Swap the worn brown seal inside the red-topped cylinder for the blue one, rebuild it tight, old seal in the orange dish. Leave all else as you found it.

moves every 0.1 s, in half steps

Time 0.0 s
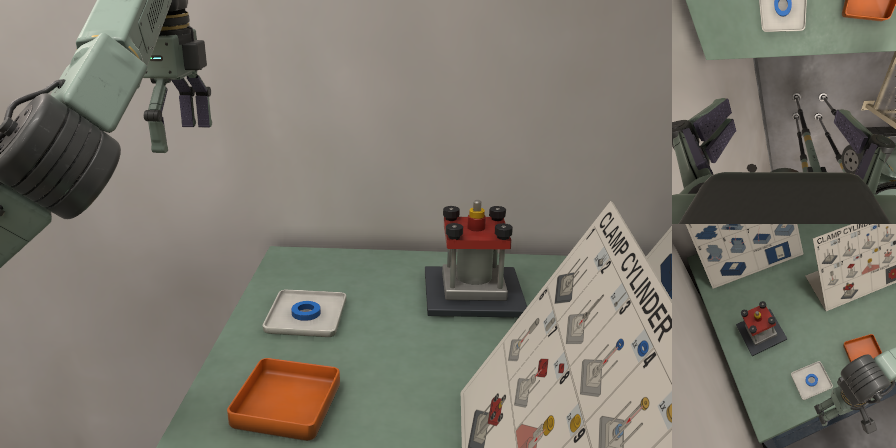C523 R442565491500600501481500402120e431547412

hold
R500494500
R500482500e500482500
R500464500e500464500
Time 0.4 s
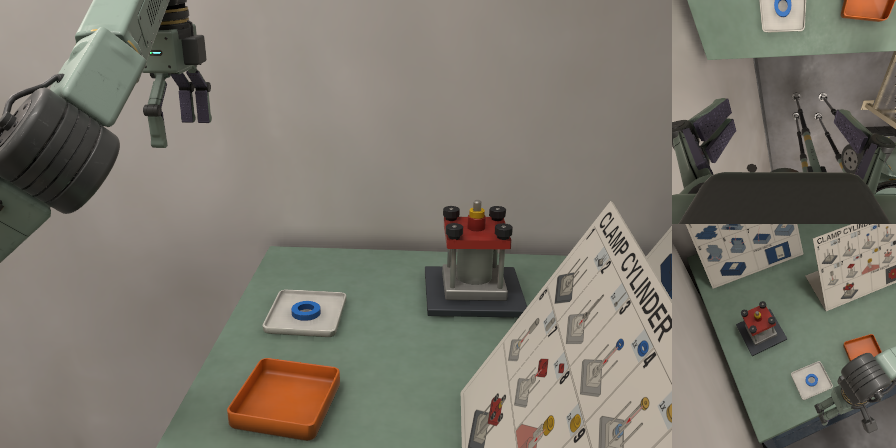C523 R442562491500600500481500402120e431546412

R500452500e499454501
R500450500e499456504
R500454500e500458503
R500460500e500460500
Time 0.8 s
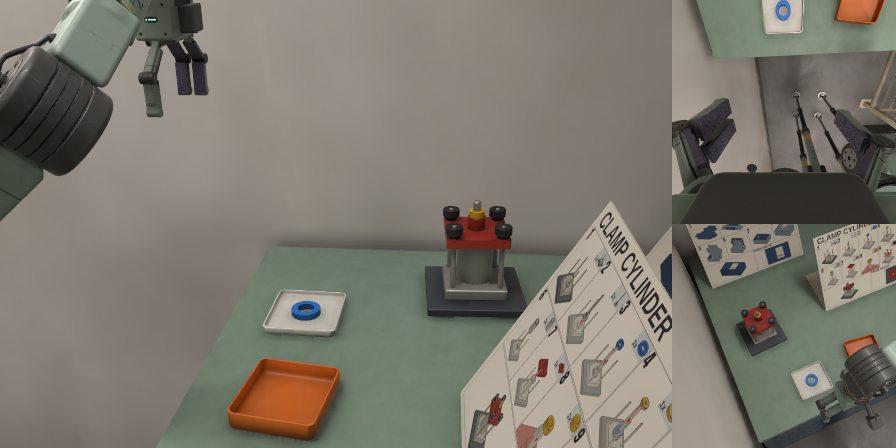C523 R442552491500600500481500402120e431536413

R500468500e501462496
Re503476494
R500498500
hold
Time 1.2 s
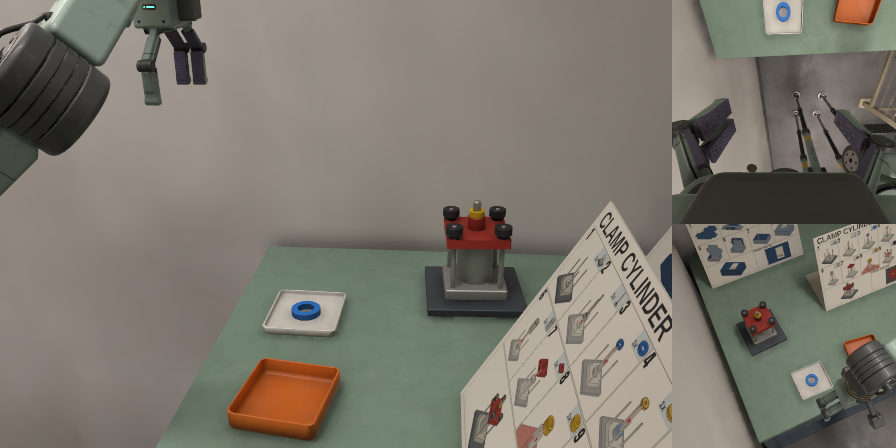C523 R442549491500600500481500402120e431531412

hold
hold
hold
B503504500
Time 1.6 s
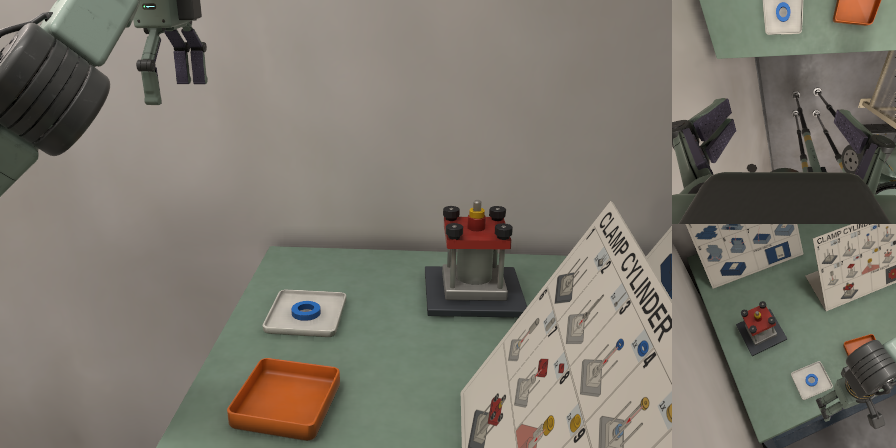C523 R442549491500600501481501402120e431531412

B508511500
B515519500
B521526500
B525531500
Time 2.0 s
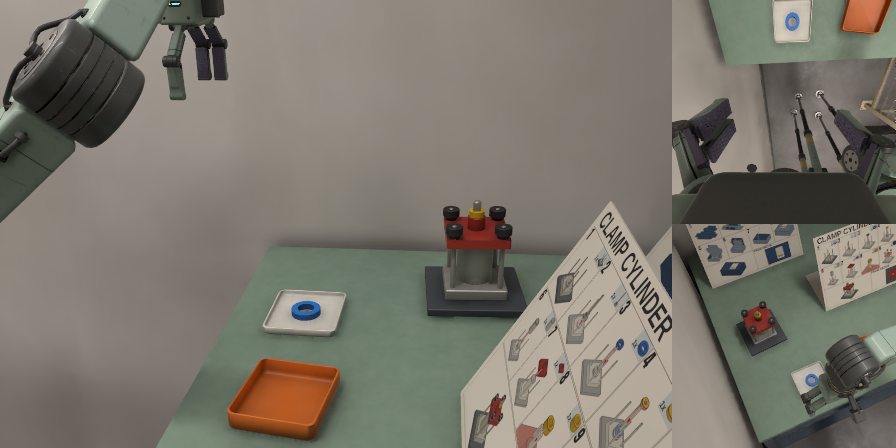C523 R451549498500600501481501402120e438531418

B529536500
B530538501
B530539501
B529537500
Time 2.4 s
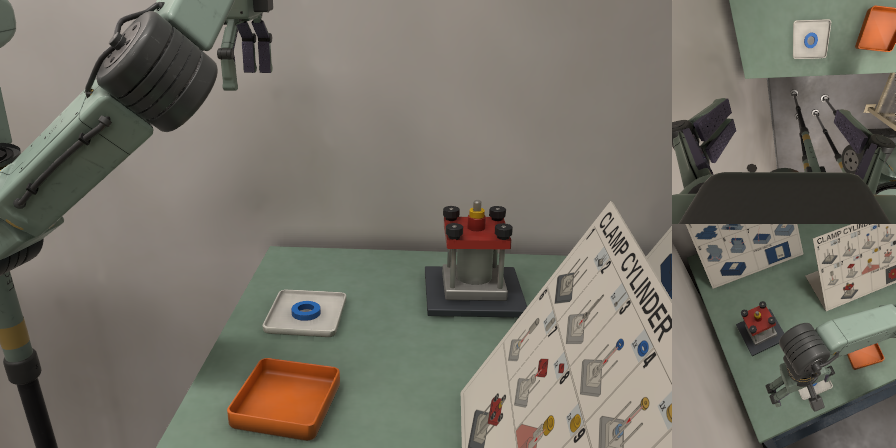C523 R466549512500600501481501402120e453531432

B527534500
B522528500
B517522500
B511514500
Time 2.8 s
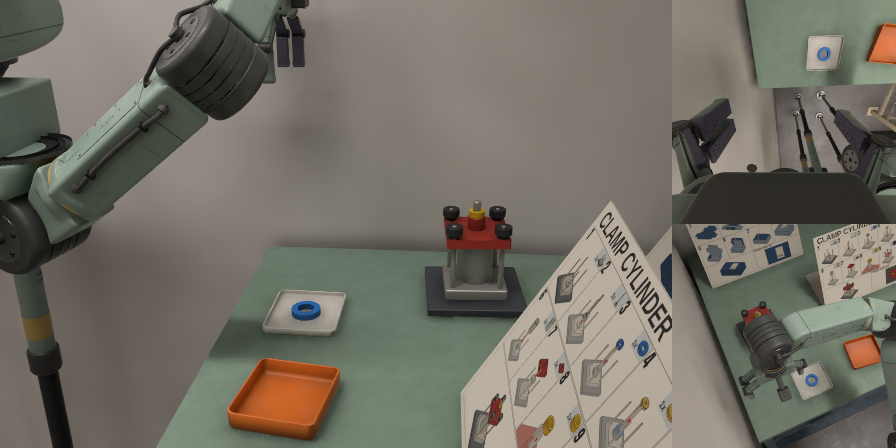C523 R478549522500600500481500402120e466531442

hold
hold
hold
hold
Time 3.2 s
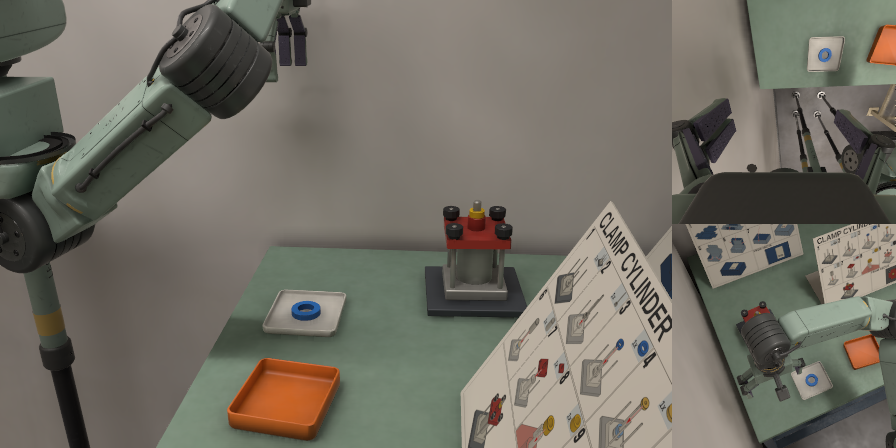C523 R478548522500600500481500402120e467531443

hold
hold
hold
R506498497500530500460e500500497
R511498494501560501460e500500494
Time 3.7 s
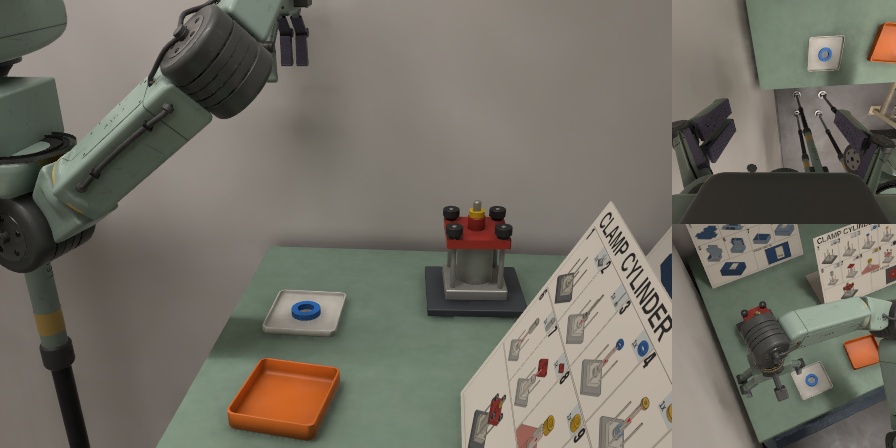C523 R478548522500600500474500404120e467531443

R520498491501572501460e497502492
R526500486500572500460e497502492
R532502483500572500460e498502490
R538504480500572500460e498502487
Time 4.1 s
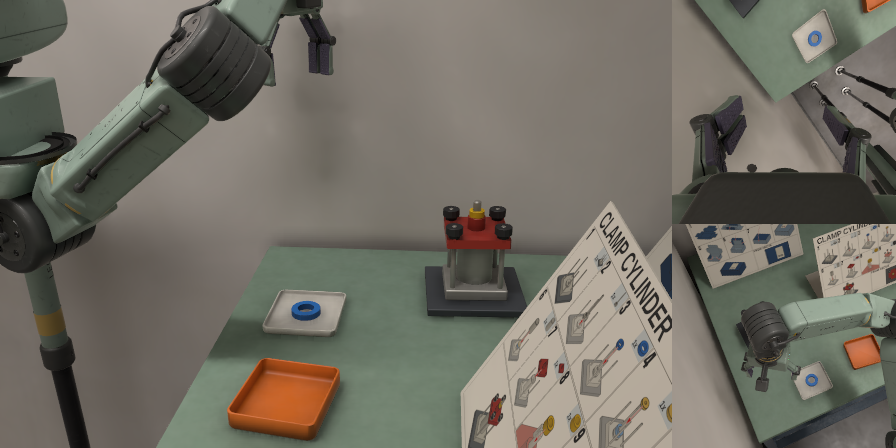C523 R484548519500600501427501432094e466531441

R540506480499570501460e498502490
R543510477499572501460e497502489
R543514477500570500460e495502485
R544516476500572500500e497502486
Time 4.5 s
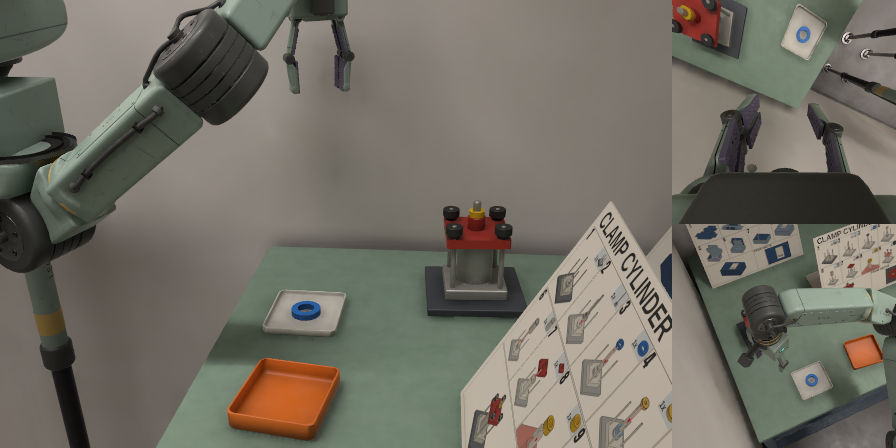C523 R493551514500600501403500478057e466532439

R545516479500572500500e497502489
R545518479500572500500e498502490
R543518477499572499500e498502490
R543518477499572499500e497502492
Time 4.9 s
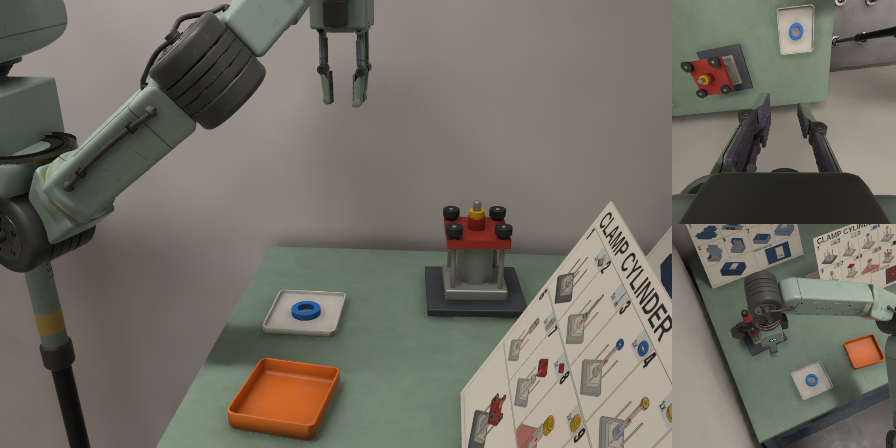C523 R502554509500600500405500532035e465532437

R542520479500572500500e498502493
R543520480500572500500e498502493
R542520479500570500500e500502494
R542522479499572499500e501506496
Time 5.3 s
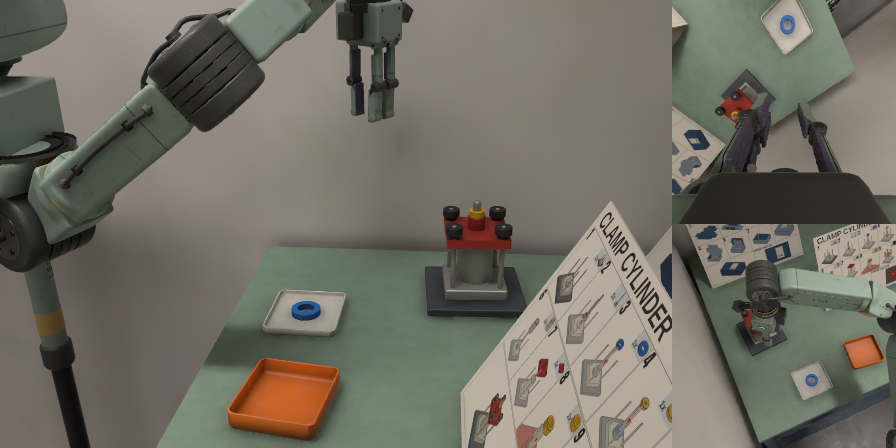C523 R511559505499600500435499576035e465533436

R542522479499570499500e513520495
R542524479500572500500e513520495
R540526480501570499500e504508496
R540526477500572500500e500504497
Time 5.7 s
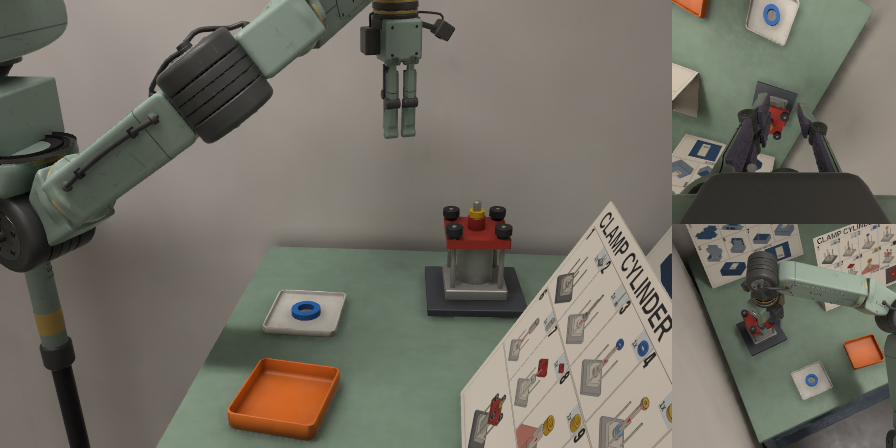C523 R521564500500600500483499599035e467536435

R539524479500572500500e511518500
R540526480499572499500e514522500
R539530482499572499500
R538530480500572500500
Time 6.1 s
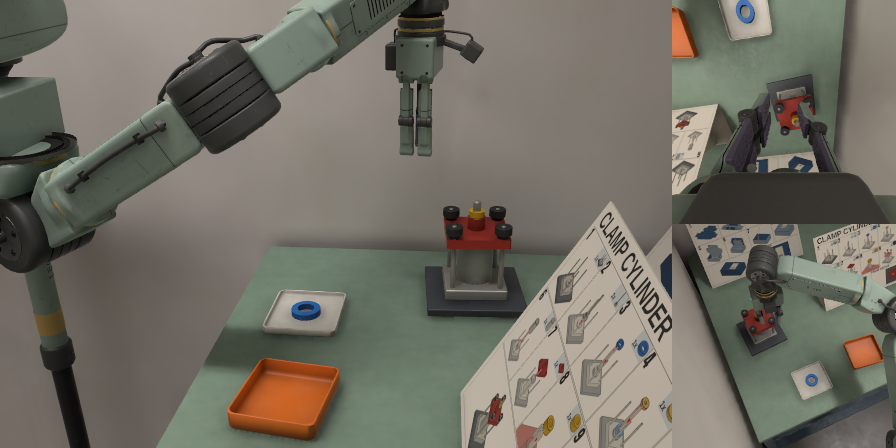C523 R529570496500600500535500594035e469539435

R536532482500574500500
R535532483499572499500
R533534485499572499500
R531534485501572499500e513524495
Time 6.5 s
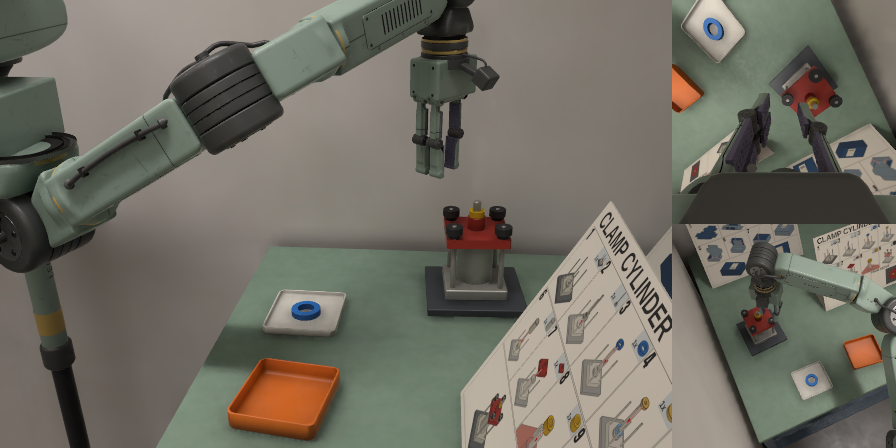C523 R536577492500600500579501562035e470540436

R525534488501572499500e514528491
R518532490500572500500e508516494
R511526494499572499500
R507522496499574499500
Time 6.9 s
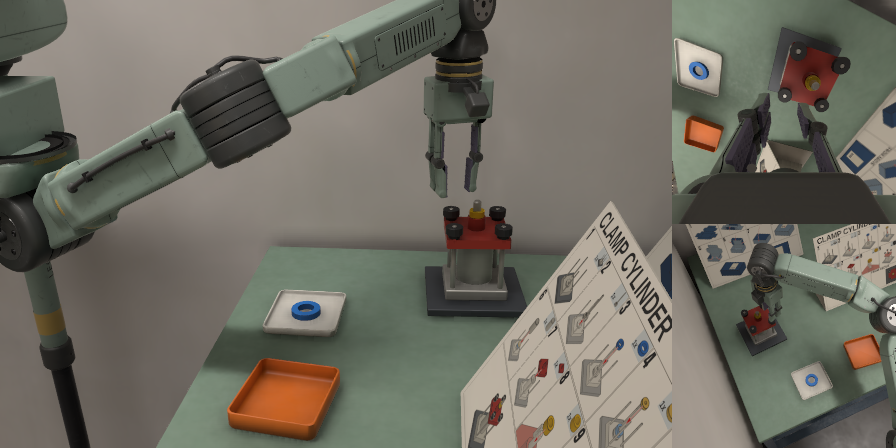C523 R541584490500600500599500512035e472543435

R506518497500572500500
R504514498500566500500
R503508500500540500500
hold
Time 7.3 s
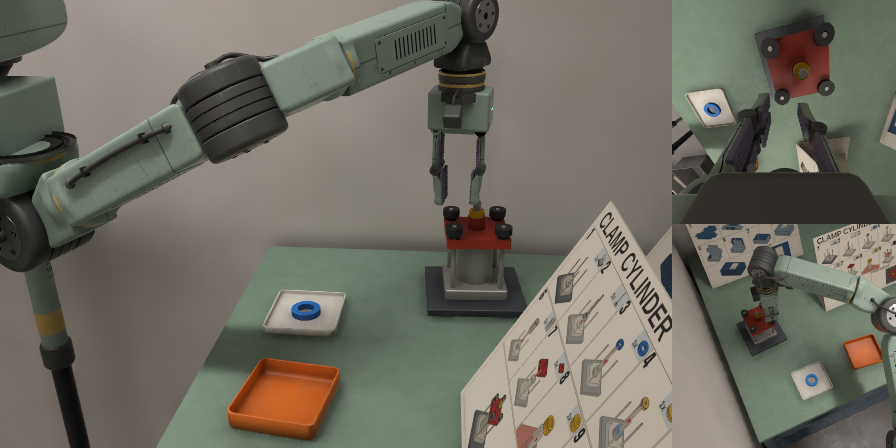C523 R542587489500600500595500468035e471542435

R499500501500502500500
hold
hold
R499522499500532500500
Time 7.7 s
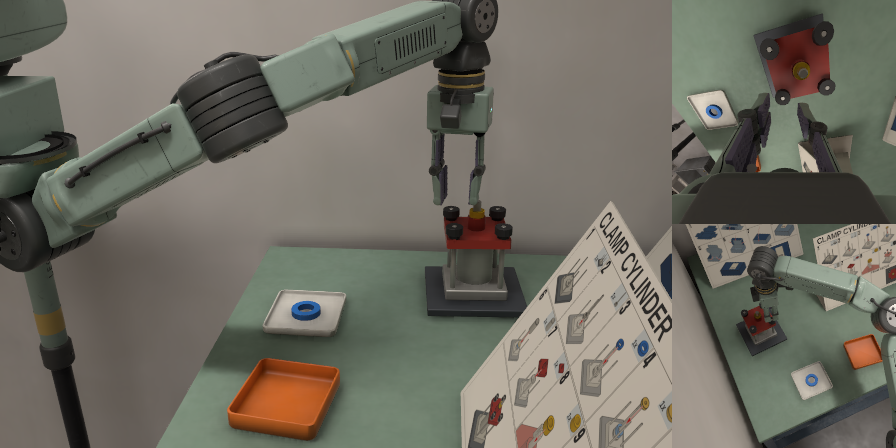C523 R541587489500600500595500467035e471542435

R496544499500560500500
R497552497500546500500
R499548499
R500536500
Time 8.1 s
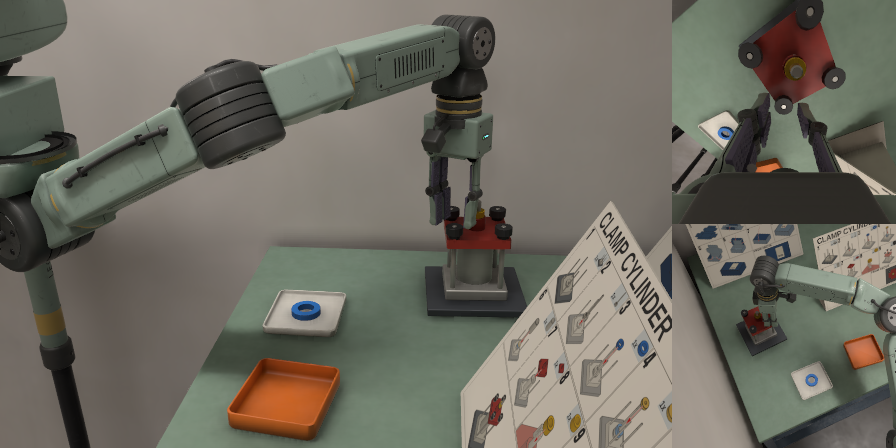C523 R541597489500600499581500441035e471544432

R500524500501500499465
R500512500
R500506500
hold
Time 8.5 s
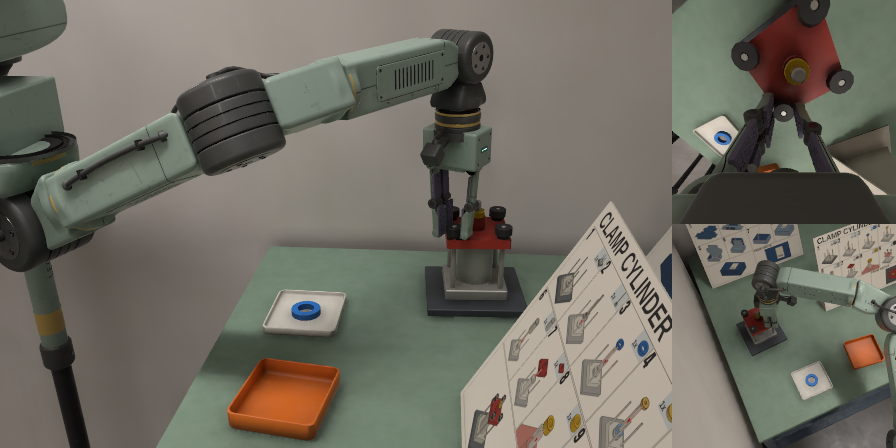C523 R541600489501600500581499441025e471545431

hold
hold
hold
R500502500500452500500
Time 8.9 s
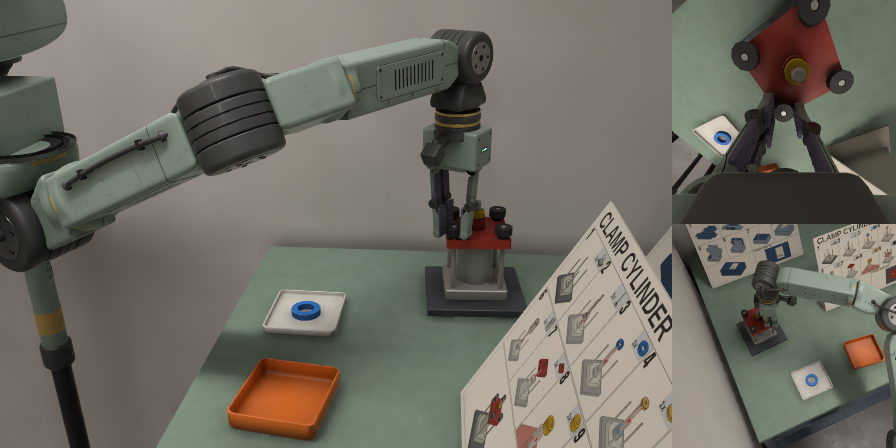C523 R541600489501600500581499441024e471545431

R500502500500406500500
R500502500499384501500
R500502500499386501500
R500502500500386500500
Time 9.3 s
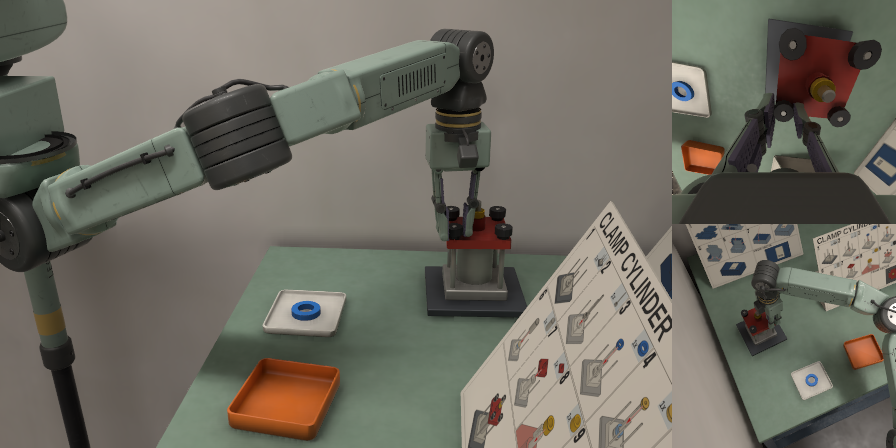C523 R541600489500600500599500513024e473549430

R500502500500386500500
R500502500500384500500
R500502500500384500500
R499502499500386500500
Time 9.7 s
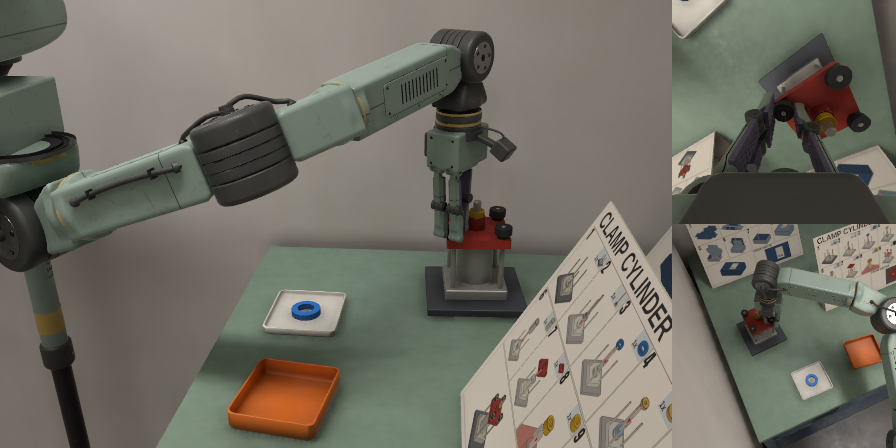C523 R541600489500600500556500583024e475553429

R499502499500382500500
R499502499500386500500
R499502499500384500500
R499502499500386500500
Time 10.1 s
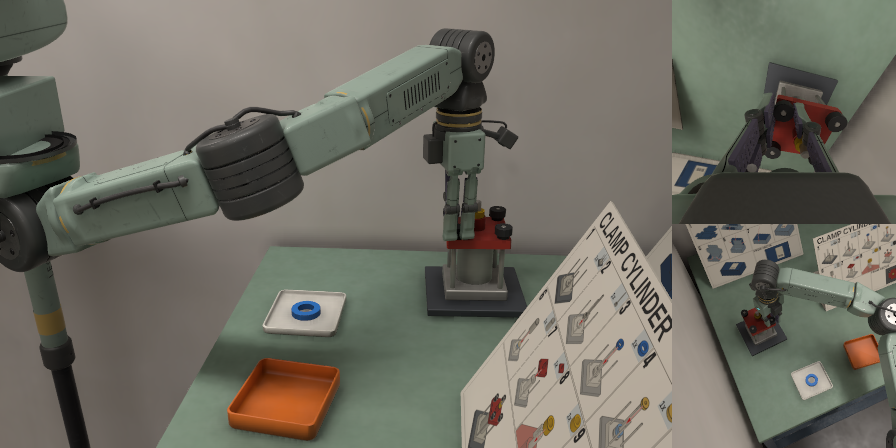C523 R541600489500600500474500597024e476557429

R499502499500384500500
R500502497500382500500
R500502497500384500500
R500502497500382500500
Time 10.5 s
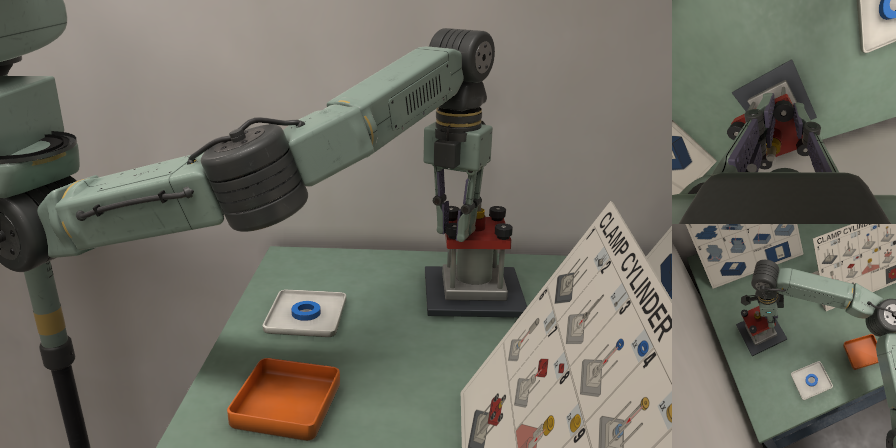C523 R541600489500600500410500543024e477560429

R500502497500386500500e499498499
R501502499500386500500
R501502499500388500500
R501502499500384500500
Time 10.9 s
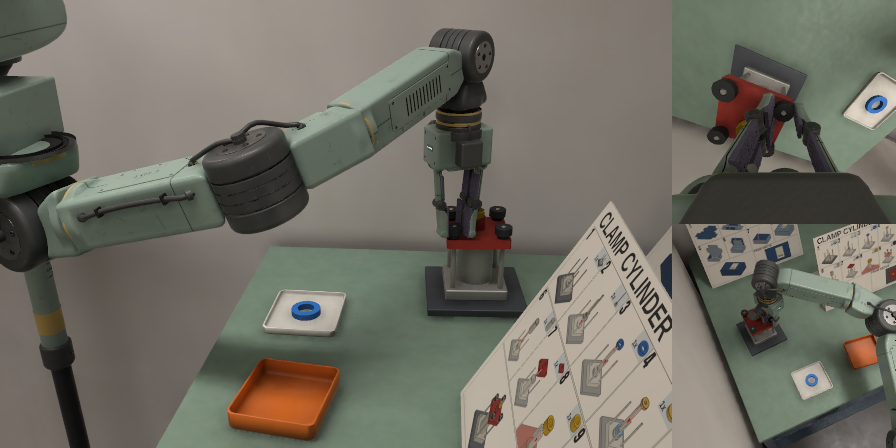C523 R541600489499600500408499461024e477561429

R501502499500386500500e499502499
R501502499500386500500e494488497
R501502499500388500500
R501502499501384499500
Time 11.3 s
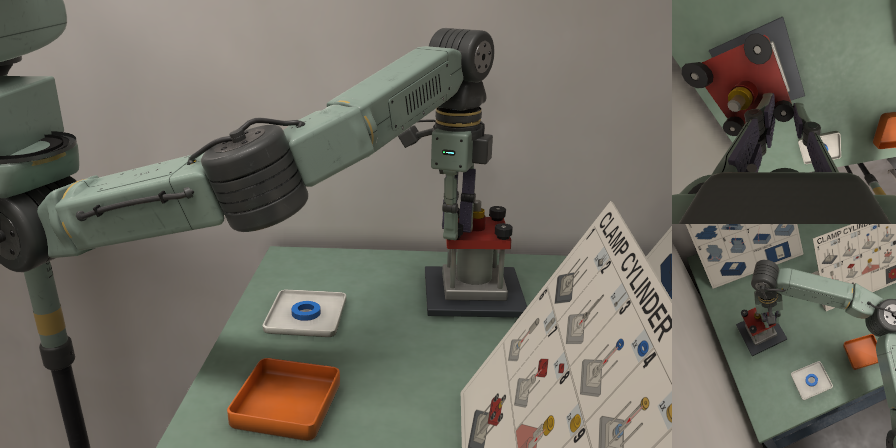C523 R541600489500600500468499405024e477560429

R501502499501384499500
R503502500500384500500
R501502501500396500500
R501502501500434500500
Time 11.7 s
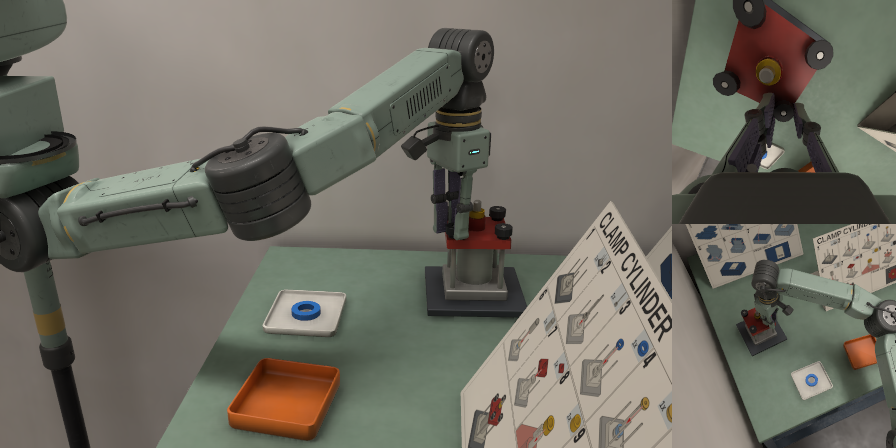C523 R541600489500600500549500413024e478562429

hold
hold
hold
R500502500500508500511
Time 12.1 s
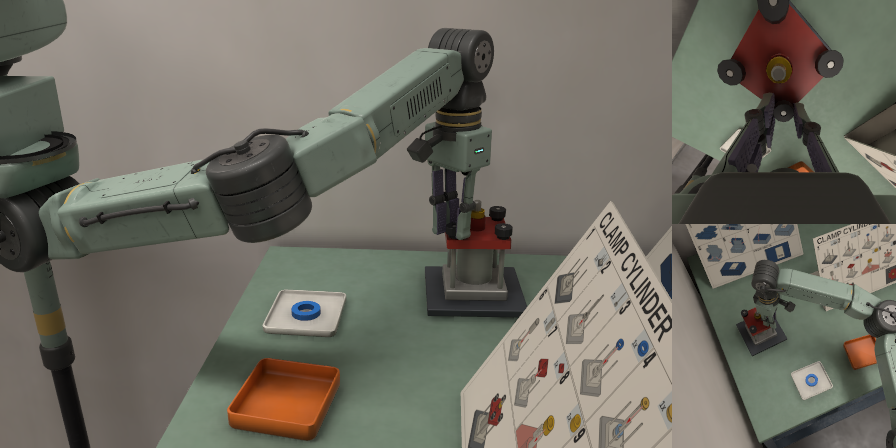C523 R541600489500600500558500419024e478563429

R500502500500522500500
R500500500500560500500
R500498500500600500500
R500498500500618500500
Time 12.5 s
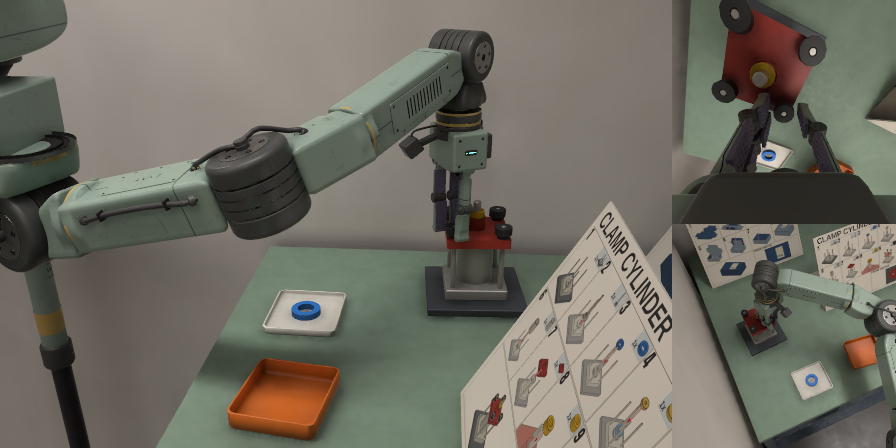C523 R541600489500600499518499402035e477561430

R500500500500618500500
R500500500500622500500
R500500500501624499500
R500500500500620500500
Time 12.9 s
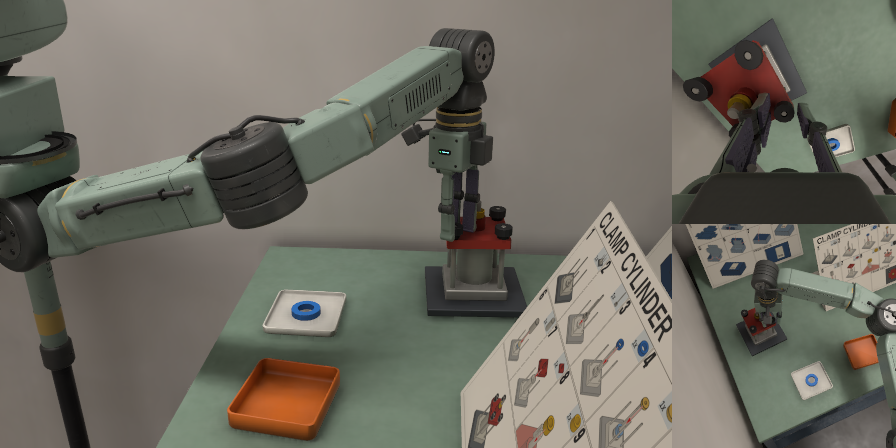C523 R541600489500600500436500423035e476559429

R500500500500622500500
R501500501500622500500
R500500500500620500500
R500500500501620499500
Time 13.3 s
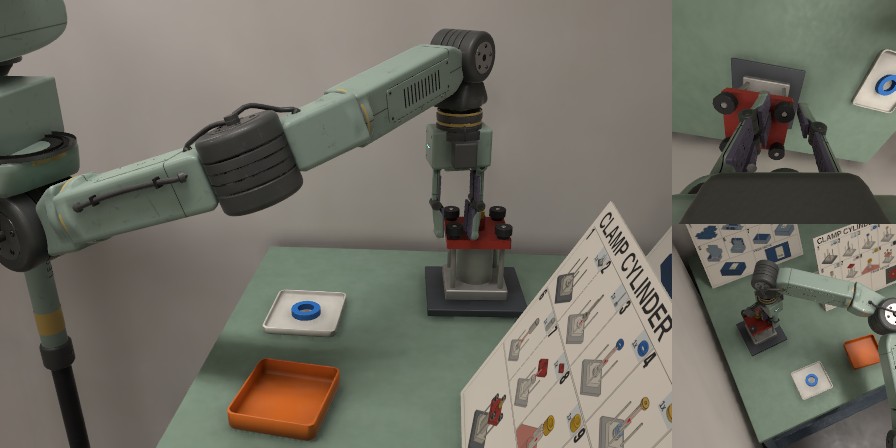C523 R541600489500600500400500503035e475555430

R500500500500620500500
R500498500500620500500
R500500500500620500500
R499500499500620500500
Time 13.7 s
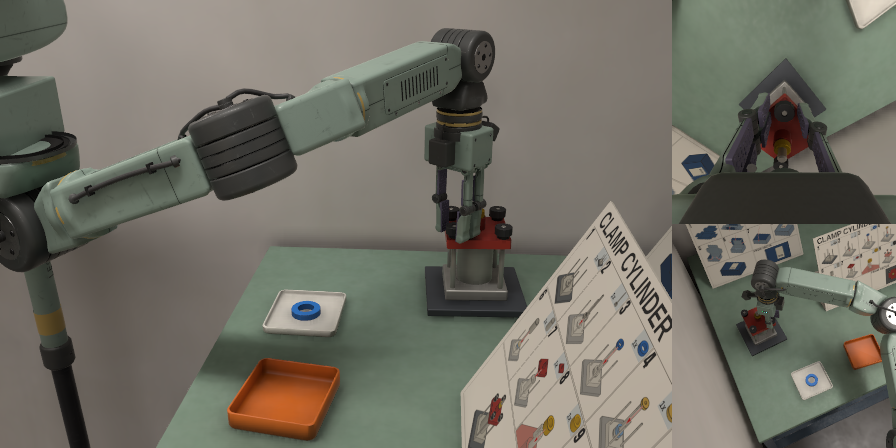C523 R541600489500600500440500580035e474551430

R500500500500622500500e496496499
R500498500500620500500
R500502500500622500500e499500499
R500500500500622500500e500504497
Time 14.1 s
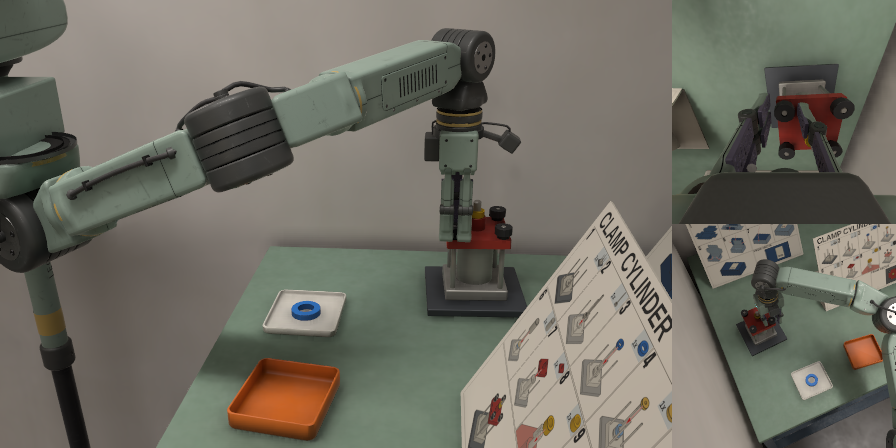C523 R541600489500600500525500597035e473549430

R500500500500622500500
R500500500500620500500e500500500
R500500500500612500465e501506499
R500502500500564500500
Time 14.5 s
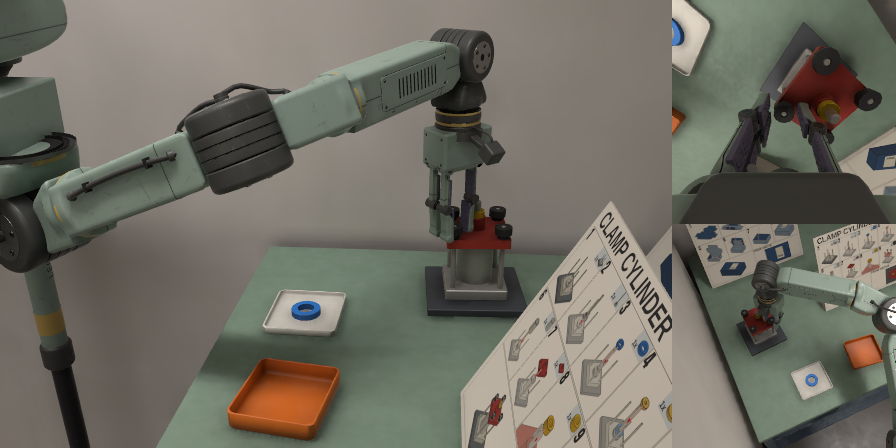C523 R541600489500600500590500543033e473550430

R501500499500506500500
R500498500500444500500
R500498500500400500500
R500498500500384500500
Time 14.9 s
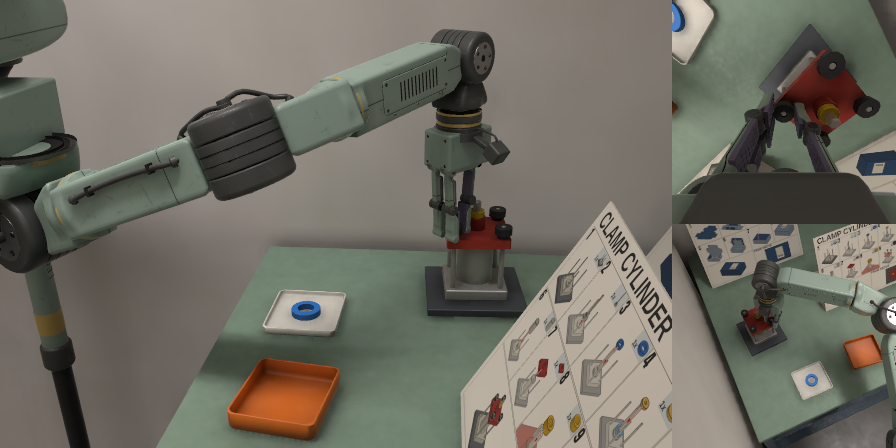C523 R541600489500600500573500568024e474552430

R500498500500378500500
R500498500500380500500
R500498500500380500500
R499498499500380500500
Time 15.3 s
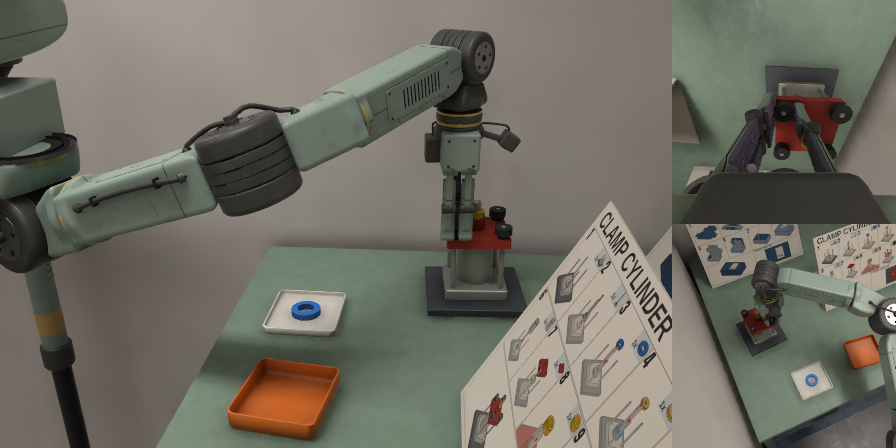C523 R541600489500600500493500600023e475556430

R499498499500378500500
R499498499500378500500
R499498499500378500500
R499498499500378500500
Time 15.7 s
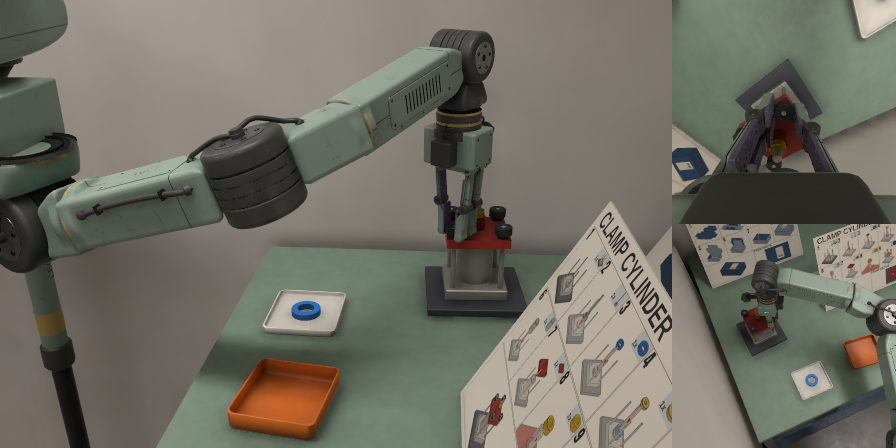C523 R541600489500600500417500556023e477559429

R500498497500378500500
R500498497500380500500e499496499
R500498497500382500500
R501498499500382500500
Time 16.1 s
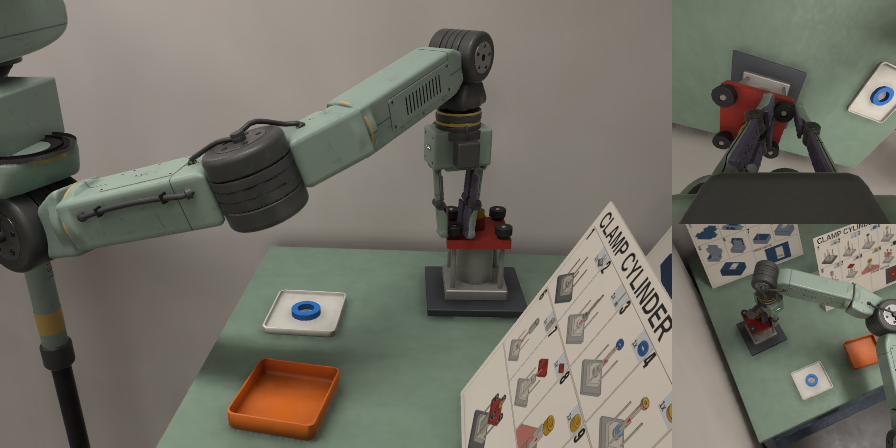C523 R541600489500600500405500470023e477560429

R501498499500380500500
R501498499500380500500e497498497
R501498499500378500500e494482500
R501498499500378500500
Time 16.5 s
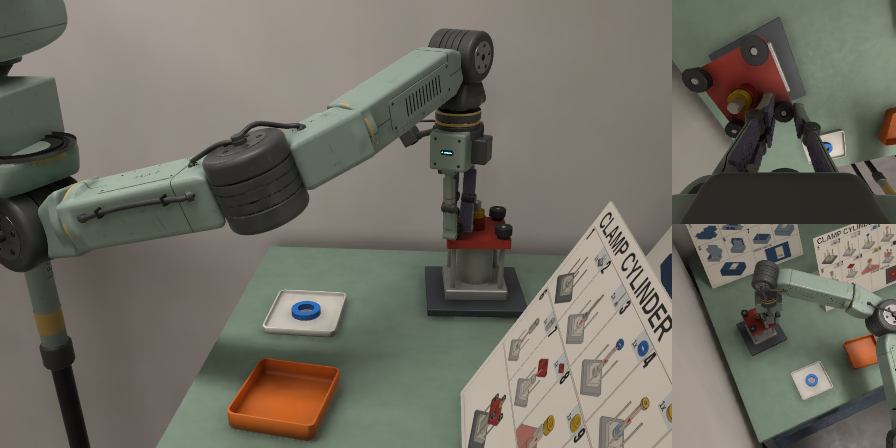C523 R541600489500600500464500407023e477560429

R501498499500380500500
R501498499500378500500
R501498499500388500500
R501498499500430500500
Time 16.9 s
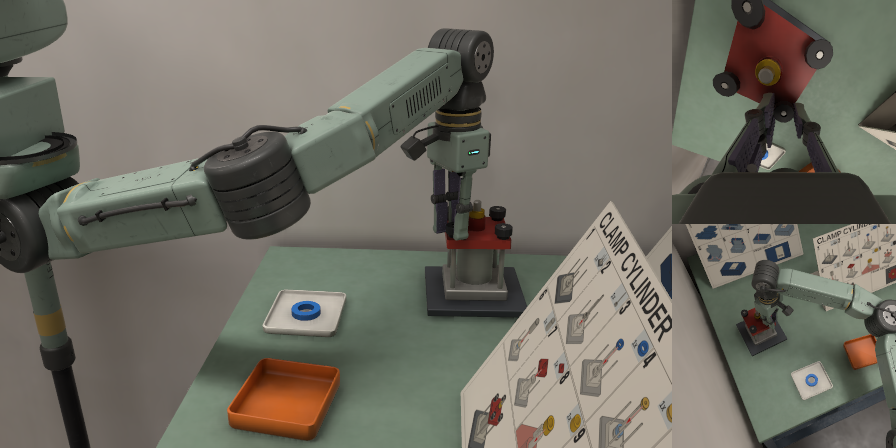C523 R541600489500600500548500412023e477562429

R500498500500474500500
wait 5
R500496500
hold
hold
R500496500500508500511
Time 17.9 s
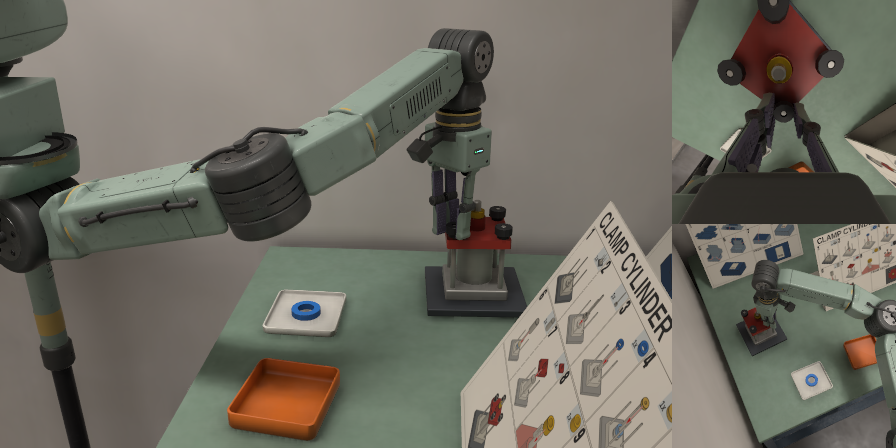C523 R541600489500600500558500418023e477562429

R500496500500522500500
R500496500500560500500
R499496501500598500500
R500502500500618500500
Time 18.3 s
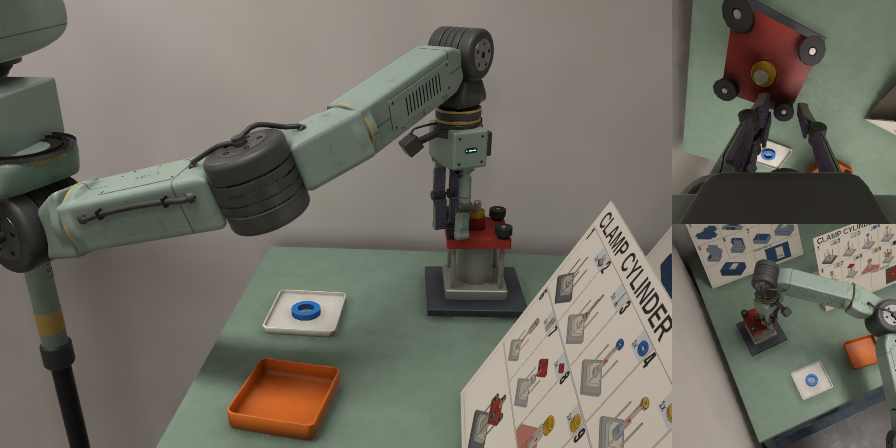C523 R541599489500600499520500402035e477561430

R501502499500622500500
R500500500500622500500
R500500500500622500500
R500502500500620500500
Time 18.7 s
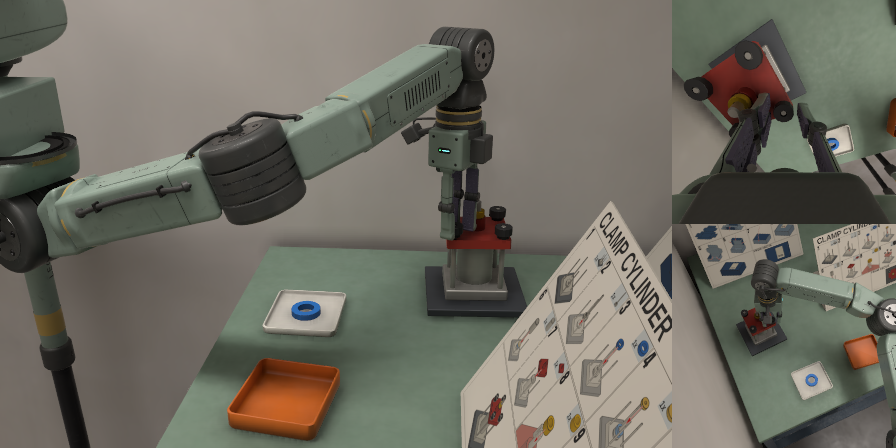C523 R541599489500600499436499423035e476558430

R500500500501622499500
R500498500501624499500
R500500500500622500500
R500500500500620500500
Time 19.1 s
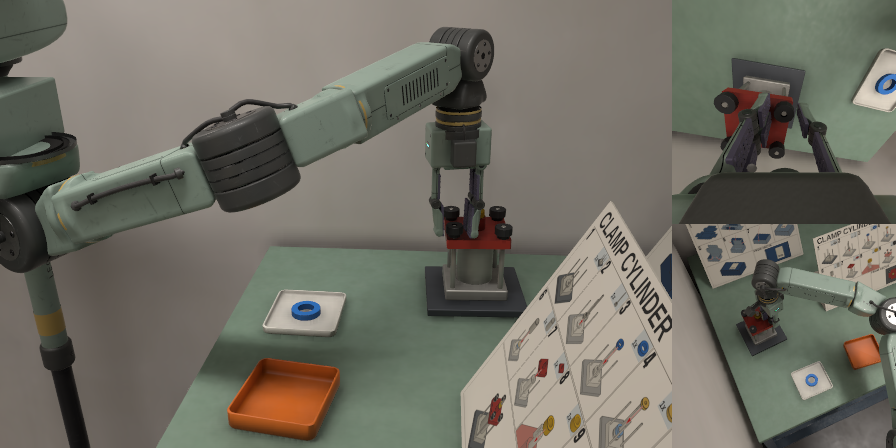C523 R541599489500600500400500504035e475554430

R499500501500618500500
R500498500500620500500
R500498500500622500500
R500500500501620499500e497496497
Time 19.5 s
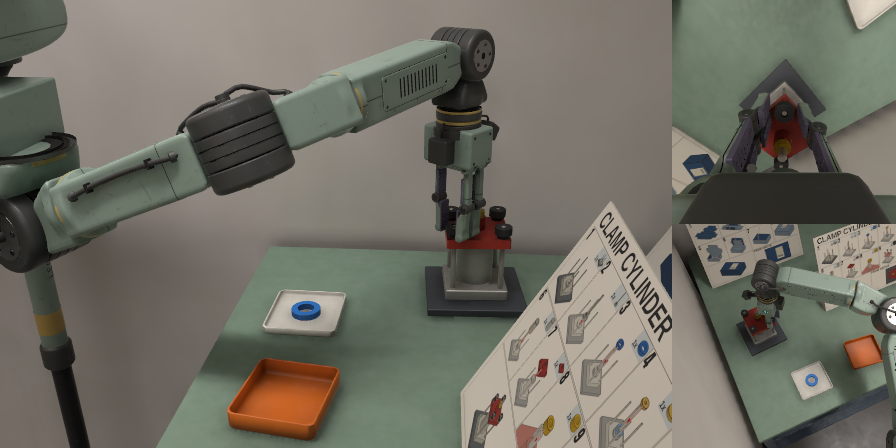C523 R541599489500600500440500580035e473550431

R500500500501620499500
R500502500501620501500e497494500
R500500500500620500500e501504499
R500500500500622500500
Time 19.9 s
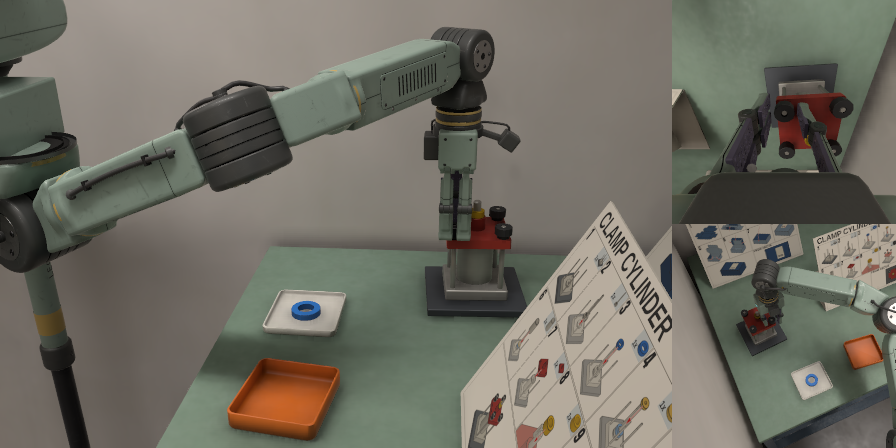C523 R541599489500600500526500597035e473549430

R500500500500620500500e500500500
R500498500500620500500e501504499
R500500500500610500465
R501502499500564500500
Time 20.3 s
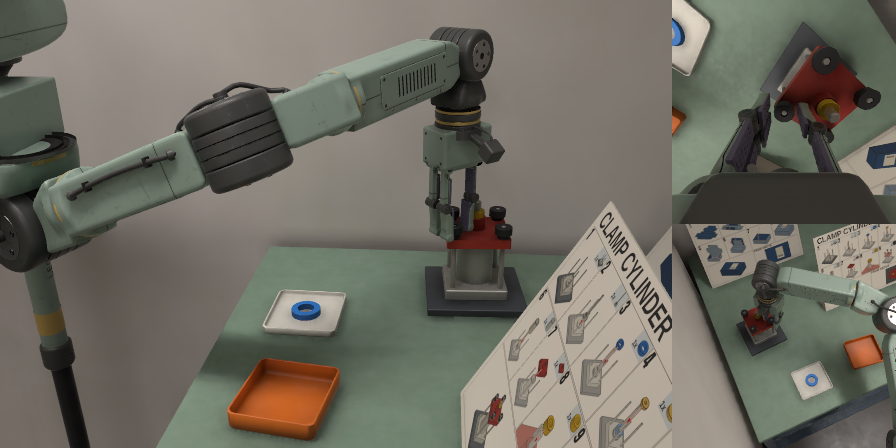C523 R541599489500600500591500542034e473549430

R500500500500502500500
R500500500500444500500
R497500500500400500500
R497498500500382500500
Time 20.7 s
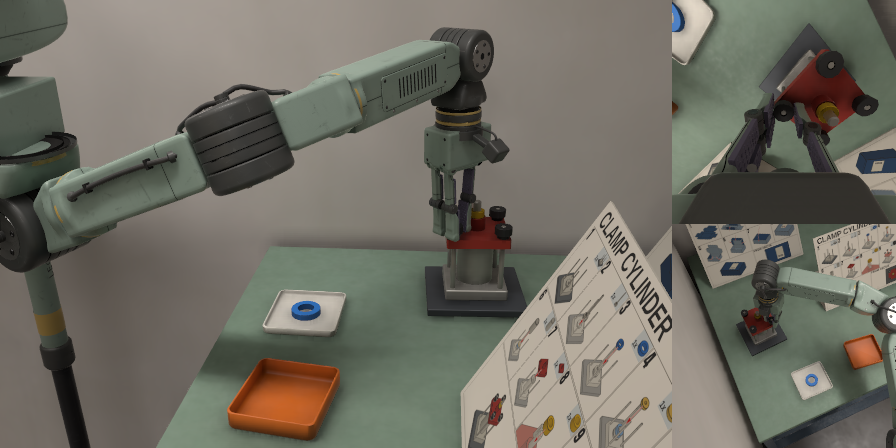C523 R541599489501600500574499568024e473551430

R497498500499378501500
R499498499500376500500
R499498499500376500500
R499498499499376501500
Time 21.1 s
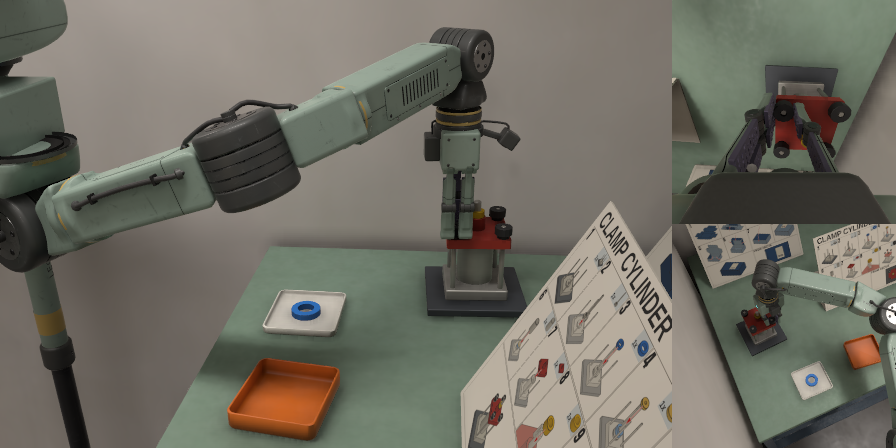C523 R541599489500600500493500600024e475555429

R499498499499378501500
R499500499500380500500
R499500499500380500500
R500500497500378500500
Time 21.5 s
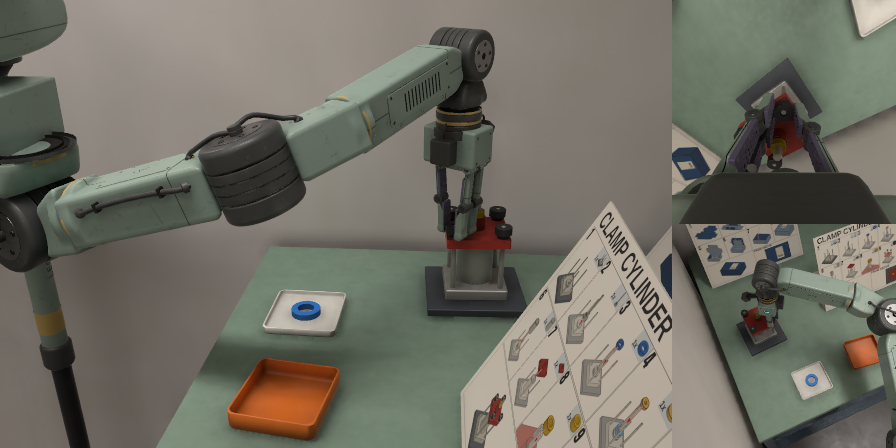C523 R541599489500600500418500557024e476558429

R500500497500376500500
R500500497499380499500
R500500497499380499500e497492500
R500500497500380500500
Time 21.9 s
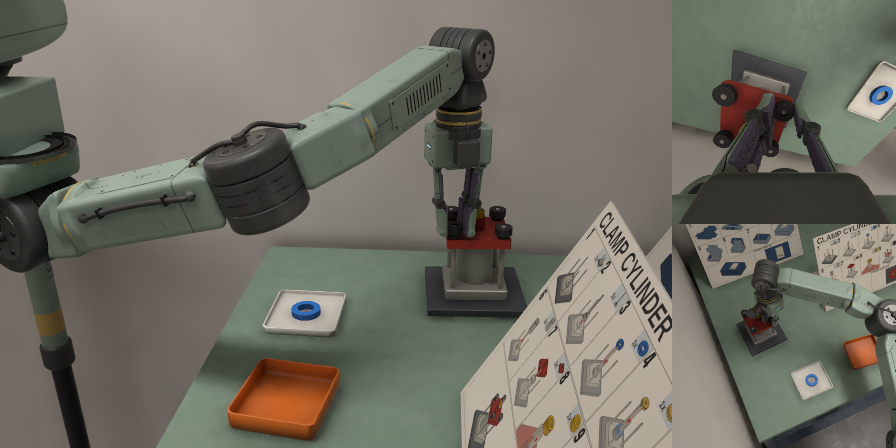C523 R541599489500600500405500469024e477560429

R500500497500382500500
R501500499499380499500
R501500499501376499500e497492497
R501500499501378499500
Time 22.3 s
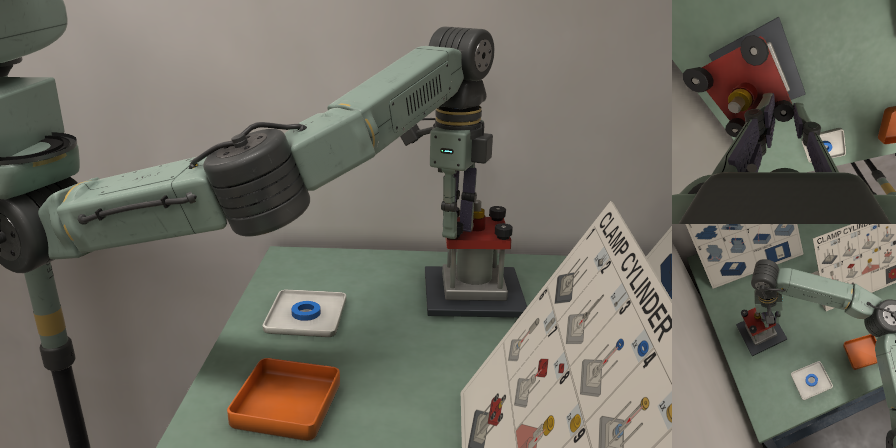C523 R541599489499600500464500407024e477560429

R501500499501378499500
R501498499500378500500
R500498500500390500500
R500500500501430499500
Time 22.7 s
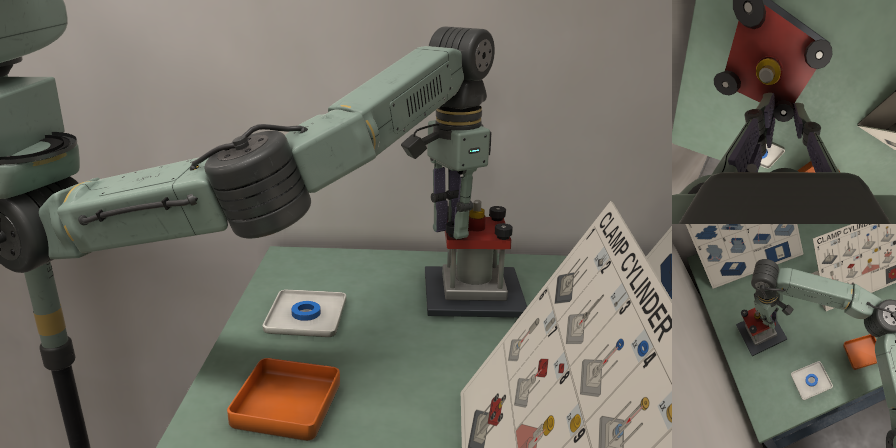C523 R541599489500600500548500413024e477562430

hold
R500500500500496500500
hold
R500500500500502500511
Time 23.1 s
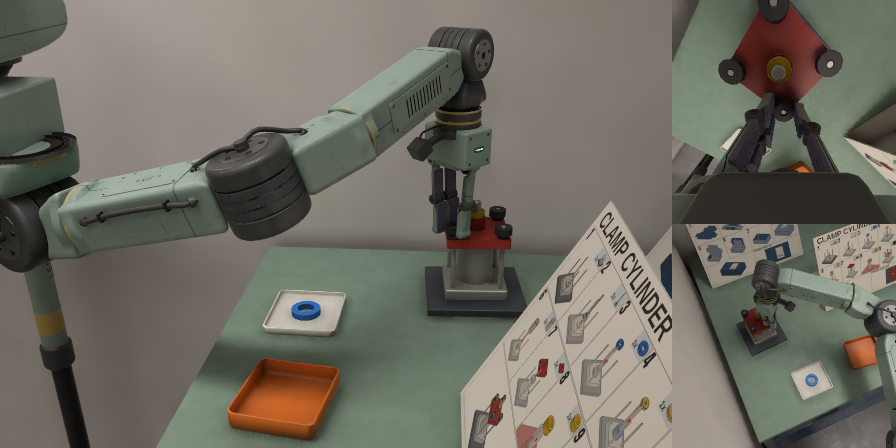C523 R541599489500600500558500419024e477562429

R500500500500508500500
R500500500500522500500
R500500500500560500500
R500500500500598500500
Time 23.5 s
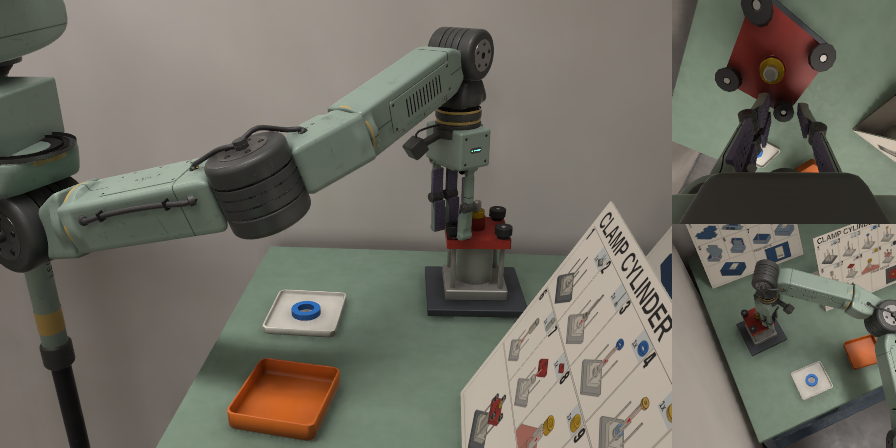C523 R541599489500600500539500408035e477561429

R500498500500616500500
R500500500500620500500
R500500500500620500500
R500500500500618500500
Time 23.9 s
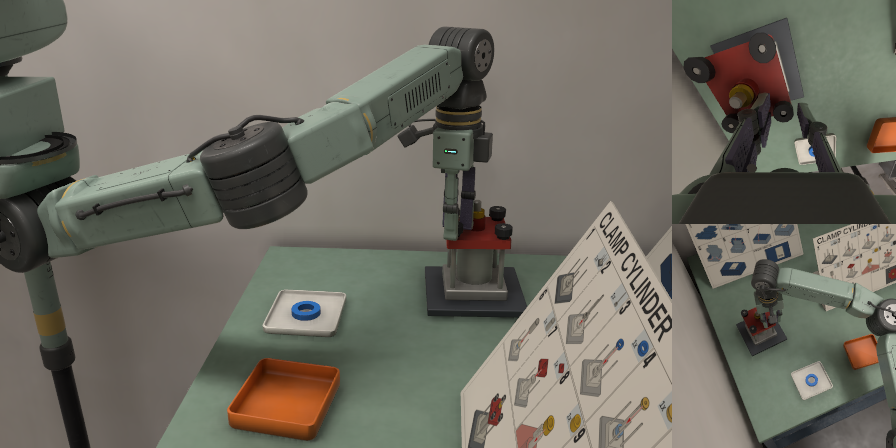C523 R541599489500600500454499411035e476558430

R500500500500622500500
R500500500501622499500e492476500
R500498500501622499500
R500498500500620500500
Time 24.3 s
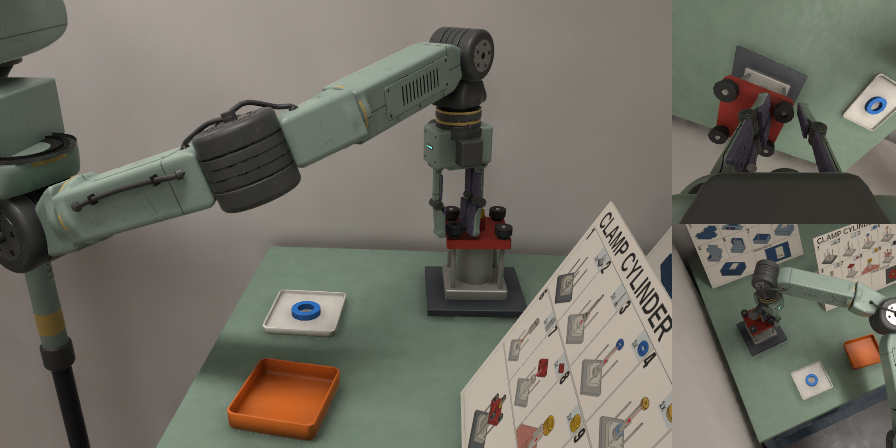C523 R541599489500600500402500481035e475554430

R500500500501620501500
R500500500500620500500
R500500500500620500500
R499500501500622500500e497490500
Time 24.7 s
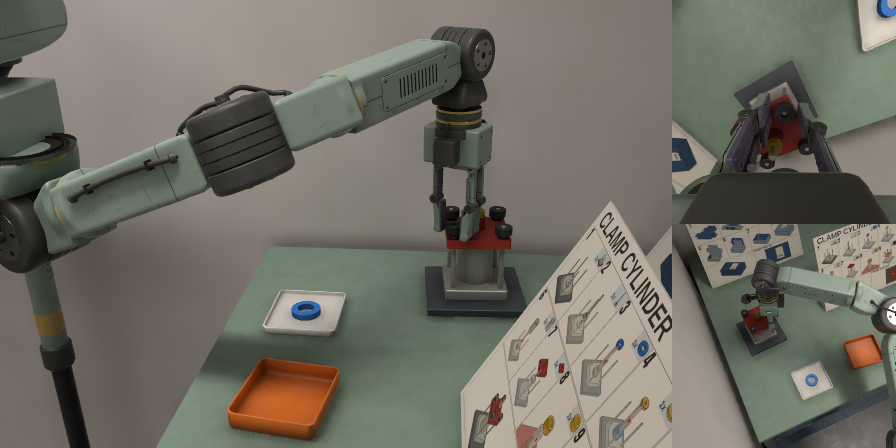C523 R541599489500600500423500564035e473550430

R500500500500622500500e500500497
R500500500500622500500
R500500500500620500500e500502500
R500500500500622500500
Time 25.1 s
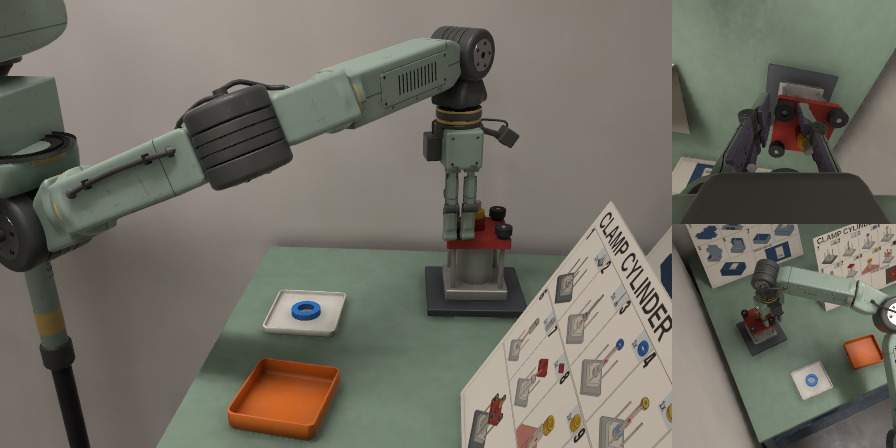C523 R541599489500600500503500600035e473549430

R500502500500622500500e501504499
R500498500500620500500e501504499
R500500500500620500500
R501500499500610500465e499496501
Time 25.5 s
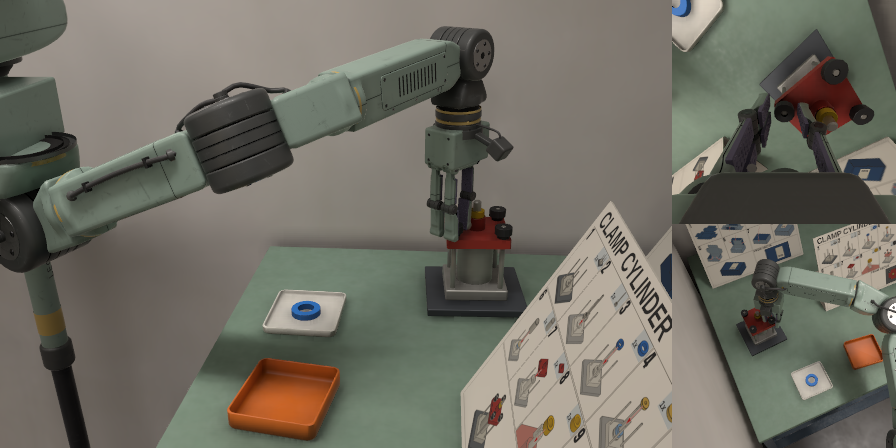C523 R541599489500600500579500561035e473549430

R500500500500566500500
R500500500500506500500
R500500500500444500500
R500500500500400500500
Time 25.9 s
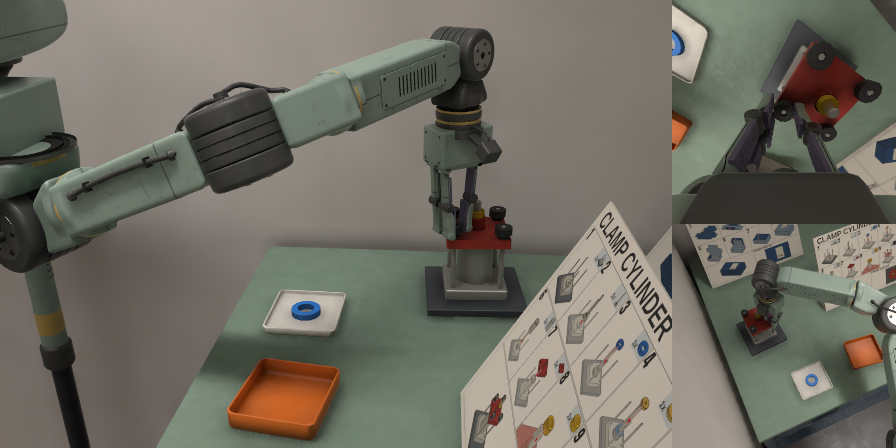C523 R541599489500600500586500552025e473550430

R499500499500382500500
R499500499500382500500
R499500499500380500500
R499500499500380500500
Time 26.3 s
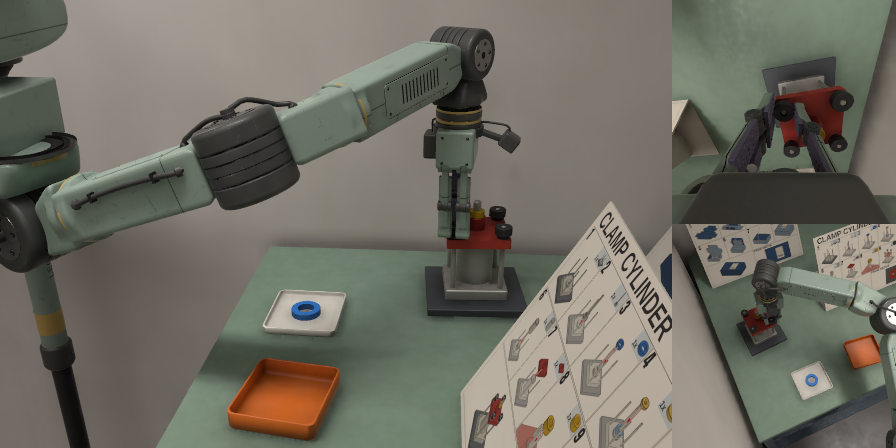C523 R541599489500600500514500599024e475554429

R499500499500380500500
R499500499500380500500
R499500499500380500500
R499500499500380500500
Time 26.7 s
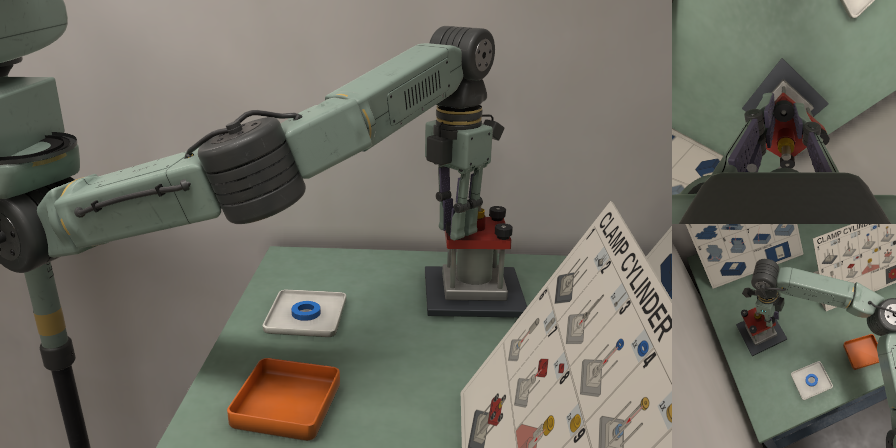C523 R541599489500600500432500573024e476558429

R499500499500380500500
R499500499500378500500
R500500497500380500500e499498499
R500500497500380500500
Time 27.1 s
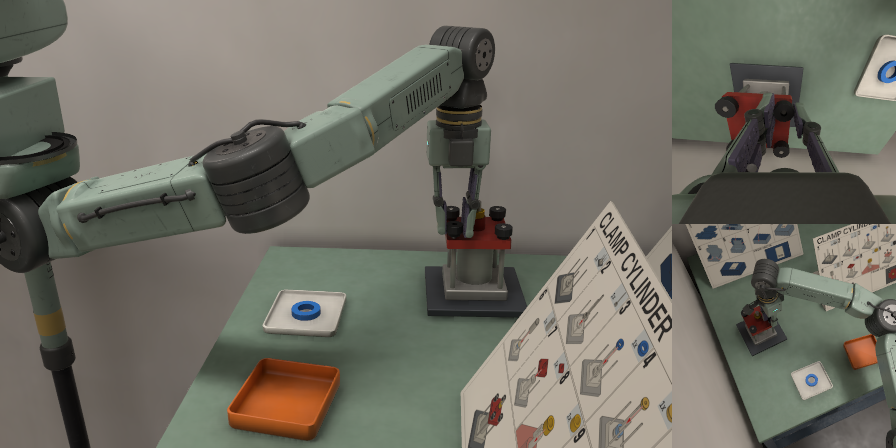C523 R541599489499600500400499492024e477560430

R500500497500380500500
R500500497500380500500
R500500497500380500500e499498499
R501500499500378500500e493488496
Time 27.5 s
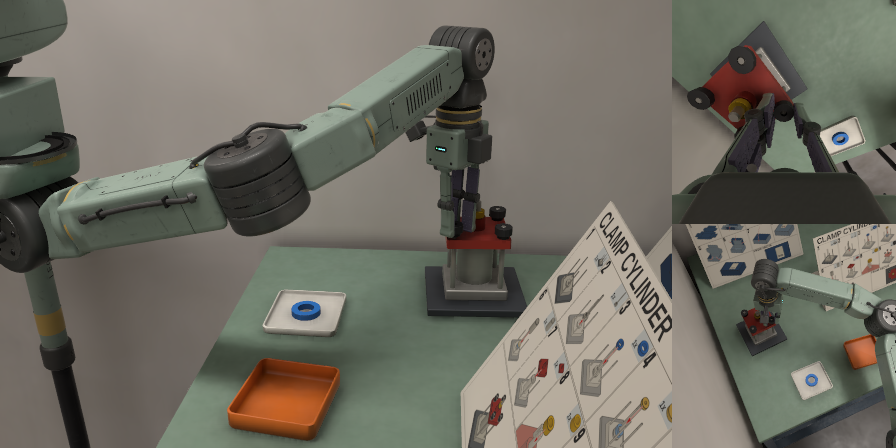C523 R541599489499600500443499418024e477561430

R501500499501378499500
R501500499501378499500
R501500499500380500500
R500500500500386500500
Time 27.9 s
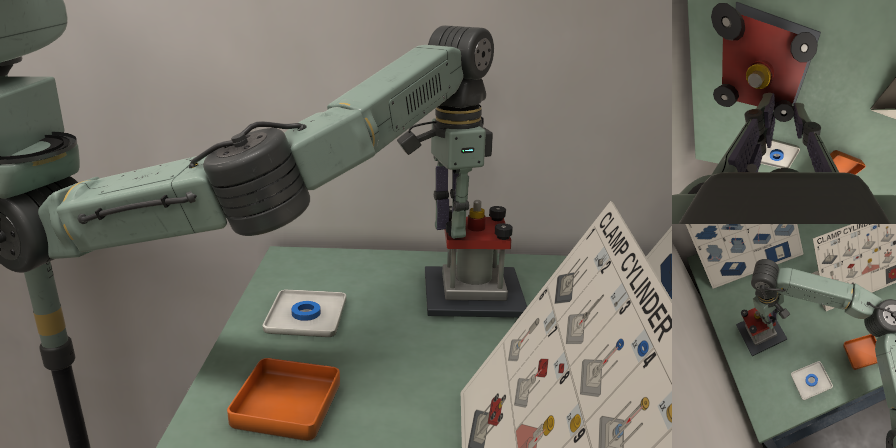C523 R541599489500600499530499404024e477561430

R500500500501428499500
hold
R500500500500496500500
hold
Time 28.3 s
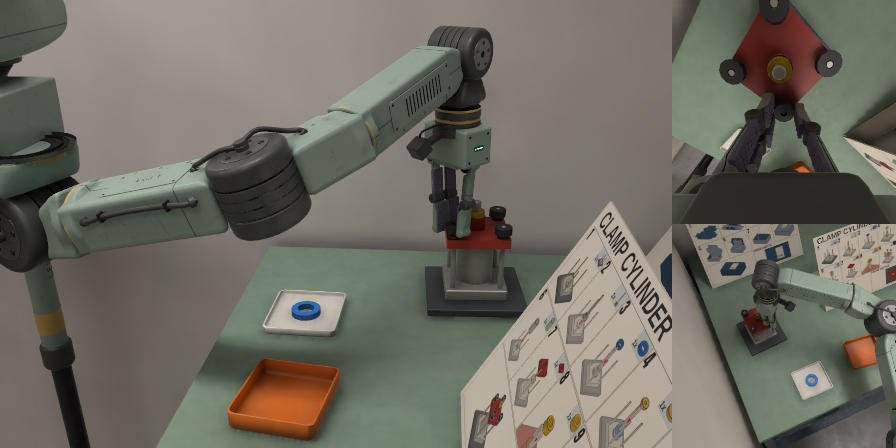C523 R541599489500600500558499419024e478562429

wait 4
R500502500
hold
hold
R500502500500508500511
R500502500500522500500
R500502500500560500500
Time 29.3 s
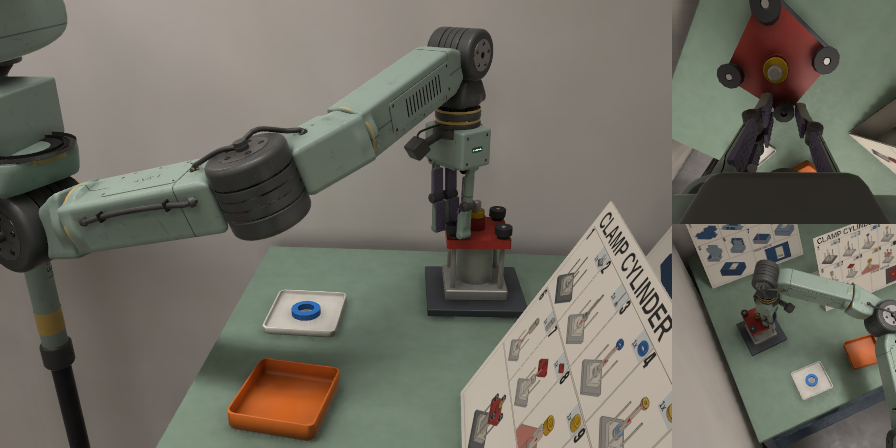C523 R541599489500600500547500412032e477562429

R500500500500600500500
R500498500500616500500
R500500500500618500500
R500500500501622501500
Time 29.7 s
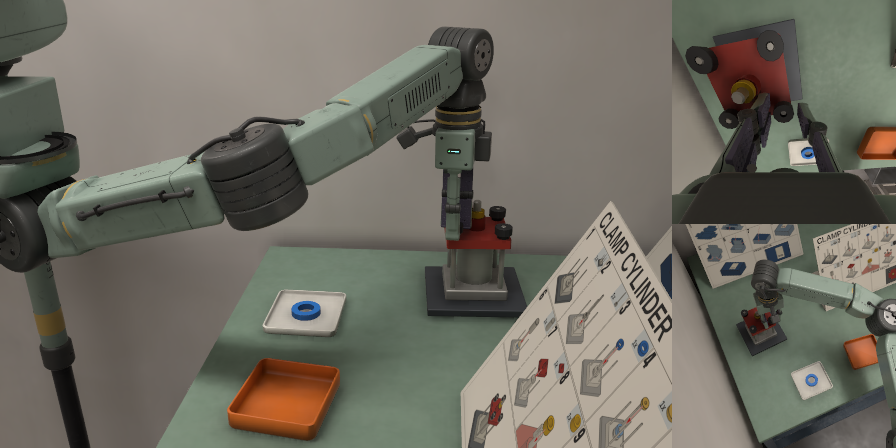C523 R541599489500600499464499407035e477559430

R500498500503620500500
R500500500500620500500
R500500500500618500500
R500500500500620500500
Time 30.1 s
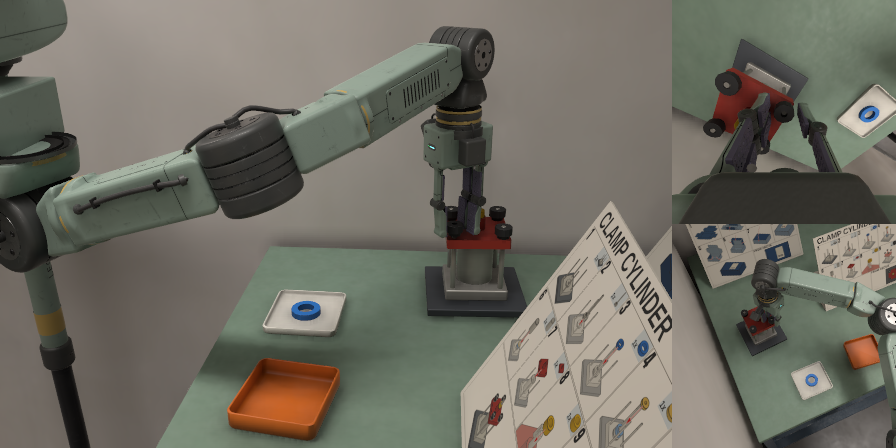C523 R541599489500600500405500470035e476556429

R500500500500620500500
R500500500500622500500
R500500500500622500500
R500500500500620500500
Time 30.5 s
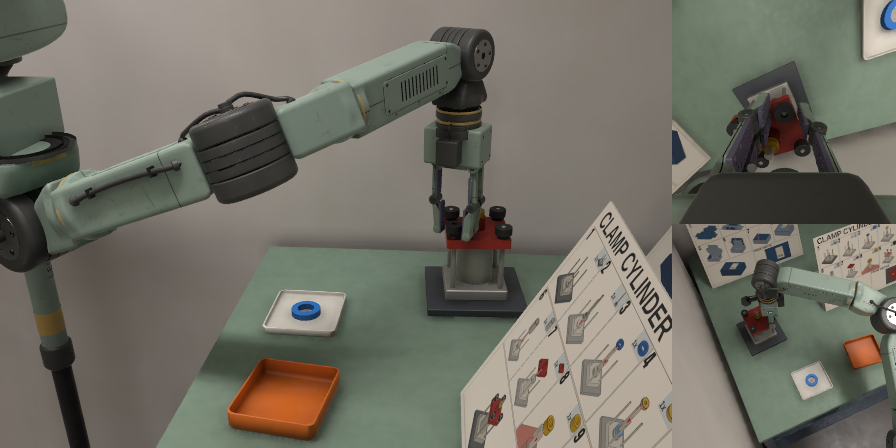C523 R541599489500600500417500556035e474552430

R500498500500618500500
R500500500500622500500e494488500
R500500500501620499500e499496499
R500500500500620500500
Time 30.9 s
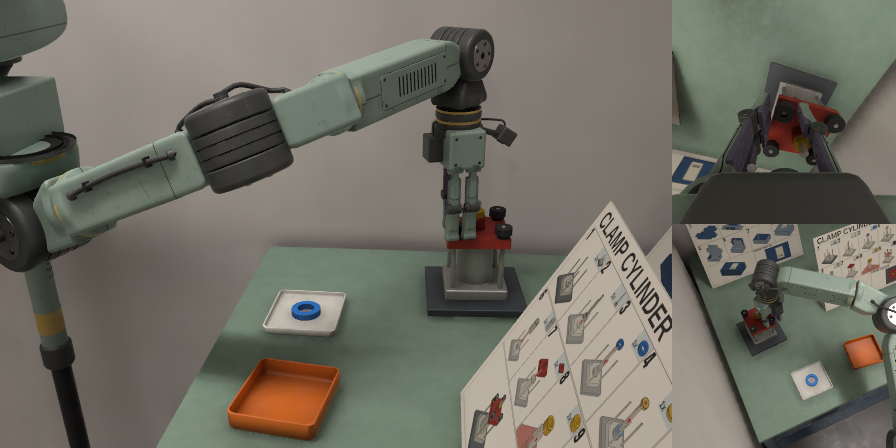C523 R541599489500600500491500600035e473550430

R500500500500622500500e500502500
R500500500500622500500
R500502500500622500500e501504499
R500498500500620500500e501506499
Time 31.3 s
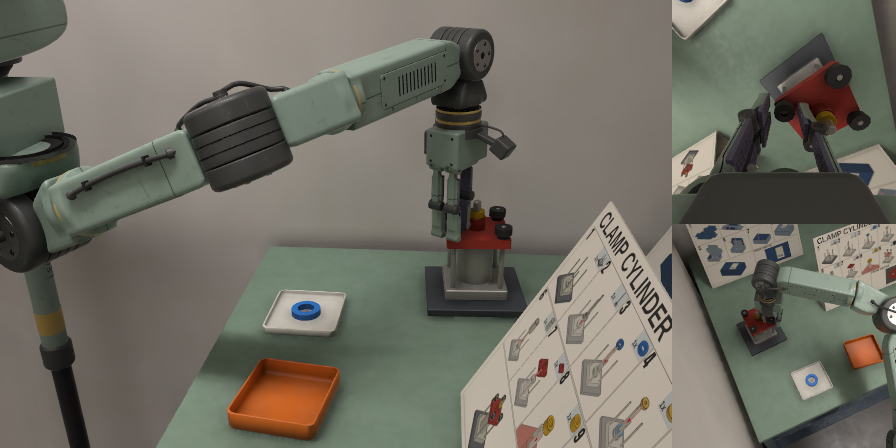C523 R541599489500600500573500568035e473549430

R500500500500610500465
R500500500500562500500
R500500500500504500500
R500500500500444500500
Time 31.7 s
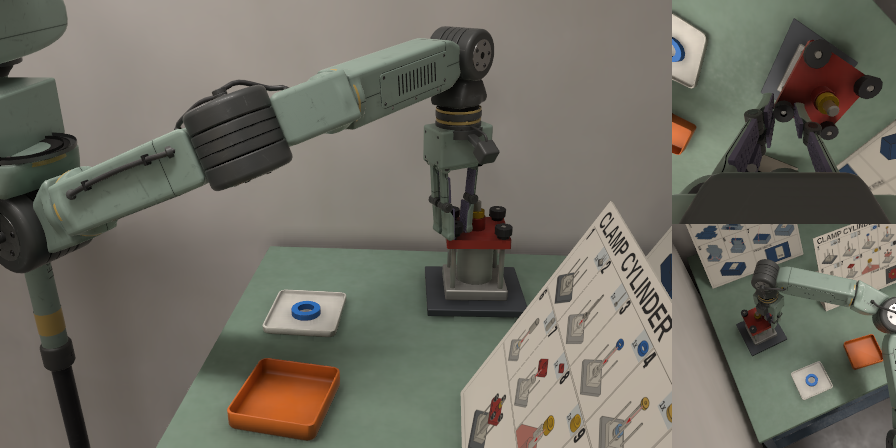C523 R541599489500600500590500544024e473549431

R499500499500400500500
R499500499500382500500
R499500499500380500500
R499500499500380500500
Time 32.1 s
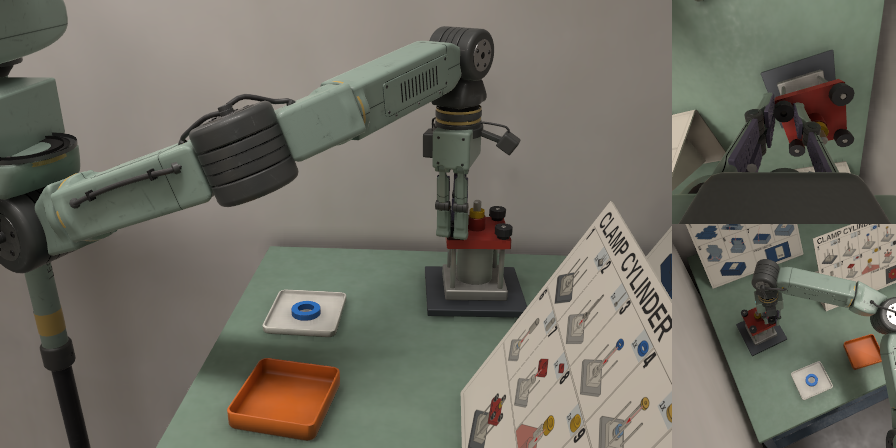C523 R541599489500600500526499597024e474553430

R499500499500378500500
R499500499500380500500
R499500499500380500500
R499500499500378500500
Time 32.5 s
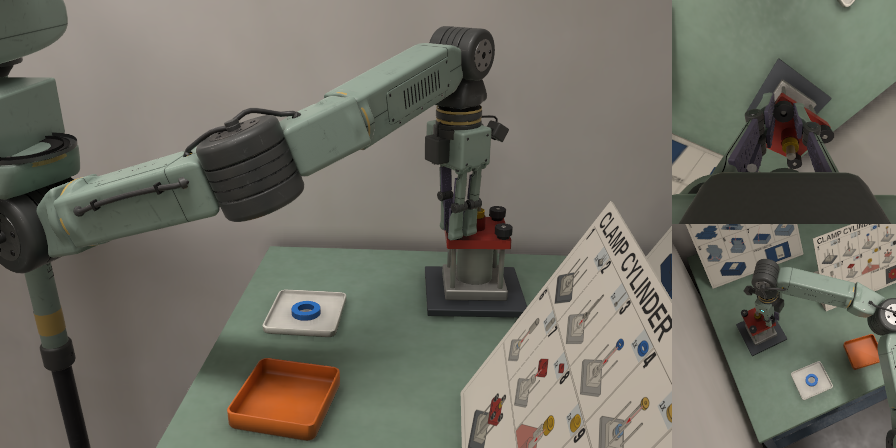C523 R541599489500600501441499581023e476557429

R499500499499376499500
R499500499499378499500
R500500497500378500500
R500500497500376500500
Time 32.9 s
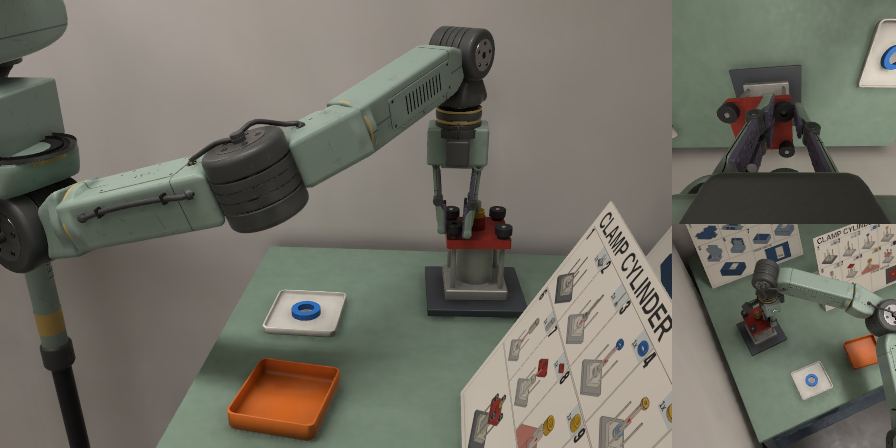C523 R541599489500600500400500503023e477560429

R500500497499378499500e499494499
R501500499500380500500
R501500499500378500500
R501500499500380500500
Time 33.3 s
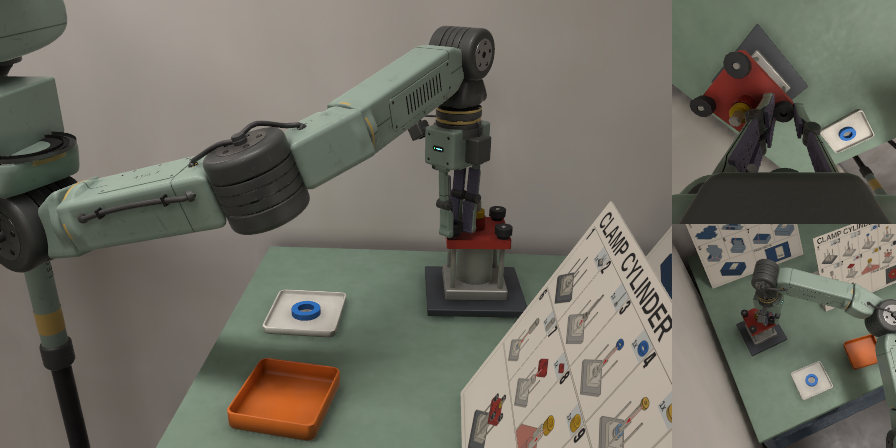C523 R541599489499600500435500424023e477561430

R501500499500378500500e496490499
R501498499501380499500
R501496499501380499500
R500492500500380500500
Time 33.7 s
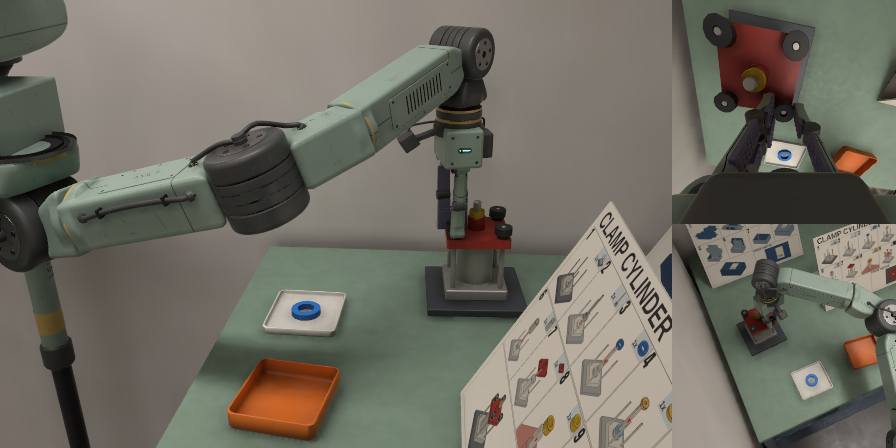C523 R541599489500600500519500402023e477560430

R500488500500388500500
R500492500500430500500
R500498500500474500500
hold
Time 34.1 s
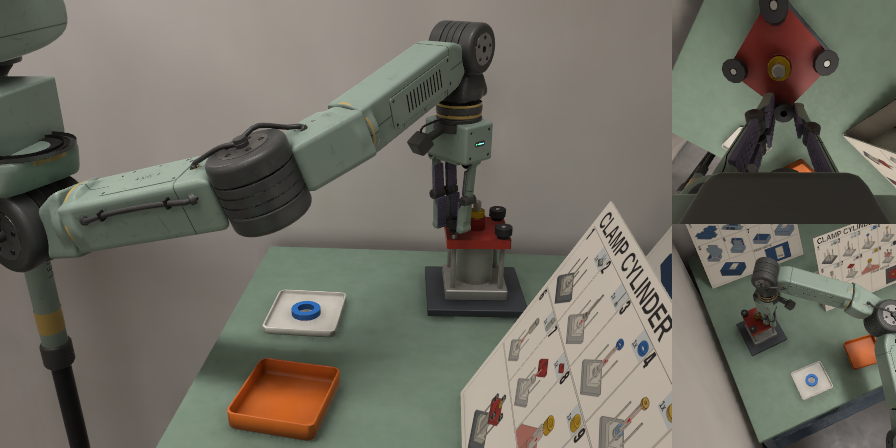C523 R541597489500600500558500419023e478561430

hold
R500476500500502500500
R497454500500510500500
R487446493500548500500
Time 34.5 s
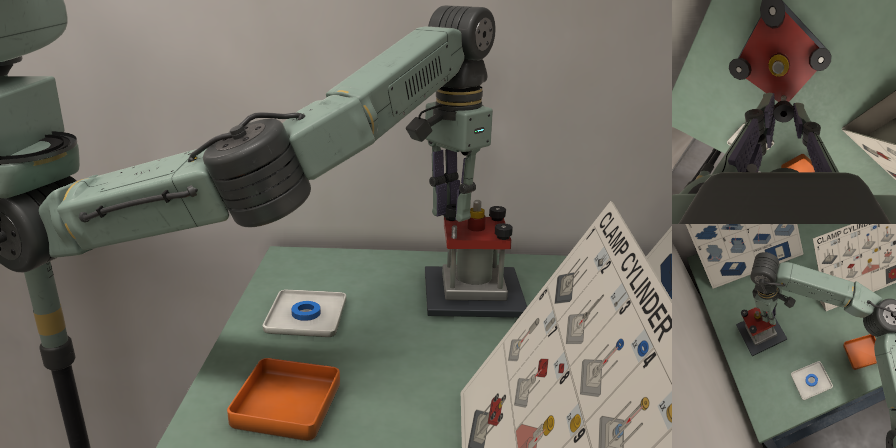C523 R540591489500600500552500414023e477559431

R475456482500586500500
R459478465500602500500
R452504449500606500500e455480434
R456530439501604501500
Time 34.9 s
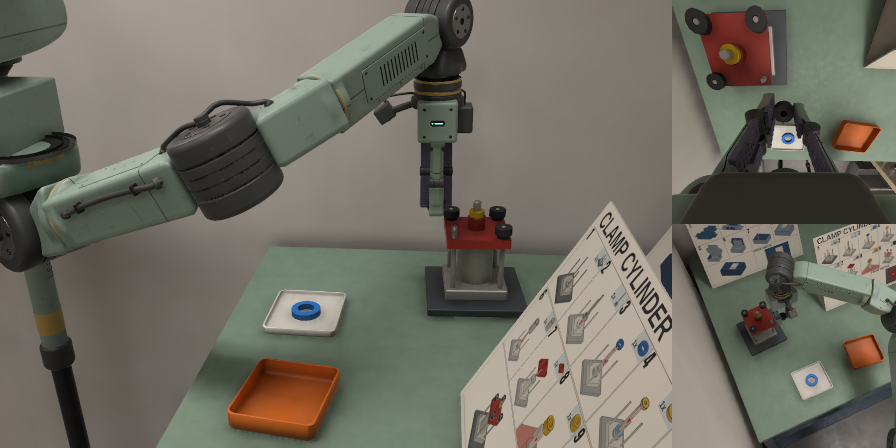C523 R532588480501600499479500402023e470553422

R465546435501606501500
R481558433501608501500
R494564437500606503500
R504568440500606503500
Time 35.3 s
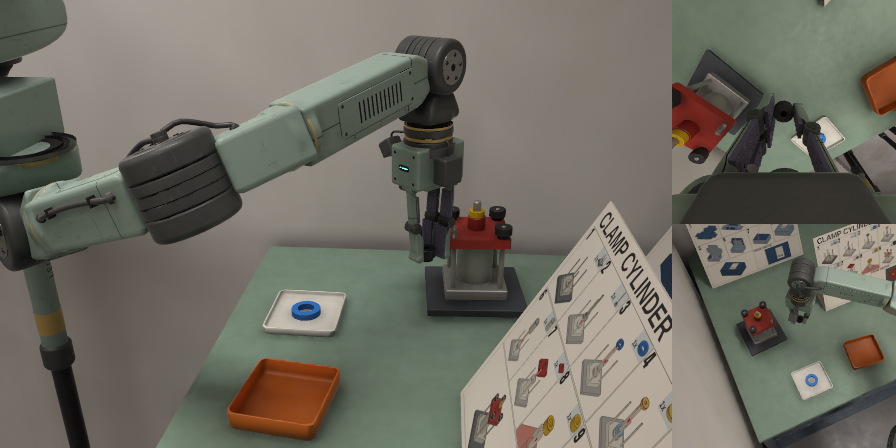C523 R528601467499600500416499446023e462554409

R512568443500606500500
R521570446500608500500
R524570451500606500500
R524568460499608499500
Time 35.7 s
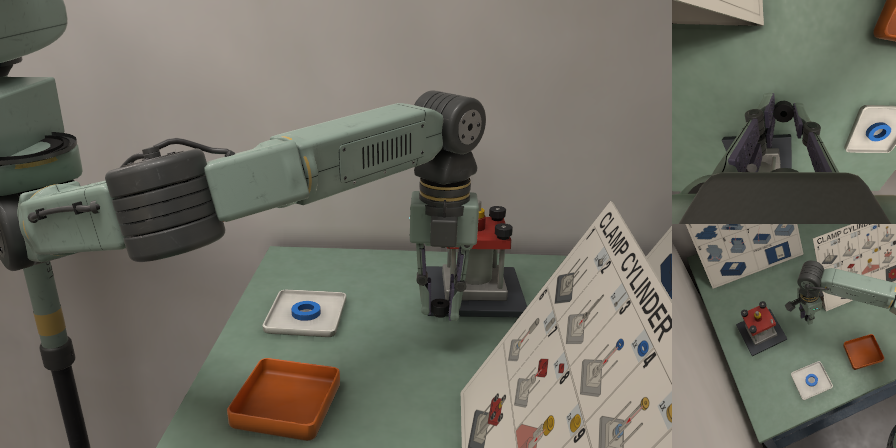C523 R532616456499600500403499523023e459557405

R520562472499604499500
R512552484500592497500
R507544493500574497500
R503530497500542500500
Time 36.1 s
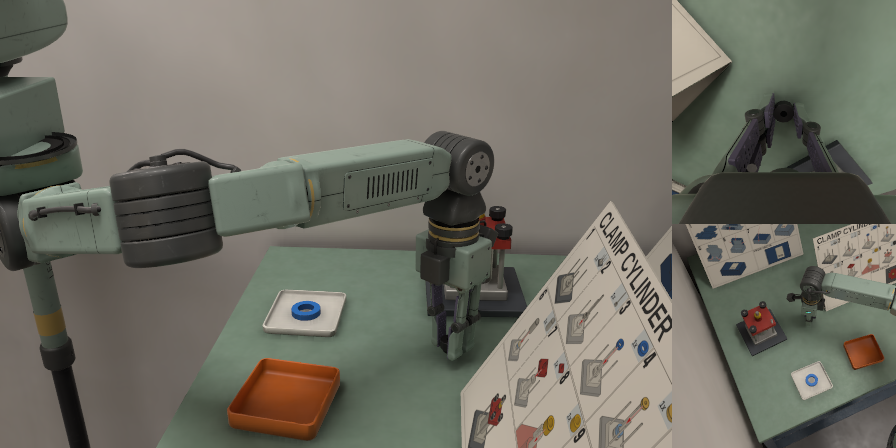C523 R535627453500600500433500575023e459559404

R500520500
R500510500
R500506500500500500514
hold
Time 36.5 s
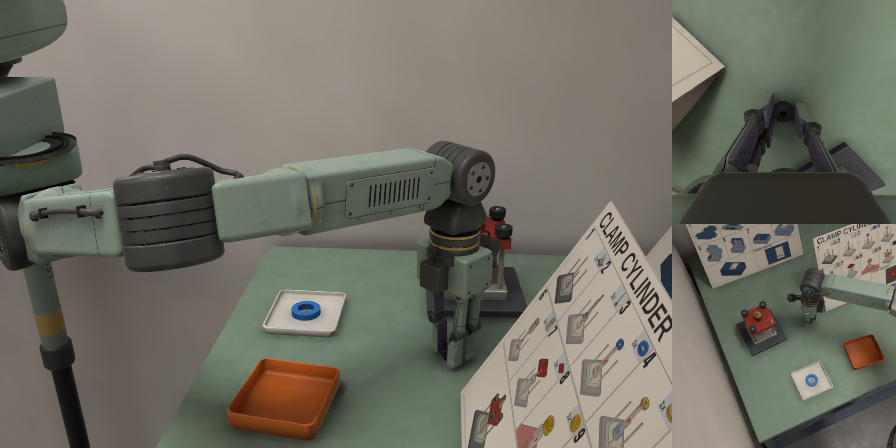C523 R535629452499600500436499577028e459561404

R500502500
hold
hold
hold
R500476500500506500497
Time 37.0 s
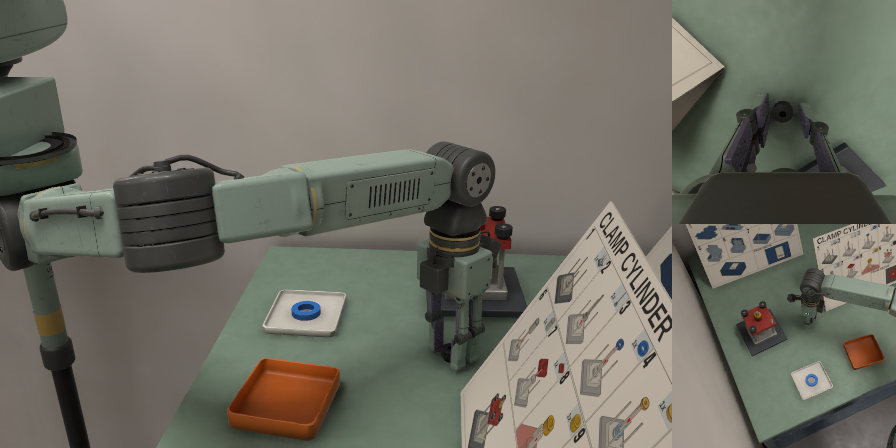C523 R535629452499600500436499576037e459561404

R502448504500518500500
R511420521499554499500e506466522
R520408543500588500500e520466538
R527410559500602500500e534476551
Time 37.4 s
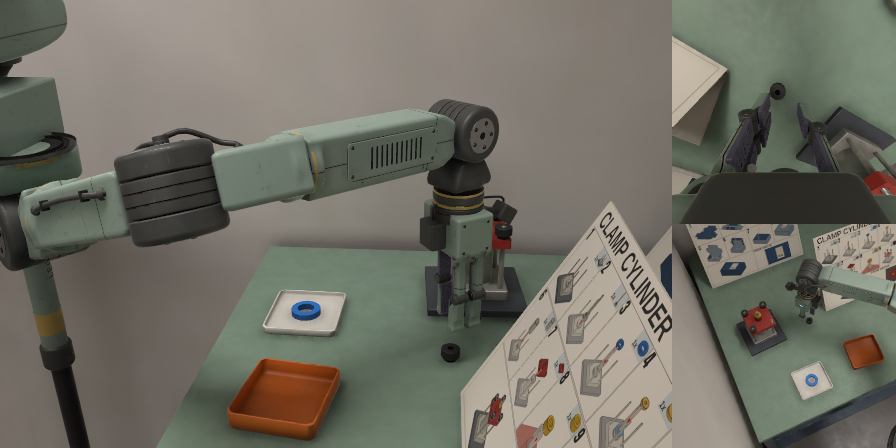C523 R537614457500600500468500595035e461554408

R532412571500608500500e539476564
R537420578500608500500e542468581
R538428582500606500500
R541434585500606500500
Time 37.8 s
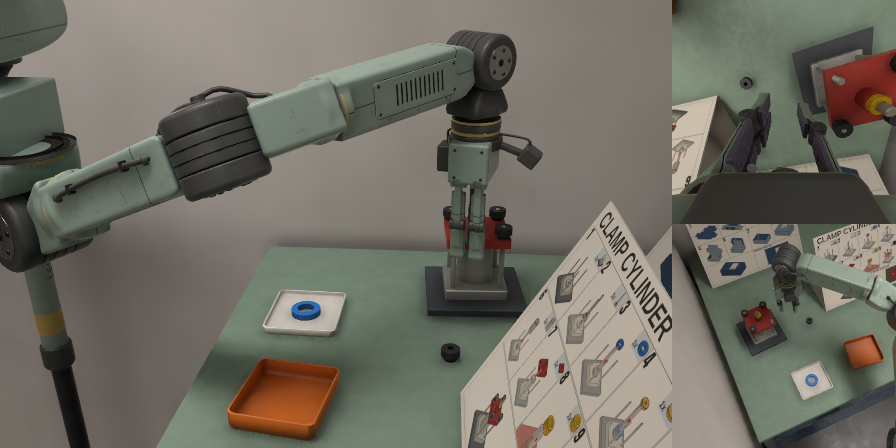C523 R545597473500600500546500589035e469548425

R543438589500606500500
R544444593500608500500
R546456595499608499500
R544476593499606499500
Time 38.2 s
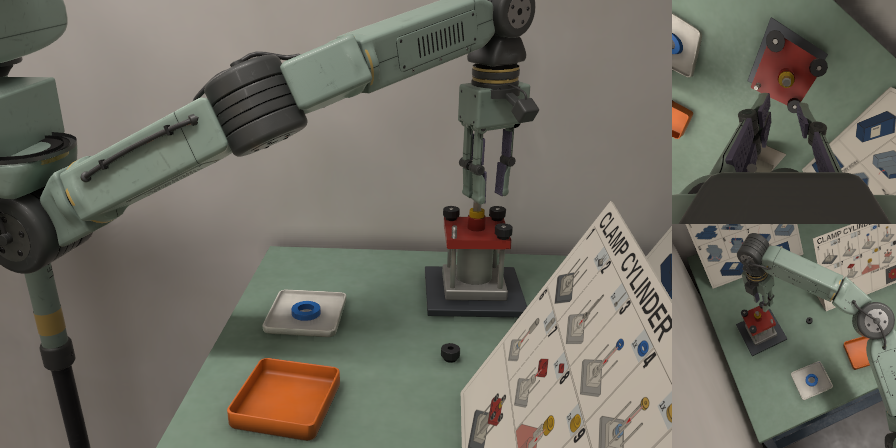C523 R554584493499600500596501529035e477544451

R540498586499608499500
R526520554499606499500
R514532526499600499500
R507524504500562497500
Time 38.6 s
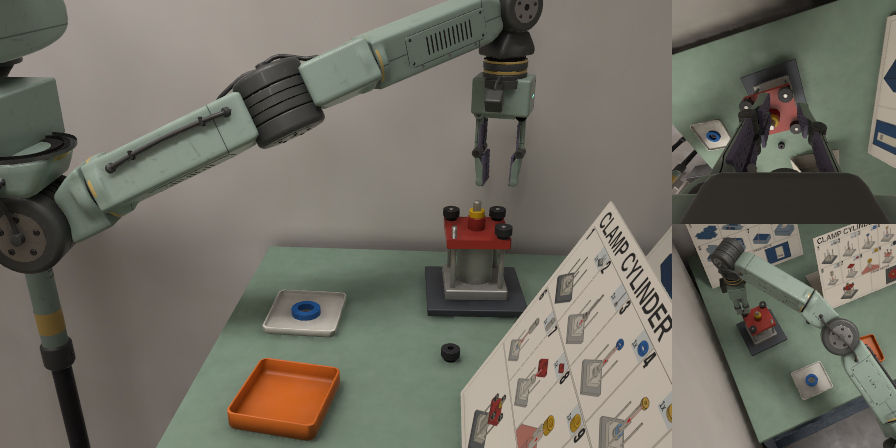C523 R560587506499600500589500454035e480549470

hold
R501500499500504500500
hold
hold
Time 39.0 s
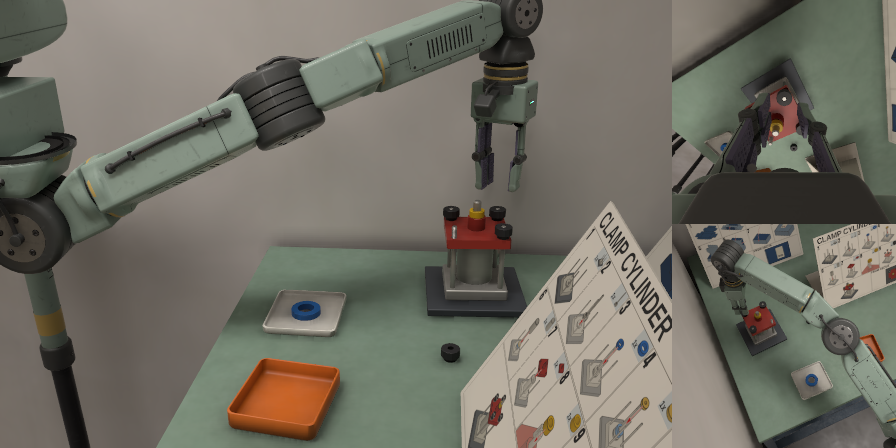C523 R560588506500600500583500444035e481549469

hold
hold
hold
R500500497
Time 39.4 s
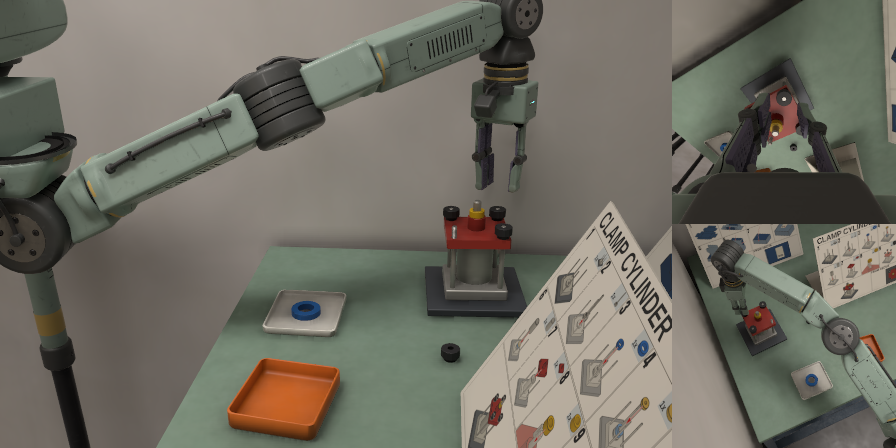C523 R560588506500600500583500444035e481549469

hold
R500500500
hold
hold
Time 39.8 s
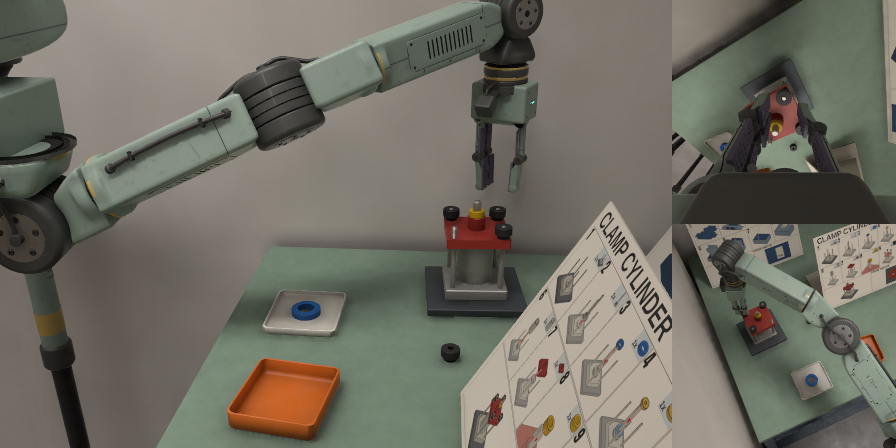C523 R560588506500600500583500444035e481549469

R500520500500530500500
R501540501500554500500
R501548501500542500500
R500544500
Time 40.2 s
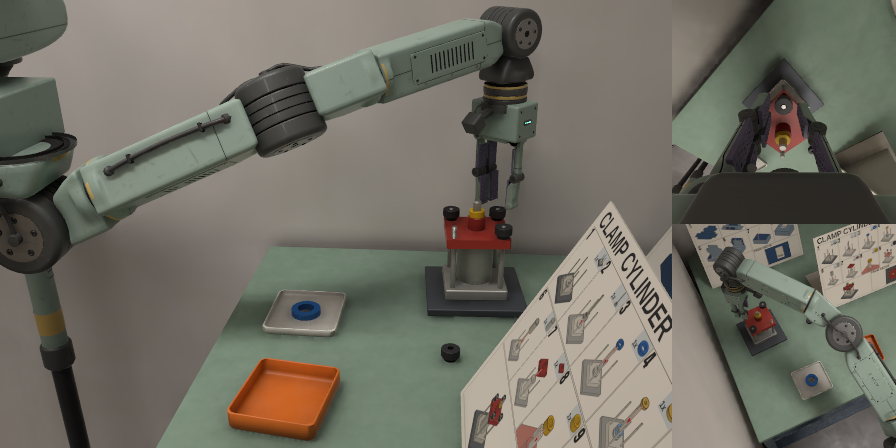C523 R560596506500600500565500424035e481550466

R499532499
R500522500500500500465
R500512500
hold
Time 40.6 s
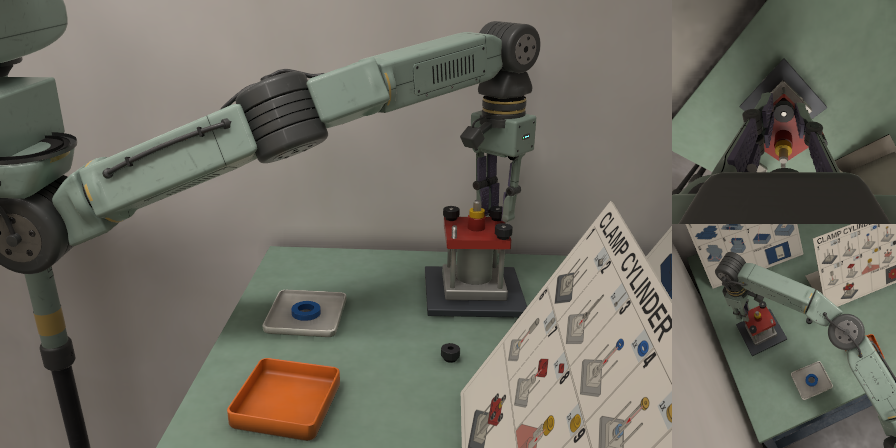C523 R560600506500600499565500424025e482552463

R500502500
hold
hold
hold
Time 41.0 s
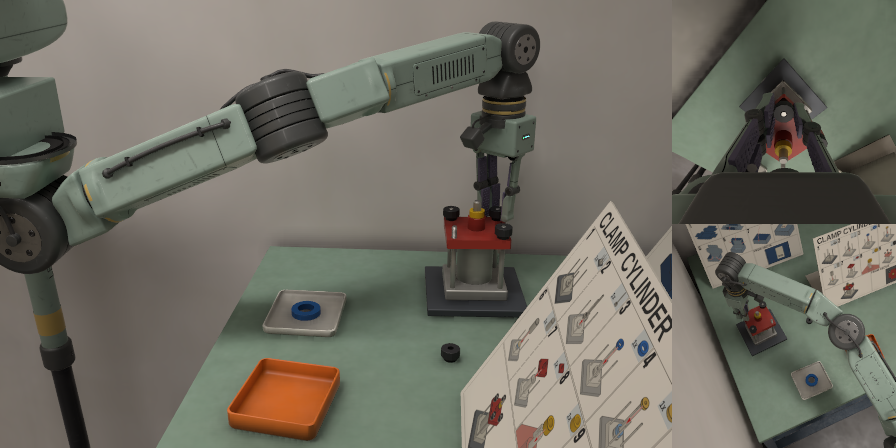C523 R560600506500600499565500424024e482552463

Re497494500
R500502503
hold
hold
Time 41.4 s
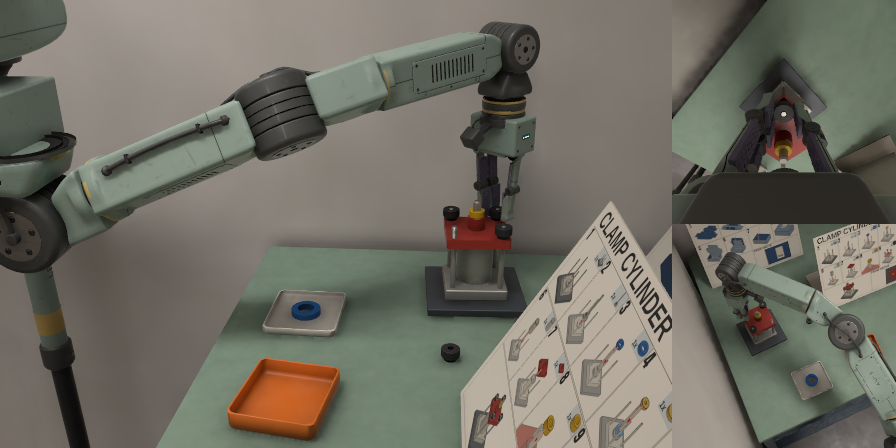C523 R560600506500600499565499424023e482551463

R500502503500452500500
R501502501500404500500
R500502503500386500500
R500502503500386500500
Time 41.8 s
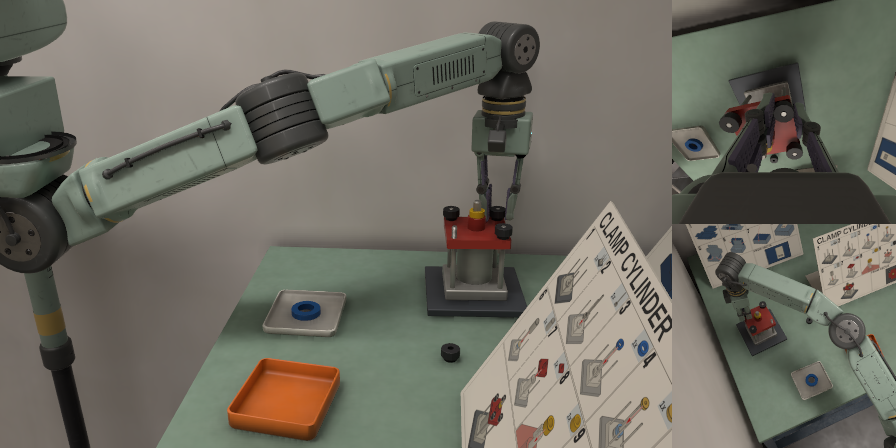C523 R560600506500600500598500480023e482552463

R500502503500382500500
R500502503500384500500
R500502503500384500500
R499502501500384500500
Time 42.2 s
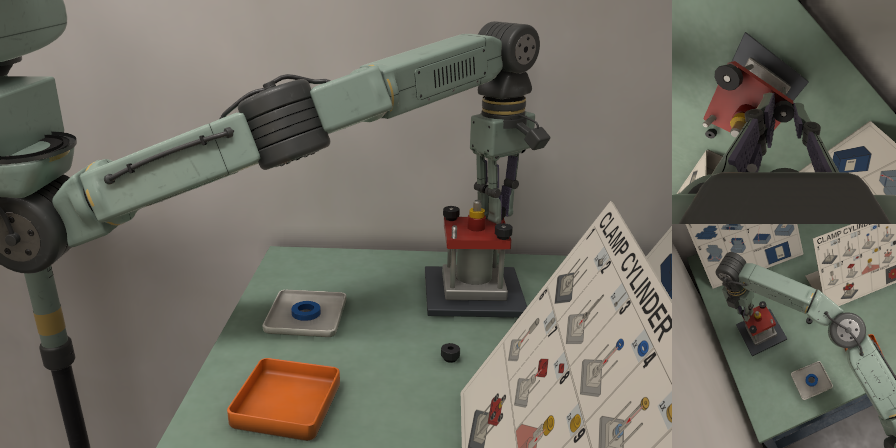C523 R560600506500600500580500560023e483554462

R499502501500382500500
R499502501500382500500
R499502501500384500500
R499502501500384500500
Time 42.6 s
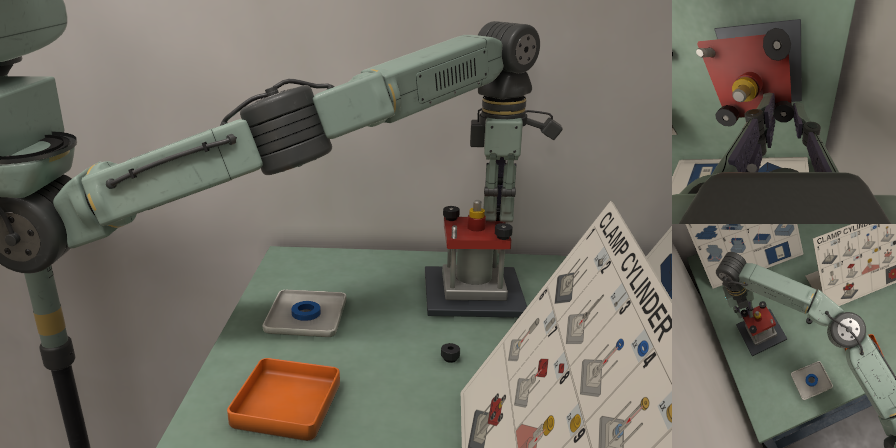C523 R560600506500600500507500600023e483555461

R499502501500384500500
R499502501500382500500
R500502500500384500500
R500502500500382500500
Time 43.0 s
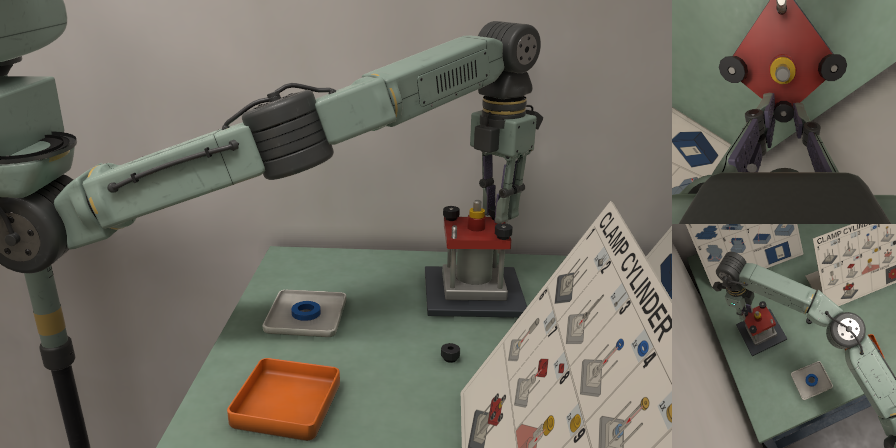C523 R560600506500600500429500570023e484557461

R500502500500382500500
R500502500500382500500
R500502500500382500500
R501502501500382500500
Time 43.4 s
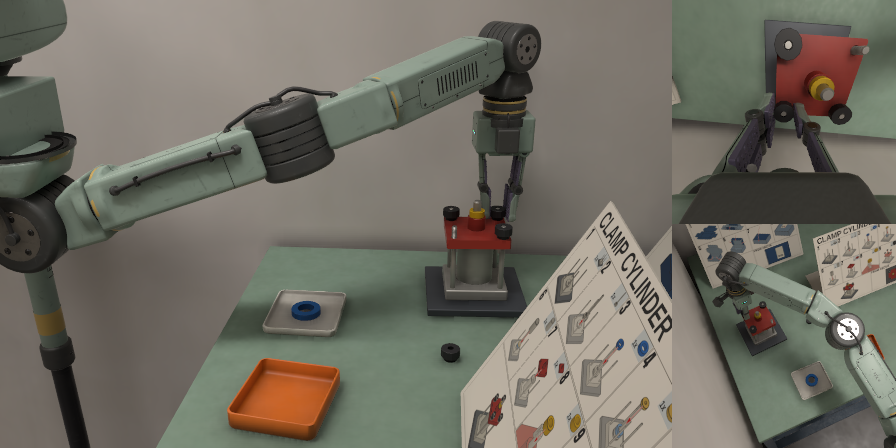C523 R560600506499600500400500492023e484558462

R501502501500384500500
R501502501500386500500
R501502501500384500500
R501502501501384499500
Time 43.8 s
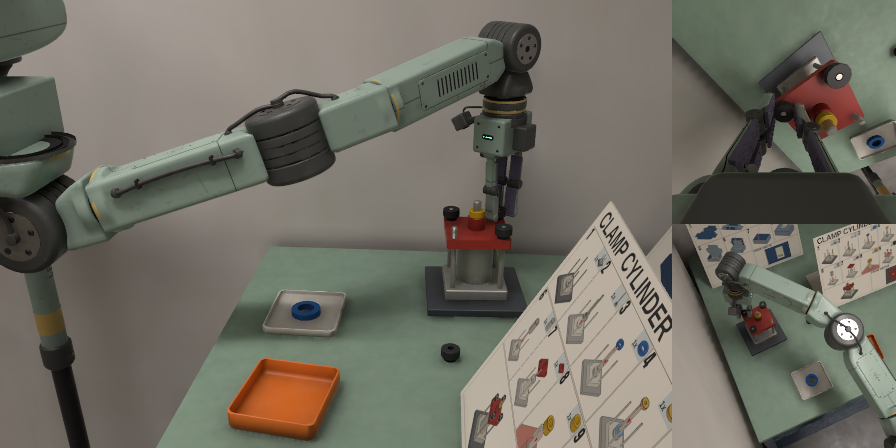C523 R560600506499600500441499419023e484559462

R501502501501386499500
R501502501500386500500
R501502501501384499500
R501502501501390499500
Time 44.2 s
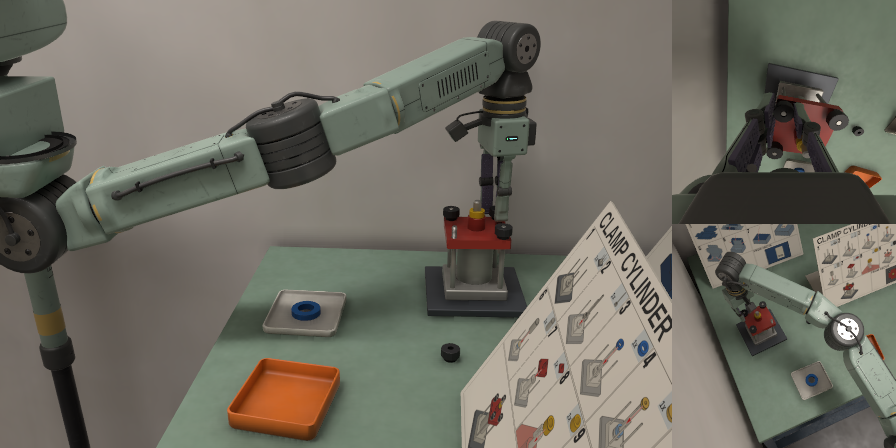C523 R560600506500600500522500402023e484560462

R501502501500430500500
hold
hold
hold
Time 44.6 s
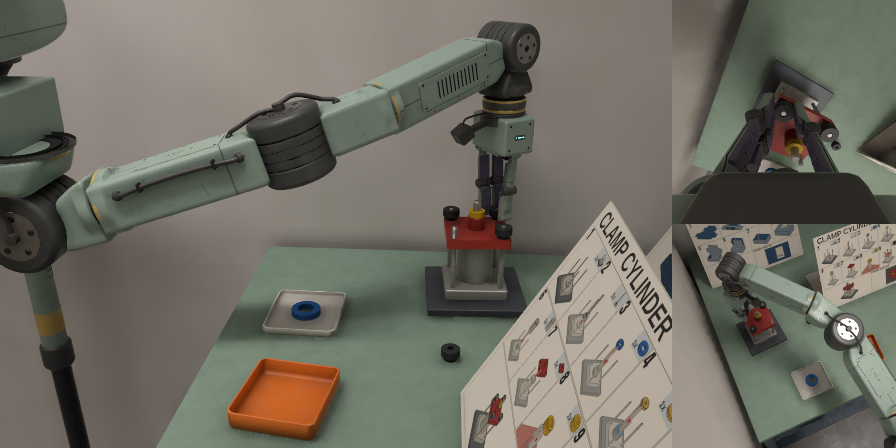C523 R560600506500600499540500409023e485560462

R500502503500508500511
R500502503500522500500
R501502501500560500500
R501500499500598500500
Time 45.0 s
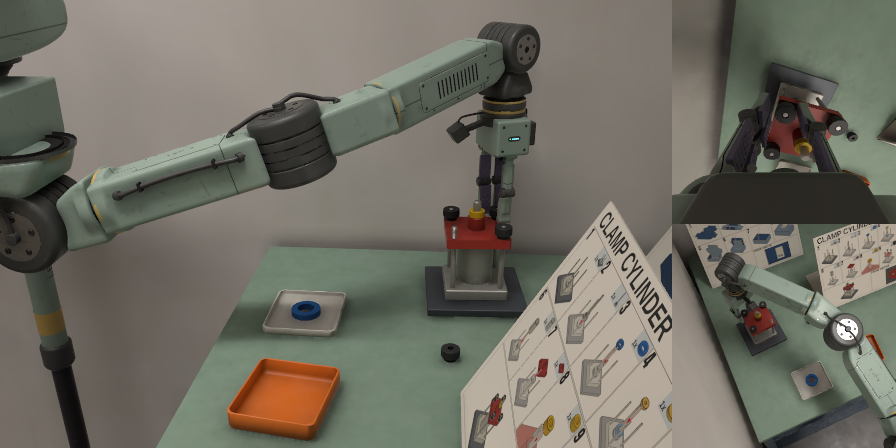C523 R560600506500600499510499400034e485560462

R499498499501618499500
R499498499501620499500
R500500500500622500500
R501500501501620501500
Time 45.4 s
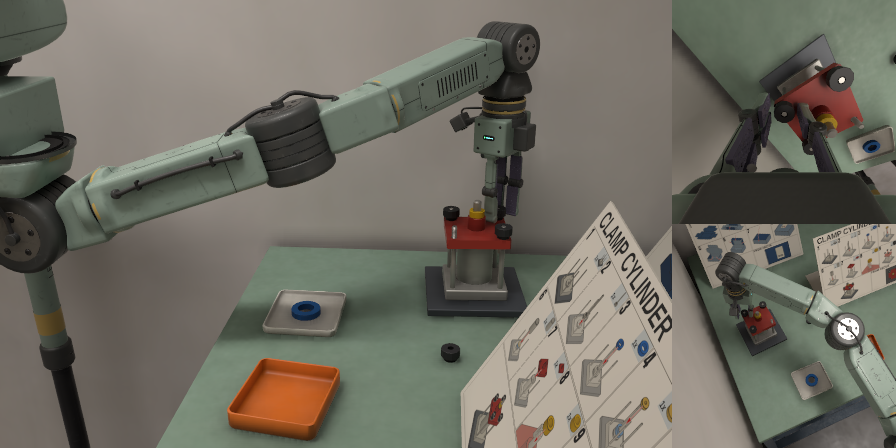C523 R560600506500600500429500429034e484559461

R500500500500620500500
R500500497500622500500
R500500500500620500500e496488502
R500500500500620500500
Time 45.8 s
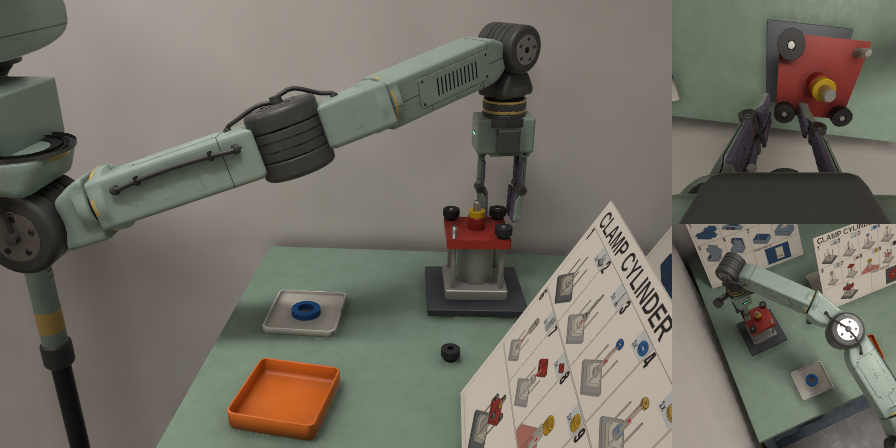C523 R560600506500600500401500512034e484558462

R500498500500622500500
R500500500500620500500
R500500500500620500500
R500500500500622500500
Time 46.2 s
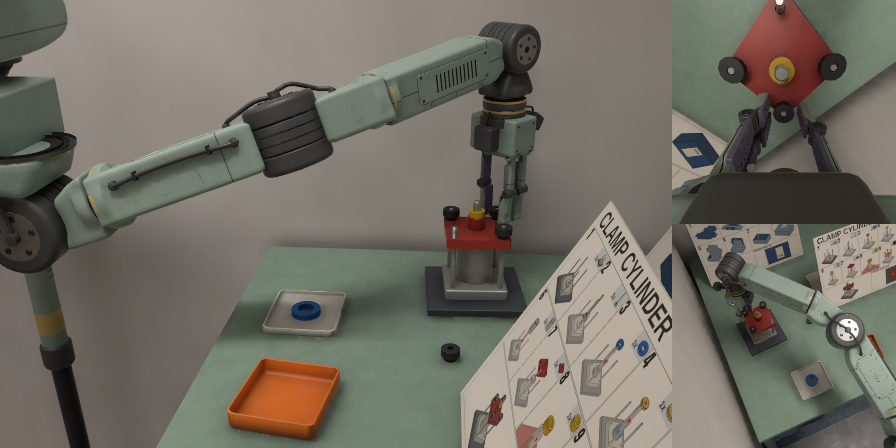C523 R560600506500600500447500585034e483556462

R500500500501620499500
R500500500500622500500
R500500500500620500500
R499500501500618500500
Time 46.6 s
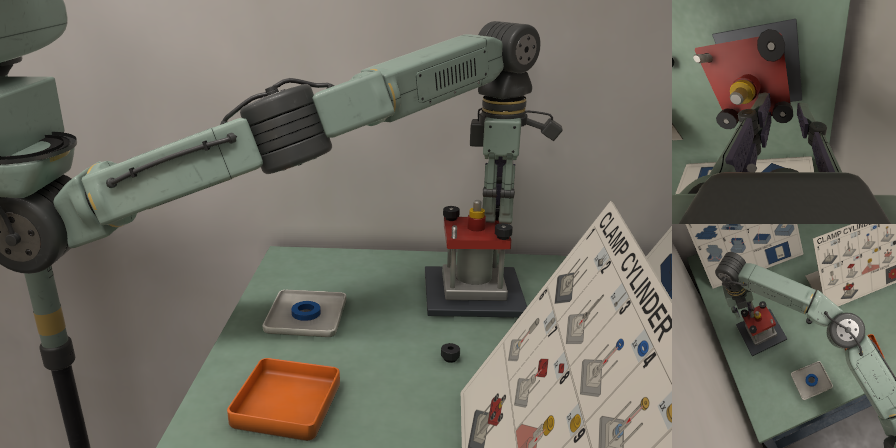C523 R560600506500600500534500594034e483555462

R500500500500620500500
R500500500500620500500
R500500500500622500500
R500500500500614500466
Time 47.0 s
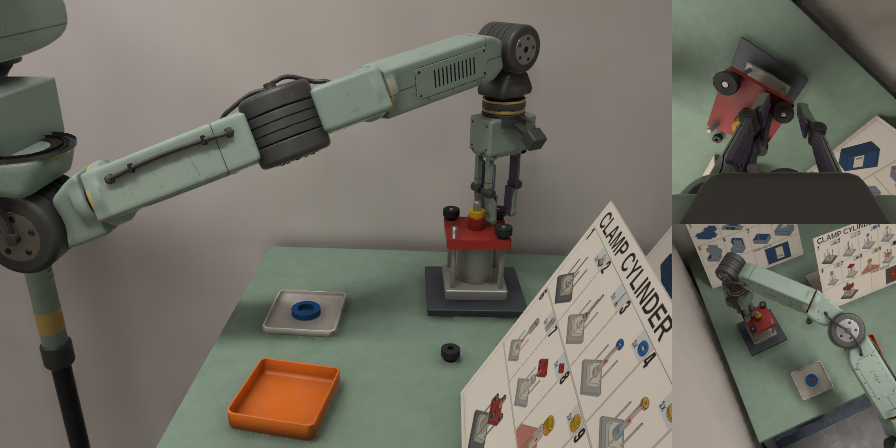C523 R560600506500600500594500533034e483554462

R500500500500566500500
R500500500500502500500
R500500500500444500500
R500500500500402500500
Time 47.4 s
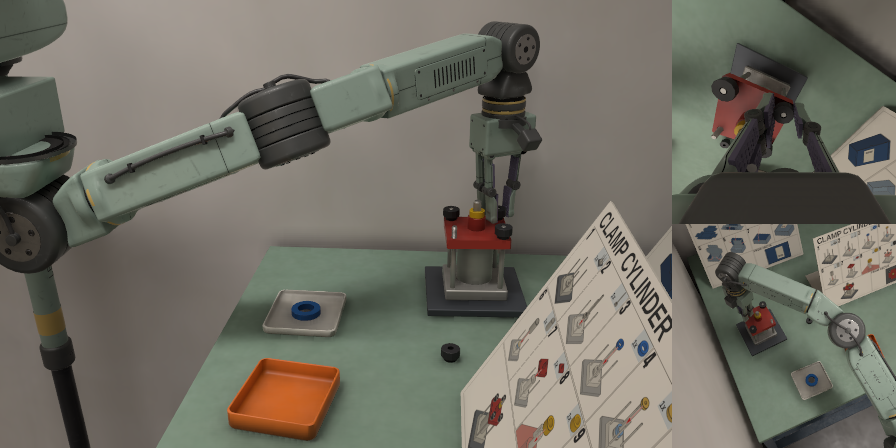C523 R560600506500600500591500542024e482554462

R500500500500382500500
R500500500500378500500
R500500500500378500500
R500500500500378500500
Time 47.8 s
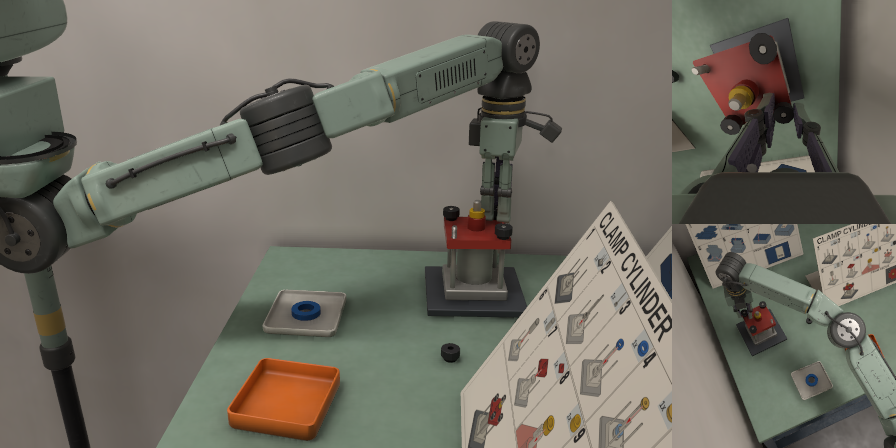C523 R560600506500600500524500597023e483555461

R501500501500378500500
R501500501500378500500
R501500501500380500500
R501500501500380500500
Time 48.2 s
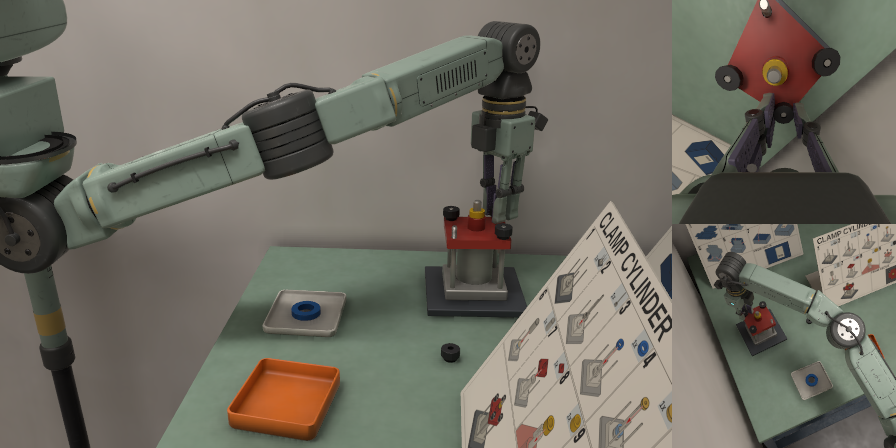C523 R560600506500600500439500579023e484557461

R501500501500378500500
R501500501500378500500
R501500501500380500500
R501500501500382500500
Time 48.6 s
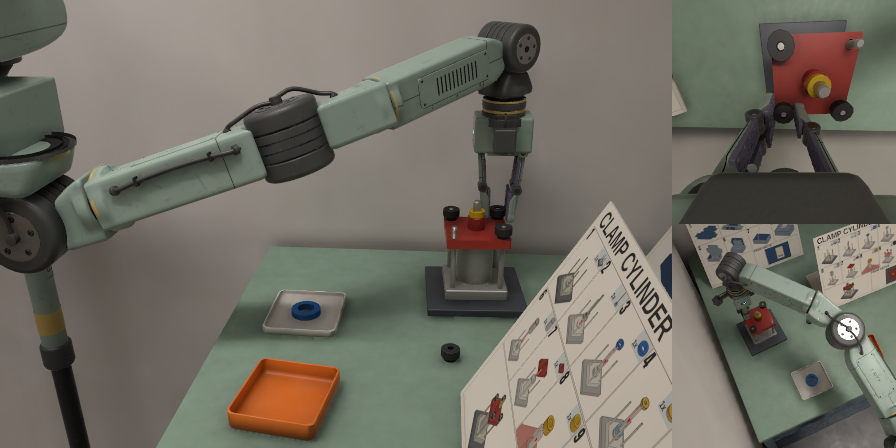C523 R560600505500600500400500501023e484558461

R500500503500380500500
R500500503500380500500
R500500503500378500500
R500500503500378500500
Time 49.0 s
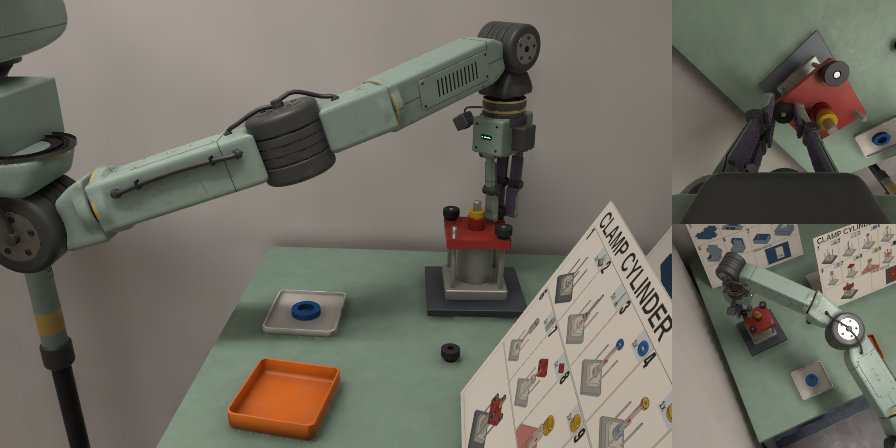C523 R560600505500600500437500423023e484559461

R500500503500380500500
R500500503500380500500
R500500503500378500500
R499500501500384500500
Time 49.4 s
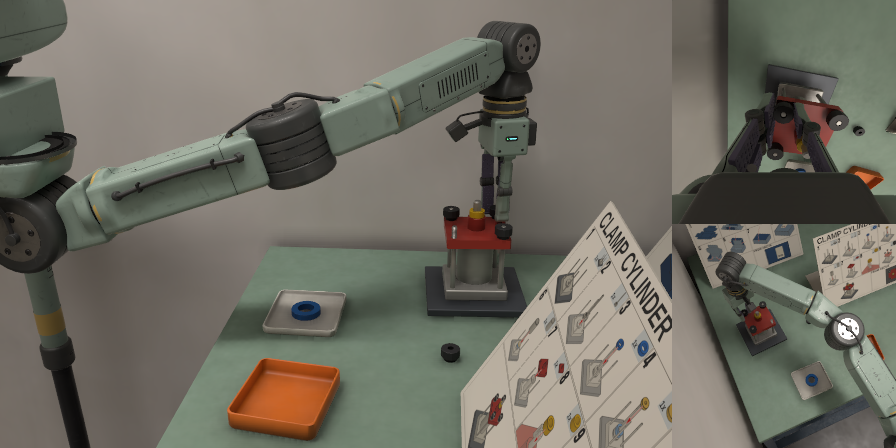C523 R561600506500600500520500402023e484560461

R499500501500428500500
R499500501500472500500
hold
hold
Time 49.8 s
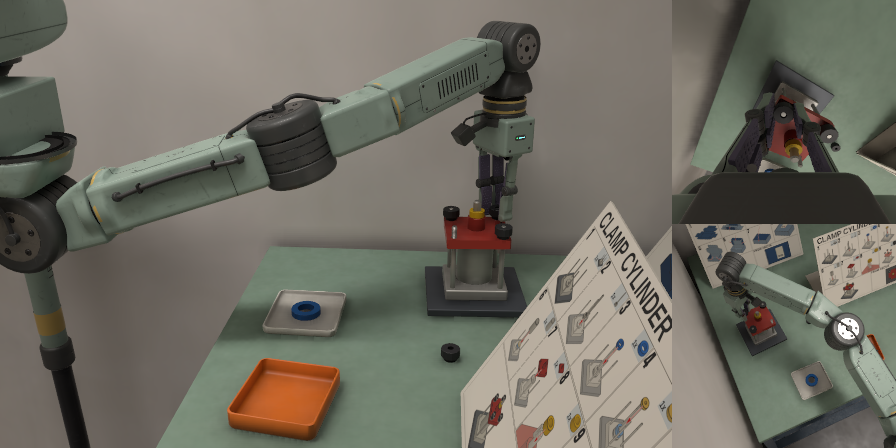C523 R561600506500600500541500409023e485560461

R499500501500510500511
R499500501500524500500
R499500501500562500500
R500500500500598500500
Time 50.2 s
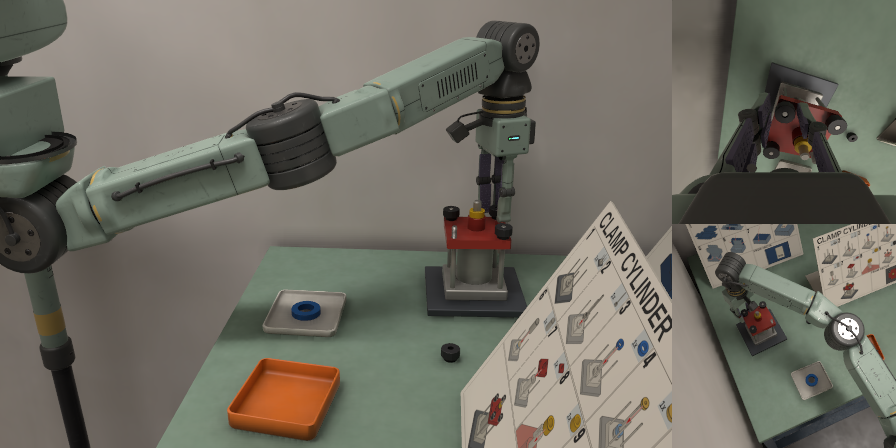C523 R560600506500600500511500401035e484560461

R500500500500618500500
R500500500501622501500
R500500500501620501500
R500500500500620500500
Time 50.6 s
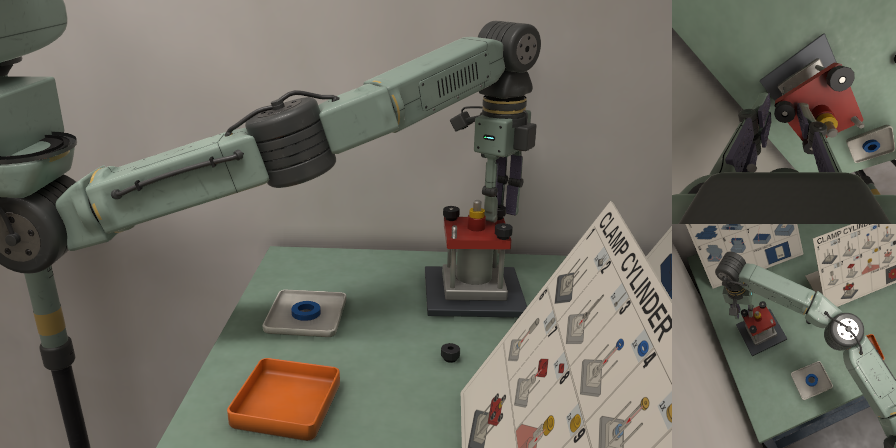C523 R560600506500600500429500429034e484559462

R500500500500620500500
R499500499500622500500e497488500
R500500497500622500500
R500498500500620500500
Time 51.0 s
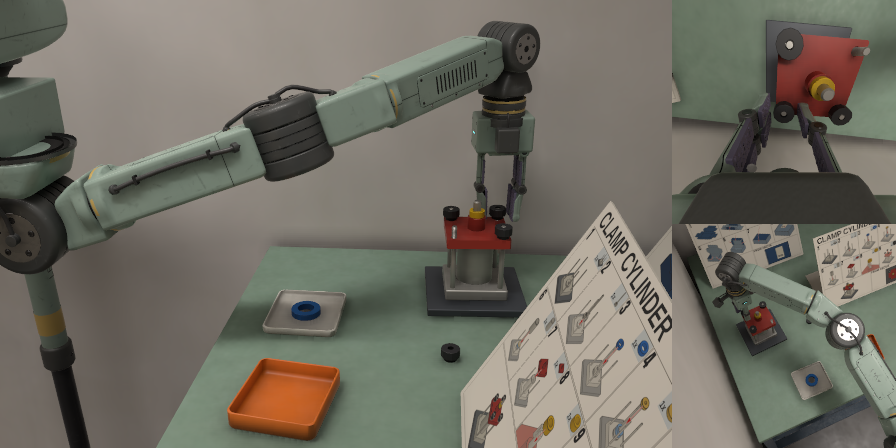C523 R560600506500600500401500512034e484557462

R500500500500620500500
R500500500500620500500
R500500500500620500500
R500500500500620500500
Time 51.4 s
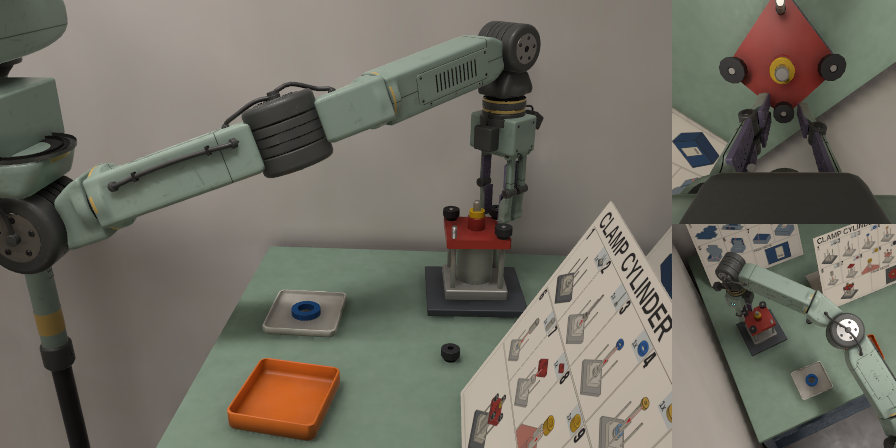C523 R560600506500600500447500585034e483556462

R501500501500622500500
R500500500500622500500
R500500500500620500500
R500500500500622500500
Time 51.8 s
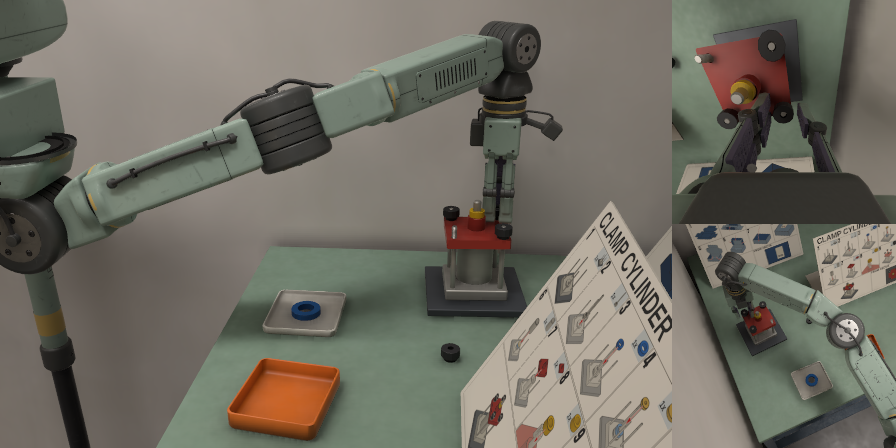C523 R560600506500600500533500594034e483555462

R500500500500620500500
R500500500500620500500
R500498500500620500500
R500500500500612500465
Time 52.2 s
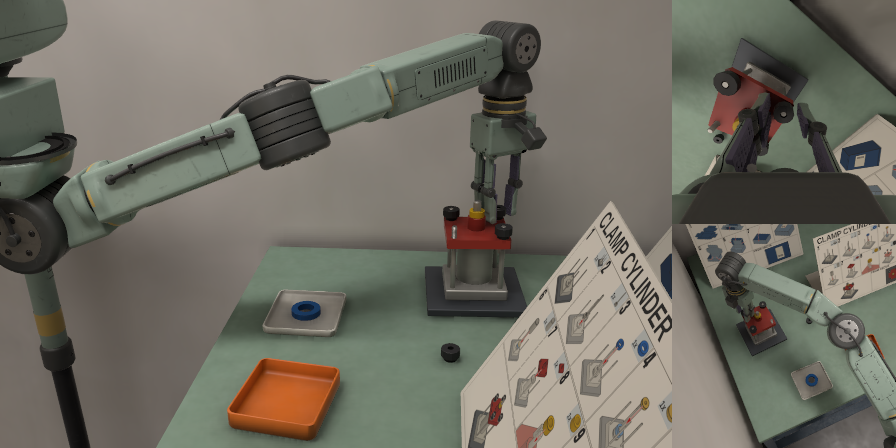C523 R560600506500600500594500534034e483554463

R500500500500562500500
R500500500500506500500
R500500500500444500500
R500500500500400500500
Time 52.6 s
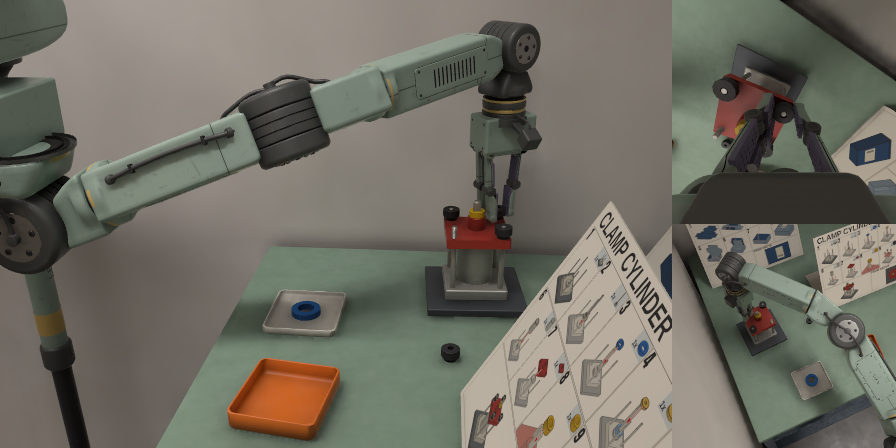C523 R560600506500600500591500542024e482554462

R500500500500380500500
R500500500500378500500
R500500500501378499500
R501500501501382499500
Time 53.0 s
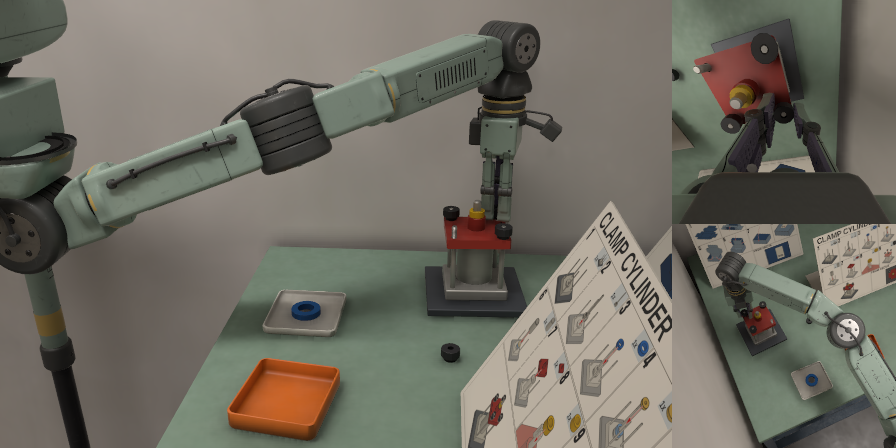C523 R560600506500600500524500597023e483555462

R503500500500380500500
R501500501501378499500
R501500501501378499500
R501500501501378499500
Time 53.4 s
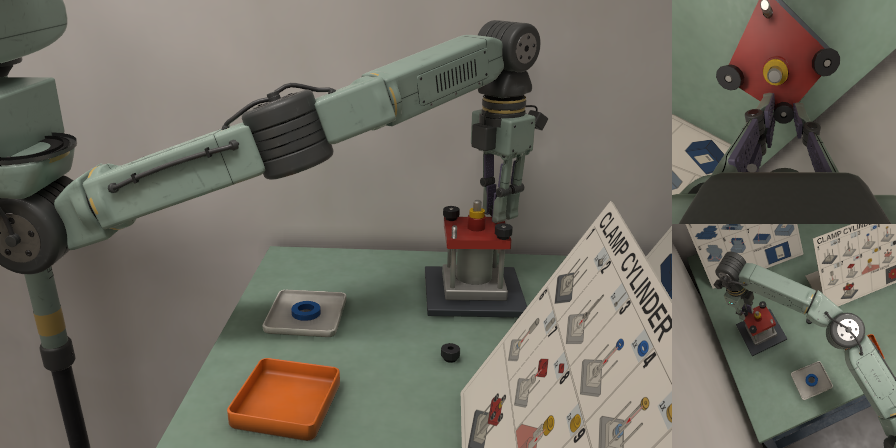C523 R560600506500600500439500579023e483557462

R501500501500380500500
R501500501500378500500
R501500501501380499500
R500500503503378500500
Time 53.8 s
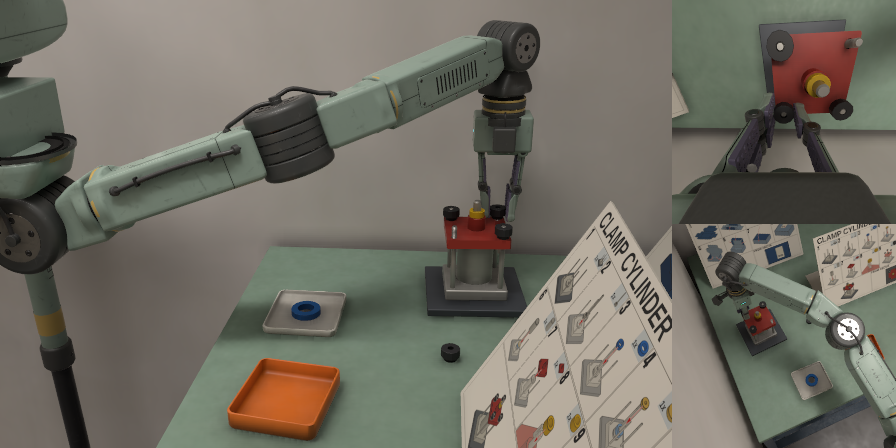C523 R560600505500600500400500502023e484558461

R500500503501378501500
R500500503500378500500
R500500503500378500500
R500500503501380501500
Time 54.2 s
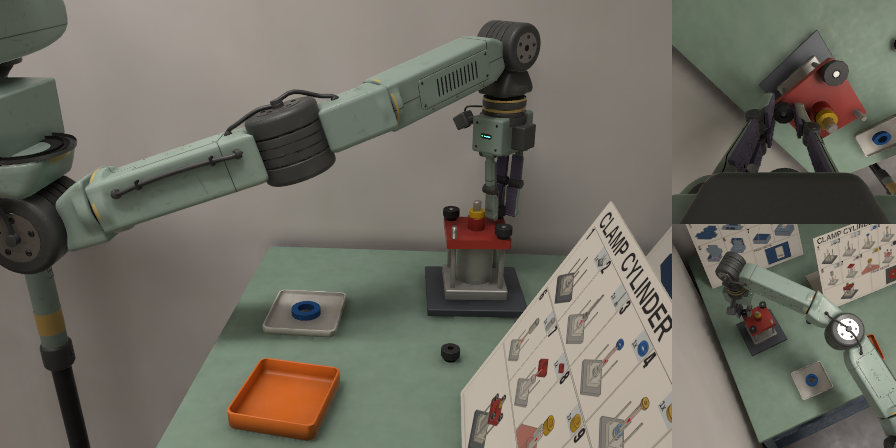C523 R560600505500600500437500423023e484559462

R500500503500378500500
R500500503500380500500
R499500501500378500500
R499500501500386500500
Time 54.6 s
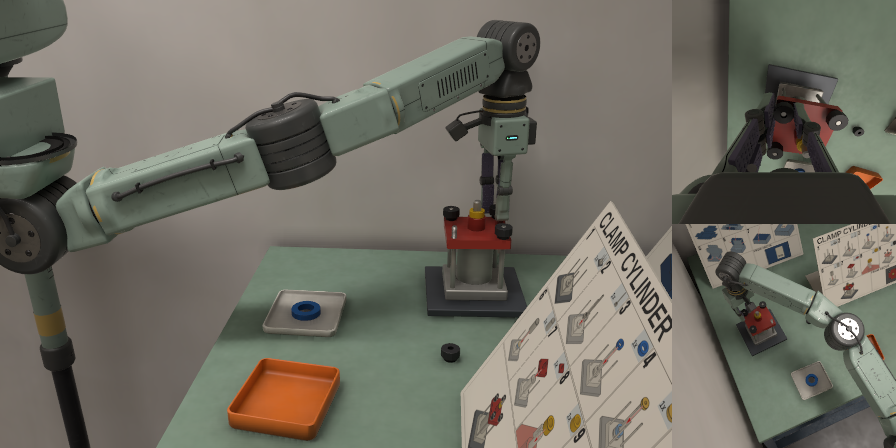C523 R561600506501600500520500402023e484560461

R499500501500430500500
R499500501500474500500
hold
hold
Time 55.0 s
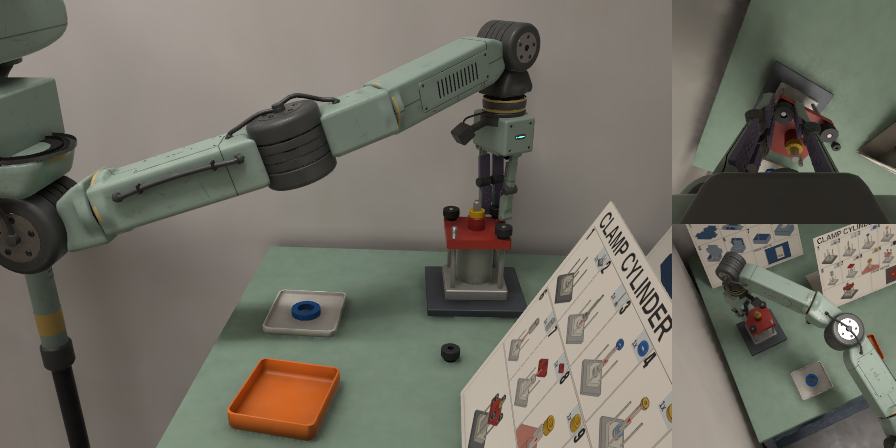C523 R561600506501600500540500409023e484560461

R499500501500508500511
R499500501500522500500
R499500501500560500500
R500500500500598500500
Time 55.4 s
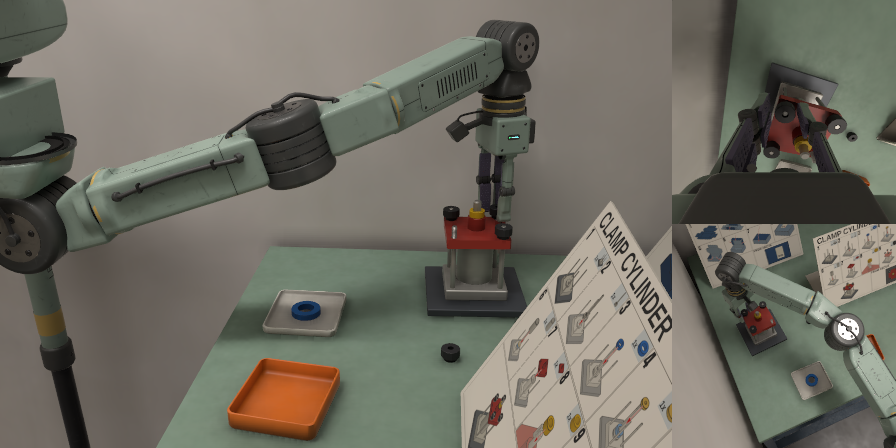C523 R560600506501600500510500401035e484560461

R500500500501618501500
R499500499501622501500
R499500499500622500500
R501500499500620500500e499490501
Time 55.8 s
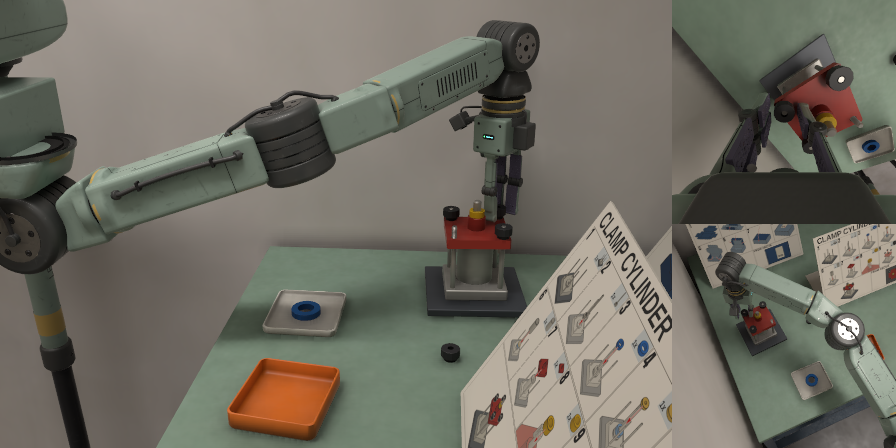C523 R560600506500600500429500430035e484559461

R500500500500622500500
R500498500500620500500
R500500500500620500500
R500500500501620501500
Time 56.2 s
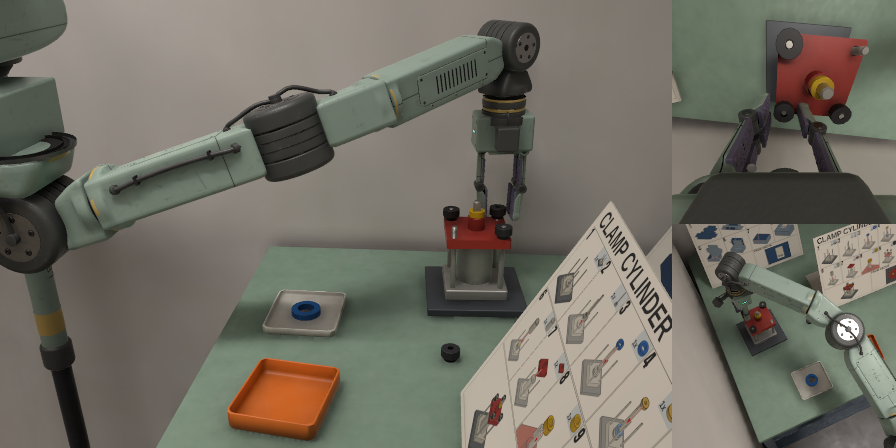C523 R560600506500600500401500511035e484557462

R500500500501618501500
R501500499500622500500
R500500500500620500500
R500500500500622500500
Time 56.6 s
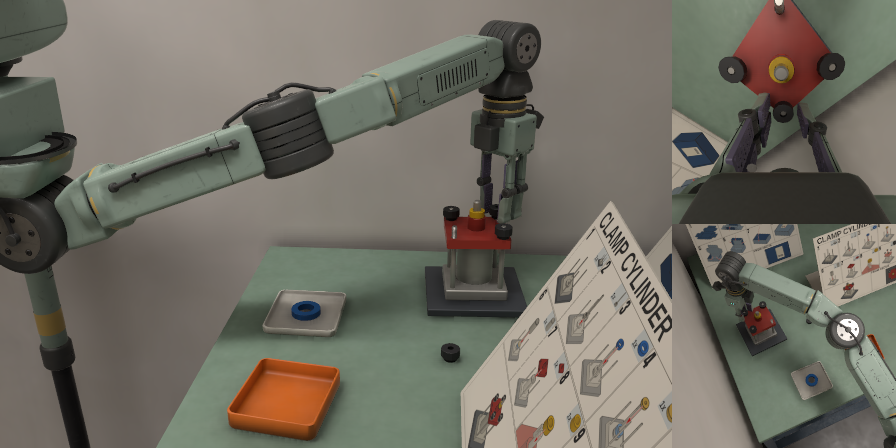C523 R560600506500600500447500585035e484557462

R500500500500620500500
R500500500500620500500
R500500500500622500500
R500500500500620500500
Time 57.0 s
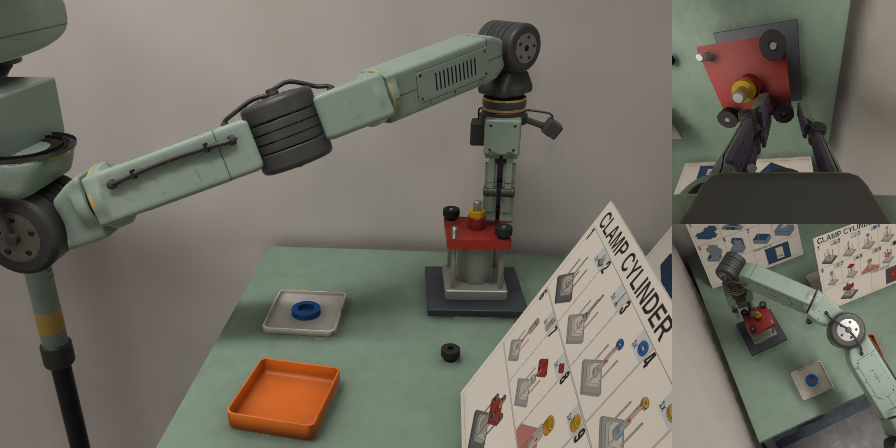C523 R560600506500600500533500594035e483555462

R500500500500622500500
R500500500500622500500
R500500500500622500500
R499500501500610500465
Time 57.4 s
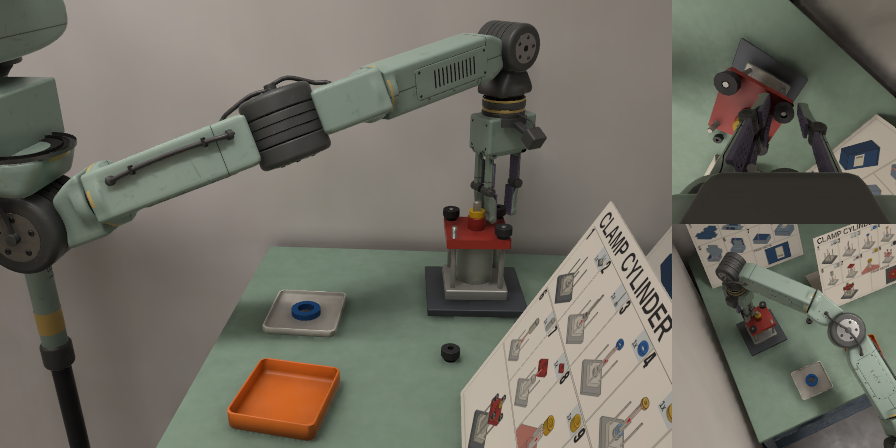C523 R560600506500600500594500533034e483554462

R500500500500562500500
R500500500500506500500
R500500500500446500500
R500500500500400500500
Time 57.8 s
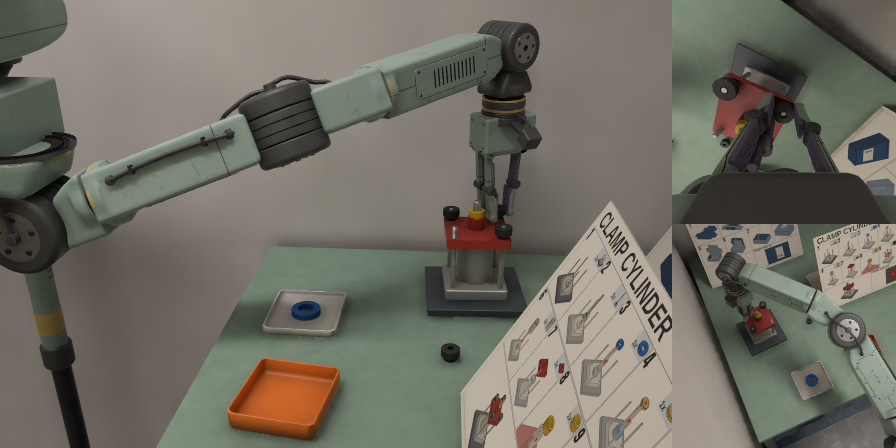C523 R560600506500600500590500543024e483554462

R500500500500382500500
R500500500500380500500
R500500500500380500500
R500500500500380500500
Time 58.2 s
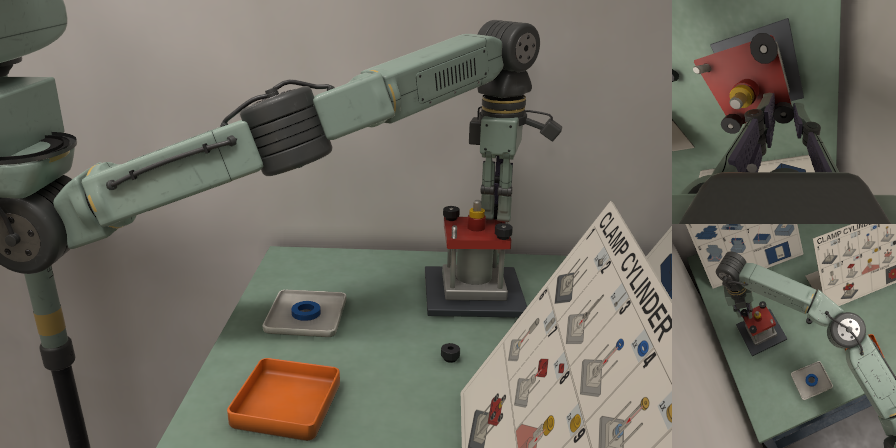C523 R560600506500600500524500597023e483555461

R501500501500378500500
R501500501500376500500
R501500501500378500500
R501500501500382500500
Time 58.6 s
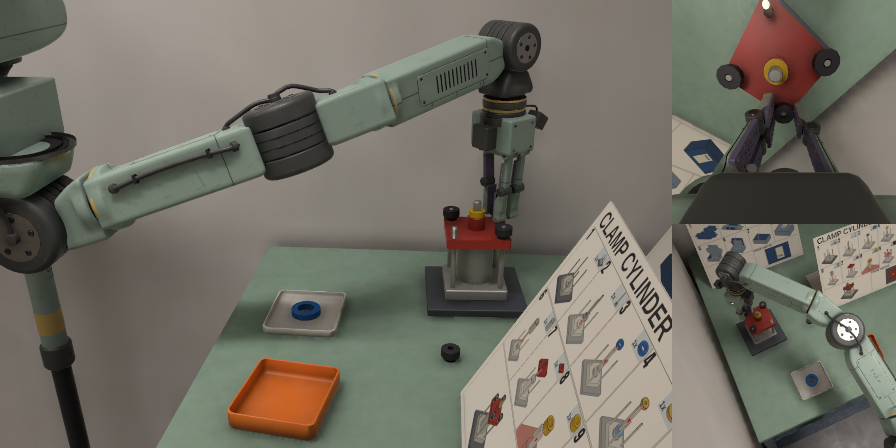C523 R560600506499600500438499579023e484557462

R501500501500382500500
R501500501501378499500
R501500501501378499500
R501500501500378500500
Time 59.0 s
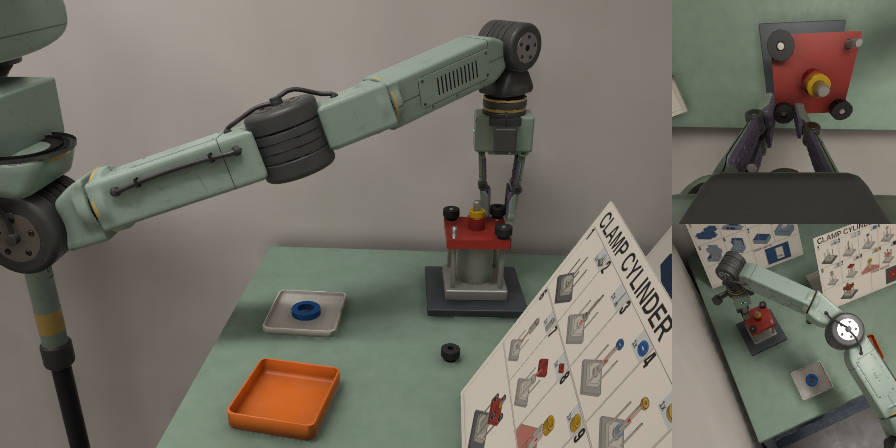C523 R560599506499600500400499502023e484558462

R500500503500380500500
R500500503501378499500
R500500503501378499500
R500500503500378500500
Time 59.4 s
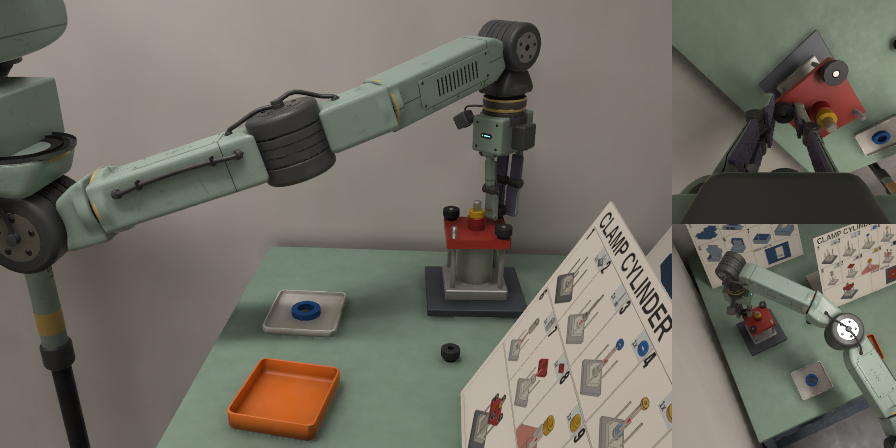C523 R560599506500600500436500423023e484559462

R500500503500378500500
R500500503500376500500
R500500503500378500500
R499500501500386500500
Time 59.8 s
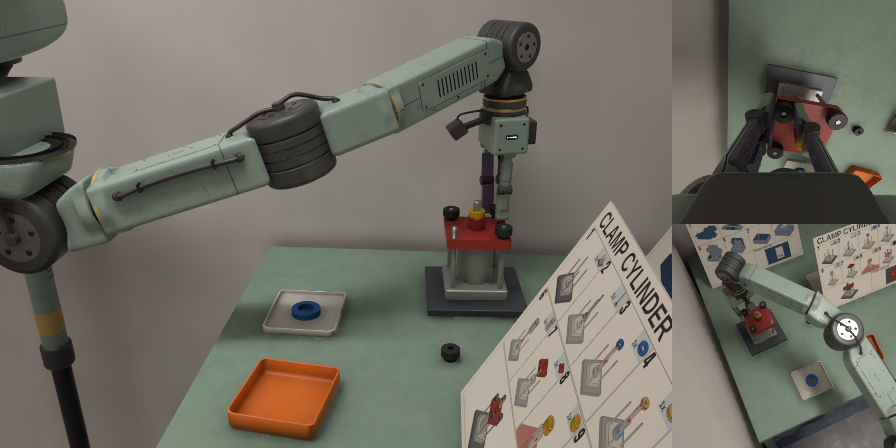C523 R560599506500600499520499402023e484560462

R499500501500428500500
hold
hold
hold
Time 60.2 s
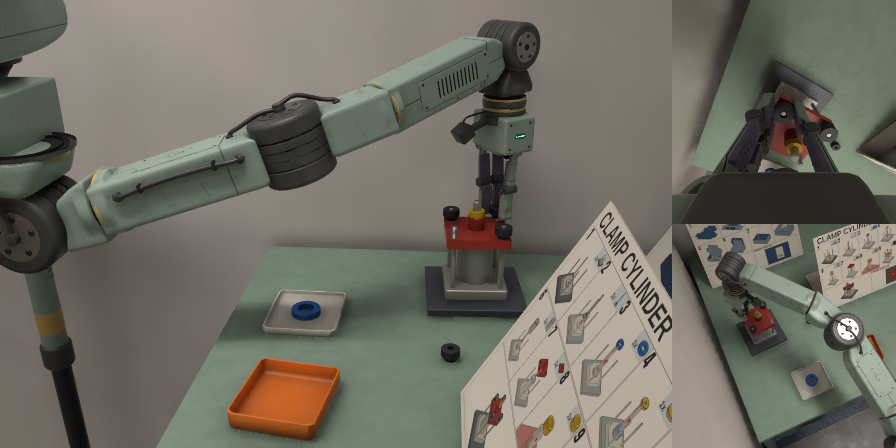C523 R560599506500600499541499409023e485560462

R499500501501508501511
R499500501501522501500
R499500501500560500500
R500500500499600499500
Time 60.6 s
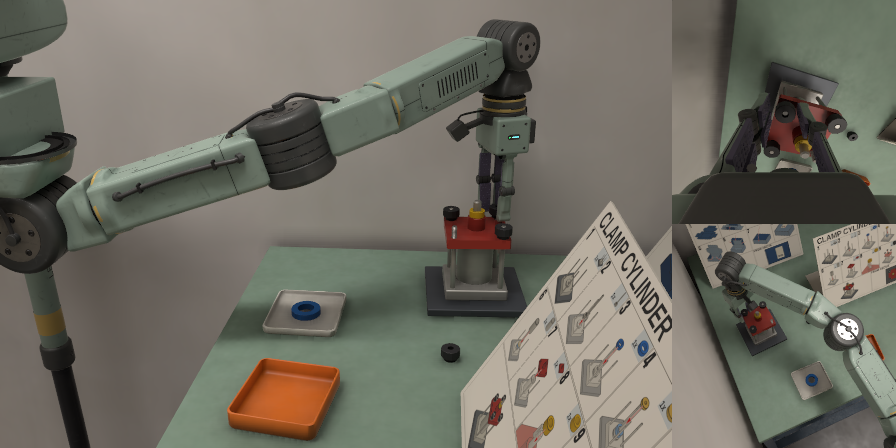C523 R560599506500600500510500401035e485560462

R501500499500616500500
R501500499500620500500
R500500500500622500500e496488502
R499500501500622500500
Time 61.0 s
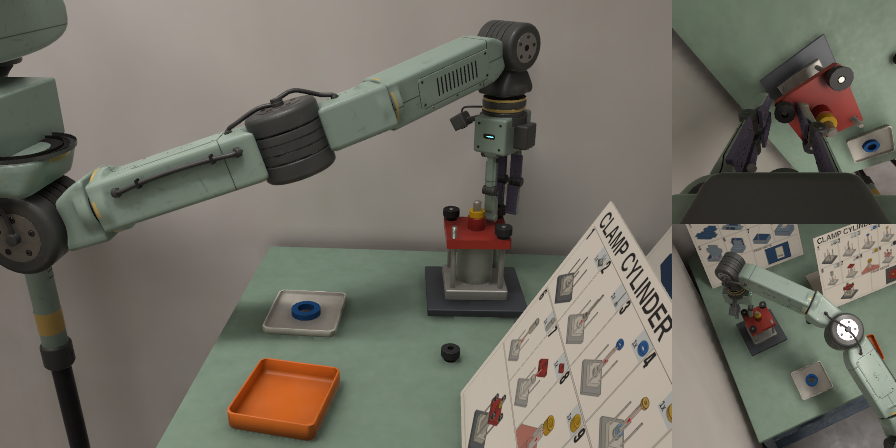C523 R560599506500600500429500430035e484558462

R499498499500620500500
R500500500500622500500
R500500500500620500500
R500500500500618500500
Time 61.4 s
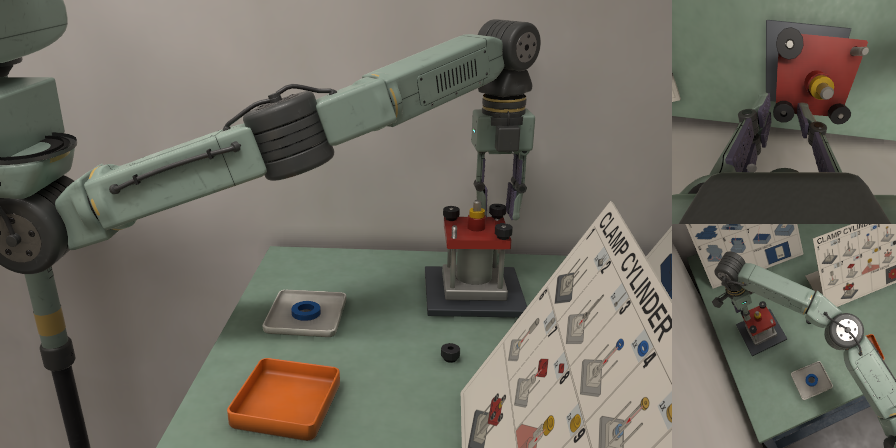C523 R560599506500600499401500512035e484557462

R501500499501620499500
R500500500501620499500
R500498500500620500500
R500498500500622500500
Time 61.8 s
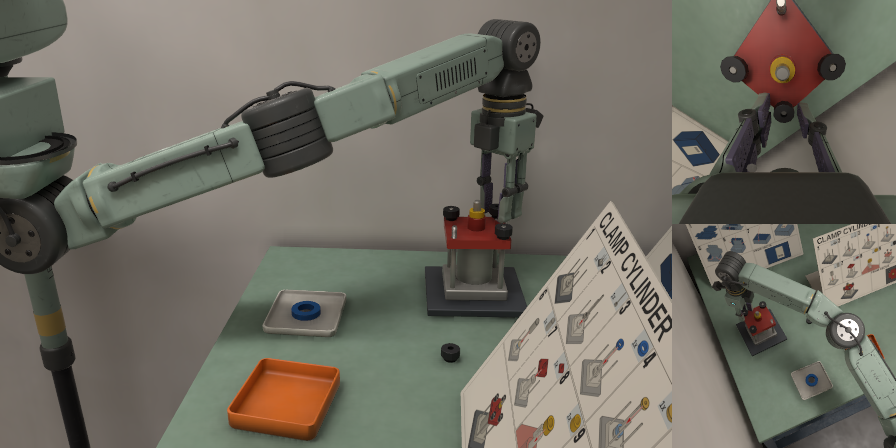C523 R560599506500600500447500585035e483556462

R500500500500622500500
R500502500500620500500
R500500500500622500500
R500500500500620500500
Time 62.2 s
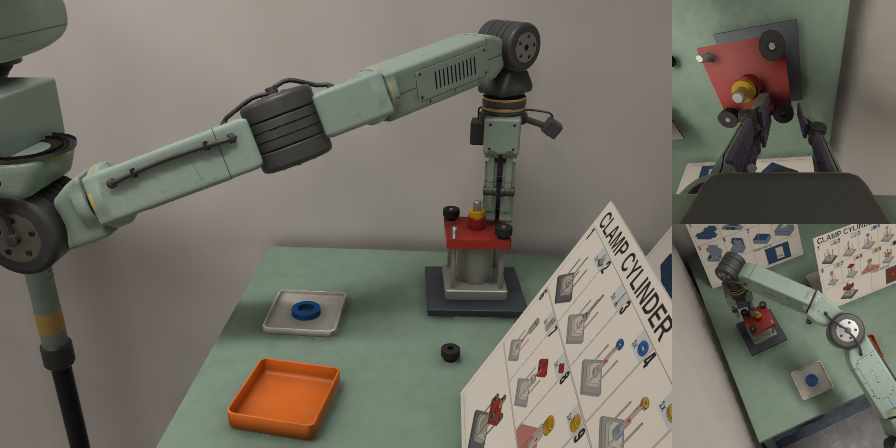C523 R560599506500600500534500594035e483555462

R500500500500620500500
R500500500500620500500
R500498500500622500500
R500500500500610500465
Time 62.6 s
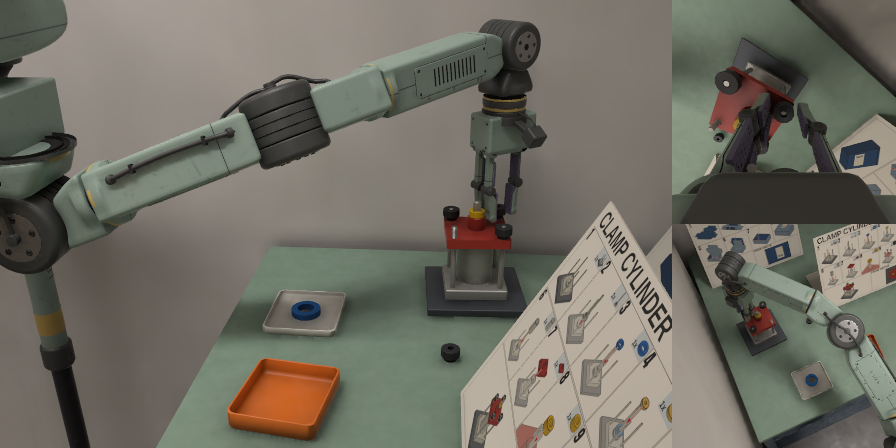C523 R560599506500600500594500533035e483554463

R500500500501564499500
R500500500500504500500
R500500500500444500500
R499500501500400500500
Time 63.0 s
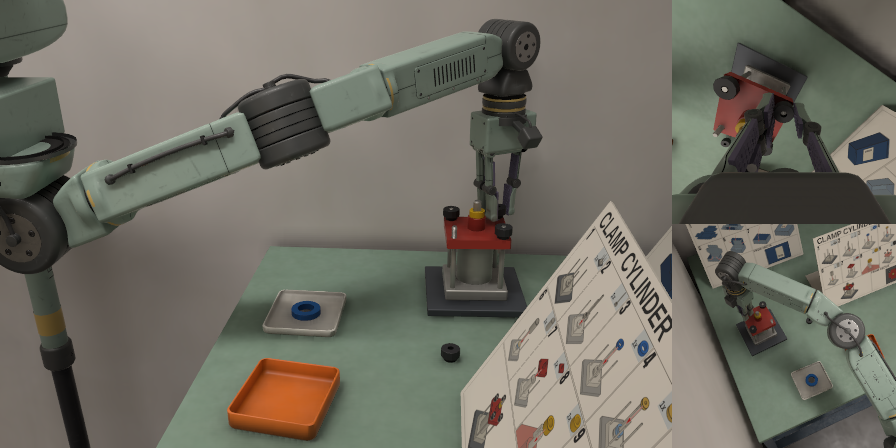C523 R560599506500600500590500543024e482554462

R499500501500382500500
R500500500500380500500
R500500500500380500500
R500500500500380500500
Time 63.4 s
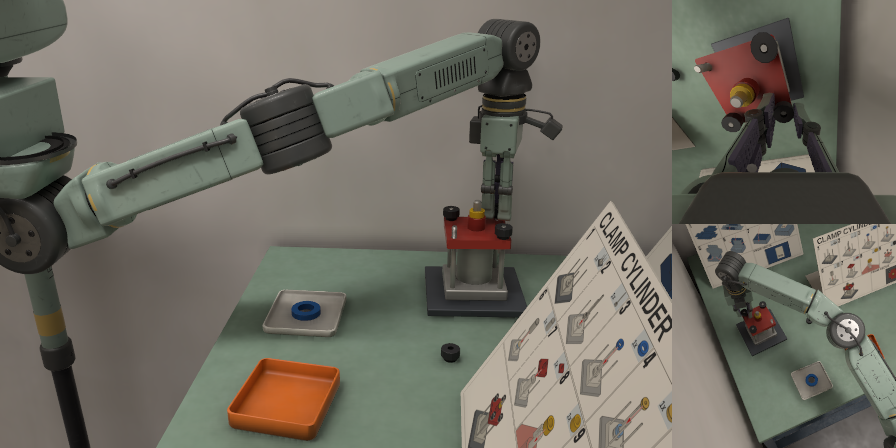C523 R560599506500600500523500597023e483555462

R500500500500380500500
R500500500500380500500
R500500500500380500500
R501500501500378500500
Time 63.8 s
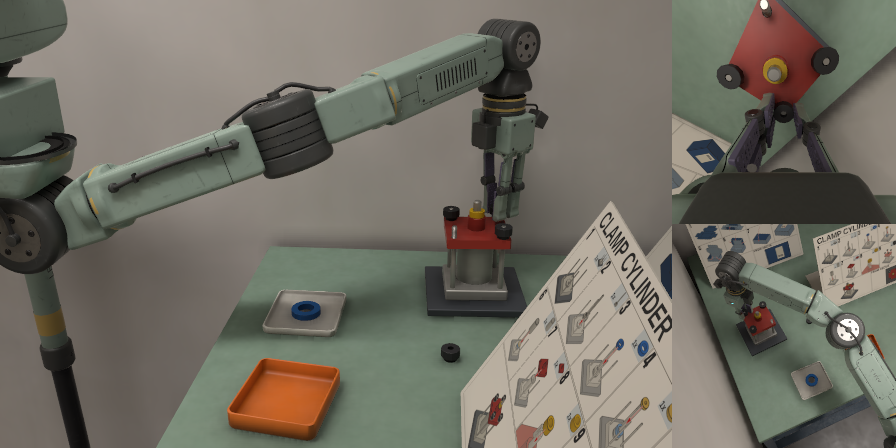C523 R560599506500600500438500579023e483556462

R501500501500378500500
R501500501500380500500
R501500501500378500500
R501500501500378500500
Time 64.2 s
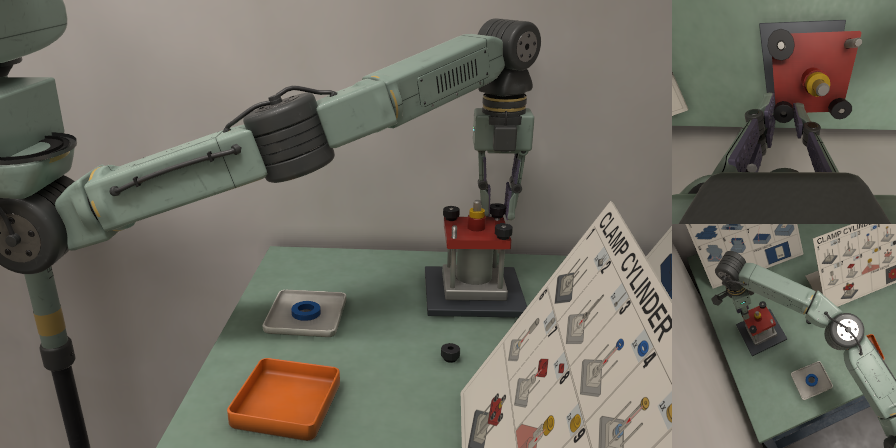C523 R560599506500600500400500502023e484558462

R501500501500380500500
R501500501500378500500
R501500501500378500500
R501500501500380500500
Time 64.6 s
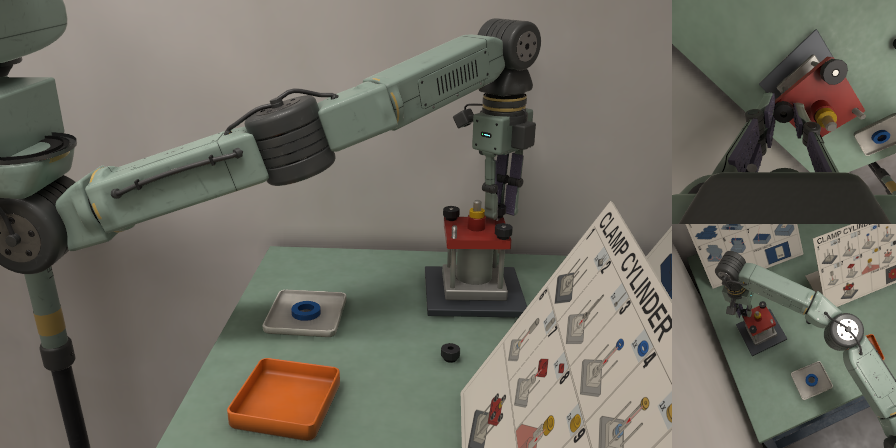C523 R560599506500600500437500423023e484559462

R500500503500378500500
R500498503500380500500
R500492503500378500500
R500488503500384500500
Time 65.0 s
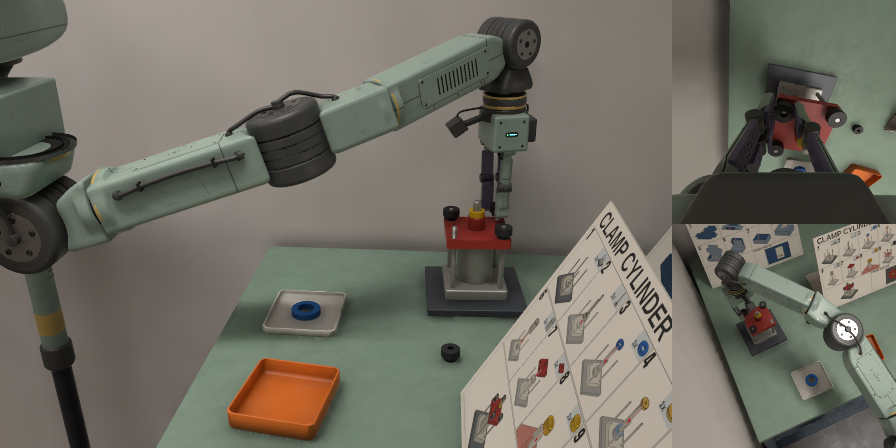C523 R560598506500600500520500402023e484559462

R500492500500428500500
R500496500500474500500
hold
hold
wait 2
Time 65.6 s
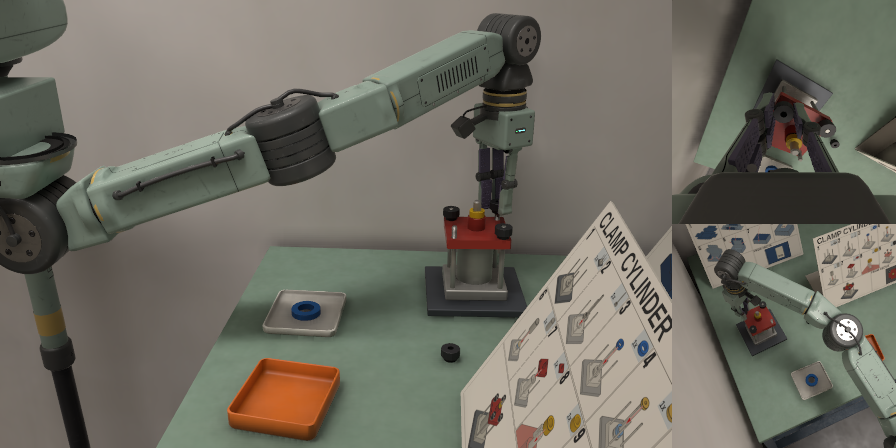C523 R560597506500600500541500409023e484559463

R500474500500506500500
R497450497500518500500
R482440478500554500500
R469448452500592500500
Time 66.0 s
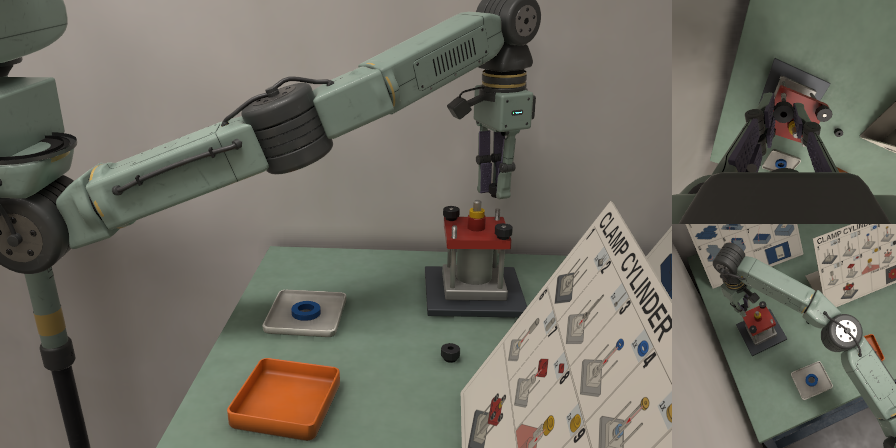C523 R559589504500600499522499403023e483555464

R455470428500610500500e475468389
R445496413501614501500
R439518407501614501500
R438530409503612503500
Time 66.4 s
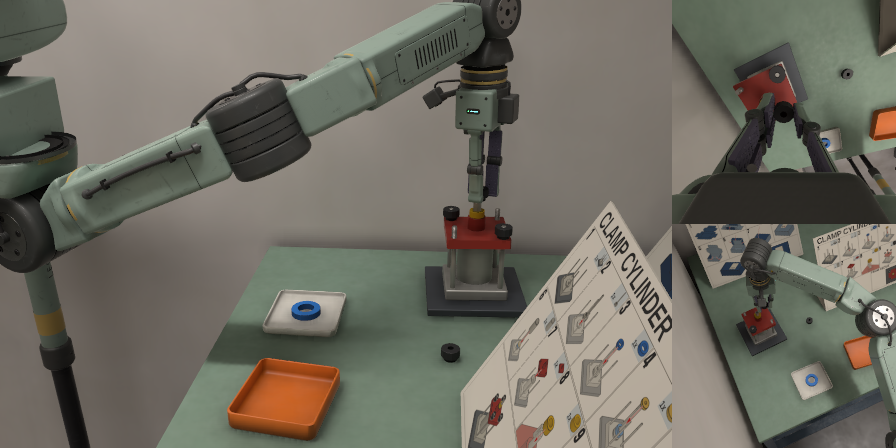C523 R548586487501600499444500417023e476549438

R438542409503616503500
R441548411503616503500
R443558414500618503500e442508407
R446564420500616503500e445520415
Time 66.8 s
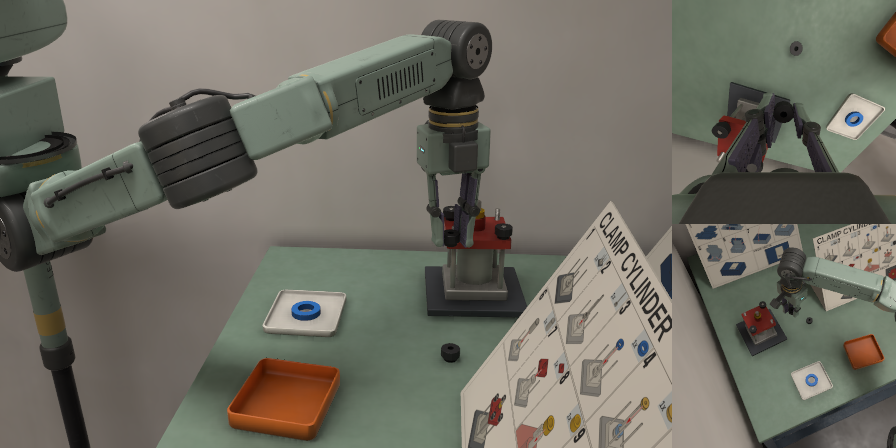C523 R535596469501600500401501489023e463549415

R451574427500614503500e447522425
R455580434501614501500e452538431
R461586445501616501500
R472588457500616500500
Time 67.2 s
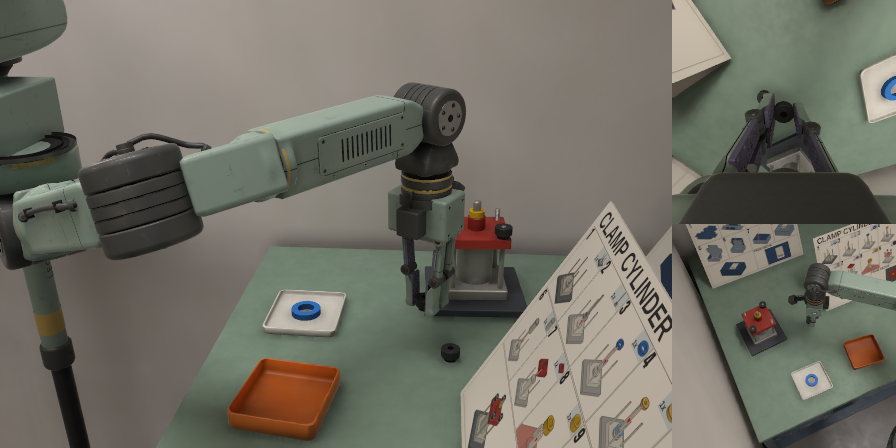C523 R525614454500600501426500568023e453556400

R484576474500604500500
R493562488500592500500
R497542497500556500500
R499528501
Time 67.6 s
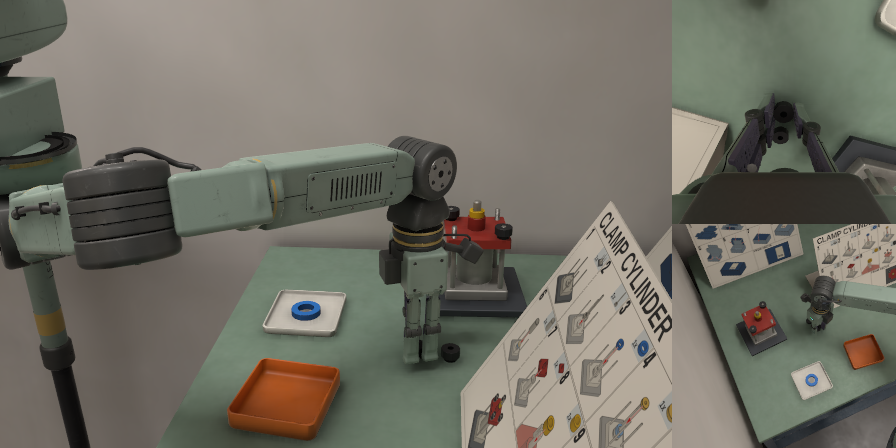C523 R523627451500600500481500598023e450557398

R500514500
R501506499500500500514
hold
R500502500
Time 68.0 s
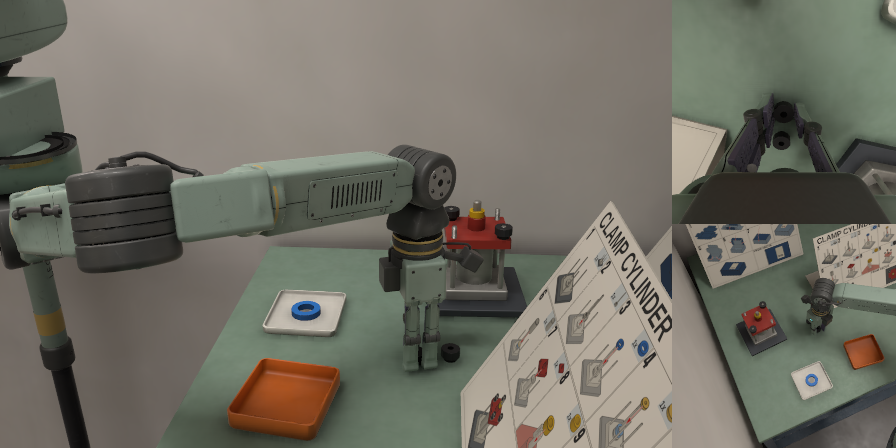C523 R523629451500600500482500598029e451558397

hold
hold
hold
R500476500500502500497
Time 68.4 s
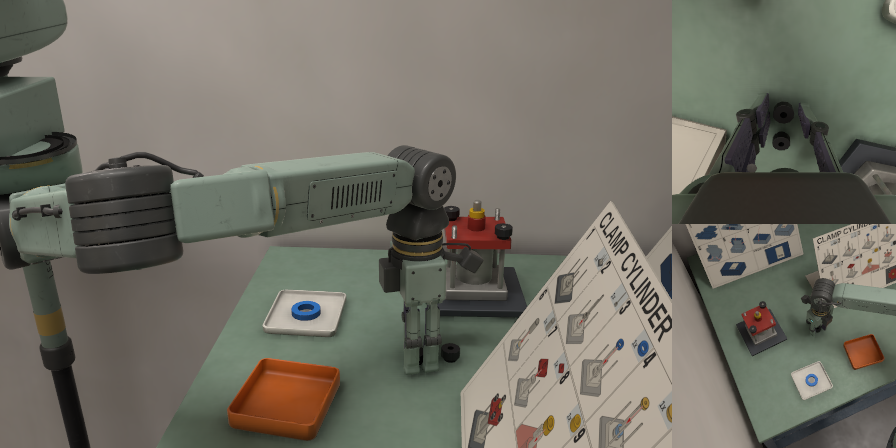C523 R523630451500600500482500598037e451558397

R502452504500506500500
R506426522500522500500e510490512
R514414543500540500500e526494525
R522414562500558500500e540490540
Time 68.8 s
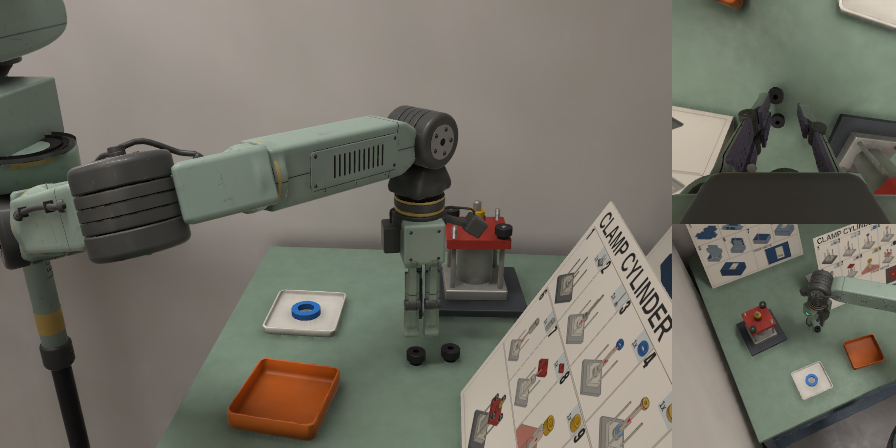C523 R525615455500600500498500600035e453555400

R525420573500574500500e544474555
R527428583500586500500e549476565
R528434587500592500500e550478572
R528442590501596501500e546472579
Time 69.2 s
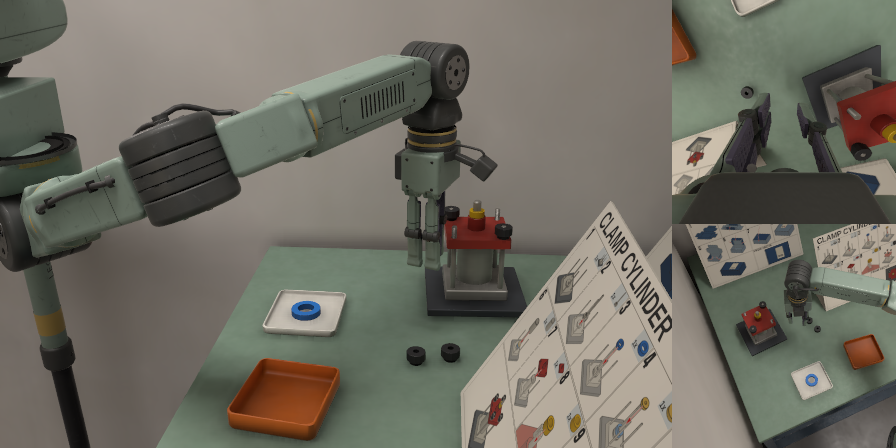C523 R530599472500600500555500583035e463550413

R531444595500602500500e548480586
R531450595500600500500e545486589
R533458597500596500500
R531468595500588500500
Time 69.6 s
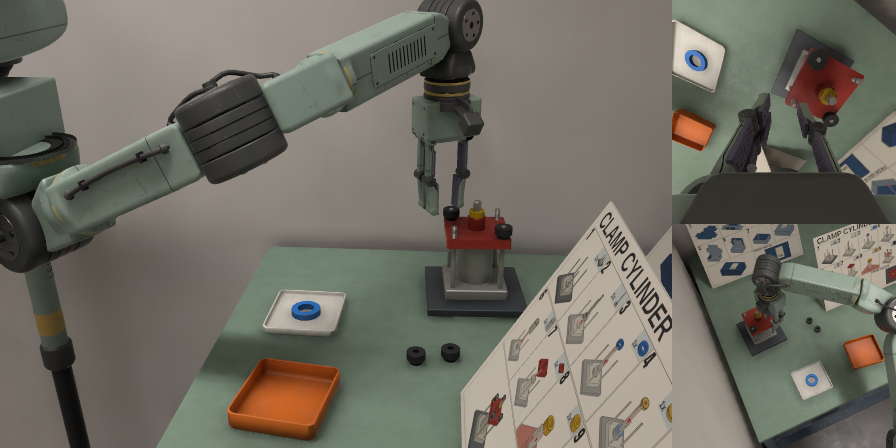C523 R537588492499600500597501525035e472546433

R530480591500578497500
R522502564500564497500
R514518535501546499500
R506516514501526499500
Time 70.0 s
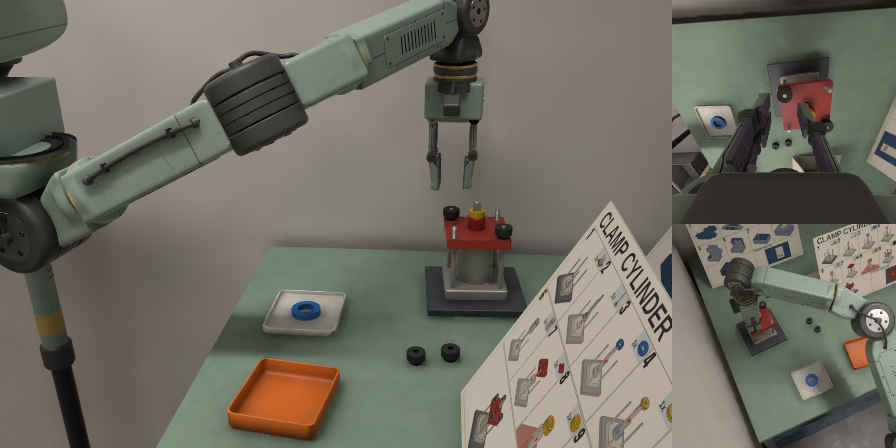C523 R542587507500600500597500477034e476544448

hold
hold
hold
hold
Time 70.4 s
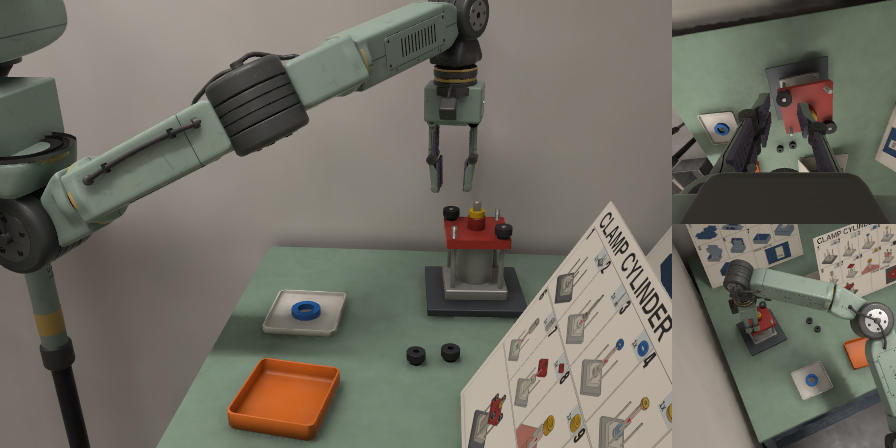C523 R542588507500600500596500473035e476544448

R501518499500530500500
R500538497500556500500
R500546497500544500500
R500542500
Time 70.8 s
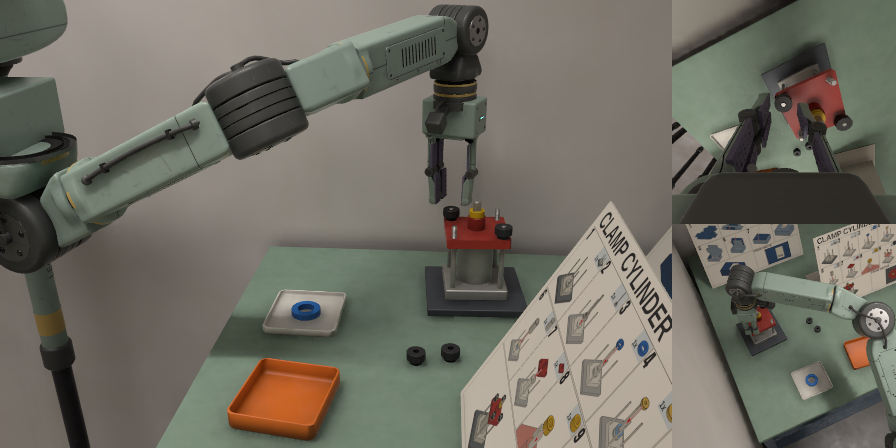C523 R542595507501600500586499448034e477545446

R500532500
R500524500500500500465
R501512499
R500506500
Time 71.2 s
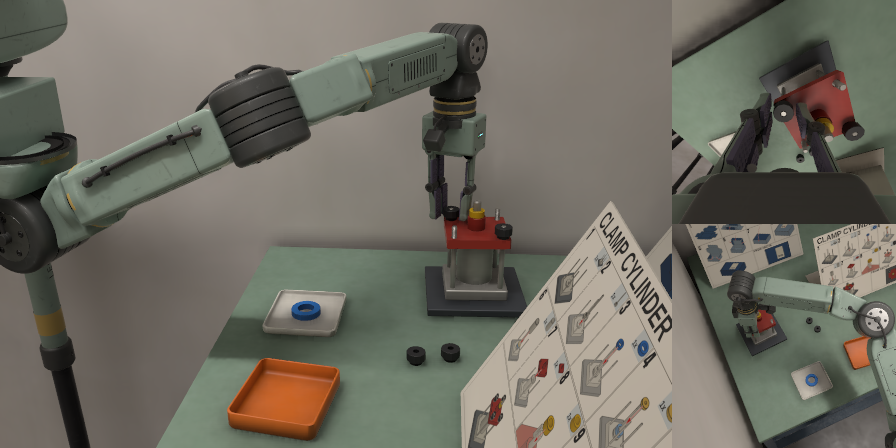C523 R542600507500600500585500447028e477547445

hold
hold
R500502500500452500500
R500502500500404500500
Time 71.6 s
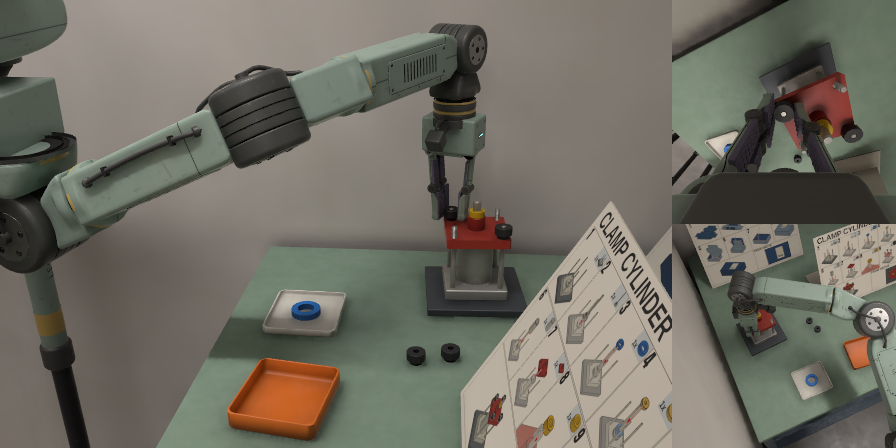C523 R542600507501600500591499459024e477548445

R500502500500386500500
R500502500500386500500
R500502500500384500500
R500502500500384500500
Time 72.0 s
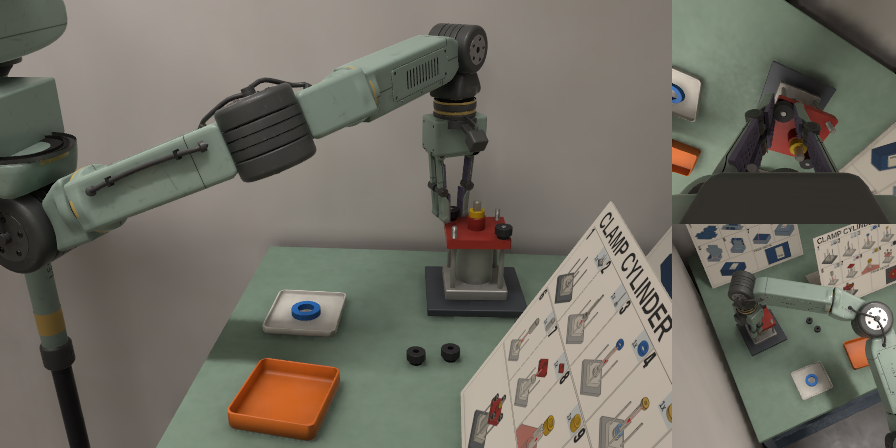C523 R542600507500600500592500540023e479552444

R500502500500384500500
R500502500500384500500
R500502500500384500500
R500502500500382500500
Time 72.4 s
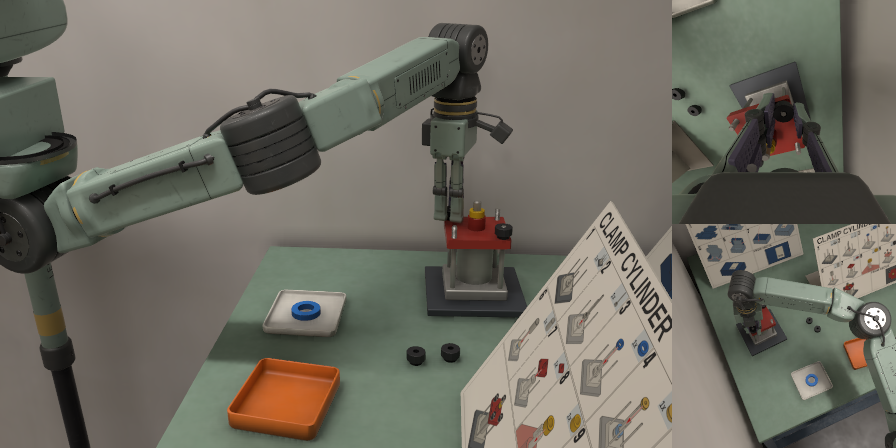C523 R542600507500600500530500596023e480555444

R501502499500384500500
R501502499500384500500
R501502499500388500500
R501502499500384500500
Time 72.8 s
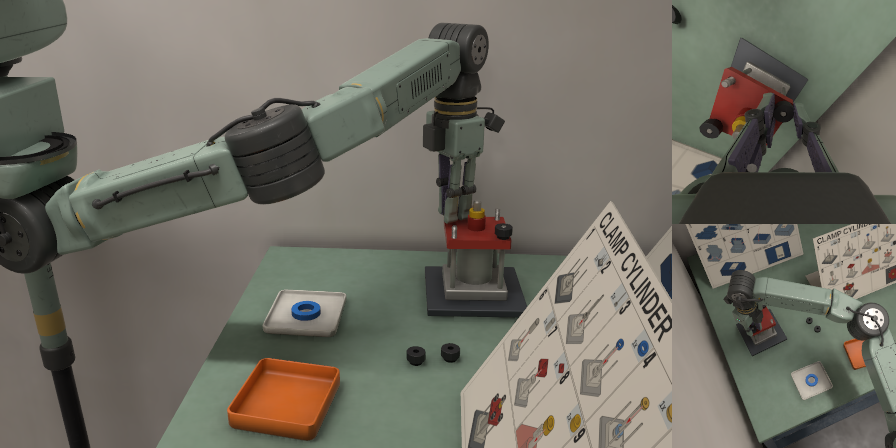C523 R542600507500600500448500586023e481558444

R501502499500382500500
R501502499500384500500
R501502499501384499500
R501502499501388499500
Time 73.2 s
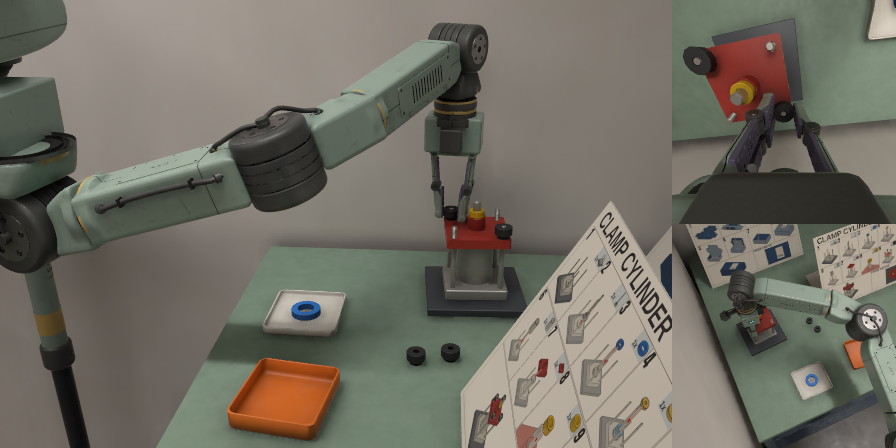C523 R542600507500600500401500516023e482560444

R501502499500388500500
R501502499500386500500
R501502499500384500500e499496499
R501502499500384500500
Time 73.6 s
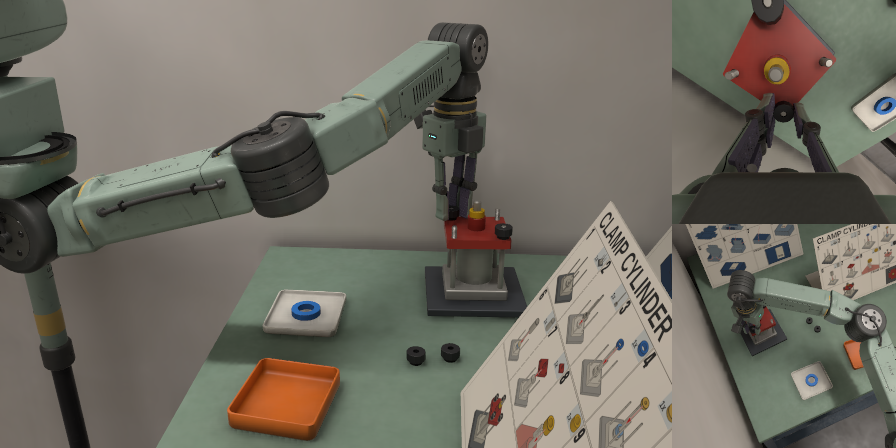C523 R542600507499600500423499437023e482561444

R501502499501386499500
R501502499501386499500
R501502499500386500500
R503502500500384500500
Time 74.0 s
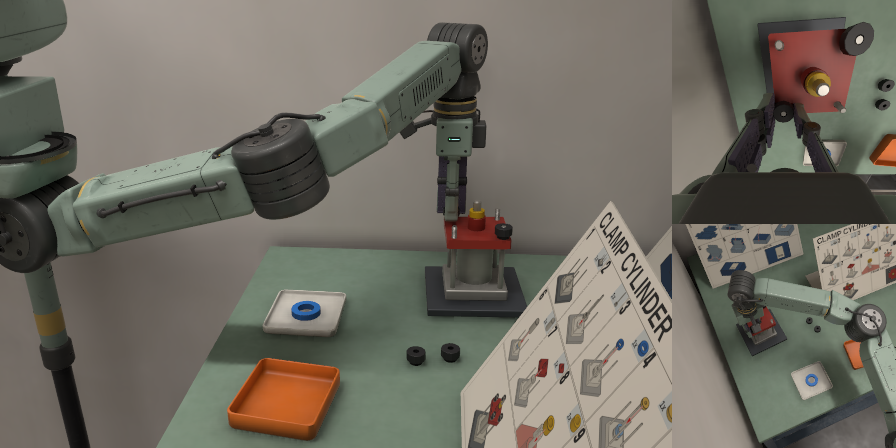C523 R542600507500600500497500400023e483562444

R500502500500386500500
R500502500500392500500
R500502500500434500500
R500502500500476500500
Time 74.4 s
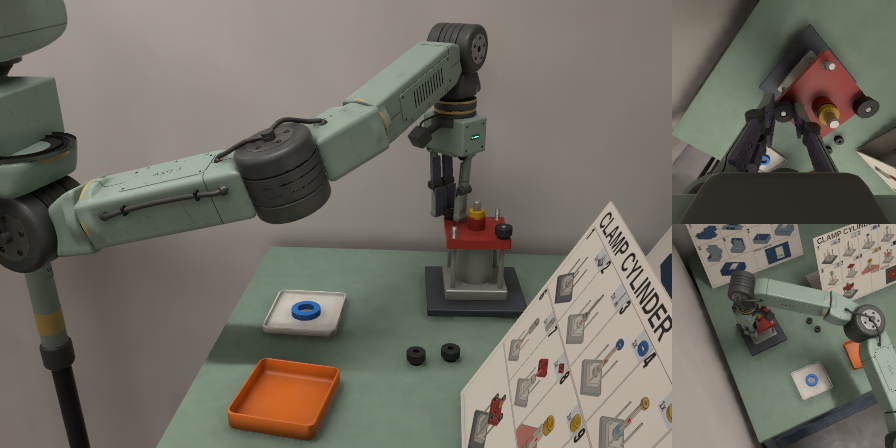C523 R542600507500600500562500422023e483563444

hold
hold
R500502500500508500511
R500502500500522500500
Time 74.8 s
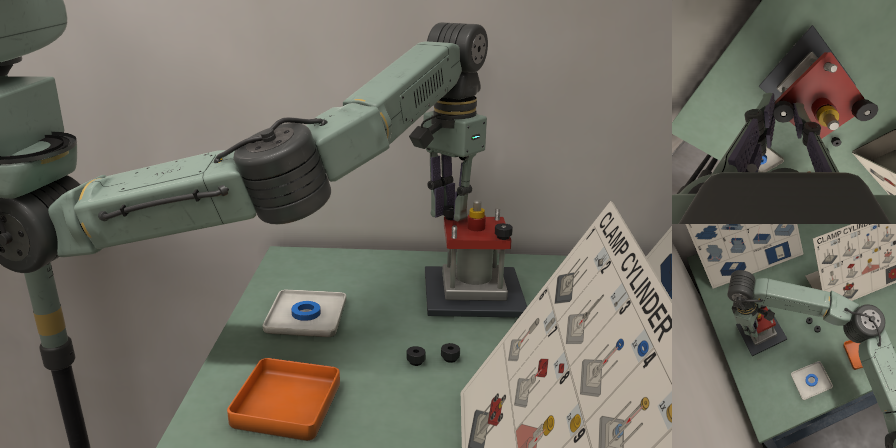C523 R542600507500600500562500422025e483563444

R500500500500562500500
R500498500500598500500
R500498500500616500500
R500500500500622500500
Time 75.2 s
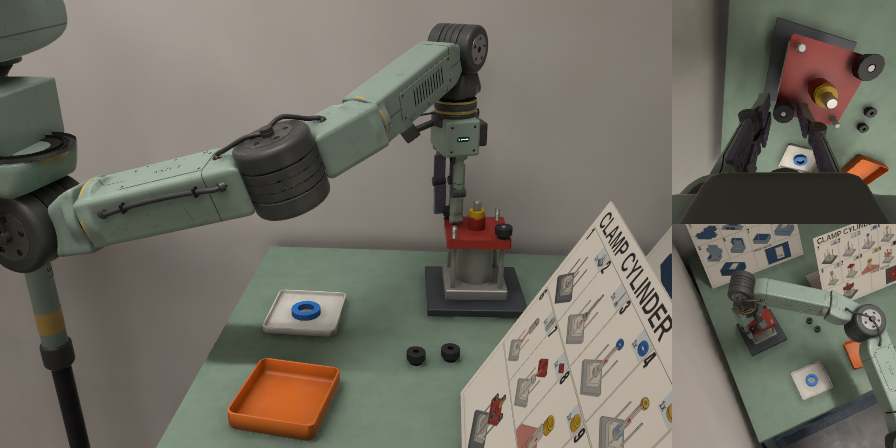C523 R542600507500600500504500400034e483562444

R500500500500622500500
R500500500500622500500
R500500500500620500500
R500500500500618500500
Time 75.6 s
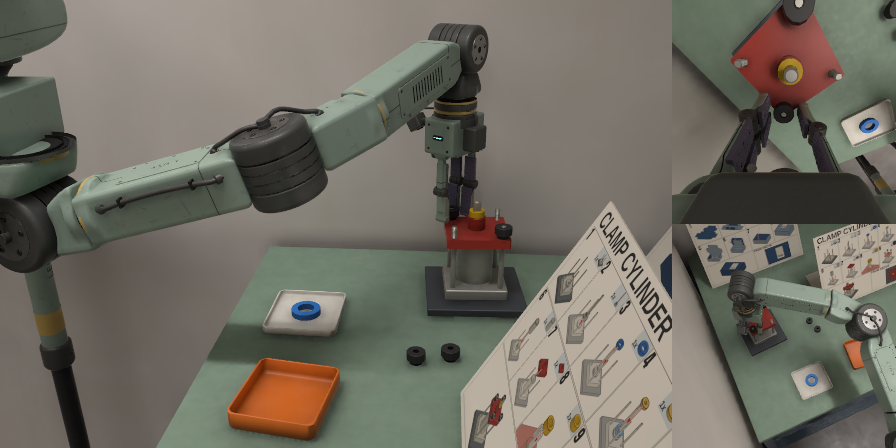C523 R542600507500600500424499435034e482560444

R500498500500620500500
R500500500500620500500
R500500500500618500500
R500500500500618500500
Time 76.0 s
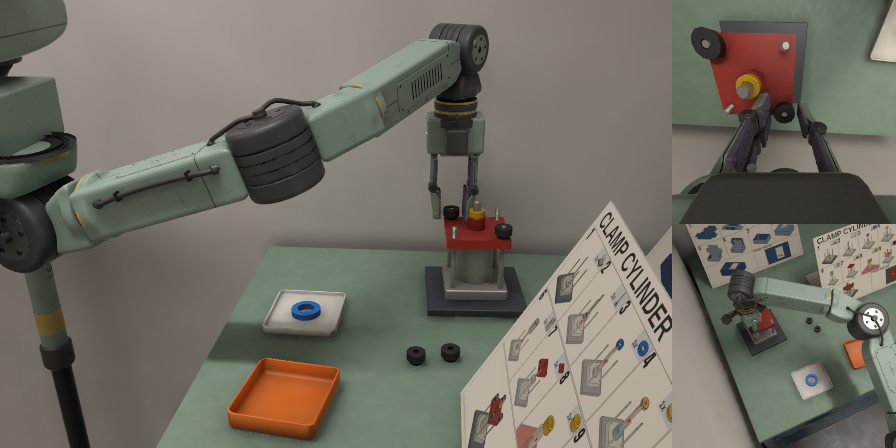C523 R542600507499600500402499517034e481557444

R500500500500622500500
R500500500500622500500
R500500500500620500500
R500500500500618500500
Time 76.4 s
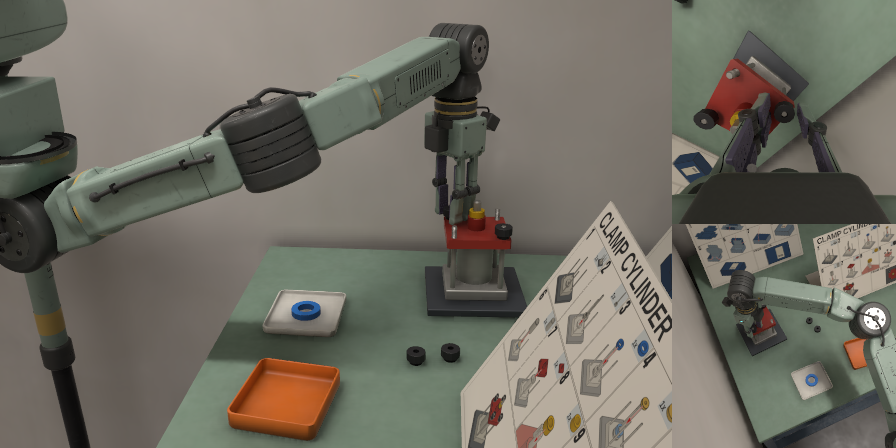C523 R542600507500600500454500589034e480554444

R500500500500618500500
R500498500500620500500
R501500499500624500500
R500500500500618500500
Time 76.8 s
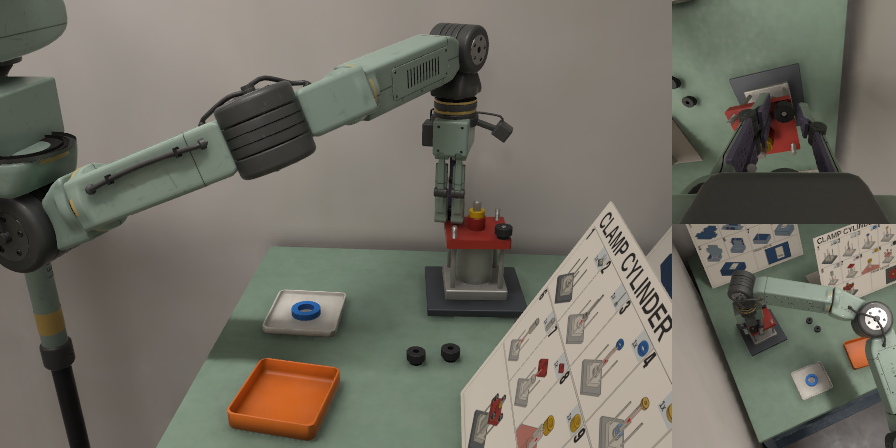C523 R542600507500600500540500592034e478550444

R500500500500620500500e500500500
R500500500500612500465
R500500500500564500500
R500498500500506500500
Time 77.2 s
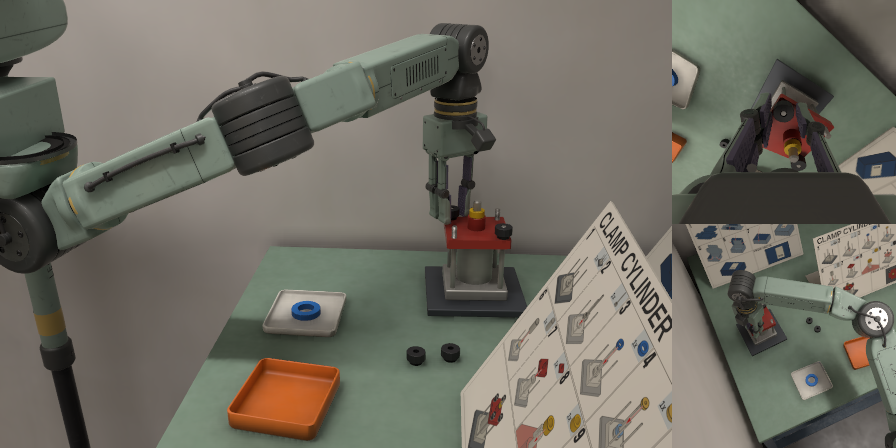C523 R542600507500600500591500542028e478549444

R500500500500444500500
R500500500500400500500
R500500500500382500500
R500500500500382500500
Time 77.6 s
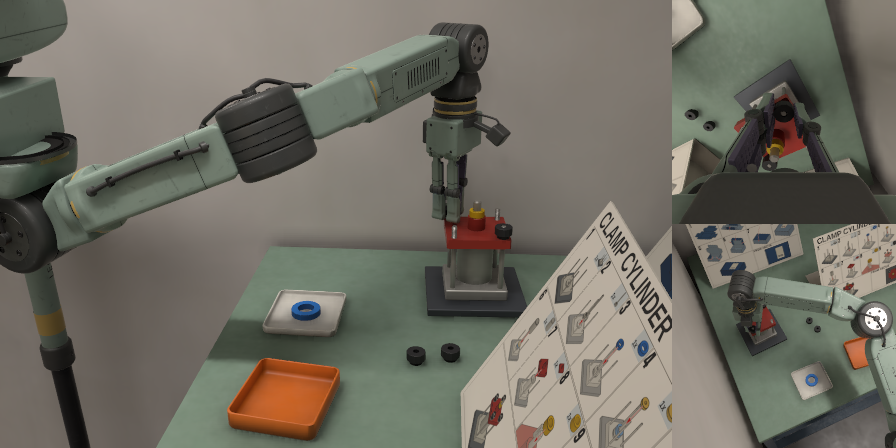C523 R542600507500600500550500586024e479552444

R500500500500378500500
R500500500500380500500
R500500500500378500500
R500500500500382500500
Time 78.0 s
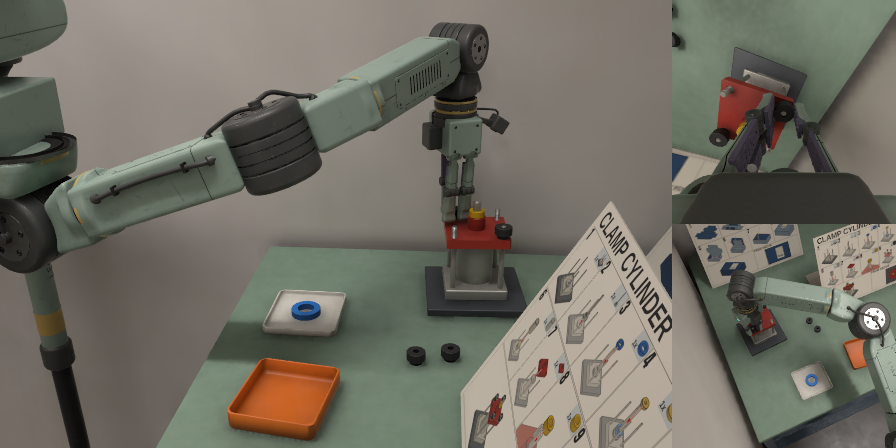C523 R542600507500600500464500593024e480555444

R501500499500378500500
R501500499500378500500
R501500499500380500500
R501500499500380500500
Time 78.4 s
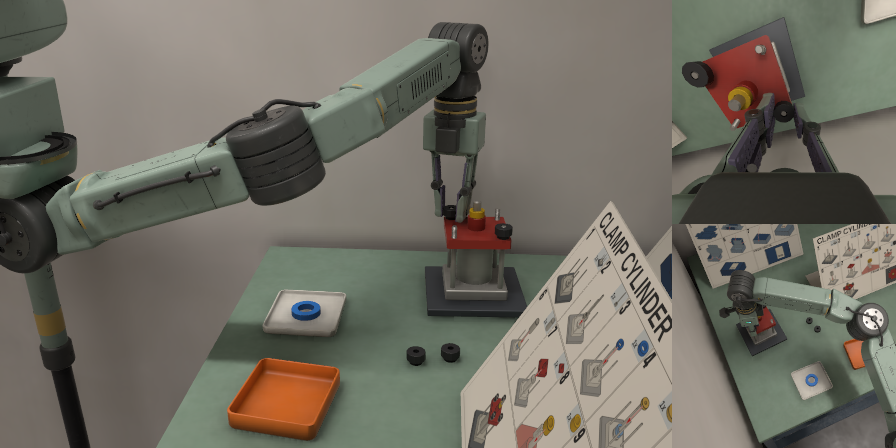C523 R542600507500600500405500530024e481558444

R501500499500378500500
R501500499500380500500
R501500499500380500500
R501500499500378500500
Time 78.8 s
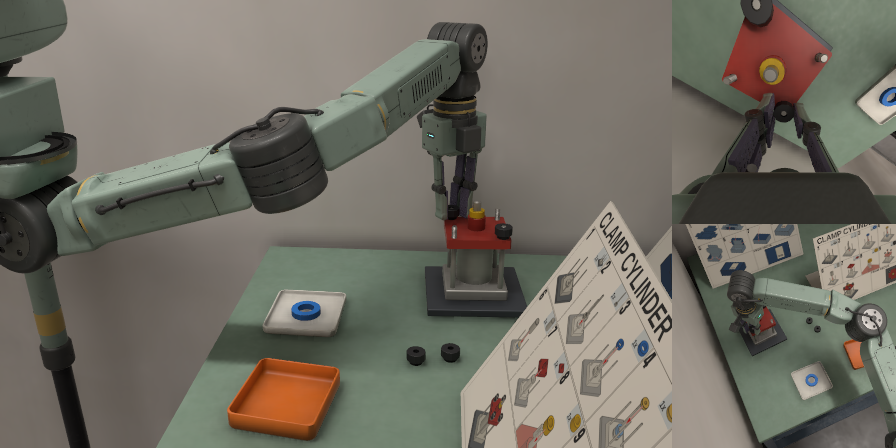C523 R542600507500600500417500444024e482561444

R501500499500380500500
R501500499500380500500e499494499
R501500499500378500500
R501500499500380500500
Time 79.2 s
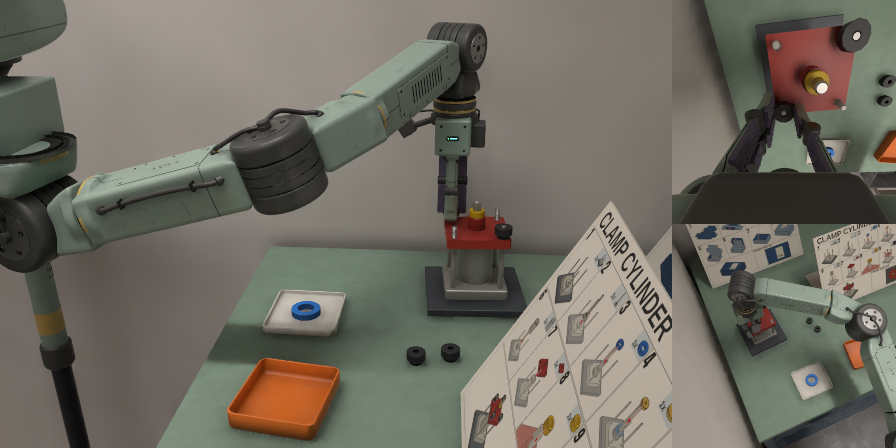C523 R542600507500600500493500400024e482561444

R501500499500380500500
R501500499500388500500
R501500499500428500500
R501500499500472500500
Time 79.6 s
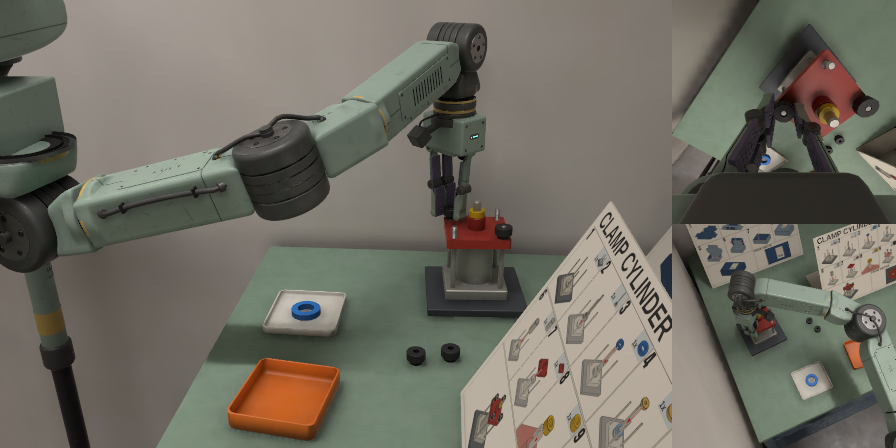C523 R542600507500600500562500422023e483562444

hold
hold
R500500500500510500511
R500500500500524500500
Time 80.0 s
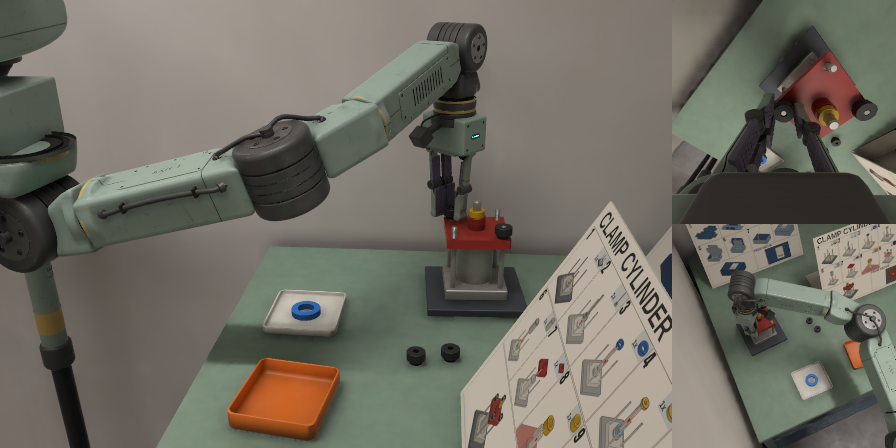C523 R542600507500600500562500422024e483562444

R500500500500562500500
R500500500500600500500
R500500500500618500500
R500500500500620500500
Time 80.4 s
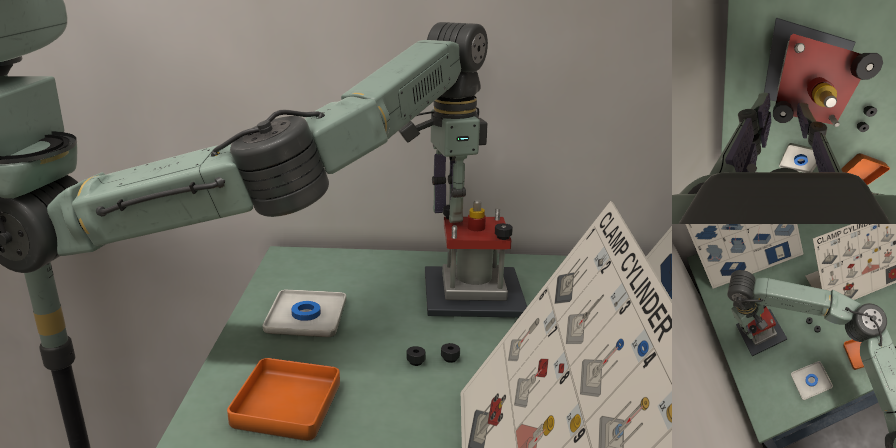C523 R542600507500600499504499400035e482561444

R500500500500620500500
R500500500500622500500
R500500500500622500500
R500500500500622500500
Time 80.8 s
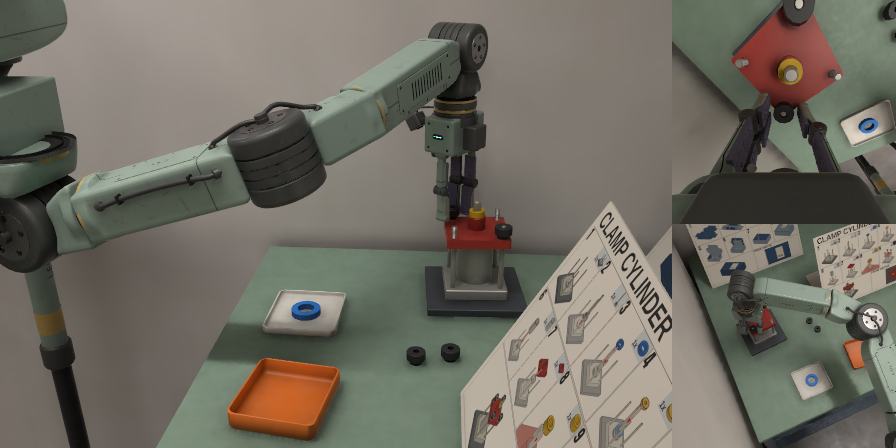C523 R542600507500600499424499435035e481558444

R500500500501620499500
R500500500501620499500
R500500500500620500500
R500500500500622500500
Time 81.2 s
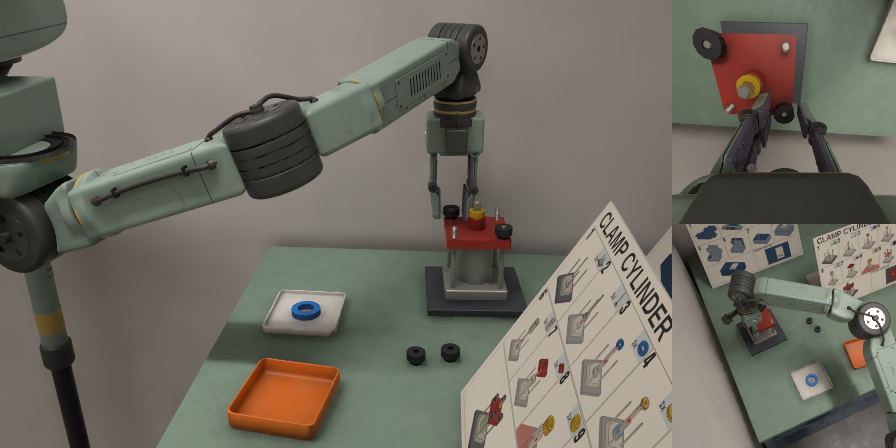C523 R542600507500600500402500518035e480556444

R500500500500622500500
R500500500500620500500
R500500500501620501500
R500498500501622499500
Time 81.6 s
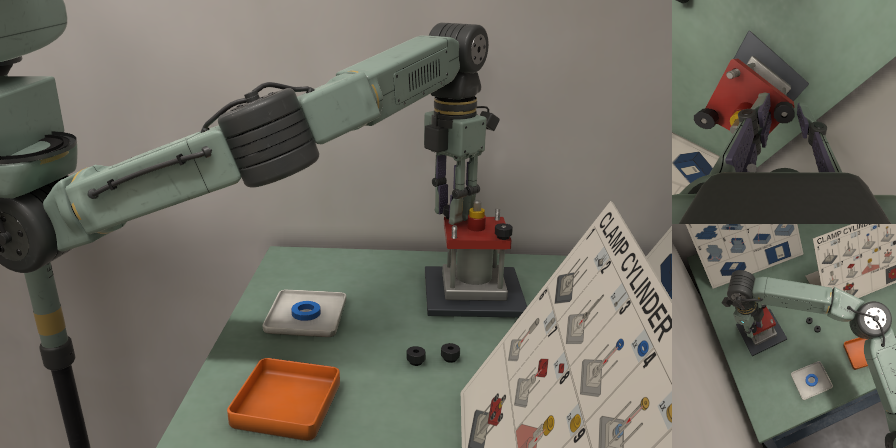C523 R542600507500600500454500589035e479552444

R500498500500618500500e489474503
R500500500500620500500e494488503
R500500500500620500500e500500500
R501502499500622500500
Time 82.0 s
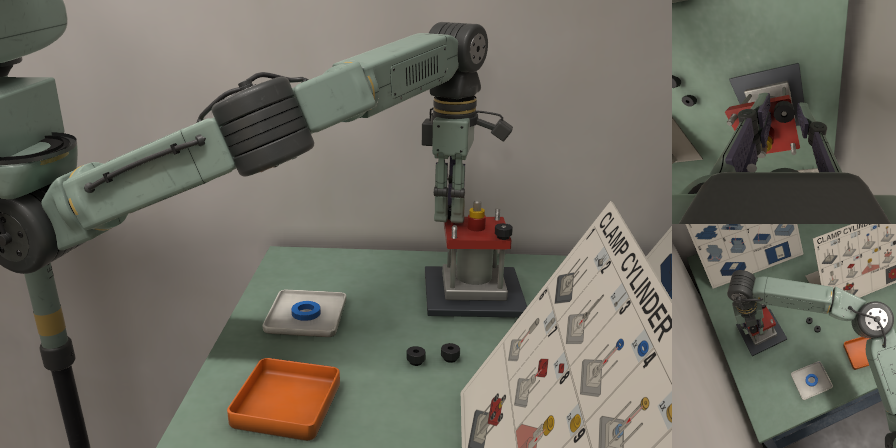C523 R542600507500600500540500592035e478550444

R500500500500620500500e503504500
R500500500500614500465
R500500500500566500500
R500498500500506500500
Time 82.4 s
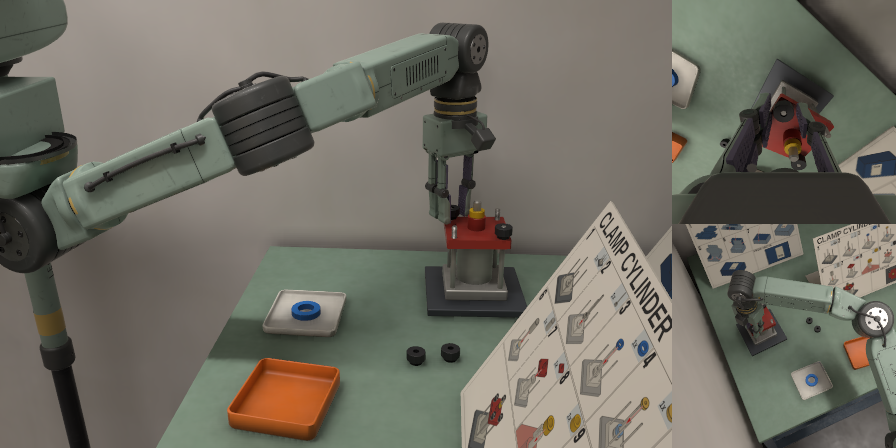C523 R543600507500600500591500542029e478549444

R499500501500444500500
R500500500500402500500
R500500500500382500500
R500500500500376500500
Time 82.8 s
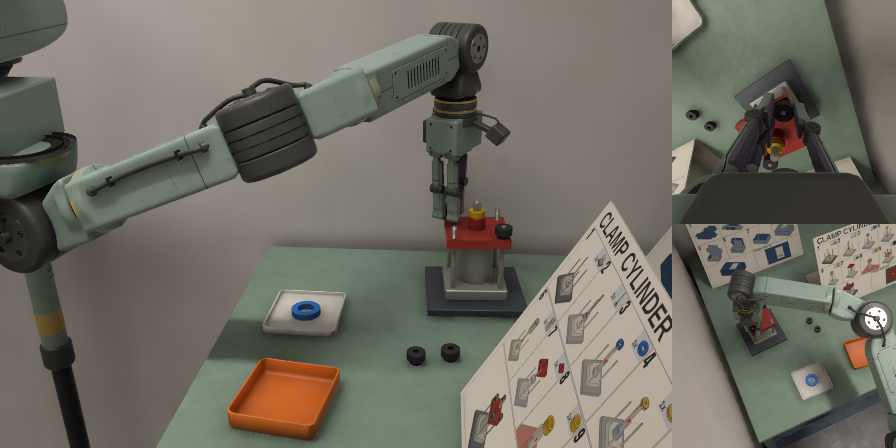C523 R543600507500600500551500586024e479552444

R500500500500376500500
R499500499500380500500
R499500499500380500500
R499500499500380500500
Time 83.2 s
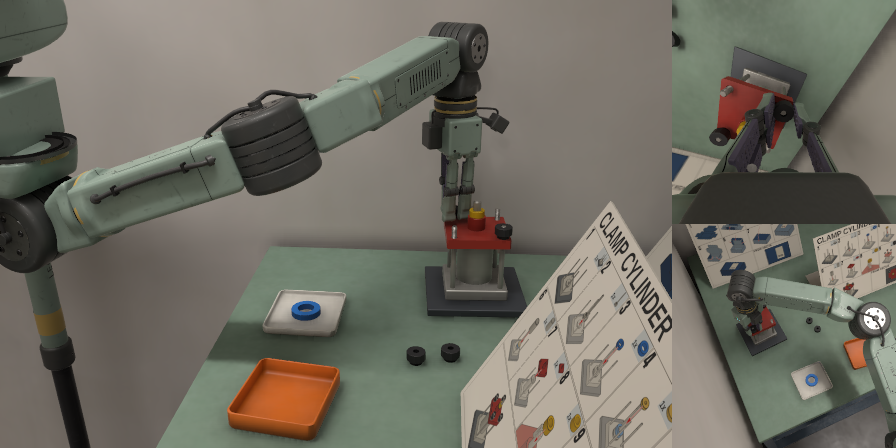C523 R543600507500600500464500593023e480555444

R499500499500378500500
R500500497500380500500
R500500497500380500500
R500500497500378500500
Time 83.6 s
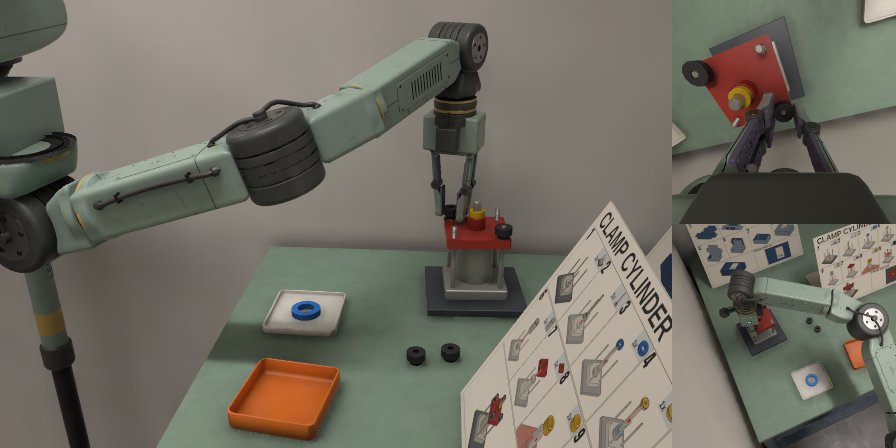C523 R542600507500600500404500530023e481558444

R500500497500380500500
R501500499500380500500
R503500497500378500500
R503500497500382500500
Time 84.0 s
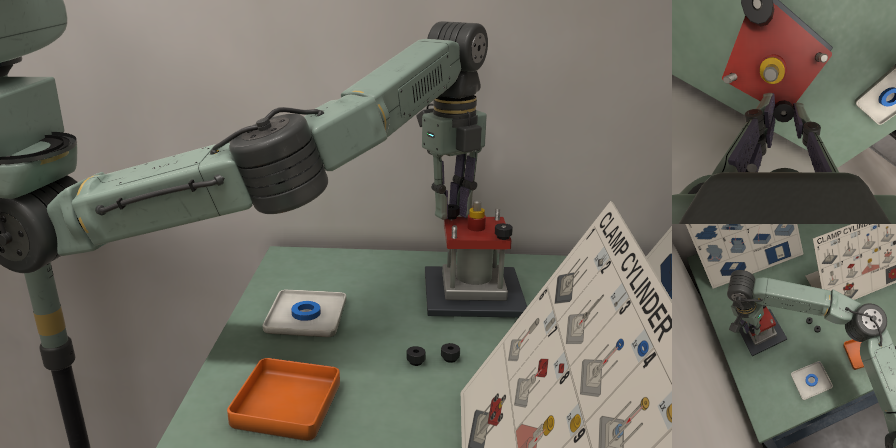C523 R542600507500600500418500443023e482561444

R503500497500380500500
R501500499500378500500e496490499
R503500500500380500500
R503500500500380500500
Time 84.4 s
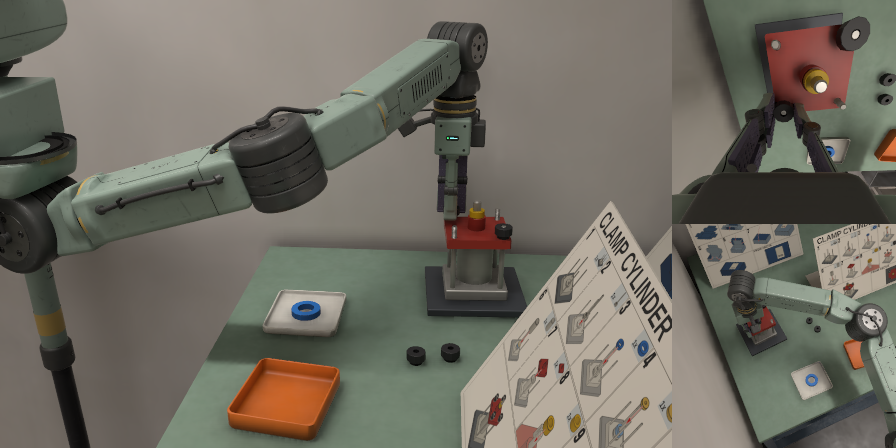C523 R542599507500600500492500400023e482560444

R503500500501378499500
R503500500501388499500
R503500500500428500500
R503500500500474500500
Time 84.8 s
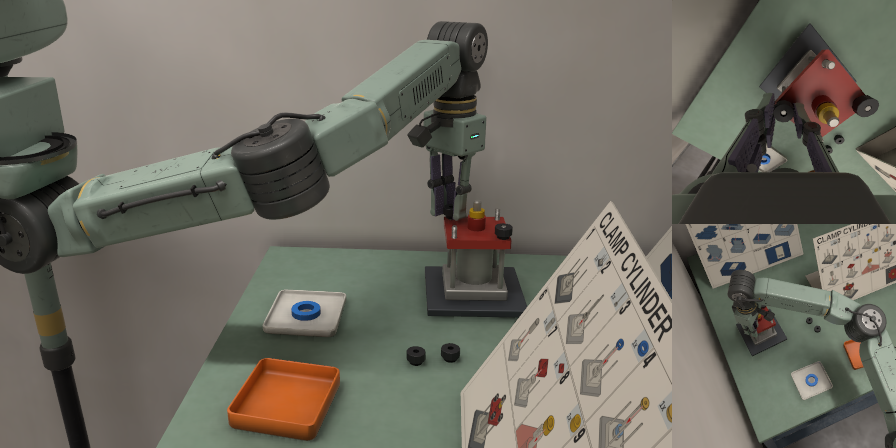C523 R542599507500600500562500422023e482562444

hold
hold
R501500501500508500511
R501500501500522500500
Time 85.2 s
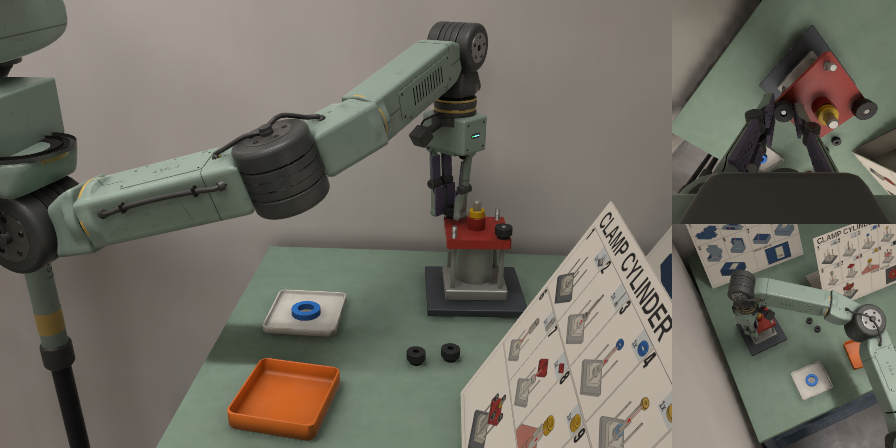C523 R542599507500600500562500422024e482562444

R501500501501562499500
R500500503501600499500
R500500500500618500500
R500500500500620500500
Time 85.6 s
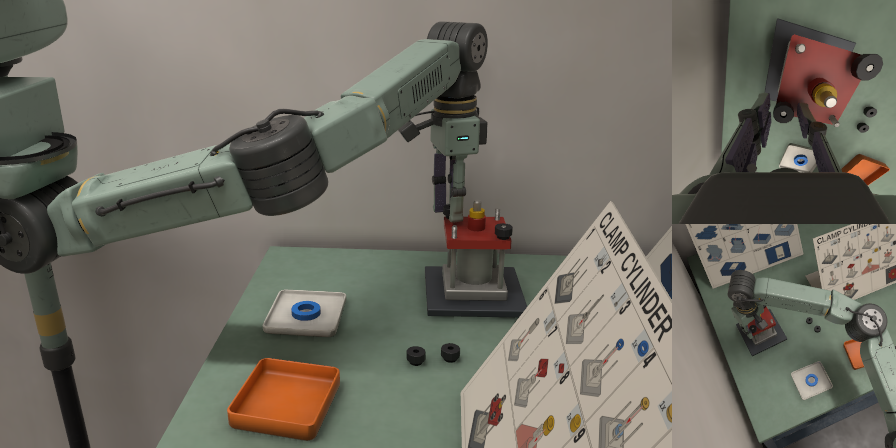C523 R542600507500600500504500400035e482560444

R500500500500622500500
R500500500500620500500
R500500500501620501500
R500500500501620501500
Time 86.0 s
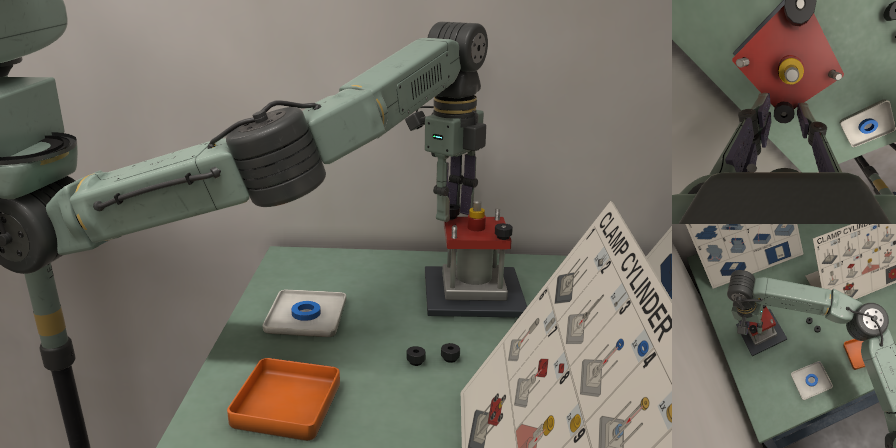C523 R542600507500600500425500434035e481558444

R500498500500622500500
R500498500500622500500
R500500500500620500500
R500500500500622500500
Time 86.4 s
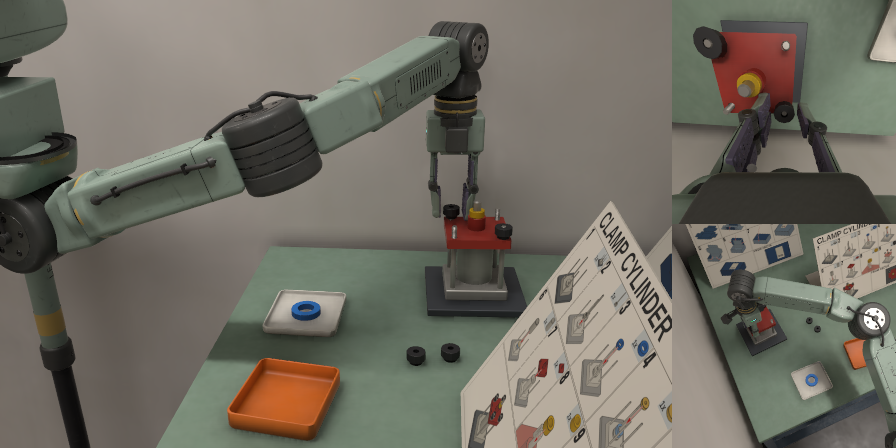C523 R542599507500600500402500517035e480555444

R500500500500622500500
R500500500500622500500
R501500499500620500500
R500500500500618500500
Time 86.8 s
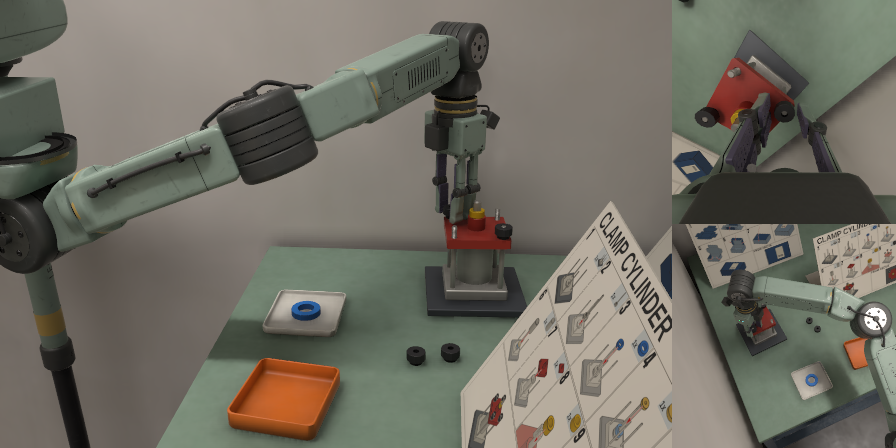C523 R543599507500600500453500588035e479551444

R500500500500620500500
R500500500500620500500e497492500
R500500500500624500500e500502497
R500500500500620500500
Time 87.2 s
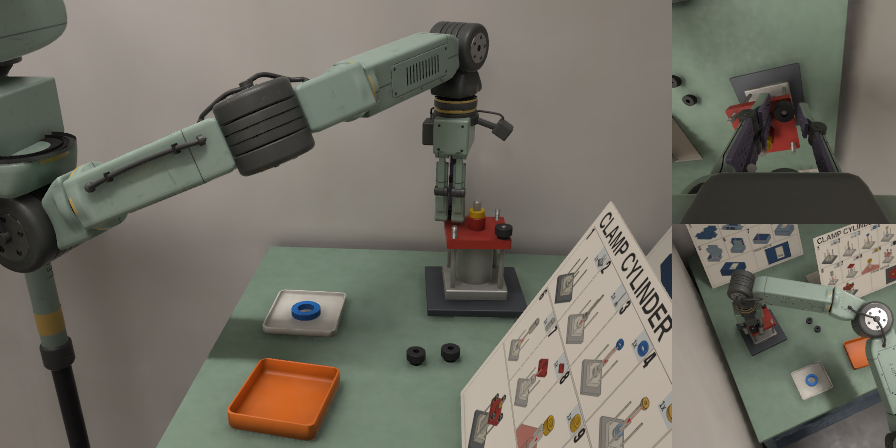C523 R543600507500600500540500592035e478550444

R500500500500620500500e498504496
R500498500500610500465
R500502500500562500500
R500500500500506500500
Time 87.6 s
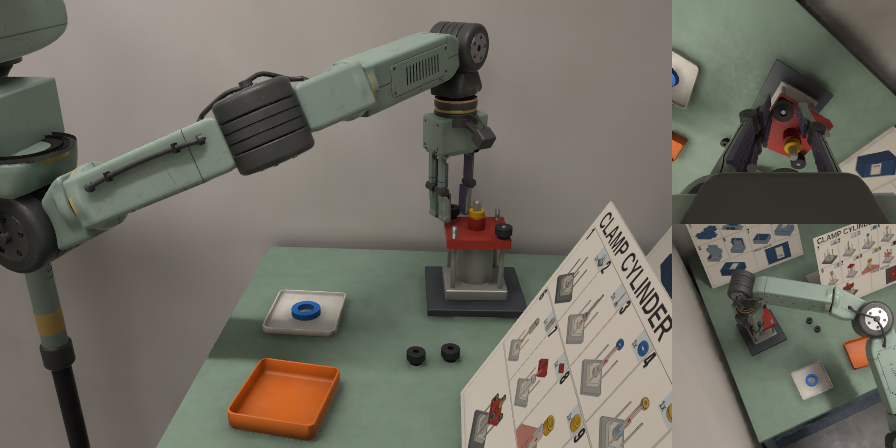C523 R543600507500600500591500542030e478549445

R500500500500444500500
R500500500500400500500
R500500500500382500500
R500500500500380500500
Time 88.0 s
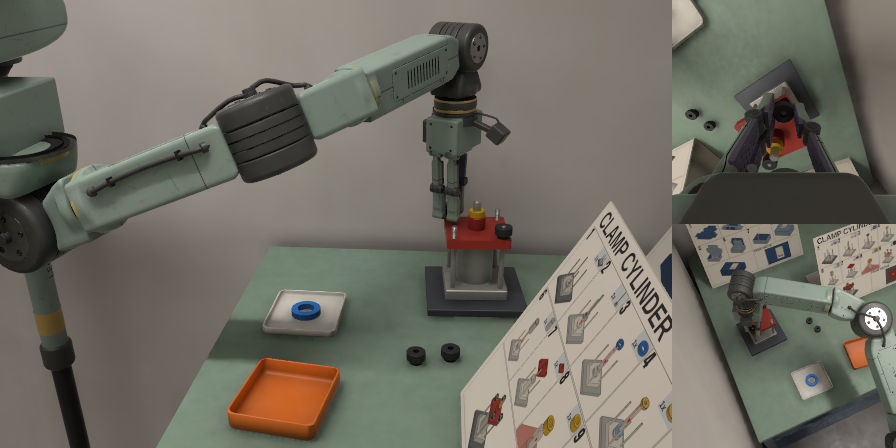C523 R542600507500600500551500586024e479552444

R500500500500378500500
R499500499500378500500
R500500497500380500500
R500500497500378500500
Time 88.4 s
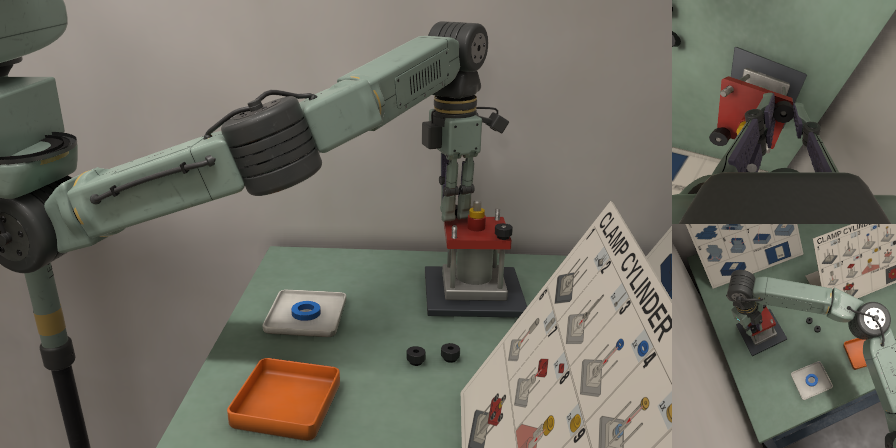C523 R542599507500600500463500593023e480555444

R501500499500380500500
R501500499500380500500
R501500499500380500500
R501500499500380500500
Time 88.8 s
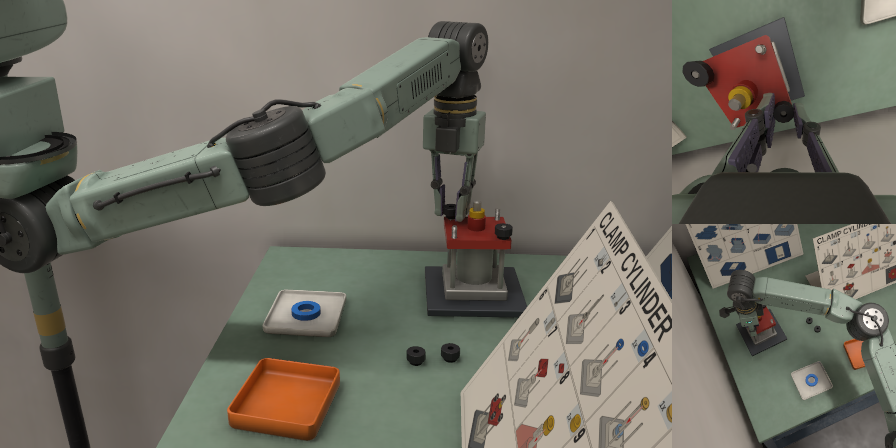C523 R542599507500600500404500529023e481558444

R501500499500380500500
R501500499500380500500
R501500499500380500500
R501500499500378500500
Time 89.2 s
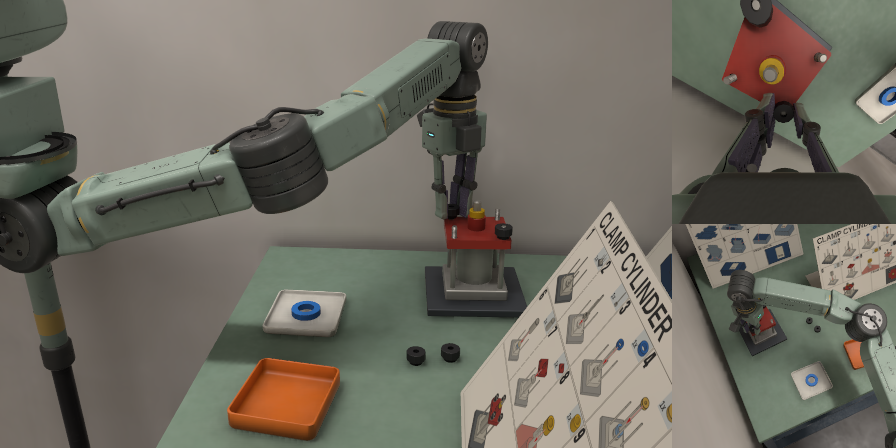C523 R542599507500600500417500444023e482561444

R501500499500378500500e499498499
R501500499500378500500
R503500500500380500500
R503500500500378500500
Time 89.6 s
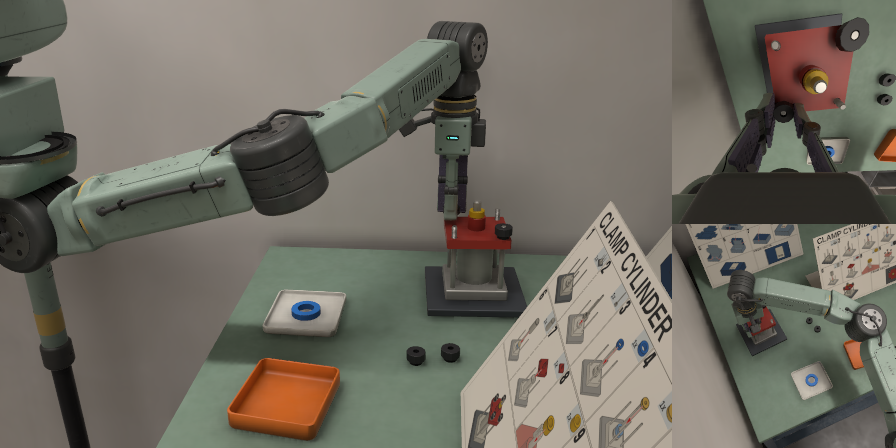C523 R542599507500600500492500400023e482561444

R503500500500378500500
R501500499500386500500
R500500500500430500500
R500500500500474500500
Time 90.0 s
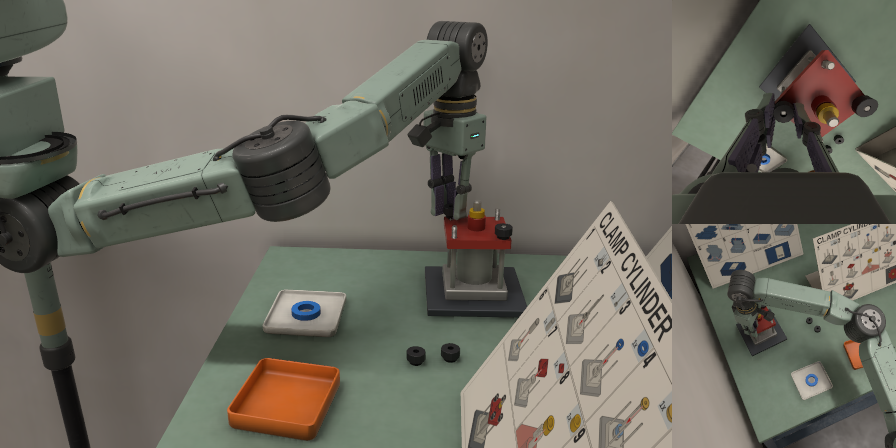C523 R542599507500600500562500422023e483563444

hold
hold
R500500500500508500511
R500500500500524500500
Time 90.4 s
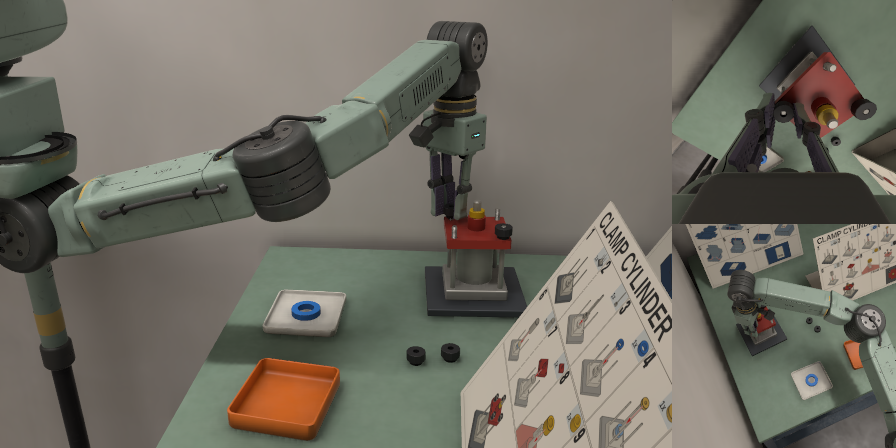C523 R542599507500600500562500422024e483563444

R500500500500562500500
R501498501500598500500
R501498501500618500500
R500500500500620500500
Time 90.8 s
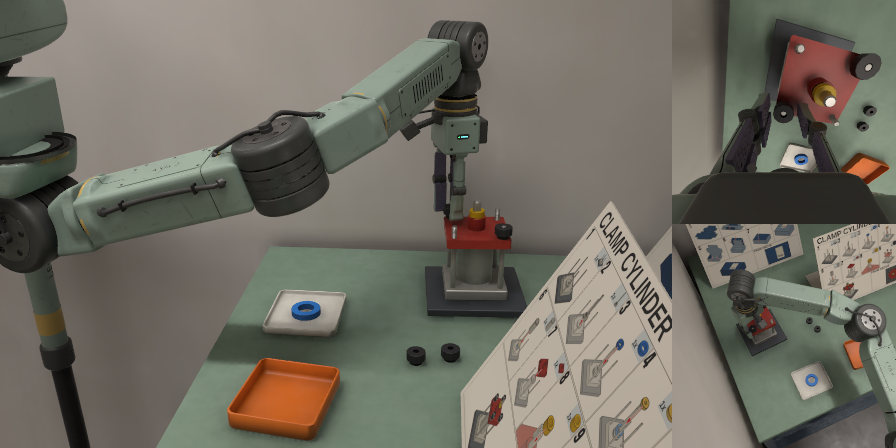C523 R543599507500600500503500400034e482561444

R499502499500620500500
R500500500500618500500
R500500500500620500500
R500500500501620499500
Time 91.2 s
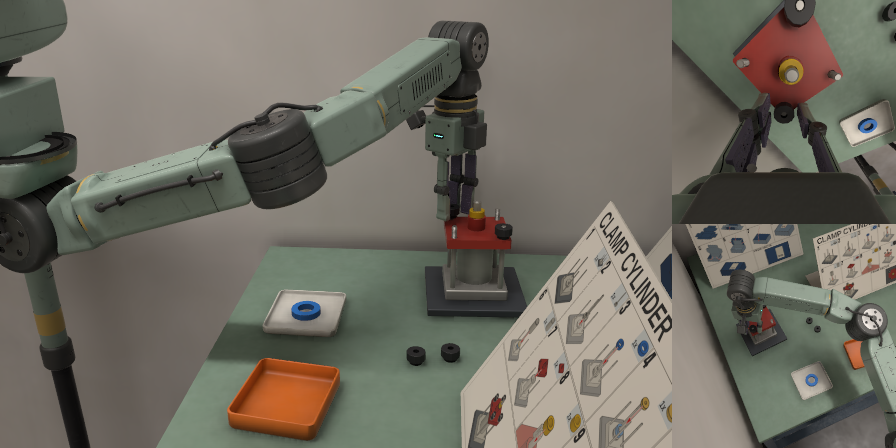C523 R543599507500600499424499435034e482559444

R500500500500620500500
R500500500500620500500
R500498500500620500500
R500500500500620500500
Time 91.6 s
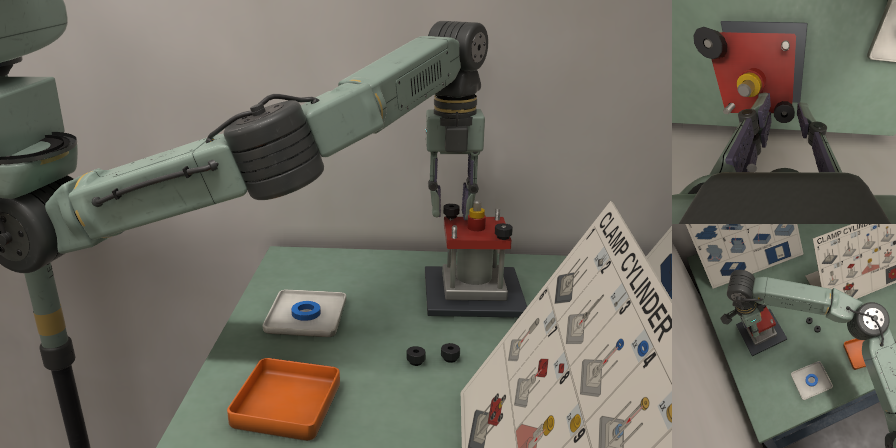C523 R542599507500600499402500518034e481556444

R500500500501620499500
R500500500501620499500e491478497
R500500500500620500500
R500500500500622500500
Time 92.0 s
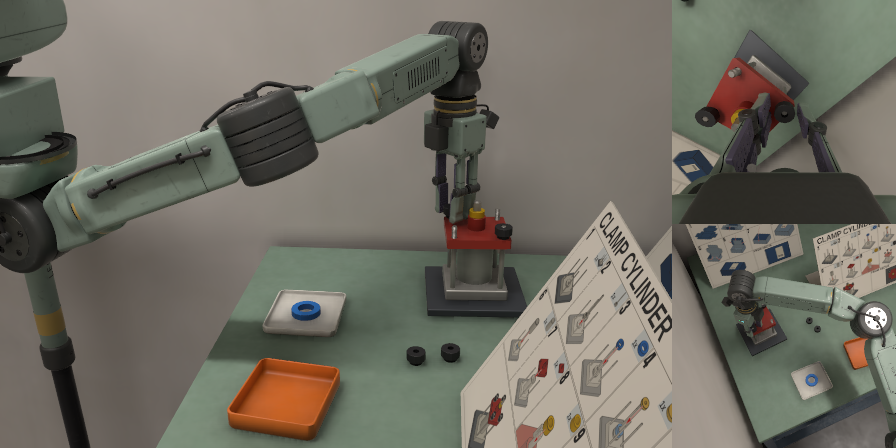C523 R542599507500600500453500588034e479552444

R500500500500622500500
R500498500500620500500
R500498500500620500500e499500499
R500500500500622500500
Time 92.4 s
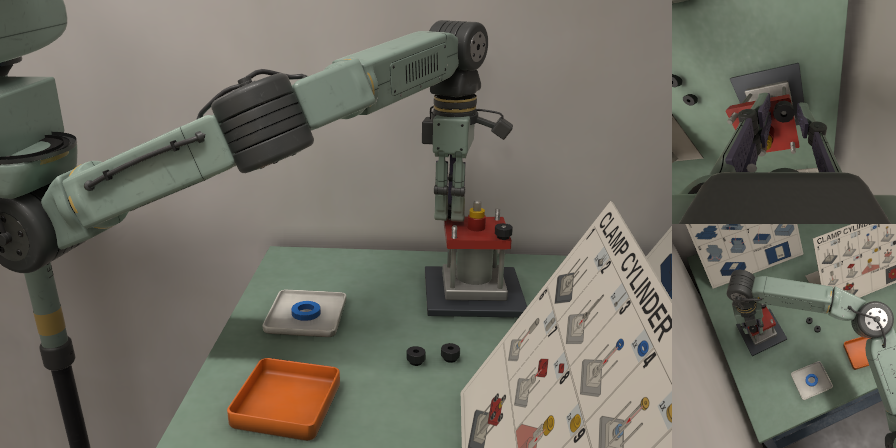C523 R542599507500600500539500592034e478549445

R501502499500622500500e498504496
R500500500500612500465e501506499
R500500500500562500500
R500500500500504500500
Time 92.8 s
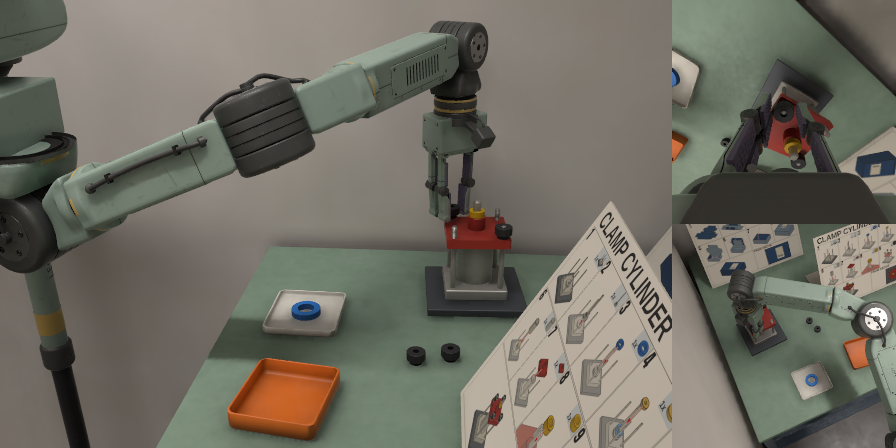C523 R543599507500600500591500542028e478550445

R500500500500444500500
R500500500500402500500
R500500500500382500500
R500500500500378500500
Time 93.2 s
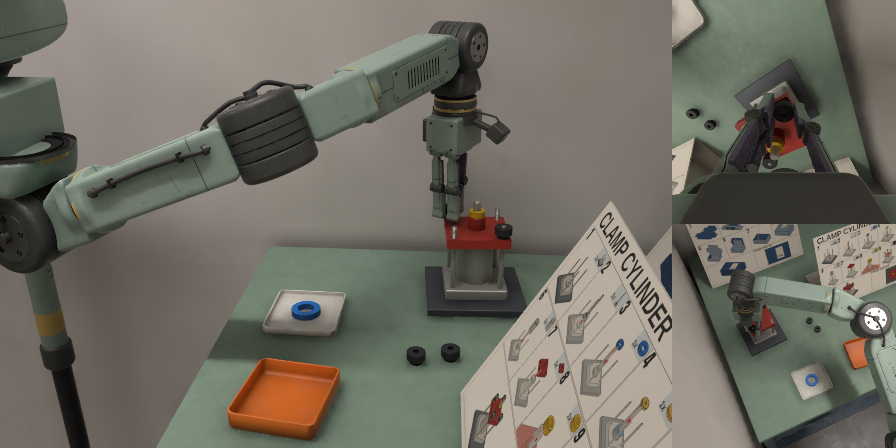C523 R543599507500600500550500587024e479552444

R500500500500380500500
R500500500500380500500
R500500500500378500500
R499500499500382500500
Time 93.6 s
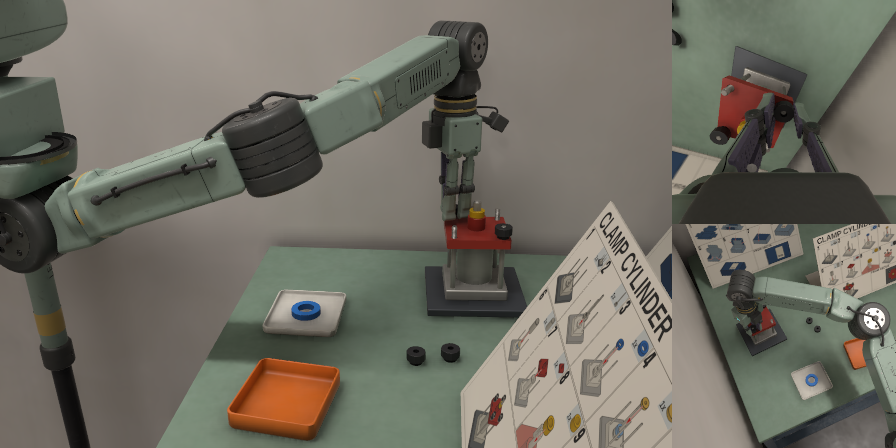C523 R542599507500600500463500593023e481556444

R499500499500380500500
R500500497500376500500
R500500497500378500500
R501500499500380500500
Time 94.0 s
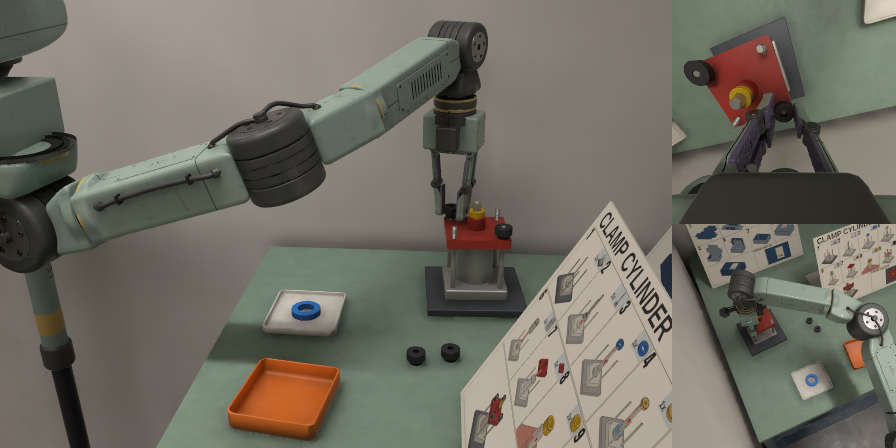C523 R542599507500600500404500529023e481559444

R501500499500380500500
R501500499500380500500
R501500499500380500500
R501500499500378500500
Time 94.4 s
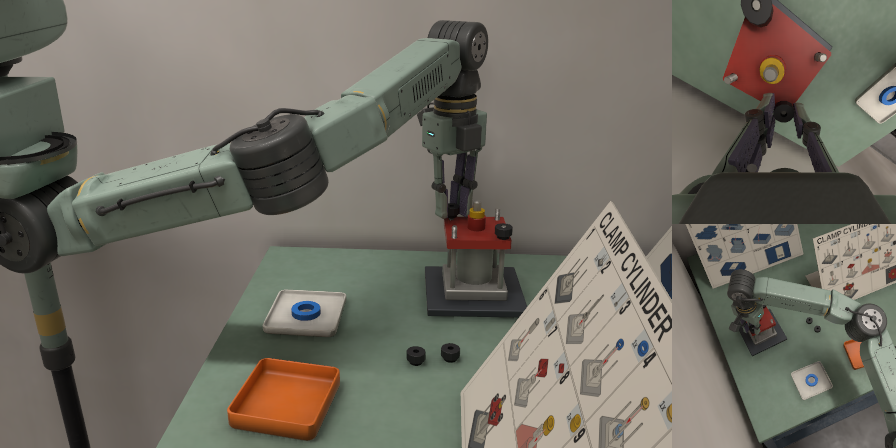C523 R542599507500600500417500444023e482561444

R501500499499378499500e497492500
R501500499499380499500
R501498499500378500500
R501496499500380500500
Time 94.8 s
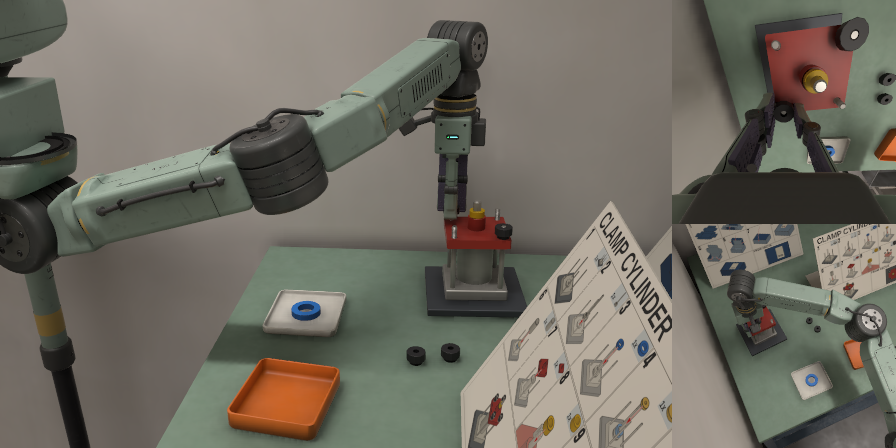C523 R542599507500600500492500400023e482561444

R503492500501378499500
R503486500501390499500
R500490500500428500500
R500498500
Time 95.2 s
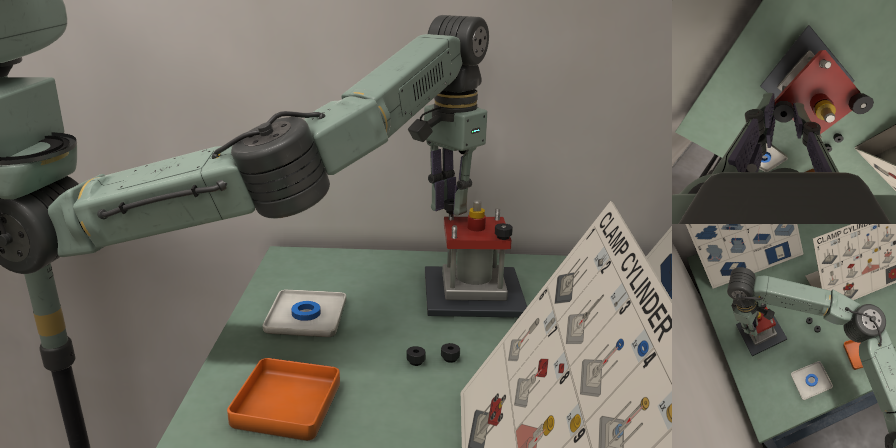C523 R542597507500600500562500422023e483562444

R500500500499496499500
hold
hold
R500476500500502500500
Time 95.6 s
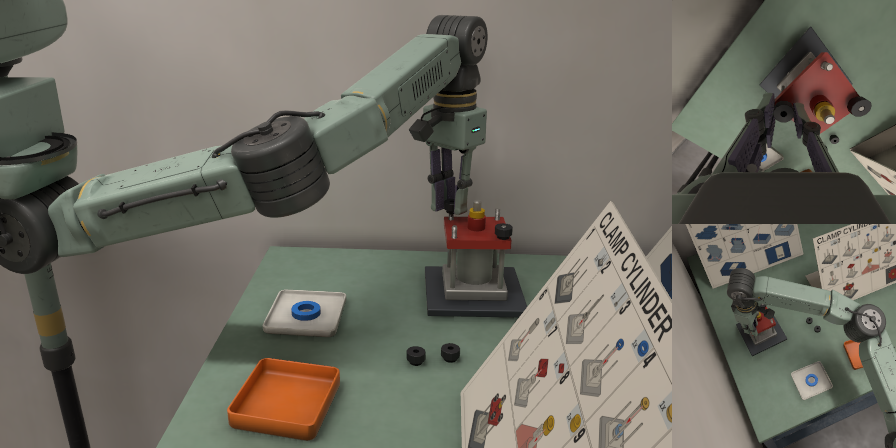C523 R542597507500600500564499423023e482561444

R496450502500512500500
R473428502500550500500
R448420503500588500500
R421426503500604500500
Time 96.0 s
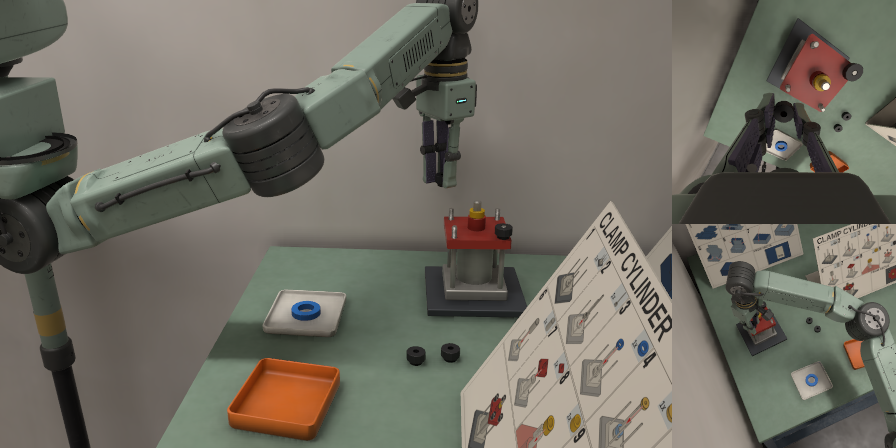C523 R537584507501600500534499406023e480554445

R403442505501608501500
R397470505500606503500
R394496505500604503500e463460452
R398530506501604501500e461468447
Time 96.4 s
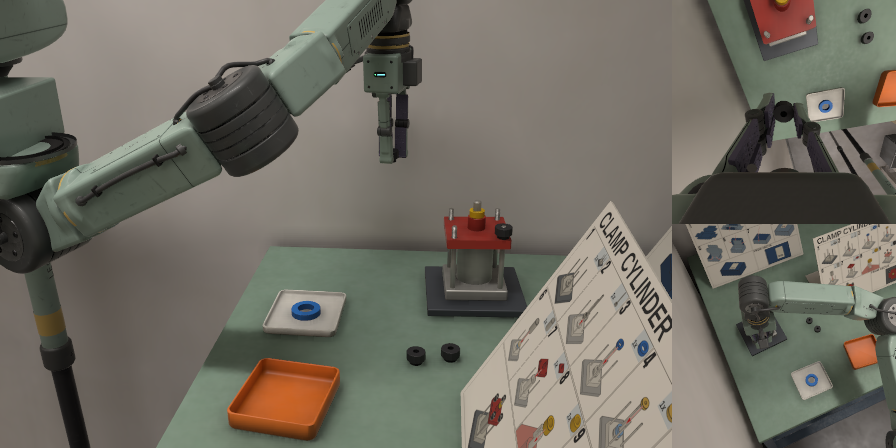C523 R515576509501600499456500410023e472544435

R408560504503606503500e464478450
R424586502502608504500e483508457
R443598502502606504500e497526465
R460606501503606503500e517560473
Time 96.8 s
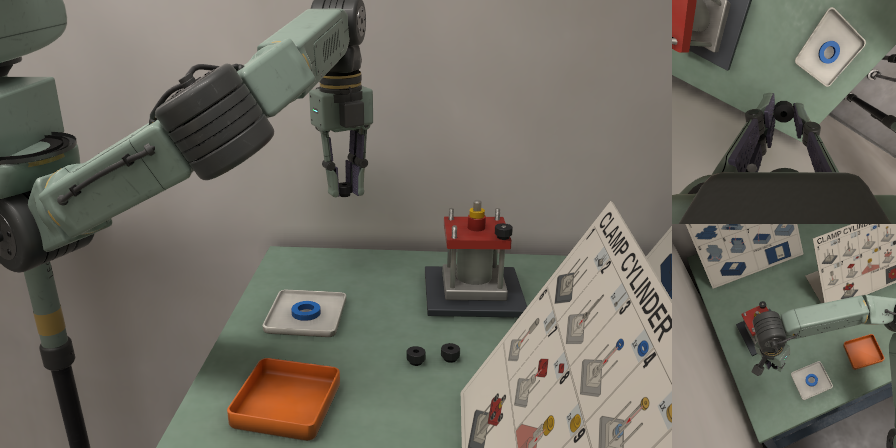C523 R499593510500600499406500467023e468544426

R472612501501608501500e523572478
R479616502500610500500e515550484
R487608502500606500500
R493594502501598499500
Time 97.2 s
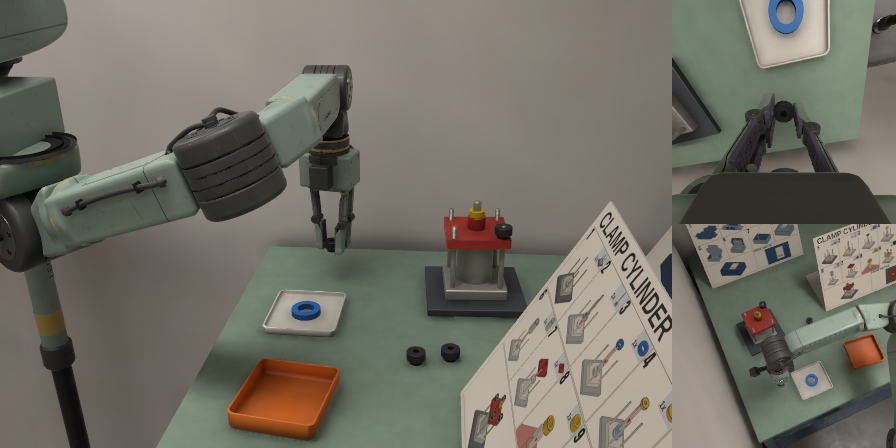C523 R494616510499600499410500544023e471554423

R497574500501584499500
R500546500501550499500
R500526500500518500500
R500514500
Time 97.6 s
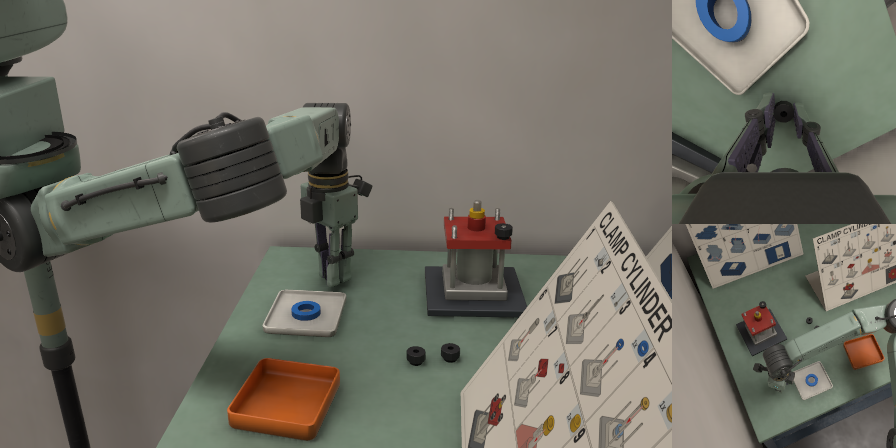C523 R494628510500600500435500576023e472555423

R501506499500500500514
R501502499
R500502500
hold
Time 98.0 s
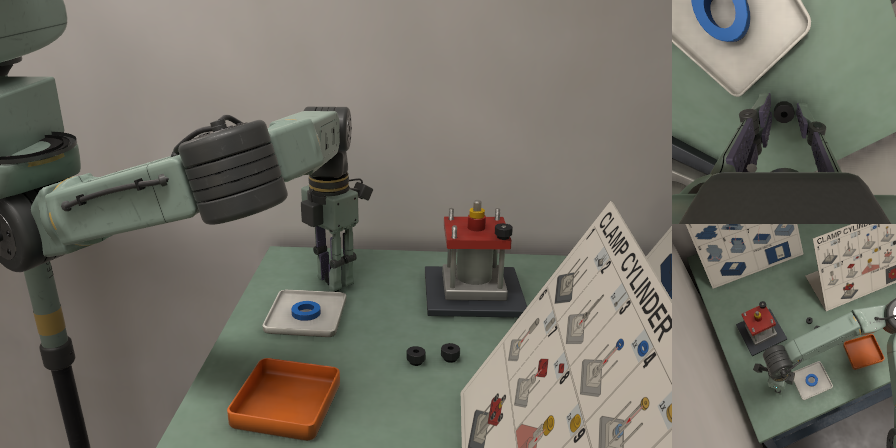C523 R494629510500600500435500576037e472556423

hold
hold
hold
R500472500e497500494
R504442498500508500497e498506493
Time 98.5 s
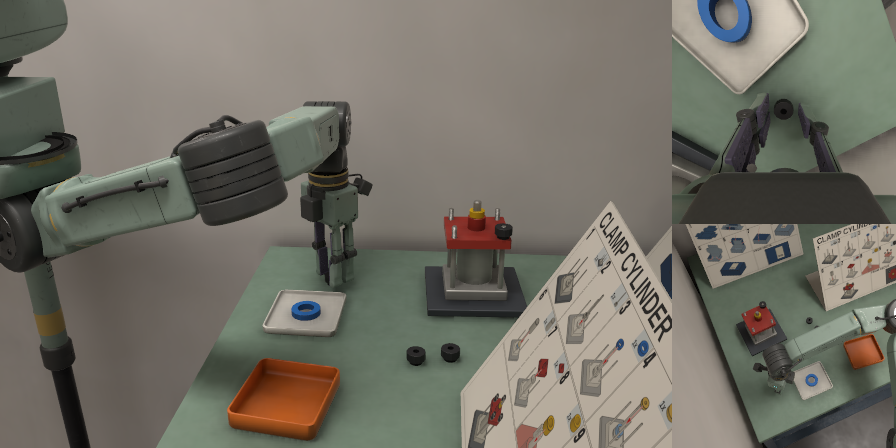C523 R494625510500600500436500576037e472556423

R520416494500544500500e494492495
R539402487500582500500e493484499
R564402478500602500500e490470505
R583414473500608500500e498480511
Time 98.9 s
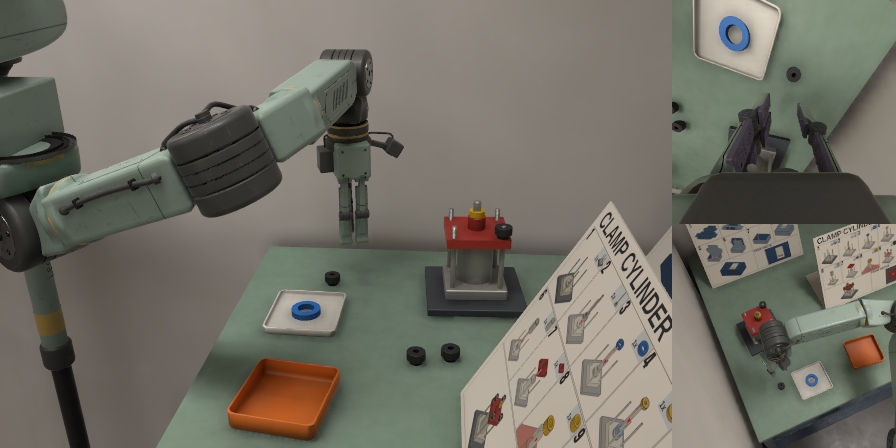C523 R505605506500600500491500600034e470553422

R594428470500610500500e502482518
R599438467500612500500e501470528
R608442464500616500500
R608450464500612500500
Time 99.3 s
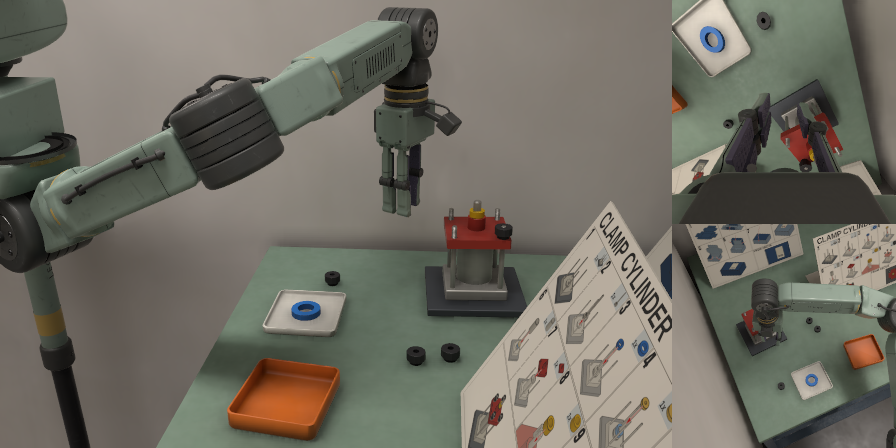C523 R526592499499600501568500574034e471547428

R612458462499612499500
R615464462499614499500
R613476464499612499500
R606492465499610499500
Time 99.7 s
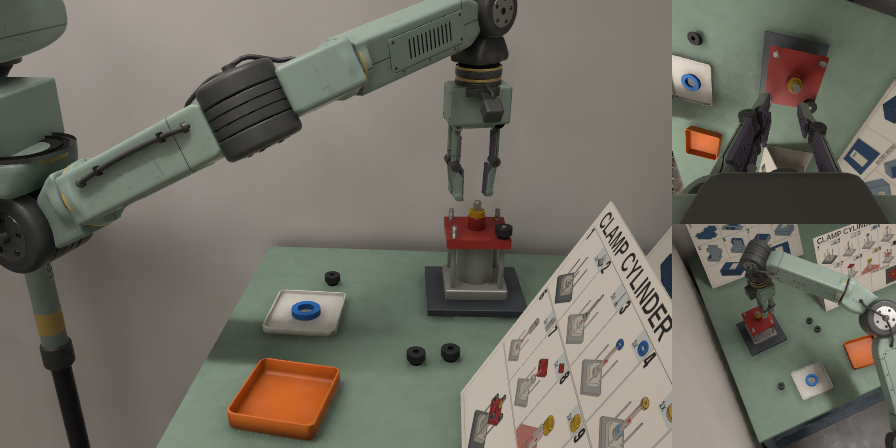C523 R550585491499600501600501499034e475544442

R580510473497610497500
R546522486497598497500
R521518492497560497500
hold
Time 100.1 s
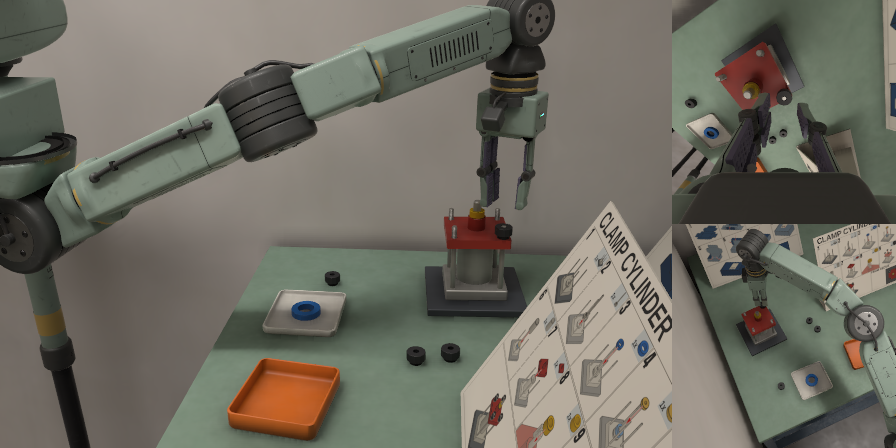C523 R559588487499600500583501445034e479548452

R501502501500504497500
hold
hold
R500520500500528500500
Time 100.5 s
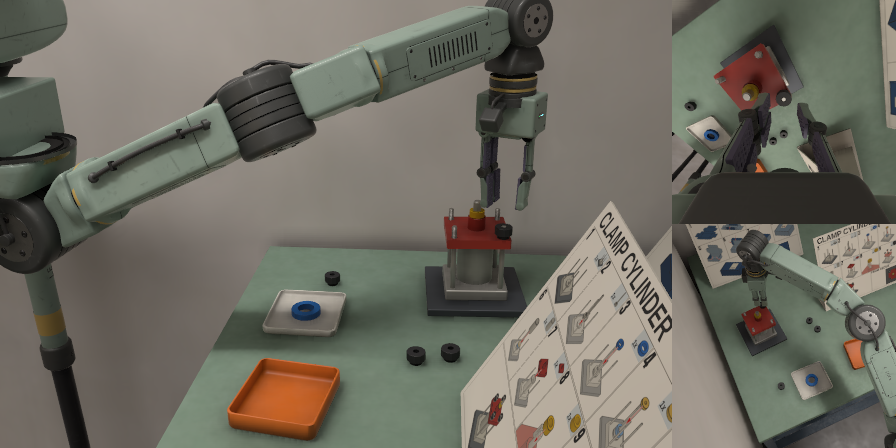C523 R559588488500600500582500442034e479547451

R500538500500552500500
R501546499500540500500
R501542499
R500534500500502500500
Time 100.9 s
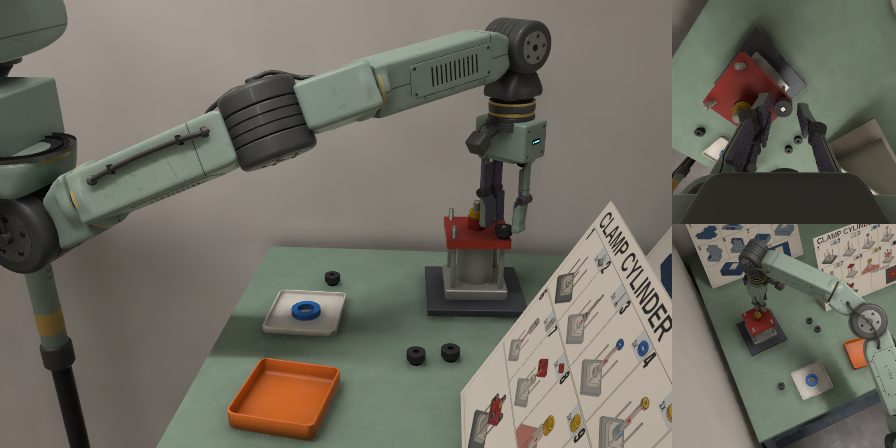C523 R559598488500600500566500425034e479549448

R499524501500500500465
R500512500
R500506500
hold
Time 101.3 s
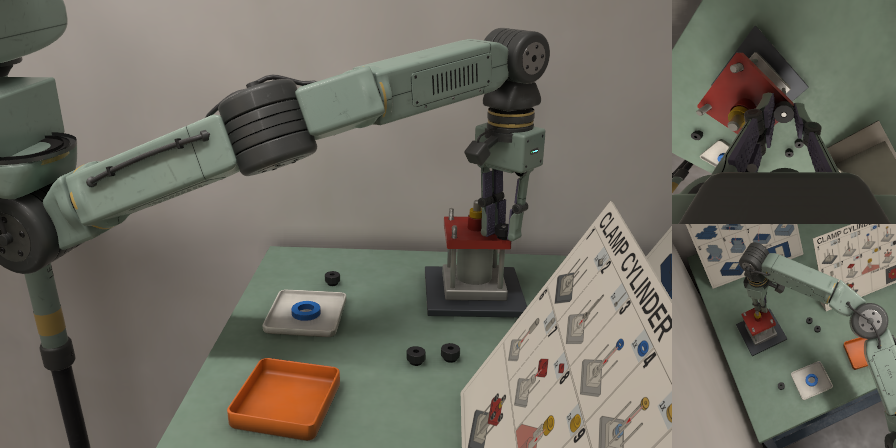C523 R559600488500600500566500425024e479550447

hold
hold
hold
R500500500500454500500
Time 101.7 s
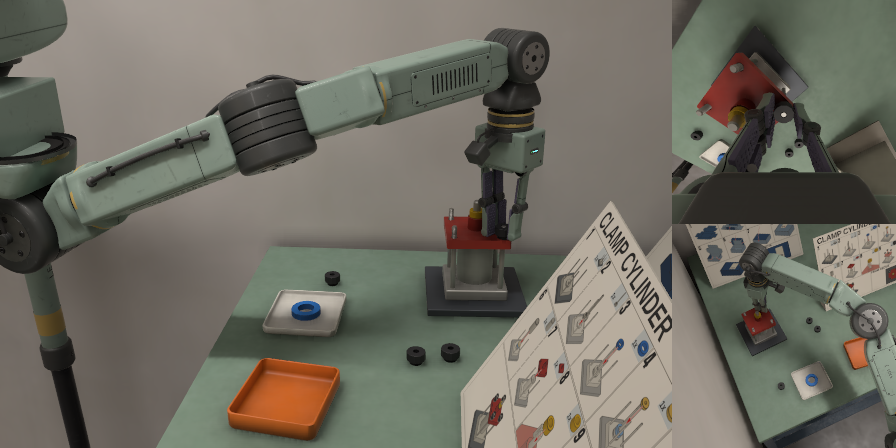C523 R559600488501600500569499428023e479550447

R500500500500406500500
R500500500500388500500
R500500500500384500500
R500500500500386500500
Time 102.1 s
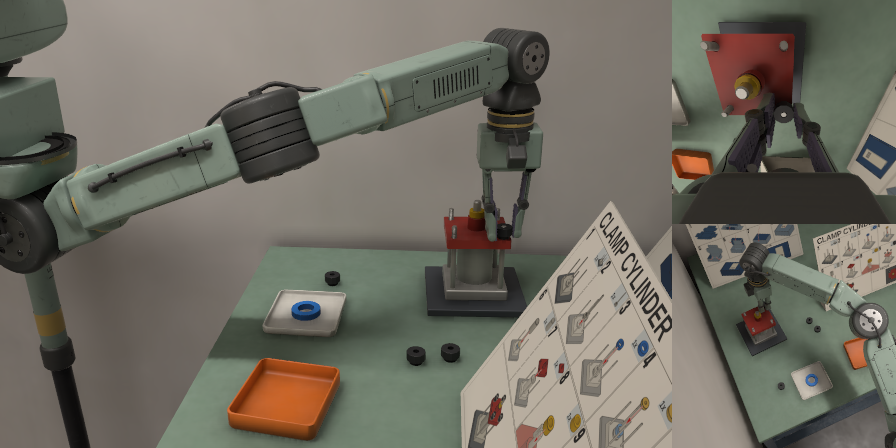C523 R559600488501600500600499501023e480553446

R501500499500386500500
R501500499500384500500
R501500499500388500500
R501500499500384500500
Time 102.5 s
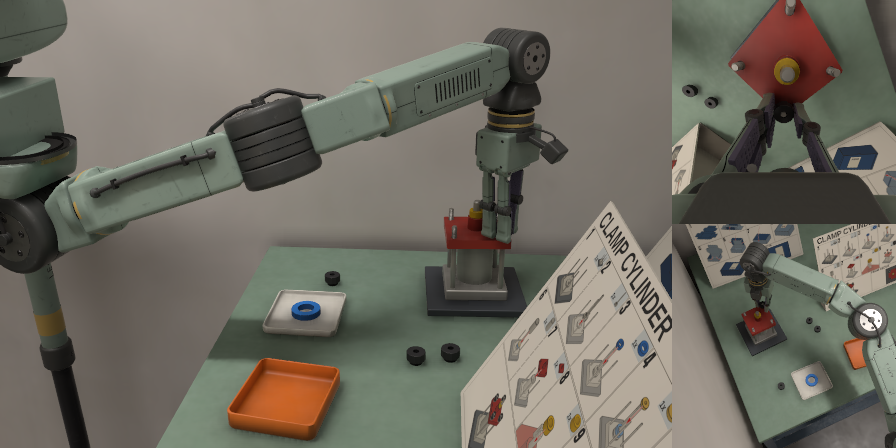C523 R559600488500600501565500576023e480555445

R501500499499384499500
R501500499499384499500
R501500499500384500500
R501500499500384500500
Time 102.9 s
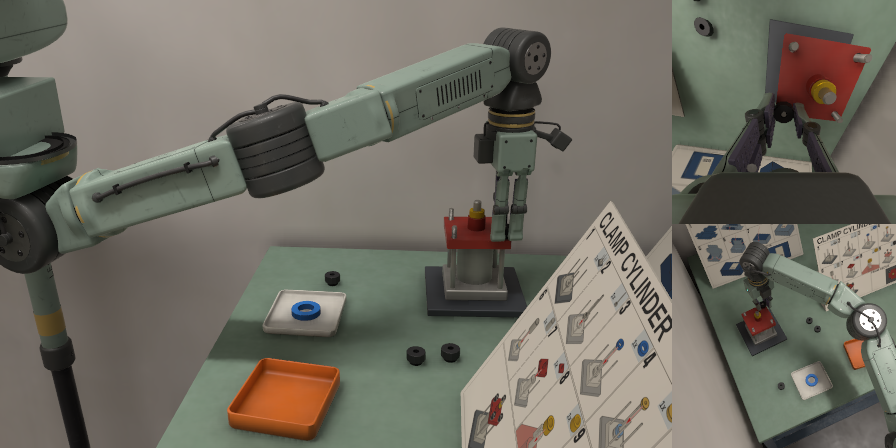C523 R559600488500600500485500599023e481557445

R501500499499388499500
R501500499499384499500
R501500499500386500500
R501500499501384499500
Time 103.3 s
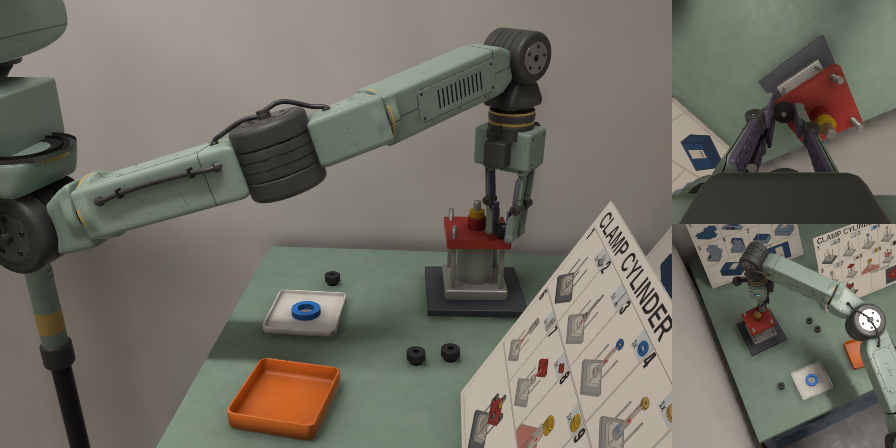C523 R559600488499600500416499554023e482558445

R503500500501384499500
R503500500500386500500
R501500501500388500500
R500500500501384499500
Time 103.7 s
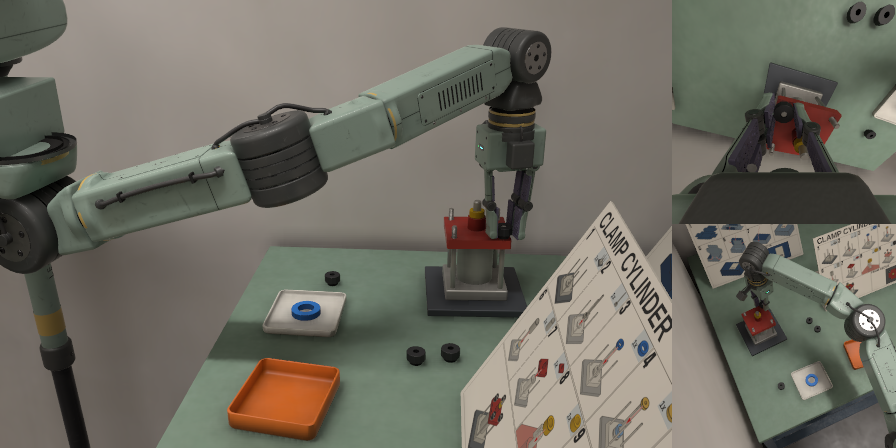C523 R559600488500600500404499472023e482559445

R500500500501386499500
R500500500500384500500
R500500500500386500500
R500500500500384500500
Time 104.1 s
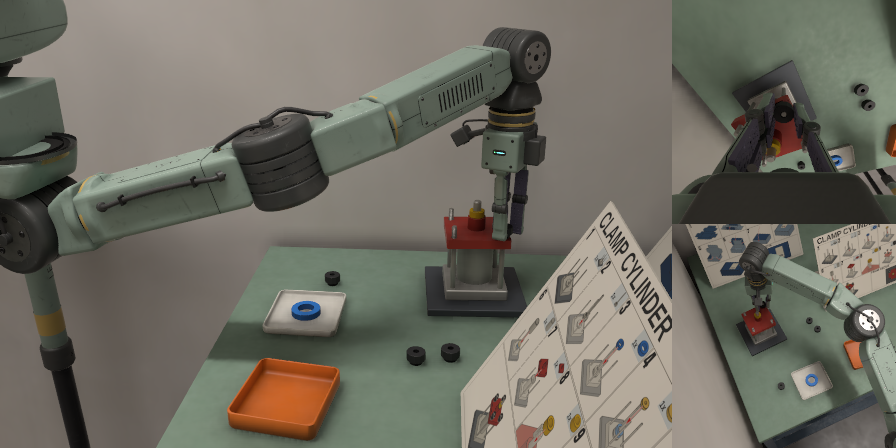C523 R559600488500600500457500410023e482560445

R500500500500384500500
R500500500500384500500
R500500500500394500500
R500500500500432500500
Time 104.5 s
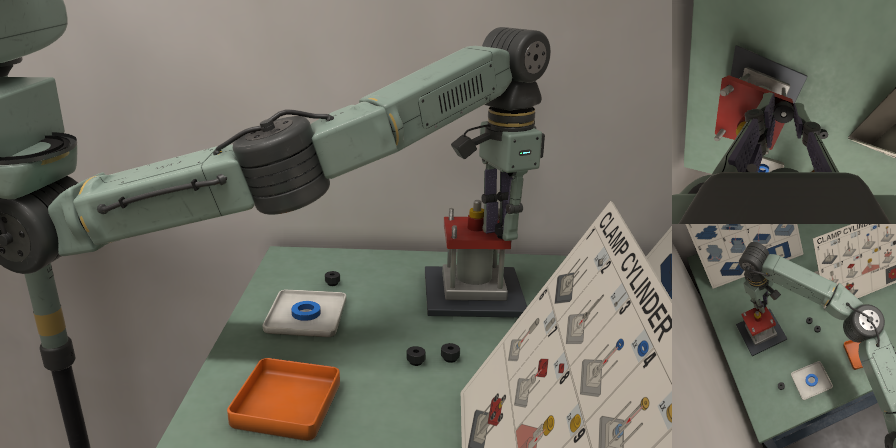C523 R559600488500600500535500406023e483561445

hold
hold
hold
R500500500500508500511
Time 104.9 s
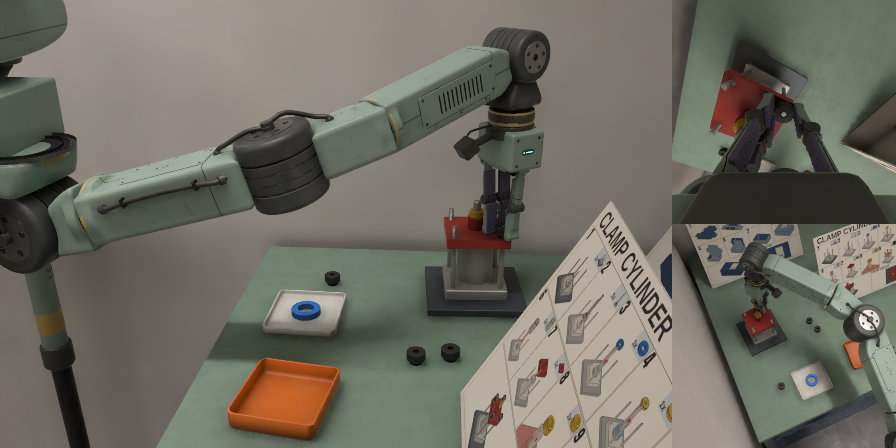C523 R559600488500600500538500408023e483561445

R500500500500522500500
R500500500500560500500
R500500500500598500500
R500500500500618500500
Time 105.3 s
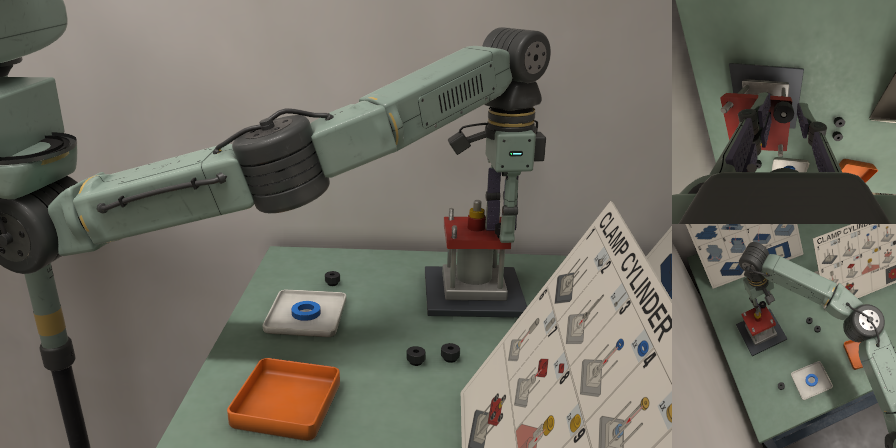C523 R559600488500600499487499401034e482561445

R500500500500622500500
R500500500501622499500
R500500500501622499500
R500500500500622500500
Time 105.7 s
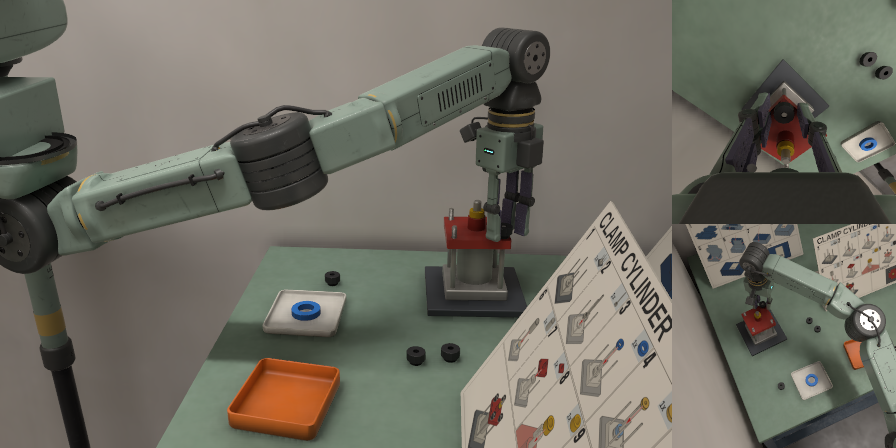C523 R559600488500600500414500448034e482560445

R500500500501622501500
R500500500501622501500
R499500499500622500500
R499500501500620500500
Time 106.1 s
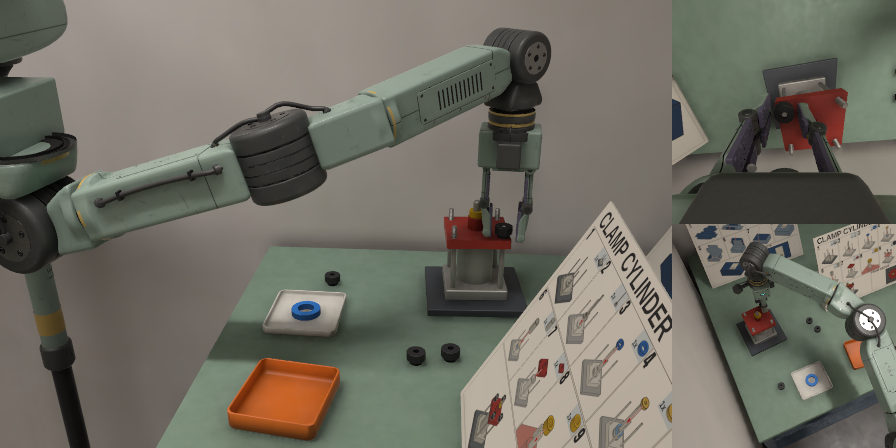C523 R559600488500600500406500535034e482559445

R500500500500622500500
R501500499500622500500
R500500500500620500500
R499500501500620500500
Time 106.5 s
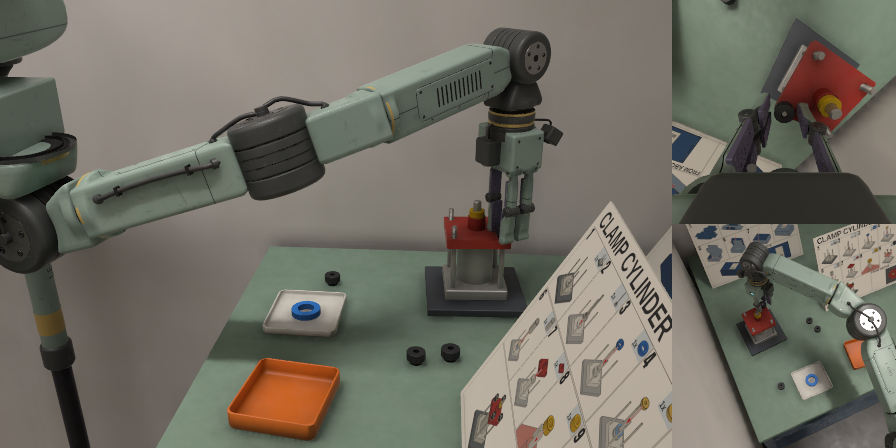C523 R559600488500600500469500595034e481557445

R500500500500620500500
R500498500500620500500
R500498500500618500500
R501500501500620500500
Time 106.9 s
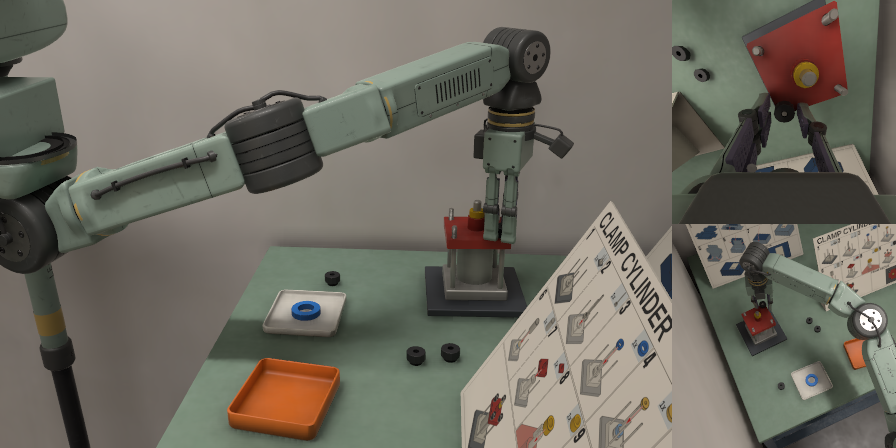C523 R559600488500600500555500583034e481555445

R500500500500622500500
R500500500500618500500
R500500500500612500465
R500500500500564500500
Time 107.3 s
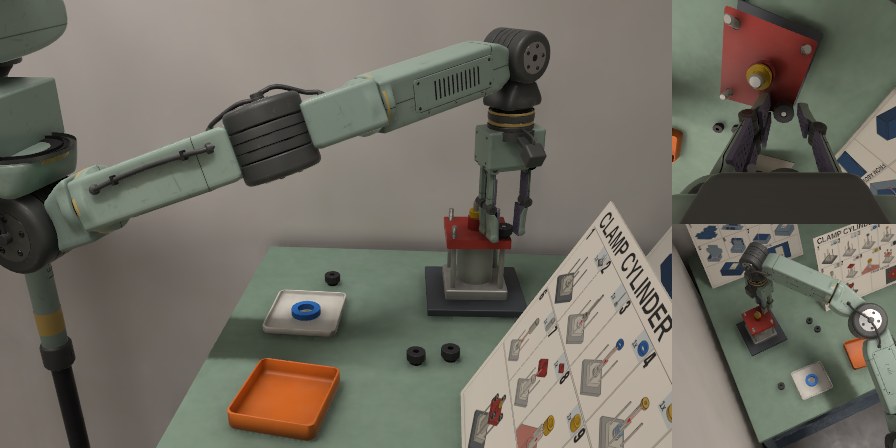C523 R559600488500600500599500517033e480553446

R500500500500504500500
R500500500500444500500
R500500500500400500500
R500500500500380500500
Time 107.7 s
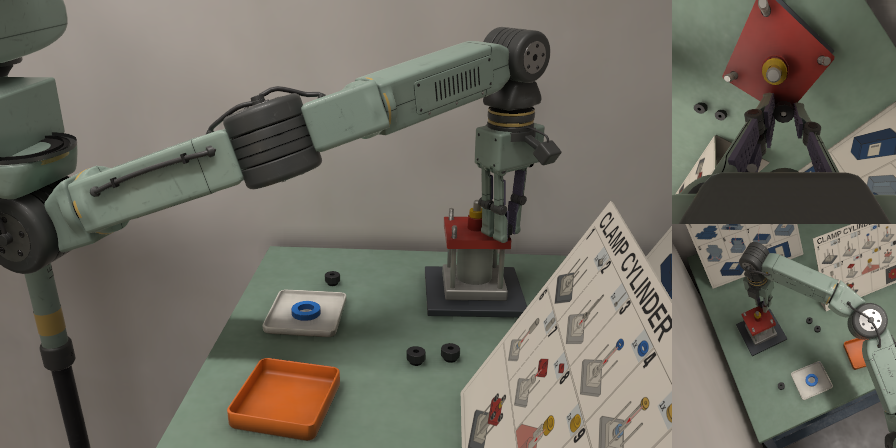C523 R559600488500600500579500561024e480554446

R500500500500380500500
R500500500500380500500
R500500500500380500500
R501500499500380500500
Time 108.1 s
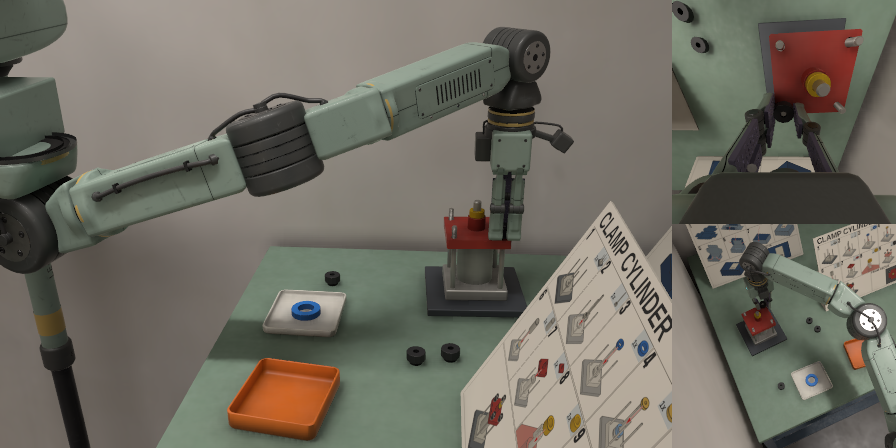C523 R559600488500600500502500600023e481556445

R501500499500380500500
R501500499500380500500
R501500499500380500500
R501500499500382500500
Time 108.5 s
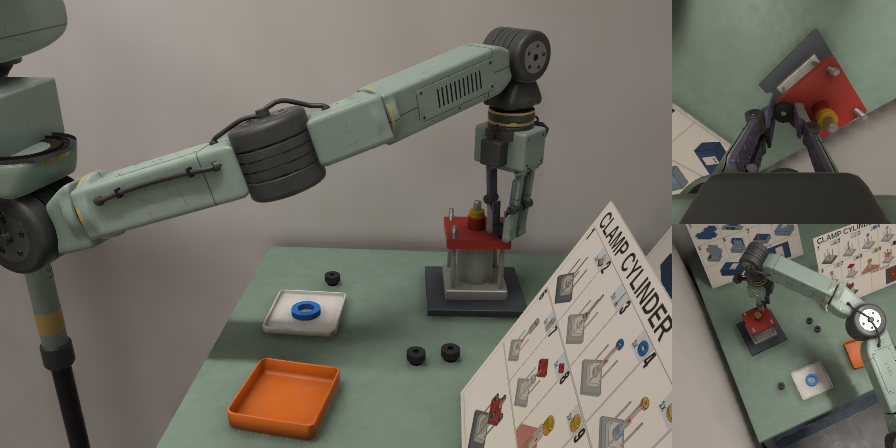C523 R559600488500600500423500564023e482558445

R501500499500378500500
R501500499500380500500
R501500499500378500500
R501500499500380500500
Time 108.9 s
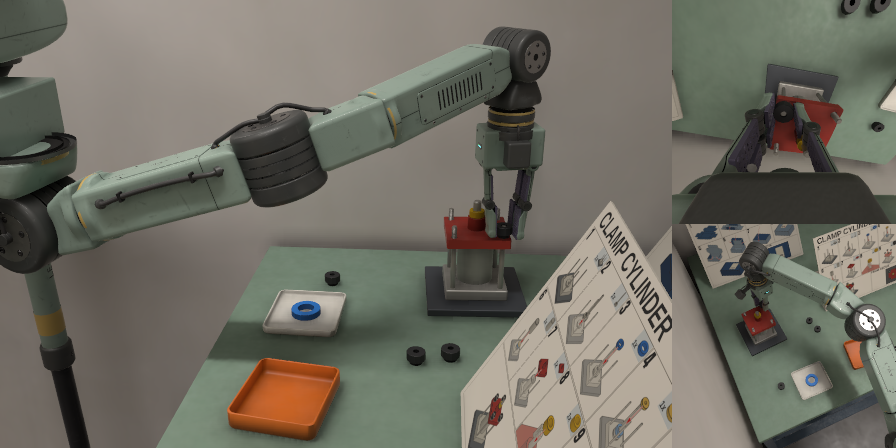C523 R559600488500600500402500480023e482559445

R501500499500378500500
R501500499500380500500
R501500499500378500500
R500500500500380500500
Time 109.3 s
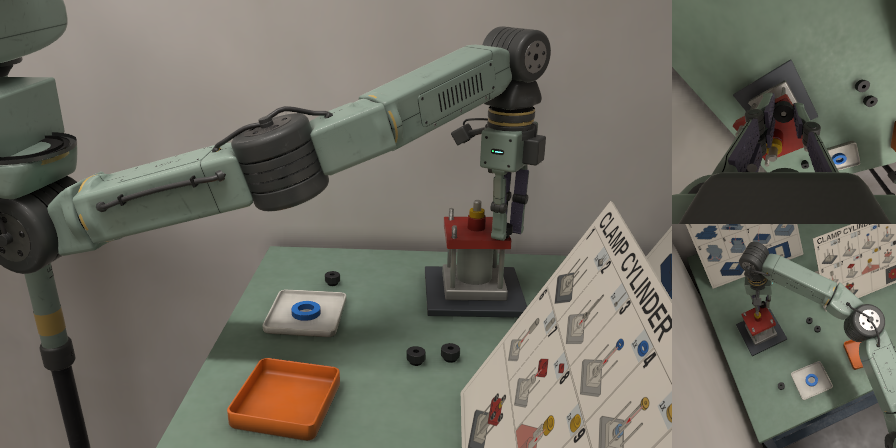C523 R559600488500600500453500412023e482560445

R500500500500378500500
R500500500500376500500
R500500500500388500500
R500500500500430500500
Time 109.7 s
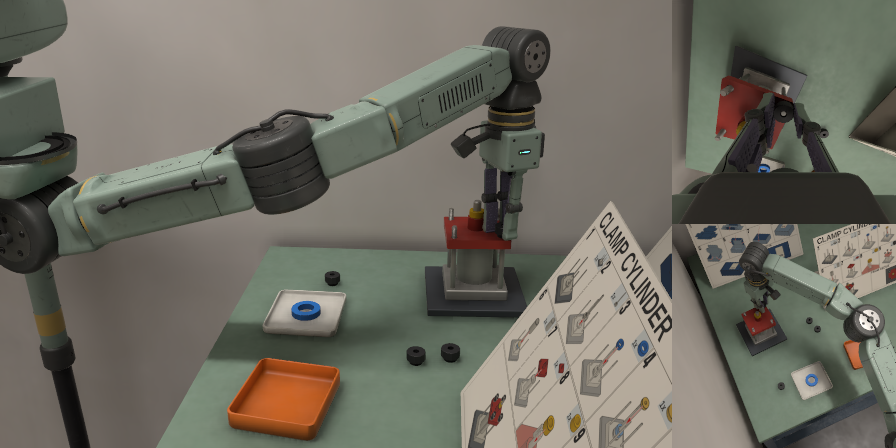C523 R559600488500600500534500406023e483561445

hold
R500500500500496500500
hold
R500500500500500500511
R500500500500508500500
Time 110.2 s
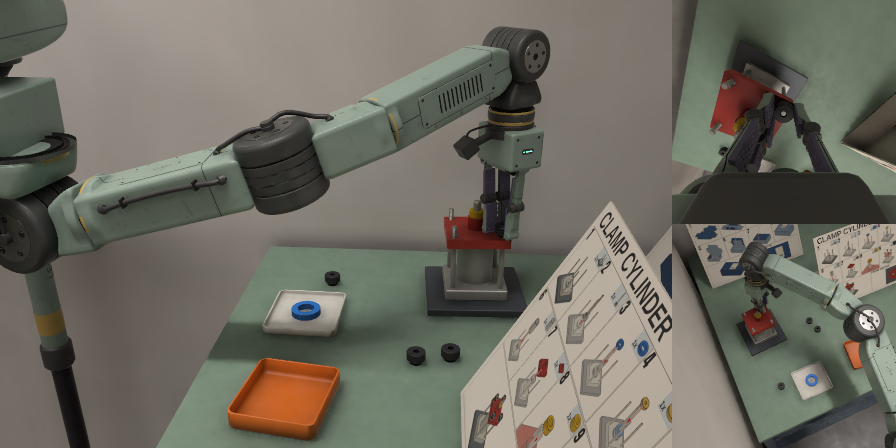C523 R559600488500600500539500408023e483561445

R500500500500522500500
R500500500500560500500
R500500500500598500500
R500500500500618500500
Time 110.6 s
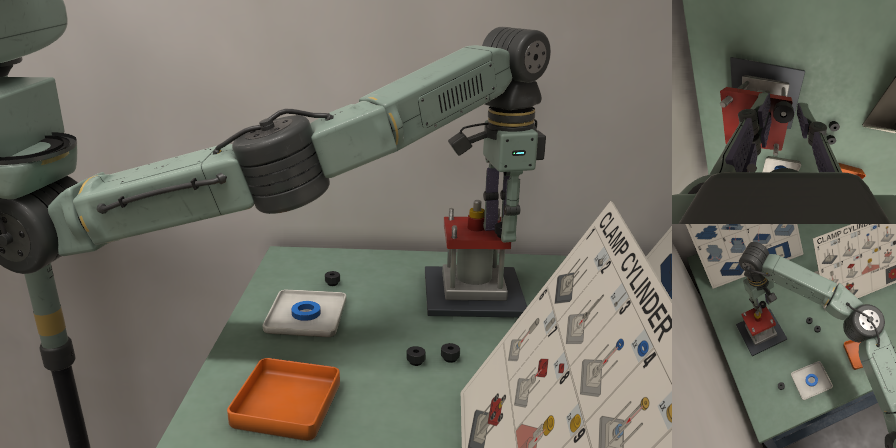C523 R559600488500600499498499400034e482561445

R500500500500620500500
R500500500500620500500
R500500500501622499500
R500500500501620499500
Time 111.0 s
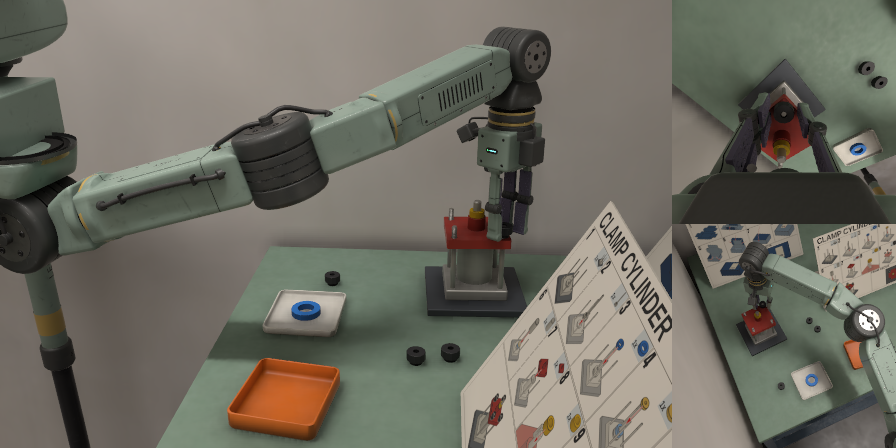C523 R559600488500600500420500439034e482560445

R500500500500620500500
R500500500501620501500
R500500500500622500500
R500500500500620500500
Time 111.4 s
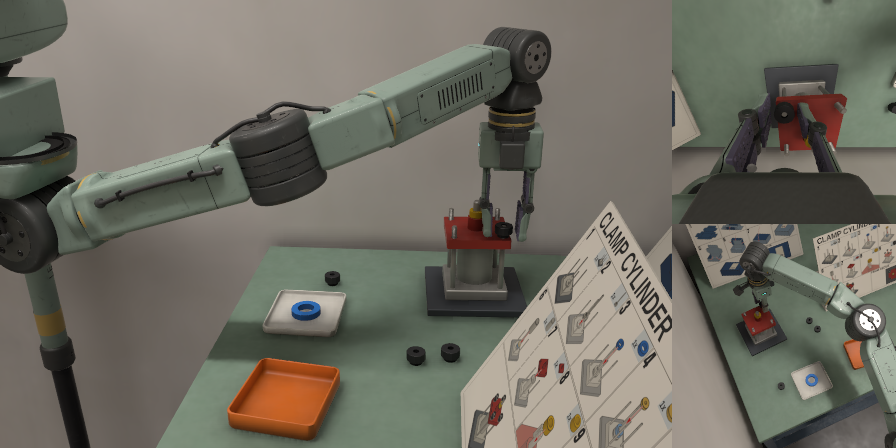C523 R559600487500600500403500525034e482559445

R500500503500620500500
R500500500500620500500
R500498500500620500500
R500500500500622500500
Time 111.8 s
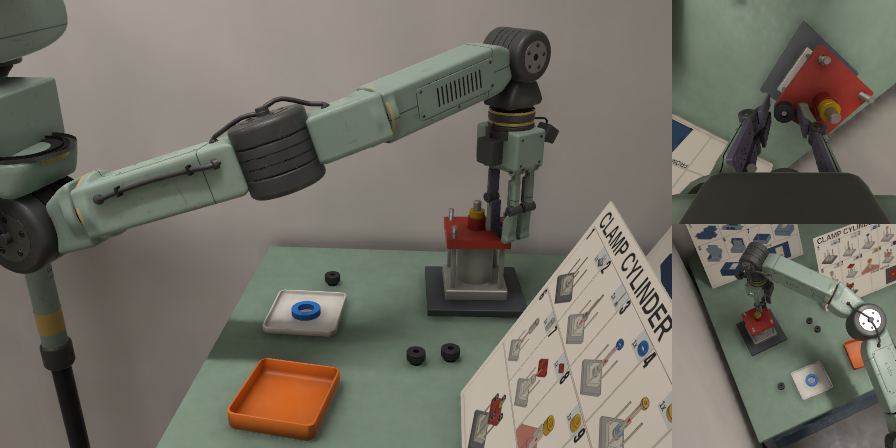C523 R559600488500600500460500591034e481557445

R500500500500618500500
R500500500500622500500
R500500500500622500500
R500500500500620500500
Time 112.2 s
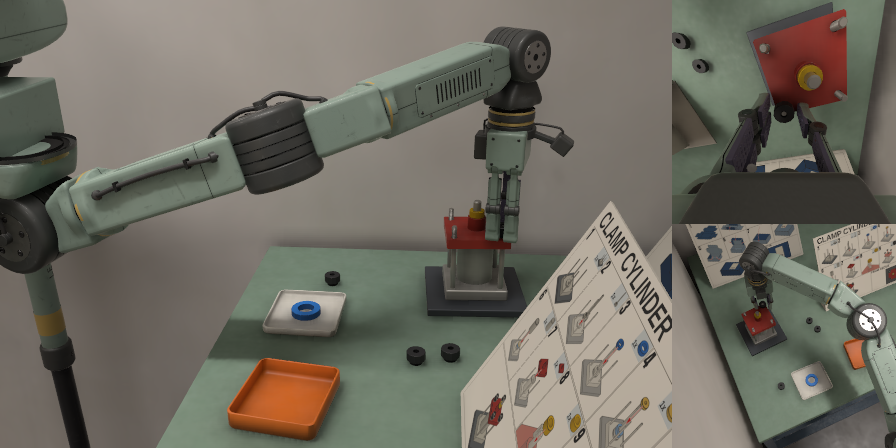C523 R559600488500600500545500589034e481555446

R500500500500622500500
R500500500500622500500
R500500500500610500465
R500500500500560500500
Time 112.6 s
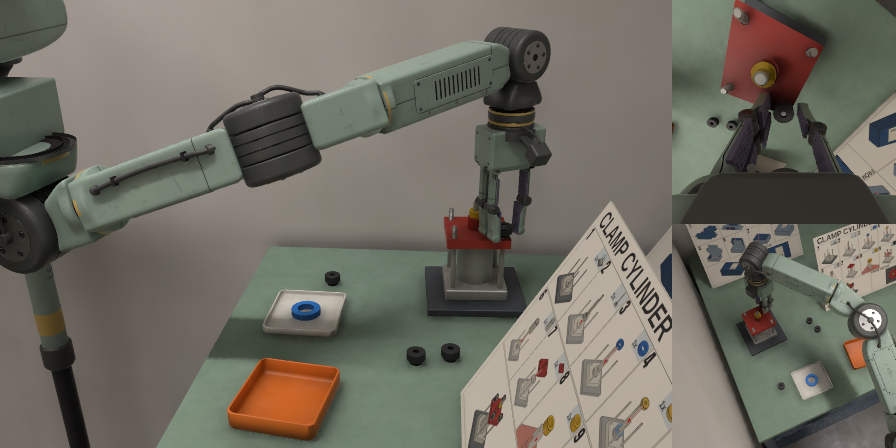C523 R559600488500600500597500523034e480554446

R500500500500506500500
R500500500500444500500
R500500500500400500500
R500500500500384500500
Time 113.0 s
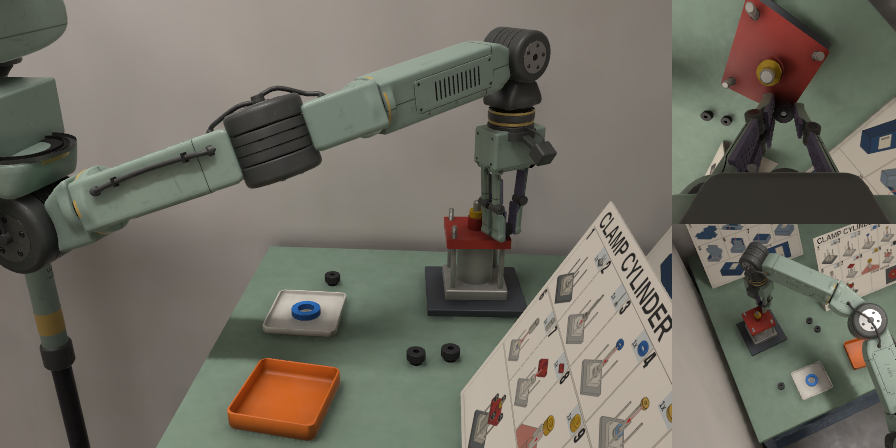C523 R559600488500600500586500551024e480554446

R500500500500380500500
R500500500500378500500
R500500500500378500500
R501500499500376500500
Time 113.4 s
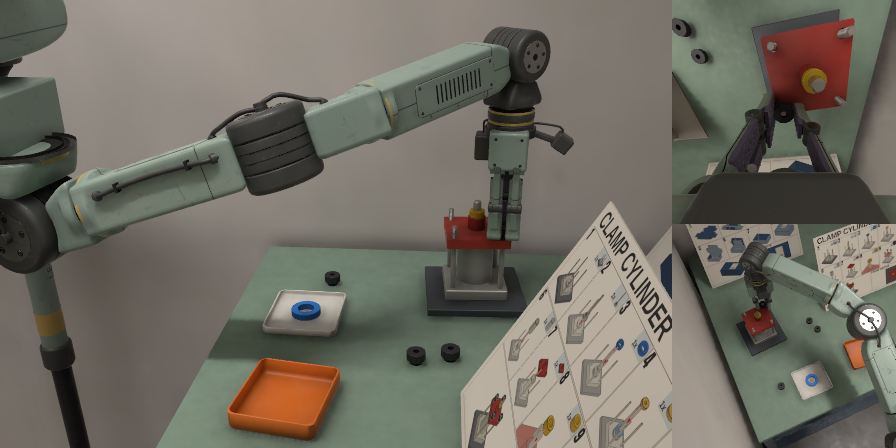C523 R559600488500600500513500599023e481556445

R501500499500380500500
R501500499500380500500
R501500499500378500500
R501500499500376500500
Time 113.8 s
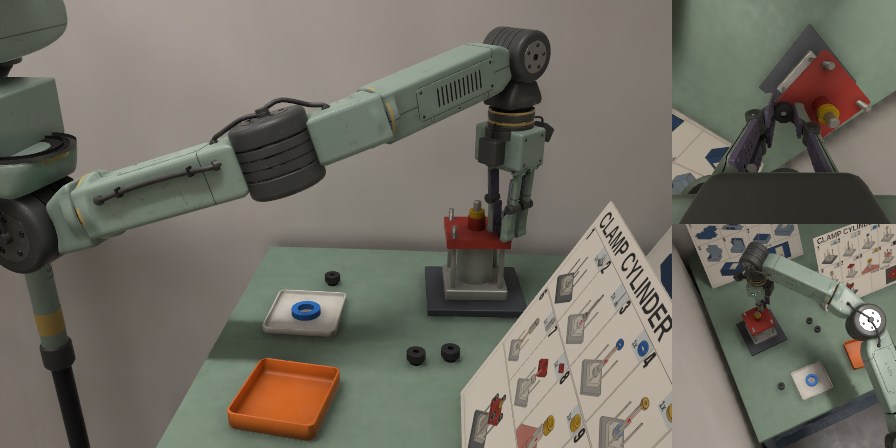C523 R559600488500600500431500573023e482558445

R501500499500380500500
R501500499500380500500
R501500499500378500500
R501500499500380500500
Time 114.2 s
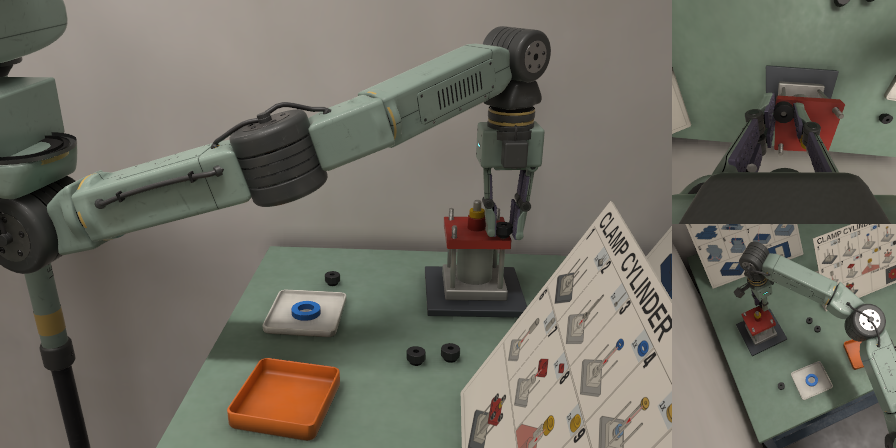C523 R559600488500600500400500491023e482559445

R501500499500380500500
R501500499500380500500
R500500500500380500500
R500500500500382500500
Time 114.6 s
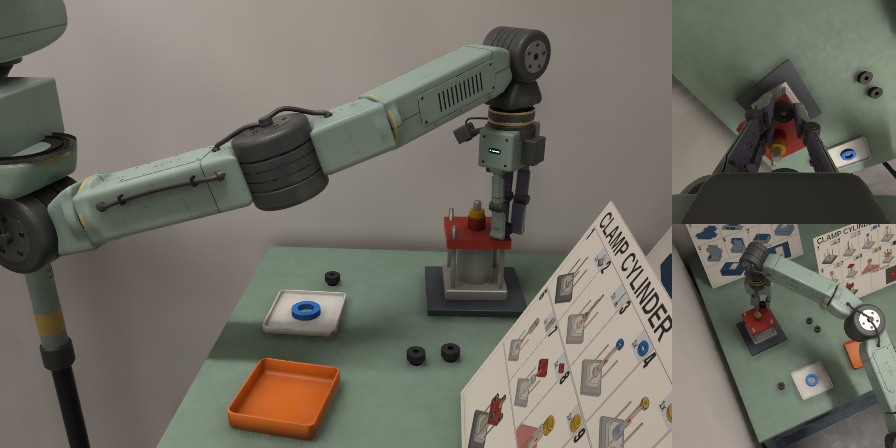C523 R559600488500600500445500417023e482560445

R500500500500380500500
R500500500500376500500
R500500500500388500500
R500500500500430500500
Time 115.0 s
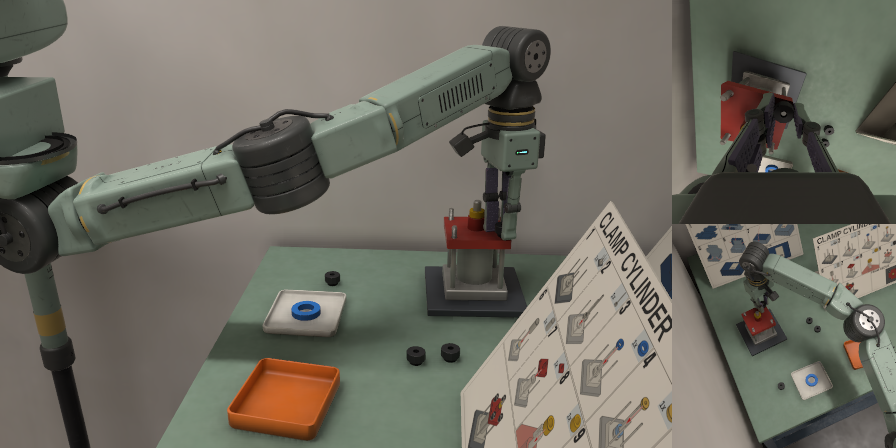C523 R559600488500600500528500404023e483561445

hold
R500500500500496500500
hold
R500500500500502500511
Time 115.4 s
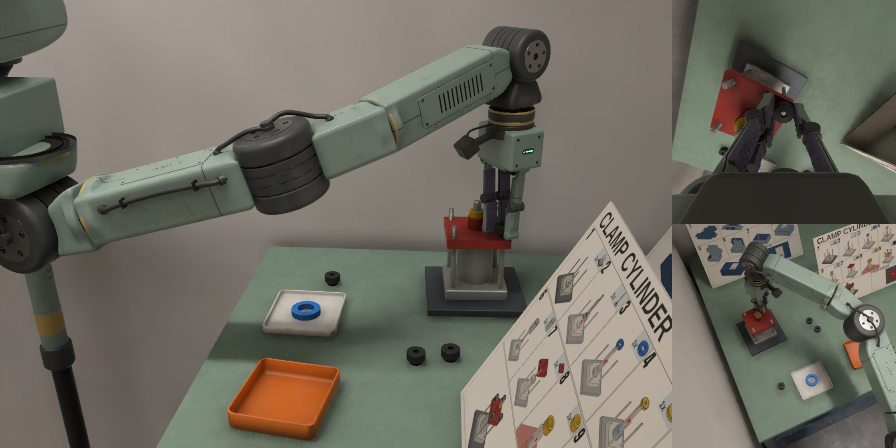C523 R559600488500600500539500408023e483561445

R500500500500508500500
R500500500500522500500
R500500500500560500500
R500500500500598500500
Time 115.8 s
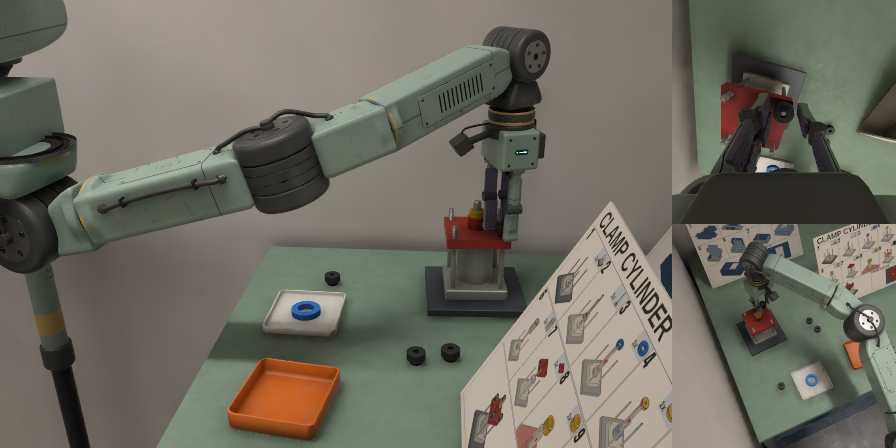C523 R559600488500600500508500400035e483561445

R500500500500616500500
R500498500500620500500
R500498500500618500500
R500500500500622500500
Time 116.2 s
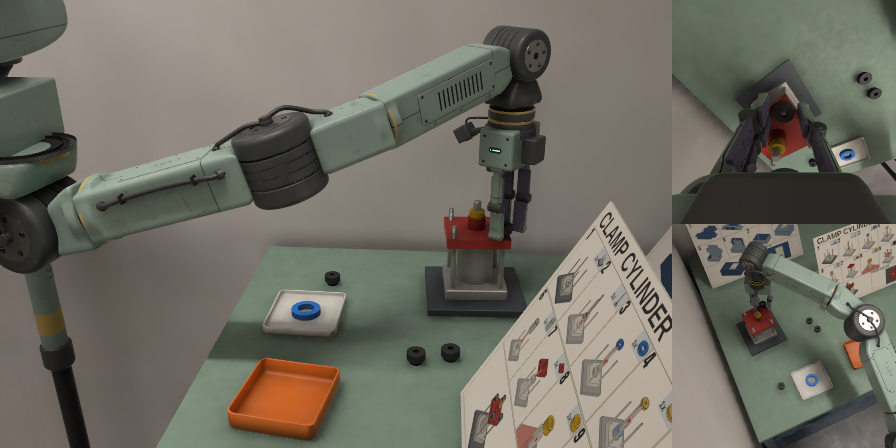C523 R559599488500600500428500431034e482560445

R500500500500622500500
R500500500500620500500
R500500500500622500500
R500500500500622500500
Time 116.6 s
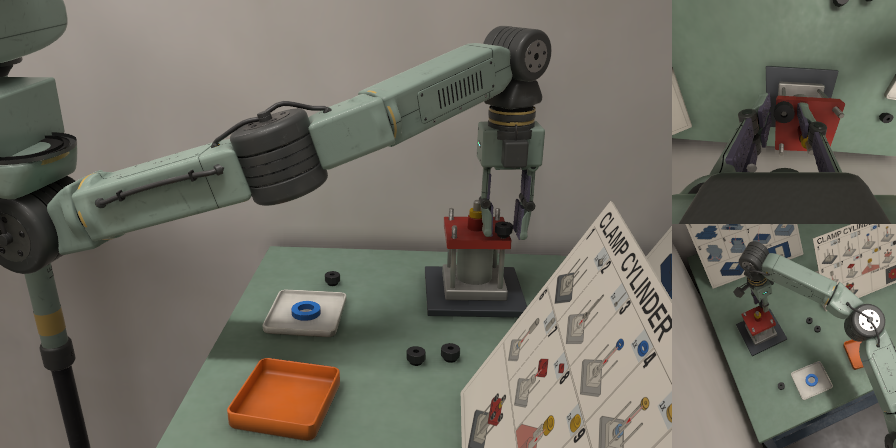C523 R559600488500600500401500514034e482559446

R500500500500620500500
R500500500501618499500
R500500500500622500500
R500500500500622500500
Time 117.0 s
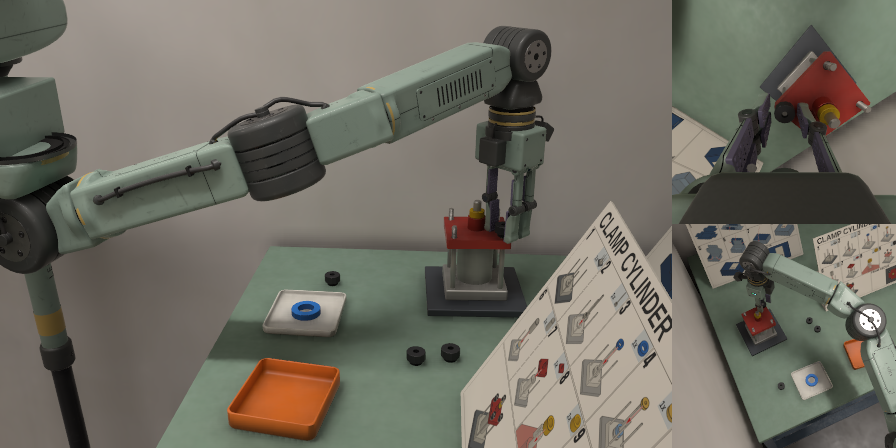C523 R559599488500600500448500586034e481557445

R500500500500622500500
R501500499500622500500
R500500500500620500500
R499500501500622500500
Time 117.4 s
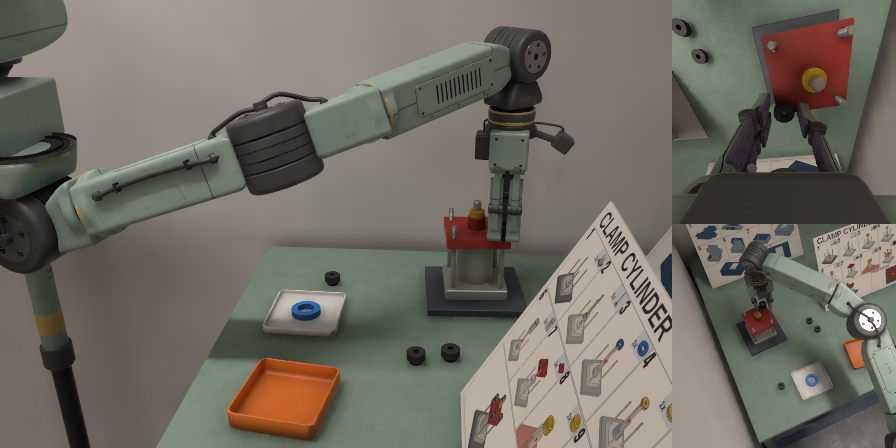C523 R559600488500600500535500594034e481556445

R500500500500620500500
R500500500500622500500
R500500500500620500500
R500498500500612500465
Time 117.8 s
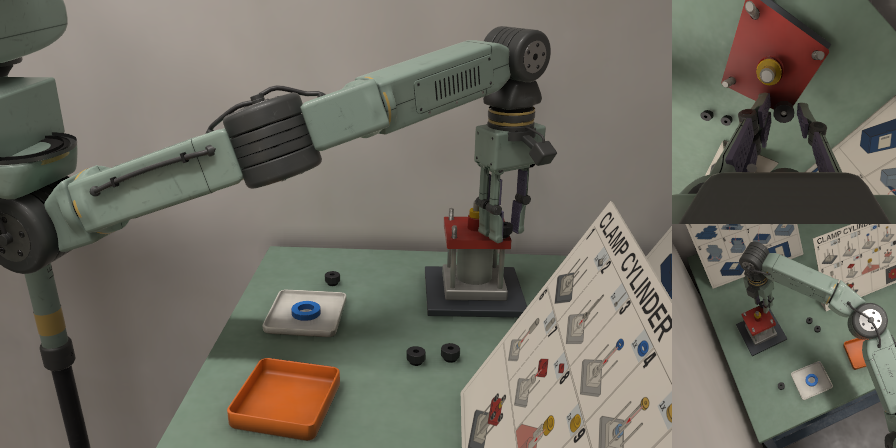C523 R559600488500600500595500532034e480554446

R500498500500564500500
R500500500500504500500
R500502500500444500500
R500502500500400500500
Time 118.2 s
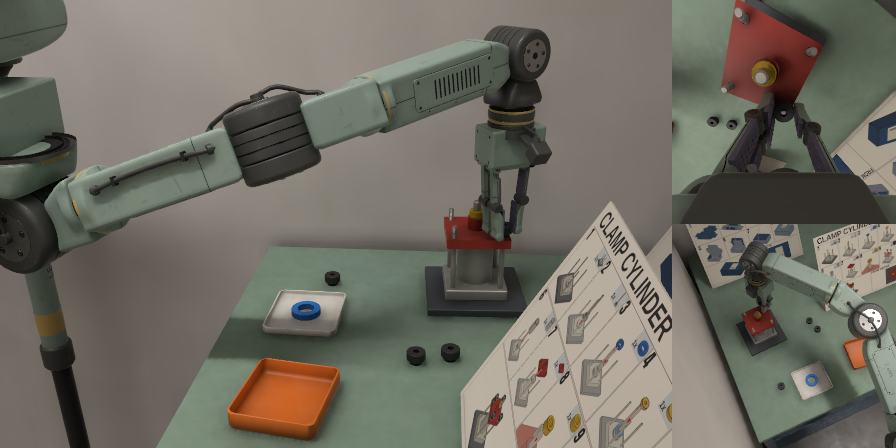C523 R559599488500600500591500542024e480554446

R500502500500382500500
R500502500500380500500
R500502500500376500500
R500502500500380500500
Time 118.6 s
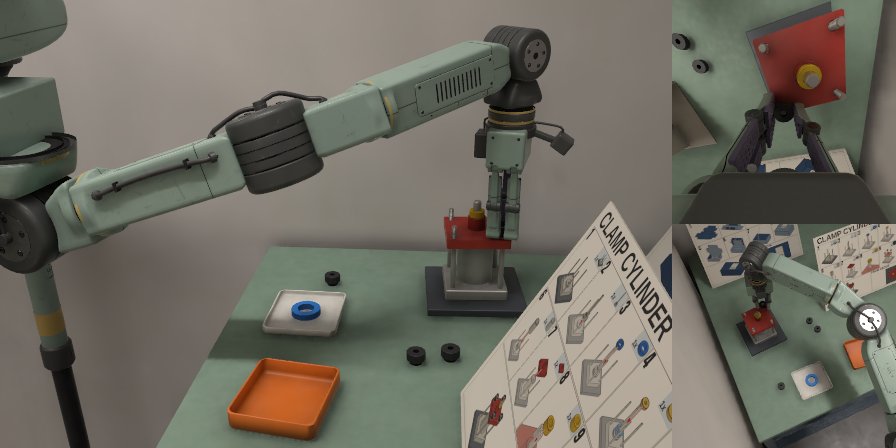C523 R559599488500600500524500597023e481556446

R500500500500378500500
R500502500500382500500
R499502499500380500500
R500502497500378500500
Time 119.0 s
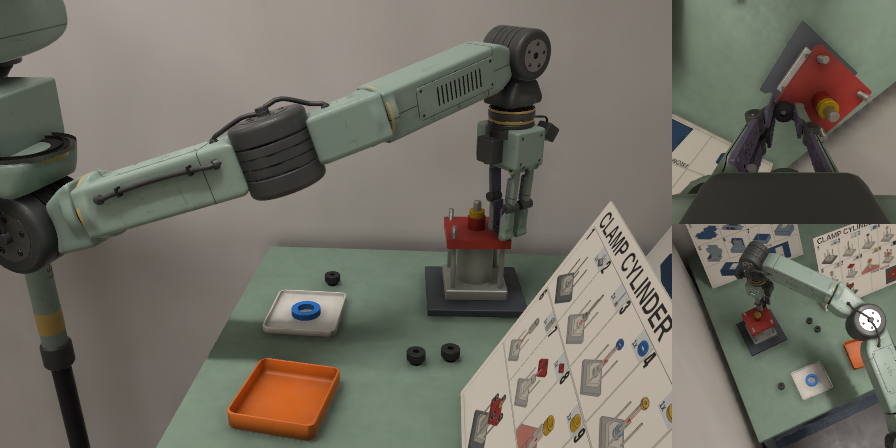C523 R559599488500600500440500580023e481557445

R501502499500378500500
R501502499500378500500
R501502499500380500500
R501502499500380500500
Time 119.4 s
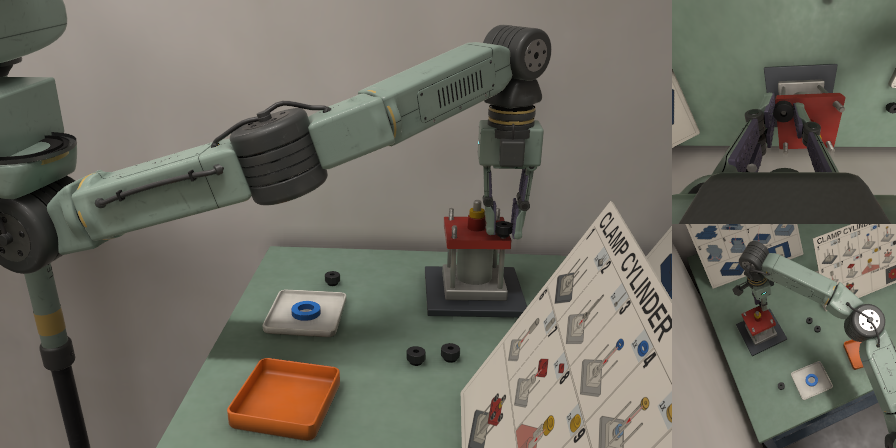C523 R559599488499600500400499503023e482559446

R501502499500382500500
R501502499500378500500
R501502499501378499500
R501502499501378499500
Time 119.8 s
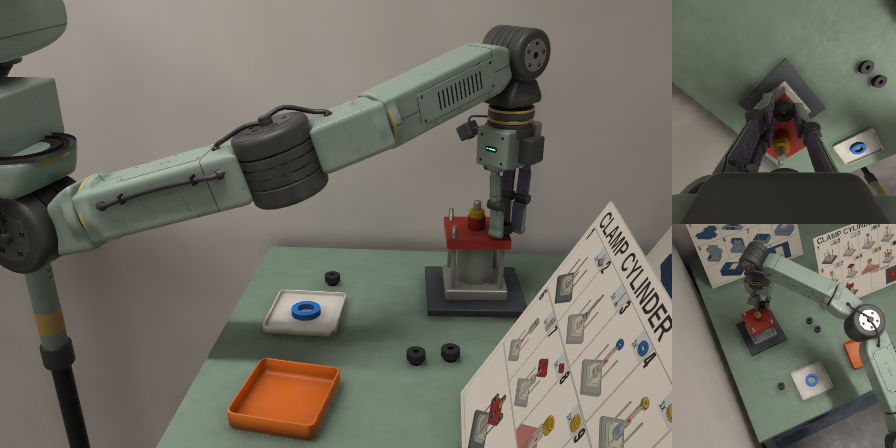C523 R559599488500600500435500424023e482560445

R501502499500378500500
R503502500500380500500
R503502500500378500500
R503502500500388500500
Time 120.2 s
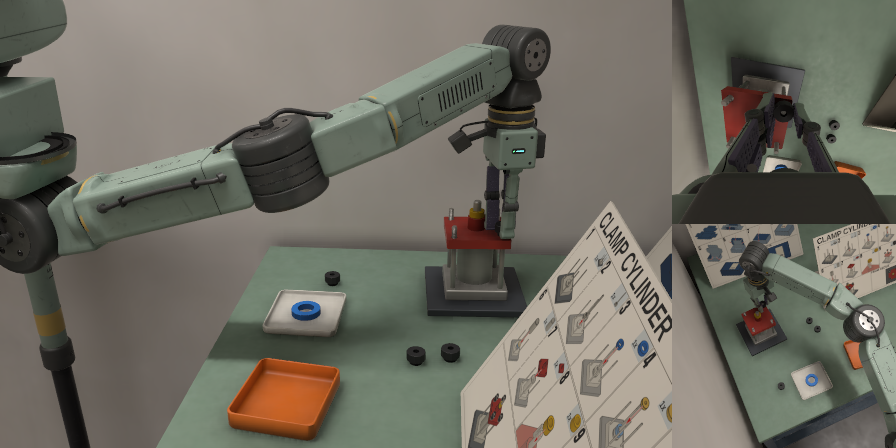C523 R559599488500600500519500402023e482561445

R501502499500428500500
R500502500500474500500
hold
hold
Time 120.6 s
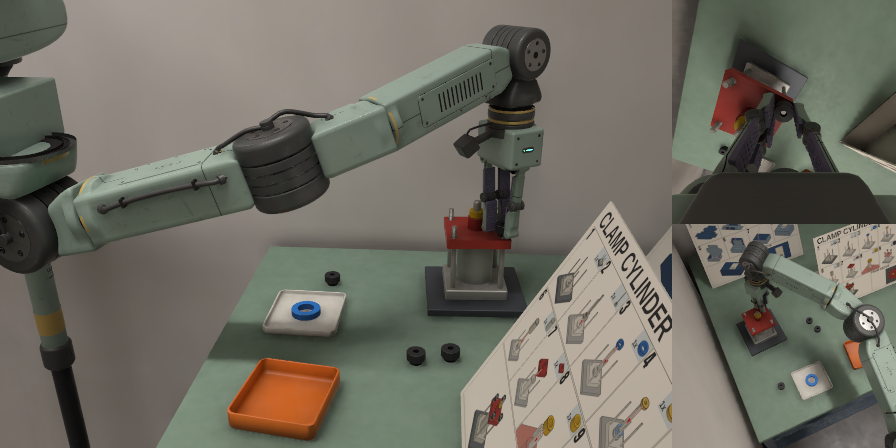C523 R559599488500600500540500408023e483561445

R501502501500508500511
R501502501500524500500
R501502501500562500500
R500498500500600500500
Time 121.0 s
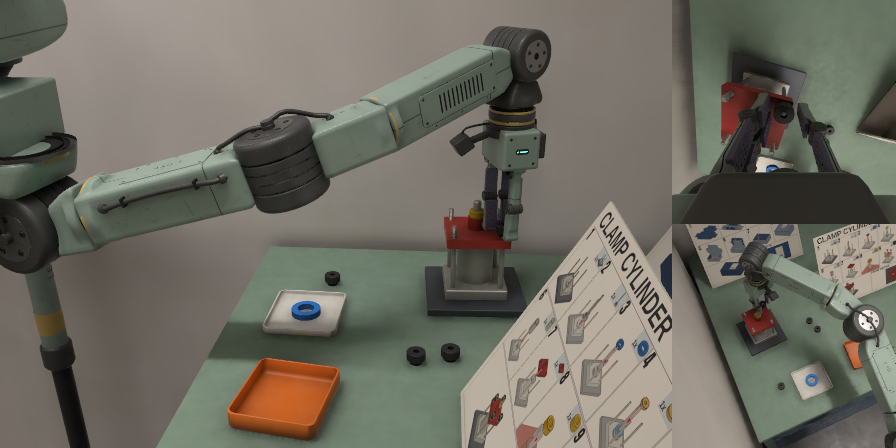C523 R559600488500600500509500400035e483561446

R499498499500616500500
R500498500500622500500
R500500500500620500500
R500500500500622500500
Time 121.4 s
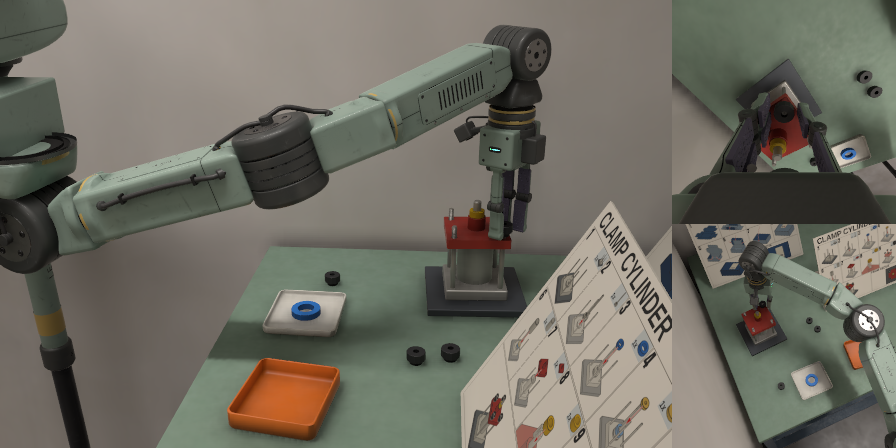C523 R559599488500600500428499431035e482560446

R500500500500620500500
R500500500500622500500
R500500500500618500500
R500500500500618500500
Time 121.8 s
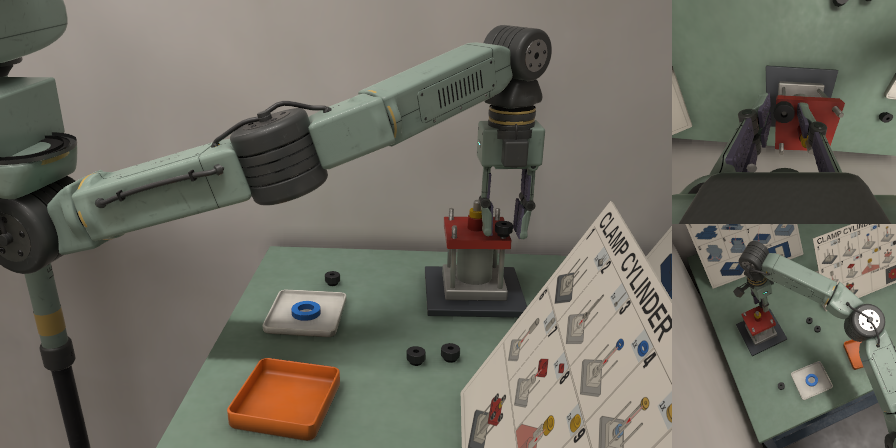C523 R559599488499600500401499513035e482559446

R500500500500620500500
R500500500500622500500
R500500500500622500500
R500500500500622500500
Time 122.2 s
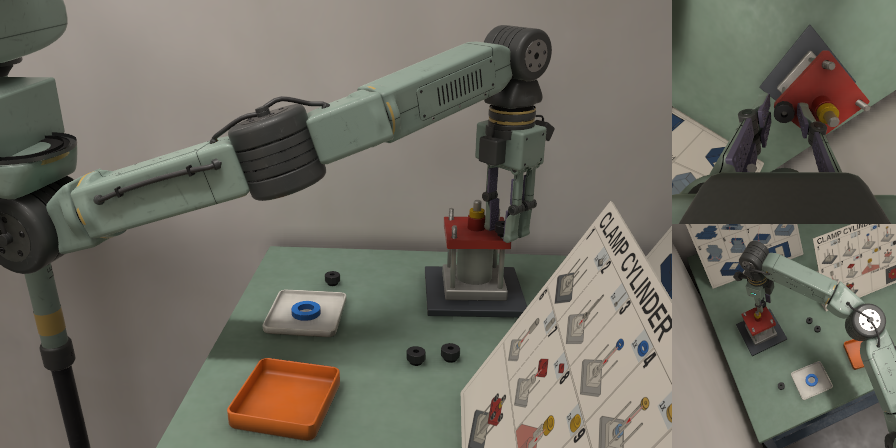C523 R559599488500600500449500586035e482557446

R500500500500620500500
R500500500500622500500
R500500500500618500500
R500500500500622500500
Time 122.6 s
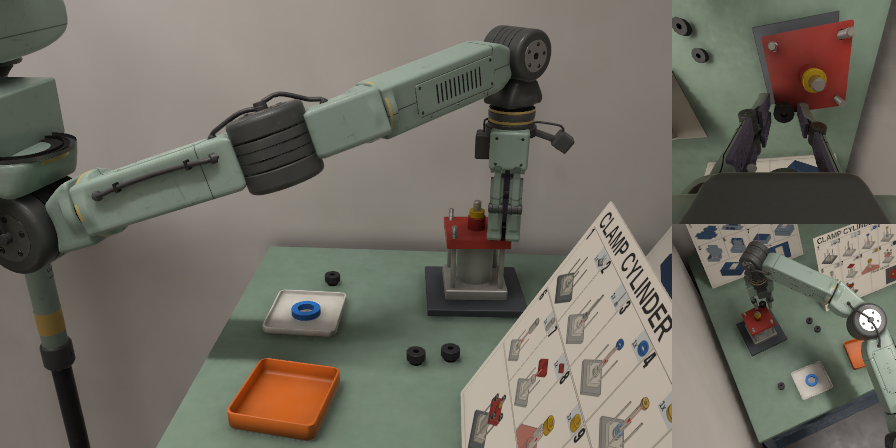C523 R559599488500600500535500594035e481556445

R500500500500622500500
R500500500500620500500
R500500500500622500500
R500500500500612500465
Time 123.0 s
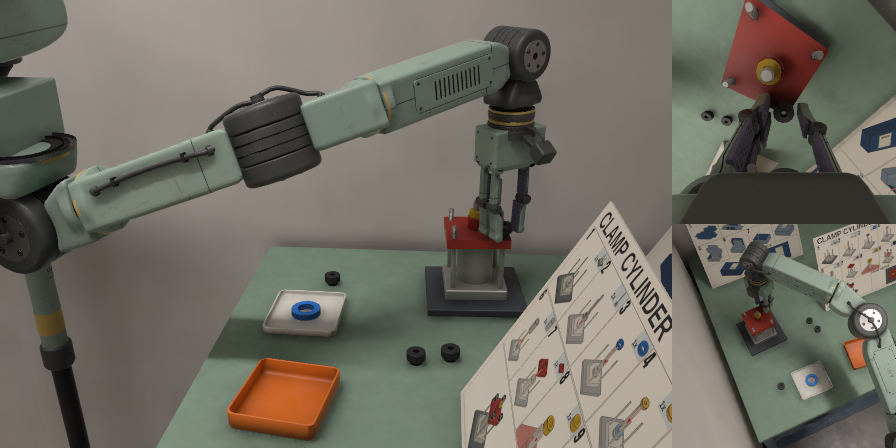C523 R559599488500600500595500532035e480554446

R500498500500562500500
R500500500500506500500
R500500500500444500500
R500500500500400500500
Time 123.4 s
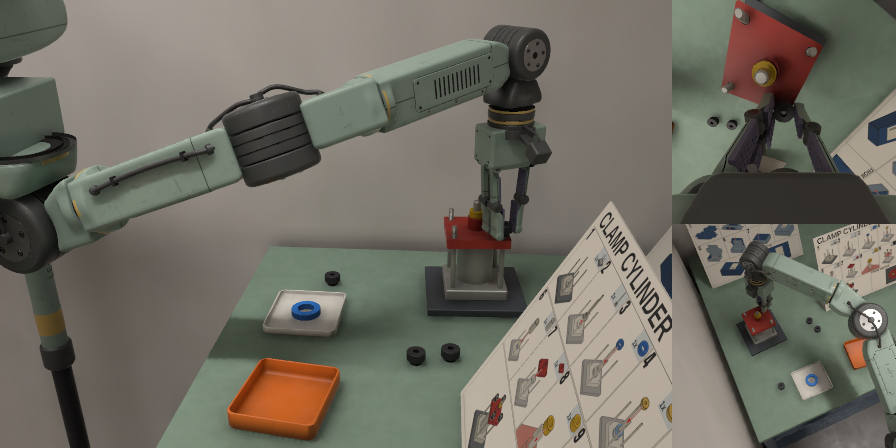C523 R559599488500600500591500541024e480554446

R500500500500382500500
R500500500500378500500
R500500500500378500500
R500500500500378500500
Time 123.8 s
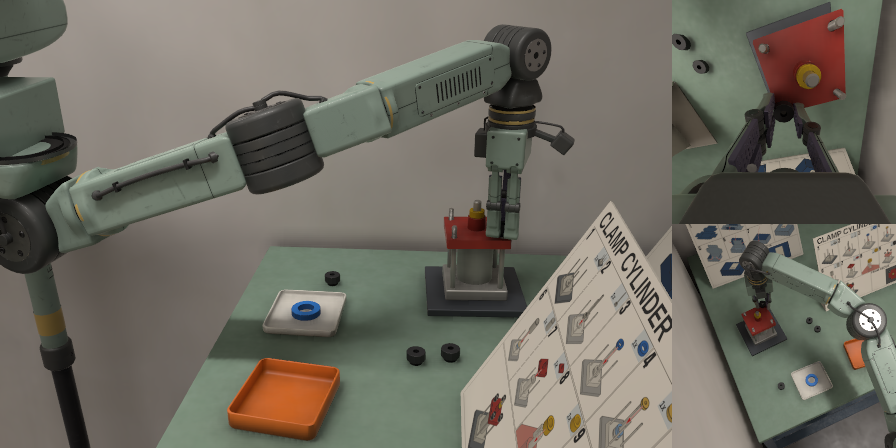C523 R559599488500600500525500597023e481556446

R500500500500378500500
R500500500500380500500
R499500499500380500500
R500500497500380500500
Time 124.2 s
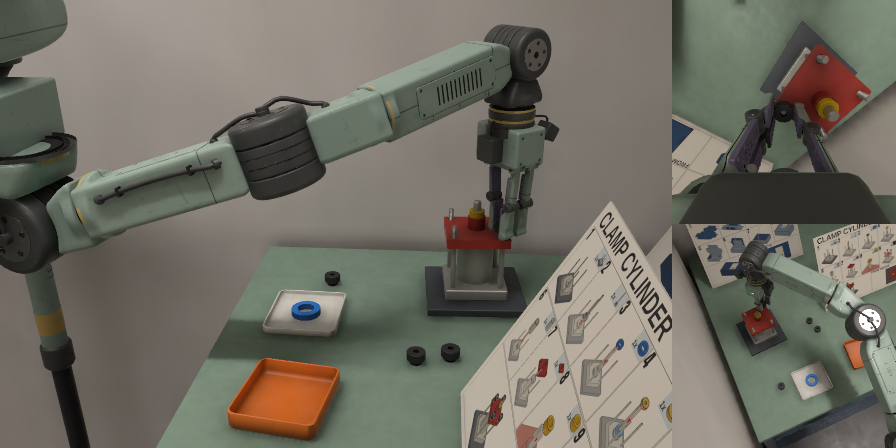C523 R559599488500600500440500580023e481557446

R501500499500378500500
R501500499500380500500
R501500499501378499500
R501500499501380499500
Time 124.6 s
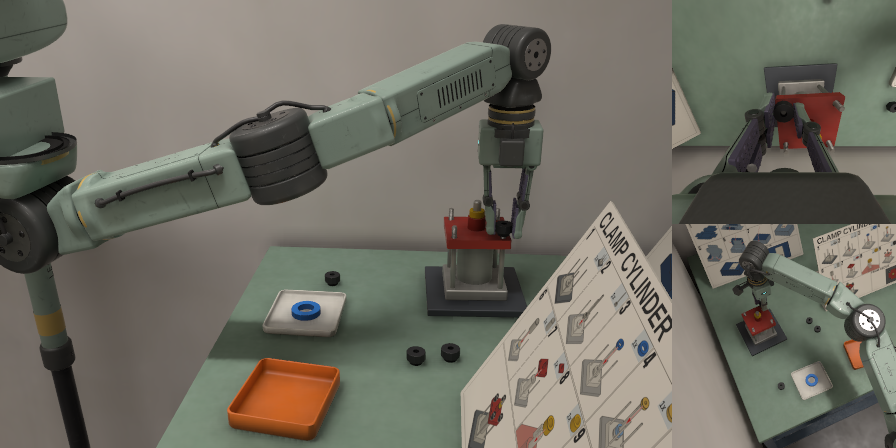C523 R559599488500600500400500503023e482559446

R501500499500380500500
R501500499500378500500
R501500499500378500500
R501500499500380500500
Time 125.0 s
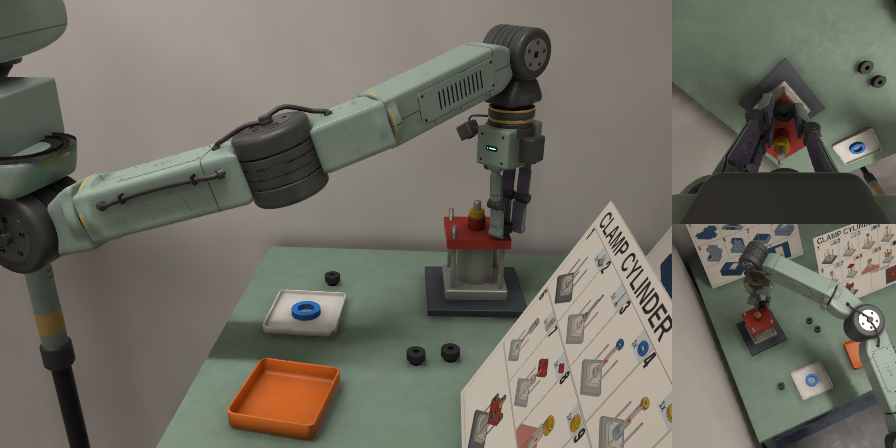C523 R559599488499600500435499424023e482560446

R501500499501380499500
R501498499500380500500
R503492500500378500500
R500488500500388500500
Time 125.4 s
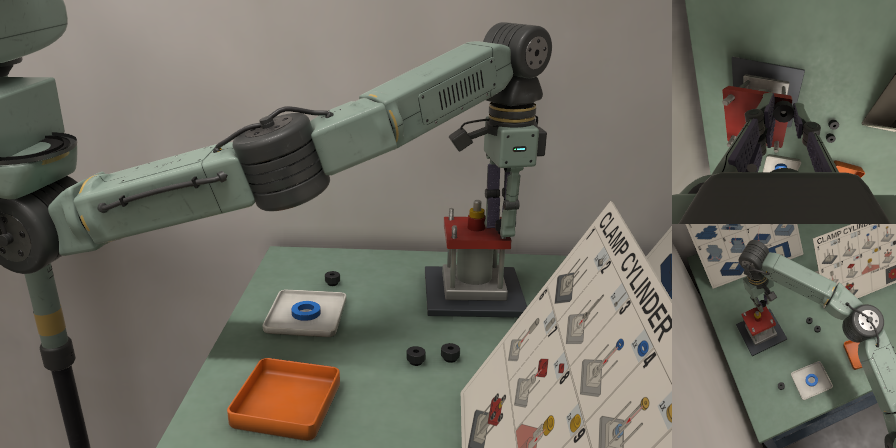C523 R559598488499600500519500402023e483560446

R500492500501428499500
R500498500500474500500
hold
hold
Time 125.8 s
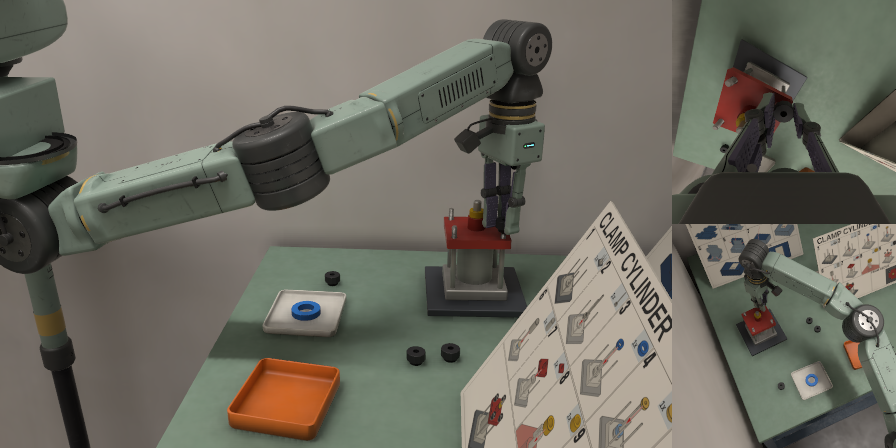C523 R559597488500600500539500408023e483560446

R500474500500506500500
R499450499500518500500
R497442486499556499500
R495448473499592499500
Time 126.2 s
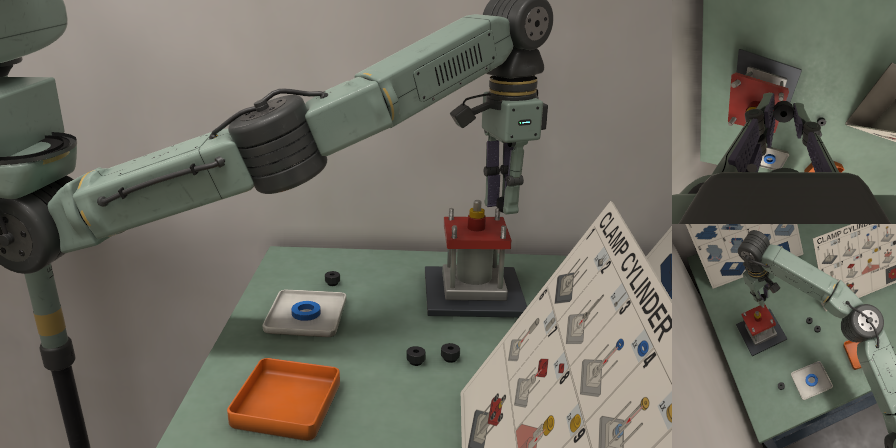C523 R558588486500600499511499401023e482556449

R493466455500612500500
R488490445501616501500
R488522442501616501500
R490544447500614500500
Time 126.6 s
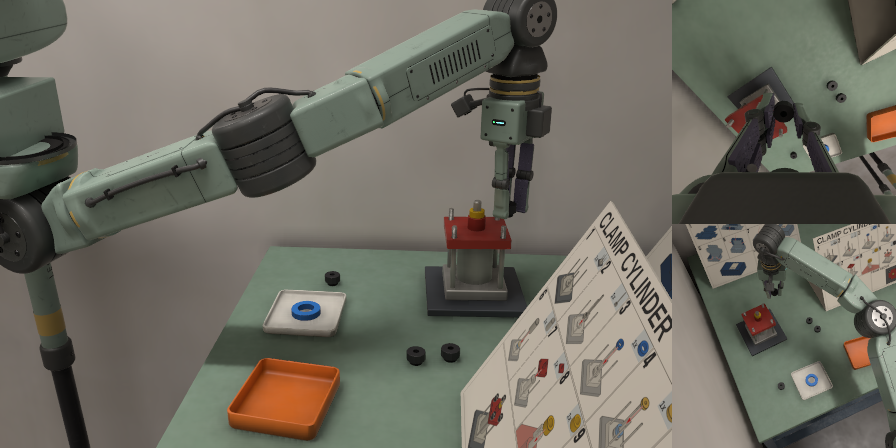C523 R556588474500600500433500425023e479554440

R491562456500614500500
R493572466500616500500
R496576477501614501500
R497578483501614501500
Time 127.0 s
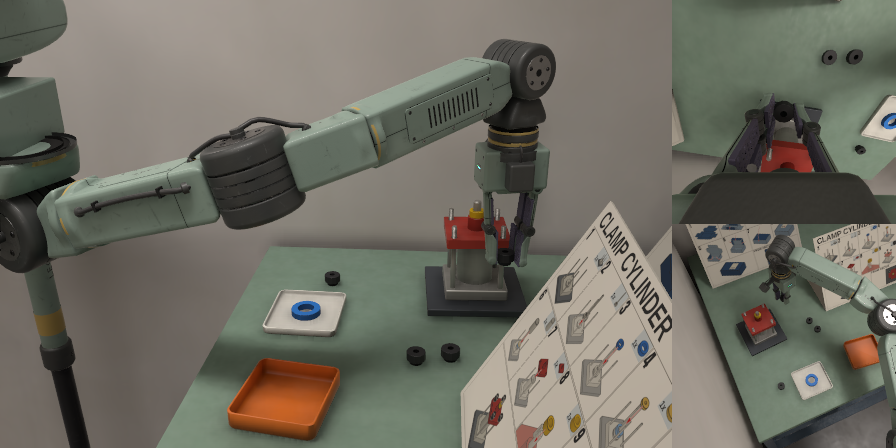C523 R555603468499600500400499502023e476559429

R498580487500616500500
R498576490500614500500
R498570496501614499500
R497564497500614500500
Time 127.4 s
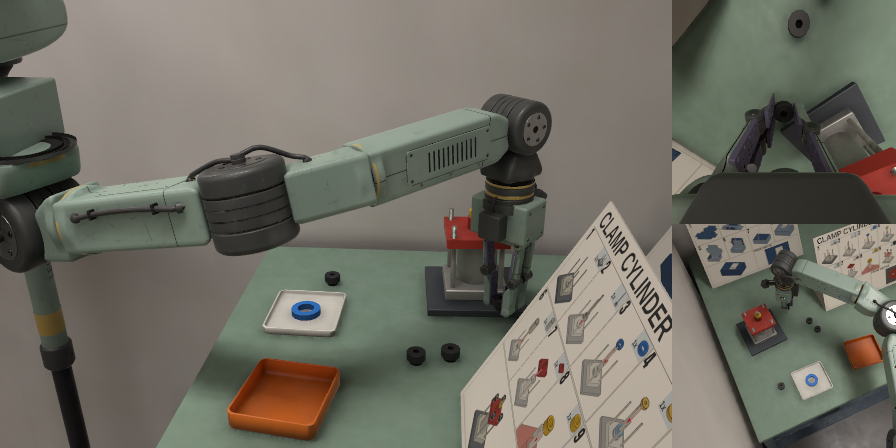C523 R554620466500600500436500576023e475565424

R499550499500602500500
R500542500500588500500
R500532500500552500500
R500522500500518500500
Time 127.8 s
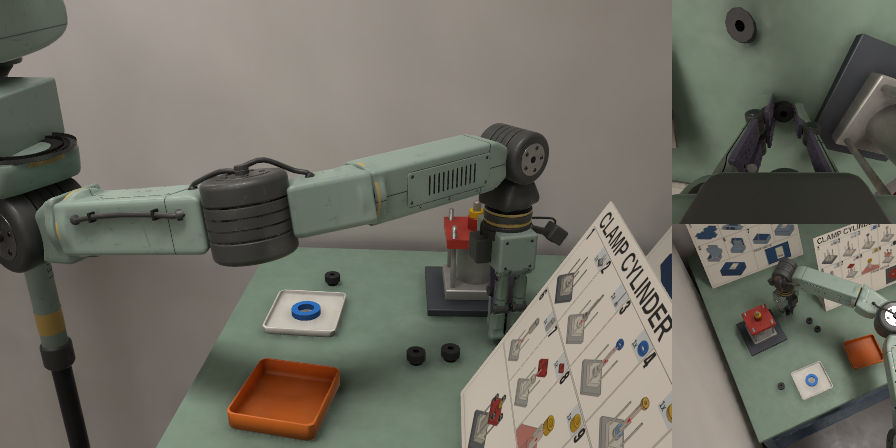C523 R554628466499600500482500598023e475568422

R500512500
R500506500500500500514
hold
hold
R500502500
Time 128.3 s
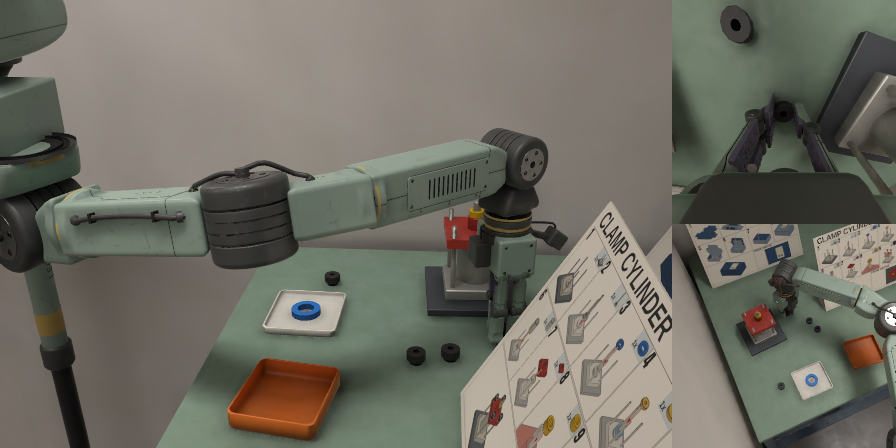C523 R554629466500600500482500598023e475569422

hold
hold
hold
hold
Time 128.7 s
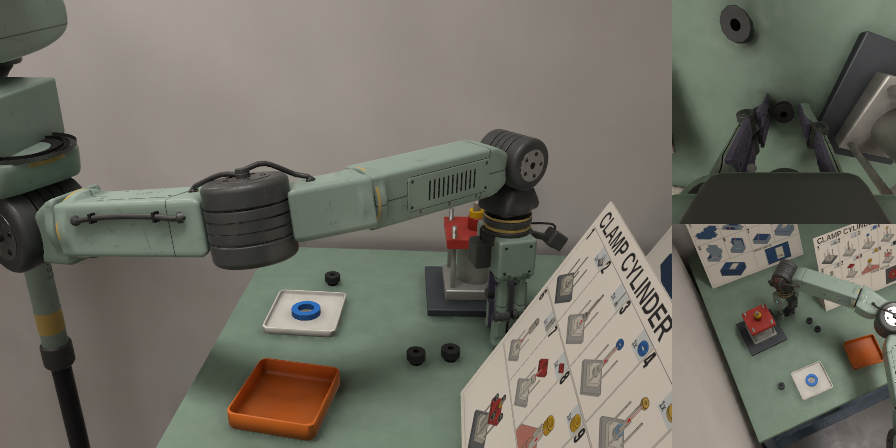C523 R554629466500600500482500598038e475569422

hold
hold
R500474500
R500442500
R499408507499504499500
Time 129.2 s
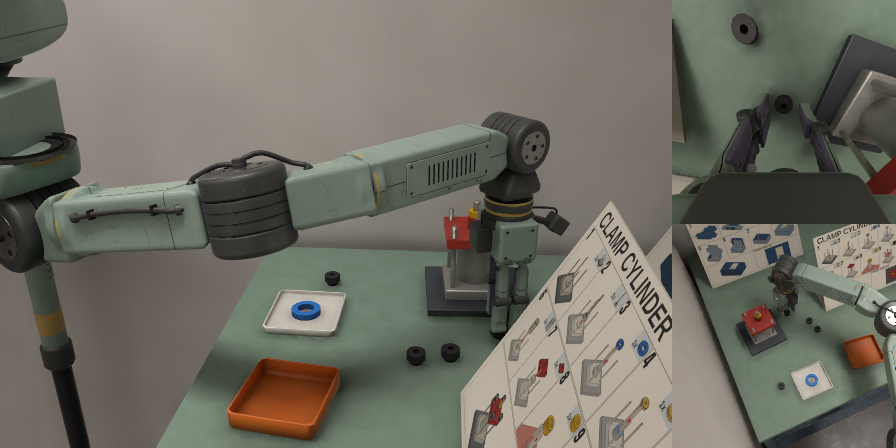C523 R554621466500600500483500598038e475566423

R499390516499508499500
R497382530500512500500
R494386544500516500500
R492398564500518500500
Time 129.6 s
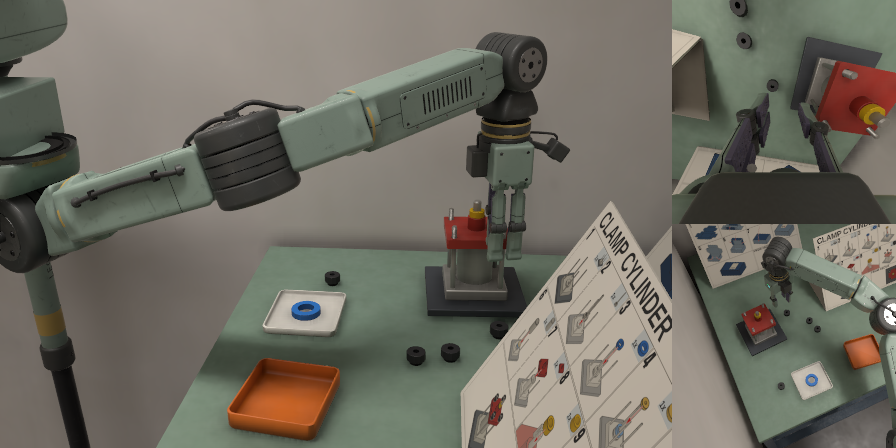C523 R553597474501600500492500600038e475555430

R490414581500520500500
R489440597500518500500
R488468598500516500500
R491498577499512501500
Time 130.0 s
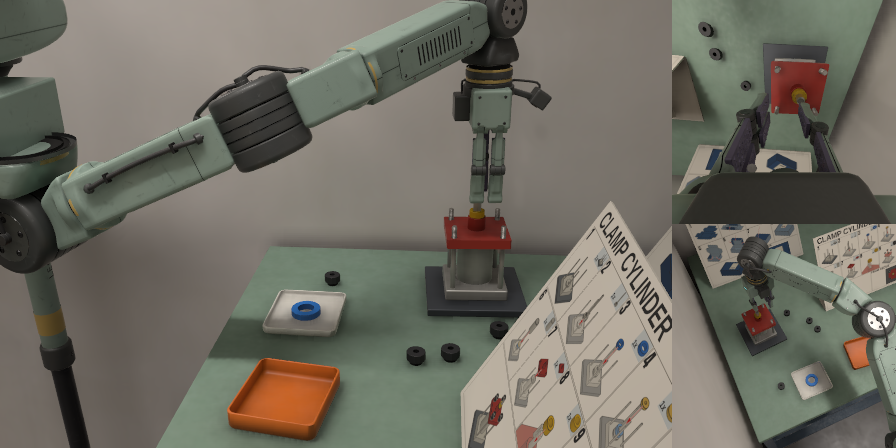C523 R551586494500600500505500600038e477548444

R496516545500508500500
R498518520
hold
hold
hold
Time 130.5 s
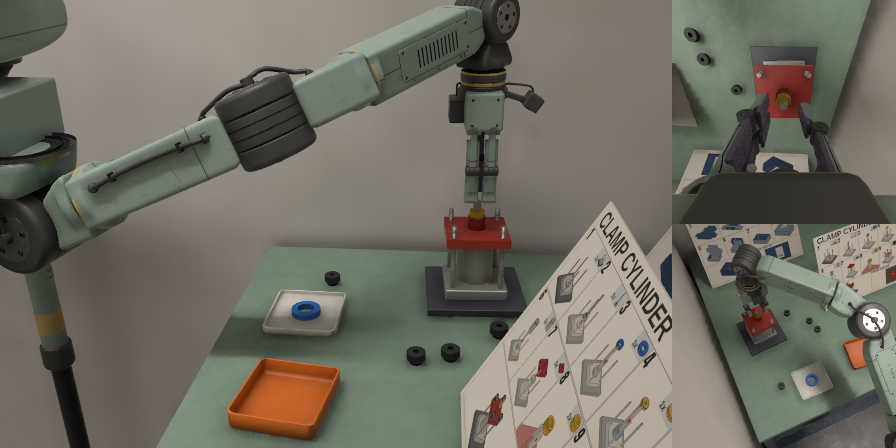C523 R551588498500600500508500600038e479549447

R500520500
R500536500
R500536500
R500524500500500500462
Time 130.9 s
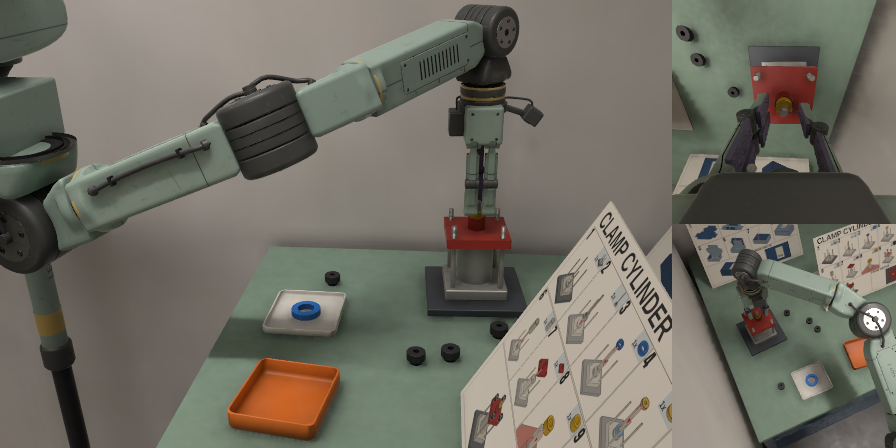C523 R551594497500600500508500600038e479551445

R500514500
R500506500
hold
hold
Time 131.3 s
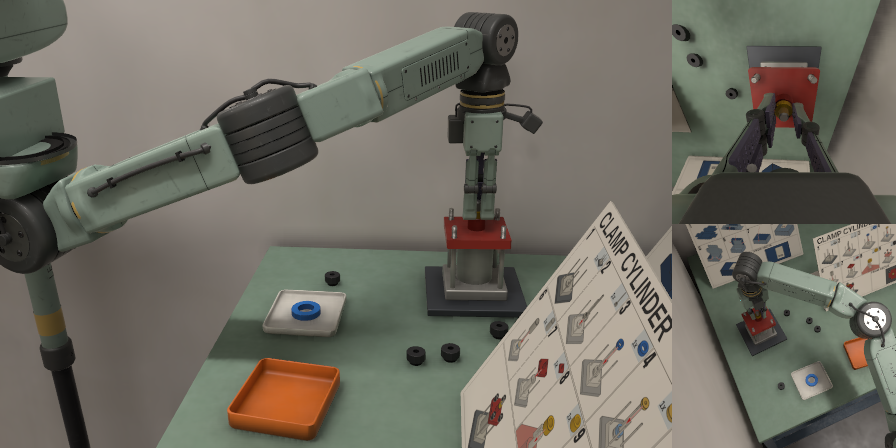C523 R551596497500600500508500600021e479552445

R500500500
hold
hold
hold
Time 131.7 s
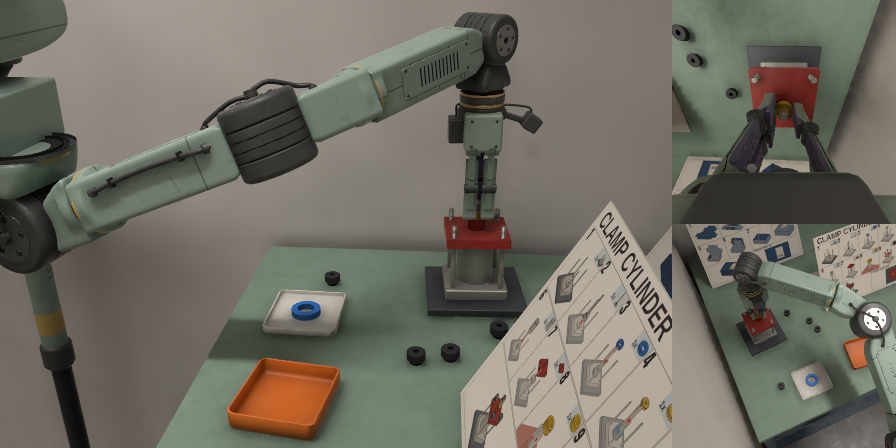C523 R551596497500600500508500600021e479552445

R500476500
R500452500
R497436500
R493440496
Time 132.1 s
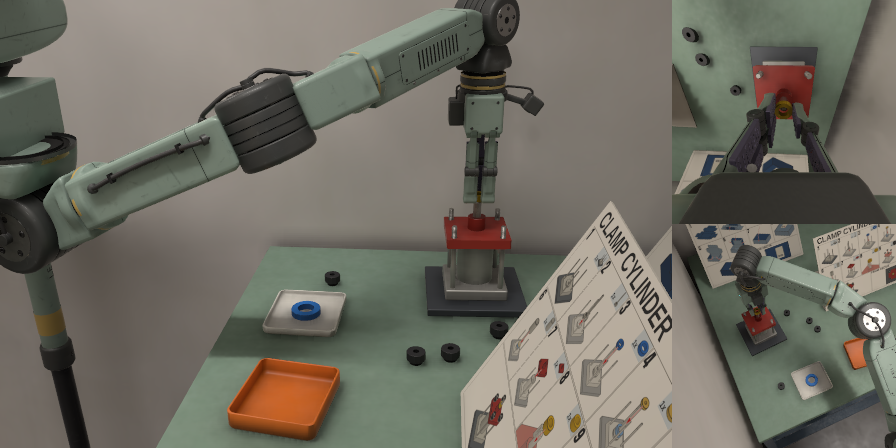C523 R550587498500600500508500600021e478548447

R467472483
R440512468
R419544457e465506391
R412560453
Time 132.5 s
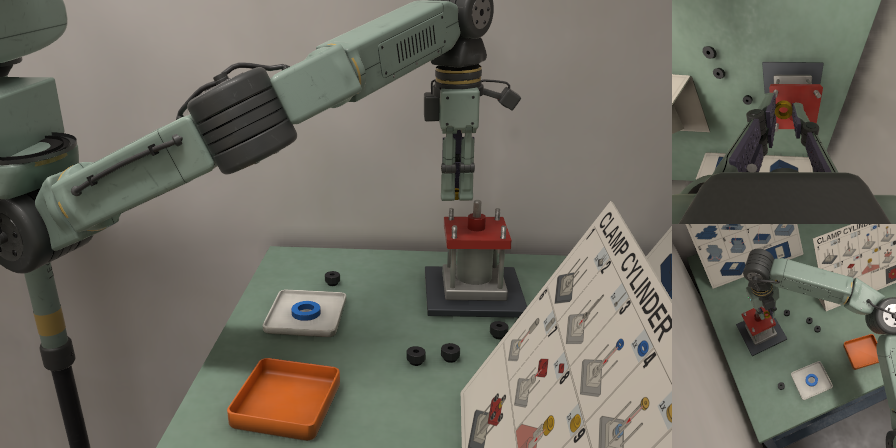C523 R539587492502600500508500600021e473546433

R411572455
R415578456
R418584459
R422590460
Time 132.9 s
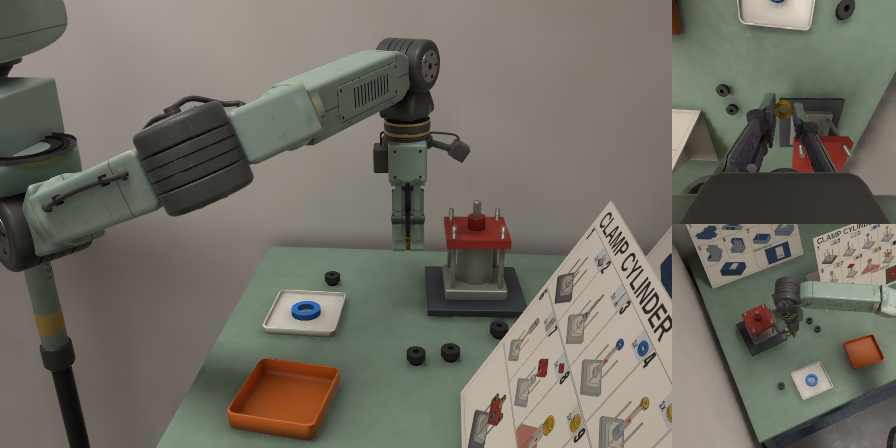C523 R521604483501600500508500600021e463550413

R434594465
R447592475
R466582484
R483562492
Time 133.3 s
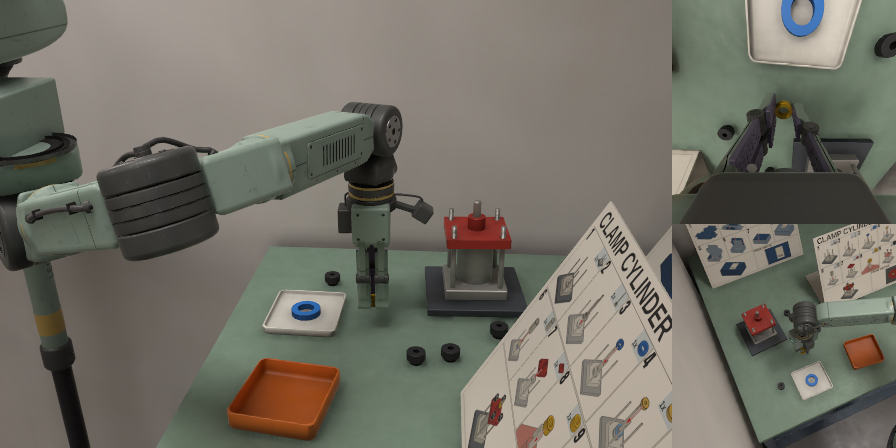C523 R509623477501600500508500600021e457557403

R494540497
R499526499
R500514500
R500506500500500500519
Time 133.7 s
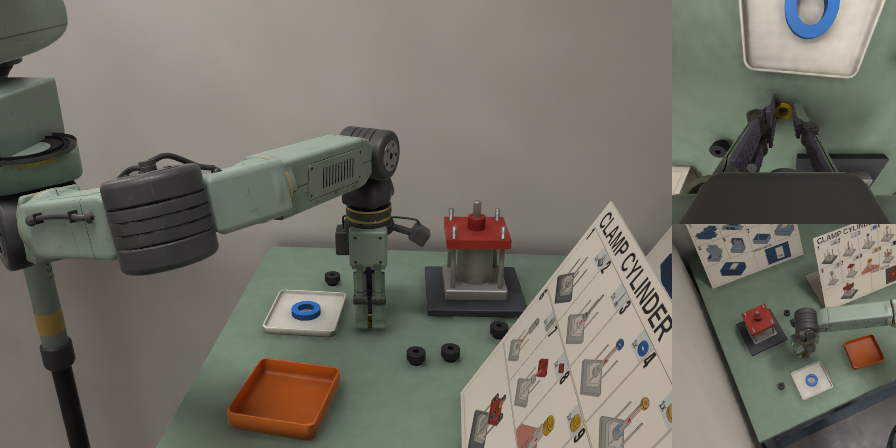C523 R509629476500600500508500600021e457560402

hold
R500502500
hold
hold
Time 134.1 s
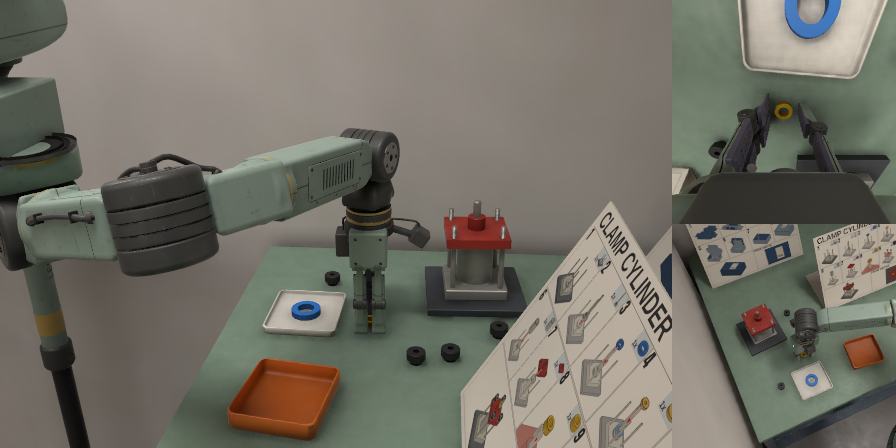C523 R509630476500600500508500600040e457560402

hold
hold
hold
R501474501500482500540
R506446503500460500540
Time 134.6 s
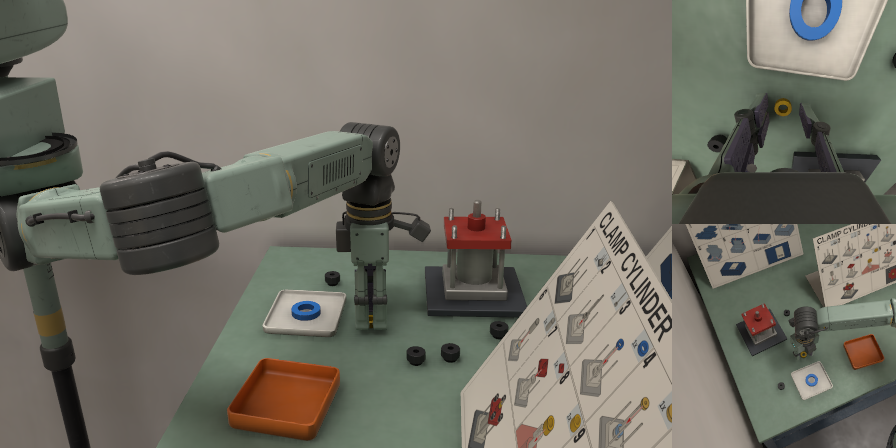C523 R509626477500600500498500600043e457560402

R519422509500430500540
R535408519500402500540
R548404525500386500540
R555410529499386501540
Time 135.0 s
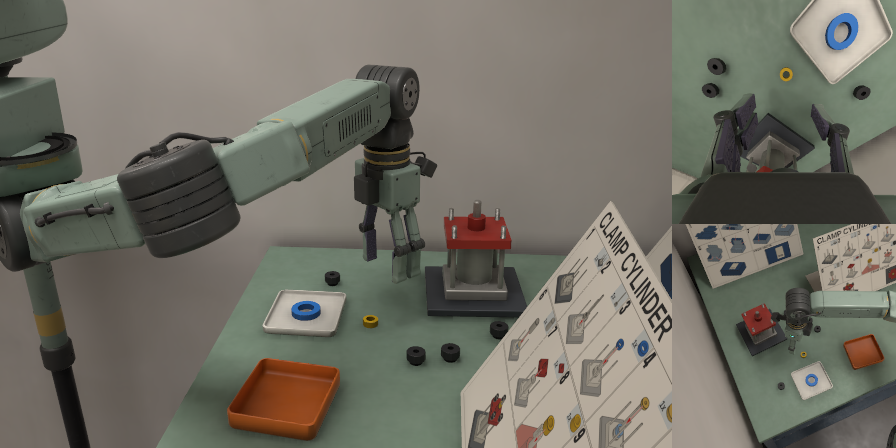C523 R517607481500600501432500574075e461557408

R563412532500384500537
R566418535499388499500
R572424537499386499500
R576430539499386499500
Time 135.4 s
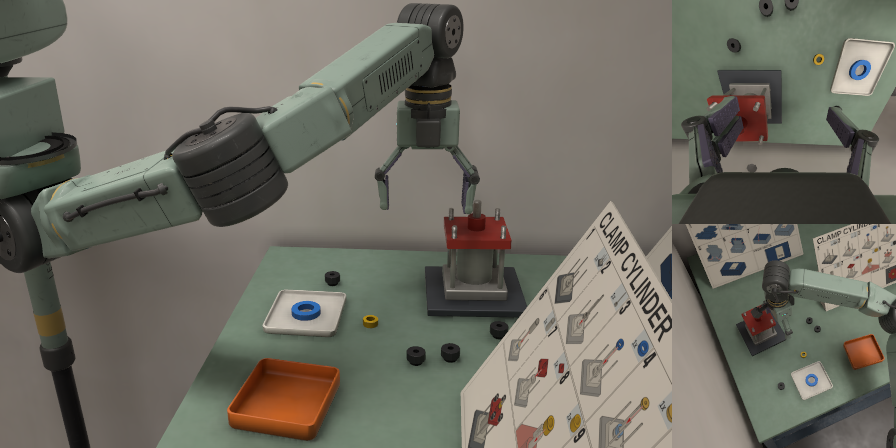C523 R532589488499600500400499498108e472555423

R579446538499390499500
R582460541500392497500
R572494537500394497500
R556528528500392497500
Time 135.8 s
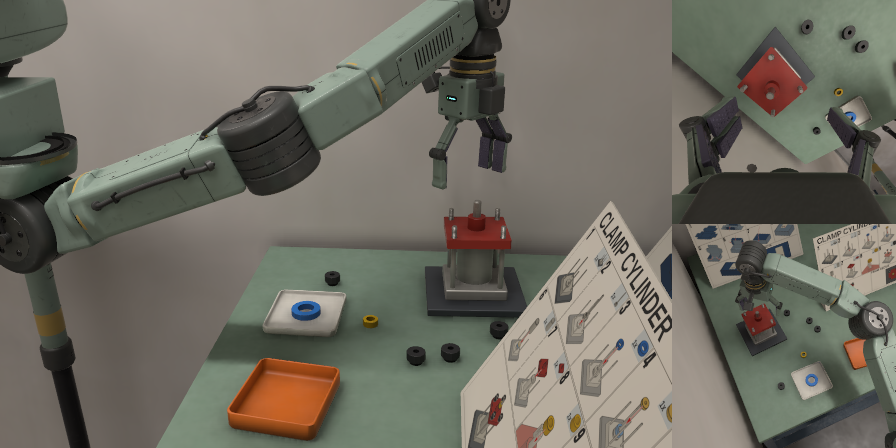C523 R547584496499600501432500427108e480554443

R536546517500386497500
R517546508498386496500
R506530503498422496500
R503512500499468499500
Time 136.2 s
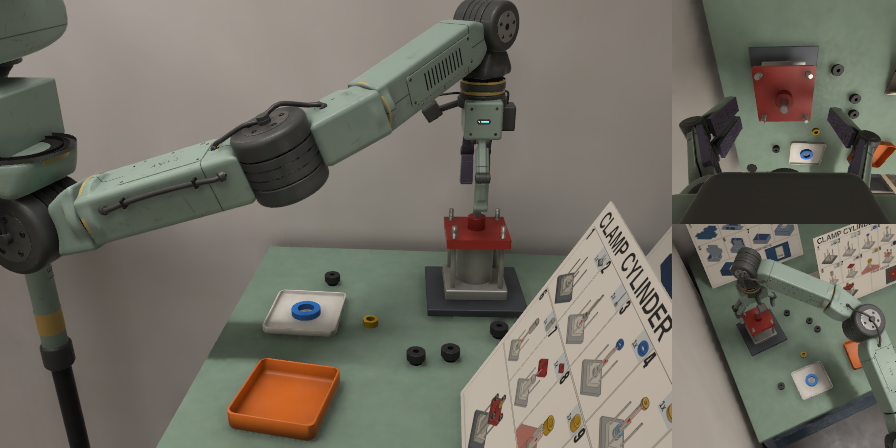C523 R550591498500600500492500400108e482559446

hold
hold
R500524500e497498489
R500548500e497506480
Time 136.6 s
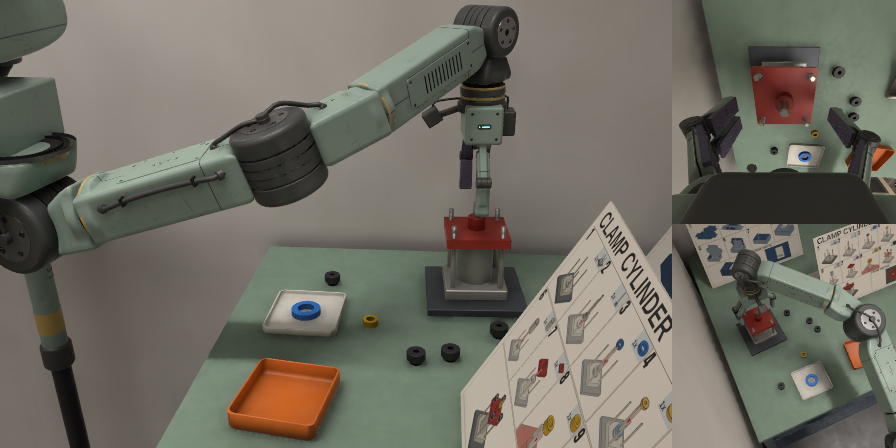C523 R551595498500600499492499400108e482559446

R501558499
R501554499
R500540500
R500528500501502499460
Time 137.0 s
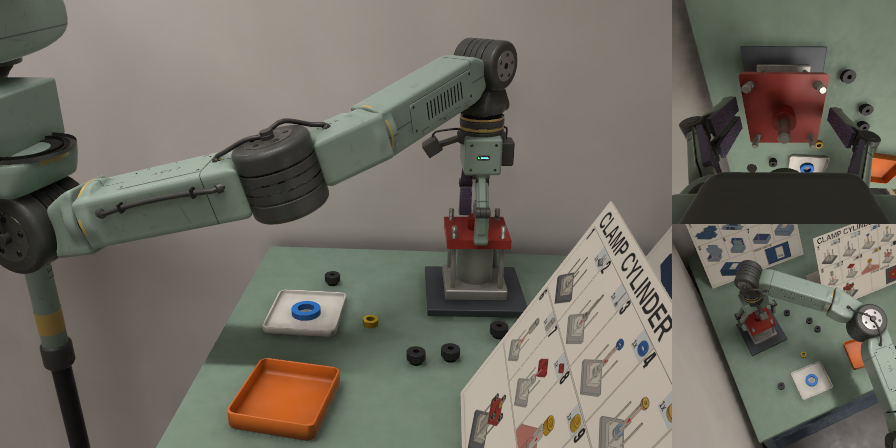C523 R551605498500600499492499400108e482563442

R500514500501502499460
R500506500500500500460
R500502500500500500460
R500500500500500500460
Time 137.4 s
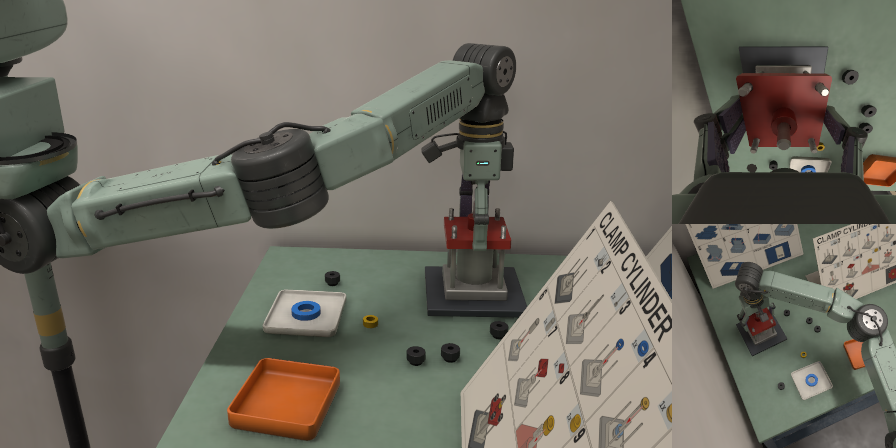C523 R551606497500600500491500400094e482564441

R500500500501500501490
R500500500501500501490
R500500500500500500490
hold
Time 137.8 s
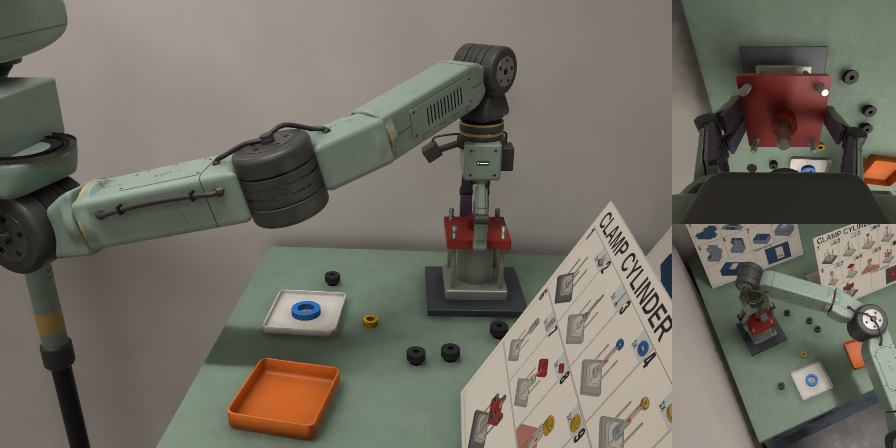C523 R551606497500600500491500400094e482564442

hold
hold
R500478500
R500452500
R499430501
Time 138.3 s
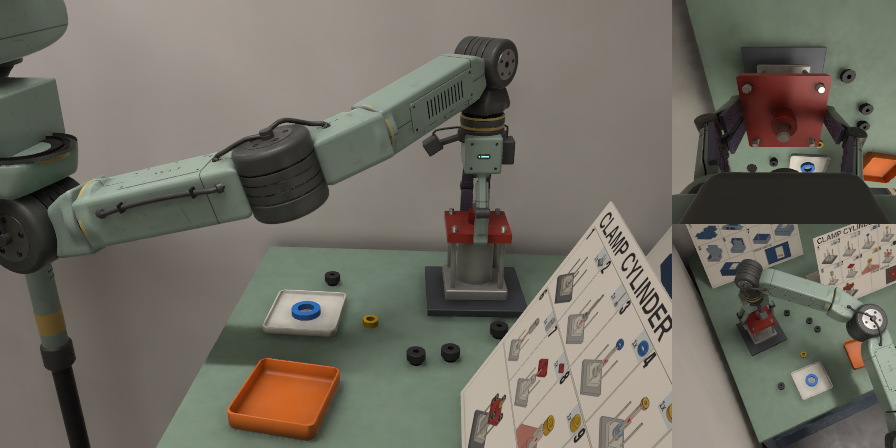C523 R551602497500600500491500400093e482562443

R497418500
R497420500
R493430504
R467458515
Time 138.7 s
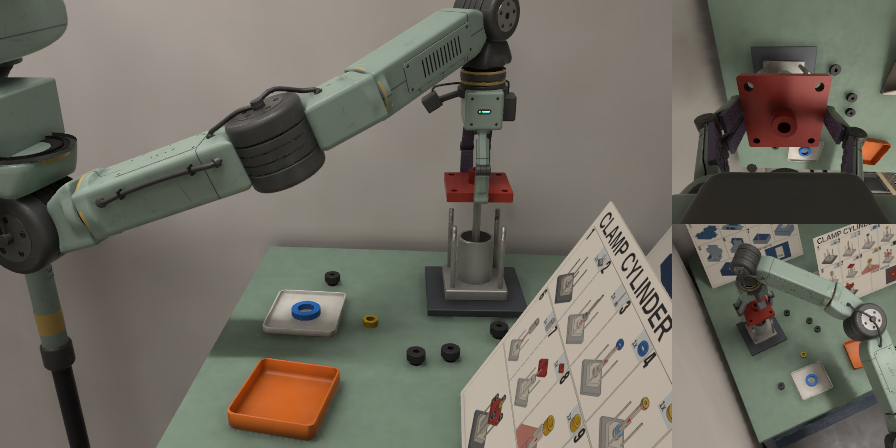C523 R550586498500600500491500400093e481554448

R436492525
R415526533
R408550534
R412570533
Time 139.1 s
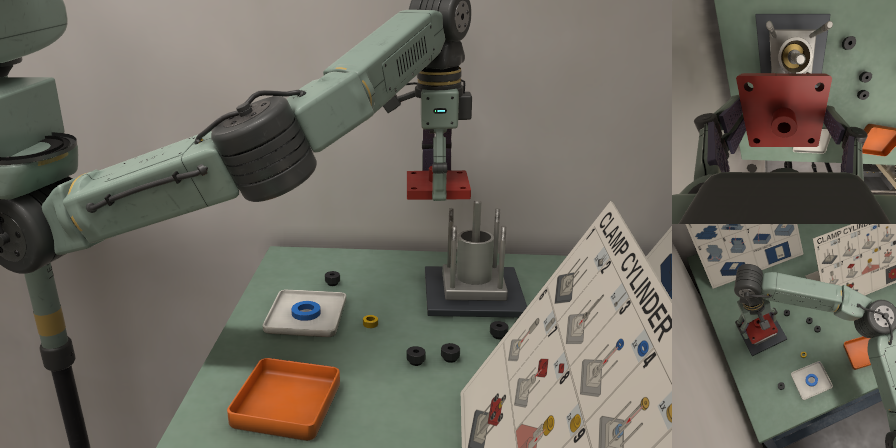C523 R534590504501600499491499400093e478555438

R420580529
R432592526
R443604523
R461604515
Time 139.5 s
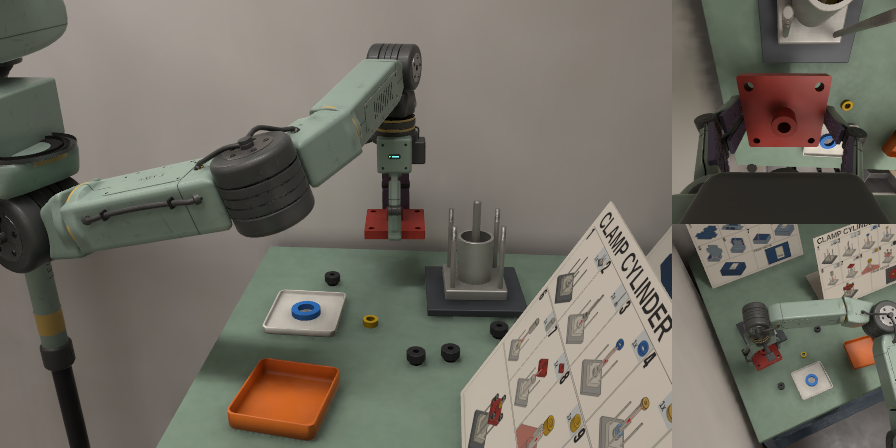C523 R519610510501600499491499400093e478563431

R472602509
R485582505
R493560502
R500538500
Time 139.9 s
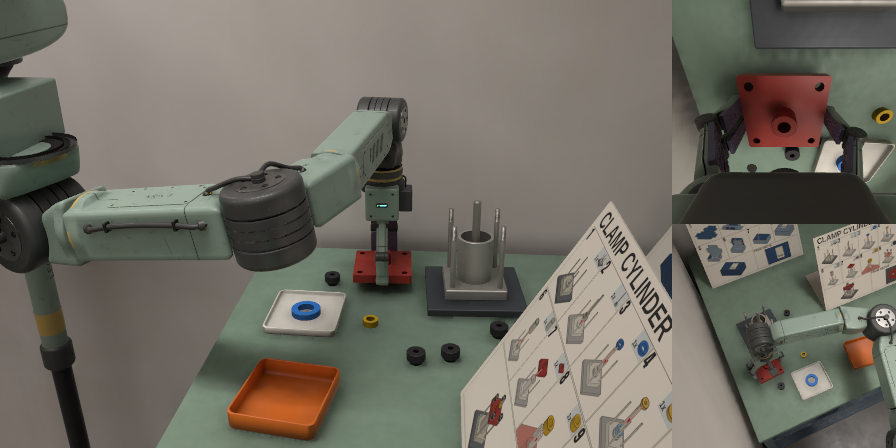C523 R515628512500600500491500400093e479572429

R500522500
R500508500
R499506499500500500517
hold
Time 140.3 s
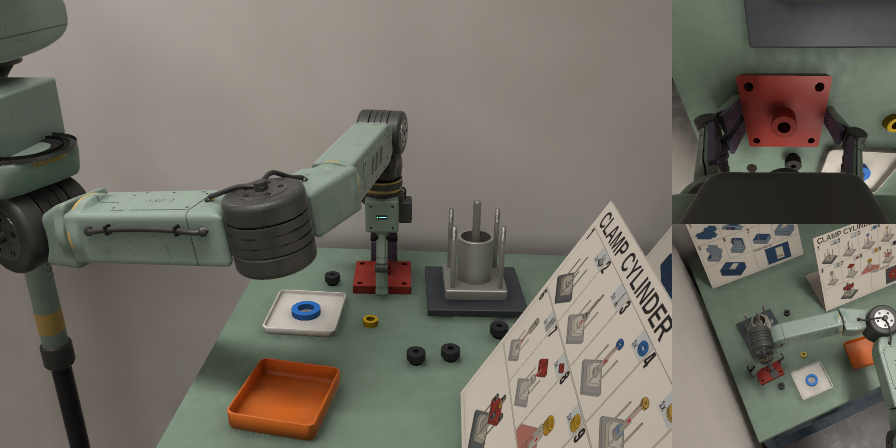C523 R515632512500600500491500400095e480574429

R500502500
hold
hold
hold
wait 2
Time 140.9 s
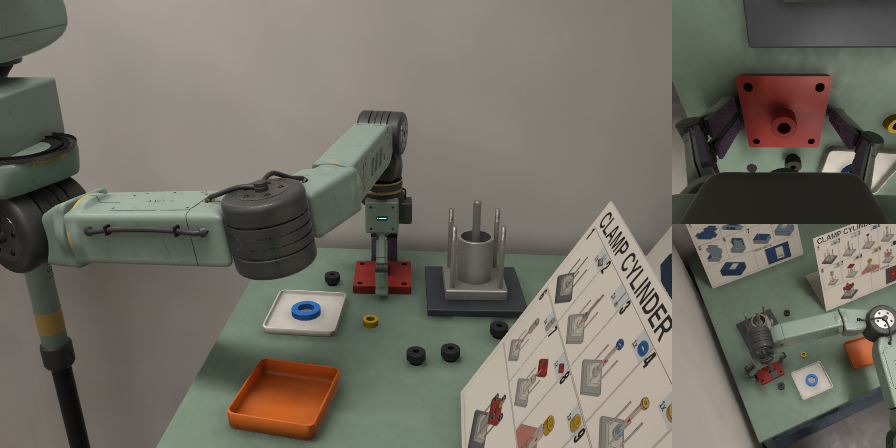C523 R515632512500600500491500400111e480574429

R500476500
R500448500500502500460
R504418498500510500460
R508400497500524500460
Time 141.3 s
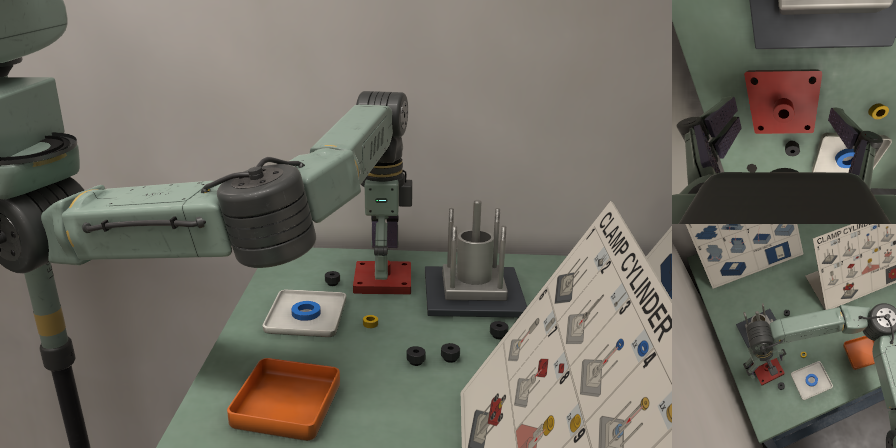C523 R516622511500600500488500401107e479569429

R520392494500544500460
R531392488500566500500
R549402480500582500500
R564412475500594500500
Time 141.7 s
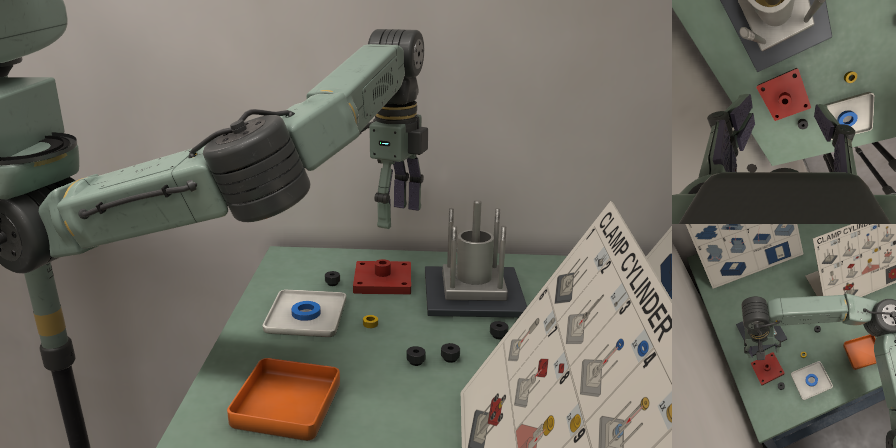C523 R522599509500600500446500416074e477556433

R580428471500600500500
R589446466500598500500
R592468463500592500500
R591486464499584499500
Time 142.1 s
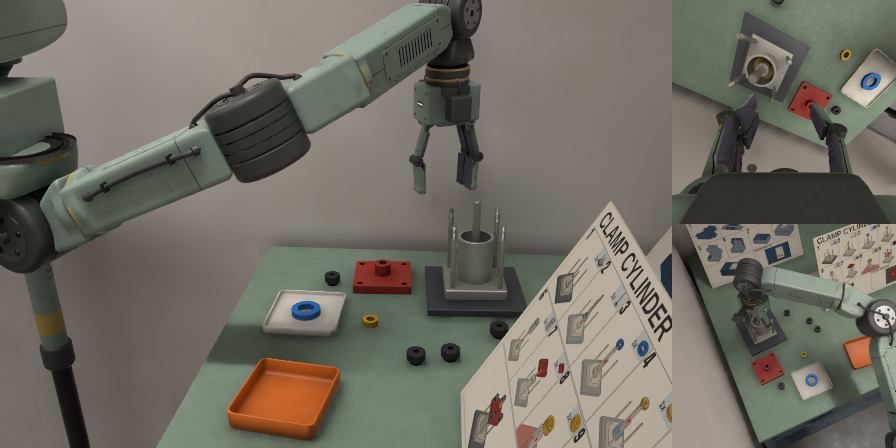C523 R541586501499600501403499474067e477549442

R566508474499562499500
R539520485499542499500
R518518492499522499500
hold
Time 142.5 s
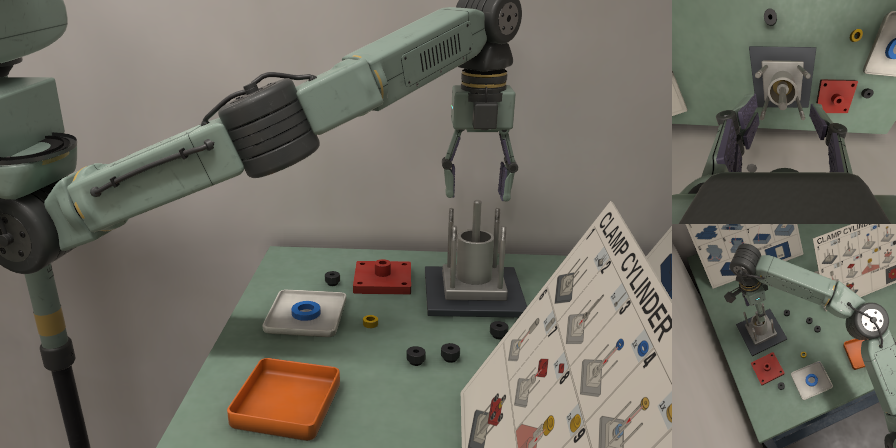C523 R550589497499600500400499508067e479551448

R500502500500500497500
hold
hold
R503520500
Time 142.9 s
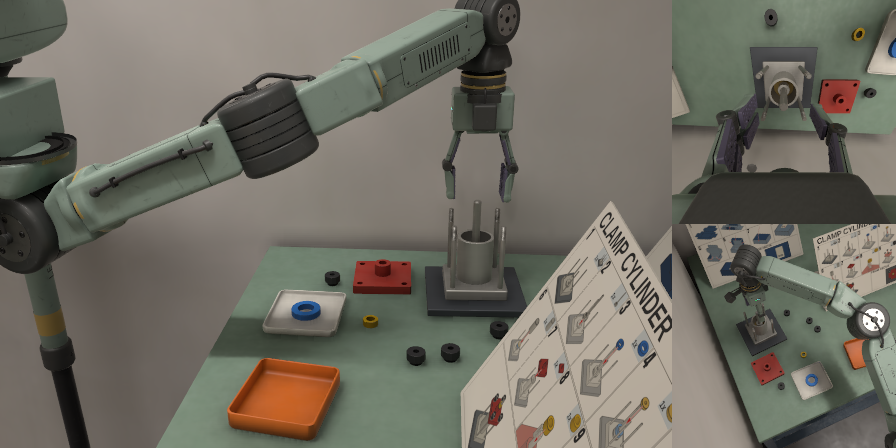C523 R550589497500600500400500509067e479551447

R503544500
R500566500
R500572500
R500564500
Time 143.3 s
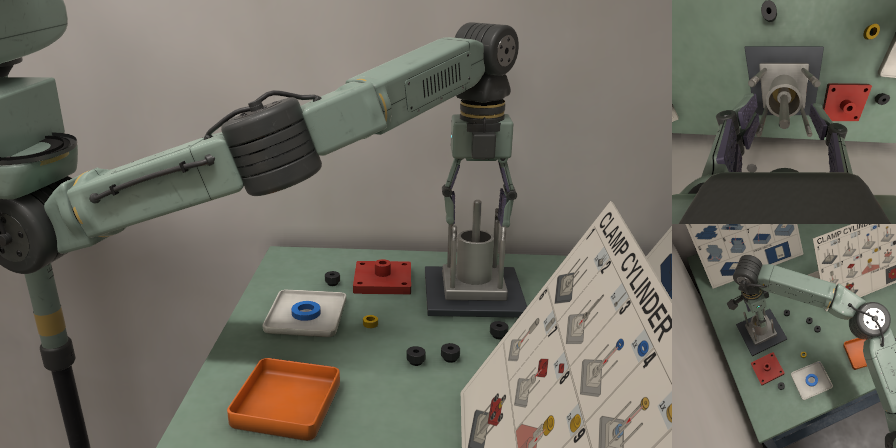C523 R551601497500600500400500508067e480556443

R500550500
R500532500
R500518500500500500460
R500510500500500500460
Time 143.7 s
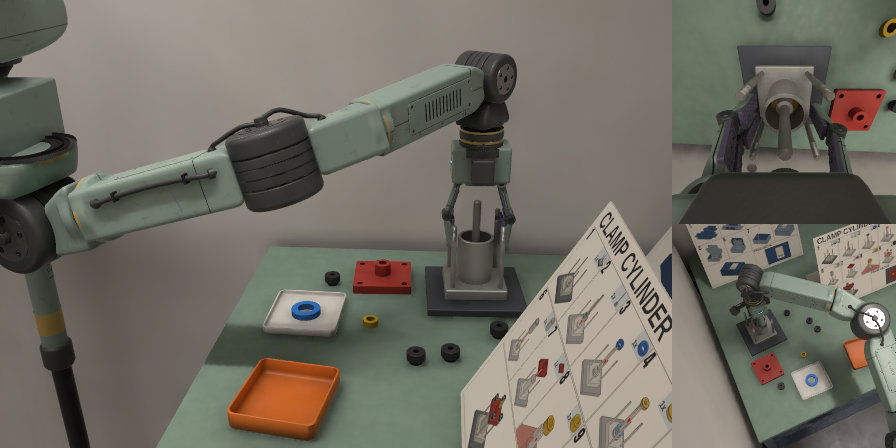C523 R551609497500600500400500509067e481560441

R500506500500500500460
R500502500500500500460
R500500500500500500460
R500500500500500500490
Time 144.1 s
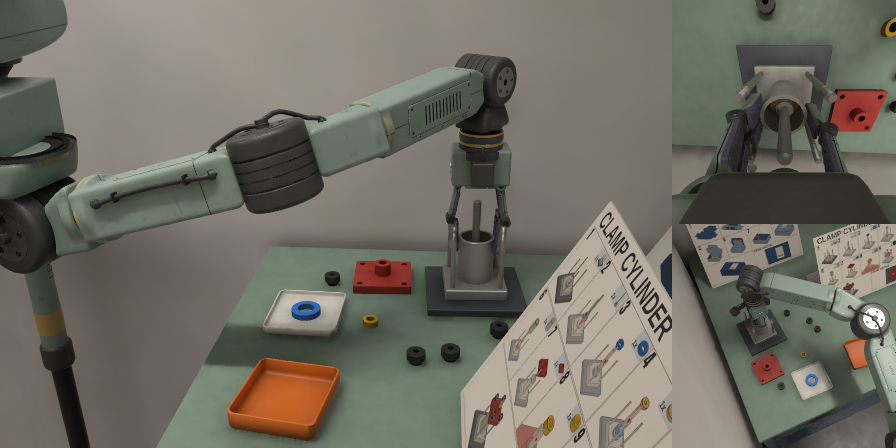C523 R551610497500600500400500509054e481560441

R500500500500500500490
R500500500500500500490
hold
hold
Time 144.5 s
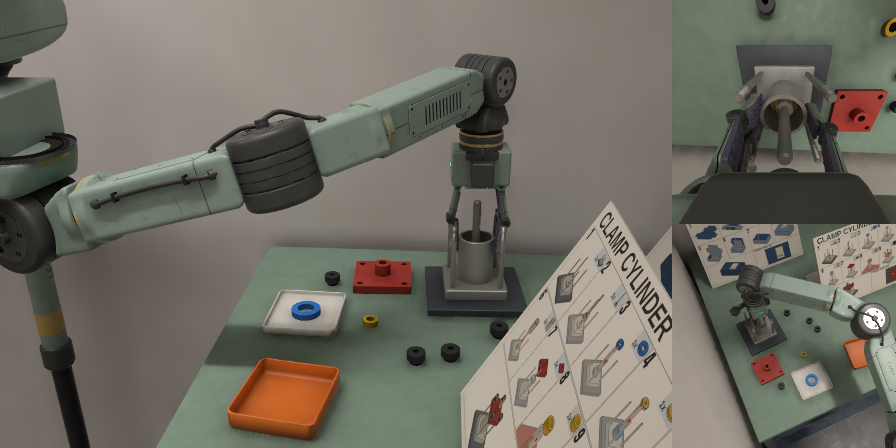C523 R551610497500600500400500509053e481560441

R500474500
R500448500
R500426500
R499418501
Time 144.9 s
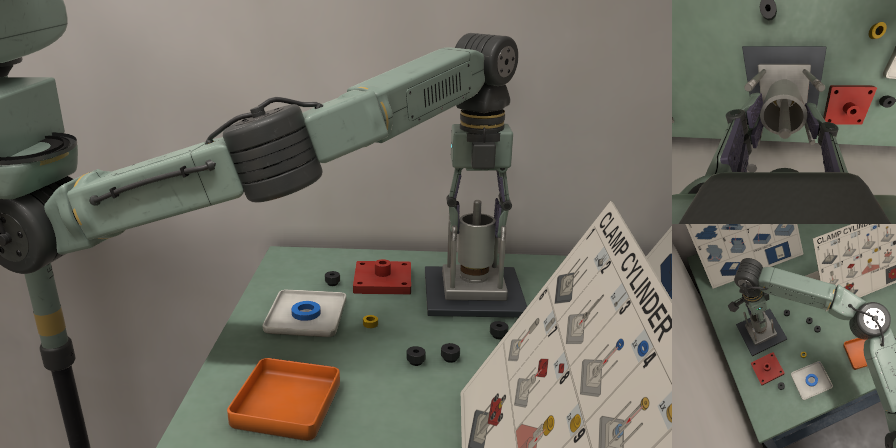C523 R551601497500600500400500509053e480556443

R500412500
R499416499
R500416500
R500418500
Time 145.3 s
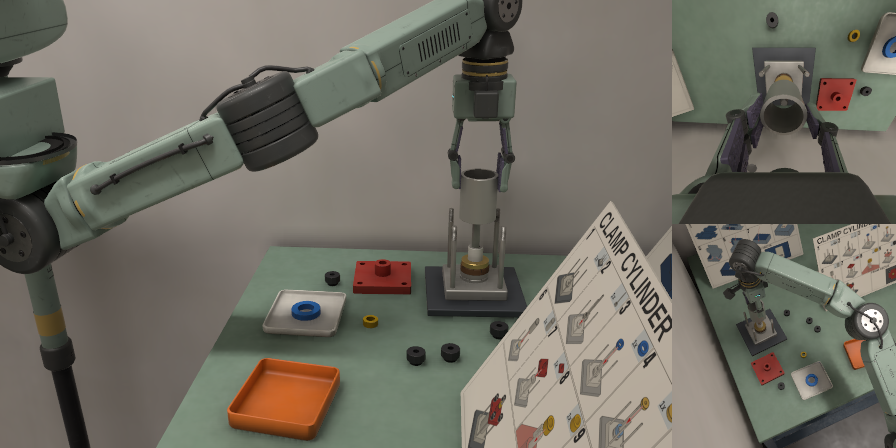C523 R551582497500600500400500509053e479548450

R497426494
R492444482
R484486452
R473530423
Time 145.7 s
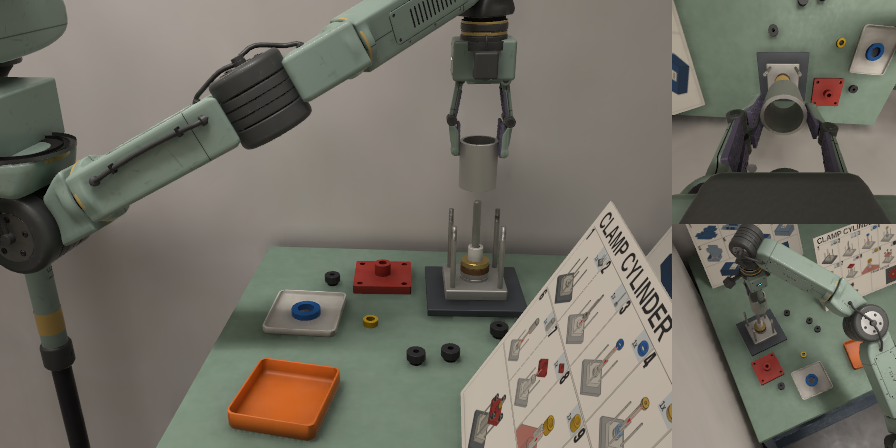C523 R549571493500600500400500508053e476543450

R469564410
R467584415
R472600425
R477608434
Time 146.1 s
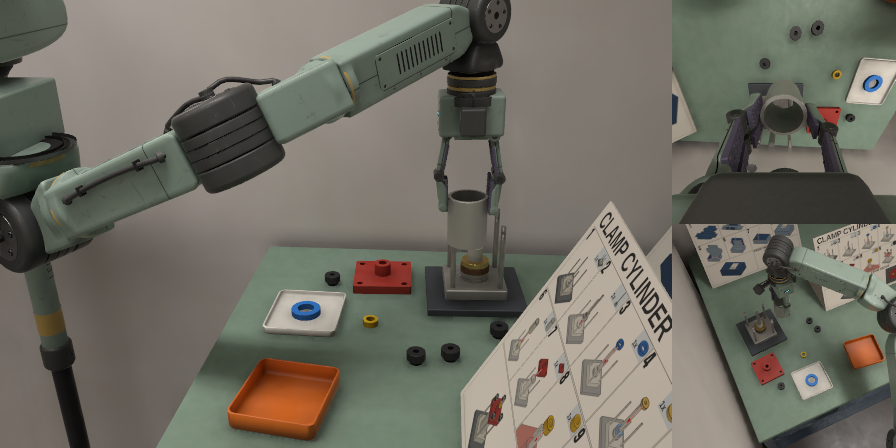C523 R542588475501600500400501509053e470549425

R483610451
R488608466
R492588482
R496570493
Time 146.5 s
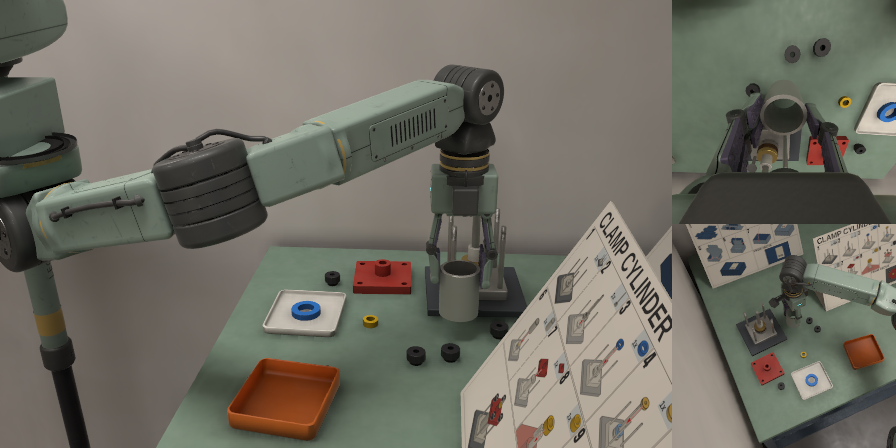C523 R540610467500600500400500508053e467559414

R499546499
R500528500
R500512500
R500504500500498500516
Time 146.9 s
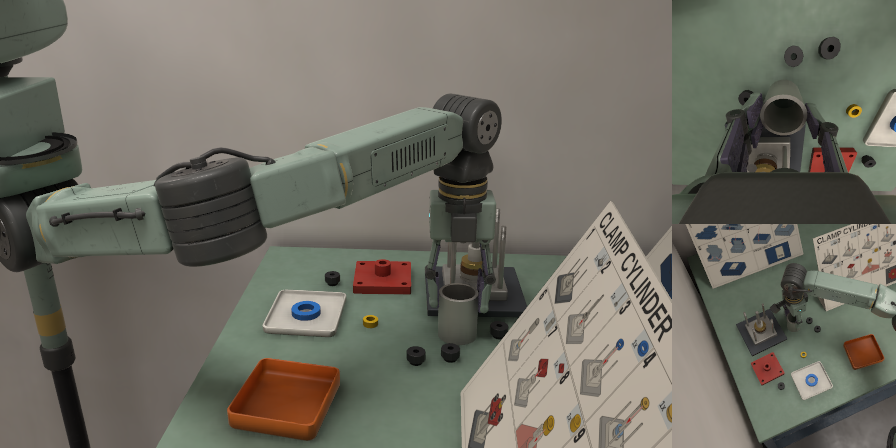C523 R539618467500600500400500509053e467562413

R500502500
R500502500500500500500
hold
hold
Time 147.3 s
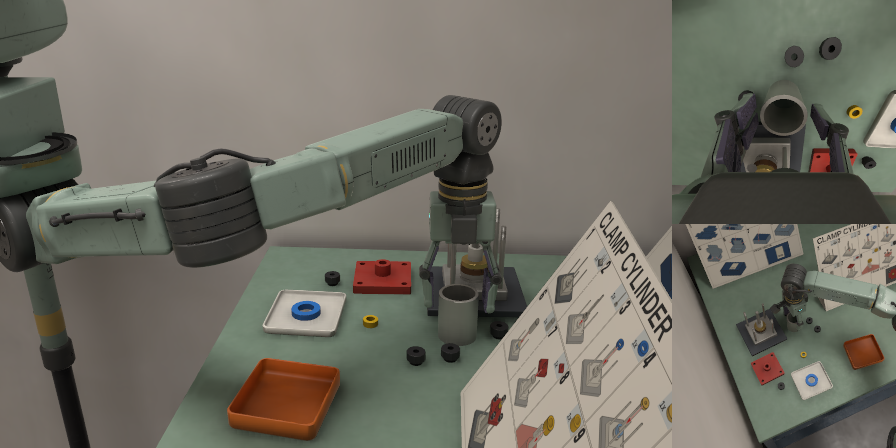C523 R539618467500600500400500508069e468563413

hold
R500474500
R500446500500502500468
R500414503500518500500
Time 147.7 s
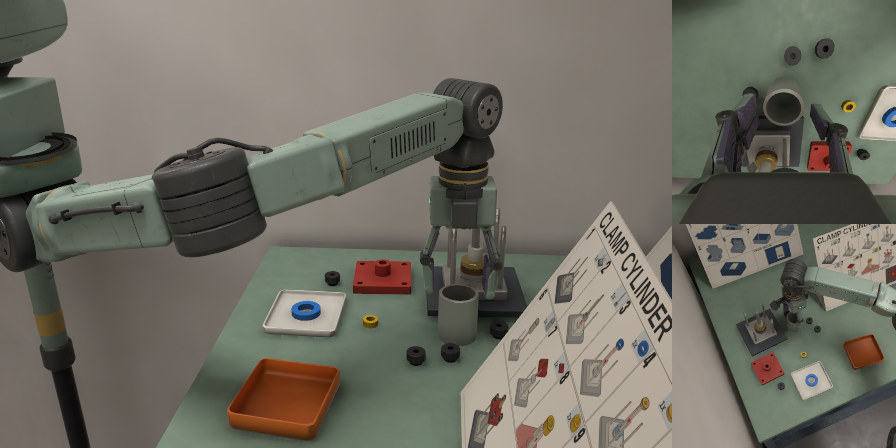C523 R539610467500600500401500510065e467560413

R503394508500538500500
R509390525500562500500
R516398548500584500500
R526420574499598501500
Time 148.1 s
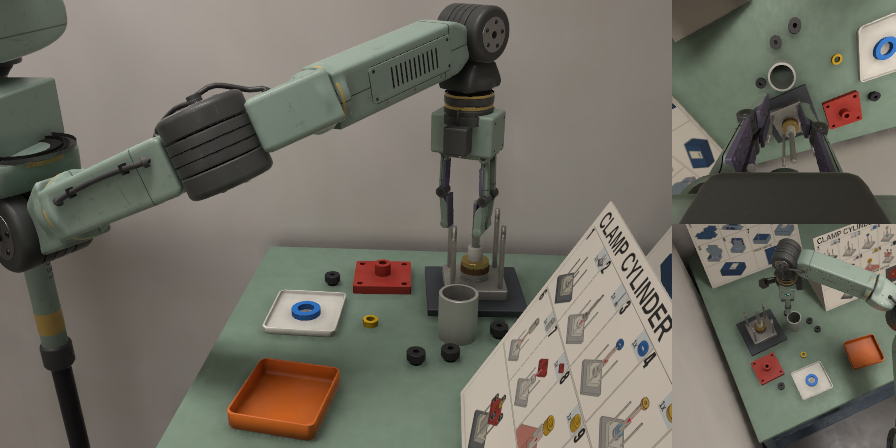C523 R542588474500600500418500558037e468548422

R536446594500606500500
R537480601500606500500
R534508595500602500500
R525526570499590499500
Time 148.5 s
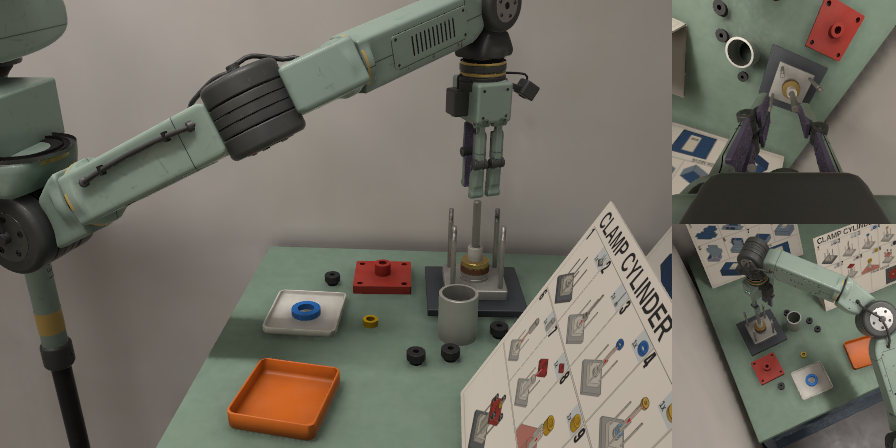C523 R549584494499600500480500598037e476544444

R514532541499576499500
R506522514501546499500
R503510503501518499500
hold
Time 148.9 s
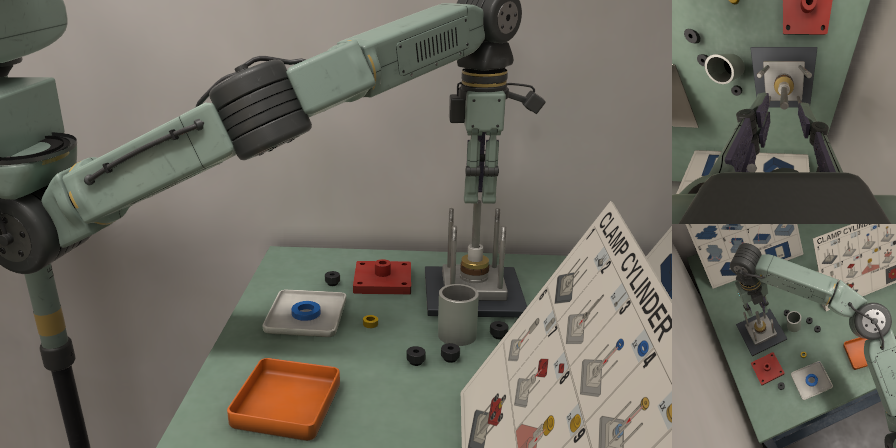C523 R551588497500600500509500600037e477546448

hold
R500524500
R499550501
R500576500
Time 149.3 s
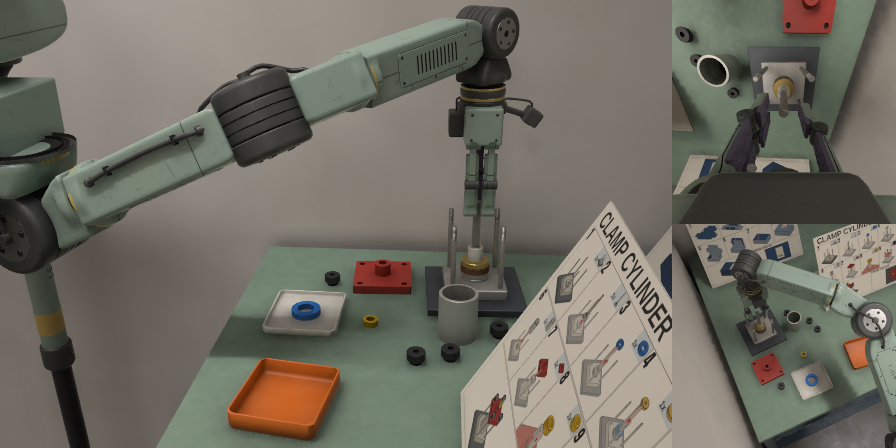C523 R551595498500600500508500600037e478547446

R501584501
R500574500
R500558500
R500536500
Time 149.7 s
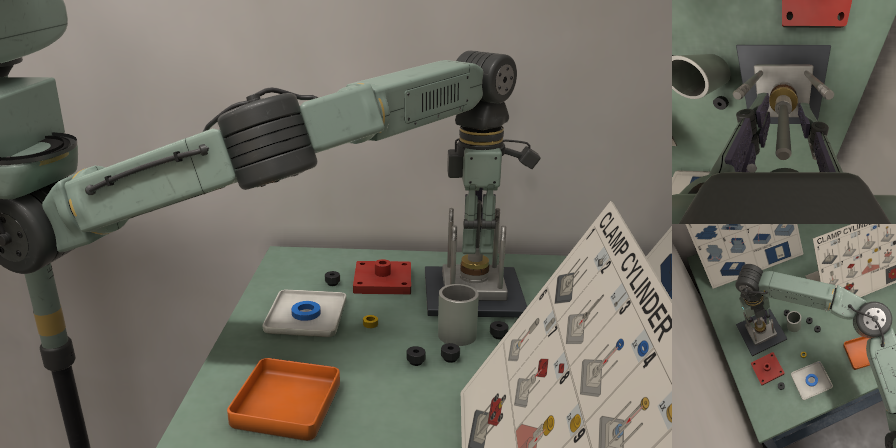C523 R551610498500600500508500600037e479553442

R500524500500500500463
R500512500
R500506500
hold
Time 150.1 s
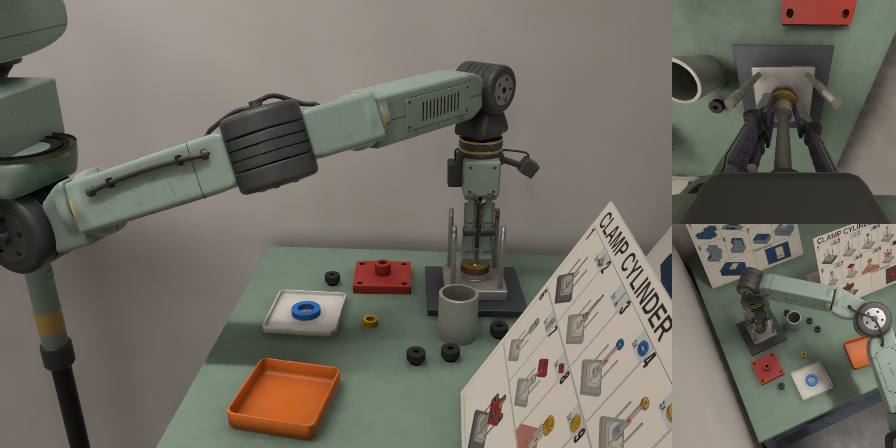C523 R551613498500600500508500600022e480555442

hold
hold
hold
hold
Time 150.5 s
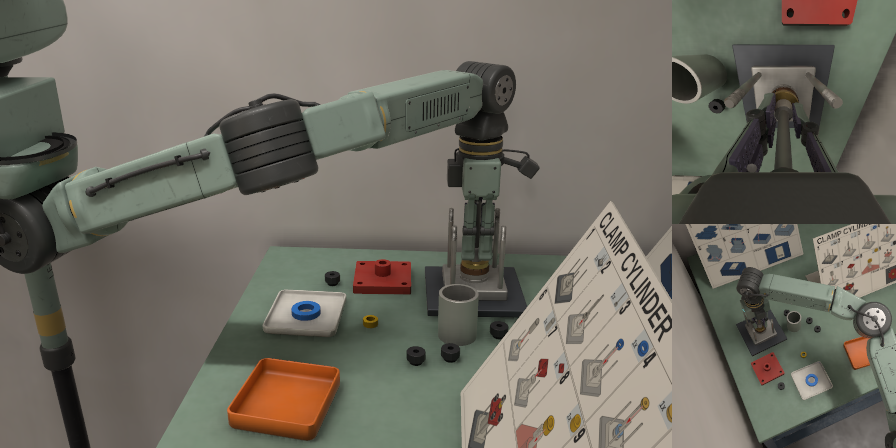C523 R551613498500600500508500600021e480555442

R500476500
R500450500
R500430500
R500424500
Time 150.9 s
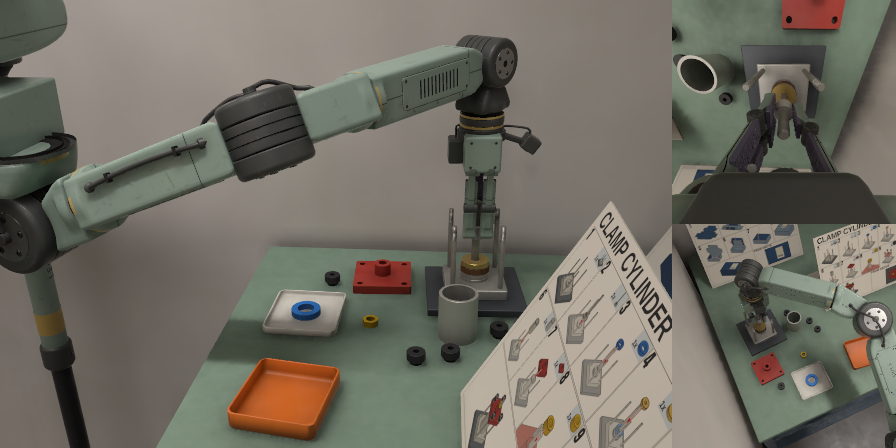C523 R551601498500600500508500600021e479551443

R500422500
R500420500
R499422501
R494430495
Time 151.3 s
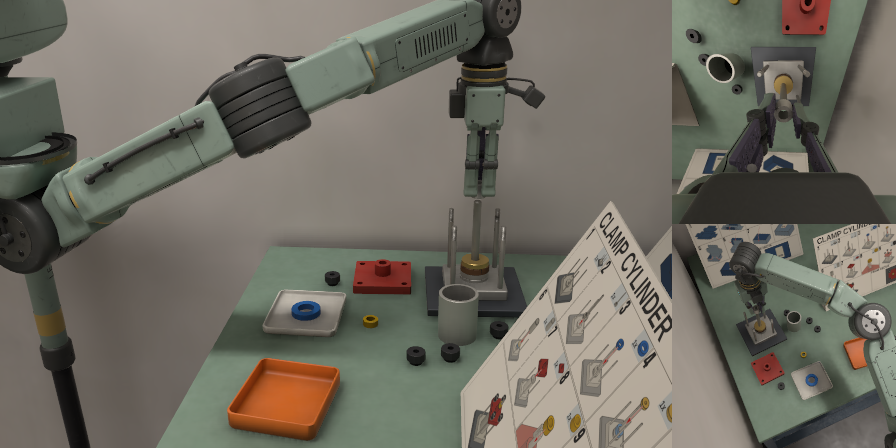C523 R551584498500600500508500600021e477545449

R476458472
R456492448e472486422
R440524430e467504386
R434550422e466532375
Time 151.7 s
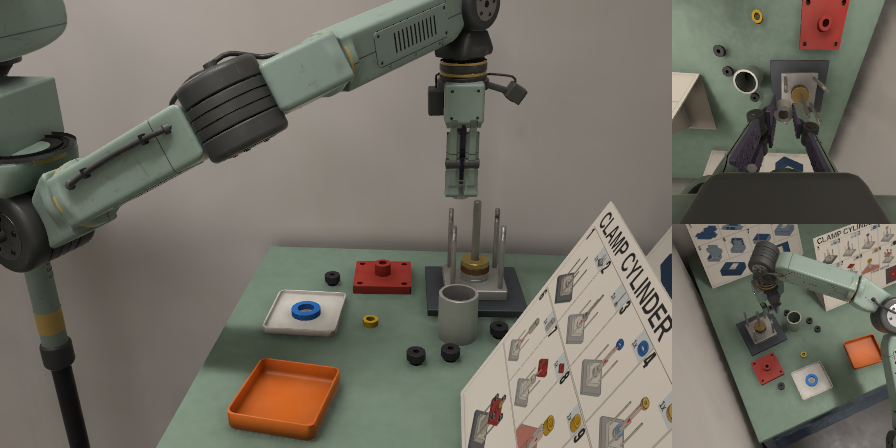C523 R540584486501600500508500600021e471542435

R435570423e465544385
R441582431
R449594444
R457602452
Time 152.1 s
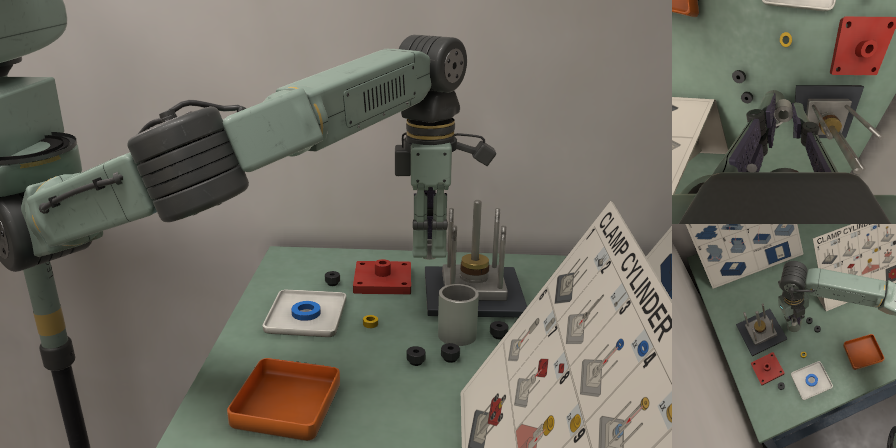C523 R528603472501600500508500600021e463550413

R468610464
R478604477
R487590488
R497564494
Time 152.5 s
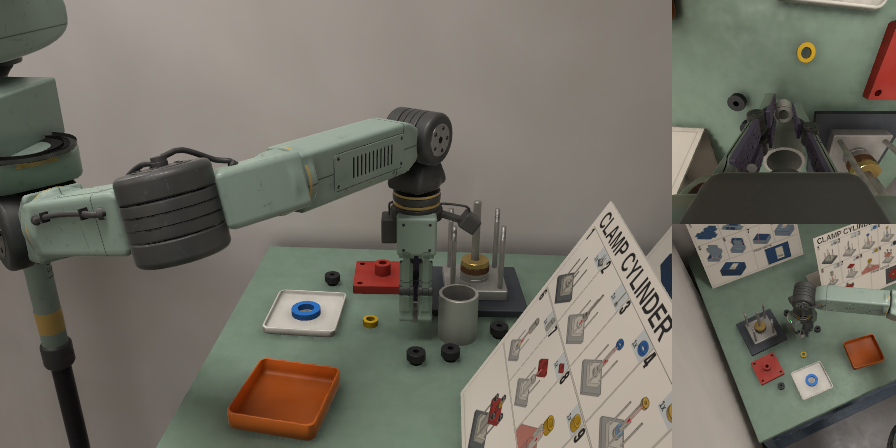C523 R524623468500600500508500600021e460560405

R499542499
R500524500
R500512500
R500506500500500500519
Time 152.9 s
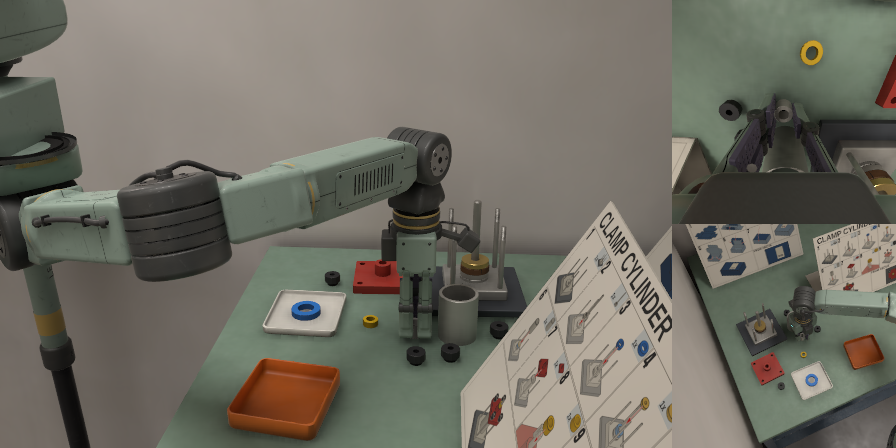C523 R524628468500600500508500600021e460562404

hold
R500502500
hold
hold
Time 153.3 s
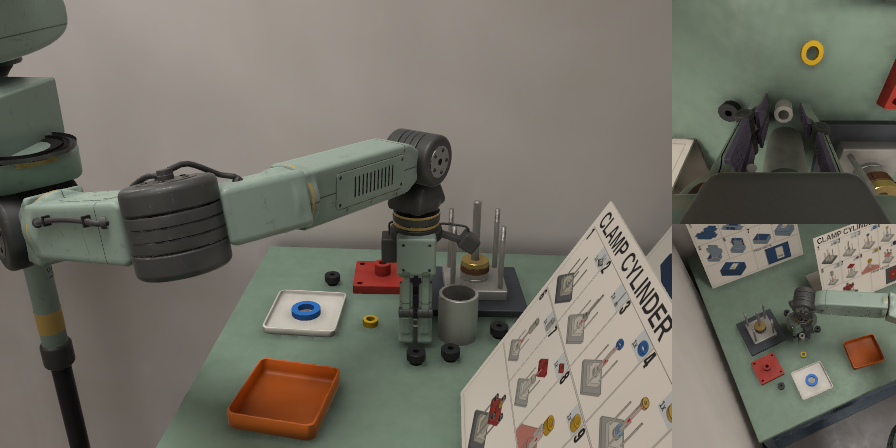C523 R524628468500600500508500600040e460563404

hold
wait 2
R500472500500490500514
R500438500500472500500
R500404503500436500500
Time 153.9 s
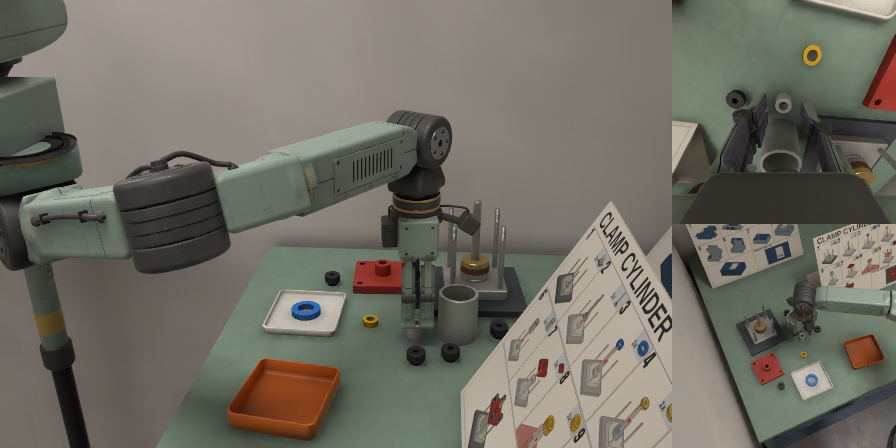C523 R524620468500600500493500600047e460560404

R504386504500402500500
R507376510500384500500
R512374514500382500500
R518376519499382501500
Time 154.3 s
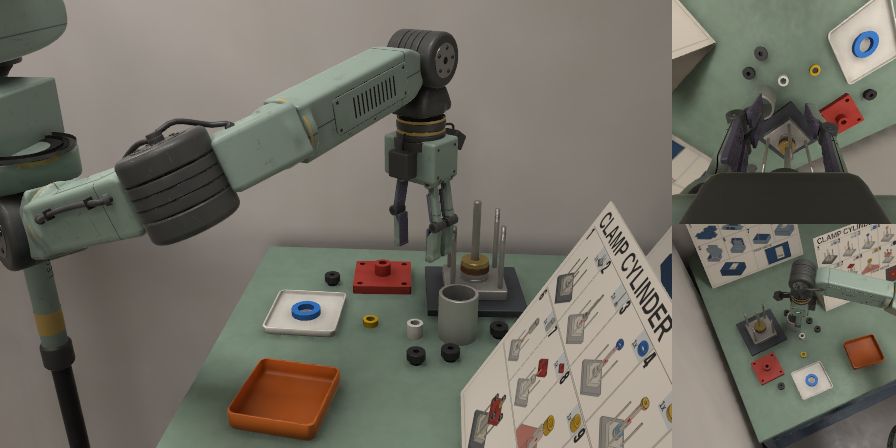C523 R526594470500600501422500563054e461554409

R526380530499380501500
R540392548500380500500
R554414562499382499500
R568458577499382499500
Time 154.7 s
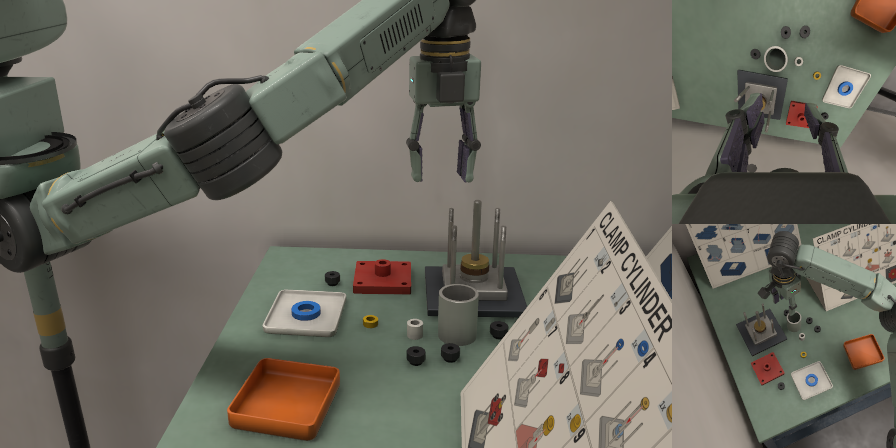C523 R536573480500600500402500480054e470548425

R575504587499382499500
R571550583499382499500
R557574565499384499500
R537570540500384497500
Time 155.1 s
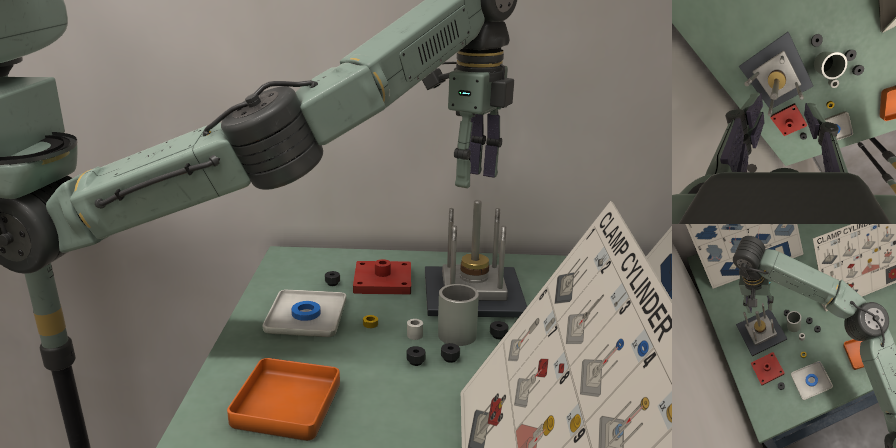C523 R549583496499600500452499412054e480553446

R521556522500388497500
R509530508500432497500
R503512503
R500502500501496499500
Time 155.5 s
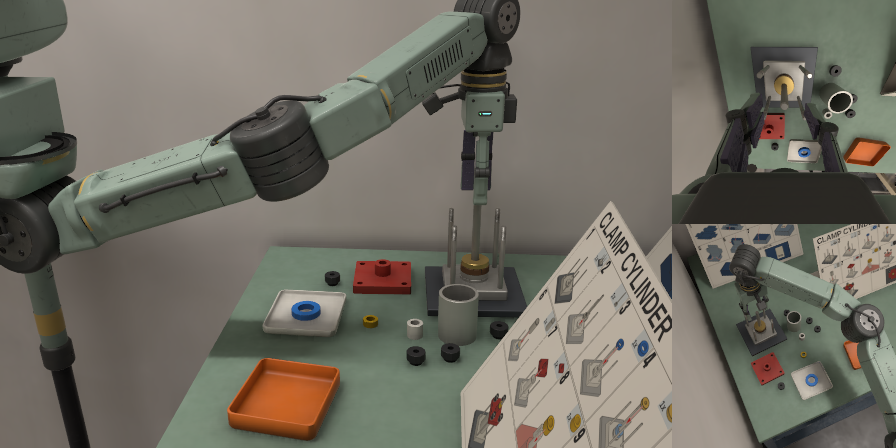C523 R551588498500600500492500400054e482558448

hold
hold
R501526499500502500500e498500490
R501556499e499510480
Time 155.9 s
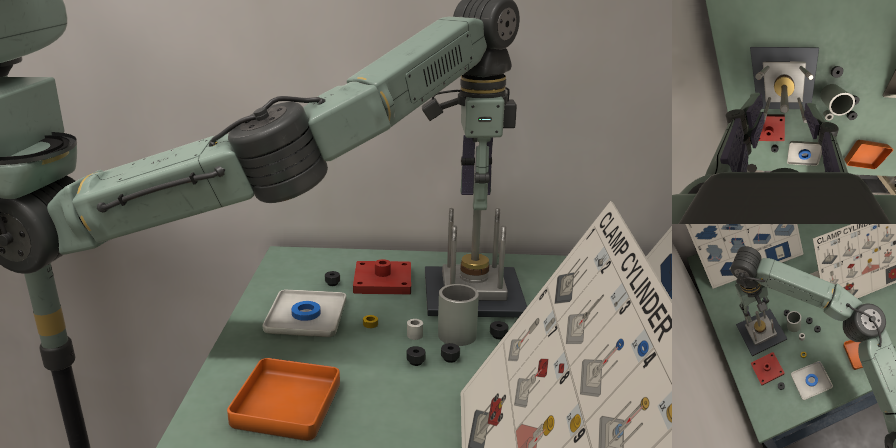C523 R551592497500600500492500400054e482558446

R501584499
R501598499
R500588500
R499564499
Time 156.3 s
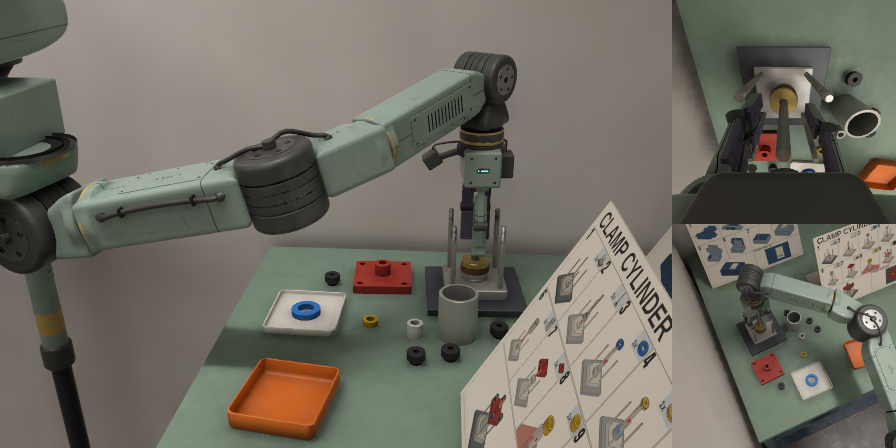C523 R551611497500600500492500400054e483566441

R499542499
R500526500500500500460
R500514500500500500460
R500506500500500500460
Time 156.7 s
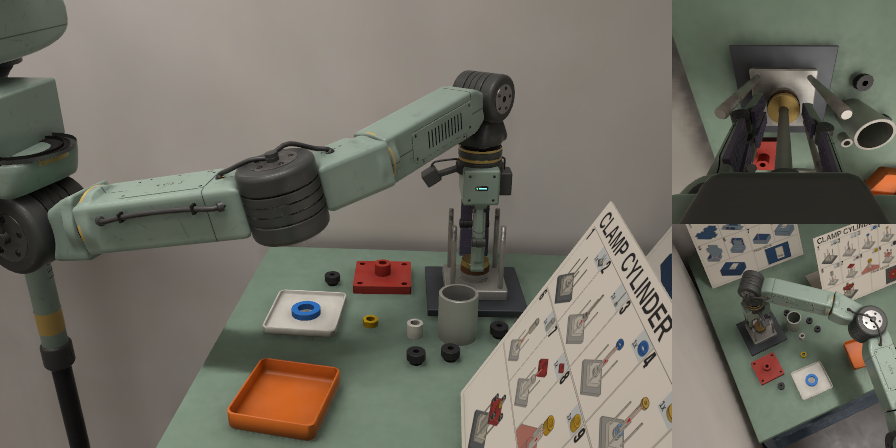C523 R551616497500600500492500400043e483569439

R501502499500500500460
R500500500500500500490
R500500500500500500490
R500500500500500500490
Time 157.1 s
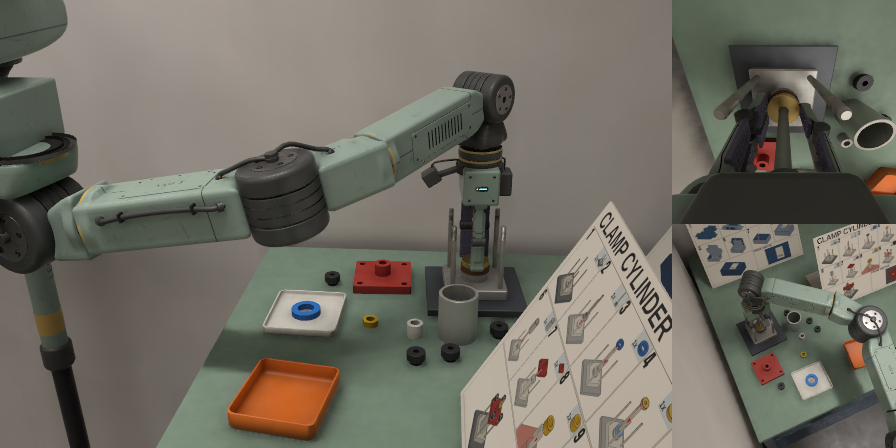C523 R551616497500600500492500400040e483569439

hold
hold
R500476500
R500452500
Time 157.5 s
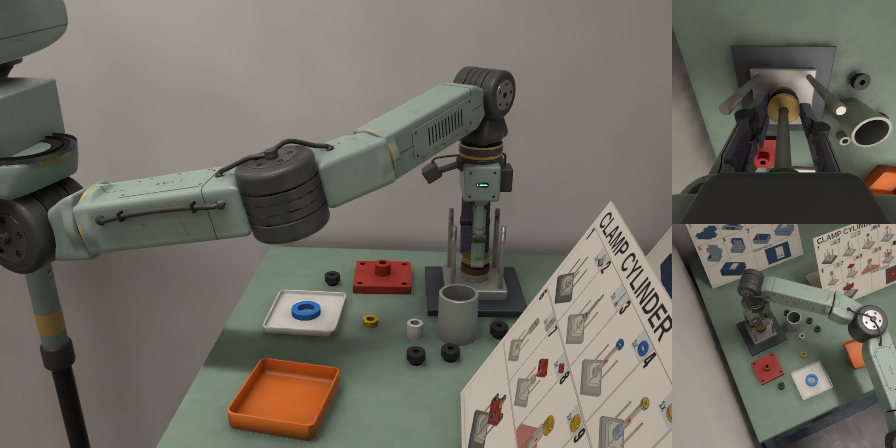C523 R551613497500600500492500400040e483568440

R500432500
R500424500
R500418500
R500420500
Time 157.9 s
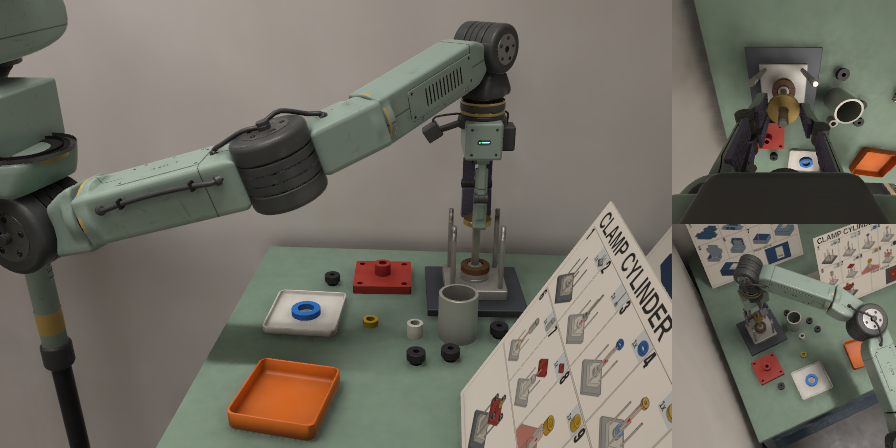C523 R551596497500600500492500400040e482560443

R500420500
R496422499
R476442491
R454468482
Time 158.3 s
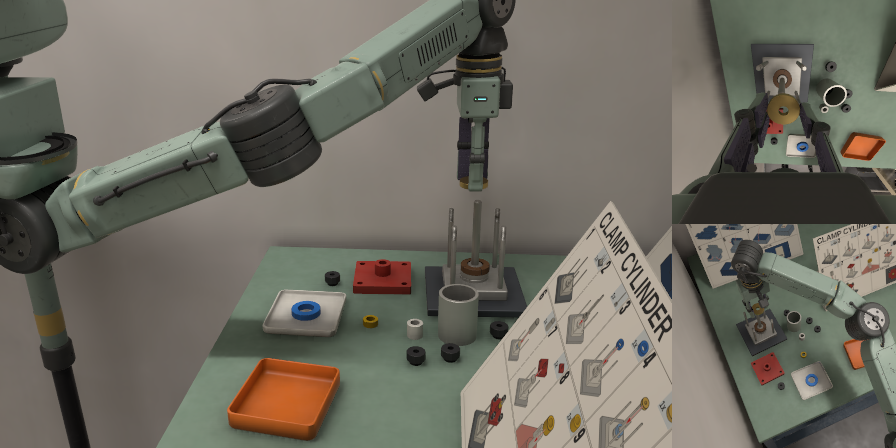C523 R547582496501600500492500400040e480553446

R435514470
R424554464
R424584464
R430594470e467524415
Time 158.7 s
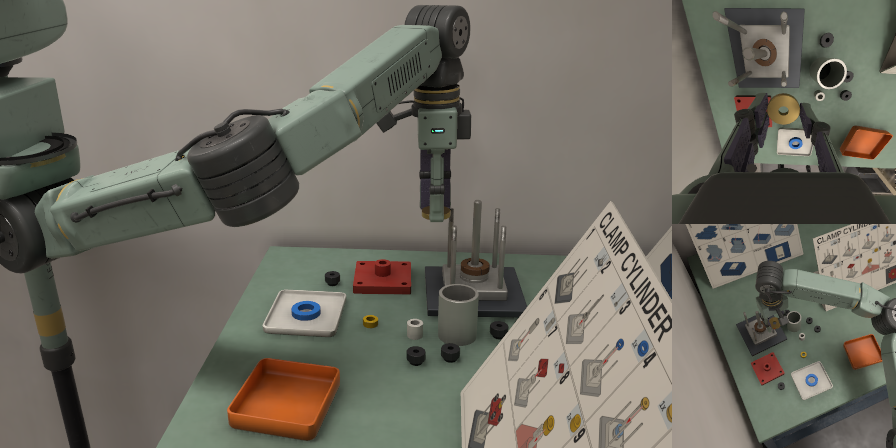C523 R532595489501600499492500400040e474557427

R438600475e468522429
R445602476
R455608480
R468598487
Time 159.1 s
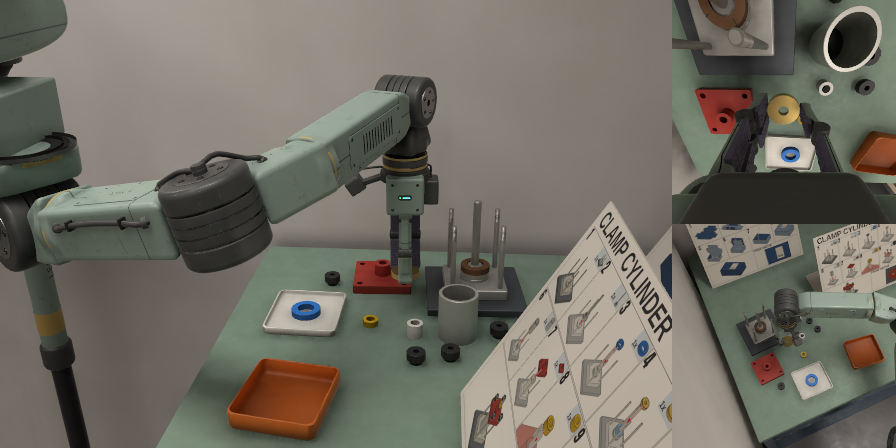C523 R521617485500600500492500400040e468564413

R481582494
R491562497
R499540499
R500522500
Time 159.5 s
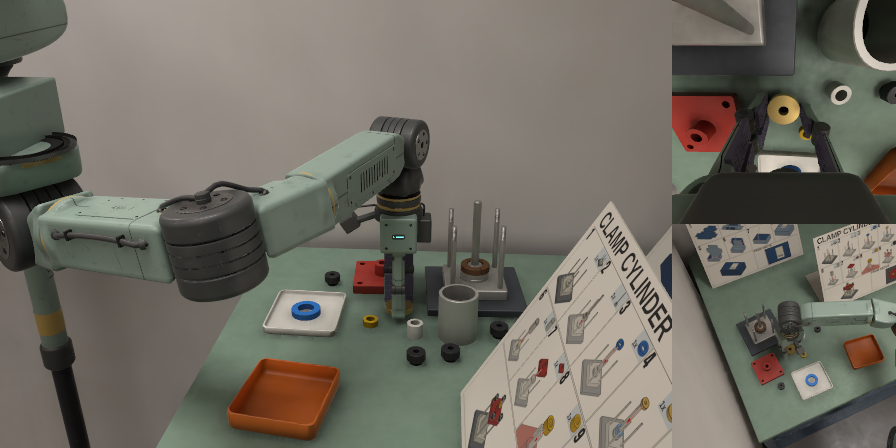C523 R520628484500600500492500400040e468570410

R500510500
R499506499500500500516
R500504500
R500502500
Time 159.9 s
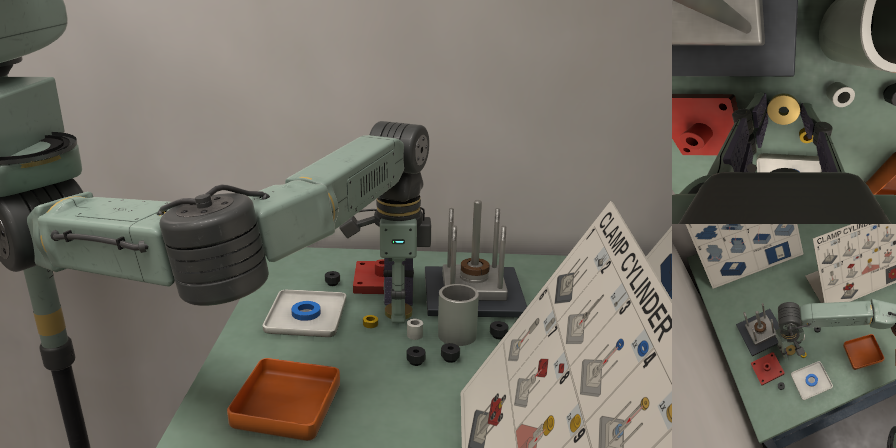C523 R520630484500600500492500400047e468571410

hold
hold
hold
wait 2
R500474500500500500495
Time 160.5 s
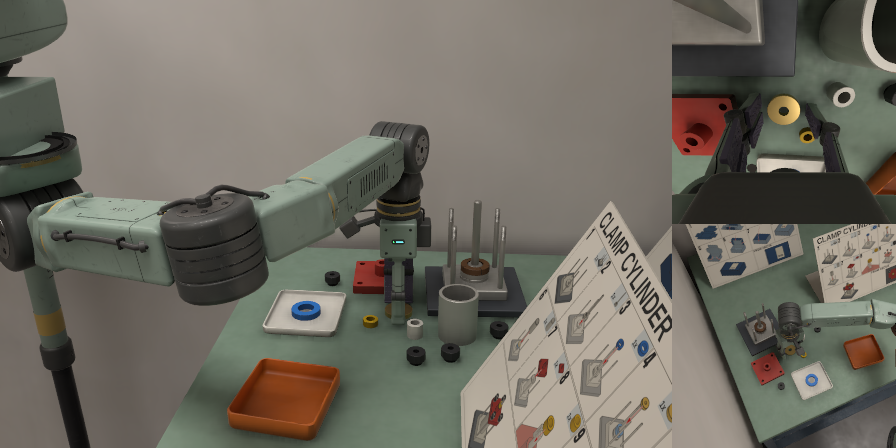C523 R520630484500600500492500400056e468571410

R501444501500502500500
R509412505498512493500
R519390509497522486500
R532386516495536479500
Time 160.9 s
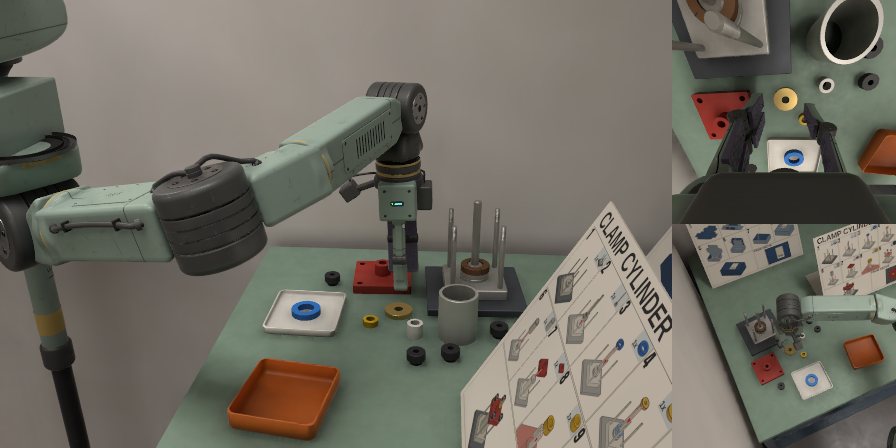C523 R522613485505600498483499401051e467562412

R549390524493548472500
R563400532488556469500
R575414537485558469500
R586430545482556469500
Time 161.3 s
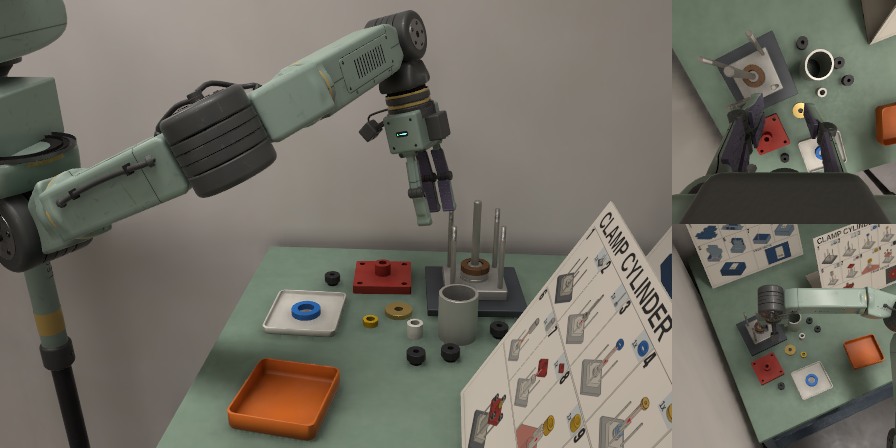C523 R535591491523596485447499415051e470546427

R586452542481548474500
R569482535485538481500
R543506521488526486500
R520512508
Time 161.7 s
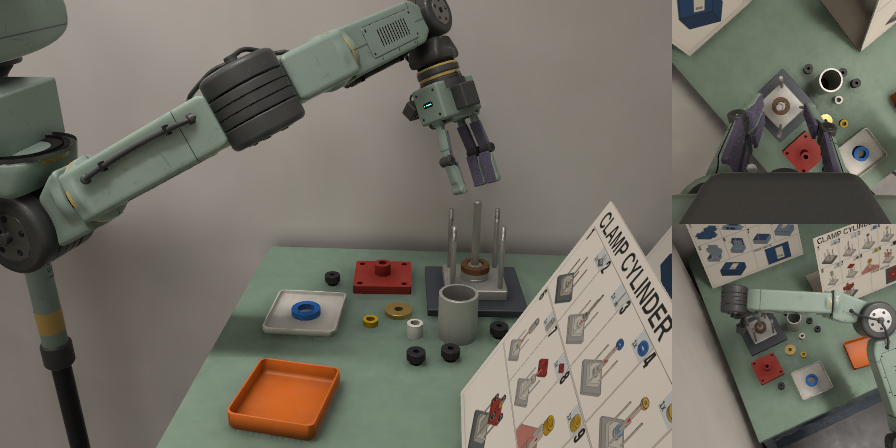C523 R549585498528590467424500434051e476542448

hold
hold
R500502500500500500500
hold
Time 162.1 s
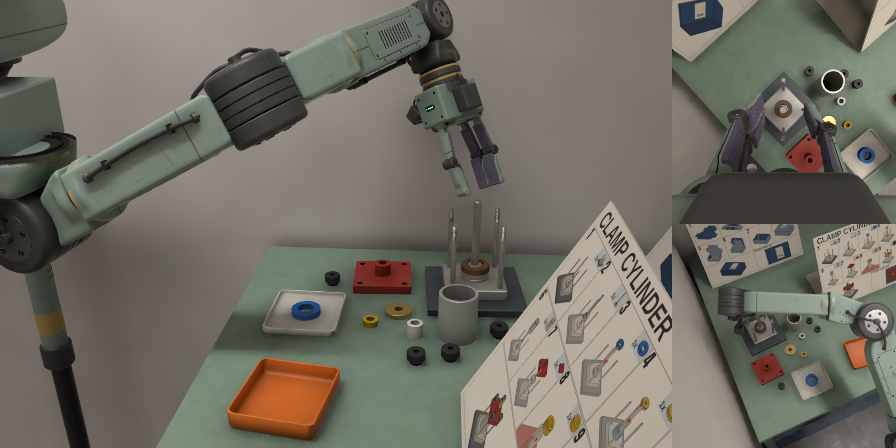C523 R549586498529589465424500435051e476543449

hold
R503522500
R503546500
R503574500
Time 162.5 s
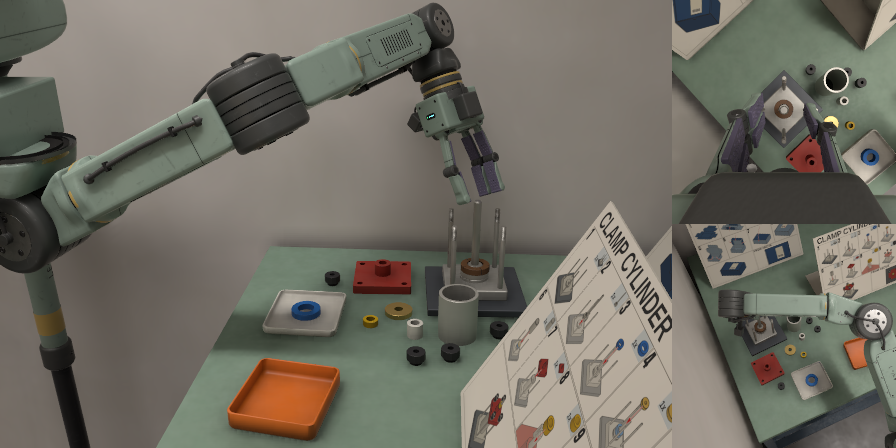C523 R550591499529589465424500435051e477545449

R501592499
R500594500
R500586500
R500564500
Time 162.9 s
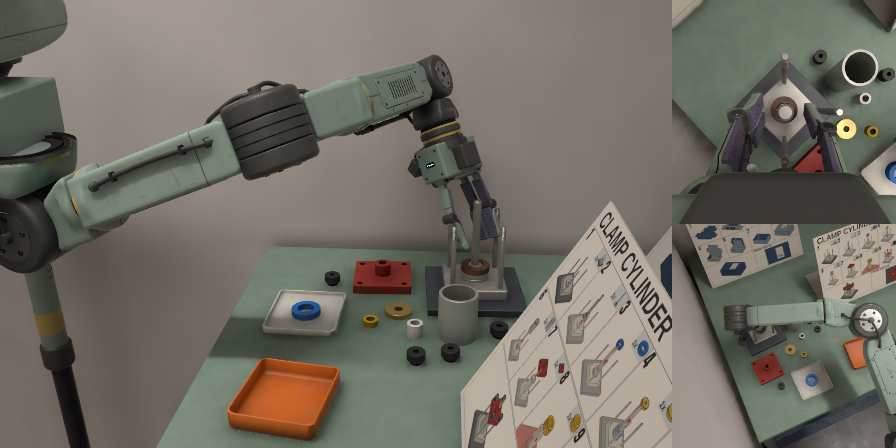C523 R550610499529589465424500435051e480553446

R499546499
R500530500
R500520500500500500460
R500512500500500500460
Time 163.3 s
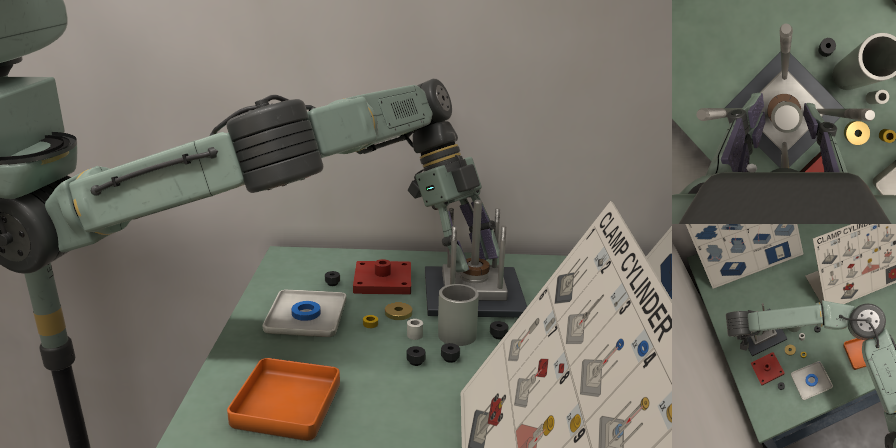C523 R550618498529589465424500435050e481556446

R500506500500500500460
R500502500500500500460
R500502500500500500490
R500502500500500500490
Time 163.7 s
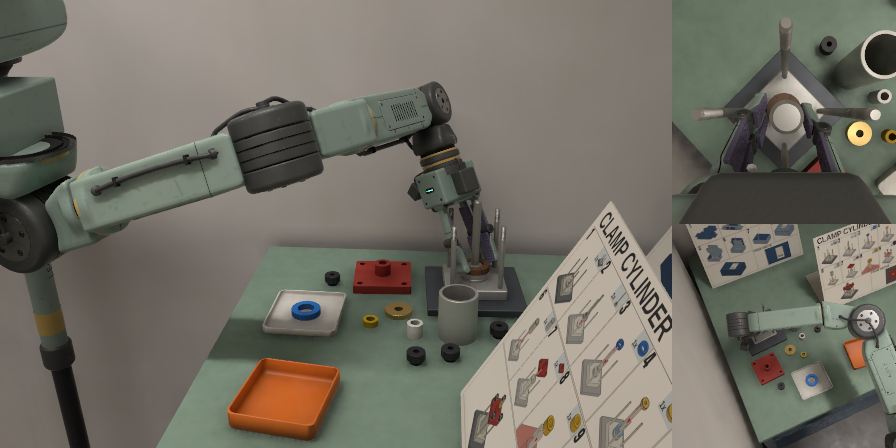C523 R550618499529589465424500435043e481556446

R500502500500500500490
hold
hold
hold
R500476500
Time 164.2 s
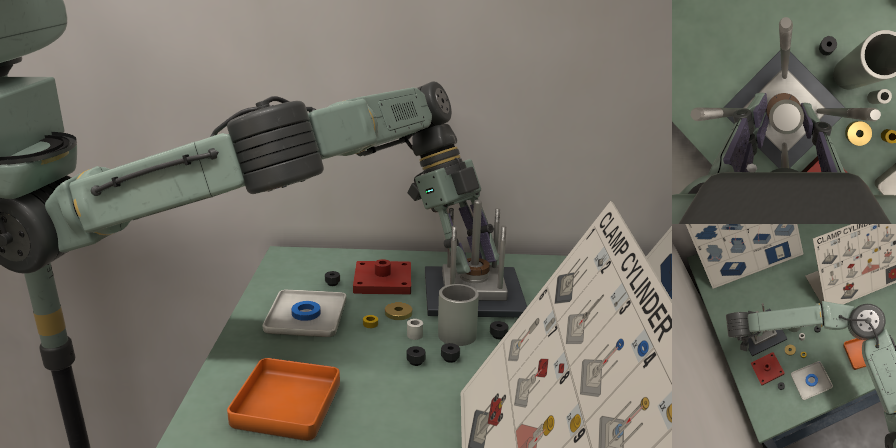C523 R550618499529589465424500435042e481556446

R500450500
R499428499
R500418500
R500414500
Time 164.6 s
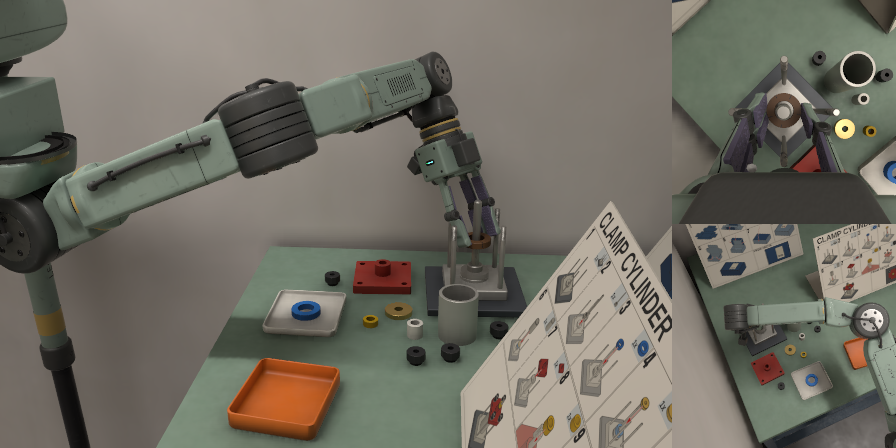C523 R550605498529589465424500435042e479550446

R499414501
R500414500
R498418496
R479426478
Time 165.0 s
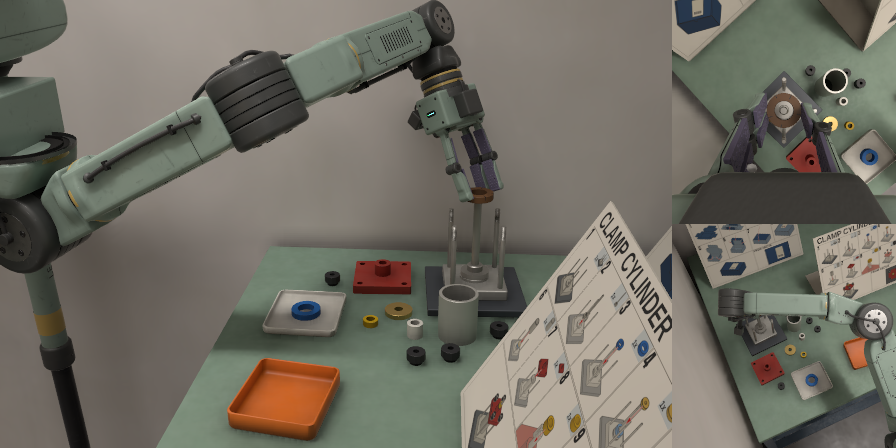C523 R550586498529589465424500435042e476542449

R455440455500500500500e476480447
R431464430501500501500e470496409
R419490416502502504500e458500392
R412506409503502506500
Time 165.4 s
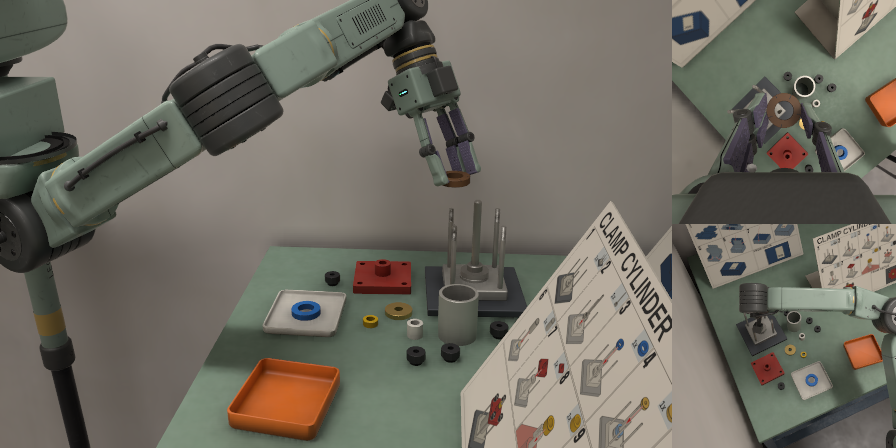C523 R537578485530589466424501435042e469539432

R411516408
R411524408504502507500
R411530411504502507500
R411534411504500507500
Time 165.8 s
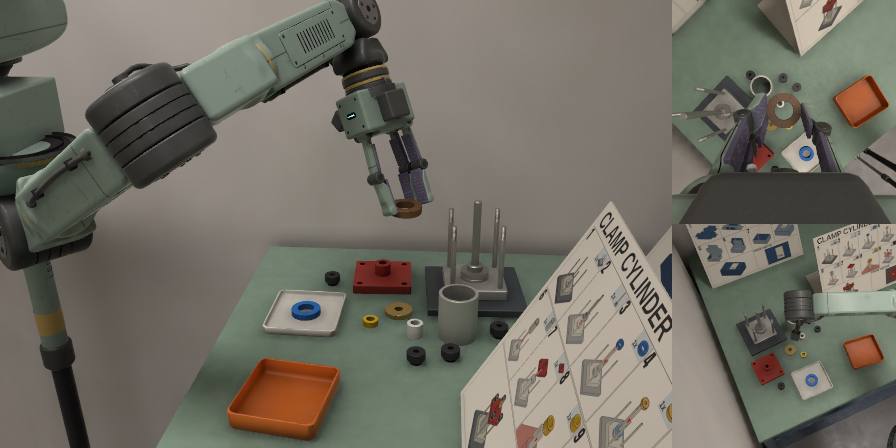C523 R517582466527591469424501435042e453541410

R412538412504500507500
R414544411504502507500
R417548414504502507500e401534424
R415554415504500507500e393540430
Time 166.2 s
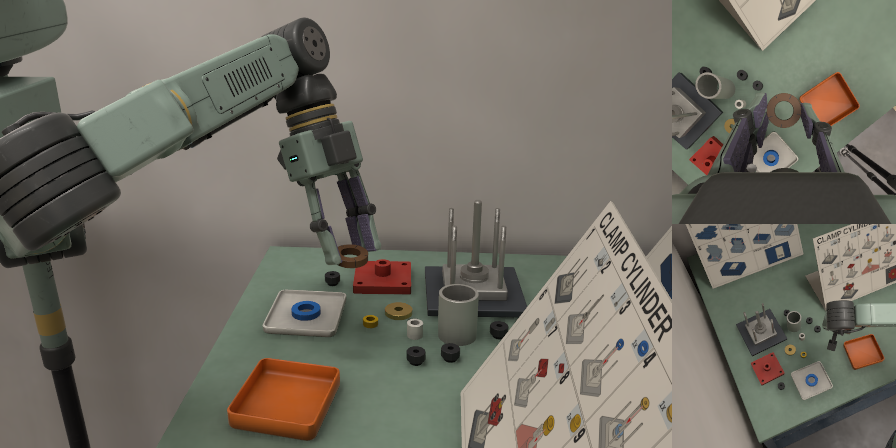C523 R499591447524593472424500436042e433548391

R420558422504500504500
R428566427504502504500
R437572436e401546462
R458564458502500504500e430528478
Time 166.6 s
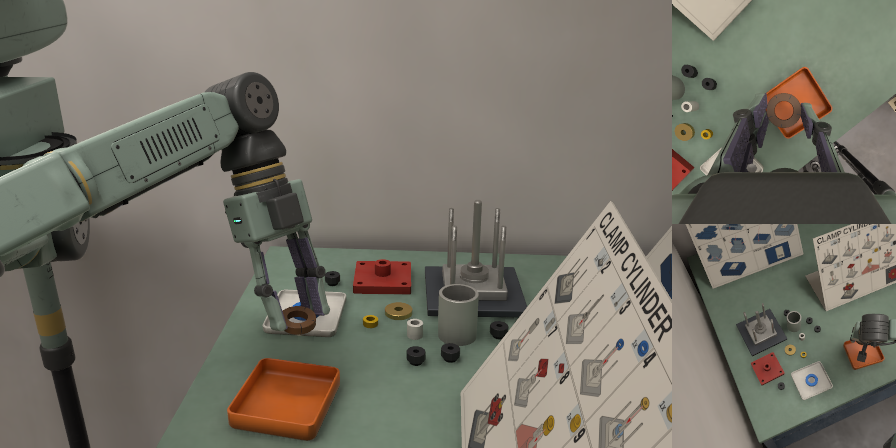C523 R483604432522594475423501436042e411559380

R475548480
R490528493
hold
hold
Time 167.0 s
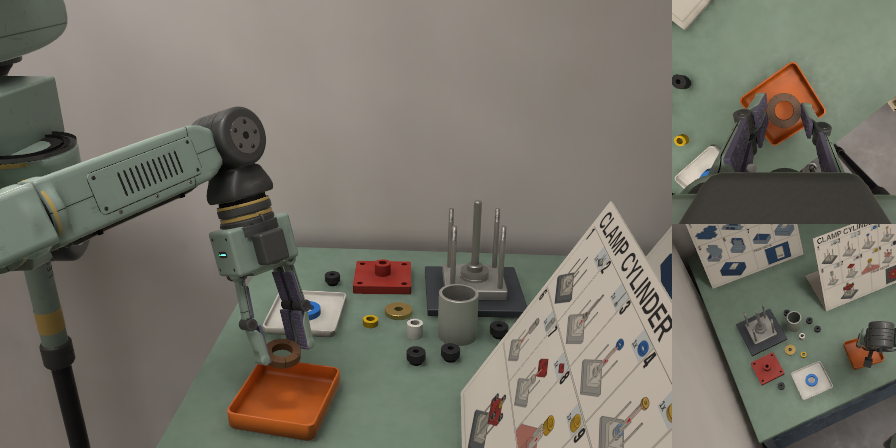C523 R480611429521595475424500436042e406562378

hold
hold
R501526501
R500552503
R500564503
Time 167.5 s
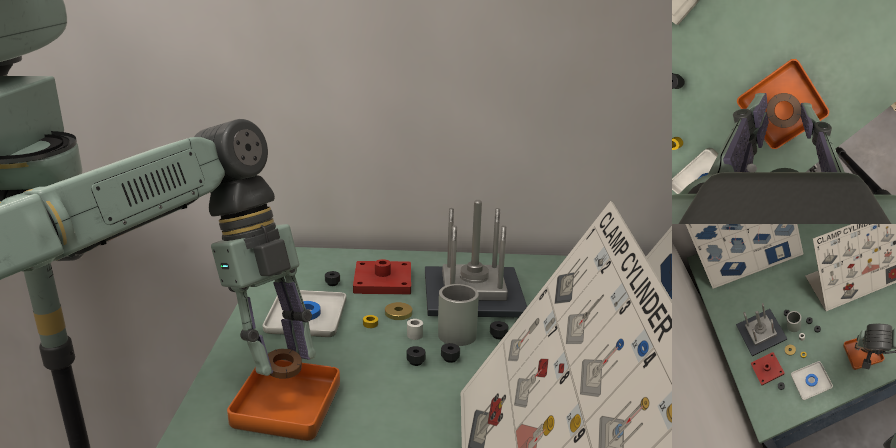C523 R480617430521595475423500436042e407564378

R500558500
R500542500
R500528500
R499514501
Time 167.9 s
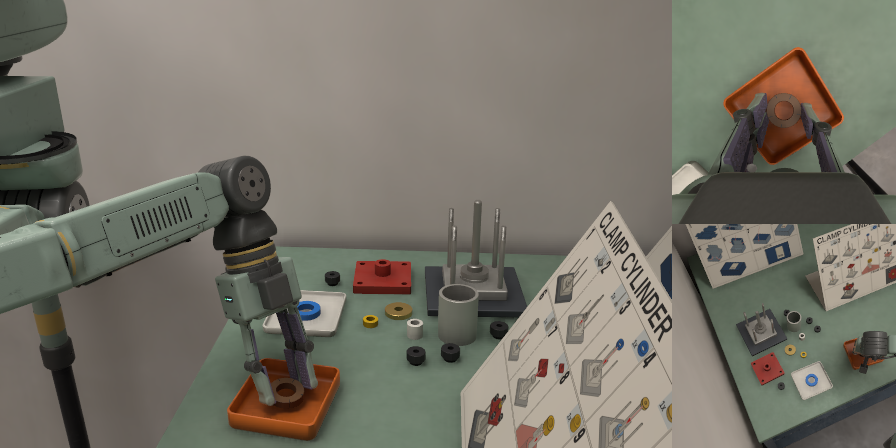C523 R480626430521595475424500435042e408568377

R500506500500500500513
R500502500
hold
hold
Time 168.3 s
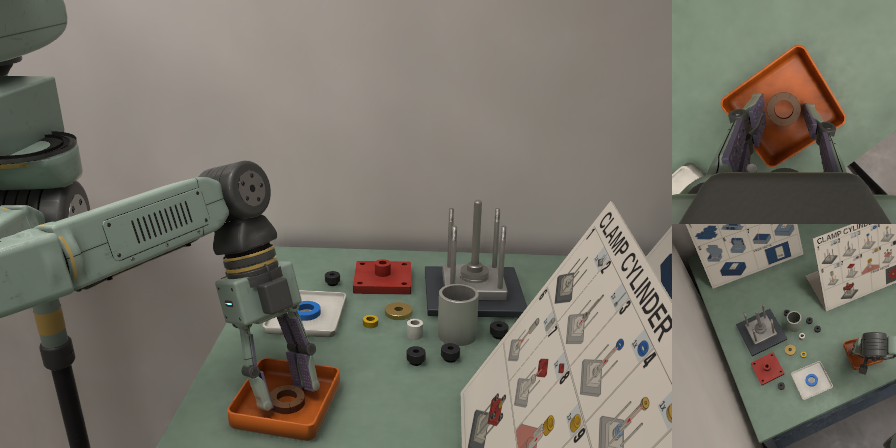C523 R480627430521595475424500435054e408569377

hold
hold
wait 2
R500476500
R500450500
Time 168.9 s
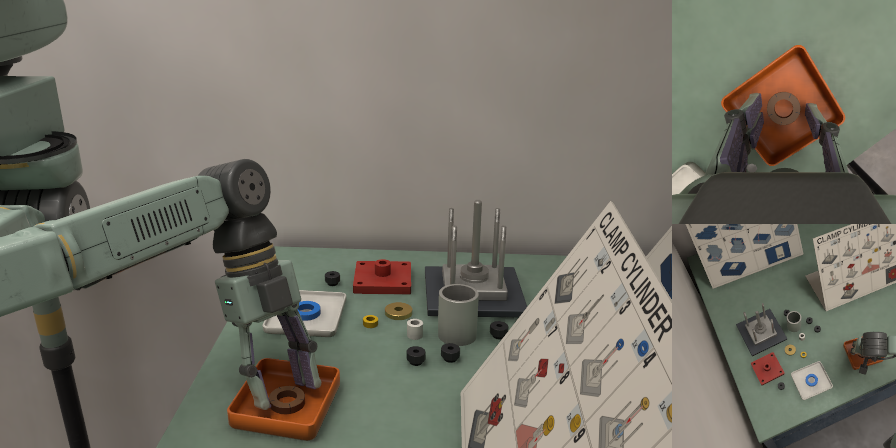C523 R480625430521595475424500435056e407568377

R500438506
R501436520500496500500
R505450554500486500500
R509466590500476500500
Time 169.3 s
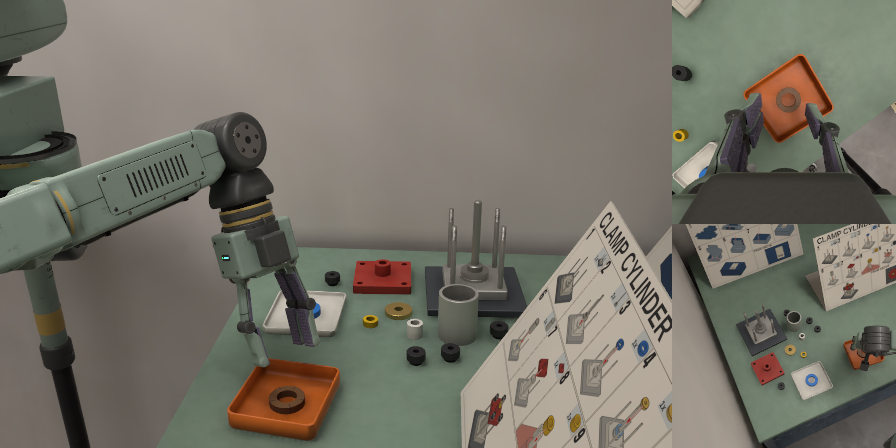C523 R480613435522594476426500432055e410561379

R509482613500468500500
R510492619499462499500
R510502621499456499500
R510508619500454500500e601496548
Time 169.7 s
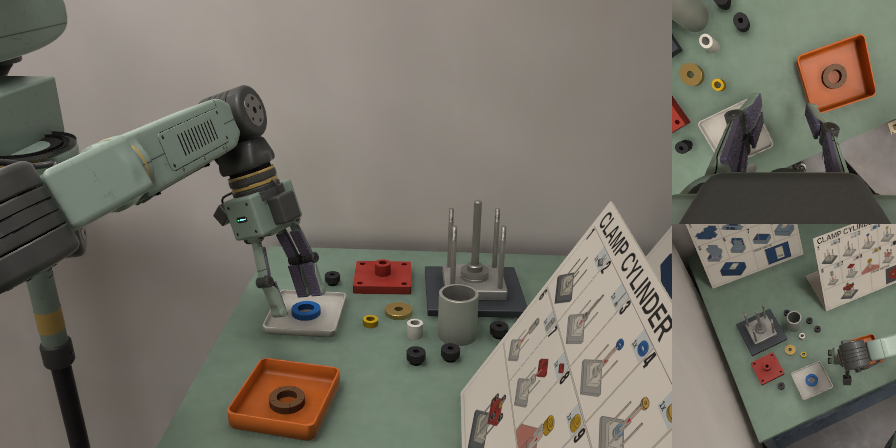C523 R482610460529594481447499415055e431555387

R508516617503456500500
R508522603501462499500
R504526575501472499500
R501526545501482499500
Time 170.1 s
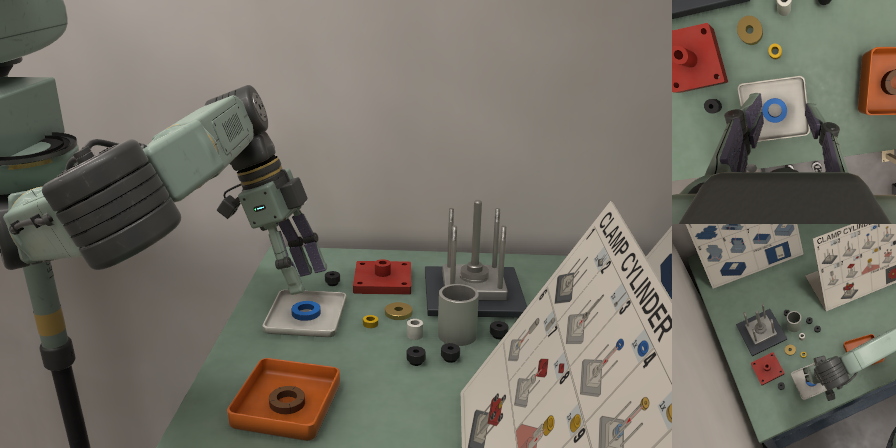C523 R484614481533594490473499404055e450554398

R502516518503490500500
hold
hold
R500500500500500500500
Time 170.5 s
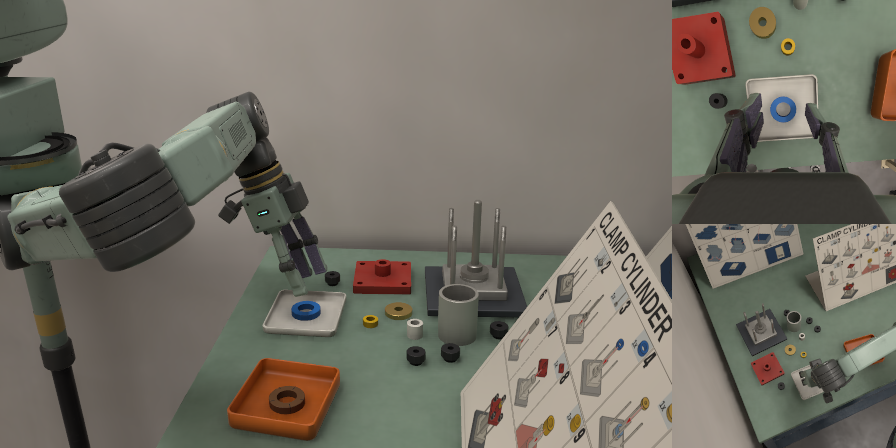C523 R484616484533594492477500403055e451556399

hold
R500504500
R500518500
R499534501
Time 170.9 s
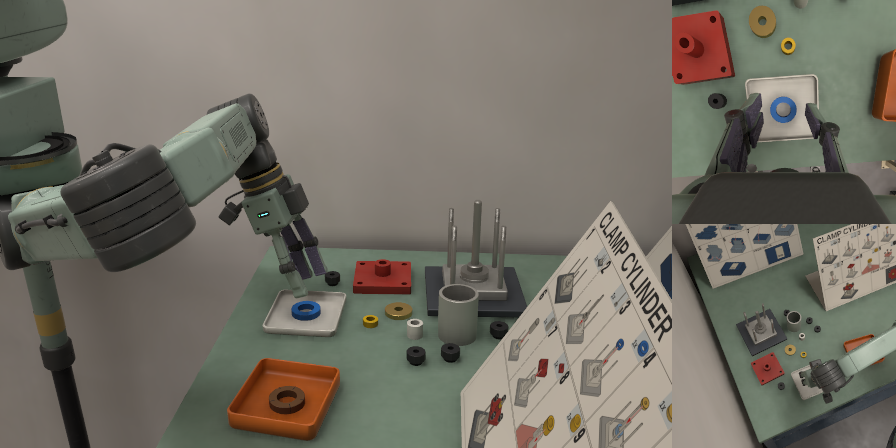C523 R484618484533594492477500403055e452556399

R499540501
R499538501
R500528500
R500520500500500500460
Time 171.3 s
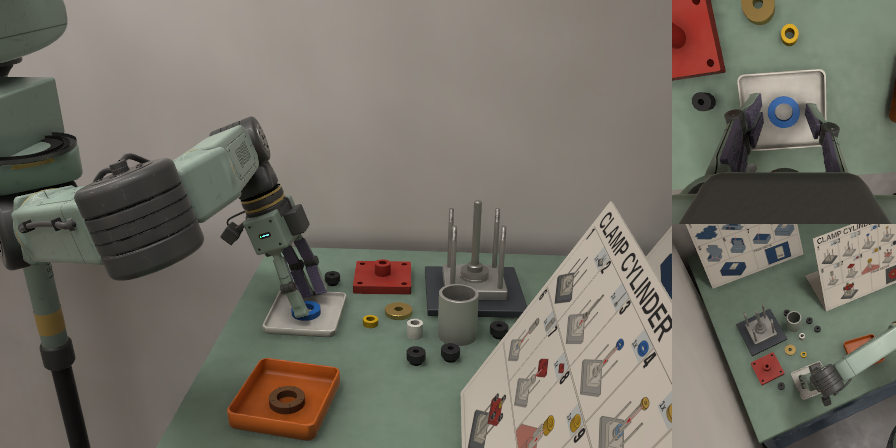C523 R484626484533594492477500403055e454559399

R500510500500500500460
R500506500500500500460
R500502500500500500460
R500500500500500500460
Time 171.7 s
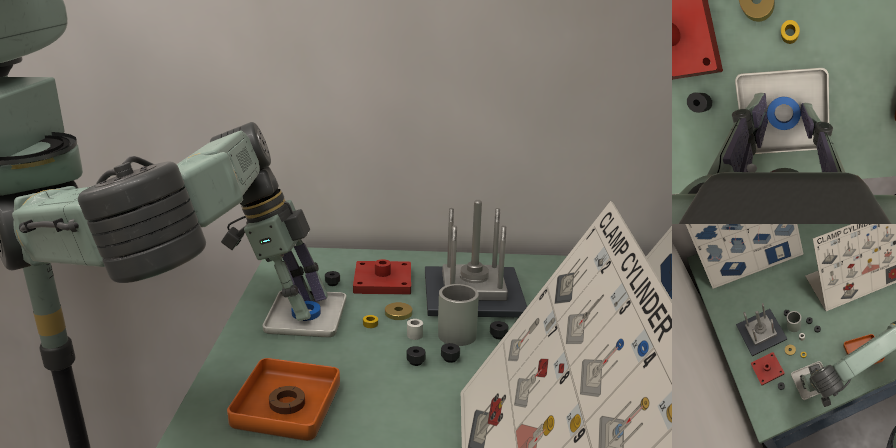C523 R484627484533594492477500403044e454559400

R500500500500500500490
R500500500500500500490
R500500500500500500490
hold
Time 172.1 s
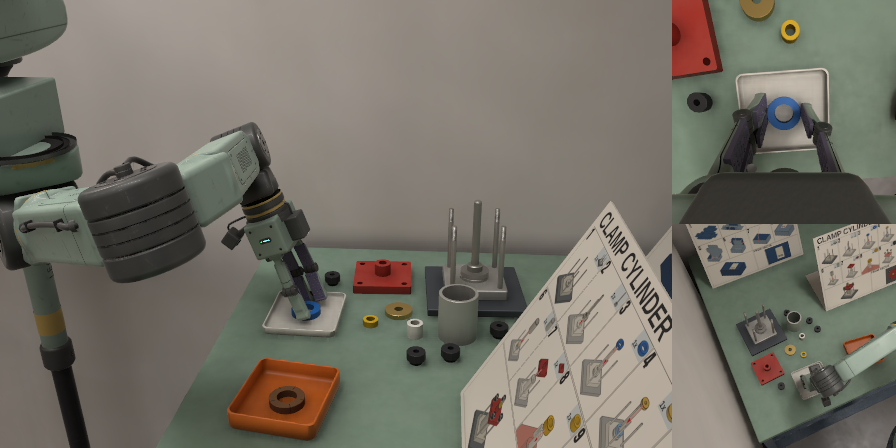C523 R484627484533594492477500403043e454559400

hold
R500476500
R503448500
R523422505500504500500
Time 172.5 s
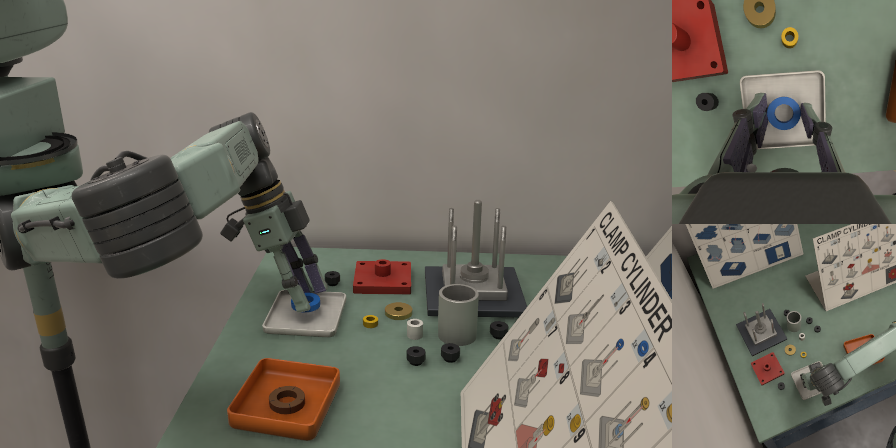C523 R484622484533594492477500403043e453557399

R548410510500510500500
R573410516499516501500
R588422520500522500500
R598434521499528499500
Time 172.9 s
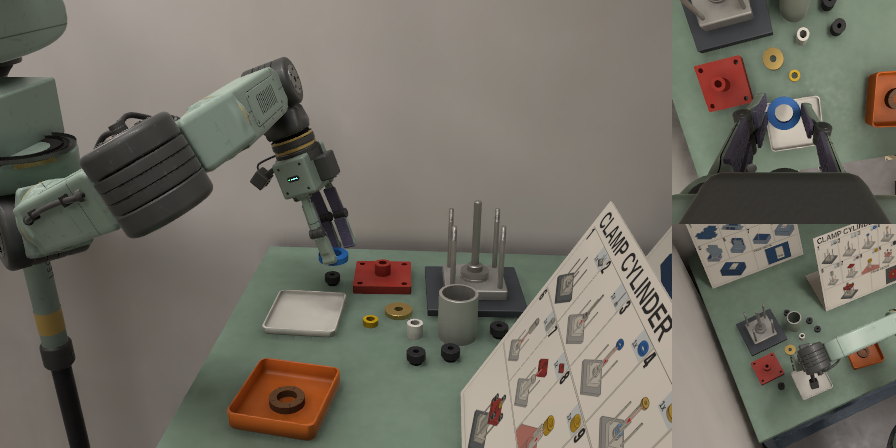C523 R498604487531594489466500406043e456549406

R605438522500532497500e546478565
R605444522500534497500e559506569
R608450522500536497500e558508576
R610458523499534499500
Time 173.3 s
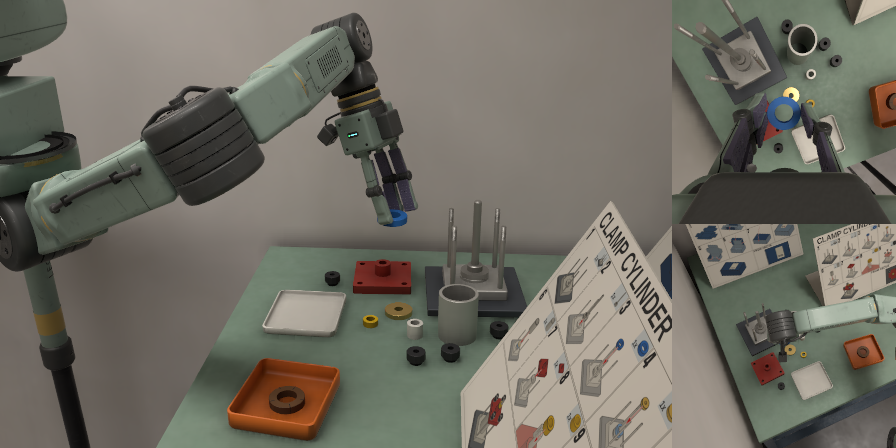C523 R521592491527594481444500417043e467548421

R610460523499532499500
R610466523498530496500
R605476522500526494500
R580492517498518496500
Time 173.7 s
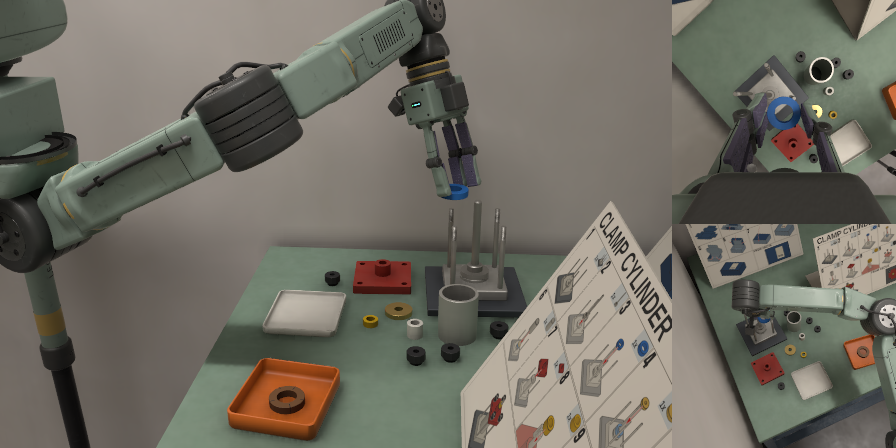C523 R544584496522594475427499432043e476546442

R551506510498512496500
R526508505
hold
hold
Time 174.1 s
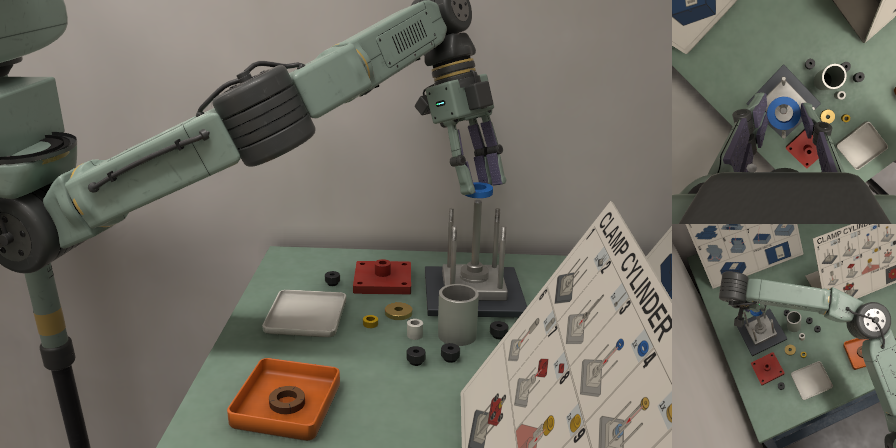C523 R550585498522594473424500436043e478547448

R500500500
hold
R500506500
R500514500
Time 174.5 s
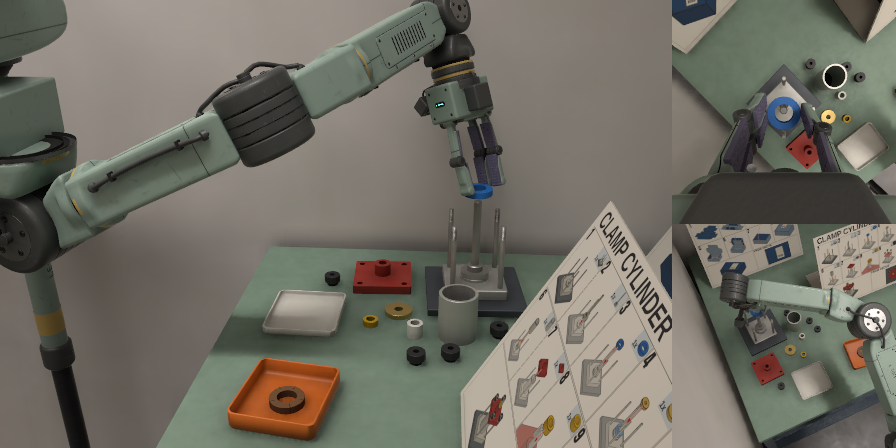C523 R550586498522594474424500435043e478547448

R500530500
R500548500
R500562500
R501572499501500501500
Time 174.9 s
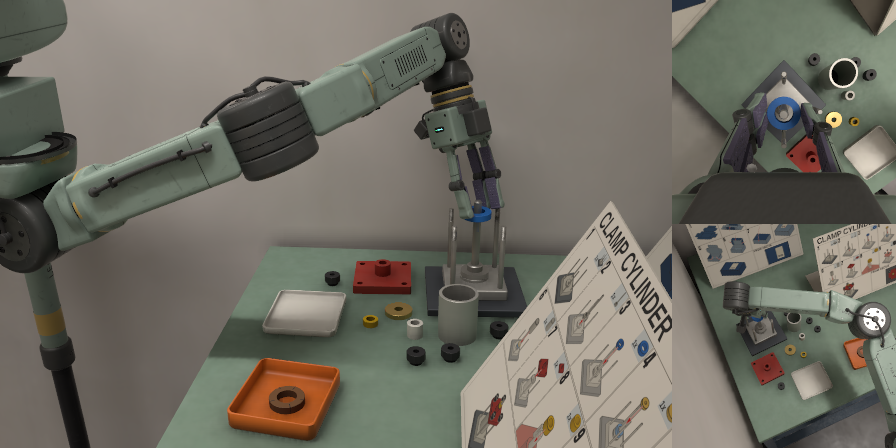C523 R550597498522594473424500435043e479551446

R500576500
R500574500
R500564500
R500552500
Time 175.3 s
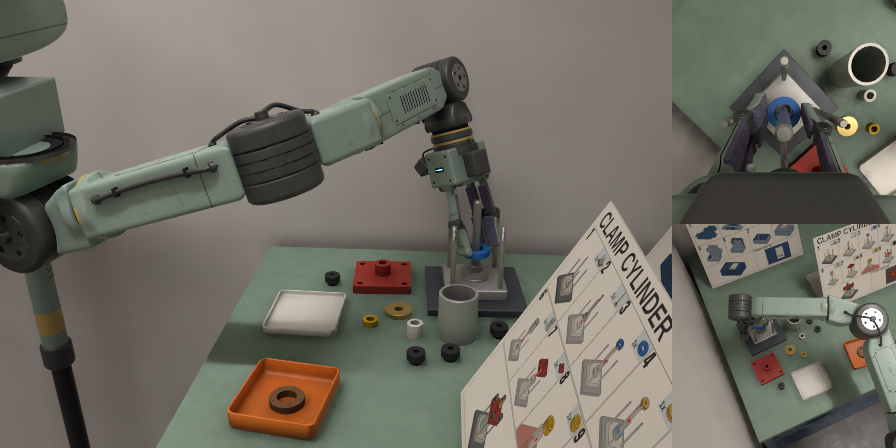C523 R551612498522594474424500435043e481558443

R499536501
R500524500
R500512500
hold
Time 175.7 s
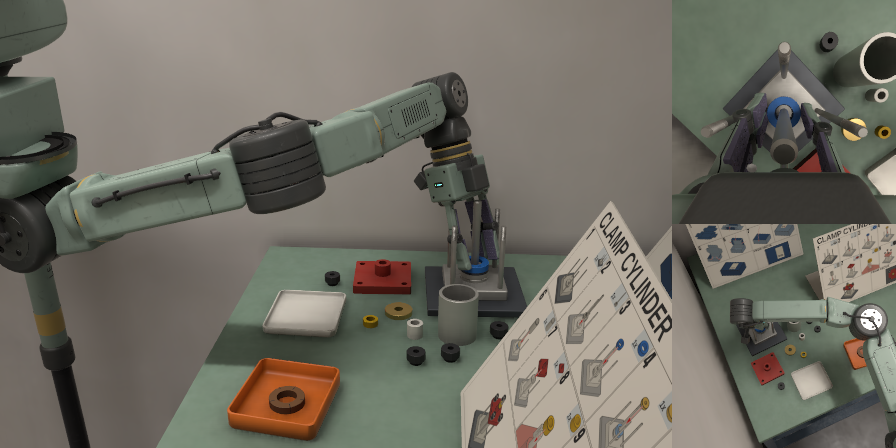C523 R551616498522594474424500436043e482561442

R500500500
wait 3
R500502500
hold
R500504500
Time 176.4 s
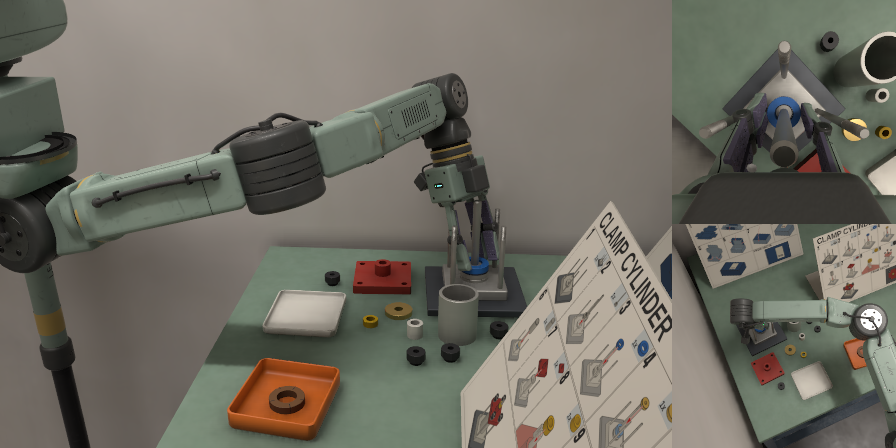C523 R551617498522594474424500435043e482561442

R500504500500500500510
R500502500500500500508
R500502500
hold
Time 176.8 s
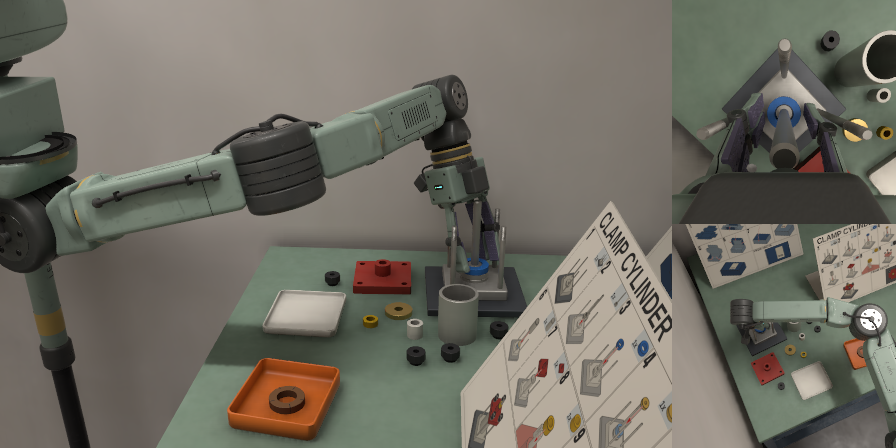C523 R551617498522594474424500435051e482561442

hold
hold
R500476500
R500448500
R500418500
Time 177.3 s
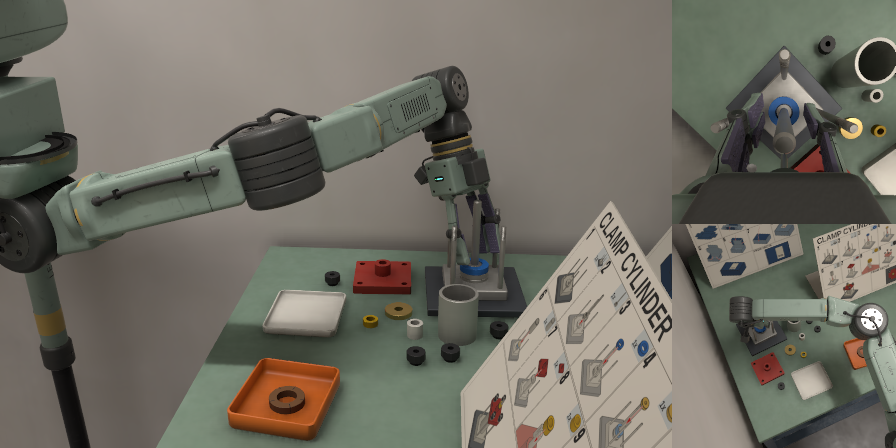C523 R551612498522594474424500435051e481559443

R500400500
R500394500
R496402499500500500505
R480428492501496501500
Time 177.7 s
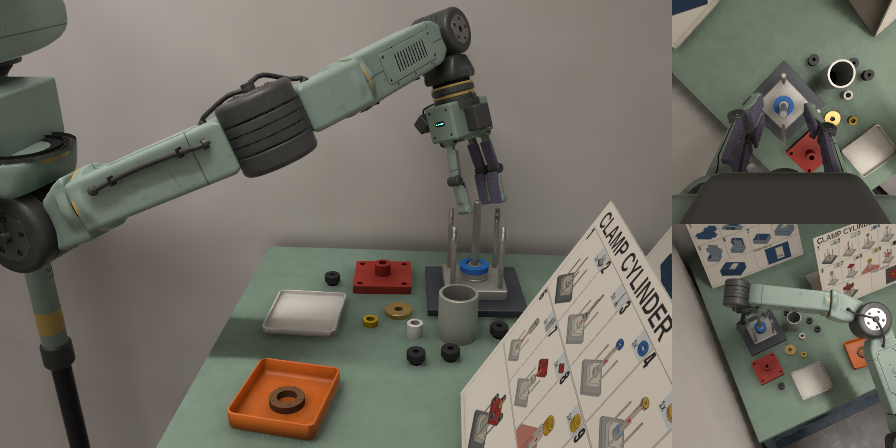C523 R550590497522594474424500435052e478549446

R458456480503492503500
R432490467507486507500e475498422
R414522458509478511500
R411554458512472517500
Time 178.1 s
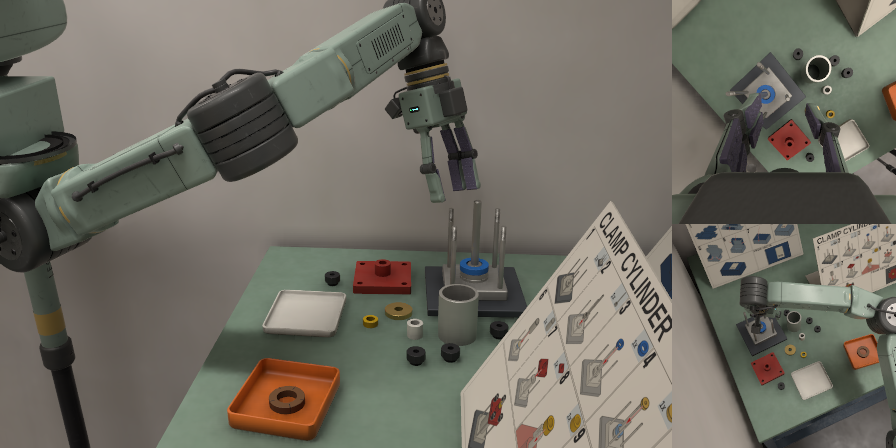C523 R537587491521596481431500428056e473548432

R420574463513468518500
R437592471513466521500
R451604479512466522500
R467606486511468521500
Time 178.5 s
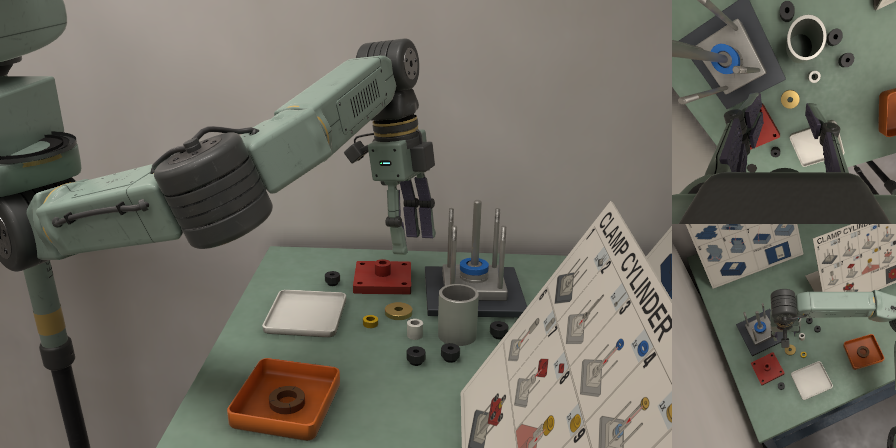C523 R523605485511599494451500413056e468560414

R478600491509472520500
R490576496506480514500
R494554500503488508500
R497526500502494504500
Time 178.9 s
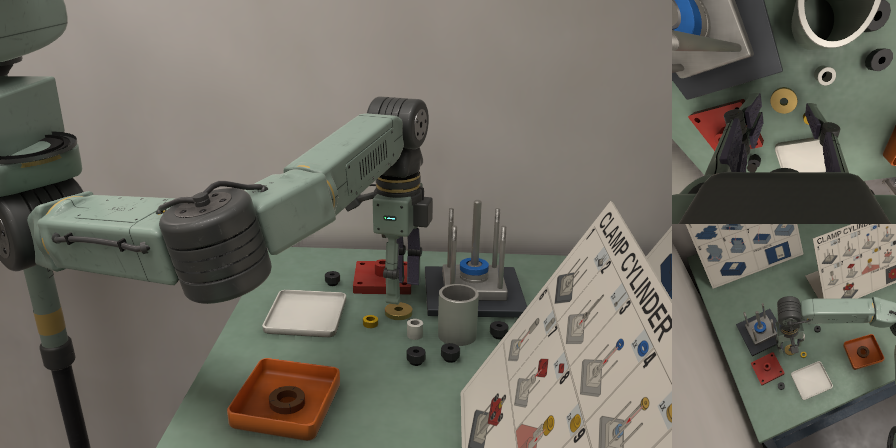C523 R520622484501600500465500406056e468571410

hold
hold
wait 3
R500498500
hold
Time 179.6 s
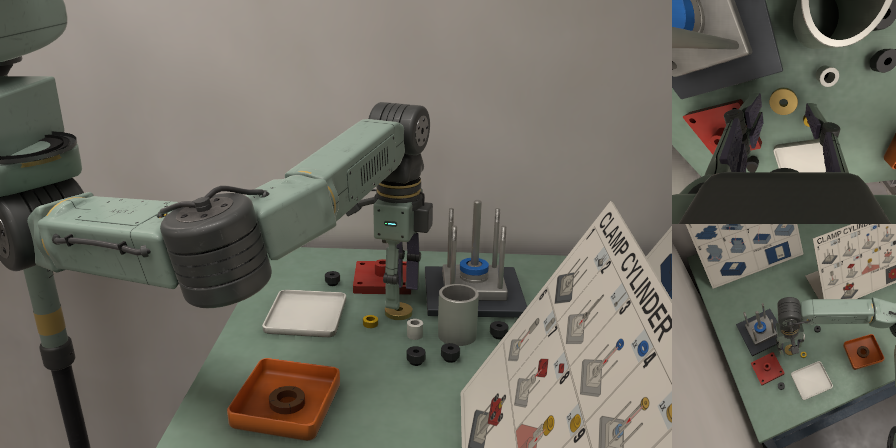C523 R520623484500600500466500406056e468572410

hold
hold
R500516500
R499532501
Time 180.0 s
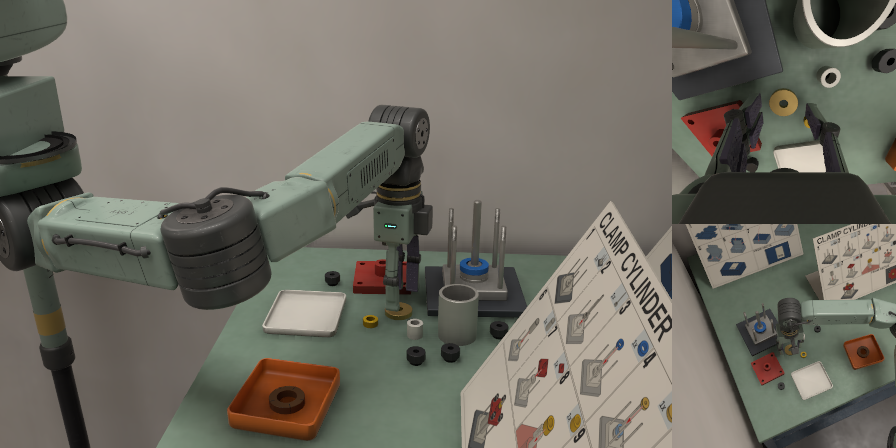C523 R520625484500600500466500406056e468572410

R500532500
R500522500500500500460
R500512500500500500460
R500506500500500500460
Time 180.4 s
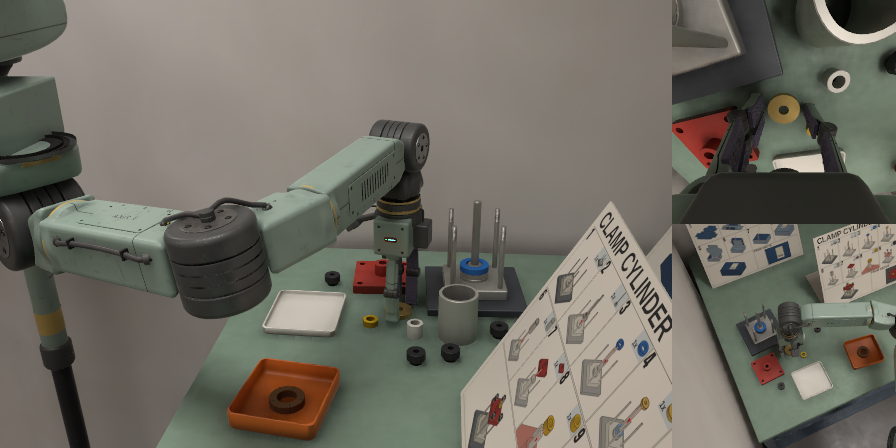C523 R520629484500600500466500406048e468575410

R500502500500500500460
R500500500500500500460
R500500500500500500490
R500500500500500500490
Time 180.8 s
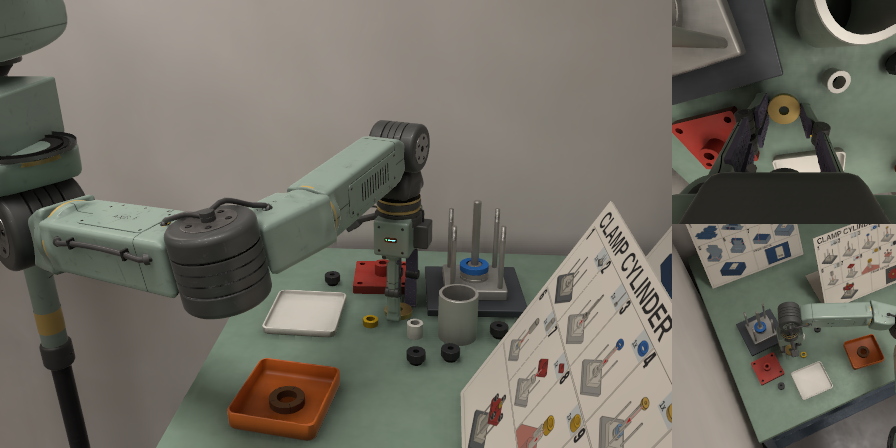C523 R520629484500600500466500406040e468575410

R500500500500500500490
hold
hold
hold
R500474500
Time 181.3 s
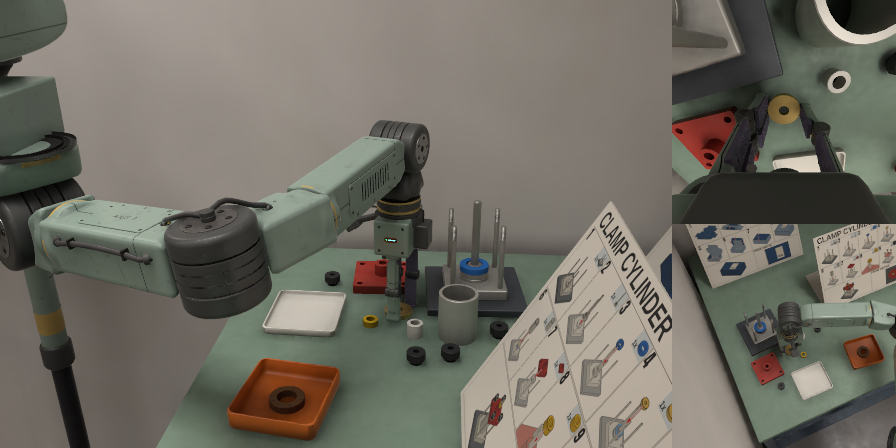C523 R520629484500600500466500406040e468575410

R501444501
R507410504500496500500
R517390508500492500500
R533386514500488500500e510428542
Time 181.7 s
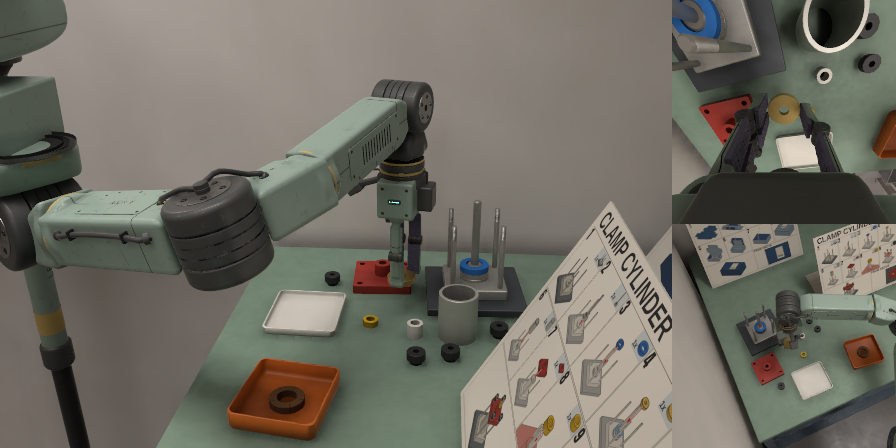C523 R522612485500600500469500405040e469566413

R549392521500486500500e515426558
R566402529500482500500e525442576
R579412536500480500500
R589434540499482499500
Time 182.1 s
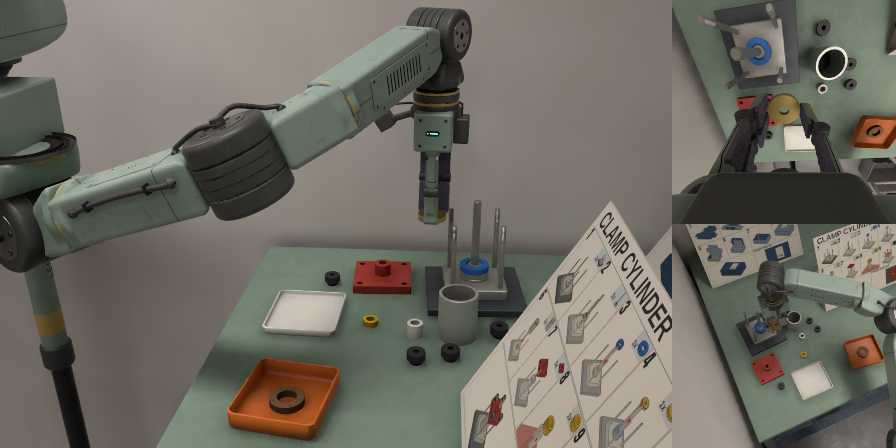C523 R535591490499600501481500402040e474554429

R590454541498484496500
R572484532498486496500
R545508520500490497500
R521512506
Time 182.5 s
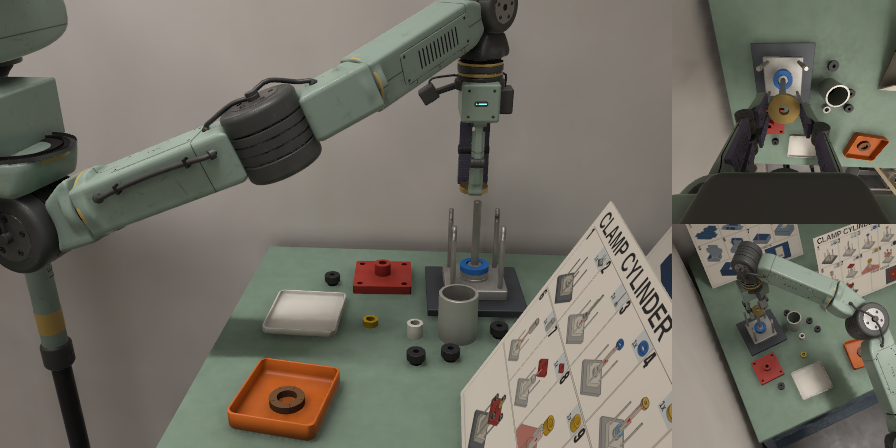C523 R550585497499600500491500400040e480553447

R508508500
R501502499499500499500
hold
hold
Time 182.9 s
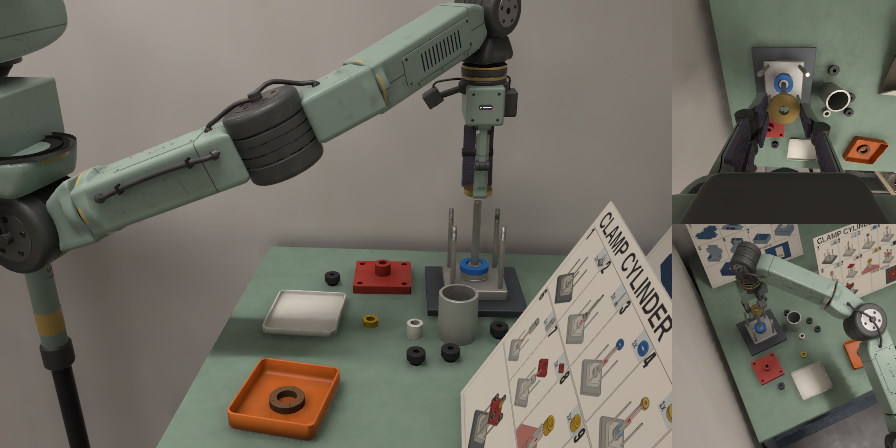C523 R551586497500600500492500400040e480553448

R500506500
R500512500
R500520500
R500524500
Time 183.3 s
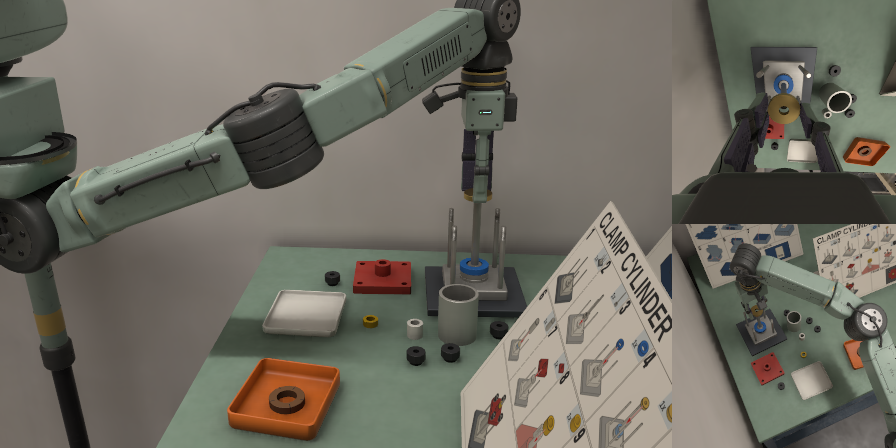C523 R551589497500600500492500400040e481554447

R500516500
hold
hold
R500524500
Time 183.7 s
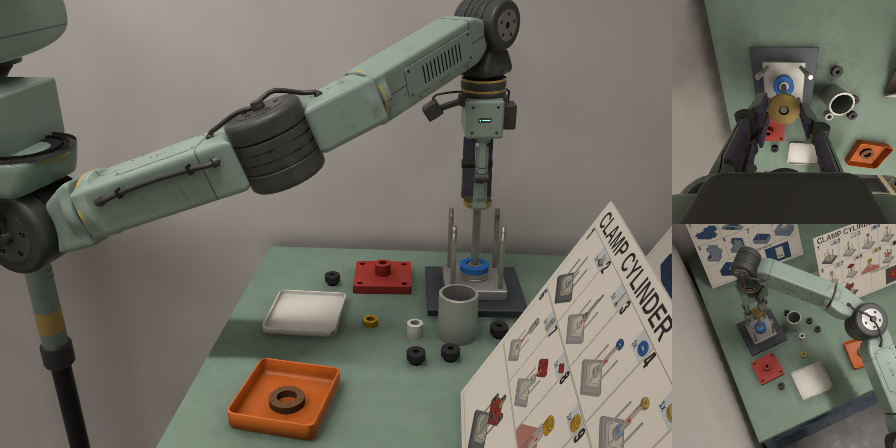C523 R551591497500600500492500400040e481555446

R501552499
R501574499
R500576500
R500572500
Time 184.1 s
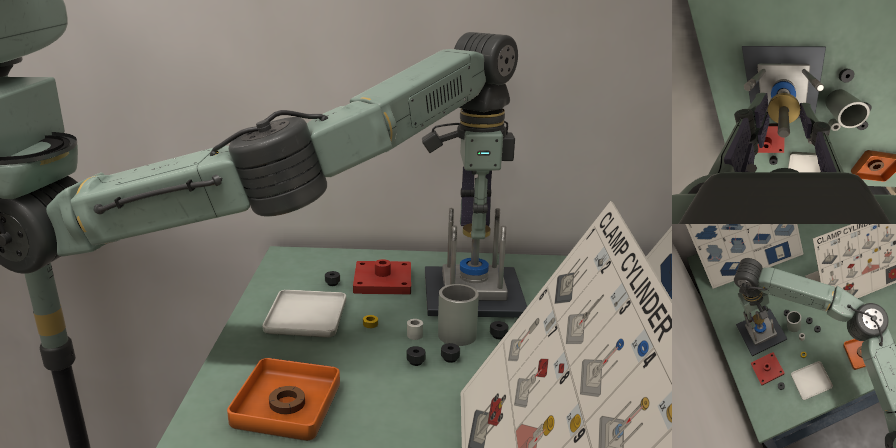C523 R551604497500600500492500400040e482562442

R500562500
R500544500
R500526500
R500512500
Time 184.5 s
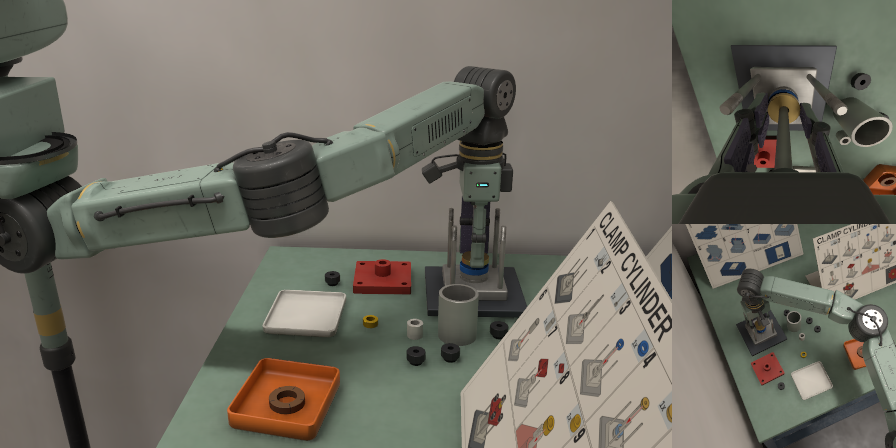C523 R551615497500600500492500400040e482567440

R500506500500500500514
hold
hold
hold
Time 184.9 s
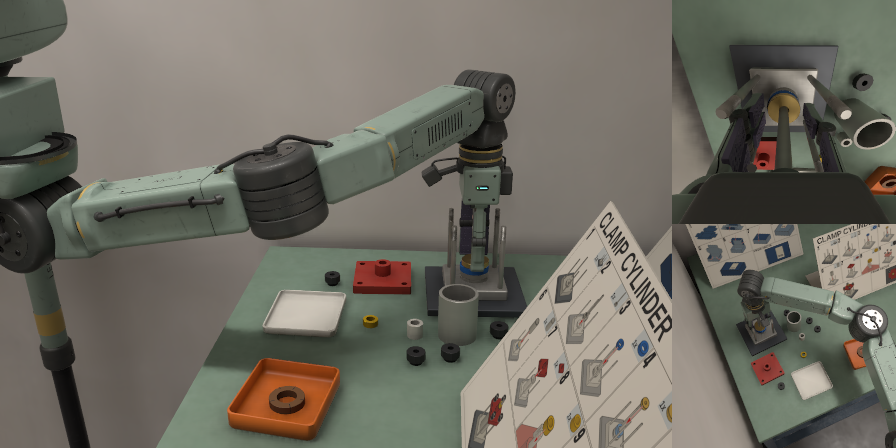C523 R551615497500600500492500400054e483567440

hold
hold
R500474500
R500442500
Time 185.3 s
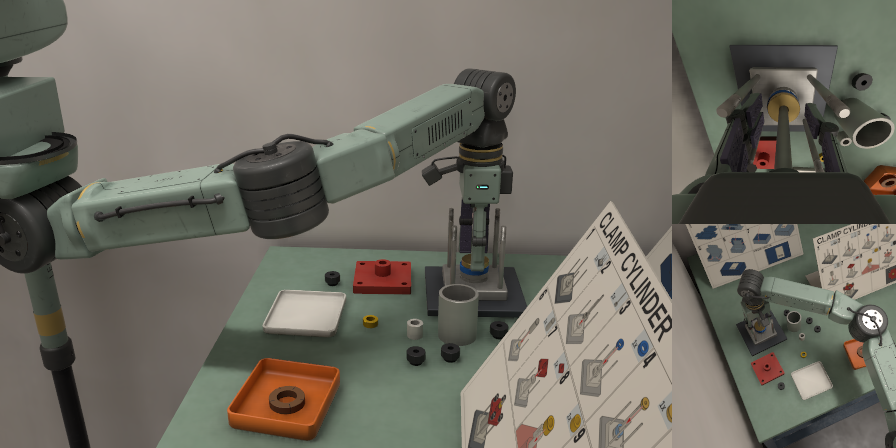C523 R551614497500600500492500400054e482566440

R500408500
R499390499500500500485
R494390497
R487412488
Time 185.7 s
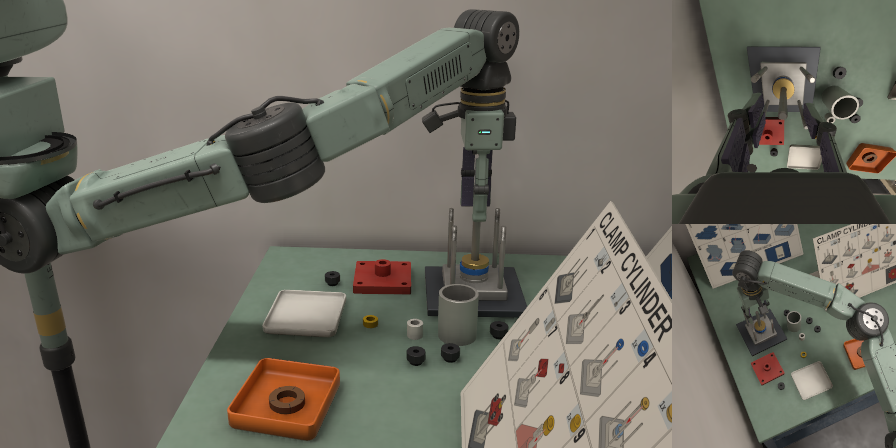C523 R550592497500600500492500400047e481556445

R465452459
R441492431
R431528419
R428552416
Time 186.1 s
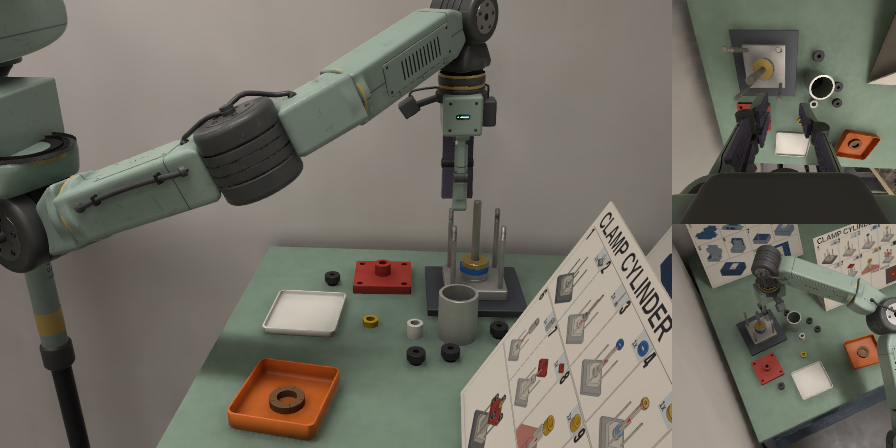C523 R540588485501600500492500400039e474553428

R434574424
R441588434
R452600446
R465600462
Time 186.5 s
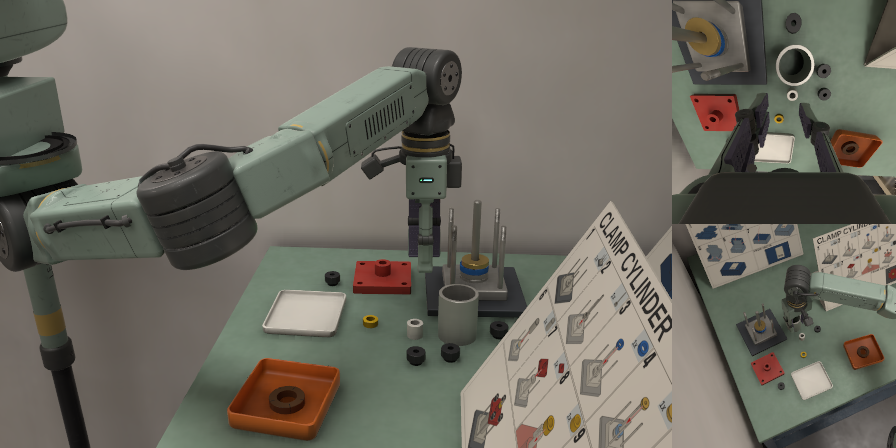C523 R527606471501600500492500400039e464562408

R479582478
R493556490
R499530499
hold
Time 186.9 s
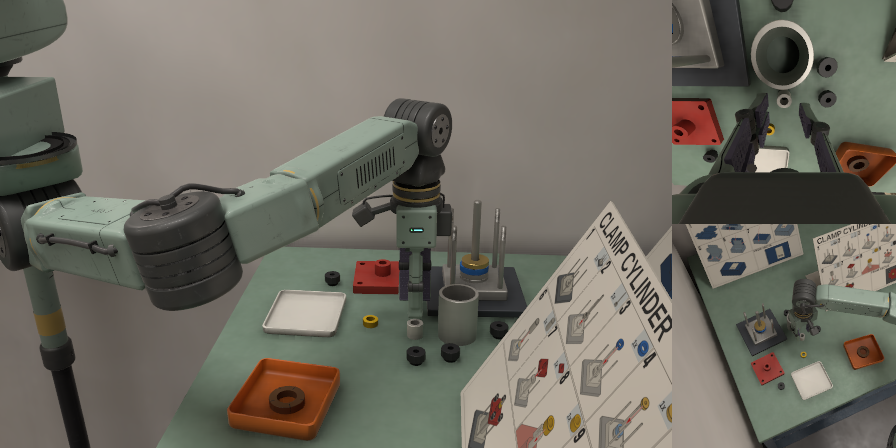C523 R524619468500600500492500400039e462569404

hold
hold
R501518499
R501538499
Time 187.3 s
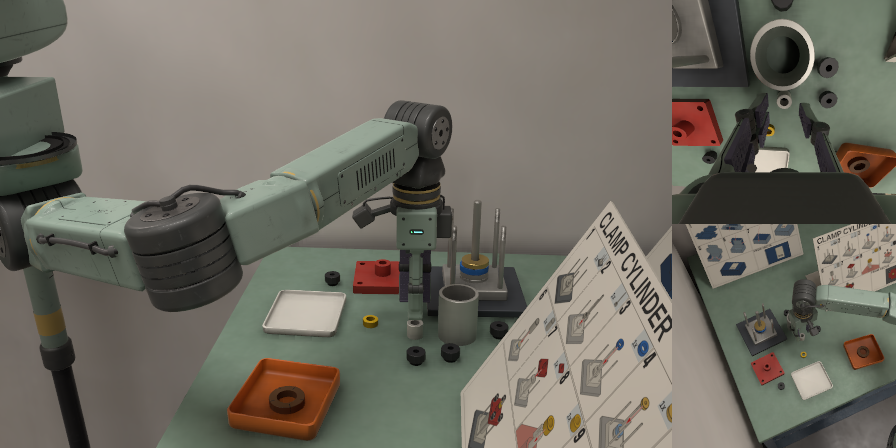C523 R524620468500600500492500400039e462570404

R501540499
R499528499
R499516499
R500512500500500500461
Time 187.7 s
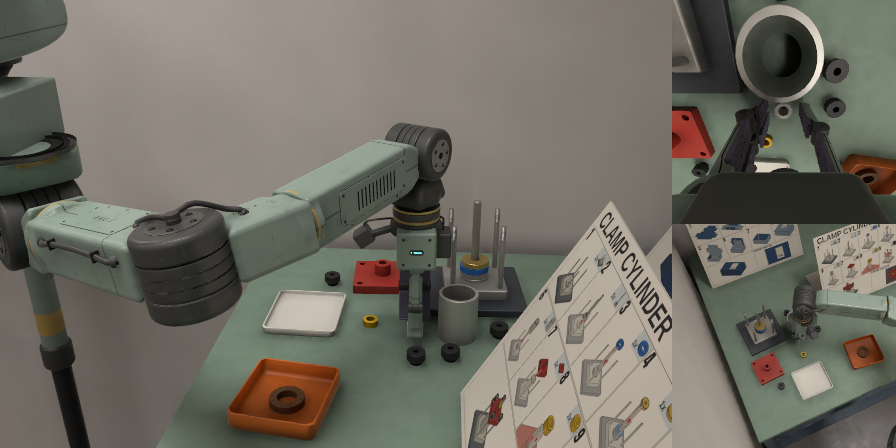C523 R524627467500600500492500400039e462573403

R501508501
R500506500
R500502500
hold
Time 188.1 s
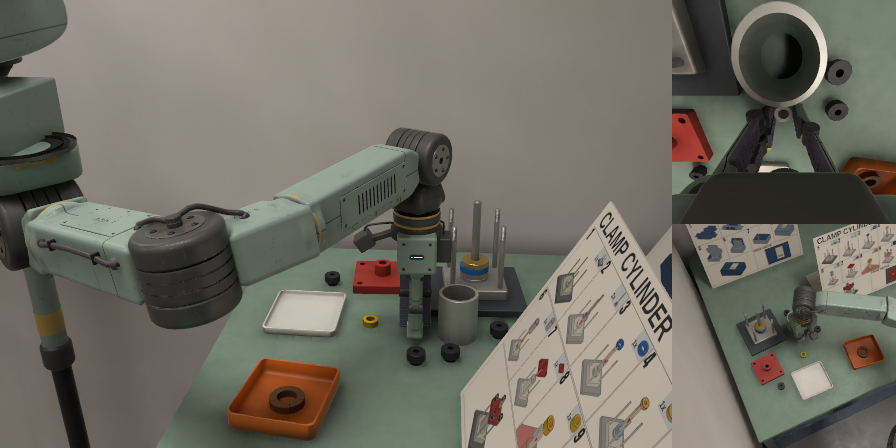C523 R524628468500600500492500400022e462573403

hold
hold
hold
R500472500
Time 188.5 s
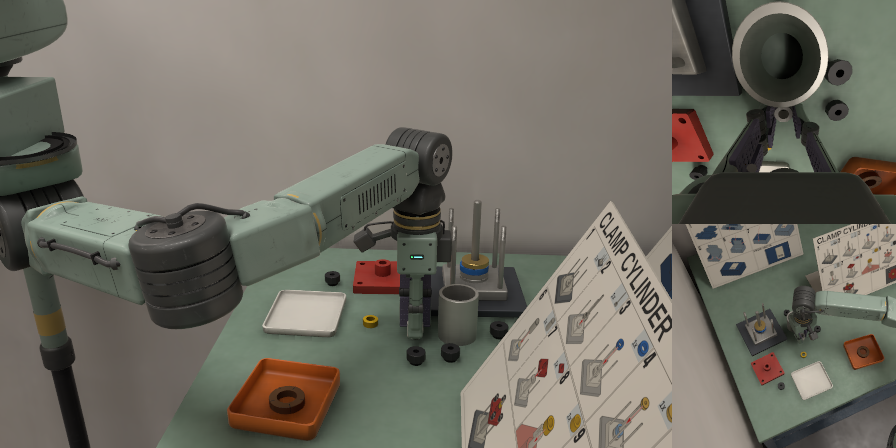C523 R524628468500600500492500400021e462573403

R501440501
R510408512
R521392525
R537390543
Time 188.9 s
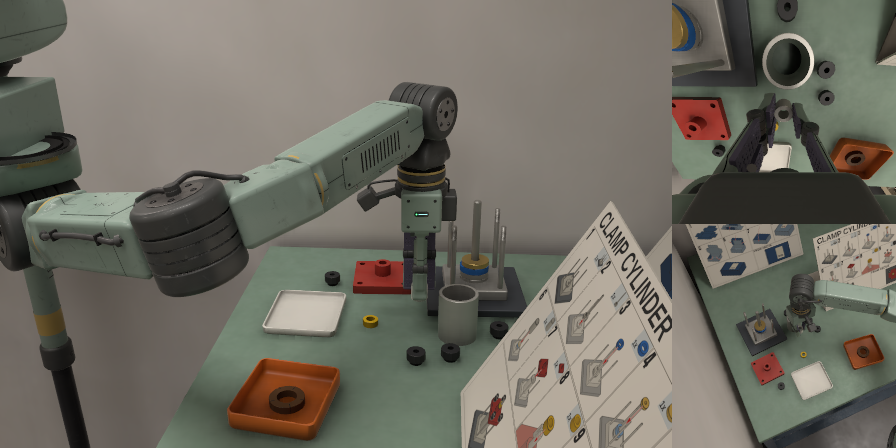C523 R527611470500600500492500400021e464565407

R549398556
R557410567
R565420574
R569434581
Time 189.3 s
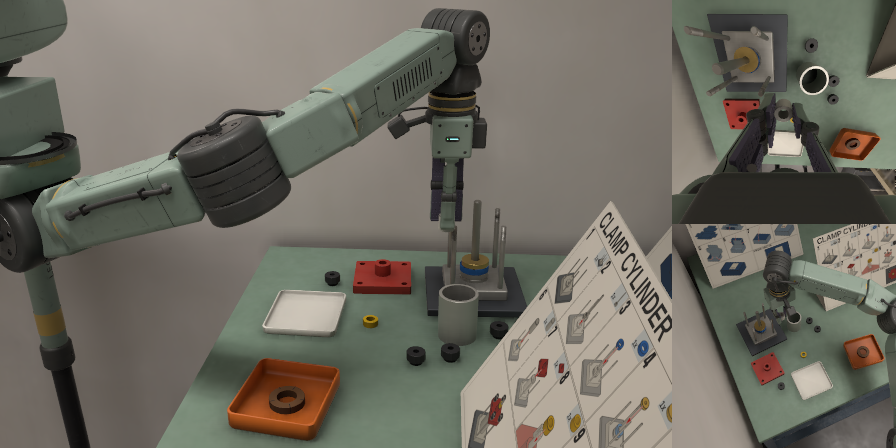C523 R539590483499600500492500400021e474555427

R569450578
R554476562
R535502538
R519508518
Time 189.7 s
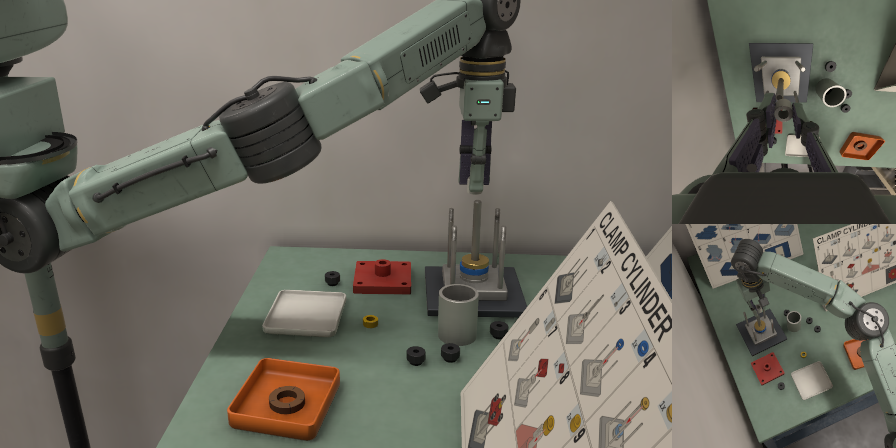C523 R550584497499600500492500400021e480552448

hold
R500502500
hold
hold
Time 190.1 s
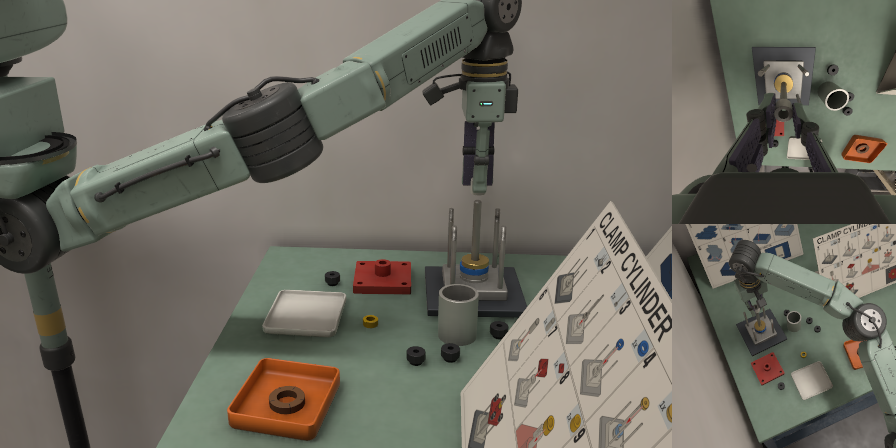C523 R551585497500600500492500400021e480552449

R500506500
R500514500
R500522500
R500524500
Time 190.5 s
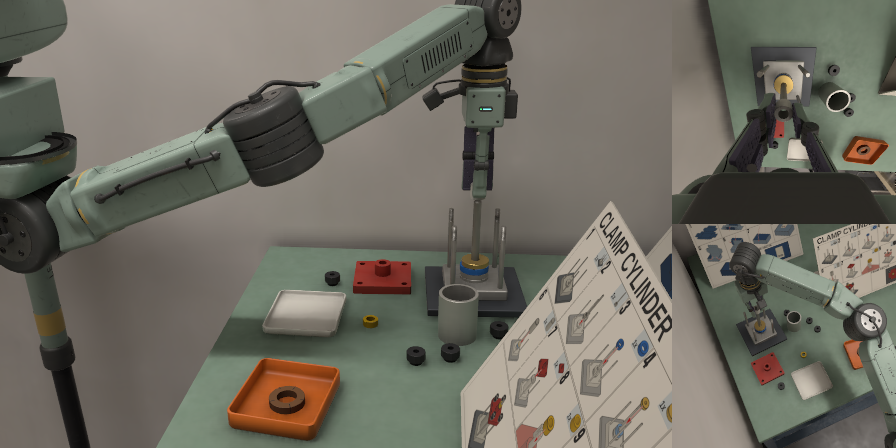C523 R551587497500600500492500400021e481554448

R500516500
hold
hold
R500522500
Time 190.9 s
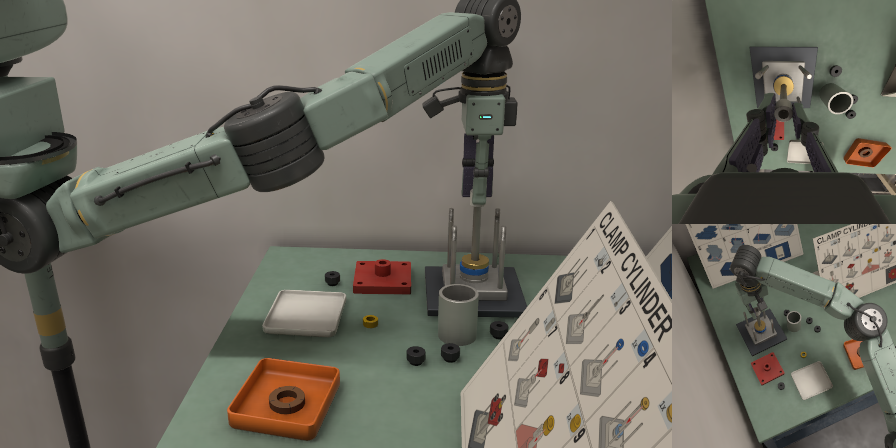C523 R551589497500600500492500400021e481555447

R500548500
R500568500
R500574500
R500566500
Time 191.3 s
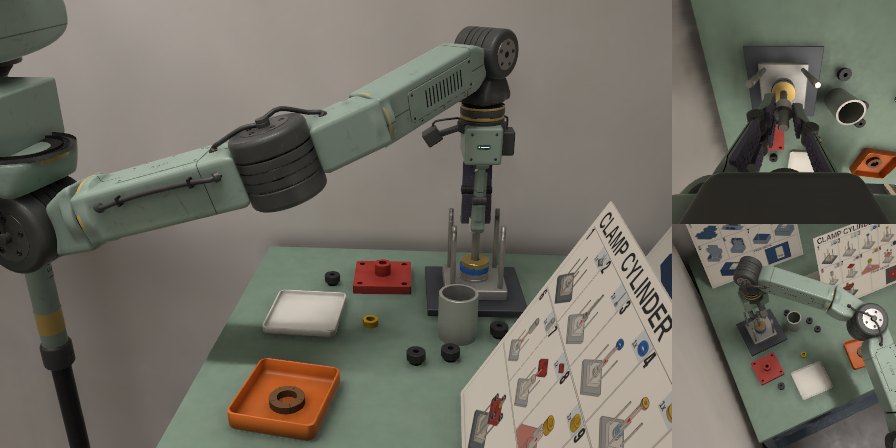C523 R551602497500600500492500400021e482561443

R500556500
R500540500
R500524500
R500512500
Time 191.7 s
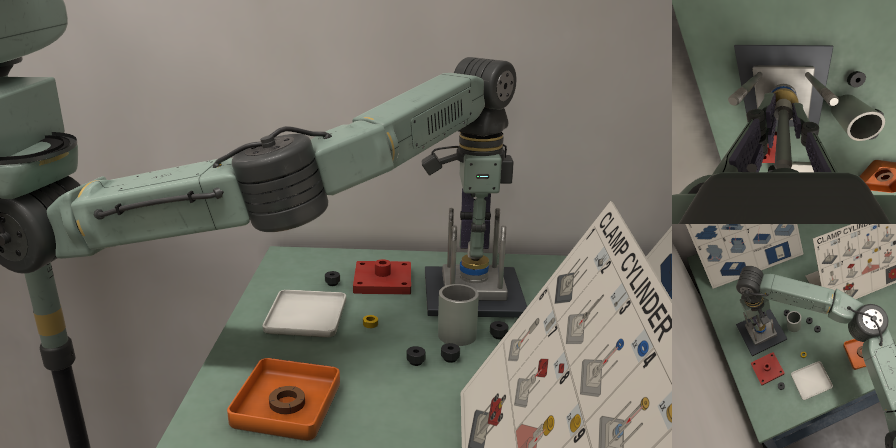C523 R551612497500600500492500400021e482565440

R500504500500502500516
R500502500
hold
hold
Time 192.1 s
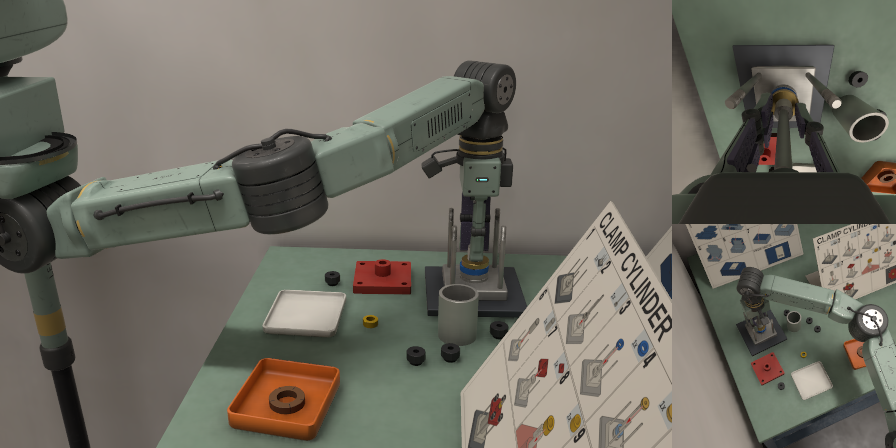C523 R551612497500600500491500400033e482566440

hold
hold
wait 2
R500474500
R500446500
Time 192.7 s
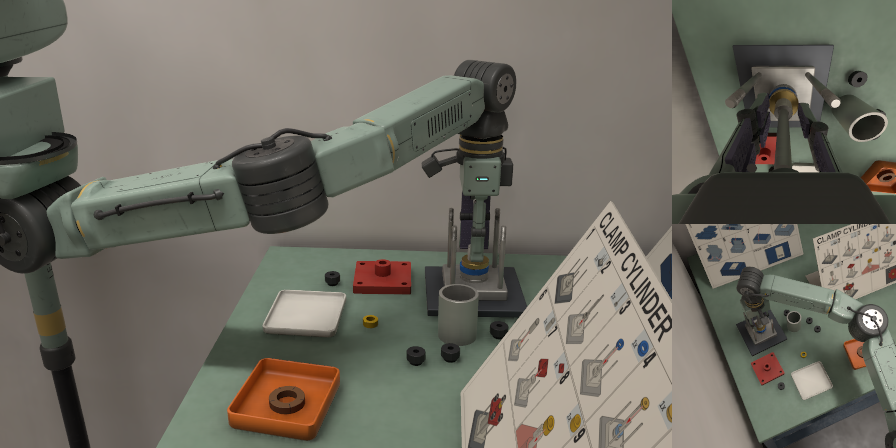C523 R551611497500600500491500400037e482565441

R500412500
R499396499500500500533
R495400490
R492418476
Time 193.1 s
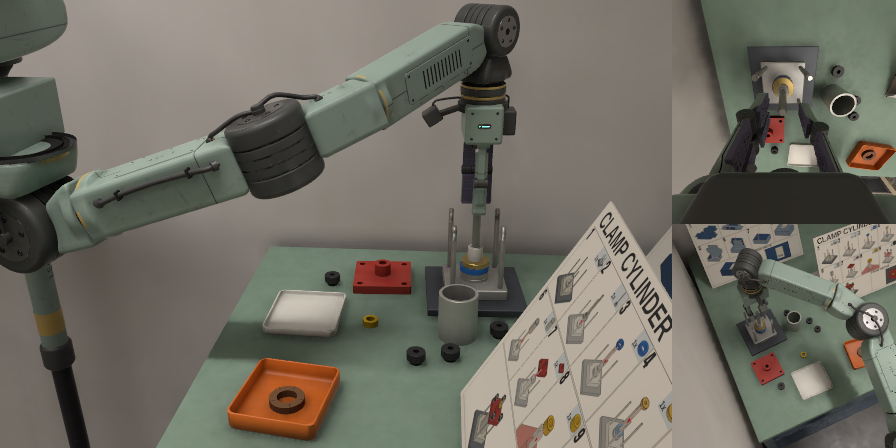C523 R550590496500600500491500400041e481555445

R481460444
R469500413
R466536399500500500500
R467560403
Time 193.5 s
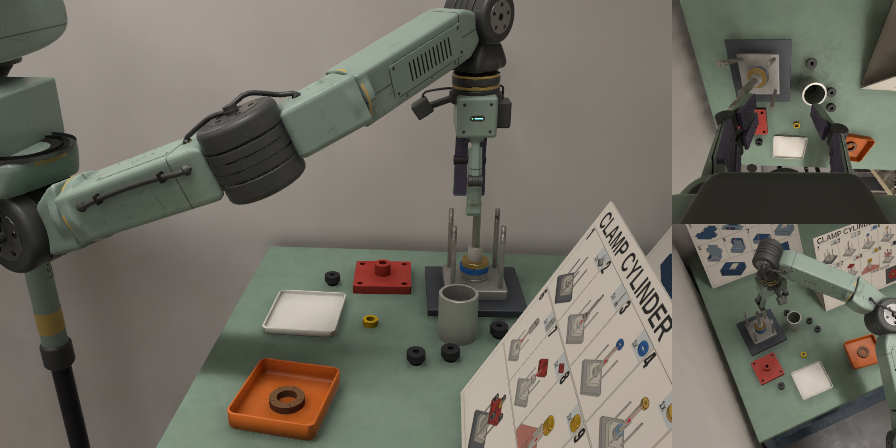C523 R545588481501600500491500400070e475554430

R471580420
R477586437
R487572464
R494552483
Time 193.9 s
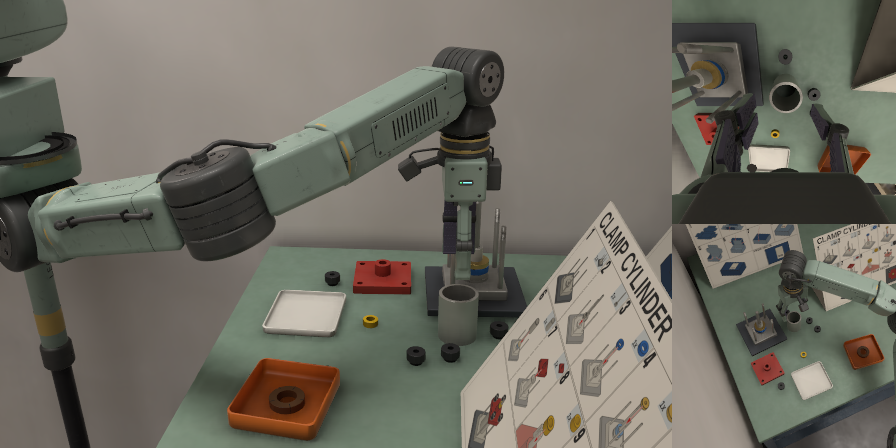C523 R540604467500600500491500400070e469562414

R497526497
hold
R500500500
hold
R500504500
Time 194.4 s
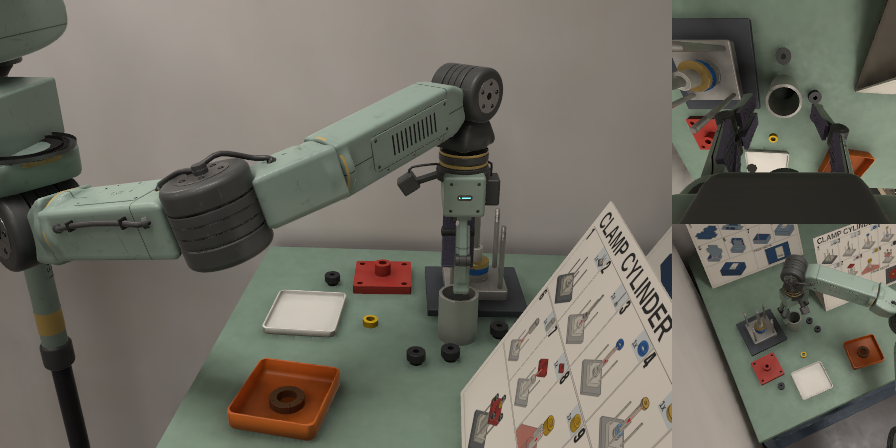C523 R539608467500600500491500400070e469564413

R500516500
R501530499
R501538499
R500534500
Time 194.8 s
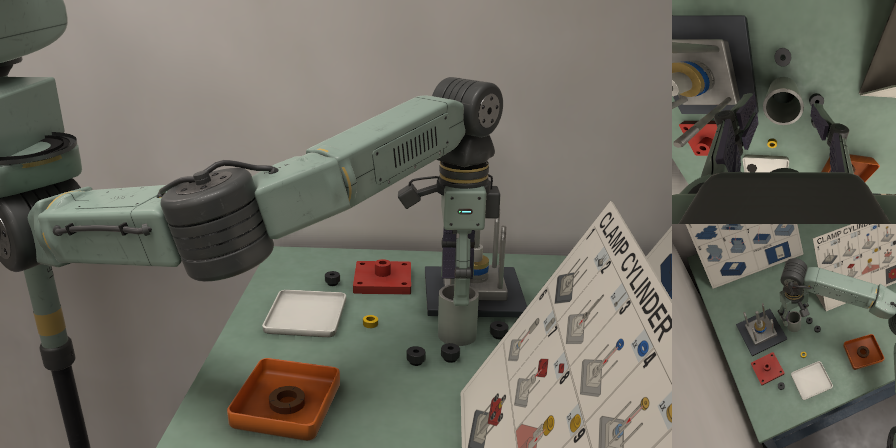C523 R540613467500600500491500400070e469566413

R500526500
R500518500500500500460
R500510500500500500460
R500504500500500500460
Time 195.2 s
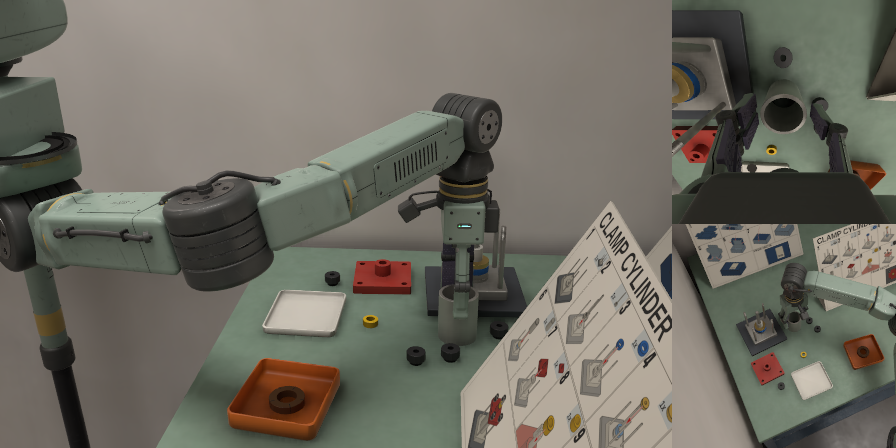C523 R540617467500600500491500400065e469568412

R500502500500500500460
R500500500500500500460
R500500500500500500490
R500500500500500500490
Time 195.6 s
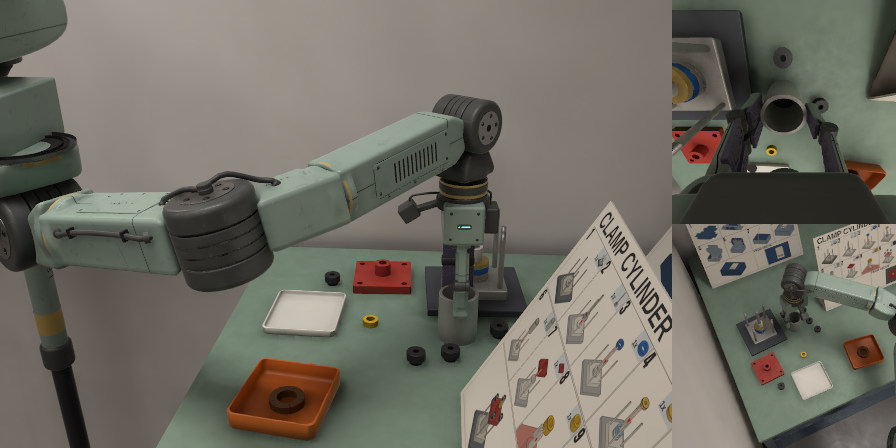C523 R540618467500600500491500400054e469569412

R500500500500500500490
hold
hold
R500474500
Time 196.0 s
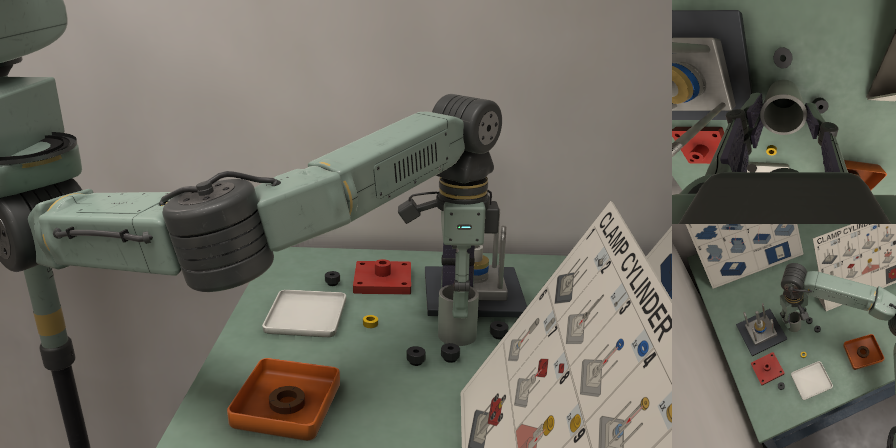C523 R540618467500600500491500400053e469569412

R500444503
R503410508
R505388515
R511382532
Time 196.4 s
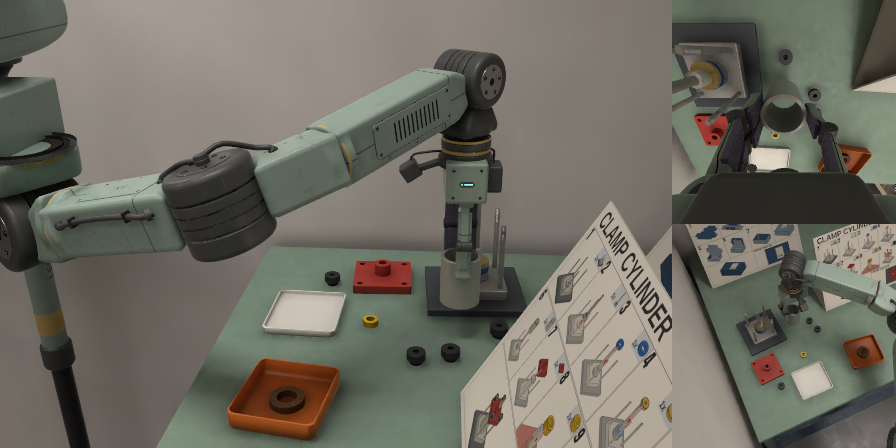C523 R540600468500600500491500400053e469560416

R516392548
R523402566
R527414577
R531432590
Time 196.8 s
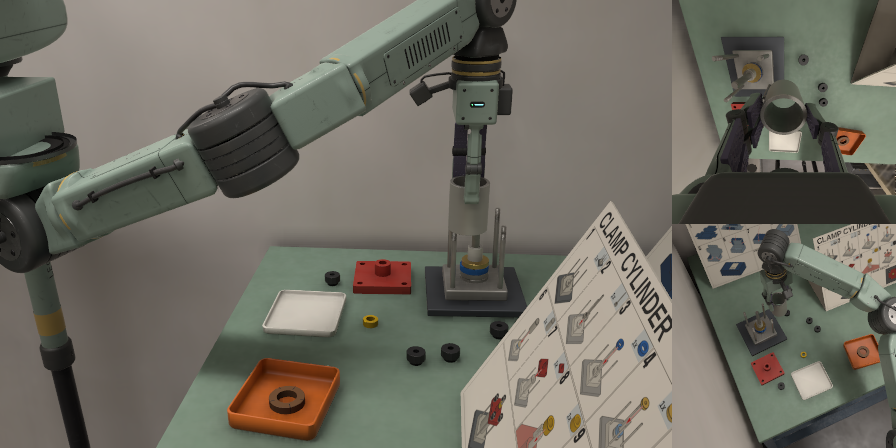C523 R545578482499600500491500400053e475549435

R533454591
R526484574
R516508545
R509512517
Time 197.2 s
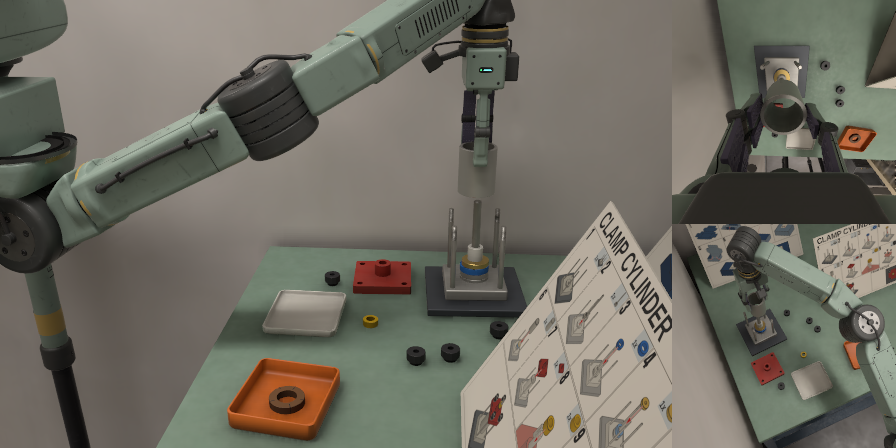C523 R550574497499600500491500400053e479547454

hold
R500500500
hold
hold
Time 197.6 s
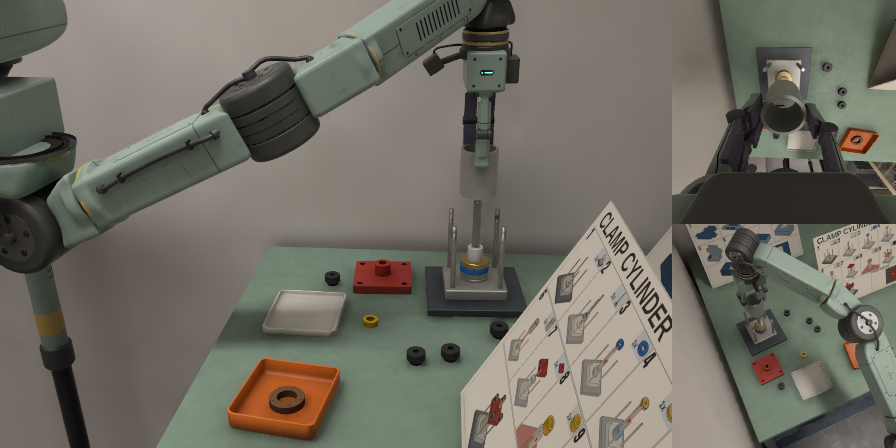C523 R551574497500600500491500400053e479547454

R500506500
R500514500500498500500
R500530500
R500544500
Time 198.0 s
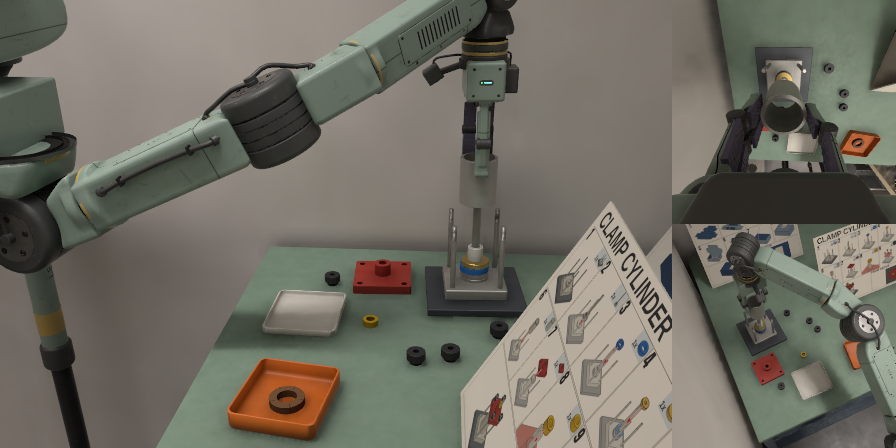C523 R550579498500600500492500400053e480549452

R500560500
R500568500
R501572499
R500572500
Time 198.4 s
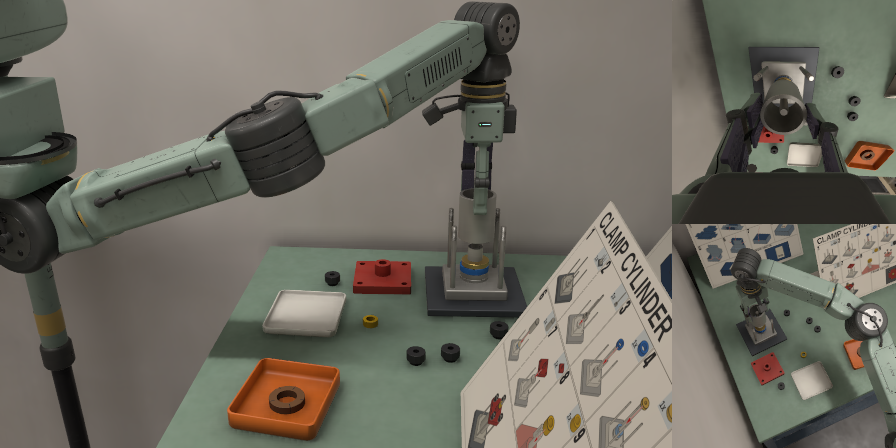C523 R551594497500600500492500400053e481556446

R499560499
R499550499
R500534500
R500524500
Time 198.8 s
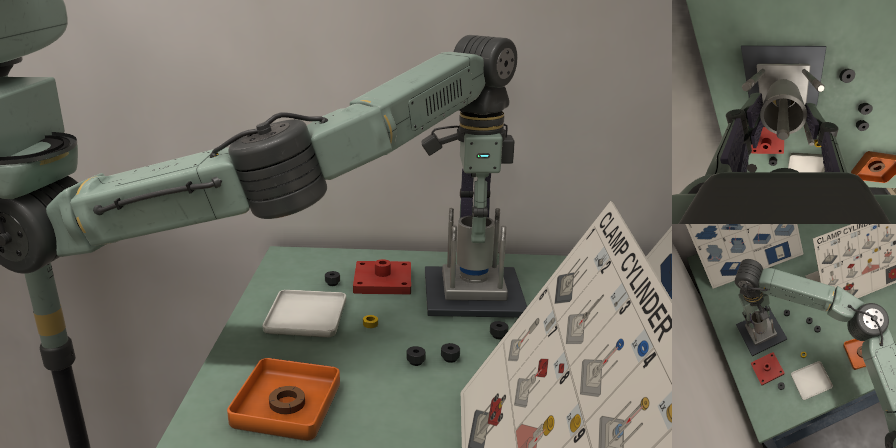C523 R551604497500600500492500400053e482561442

hold
hold
hold
R500510500
R500522500
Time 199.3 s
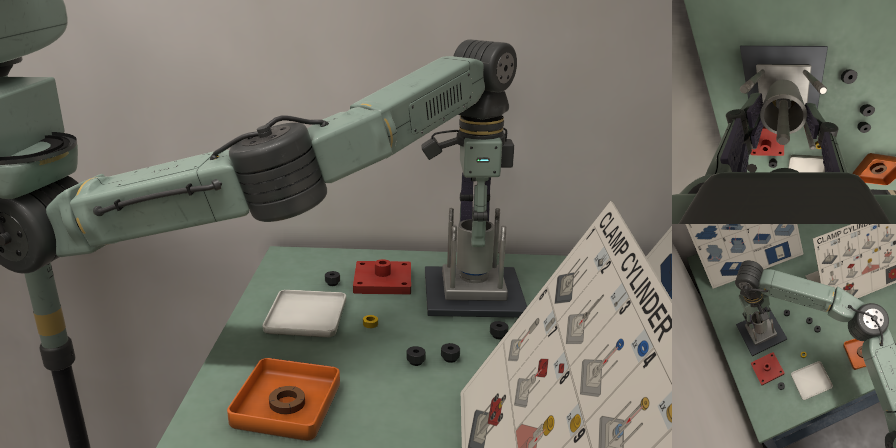C523 R551606497500600500492500400053e482562441

R500522500
R500512500
R500506500
R500504500500500500514
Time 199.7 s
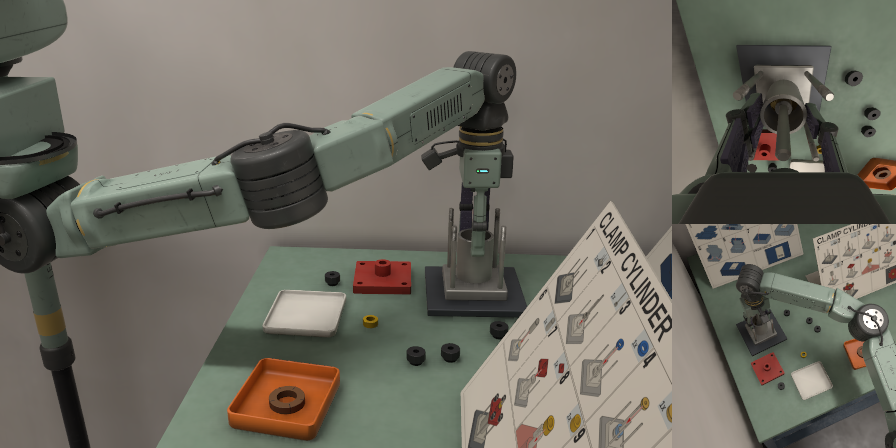C523 R551609497500600500492500400053e482564441

hold
R500502500
hold
hold
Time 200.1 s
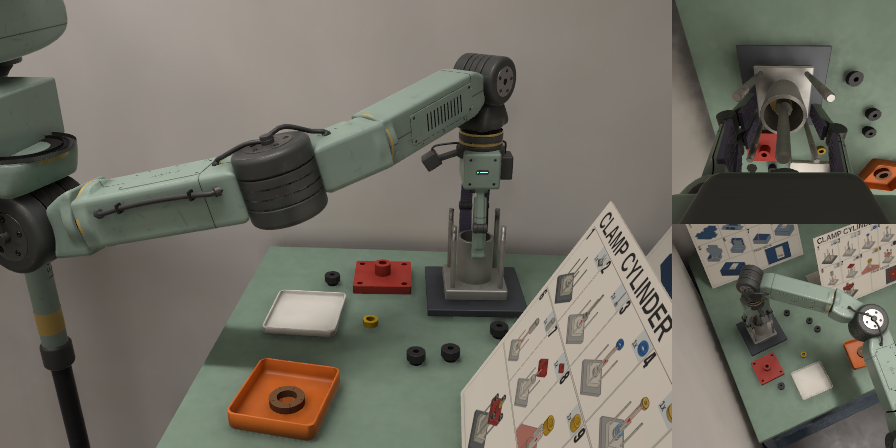C523 R551610497500600500492500400067e482564441

hold
R500476500
R500450500
R499422501
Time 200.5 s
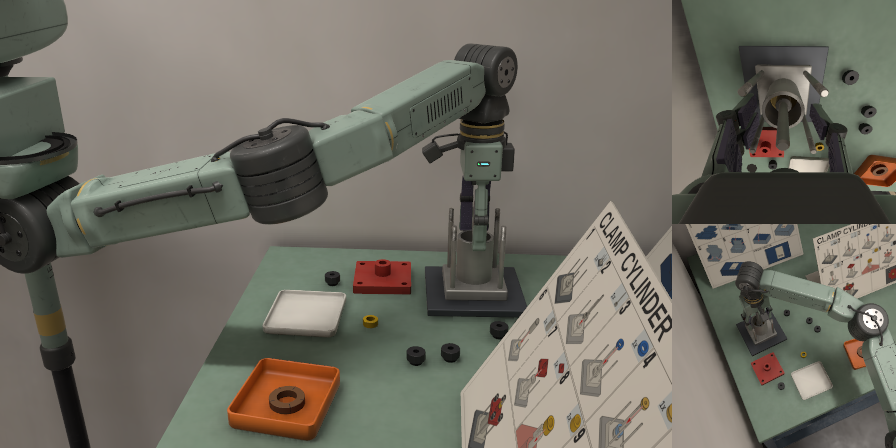C523 R551604497500600500492500400067e482562442

R497412500500500500540
R493424502500500500540
R482448508500500500540
R454488520500500500539
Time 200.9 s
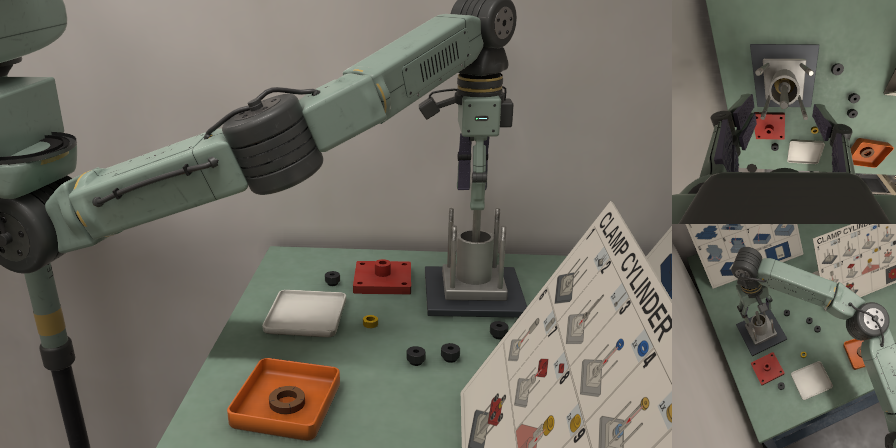C523 R549589498500600500492500400078e480554445

R427520528
R412544533
R409558536
R416568534
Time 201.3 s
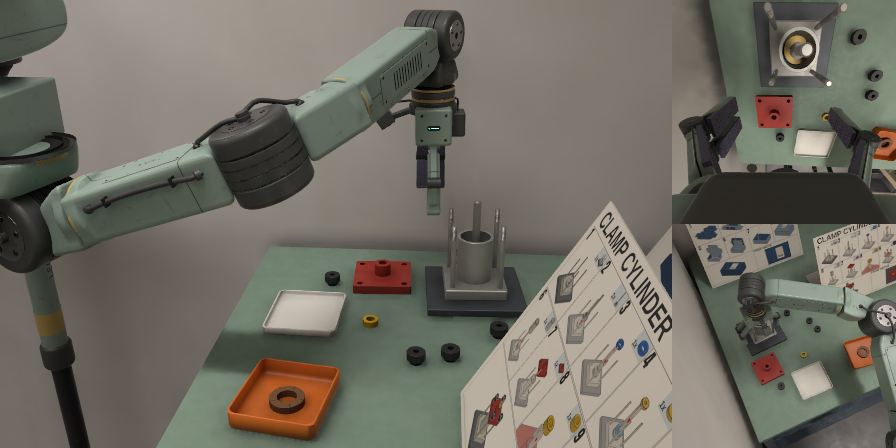C523 R532596505501600500492500400110e478556435

R419576531
R432580526
R448582520
R468568514
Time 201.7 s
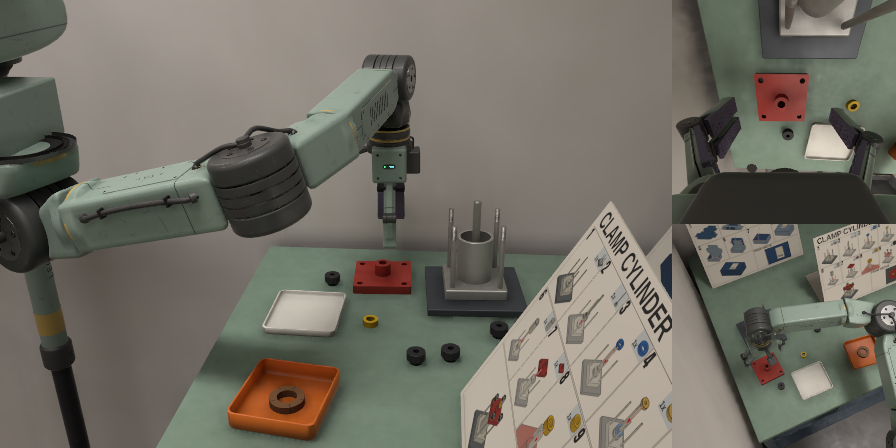C523 R517613511501600500492500400110e478563430

R483548506
R494524500
hold
hold
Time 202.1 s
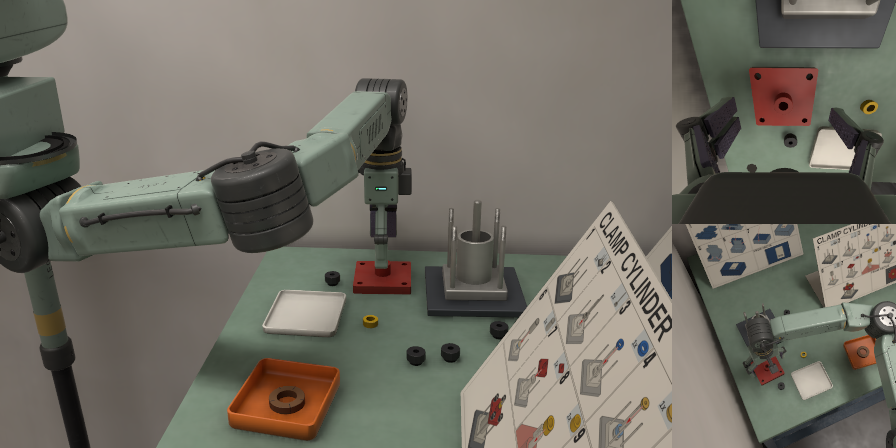C523 R515620511500600500492500400110e478566429

hold
R501518501
R501538501
R500546500
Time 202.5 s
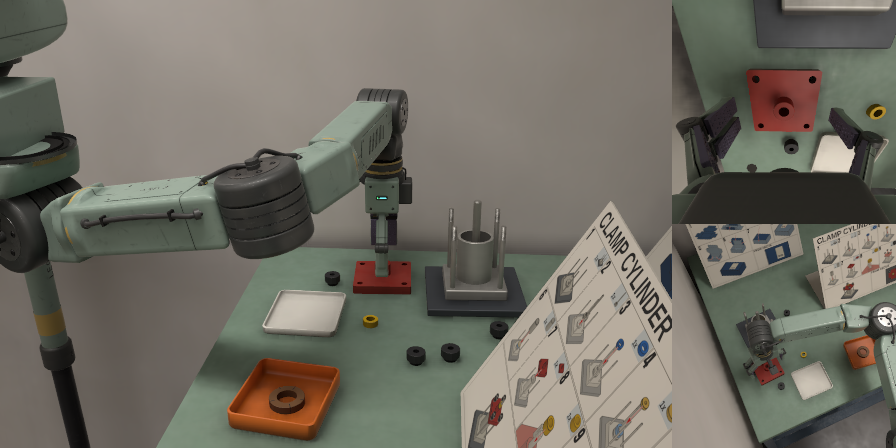C523 R515625511500600500492500400110e479568429

R500542500
R499532501
R500524500500502500460
R500514500500502500460
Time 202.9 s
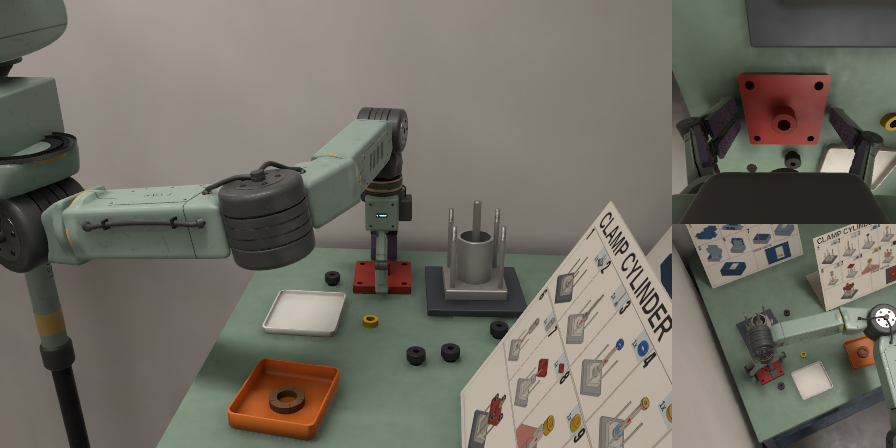C523 R515631512500600500491500400109e479571429

R500506500500500500460
R500502500500500500460
R500500500500500500460
R500500500500500500460
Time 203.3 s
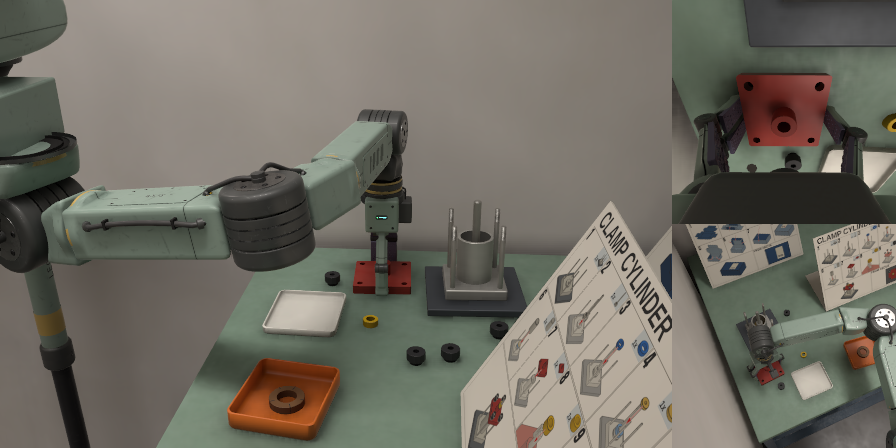C523 R515632512500600500491500400094e479572429

R500500500500500500490
R500500500500500500490
R500500500500500500490
hold
hold
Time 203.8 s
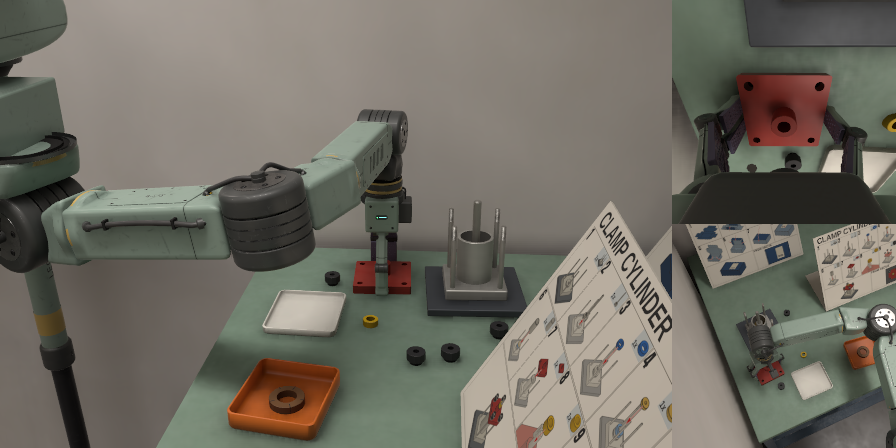C523 R515632512500600500491500400093e479572429

R500478500
R500450500
R504418498
R508398497
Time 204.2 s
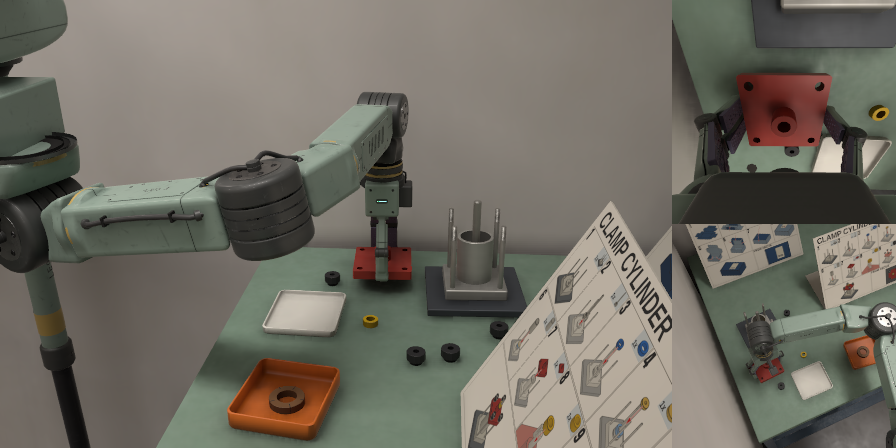C523 R516622511500600500491500400093e479567429

R521390492
R535392486
R552404480
R564414475
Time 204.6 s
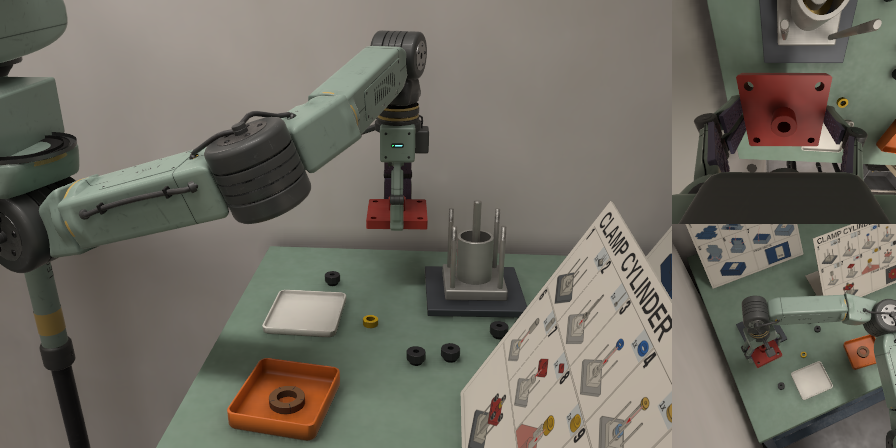C523 R523600508499600500491500400093e477557433

R578426469
R587440466
R591460464
R589478466
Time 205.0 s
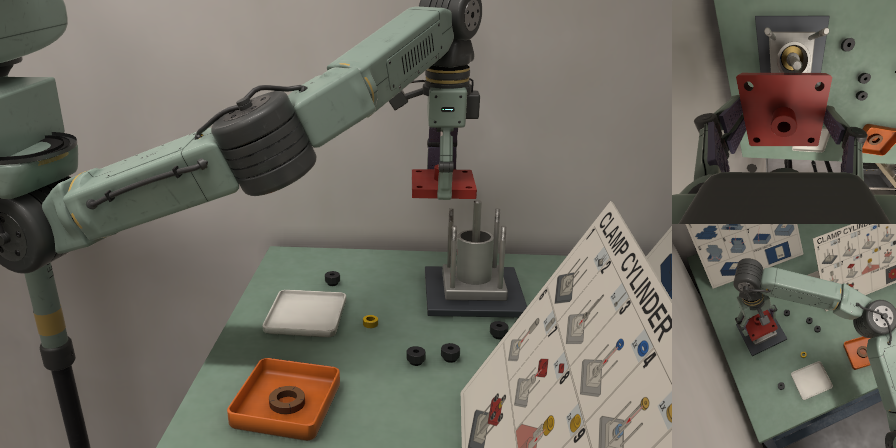C523 R540587501499600501491500400093e479553442

R567500472
R540514483
R518514492
R507504498499498499500
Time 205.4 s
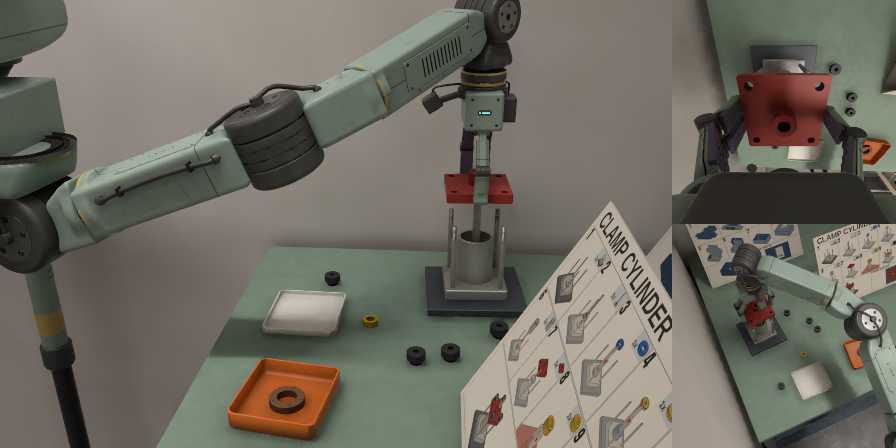C523 R550588497499600500491500400093e481554447

hold
hold
R499504501
R499512501
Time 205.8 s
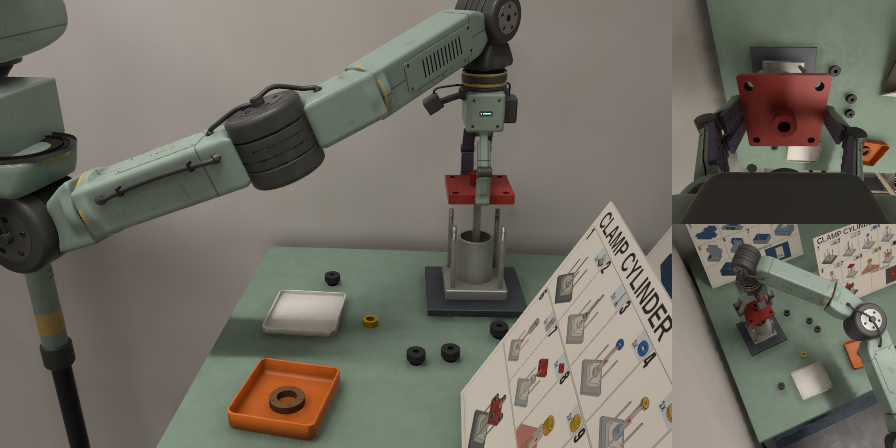C523 R551589497500600500492500400093e481554447

R500518500
R500520500
R500514500
hold
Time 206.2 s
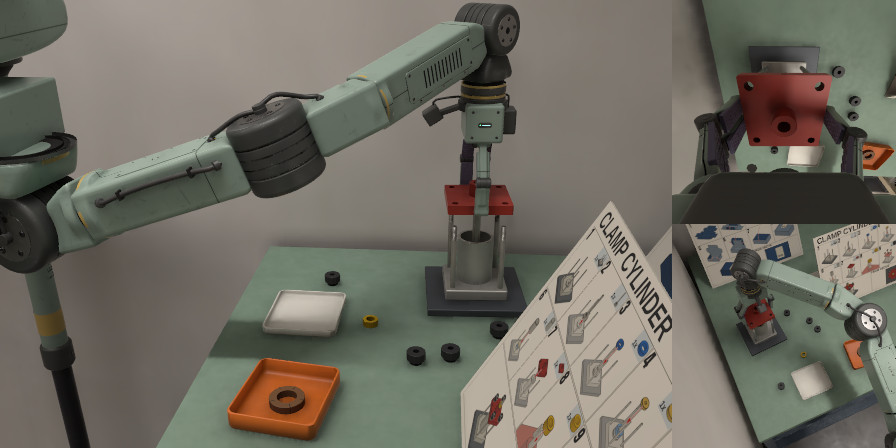C523 R551593498500600500492500400093e481556446

hold
hold
R500518500
R500540500
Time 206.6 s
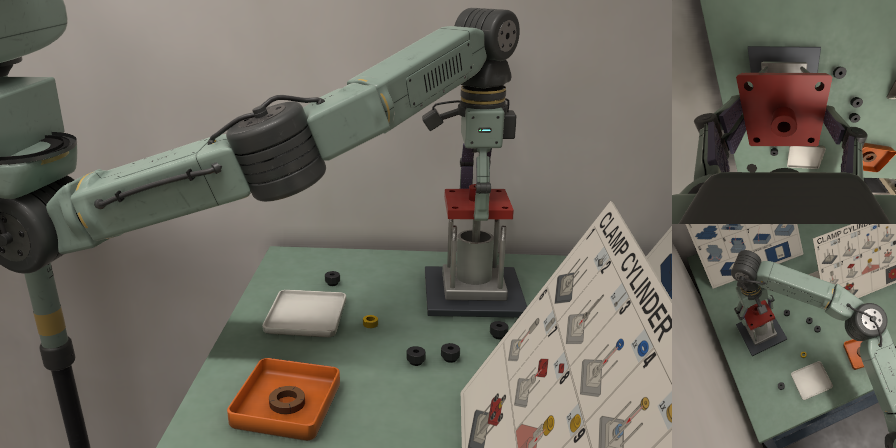C523 R551596498500600500492500400093e481557445

R499550499
R499546499
R499532501
R500518500
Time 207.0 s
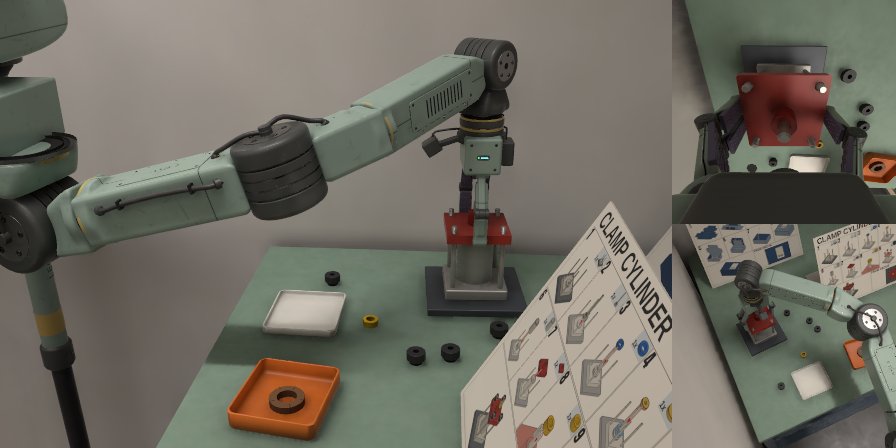C523 R551605498500600500492500400093e482562442

R500510500
R500506500501502499514
hold
R500500500500500500500
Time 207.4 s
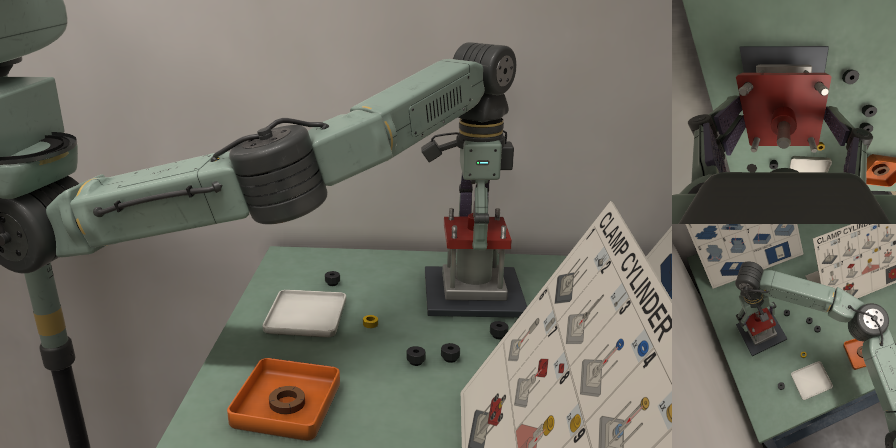C523 R551606497500600500491500400103e482563441

hold
hold
hold
R499474499
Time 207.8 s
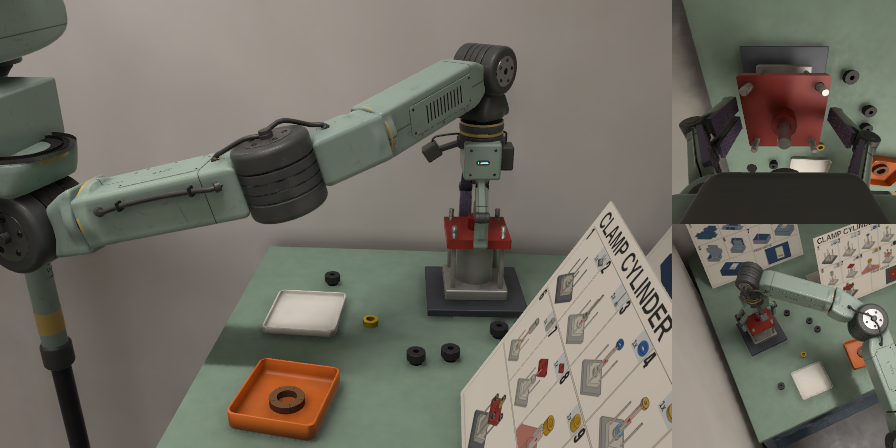C523 R551606497500600500492500400108e482563441

R499446499500500500460
R496416499500500500460
R489406495500500500460
R461424480500500500460
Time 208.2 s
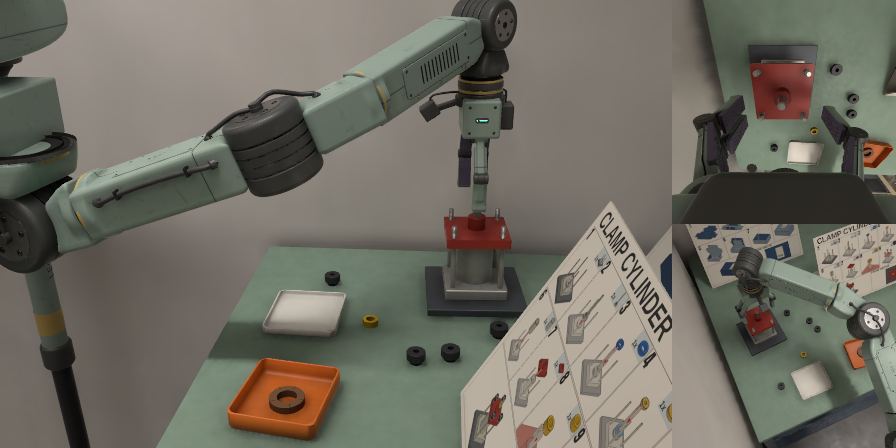C523 R549588497500600500492500400091e481555444

R431458465500500500460
R411498452500500500460
R405530449499500501462
R406554451500500503500
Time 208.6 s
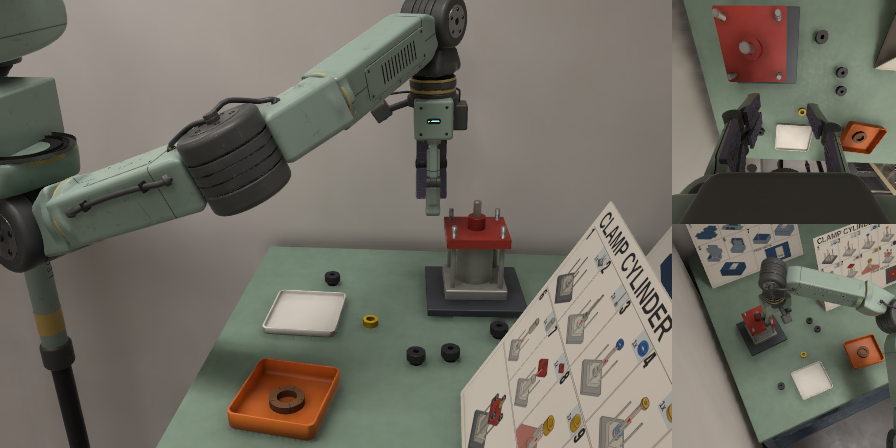C523 R530589487501600499492499400054e472553425

R412568456
R418580459
R428590463
R442596471
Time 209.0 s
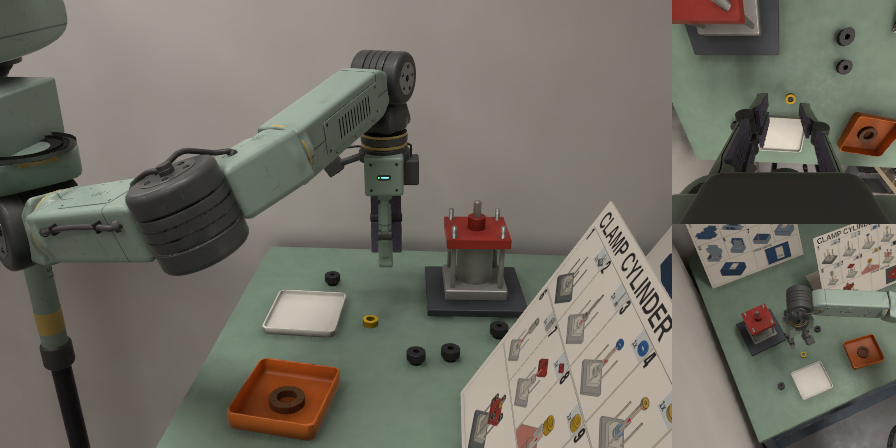C523 R513607479501600500492500400039e463561407

R457596479
R476578488
R489552495
R496528499
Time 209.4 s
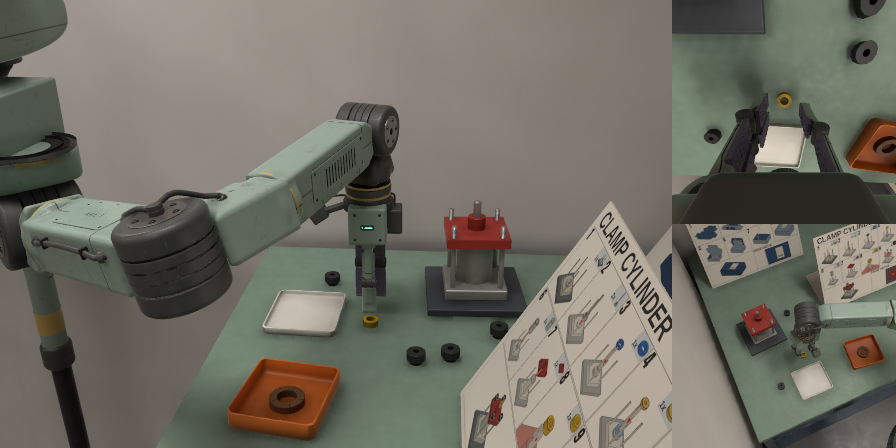C523 R508622476500600500492500400039e459569401

hold
hold
hold
R501518499
R501534499
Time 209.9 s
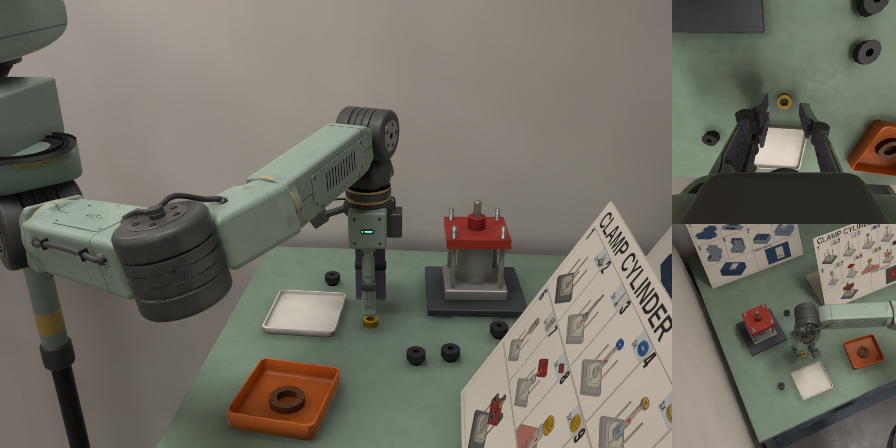C523 R509623476500600500492500400039e459571401

R500536500
R500526500500500500461
R500514500
R500506500
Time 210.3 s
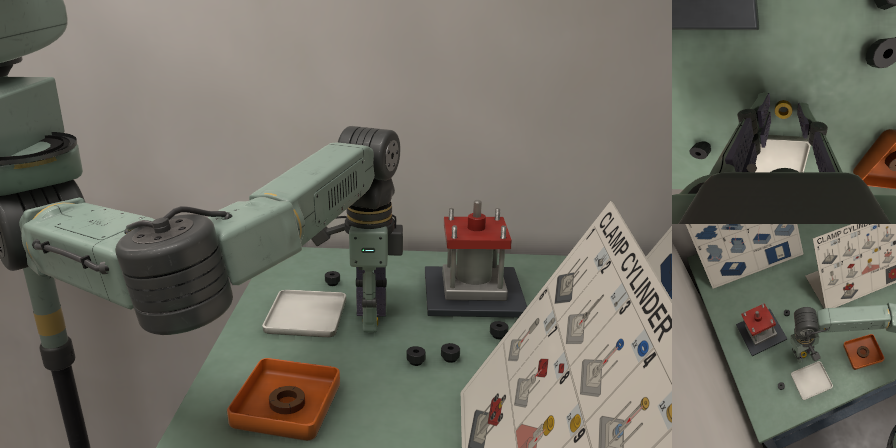C523 R509629476500600500492500400032e460574401

hold
hold
hold
R500476500
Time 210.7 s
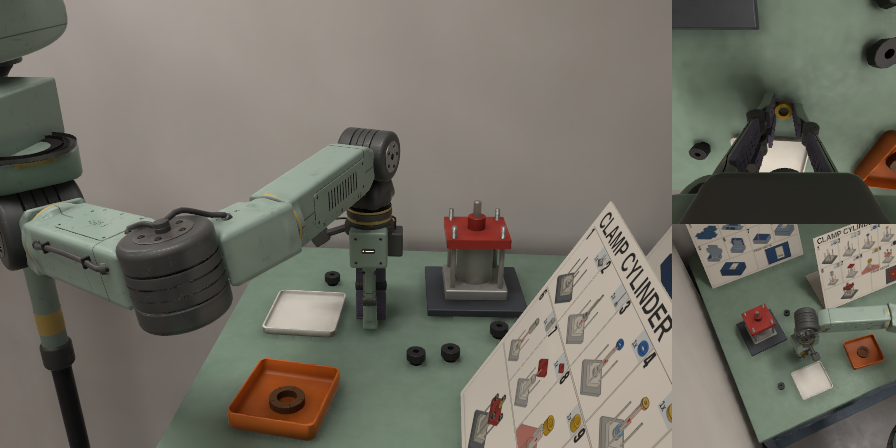C523 R509629476500600500492500400021e460574401

R503450503
R514424508
R532406516
R549402524
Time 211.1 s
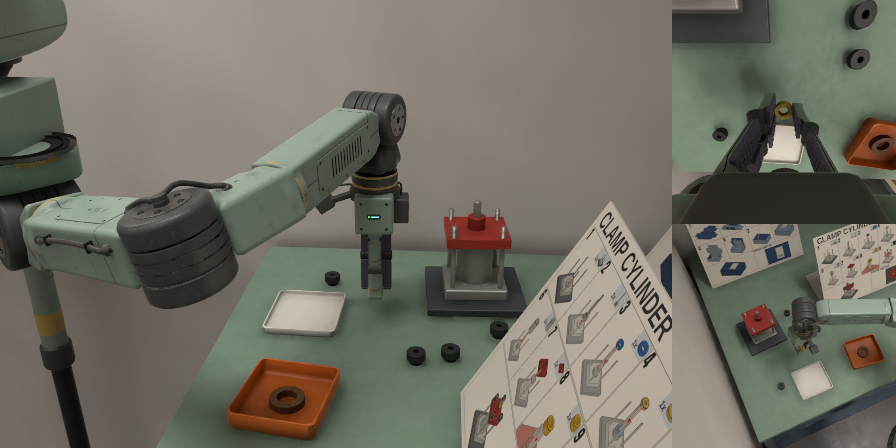C523 R512614478500600500492500400021e461566404

R560410532
R572418537
R579426541
R582434544
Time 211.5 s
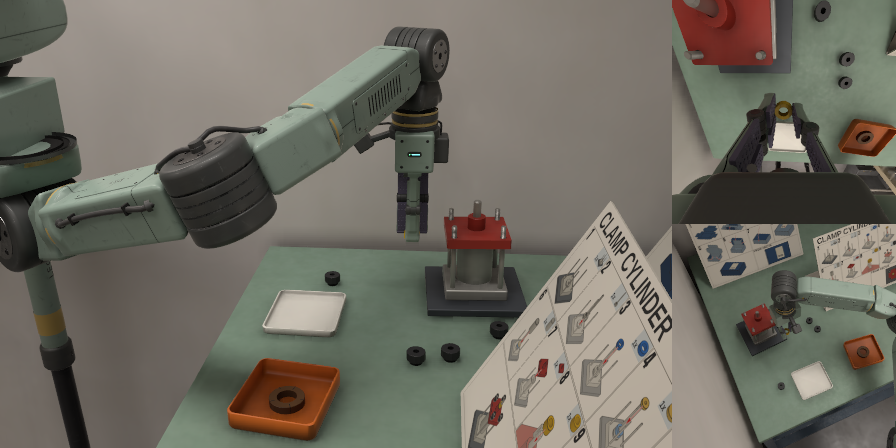C523 R527596485499600500492500400021e470557419

R586444545
R588454544
R582466541
R563486532
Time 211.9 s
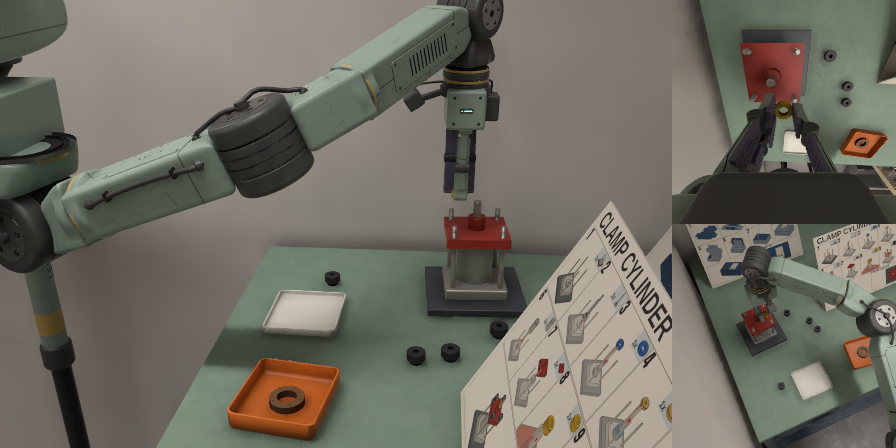C523 R545585495498600501492501400021e479553441

R542506520
R522510509
hold
hold
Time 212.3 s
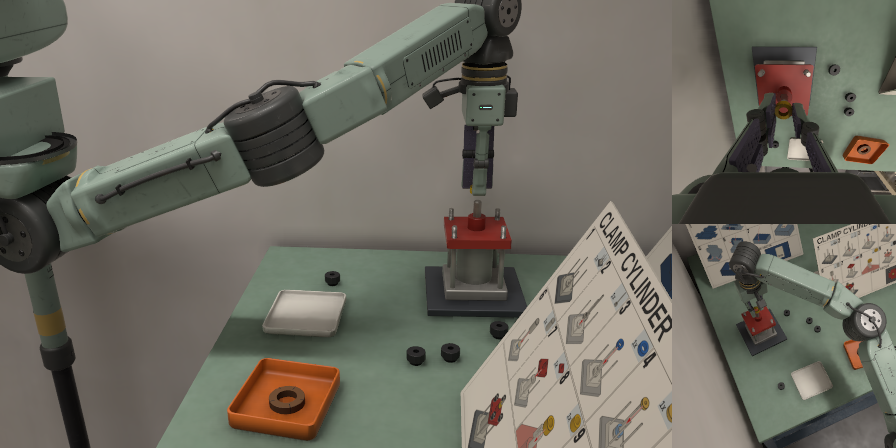C523 R551586498500600500492500400021e481553448

hold
R501506499
R501514499
R501522499
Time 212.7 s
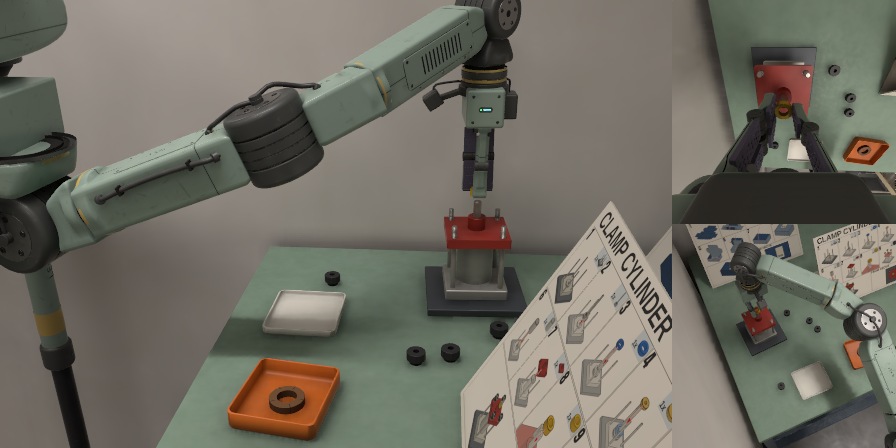C523 R551587497500600500492500400021e481554447

R500524500
R500516500
hold
hold
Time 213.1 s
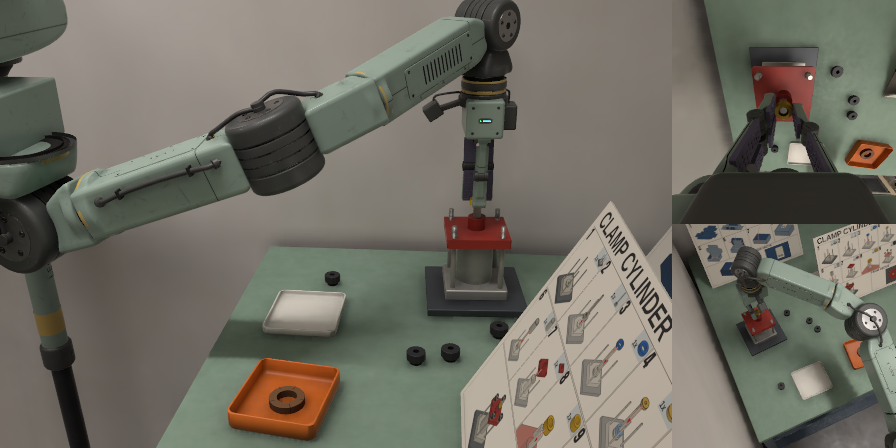C523 R551591497500600500492500400021e481556446

R500510500
R500522500
R500522500
R501514499
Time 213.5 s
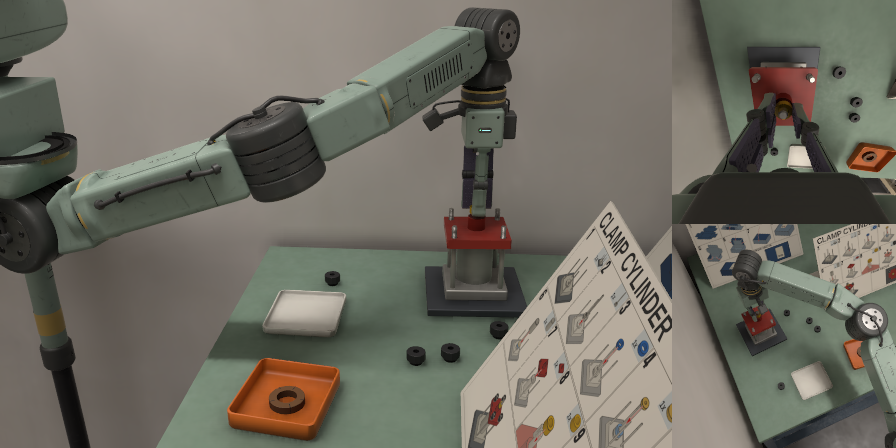C523 R551594497500600500492500400021e481557445

R500508500
R500504500500500500516
R500502500
R500502500
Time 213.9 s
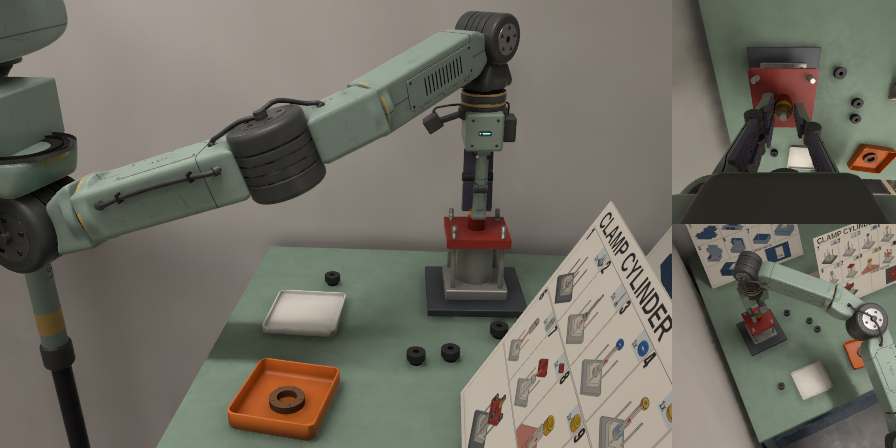C523 R551595497500600500492500400029e481558444

hold
hold
hold
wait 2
R500476500
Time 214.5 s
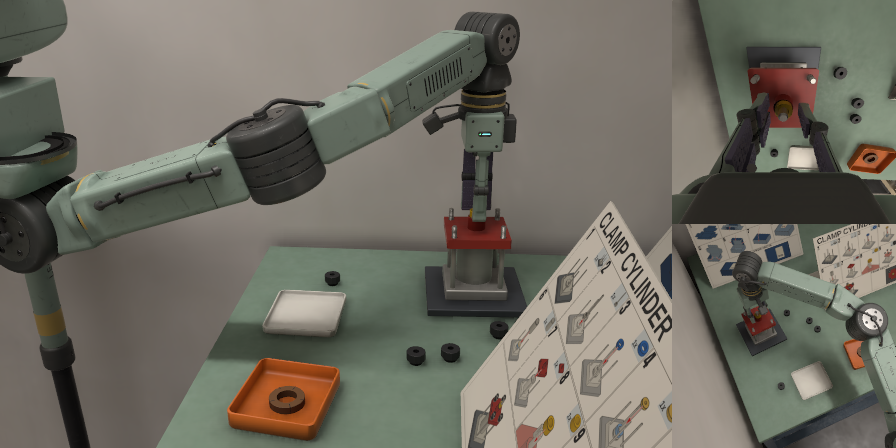C523 R551595497500600500492500400037e481558444

R500450497500506500500
R501436490500542500500
R502444477500582500500
R506474456500600500500
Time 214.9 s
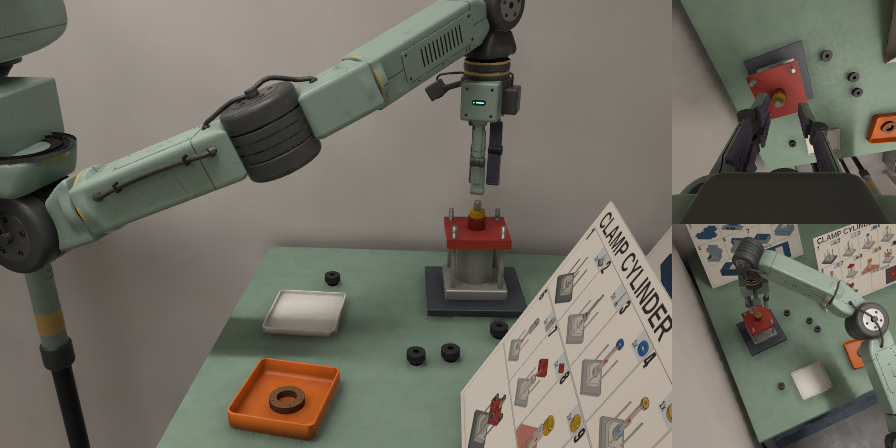C523 R551583494500600500453500412037e480552447

R508506436500606500500
R509538429500608500500
R509556429500608500500
R508568433500608500500
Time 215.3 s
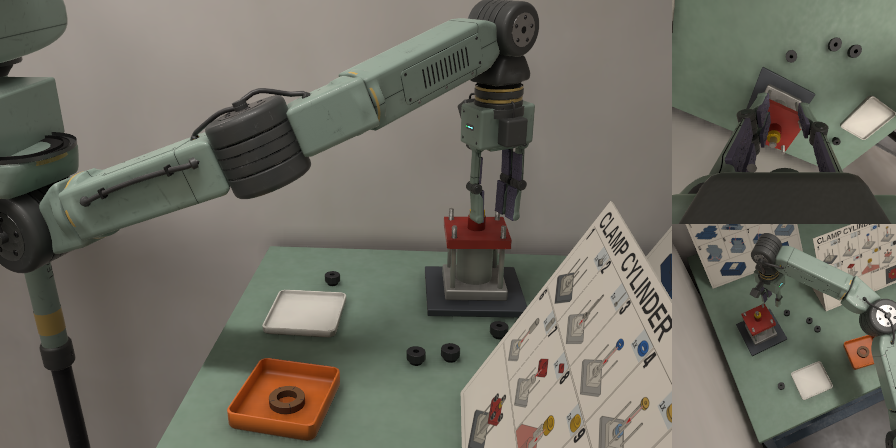C523 R553592479500600500404500472037e477553437

R507574440500606500500
R507582449501608501500
R507582457501606501500
R503578467500606500500
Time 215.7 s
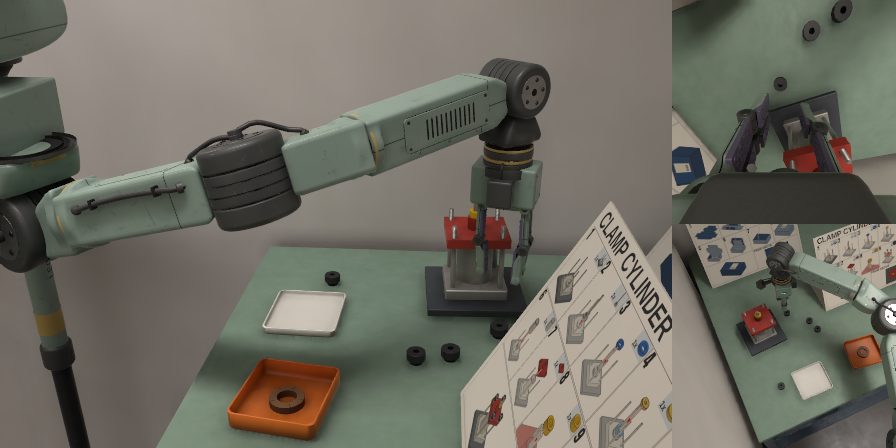C523 R554609468500600500413499549037e475559427

R502572477500608500500
R500556489500608500500
R501536496500600500500
R501516499499564499500
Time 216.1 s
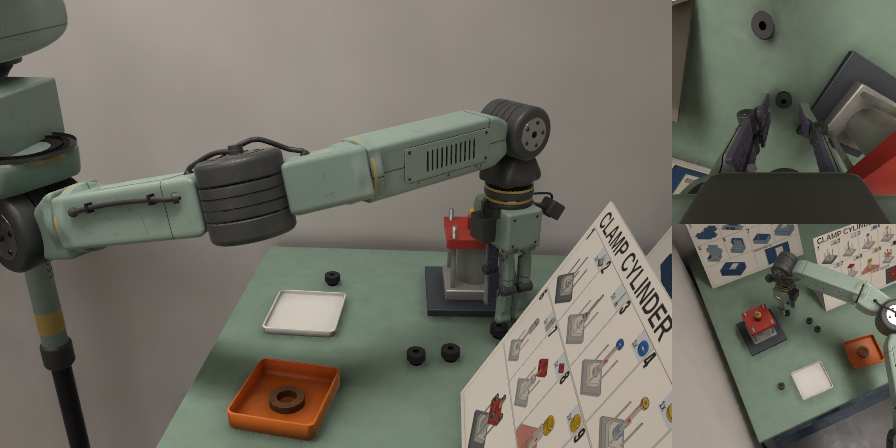C523 R554620466500600500470500595037e475563423

R500504500
R499498501500502500500
hold
R500502500
R500520500
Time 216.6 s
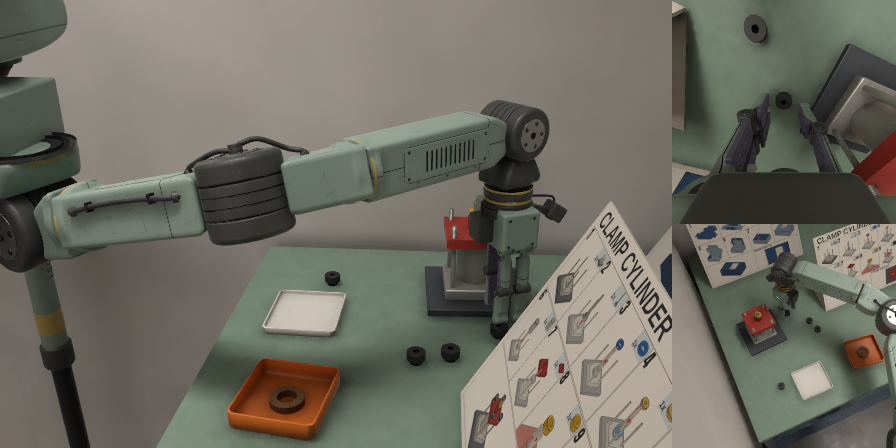C523 R554620466500600500473500596037e475562423

R500536500e500506497
R500538500e503512497
R499528501e501512496
R500520500
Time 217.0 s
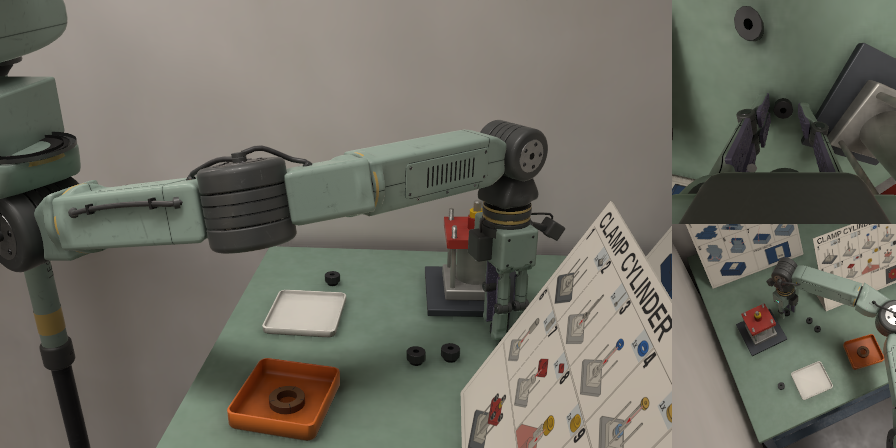C523 R554627466500600500473500596037e475565423

R501512499500500500463
R500506500
R500504500
hold
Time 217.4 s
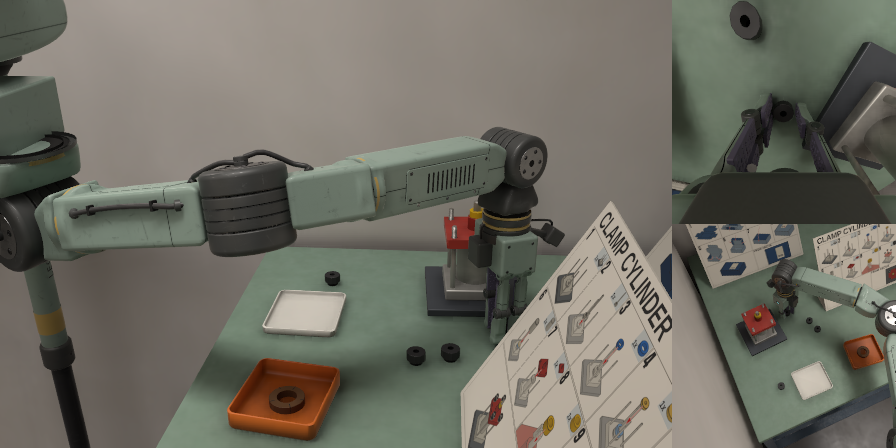C523 R554629466500600500473500596026e475566423

hold
hold
hold
hold
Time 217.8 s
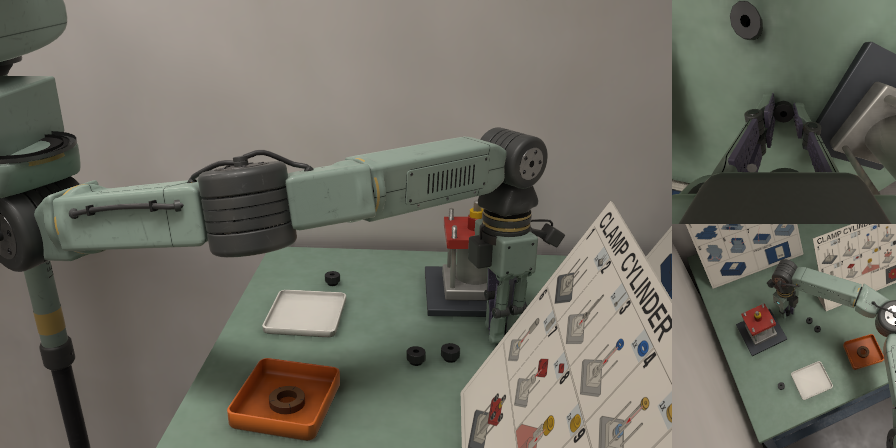C523 R554629466500600500473500596024e475566423

R499480501500488500500
R499456501500470500500
R502434507500438500500
R503428514500408500500
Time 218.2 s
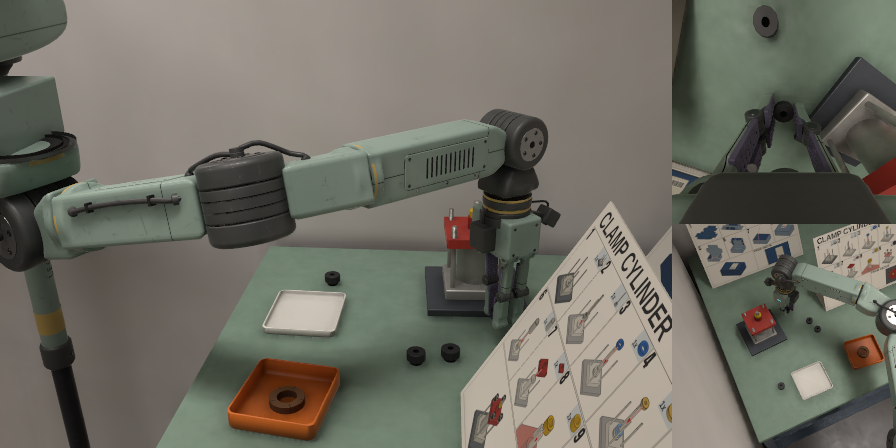C523 R554621466500600500451500587024e475563423

R505426521500392500500
R506424525500388500500
R505426530500392500500
R507428534500390500500
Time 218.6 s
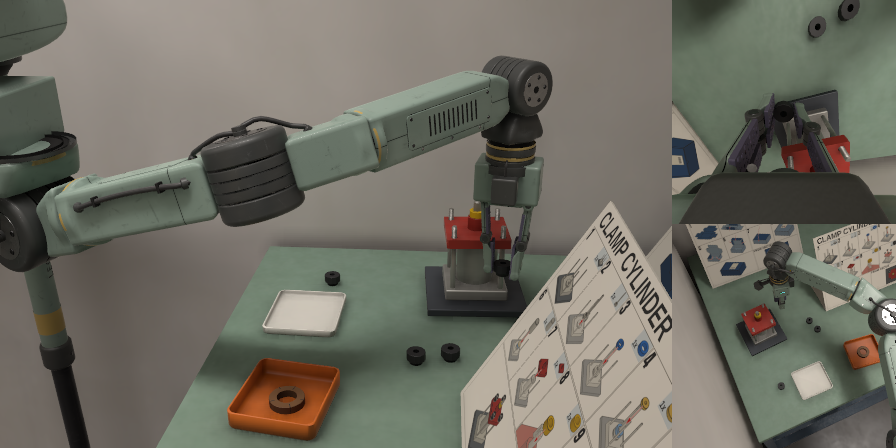C523 R555605472500600500403500525024e477558430

R510430536499390499500
R510434539499390499500
R509436544500388500500
R509442544500388500500
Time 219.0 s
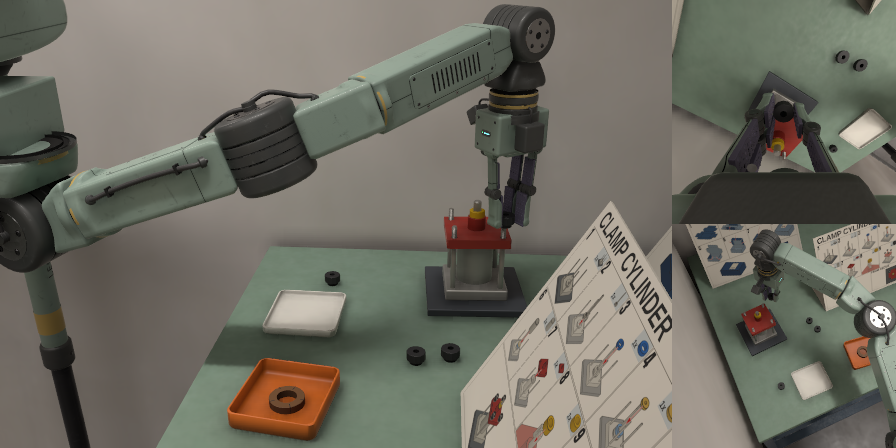C523 R557590480500600500416500446024e479554442

R508460538500392500500
R507476534499388499500
R505498521499390499500
R503510511500398500500
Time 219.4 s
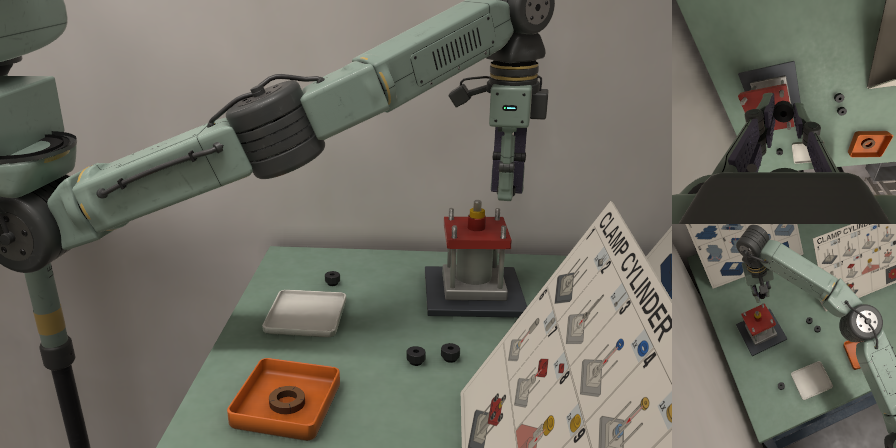C523 R559584487500600500481500402024e481552451

R502512504500434500500
hold
hold
hold
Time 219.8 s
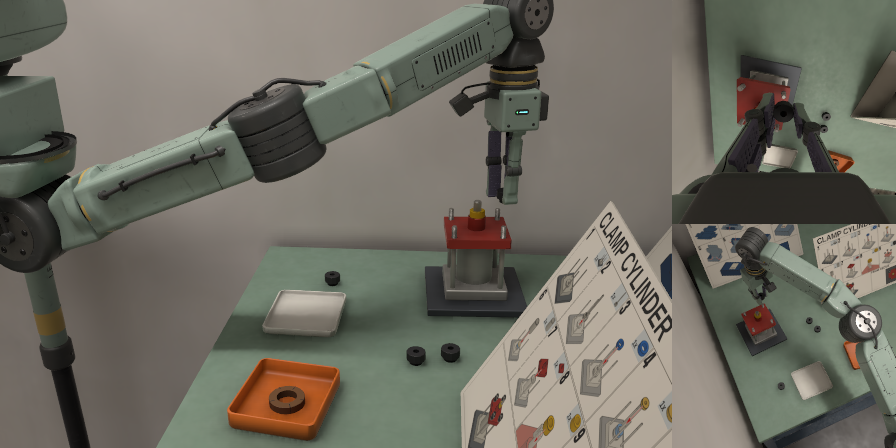C523 R559586488500600500510500401024e481553451

R501522499500472500500
R501544499500450500500
R501554499501462501500
R500548500501486501500
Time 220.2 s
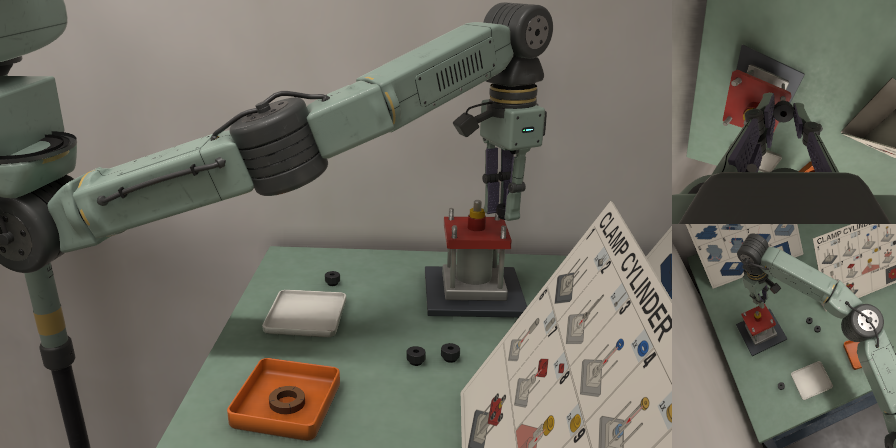C523 R559593487500600500533500406024e482557448

R500536500
R500526500
R500514500
hold
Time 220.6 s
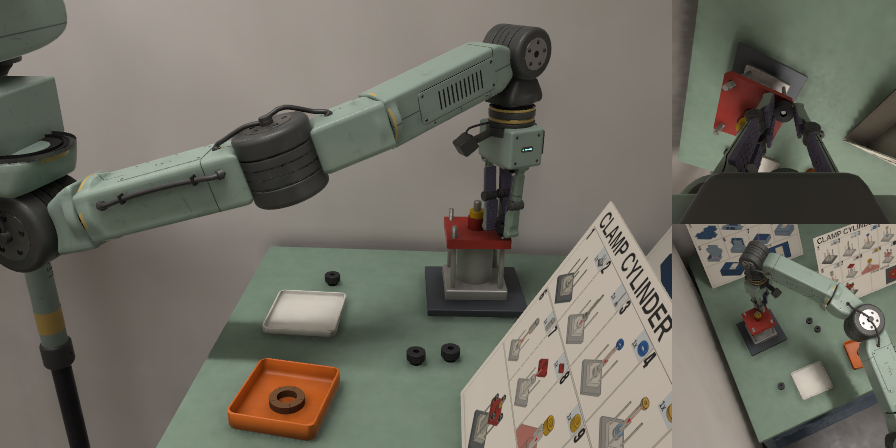C523 R559599488500600500535500406024e482560445

hold
R501504499500550500500
R501504499500600500500
R501504499500620500500
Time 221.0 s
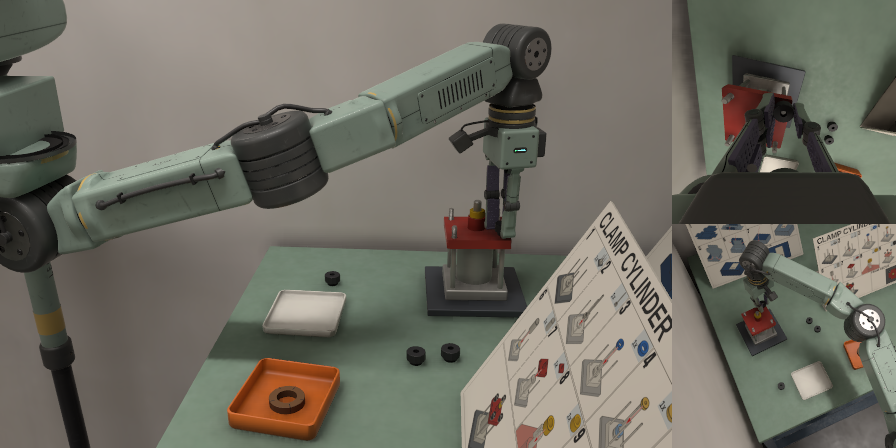C523 R559599488500600500501500400024e482559445

R501504499500624500500
R501504499500624500500
R501504499500622500500
R501504499500624500500
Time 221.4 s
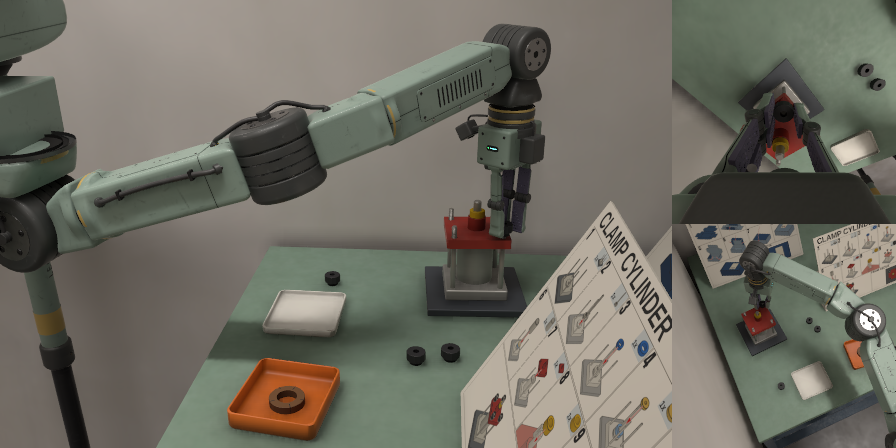C523 R559599488500600500422500438024e482558445

R501504499500622500500
R501504499500622500500
R501504499500622500500
R501504499500624500500
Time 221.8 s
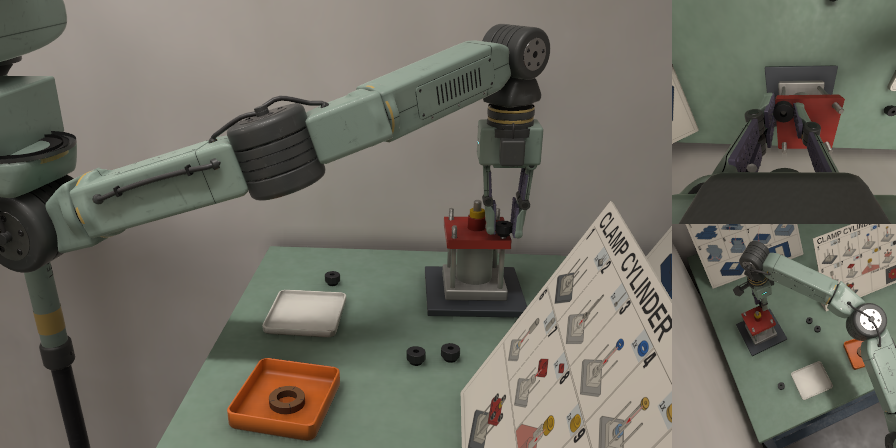C523 R559599488500600500402500521024e481557445

R501504499500624500500
R503504497500622500500
R503504497500622500500
R503504497500624500500
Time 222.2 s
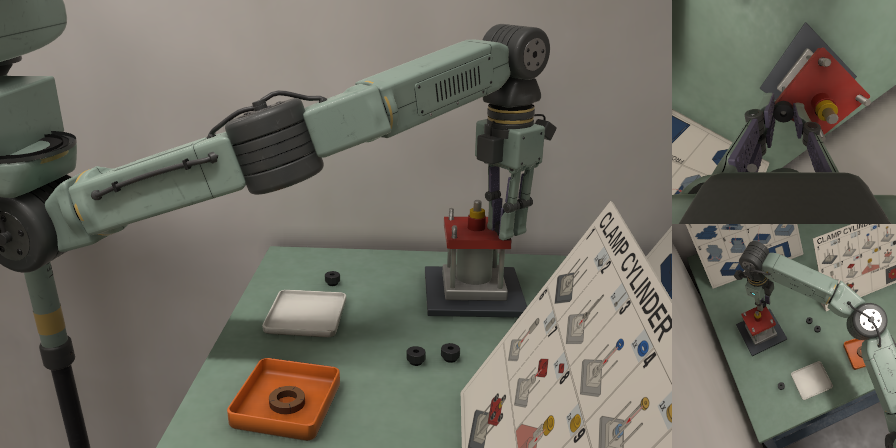C523 R559599488500600500455500589024e481555445

R503504497500624500500
R501504496500624500500
R500504497500626500500
R500504497500622500500
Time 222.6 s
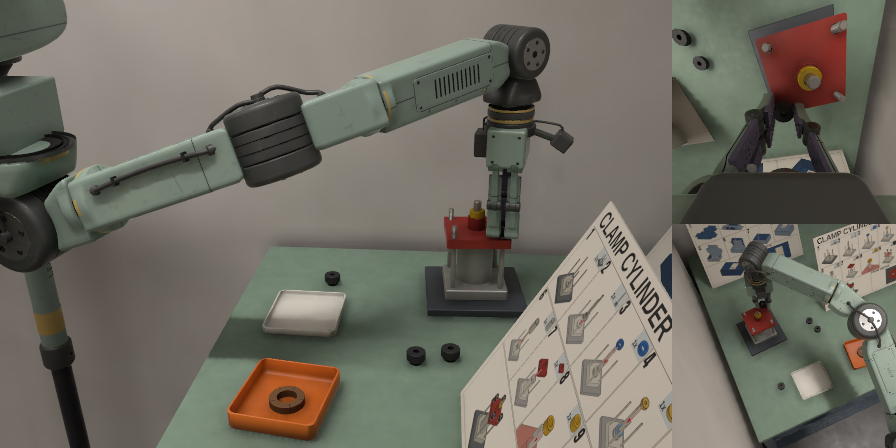C523 R559599488500600500543500590024e480554446

R500504497501622501500
R500504497500622500500e493484502
R500504497500624500500
R500504497500624500500
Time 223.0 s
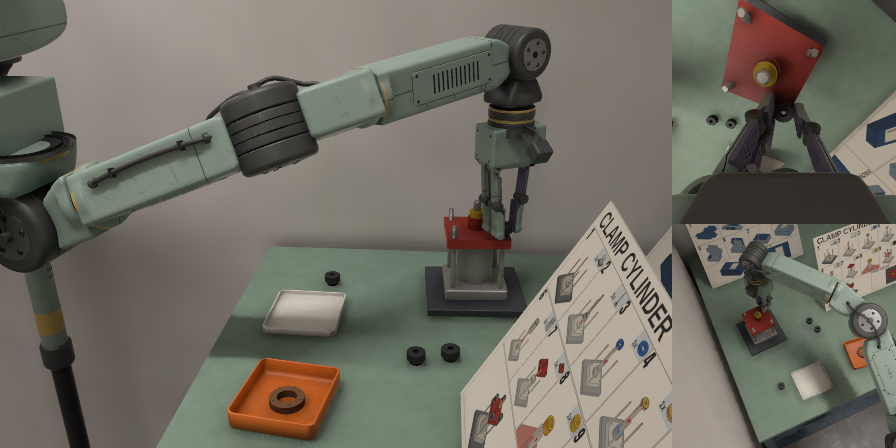C523 R559599488500600500597500523024e479551447

R500504497500622500500
R500504497500624500500
R500504497500614500500
R500504497500572500500
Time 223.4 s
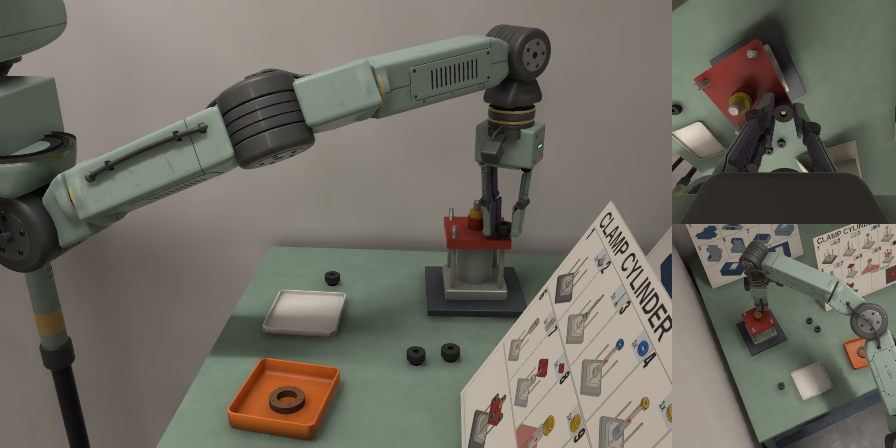C523 R559599488500600500580500440024e479548447

R501504499500526500500
hold
R501504499500502500500
R501504499500502500511
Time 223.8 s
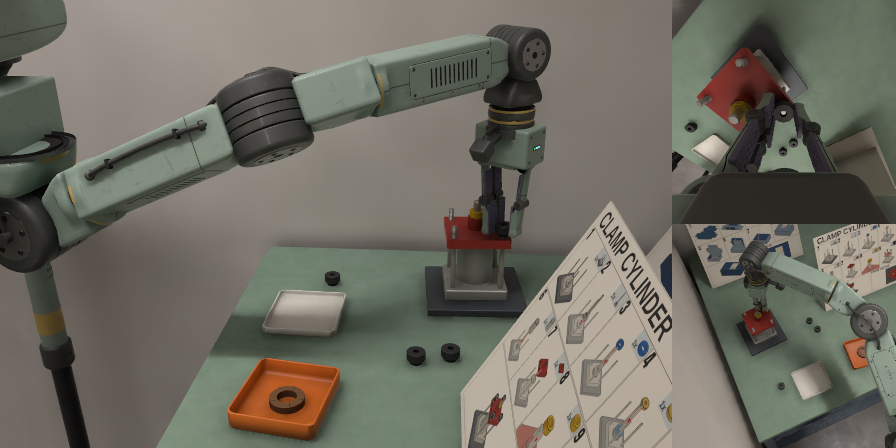C523 R559599488500600500572500431024e478548448

hold
hold
hold
R499498501500492500500
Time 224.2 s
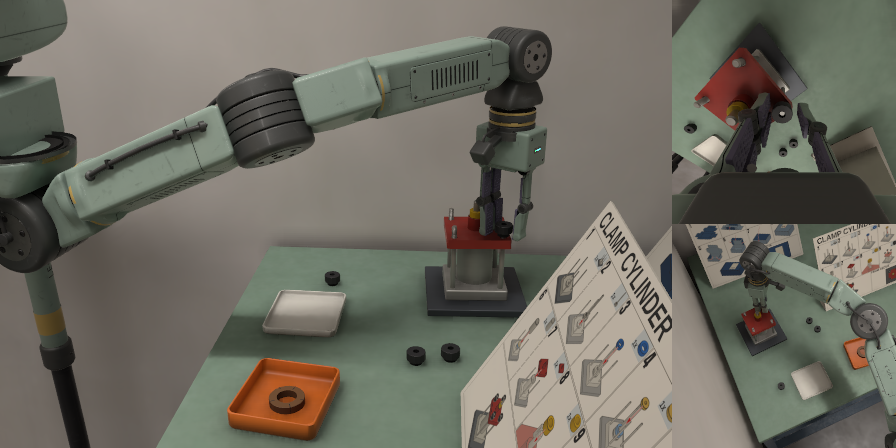C523 R559600487500600500572500430035e479548447

R499498501500450500500
R500500500500406500500
R500500500500384500500
R500500500500380500500
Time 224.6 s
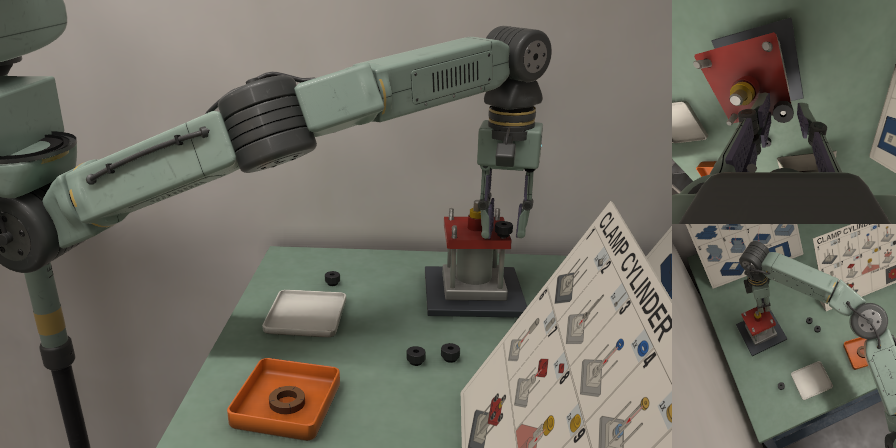C523 R559599487500600500598500480035e479550447

R500500500500376500500
R500500500500382500500
R500500500500382500500
R500500500500380500500
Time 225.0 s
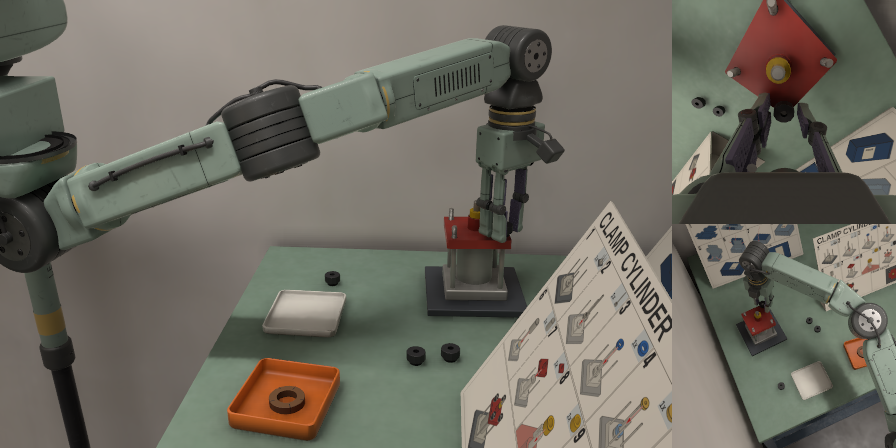C523 R559599488500600500576500565035e480552446

R500500500501380499500
R500500500501382499500
R501498499499380499500
R500500500499380499500
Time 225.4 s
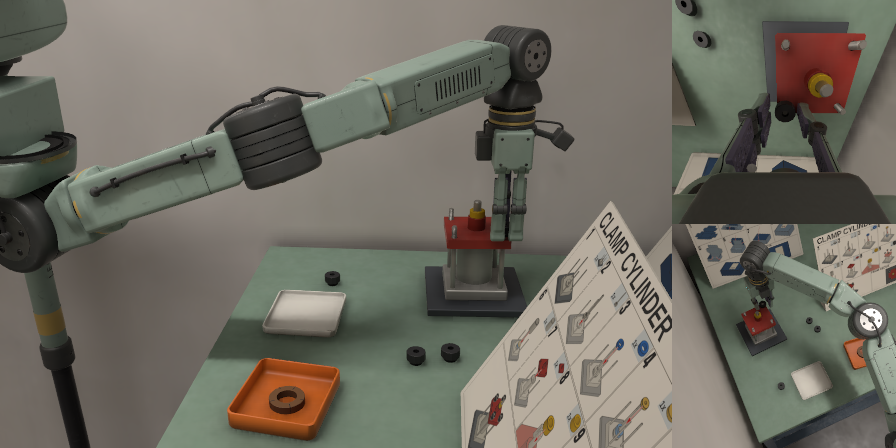C523 R559599487500600500497500600035e481554445

R499500501500378500500
R500500500500378500500
R500500500500380500500
R500500500500380500500
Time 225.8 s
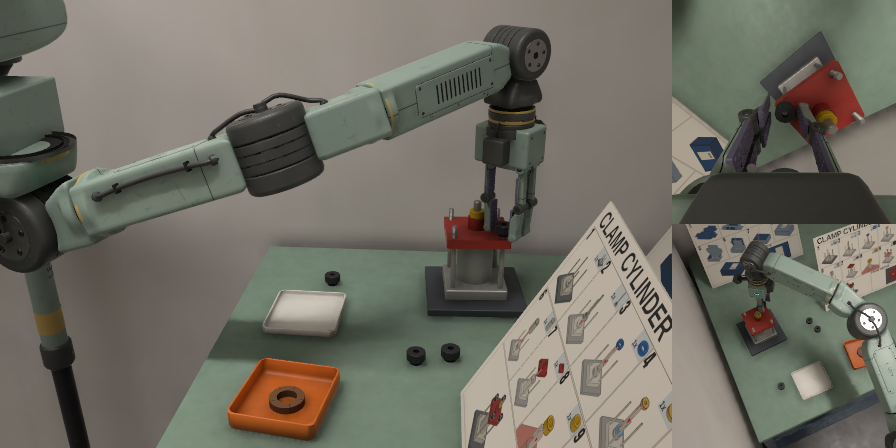C523 R559599487500600500419500559035e481556445

R500500500500380500500
R500500500500380500500
R500500500500378500500
R500500500499378499500
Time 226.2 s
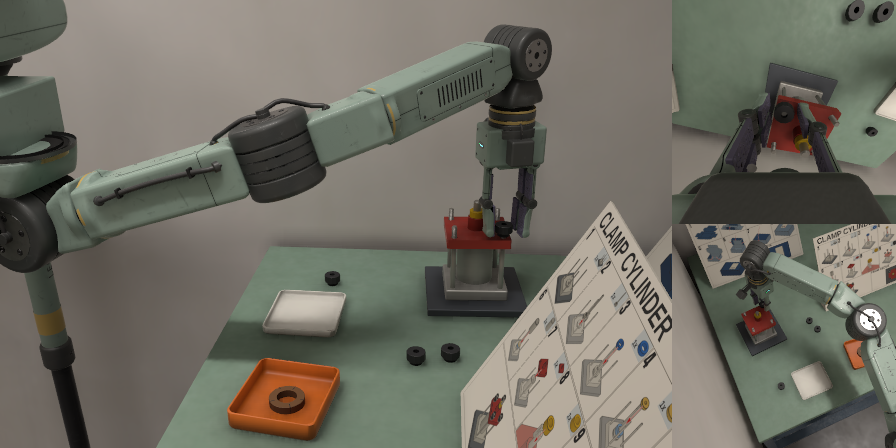C523 R559599487500600500404500473035e482558445

R500500500499382499500
R500500500500386500465
R500500500500428500500
R500500500500474500500
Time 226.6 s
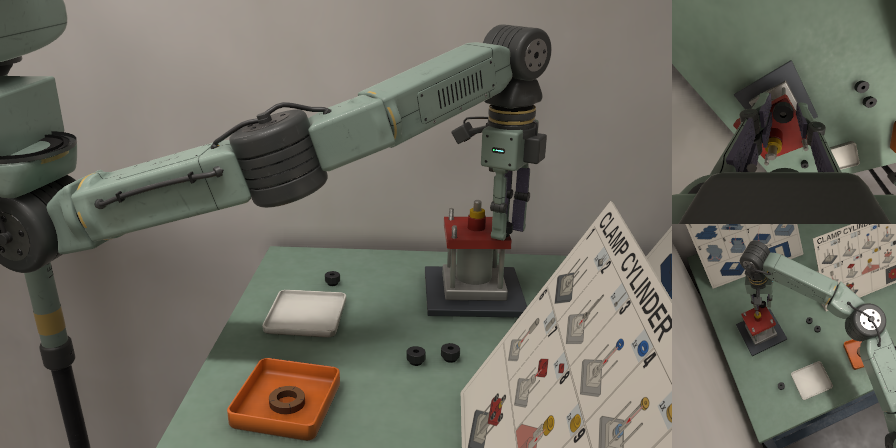C523 R559599487500600500447500415029e482559445

hold
hold
hold
hold
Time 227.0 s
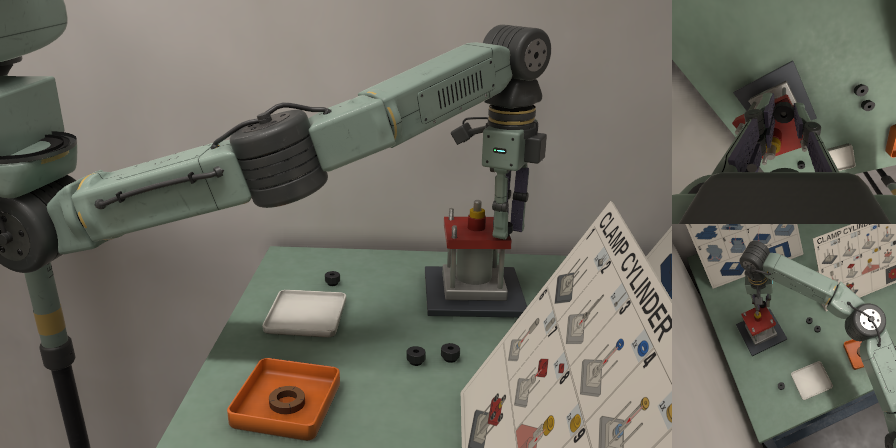C523 R559599488500600500448500414024e482559445

hold
R500500500499508501500
R499500499499550501500
R499500499500594500500
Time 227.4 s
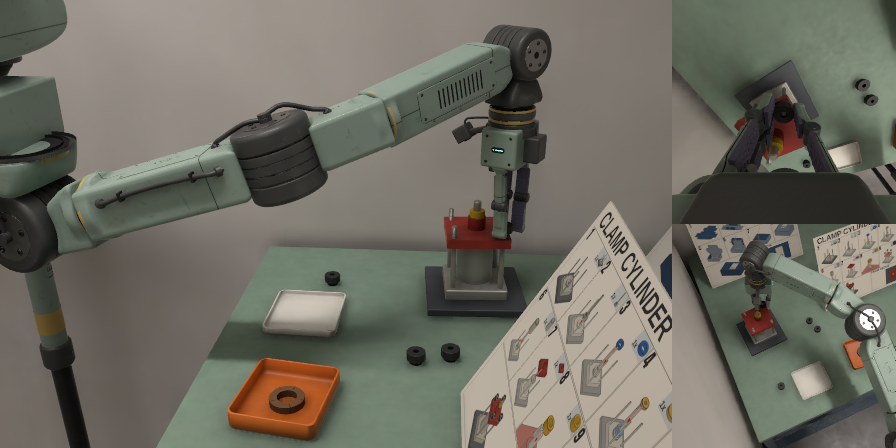C523 R559599488500600500436500423024e482559445

R499500499500616500500
R500500500499622501500
R500500500500622500500
R500500500500620500500
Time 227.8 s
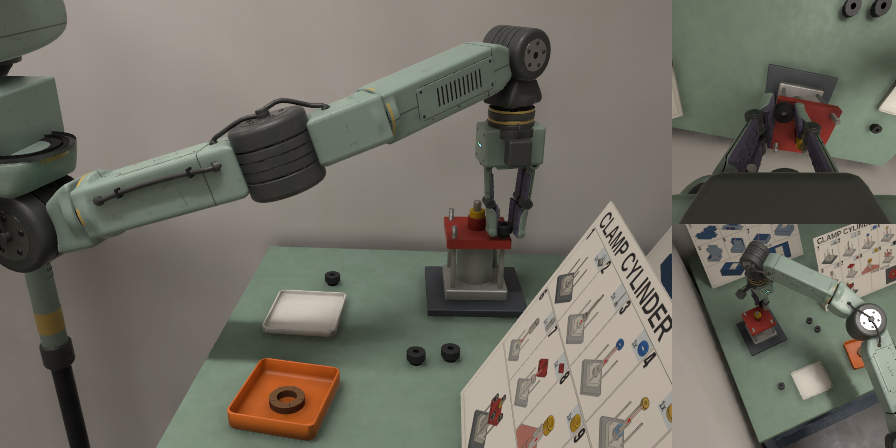C523 R559599487500600500400500500024e481558445

R500500500500620500500
R503500500500620500500
R503500500500620500500
R503500500500620500500
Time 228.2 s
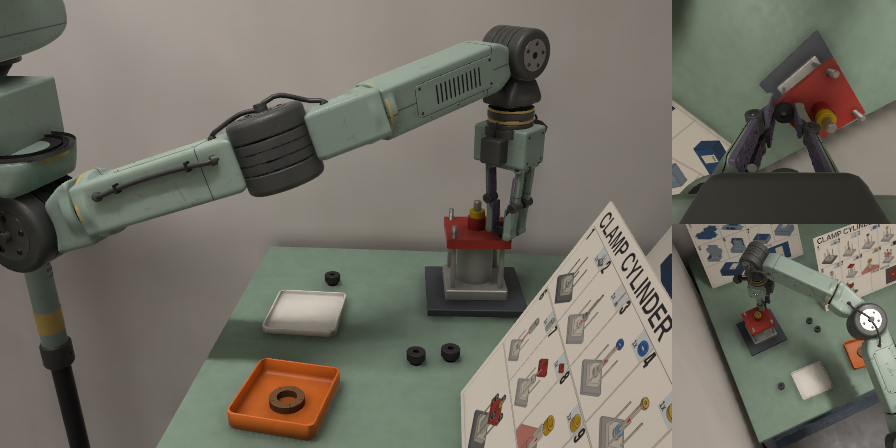C523 R559599488500600500438500579024e481556445

R503500500500620500500
R503500500500622500500
R504500498501622499500
R503500497501620499500
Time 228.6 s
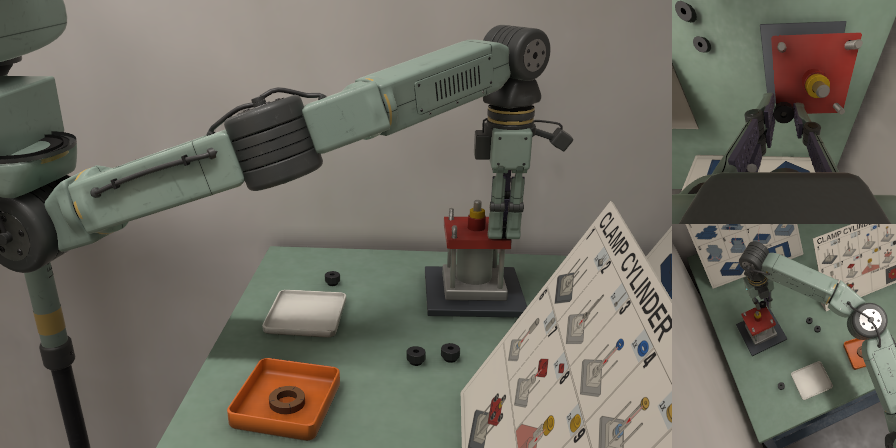C523 R559599488500600500523500597024e481554446

R503500497500620500500e493482504
R503500497500622500500
R503500497500620500500
R503500497500622500500
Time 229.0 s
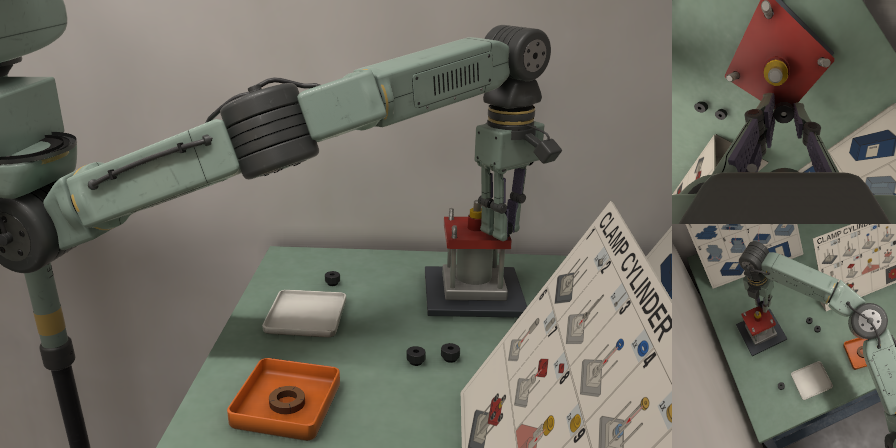C523 R559599488500600500590500543024e480551447

R501500496499620499500
R501500496499620499500
R501500496500620500500
R501500496500616500500
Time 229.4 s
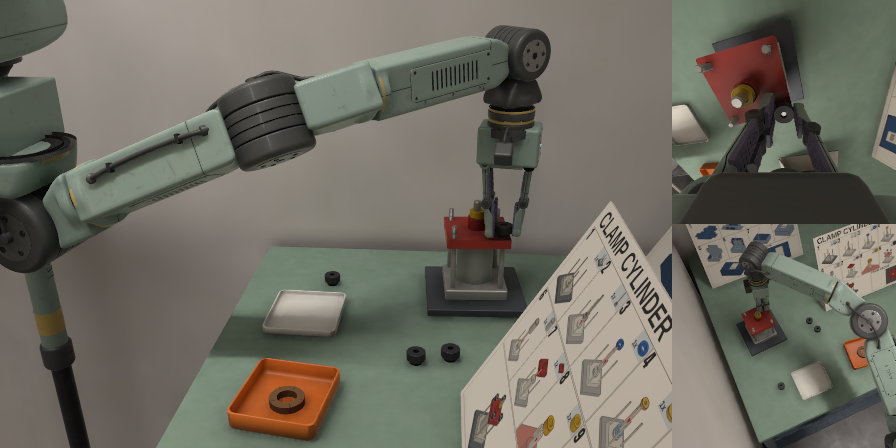C523 R559599488500600500590500457024e479549447

R500500497499572501500
R500500497499526501500
hold
hold
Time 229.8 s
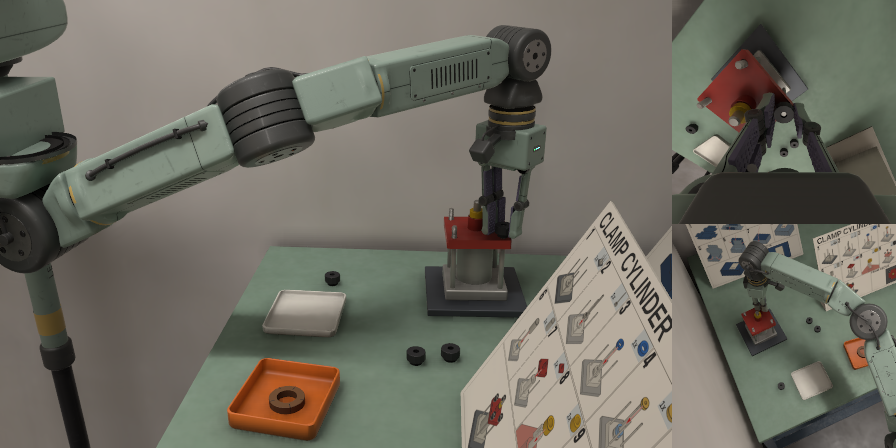C523 R559599488500600500572500430024e478548448

R498500496500498500511
hold
hold
R500498500
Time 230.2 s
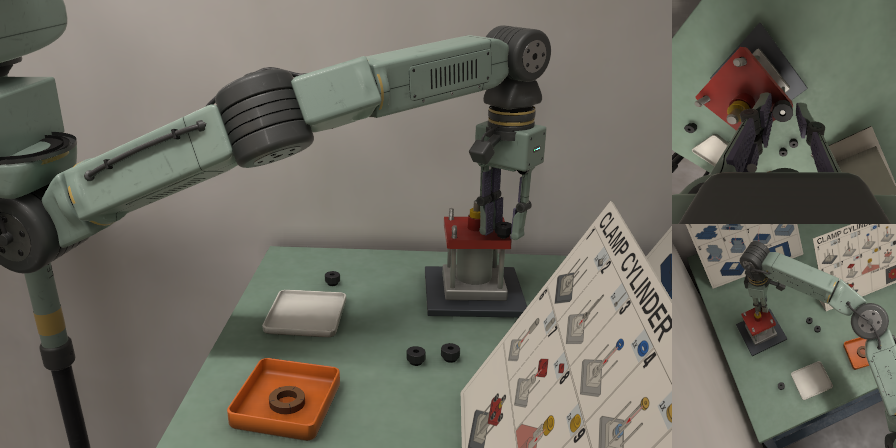C523 R559599487500600500572500431035e478548447

R501500501500492500500
R500500500500450500500
R500500500500406500500
R500500500500382500500
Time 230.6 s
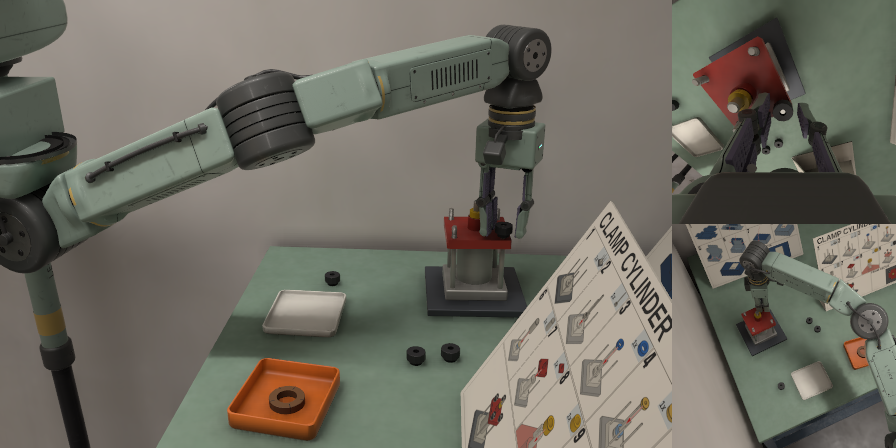C523 R559599487500600500592500461035e479549447

R500502500500382500500
R500500500499382499500
R500500500499380499500
R500500500500380500500
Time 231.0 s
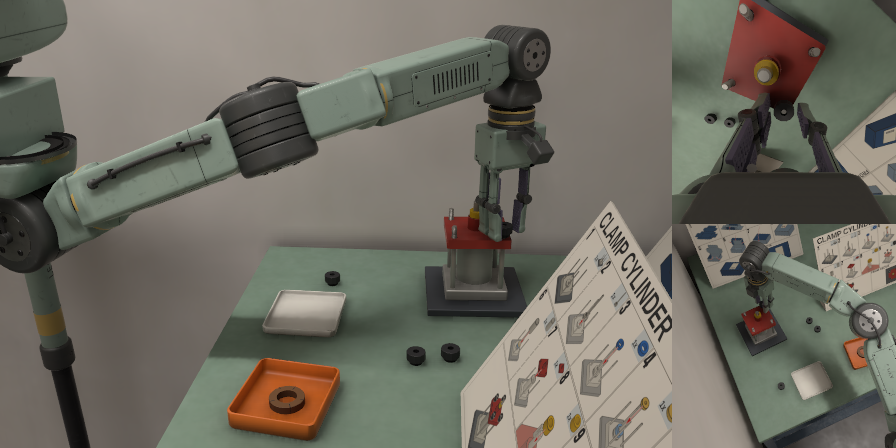C523 R559599487500600500589500546035e480552446

R500500500500378500500
R500500500500378500500
R499502501500380500500
R500500500500378500500
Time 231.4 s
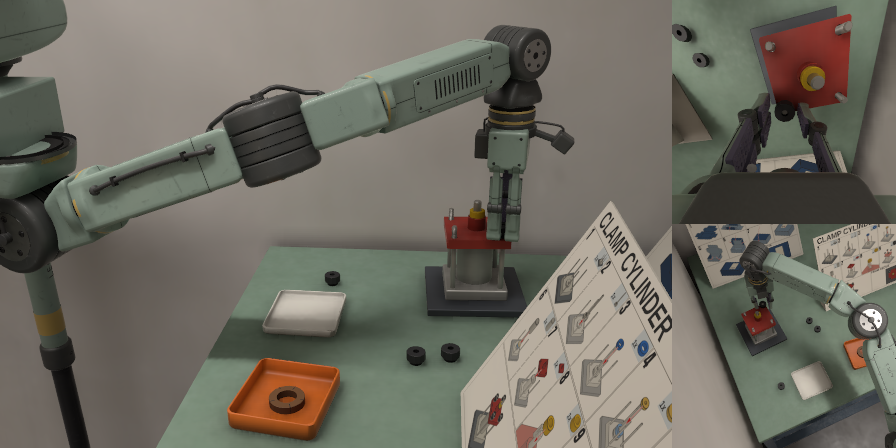C523 R559599487500600500518500598035e480554445

R500500500500380500500
R500500500500380500500
R500502500500378500500
R500500500500380500500
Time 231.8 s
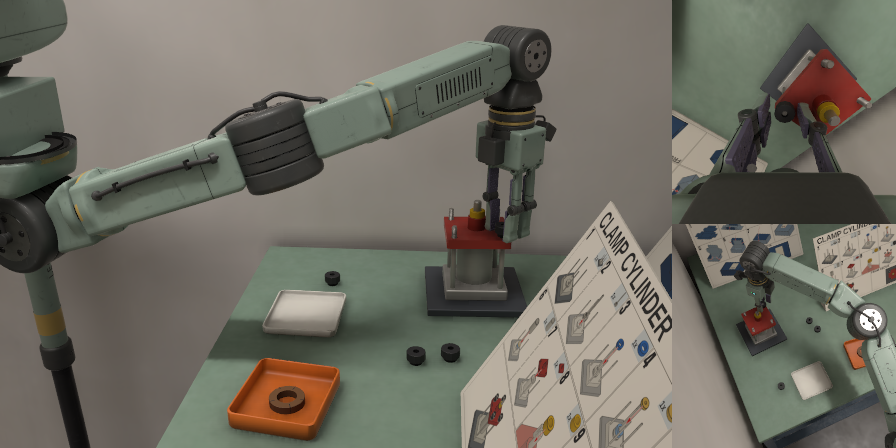C523 R559599487500600500434500575035e481556445

R500500500500380500500
R500500500500380500500
R500500500500380500500
R500500500500382500500
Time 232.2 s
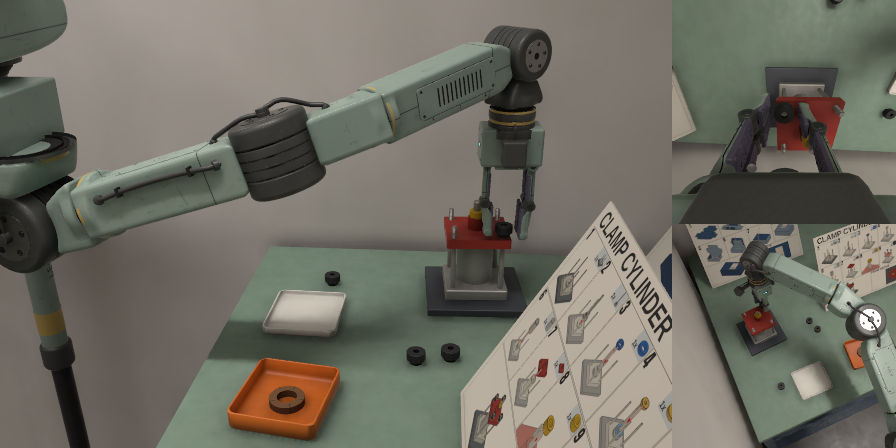C523 R559599487500600500400500496035e482558445

R500500500500380500500
R500500500500380500500
R500500500500388500465
R500500500500430500500
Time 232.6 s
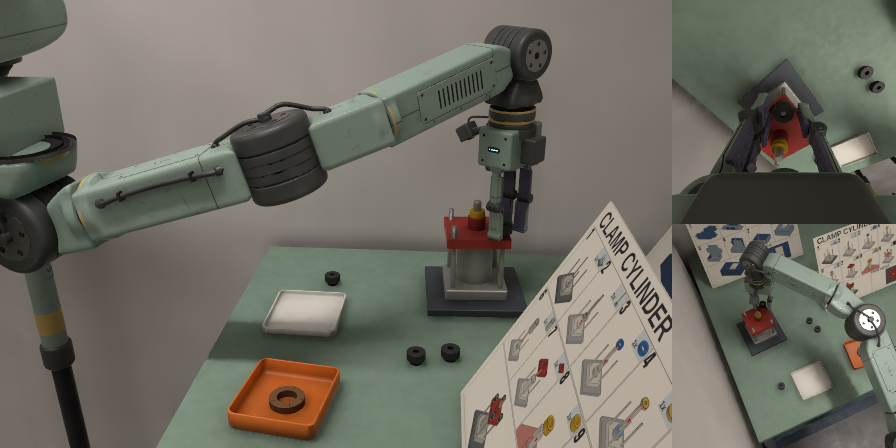C523 R559599487500600500438500421035e482559445

R500500500500474500500
hold
hold
R500500500500500500500
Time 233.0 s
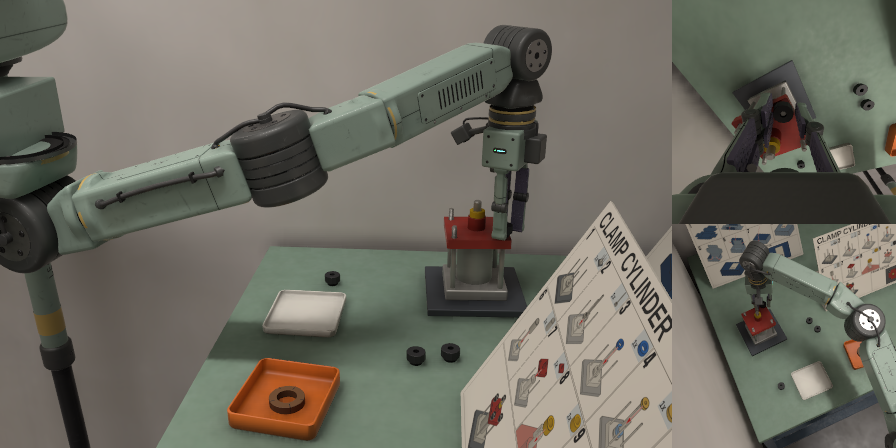C523 R559599487500600500448500415026e482559445

hold
hold
hold
hold
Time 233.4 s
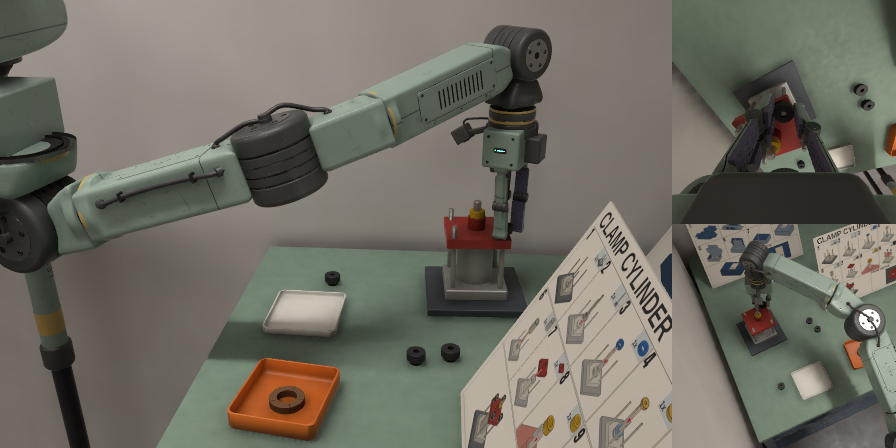C523 R559599488500600500448500415024e482559445

R500500500500508500500
R500500500500550500500
R500500500500594500500
R500500500500616500500
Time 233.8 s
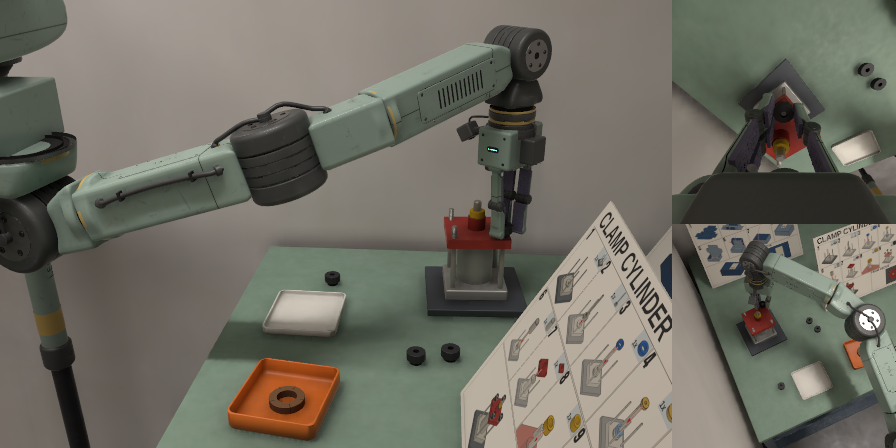C523 R559599487500600500422500438024e482559445

R500500500500622500500
R500500500500622500500
R500500500500620500500
R501500499500620500500
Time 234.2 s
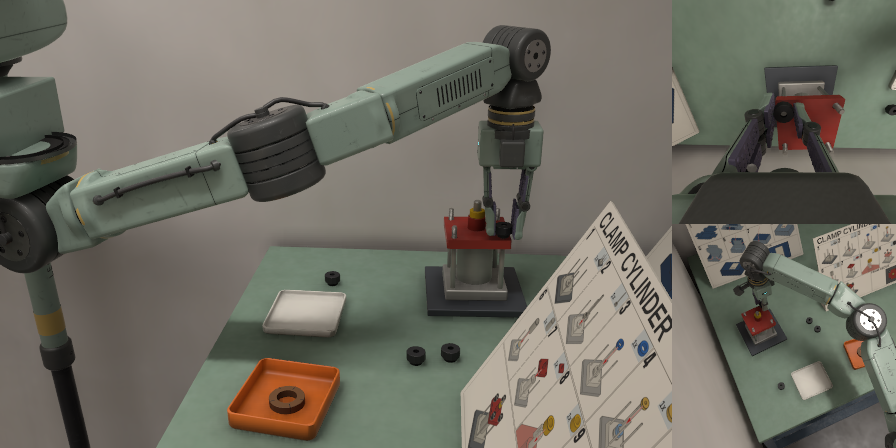C523 R559599488500600500403500522024e481557445

R503500500500622500500
R503500500500624500500
R503500500500620500500
R503500500500620500500
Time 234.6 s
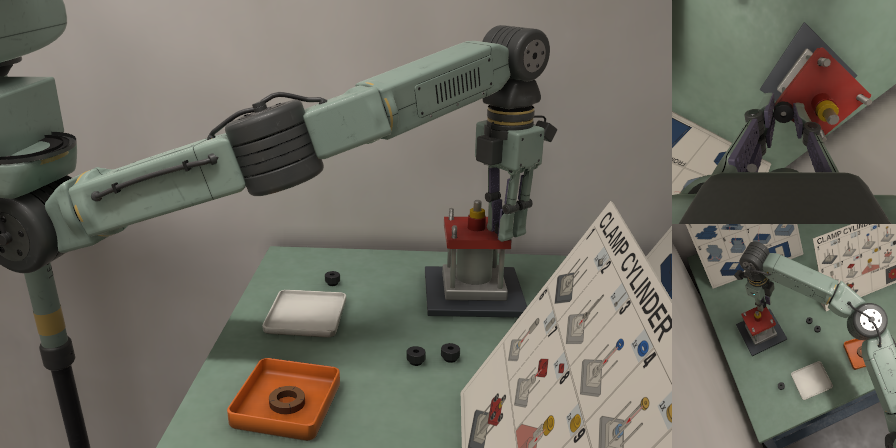C523 R559599488500600500457500590024e481556445

R503500497500620500500
R503500497500620500500
R503500497500622500500
R503500497500622500500
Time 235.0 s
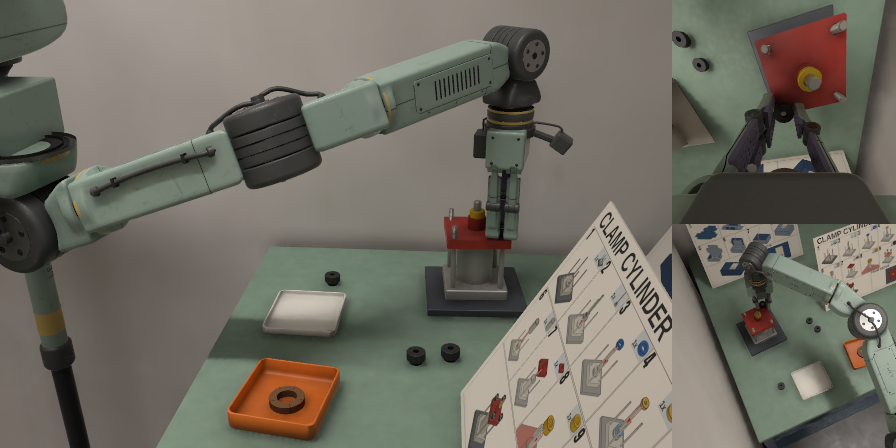C523 R559599488500600500544500590024e480554446

R503500497500620500500
R503500497500622500500
R501500496500622500500e494484503
R501500496500622500500
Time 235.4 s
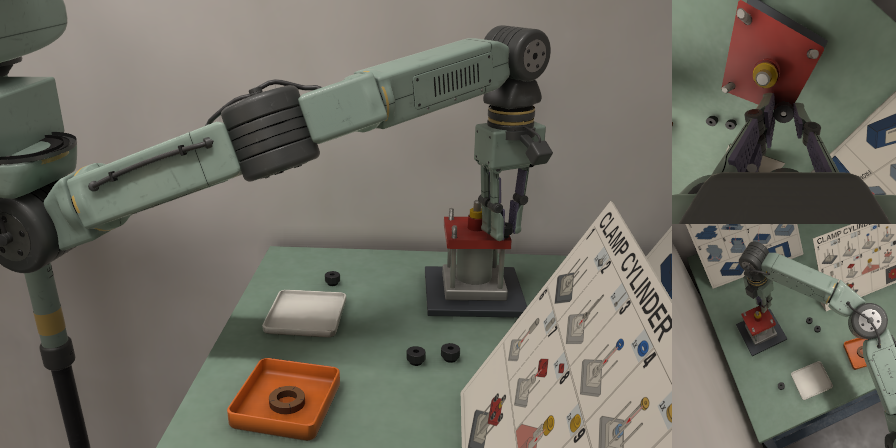C523 R559599488500600500597500523024e480552446

R501500496500622500500
R500500497500622500500
R500500497500614500500
R500500497500572500500
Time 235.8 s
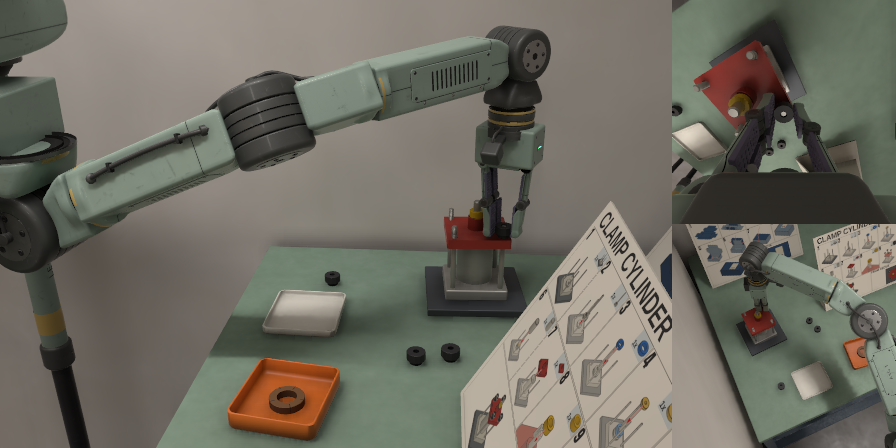C523 R559599488500600500579500439024e479549447

R500500497500526500500
hold
hold
R500500497500498500511
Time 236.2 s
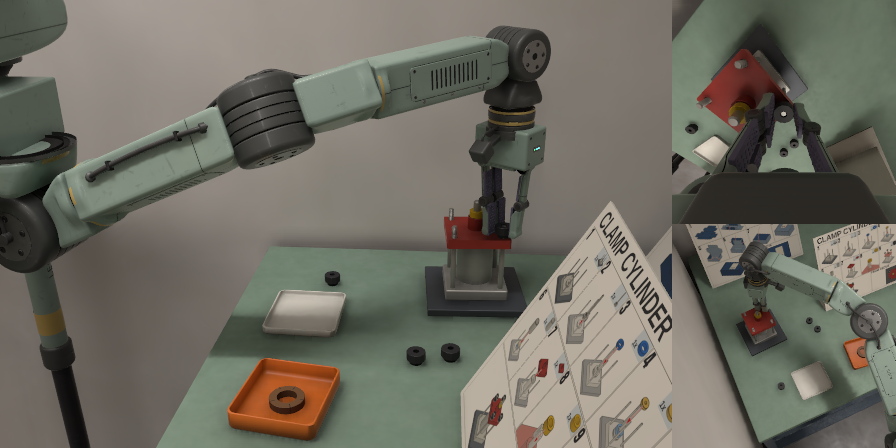C523 R559599488500600500572500430024e479549447

hold
hold
hold
R499500501500492500500
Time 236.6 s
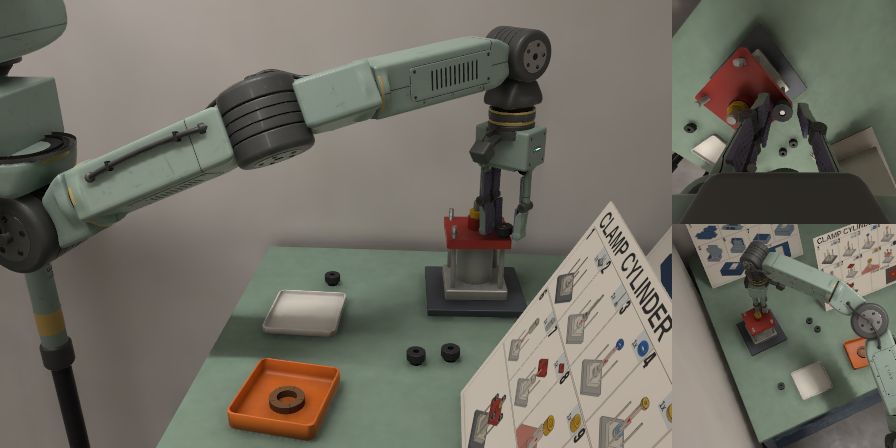C523 R559599487500600500572500431035e479549447

R499500501500450500500
R500500500500406500500
R501502499500382500500
R500500500499382499500
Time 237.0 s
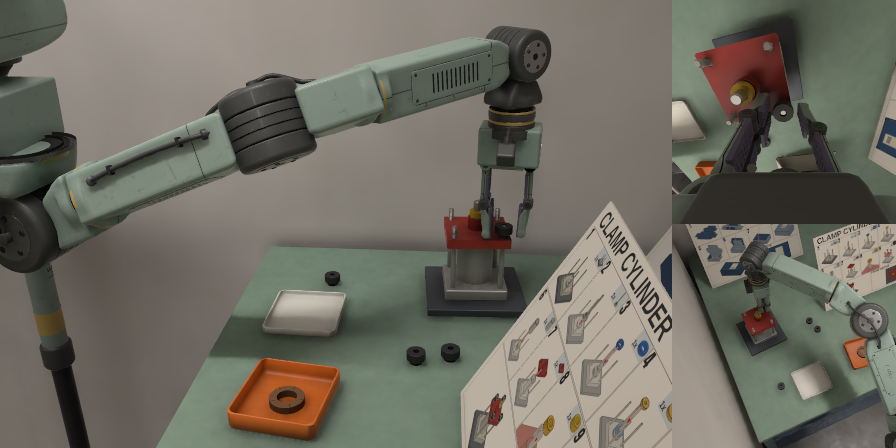C523 R559600487500600500598500482035e479550446

R500500500499380499500
R500500500500378500500
R500500500500382500500
R500500500500380500500
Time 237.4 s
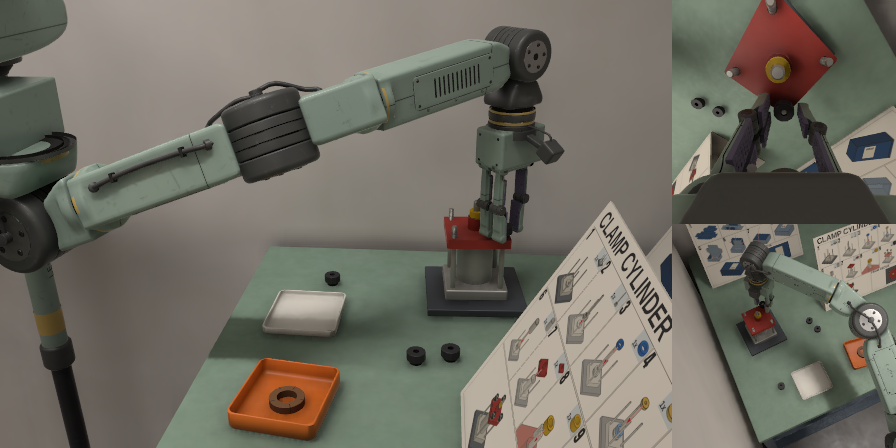C523 R559599487500600500576500565035e480553446

R500500500500378500500
R500500500500380500500
R500500500499378499500
R500500500499378499500
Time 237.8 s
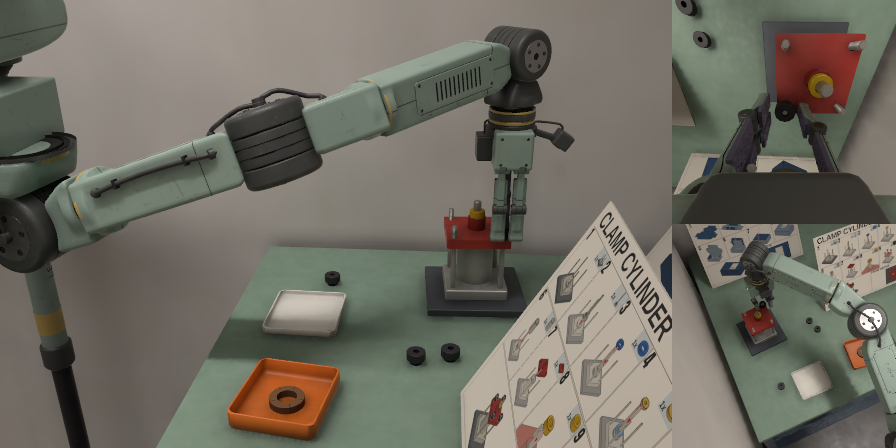C523 R559599487500600500497500600035e481555445

R500502500500378500500
R500500500500380500500
R500500500500382500500
R499500501500378500500
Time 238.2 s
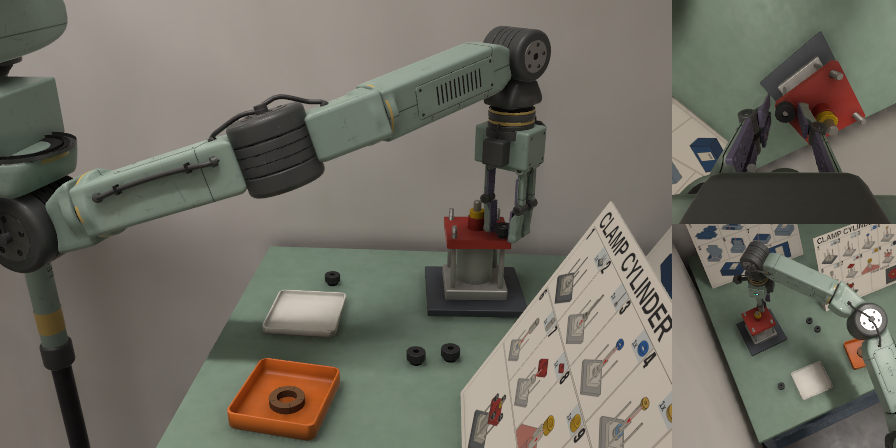C523 R559599487500600500419500559035e481557445

R500500500500380500500
R500500500500380500500
R500500500500380500500
R500500500500380500500
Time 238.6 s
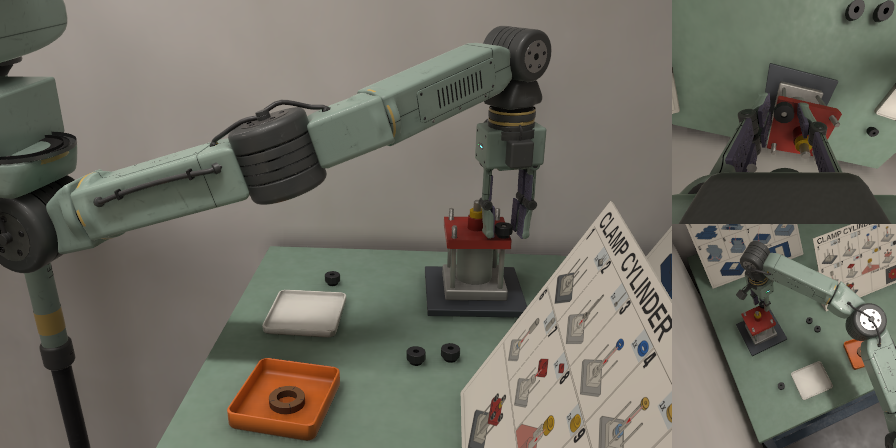C523 R559599487500600500403500474035e482558445

R500500500500380500500
R500500500499386499465
R500502500499430499500
R500500500500474500500
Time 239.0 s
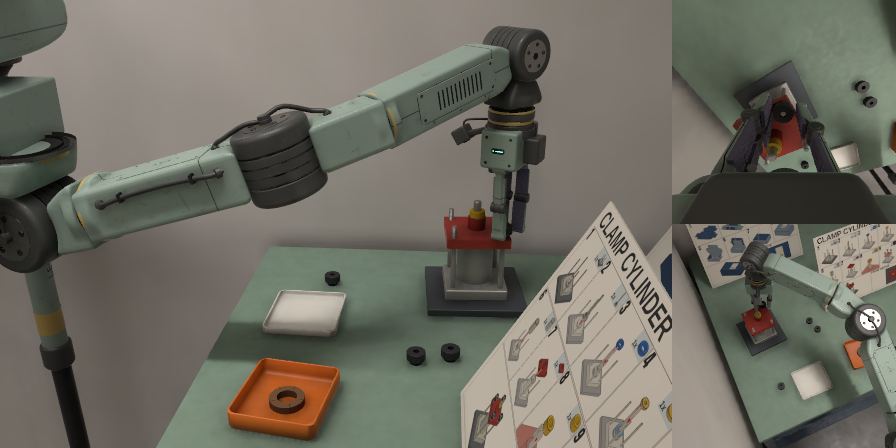C523 R559600487500600500446500416027e482559445

hold
hold
hold
hold
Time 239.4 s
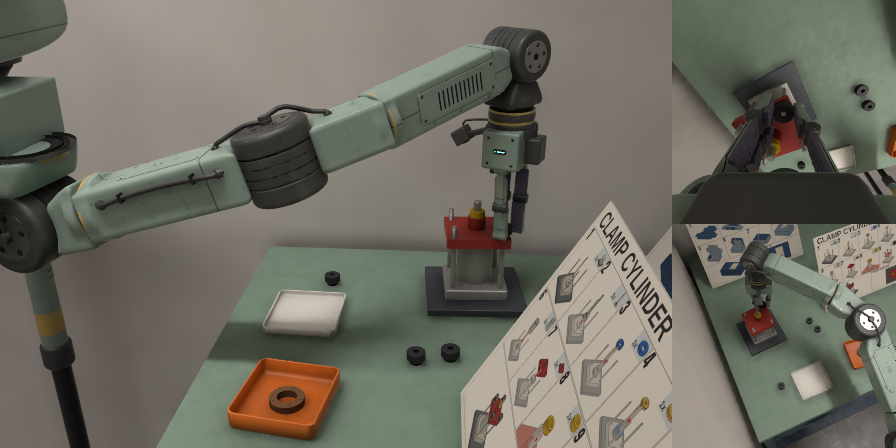C523 R559600487500600500448500415024e482559445

hold
R500500500499508501500
R500500500499548501500
R500500500500594500500
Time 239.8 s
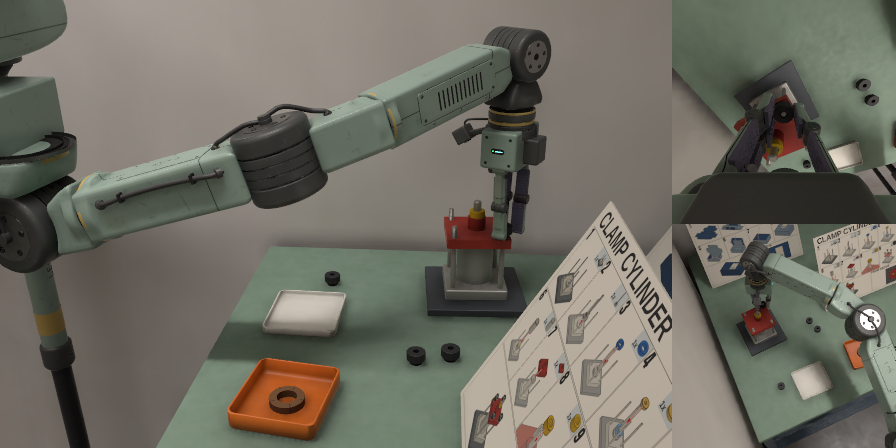C523 R559600487500600500436500423024e482559445

R500500500500616500500
R500500500500620500500
R500500500500620500500
R500500500500622500500
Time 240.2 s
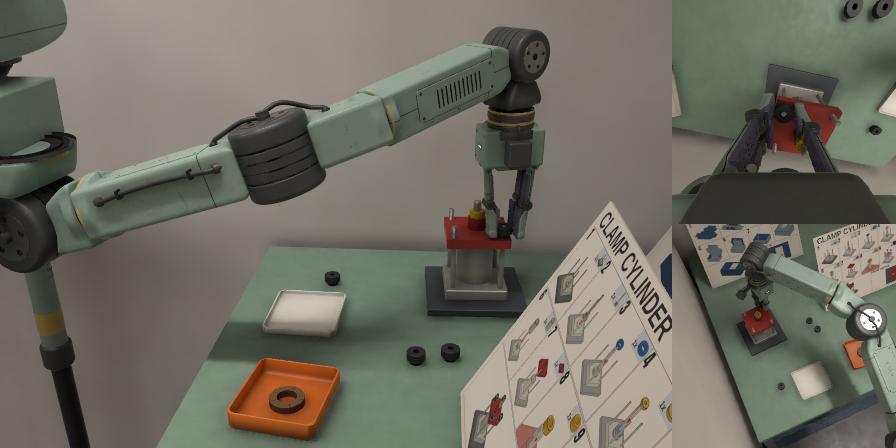C523 R559600487500600500400500499024e482558445

R503500500500622500500
R503500500501620501500
R503500500501622501500
R503500500500620500500
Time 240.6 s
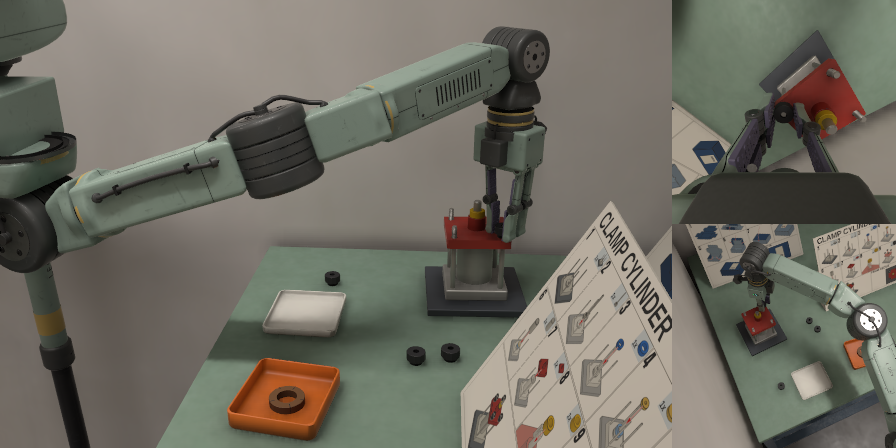C523 R559600488500600500438500578024e481557445

R503500500500620500500
R504500498500622500500
R503500497500622500500
R503500497500624500500
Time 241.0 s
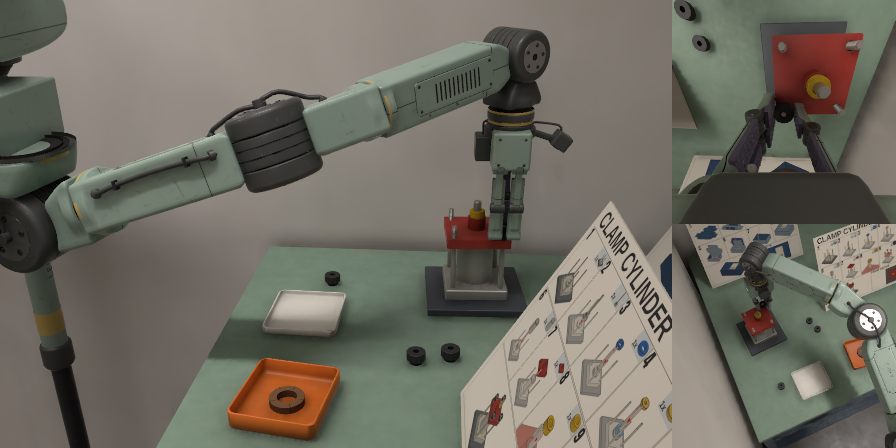C523 R559600488500600500522500598024e481555445

R503500497500622500500e494484503
R503500497500622500500
R503500497500620500500
R501500496500622500500
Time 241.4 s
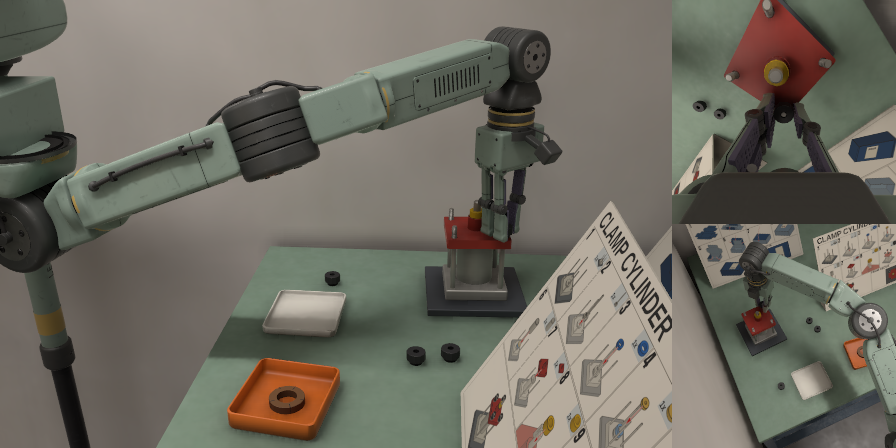C523 R559600488500600500590500544023e480552446

R501500496500622500500
R501500496500622500500
R501500496500620500500
R500500497499612501500
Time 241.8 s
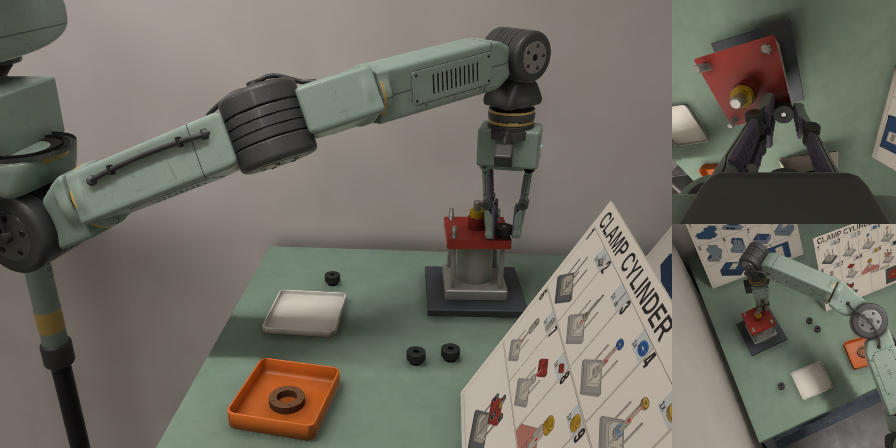C523 R559600488500600500591500457023e479550447

R500500497499574501500
hold
hold
hold
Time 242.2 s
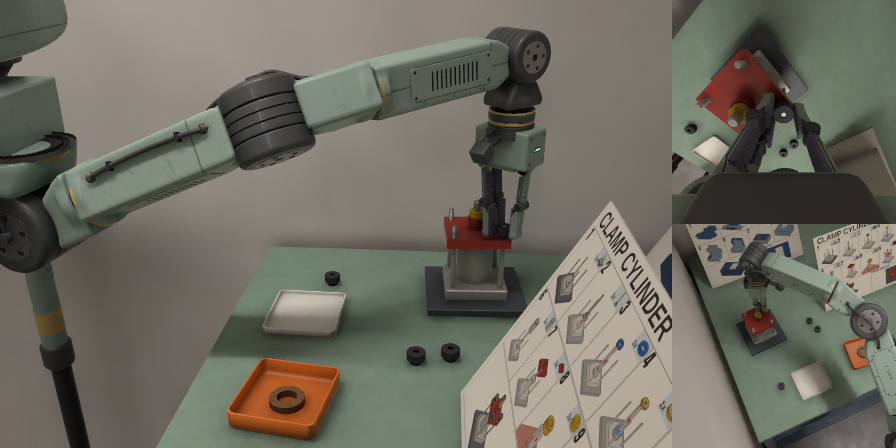C523 R559600488500600500572500431023e479549447

R498500496500500500511
hold
hold
R500498500
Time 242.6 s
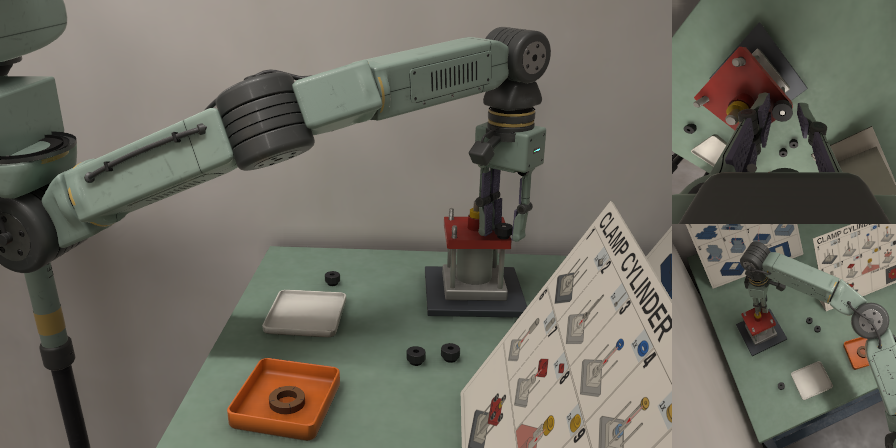C523 R559600487500600500572500430035e478549447

hold
hold
R500502500499474501500
R500500500500426500500
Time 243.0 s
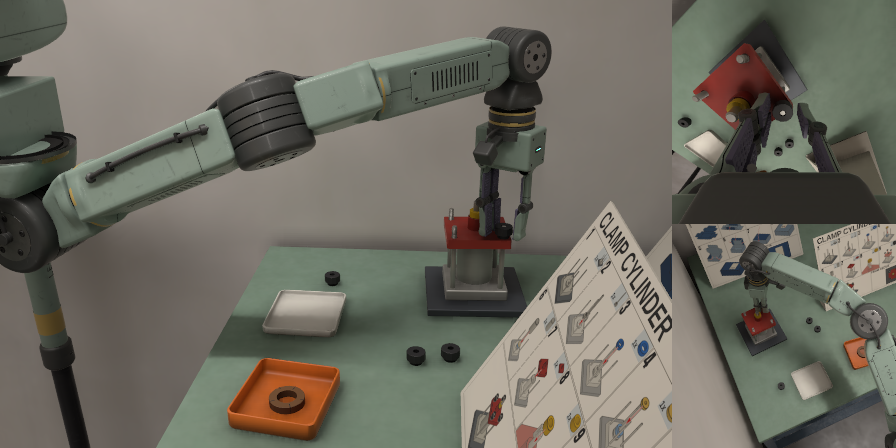C523 R559600487500600500582500442035e479549447

R500500500500392500500
R500500500500382500500
R500500500500376500500
R500500500500378500500
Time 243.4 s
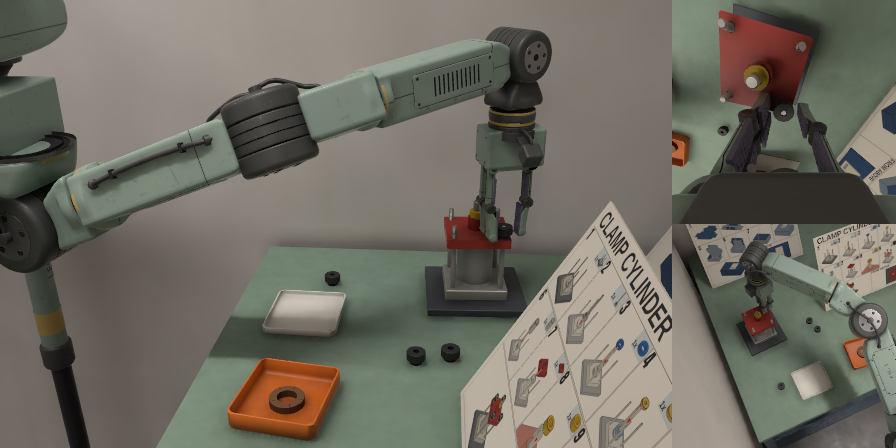C523 R559600487500600500597500526035e480552446

R500500500500380500500
R500500500500380500500
R500500500500378500500
R500500500501380499500
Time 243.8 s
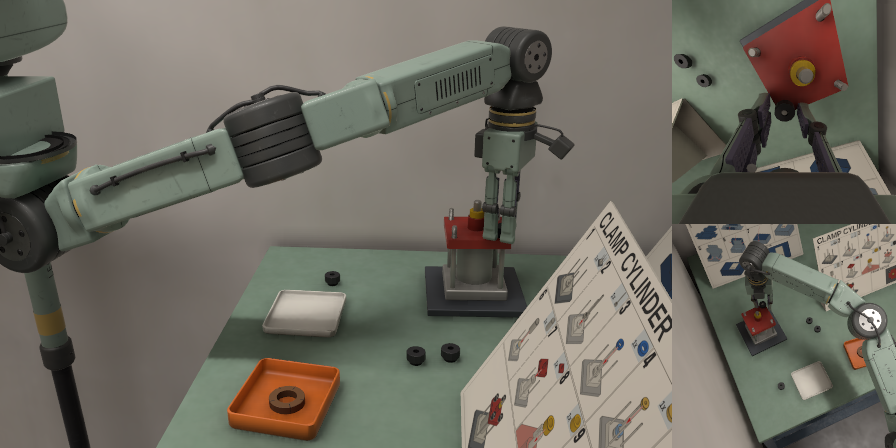C523 R559600487500600500540500592035e480554446

R500500500501378499500
R500500500500378500500
R499502501500378500500
R500502503500378500500
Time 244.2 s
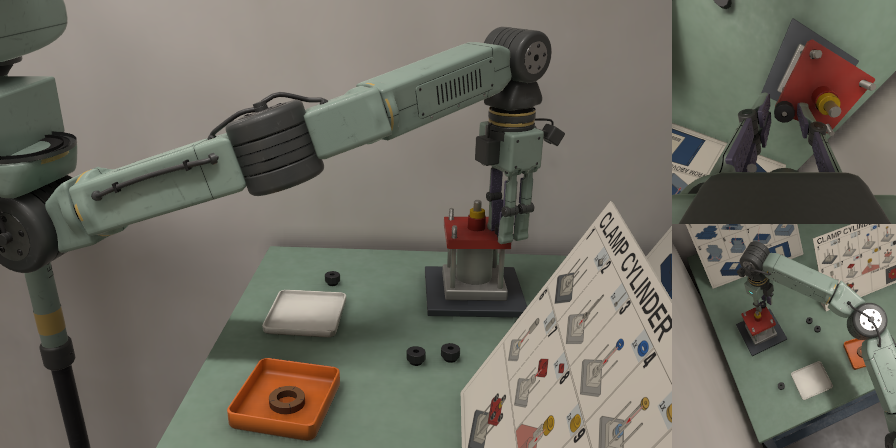C523 R559600488500600500453499588035e481556445

R501500499499380499500
R500498500500380500500
R500500500500378500500
R500502500500380500500
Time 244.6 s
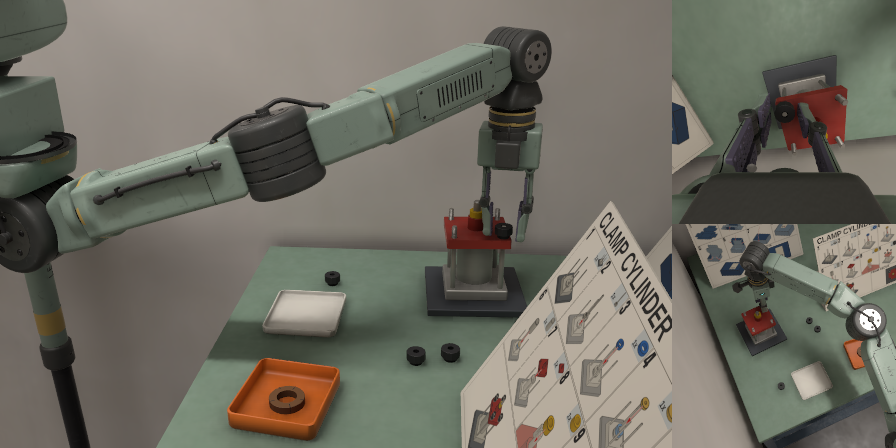C523 R559600488500600500402500518035e482558445

R500500500500380500500
R500498500500382500500
R500500500500380500500
R500500500500380500500
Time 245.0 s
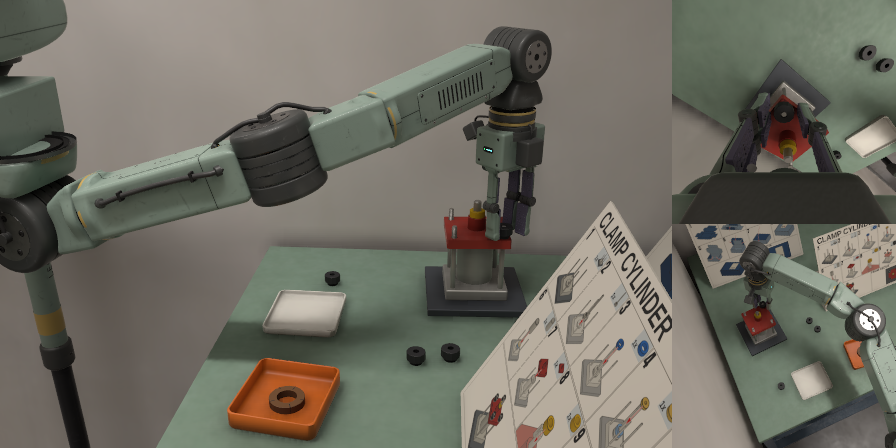C523 R559600487500600500423500436035e482559445

R500500500500404500465
R500500500500452500500
hold
hold
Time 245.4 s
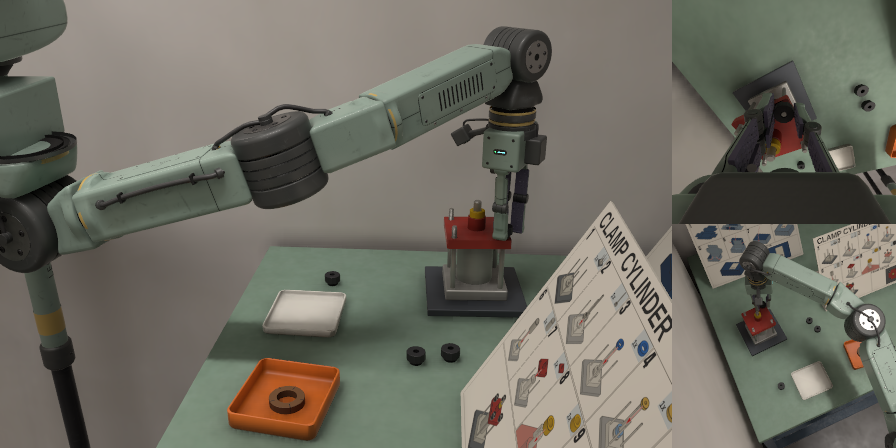C523 R559600488500600500448500414025e482560445

hold
hold
hold
hold
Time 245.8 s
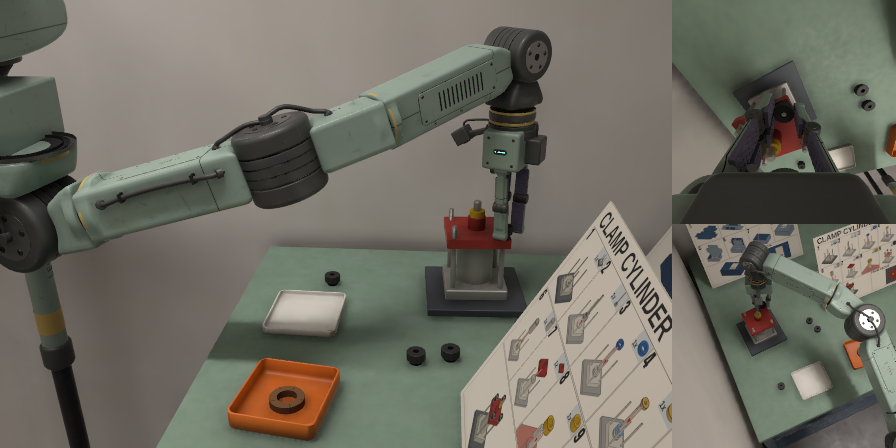C523 R559600488500600500448500415024e482560445

R499500499500526500500
R499500499500574500500
R500500500500608500500
R500500500500620500500
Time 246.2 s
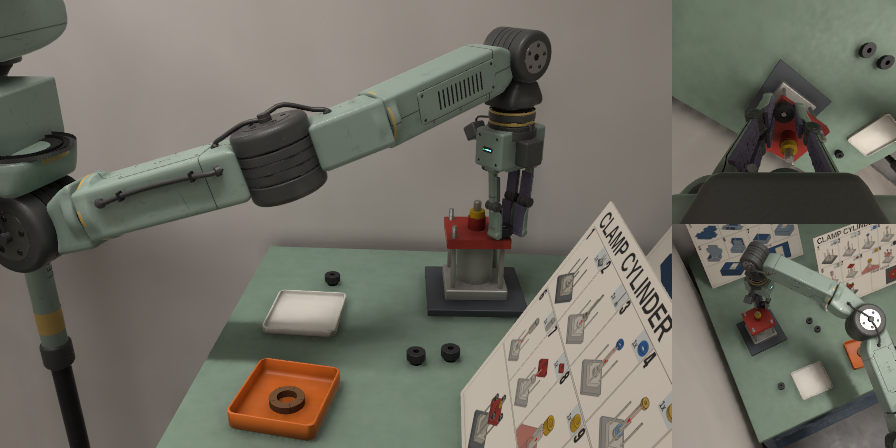C523 R559600487500600500410500457024e482559445

R500500500500622500500
R500500500500620500500
R500500500500620500500
R501500501500622500500
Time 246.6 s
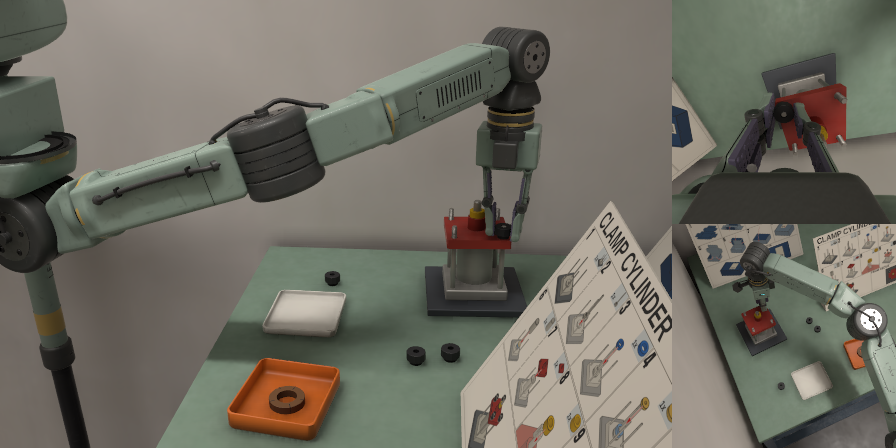C523 R559600487500600500410500543024e481558444

R503500500500622500500
R503500500500624500500
R503500500500620500500
R503500500500620500500
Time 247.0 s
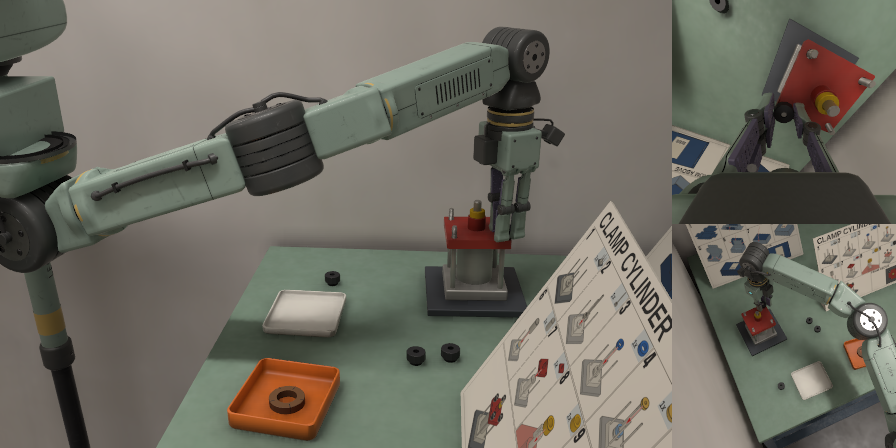C523 R559600488500600500478500597024e481556445

R504500498500620500500
R504500498500622500500
R503500497501620499500
R503500497500620497500
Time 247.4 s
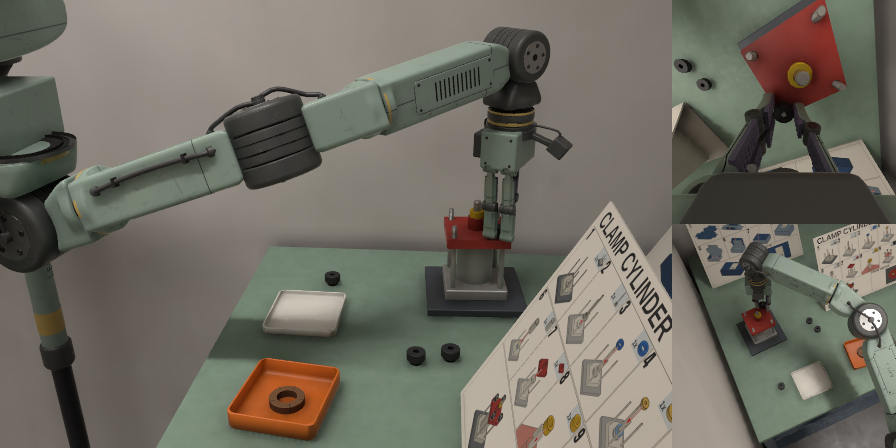C523 R559600488500600500562500579024e480554445

R503500497500620500500
R503500497500622500500e495484506
R501500496500622500500
R501500496497622500500
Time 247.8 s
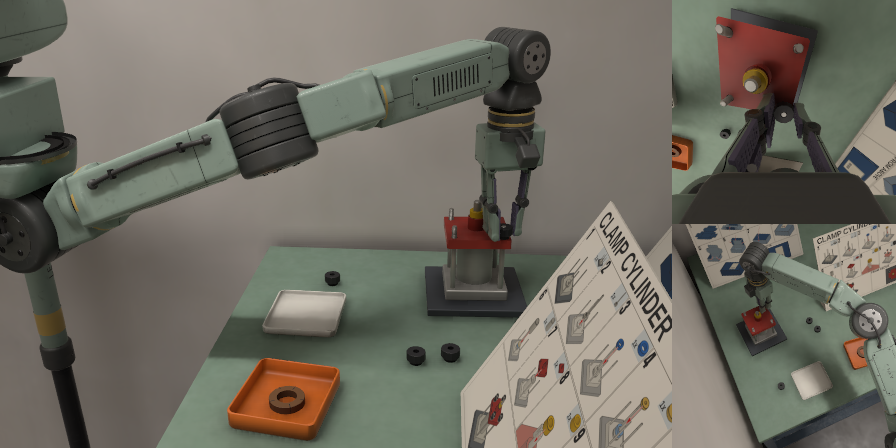C523 R559600488500600501600500500024e479551446

R501500496499622501500
R501500496500620500500
R500500497499592501500
R500500497499548501500
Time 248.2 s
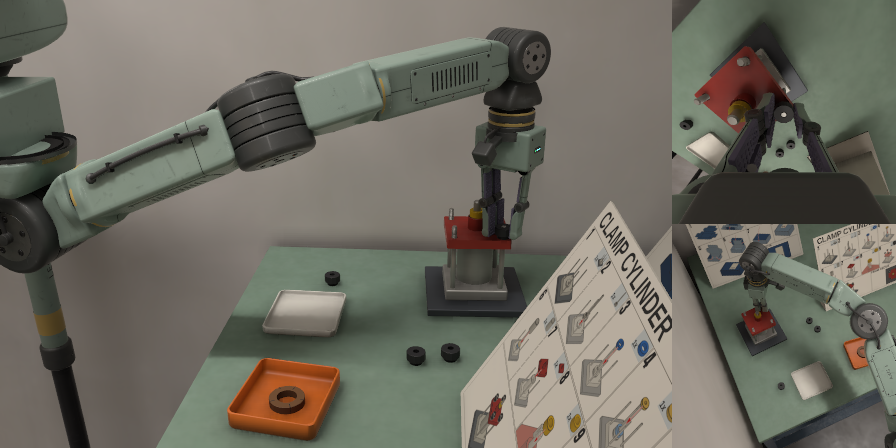C523 R559600488500600500573500432024e479549447

hold
hold
hold
R500500497500498500511
hold
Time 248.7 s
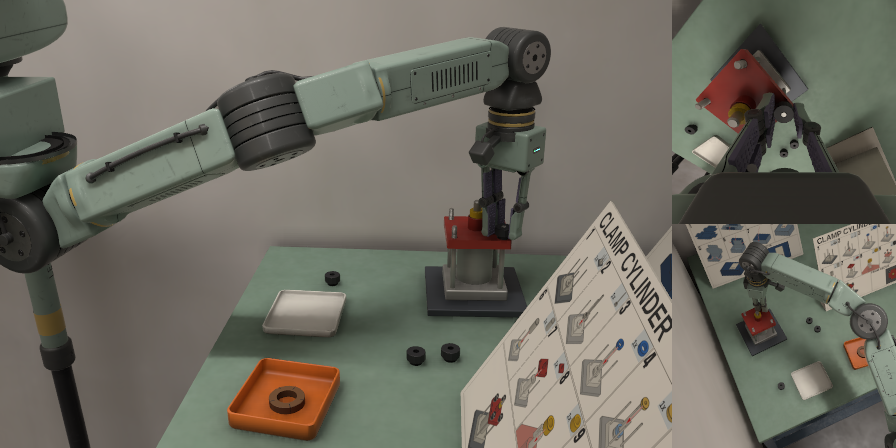C523 R559600488500600500572500430024e479549447

hold
hold
hold
hold
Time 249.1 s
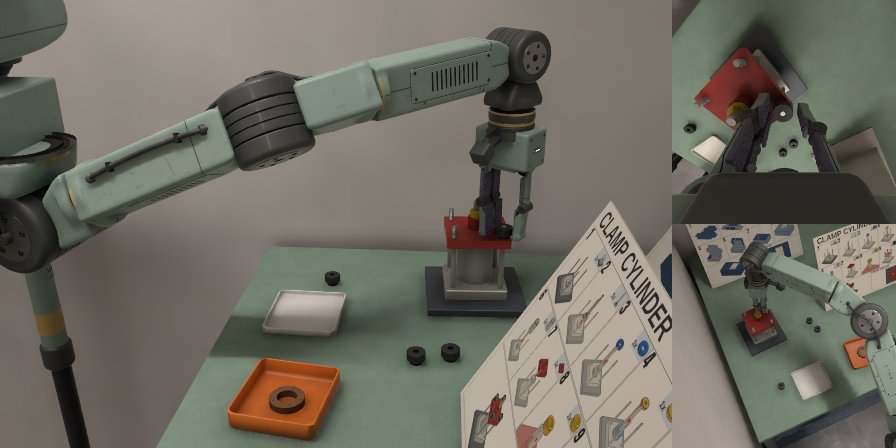C523 R559600487500600500572500431035e479549447

R500486500
R500462500
R490432505500476500503
R475408509500432500500
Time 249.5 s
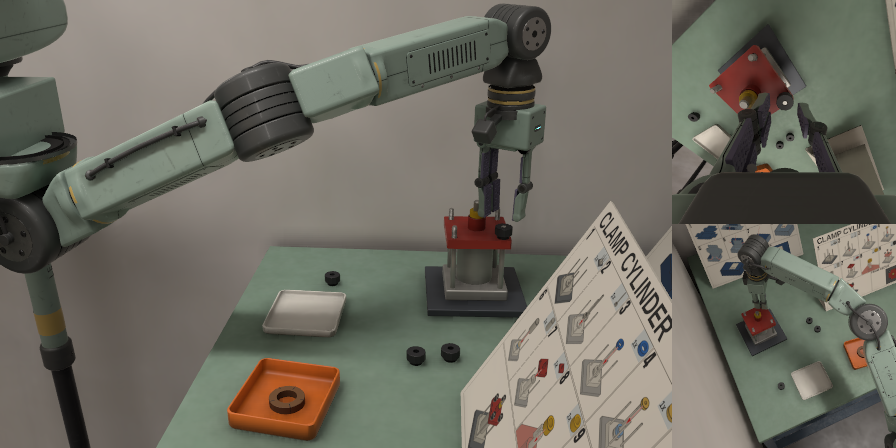C523 R558590488500600500581500441036e478547449

R450406516500400500500
R423424524500388500500e475466463
R406450530499388501500e471478446
R394472535499386501500e481500438
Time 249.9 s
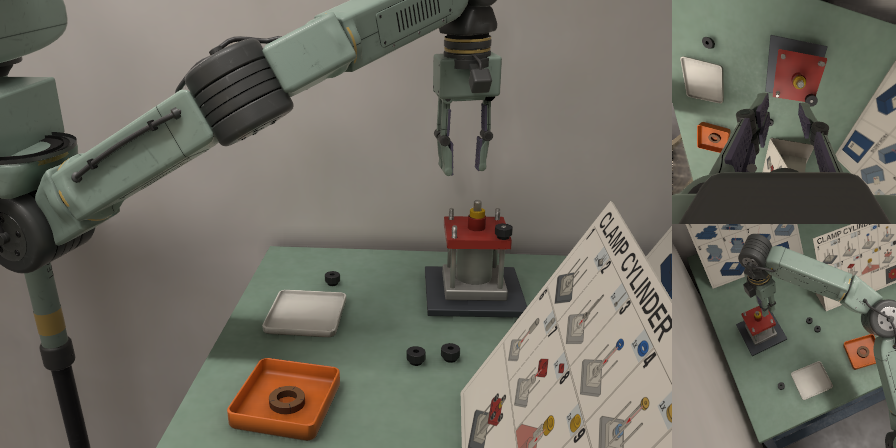C523 R541575494500600500598500519038e472539443

R388496538500386500500e488516437
R388514538501386501500e491524442
R392532536500388503500e497528453
R399546534500388503500e504538463
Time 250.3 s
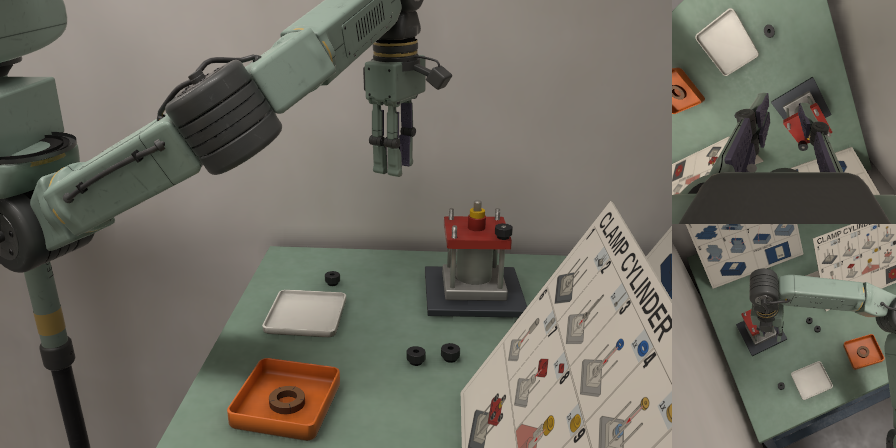C523 R517579502501600500551500586038e470543430

R403564533500386503500e507542469
R413576528500388503500e510548474
R424590525500386503500
R440602520500386503500
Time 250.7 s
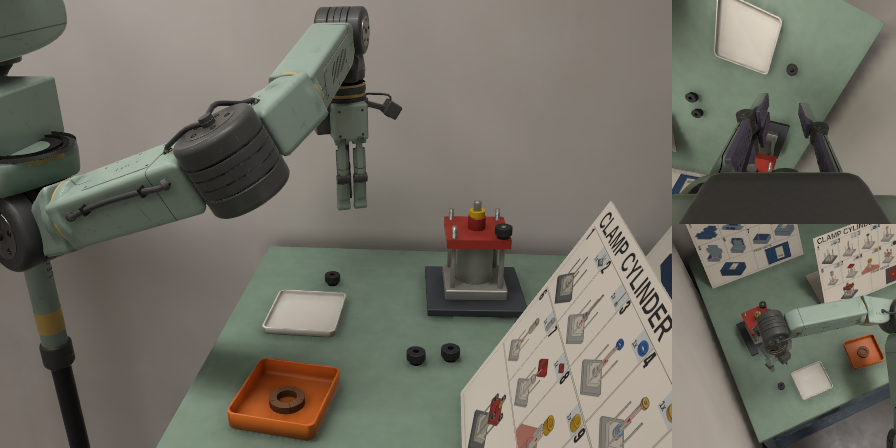C523 R500596507501600500470501595038e472553424

R454608517500386503500e515558490
R468604511500388503500e510550490
R480592506501386501500
R492568503501386501500
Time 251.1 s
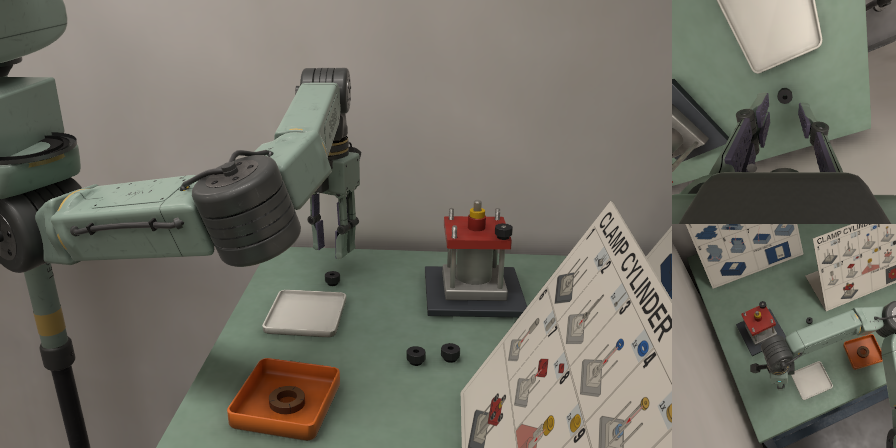C523 R494617510500600500409500541038e475566422

R496542502500410500500
R497516500500458500500
hold
hold
hold
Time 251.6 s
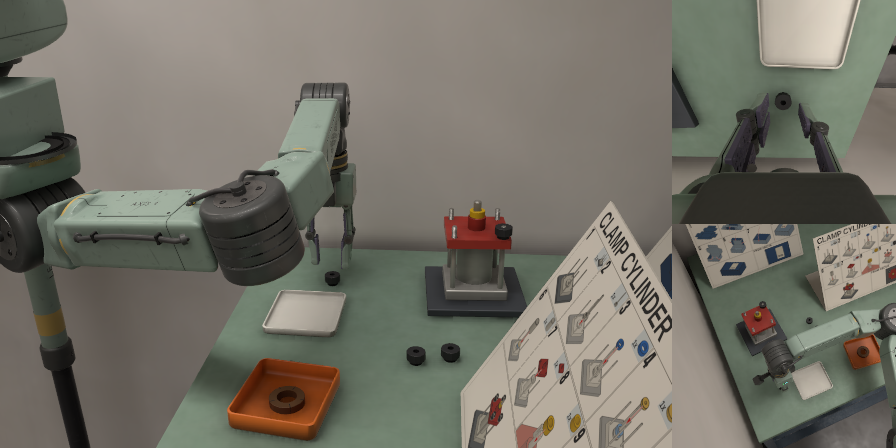C523 R494620510500600500401500512038e476572422

R501518501
R501536501
R501538501
R500528500
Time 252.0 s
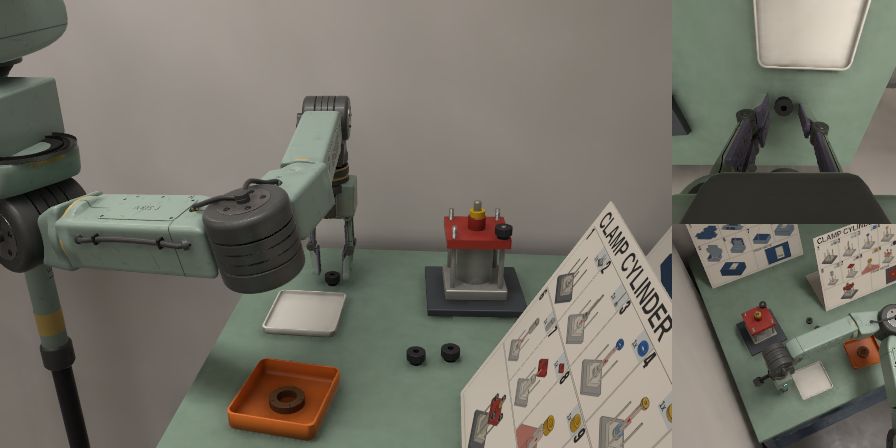C523 R494626510499600500401499513038e476575422

R500518500
R501512499500500500462
R501508499
R500504500
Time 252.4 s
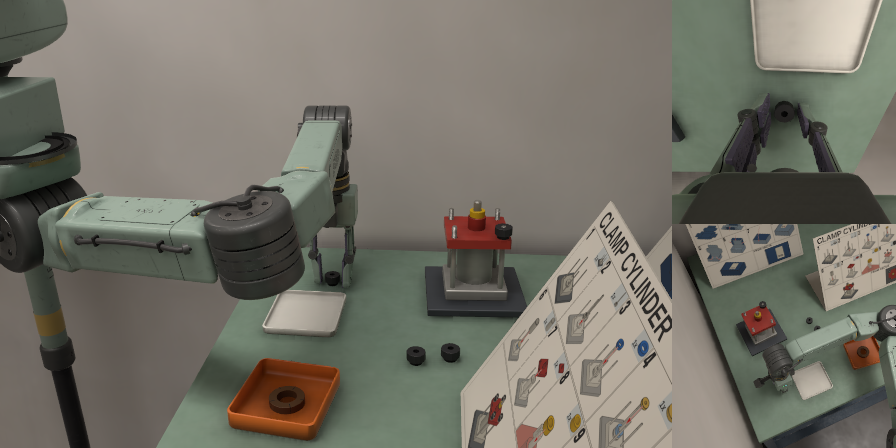C523 R494629510500600500401500513032e476576422

hold
hold
hold
hold
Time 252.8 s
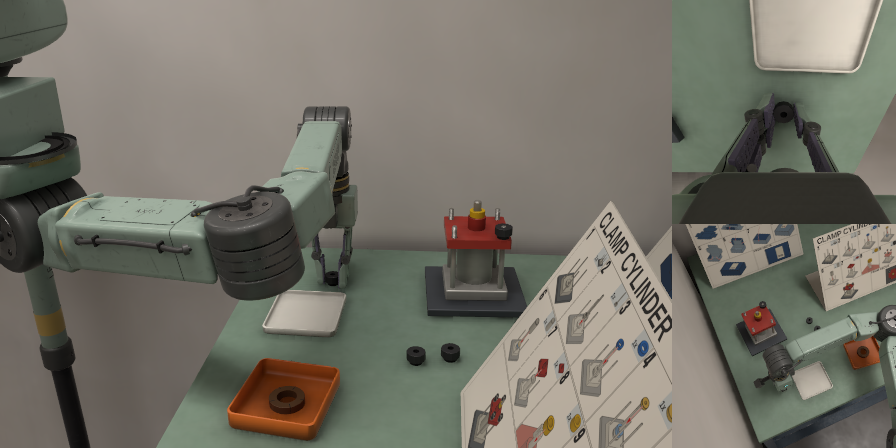C523 R494629510500600500401500513024e476576422

R500476500500494500500
R506450500500482500500
R521426498500458500500
R541412497500432500500e498446514
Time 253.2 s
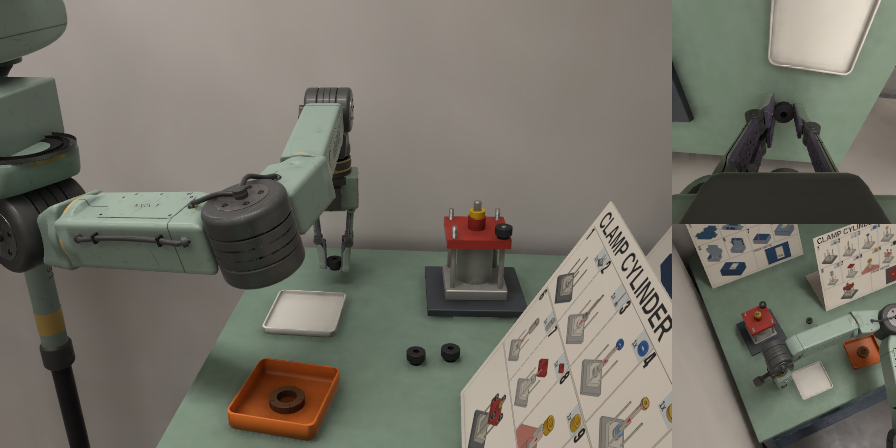C523 R496619510500600500400500497023e476572422

R561410497500416500500e494426519
R576412498499406499500e497434527
R585420497499400499500e508466538
R589428496501396499500e516488542
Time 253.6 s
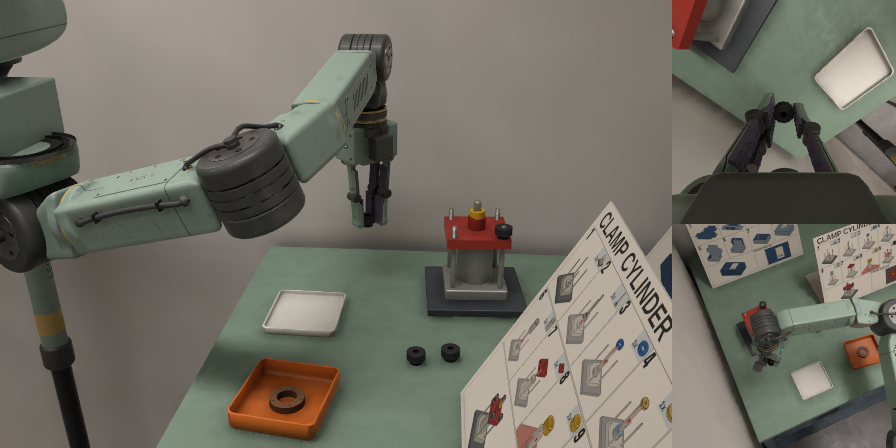C523 R511601509499600500424499435023e476560428

R592436496501396499500
R596440494500396497500
R596450494497400497500e509466561
R590462494498406496500e506466561
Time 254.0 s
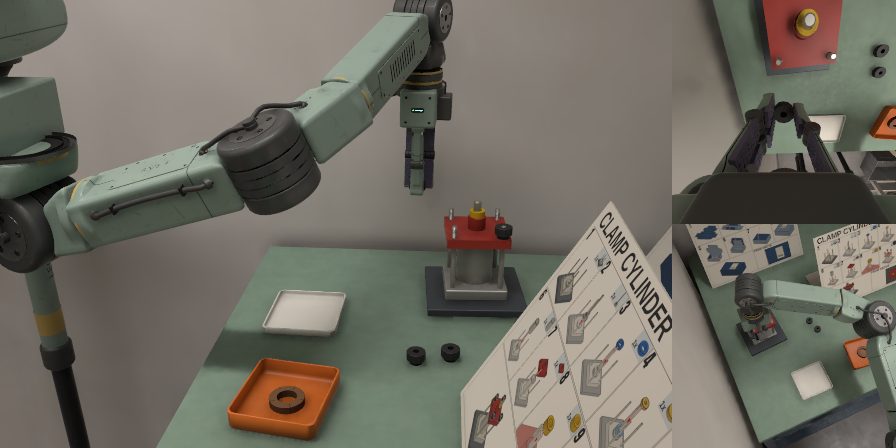C523 R532588507498600500490500400023e480556440

R569482496500414497500
R548502498500424497500
R523508499500454497500
hold
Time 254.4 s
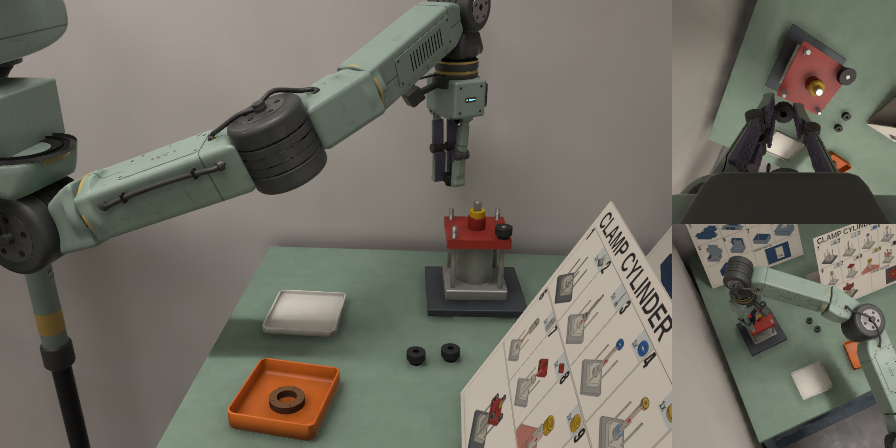C523 R542586507499600500541500409023e481556448

hold
hold
hold
hold
R503522500500472500500
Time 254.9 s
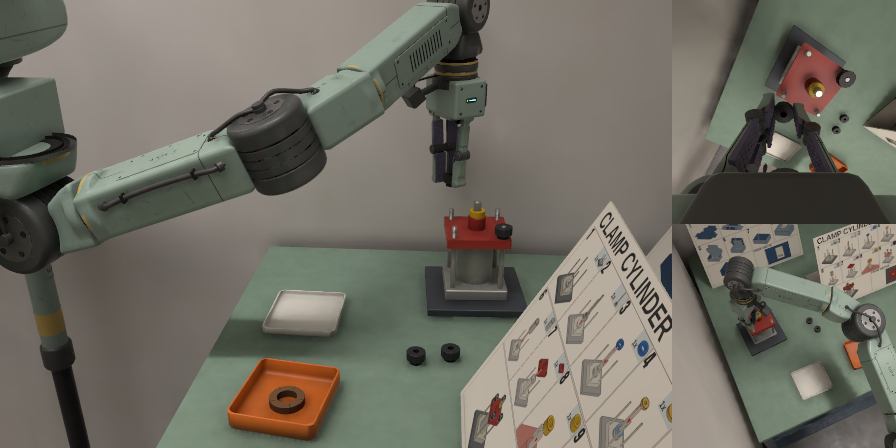C523 R542586507500600500541500409023e481556448

R504544501500448500500
R503554500500460500500
R500548500
R500538500
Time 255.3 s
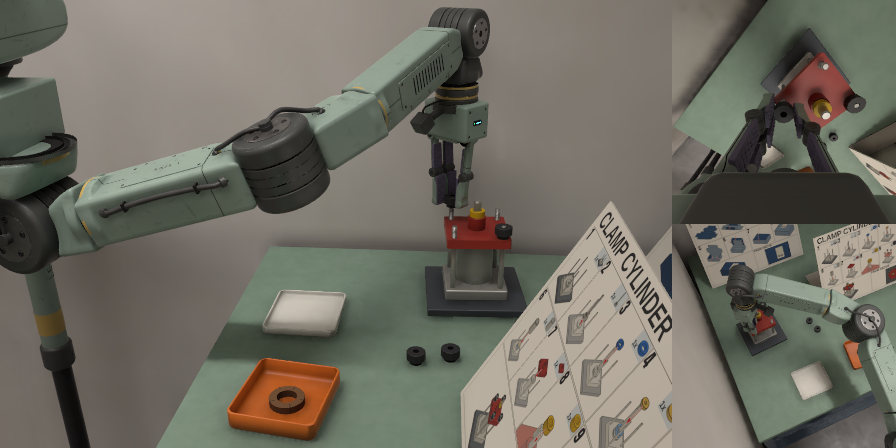C523 R543596507500600500563500423023e483561445

R500526500
R500514500
hold
hold
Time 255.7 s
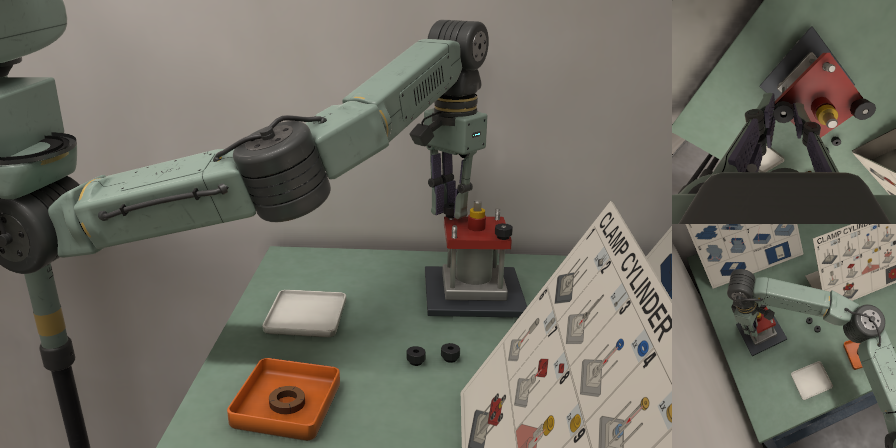C523 R543599507500600500563500422023e483563444

R500502500500546500500
R501502499500594500500
R501502499500614500500
R500502500500614500500
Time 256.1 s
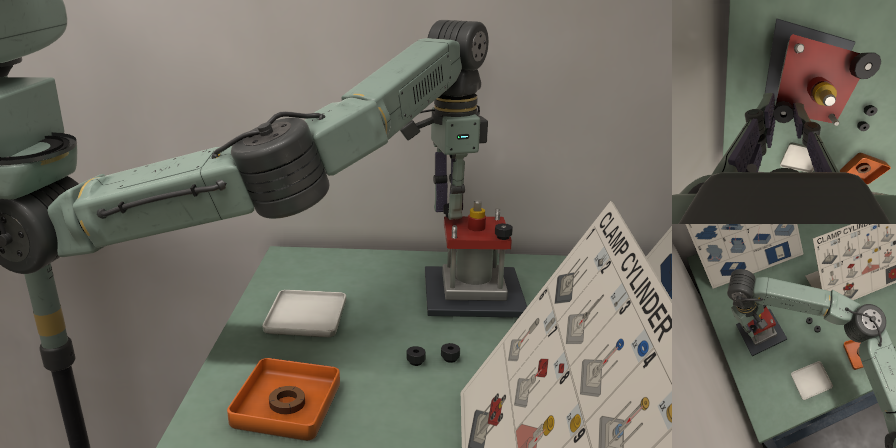C523 R543599507500600500503500400023e482562444

R500502500500614500500
R501502501500612500500
R501502501500612500500
R503502500500612500500
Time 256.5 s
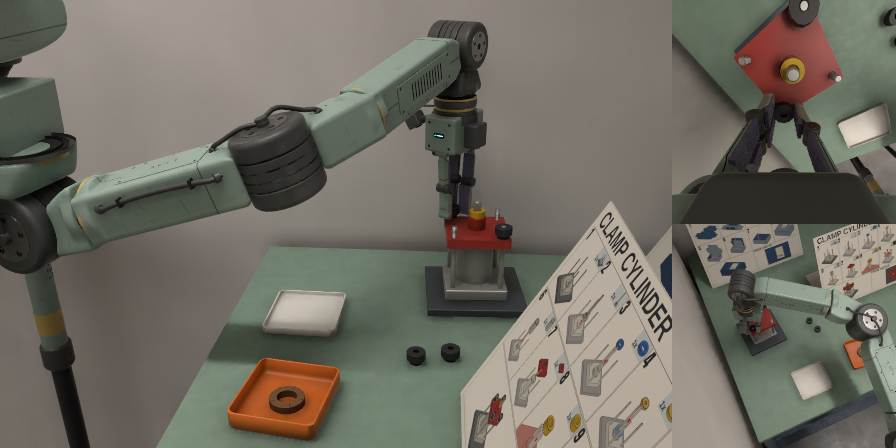C523 R542599507500600500428500431023e482560444

R503502500500612500500
R503502500500616500500
R503502500500614500500
R503502500500614500500
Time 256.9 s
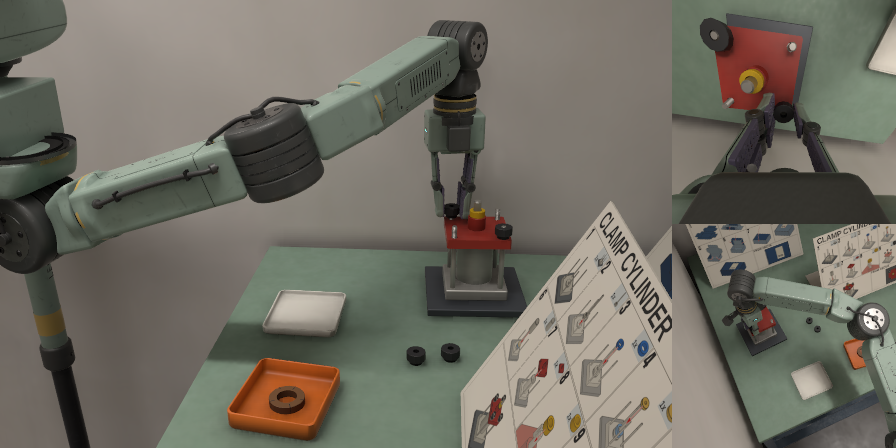C523 R542599507500600500400500507023e481557444

R503502500500614500500
R503502500500616500500
R503502500500614500500
R503502500500616500500
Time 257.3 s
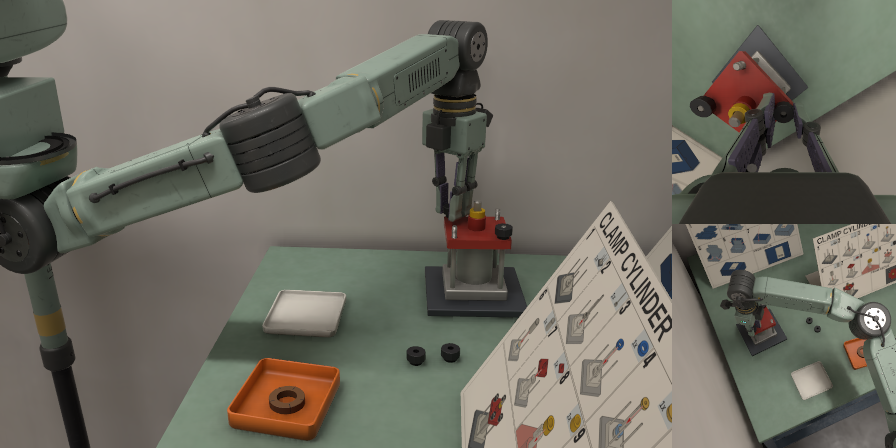C523 R542599507500600500440500580023e480554444

R504502498500612500500
R504502498500612500500
R504502498501612499500
R504502498500612500500
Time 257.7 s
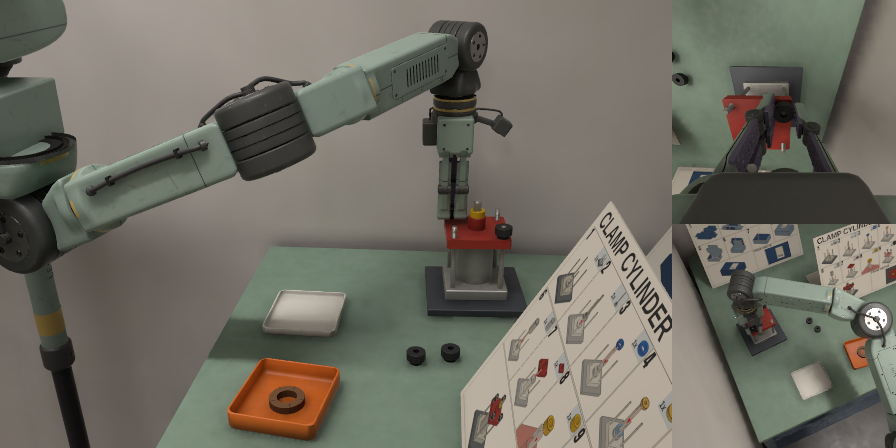C523 R542599507500600500518500598023e479551444

R504502498500616500500
R504502498501614499500
R503502497500612500500e503504497
R503502497500614500500
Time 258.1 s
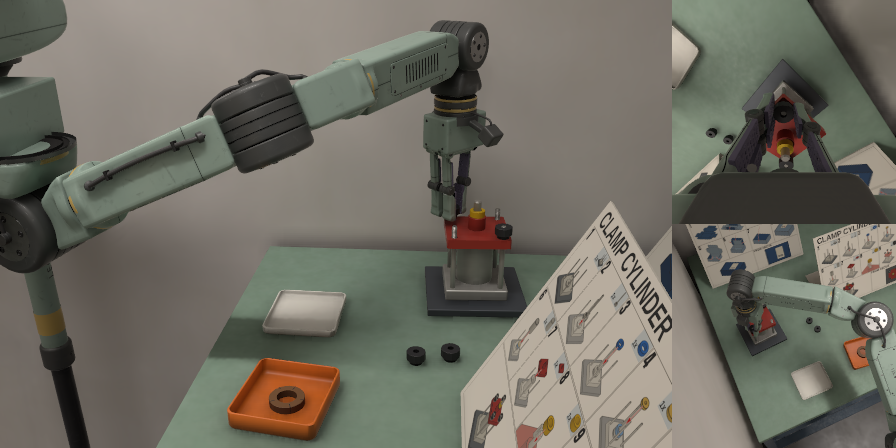C523 R542599507500600500585500552023e478549445

R501502499500616500500
R501502499500614500500
R501502499500614500500
R501502499500608500500e496488504
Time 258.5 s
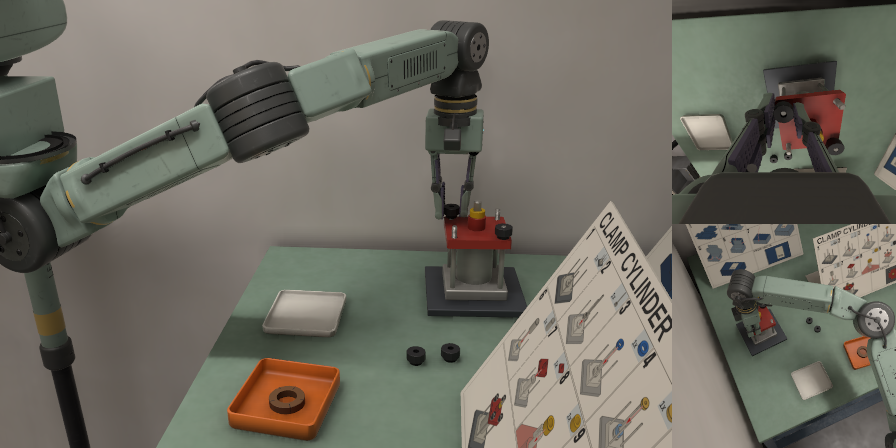C523 R543599507500600500596500472023e477546445

R501502499500566500500
R501502499500526500500
hold
hold
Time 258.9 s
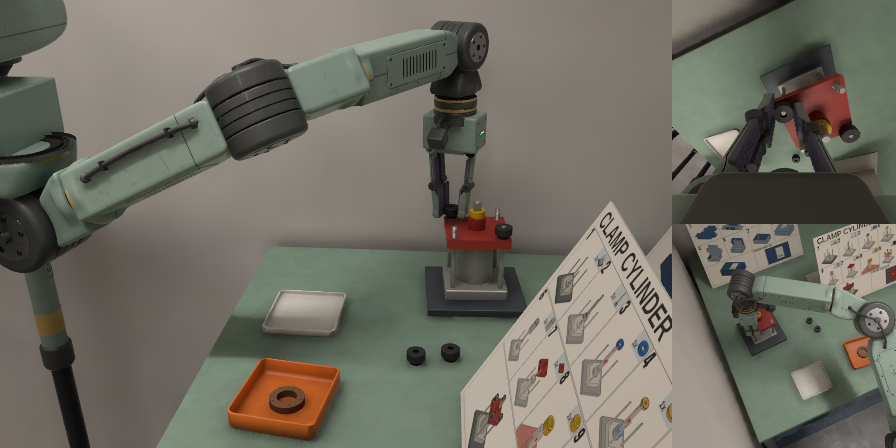C523 R543599507500600500588500452023e476545446

R501502499500492500511
R501502499500476500500
R501502499500438500500
R499500501500400500500
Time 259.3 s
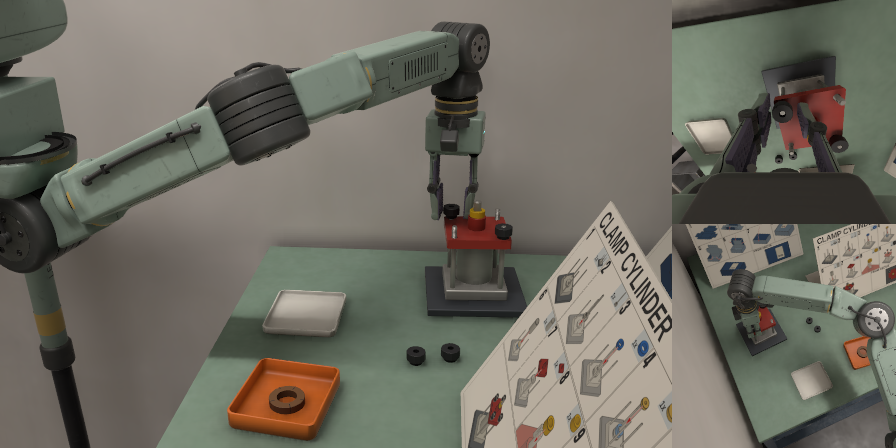C523 R543600507500600500599500483034e477546445

R499500501499384499500
R500500500499382499500
R500500500500378500500
R500500500500376500500
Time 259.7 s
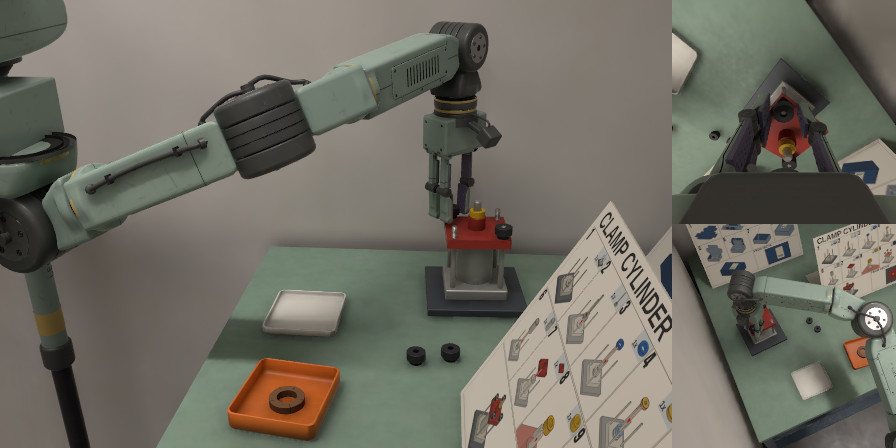C523 R543599507500600500575500566034e479550444

R500500500500380500500
R500498500500380500500
R500500500500378500500
R501500501500378500500
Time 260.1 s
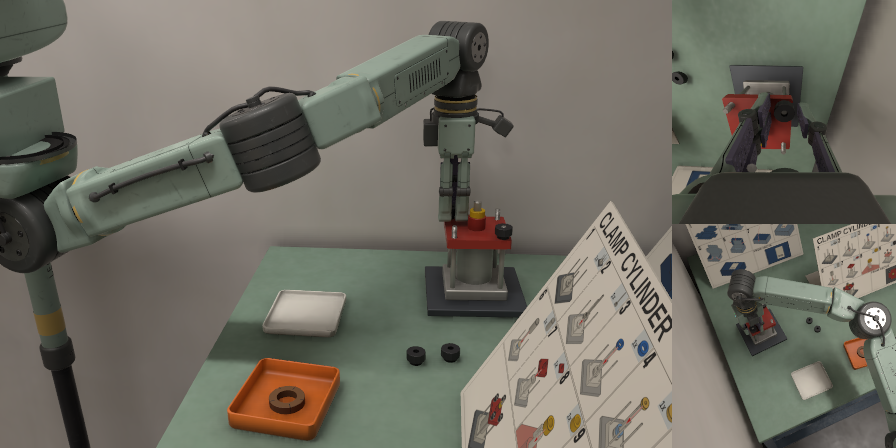C523 R543599507500600500495500600034e480554444

R500500500500380500500
R500500500500380500500
R500500500500378500500
R500500500500378500500
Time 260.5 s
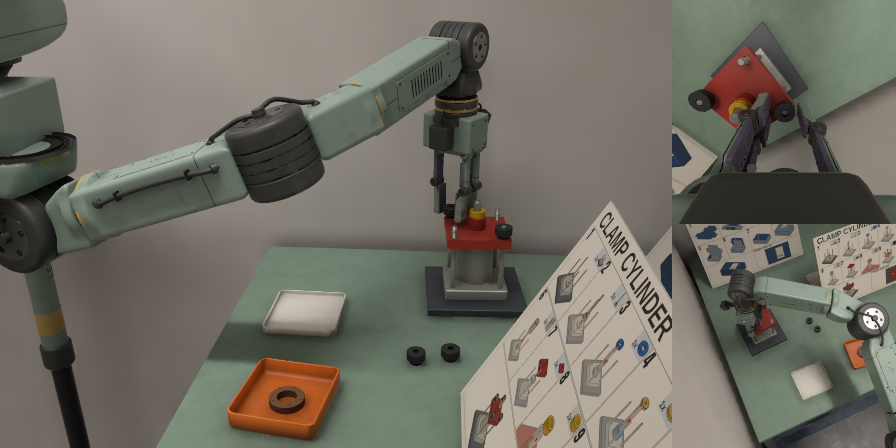C523 R543599507500600500419500559034e481557444

R500500500500380500500
R500498500500380500500
R500500500500380500500
R500500500500376500500
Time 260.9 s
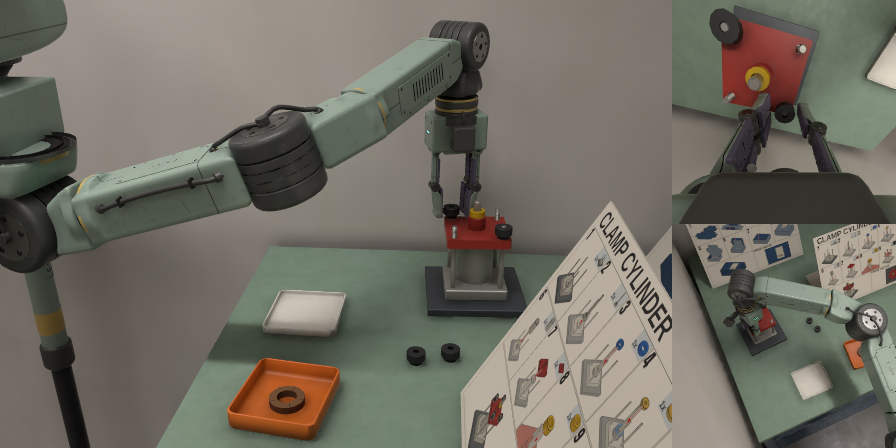C523 R543599507499600500404500473034e482560444

R500500500500378500500
R500500500500382500500
R499500501500380500500
R499500501500388500465e496490499
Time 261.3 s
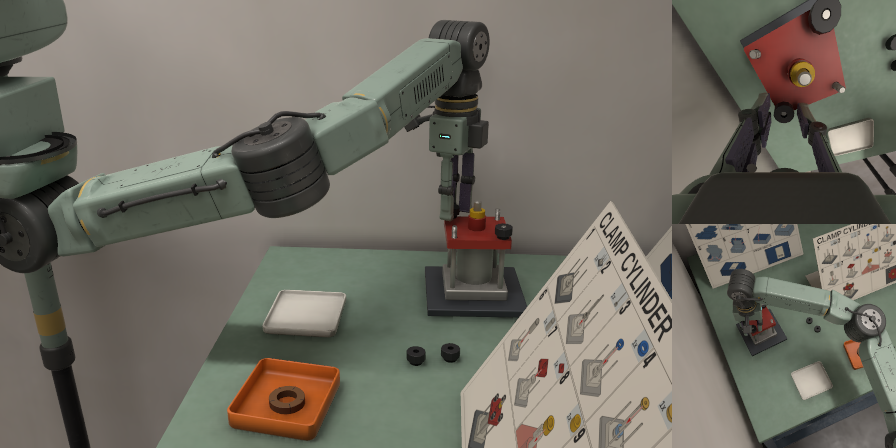C523 R543599507500600500460500408034e482562444

R500500500500438500500
R501498499500496500500
R500500500500556500500
R500500500500598500500
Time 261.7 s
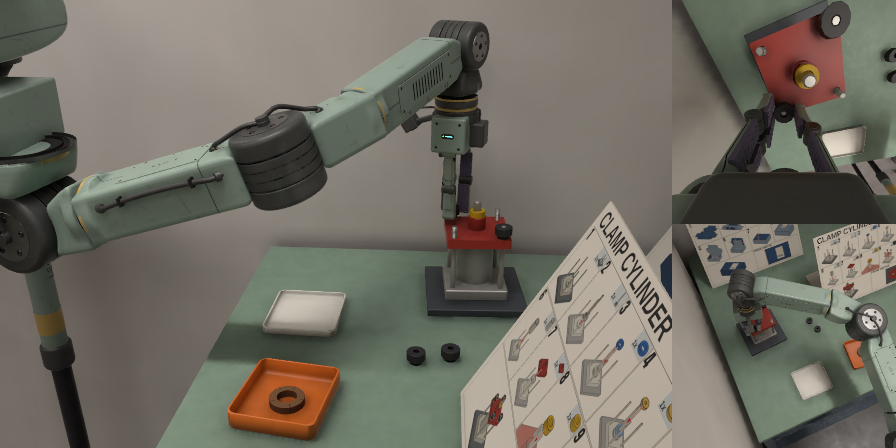C523 R543599507500600500451500413024e482559444

R500500500500618500500
R501500501500620500500
R501500501500622500500
R501500501500622500500
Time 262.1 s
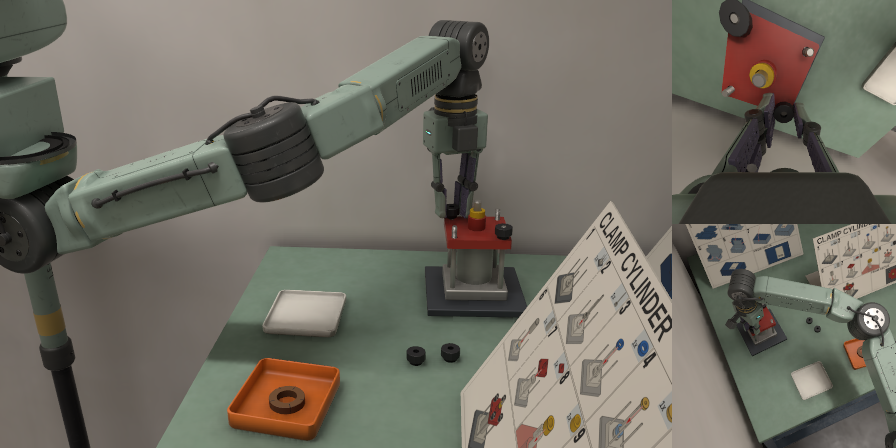C523 R542599507500600500401500484024e481557444

R501500501500622500500
R501500501500622500500
R503500500500622500500
R504500501500620500500
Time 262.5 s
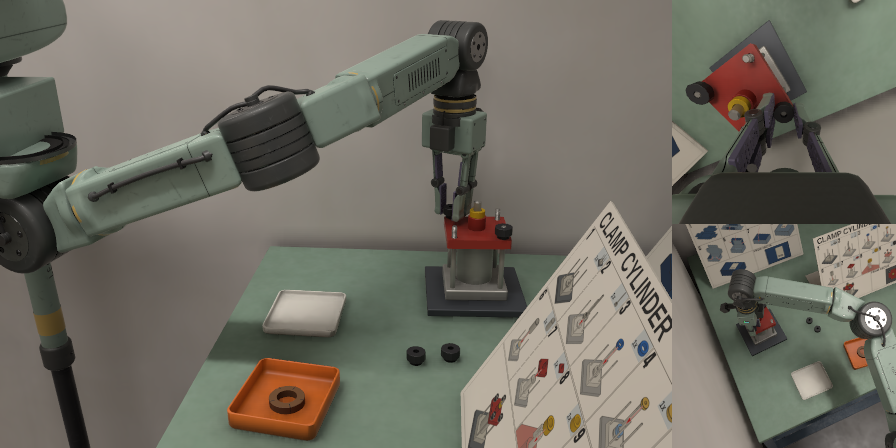C523 R542599507500600500426500567024e480554444

R504500501500620500500
R504500501500622500500
R504500501500620500500
R504500498500620500500
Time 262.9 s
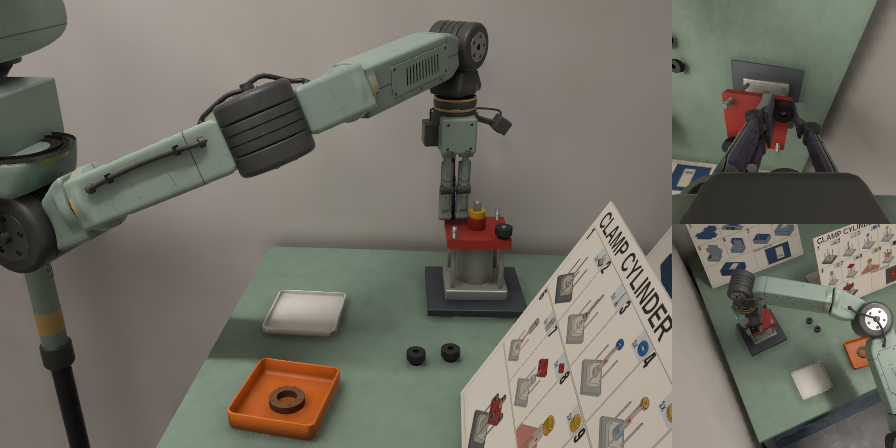C523 R542599507499600500507500600024e478550445

R504500498499622499500e499496501
R504500498499620499500
R504500498500622500500e500500500
R504500498500620500500e501504499
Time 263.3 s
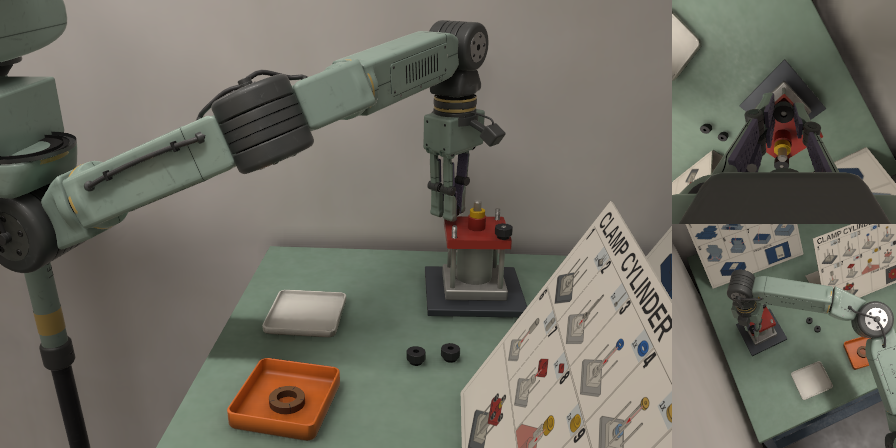C523 R542599507500600500581500558024e478549445

R503500497499624499500
R503500497499622499500
R503500497500622500500
R503500497500612500500
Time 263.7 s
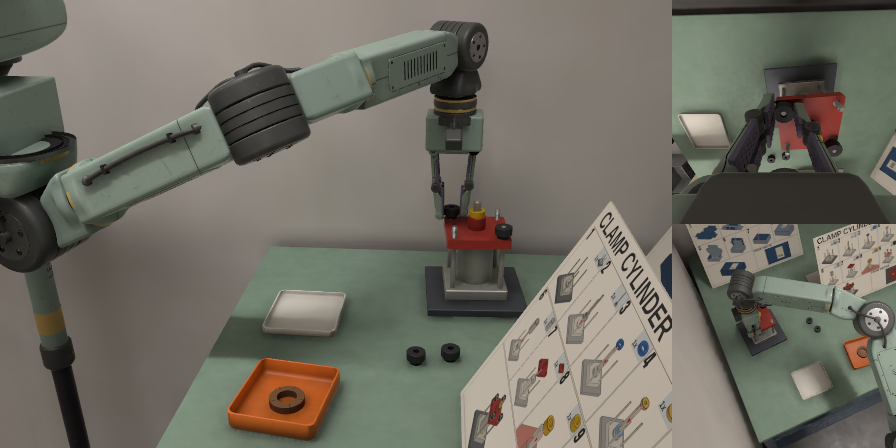C523 R543599507500600500596500473024e477546445

R501500499500574500500
hold
hold
R501500499499500501500
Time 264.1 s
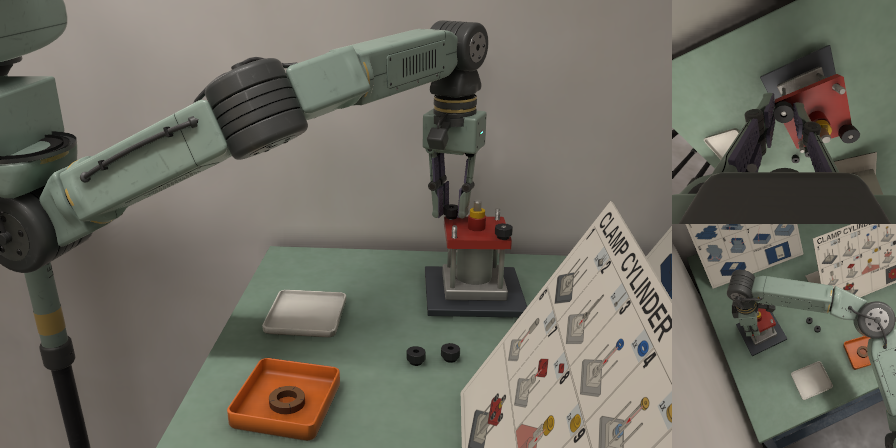C523 R543599507500600500588500453024e476545446

hold
R501500499500500500500
hold
hold
R501500499500492500511
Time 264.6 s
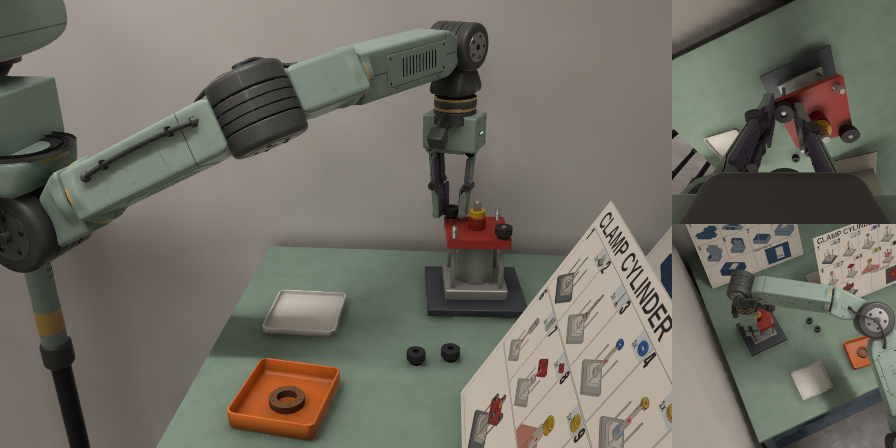C523 R543599507500600500588500453024e476545446

R501500499500478500500
R501500499500440500500
R500500500500400500500
R500502500500380500500
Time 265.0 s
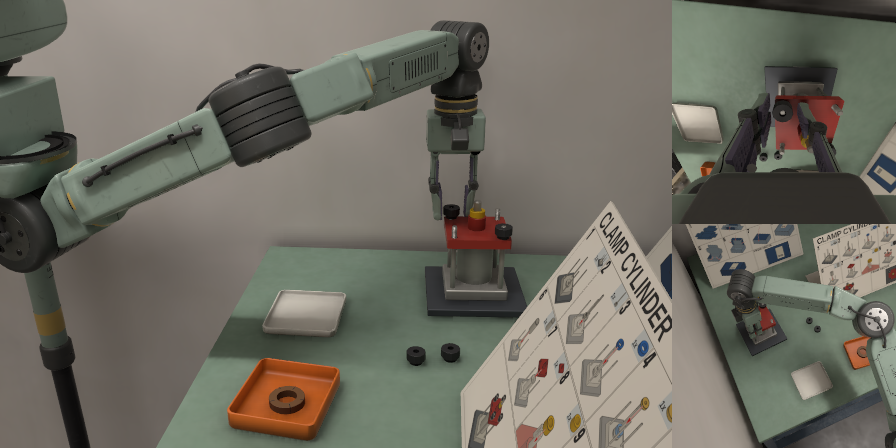C523 R543599507500600500600500504035e477547445

R500500500500380500500
R500500500500378500500
R500500500500380500500
R500502500500378500500
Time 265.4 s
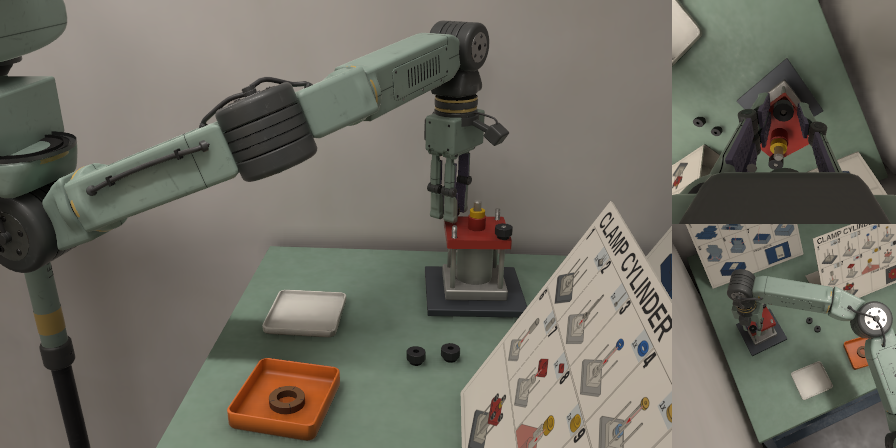C523 R543599507500600500559500581035e479551444

R500500500500378500500
R499500499500378500500
R500500500500380500500
R500502500500378500500
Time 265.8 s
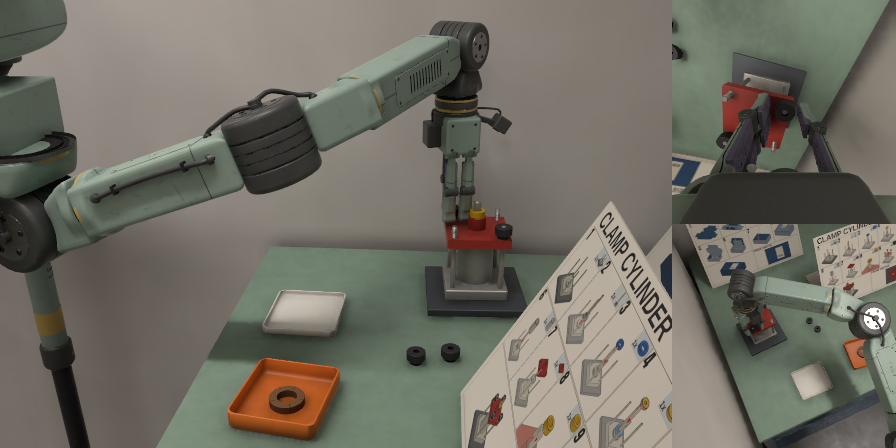C523 R543599507500600500473500596035e480555444

R500500500500380500500
R500500500500380500500
R499500501500380500500
R500502500500378500500
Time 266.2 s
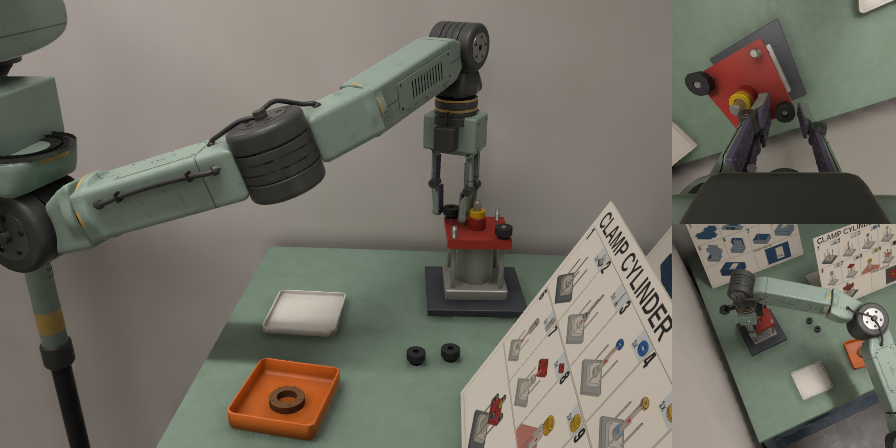C523 R543599507500600500408500540035e481558444

R500500500501378499500
R500500500500380500500
R500500500500378500500
R501500501500378500500
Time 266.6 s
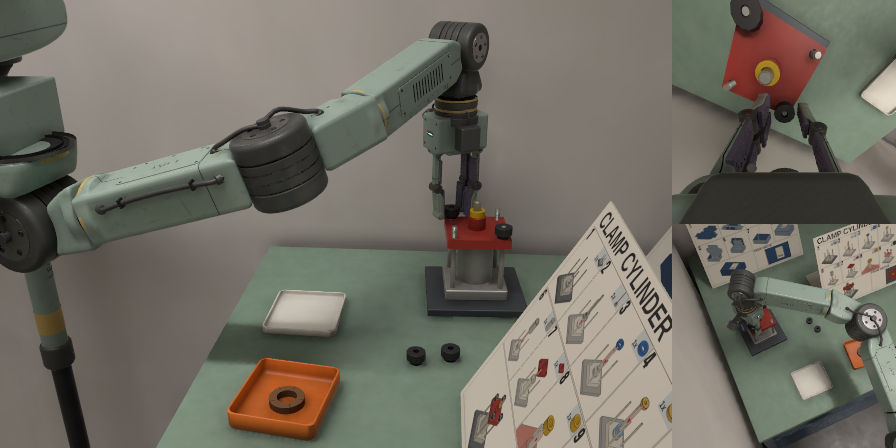C523 R543599507500600500412500452035e482560444

R500500500500378500500
R500500500500380500500
R500500500500390500465e497492500
R500500500500440500500
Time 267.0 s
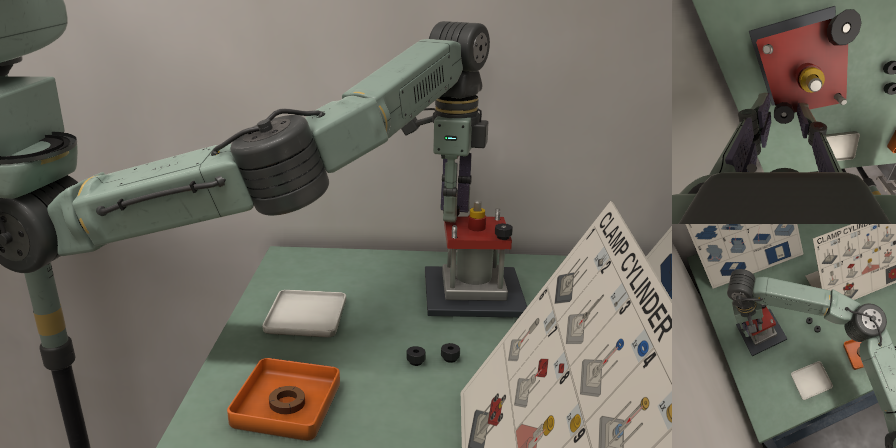C523 R543599507500600500474500403033e482561444

R500498500500496500500
R500500500500556500500
R500500500500598500500
R500500500500616500500
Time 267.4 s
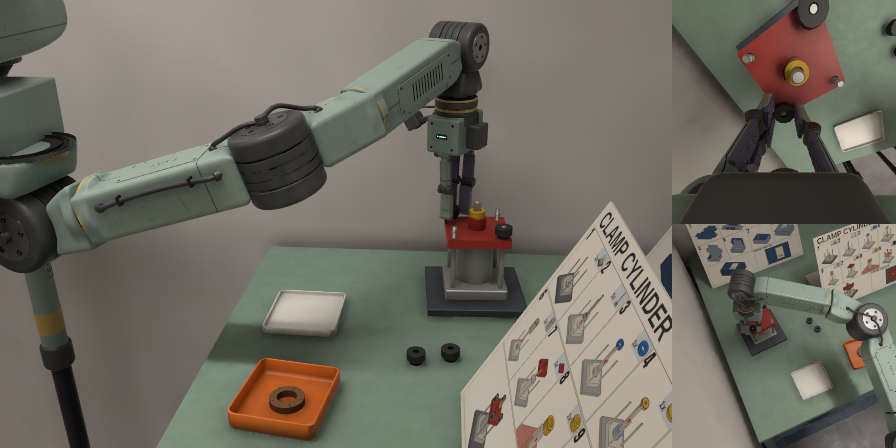C523 R543599507500600500432500426024e482559444

R501500501500620500500
R501500501500620500500
R501500501500622500500
R501500501500622500500
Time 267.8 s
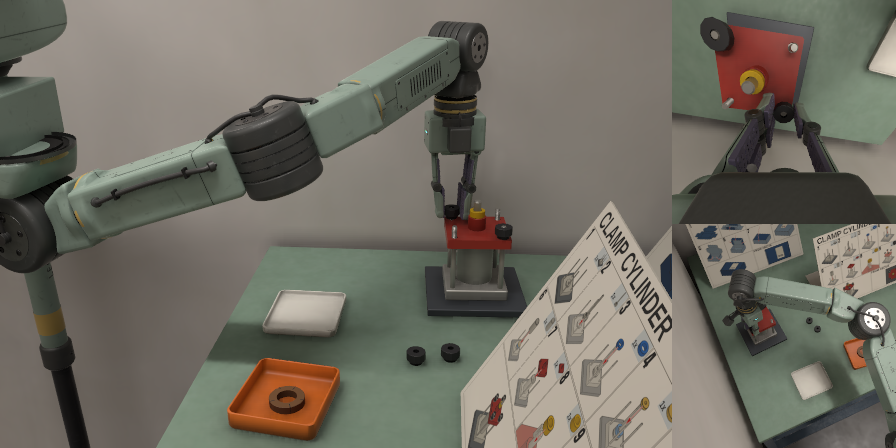C523 R542599507500600500400500506024e481556443

R501500501500622500500
R504500501500622500500
R504500501500622500500
R504500501500622500500
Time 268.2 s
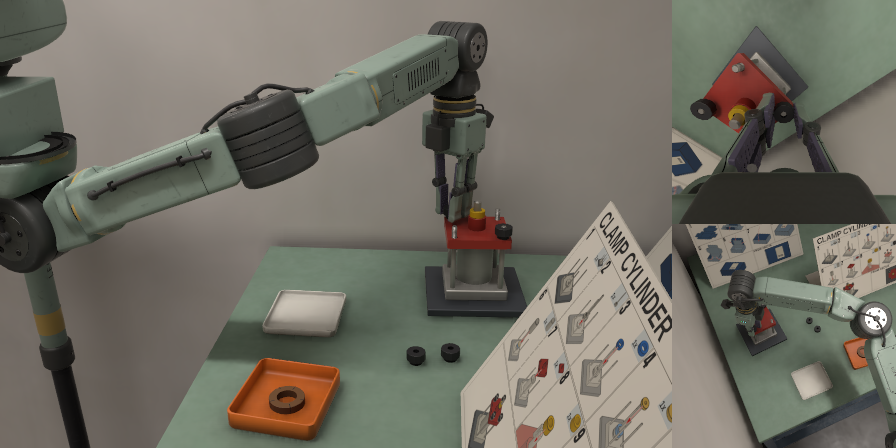C523 R542599507500600500443500582024e480553444

R504500501500622500500
R504500501500618500500
R506500500501620499500
R504500498501622499500e499496499
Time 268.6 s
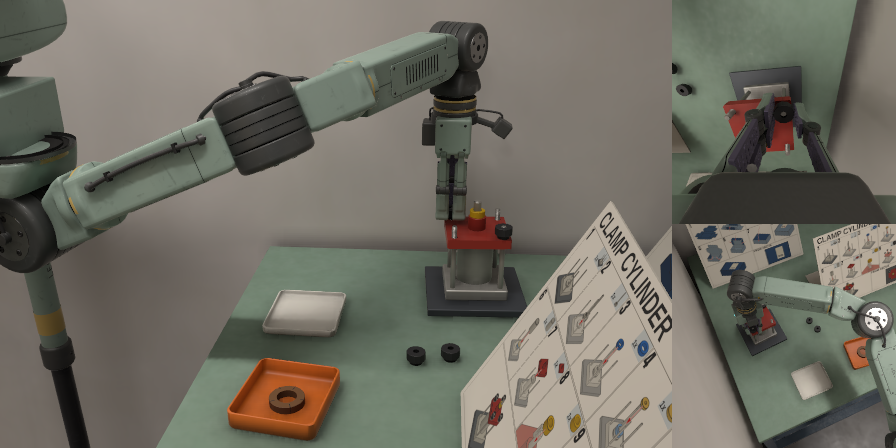C523 R542599507500600500528500596024e478549445

R504500498500622500500
R504500498500620500500e500498500
R504500498499620499500e501504499
R503500497499622499500
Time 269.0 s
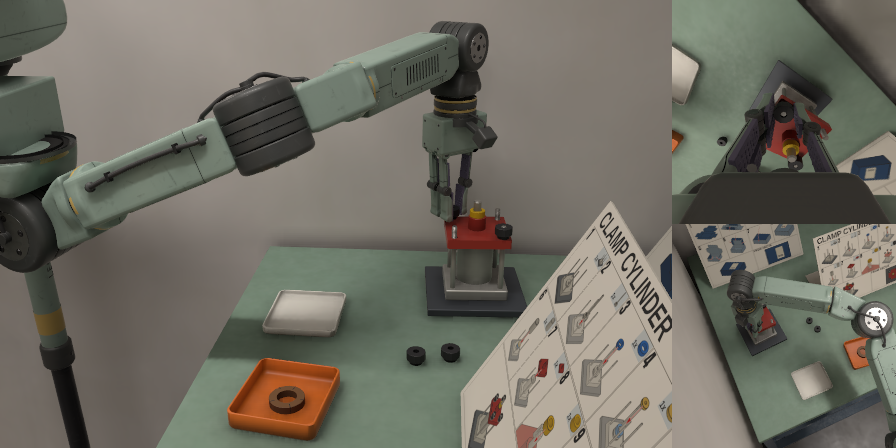C523 R542599507500600500593500538024e478550445

R503500497499622499500
R503500497500620500500
R503500497500612500500
R501500499500572500500
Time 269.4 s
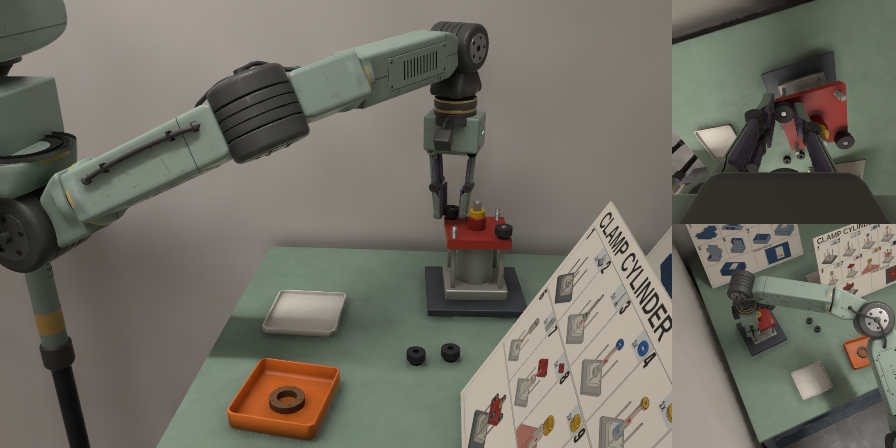C523 R543599507500600501590500457024e477546445

hold
R501500499499504501500
hold
hold
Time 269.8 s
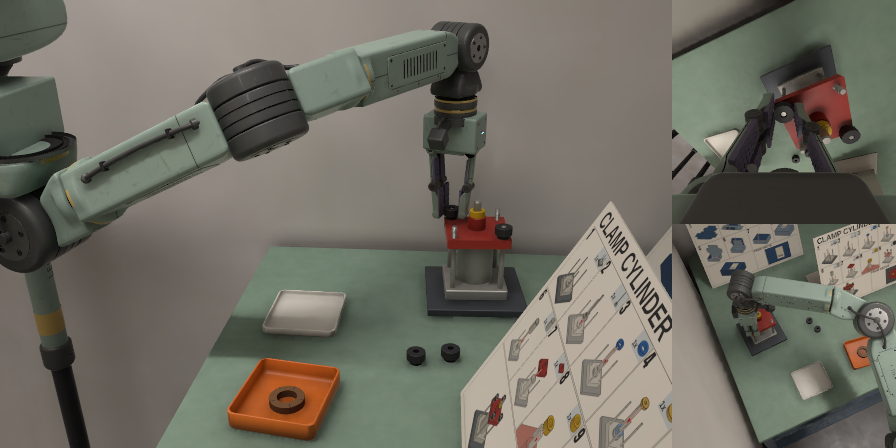C523 R543599507500600500588500453024e477545446

R500500497500492500511
R500500497500478500500
R501500499500440500500
R501500501500402500500
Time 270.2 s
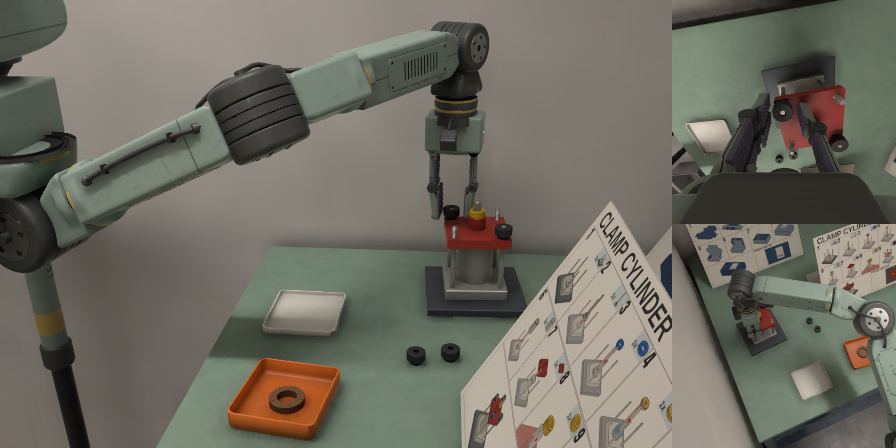C523 R543599507500600500598500482035e477546445

R500502500500382500500
R499502499499380499500
R500500500499378499500
R499500501500380500500
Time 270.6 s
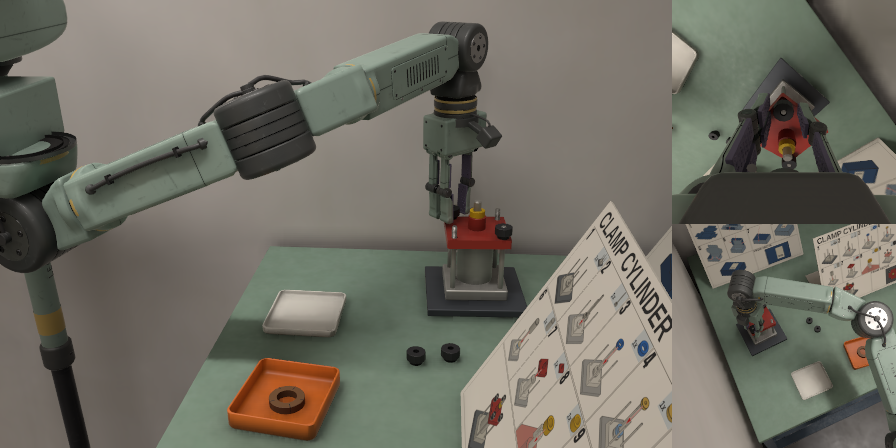C523 R543600507500600500575500566035e479550444

R500500500500380500500
R500500500500380500500
R500500500500378500500
R500500500500380500500
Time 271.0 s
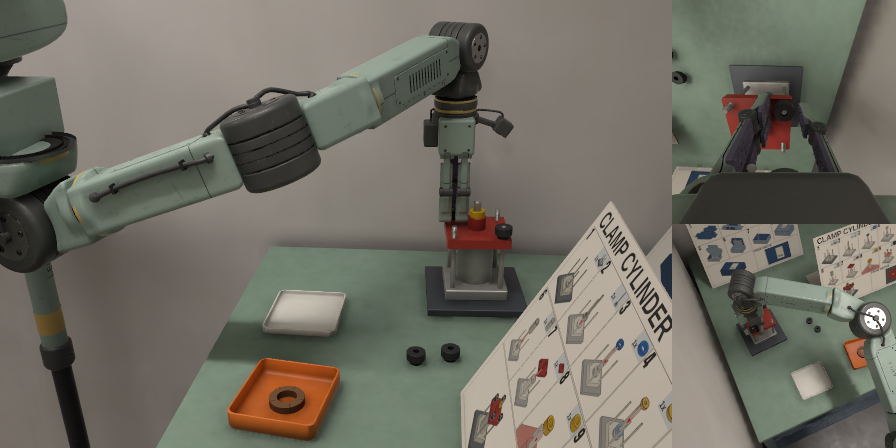C523 R543599507500600500496500600035e480554444

R500500500500380500500
R500500500500380500500
R500500500500378500500
R500500500500378500500
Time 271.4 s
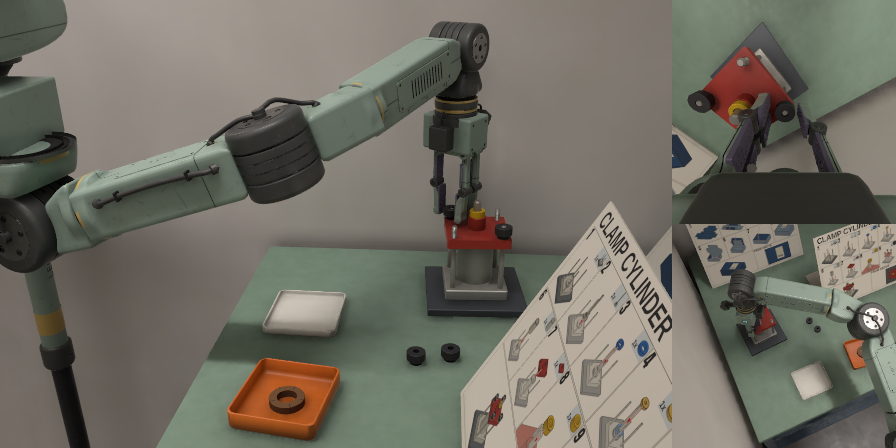C523 R543599507500600500419500559035e481557444

R500500500500378500500
R500500500500380500500
R500502500499378499500
R500502500500380500500
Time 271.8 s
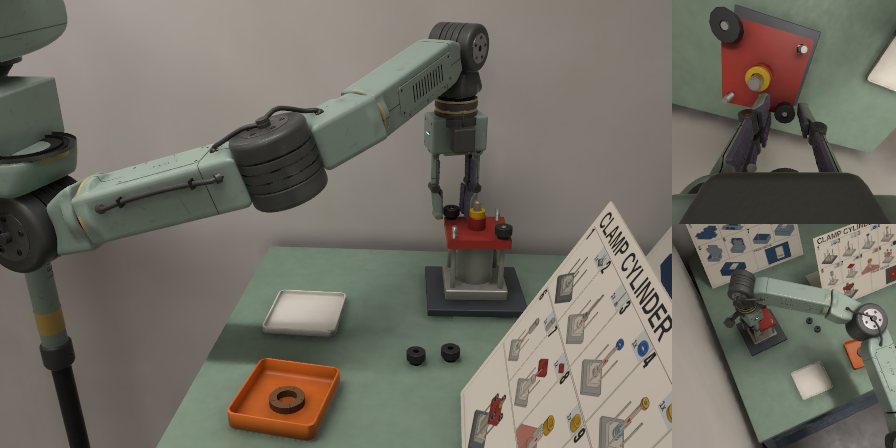C523 R543600507500600500404500473035e482560444

R500500500500382500500
R500500500500380500500
R499500501500380500500e500496503
R499500501500388500465
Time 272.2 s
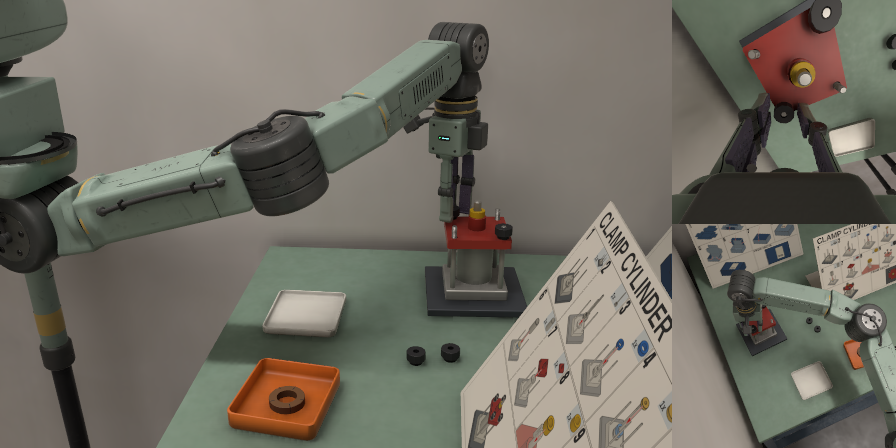C523 R543600507500600500460500408035e482561444

R500498500500436500500
R501500499500496500500
R501500501500556500500
R500500500500598500500
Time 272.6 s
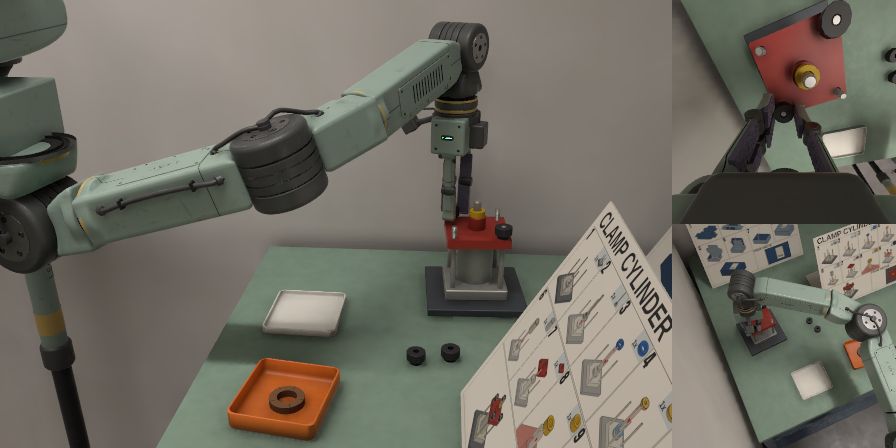C523 R543600507500600500451500413024e482560444

R500500500500618500500e494482497
R501500501500624500500
R501500501500622500500
R501500501500622500500
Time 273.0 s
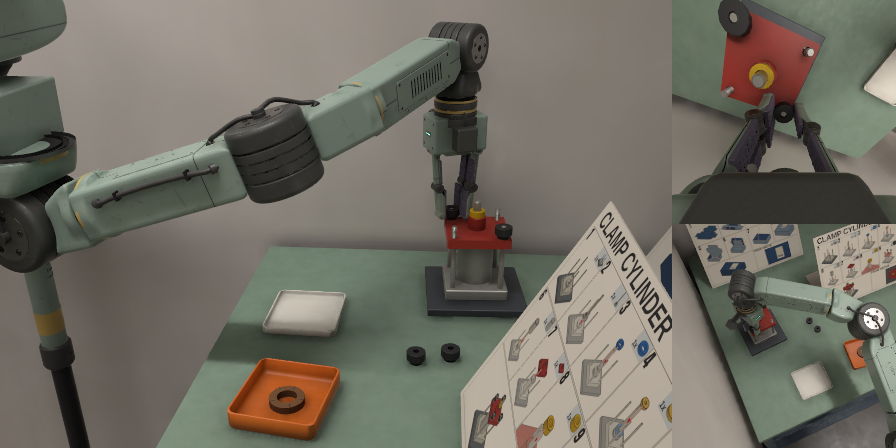C523 R542600507500600500401500484024e481557444

R501500501500622500500
R503500500500620500500
R504500501500622500500
R504500501500624500500
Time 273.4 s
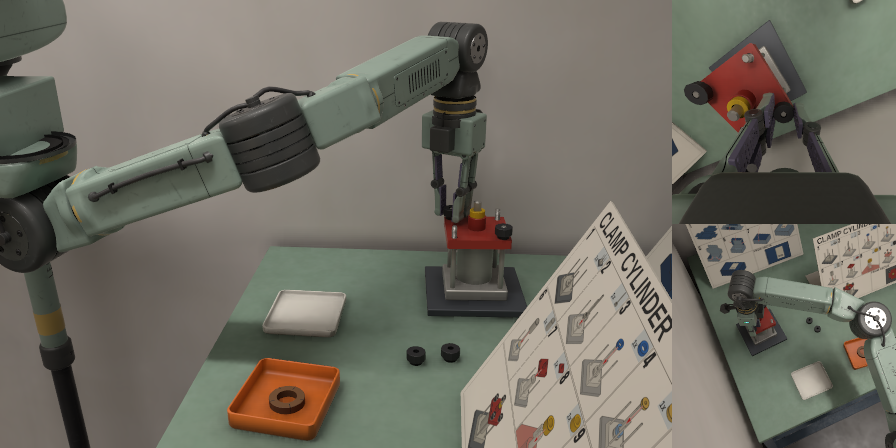C523 R542600507500600500426500567024e480554444

R504500501500622500500
R504500501500622500500
R506500500500620500500
R504500498500622500500
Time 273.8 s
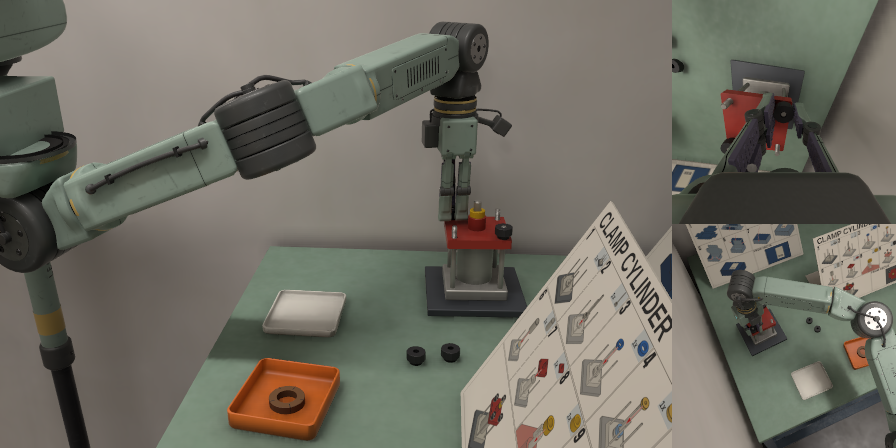C523 R542600507499600500506500600024e479551444

R504500498499622499500e497496500
R504500498499620499500
R504500498499620499500e497494503
R503500497499622499500e501504499
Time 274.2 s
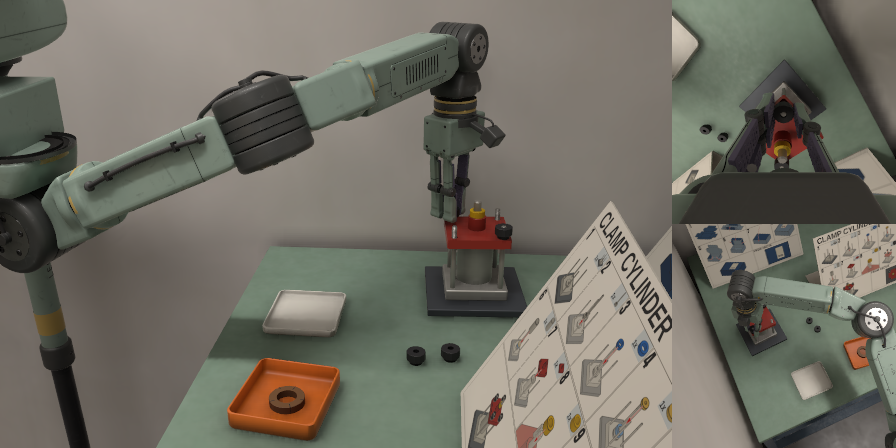C523 R542600507500600500581500558024e478549445

R503500497499622499500
R503500497500622500500
R503500497500620500500
R503500497499612501500
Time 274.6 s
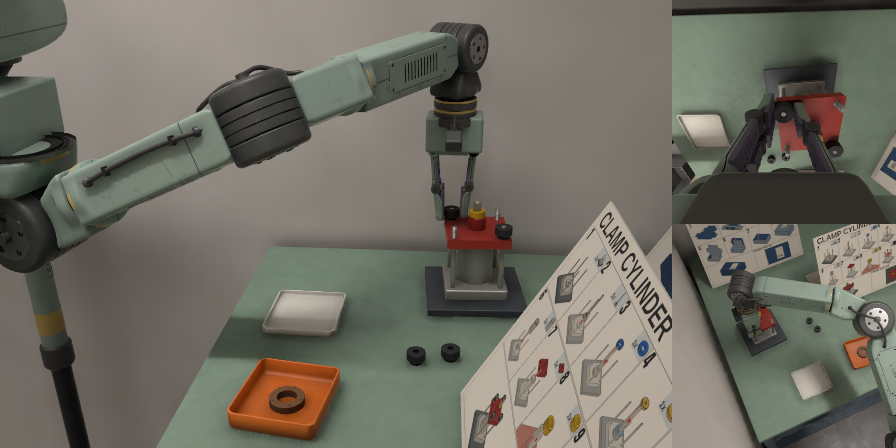C523 R543600507500600500596500472024e477547445

R501500499499572501500
R501500499500526500500
hold
hold
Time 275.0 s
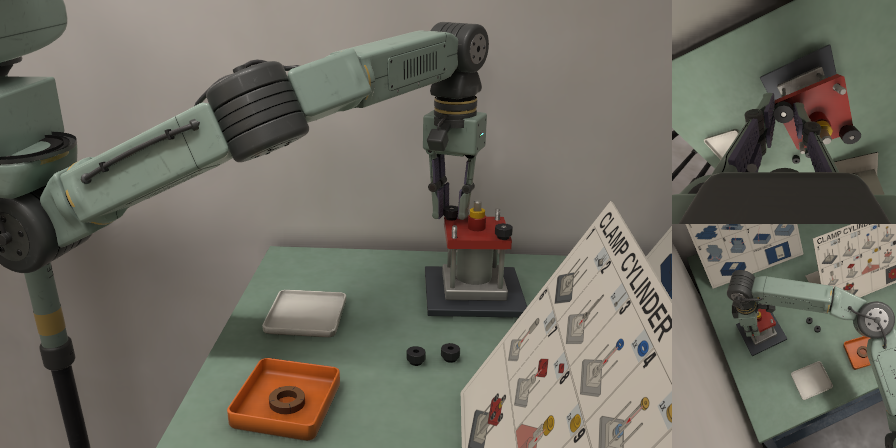C523 R543600507500600500588500452024e477546446

R500500497500492500511
R500500497500476500500
R501500499500438500500
R500500500500402500500
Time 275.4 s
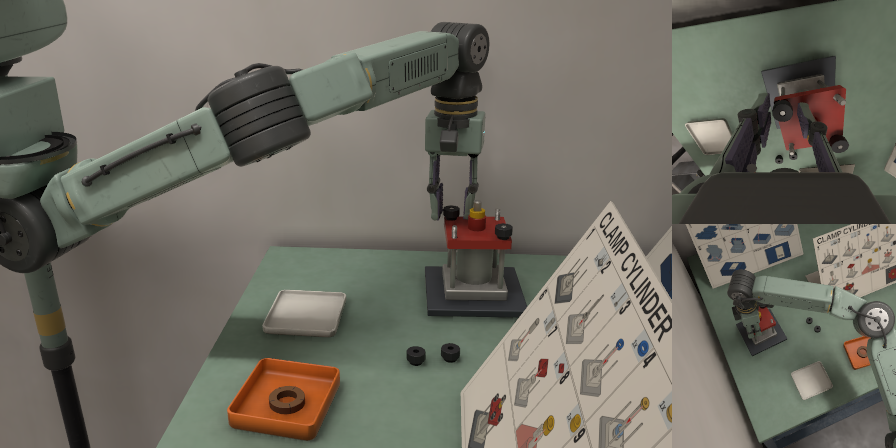C523 R543600507500600500598500483035e477547445

R499500501500382500500
R500502500499380499500
R501500501499378499500
R500500500500378500500
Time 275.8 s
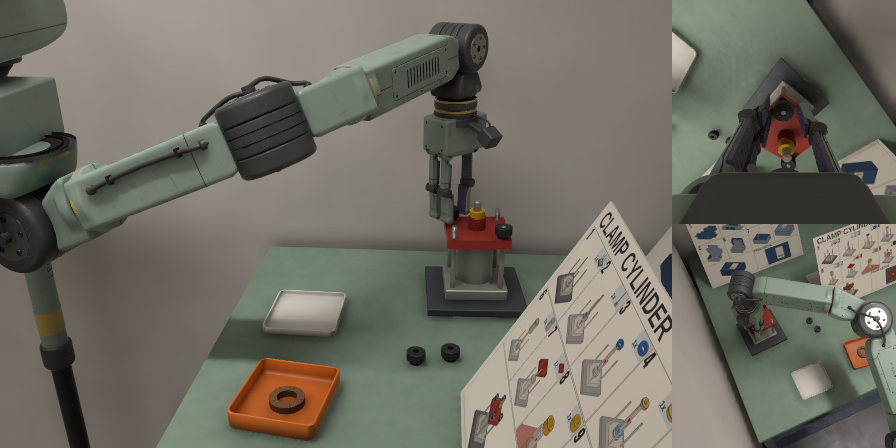C523 R543600507500600500575500566035e479551444

R500500500500382500500
R500500500500380500500
R500502500500380500500
R500500500500380500500
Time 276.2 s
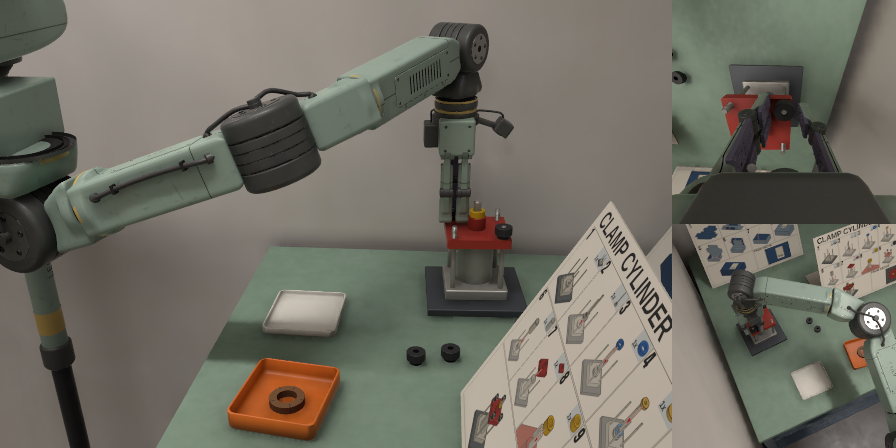C523 R543600507500600500496500600035e480554444

R500500500500380500500
R500500500500378500500
R500500500500378500500
R500500500500380500500
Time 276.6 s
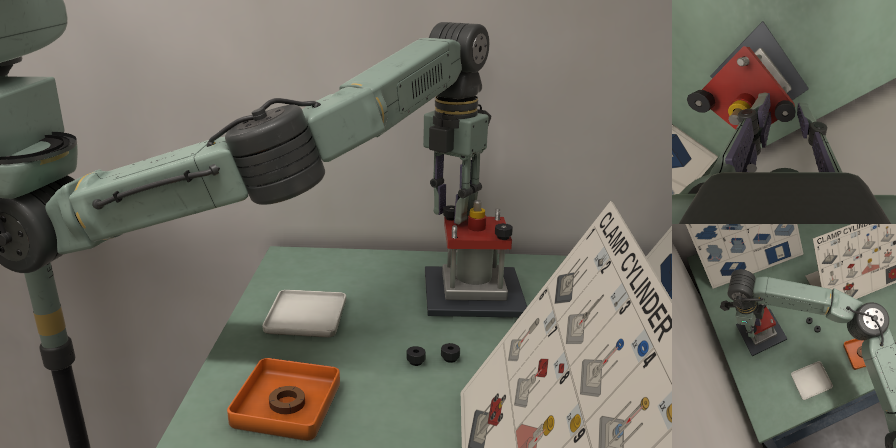C523 R543600507500600500419500558035e481557444

R500500500500380500500
R499500501500380500500
R500502500500378500500
R500502500500378500500
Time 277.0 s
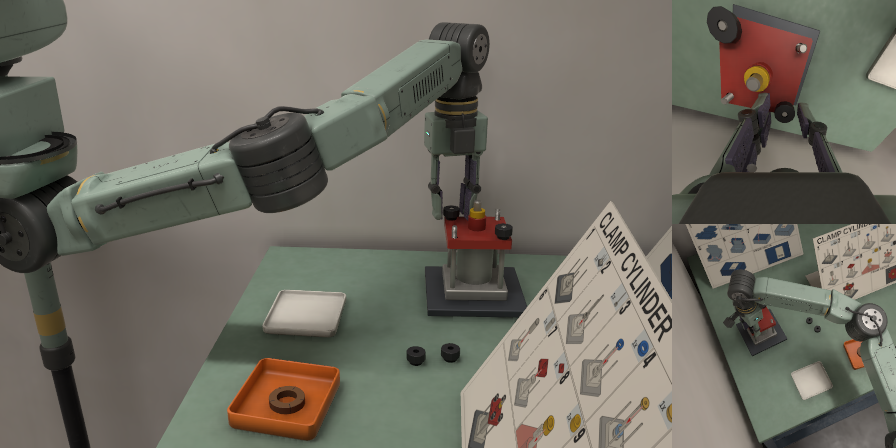C523 R543600507499600500403500474035e482560444

R500500500500378500500
R500500500500378500500
R500500500500376500500e499500499
R500500500500388500465e496490499
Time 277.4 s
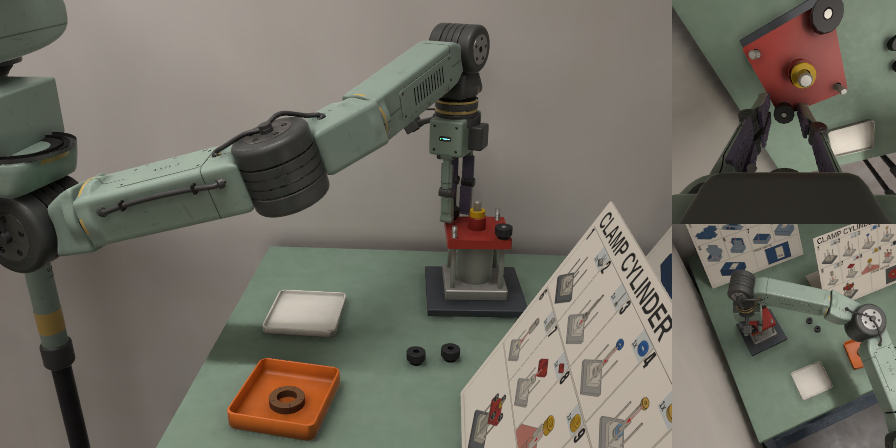C523 R543600507500600500460500408035e482561444

R500498500500438500500
R500500500500496500500
R500500500500556500500
R500500500500600500500
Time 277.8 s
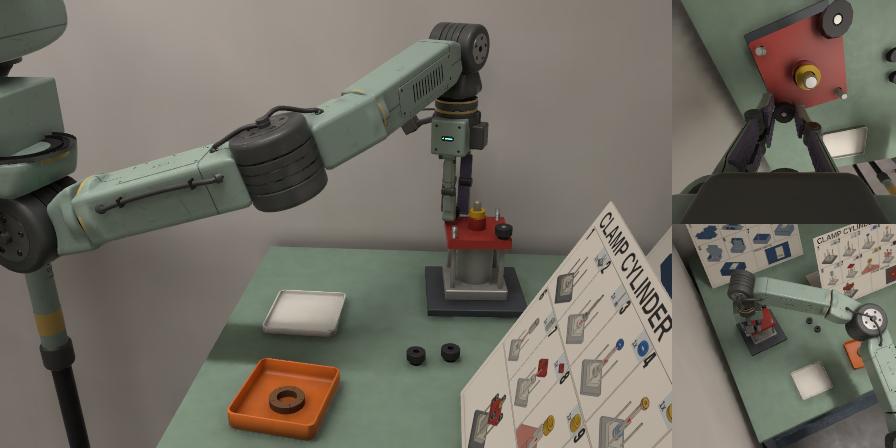C523 R543600507500600500450500413025e482560444

R500500500500618500500
R500500500500620500500
R501500501500620500500
R501500501500622500500
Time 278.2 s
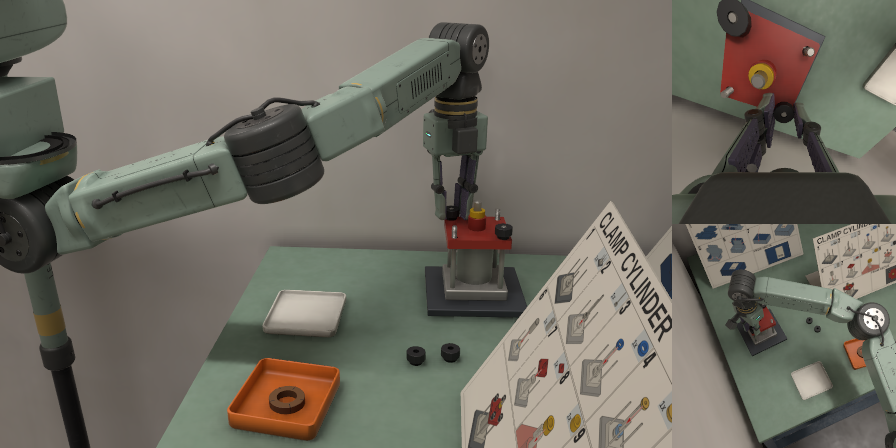C523 R542600507500600500401500484024e481557443

R501500501500620500500
R501500501500622500500
R503500500500622500500
R503500500500622500500
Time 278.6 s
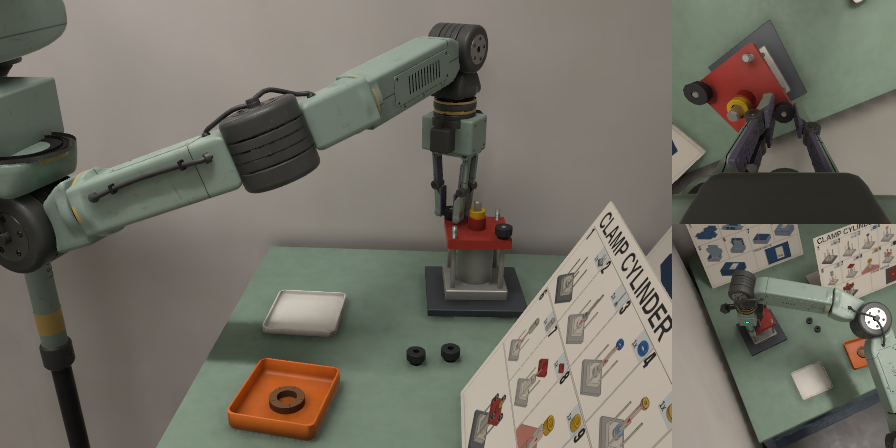C523 R542600507500600500426500567024e480554443

R504500501500622500500
R504500501500622500500
R504500501500620500500
R503500500500620500500
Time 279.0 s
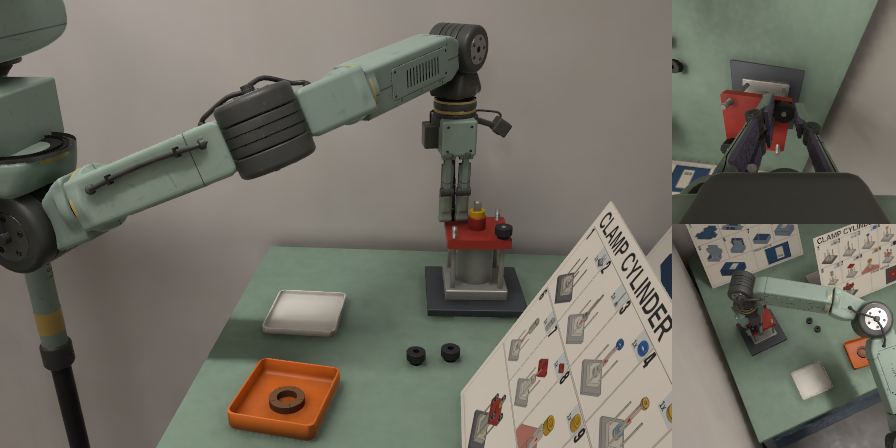C523 R542600507500600500507500600024e479551444

R504500498499622499500e499494501
R504500498499620499500
R504500498500622500500e499496501
R504500498500622500500e503508500
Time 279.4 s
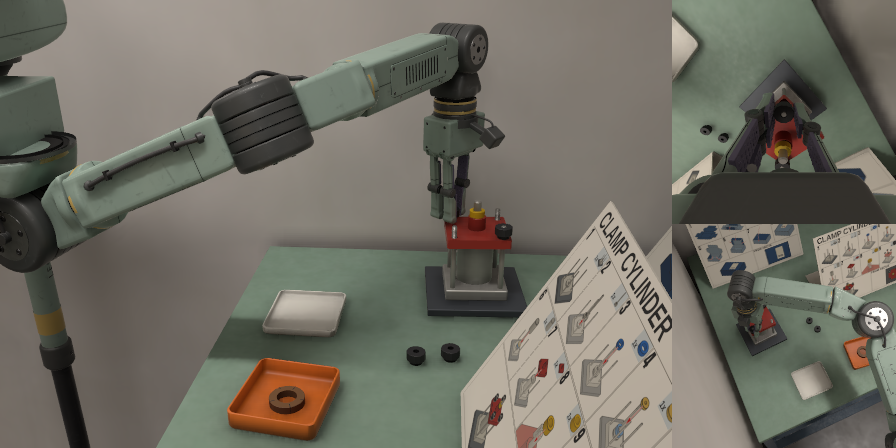C523 R542600507500600500582500557024e478549444

R503500497499620499500
R503500497500622500500
R503500497500624500500
R501500499499616501500
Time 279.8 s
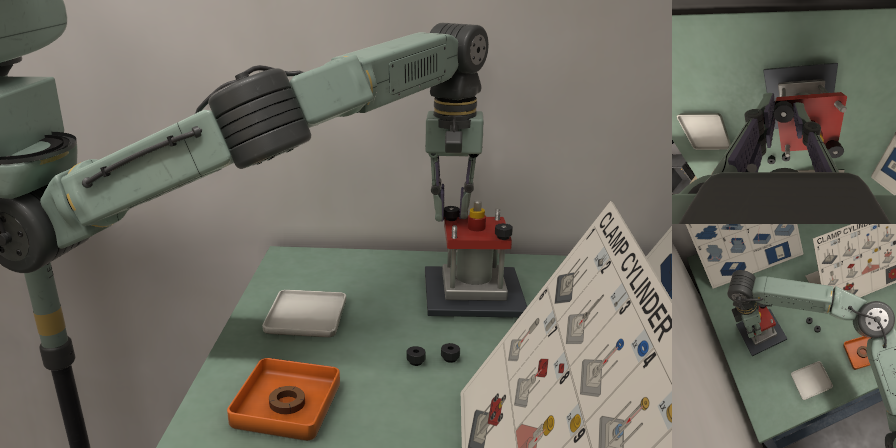C523 R542600507500600500596500473024e477547445

R501500499499572501500
R501500499500528500500
hold
hold
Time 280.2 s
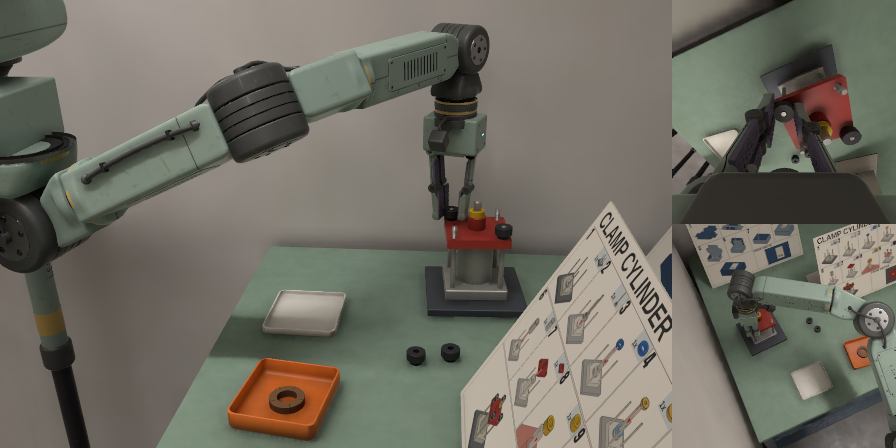C523 R542600507500600500588501453023e477546445

R503500500499502499511
hold
hold
hold
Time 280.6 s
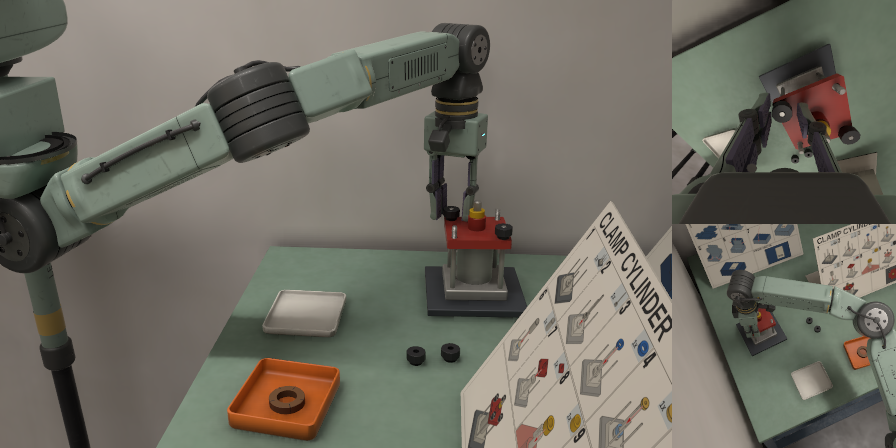C523 R543600507500600500588500453035e477546446

R499496501
R499474501
R499448499500496500500
R494432486500480500500
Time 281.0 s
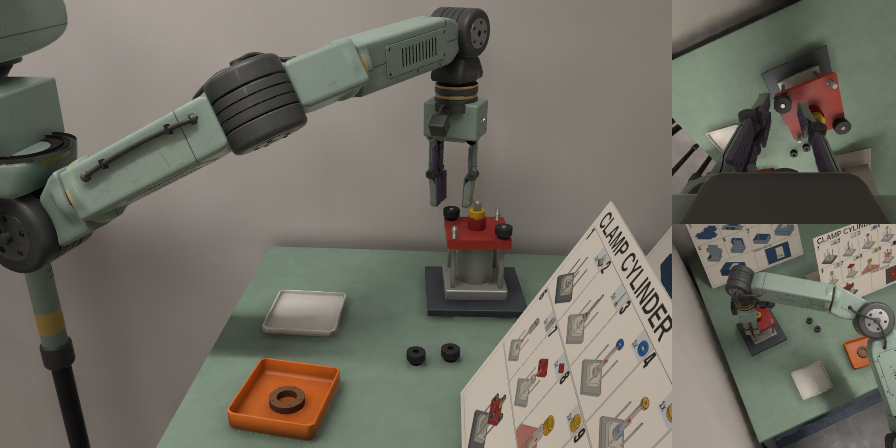C523 R543593507500600500589500455035e476544447

R489432468500460500503
R477460434500436500500e487506438
R469496405500420500500e481528400
R465526391500408500500e472536386
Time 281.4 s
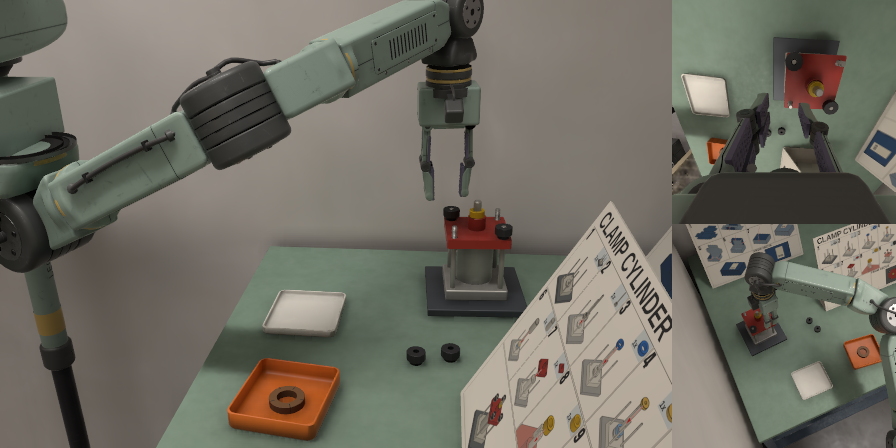C523 R537586491501600500600499504038e472544435

R464542392499400501500
R463554397499394501500
R465564396499390501500
R467570403500392503500e455546417
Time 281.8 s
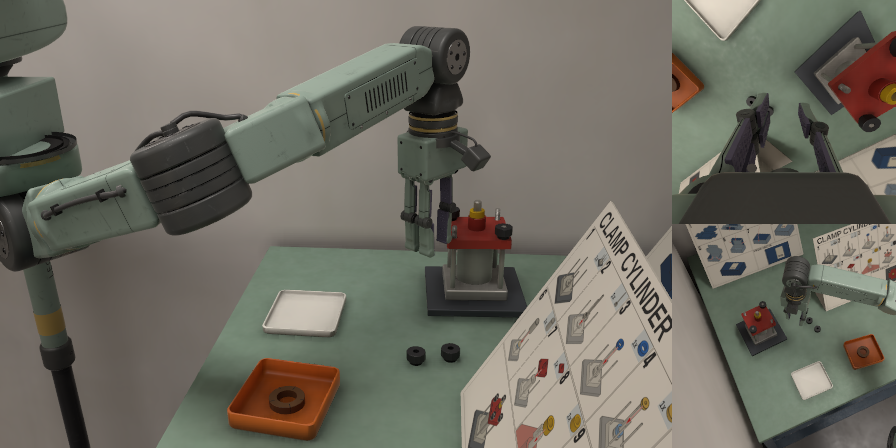C523 R529598469501600500568499574038e464553412

R469574408500392503500
R472580416499396501500
R477580431500406500500
R483570454500416500500
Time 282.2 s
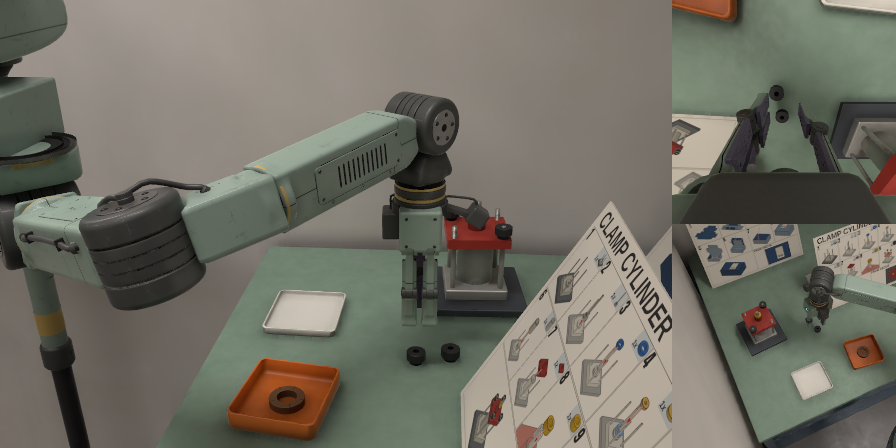C523 R524615452500600501501499600038e454565397

R491548478499434501500
R497526492499460501500
R499508499500486500500
R500500500
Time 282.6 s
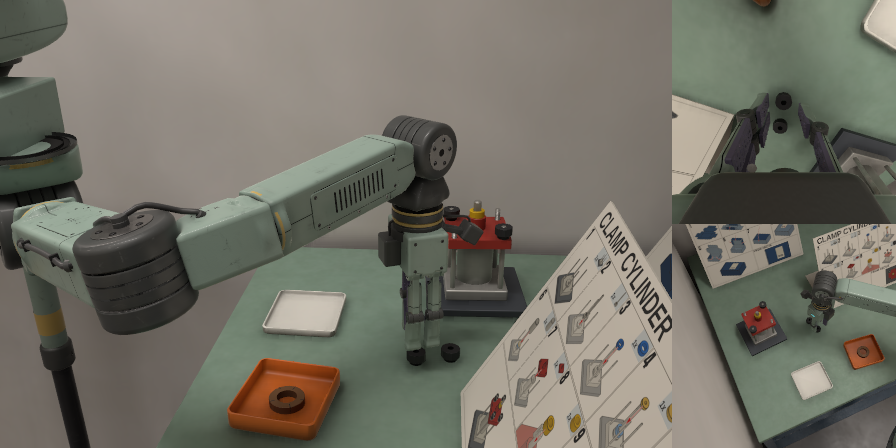C523 R523620451500600500476500597038e452570395

hold
R501502501
R501520501
R501536501
R501536499
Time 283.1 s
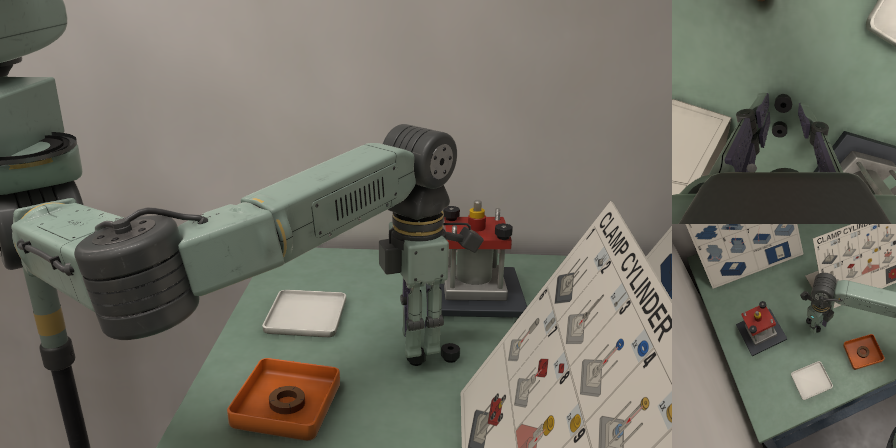C523 R523624451500600501476499597038e453572395

R500528500
R500518500
R500512500500500500462
R500508500
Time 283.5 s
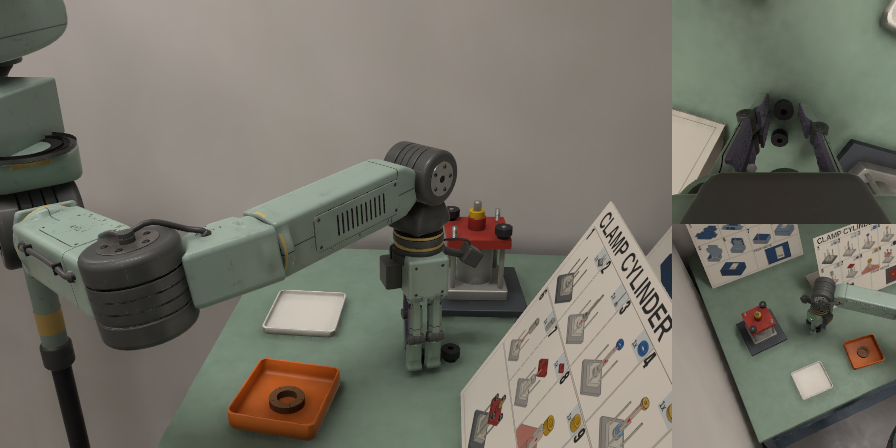C523 R523628451500600501476499597038e453574394

R500506500
hold
hold
hold
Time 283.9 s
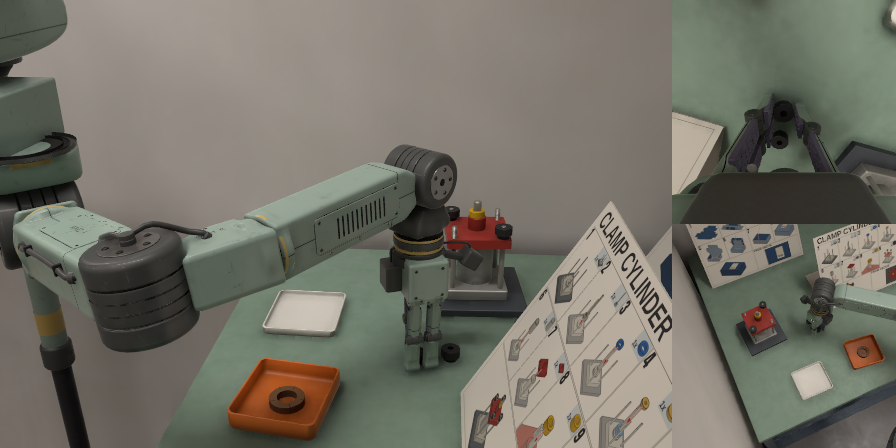C523 R523629451500600500476499597024e453574394

hold
hold
R500472500499488499500
R502442504499468499500
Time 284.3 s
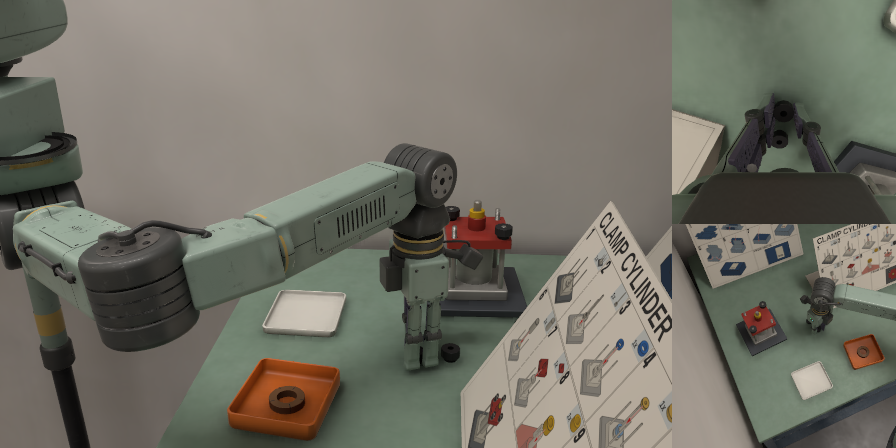C523 R523627451500600500473500596023e453573395

R509412514500436500500
R518398528500408503500e525448535
R531394546500394500500e539438553
R542402564500390500500e550450566
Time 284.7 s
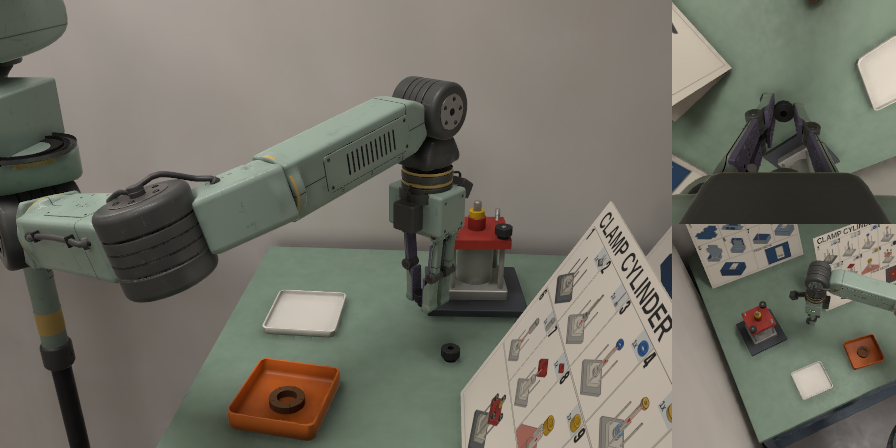C523 R527606457500600500422500563023e458563402

R551420575500390500500
R558430584499386499500
R561442590500386497500
R563450594500386497500
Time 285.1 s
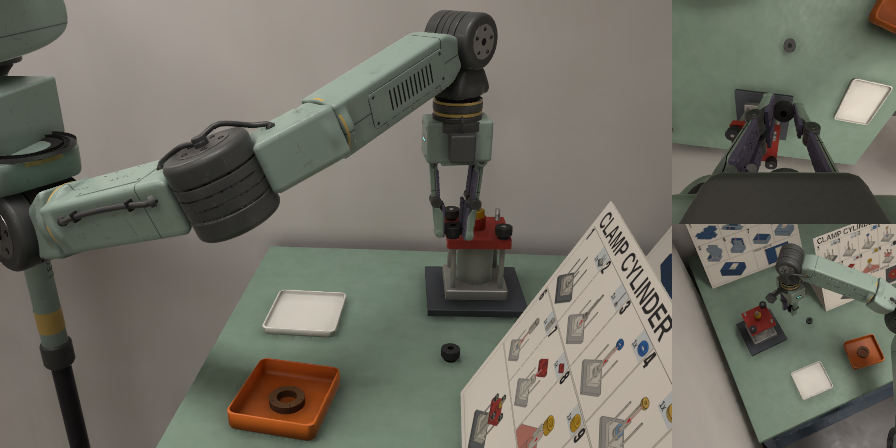C523 R539591474499600500401499485023e471557421

R567462598500386497500
R568472600499388499500
R564484596500394497500
R561494590500396497500
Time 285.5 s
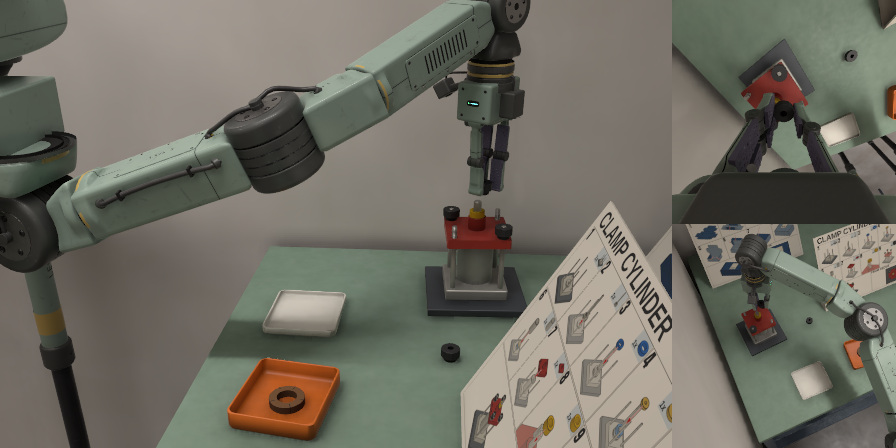C523 R553584494498600501443499418023e482554450

R549506571500394497500
R533516547498396496500
R519514521498430496500
R509506505500470497500
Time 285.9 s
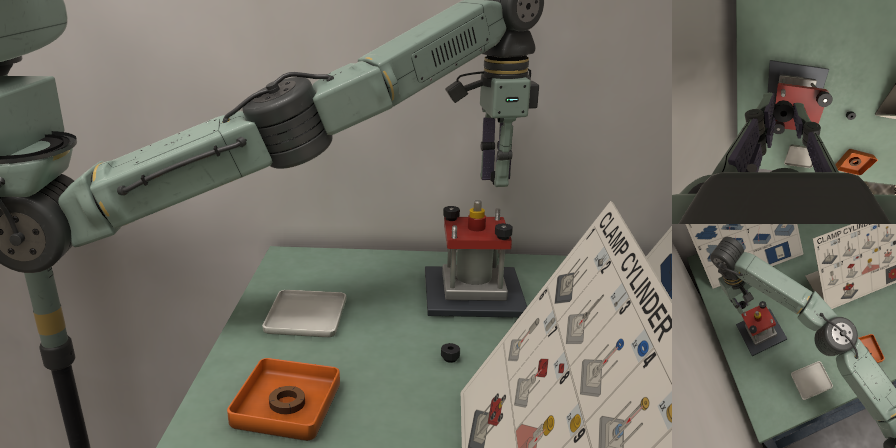C523 R560586506499600500508500400023e483555471

R503502500
hold
hold
hold
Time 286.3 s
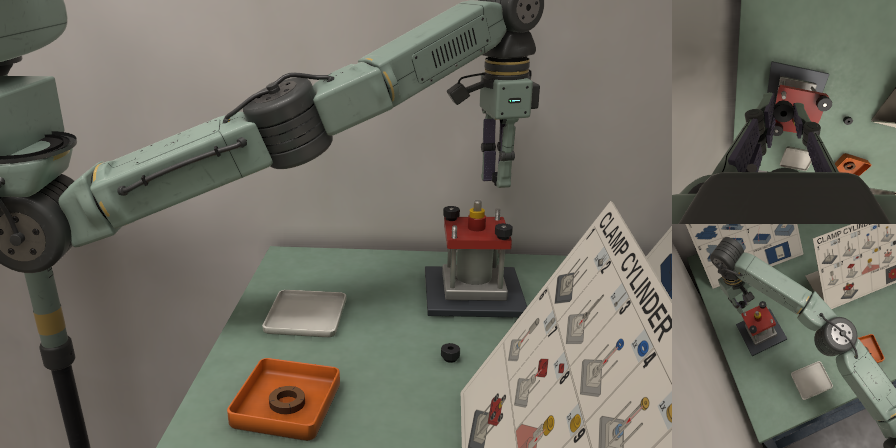C523 R560586506500600500511500401023e483555470

R499522499500474500500
R499544499500452500500
R499554499500462500500
R500548500
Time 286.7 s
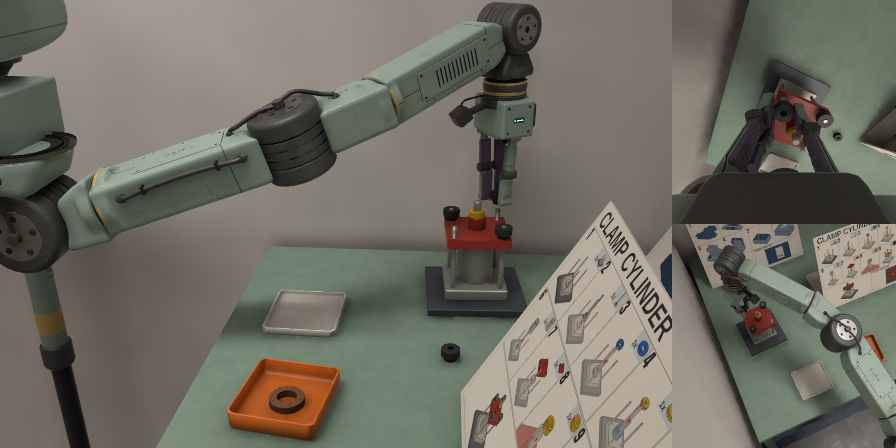C523 R560595505500600500534500406023e484559464

R500538500
R500526500
R500514500
hold
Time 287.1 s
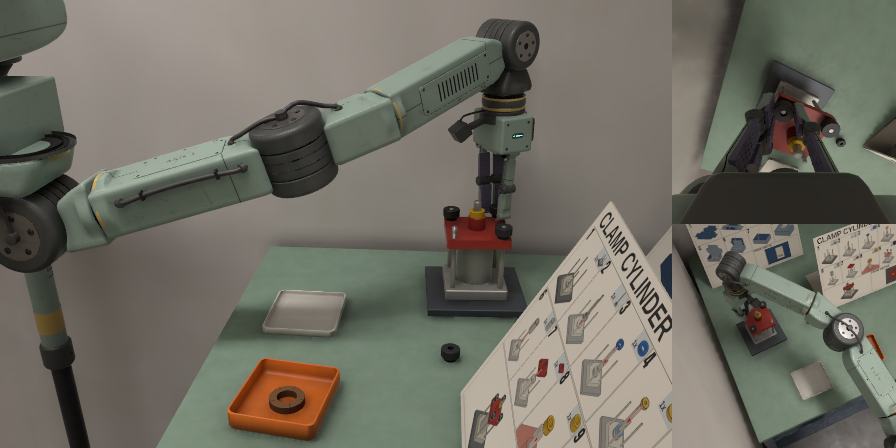C523 R560599505500600500534500406023e485562461

hold
R500502500501546501500
R500502500501592501500
R500502500500612500500
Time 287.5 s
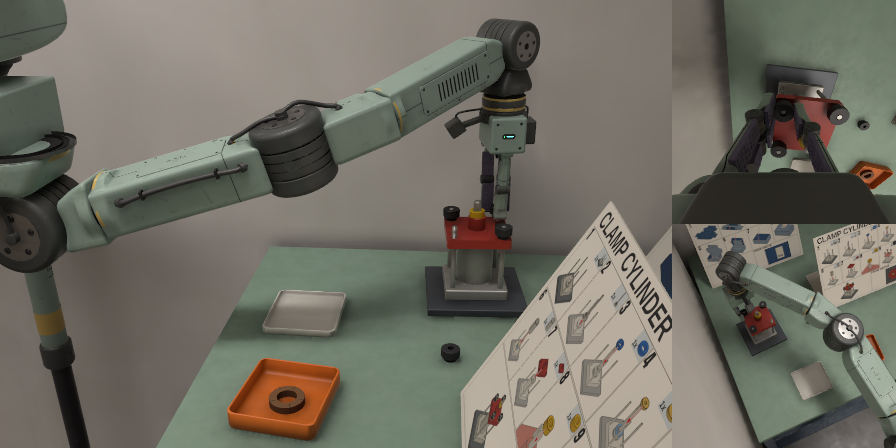C523 R560599506500600500492500400023e485562461

R501502499500614500500
R501502499500612500500
R501502499500612500500
R501502499500612500500
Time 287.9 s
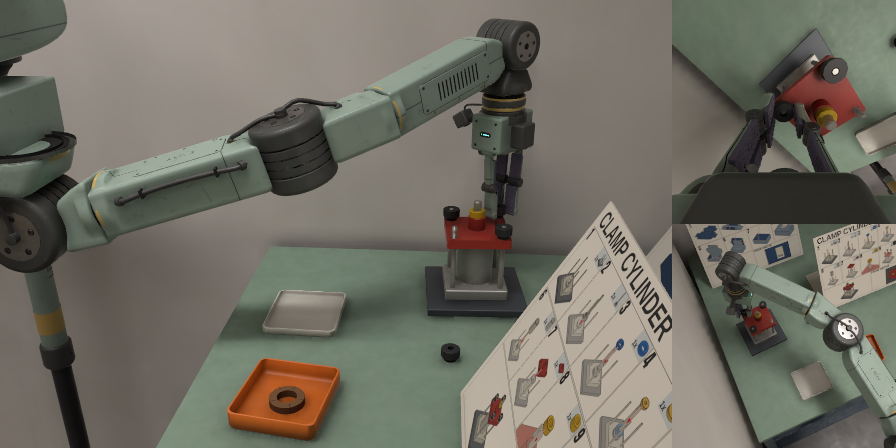C523 R560599506500600500421500439023e485561462

R501502499500614500500
R500502497500614500500
R500502497500612500500
R500502497500612500500
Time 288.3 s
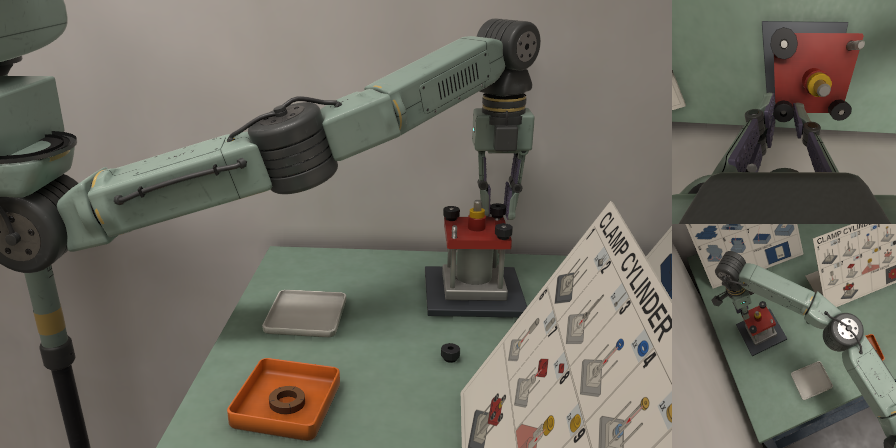C523 R560599506500600500402500518023e485561462

R500502497500612500500
R498502496500614500500
R498502496500614500500
R498502496500610500500
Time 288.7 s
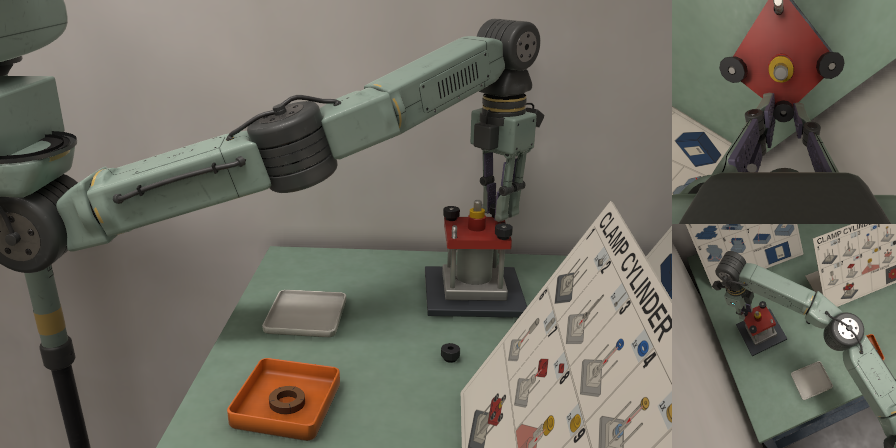C523 R560599506500600500448500585023e485560461

R498502496500612500500e504506498
R497502497500610503500
R497502497501612501500
R497502497501614501500
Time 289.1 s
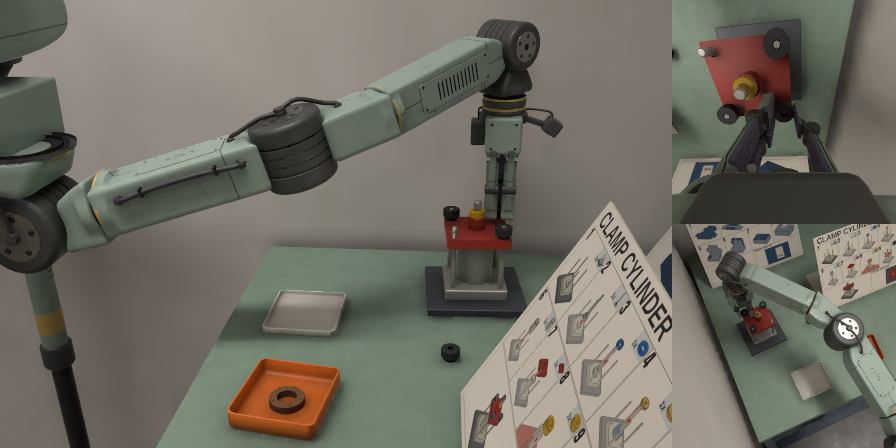C523 R561599506501600500527500596023e485561461

R497502497501612501500
R497502497501612501500
R497502497501614501500
R497502500501612501500
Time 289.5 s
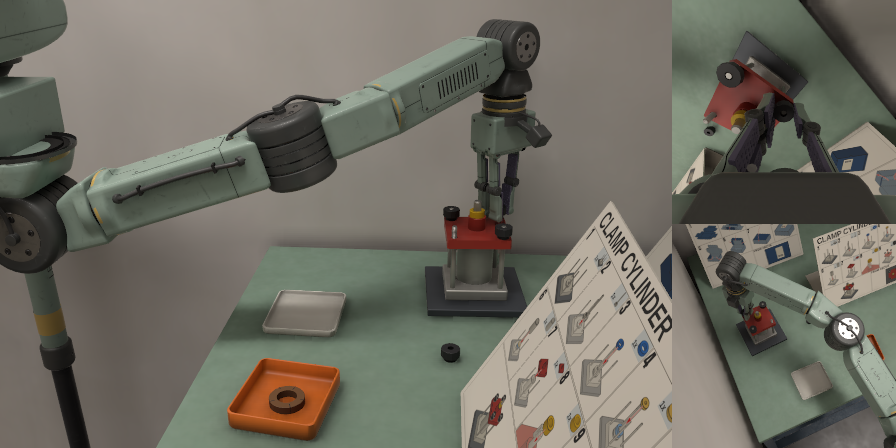C523 R561599506501600500590499544023e485560461

R497502500501612501500
R497502500501612501500
R499502499501612501500
R499502499501610501500
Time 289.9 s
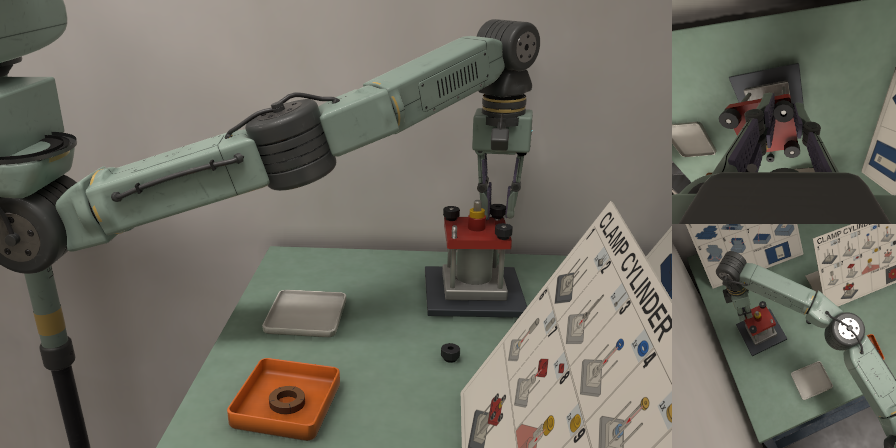C523 R560599505500600500593500464023e484560461

R499502499501604501500
R500502500500566500500
R500502500500526500500
hold
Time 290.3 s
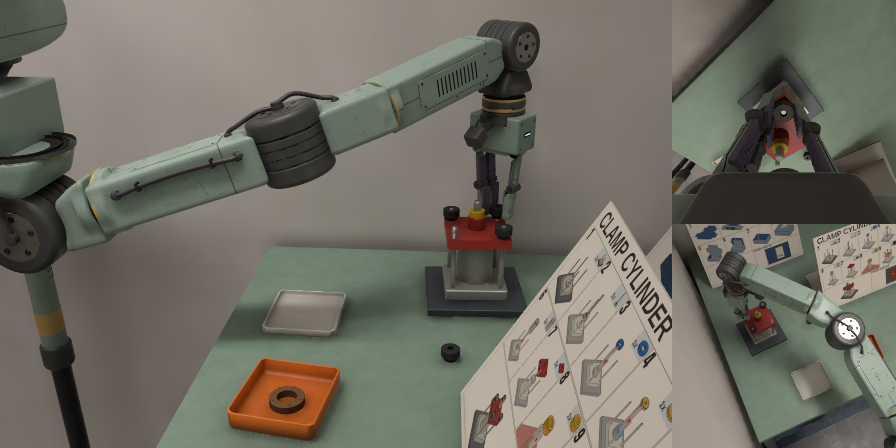C523 R560599505500600500572500430023e484559461

hold
R500502500500492500511
R500502500500478500500
R500502500500438500500
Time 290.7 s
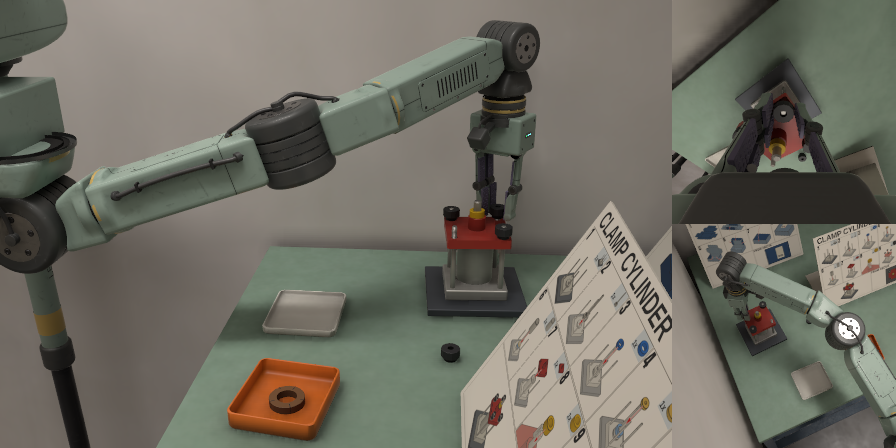C523 R560600505500600500580500440031e484559461

R500500500500400500500
R500500500500384500500
R500500500500382500500
R499500501500380500500
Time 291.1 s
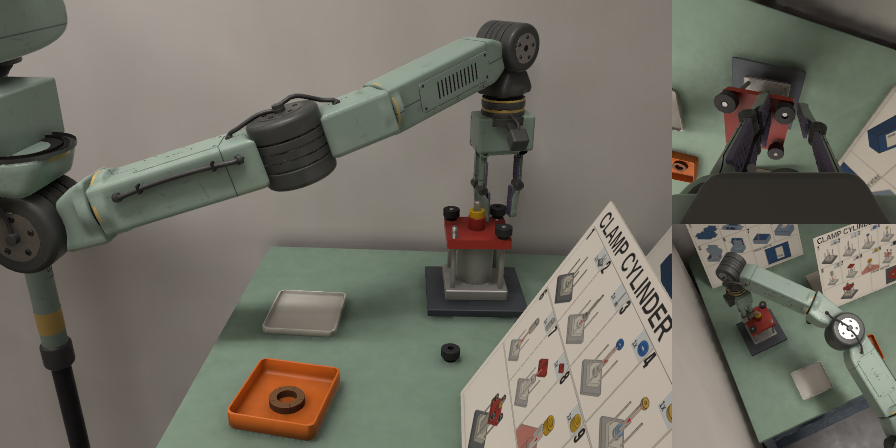C523 R560600506500600500598500521035e485560461

R501498496500380500500
R500498500500378500500
R500500503500378500500
R500500503500378500500
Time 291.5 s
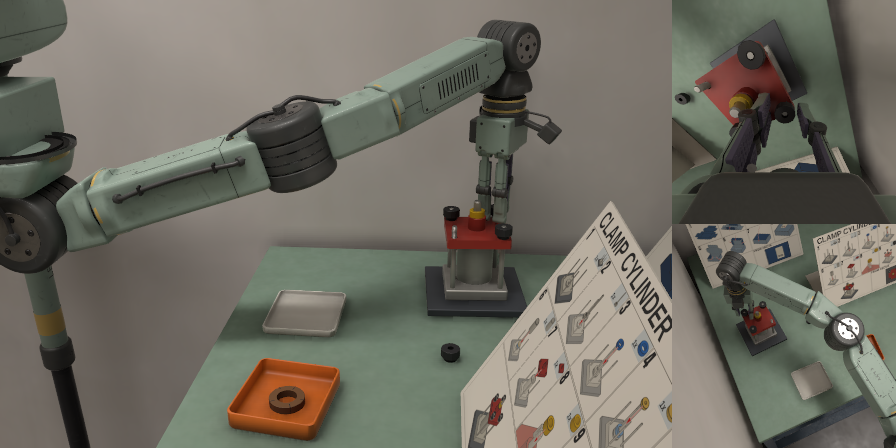C523 R560600506500600500544500590035e485560461

R500500500500380500500
R501500499501378499500
R501500499501378499500
R500498500500380500500
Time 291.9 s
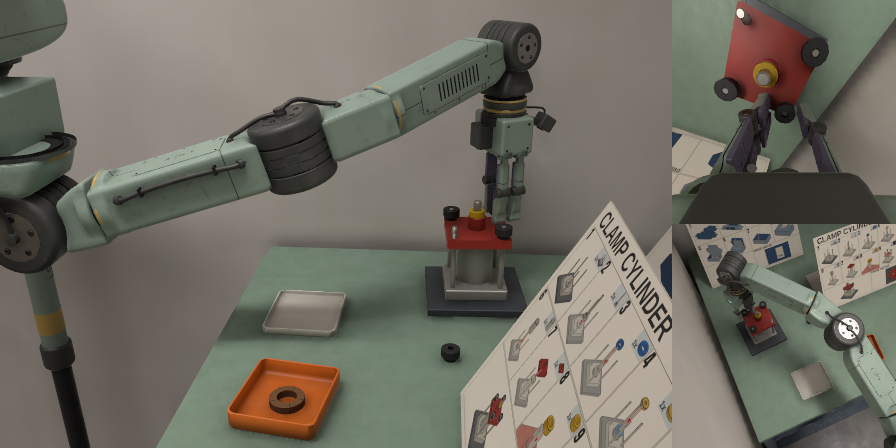C523 R560599505500600500458500591035e485561461

R499498501499378499500
R500500500500380500500
R500500497500382500500
R500500500500378500500
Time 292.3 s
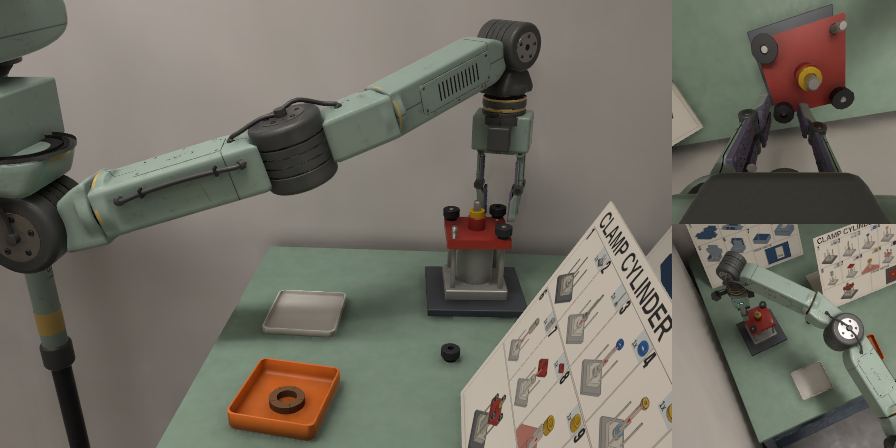C523 R560599505500600500403500524035e485561461

R500500500500380500500
R500500500500378500500
R500500500500380500500
R500500500500380500500
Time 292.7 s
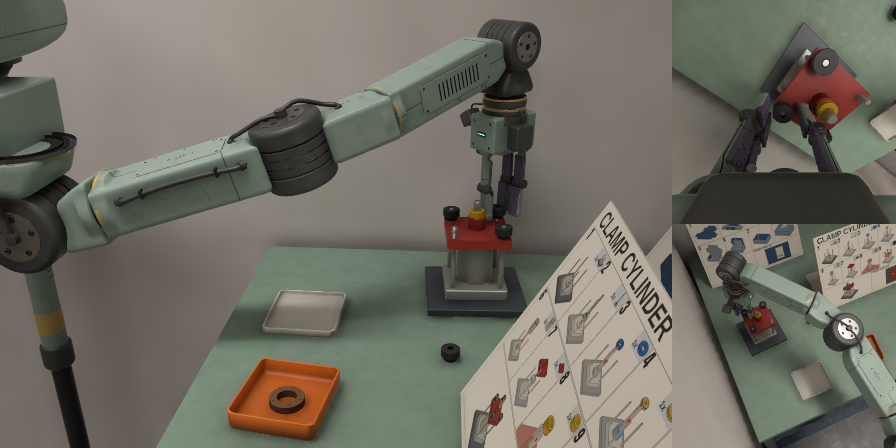C523 R560599505500600500421500439035e485561461

R500500500500390500465
R500500500500436500500
R500500500500496500500
R500500500500556500500
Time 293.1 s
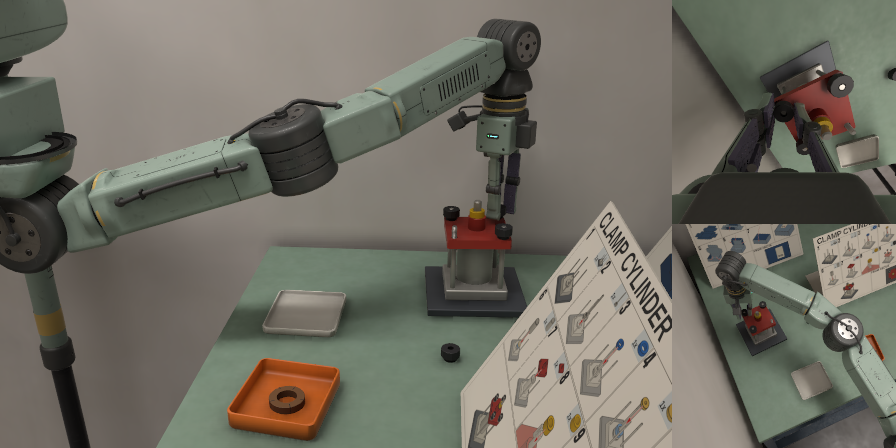C523 R560599506500600500444500417024e485562462

R499500499500600500500
R499500499500618500500
R499500499500620500500
R500500497500624500500
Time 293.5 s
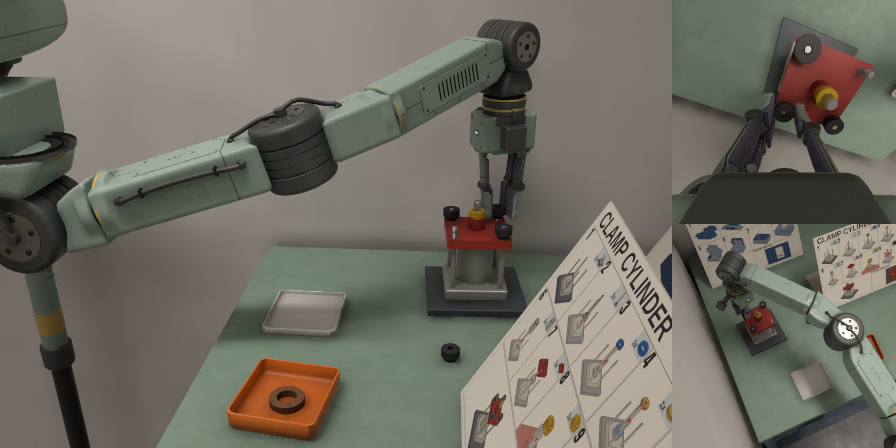C523 R560599506500600500401500488023e485561461

R500500497500626500500
R500500497500622500500
R500500497500622500500
R500500497500624500500e503504500
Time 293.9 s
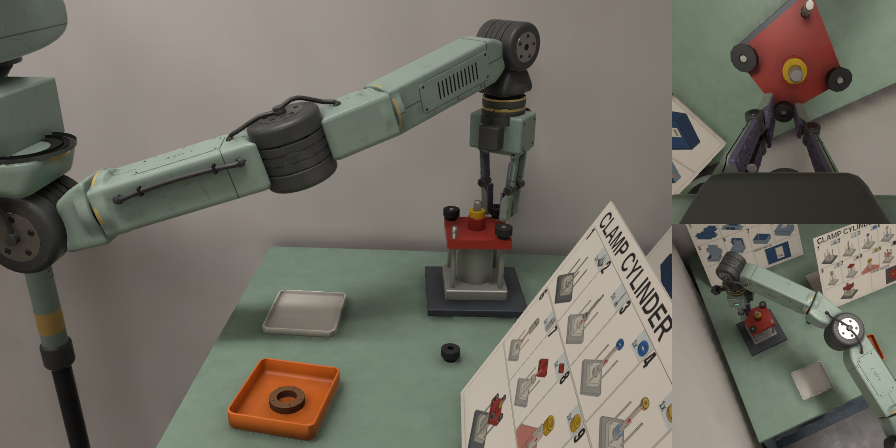C523 R560599506500600500428500570023e485561461

R500500497500624500500
R499500499500624500500
R499500499501622501500
R499500499501624501500
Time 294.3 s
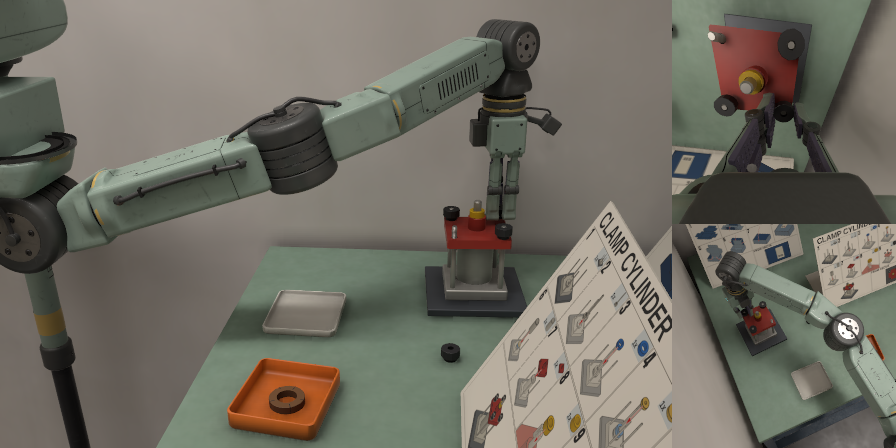C523 R560599506500600500511500599023e485561461

R497500497500624500500
R497500497501622501500
R499500499501624501500
R499500499500624500500
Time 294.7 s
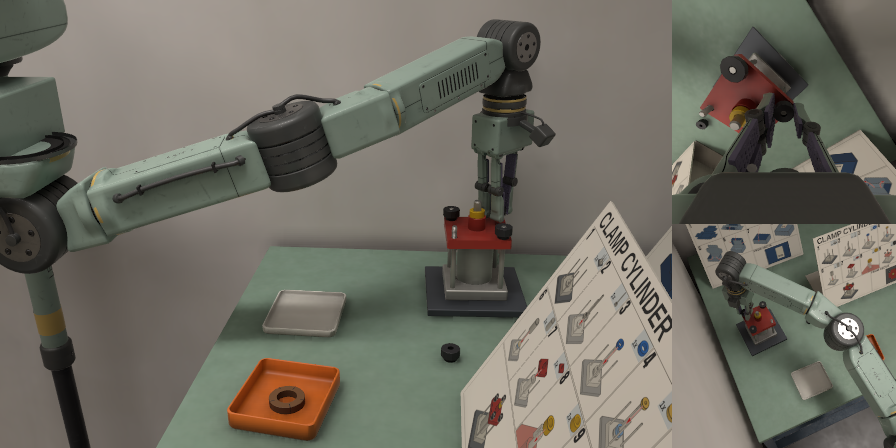C523 R560599506500600500584500554023e485560461

R499500499500622500500
R499500499500622500500
R499500499500622500500
R499500499500622500500
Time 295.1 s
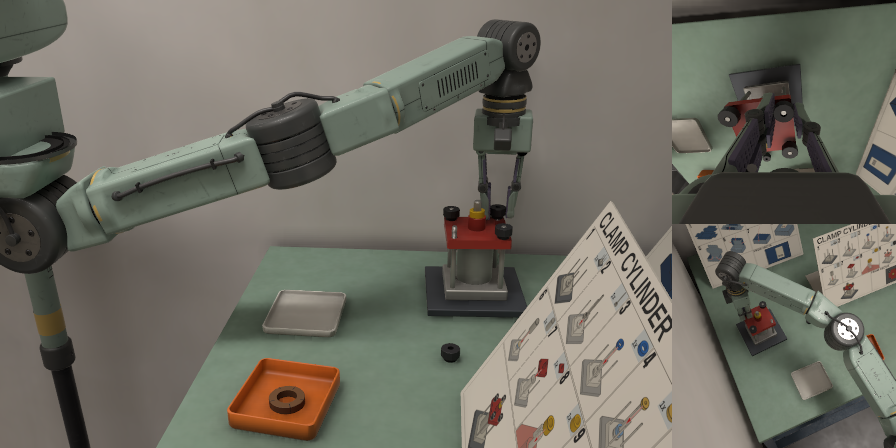C523 R560599506500600500594500467023e484559461

R499500499500614500500
R499500499500572500500
hold
hold
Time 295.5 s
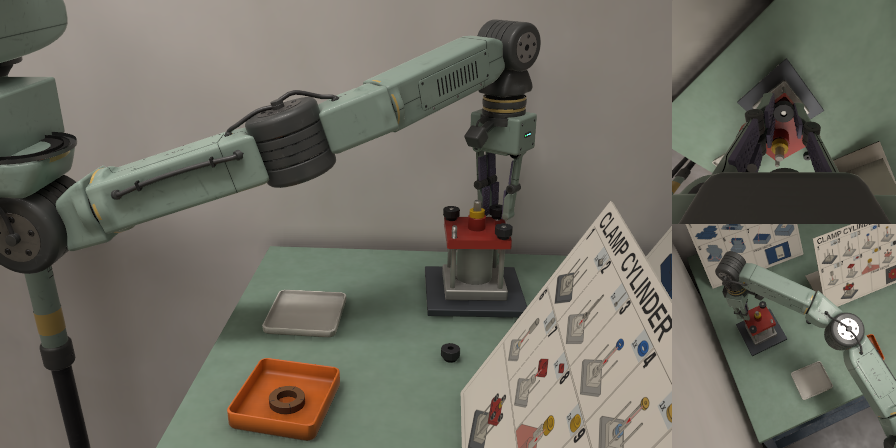C523 R560599506500600500572500431023e484559461

hold
R499500499500492500511
R499500499500478500500
R500498500500440500500
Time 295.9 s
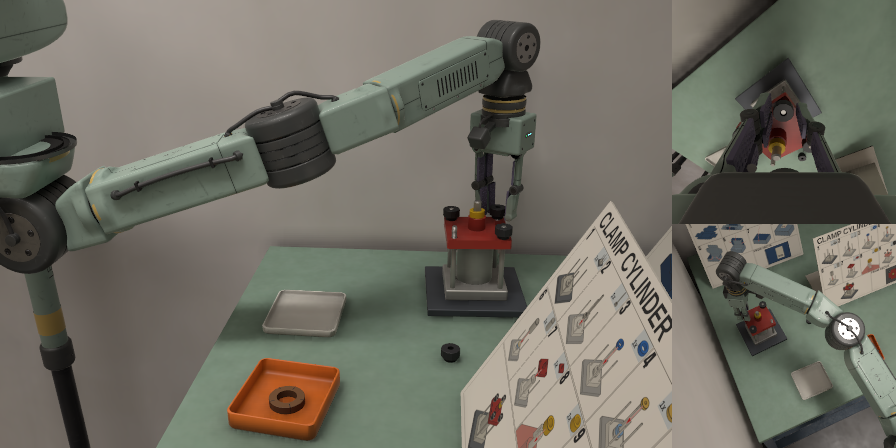C523 R560599505500600500580500441035e484559461

R500500500500402500500
R499500501500384500500
R500500500500380500500
R500500500500380500500
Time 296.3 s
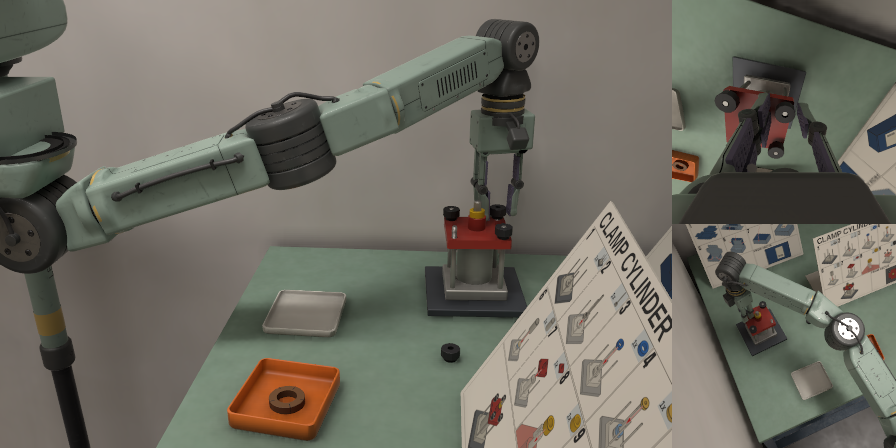C523 R560599506500600500598500521034e484560461

R501502496500380500500
R500500500500376500500
R500500503500378500500
R500500503500378500500
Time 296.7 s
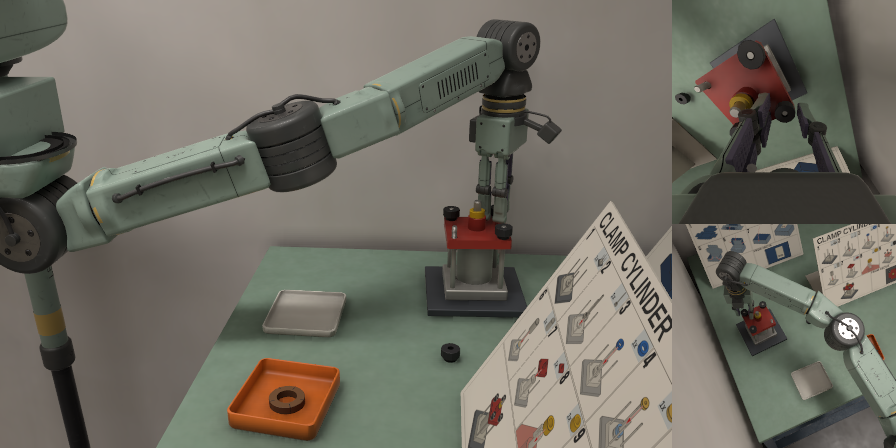C523 R560599506500600500544500590034e485560461

R500500500500378500500
R501500499500380500500
R501500499500380500500
R500500500500380500500
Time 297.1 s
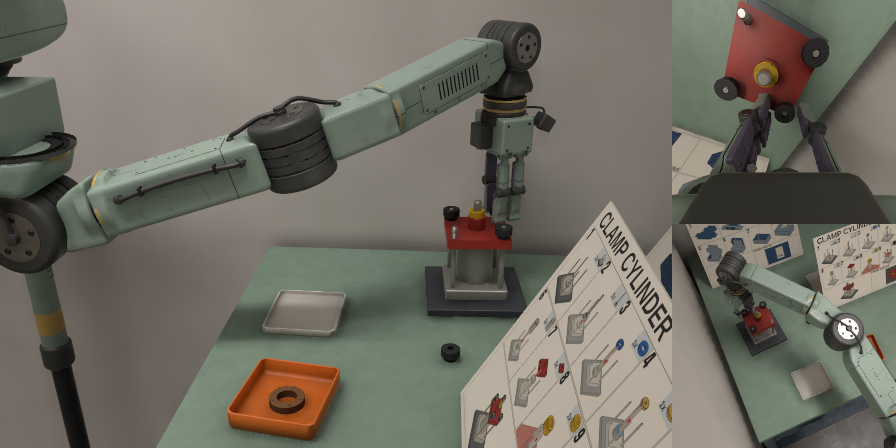C523 R560599505500600500456500590034e485561461

R500500500500382500500
R500500500500382500500
R500500500500380500500
R500500500500380500500
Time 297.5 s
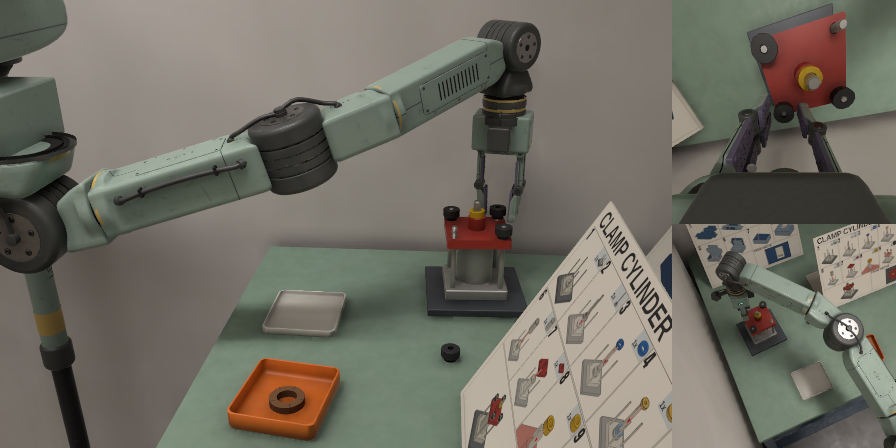C523 R560599505500600500403500524034e485561461

R499500499500378500500
R500500500500378500500
R500500500500380500500
R500500500500380500500
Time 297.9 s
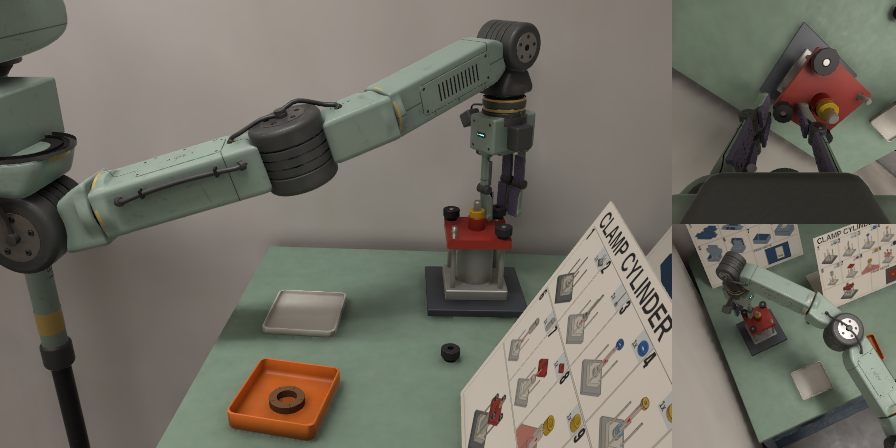C523 R560599505500600500421500438034e485561461

R500500500500388500465
R500500500500436500500
R499500501500496500500
R500500500500558500500
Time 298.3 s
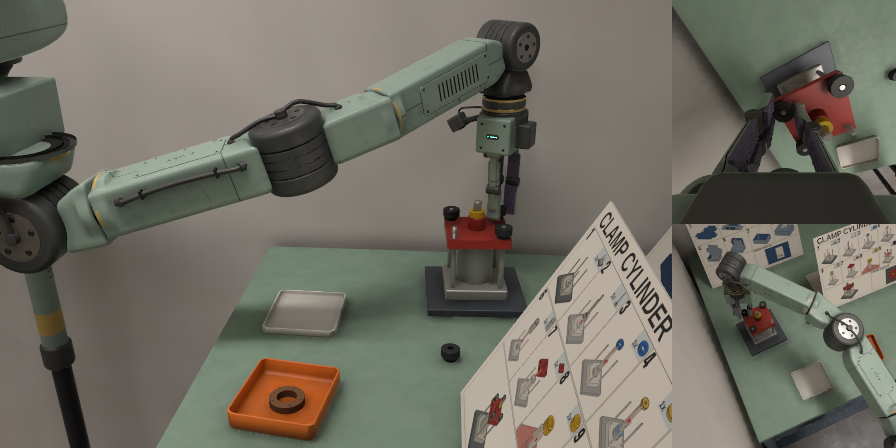C523 R560599506500600500443500418024e485562461

R499500499500600500500
R499500499500616500500
R499500499500622500500
R499500499500624500500
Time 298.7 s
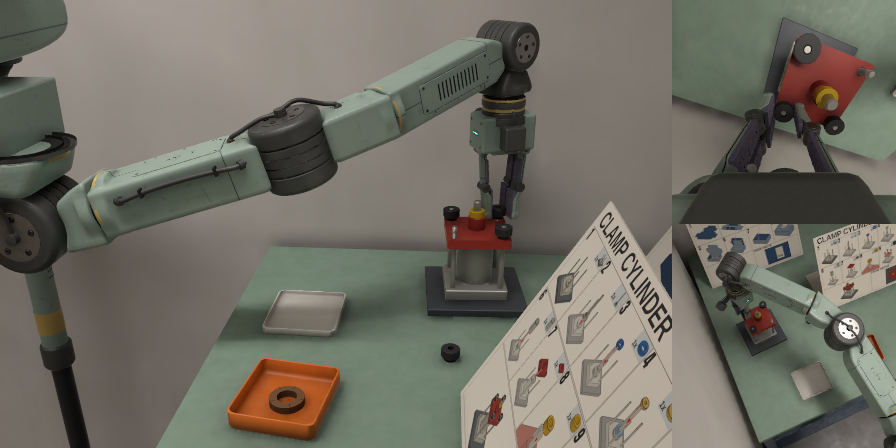C523 R560599506500600500401500488024e485561461

R500500497501624501500e503506500
R500500497501622501500
R500500497500620500500
R500500497499622501500
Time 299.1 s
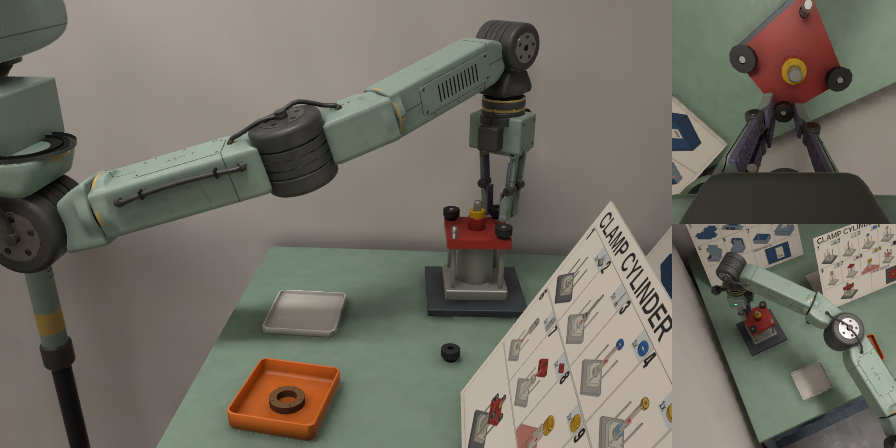C523 R560599506501600500429500570023e485562461

R500500497501620501500
R500500497500624500500
R500500497501622501500
R499500499501622501500
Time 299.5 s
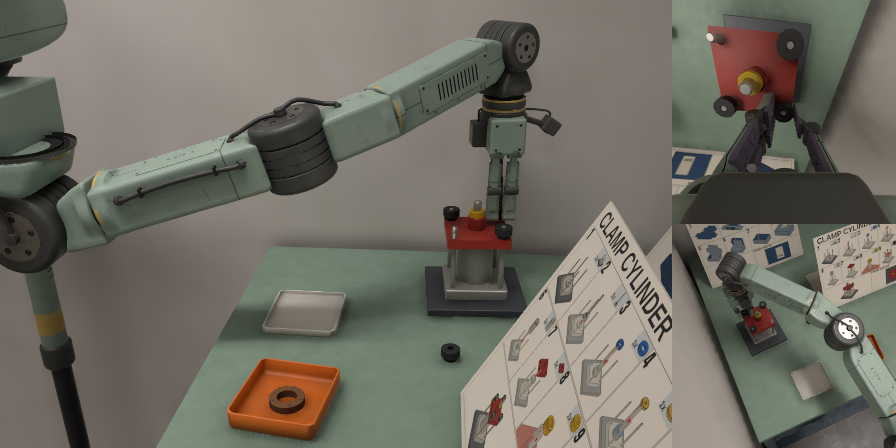C523 R560600506501600500512500599023e485561461

R499500499501622501500
R499500499501620501500
R499500499501622501500
R499500499500622500500
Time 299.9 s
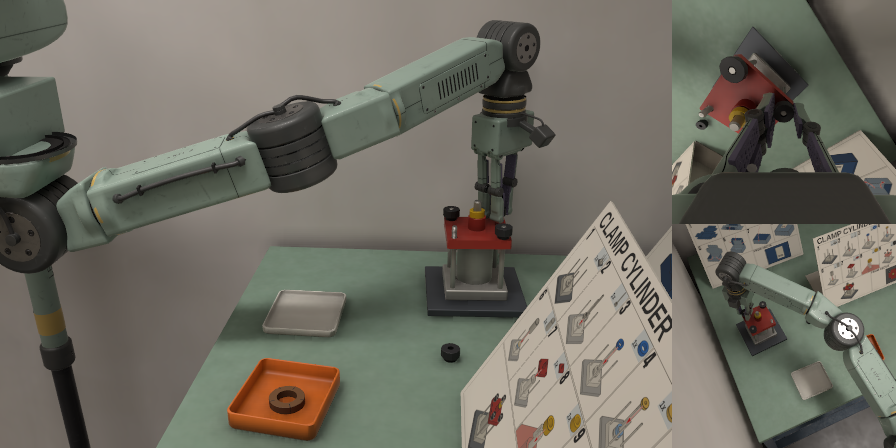C523 R560600506500600500585500553023e485560461

R499500499500622500500
R499500499500620500500
R499500499500620500500
R499500499500620500500
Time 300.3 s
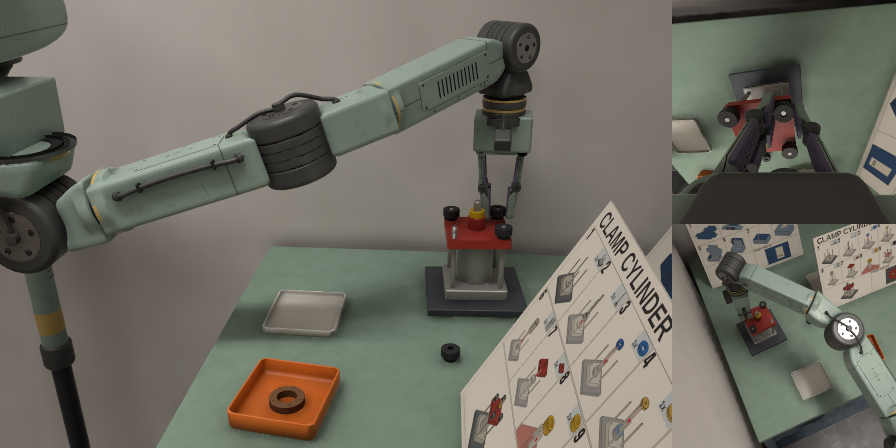C523 R560600506500600500595500468023e484560461

R499500499500614500500
R499500499500574500500
hold
hold
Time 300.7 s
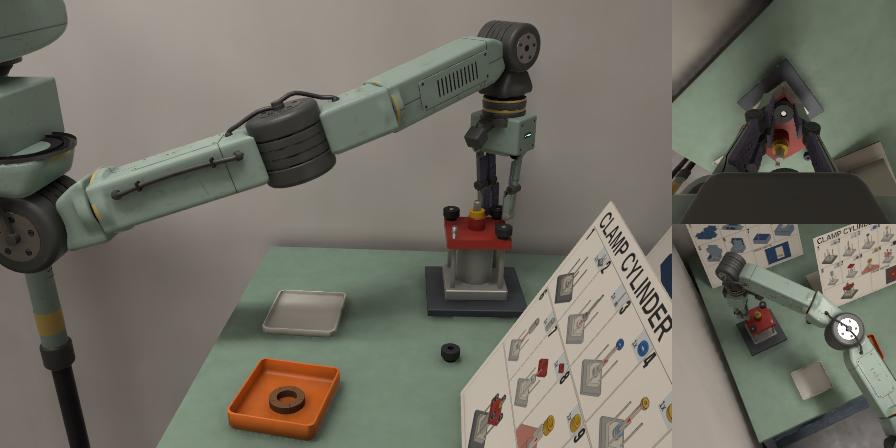C523 R560600506500600500572500430023e484559461

hold
R499500499500492500511
R499500499500478500500
R499498499500438500500
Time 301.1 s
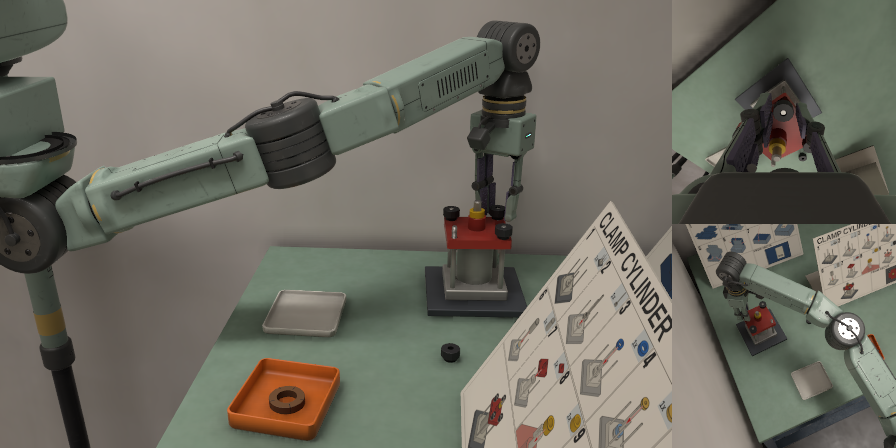C523 R560600505500600500580500440034e484559461

R499500501500400500500
R501500501500382500500
R500500500500382500500
R500500500500378500500
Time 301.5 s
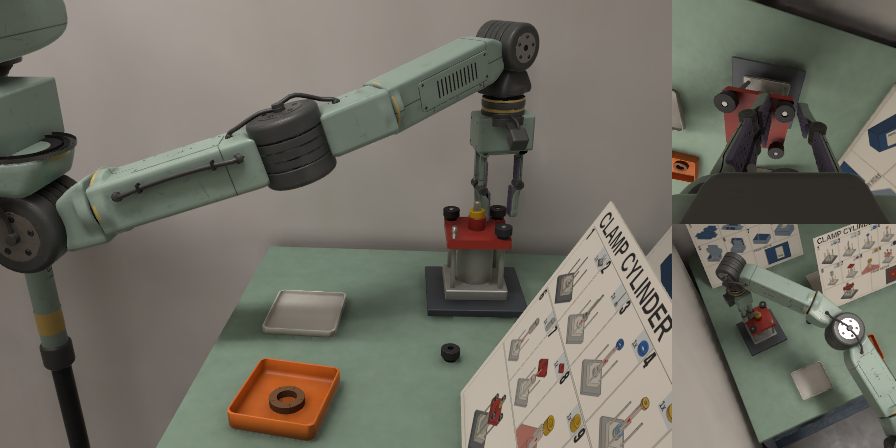C523 R560600506500600500598500521035e484560461

R500500497500378500500
R500500500500378500500
R501500501500378500500
R501500501500378500500
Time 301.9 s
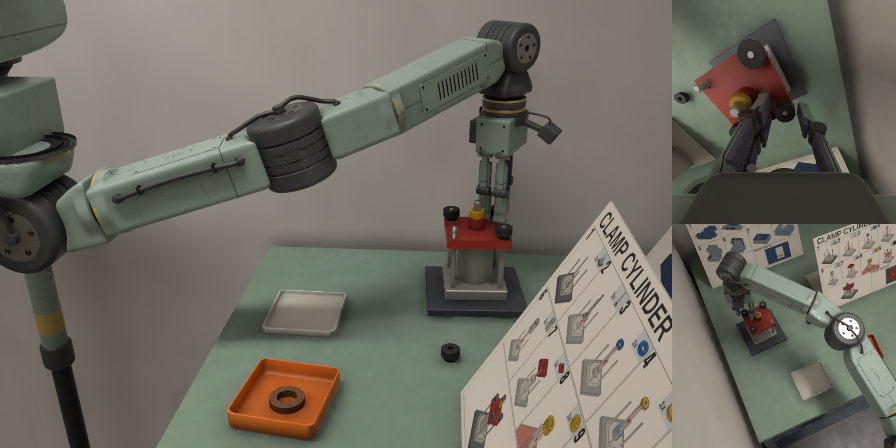C523 R560600505500600500544500590035e485560461

R500500500500380500500
R500500500500380500500
R500500500500380500500
R500500500500380500500
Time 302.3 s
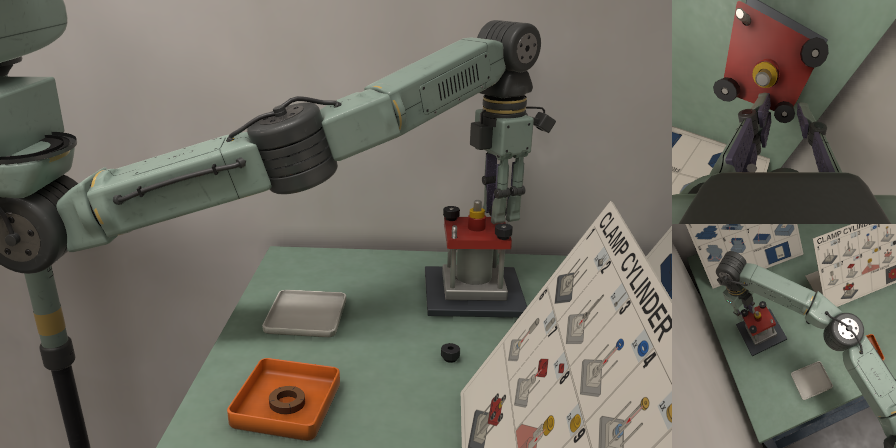C523 R560600505500600500457500590035e485561461

R500500500500378500500
R500500500500378500500
R500500500500378500500
R500500500500378500500
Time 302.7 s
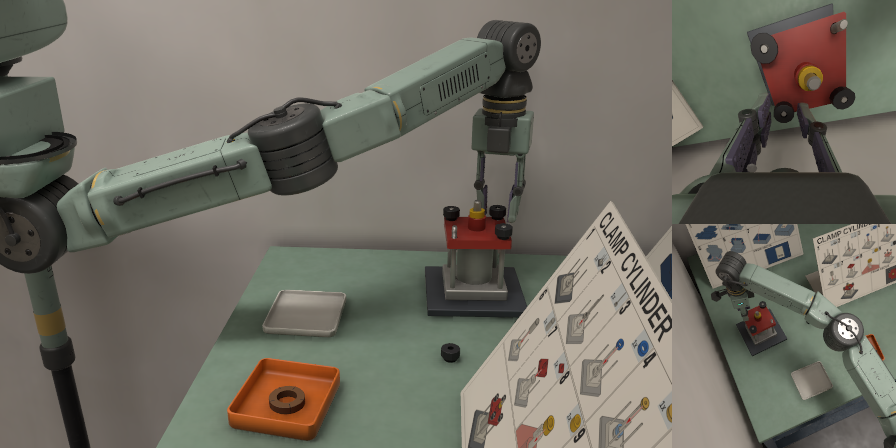C523 R560600506500600500403500523035e485561461

R500500500500380500500
R500500500500380500500
R500500500500378500500
R500500500500378500500
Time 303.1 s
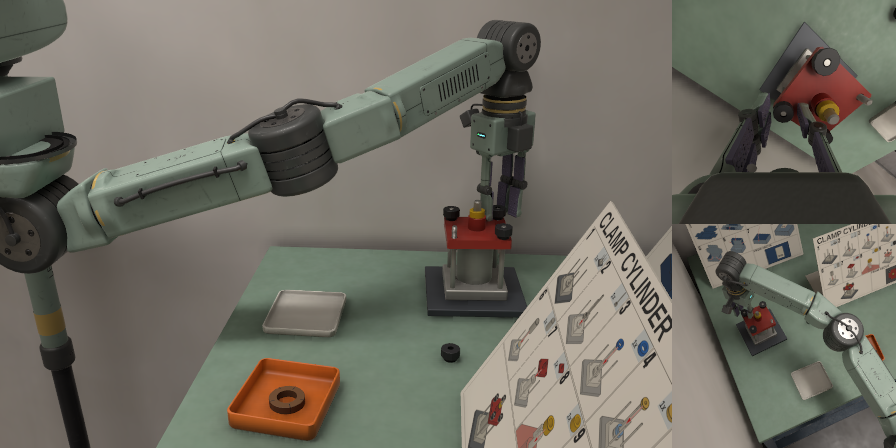C523 R560600505500600500421500438035e485562461

R500500500500390500465
R500500500500438500500
R500500500500496500500
R500502500500556500500
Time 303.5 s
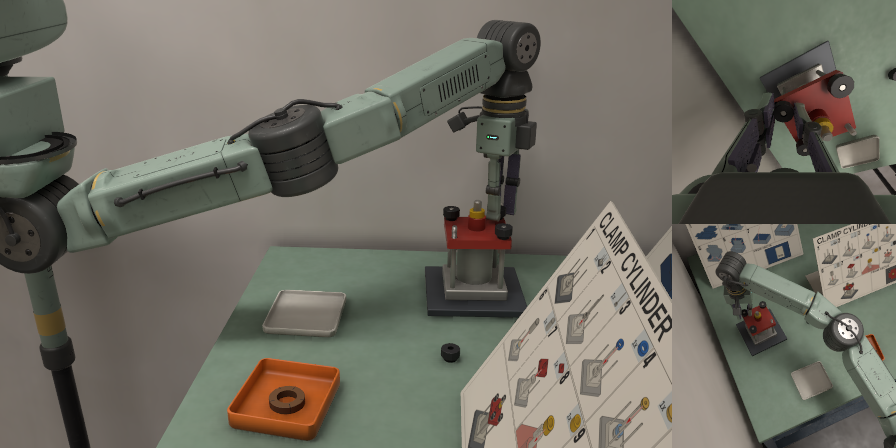C523 R560600506500600500443500418025e485562461

R499502499500598500500
R499502499500616500500
R499502499500620500500
R499502499500622500500
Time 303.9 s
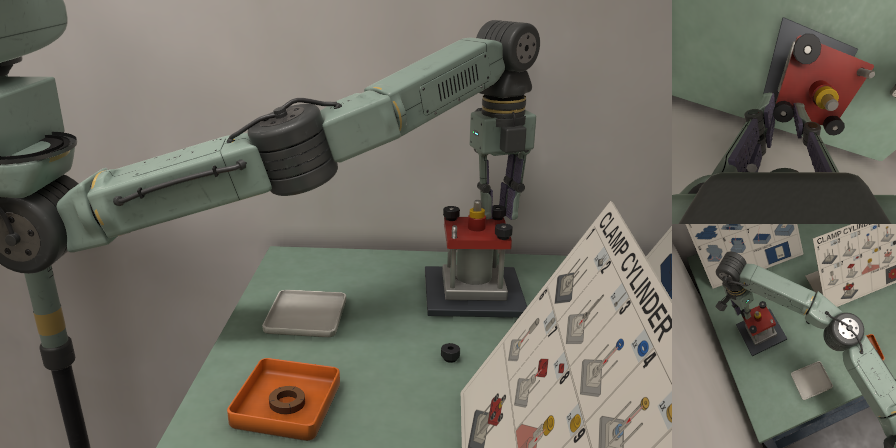C523 R560600506500600500401500489024e485561461

R499502499500624500500e503504500
R500502497500622500500
R500500497500620500500
R500500497500622500500
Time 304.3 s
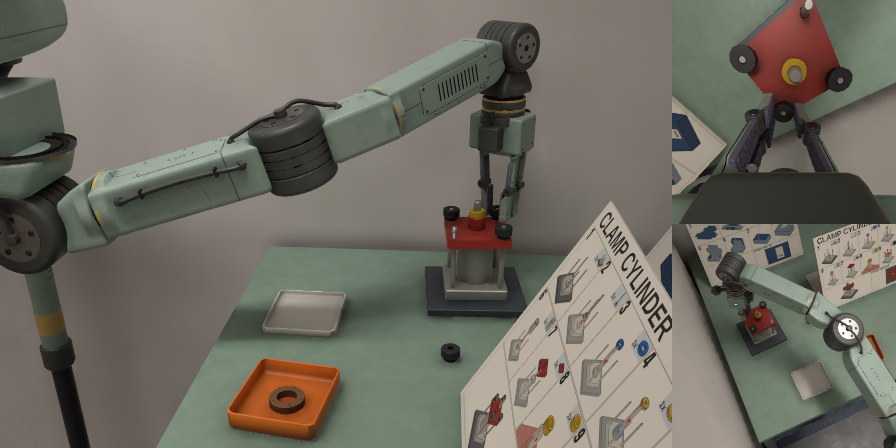C523 R560600506500600500429500570024e485561461

R500500497500622500500
R500500497500622500500
R500500497500622500500
R500500497500622500500
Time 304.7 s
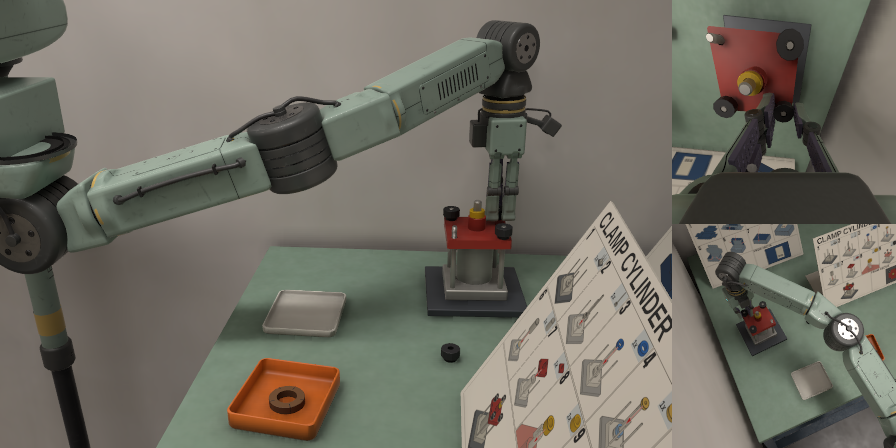C523 R560600506500600500512500599024e485561461

R500500497500620500500
R499500499500620500500
R499500499500622500500
R497500497500622500500
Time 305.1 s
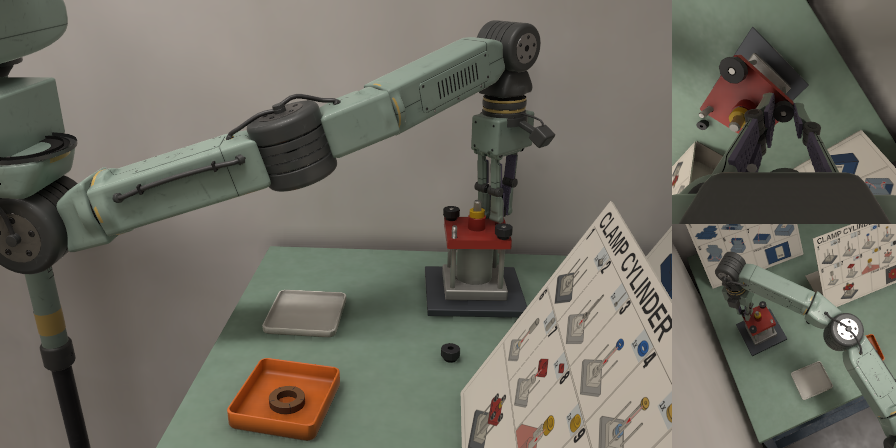C523 R560600506500600500585500553024e485560462

R497500497500620500500
R497500497500622500500
R499500499500622500500
R499500499500622500500
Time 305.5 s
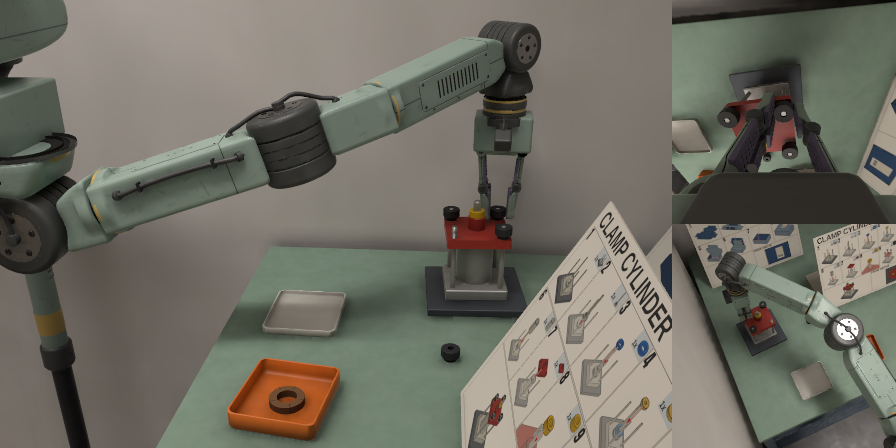C523 R560600506500600500594500467024e484559462

R499500499500614500500
R499500499500572500500
Re501508493
R499500499500504500500
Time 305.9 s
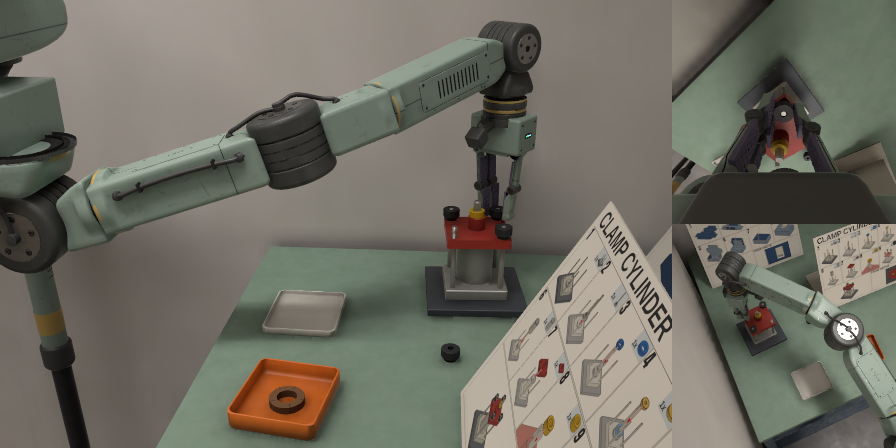C523 R560600506500600500572500431024e484560462

hold
R499500499500498500511
R499500499500492500500
R499500499500478500500
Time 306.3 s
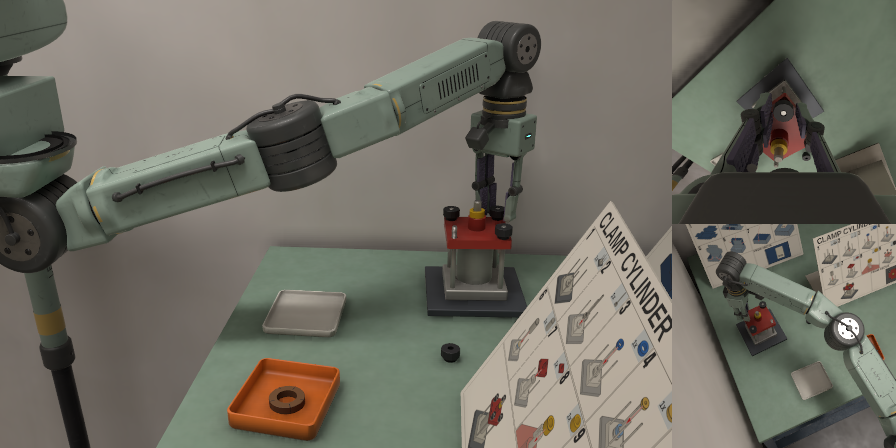C523 R560600505500600500575500434034e485560461

R500500500500440500500
R500500500500402500500
R499500501500382500500
R500500500501378499500
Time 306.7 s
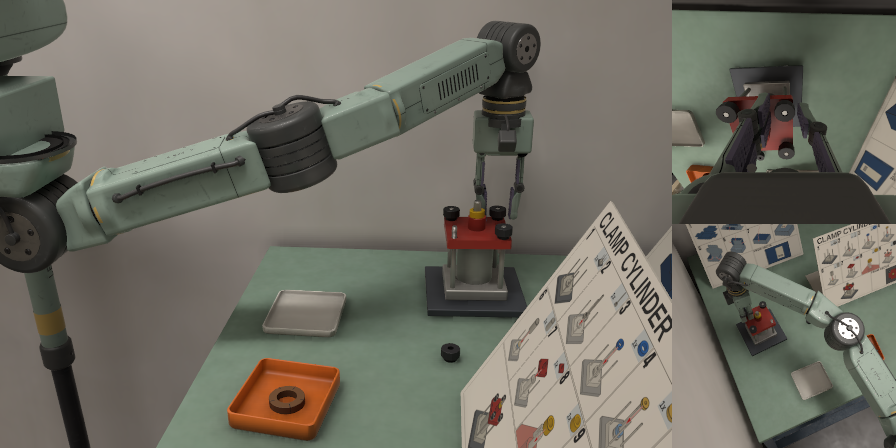C523 R560600506500600500600500500035e485560461

R501500501501378499500
R503500494499380499500
R500500500500378500500
R499500501500378500500
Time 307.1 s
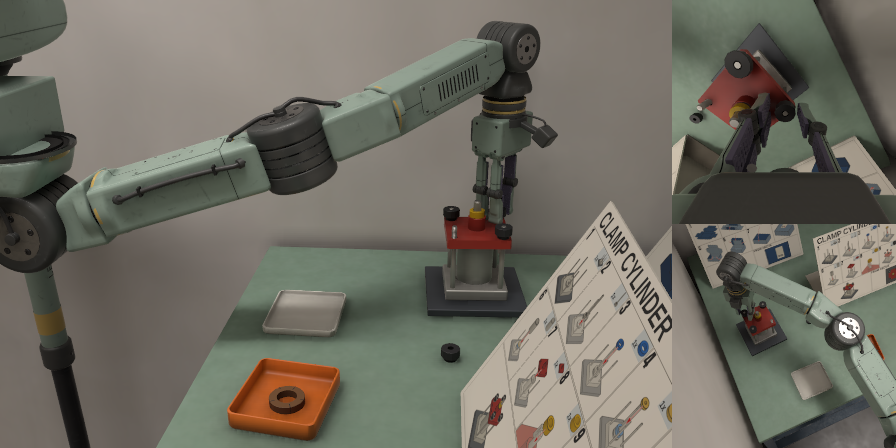C523 R560600505500600500563500577035e485561460

R500500500500378500500
R500500500500378500500
R500500500500380500500
R500500500500378500500
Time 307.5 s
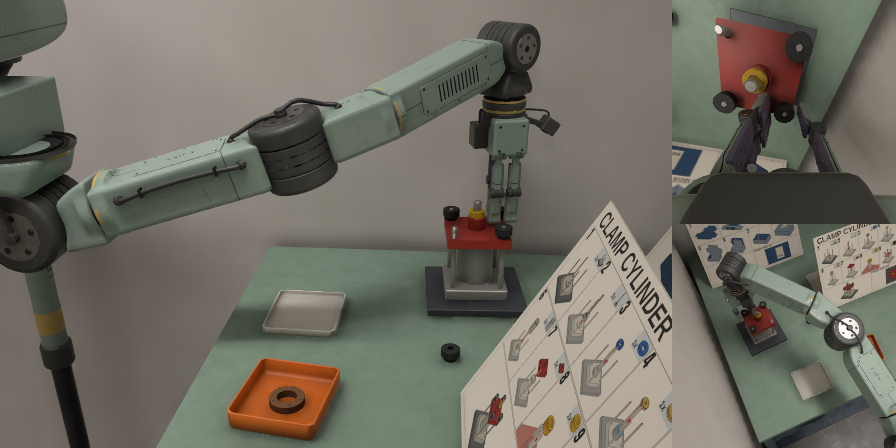C523 R560600505500600500479500598035e485561461

R500500500500380500500
R500502500500378500500
R500502500500378500500
R500500500500378500500
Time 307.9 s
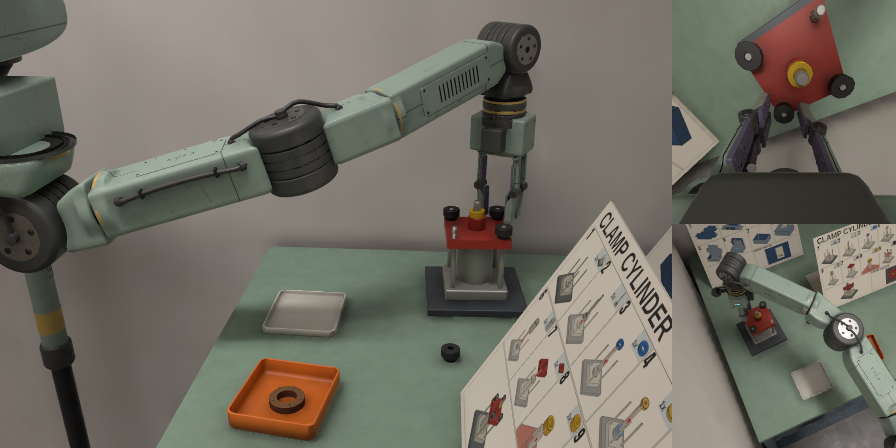C523 R560600505500600500410500544035e485562461

R500498500500378500500
R500500500500380500500
R500500500500380500500
R500500500500378500500
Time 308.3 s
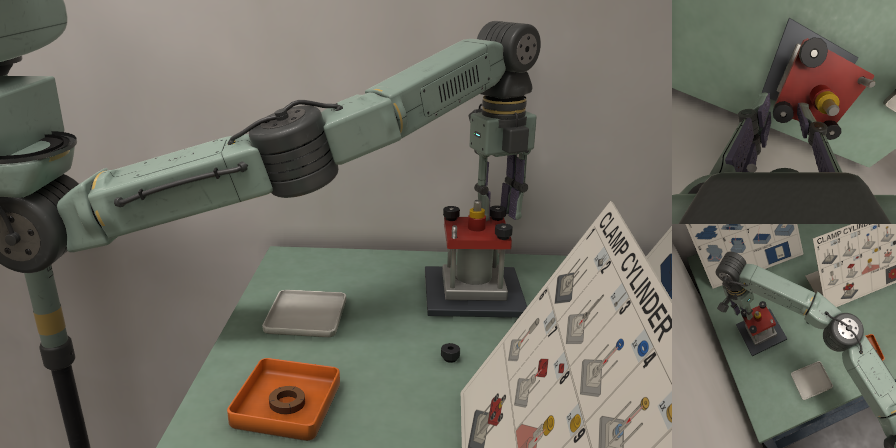C523 R560600505500600500410500457035e485562461

R500500500500380500500
R500500500500390500465
R500500500500434500500
R501500499500496500500
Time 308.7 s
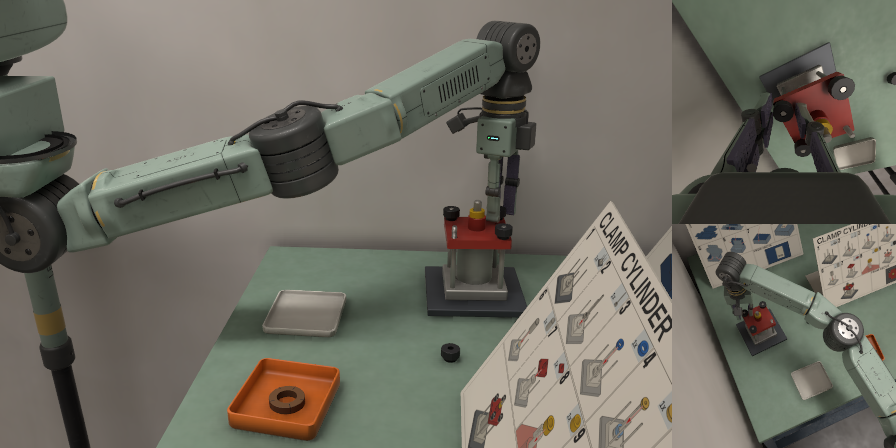C523 R560600506500600500451500413026e485562461

R501500499500558500500
R500500497500600500500
R500500497500618500500
R500500497500624500500
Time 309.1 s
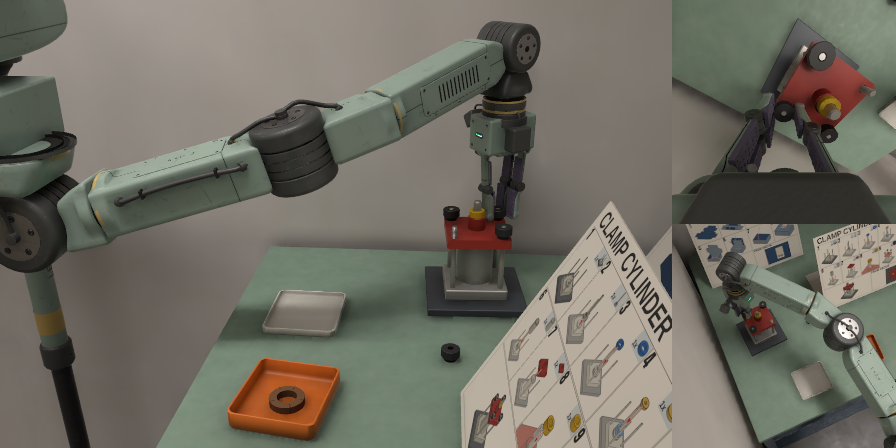C523 R560600506500600500406500467024e485562461

R500500497500622500500
R500500497500622500500
R500500497500620500500
R500500497500620500500
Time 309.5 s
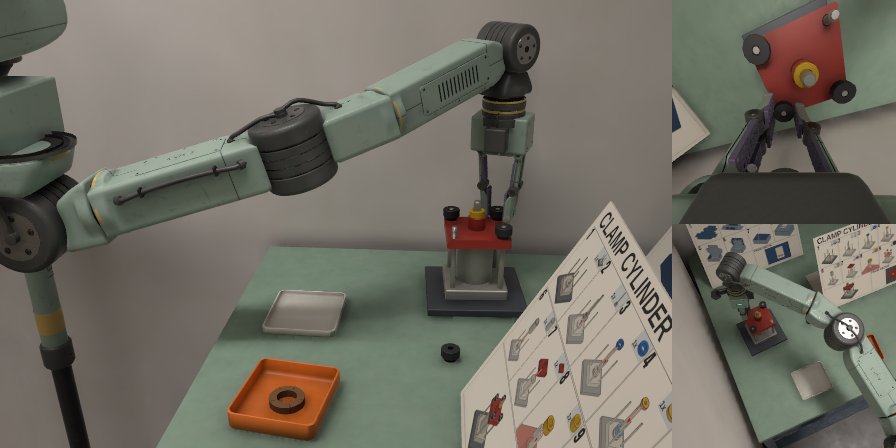C523 R560600506500600500415500553024e485561461

R500500497500622500500
R499500499500622500500e501506499
R497500497500620500500
R497500497500624500500
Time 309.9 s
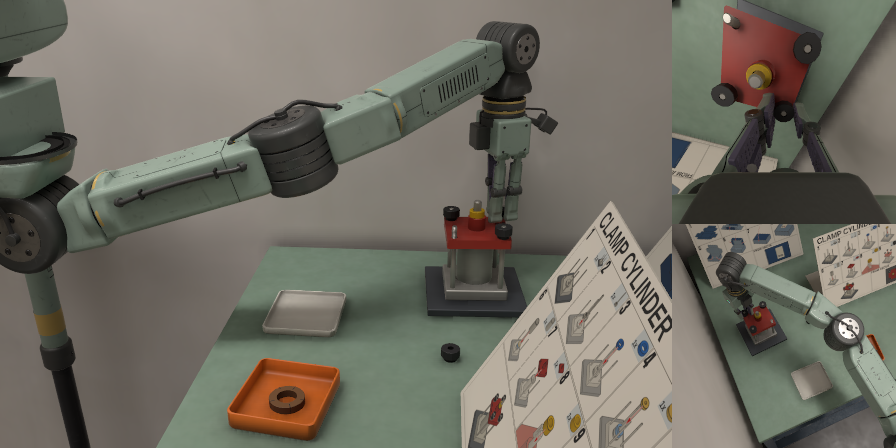C523 R560600506501600500489500599024e485562461

R497500497501622501500
R499500499501622501500
R499500499501624501500
R499500499501622501500
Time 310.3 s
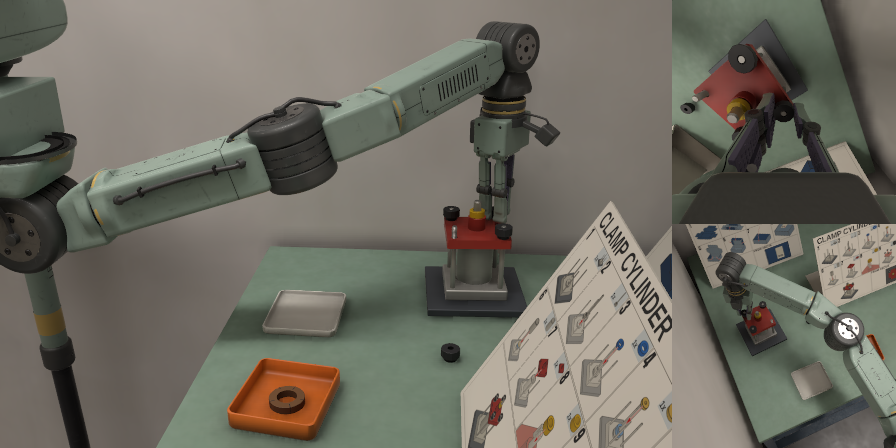C523 R560600506501600500571500571024e485561461

R499500499501620501500
R499500499501622501500
R499500499500622500500
R499500499500622500500
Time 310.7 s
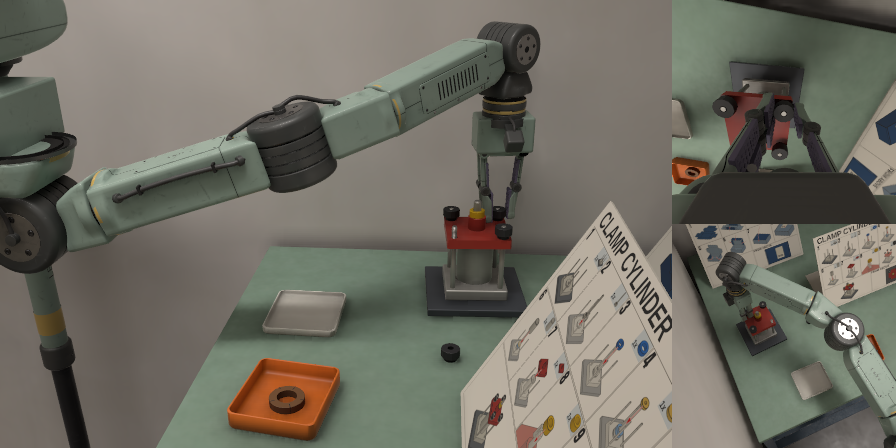C523 R560600506500600500599500489024e485560461

R499500499500622500500
R499500499500614500500
R499500499500572500500
R499500499500528500500
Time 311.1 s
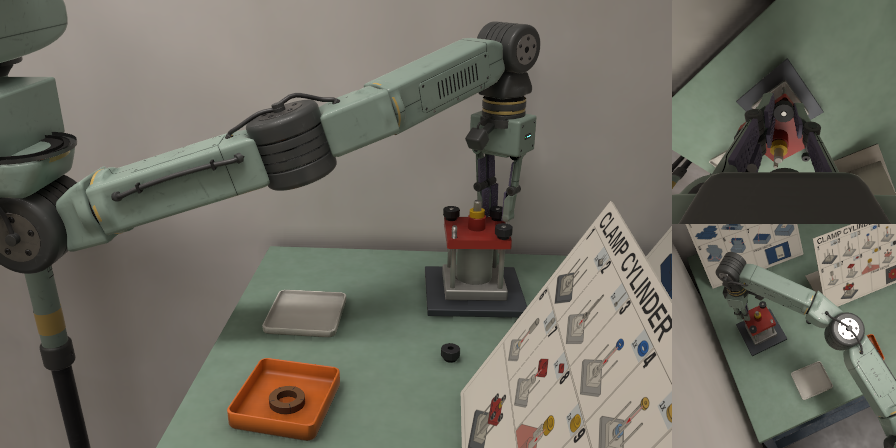C523 R560600506500600500573500431024e484560461

hold
hold
R500500500500502500511
hold
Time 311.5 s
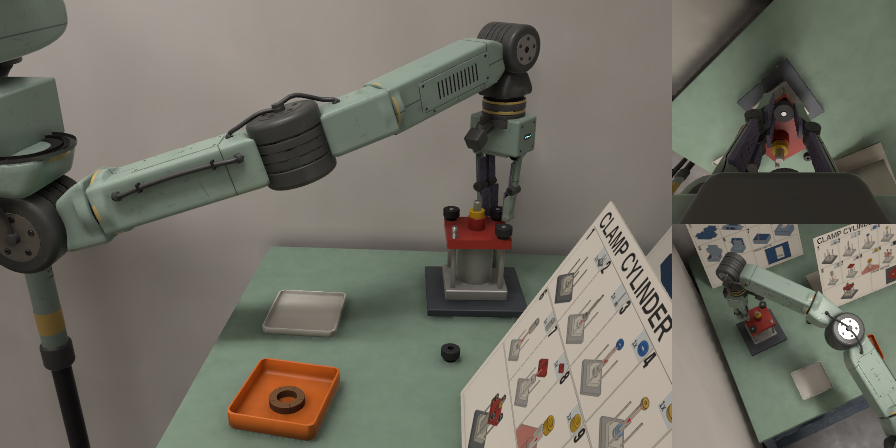C523 R560600506500600500572500431026e484560461

hold
hold
R500496500
R500472500
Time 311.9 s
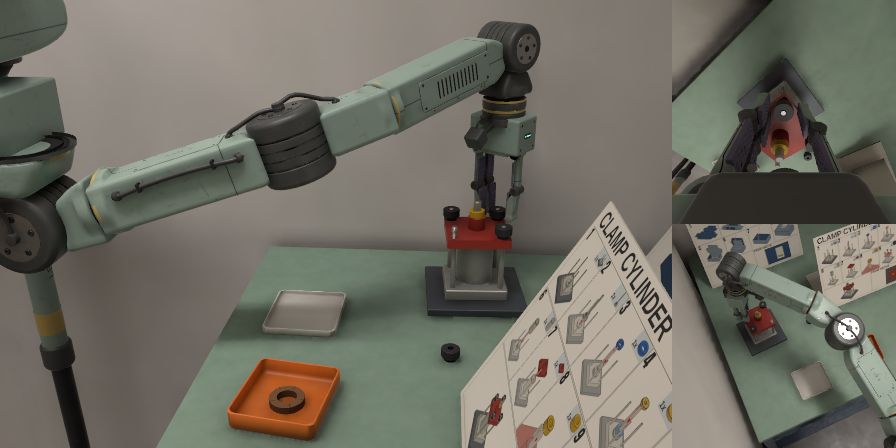C523 R560599505500600500572500430035e484560461

R497444497500492500500
R491424483500450500500
R482420461500408500503
R469450430500388500500
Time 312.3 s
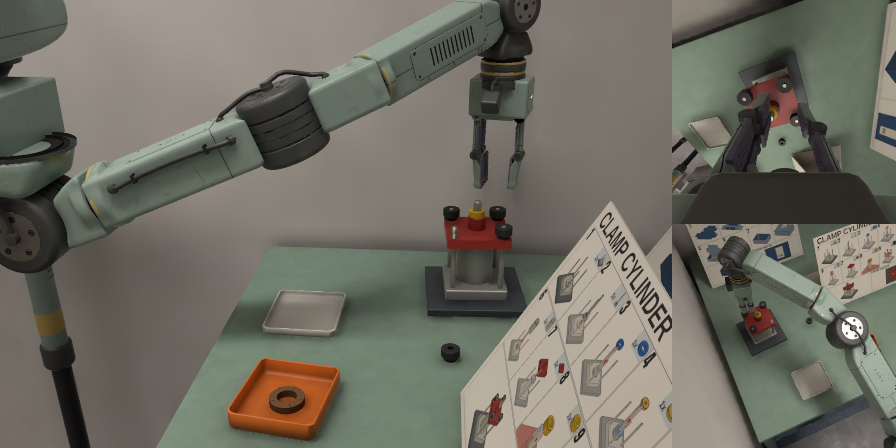C523 R557584500500600500595500469037e482553462

R457492408500386500500
R453526395500382500500
R451546394500380503500
R453558401500382503500
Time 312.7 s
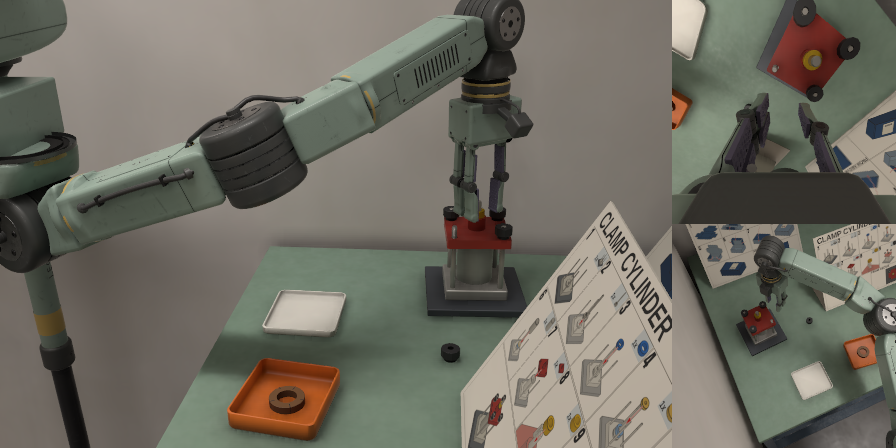C523 R547590478501600500585500553038e476554433

R457568408500384503500e458534392
R459576412500384503500e454538402
R460582416500384503500
R465586426500384500500
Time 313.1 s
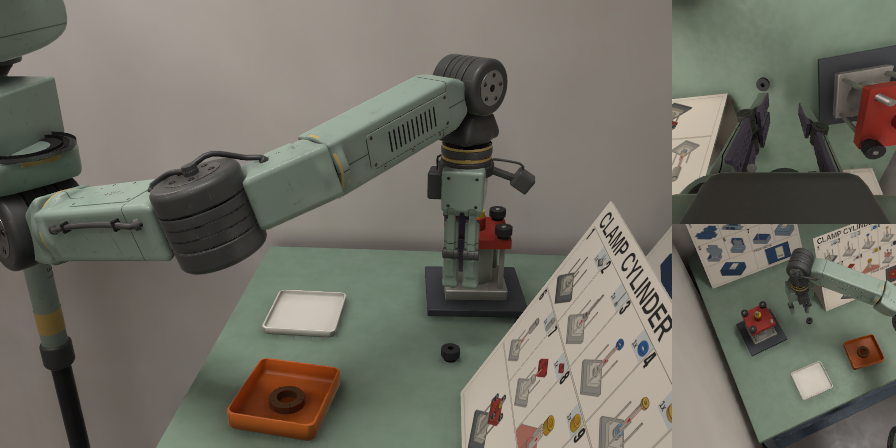C523 R539606460500600500515500599038e467563411

R471584437500384500500
R480570460499384501500
R491550480499392501500
R496526493500430500500
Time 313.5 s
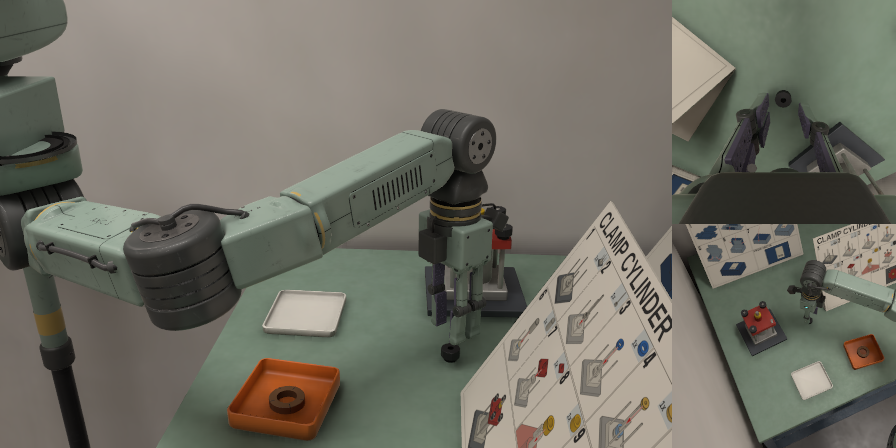C523 R535620452500600500439500580038e461573402

R499508499500474500500
hold
hold
R501518499
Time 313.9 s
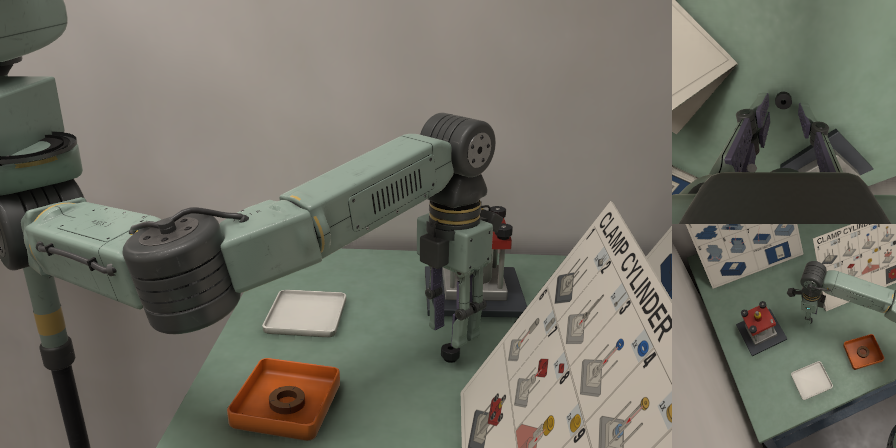C523 R535620452500600500435500576038e461574402

R501536499
R500540500
R499530501
R500518500
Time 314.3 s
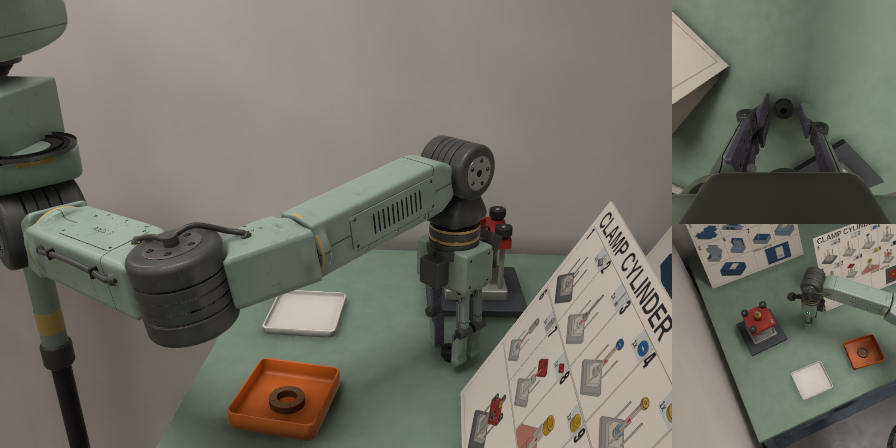C523 R535628452500600500436500576038e461577401

R500512500500500500462
R500508500
R500504500
hold
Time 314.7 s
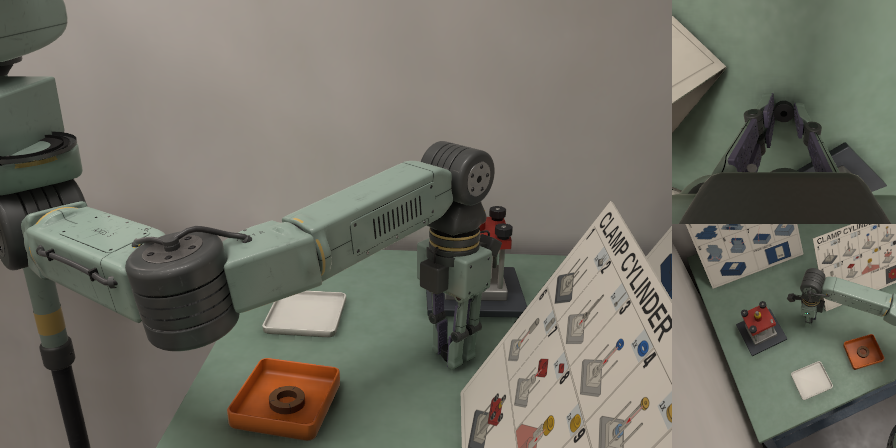C523 R535629452500600500436500576025e461578401

hold
hold
hold
R500480500500490500500
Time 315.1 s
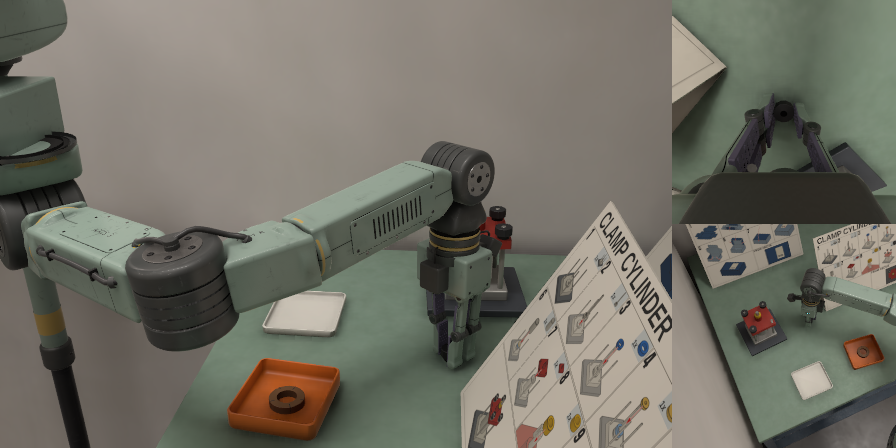C523 R535629452500600500435500576024e461578401

R500456503500476500500
R500434511500444500500
R504424523500412500500e511450521
R505422535499396501500e515442531
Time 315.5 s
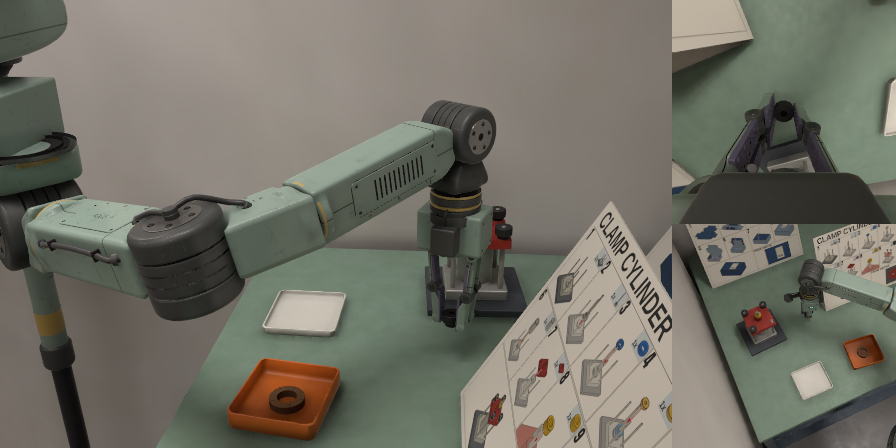C523 R535614455500600500407500536024e462571403

R507424542500396500500e517434538
R507430551500398500500e517444540
R509432558500396500500e527466547
R511436562500394500500e531480551
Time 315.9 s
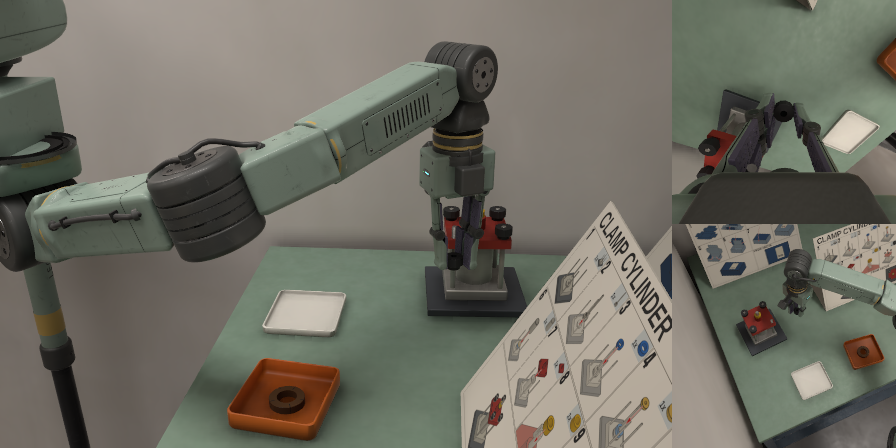C523 R537599467500600500408500461024e467560412

R511442562500396500500
R511444565500396500500
R509448569500396500500
R509458566500396500500
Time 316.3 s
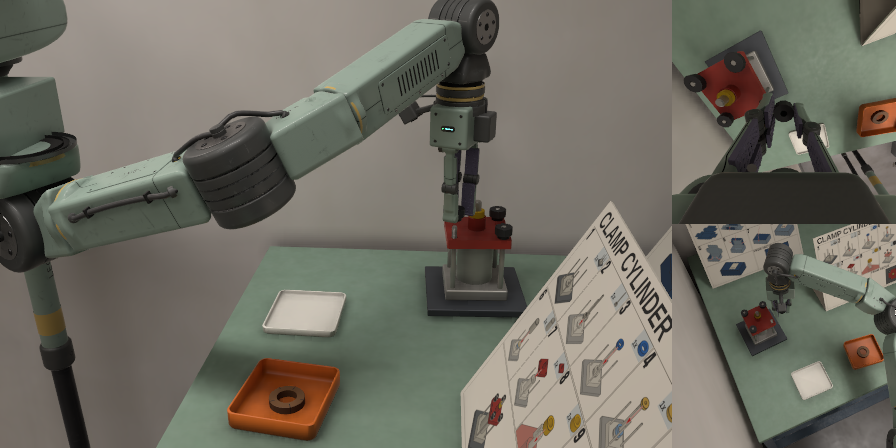C523 R539587481499600500462500408024e473557425

R510470559499394499500
R508490541500396497500e508484532
R505504527501400499500e502490516
R500506511500438500500
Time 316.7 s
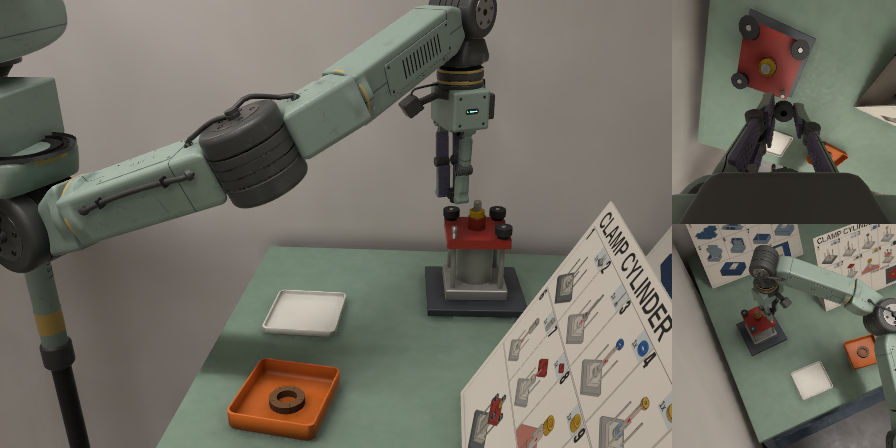C523 R541586489500600500532500405024e476554433

hold
R500500500500496500500
hold
hold
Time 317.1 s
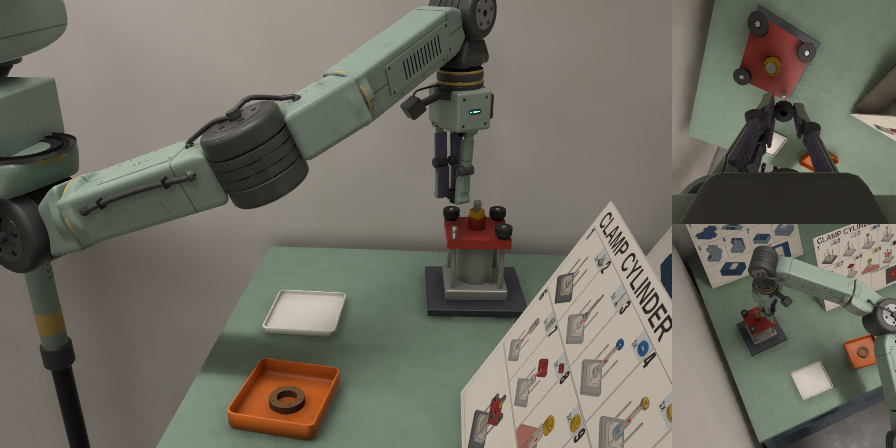C523 R541586489500600500536500407024e477554434

R501522499500474500500
R500544500500450500500
R499554499500460500500
R500548500
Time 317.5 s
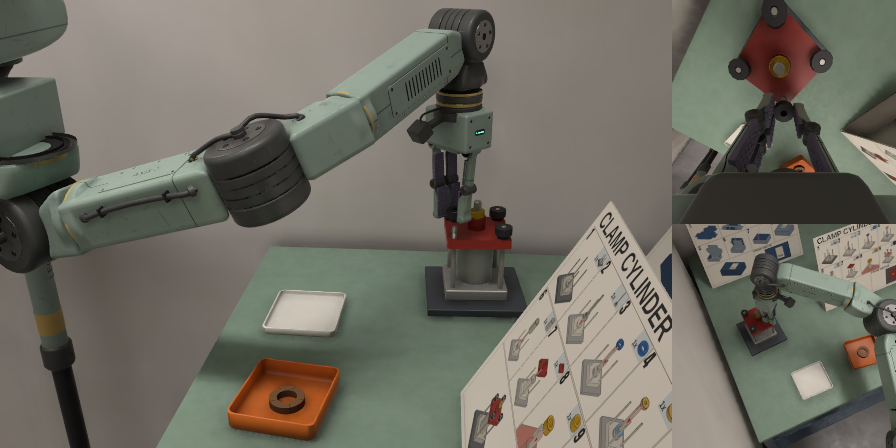C523 R541594489500600500558500419024e477559431

R500538500
R500526500
R500512500
R500504500
hold
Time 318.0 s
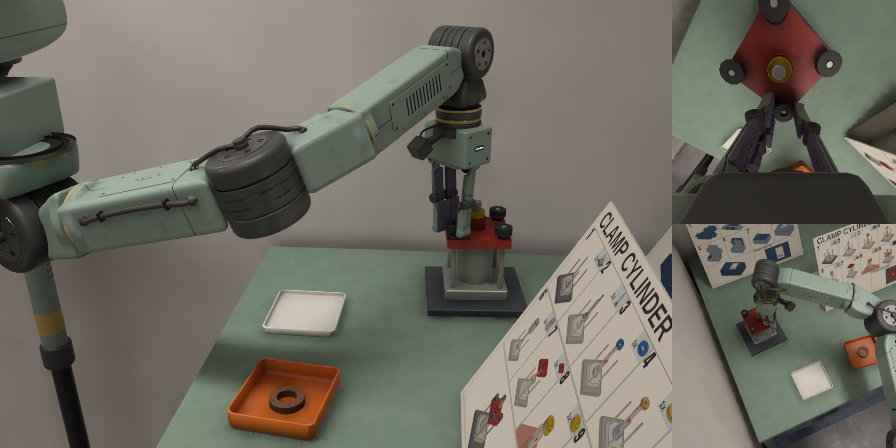C523 R541599489500600500558500419024e477562430

hold
R500504500500546500500
R500504500500594500500
R501504499500614500500
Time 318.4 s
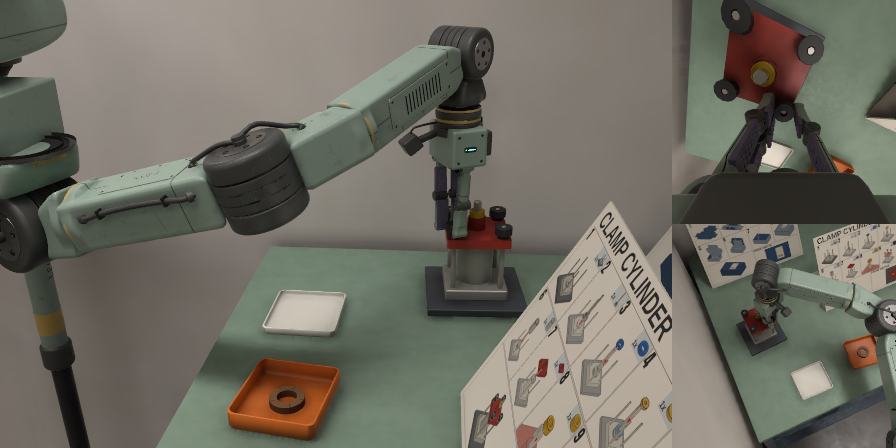C523 R541599489500600500518500402024e477561430

R501504499500614500500
R501504499500614500500
R501504499500614500500
R501504499500618500500
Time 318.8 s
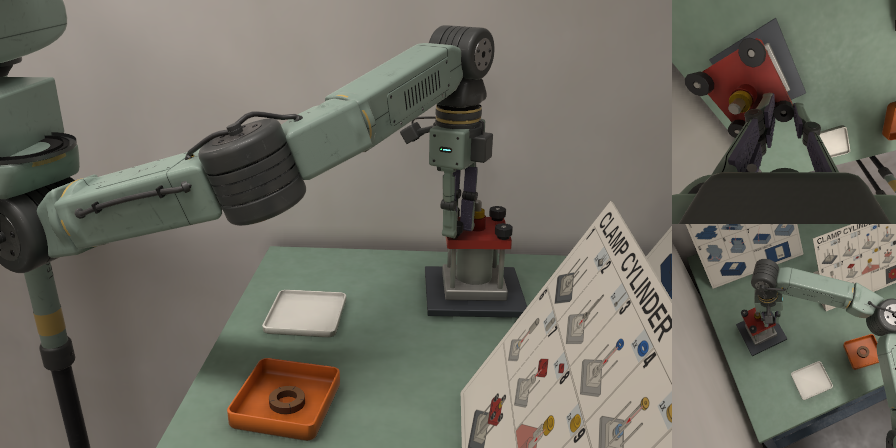C523 R541599489500600500440500420024e476558430

R501504499500618500500
R501504499500616500500
R501504499500612500500
R501504499500614500500
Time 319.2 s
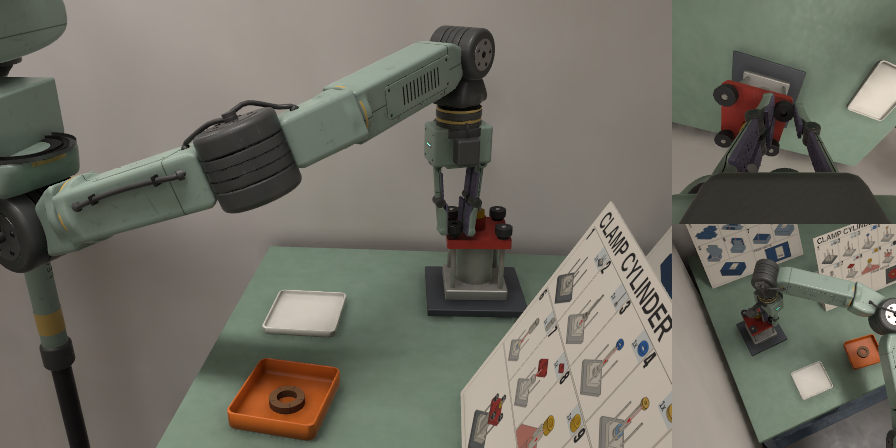C523 R541599489500600500400500492024e475555430

R501504499500616500500
R500504497500616500500
R500504497500614500500
R500504497500614500500
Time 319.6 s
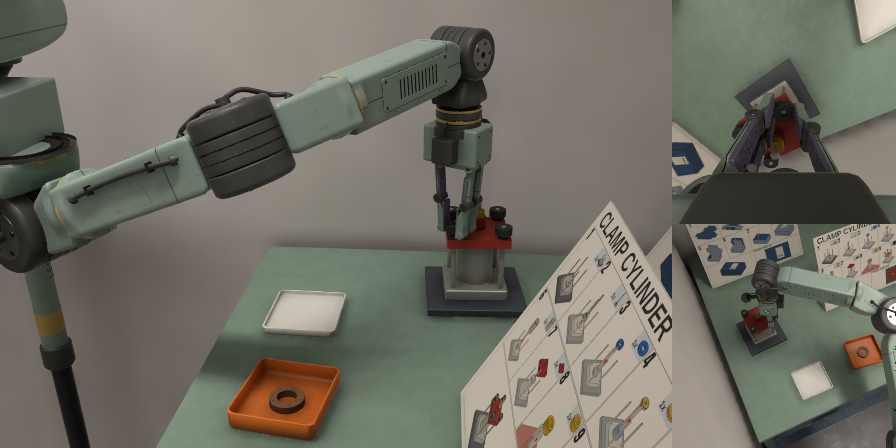C523 R541599489500600501427500569024e474551430

R500504497500616500500e497490500
R500504497499616501500e500500500
R500504497499614501500
R500504497500616500500e501504499
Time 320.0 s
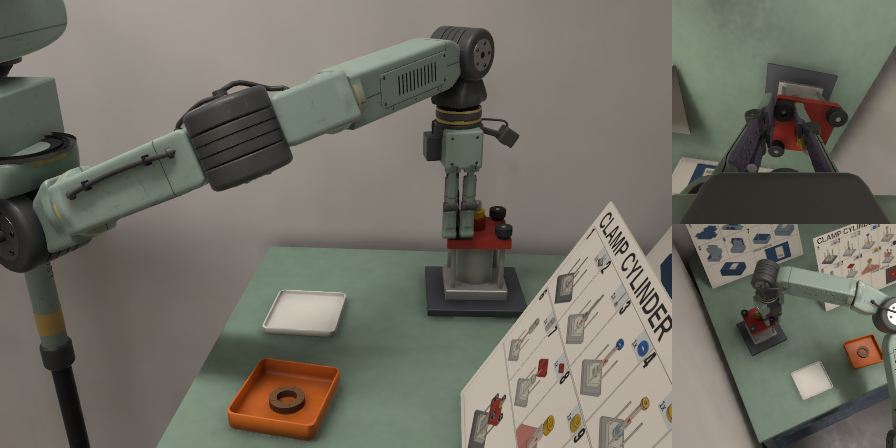C523 R541599489500600500502500600024e473549430

R500504497500616500500
R499504499499616501500e499496501
R499504499500614500500e503506497
R499504499501614501500
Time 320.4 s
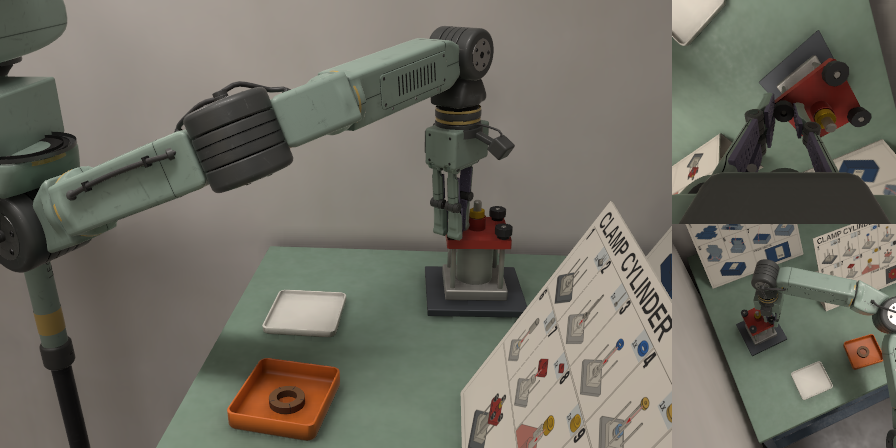C523 R541599489501600500577500564024e473549430

R499504499501616501500e499496501
R499504499500614500500e501504499
R500504500500616500500
R500504500501614501500e499494501
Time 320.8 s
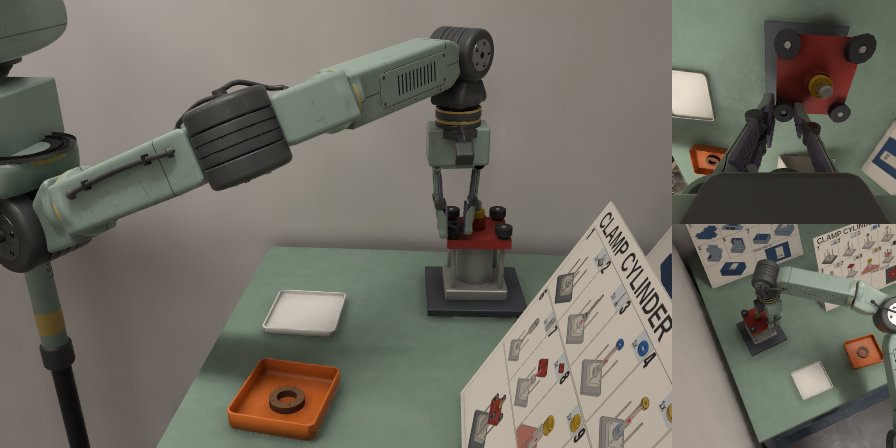C523 R541599489500600500599499486024e473549430

R500504500501608501500
R500504500500568500500
R500504500500524500500
hold
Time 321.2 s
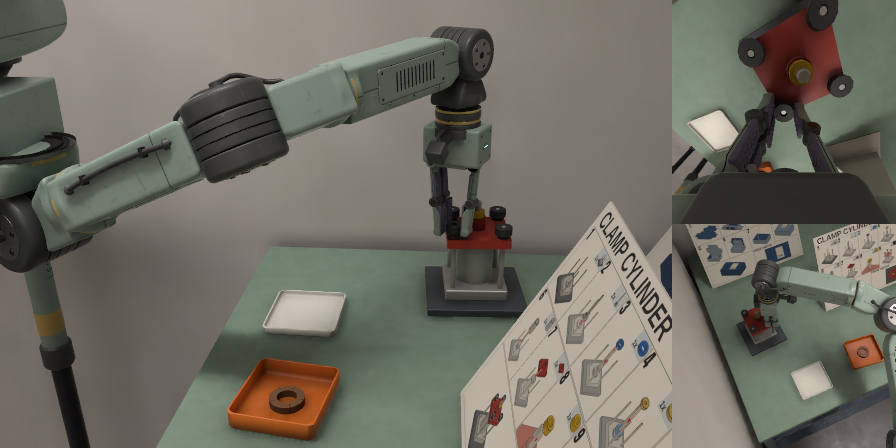C523 R541599489500600500586500448024e472547431

hold
R500504500500494500511
R500504500500478500500
R500504500500440500500
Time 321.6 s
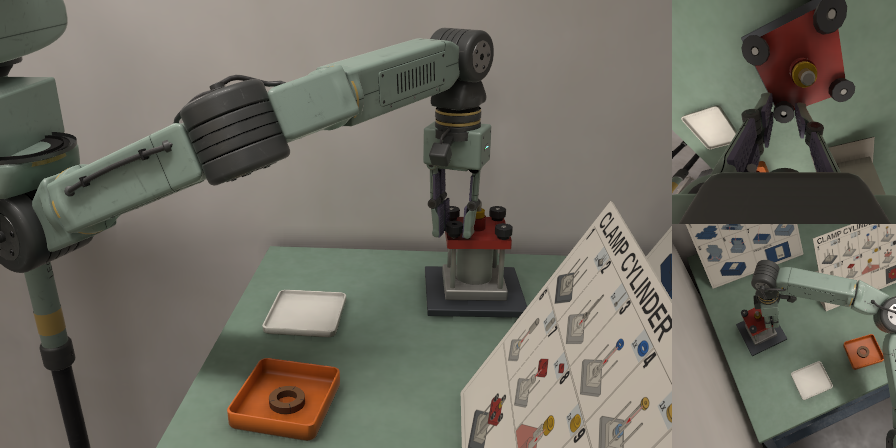C523 R541600489500600500591500459033e472547431

R500500500500402500500
R500498500500382500500
R500498500500380500500
R500500500500380500500
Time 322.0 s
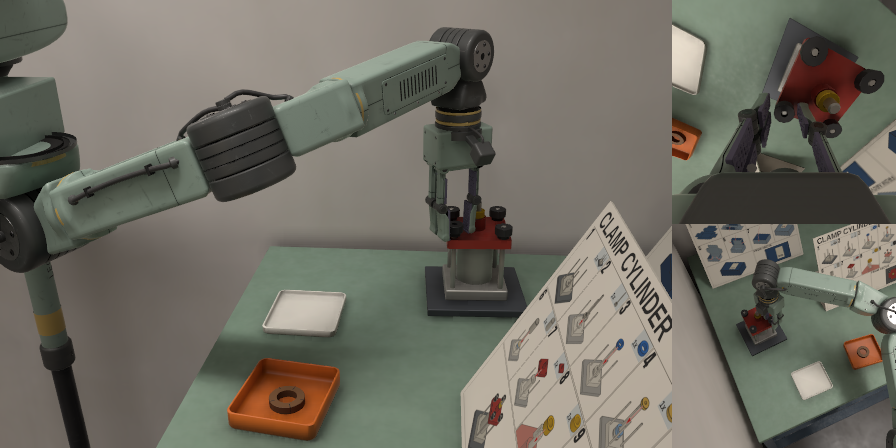C523 R541599489500600500591500542035e474552430

R500500500500380500500
R500500500500378500500
R500500500499378499500
R500500500499380499500
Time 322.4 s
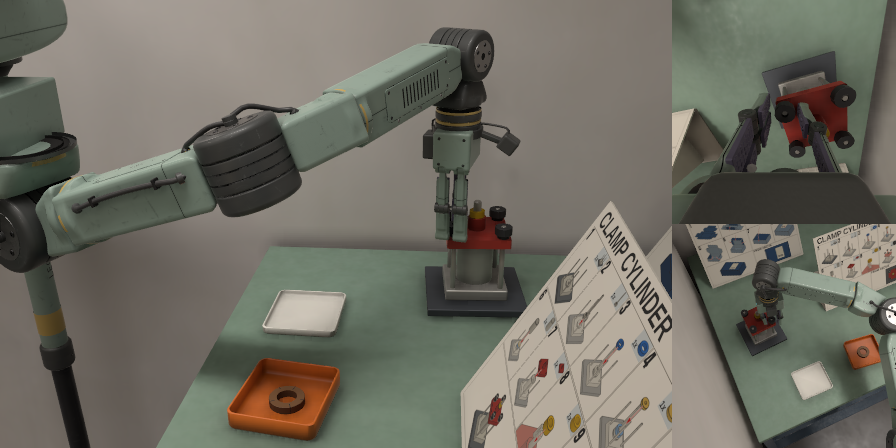C523 R541599489500600500524500597035e475555429

R501500501500378500500
R500500500500378500500
R500500500500380500500
R500498500500380500500
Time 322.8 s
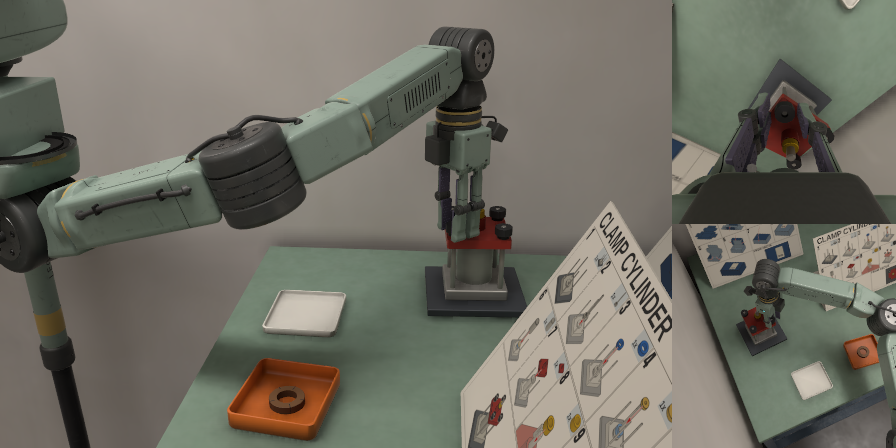C523 R541599489500600500439500579035e476559429

R500500500500378500500
R500500500500378500500e501502501
R499500501500378500500
R500500500500380500500e500500500
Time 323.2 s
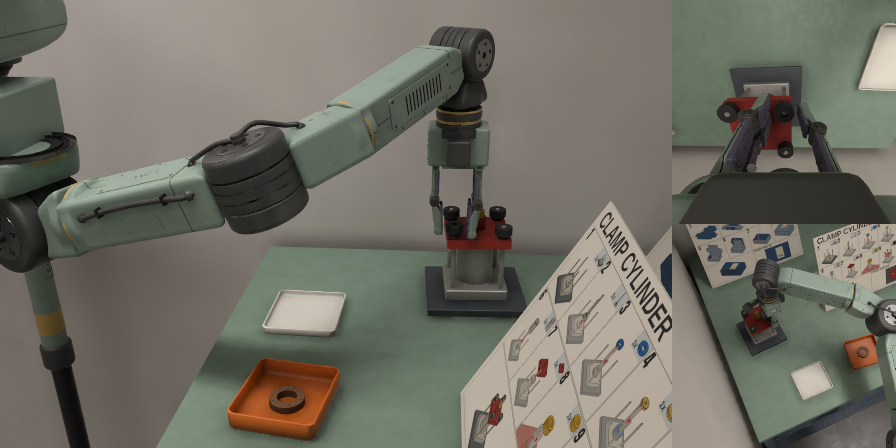C523 R541599489500600500400500501035e477560429

R500500500500380500500
R500500500500380500500e499496501
R500500500500378500500e497492500
R501500499500380500500
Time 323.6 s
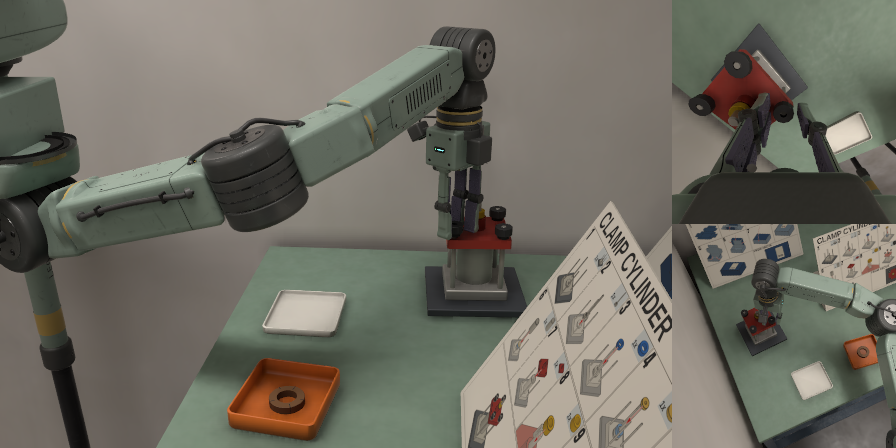C523 R541599489499600500437500423035e477560429

R500498500500390500465
R500500500500436500500
R500500500500496500500
R500500500500556500500
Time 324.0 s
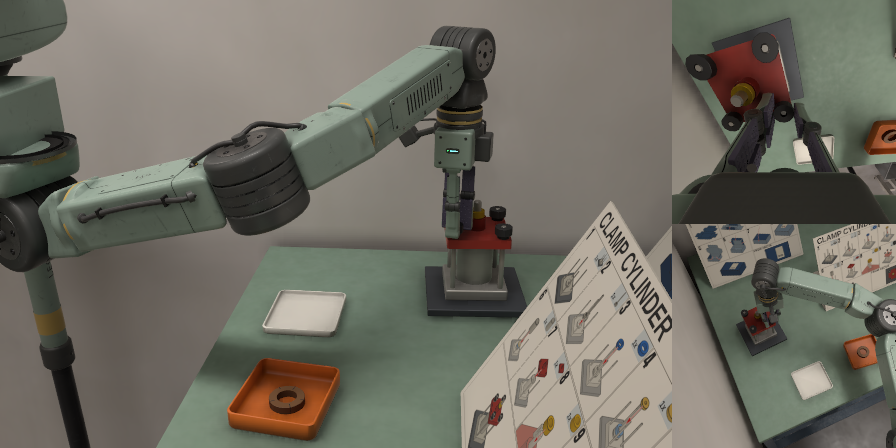C523 R541599489499600500462500407025e477561430

R500500500500598500500
R500500500500618500500
R500500500500622500500
R500500500499622499500
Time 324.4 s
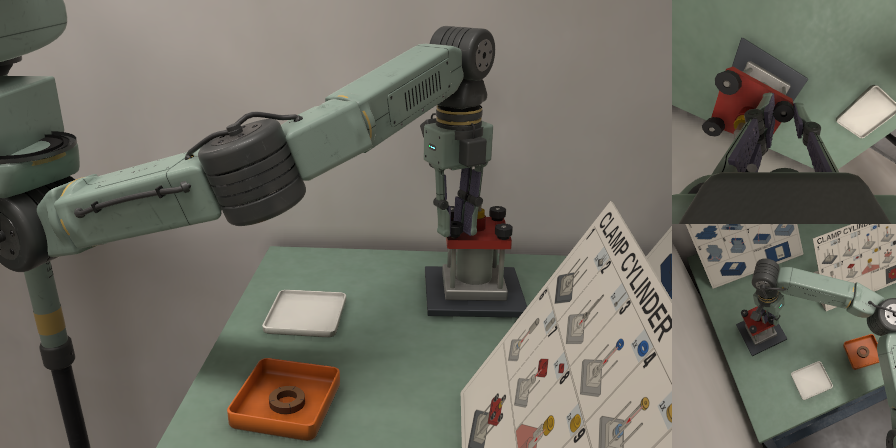C523 R541599489500600500405500469024e476558429

R500500500500620500500
R501500499500620500500
R501500499500620500500
R501500499500620500500
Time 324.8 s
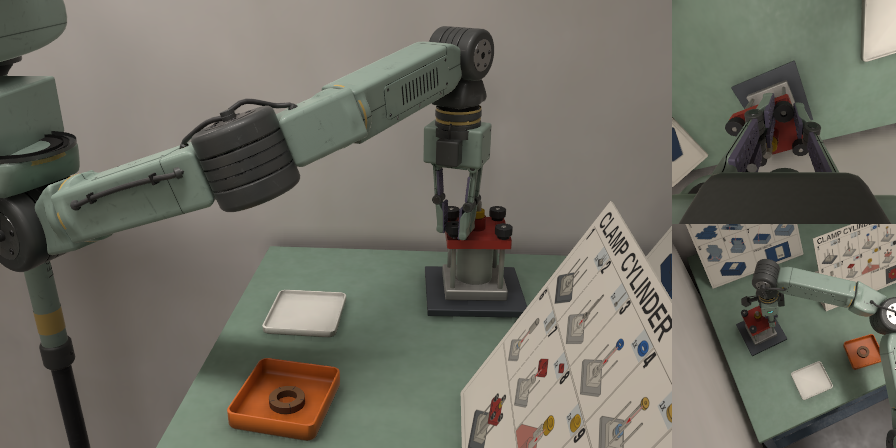C523 R541599489500600500416500554024e475554429

R501500499500620500500
R501500499500620500500
R501500499500622500500
R501500499500622500500e497494503
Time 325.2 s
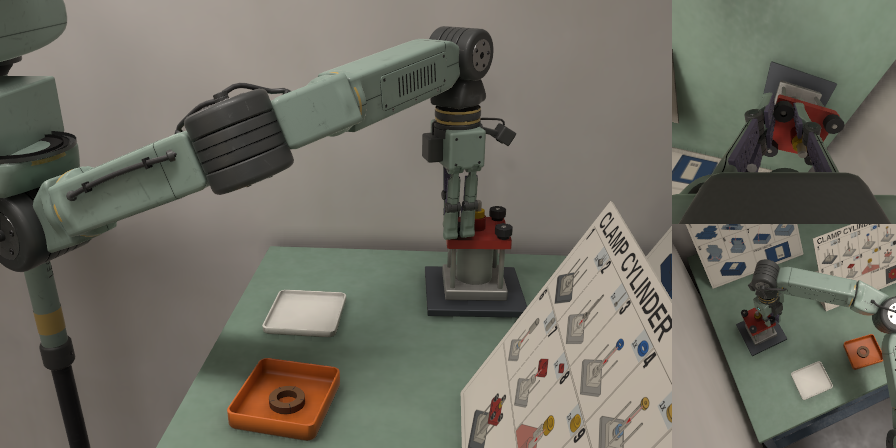C523 R541599489500600500490500599024e473550430

R501500499500622500500
R501500499500620500500e497492503
R501500499500620500500e501504499
R500500497501620501500
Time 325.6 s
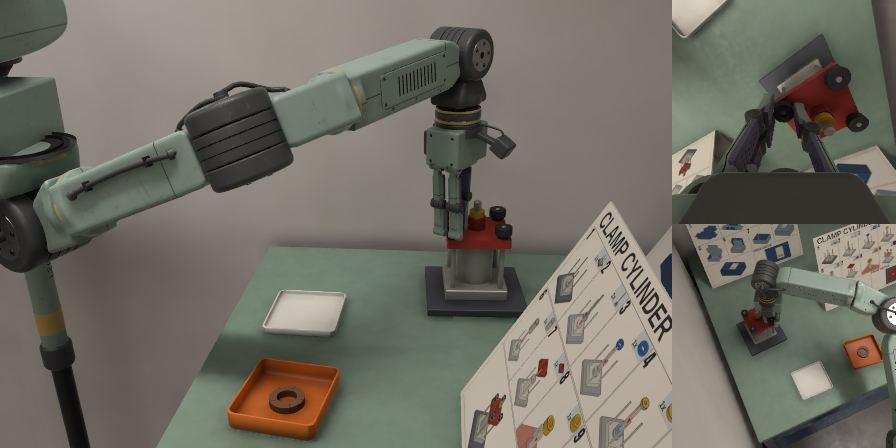C523 R541599489500600500572500570024e473549430

R500500497500618500500e501502499
R500500497500620500500e501504499
R500500497500620500500
R500500497500620500500
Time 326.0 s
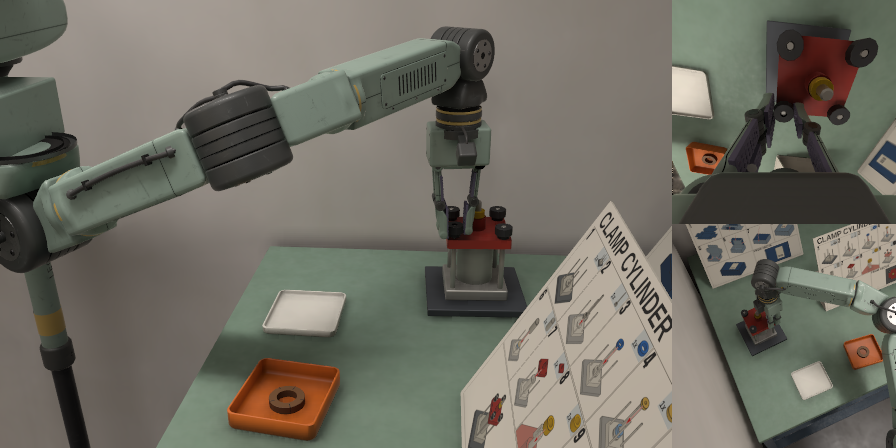C523 R541599489500600500599500489024e473549431

R500500497500614500500
R499500499500572500500
R499500499500528500500
hold
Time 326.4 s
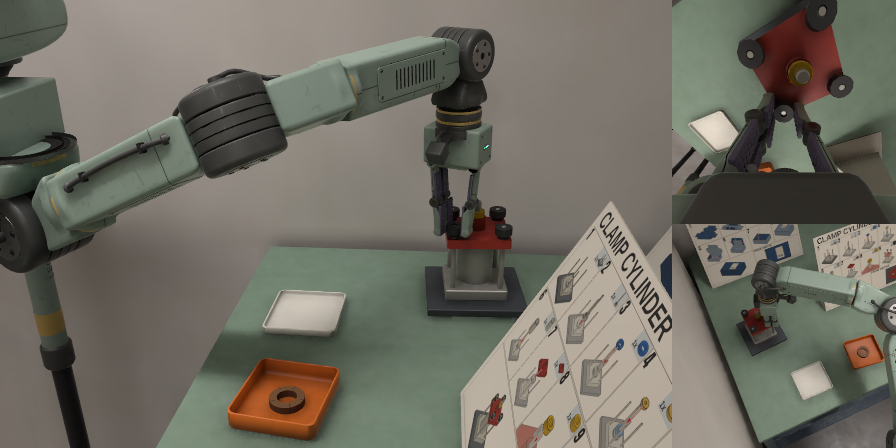C523 R541599489500600500585500447024e472546431

hold
R499500499500492500511
R499500499500476500500
R499500499500438500500
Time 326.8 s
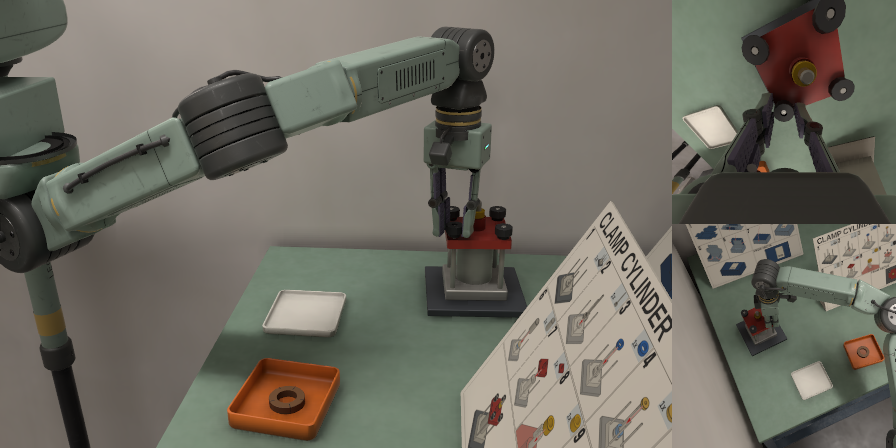C523 R541599489500600500591500459030e472546431

R500500500500402500500
R501500501500380500500
R500502500500376500500
R500500500500380500500
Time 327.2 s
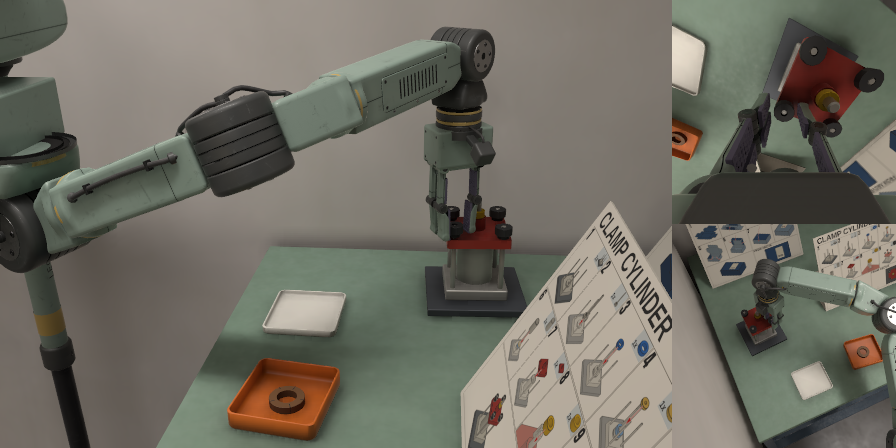C523 R541599489500600500591500542035e473550430

R500500500499378499500
R500500500499380499500
R499500501500380500500
R500500500500380500500
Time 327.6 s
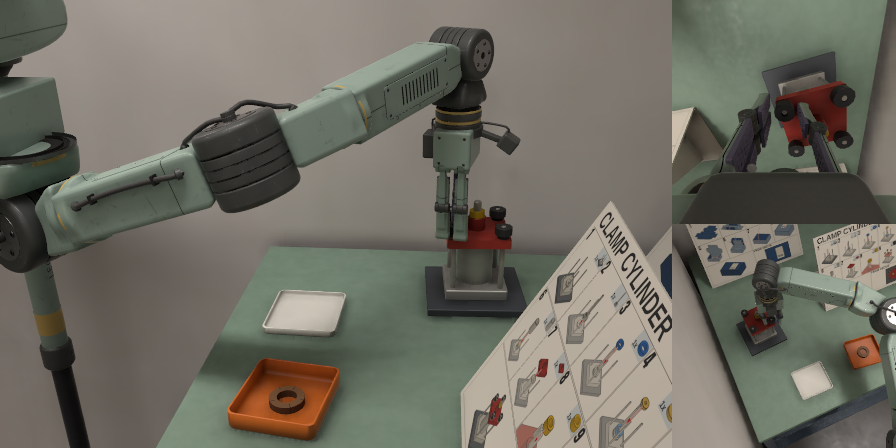C523 R541599489500600500524500597035e475554429

R500502500500380500500
R500500500500378500500
R500500500500378500500
R500500500500380500500
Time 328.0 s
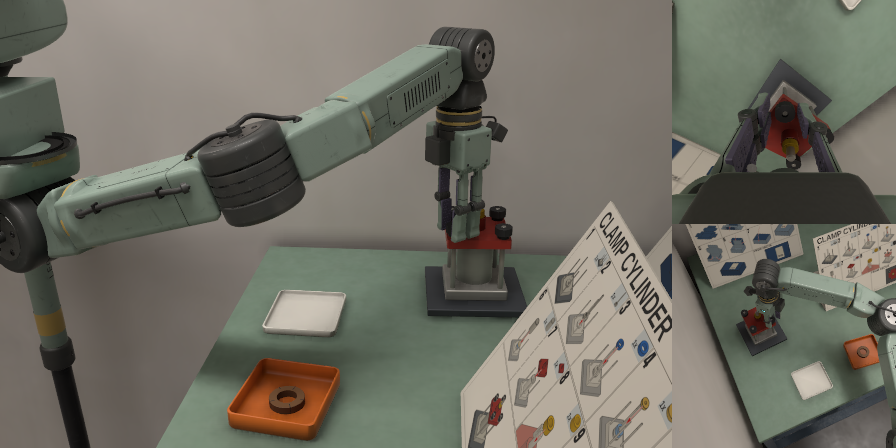C523 R541599489500600500438500579035e476558429

R501500501500380500500
R500502500500380500500
R500500500500380500500e500498500
R500500500500378500500
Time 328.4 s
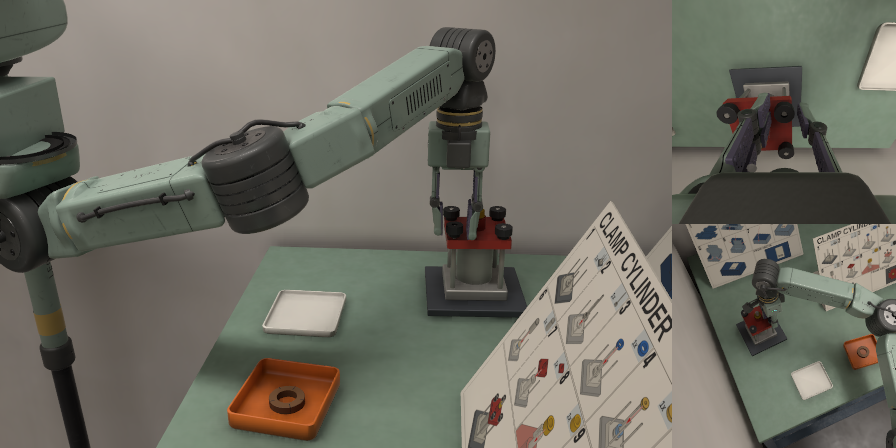C523 R541599489500600500400500501035e477560429

R500500500500378500500
R500502500500380500500
R500500500500380500500e497494500
R500498500500378500500e494486500
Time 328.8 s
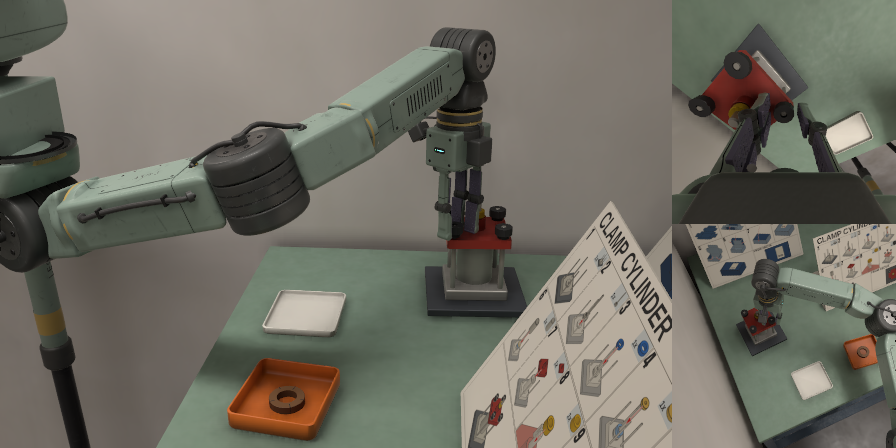C523 R541599489500600500436500423035e477561429

R500498500500388500465
R500500500500434500500
R500502500500496500500
R500500500500556500500
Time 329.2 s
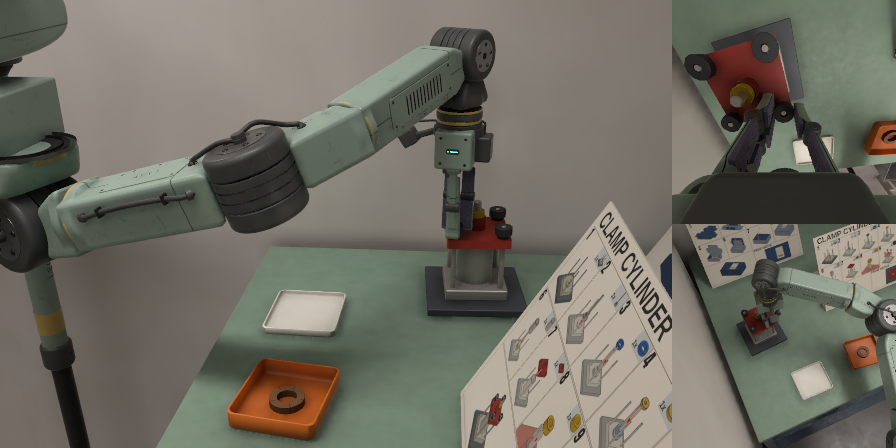C523 R541599489499600500462500407025e477560430

R500500500500600500500
R500500500500616500500
R500500500500622500500
R500500500500620500500
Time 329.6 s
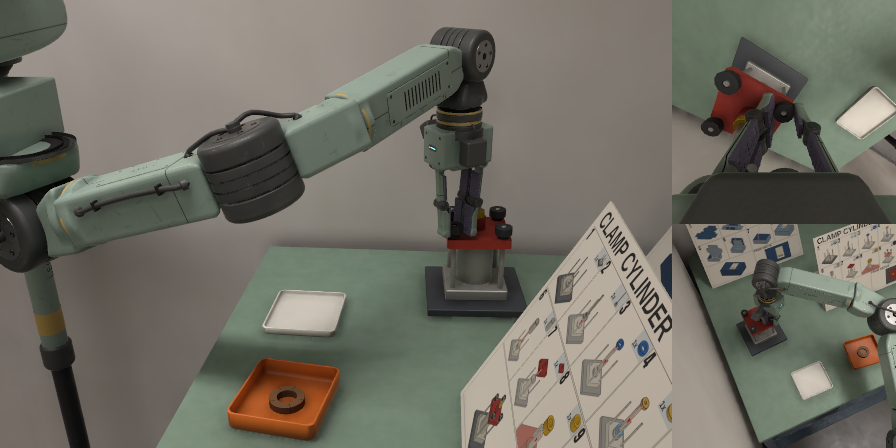C523 R541599489500600500405500467024e476557429

R500500500499622499500
R500500500500622500500
R501500499500620500500
R501500499500622500500
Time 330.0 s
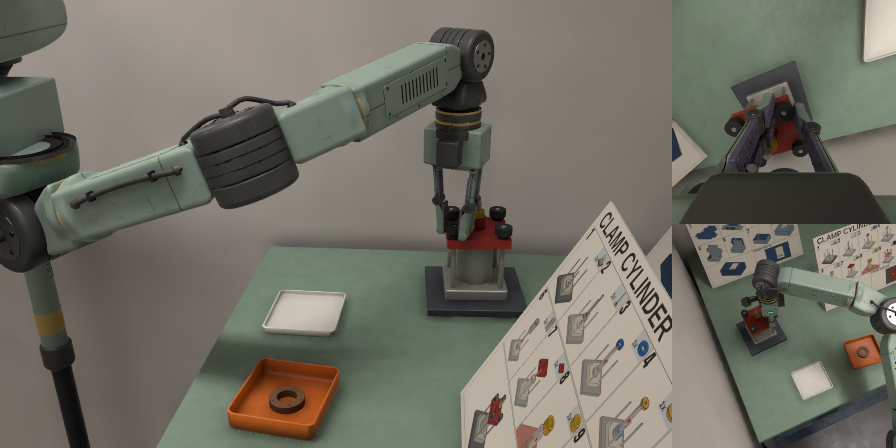C523 R541599489500600500416500554024e474553429

R501500499500622500500
R501500499500622500500
R501500499500622500500e497490503
R501500499500622500500
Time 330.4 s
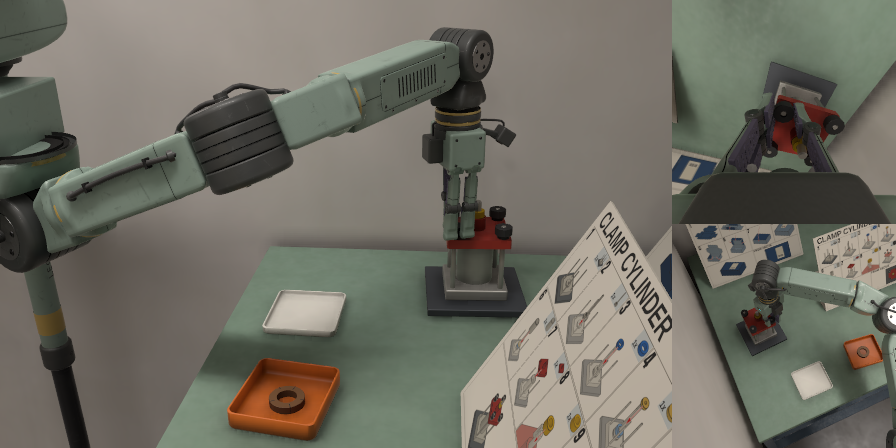C523 R541599489500600500490500600024e473550430

R501500499500622500500e497492503
R501500499500620500500e504510498
R501500499500624500500
R500500497500620500500e500498500
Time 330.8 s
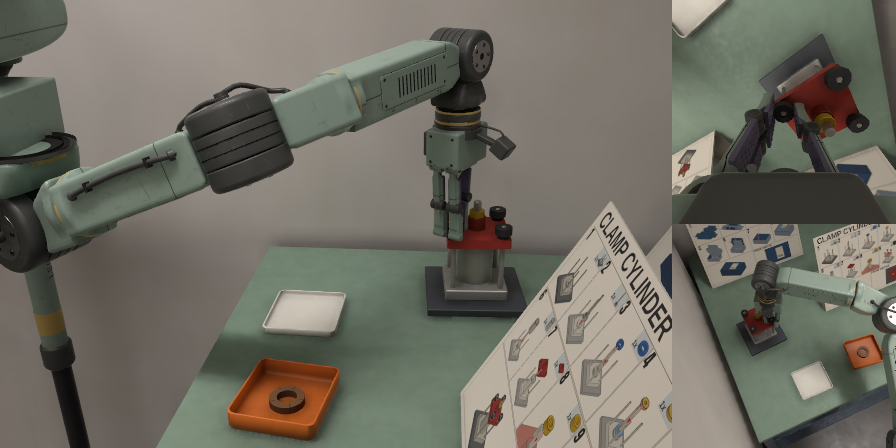C523 R541599489500600500572500570024e473550430

R500500497500620500500e501504499
R500500497501620501500
R500500497501618501500
R500500497500618500500
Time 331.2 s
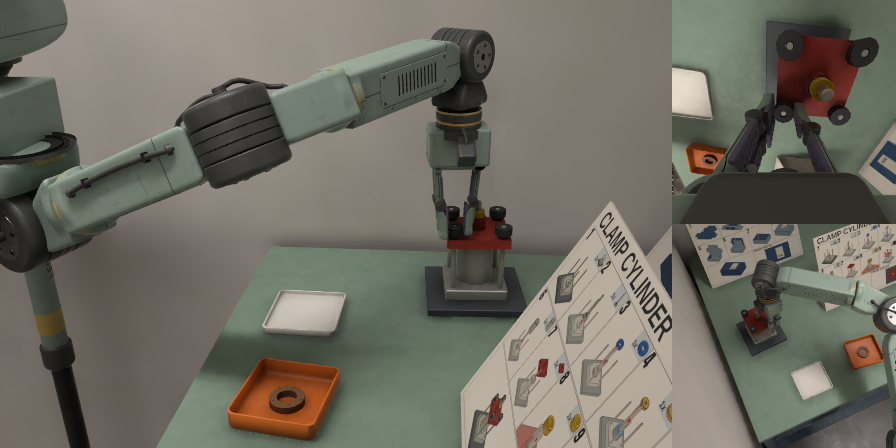C523 R541600489500600500599500489024e473548431

R500500497500614500500
R499500499500574500500
R499500499499526501500
hold
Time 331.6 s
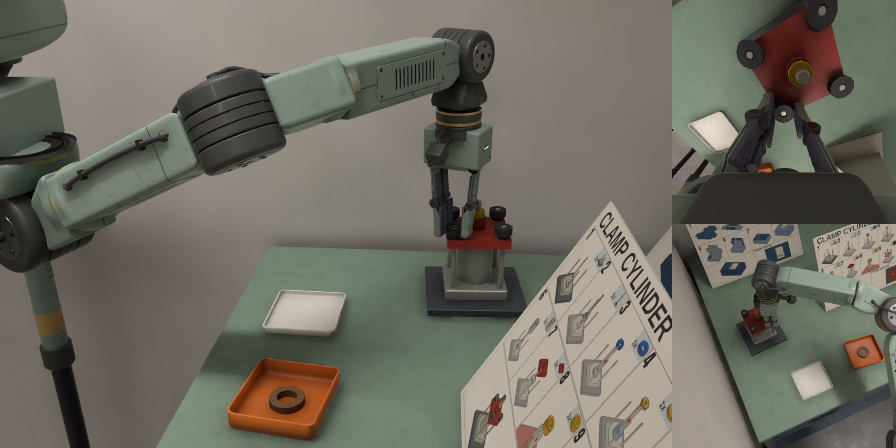C523 R541600489500600500585500447024e471545432

hold
R499500499500492500511
R499500499500476500500
R500500500499438501500
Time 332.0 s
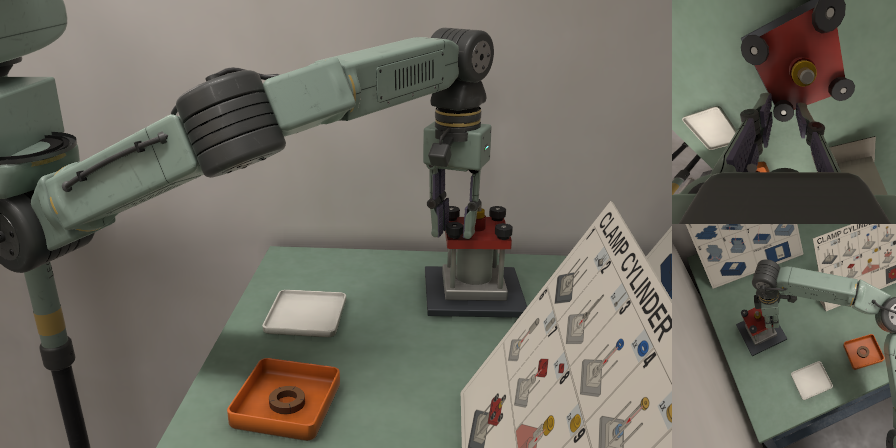C523 R541599489500600500591500459035e471545431

R500500500499400501500
R500500500500384500500
R500500500500380500500
R501500501500380500500
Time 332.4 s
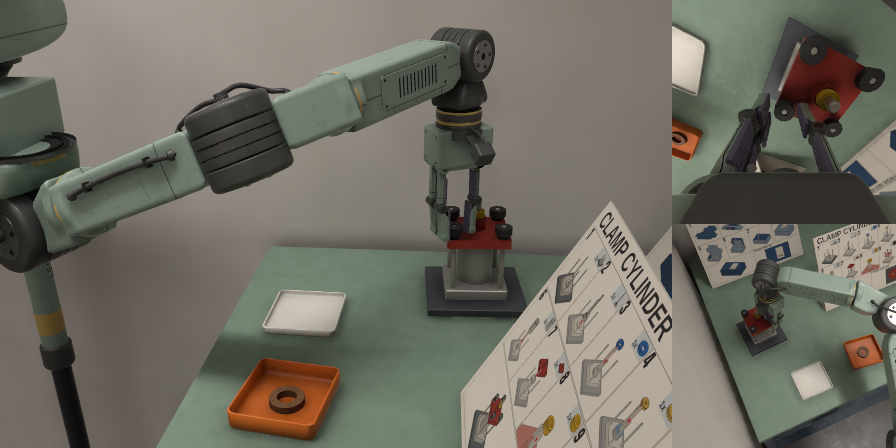C523 R541599489500600500591500542035e473550430

R500502500500378500500
R500500500500380500500
R500500500500378500500
R500500503500378500500
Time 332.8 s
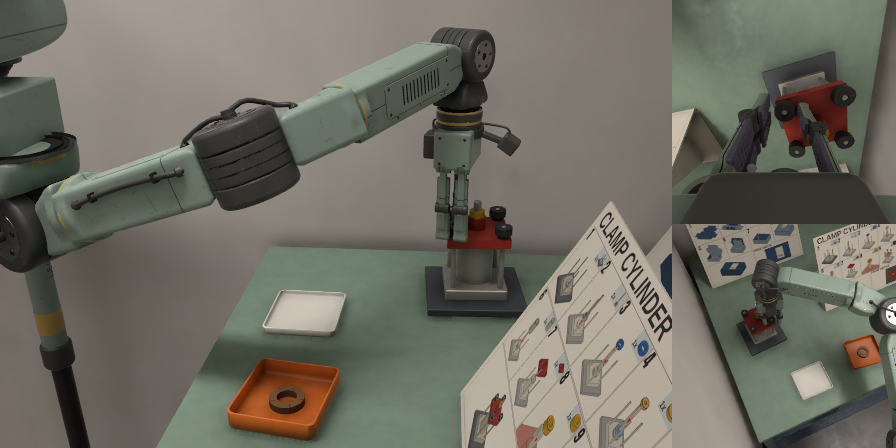C523 R541599489500600500523500597035e475554430

R500502500500378500500
R500500500501380499500
R500500500501376499500
R499500499500380500500
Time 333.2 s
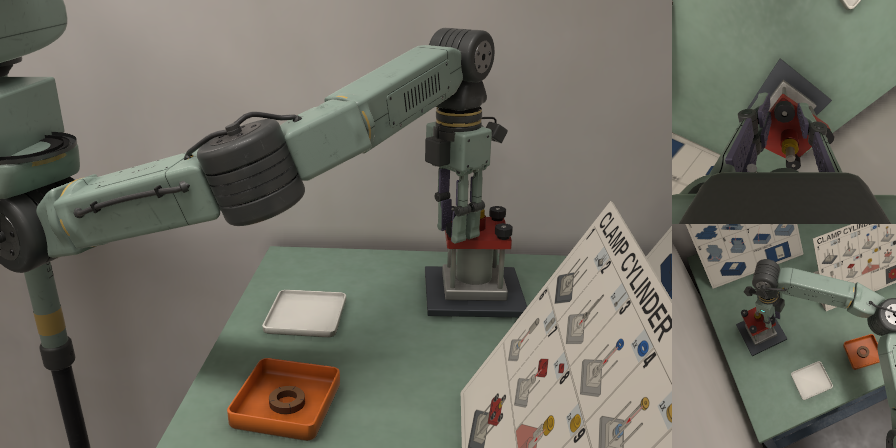C523 R541600489500600500438500579035e476558429

R500500500500380500500
R500500500500380500500
R500500500499380499500
R500500500499380499500e500494503
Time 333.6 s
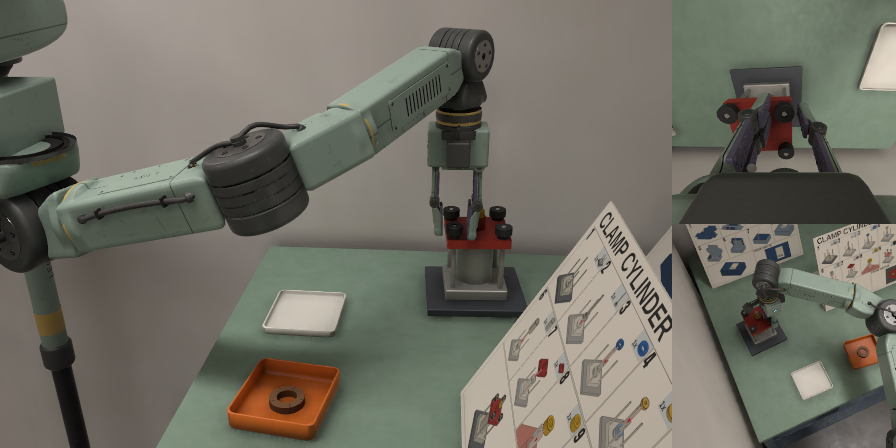C523 R541599489500600500400500502035e477561429

R500500500500378500500
R500500500500378500500
R500500500500380500500
R500500500500380500500e499490501
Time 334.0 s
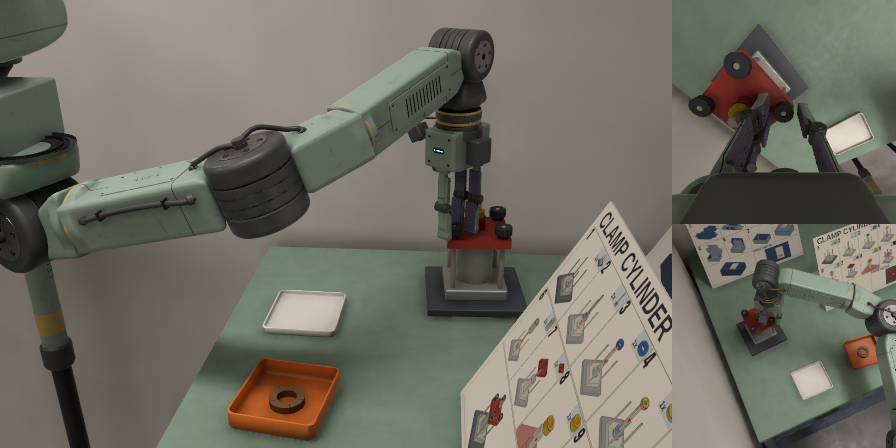C523 R541600489500600500437500422035e477561429

R500500500500388500465
R500500500500438500500
R500502500500494500500
R500500500500556500500
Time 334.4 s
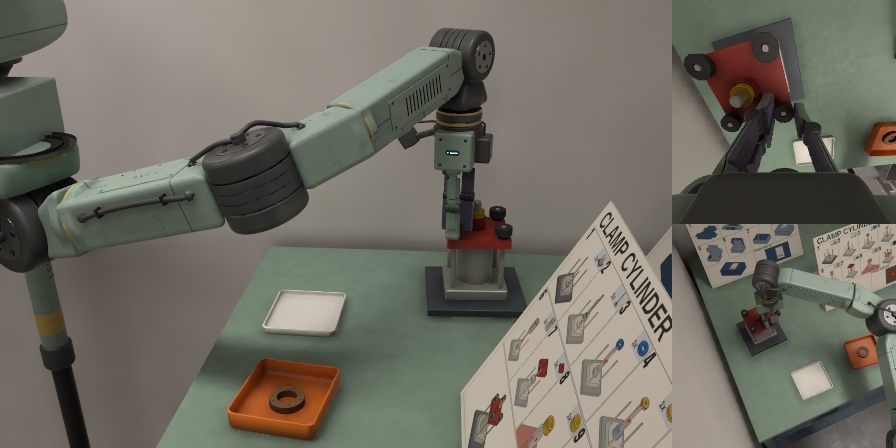C523 R541600489500600500463500407025e477560429

R500500500500600500500
R500500500500618500500
R500500500500622500500
R500500500500622500500
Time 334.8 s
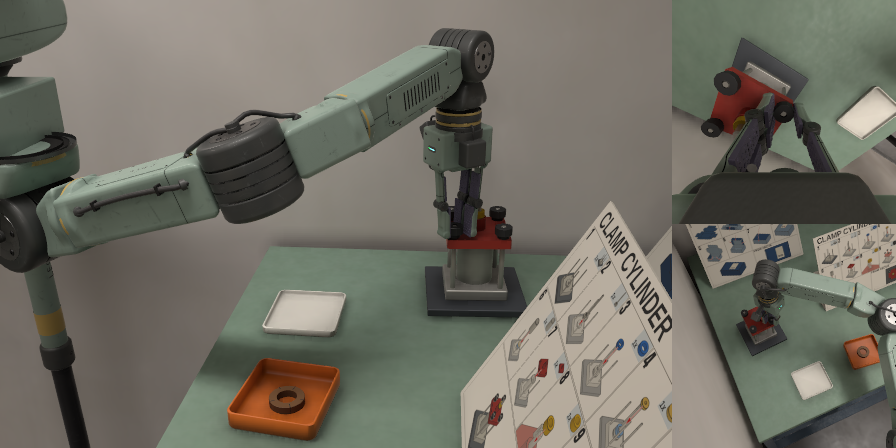C523 R541600489500600500405500468024e476557429

R500500500500622500500e492474503
R500500500500622500500
R501500499500622500500
R501500499500622500500
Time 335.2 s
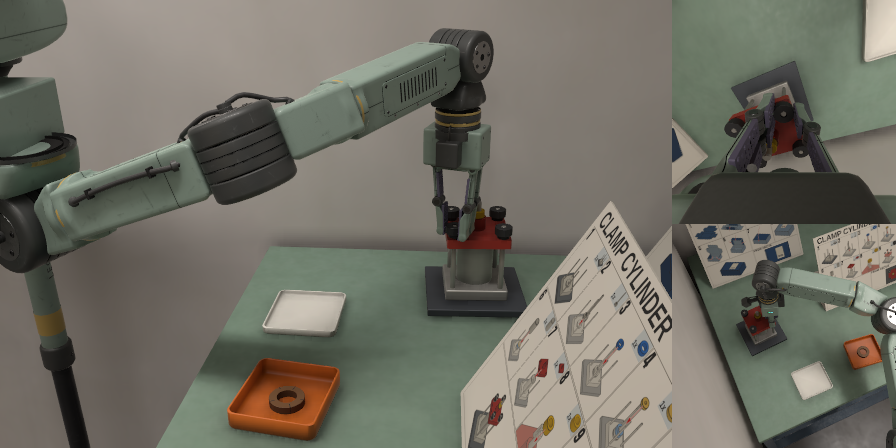C523 R541600489500600500416500554023e474552430

R501500499500620500500
R501500499500620500500e497488503
R501500499500622500500e501500501
R501500499501620501500
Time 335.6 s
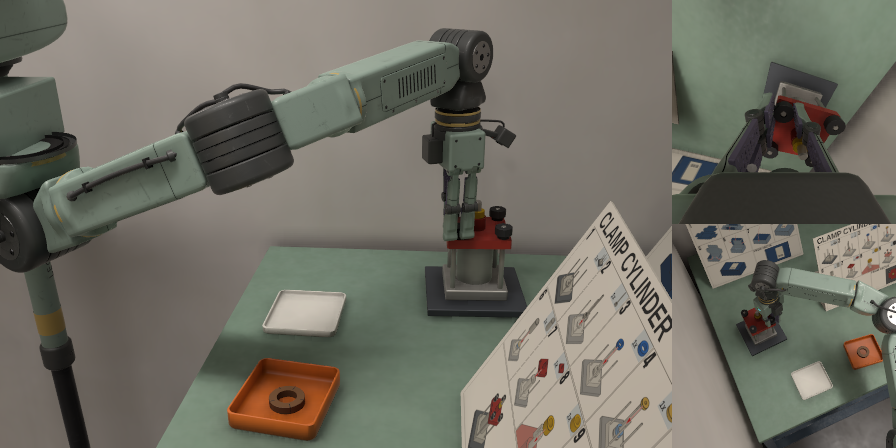C523 R541600489500600500489500599023e473550430

R501500499501620501500e500500500
R501500499500622500500e501504499
R501500499500620500500
R501500499500620500500e501504499
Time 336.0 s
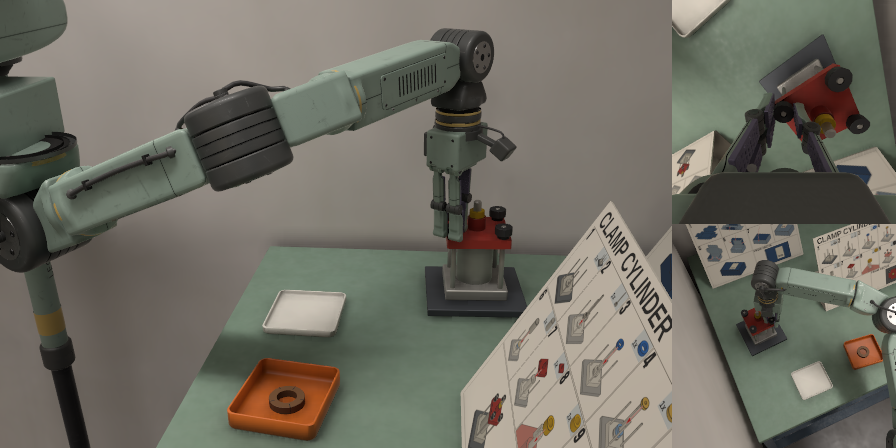C523 R541600489500600500571500570023e473549431

R500500497500620500500
R500500497500622500500e500504497
R500500497500622500500e500506497
R500500497500624500500
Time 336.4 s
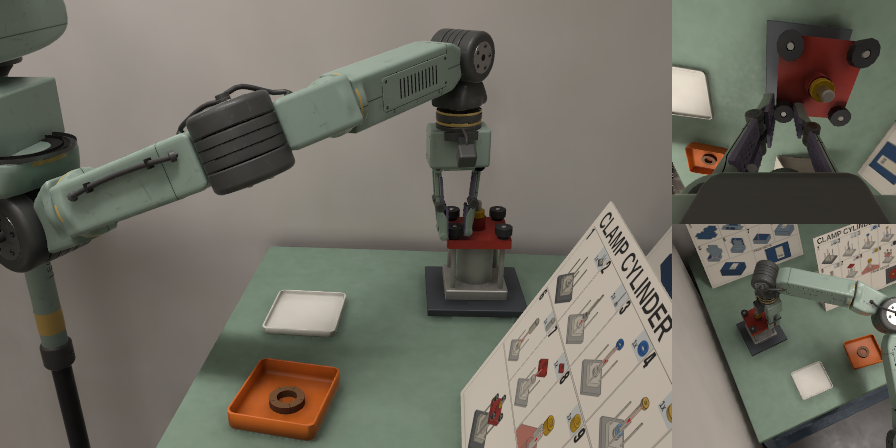C523 R541600489500600500599500489023e473550430

R500500497500616500500
R500500497500572500500
R499500499500524500500
hold
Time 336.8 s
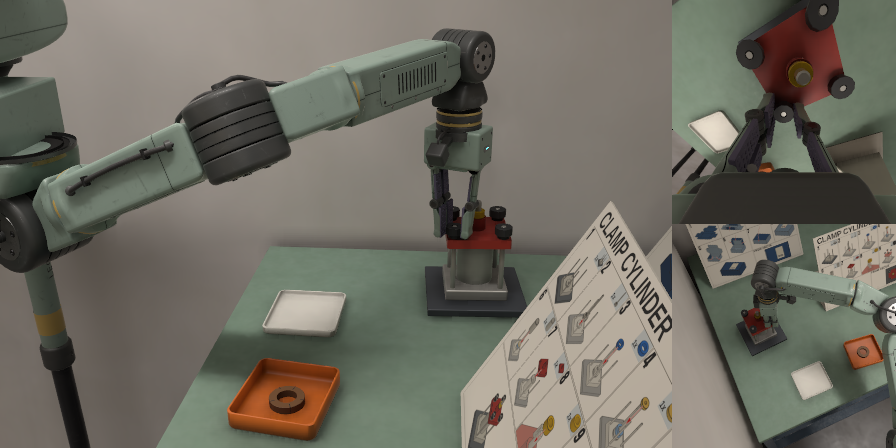C523 R541600489500600500585500447023e472547431

hold
R499500499500492500511
R499500499500476500500
R499500499500438500500
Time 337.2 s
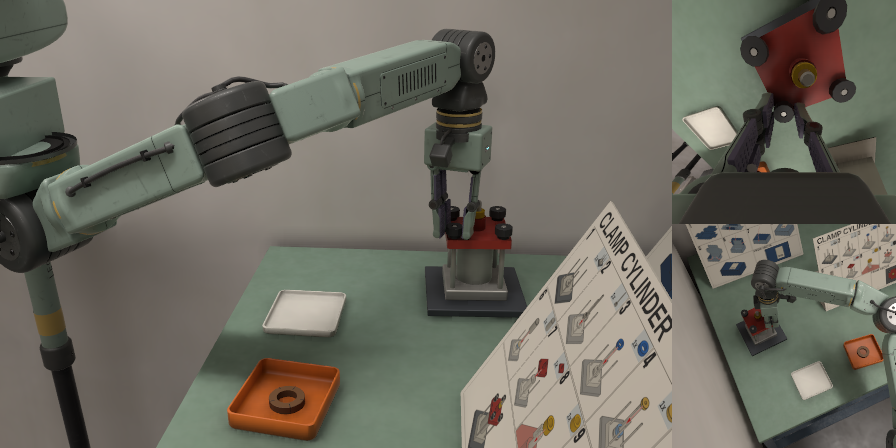C523 R541600489500600500591500459030e473548431

R499498499500400500500
R500500500500382500500
R500500500500378500500
R501500501500380500500
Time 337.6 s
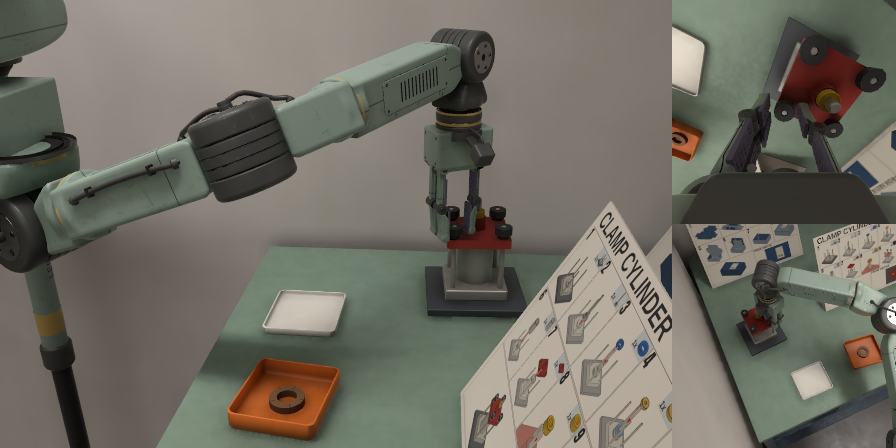C523 R541600489500600500591500542034e474552430

R500500500500376500500
R500500500500378500500
R500500500500380500500
R499500501500382500500
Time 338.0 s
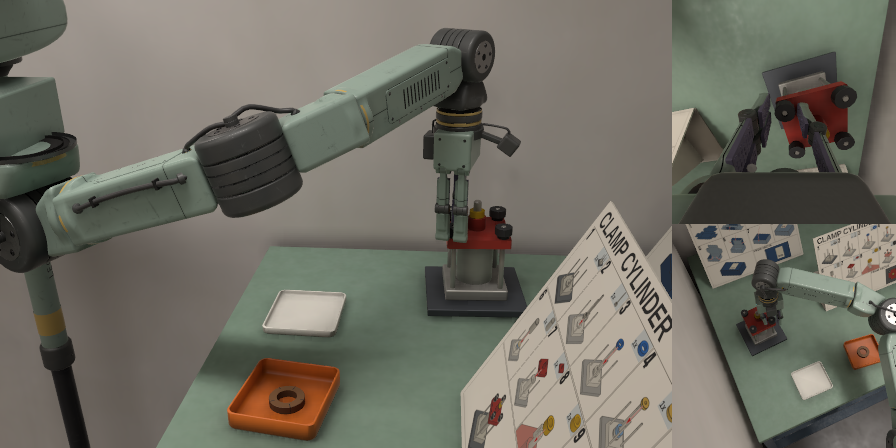C523 R541600489500600500524500597034e475556429

R500500500501380499500
R500502500500376500500
R500502500500380500500e509520503
R500500503500380500500
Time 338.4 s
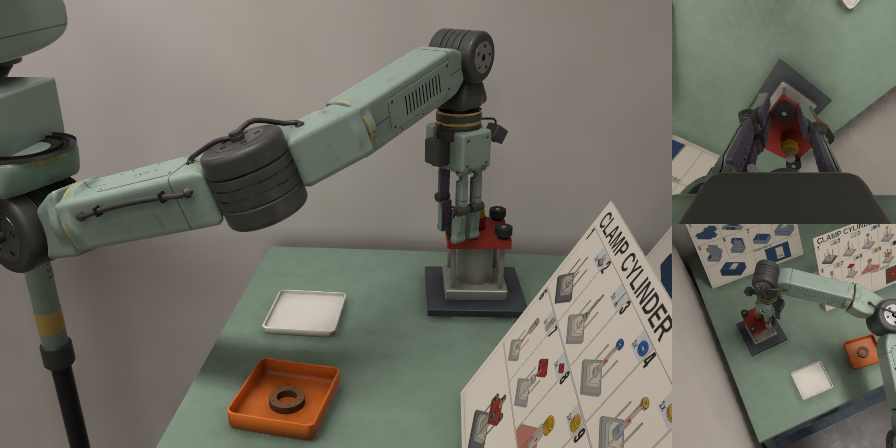C523 R541600489500600500439500579035e477560429

R500500500500378500500
R500500500500378500500e497492500
R501500499500378500500
R501498499500378500500
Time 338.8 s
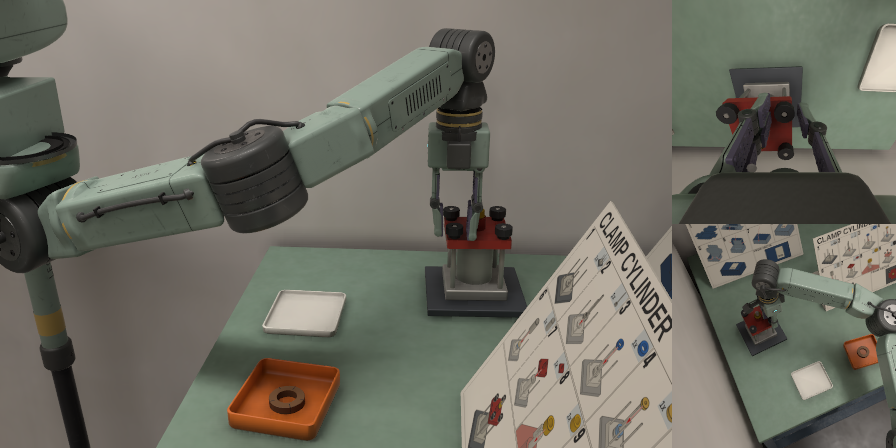C523 R541600489500600500400500501034e477560429

R500500500500380500500
R499502501500380500500e497496497
R500502500500378500500e496488499
R500498500500380500500
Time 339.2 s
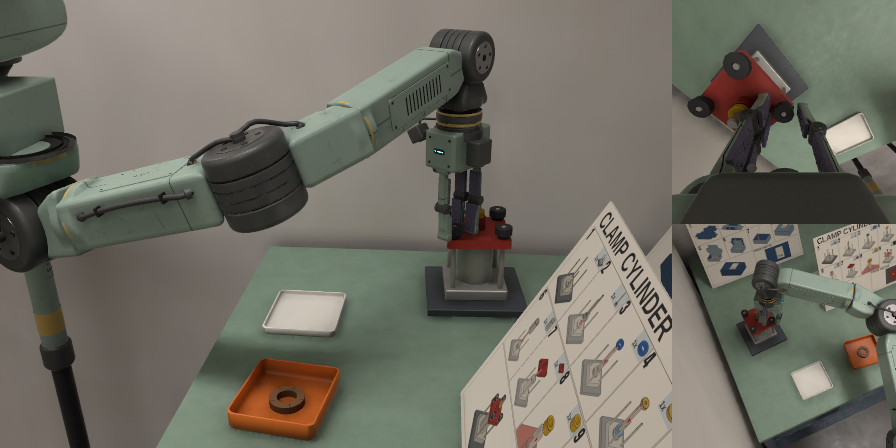C523 R541600489500600500436500423034e477560429

R500500500500388500465
R500500500500436500500
R500500500500496500500
R500500500500556500500
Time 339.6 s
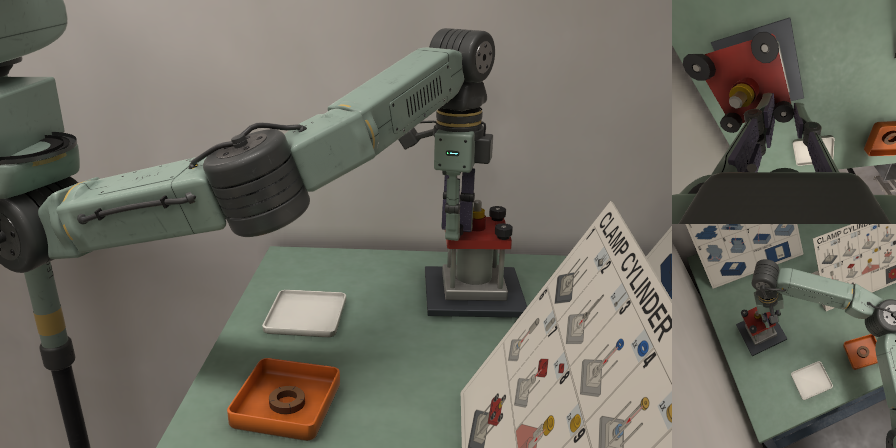C523 R541600489500600500463500407024e477561429

R500500500500600500500
R500500500500620500500
R500500500500622500500
R500500500500622500500
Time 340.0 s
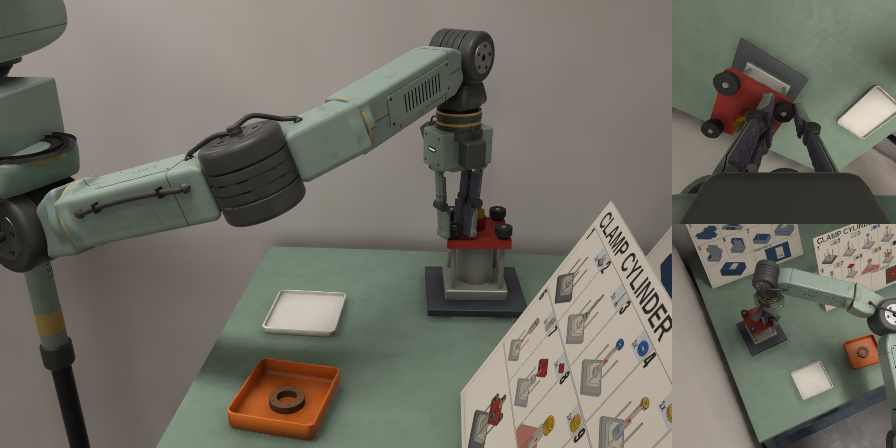C523 R541600489500600500405500468024e476558429

R500500500500620500500
R500500500500620500500
R501500499500618500500
R501500499500620500500
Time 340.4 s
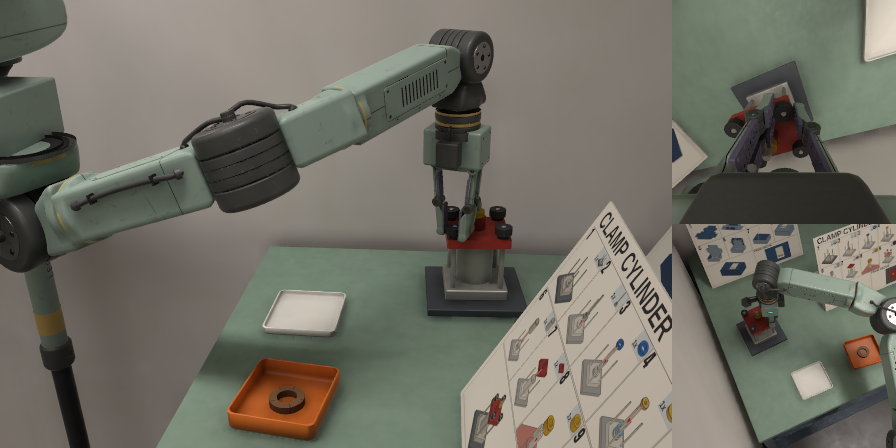C523 R541600489500600500415500553024e475554429

R501500499500620500500
R501500499500622500500
R501500499500620500500
R501500499500622500500e496486504
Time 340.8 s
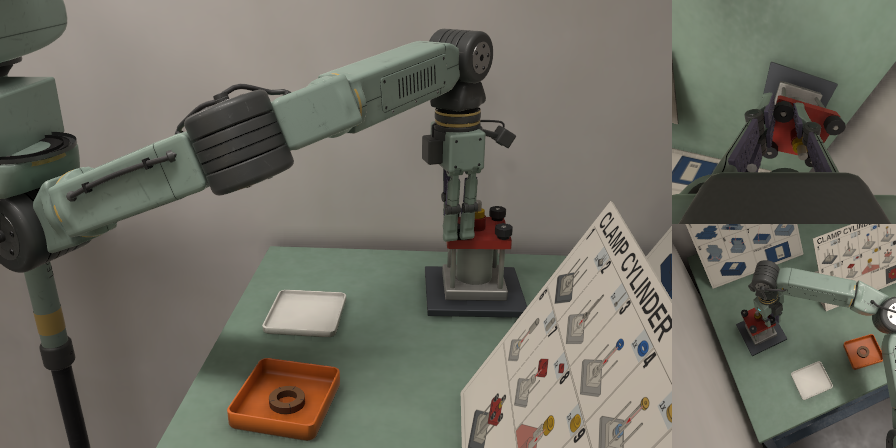C523 R541600489500600500489500599024e473550430

R501500499500620500500e500502500
R501500499501622501500
R501500499501622501500e501504499
R500500497500624500500e501502499
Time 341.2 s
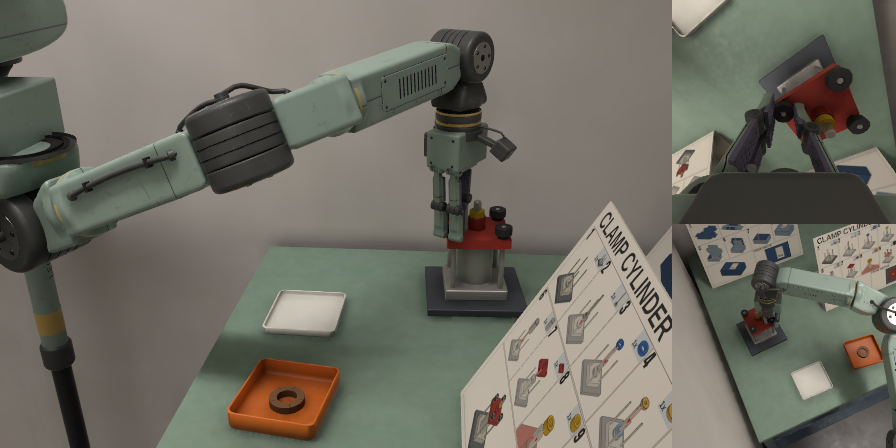C523 R541600489500600500571500570024e473550430

R500500497500622500500
R500500497500620500500e500502497
R500500497500622500500
R500500497500620500500
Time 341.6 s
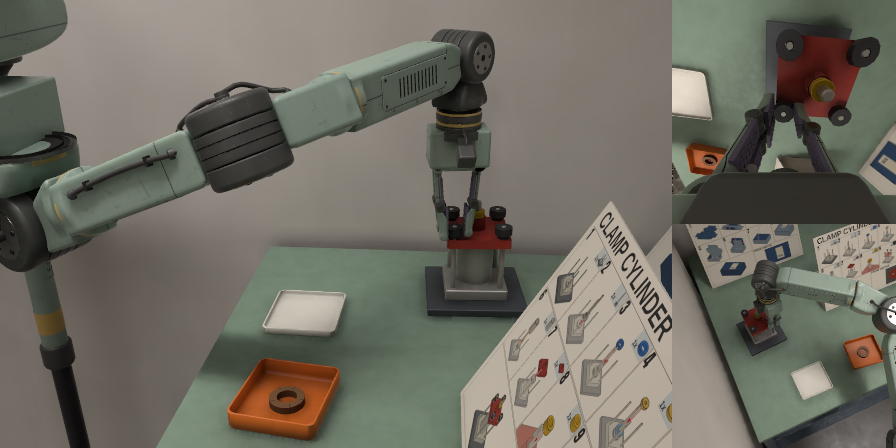C523 R541600489500600500599500489024e473549430

R499500499500614500500
R499500499500574500500
R499500499500528500500
hold
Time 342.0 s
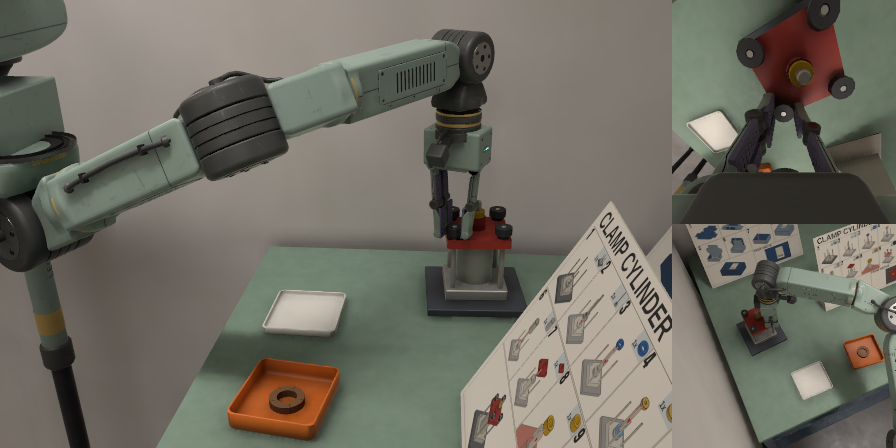C523 R541600489500600500586500449024e472546431

hold
R500500500500502500511
hold
R500500500
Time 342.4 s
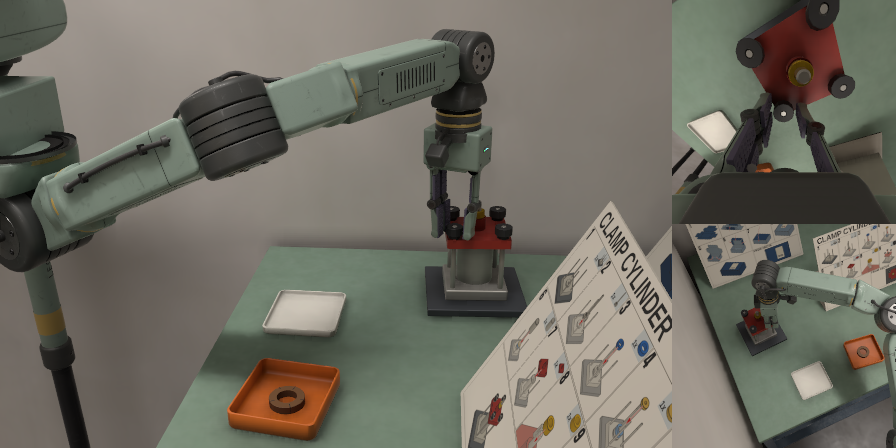C523 R541600489500600500585500448034e472546431

hold
R500496500
R500474500e500496506
R499448501500492500540e498488511
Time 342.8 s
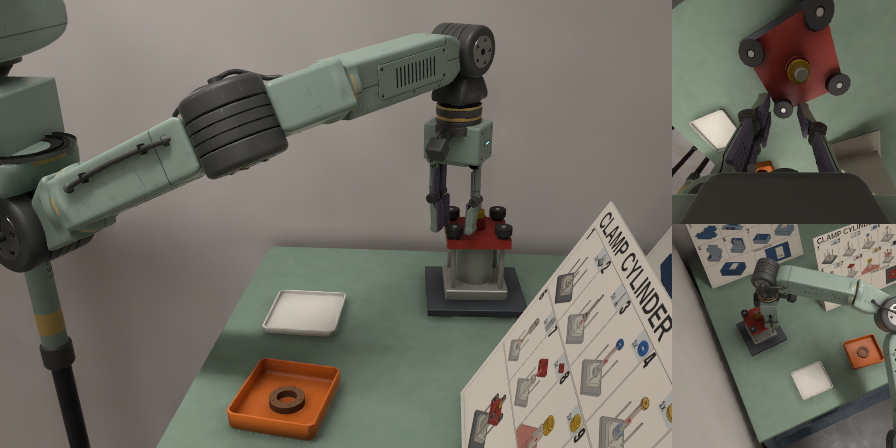C523 R541596489500600500586500448035e472546431

R493428507500456500540e498482517
R488418513500418500540e501482520
R484420518500396500540e501486520
R481434518499390499540e502490518
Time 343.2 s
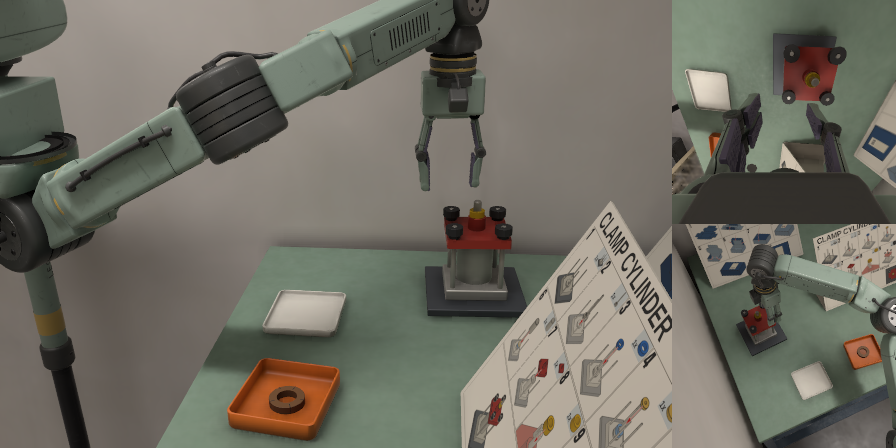C523 R538580492500600500600500507063e471542435

R484454518499386499540
R488474513499396501540
R493488507499434501540
R497496503500476500535
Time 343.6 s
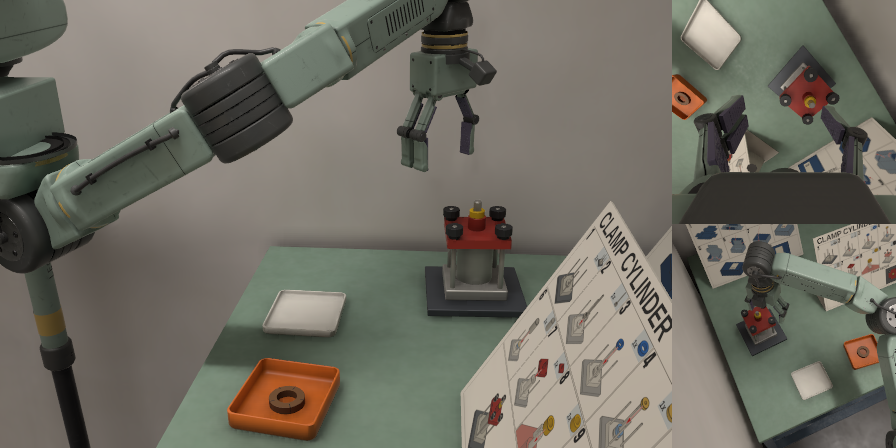C523 R536574494500600500578500562098e472542437

hold
R500502500
hold
hold
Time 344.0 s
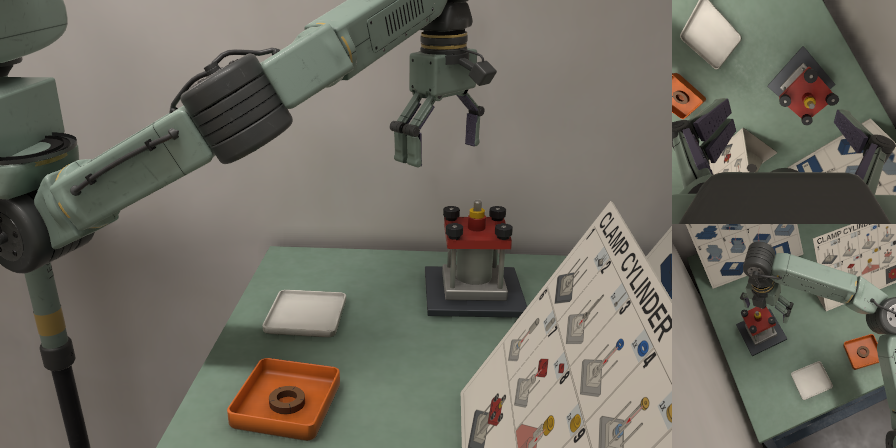C523 R536574494500600500578500562120e472542437

hold
R500502500
hold
hold
hold
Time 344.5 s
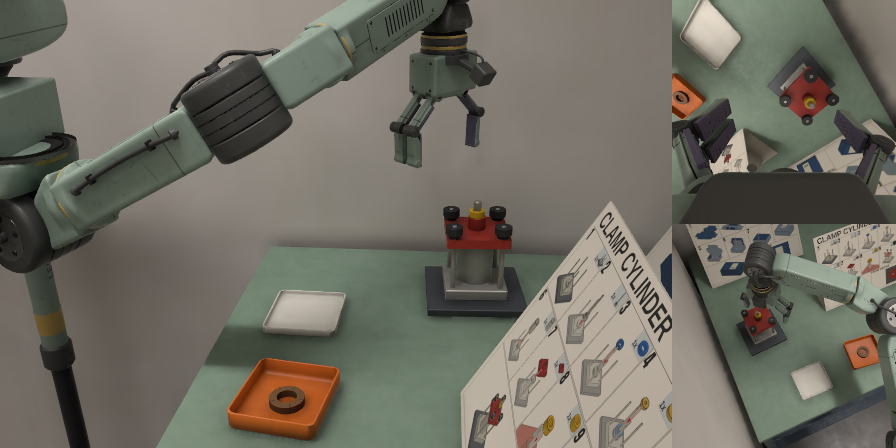C523 R536575494500600500578500562120e472543437

hold
hold
hold
hold
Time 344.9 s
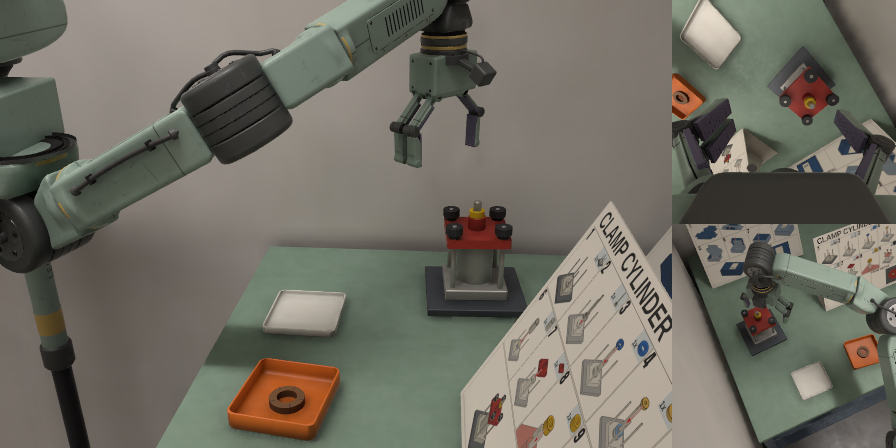C523 R536575494500600500578500562120e472543437

hold
hold
hold
hold
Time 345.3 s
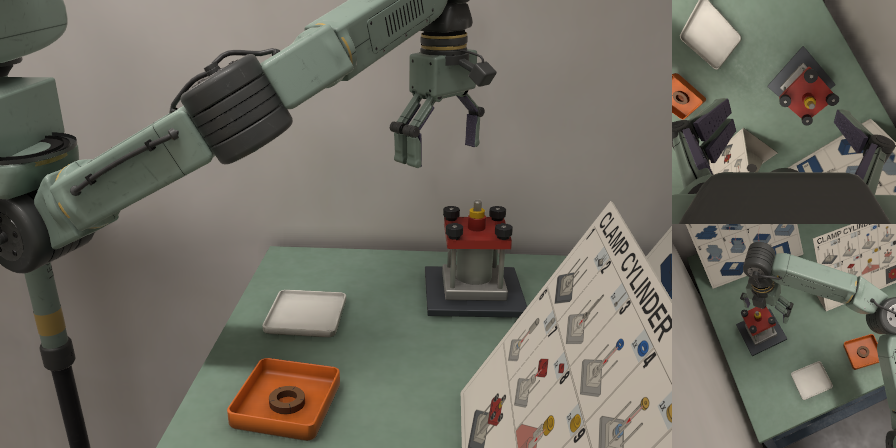C523 R536575494500600500578500562120e472543437

done
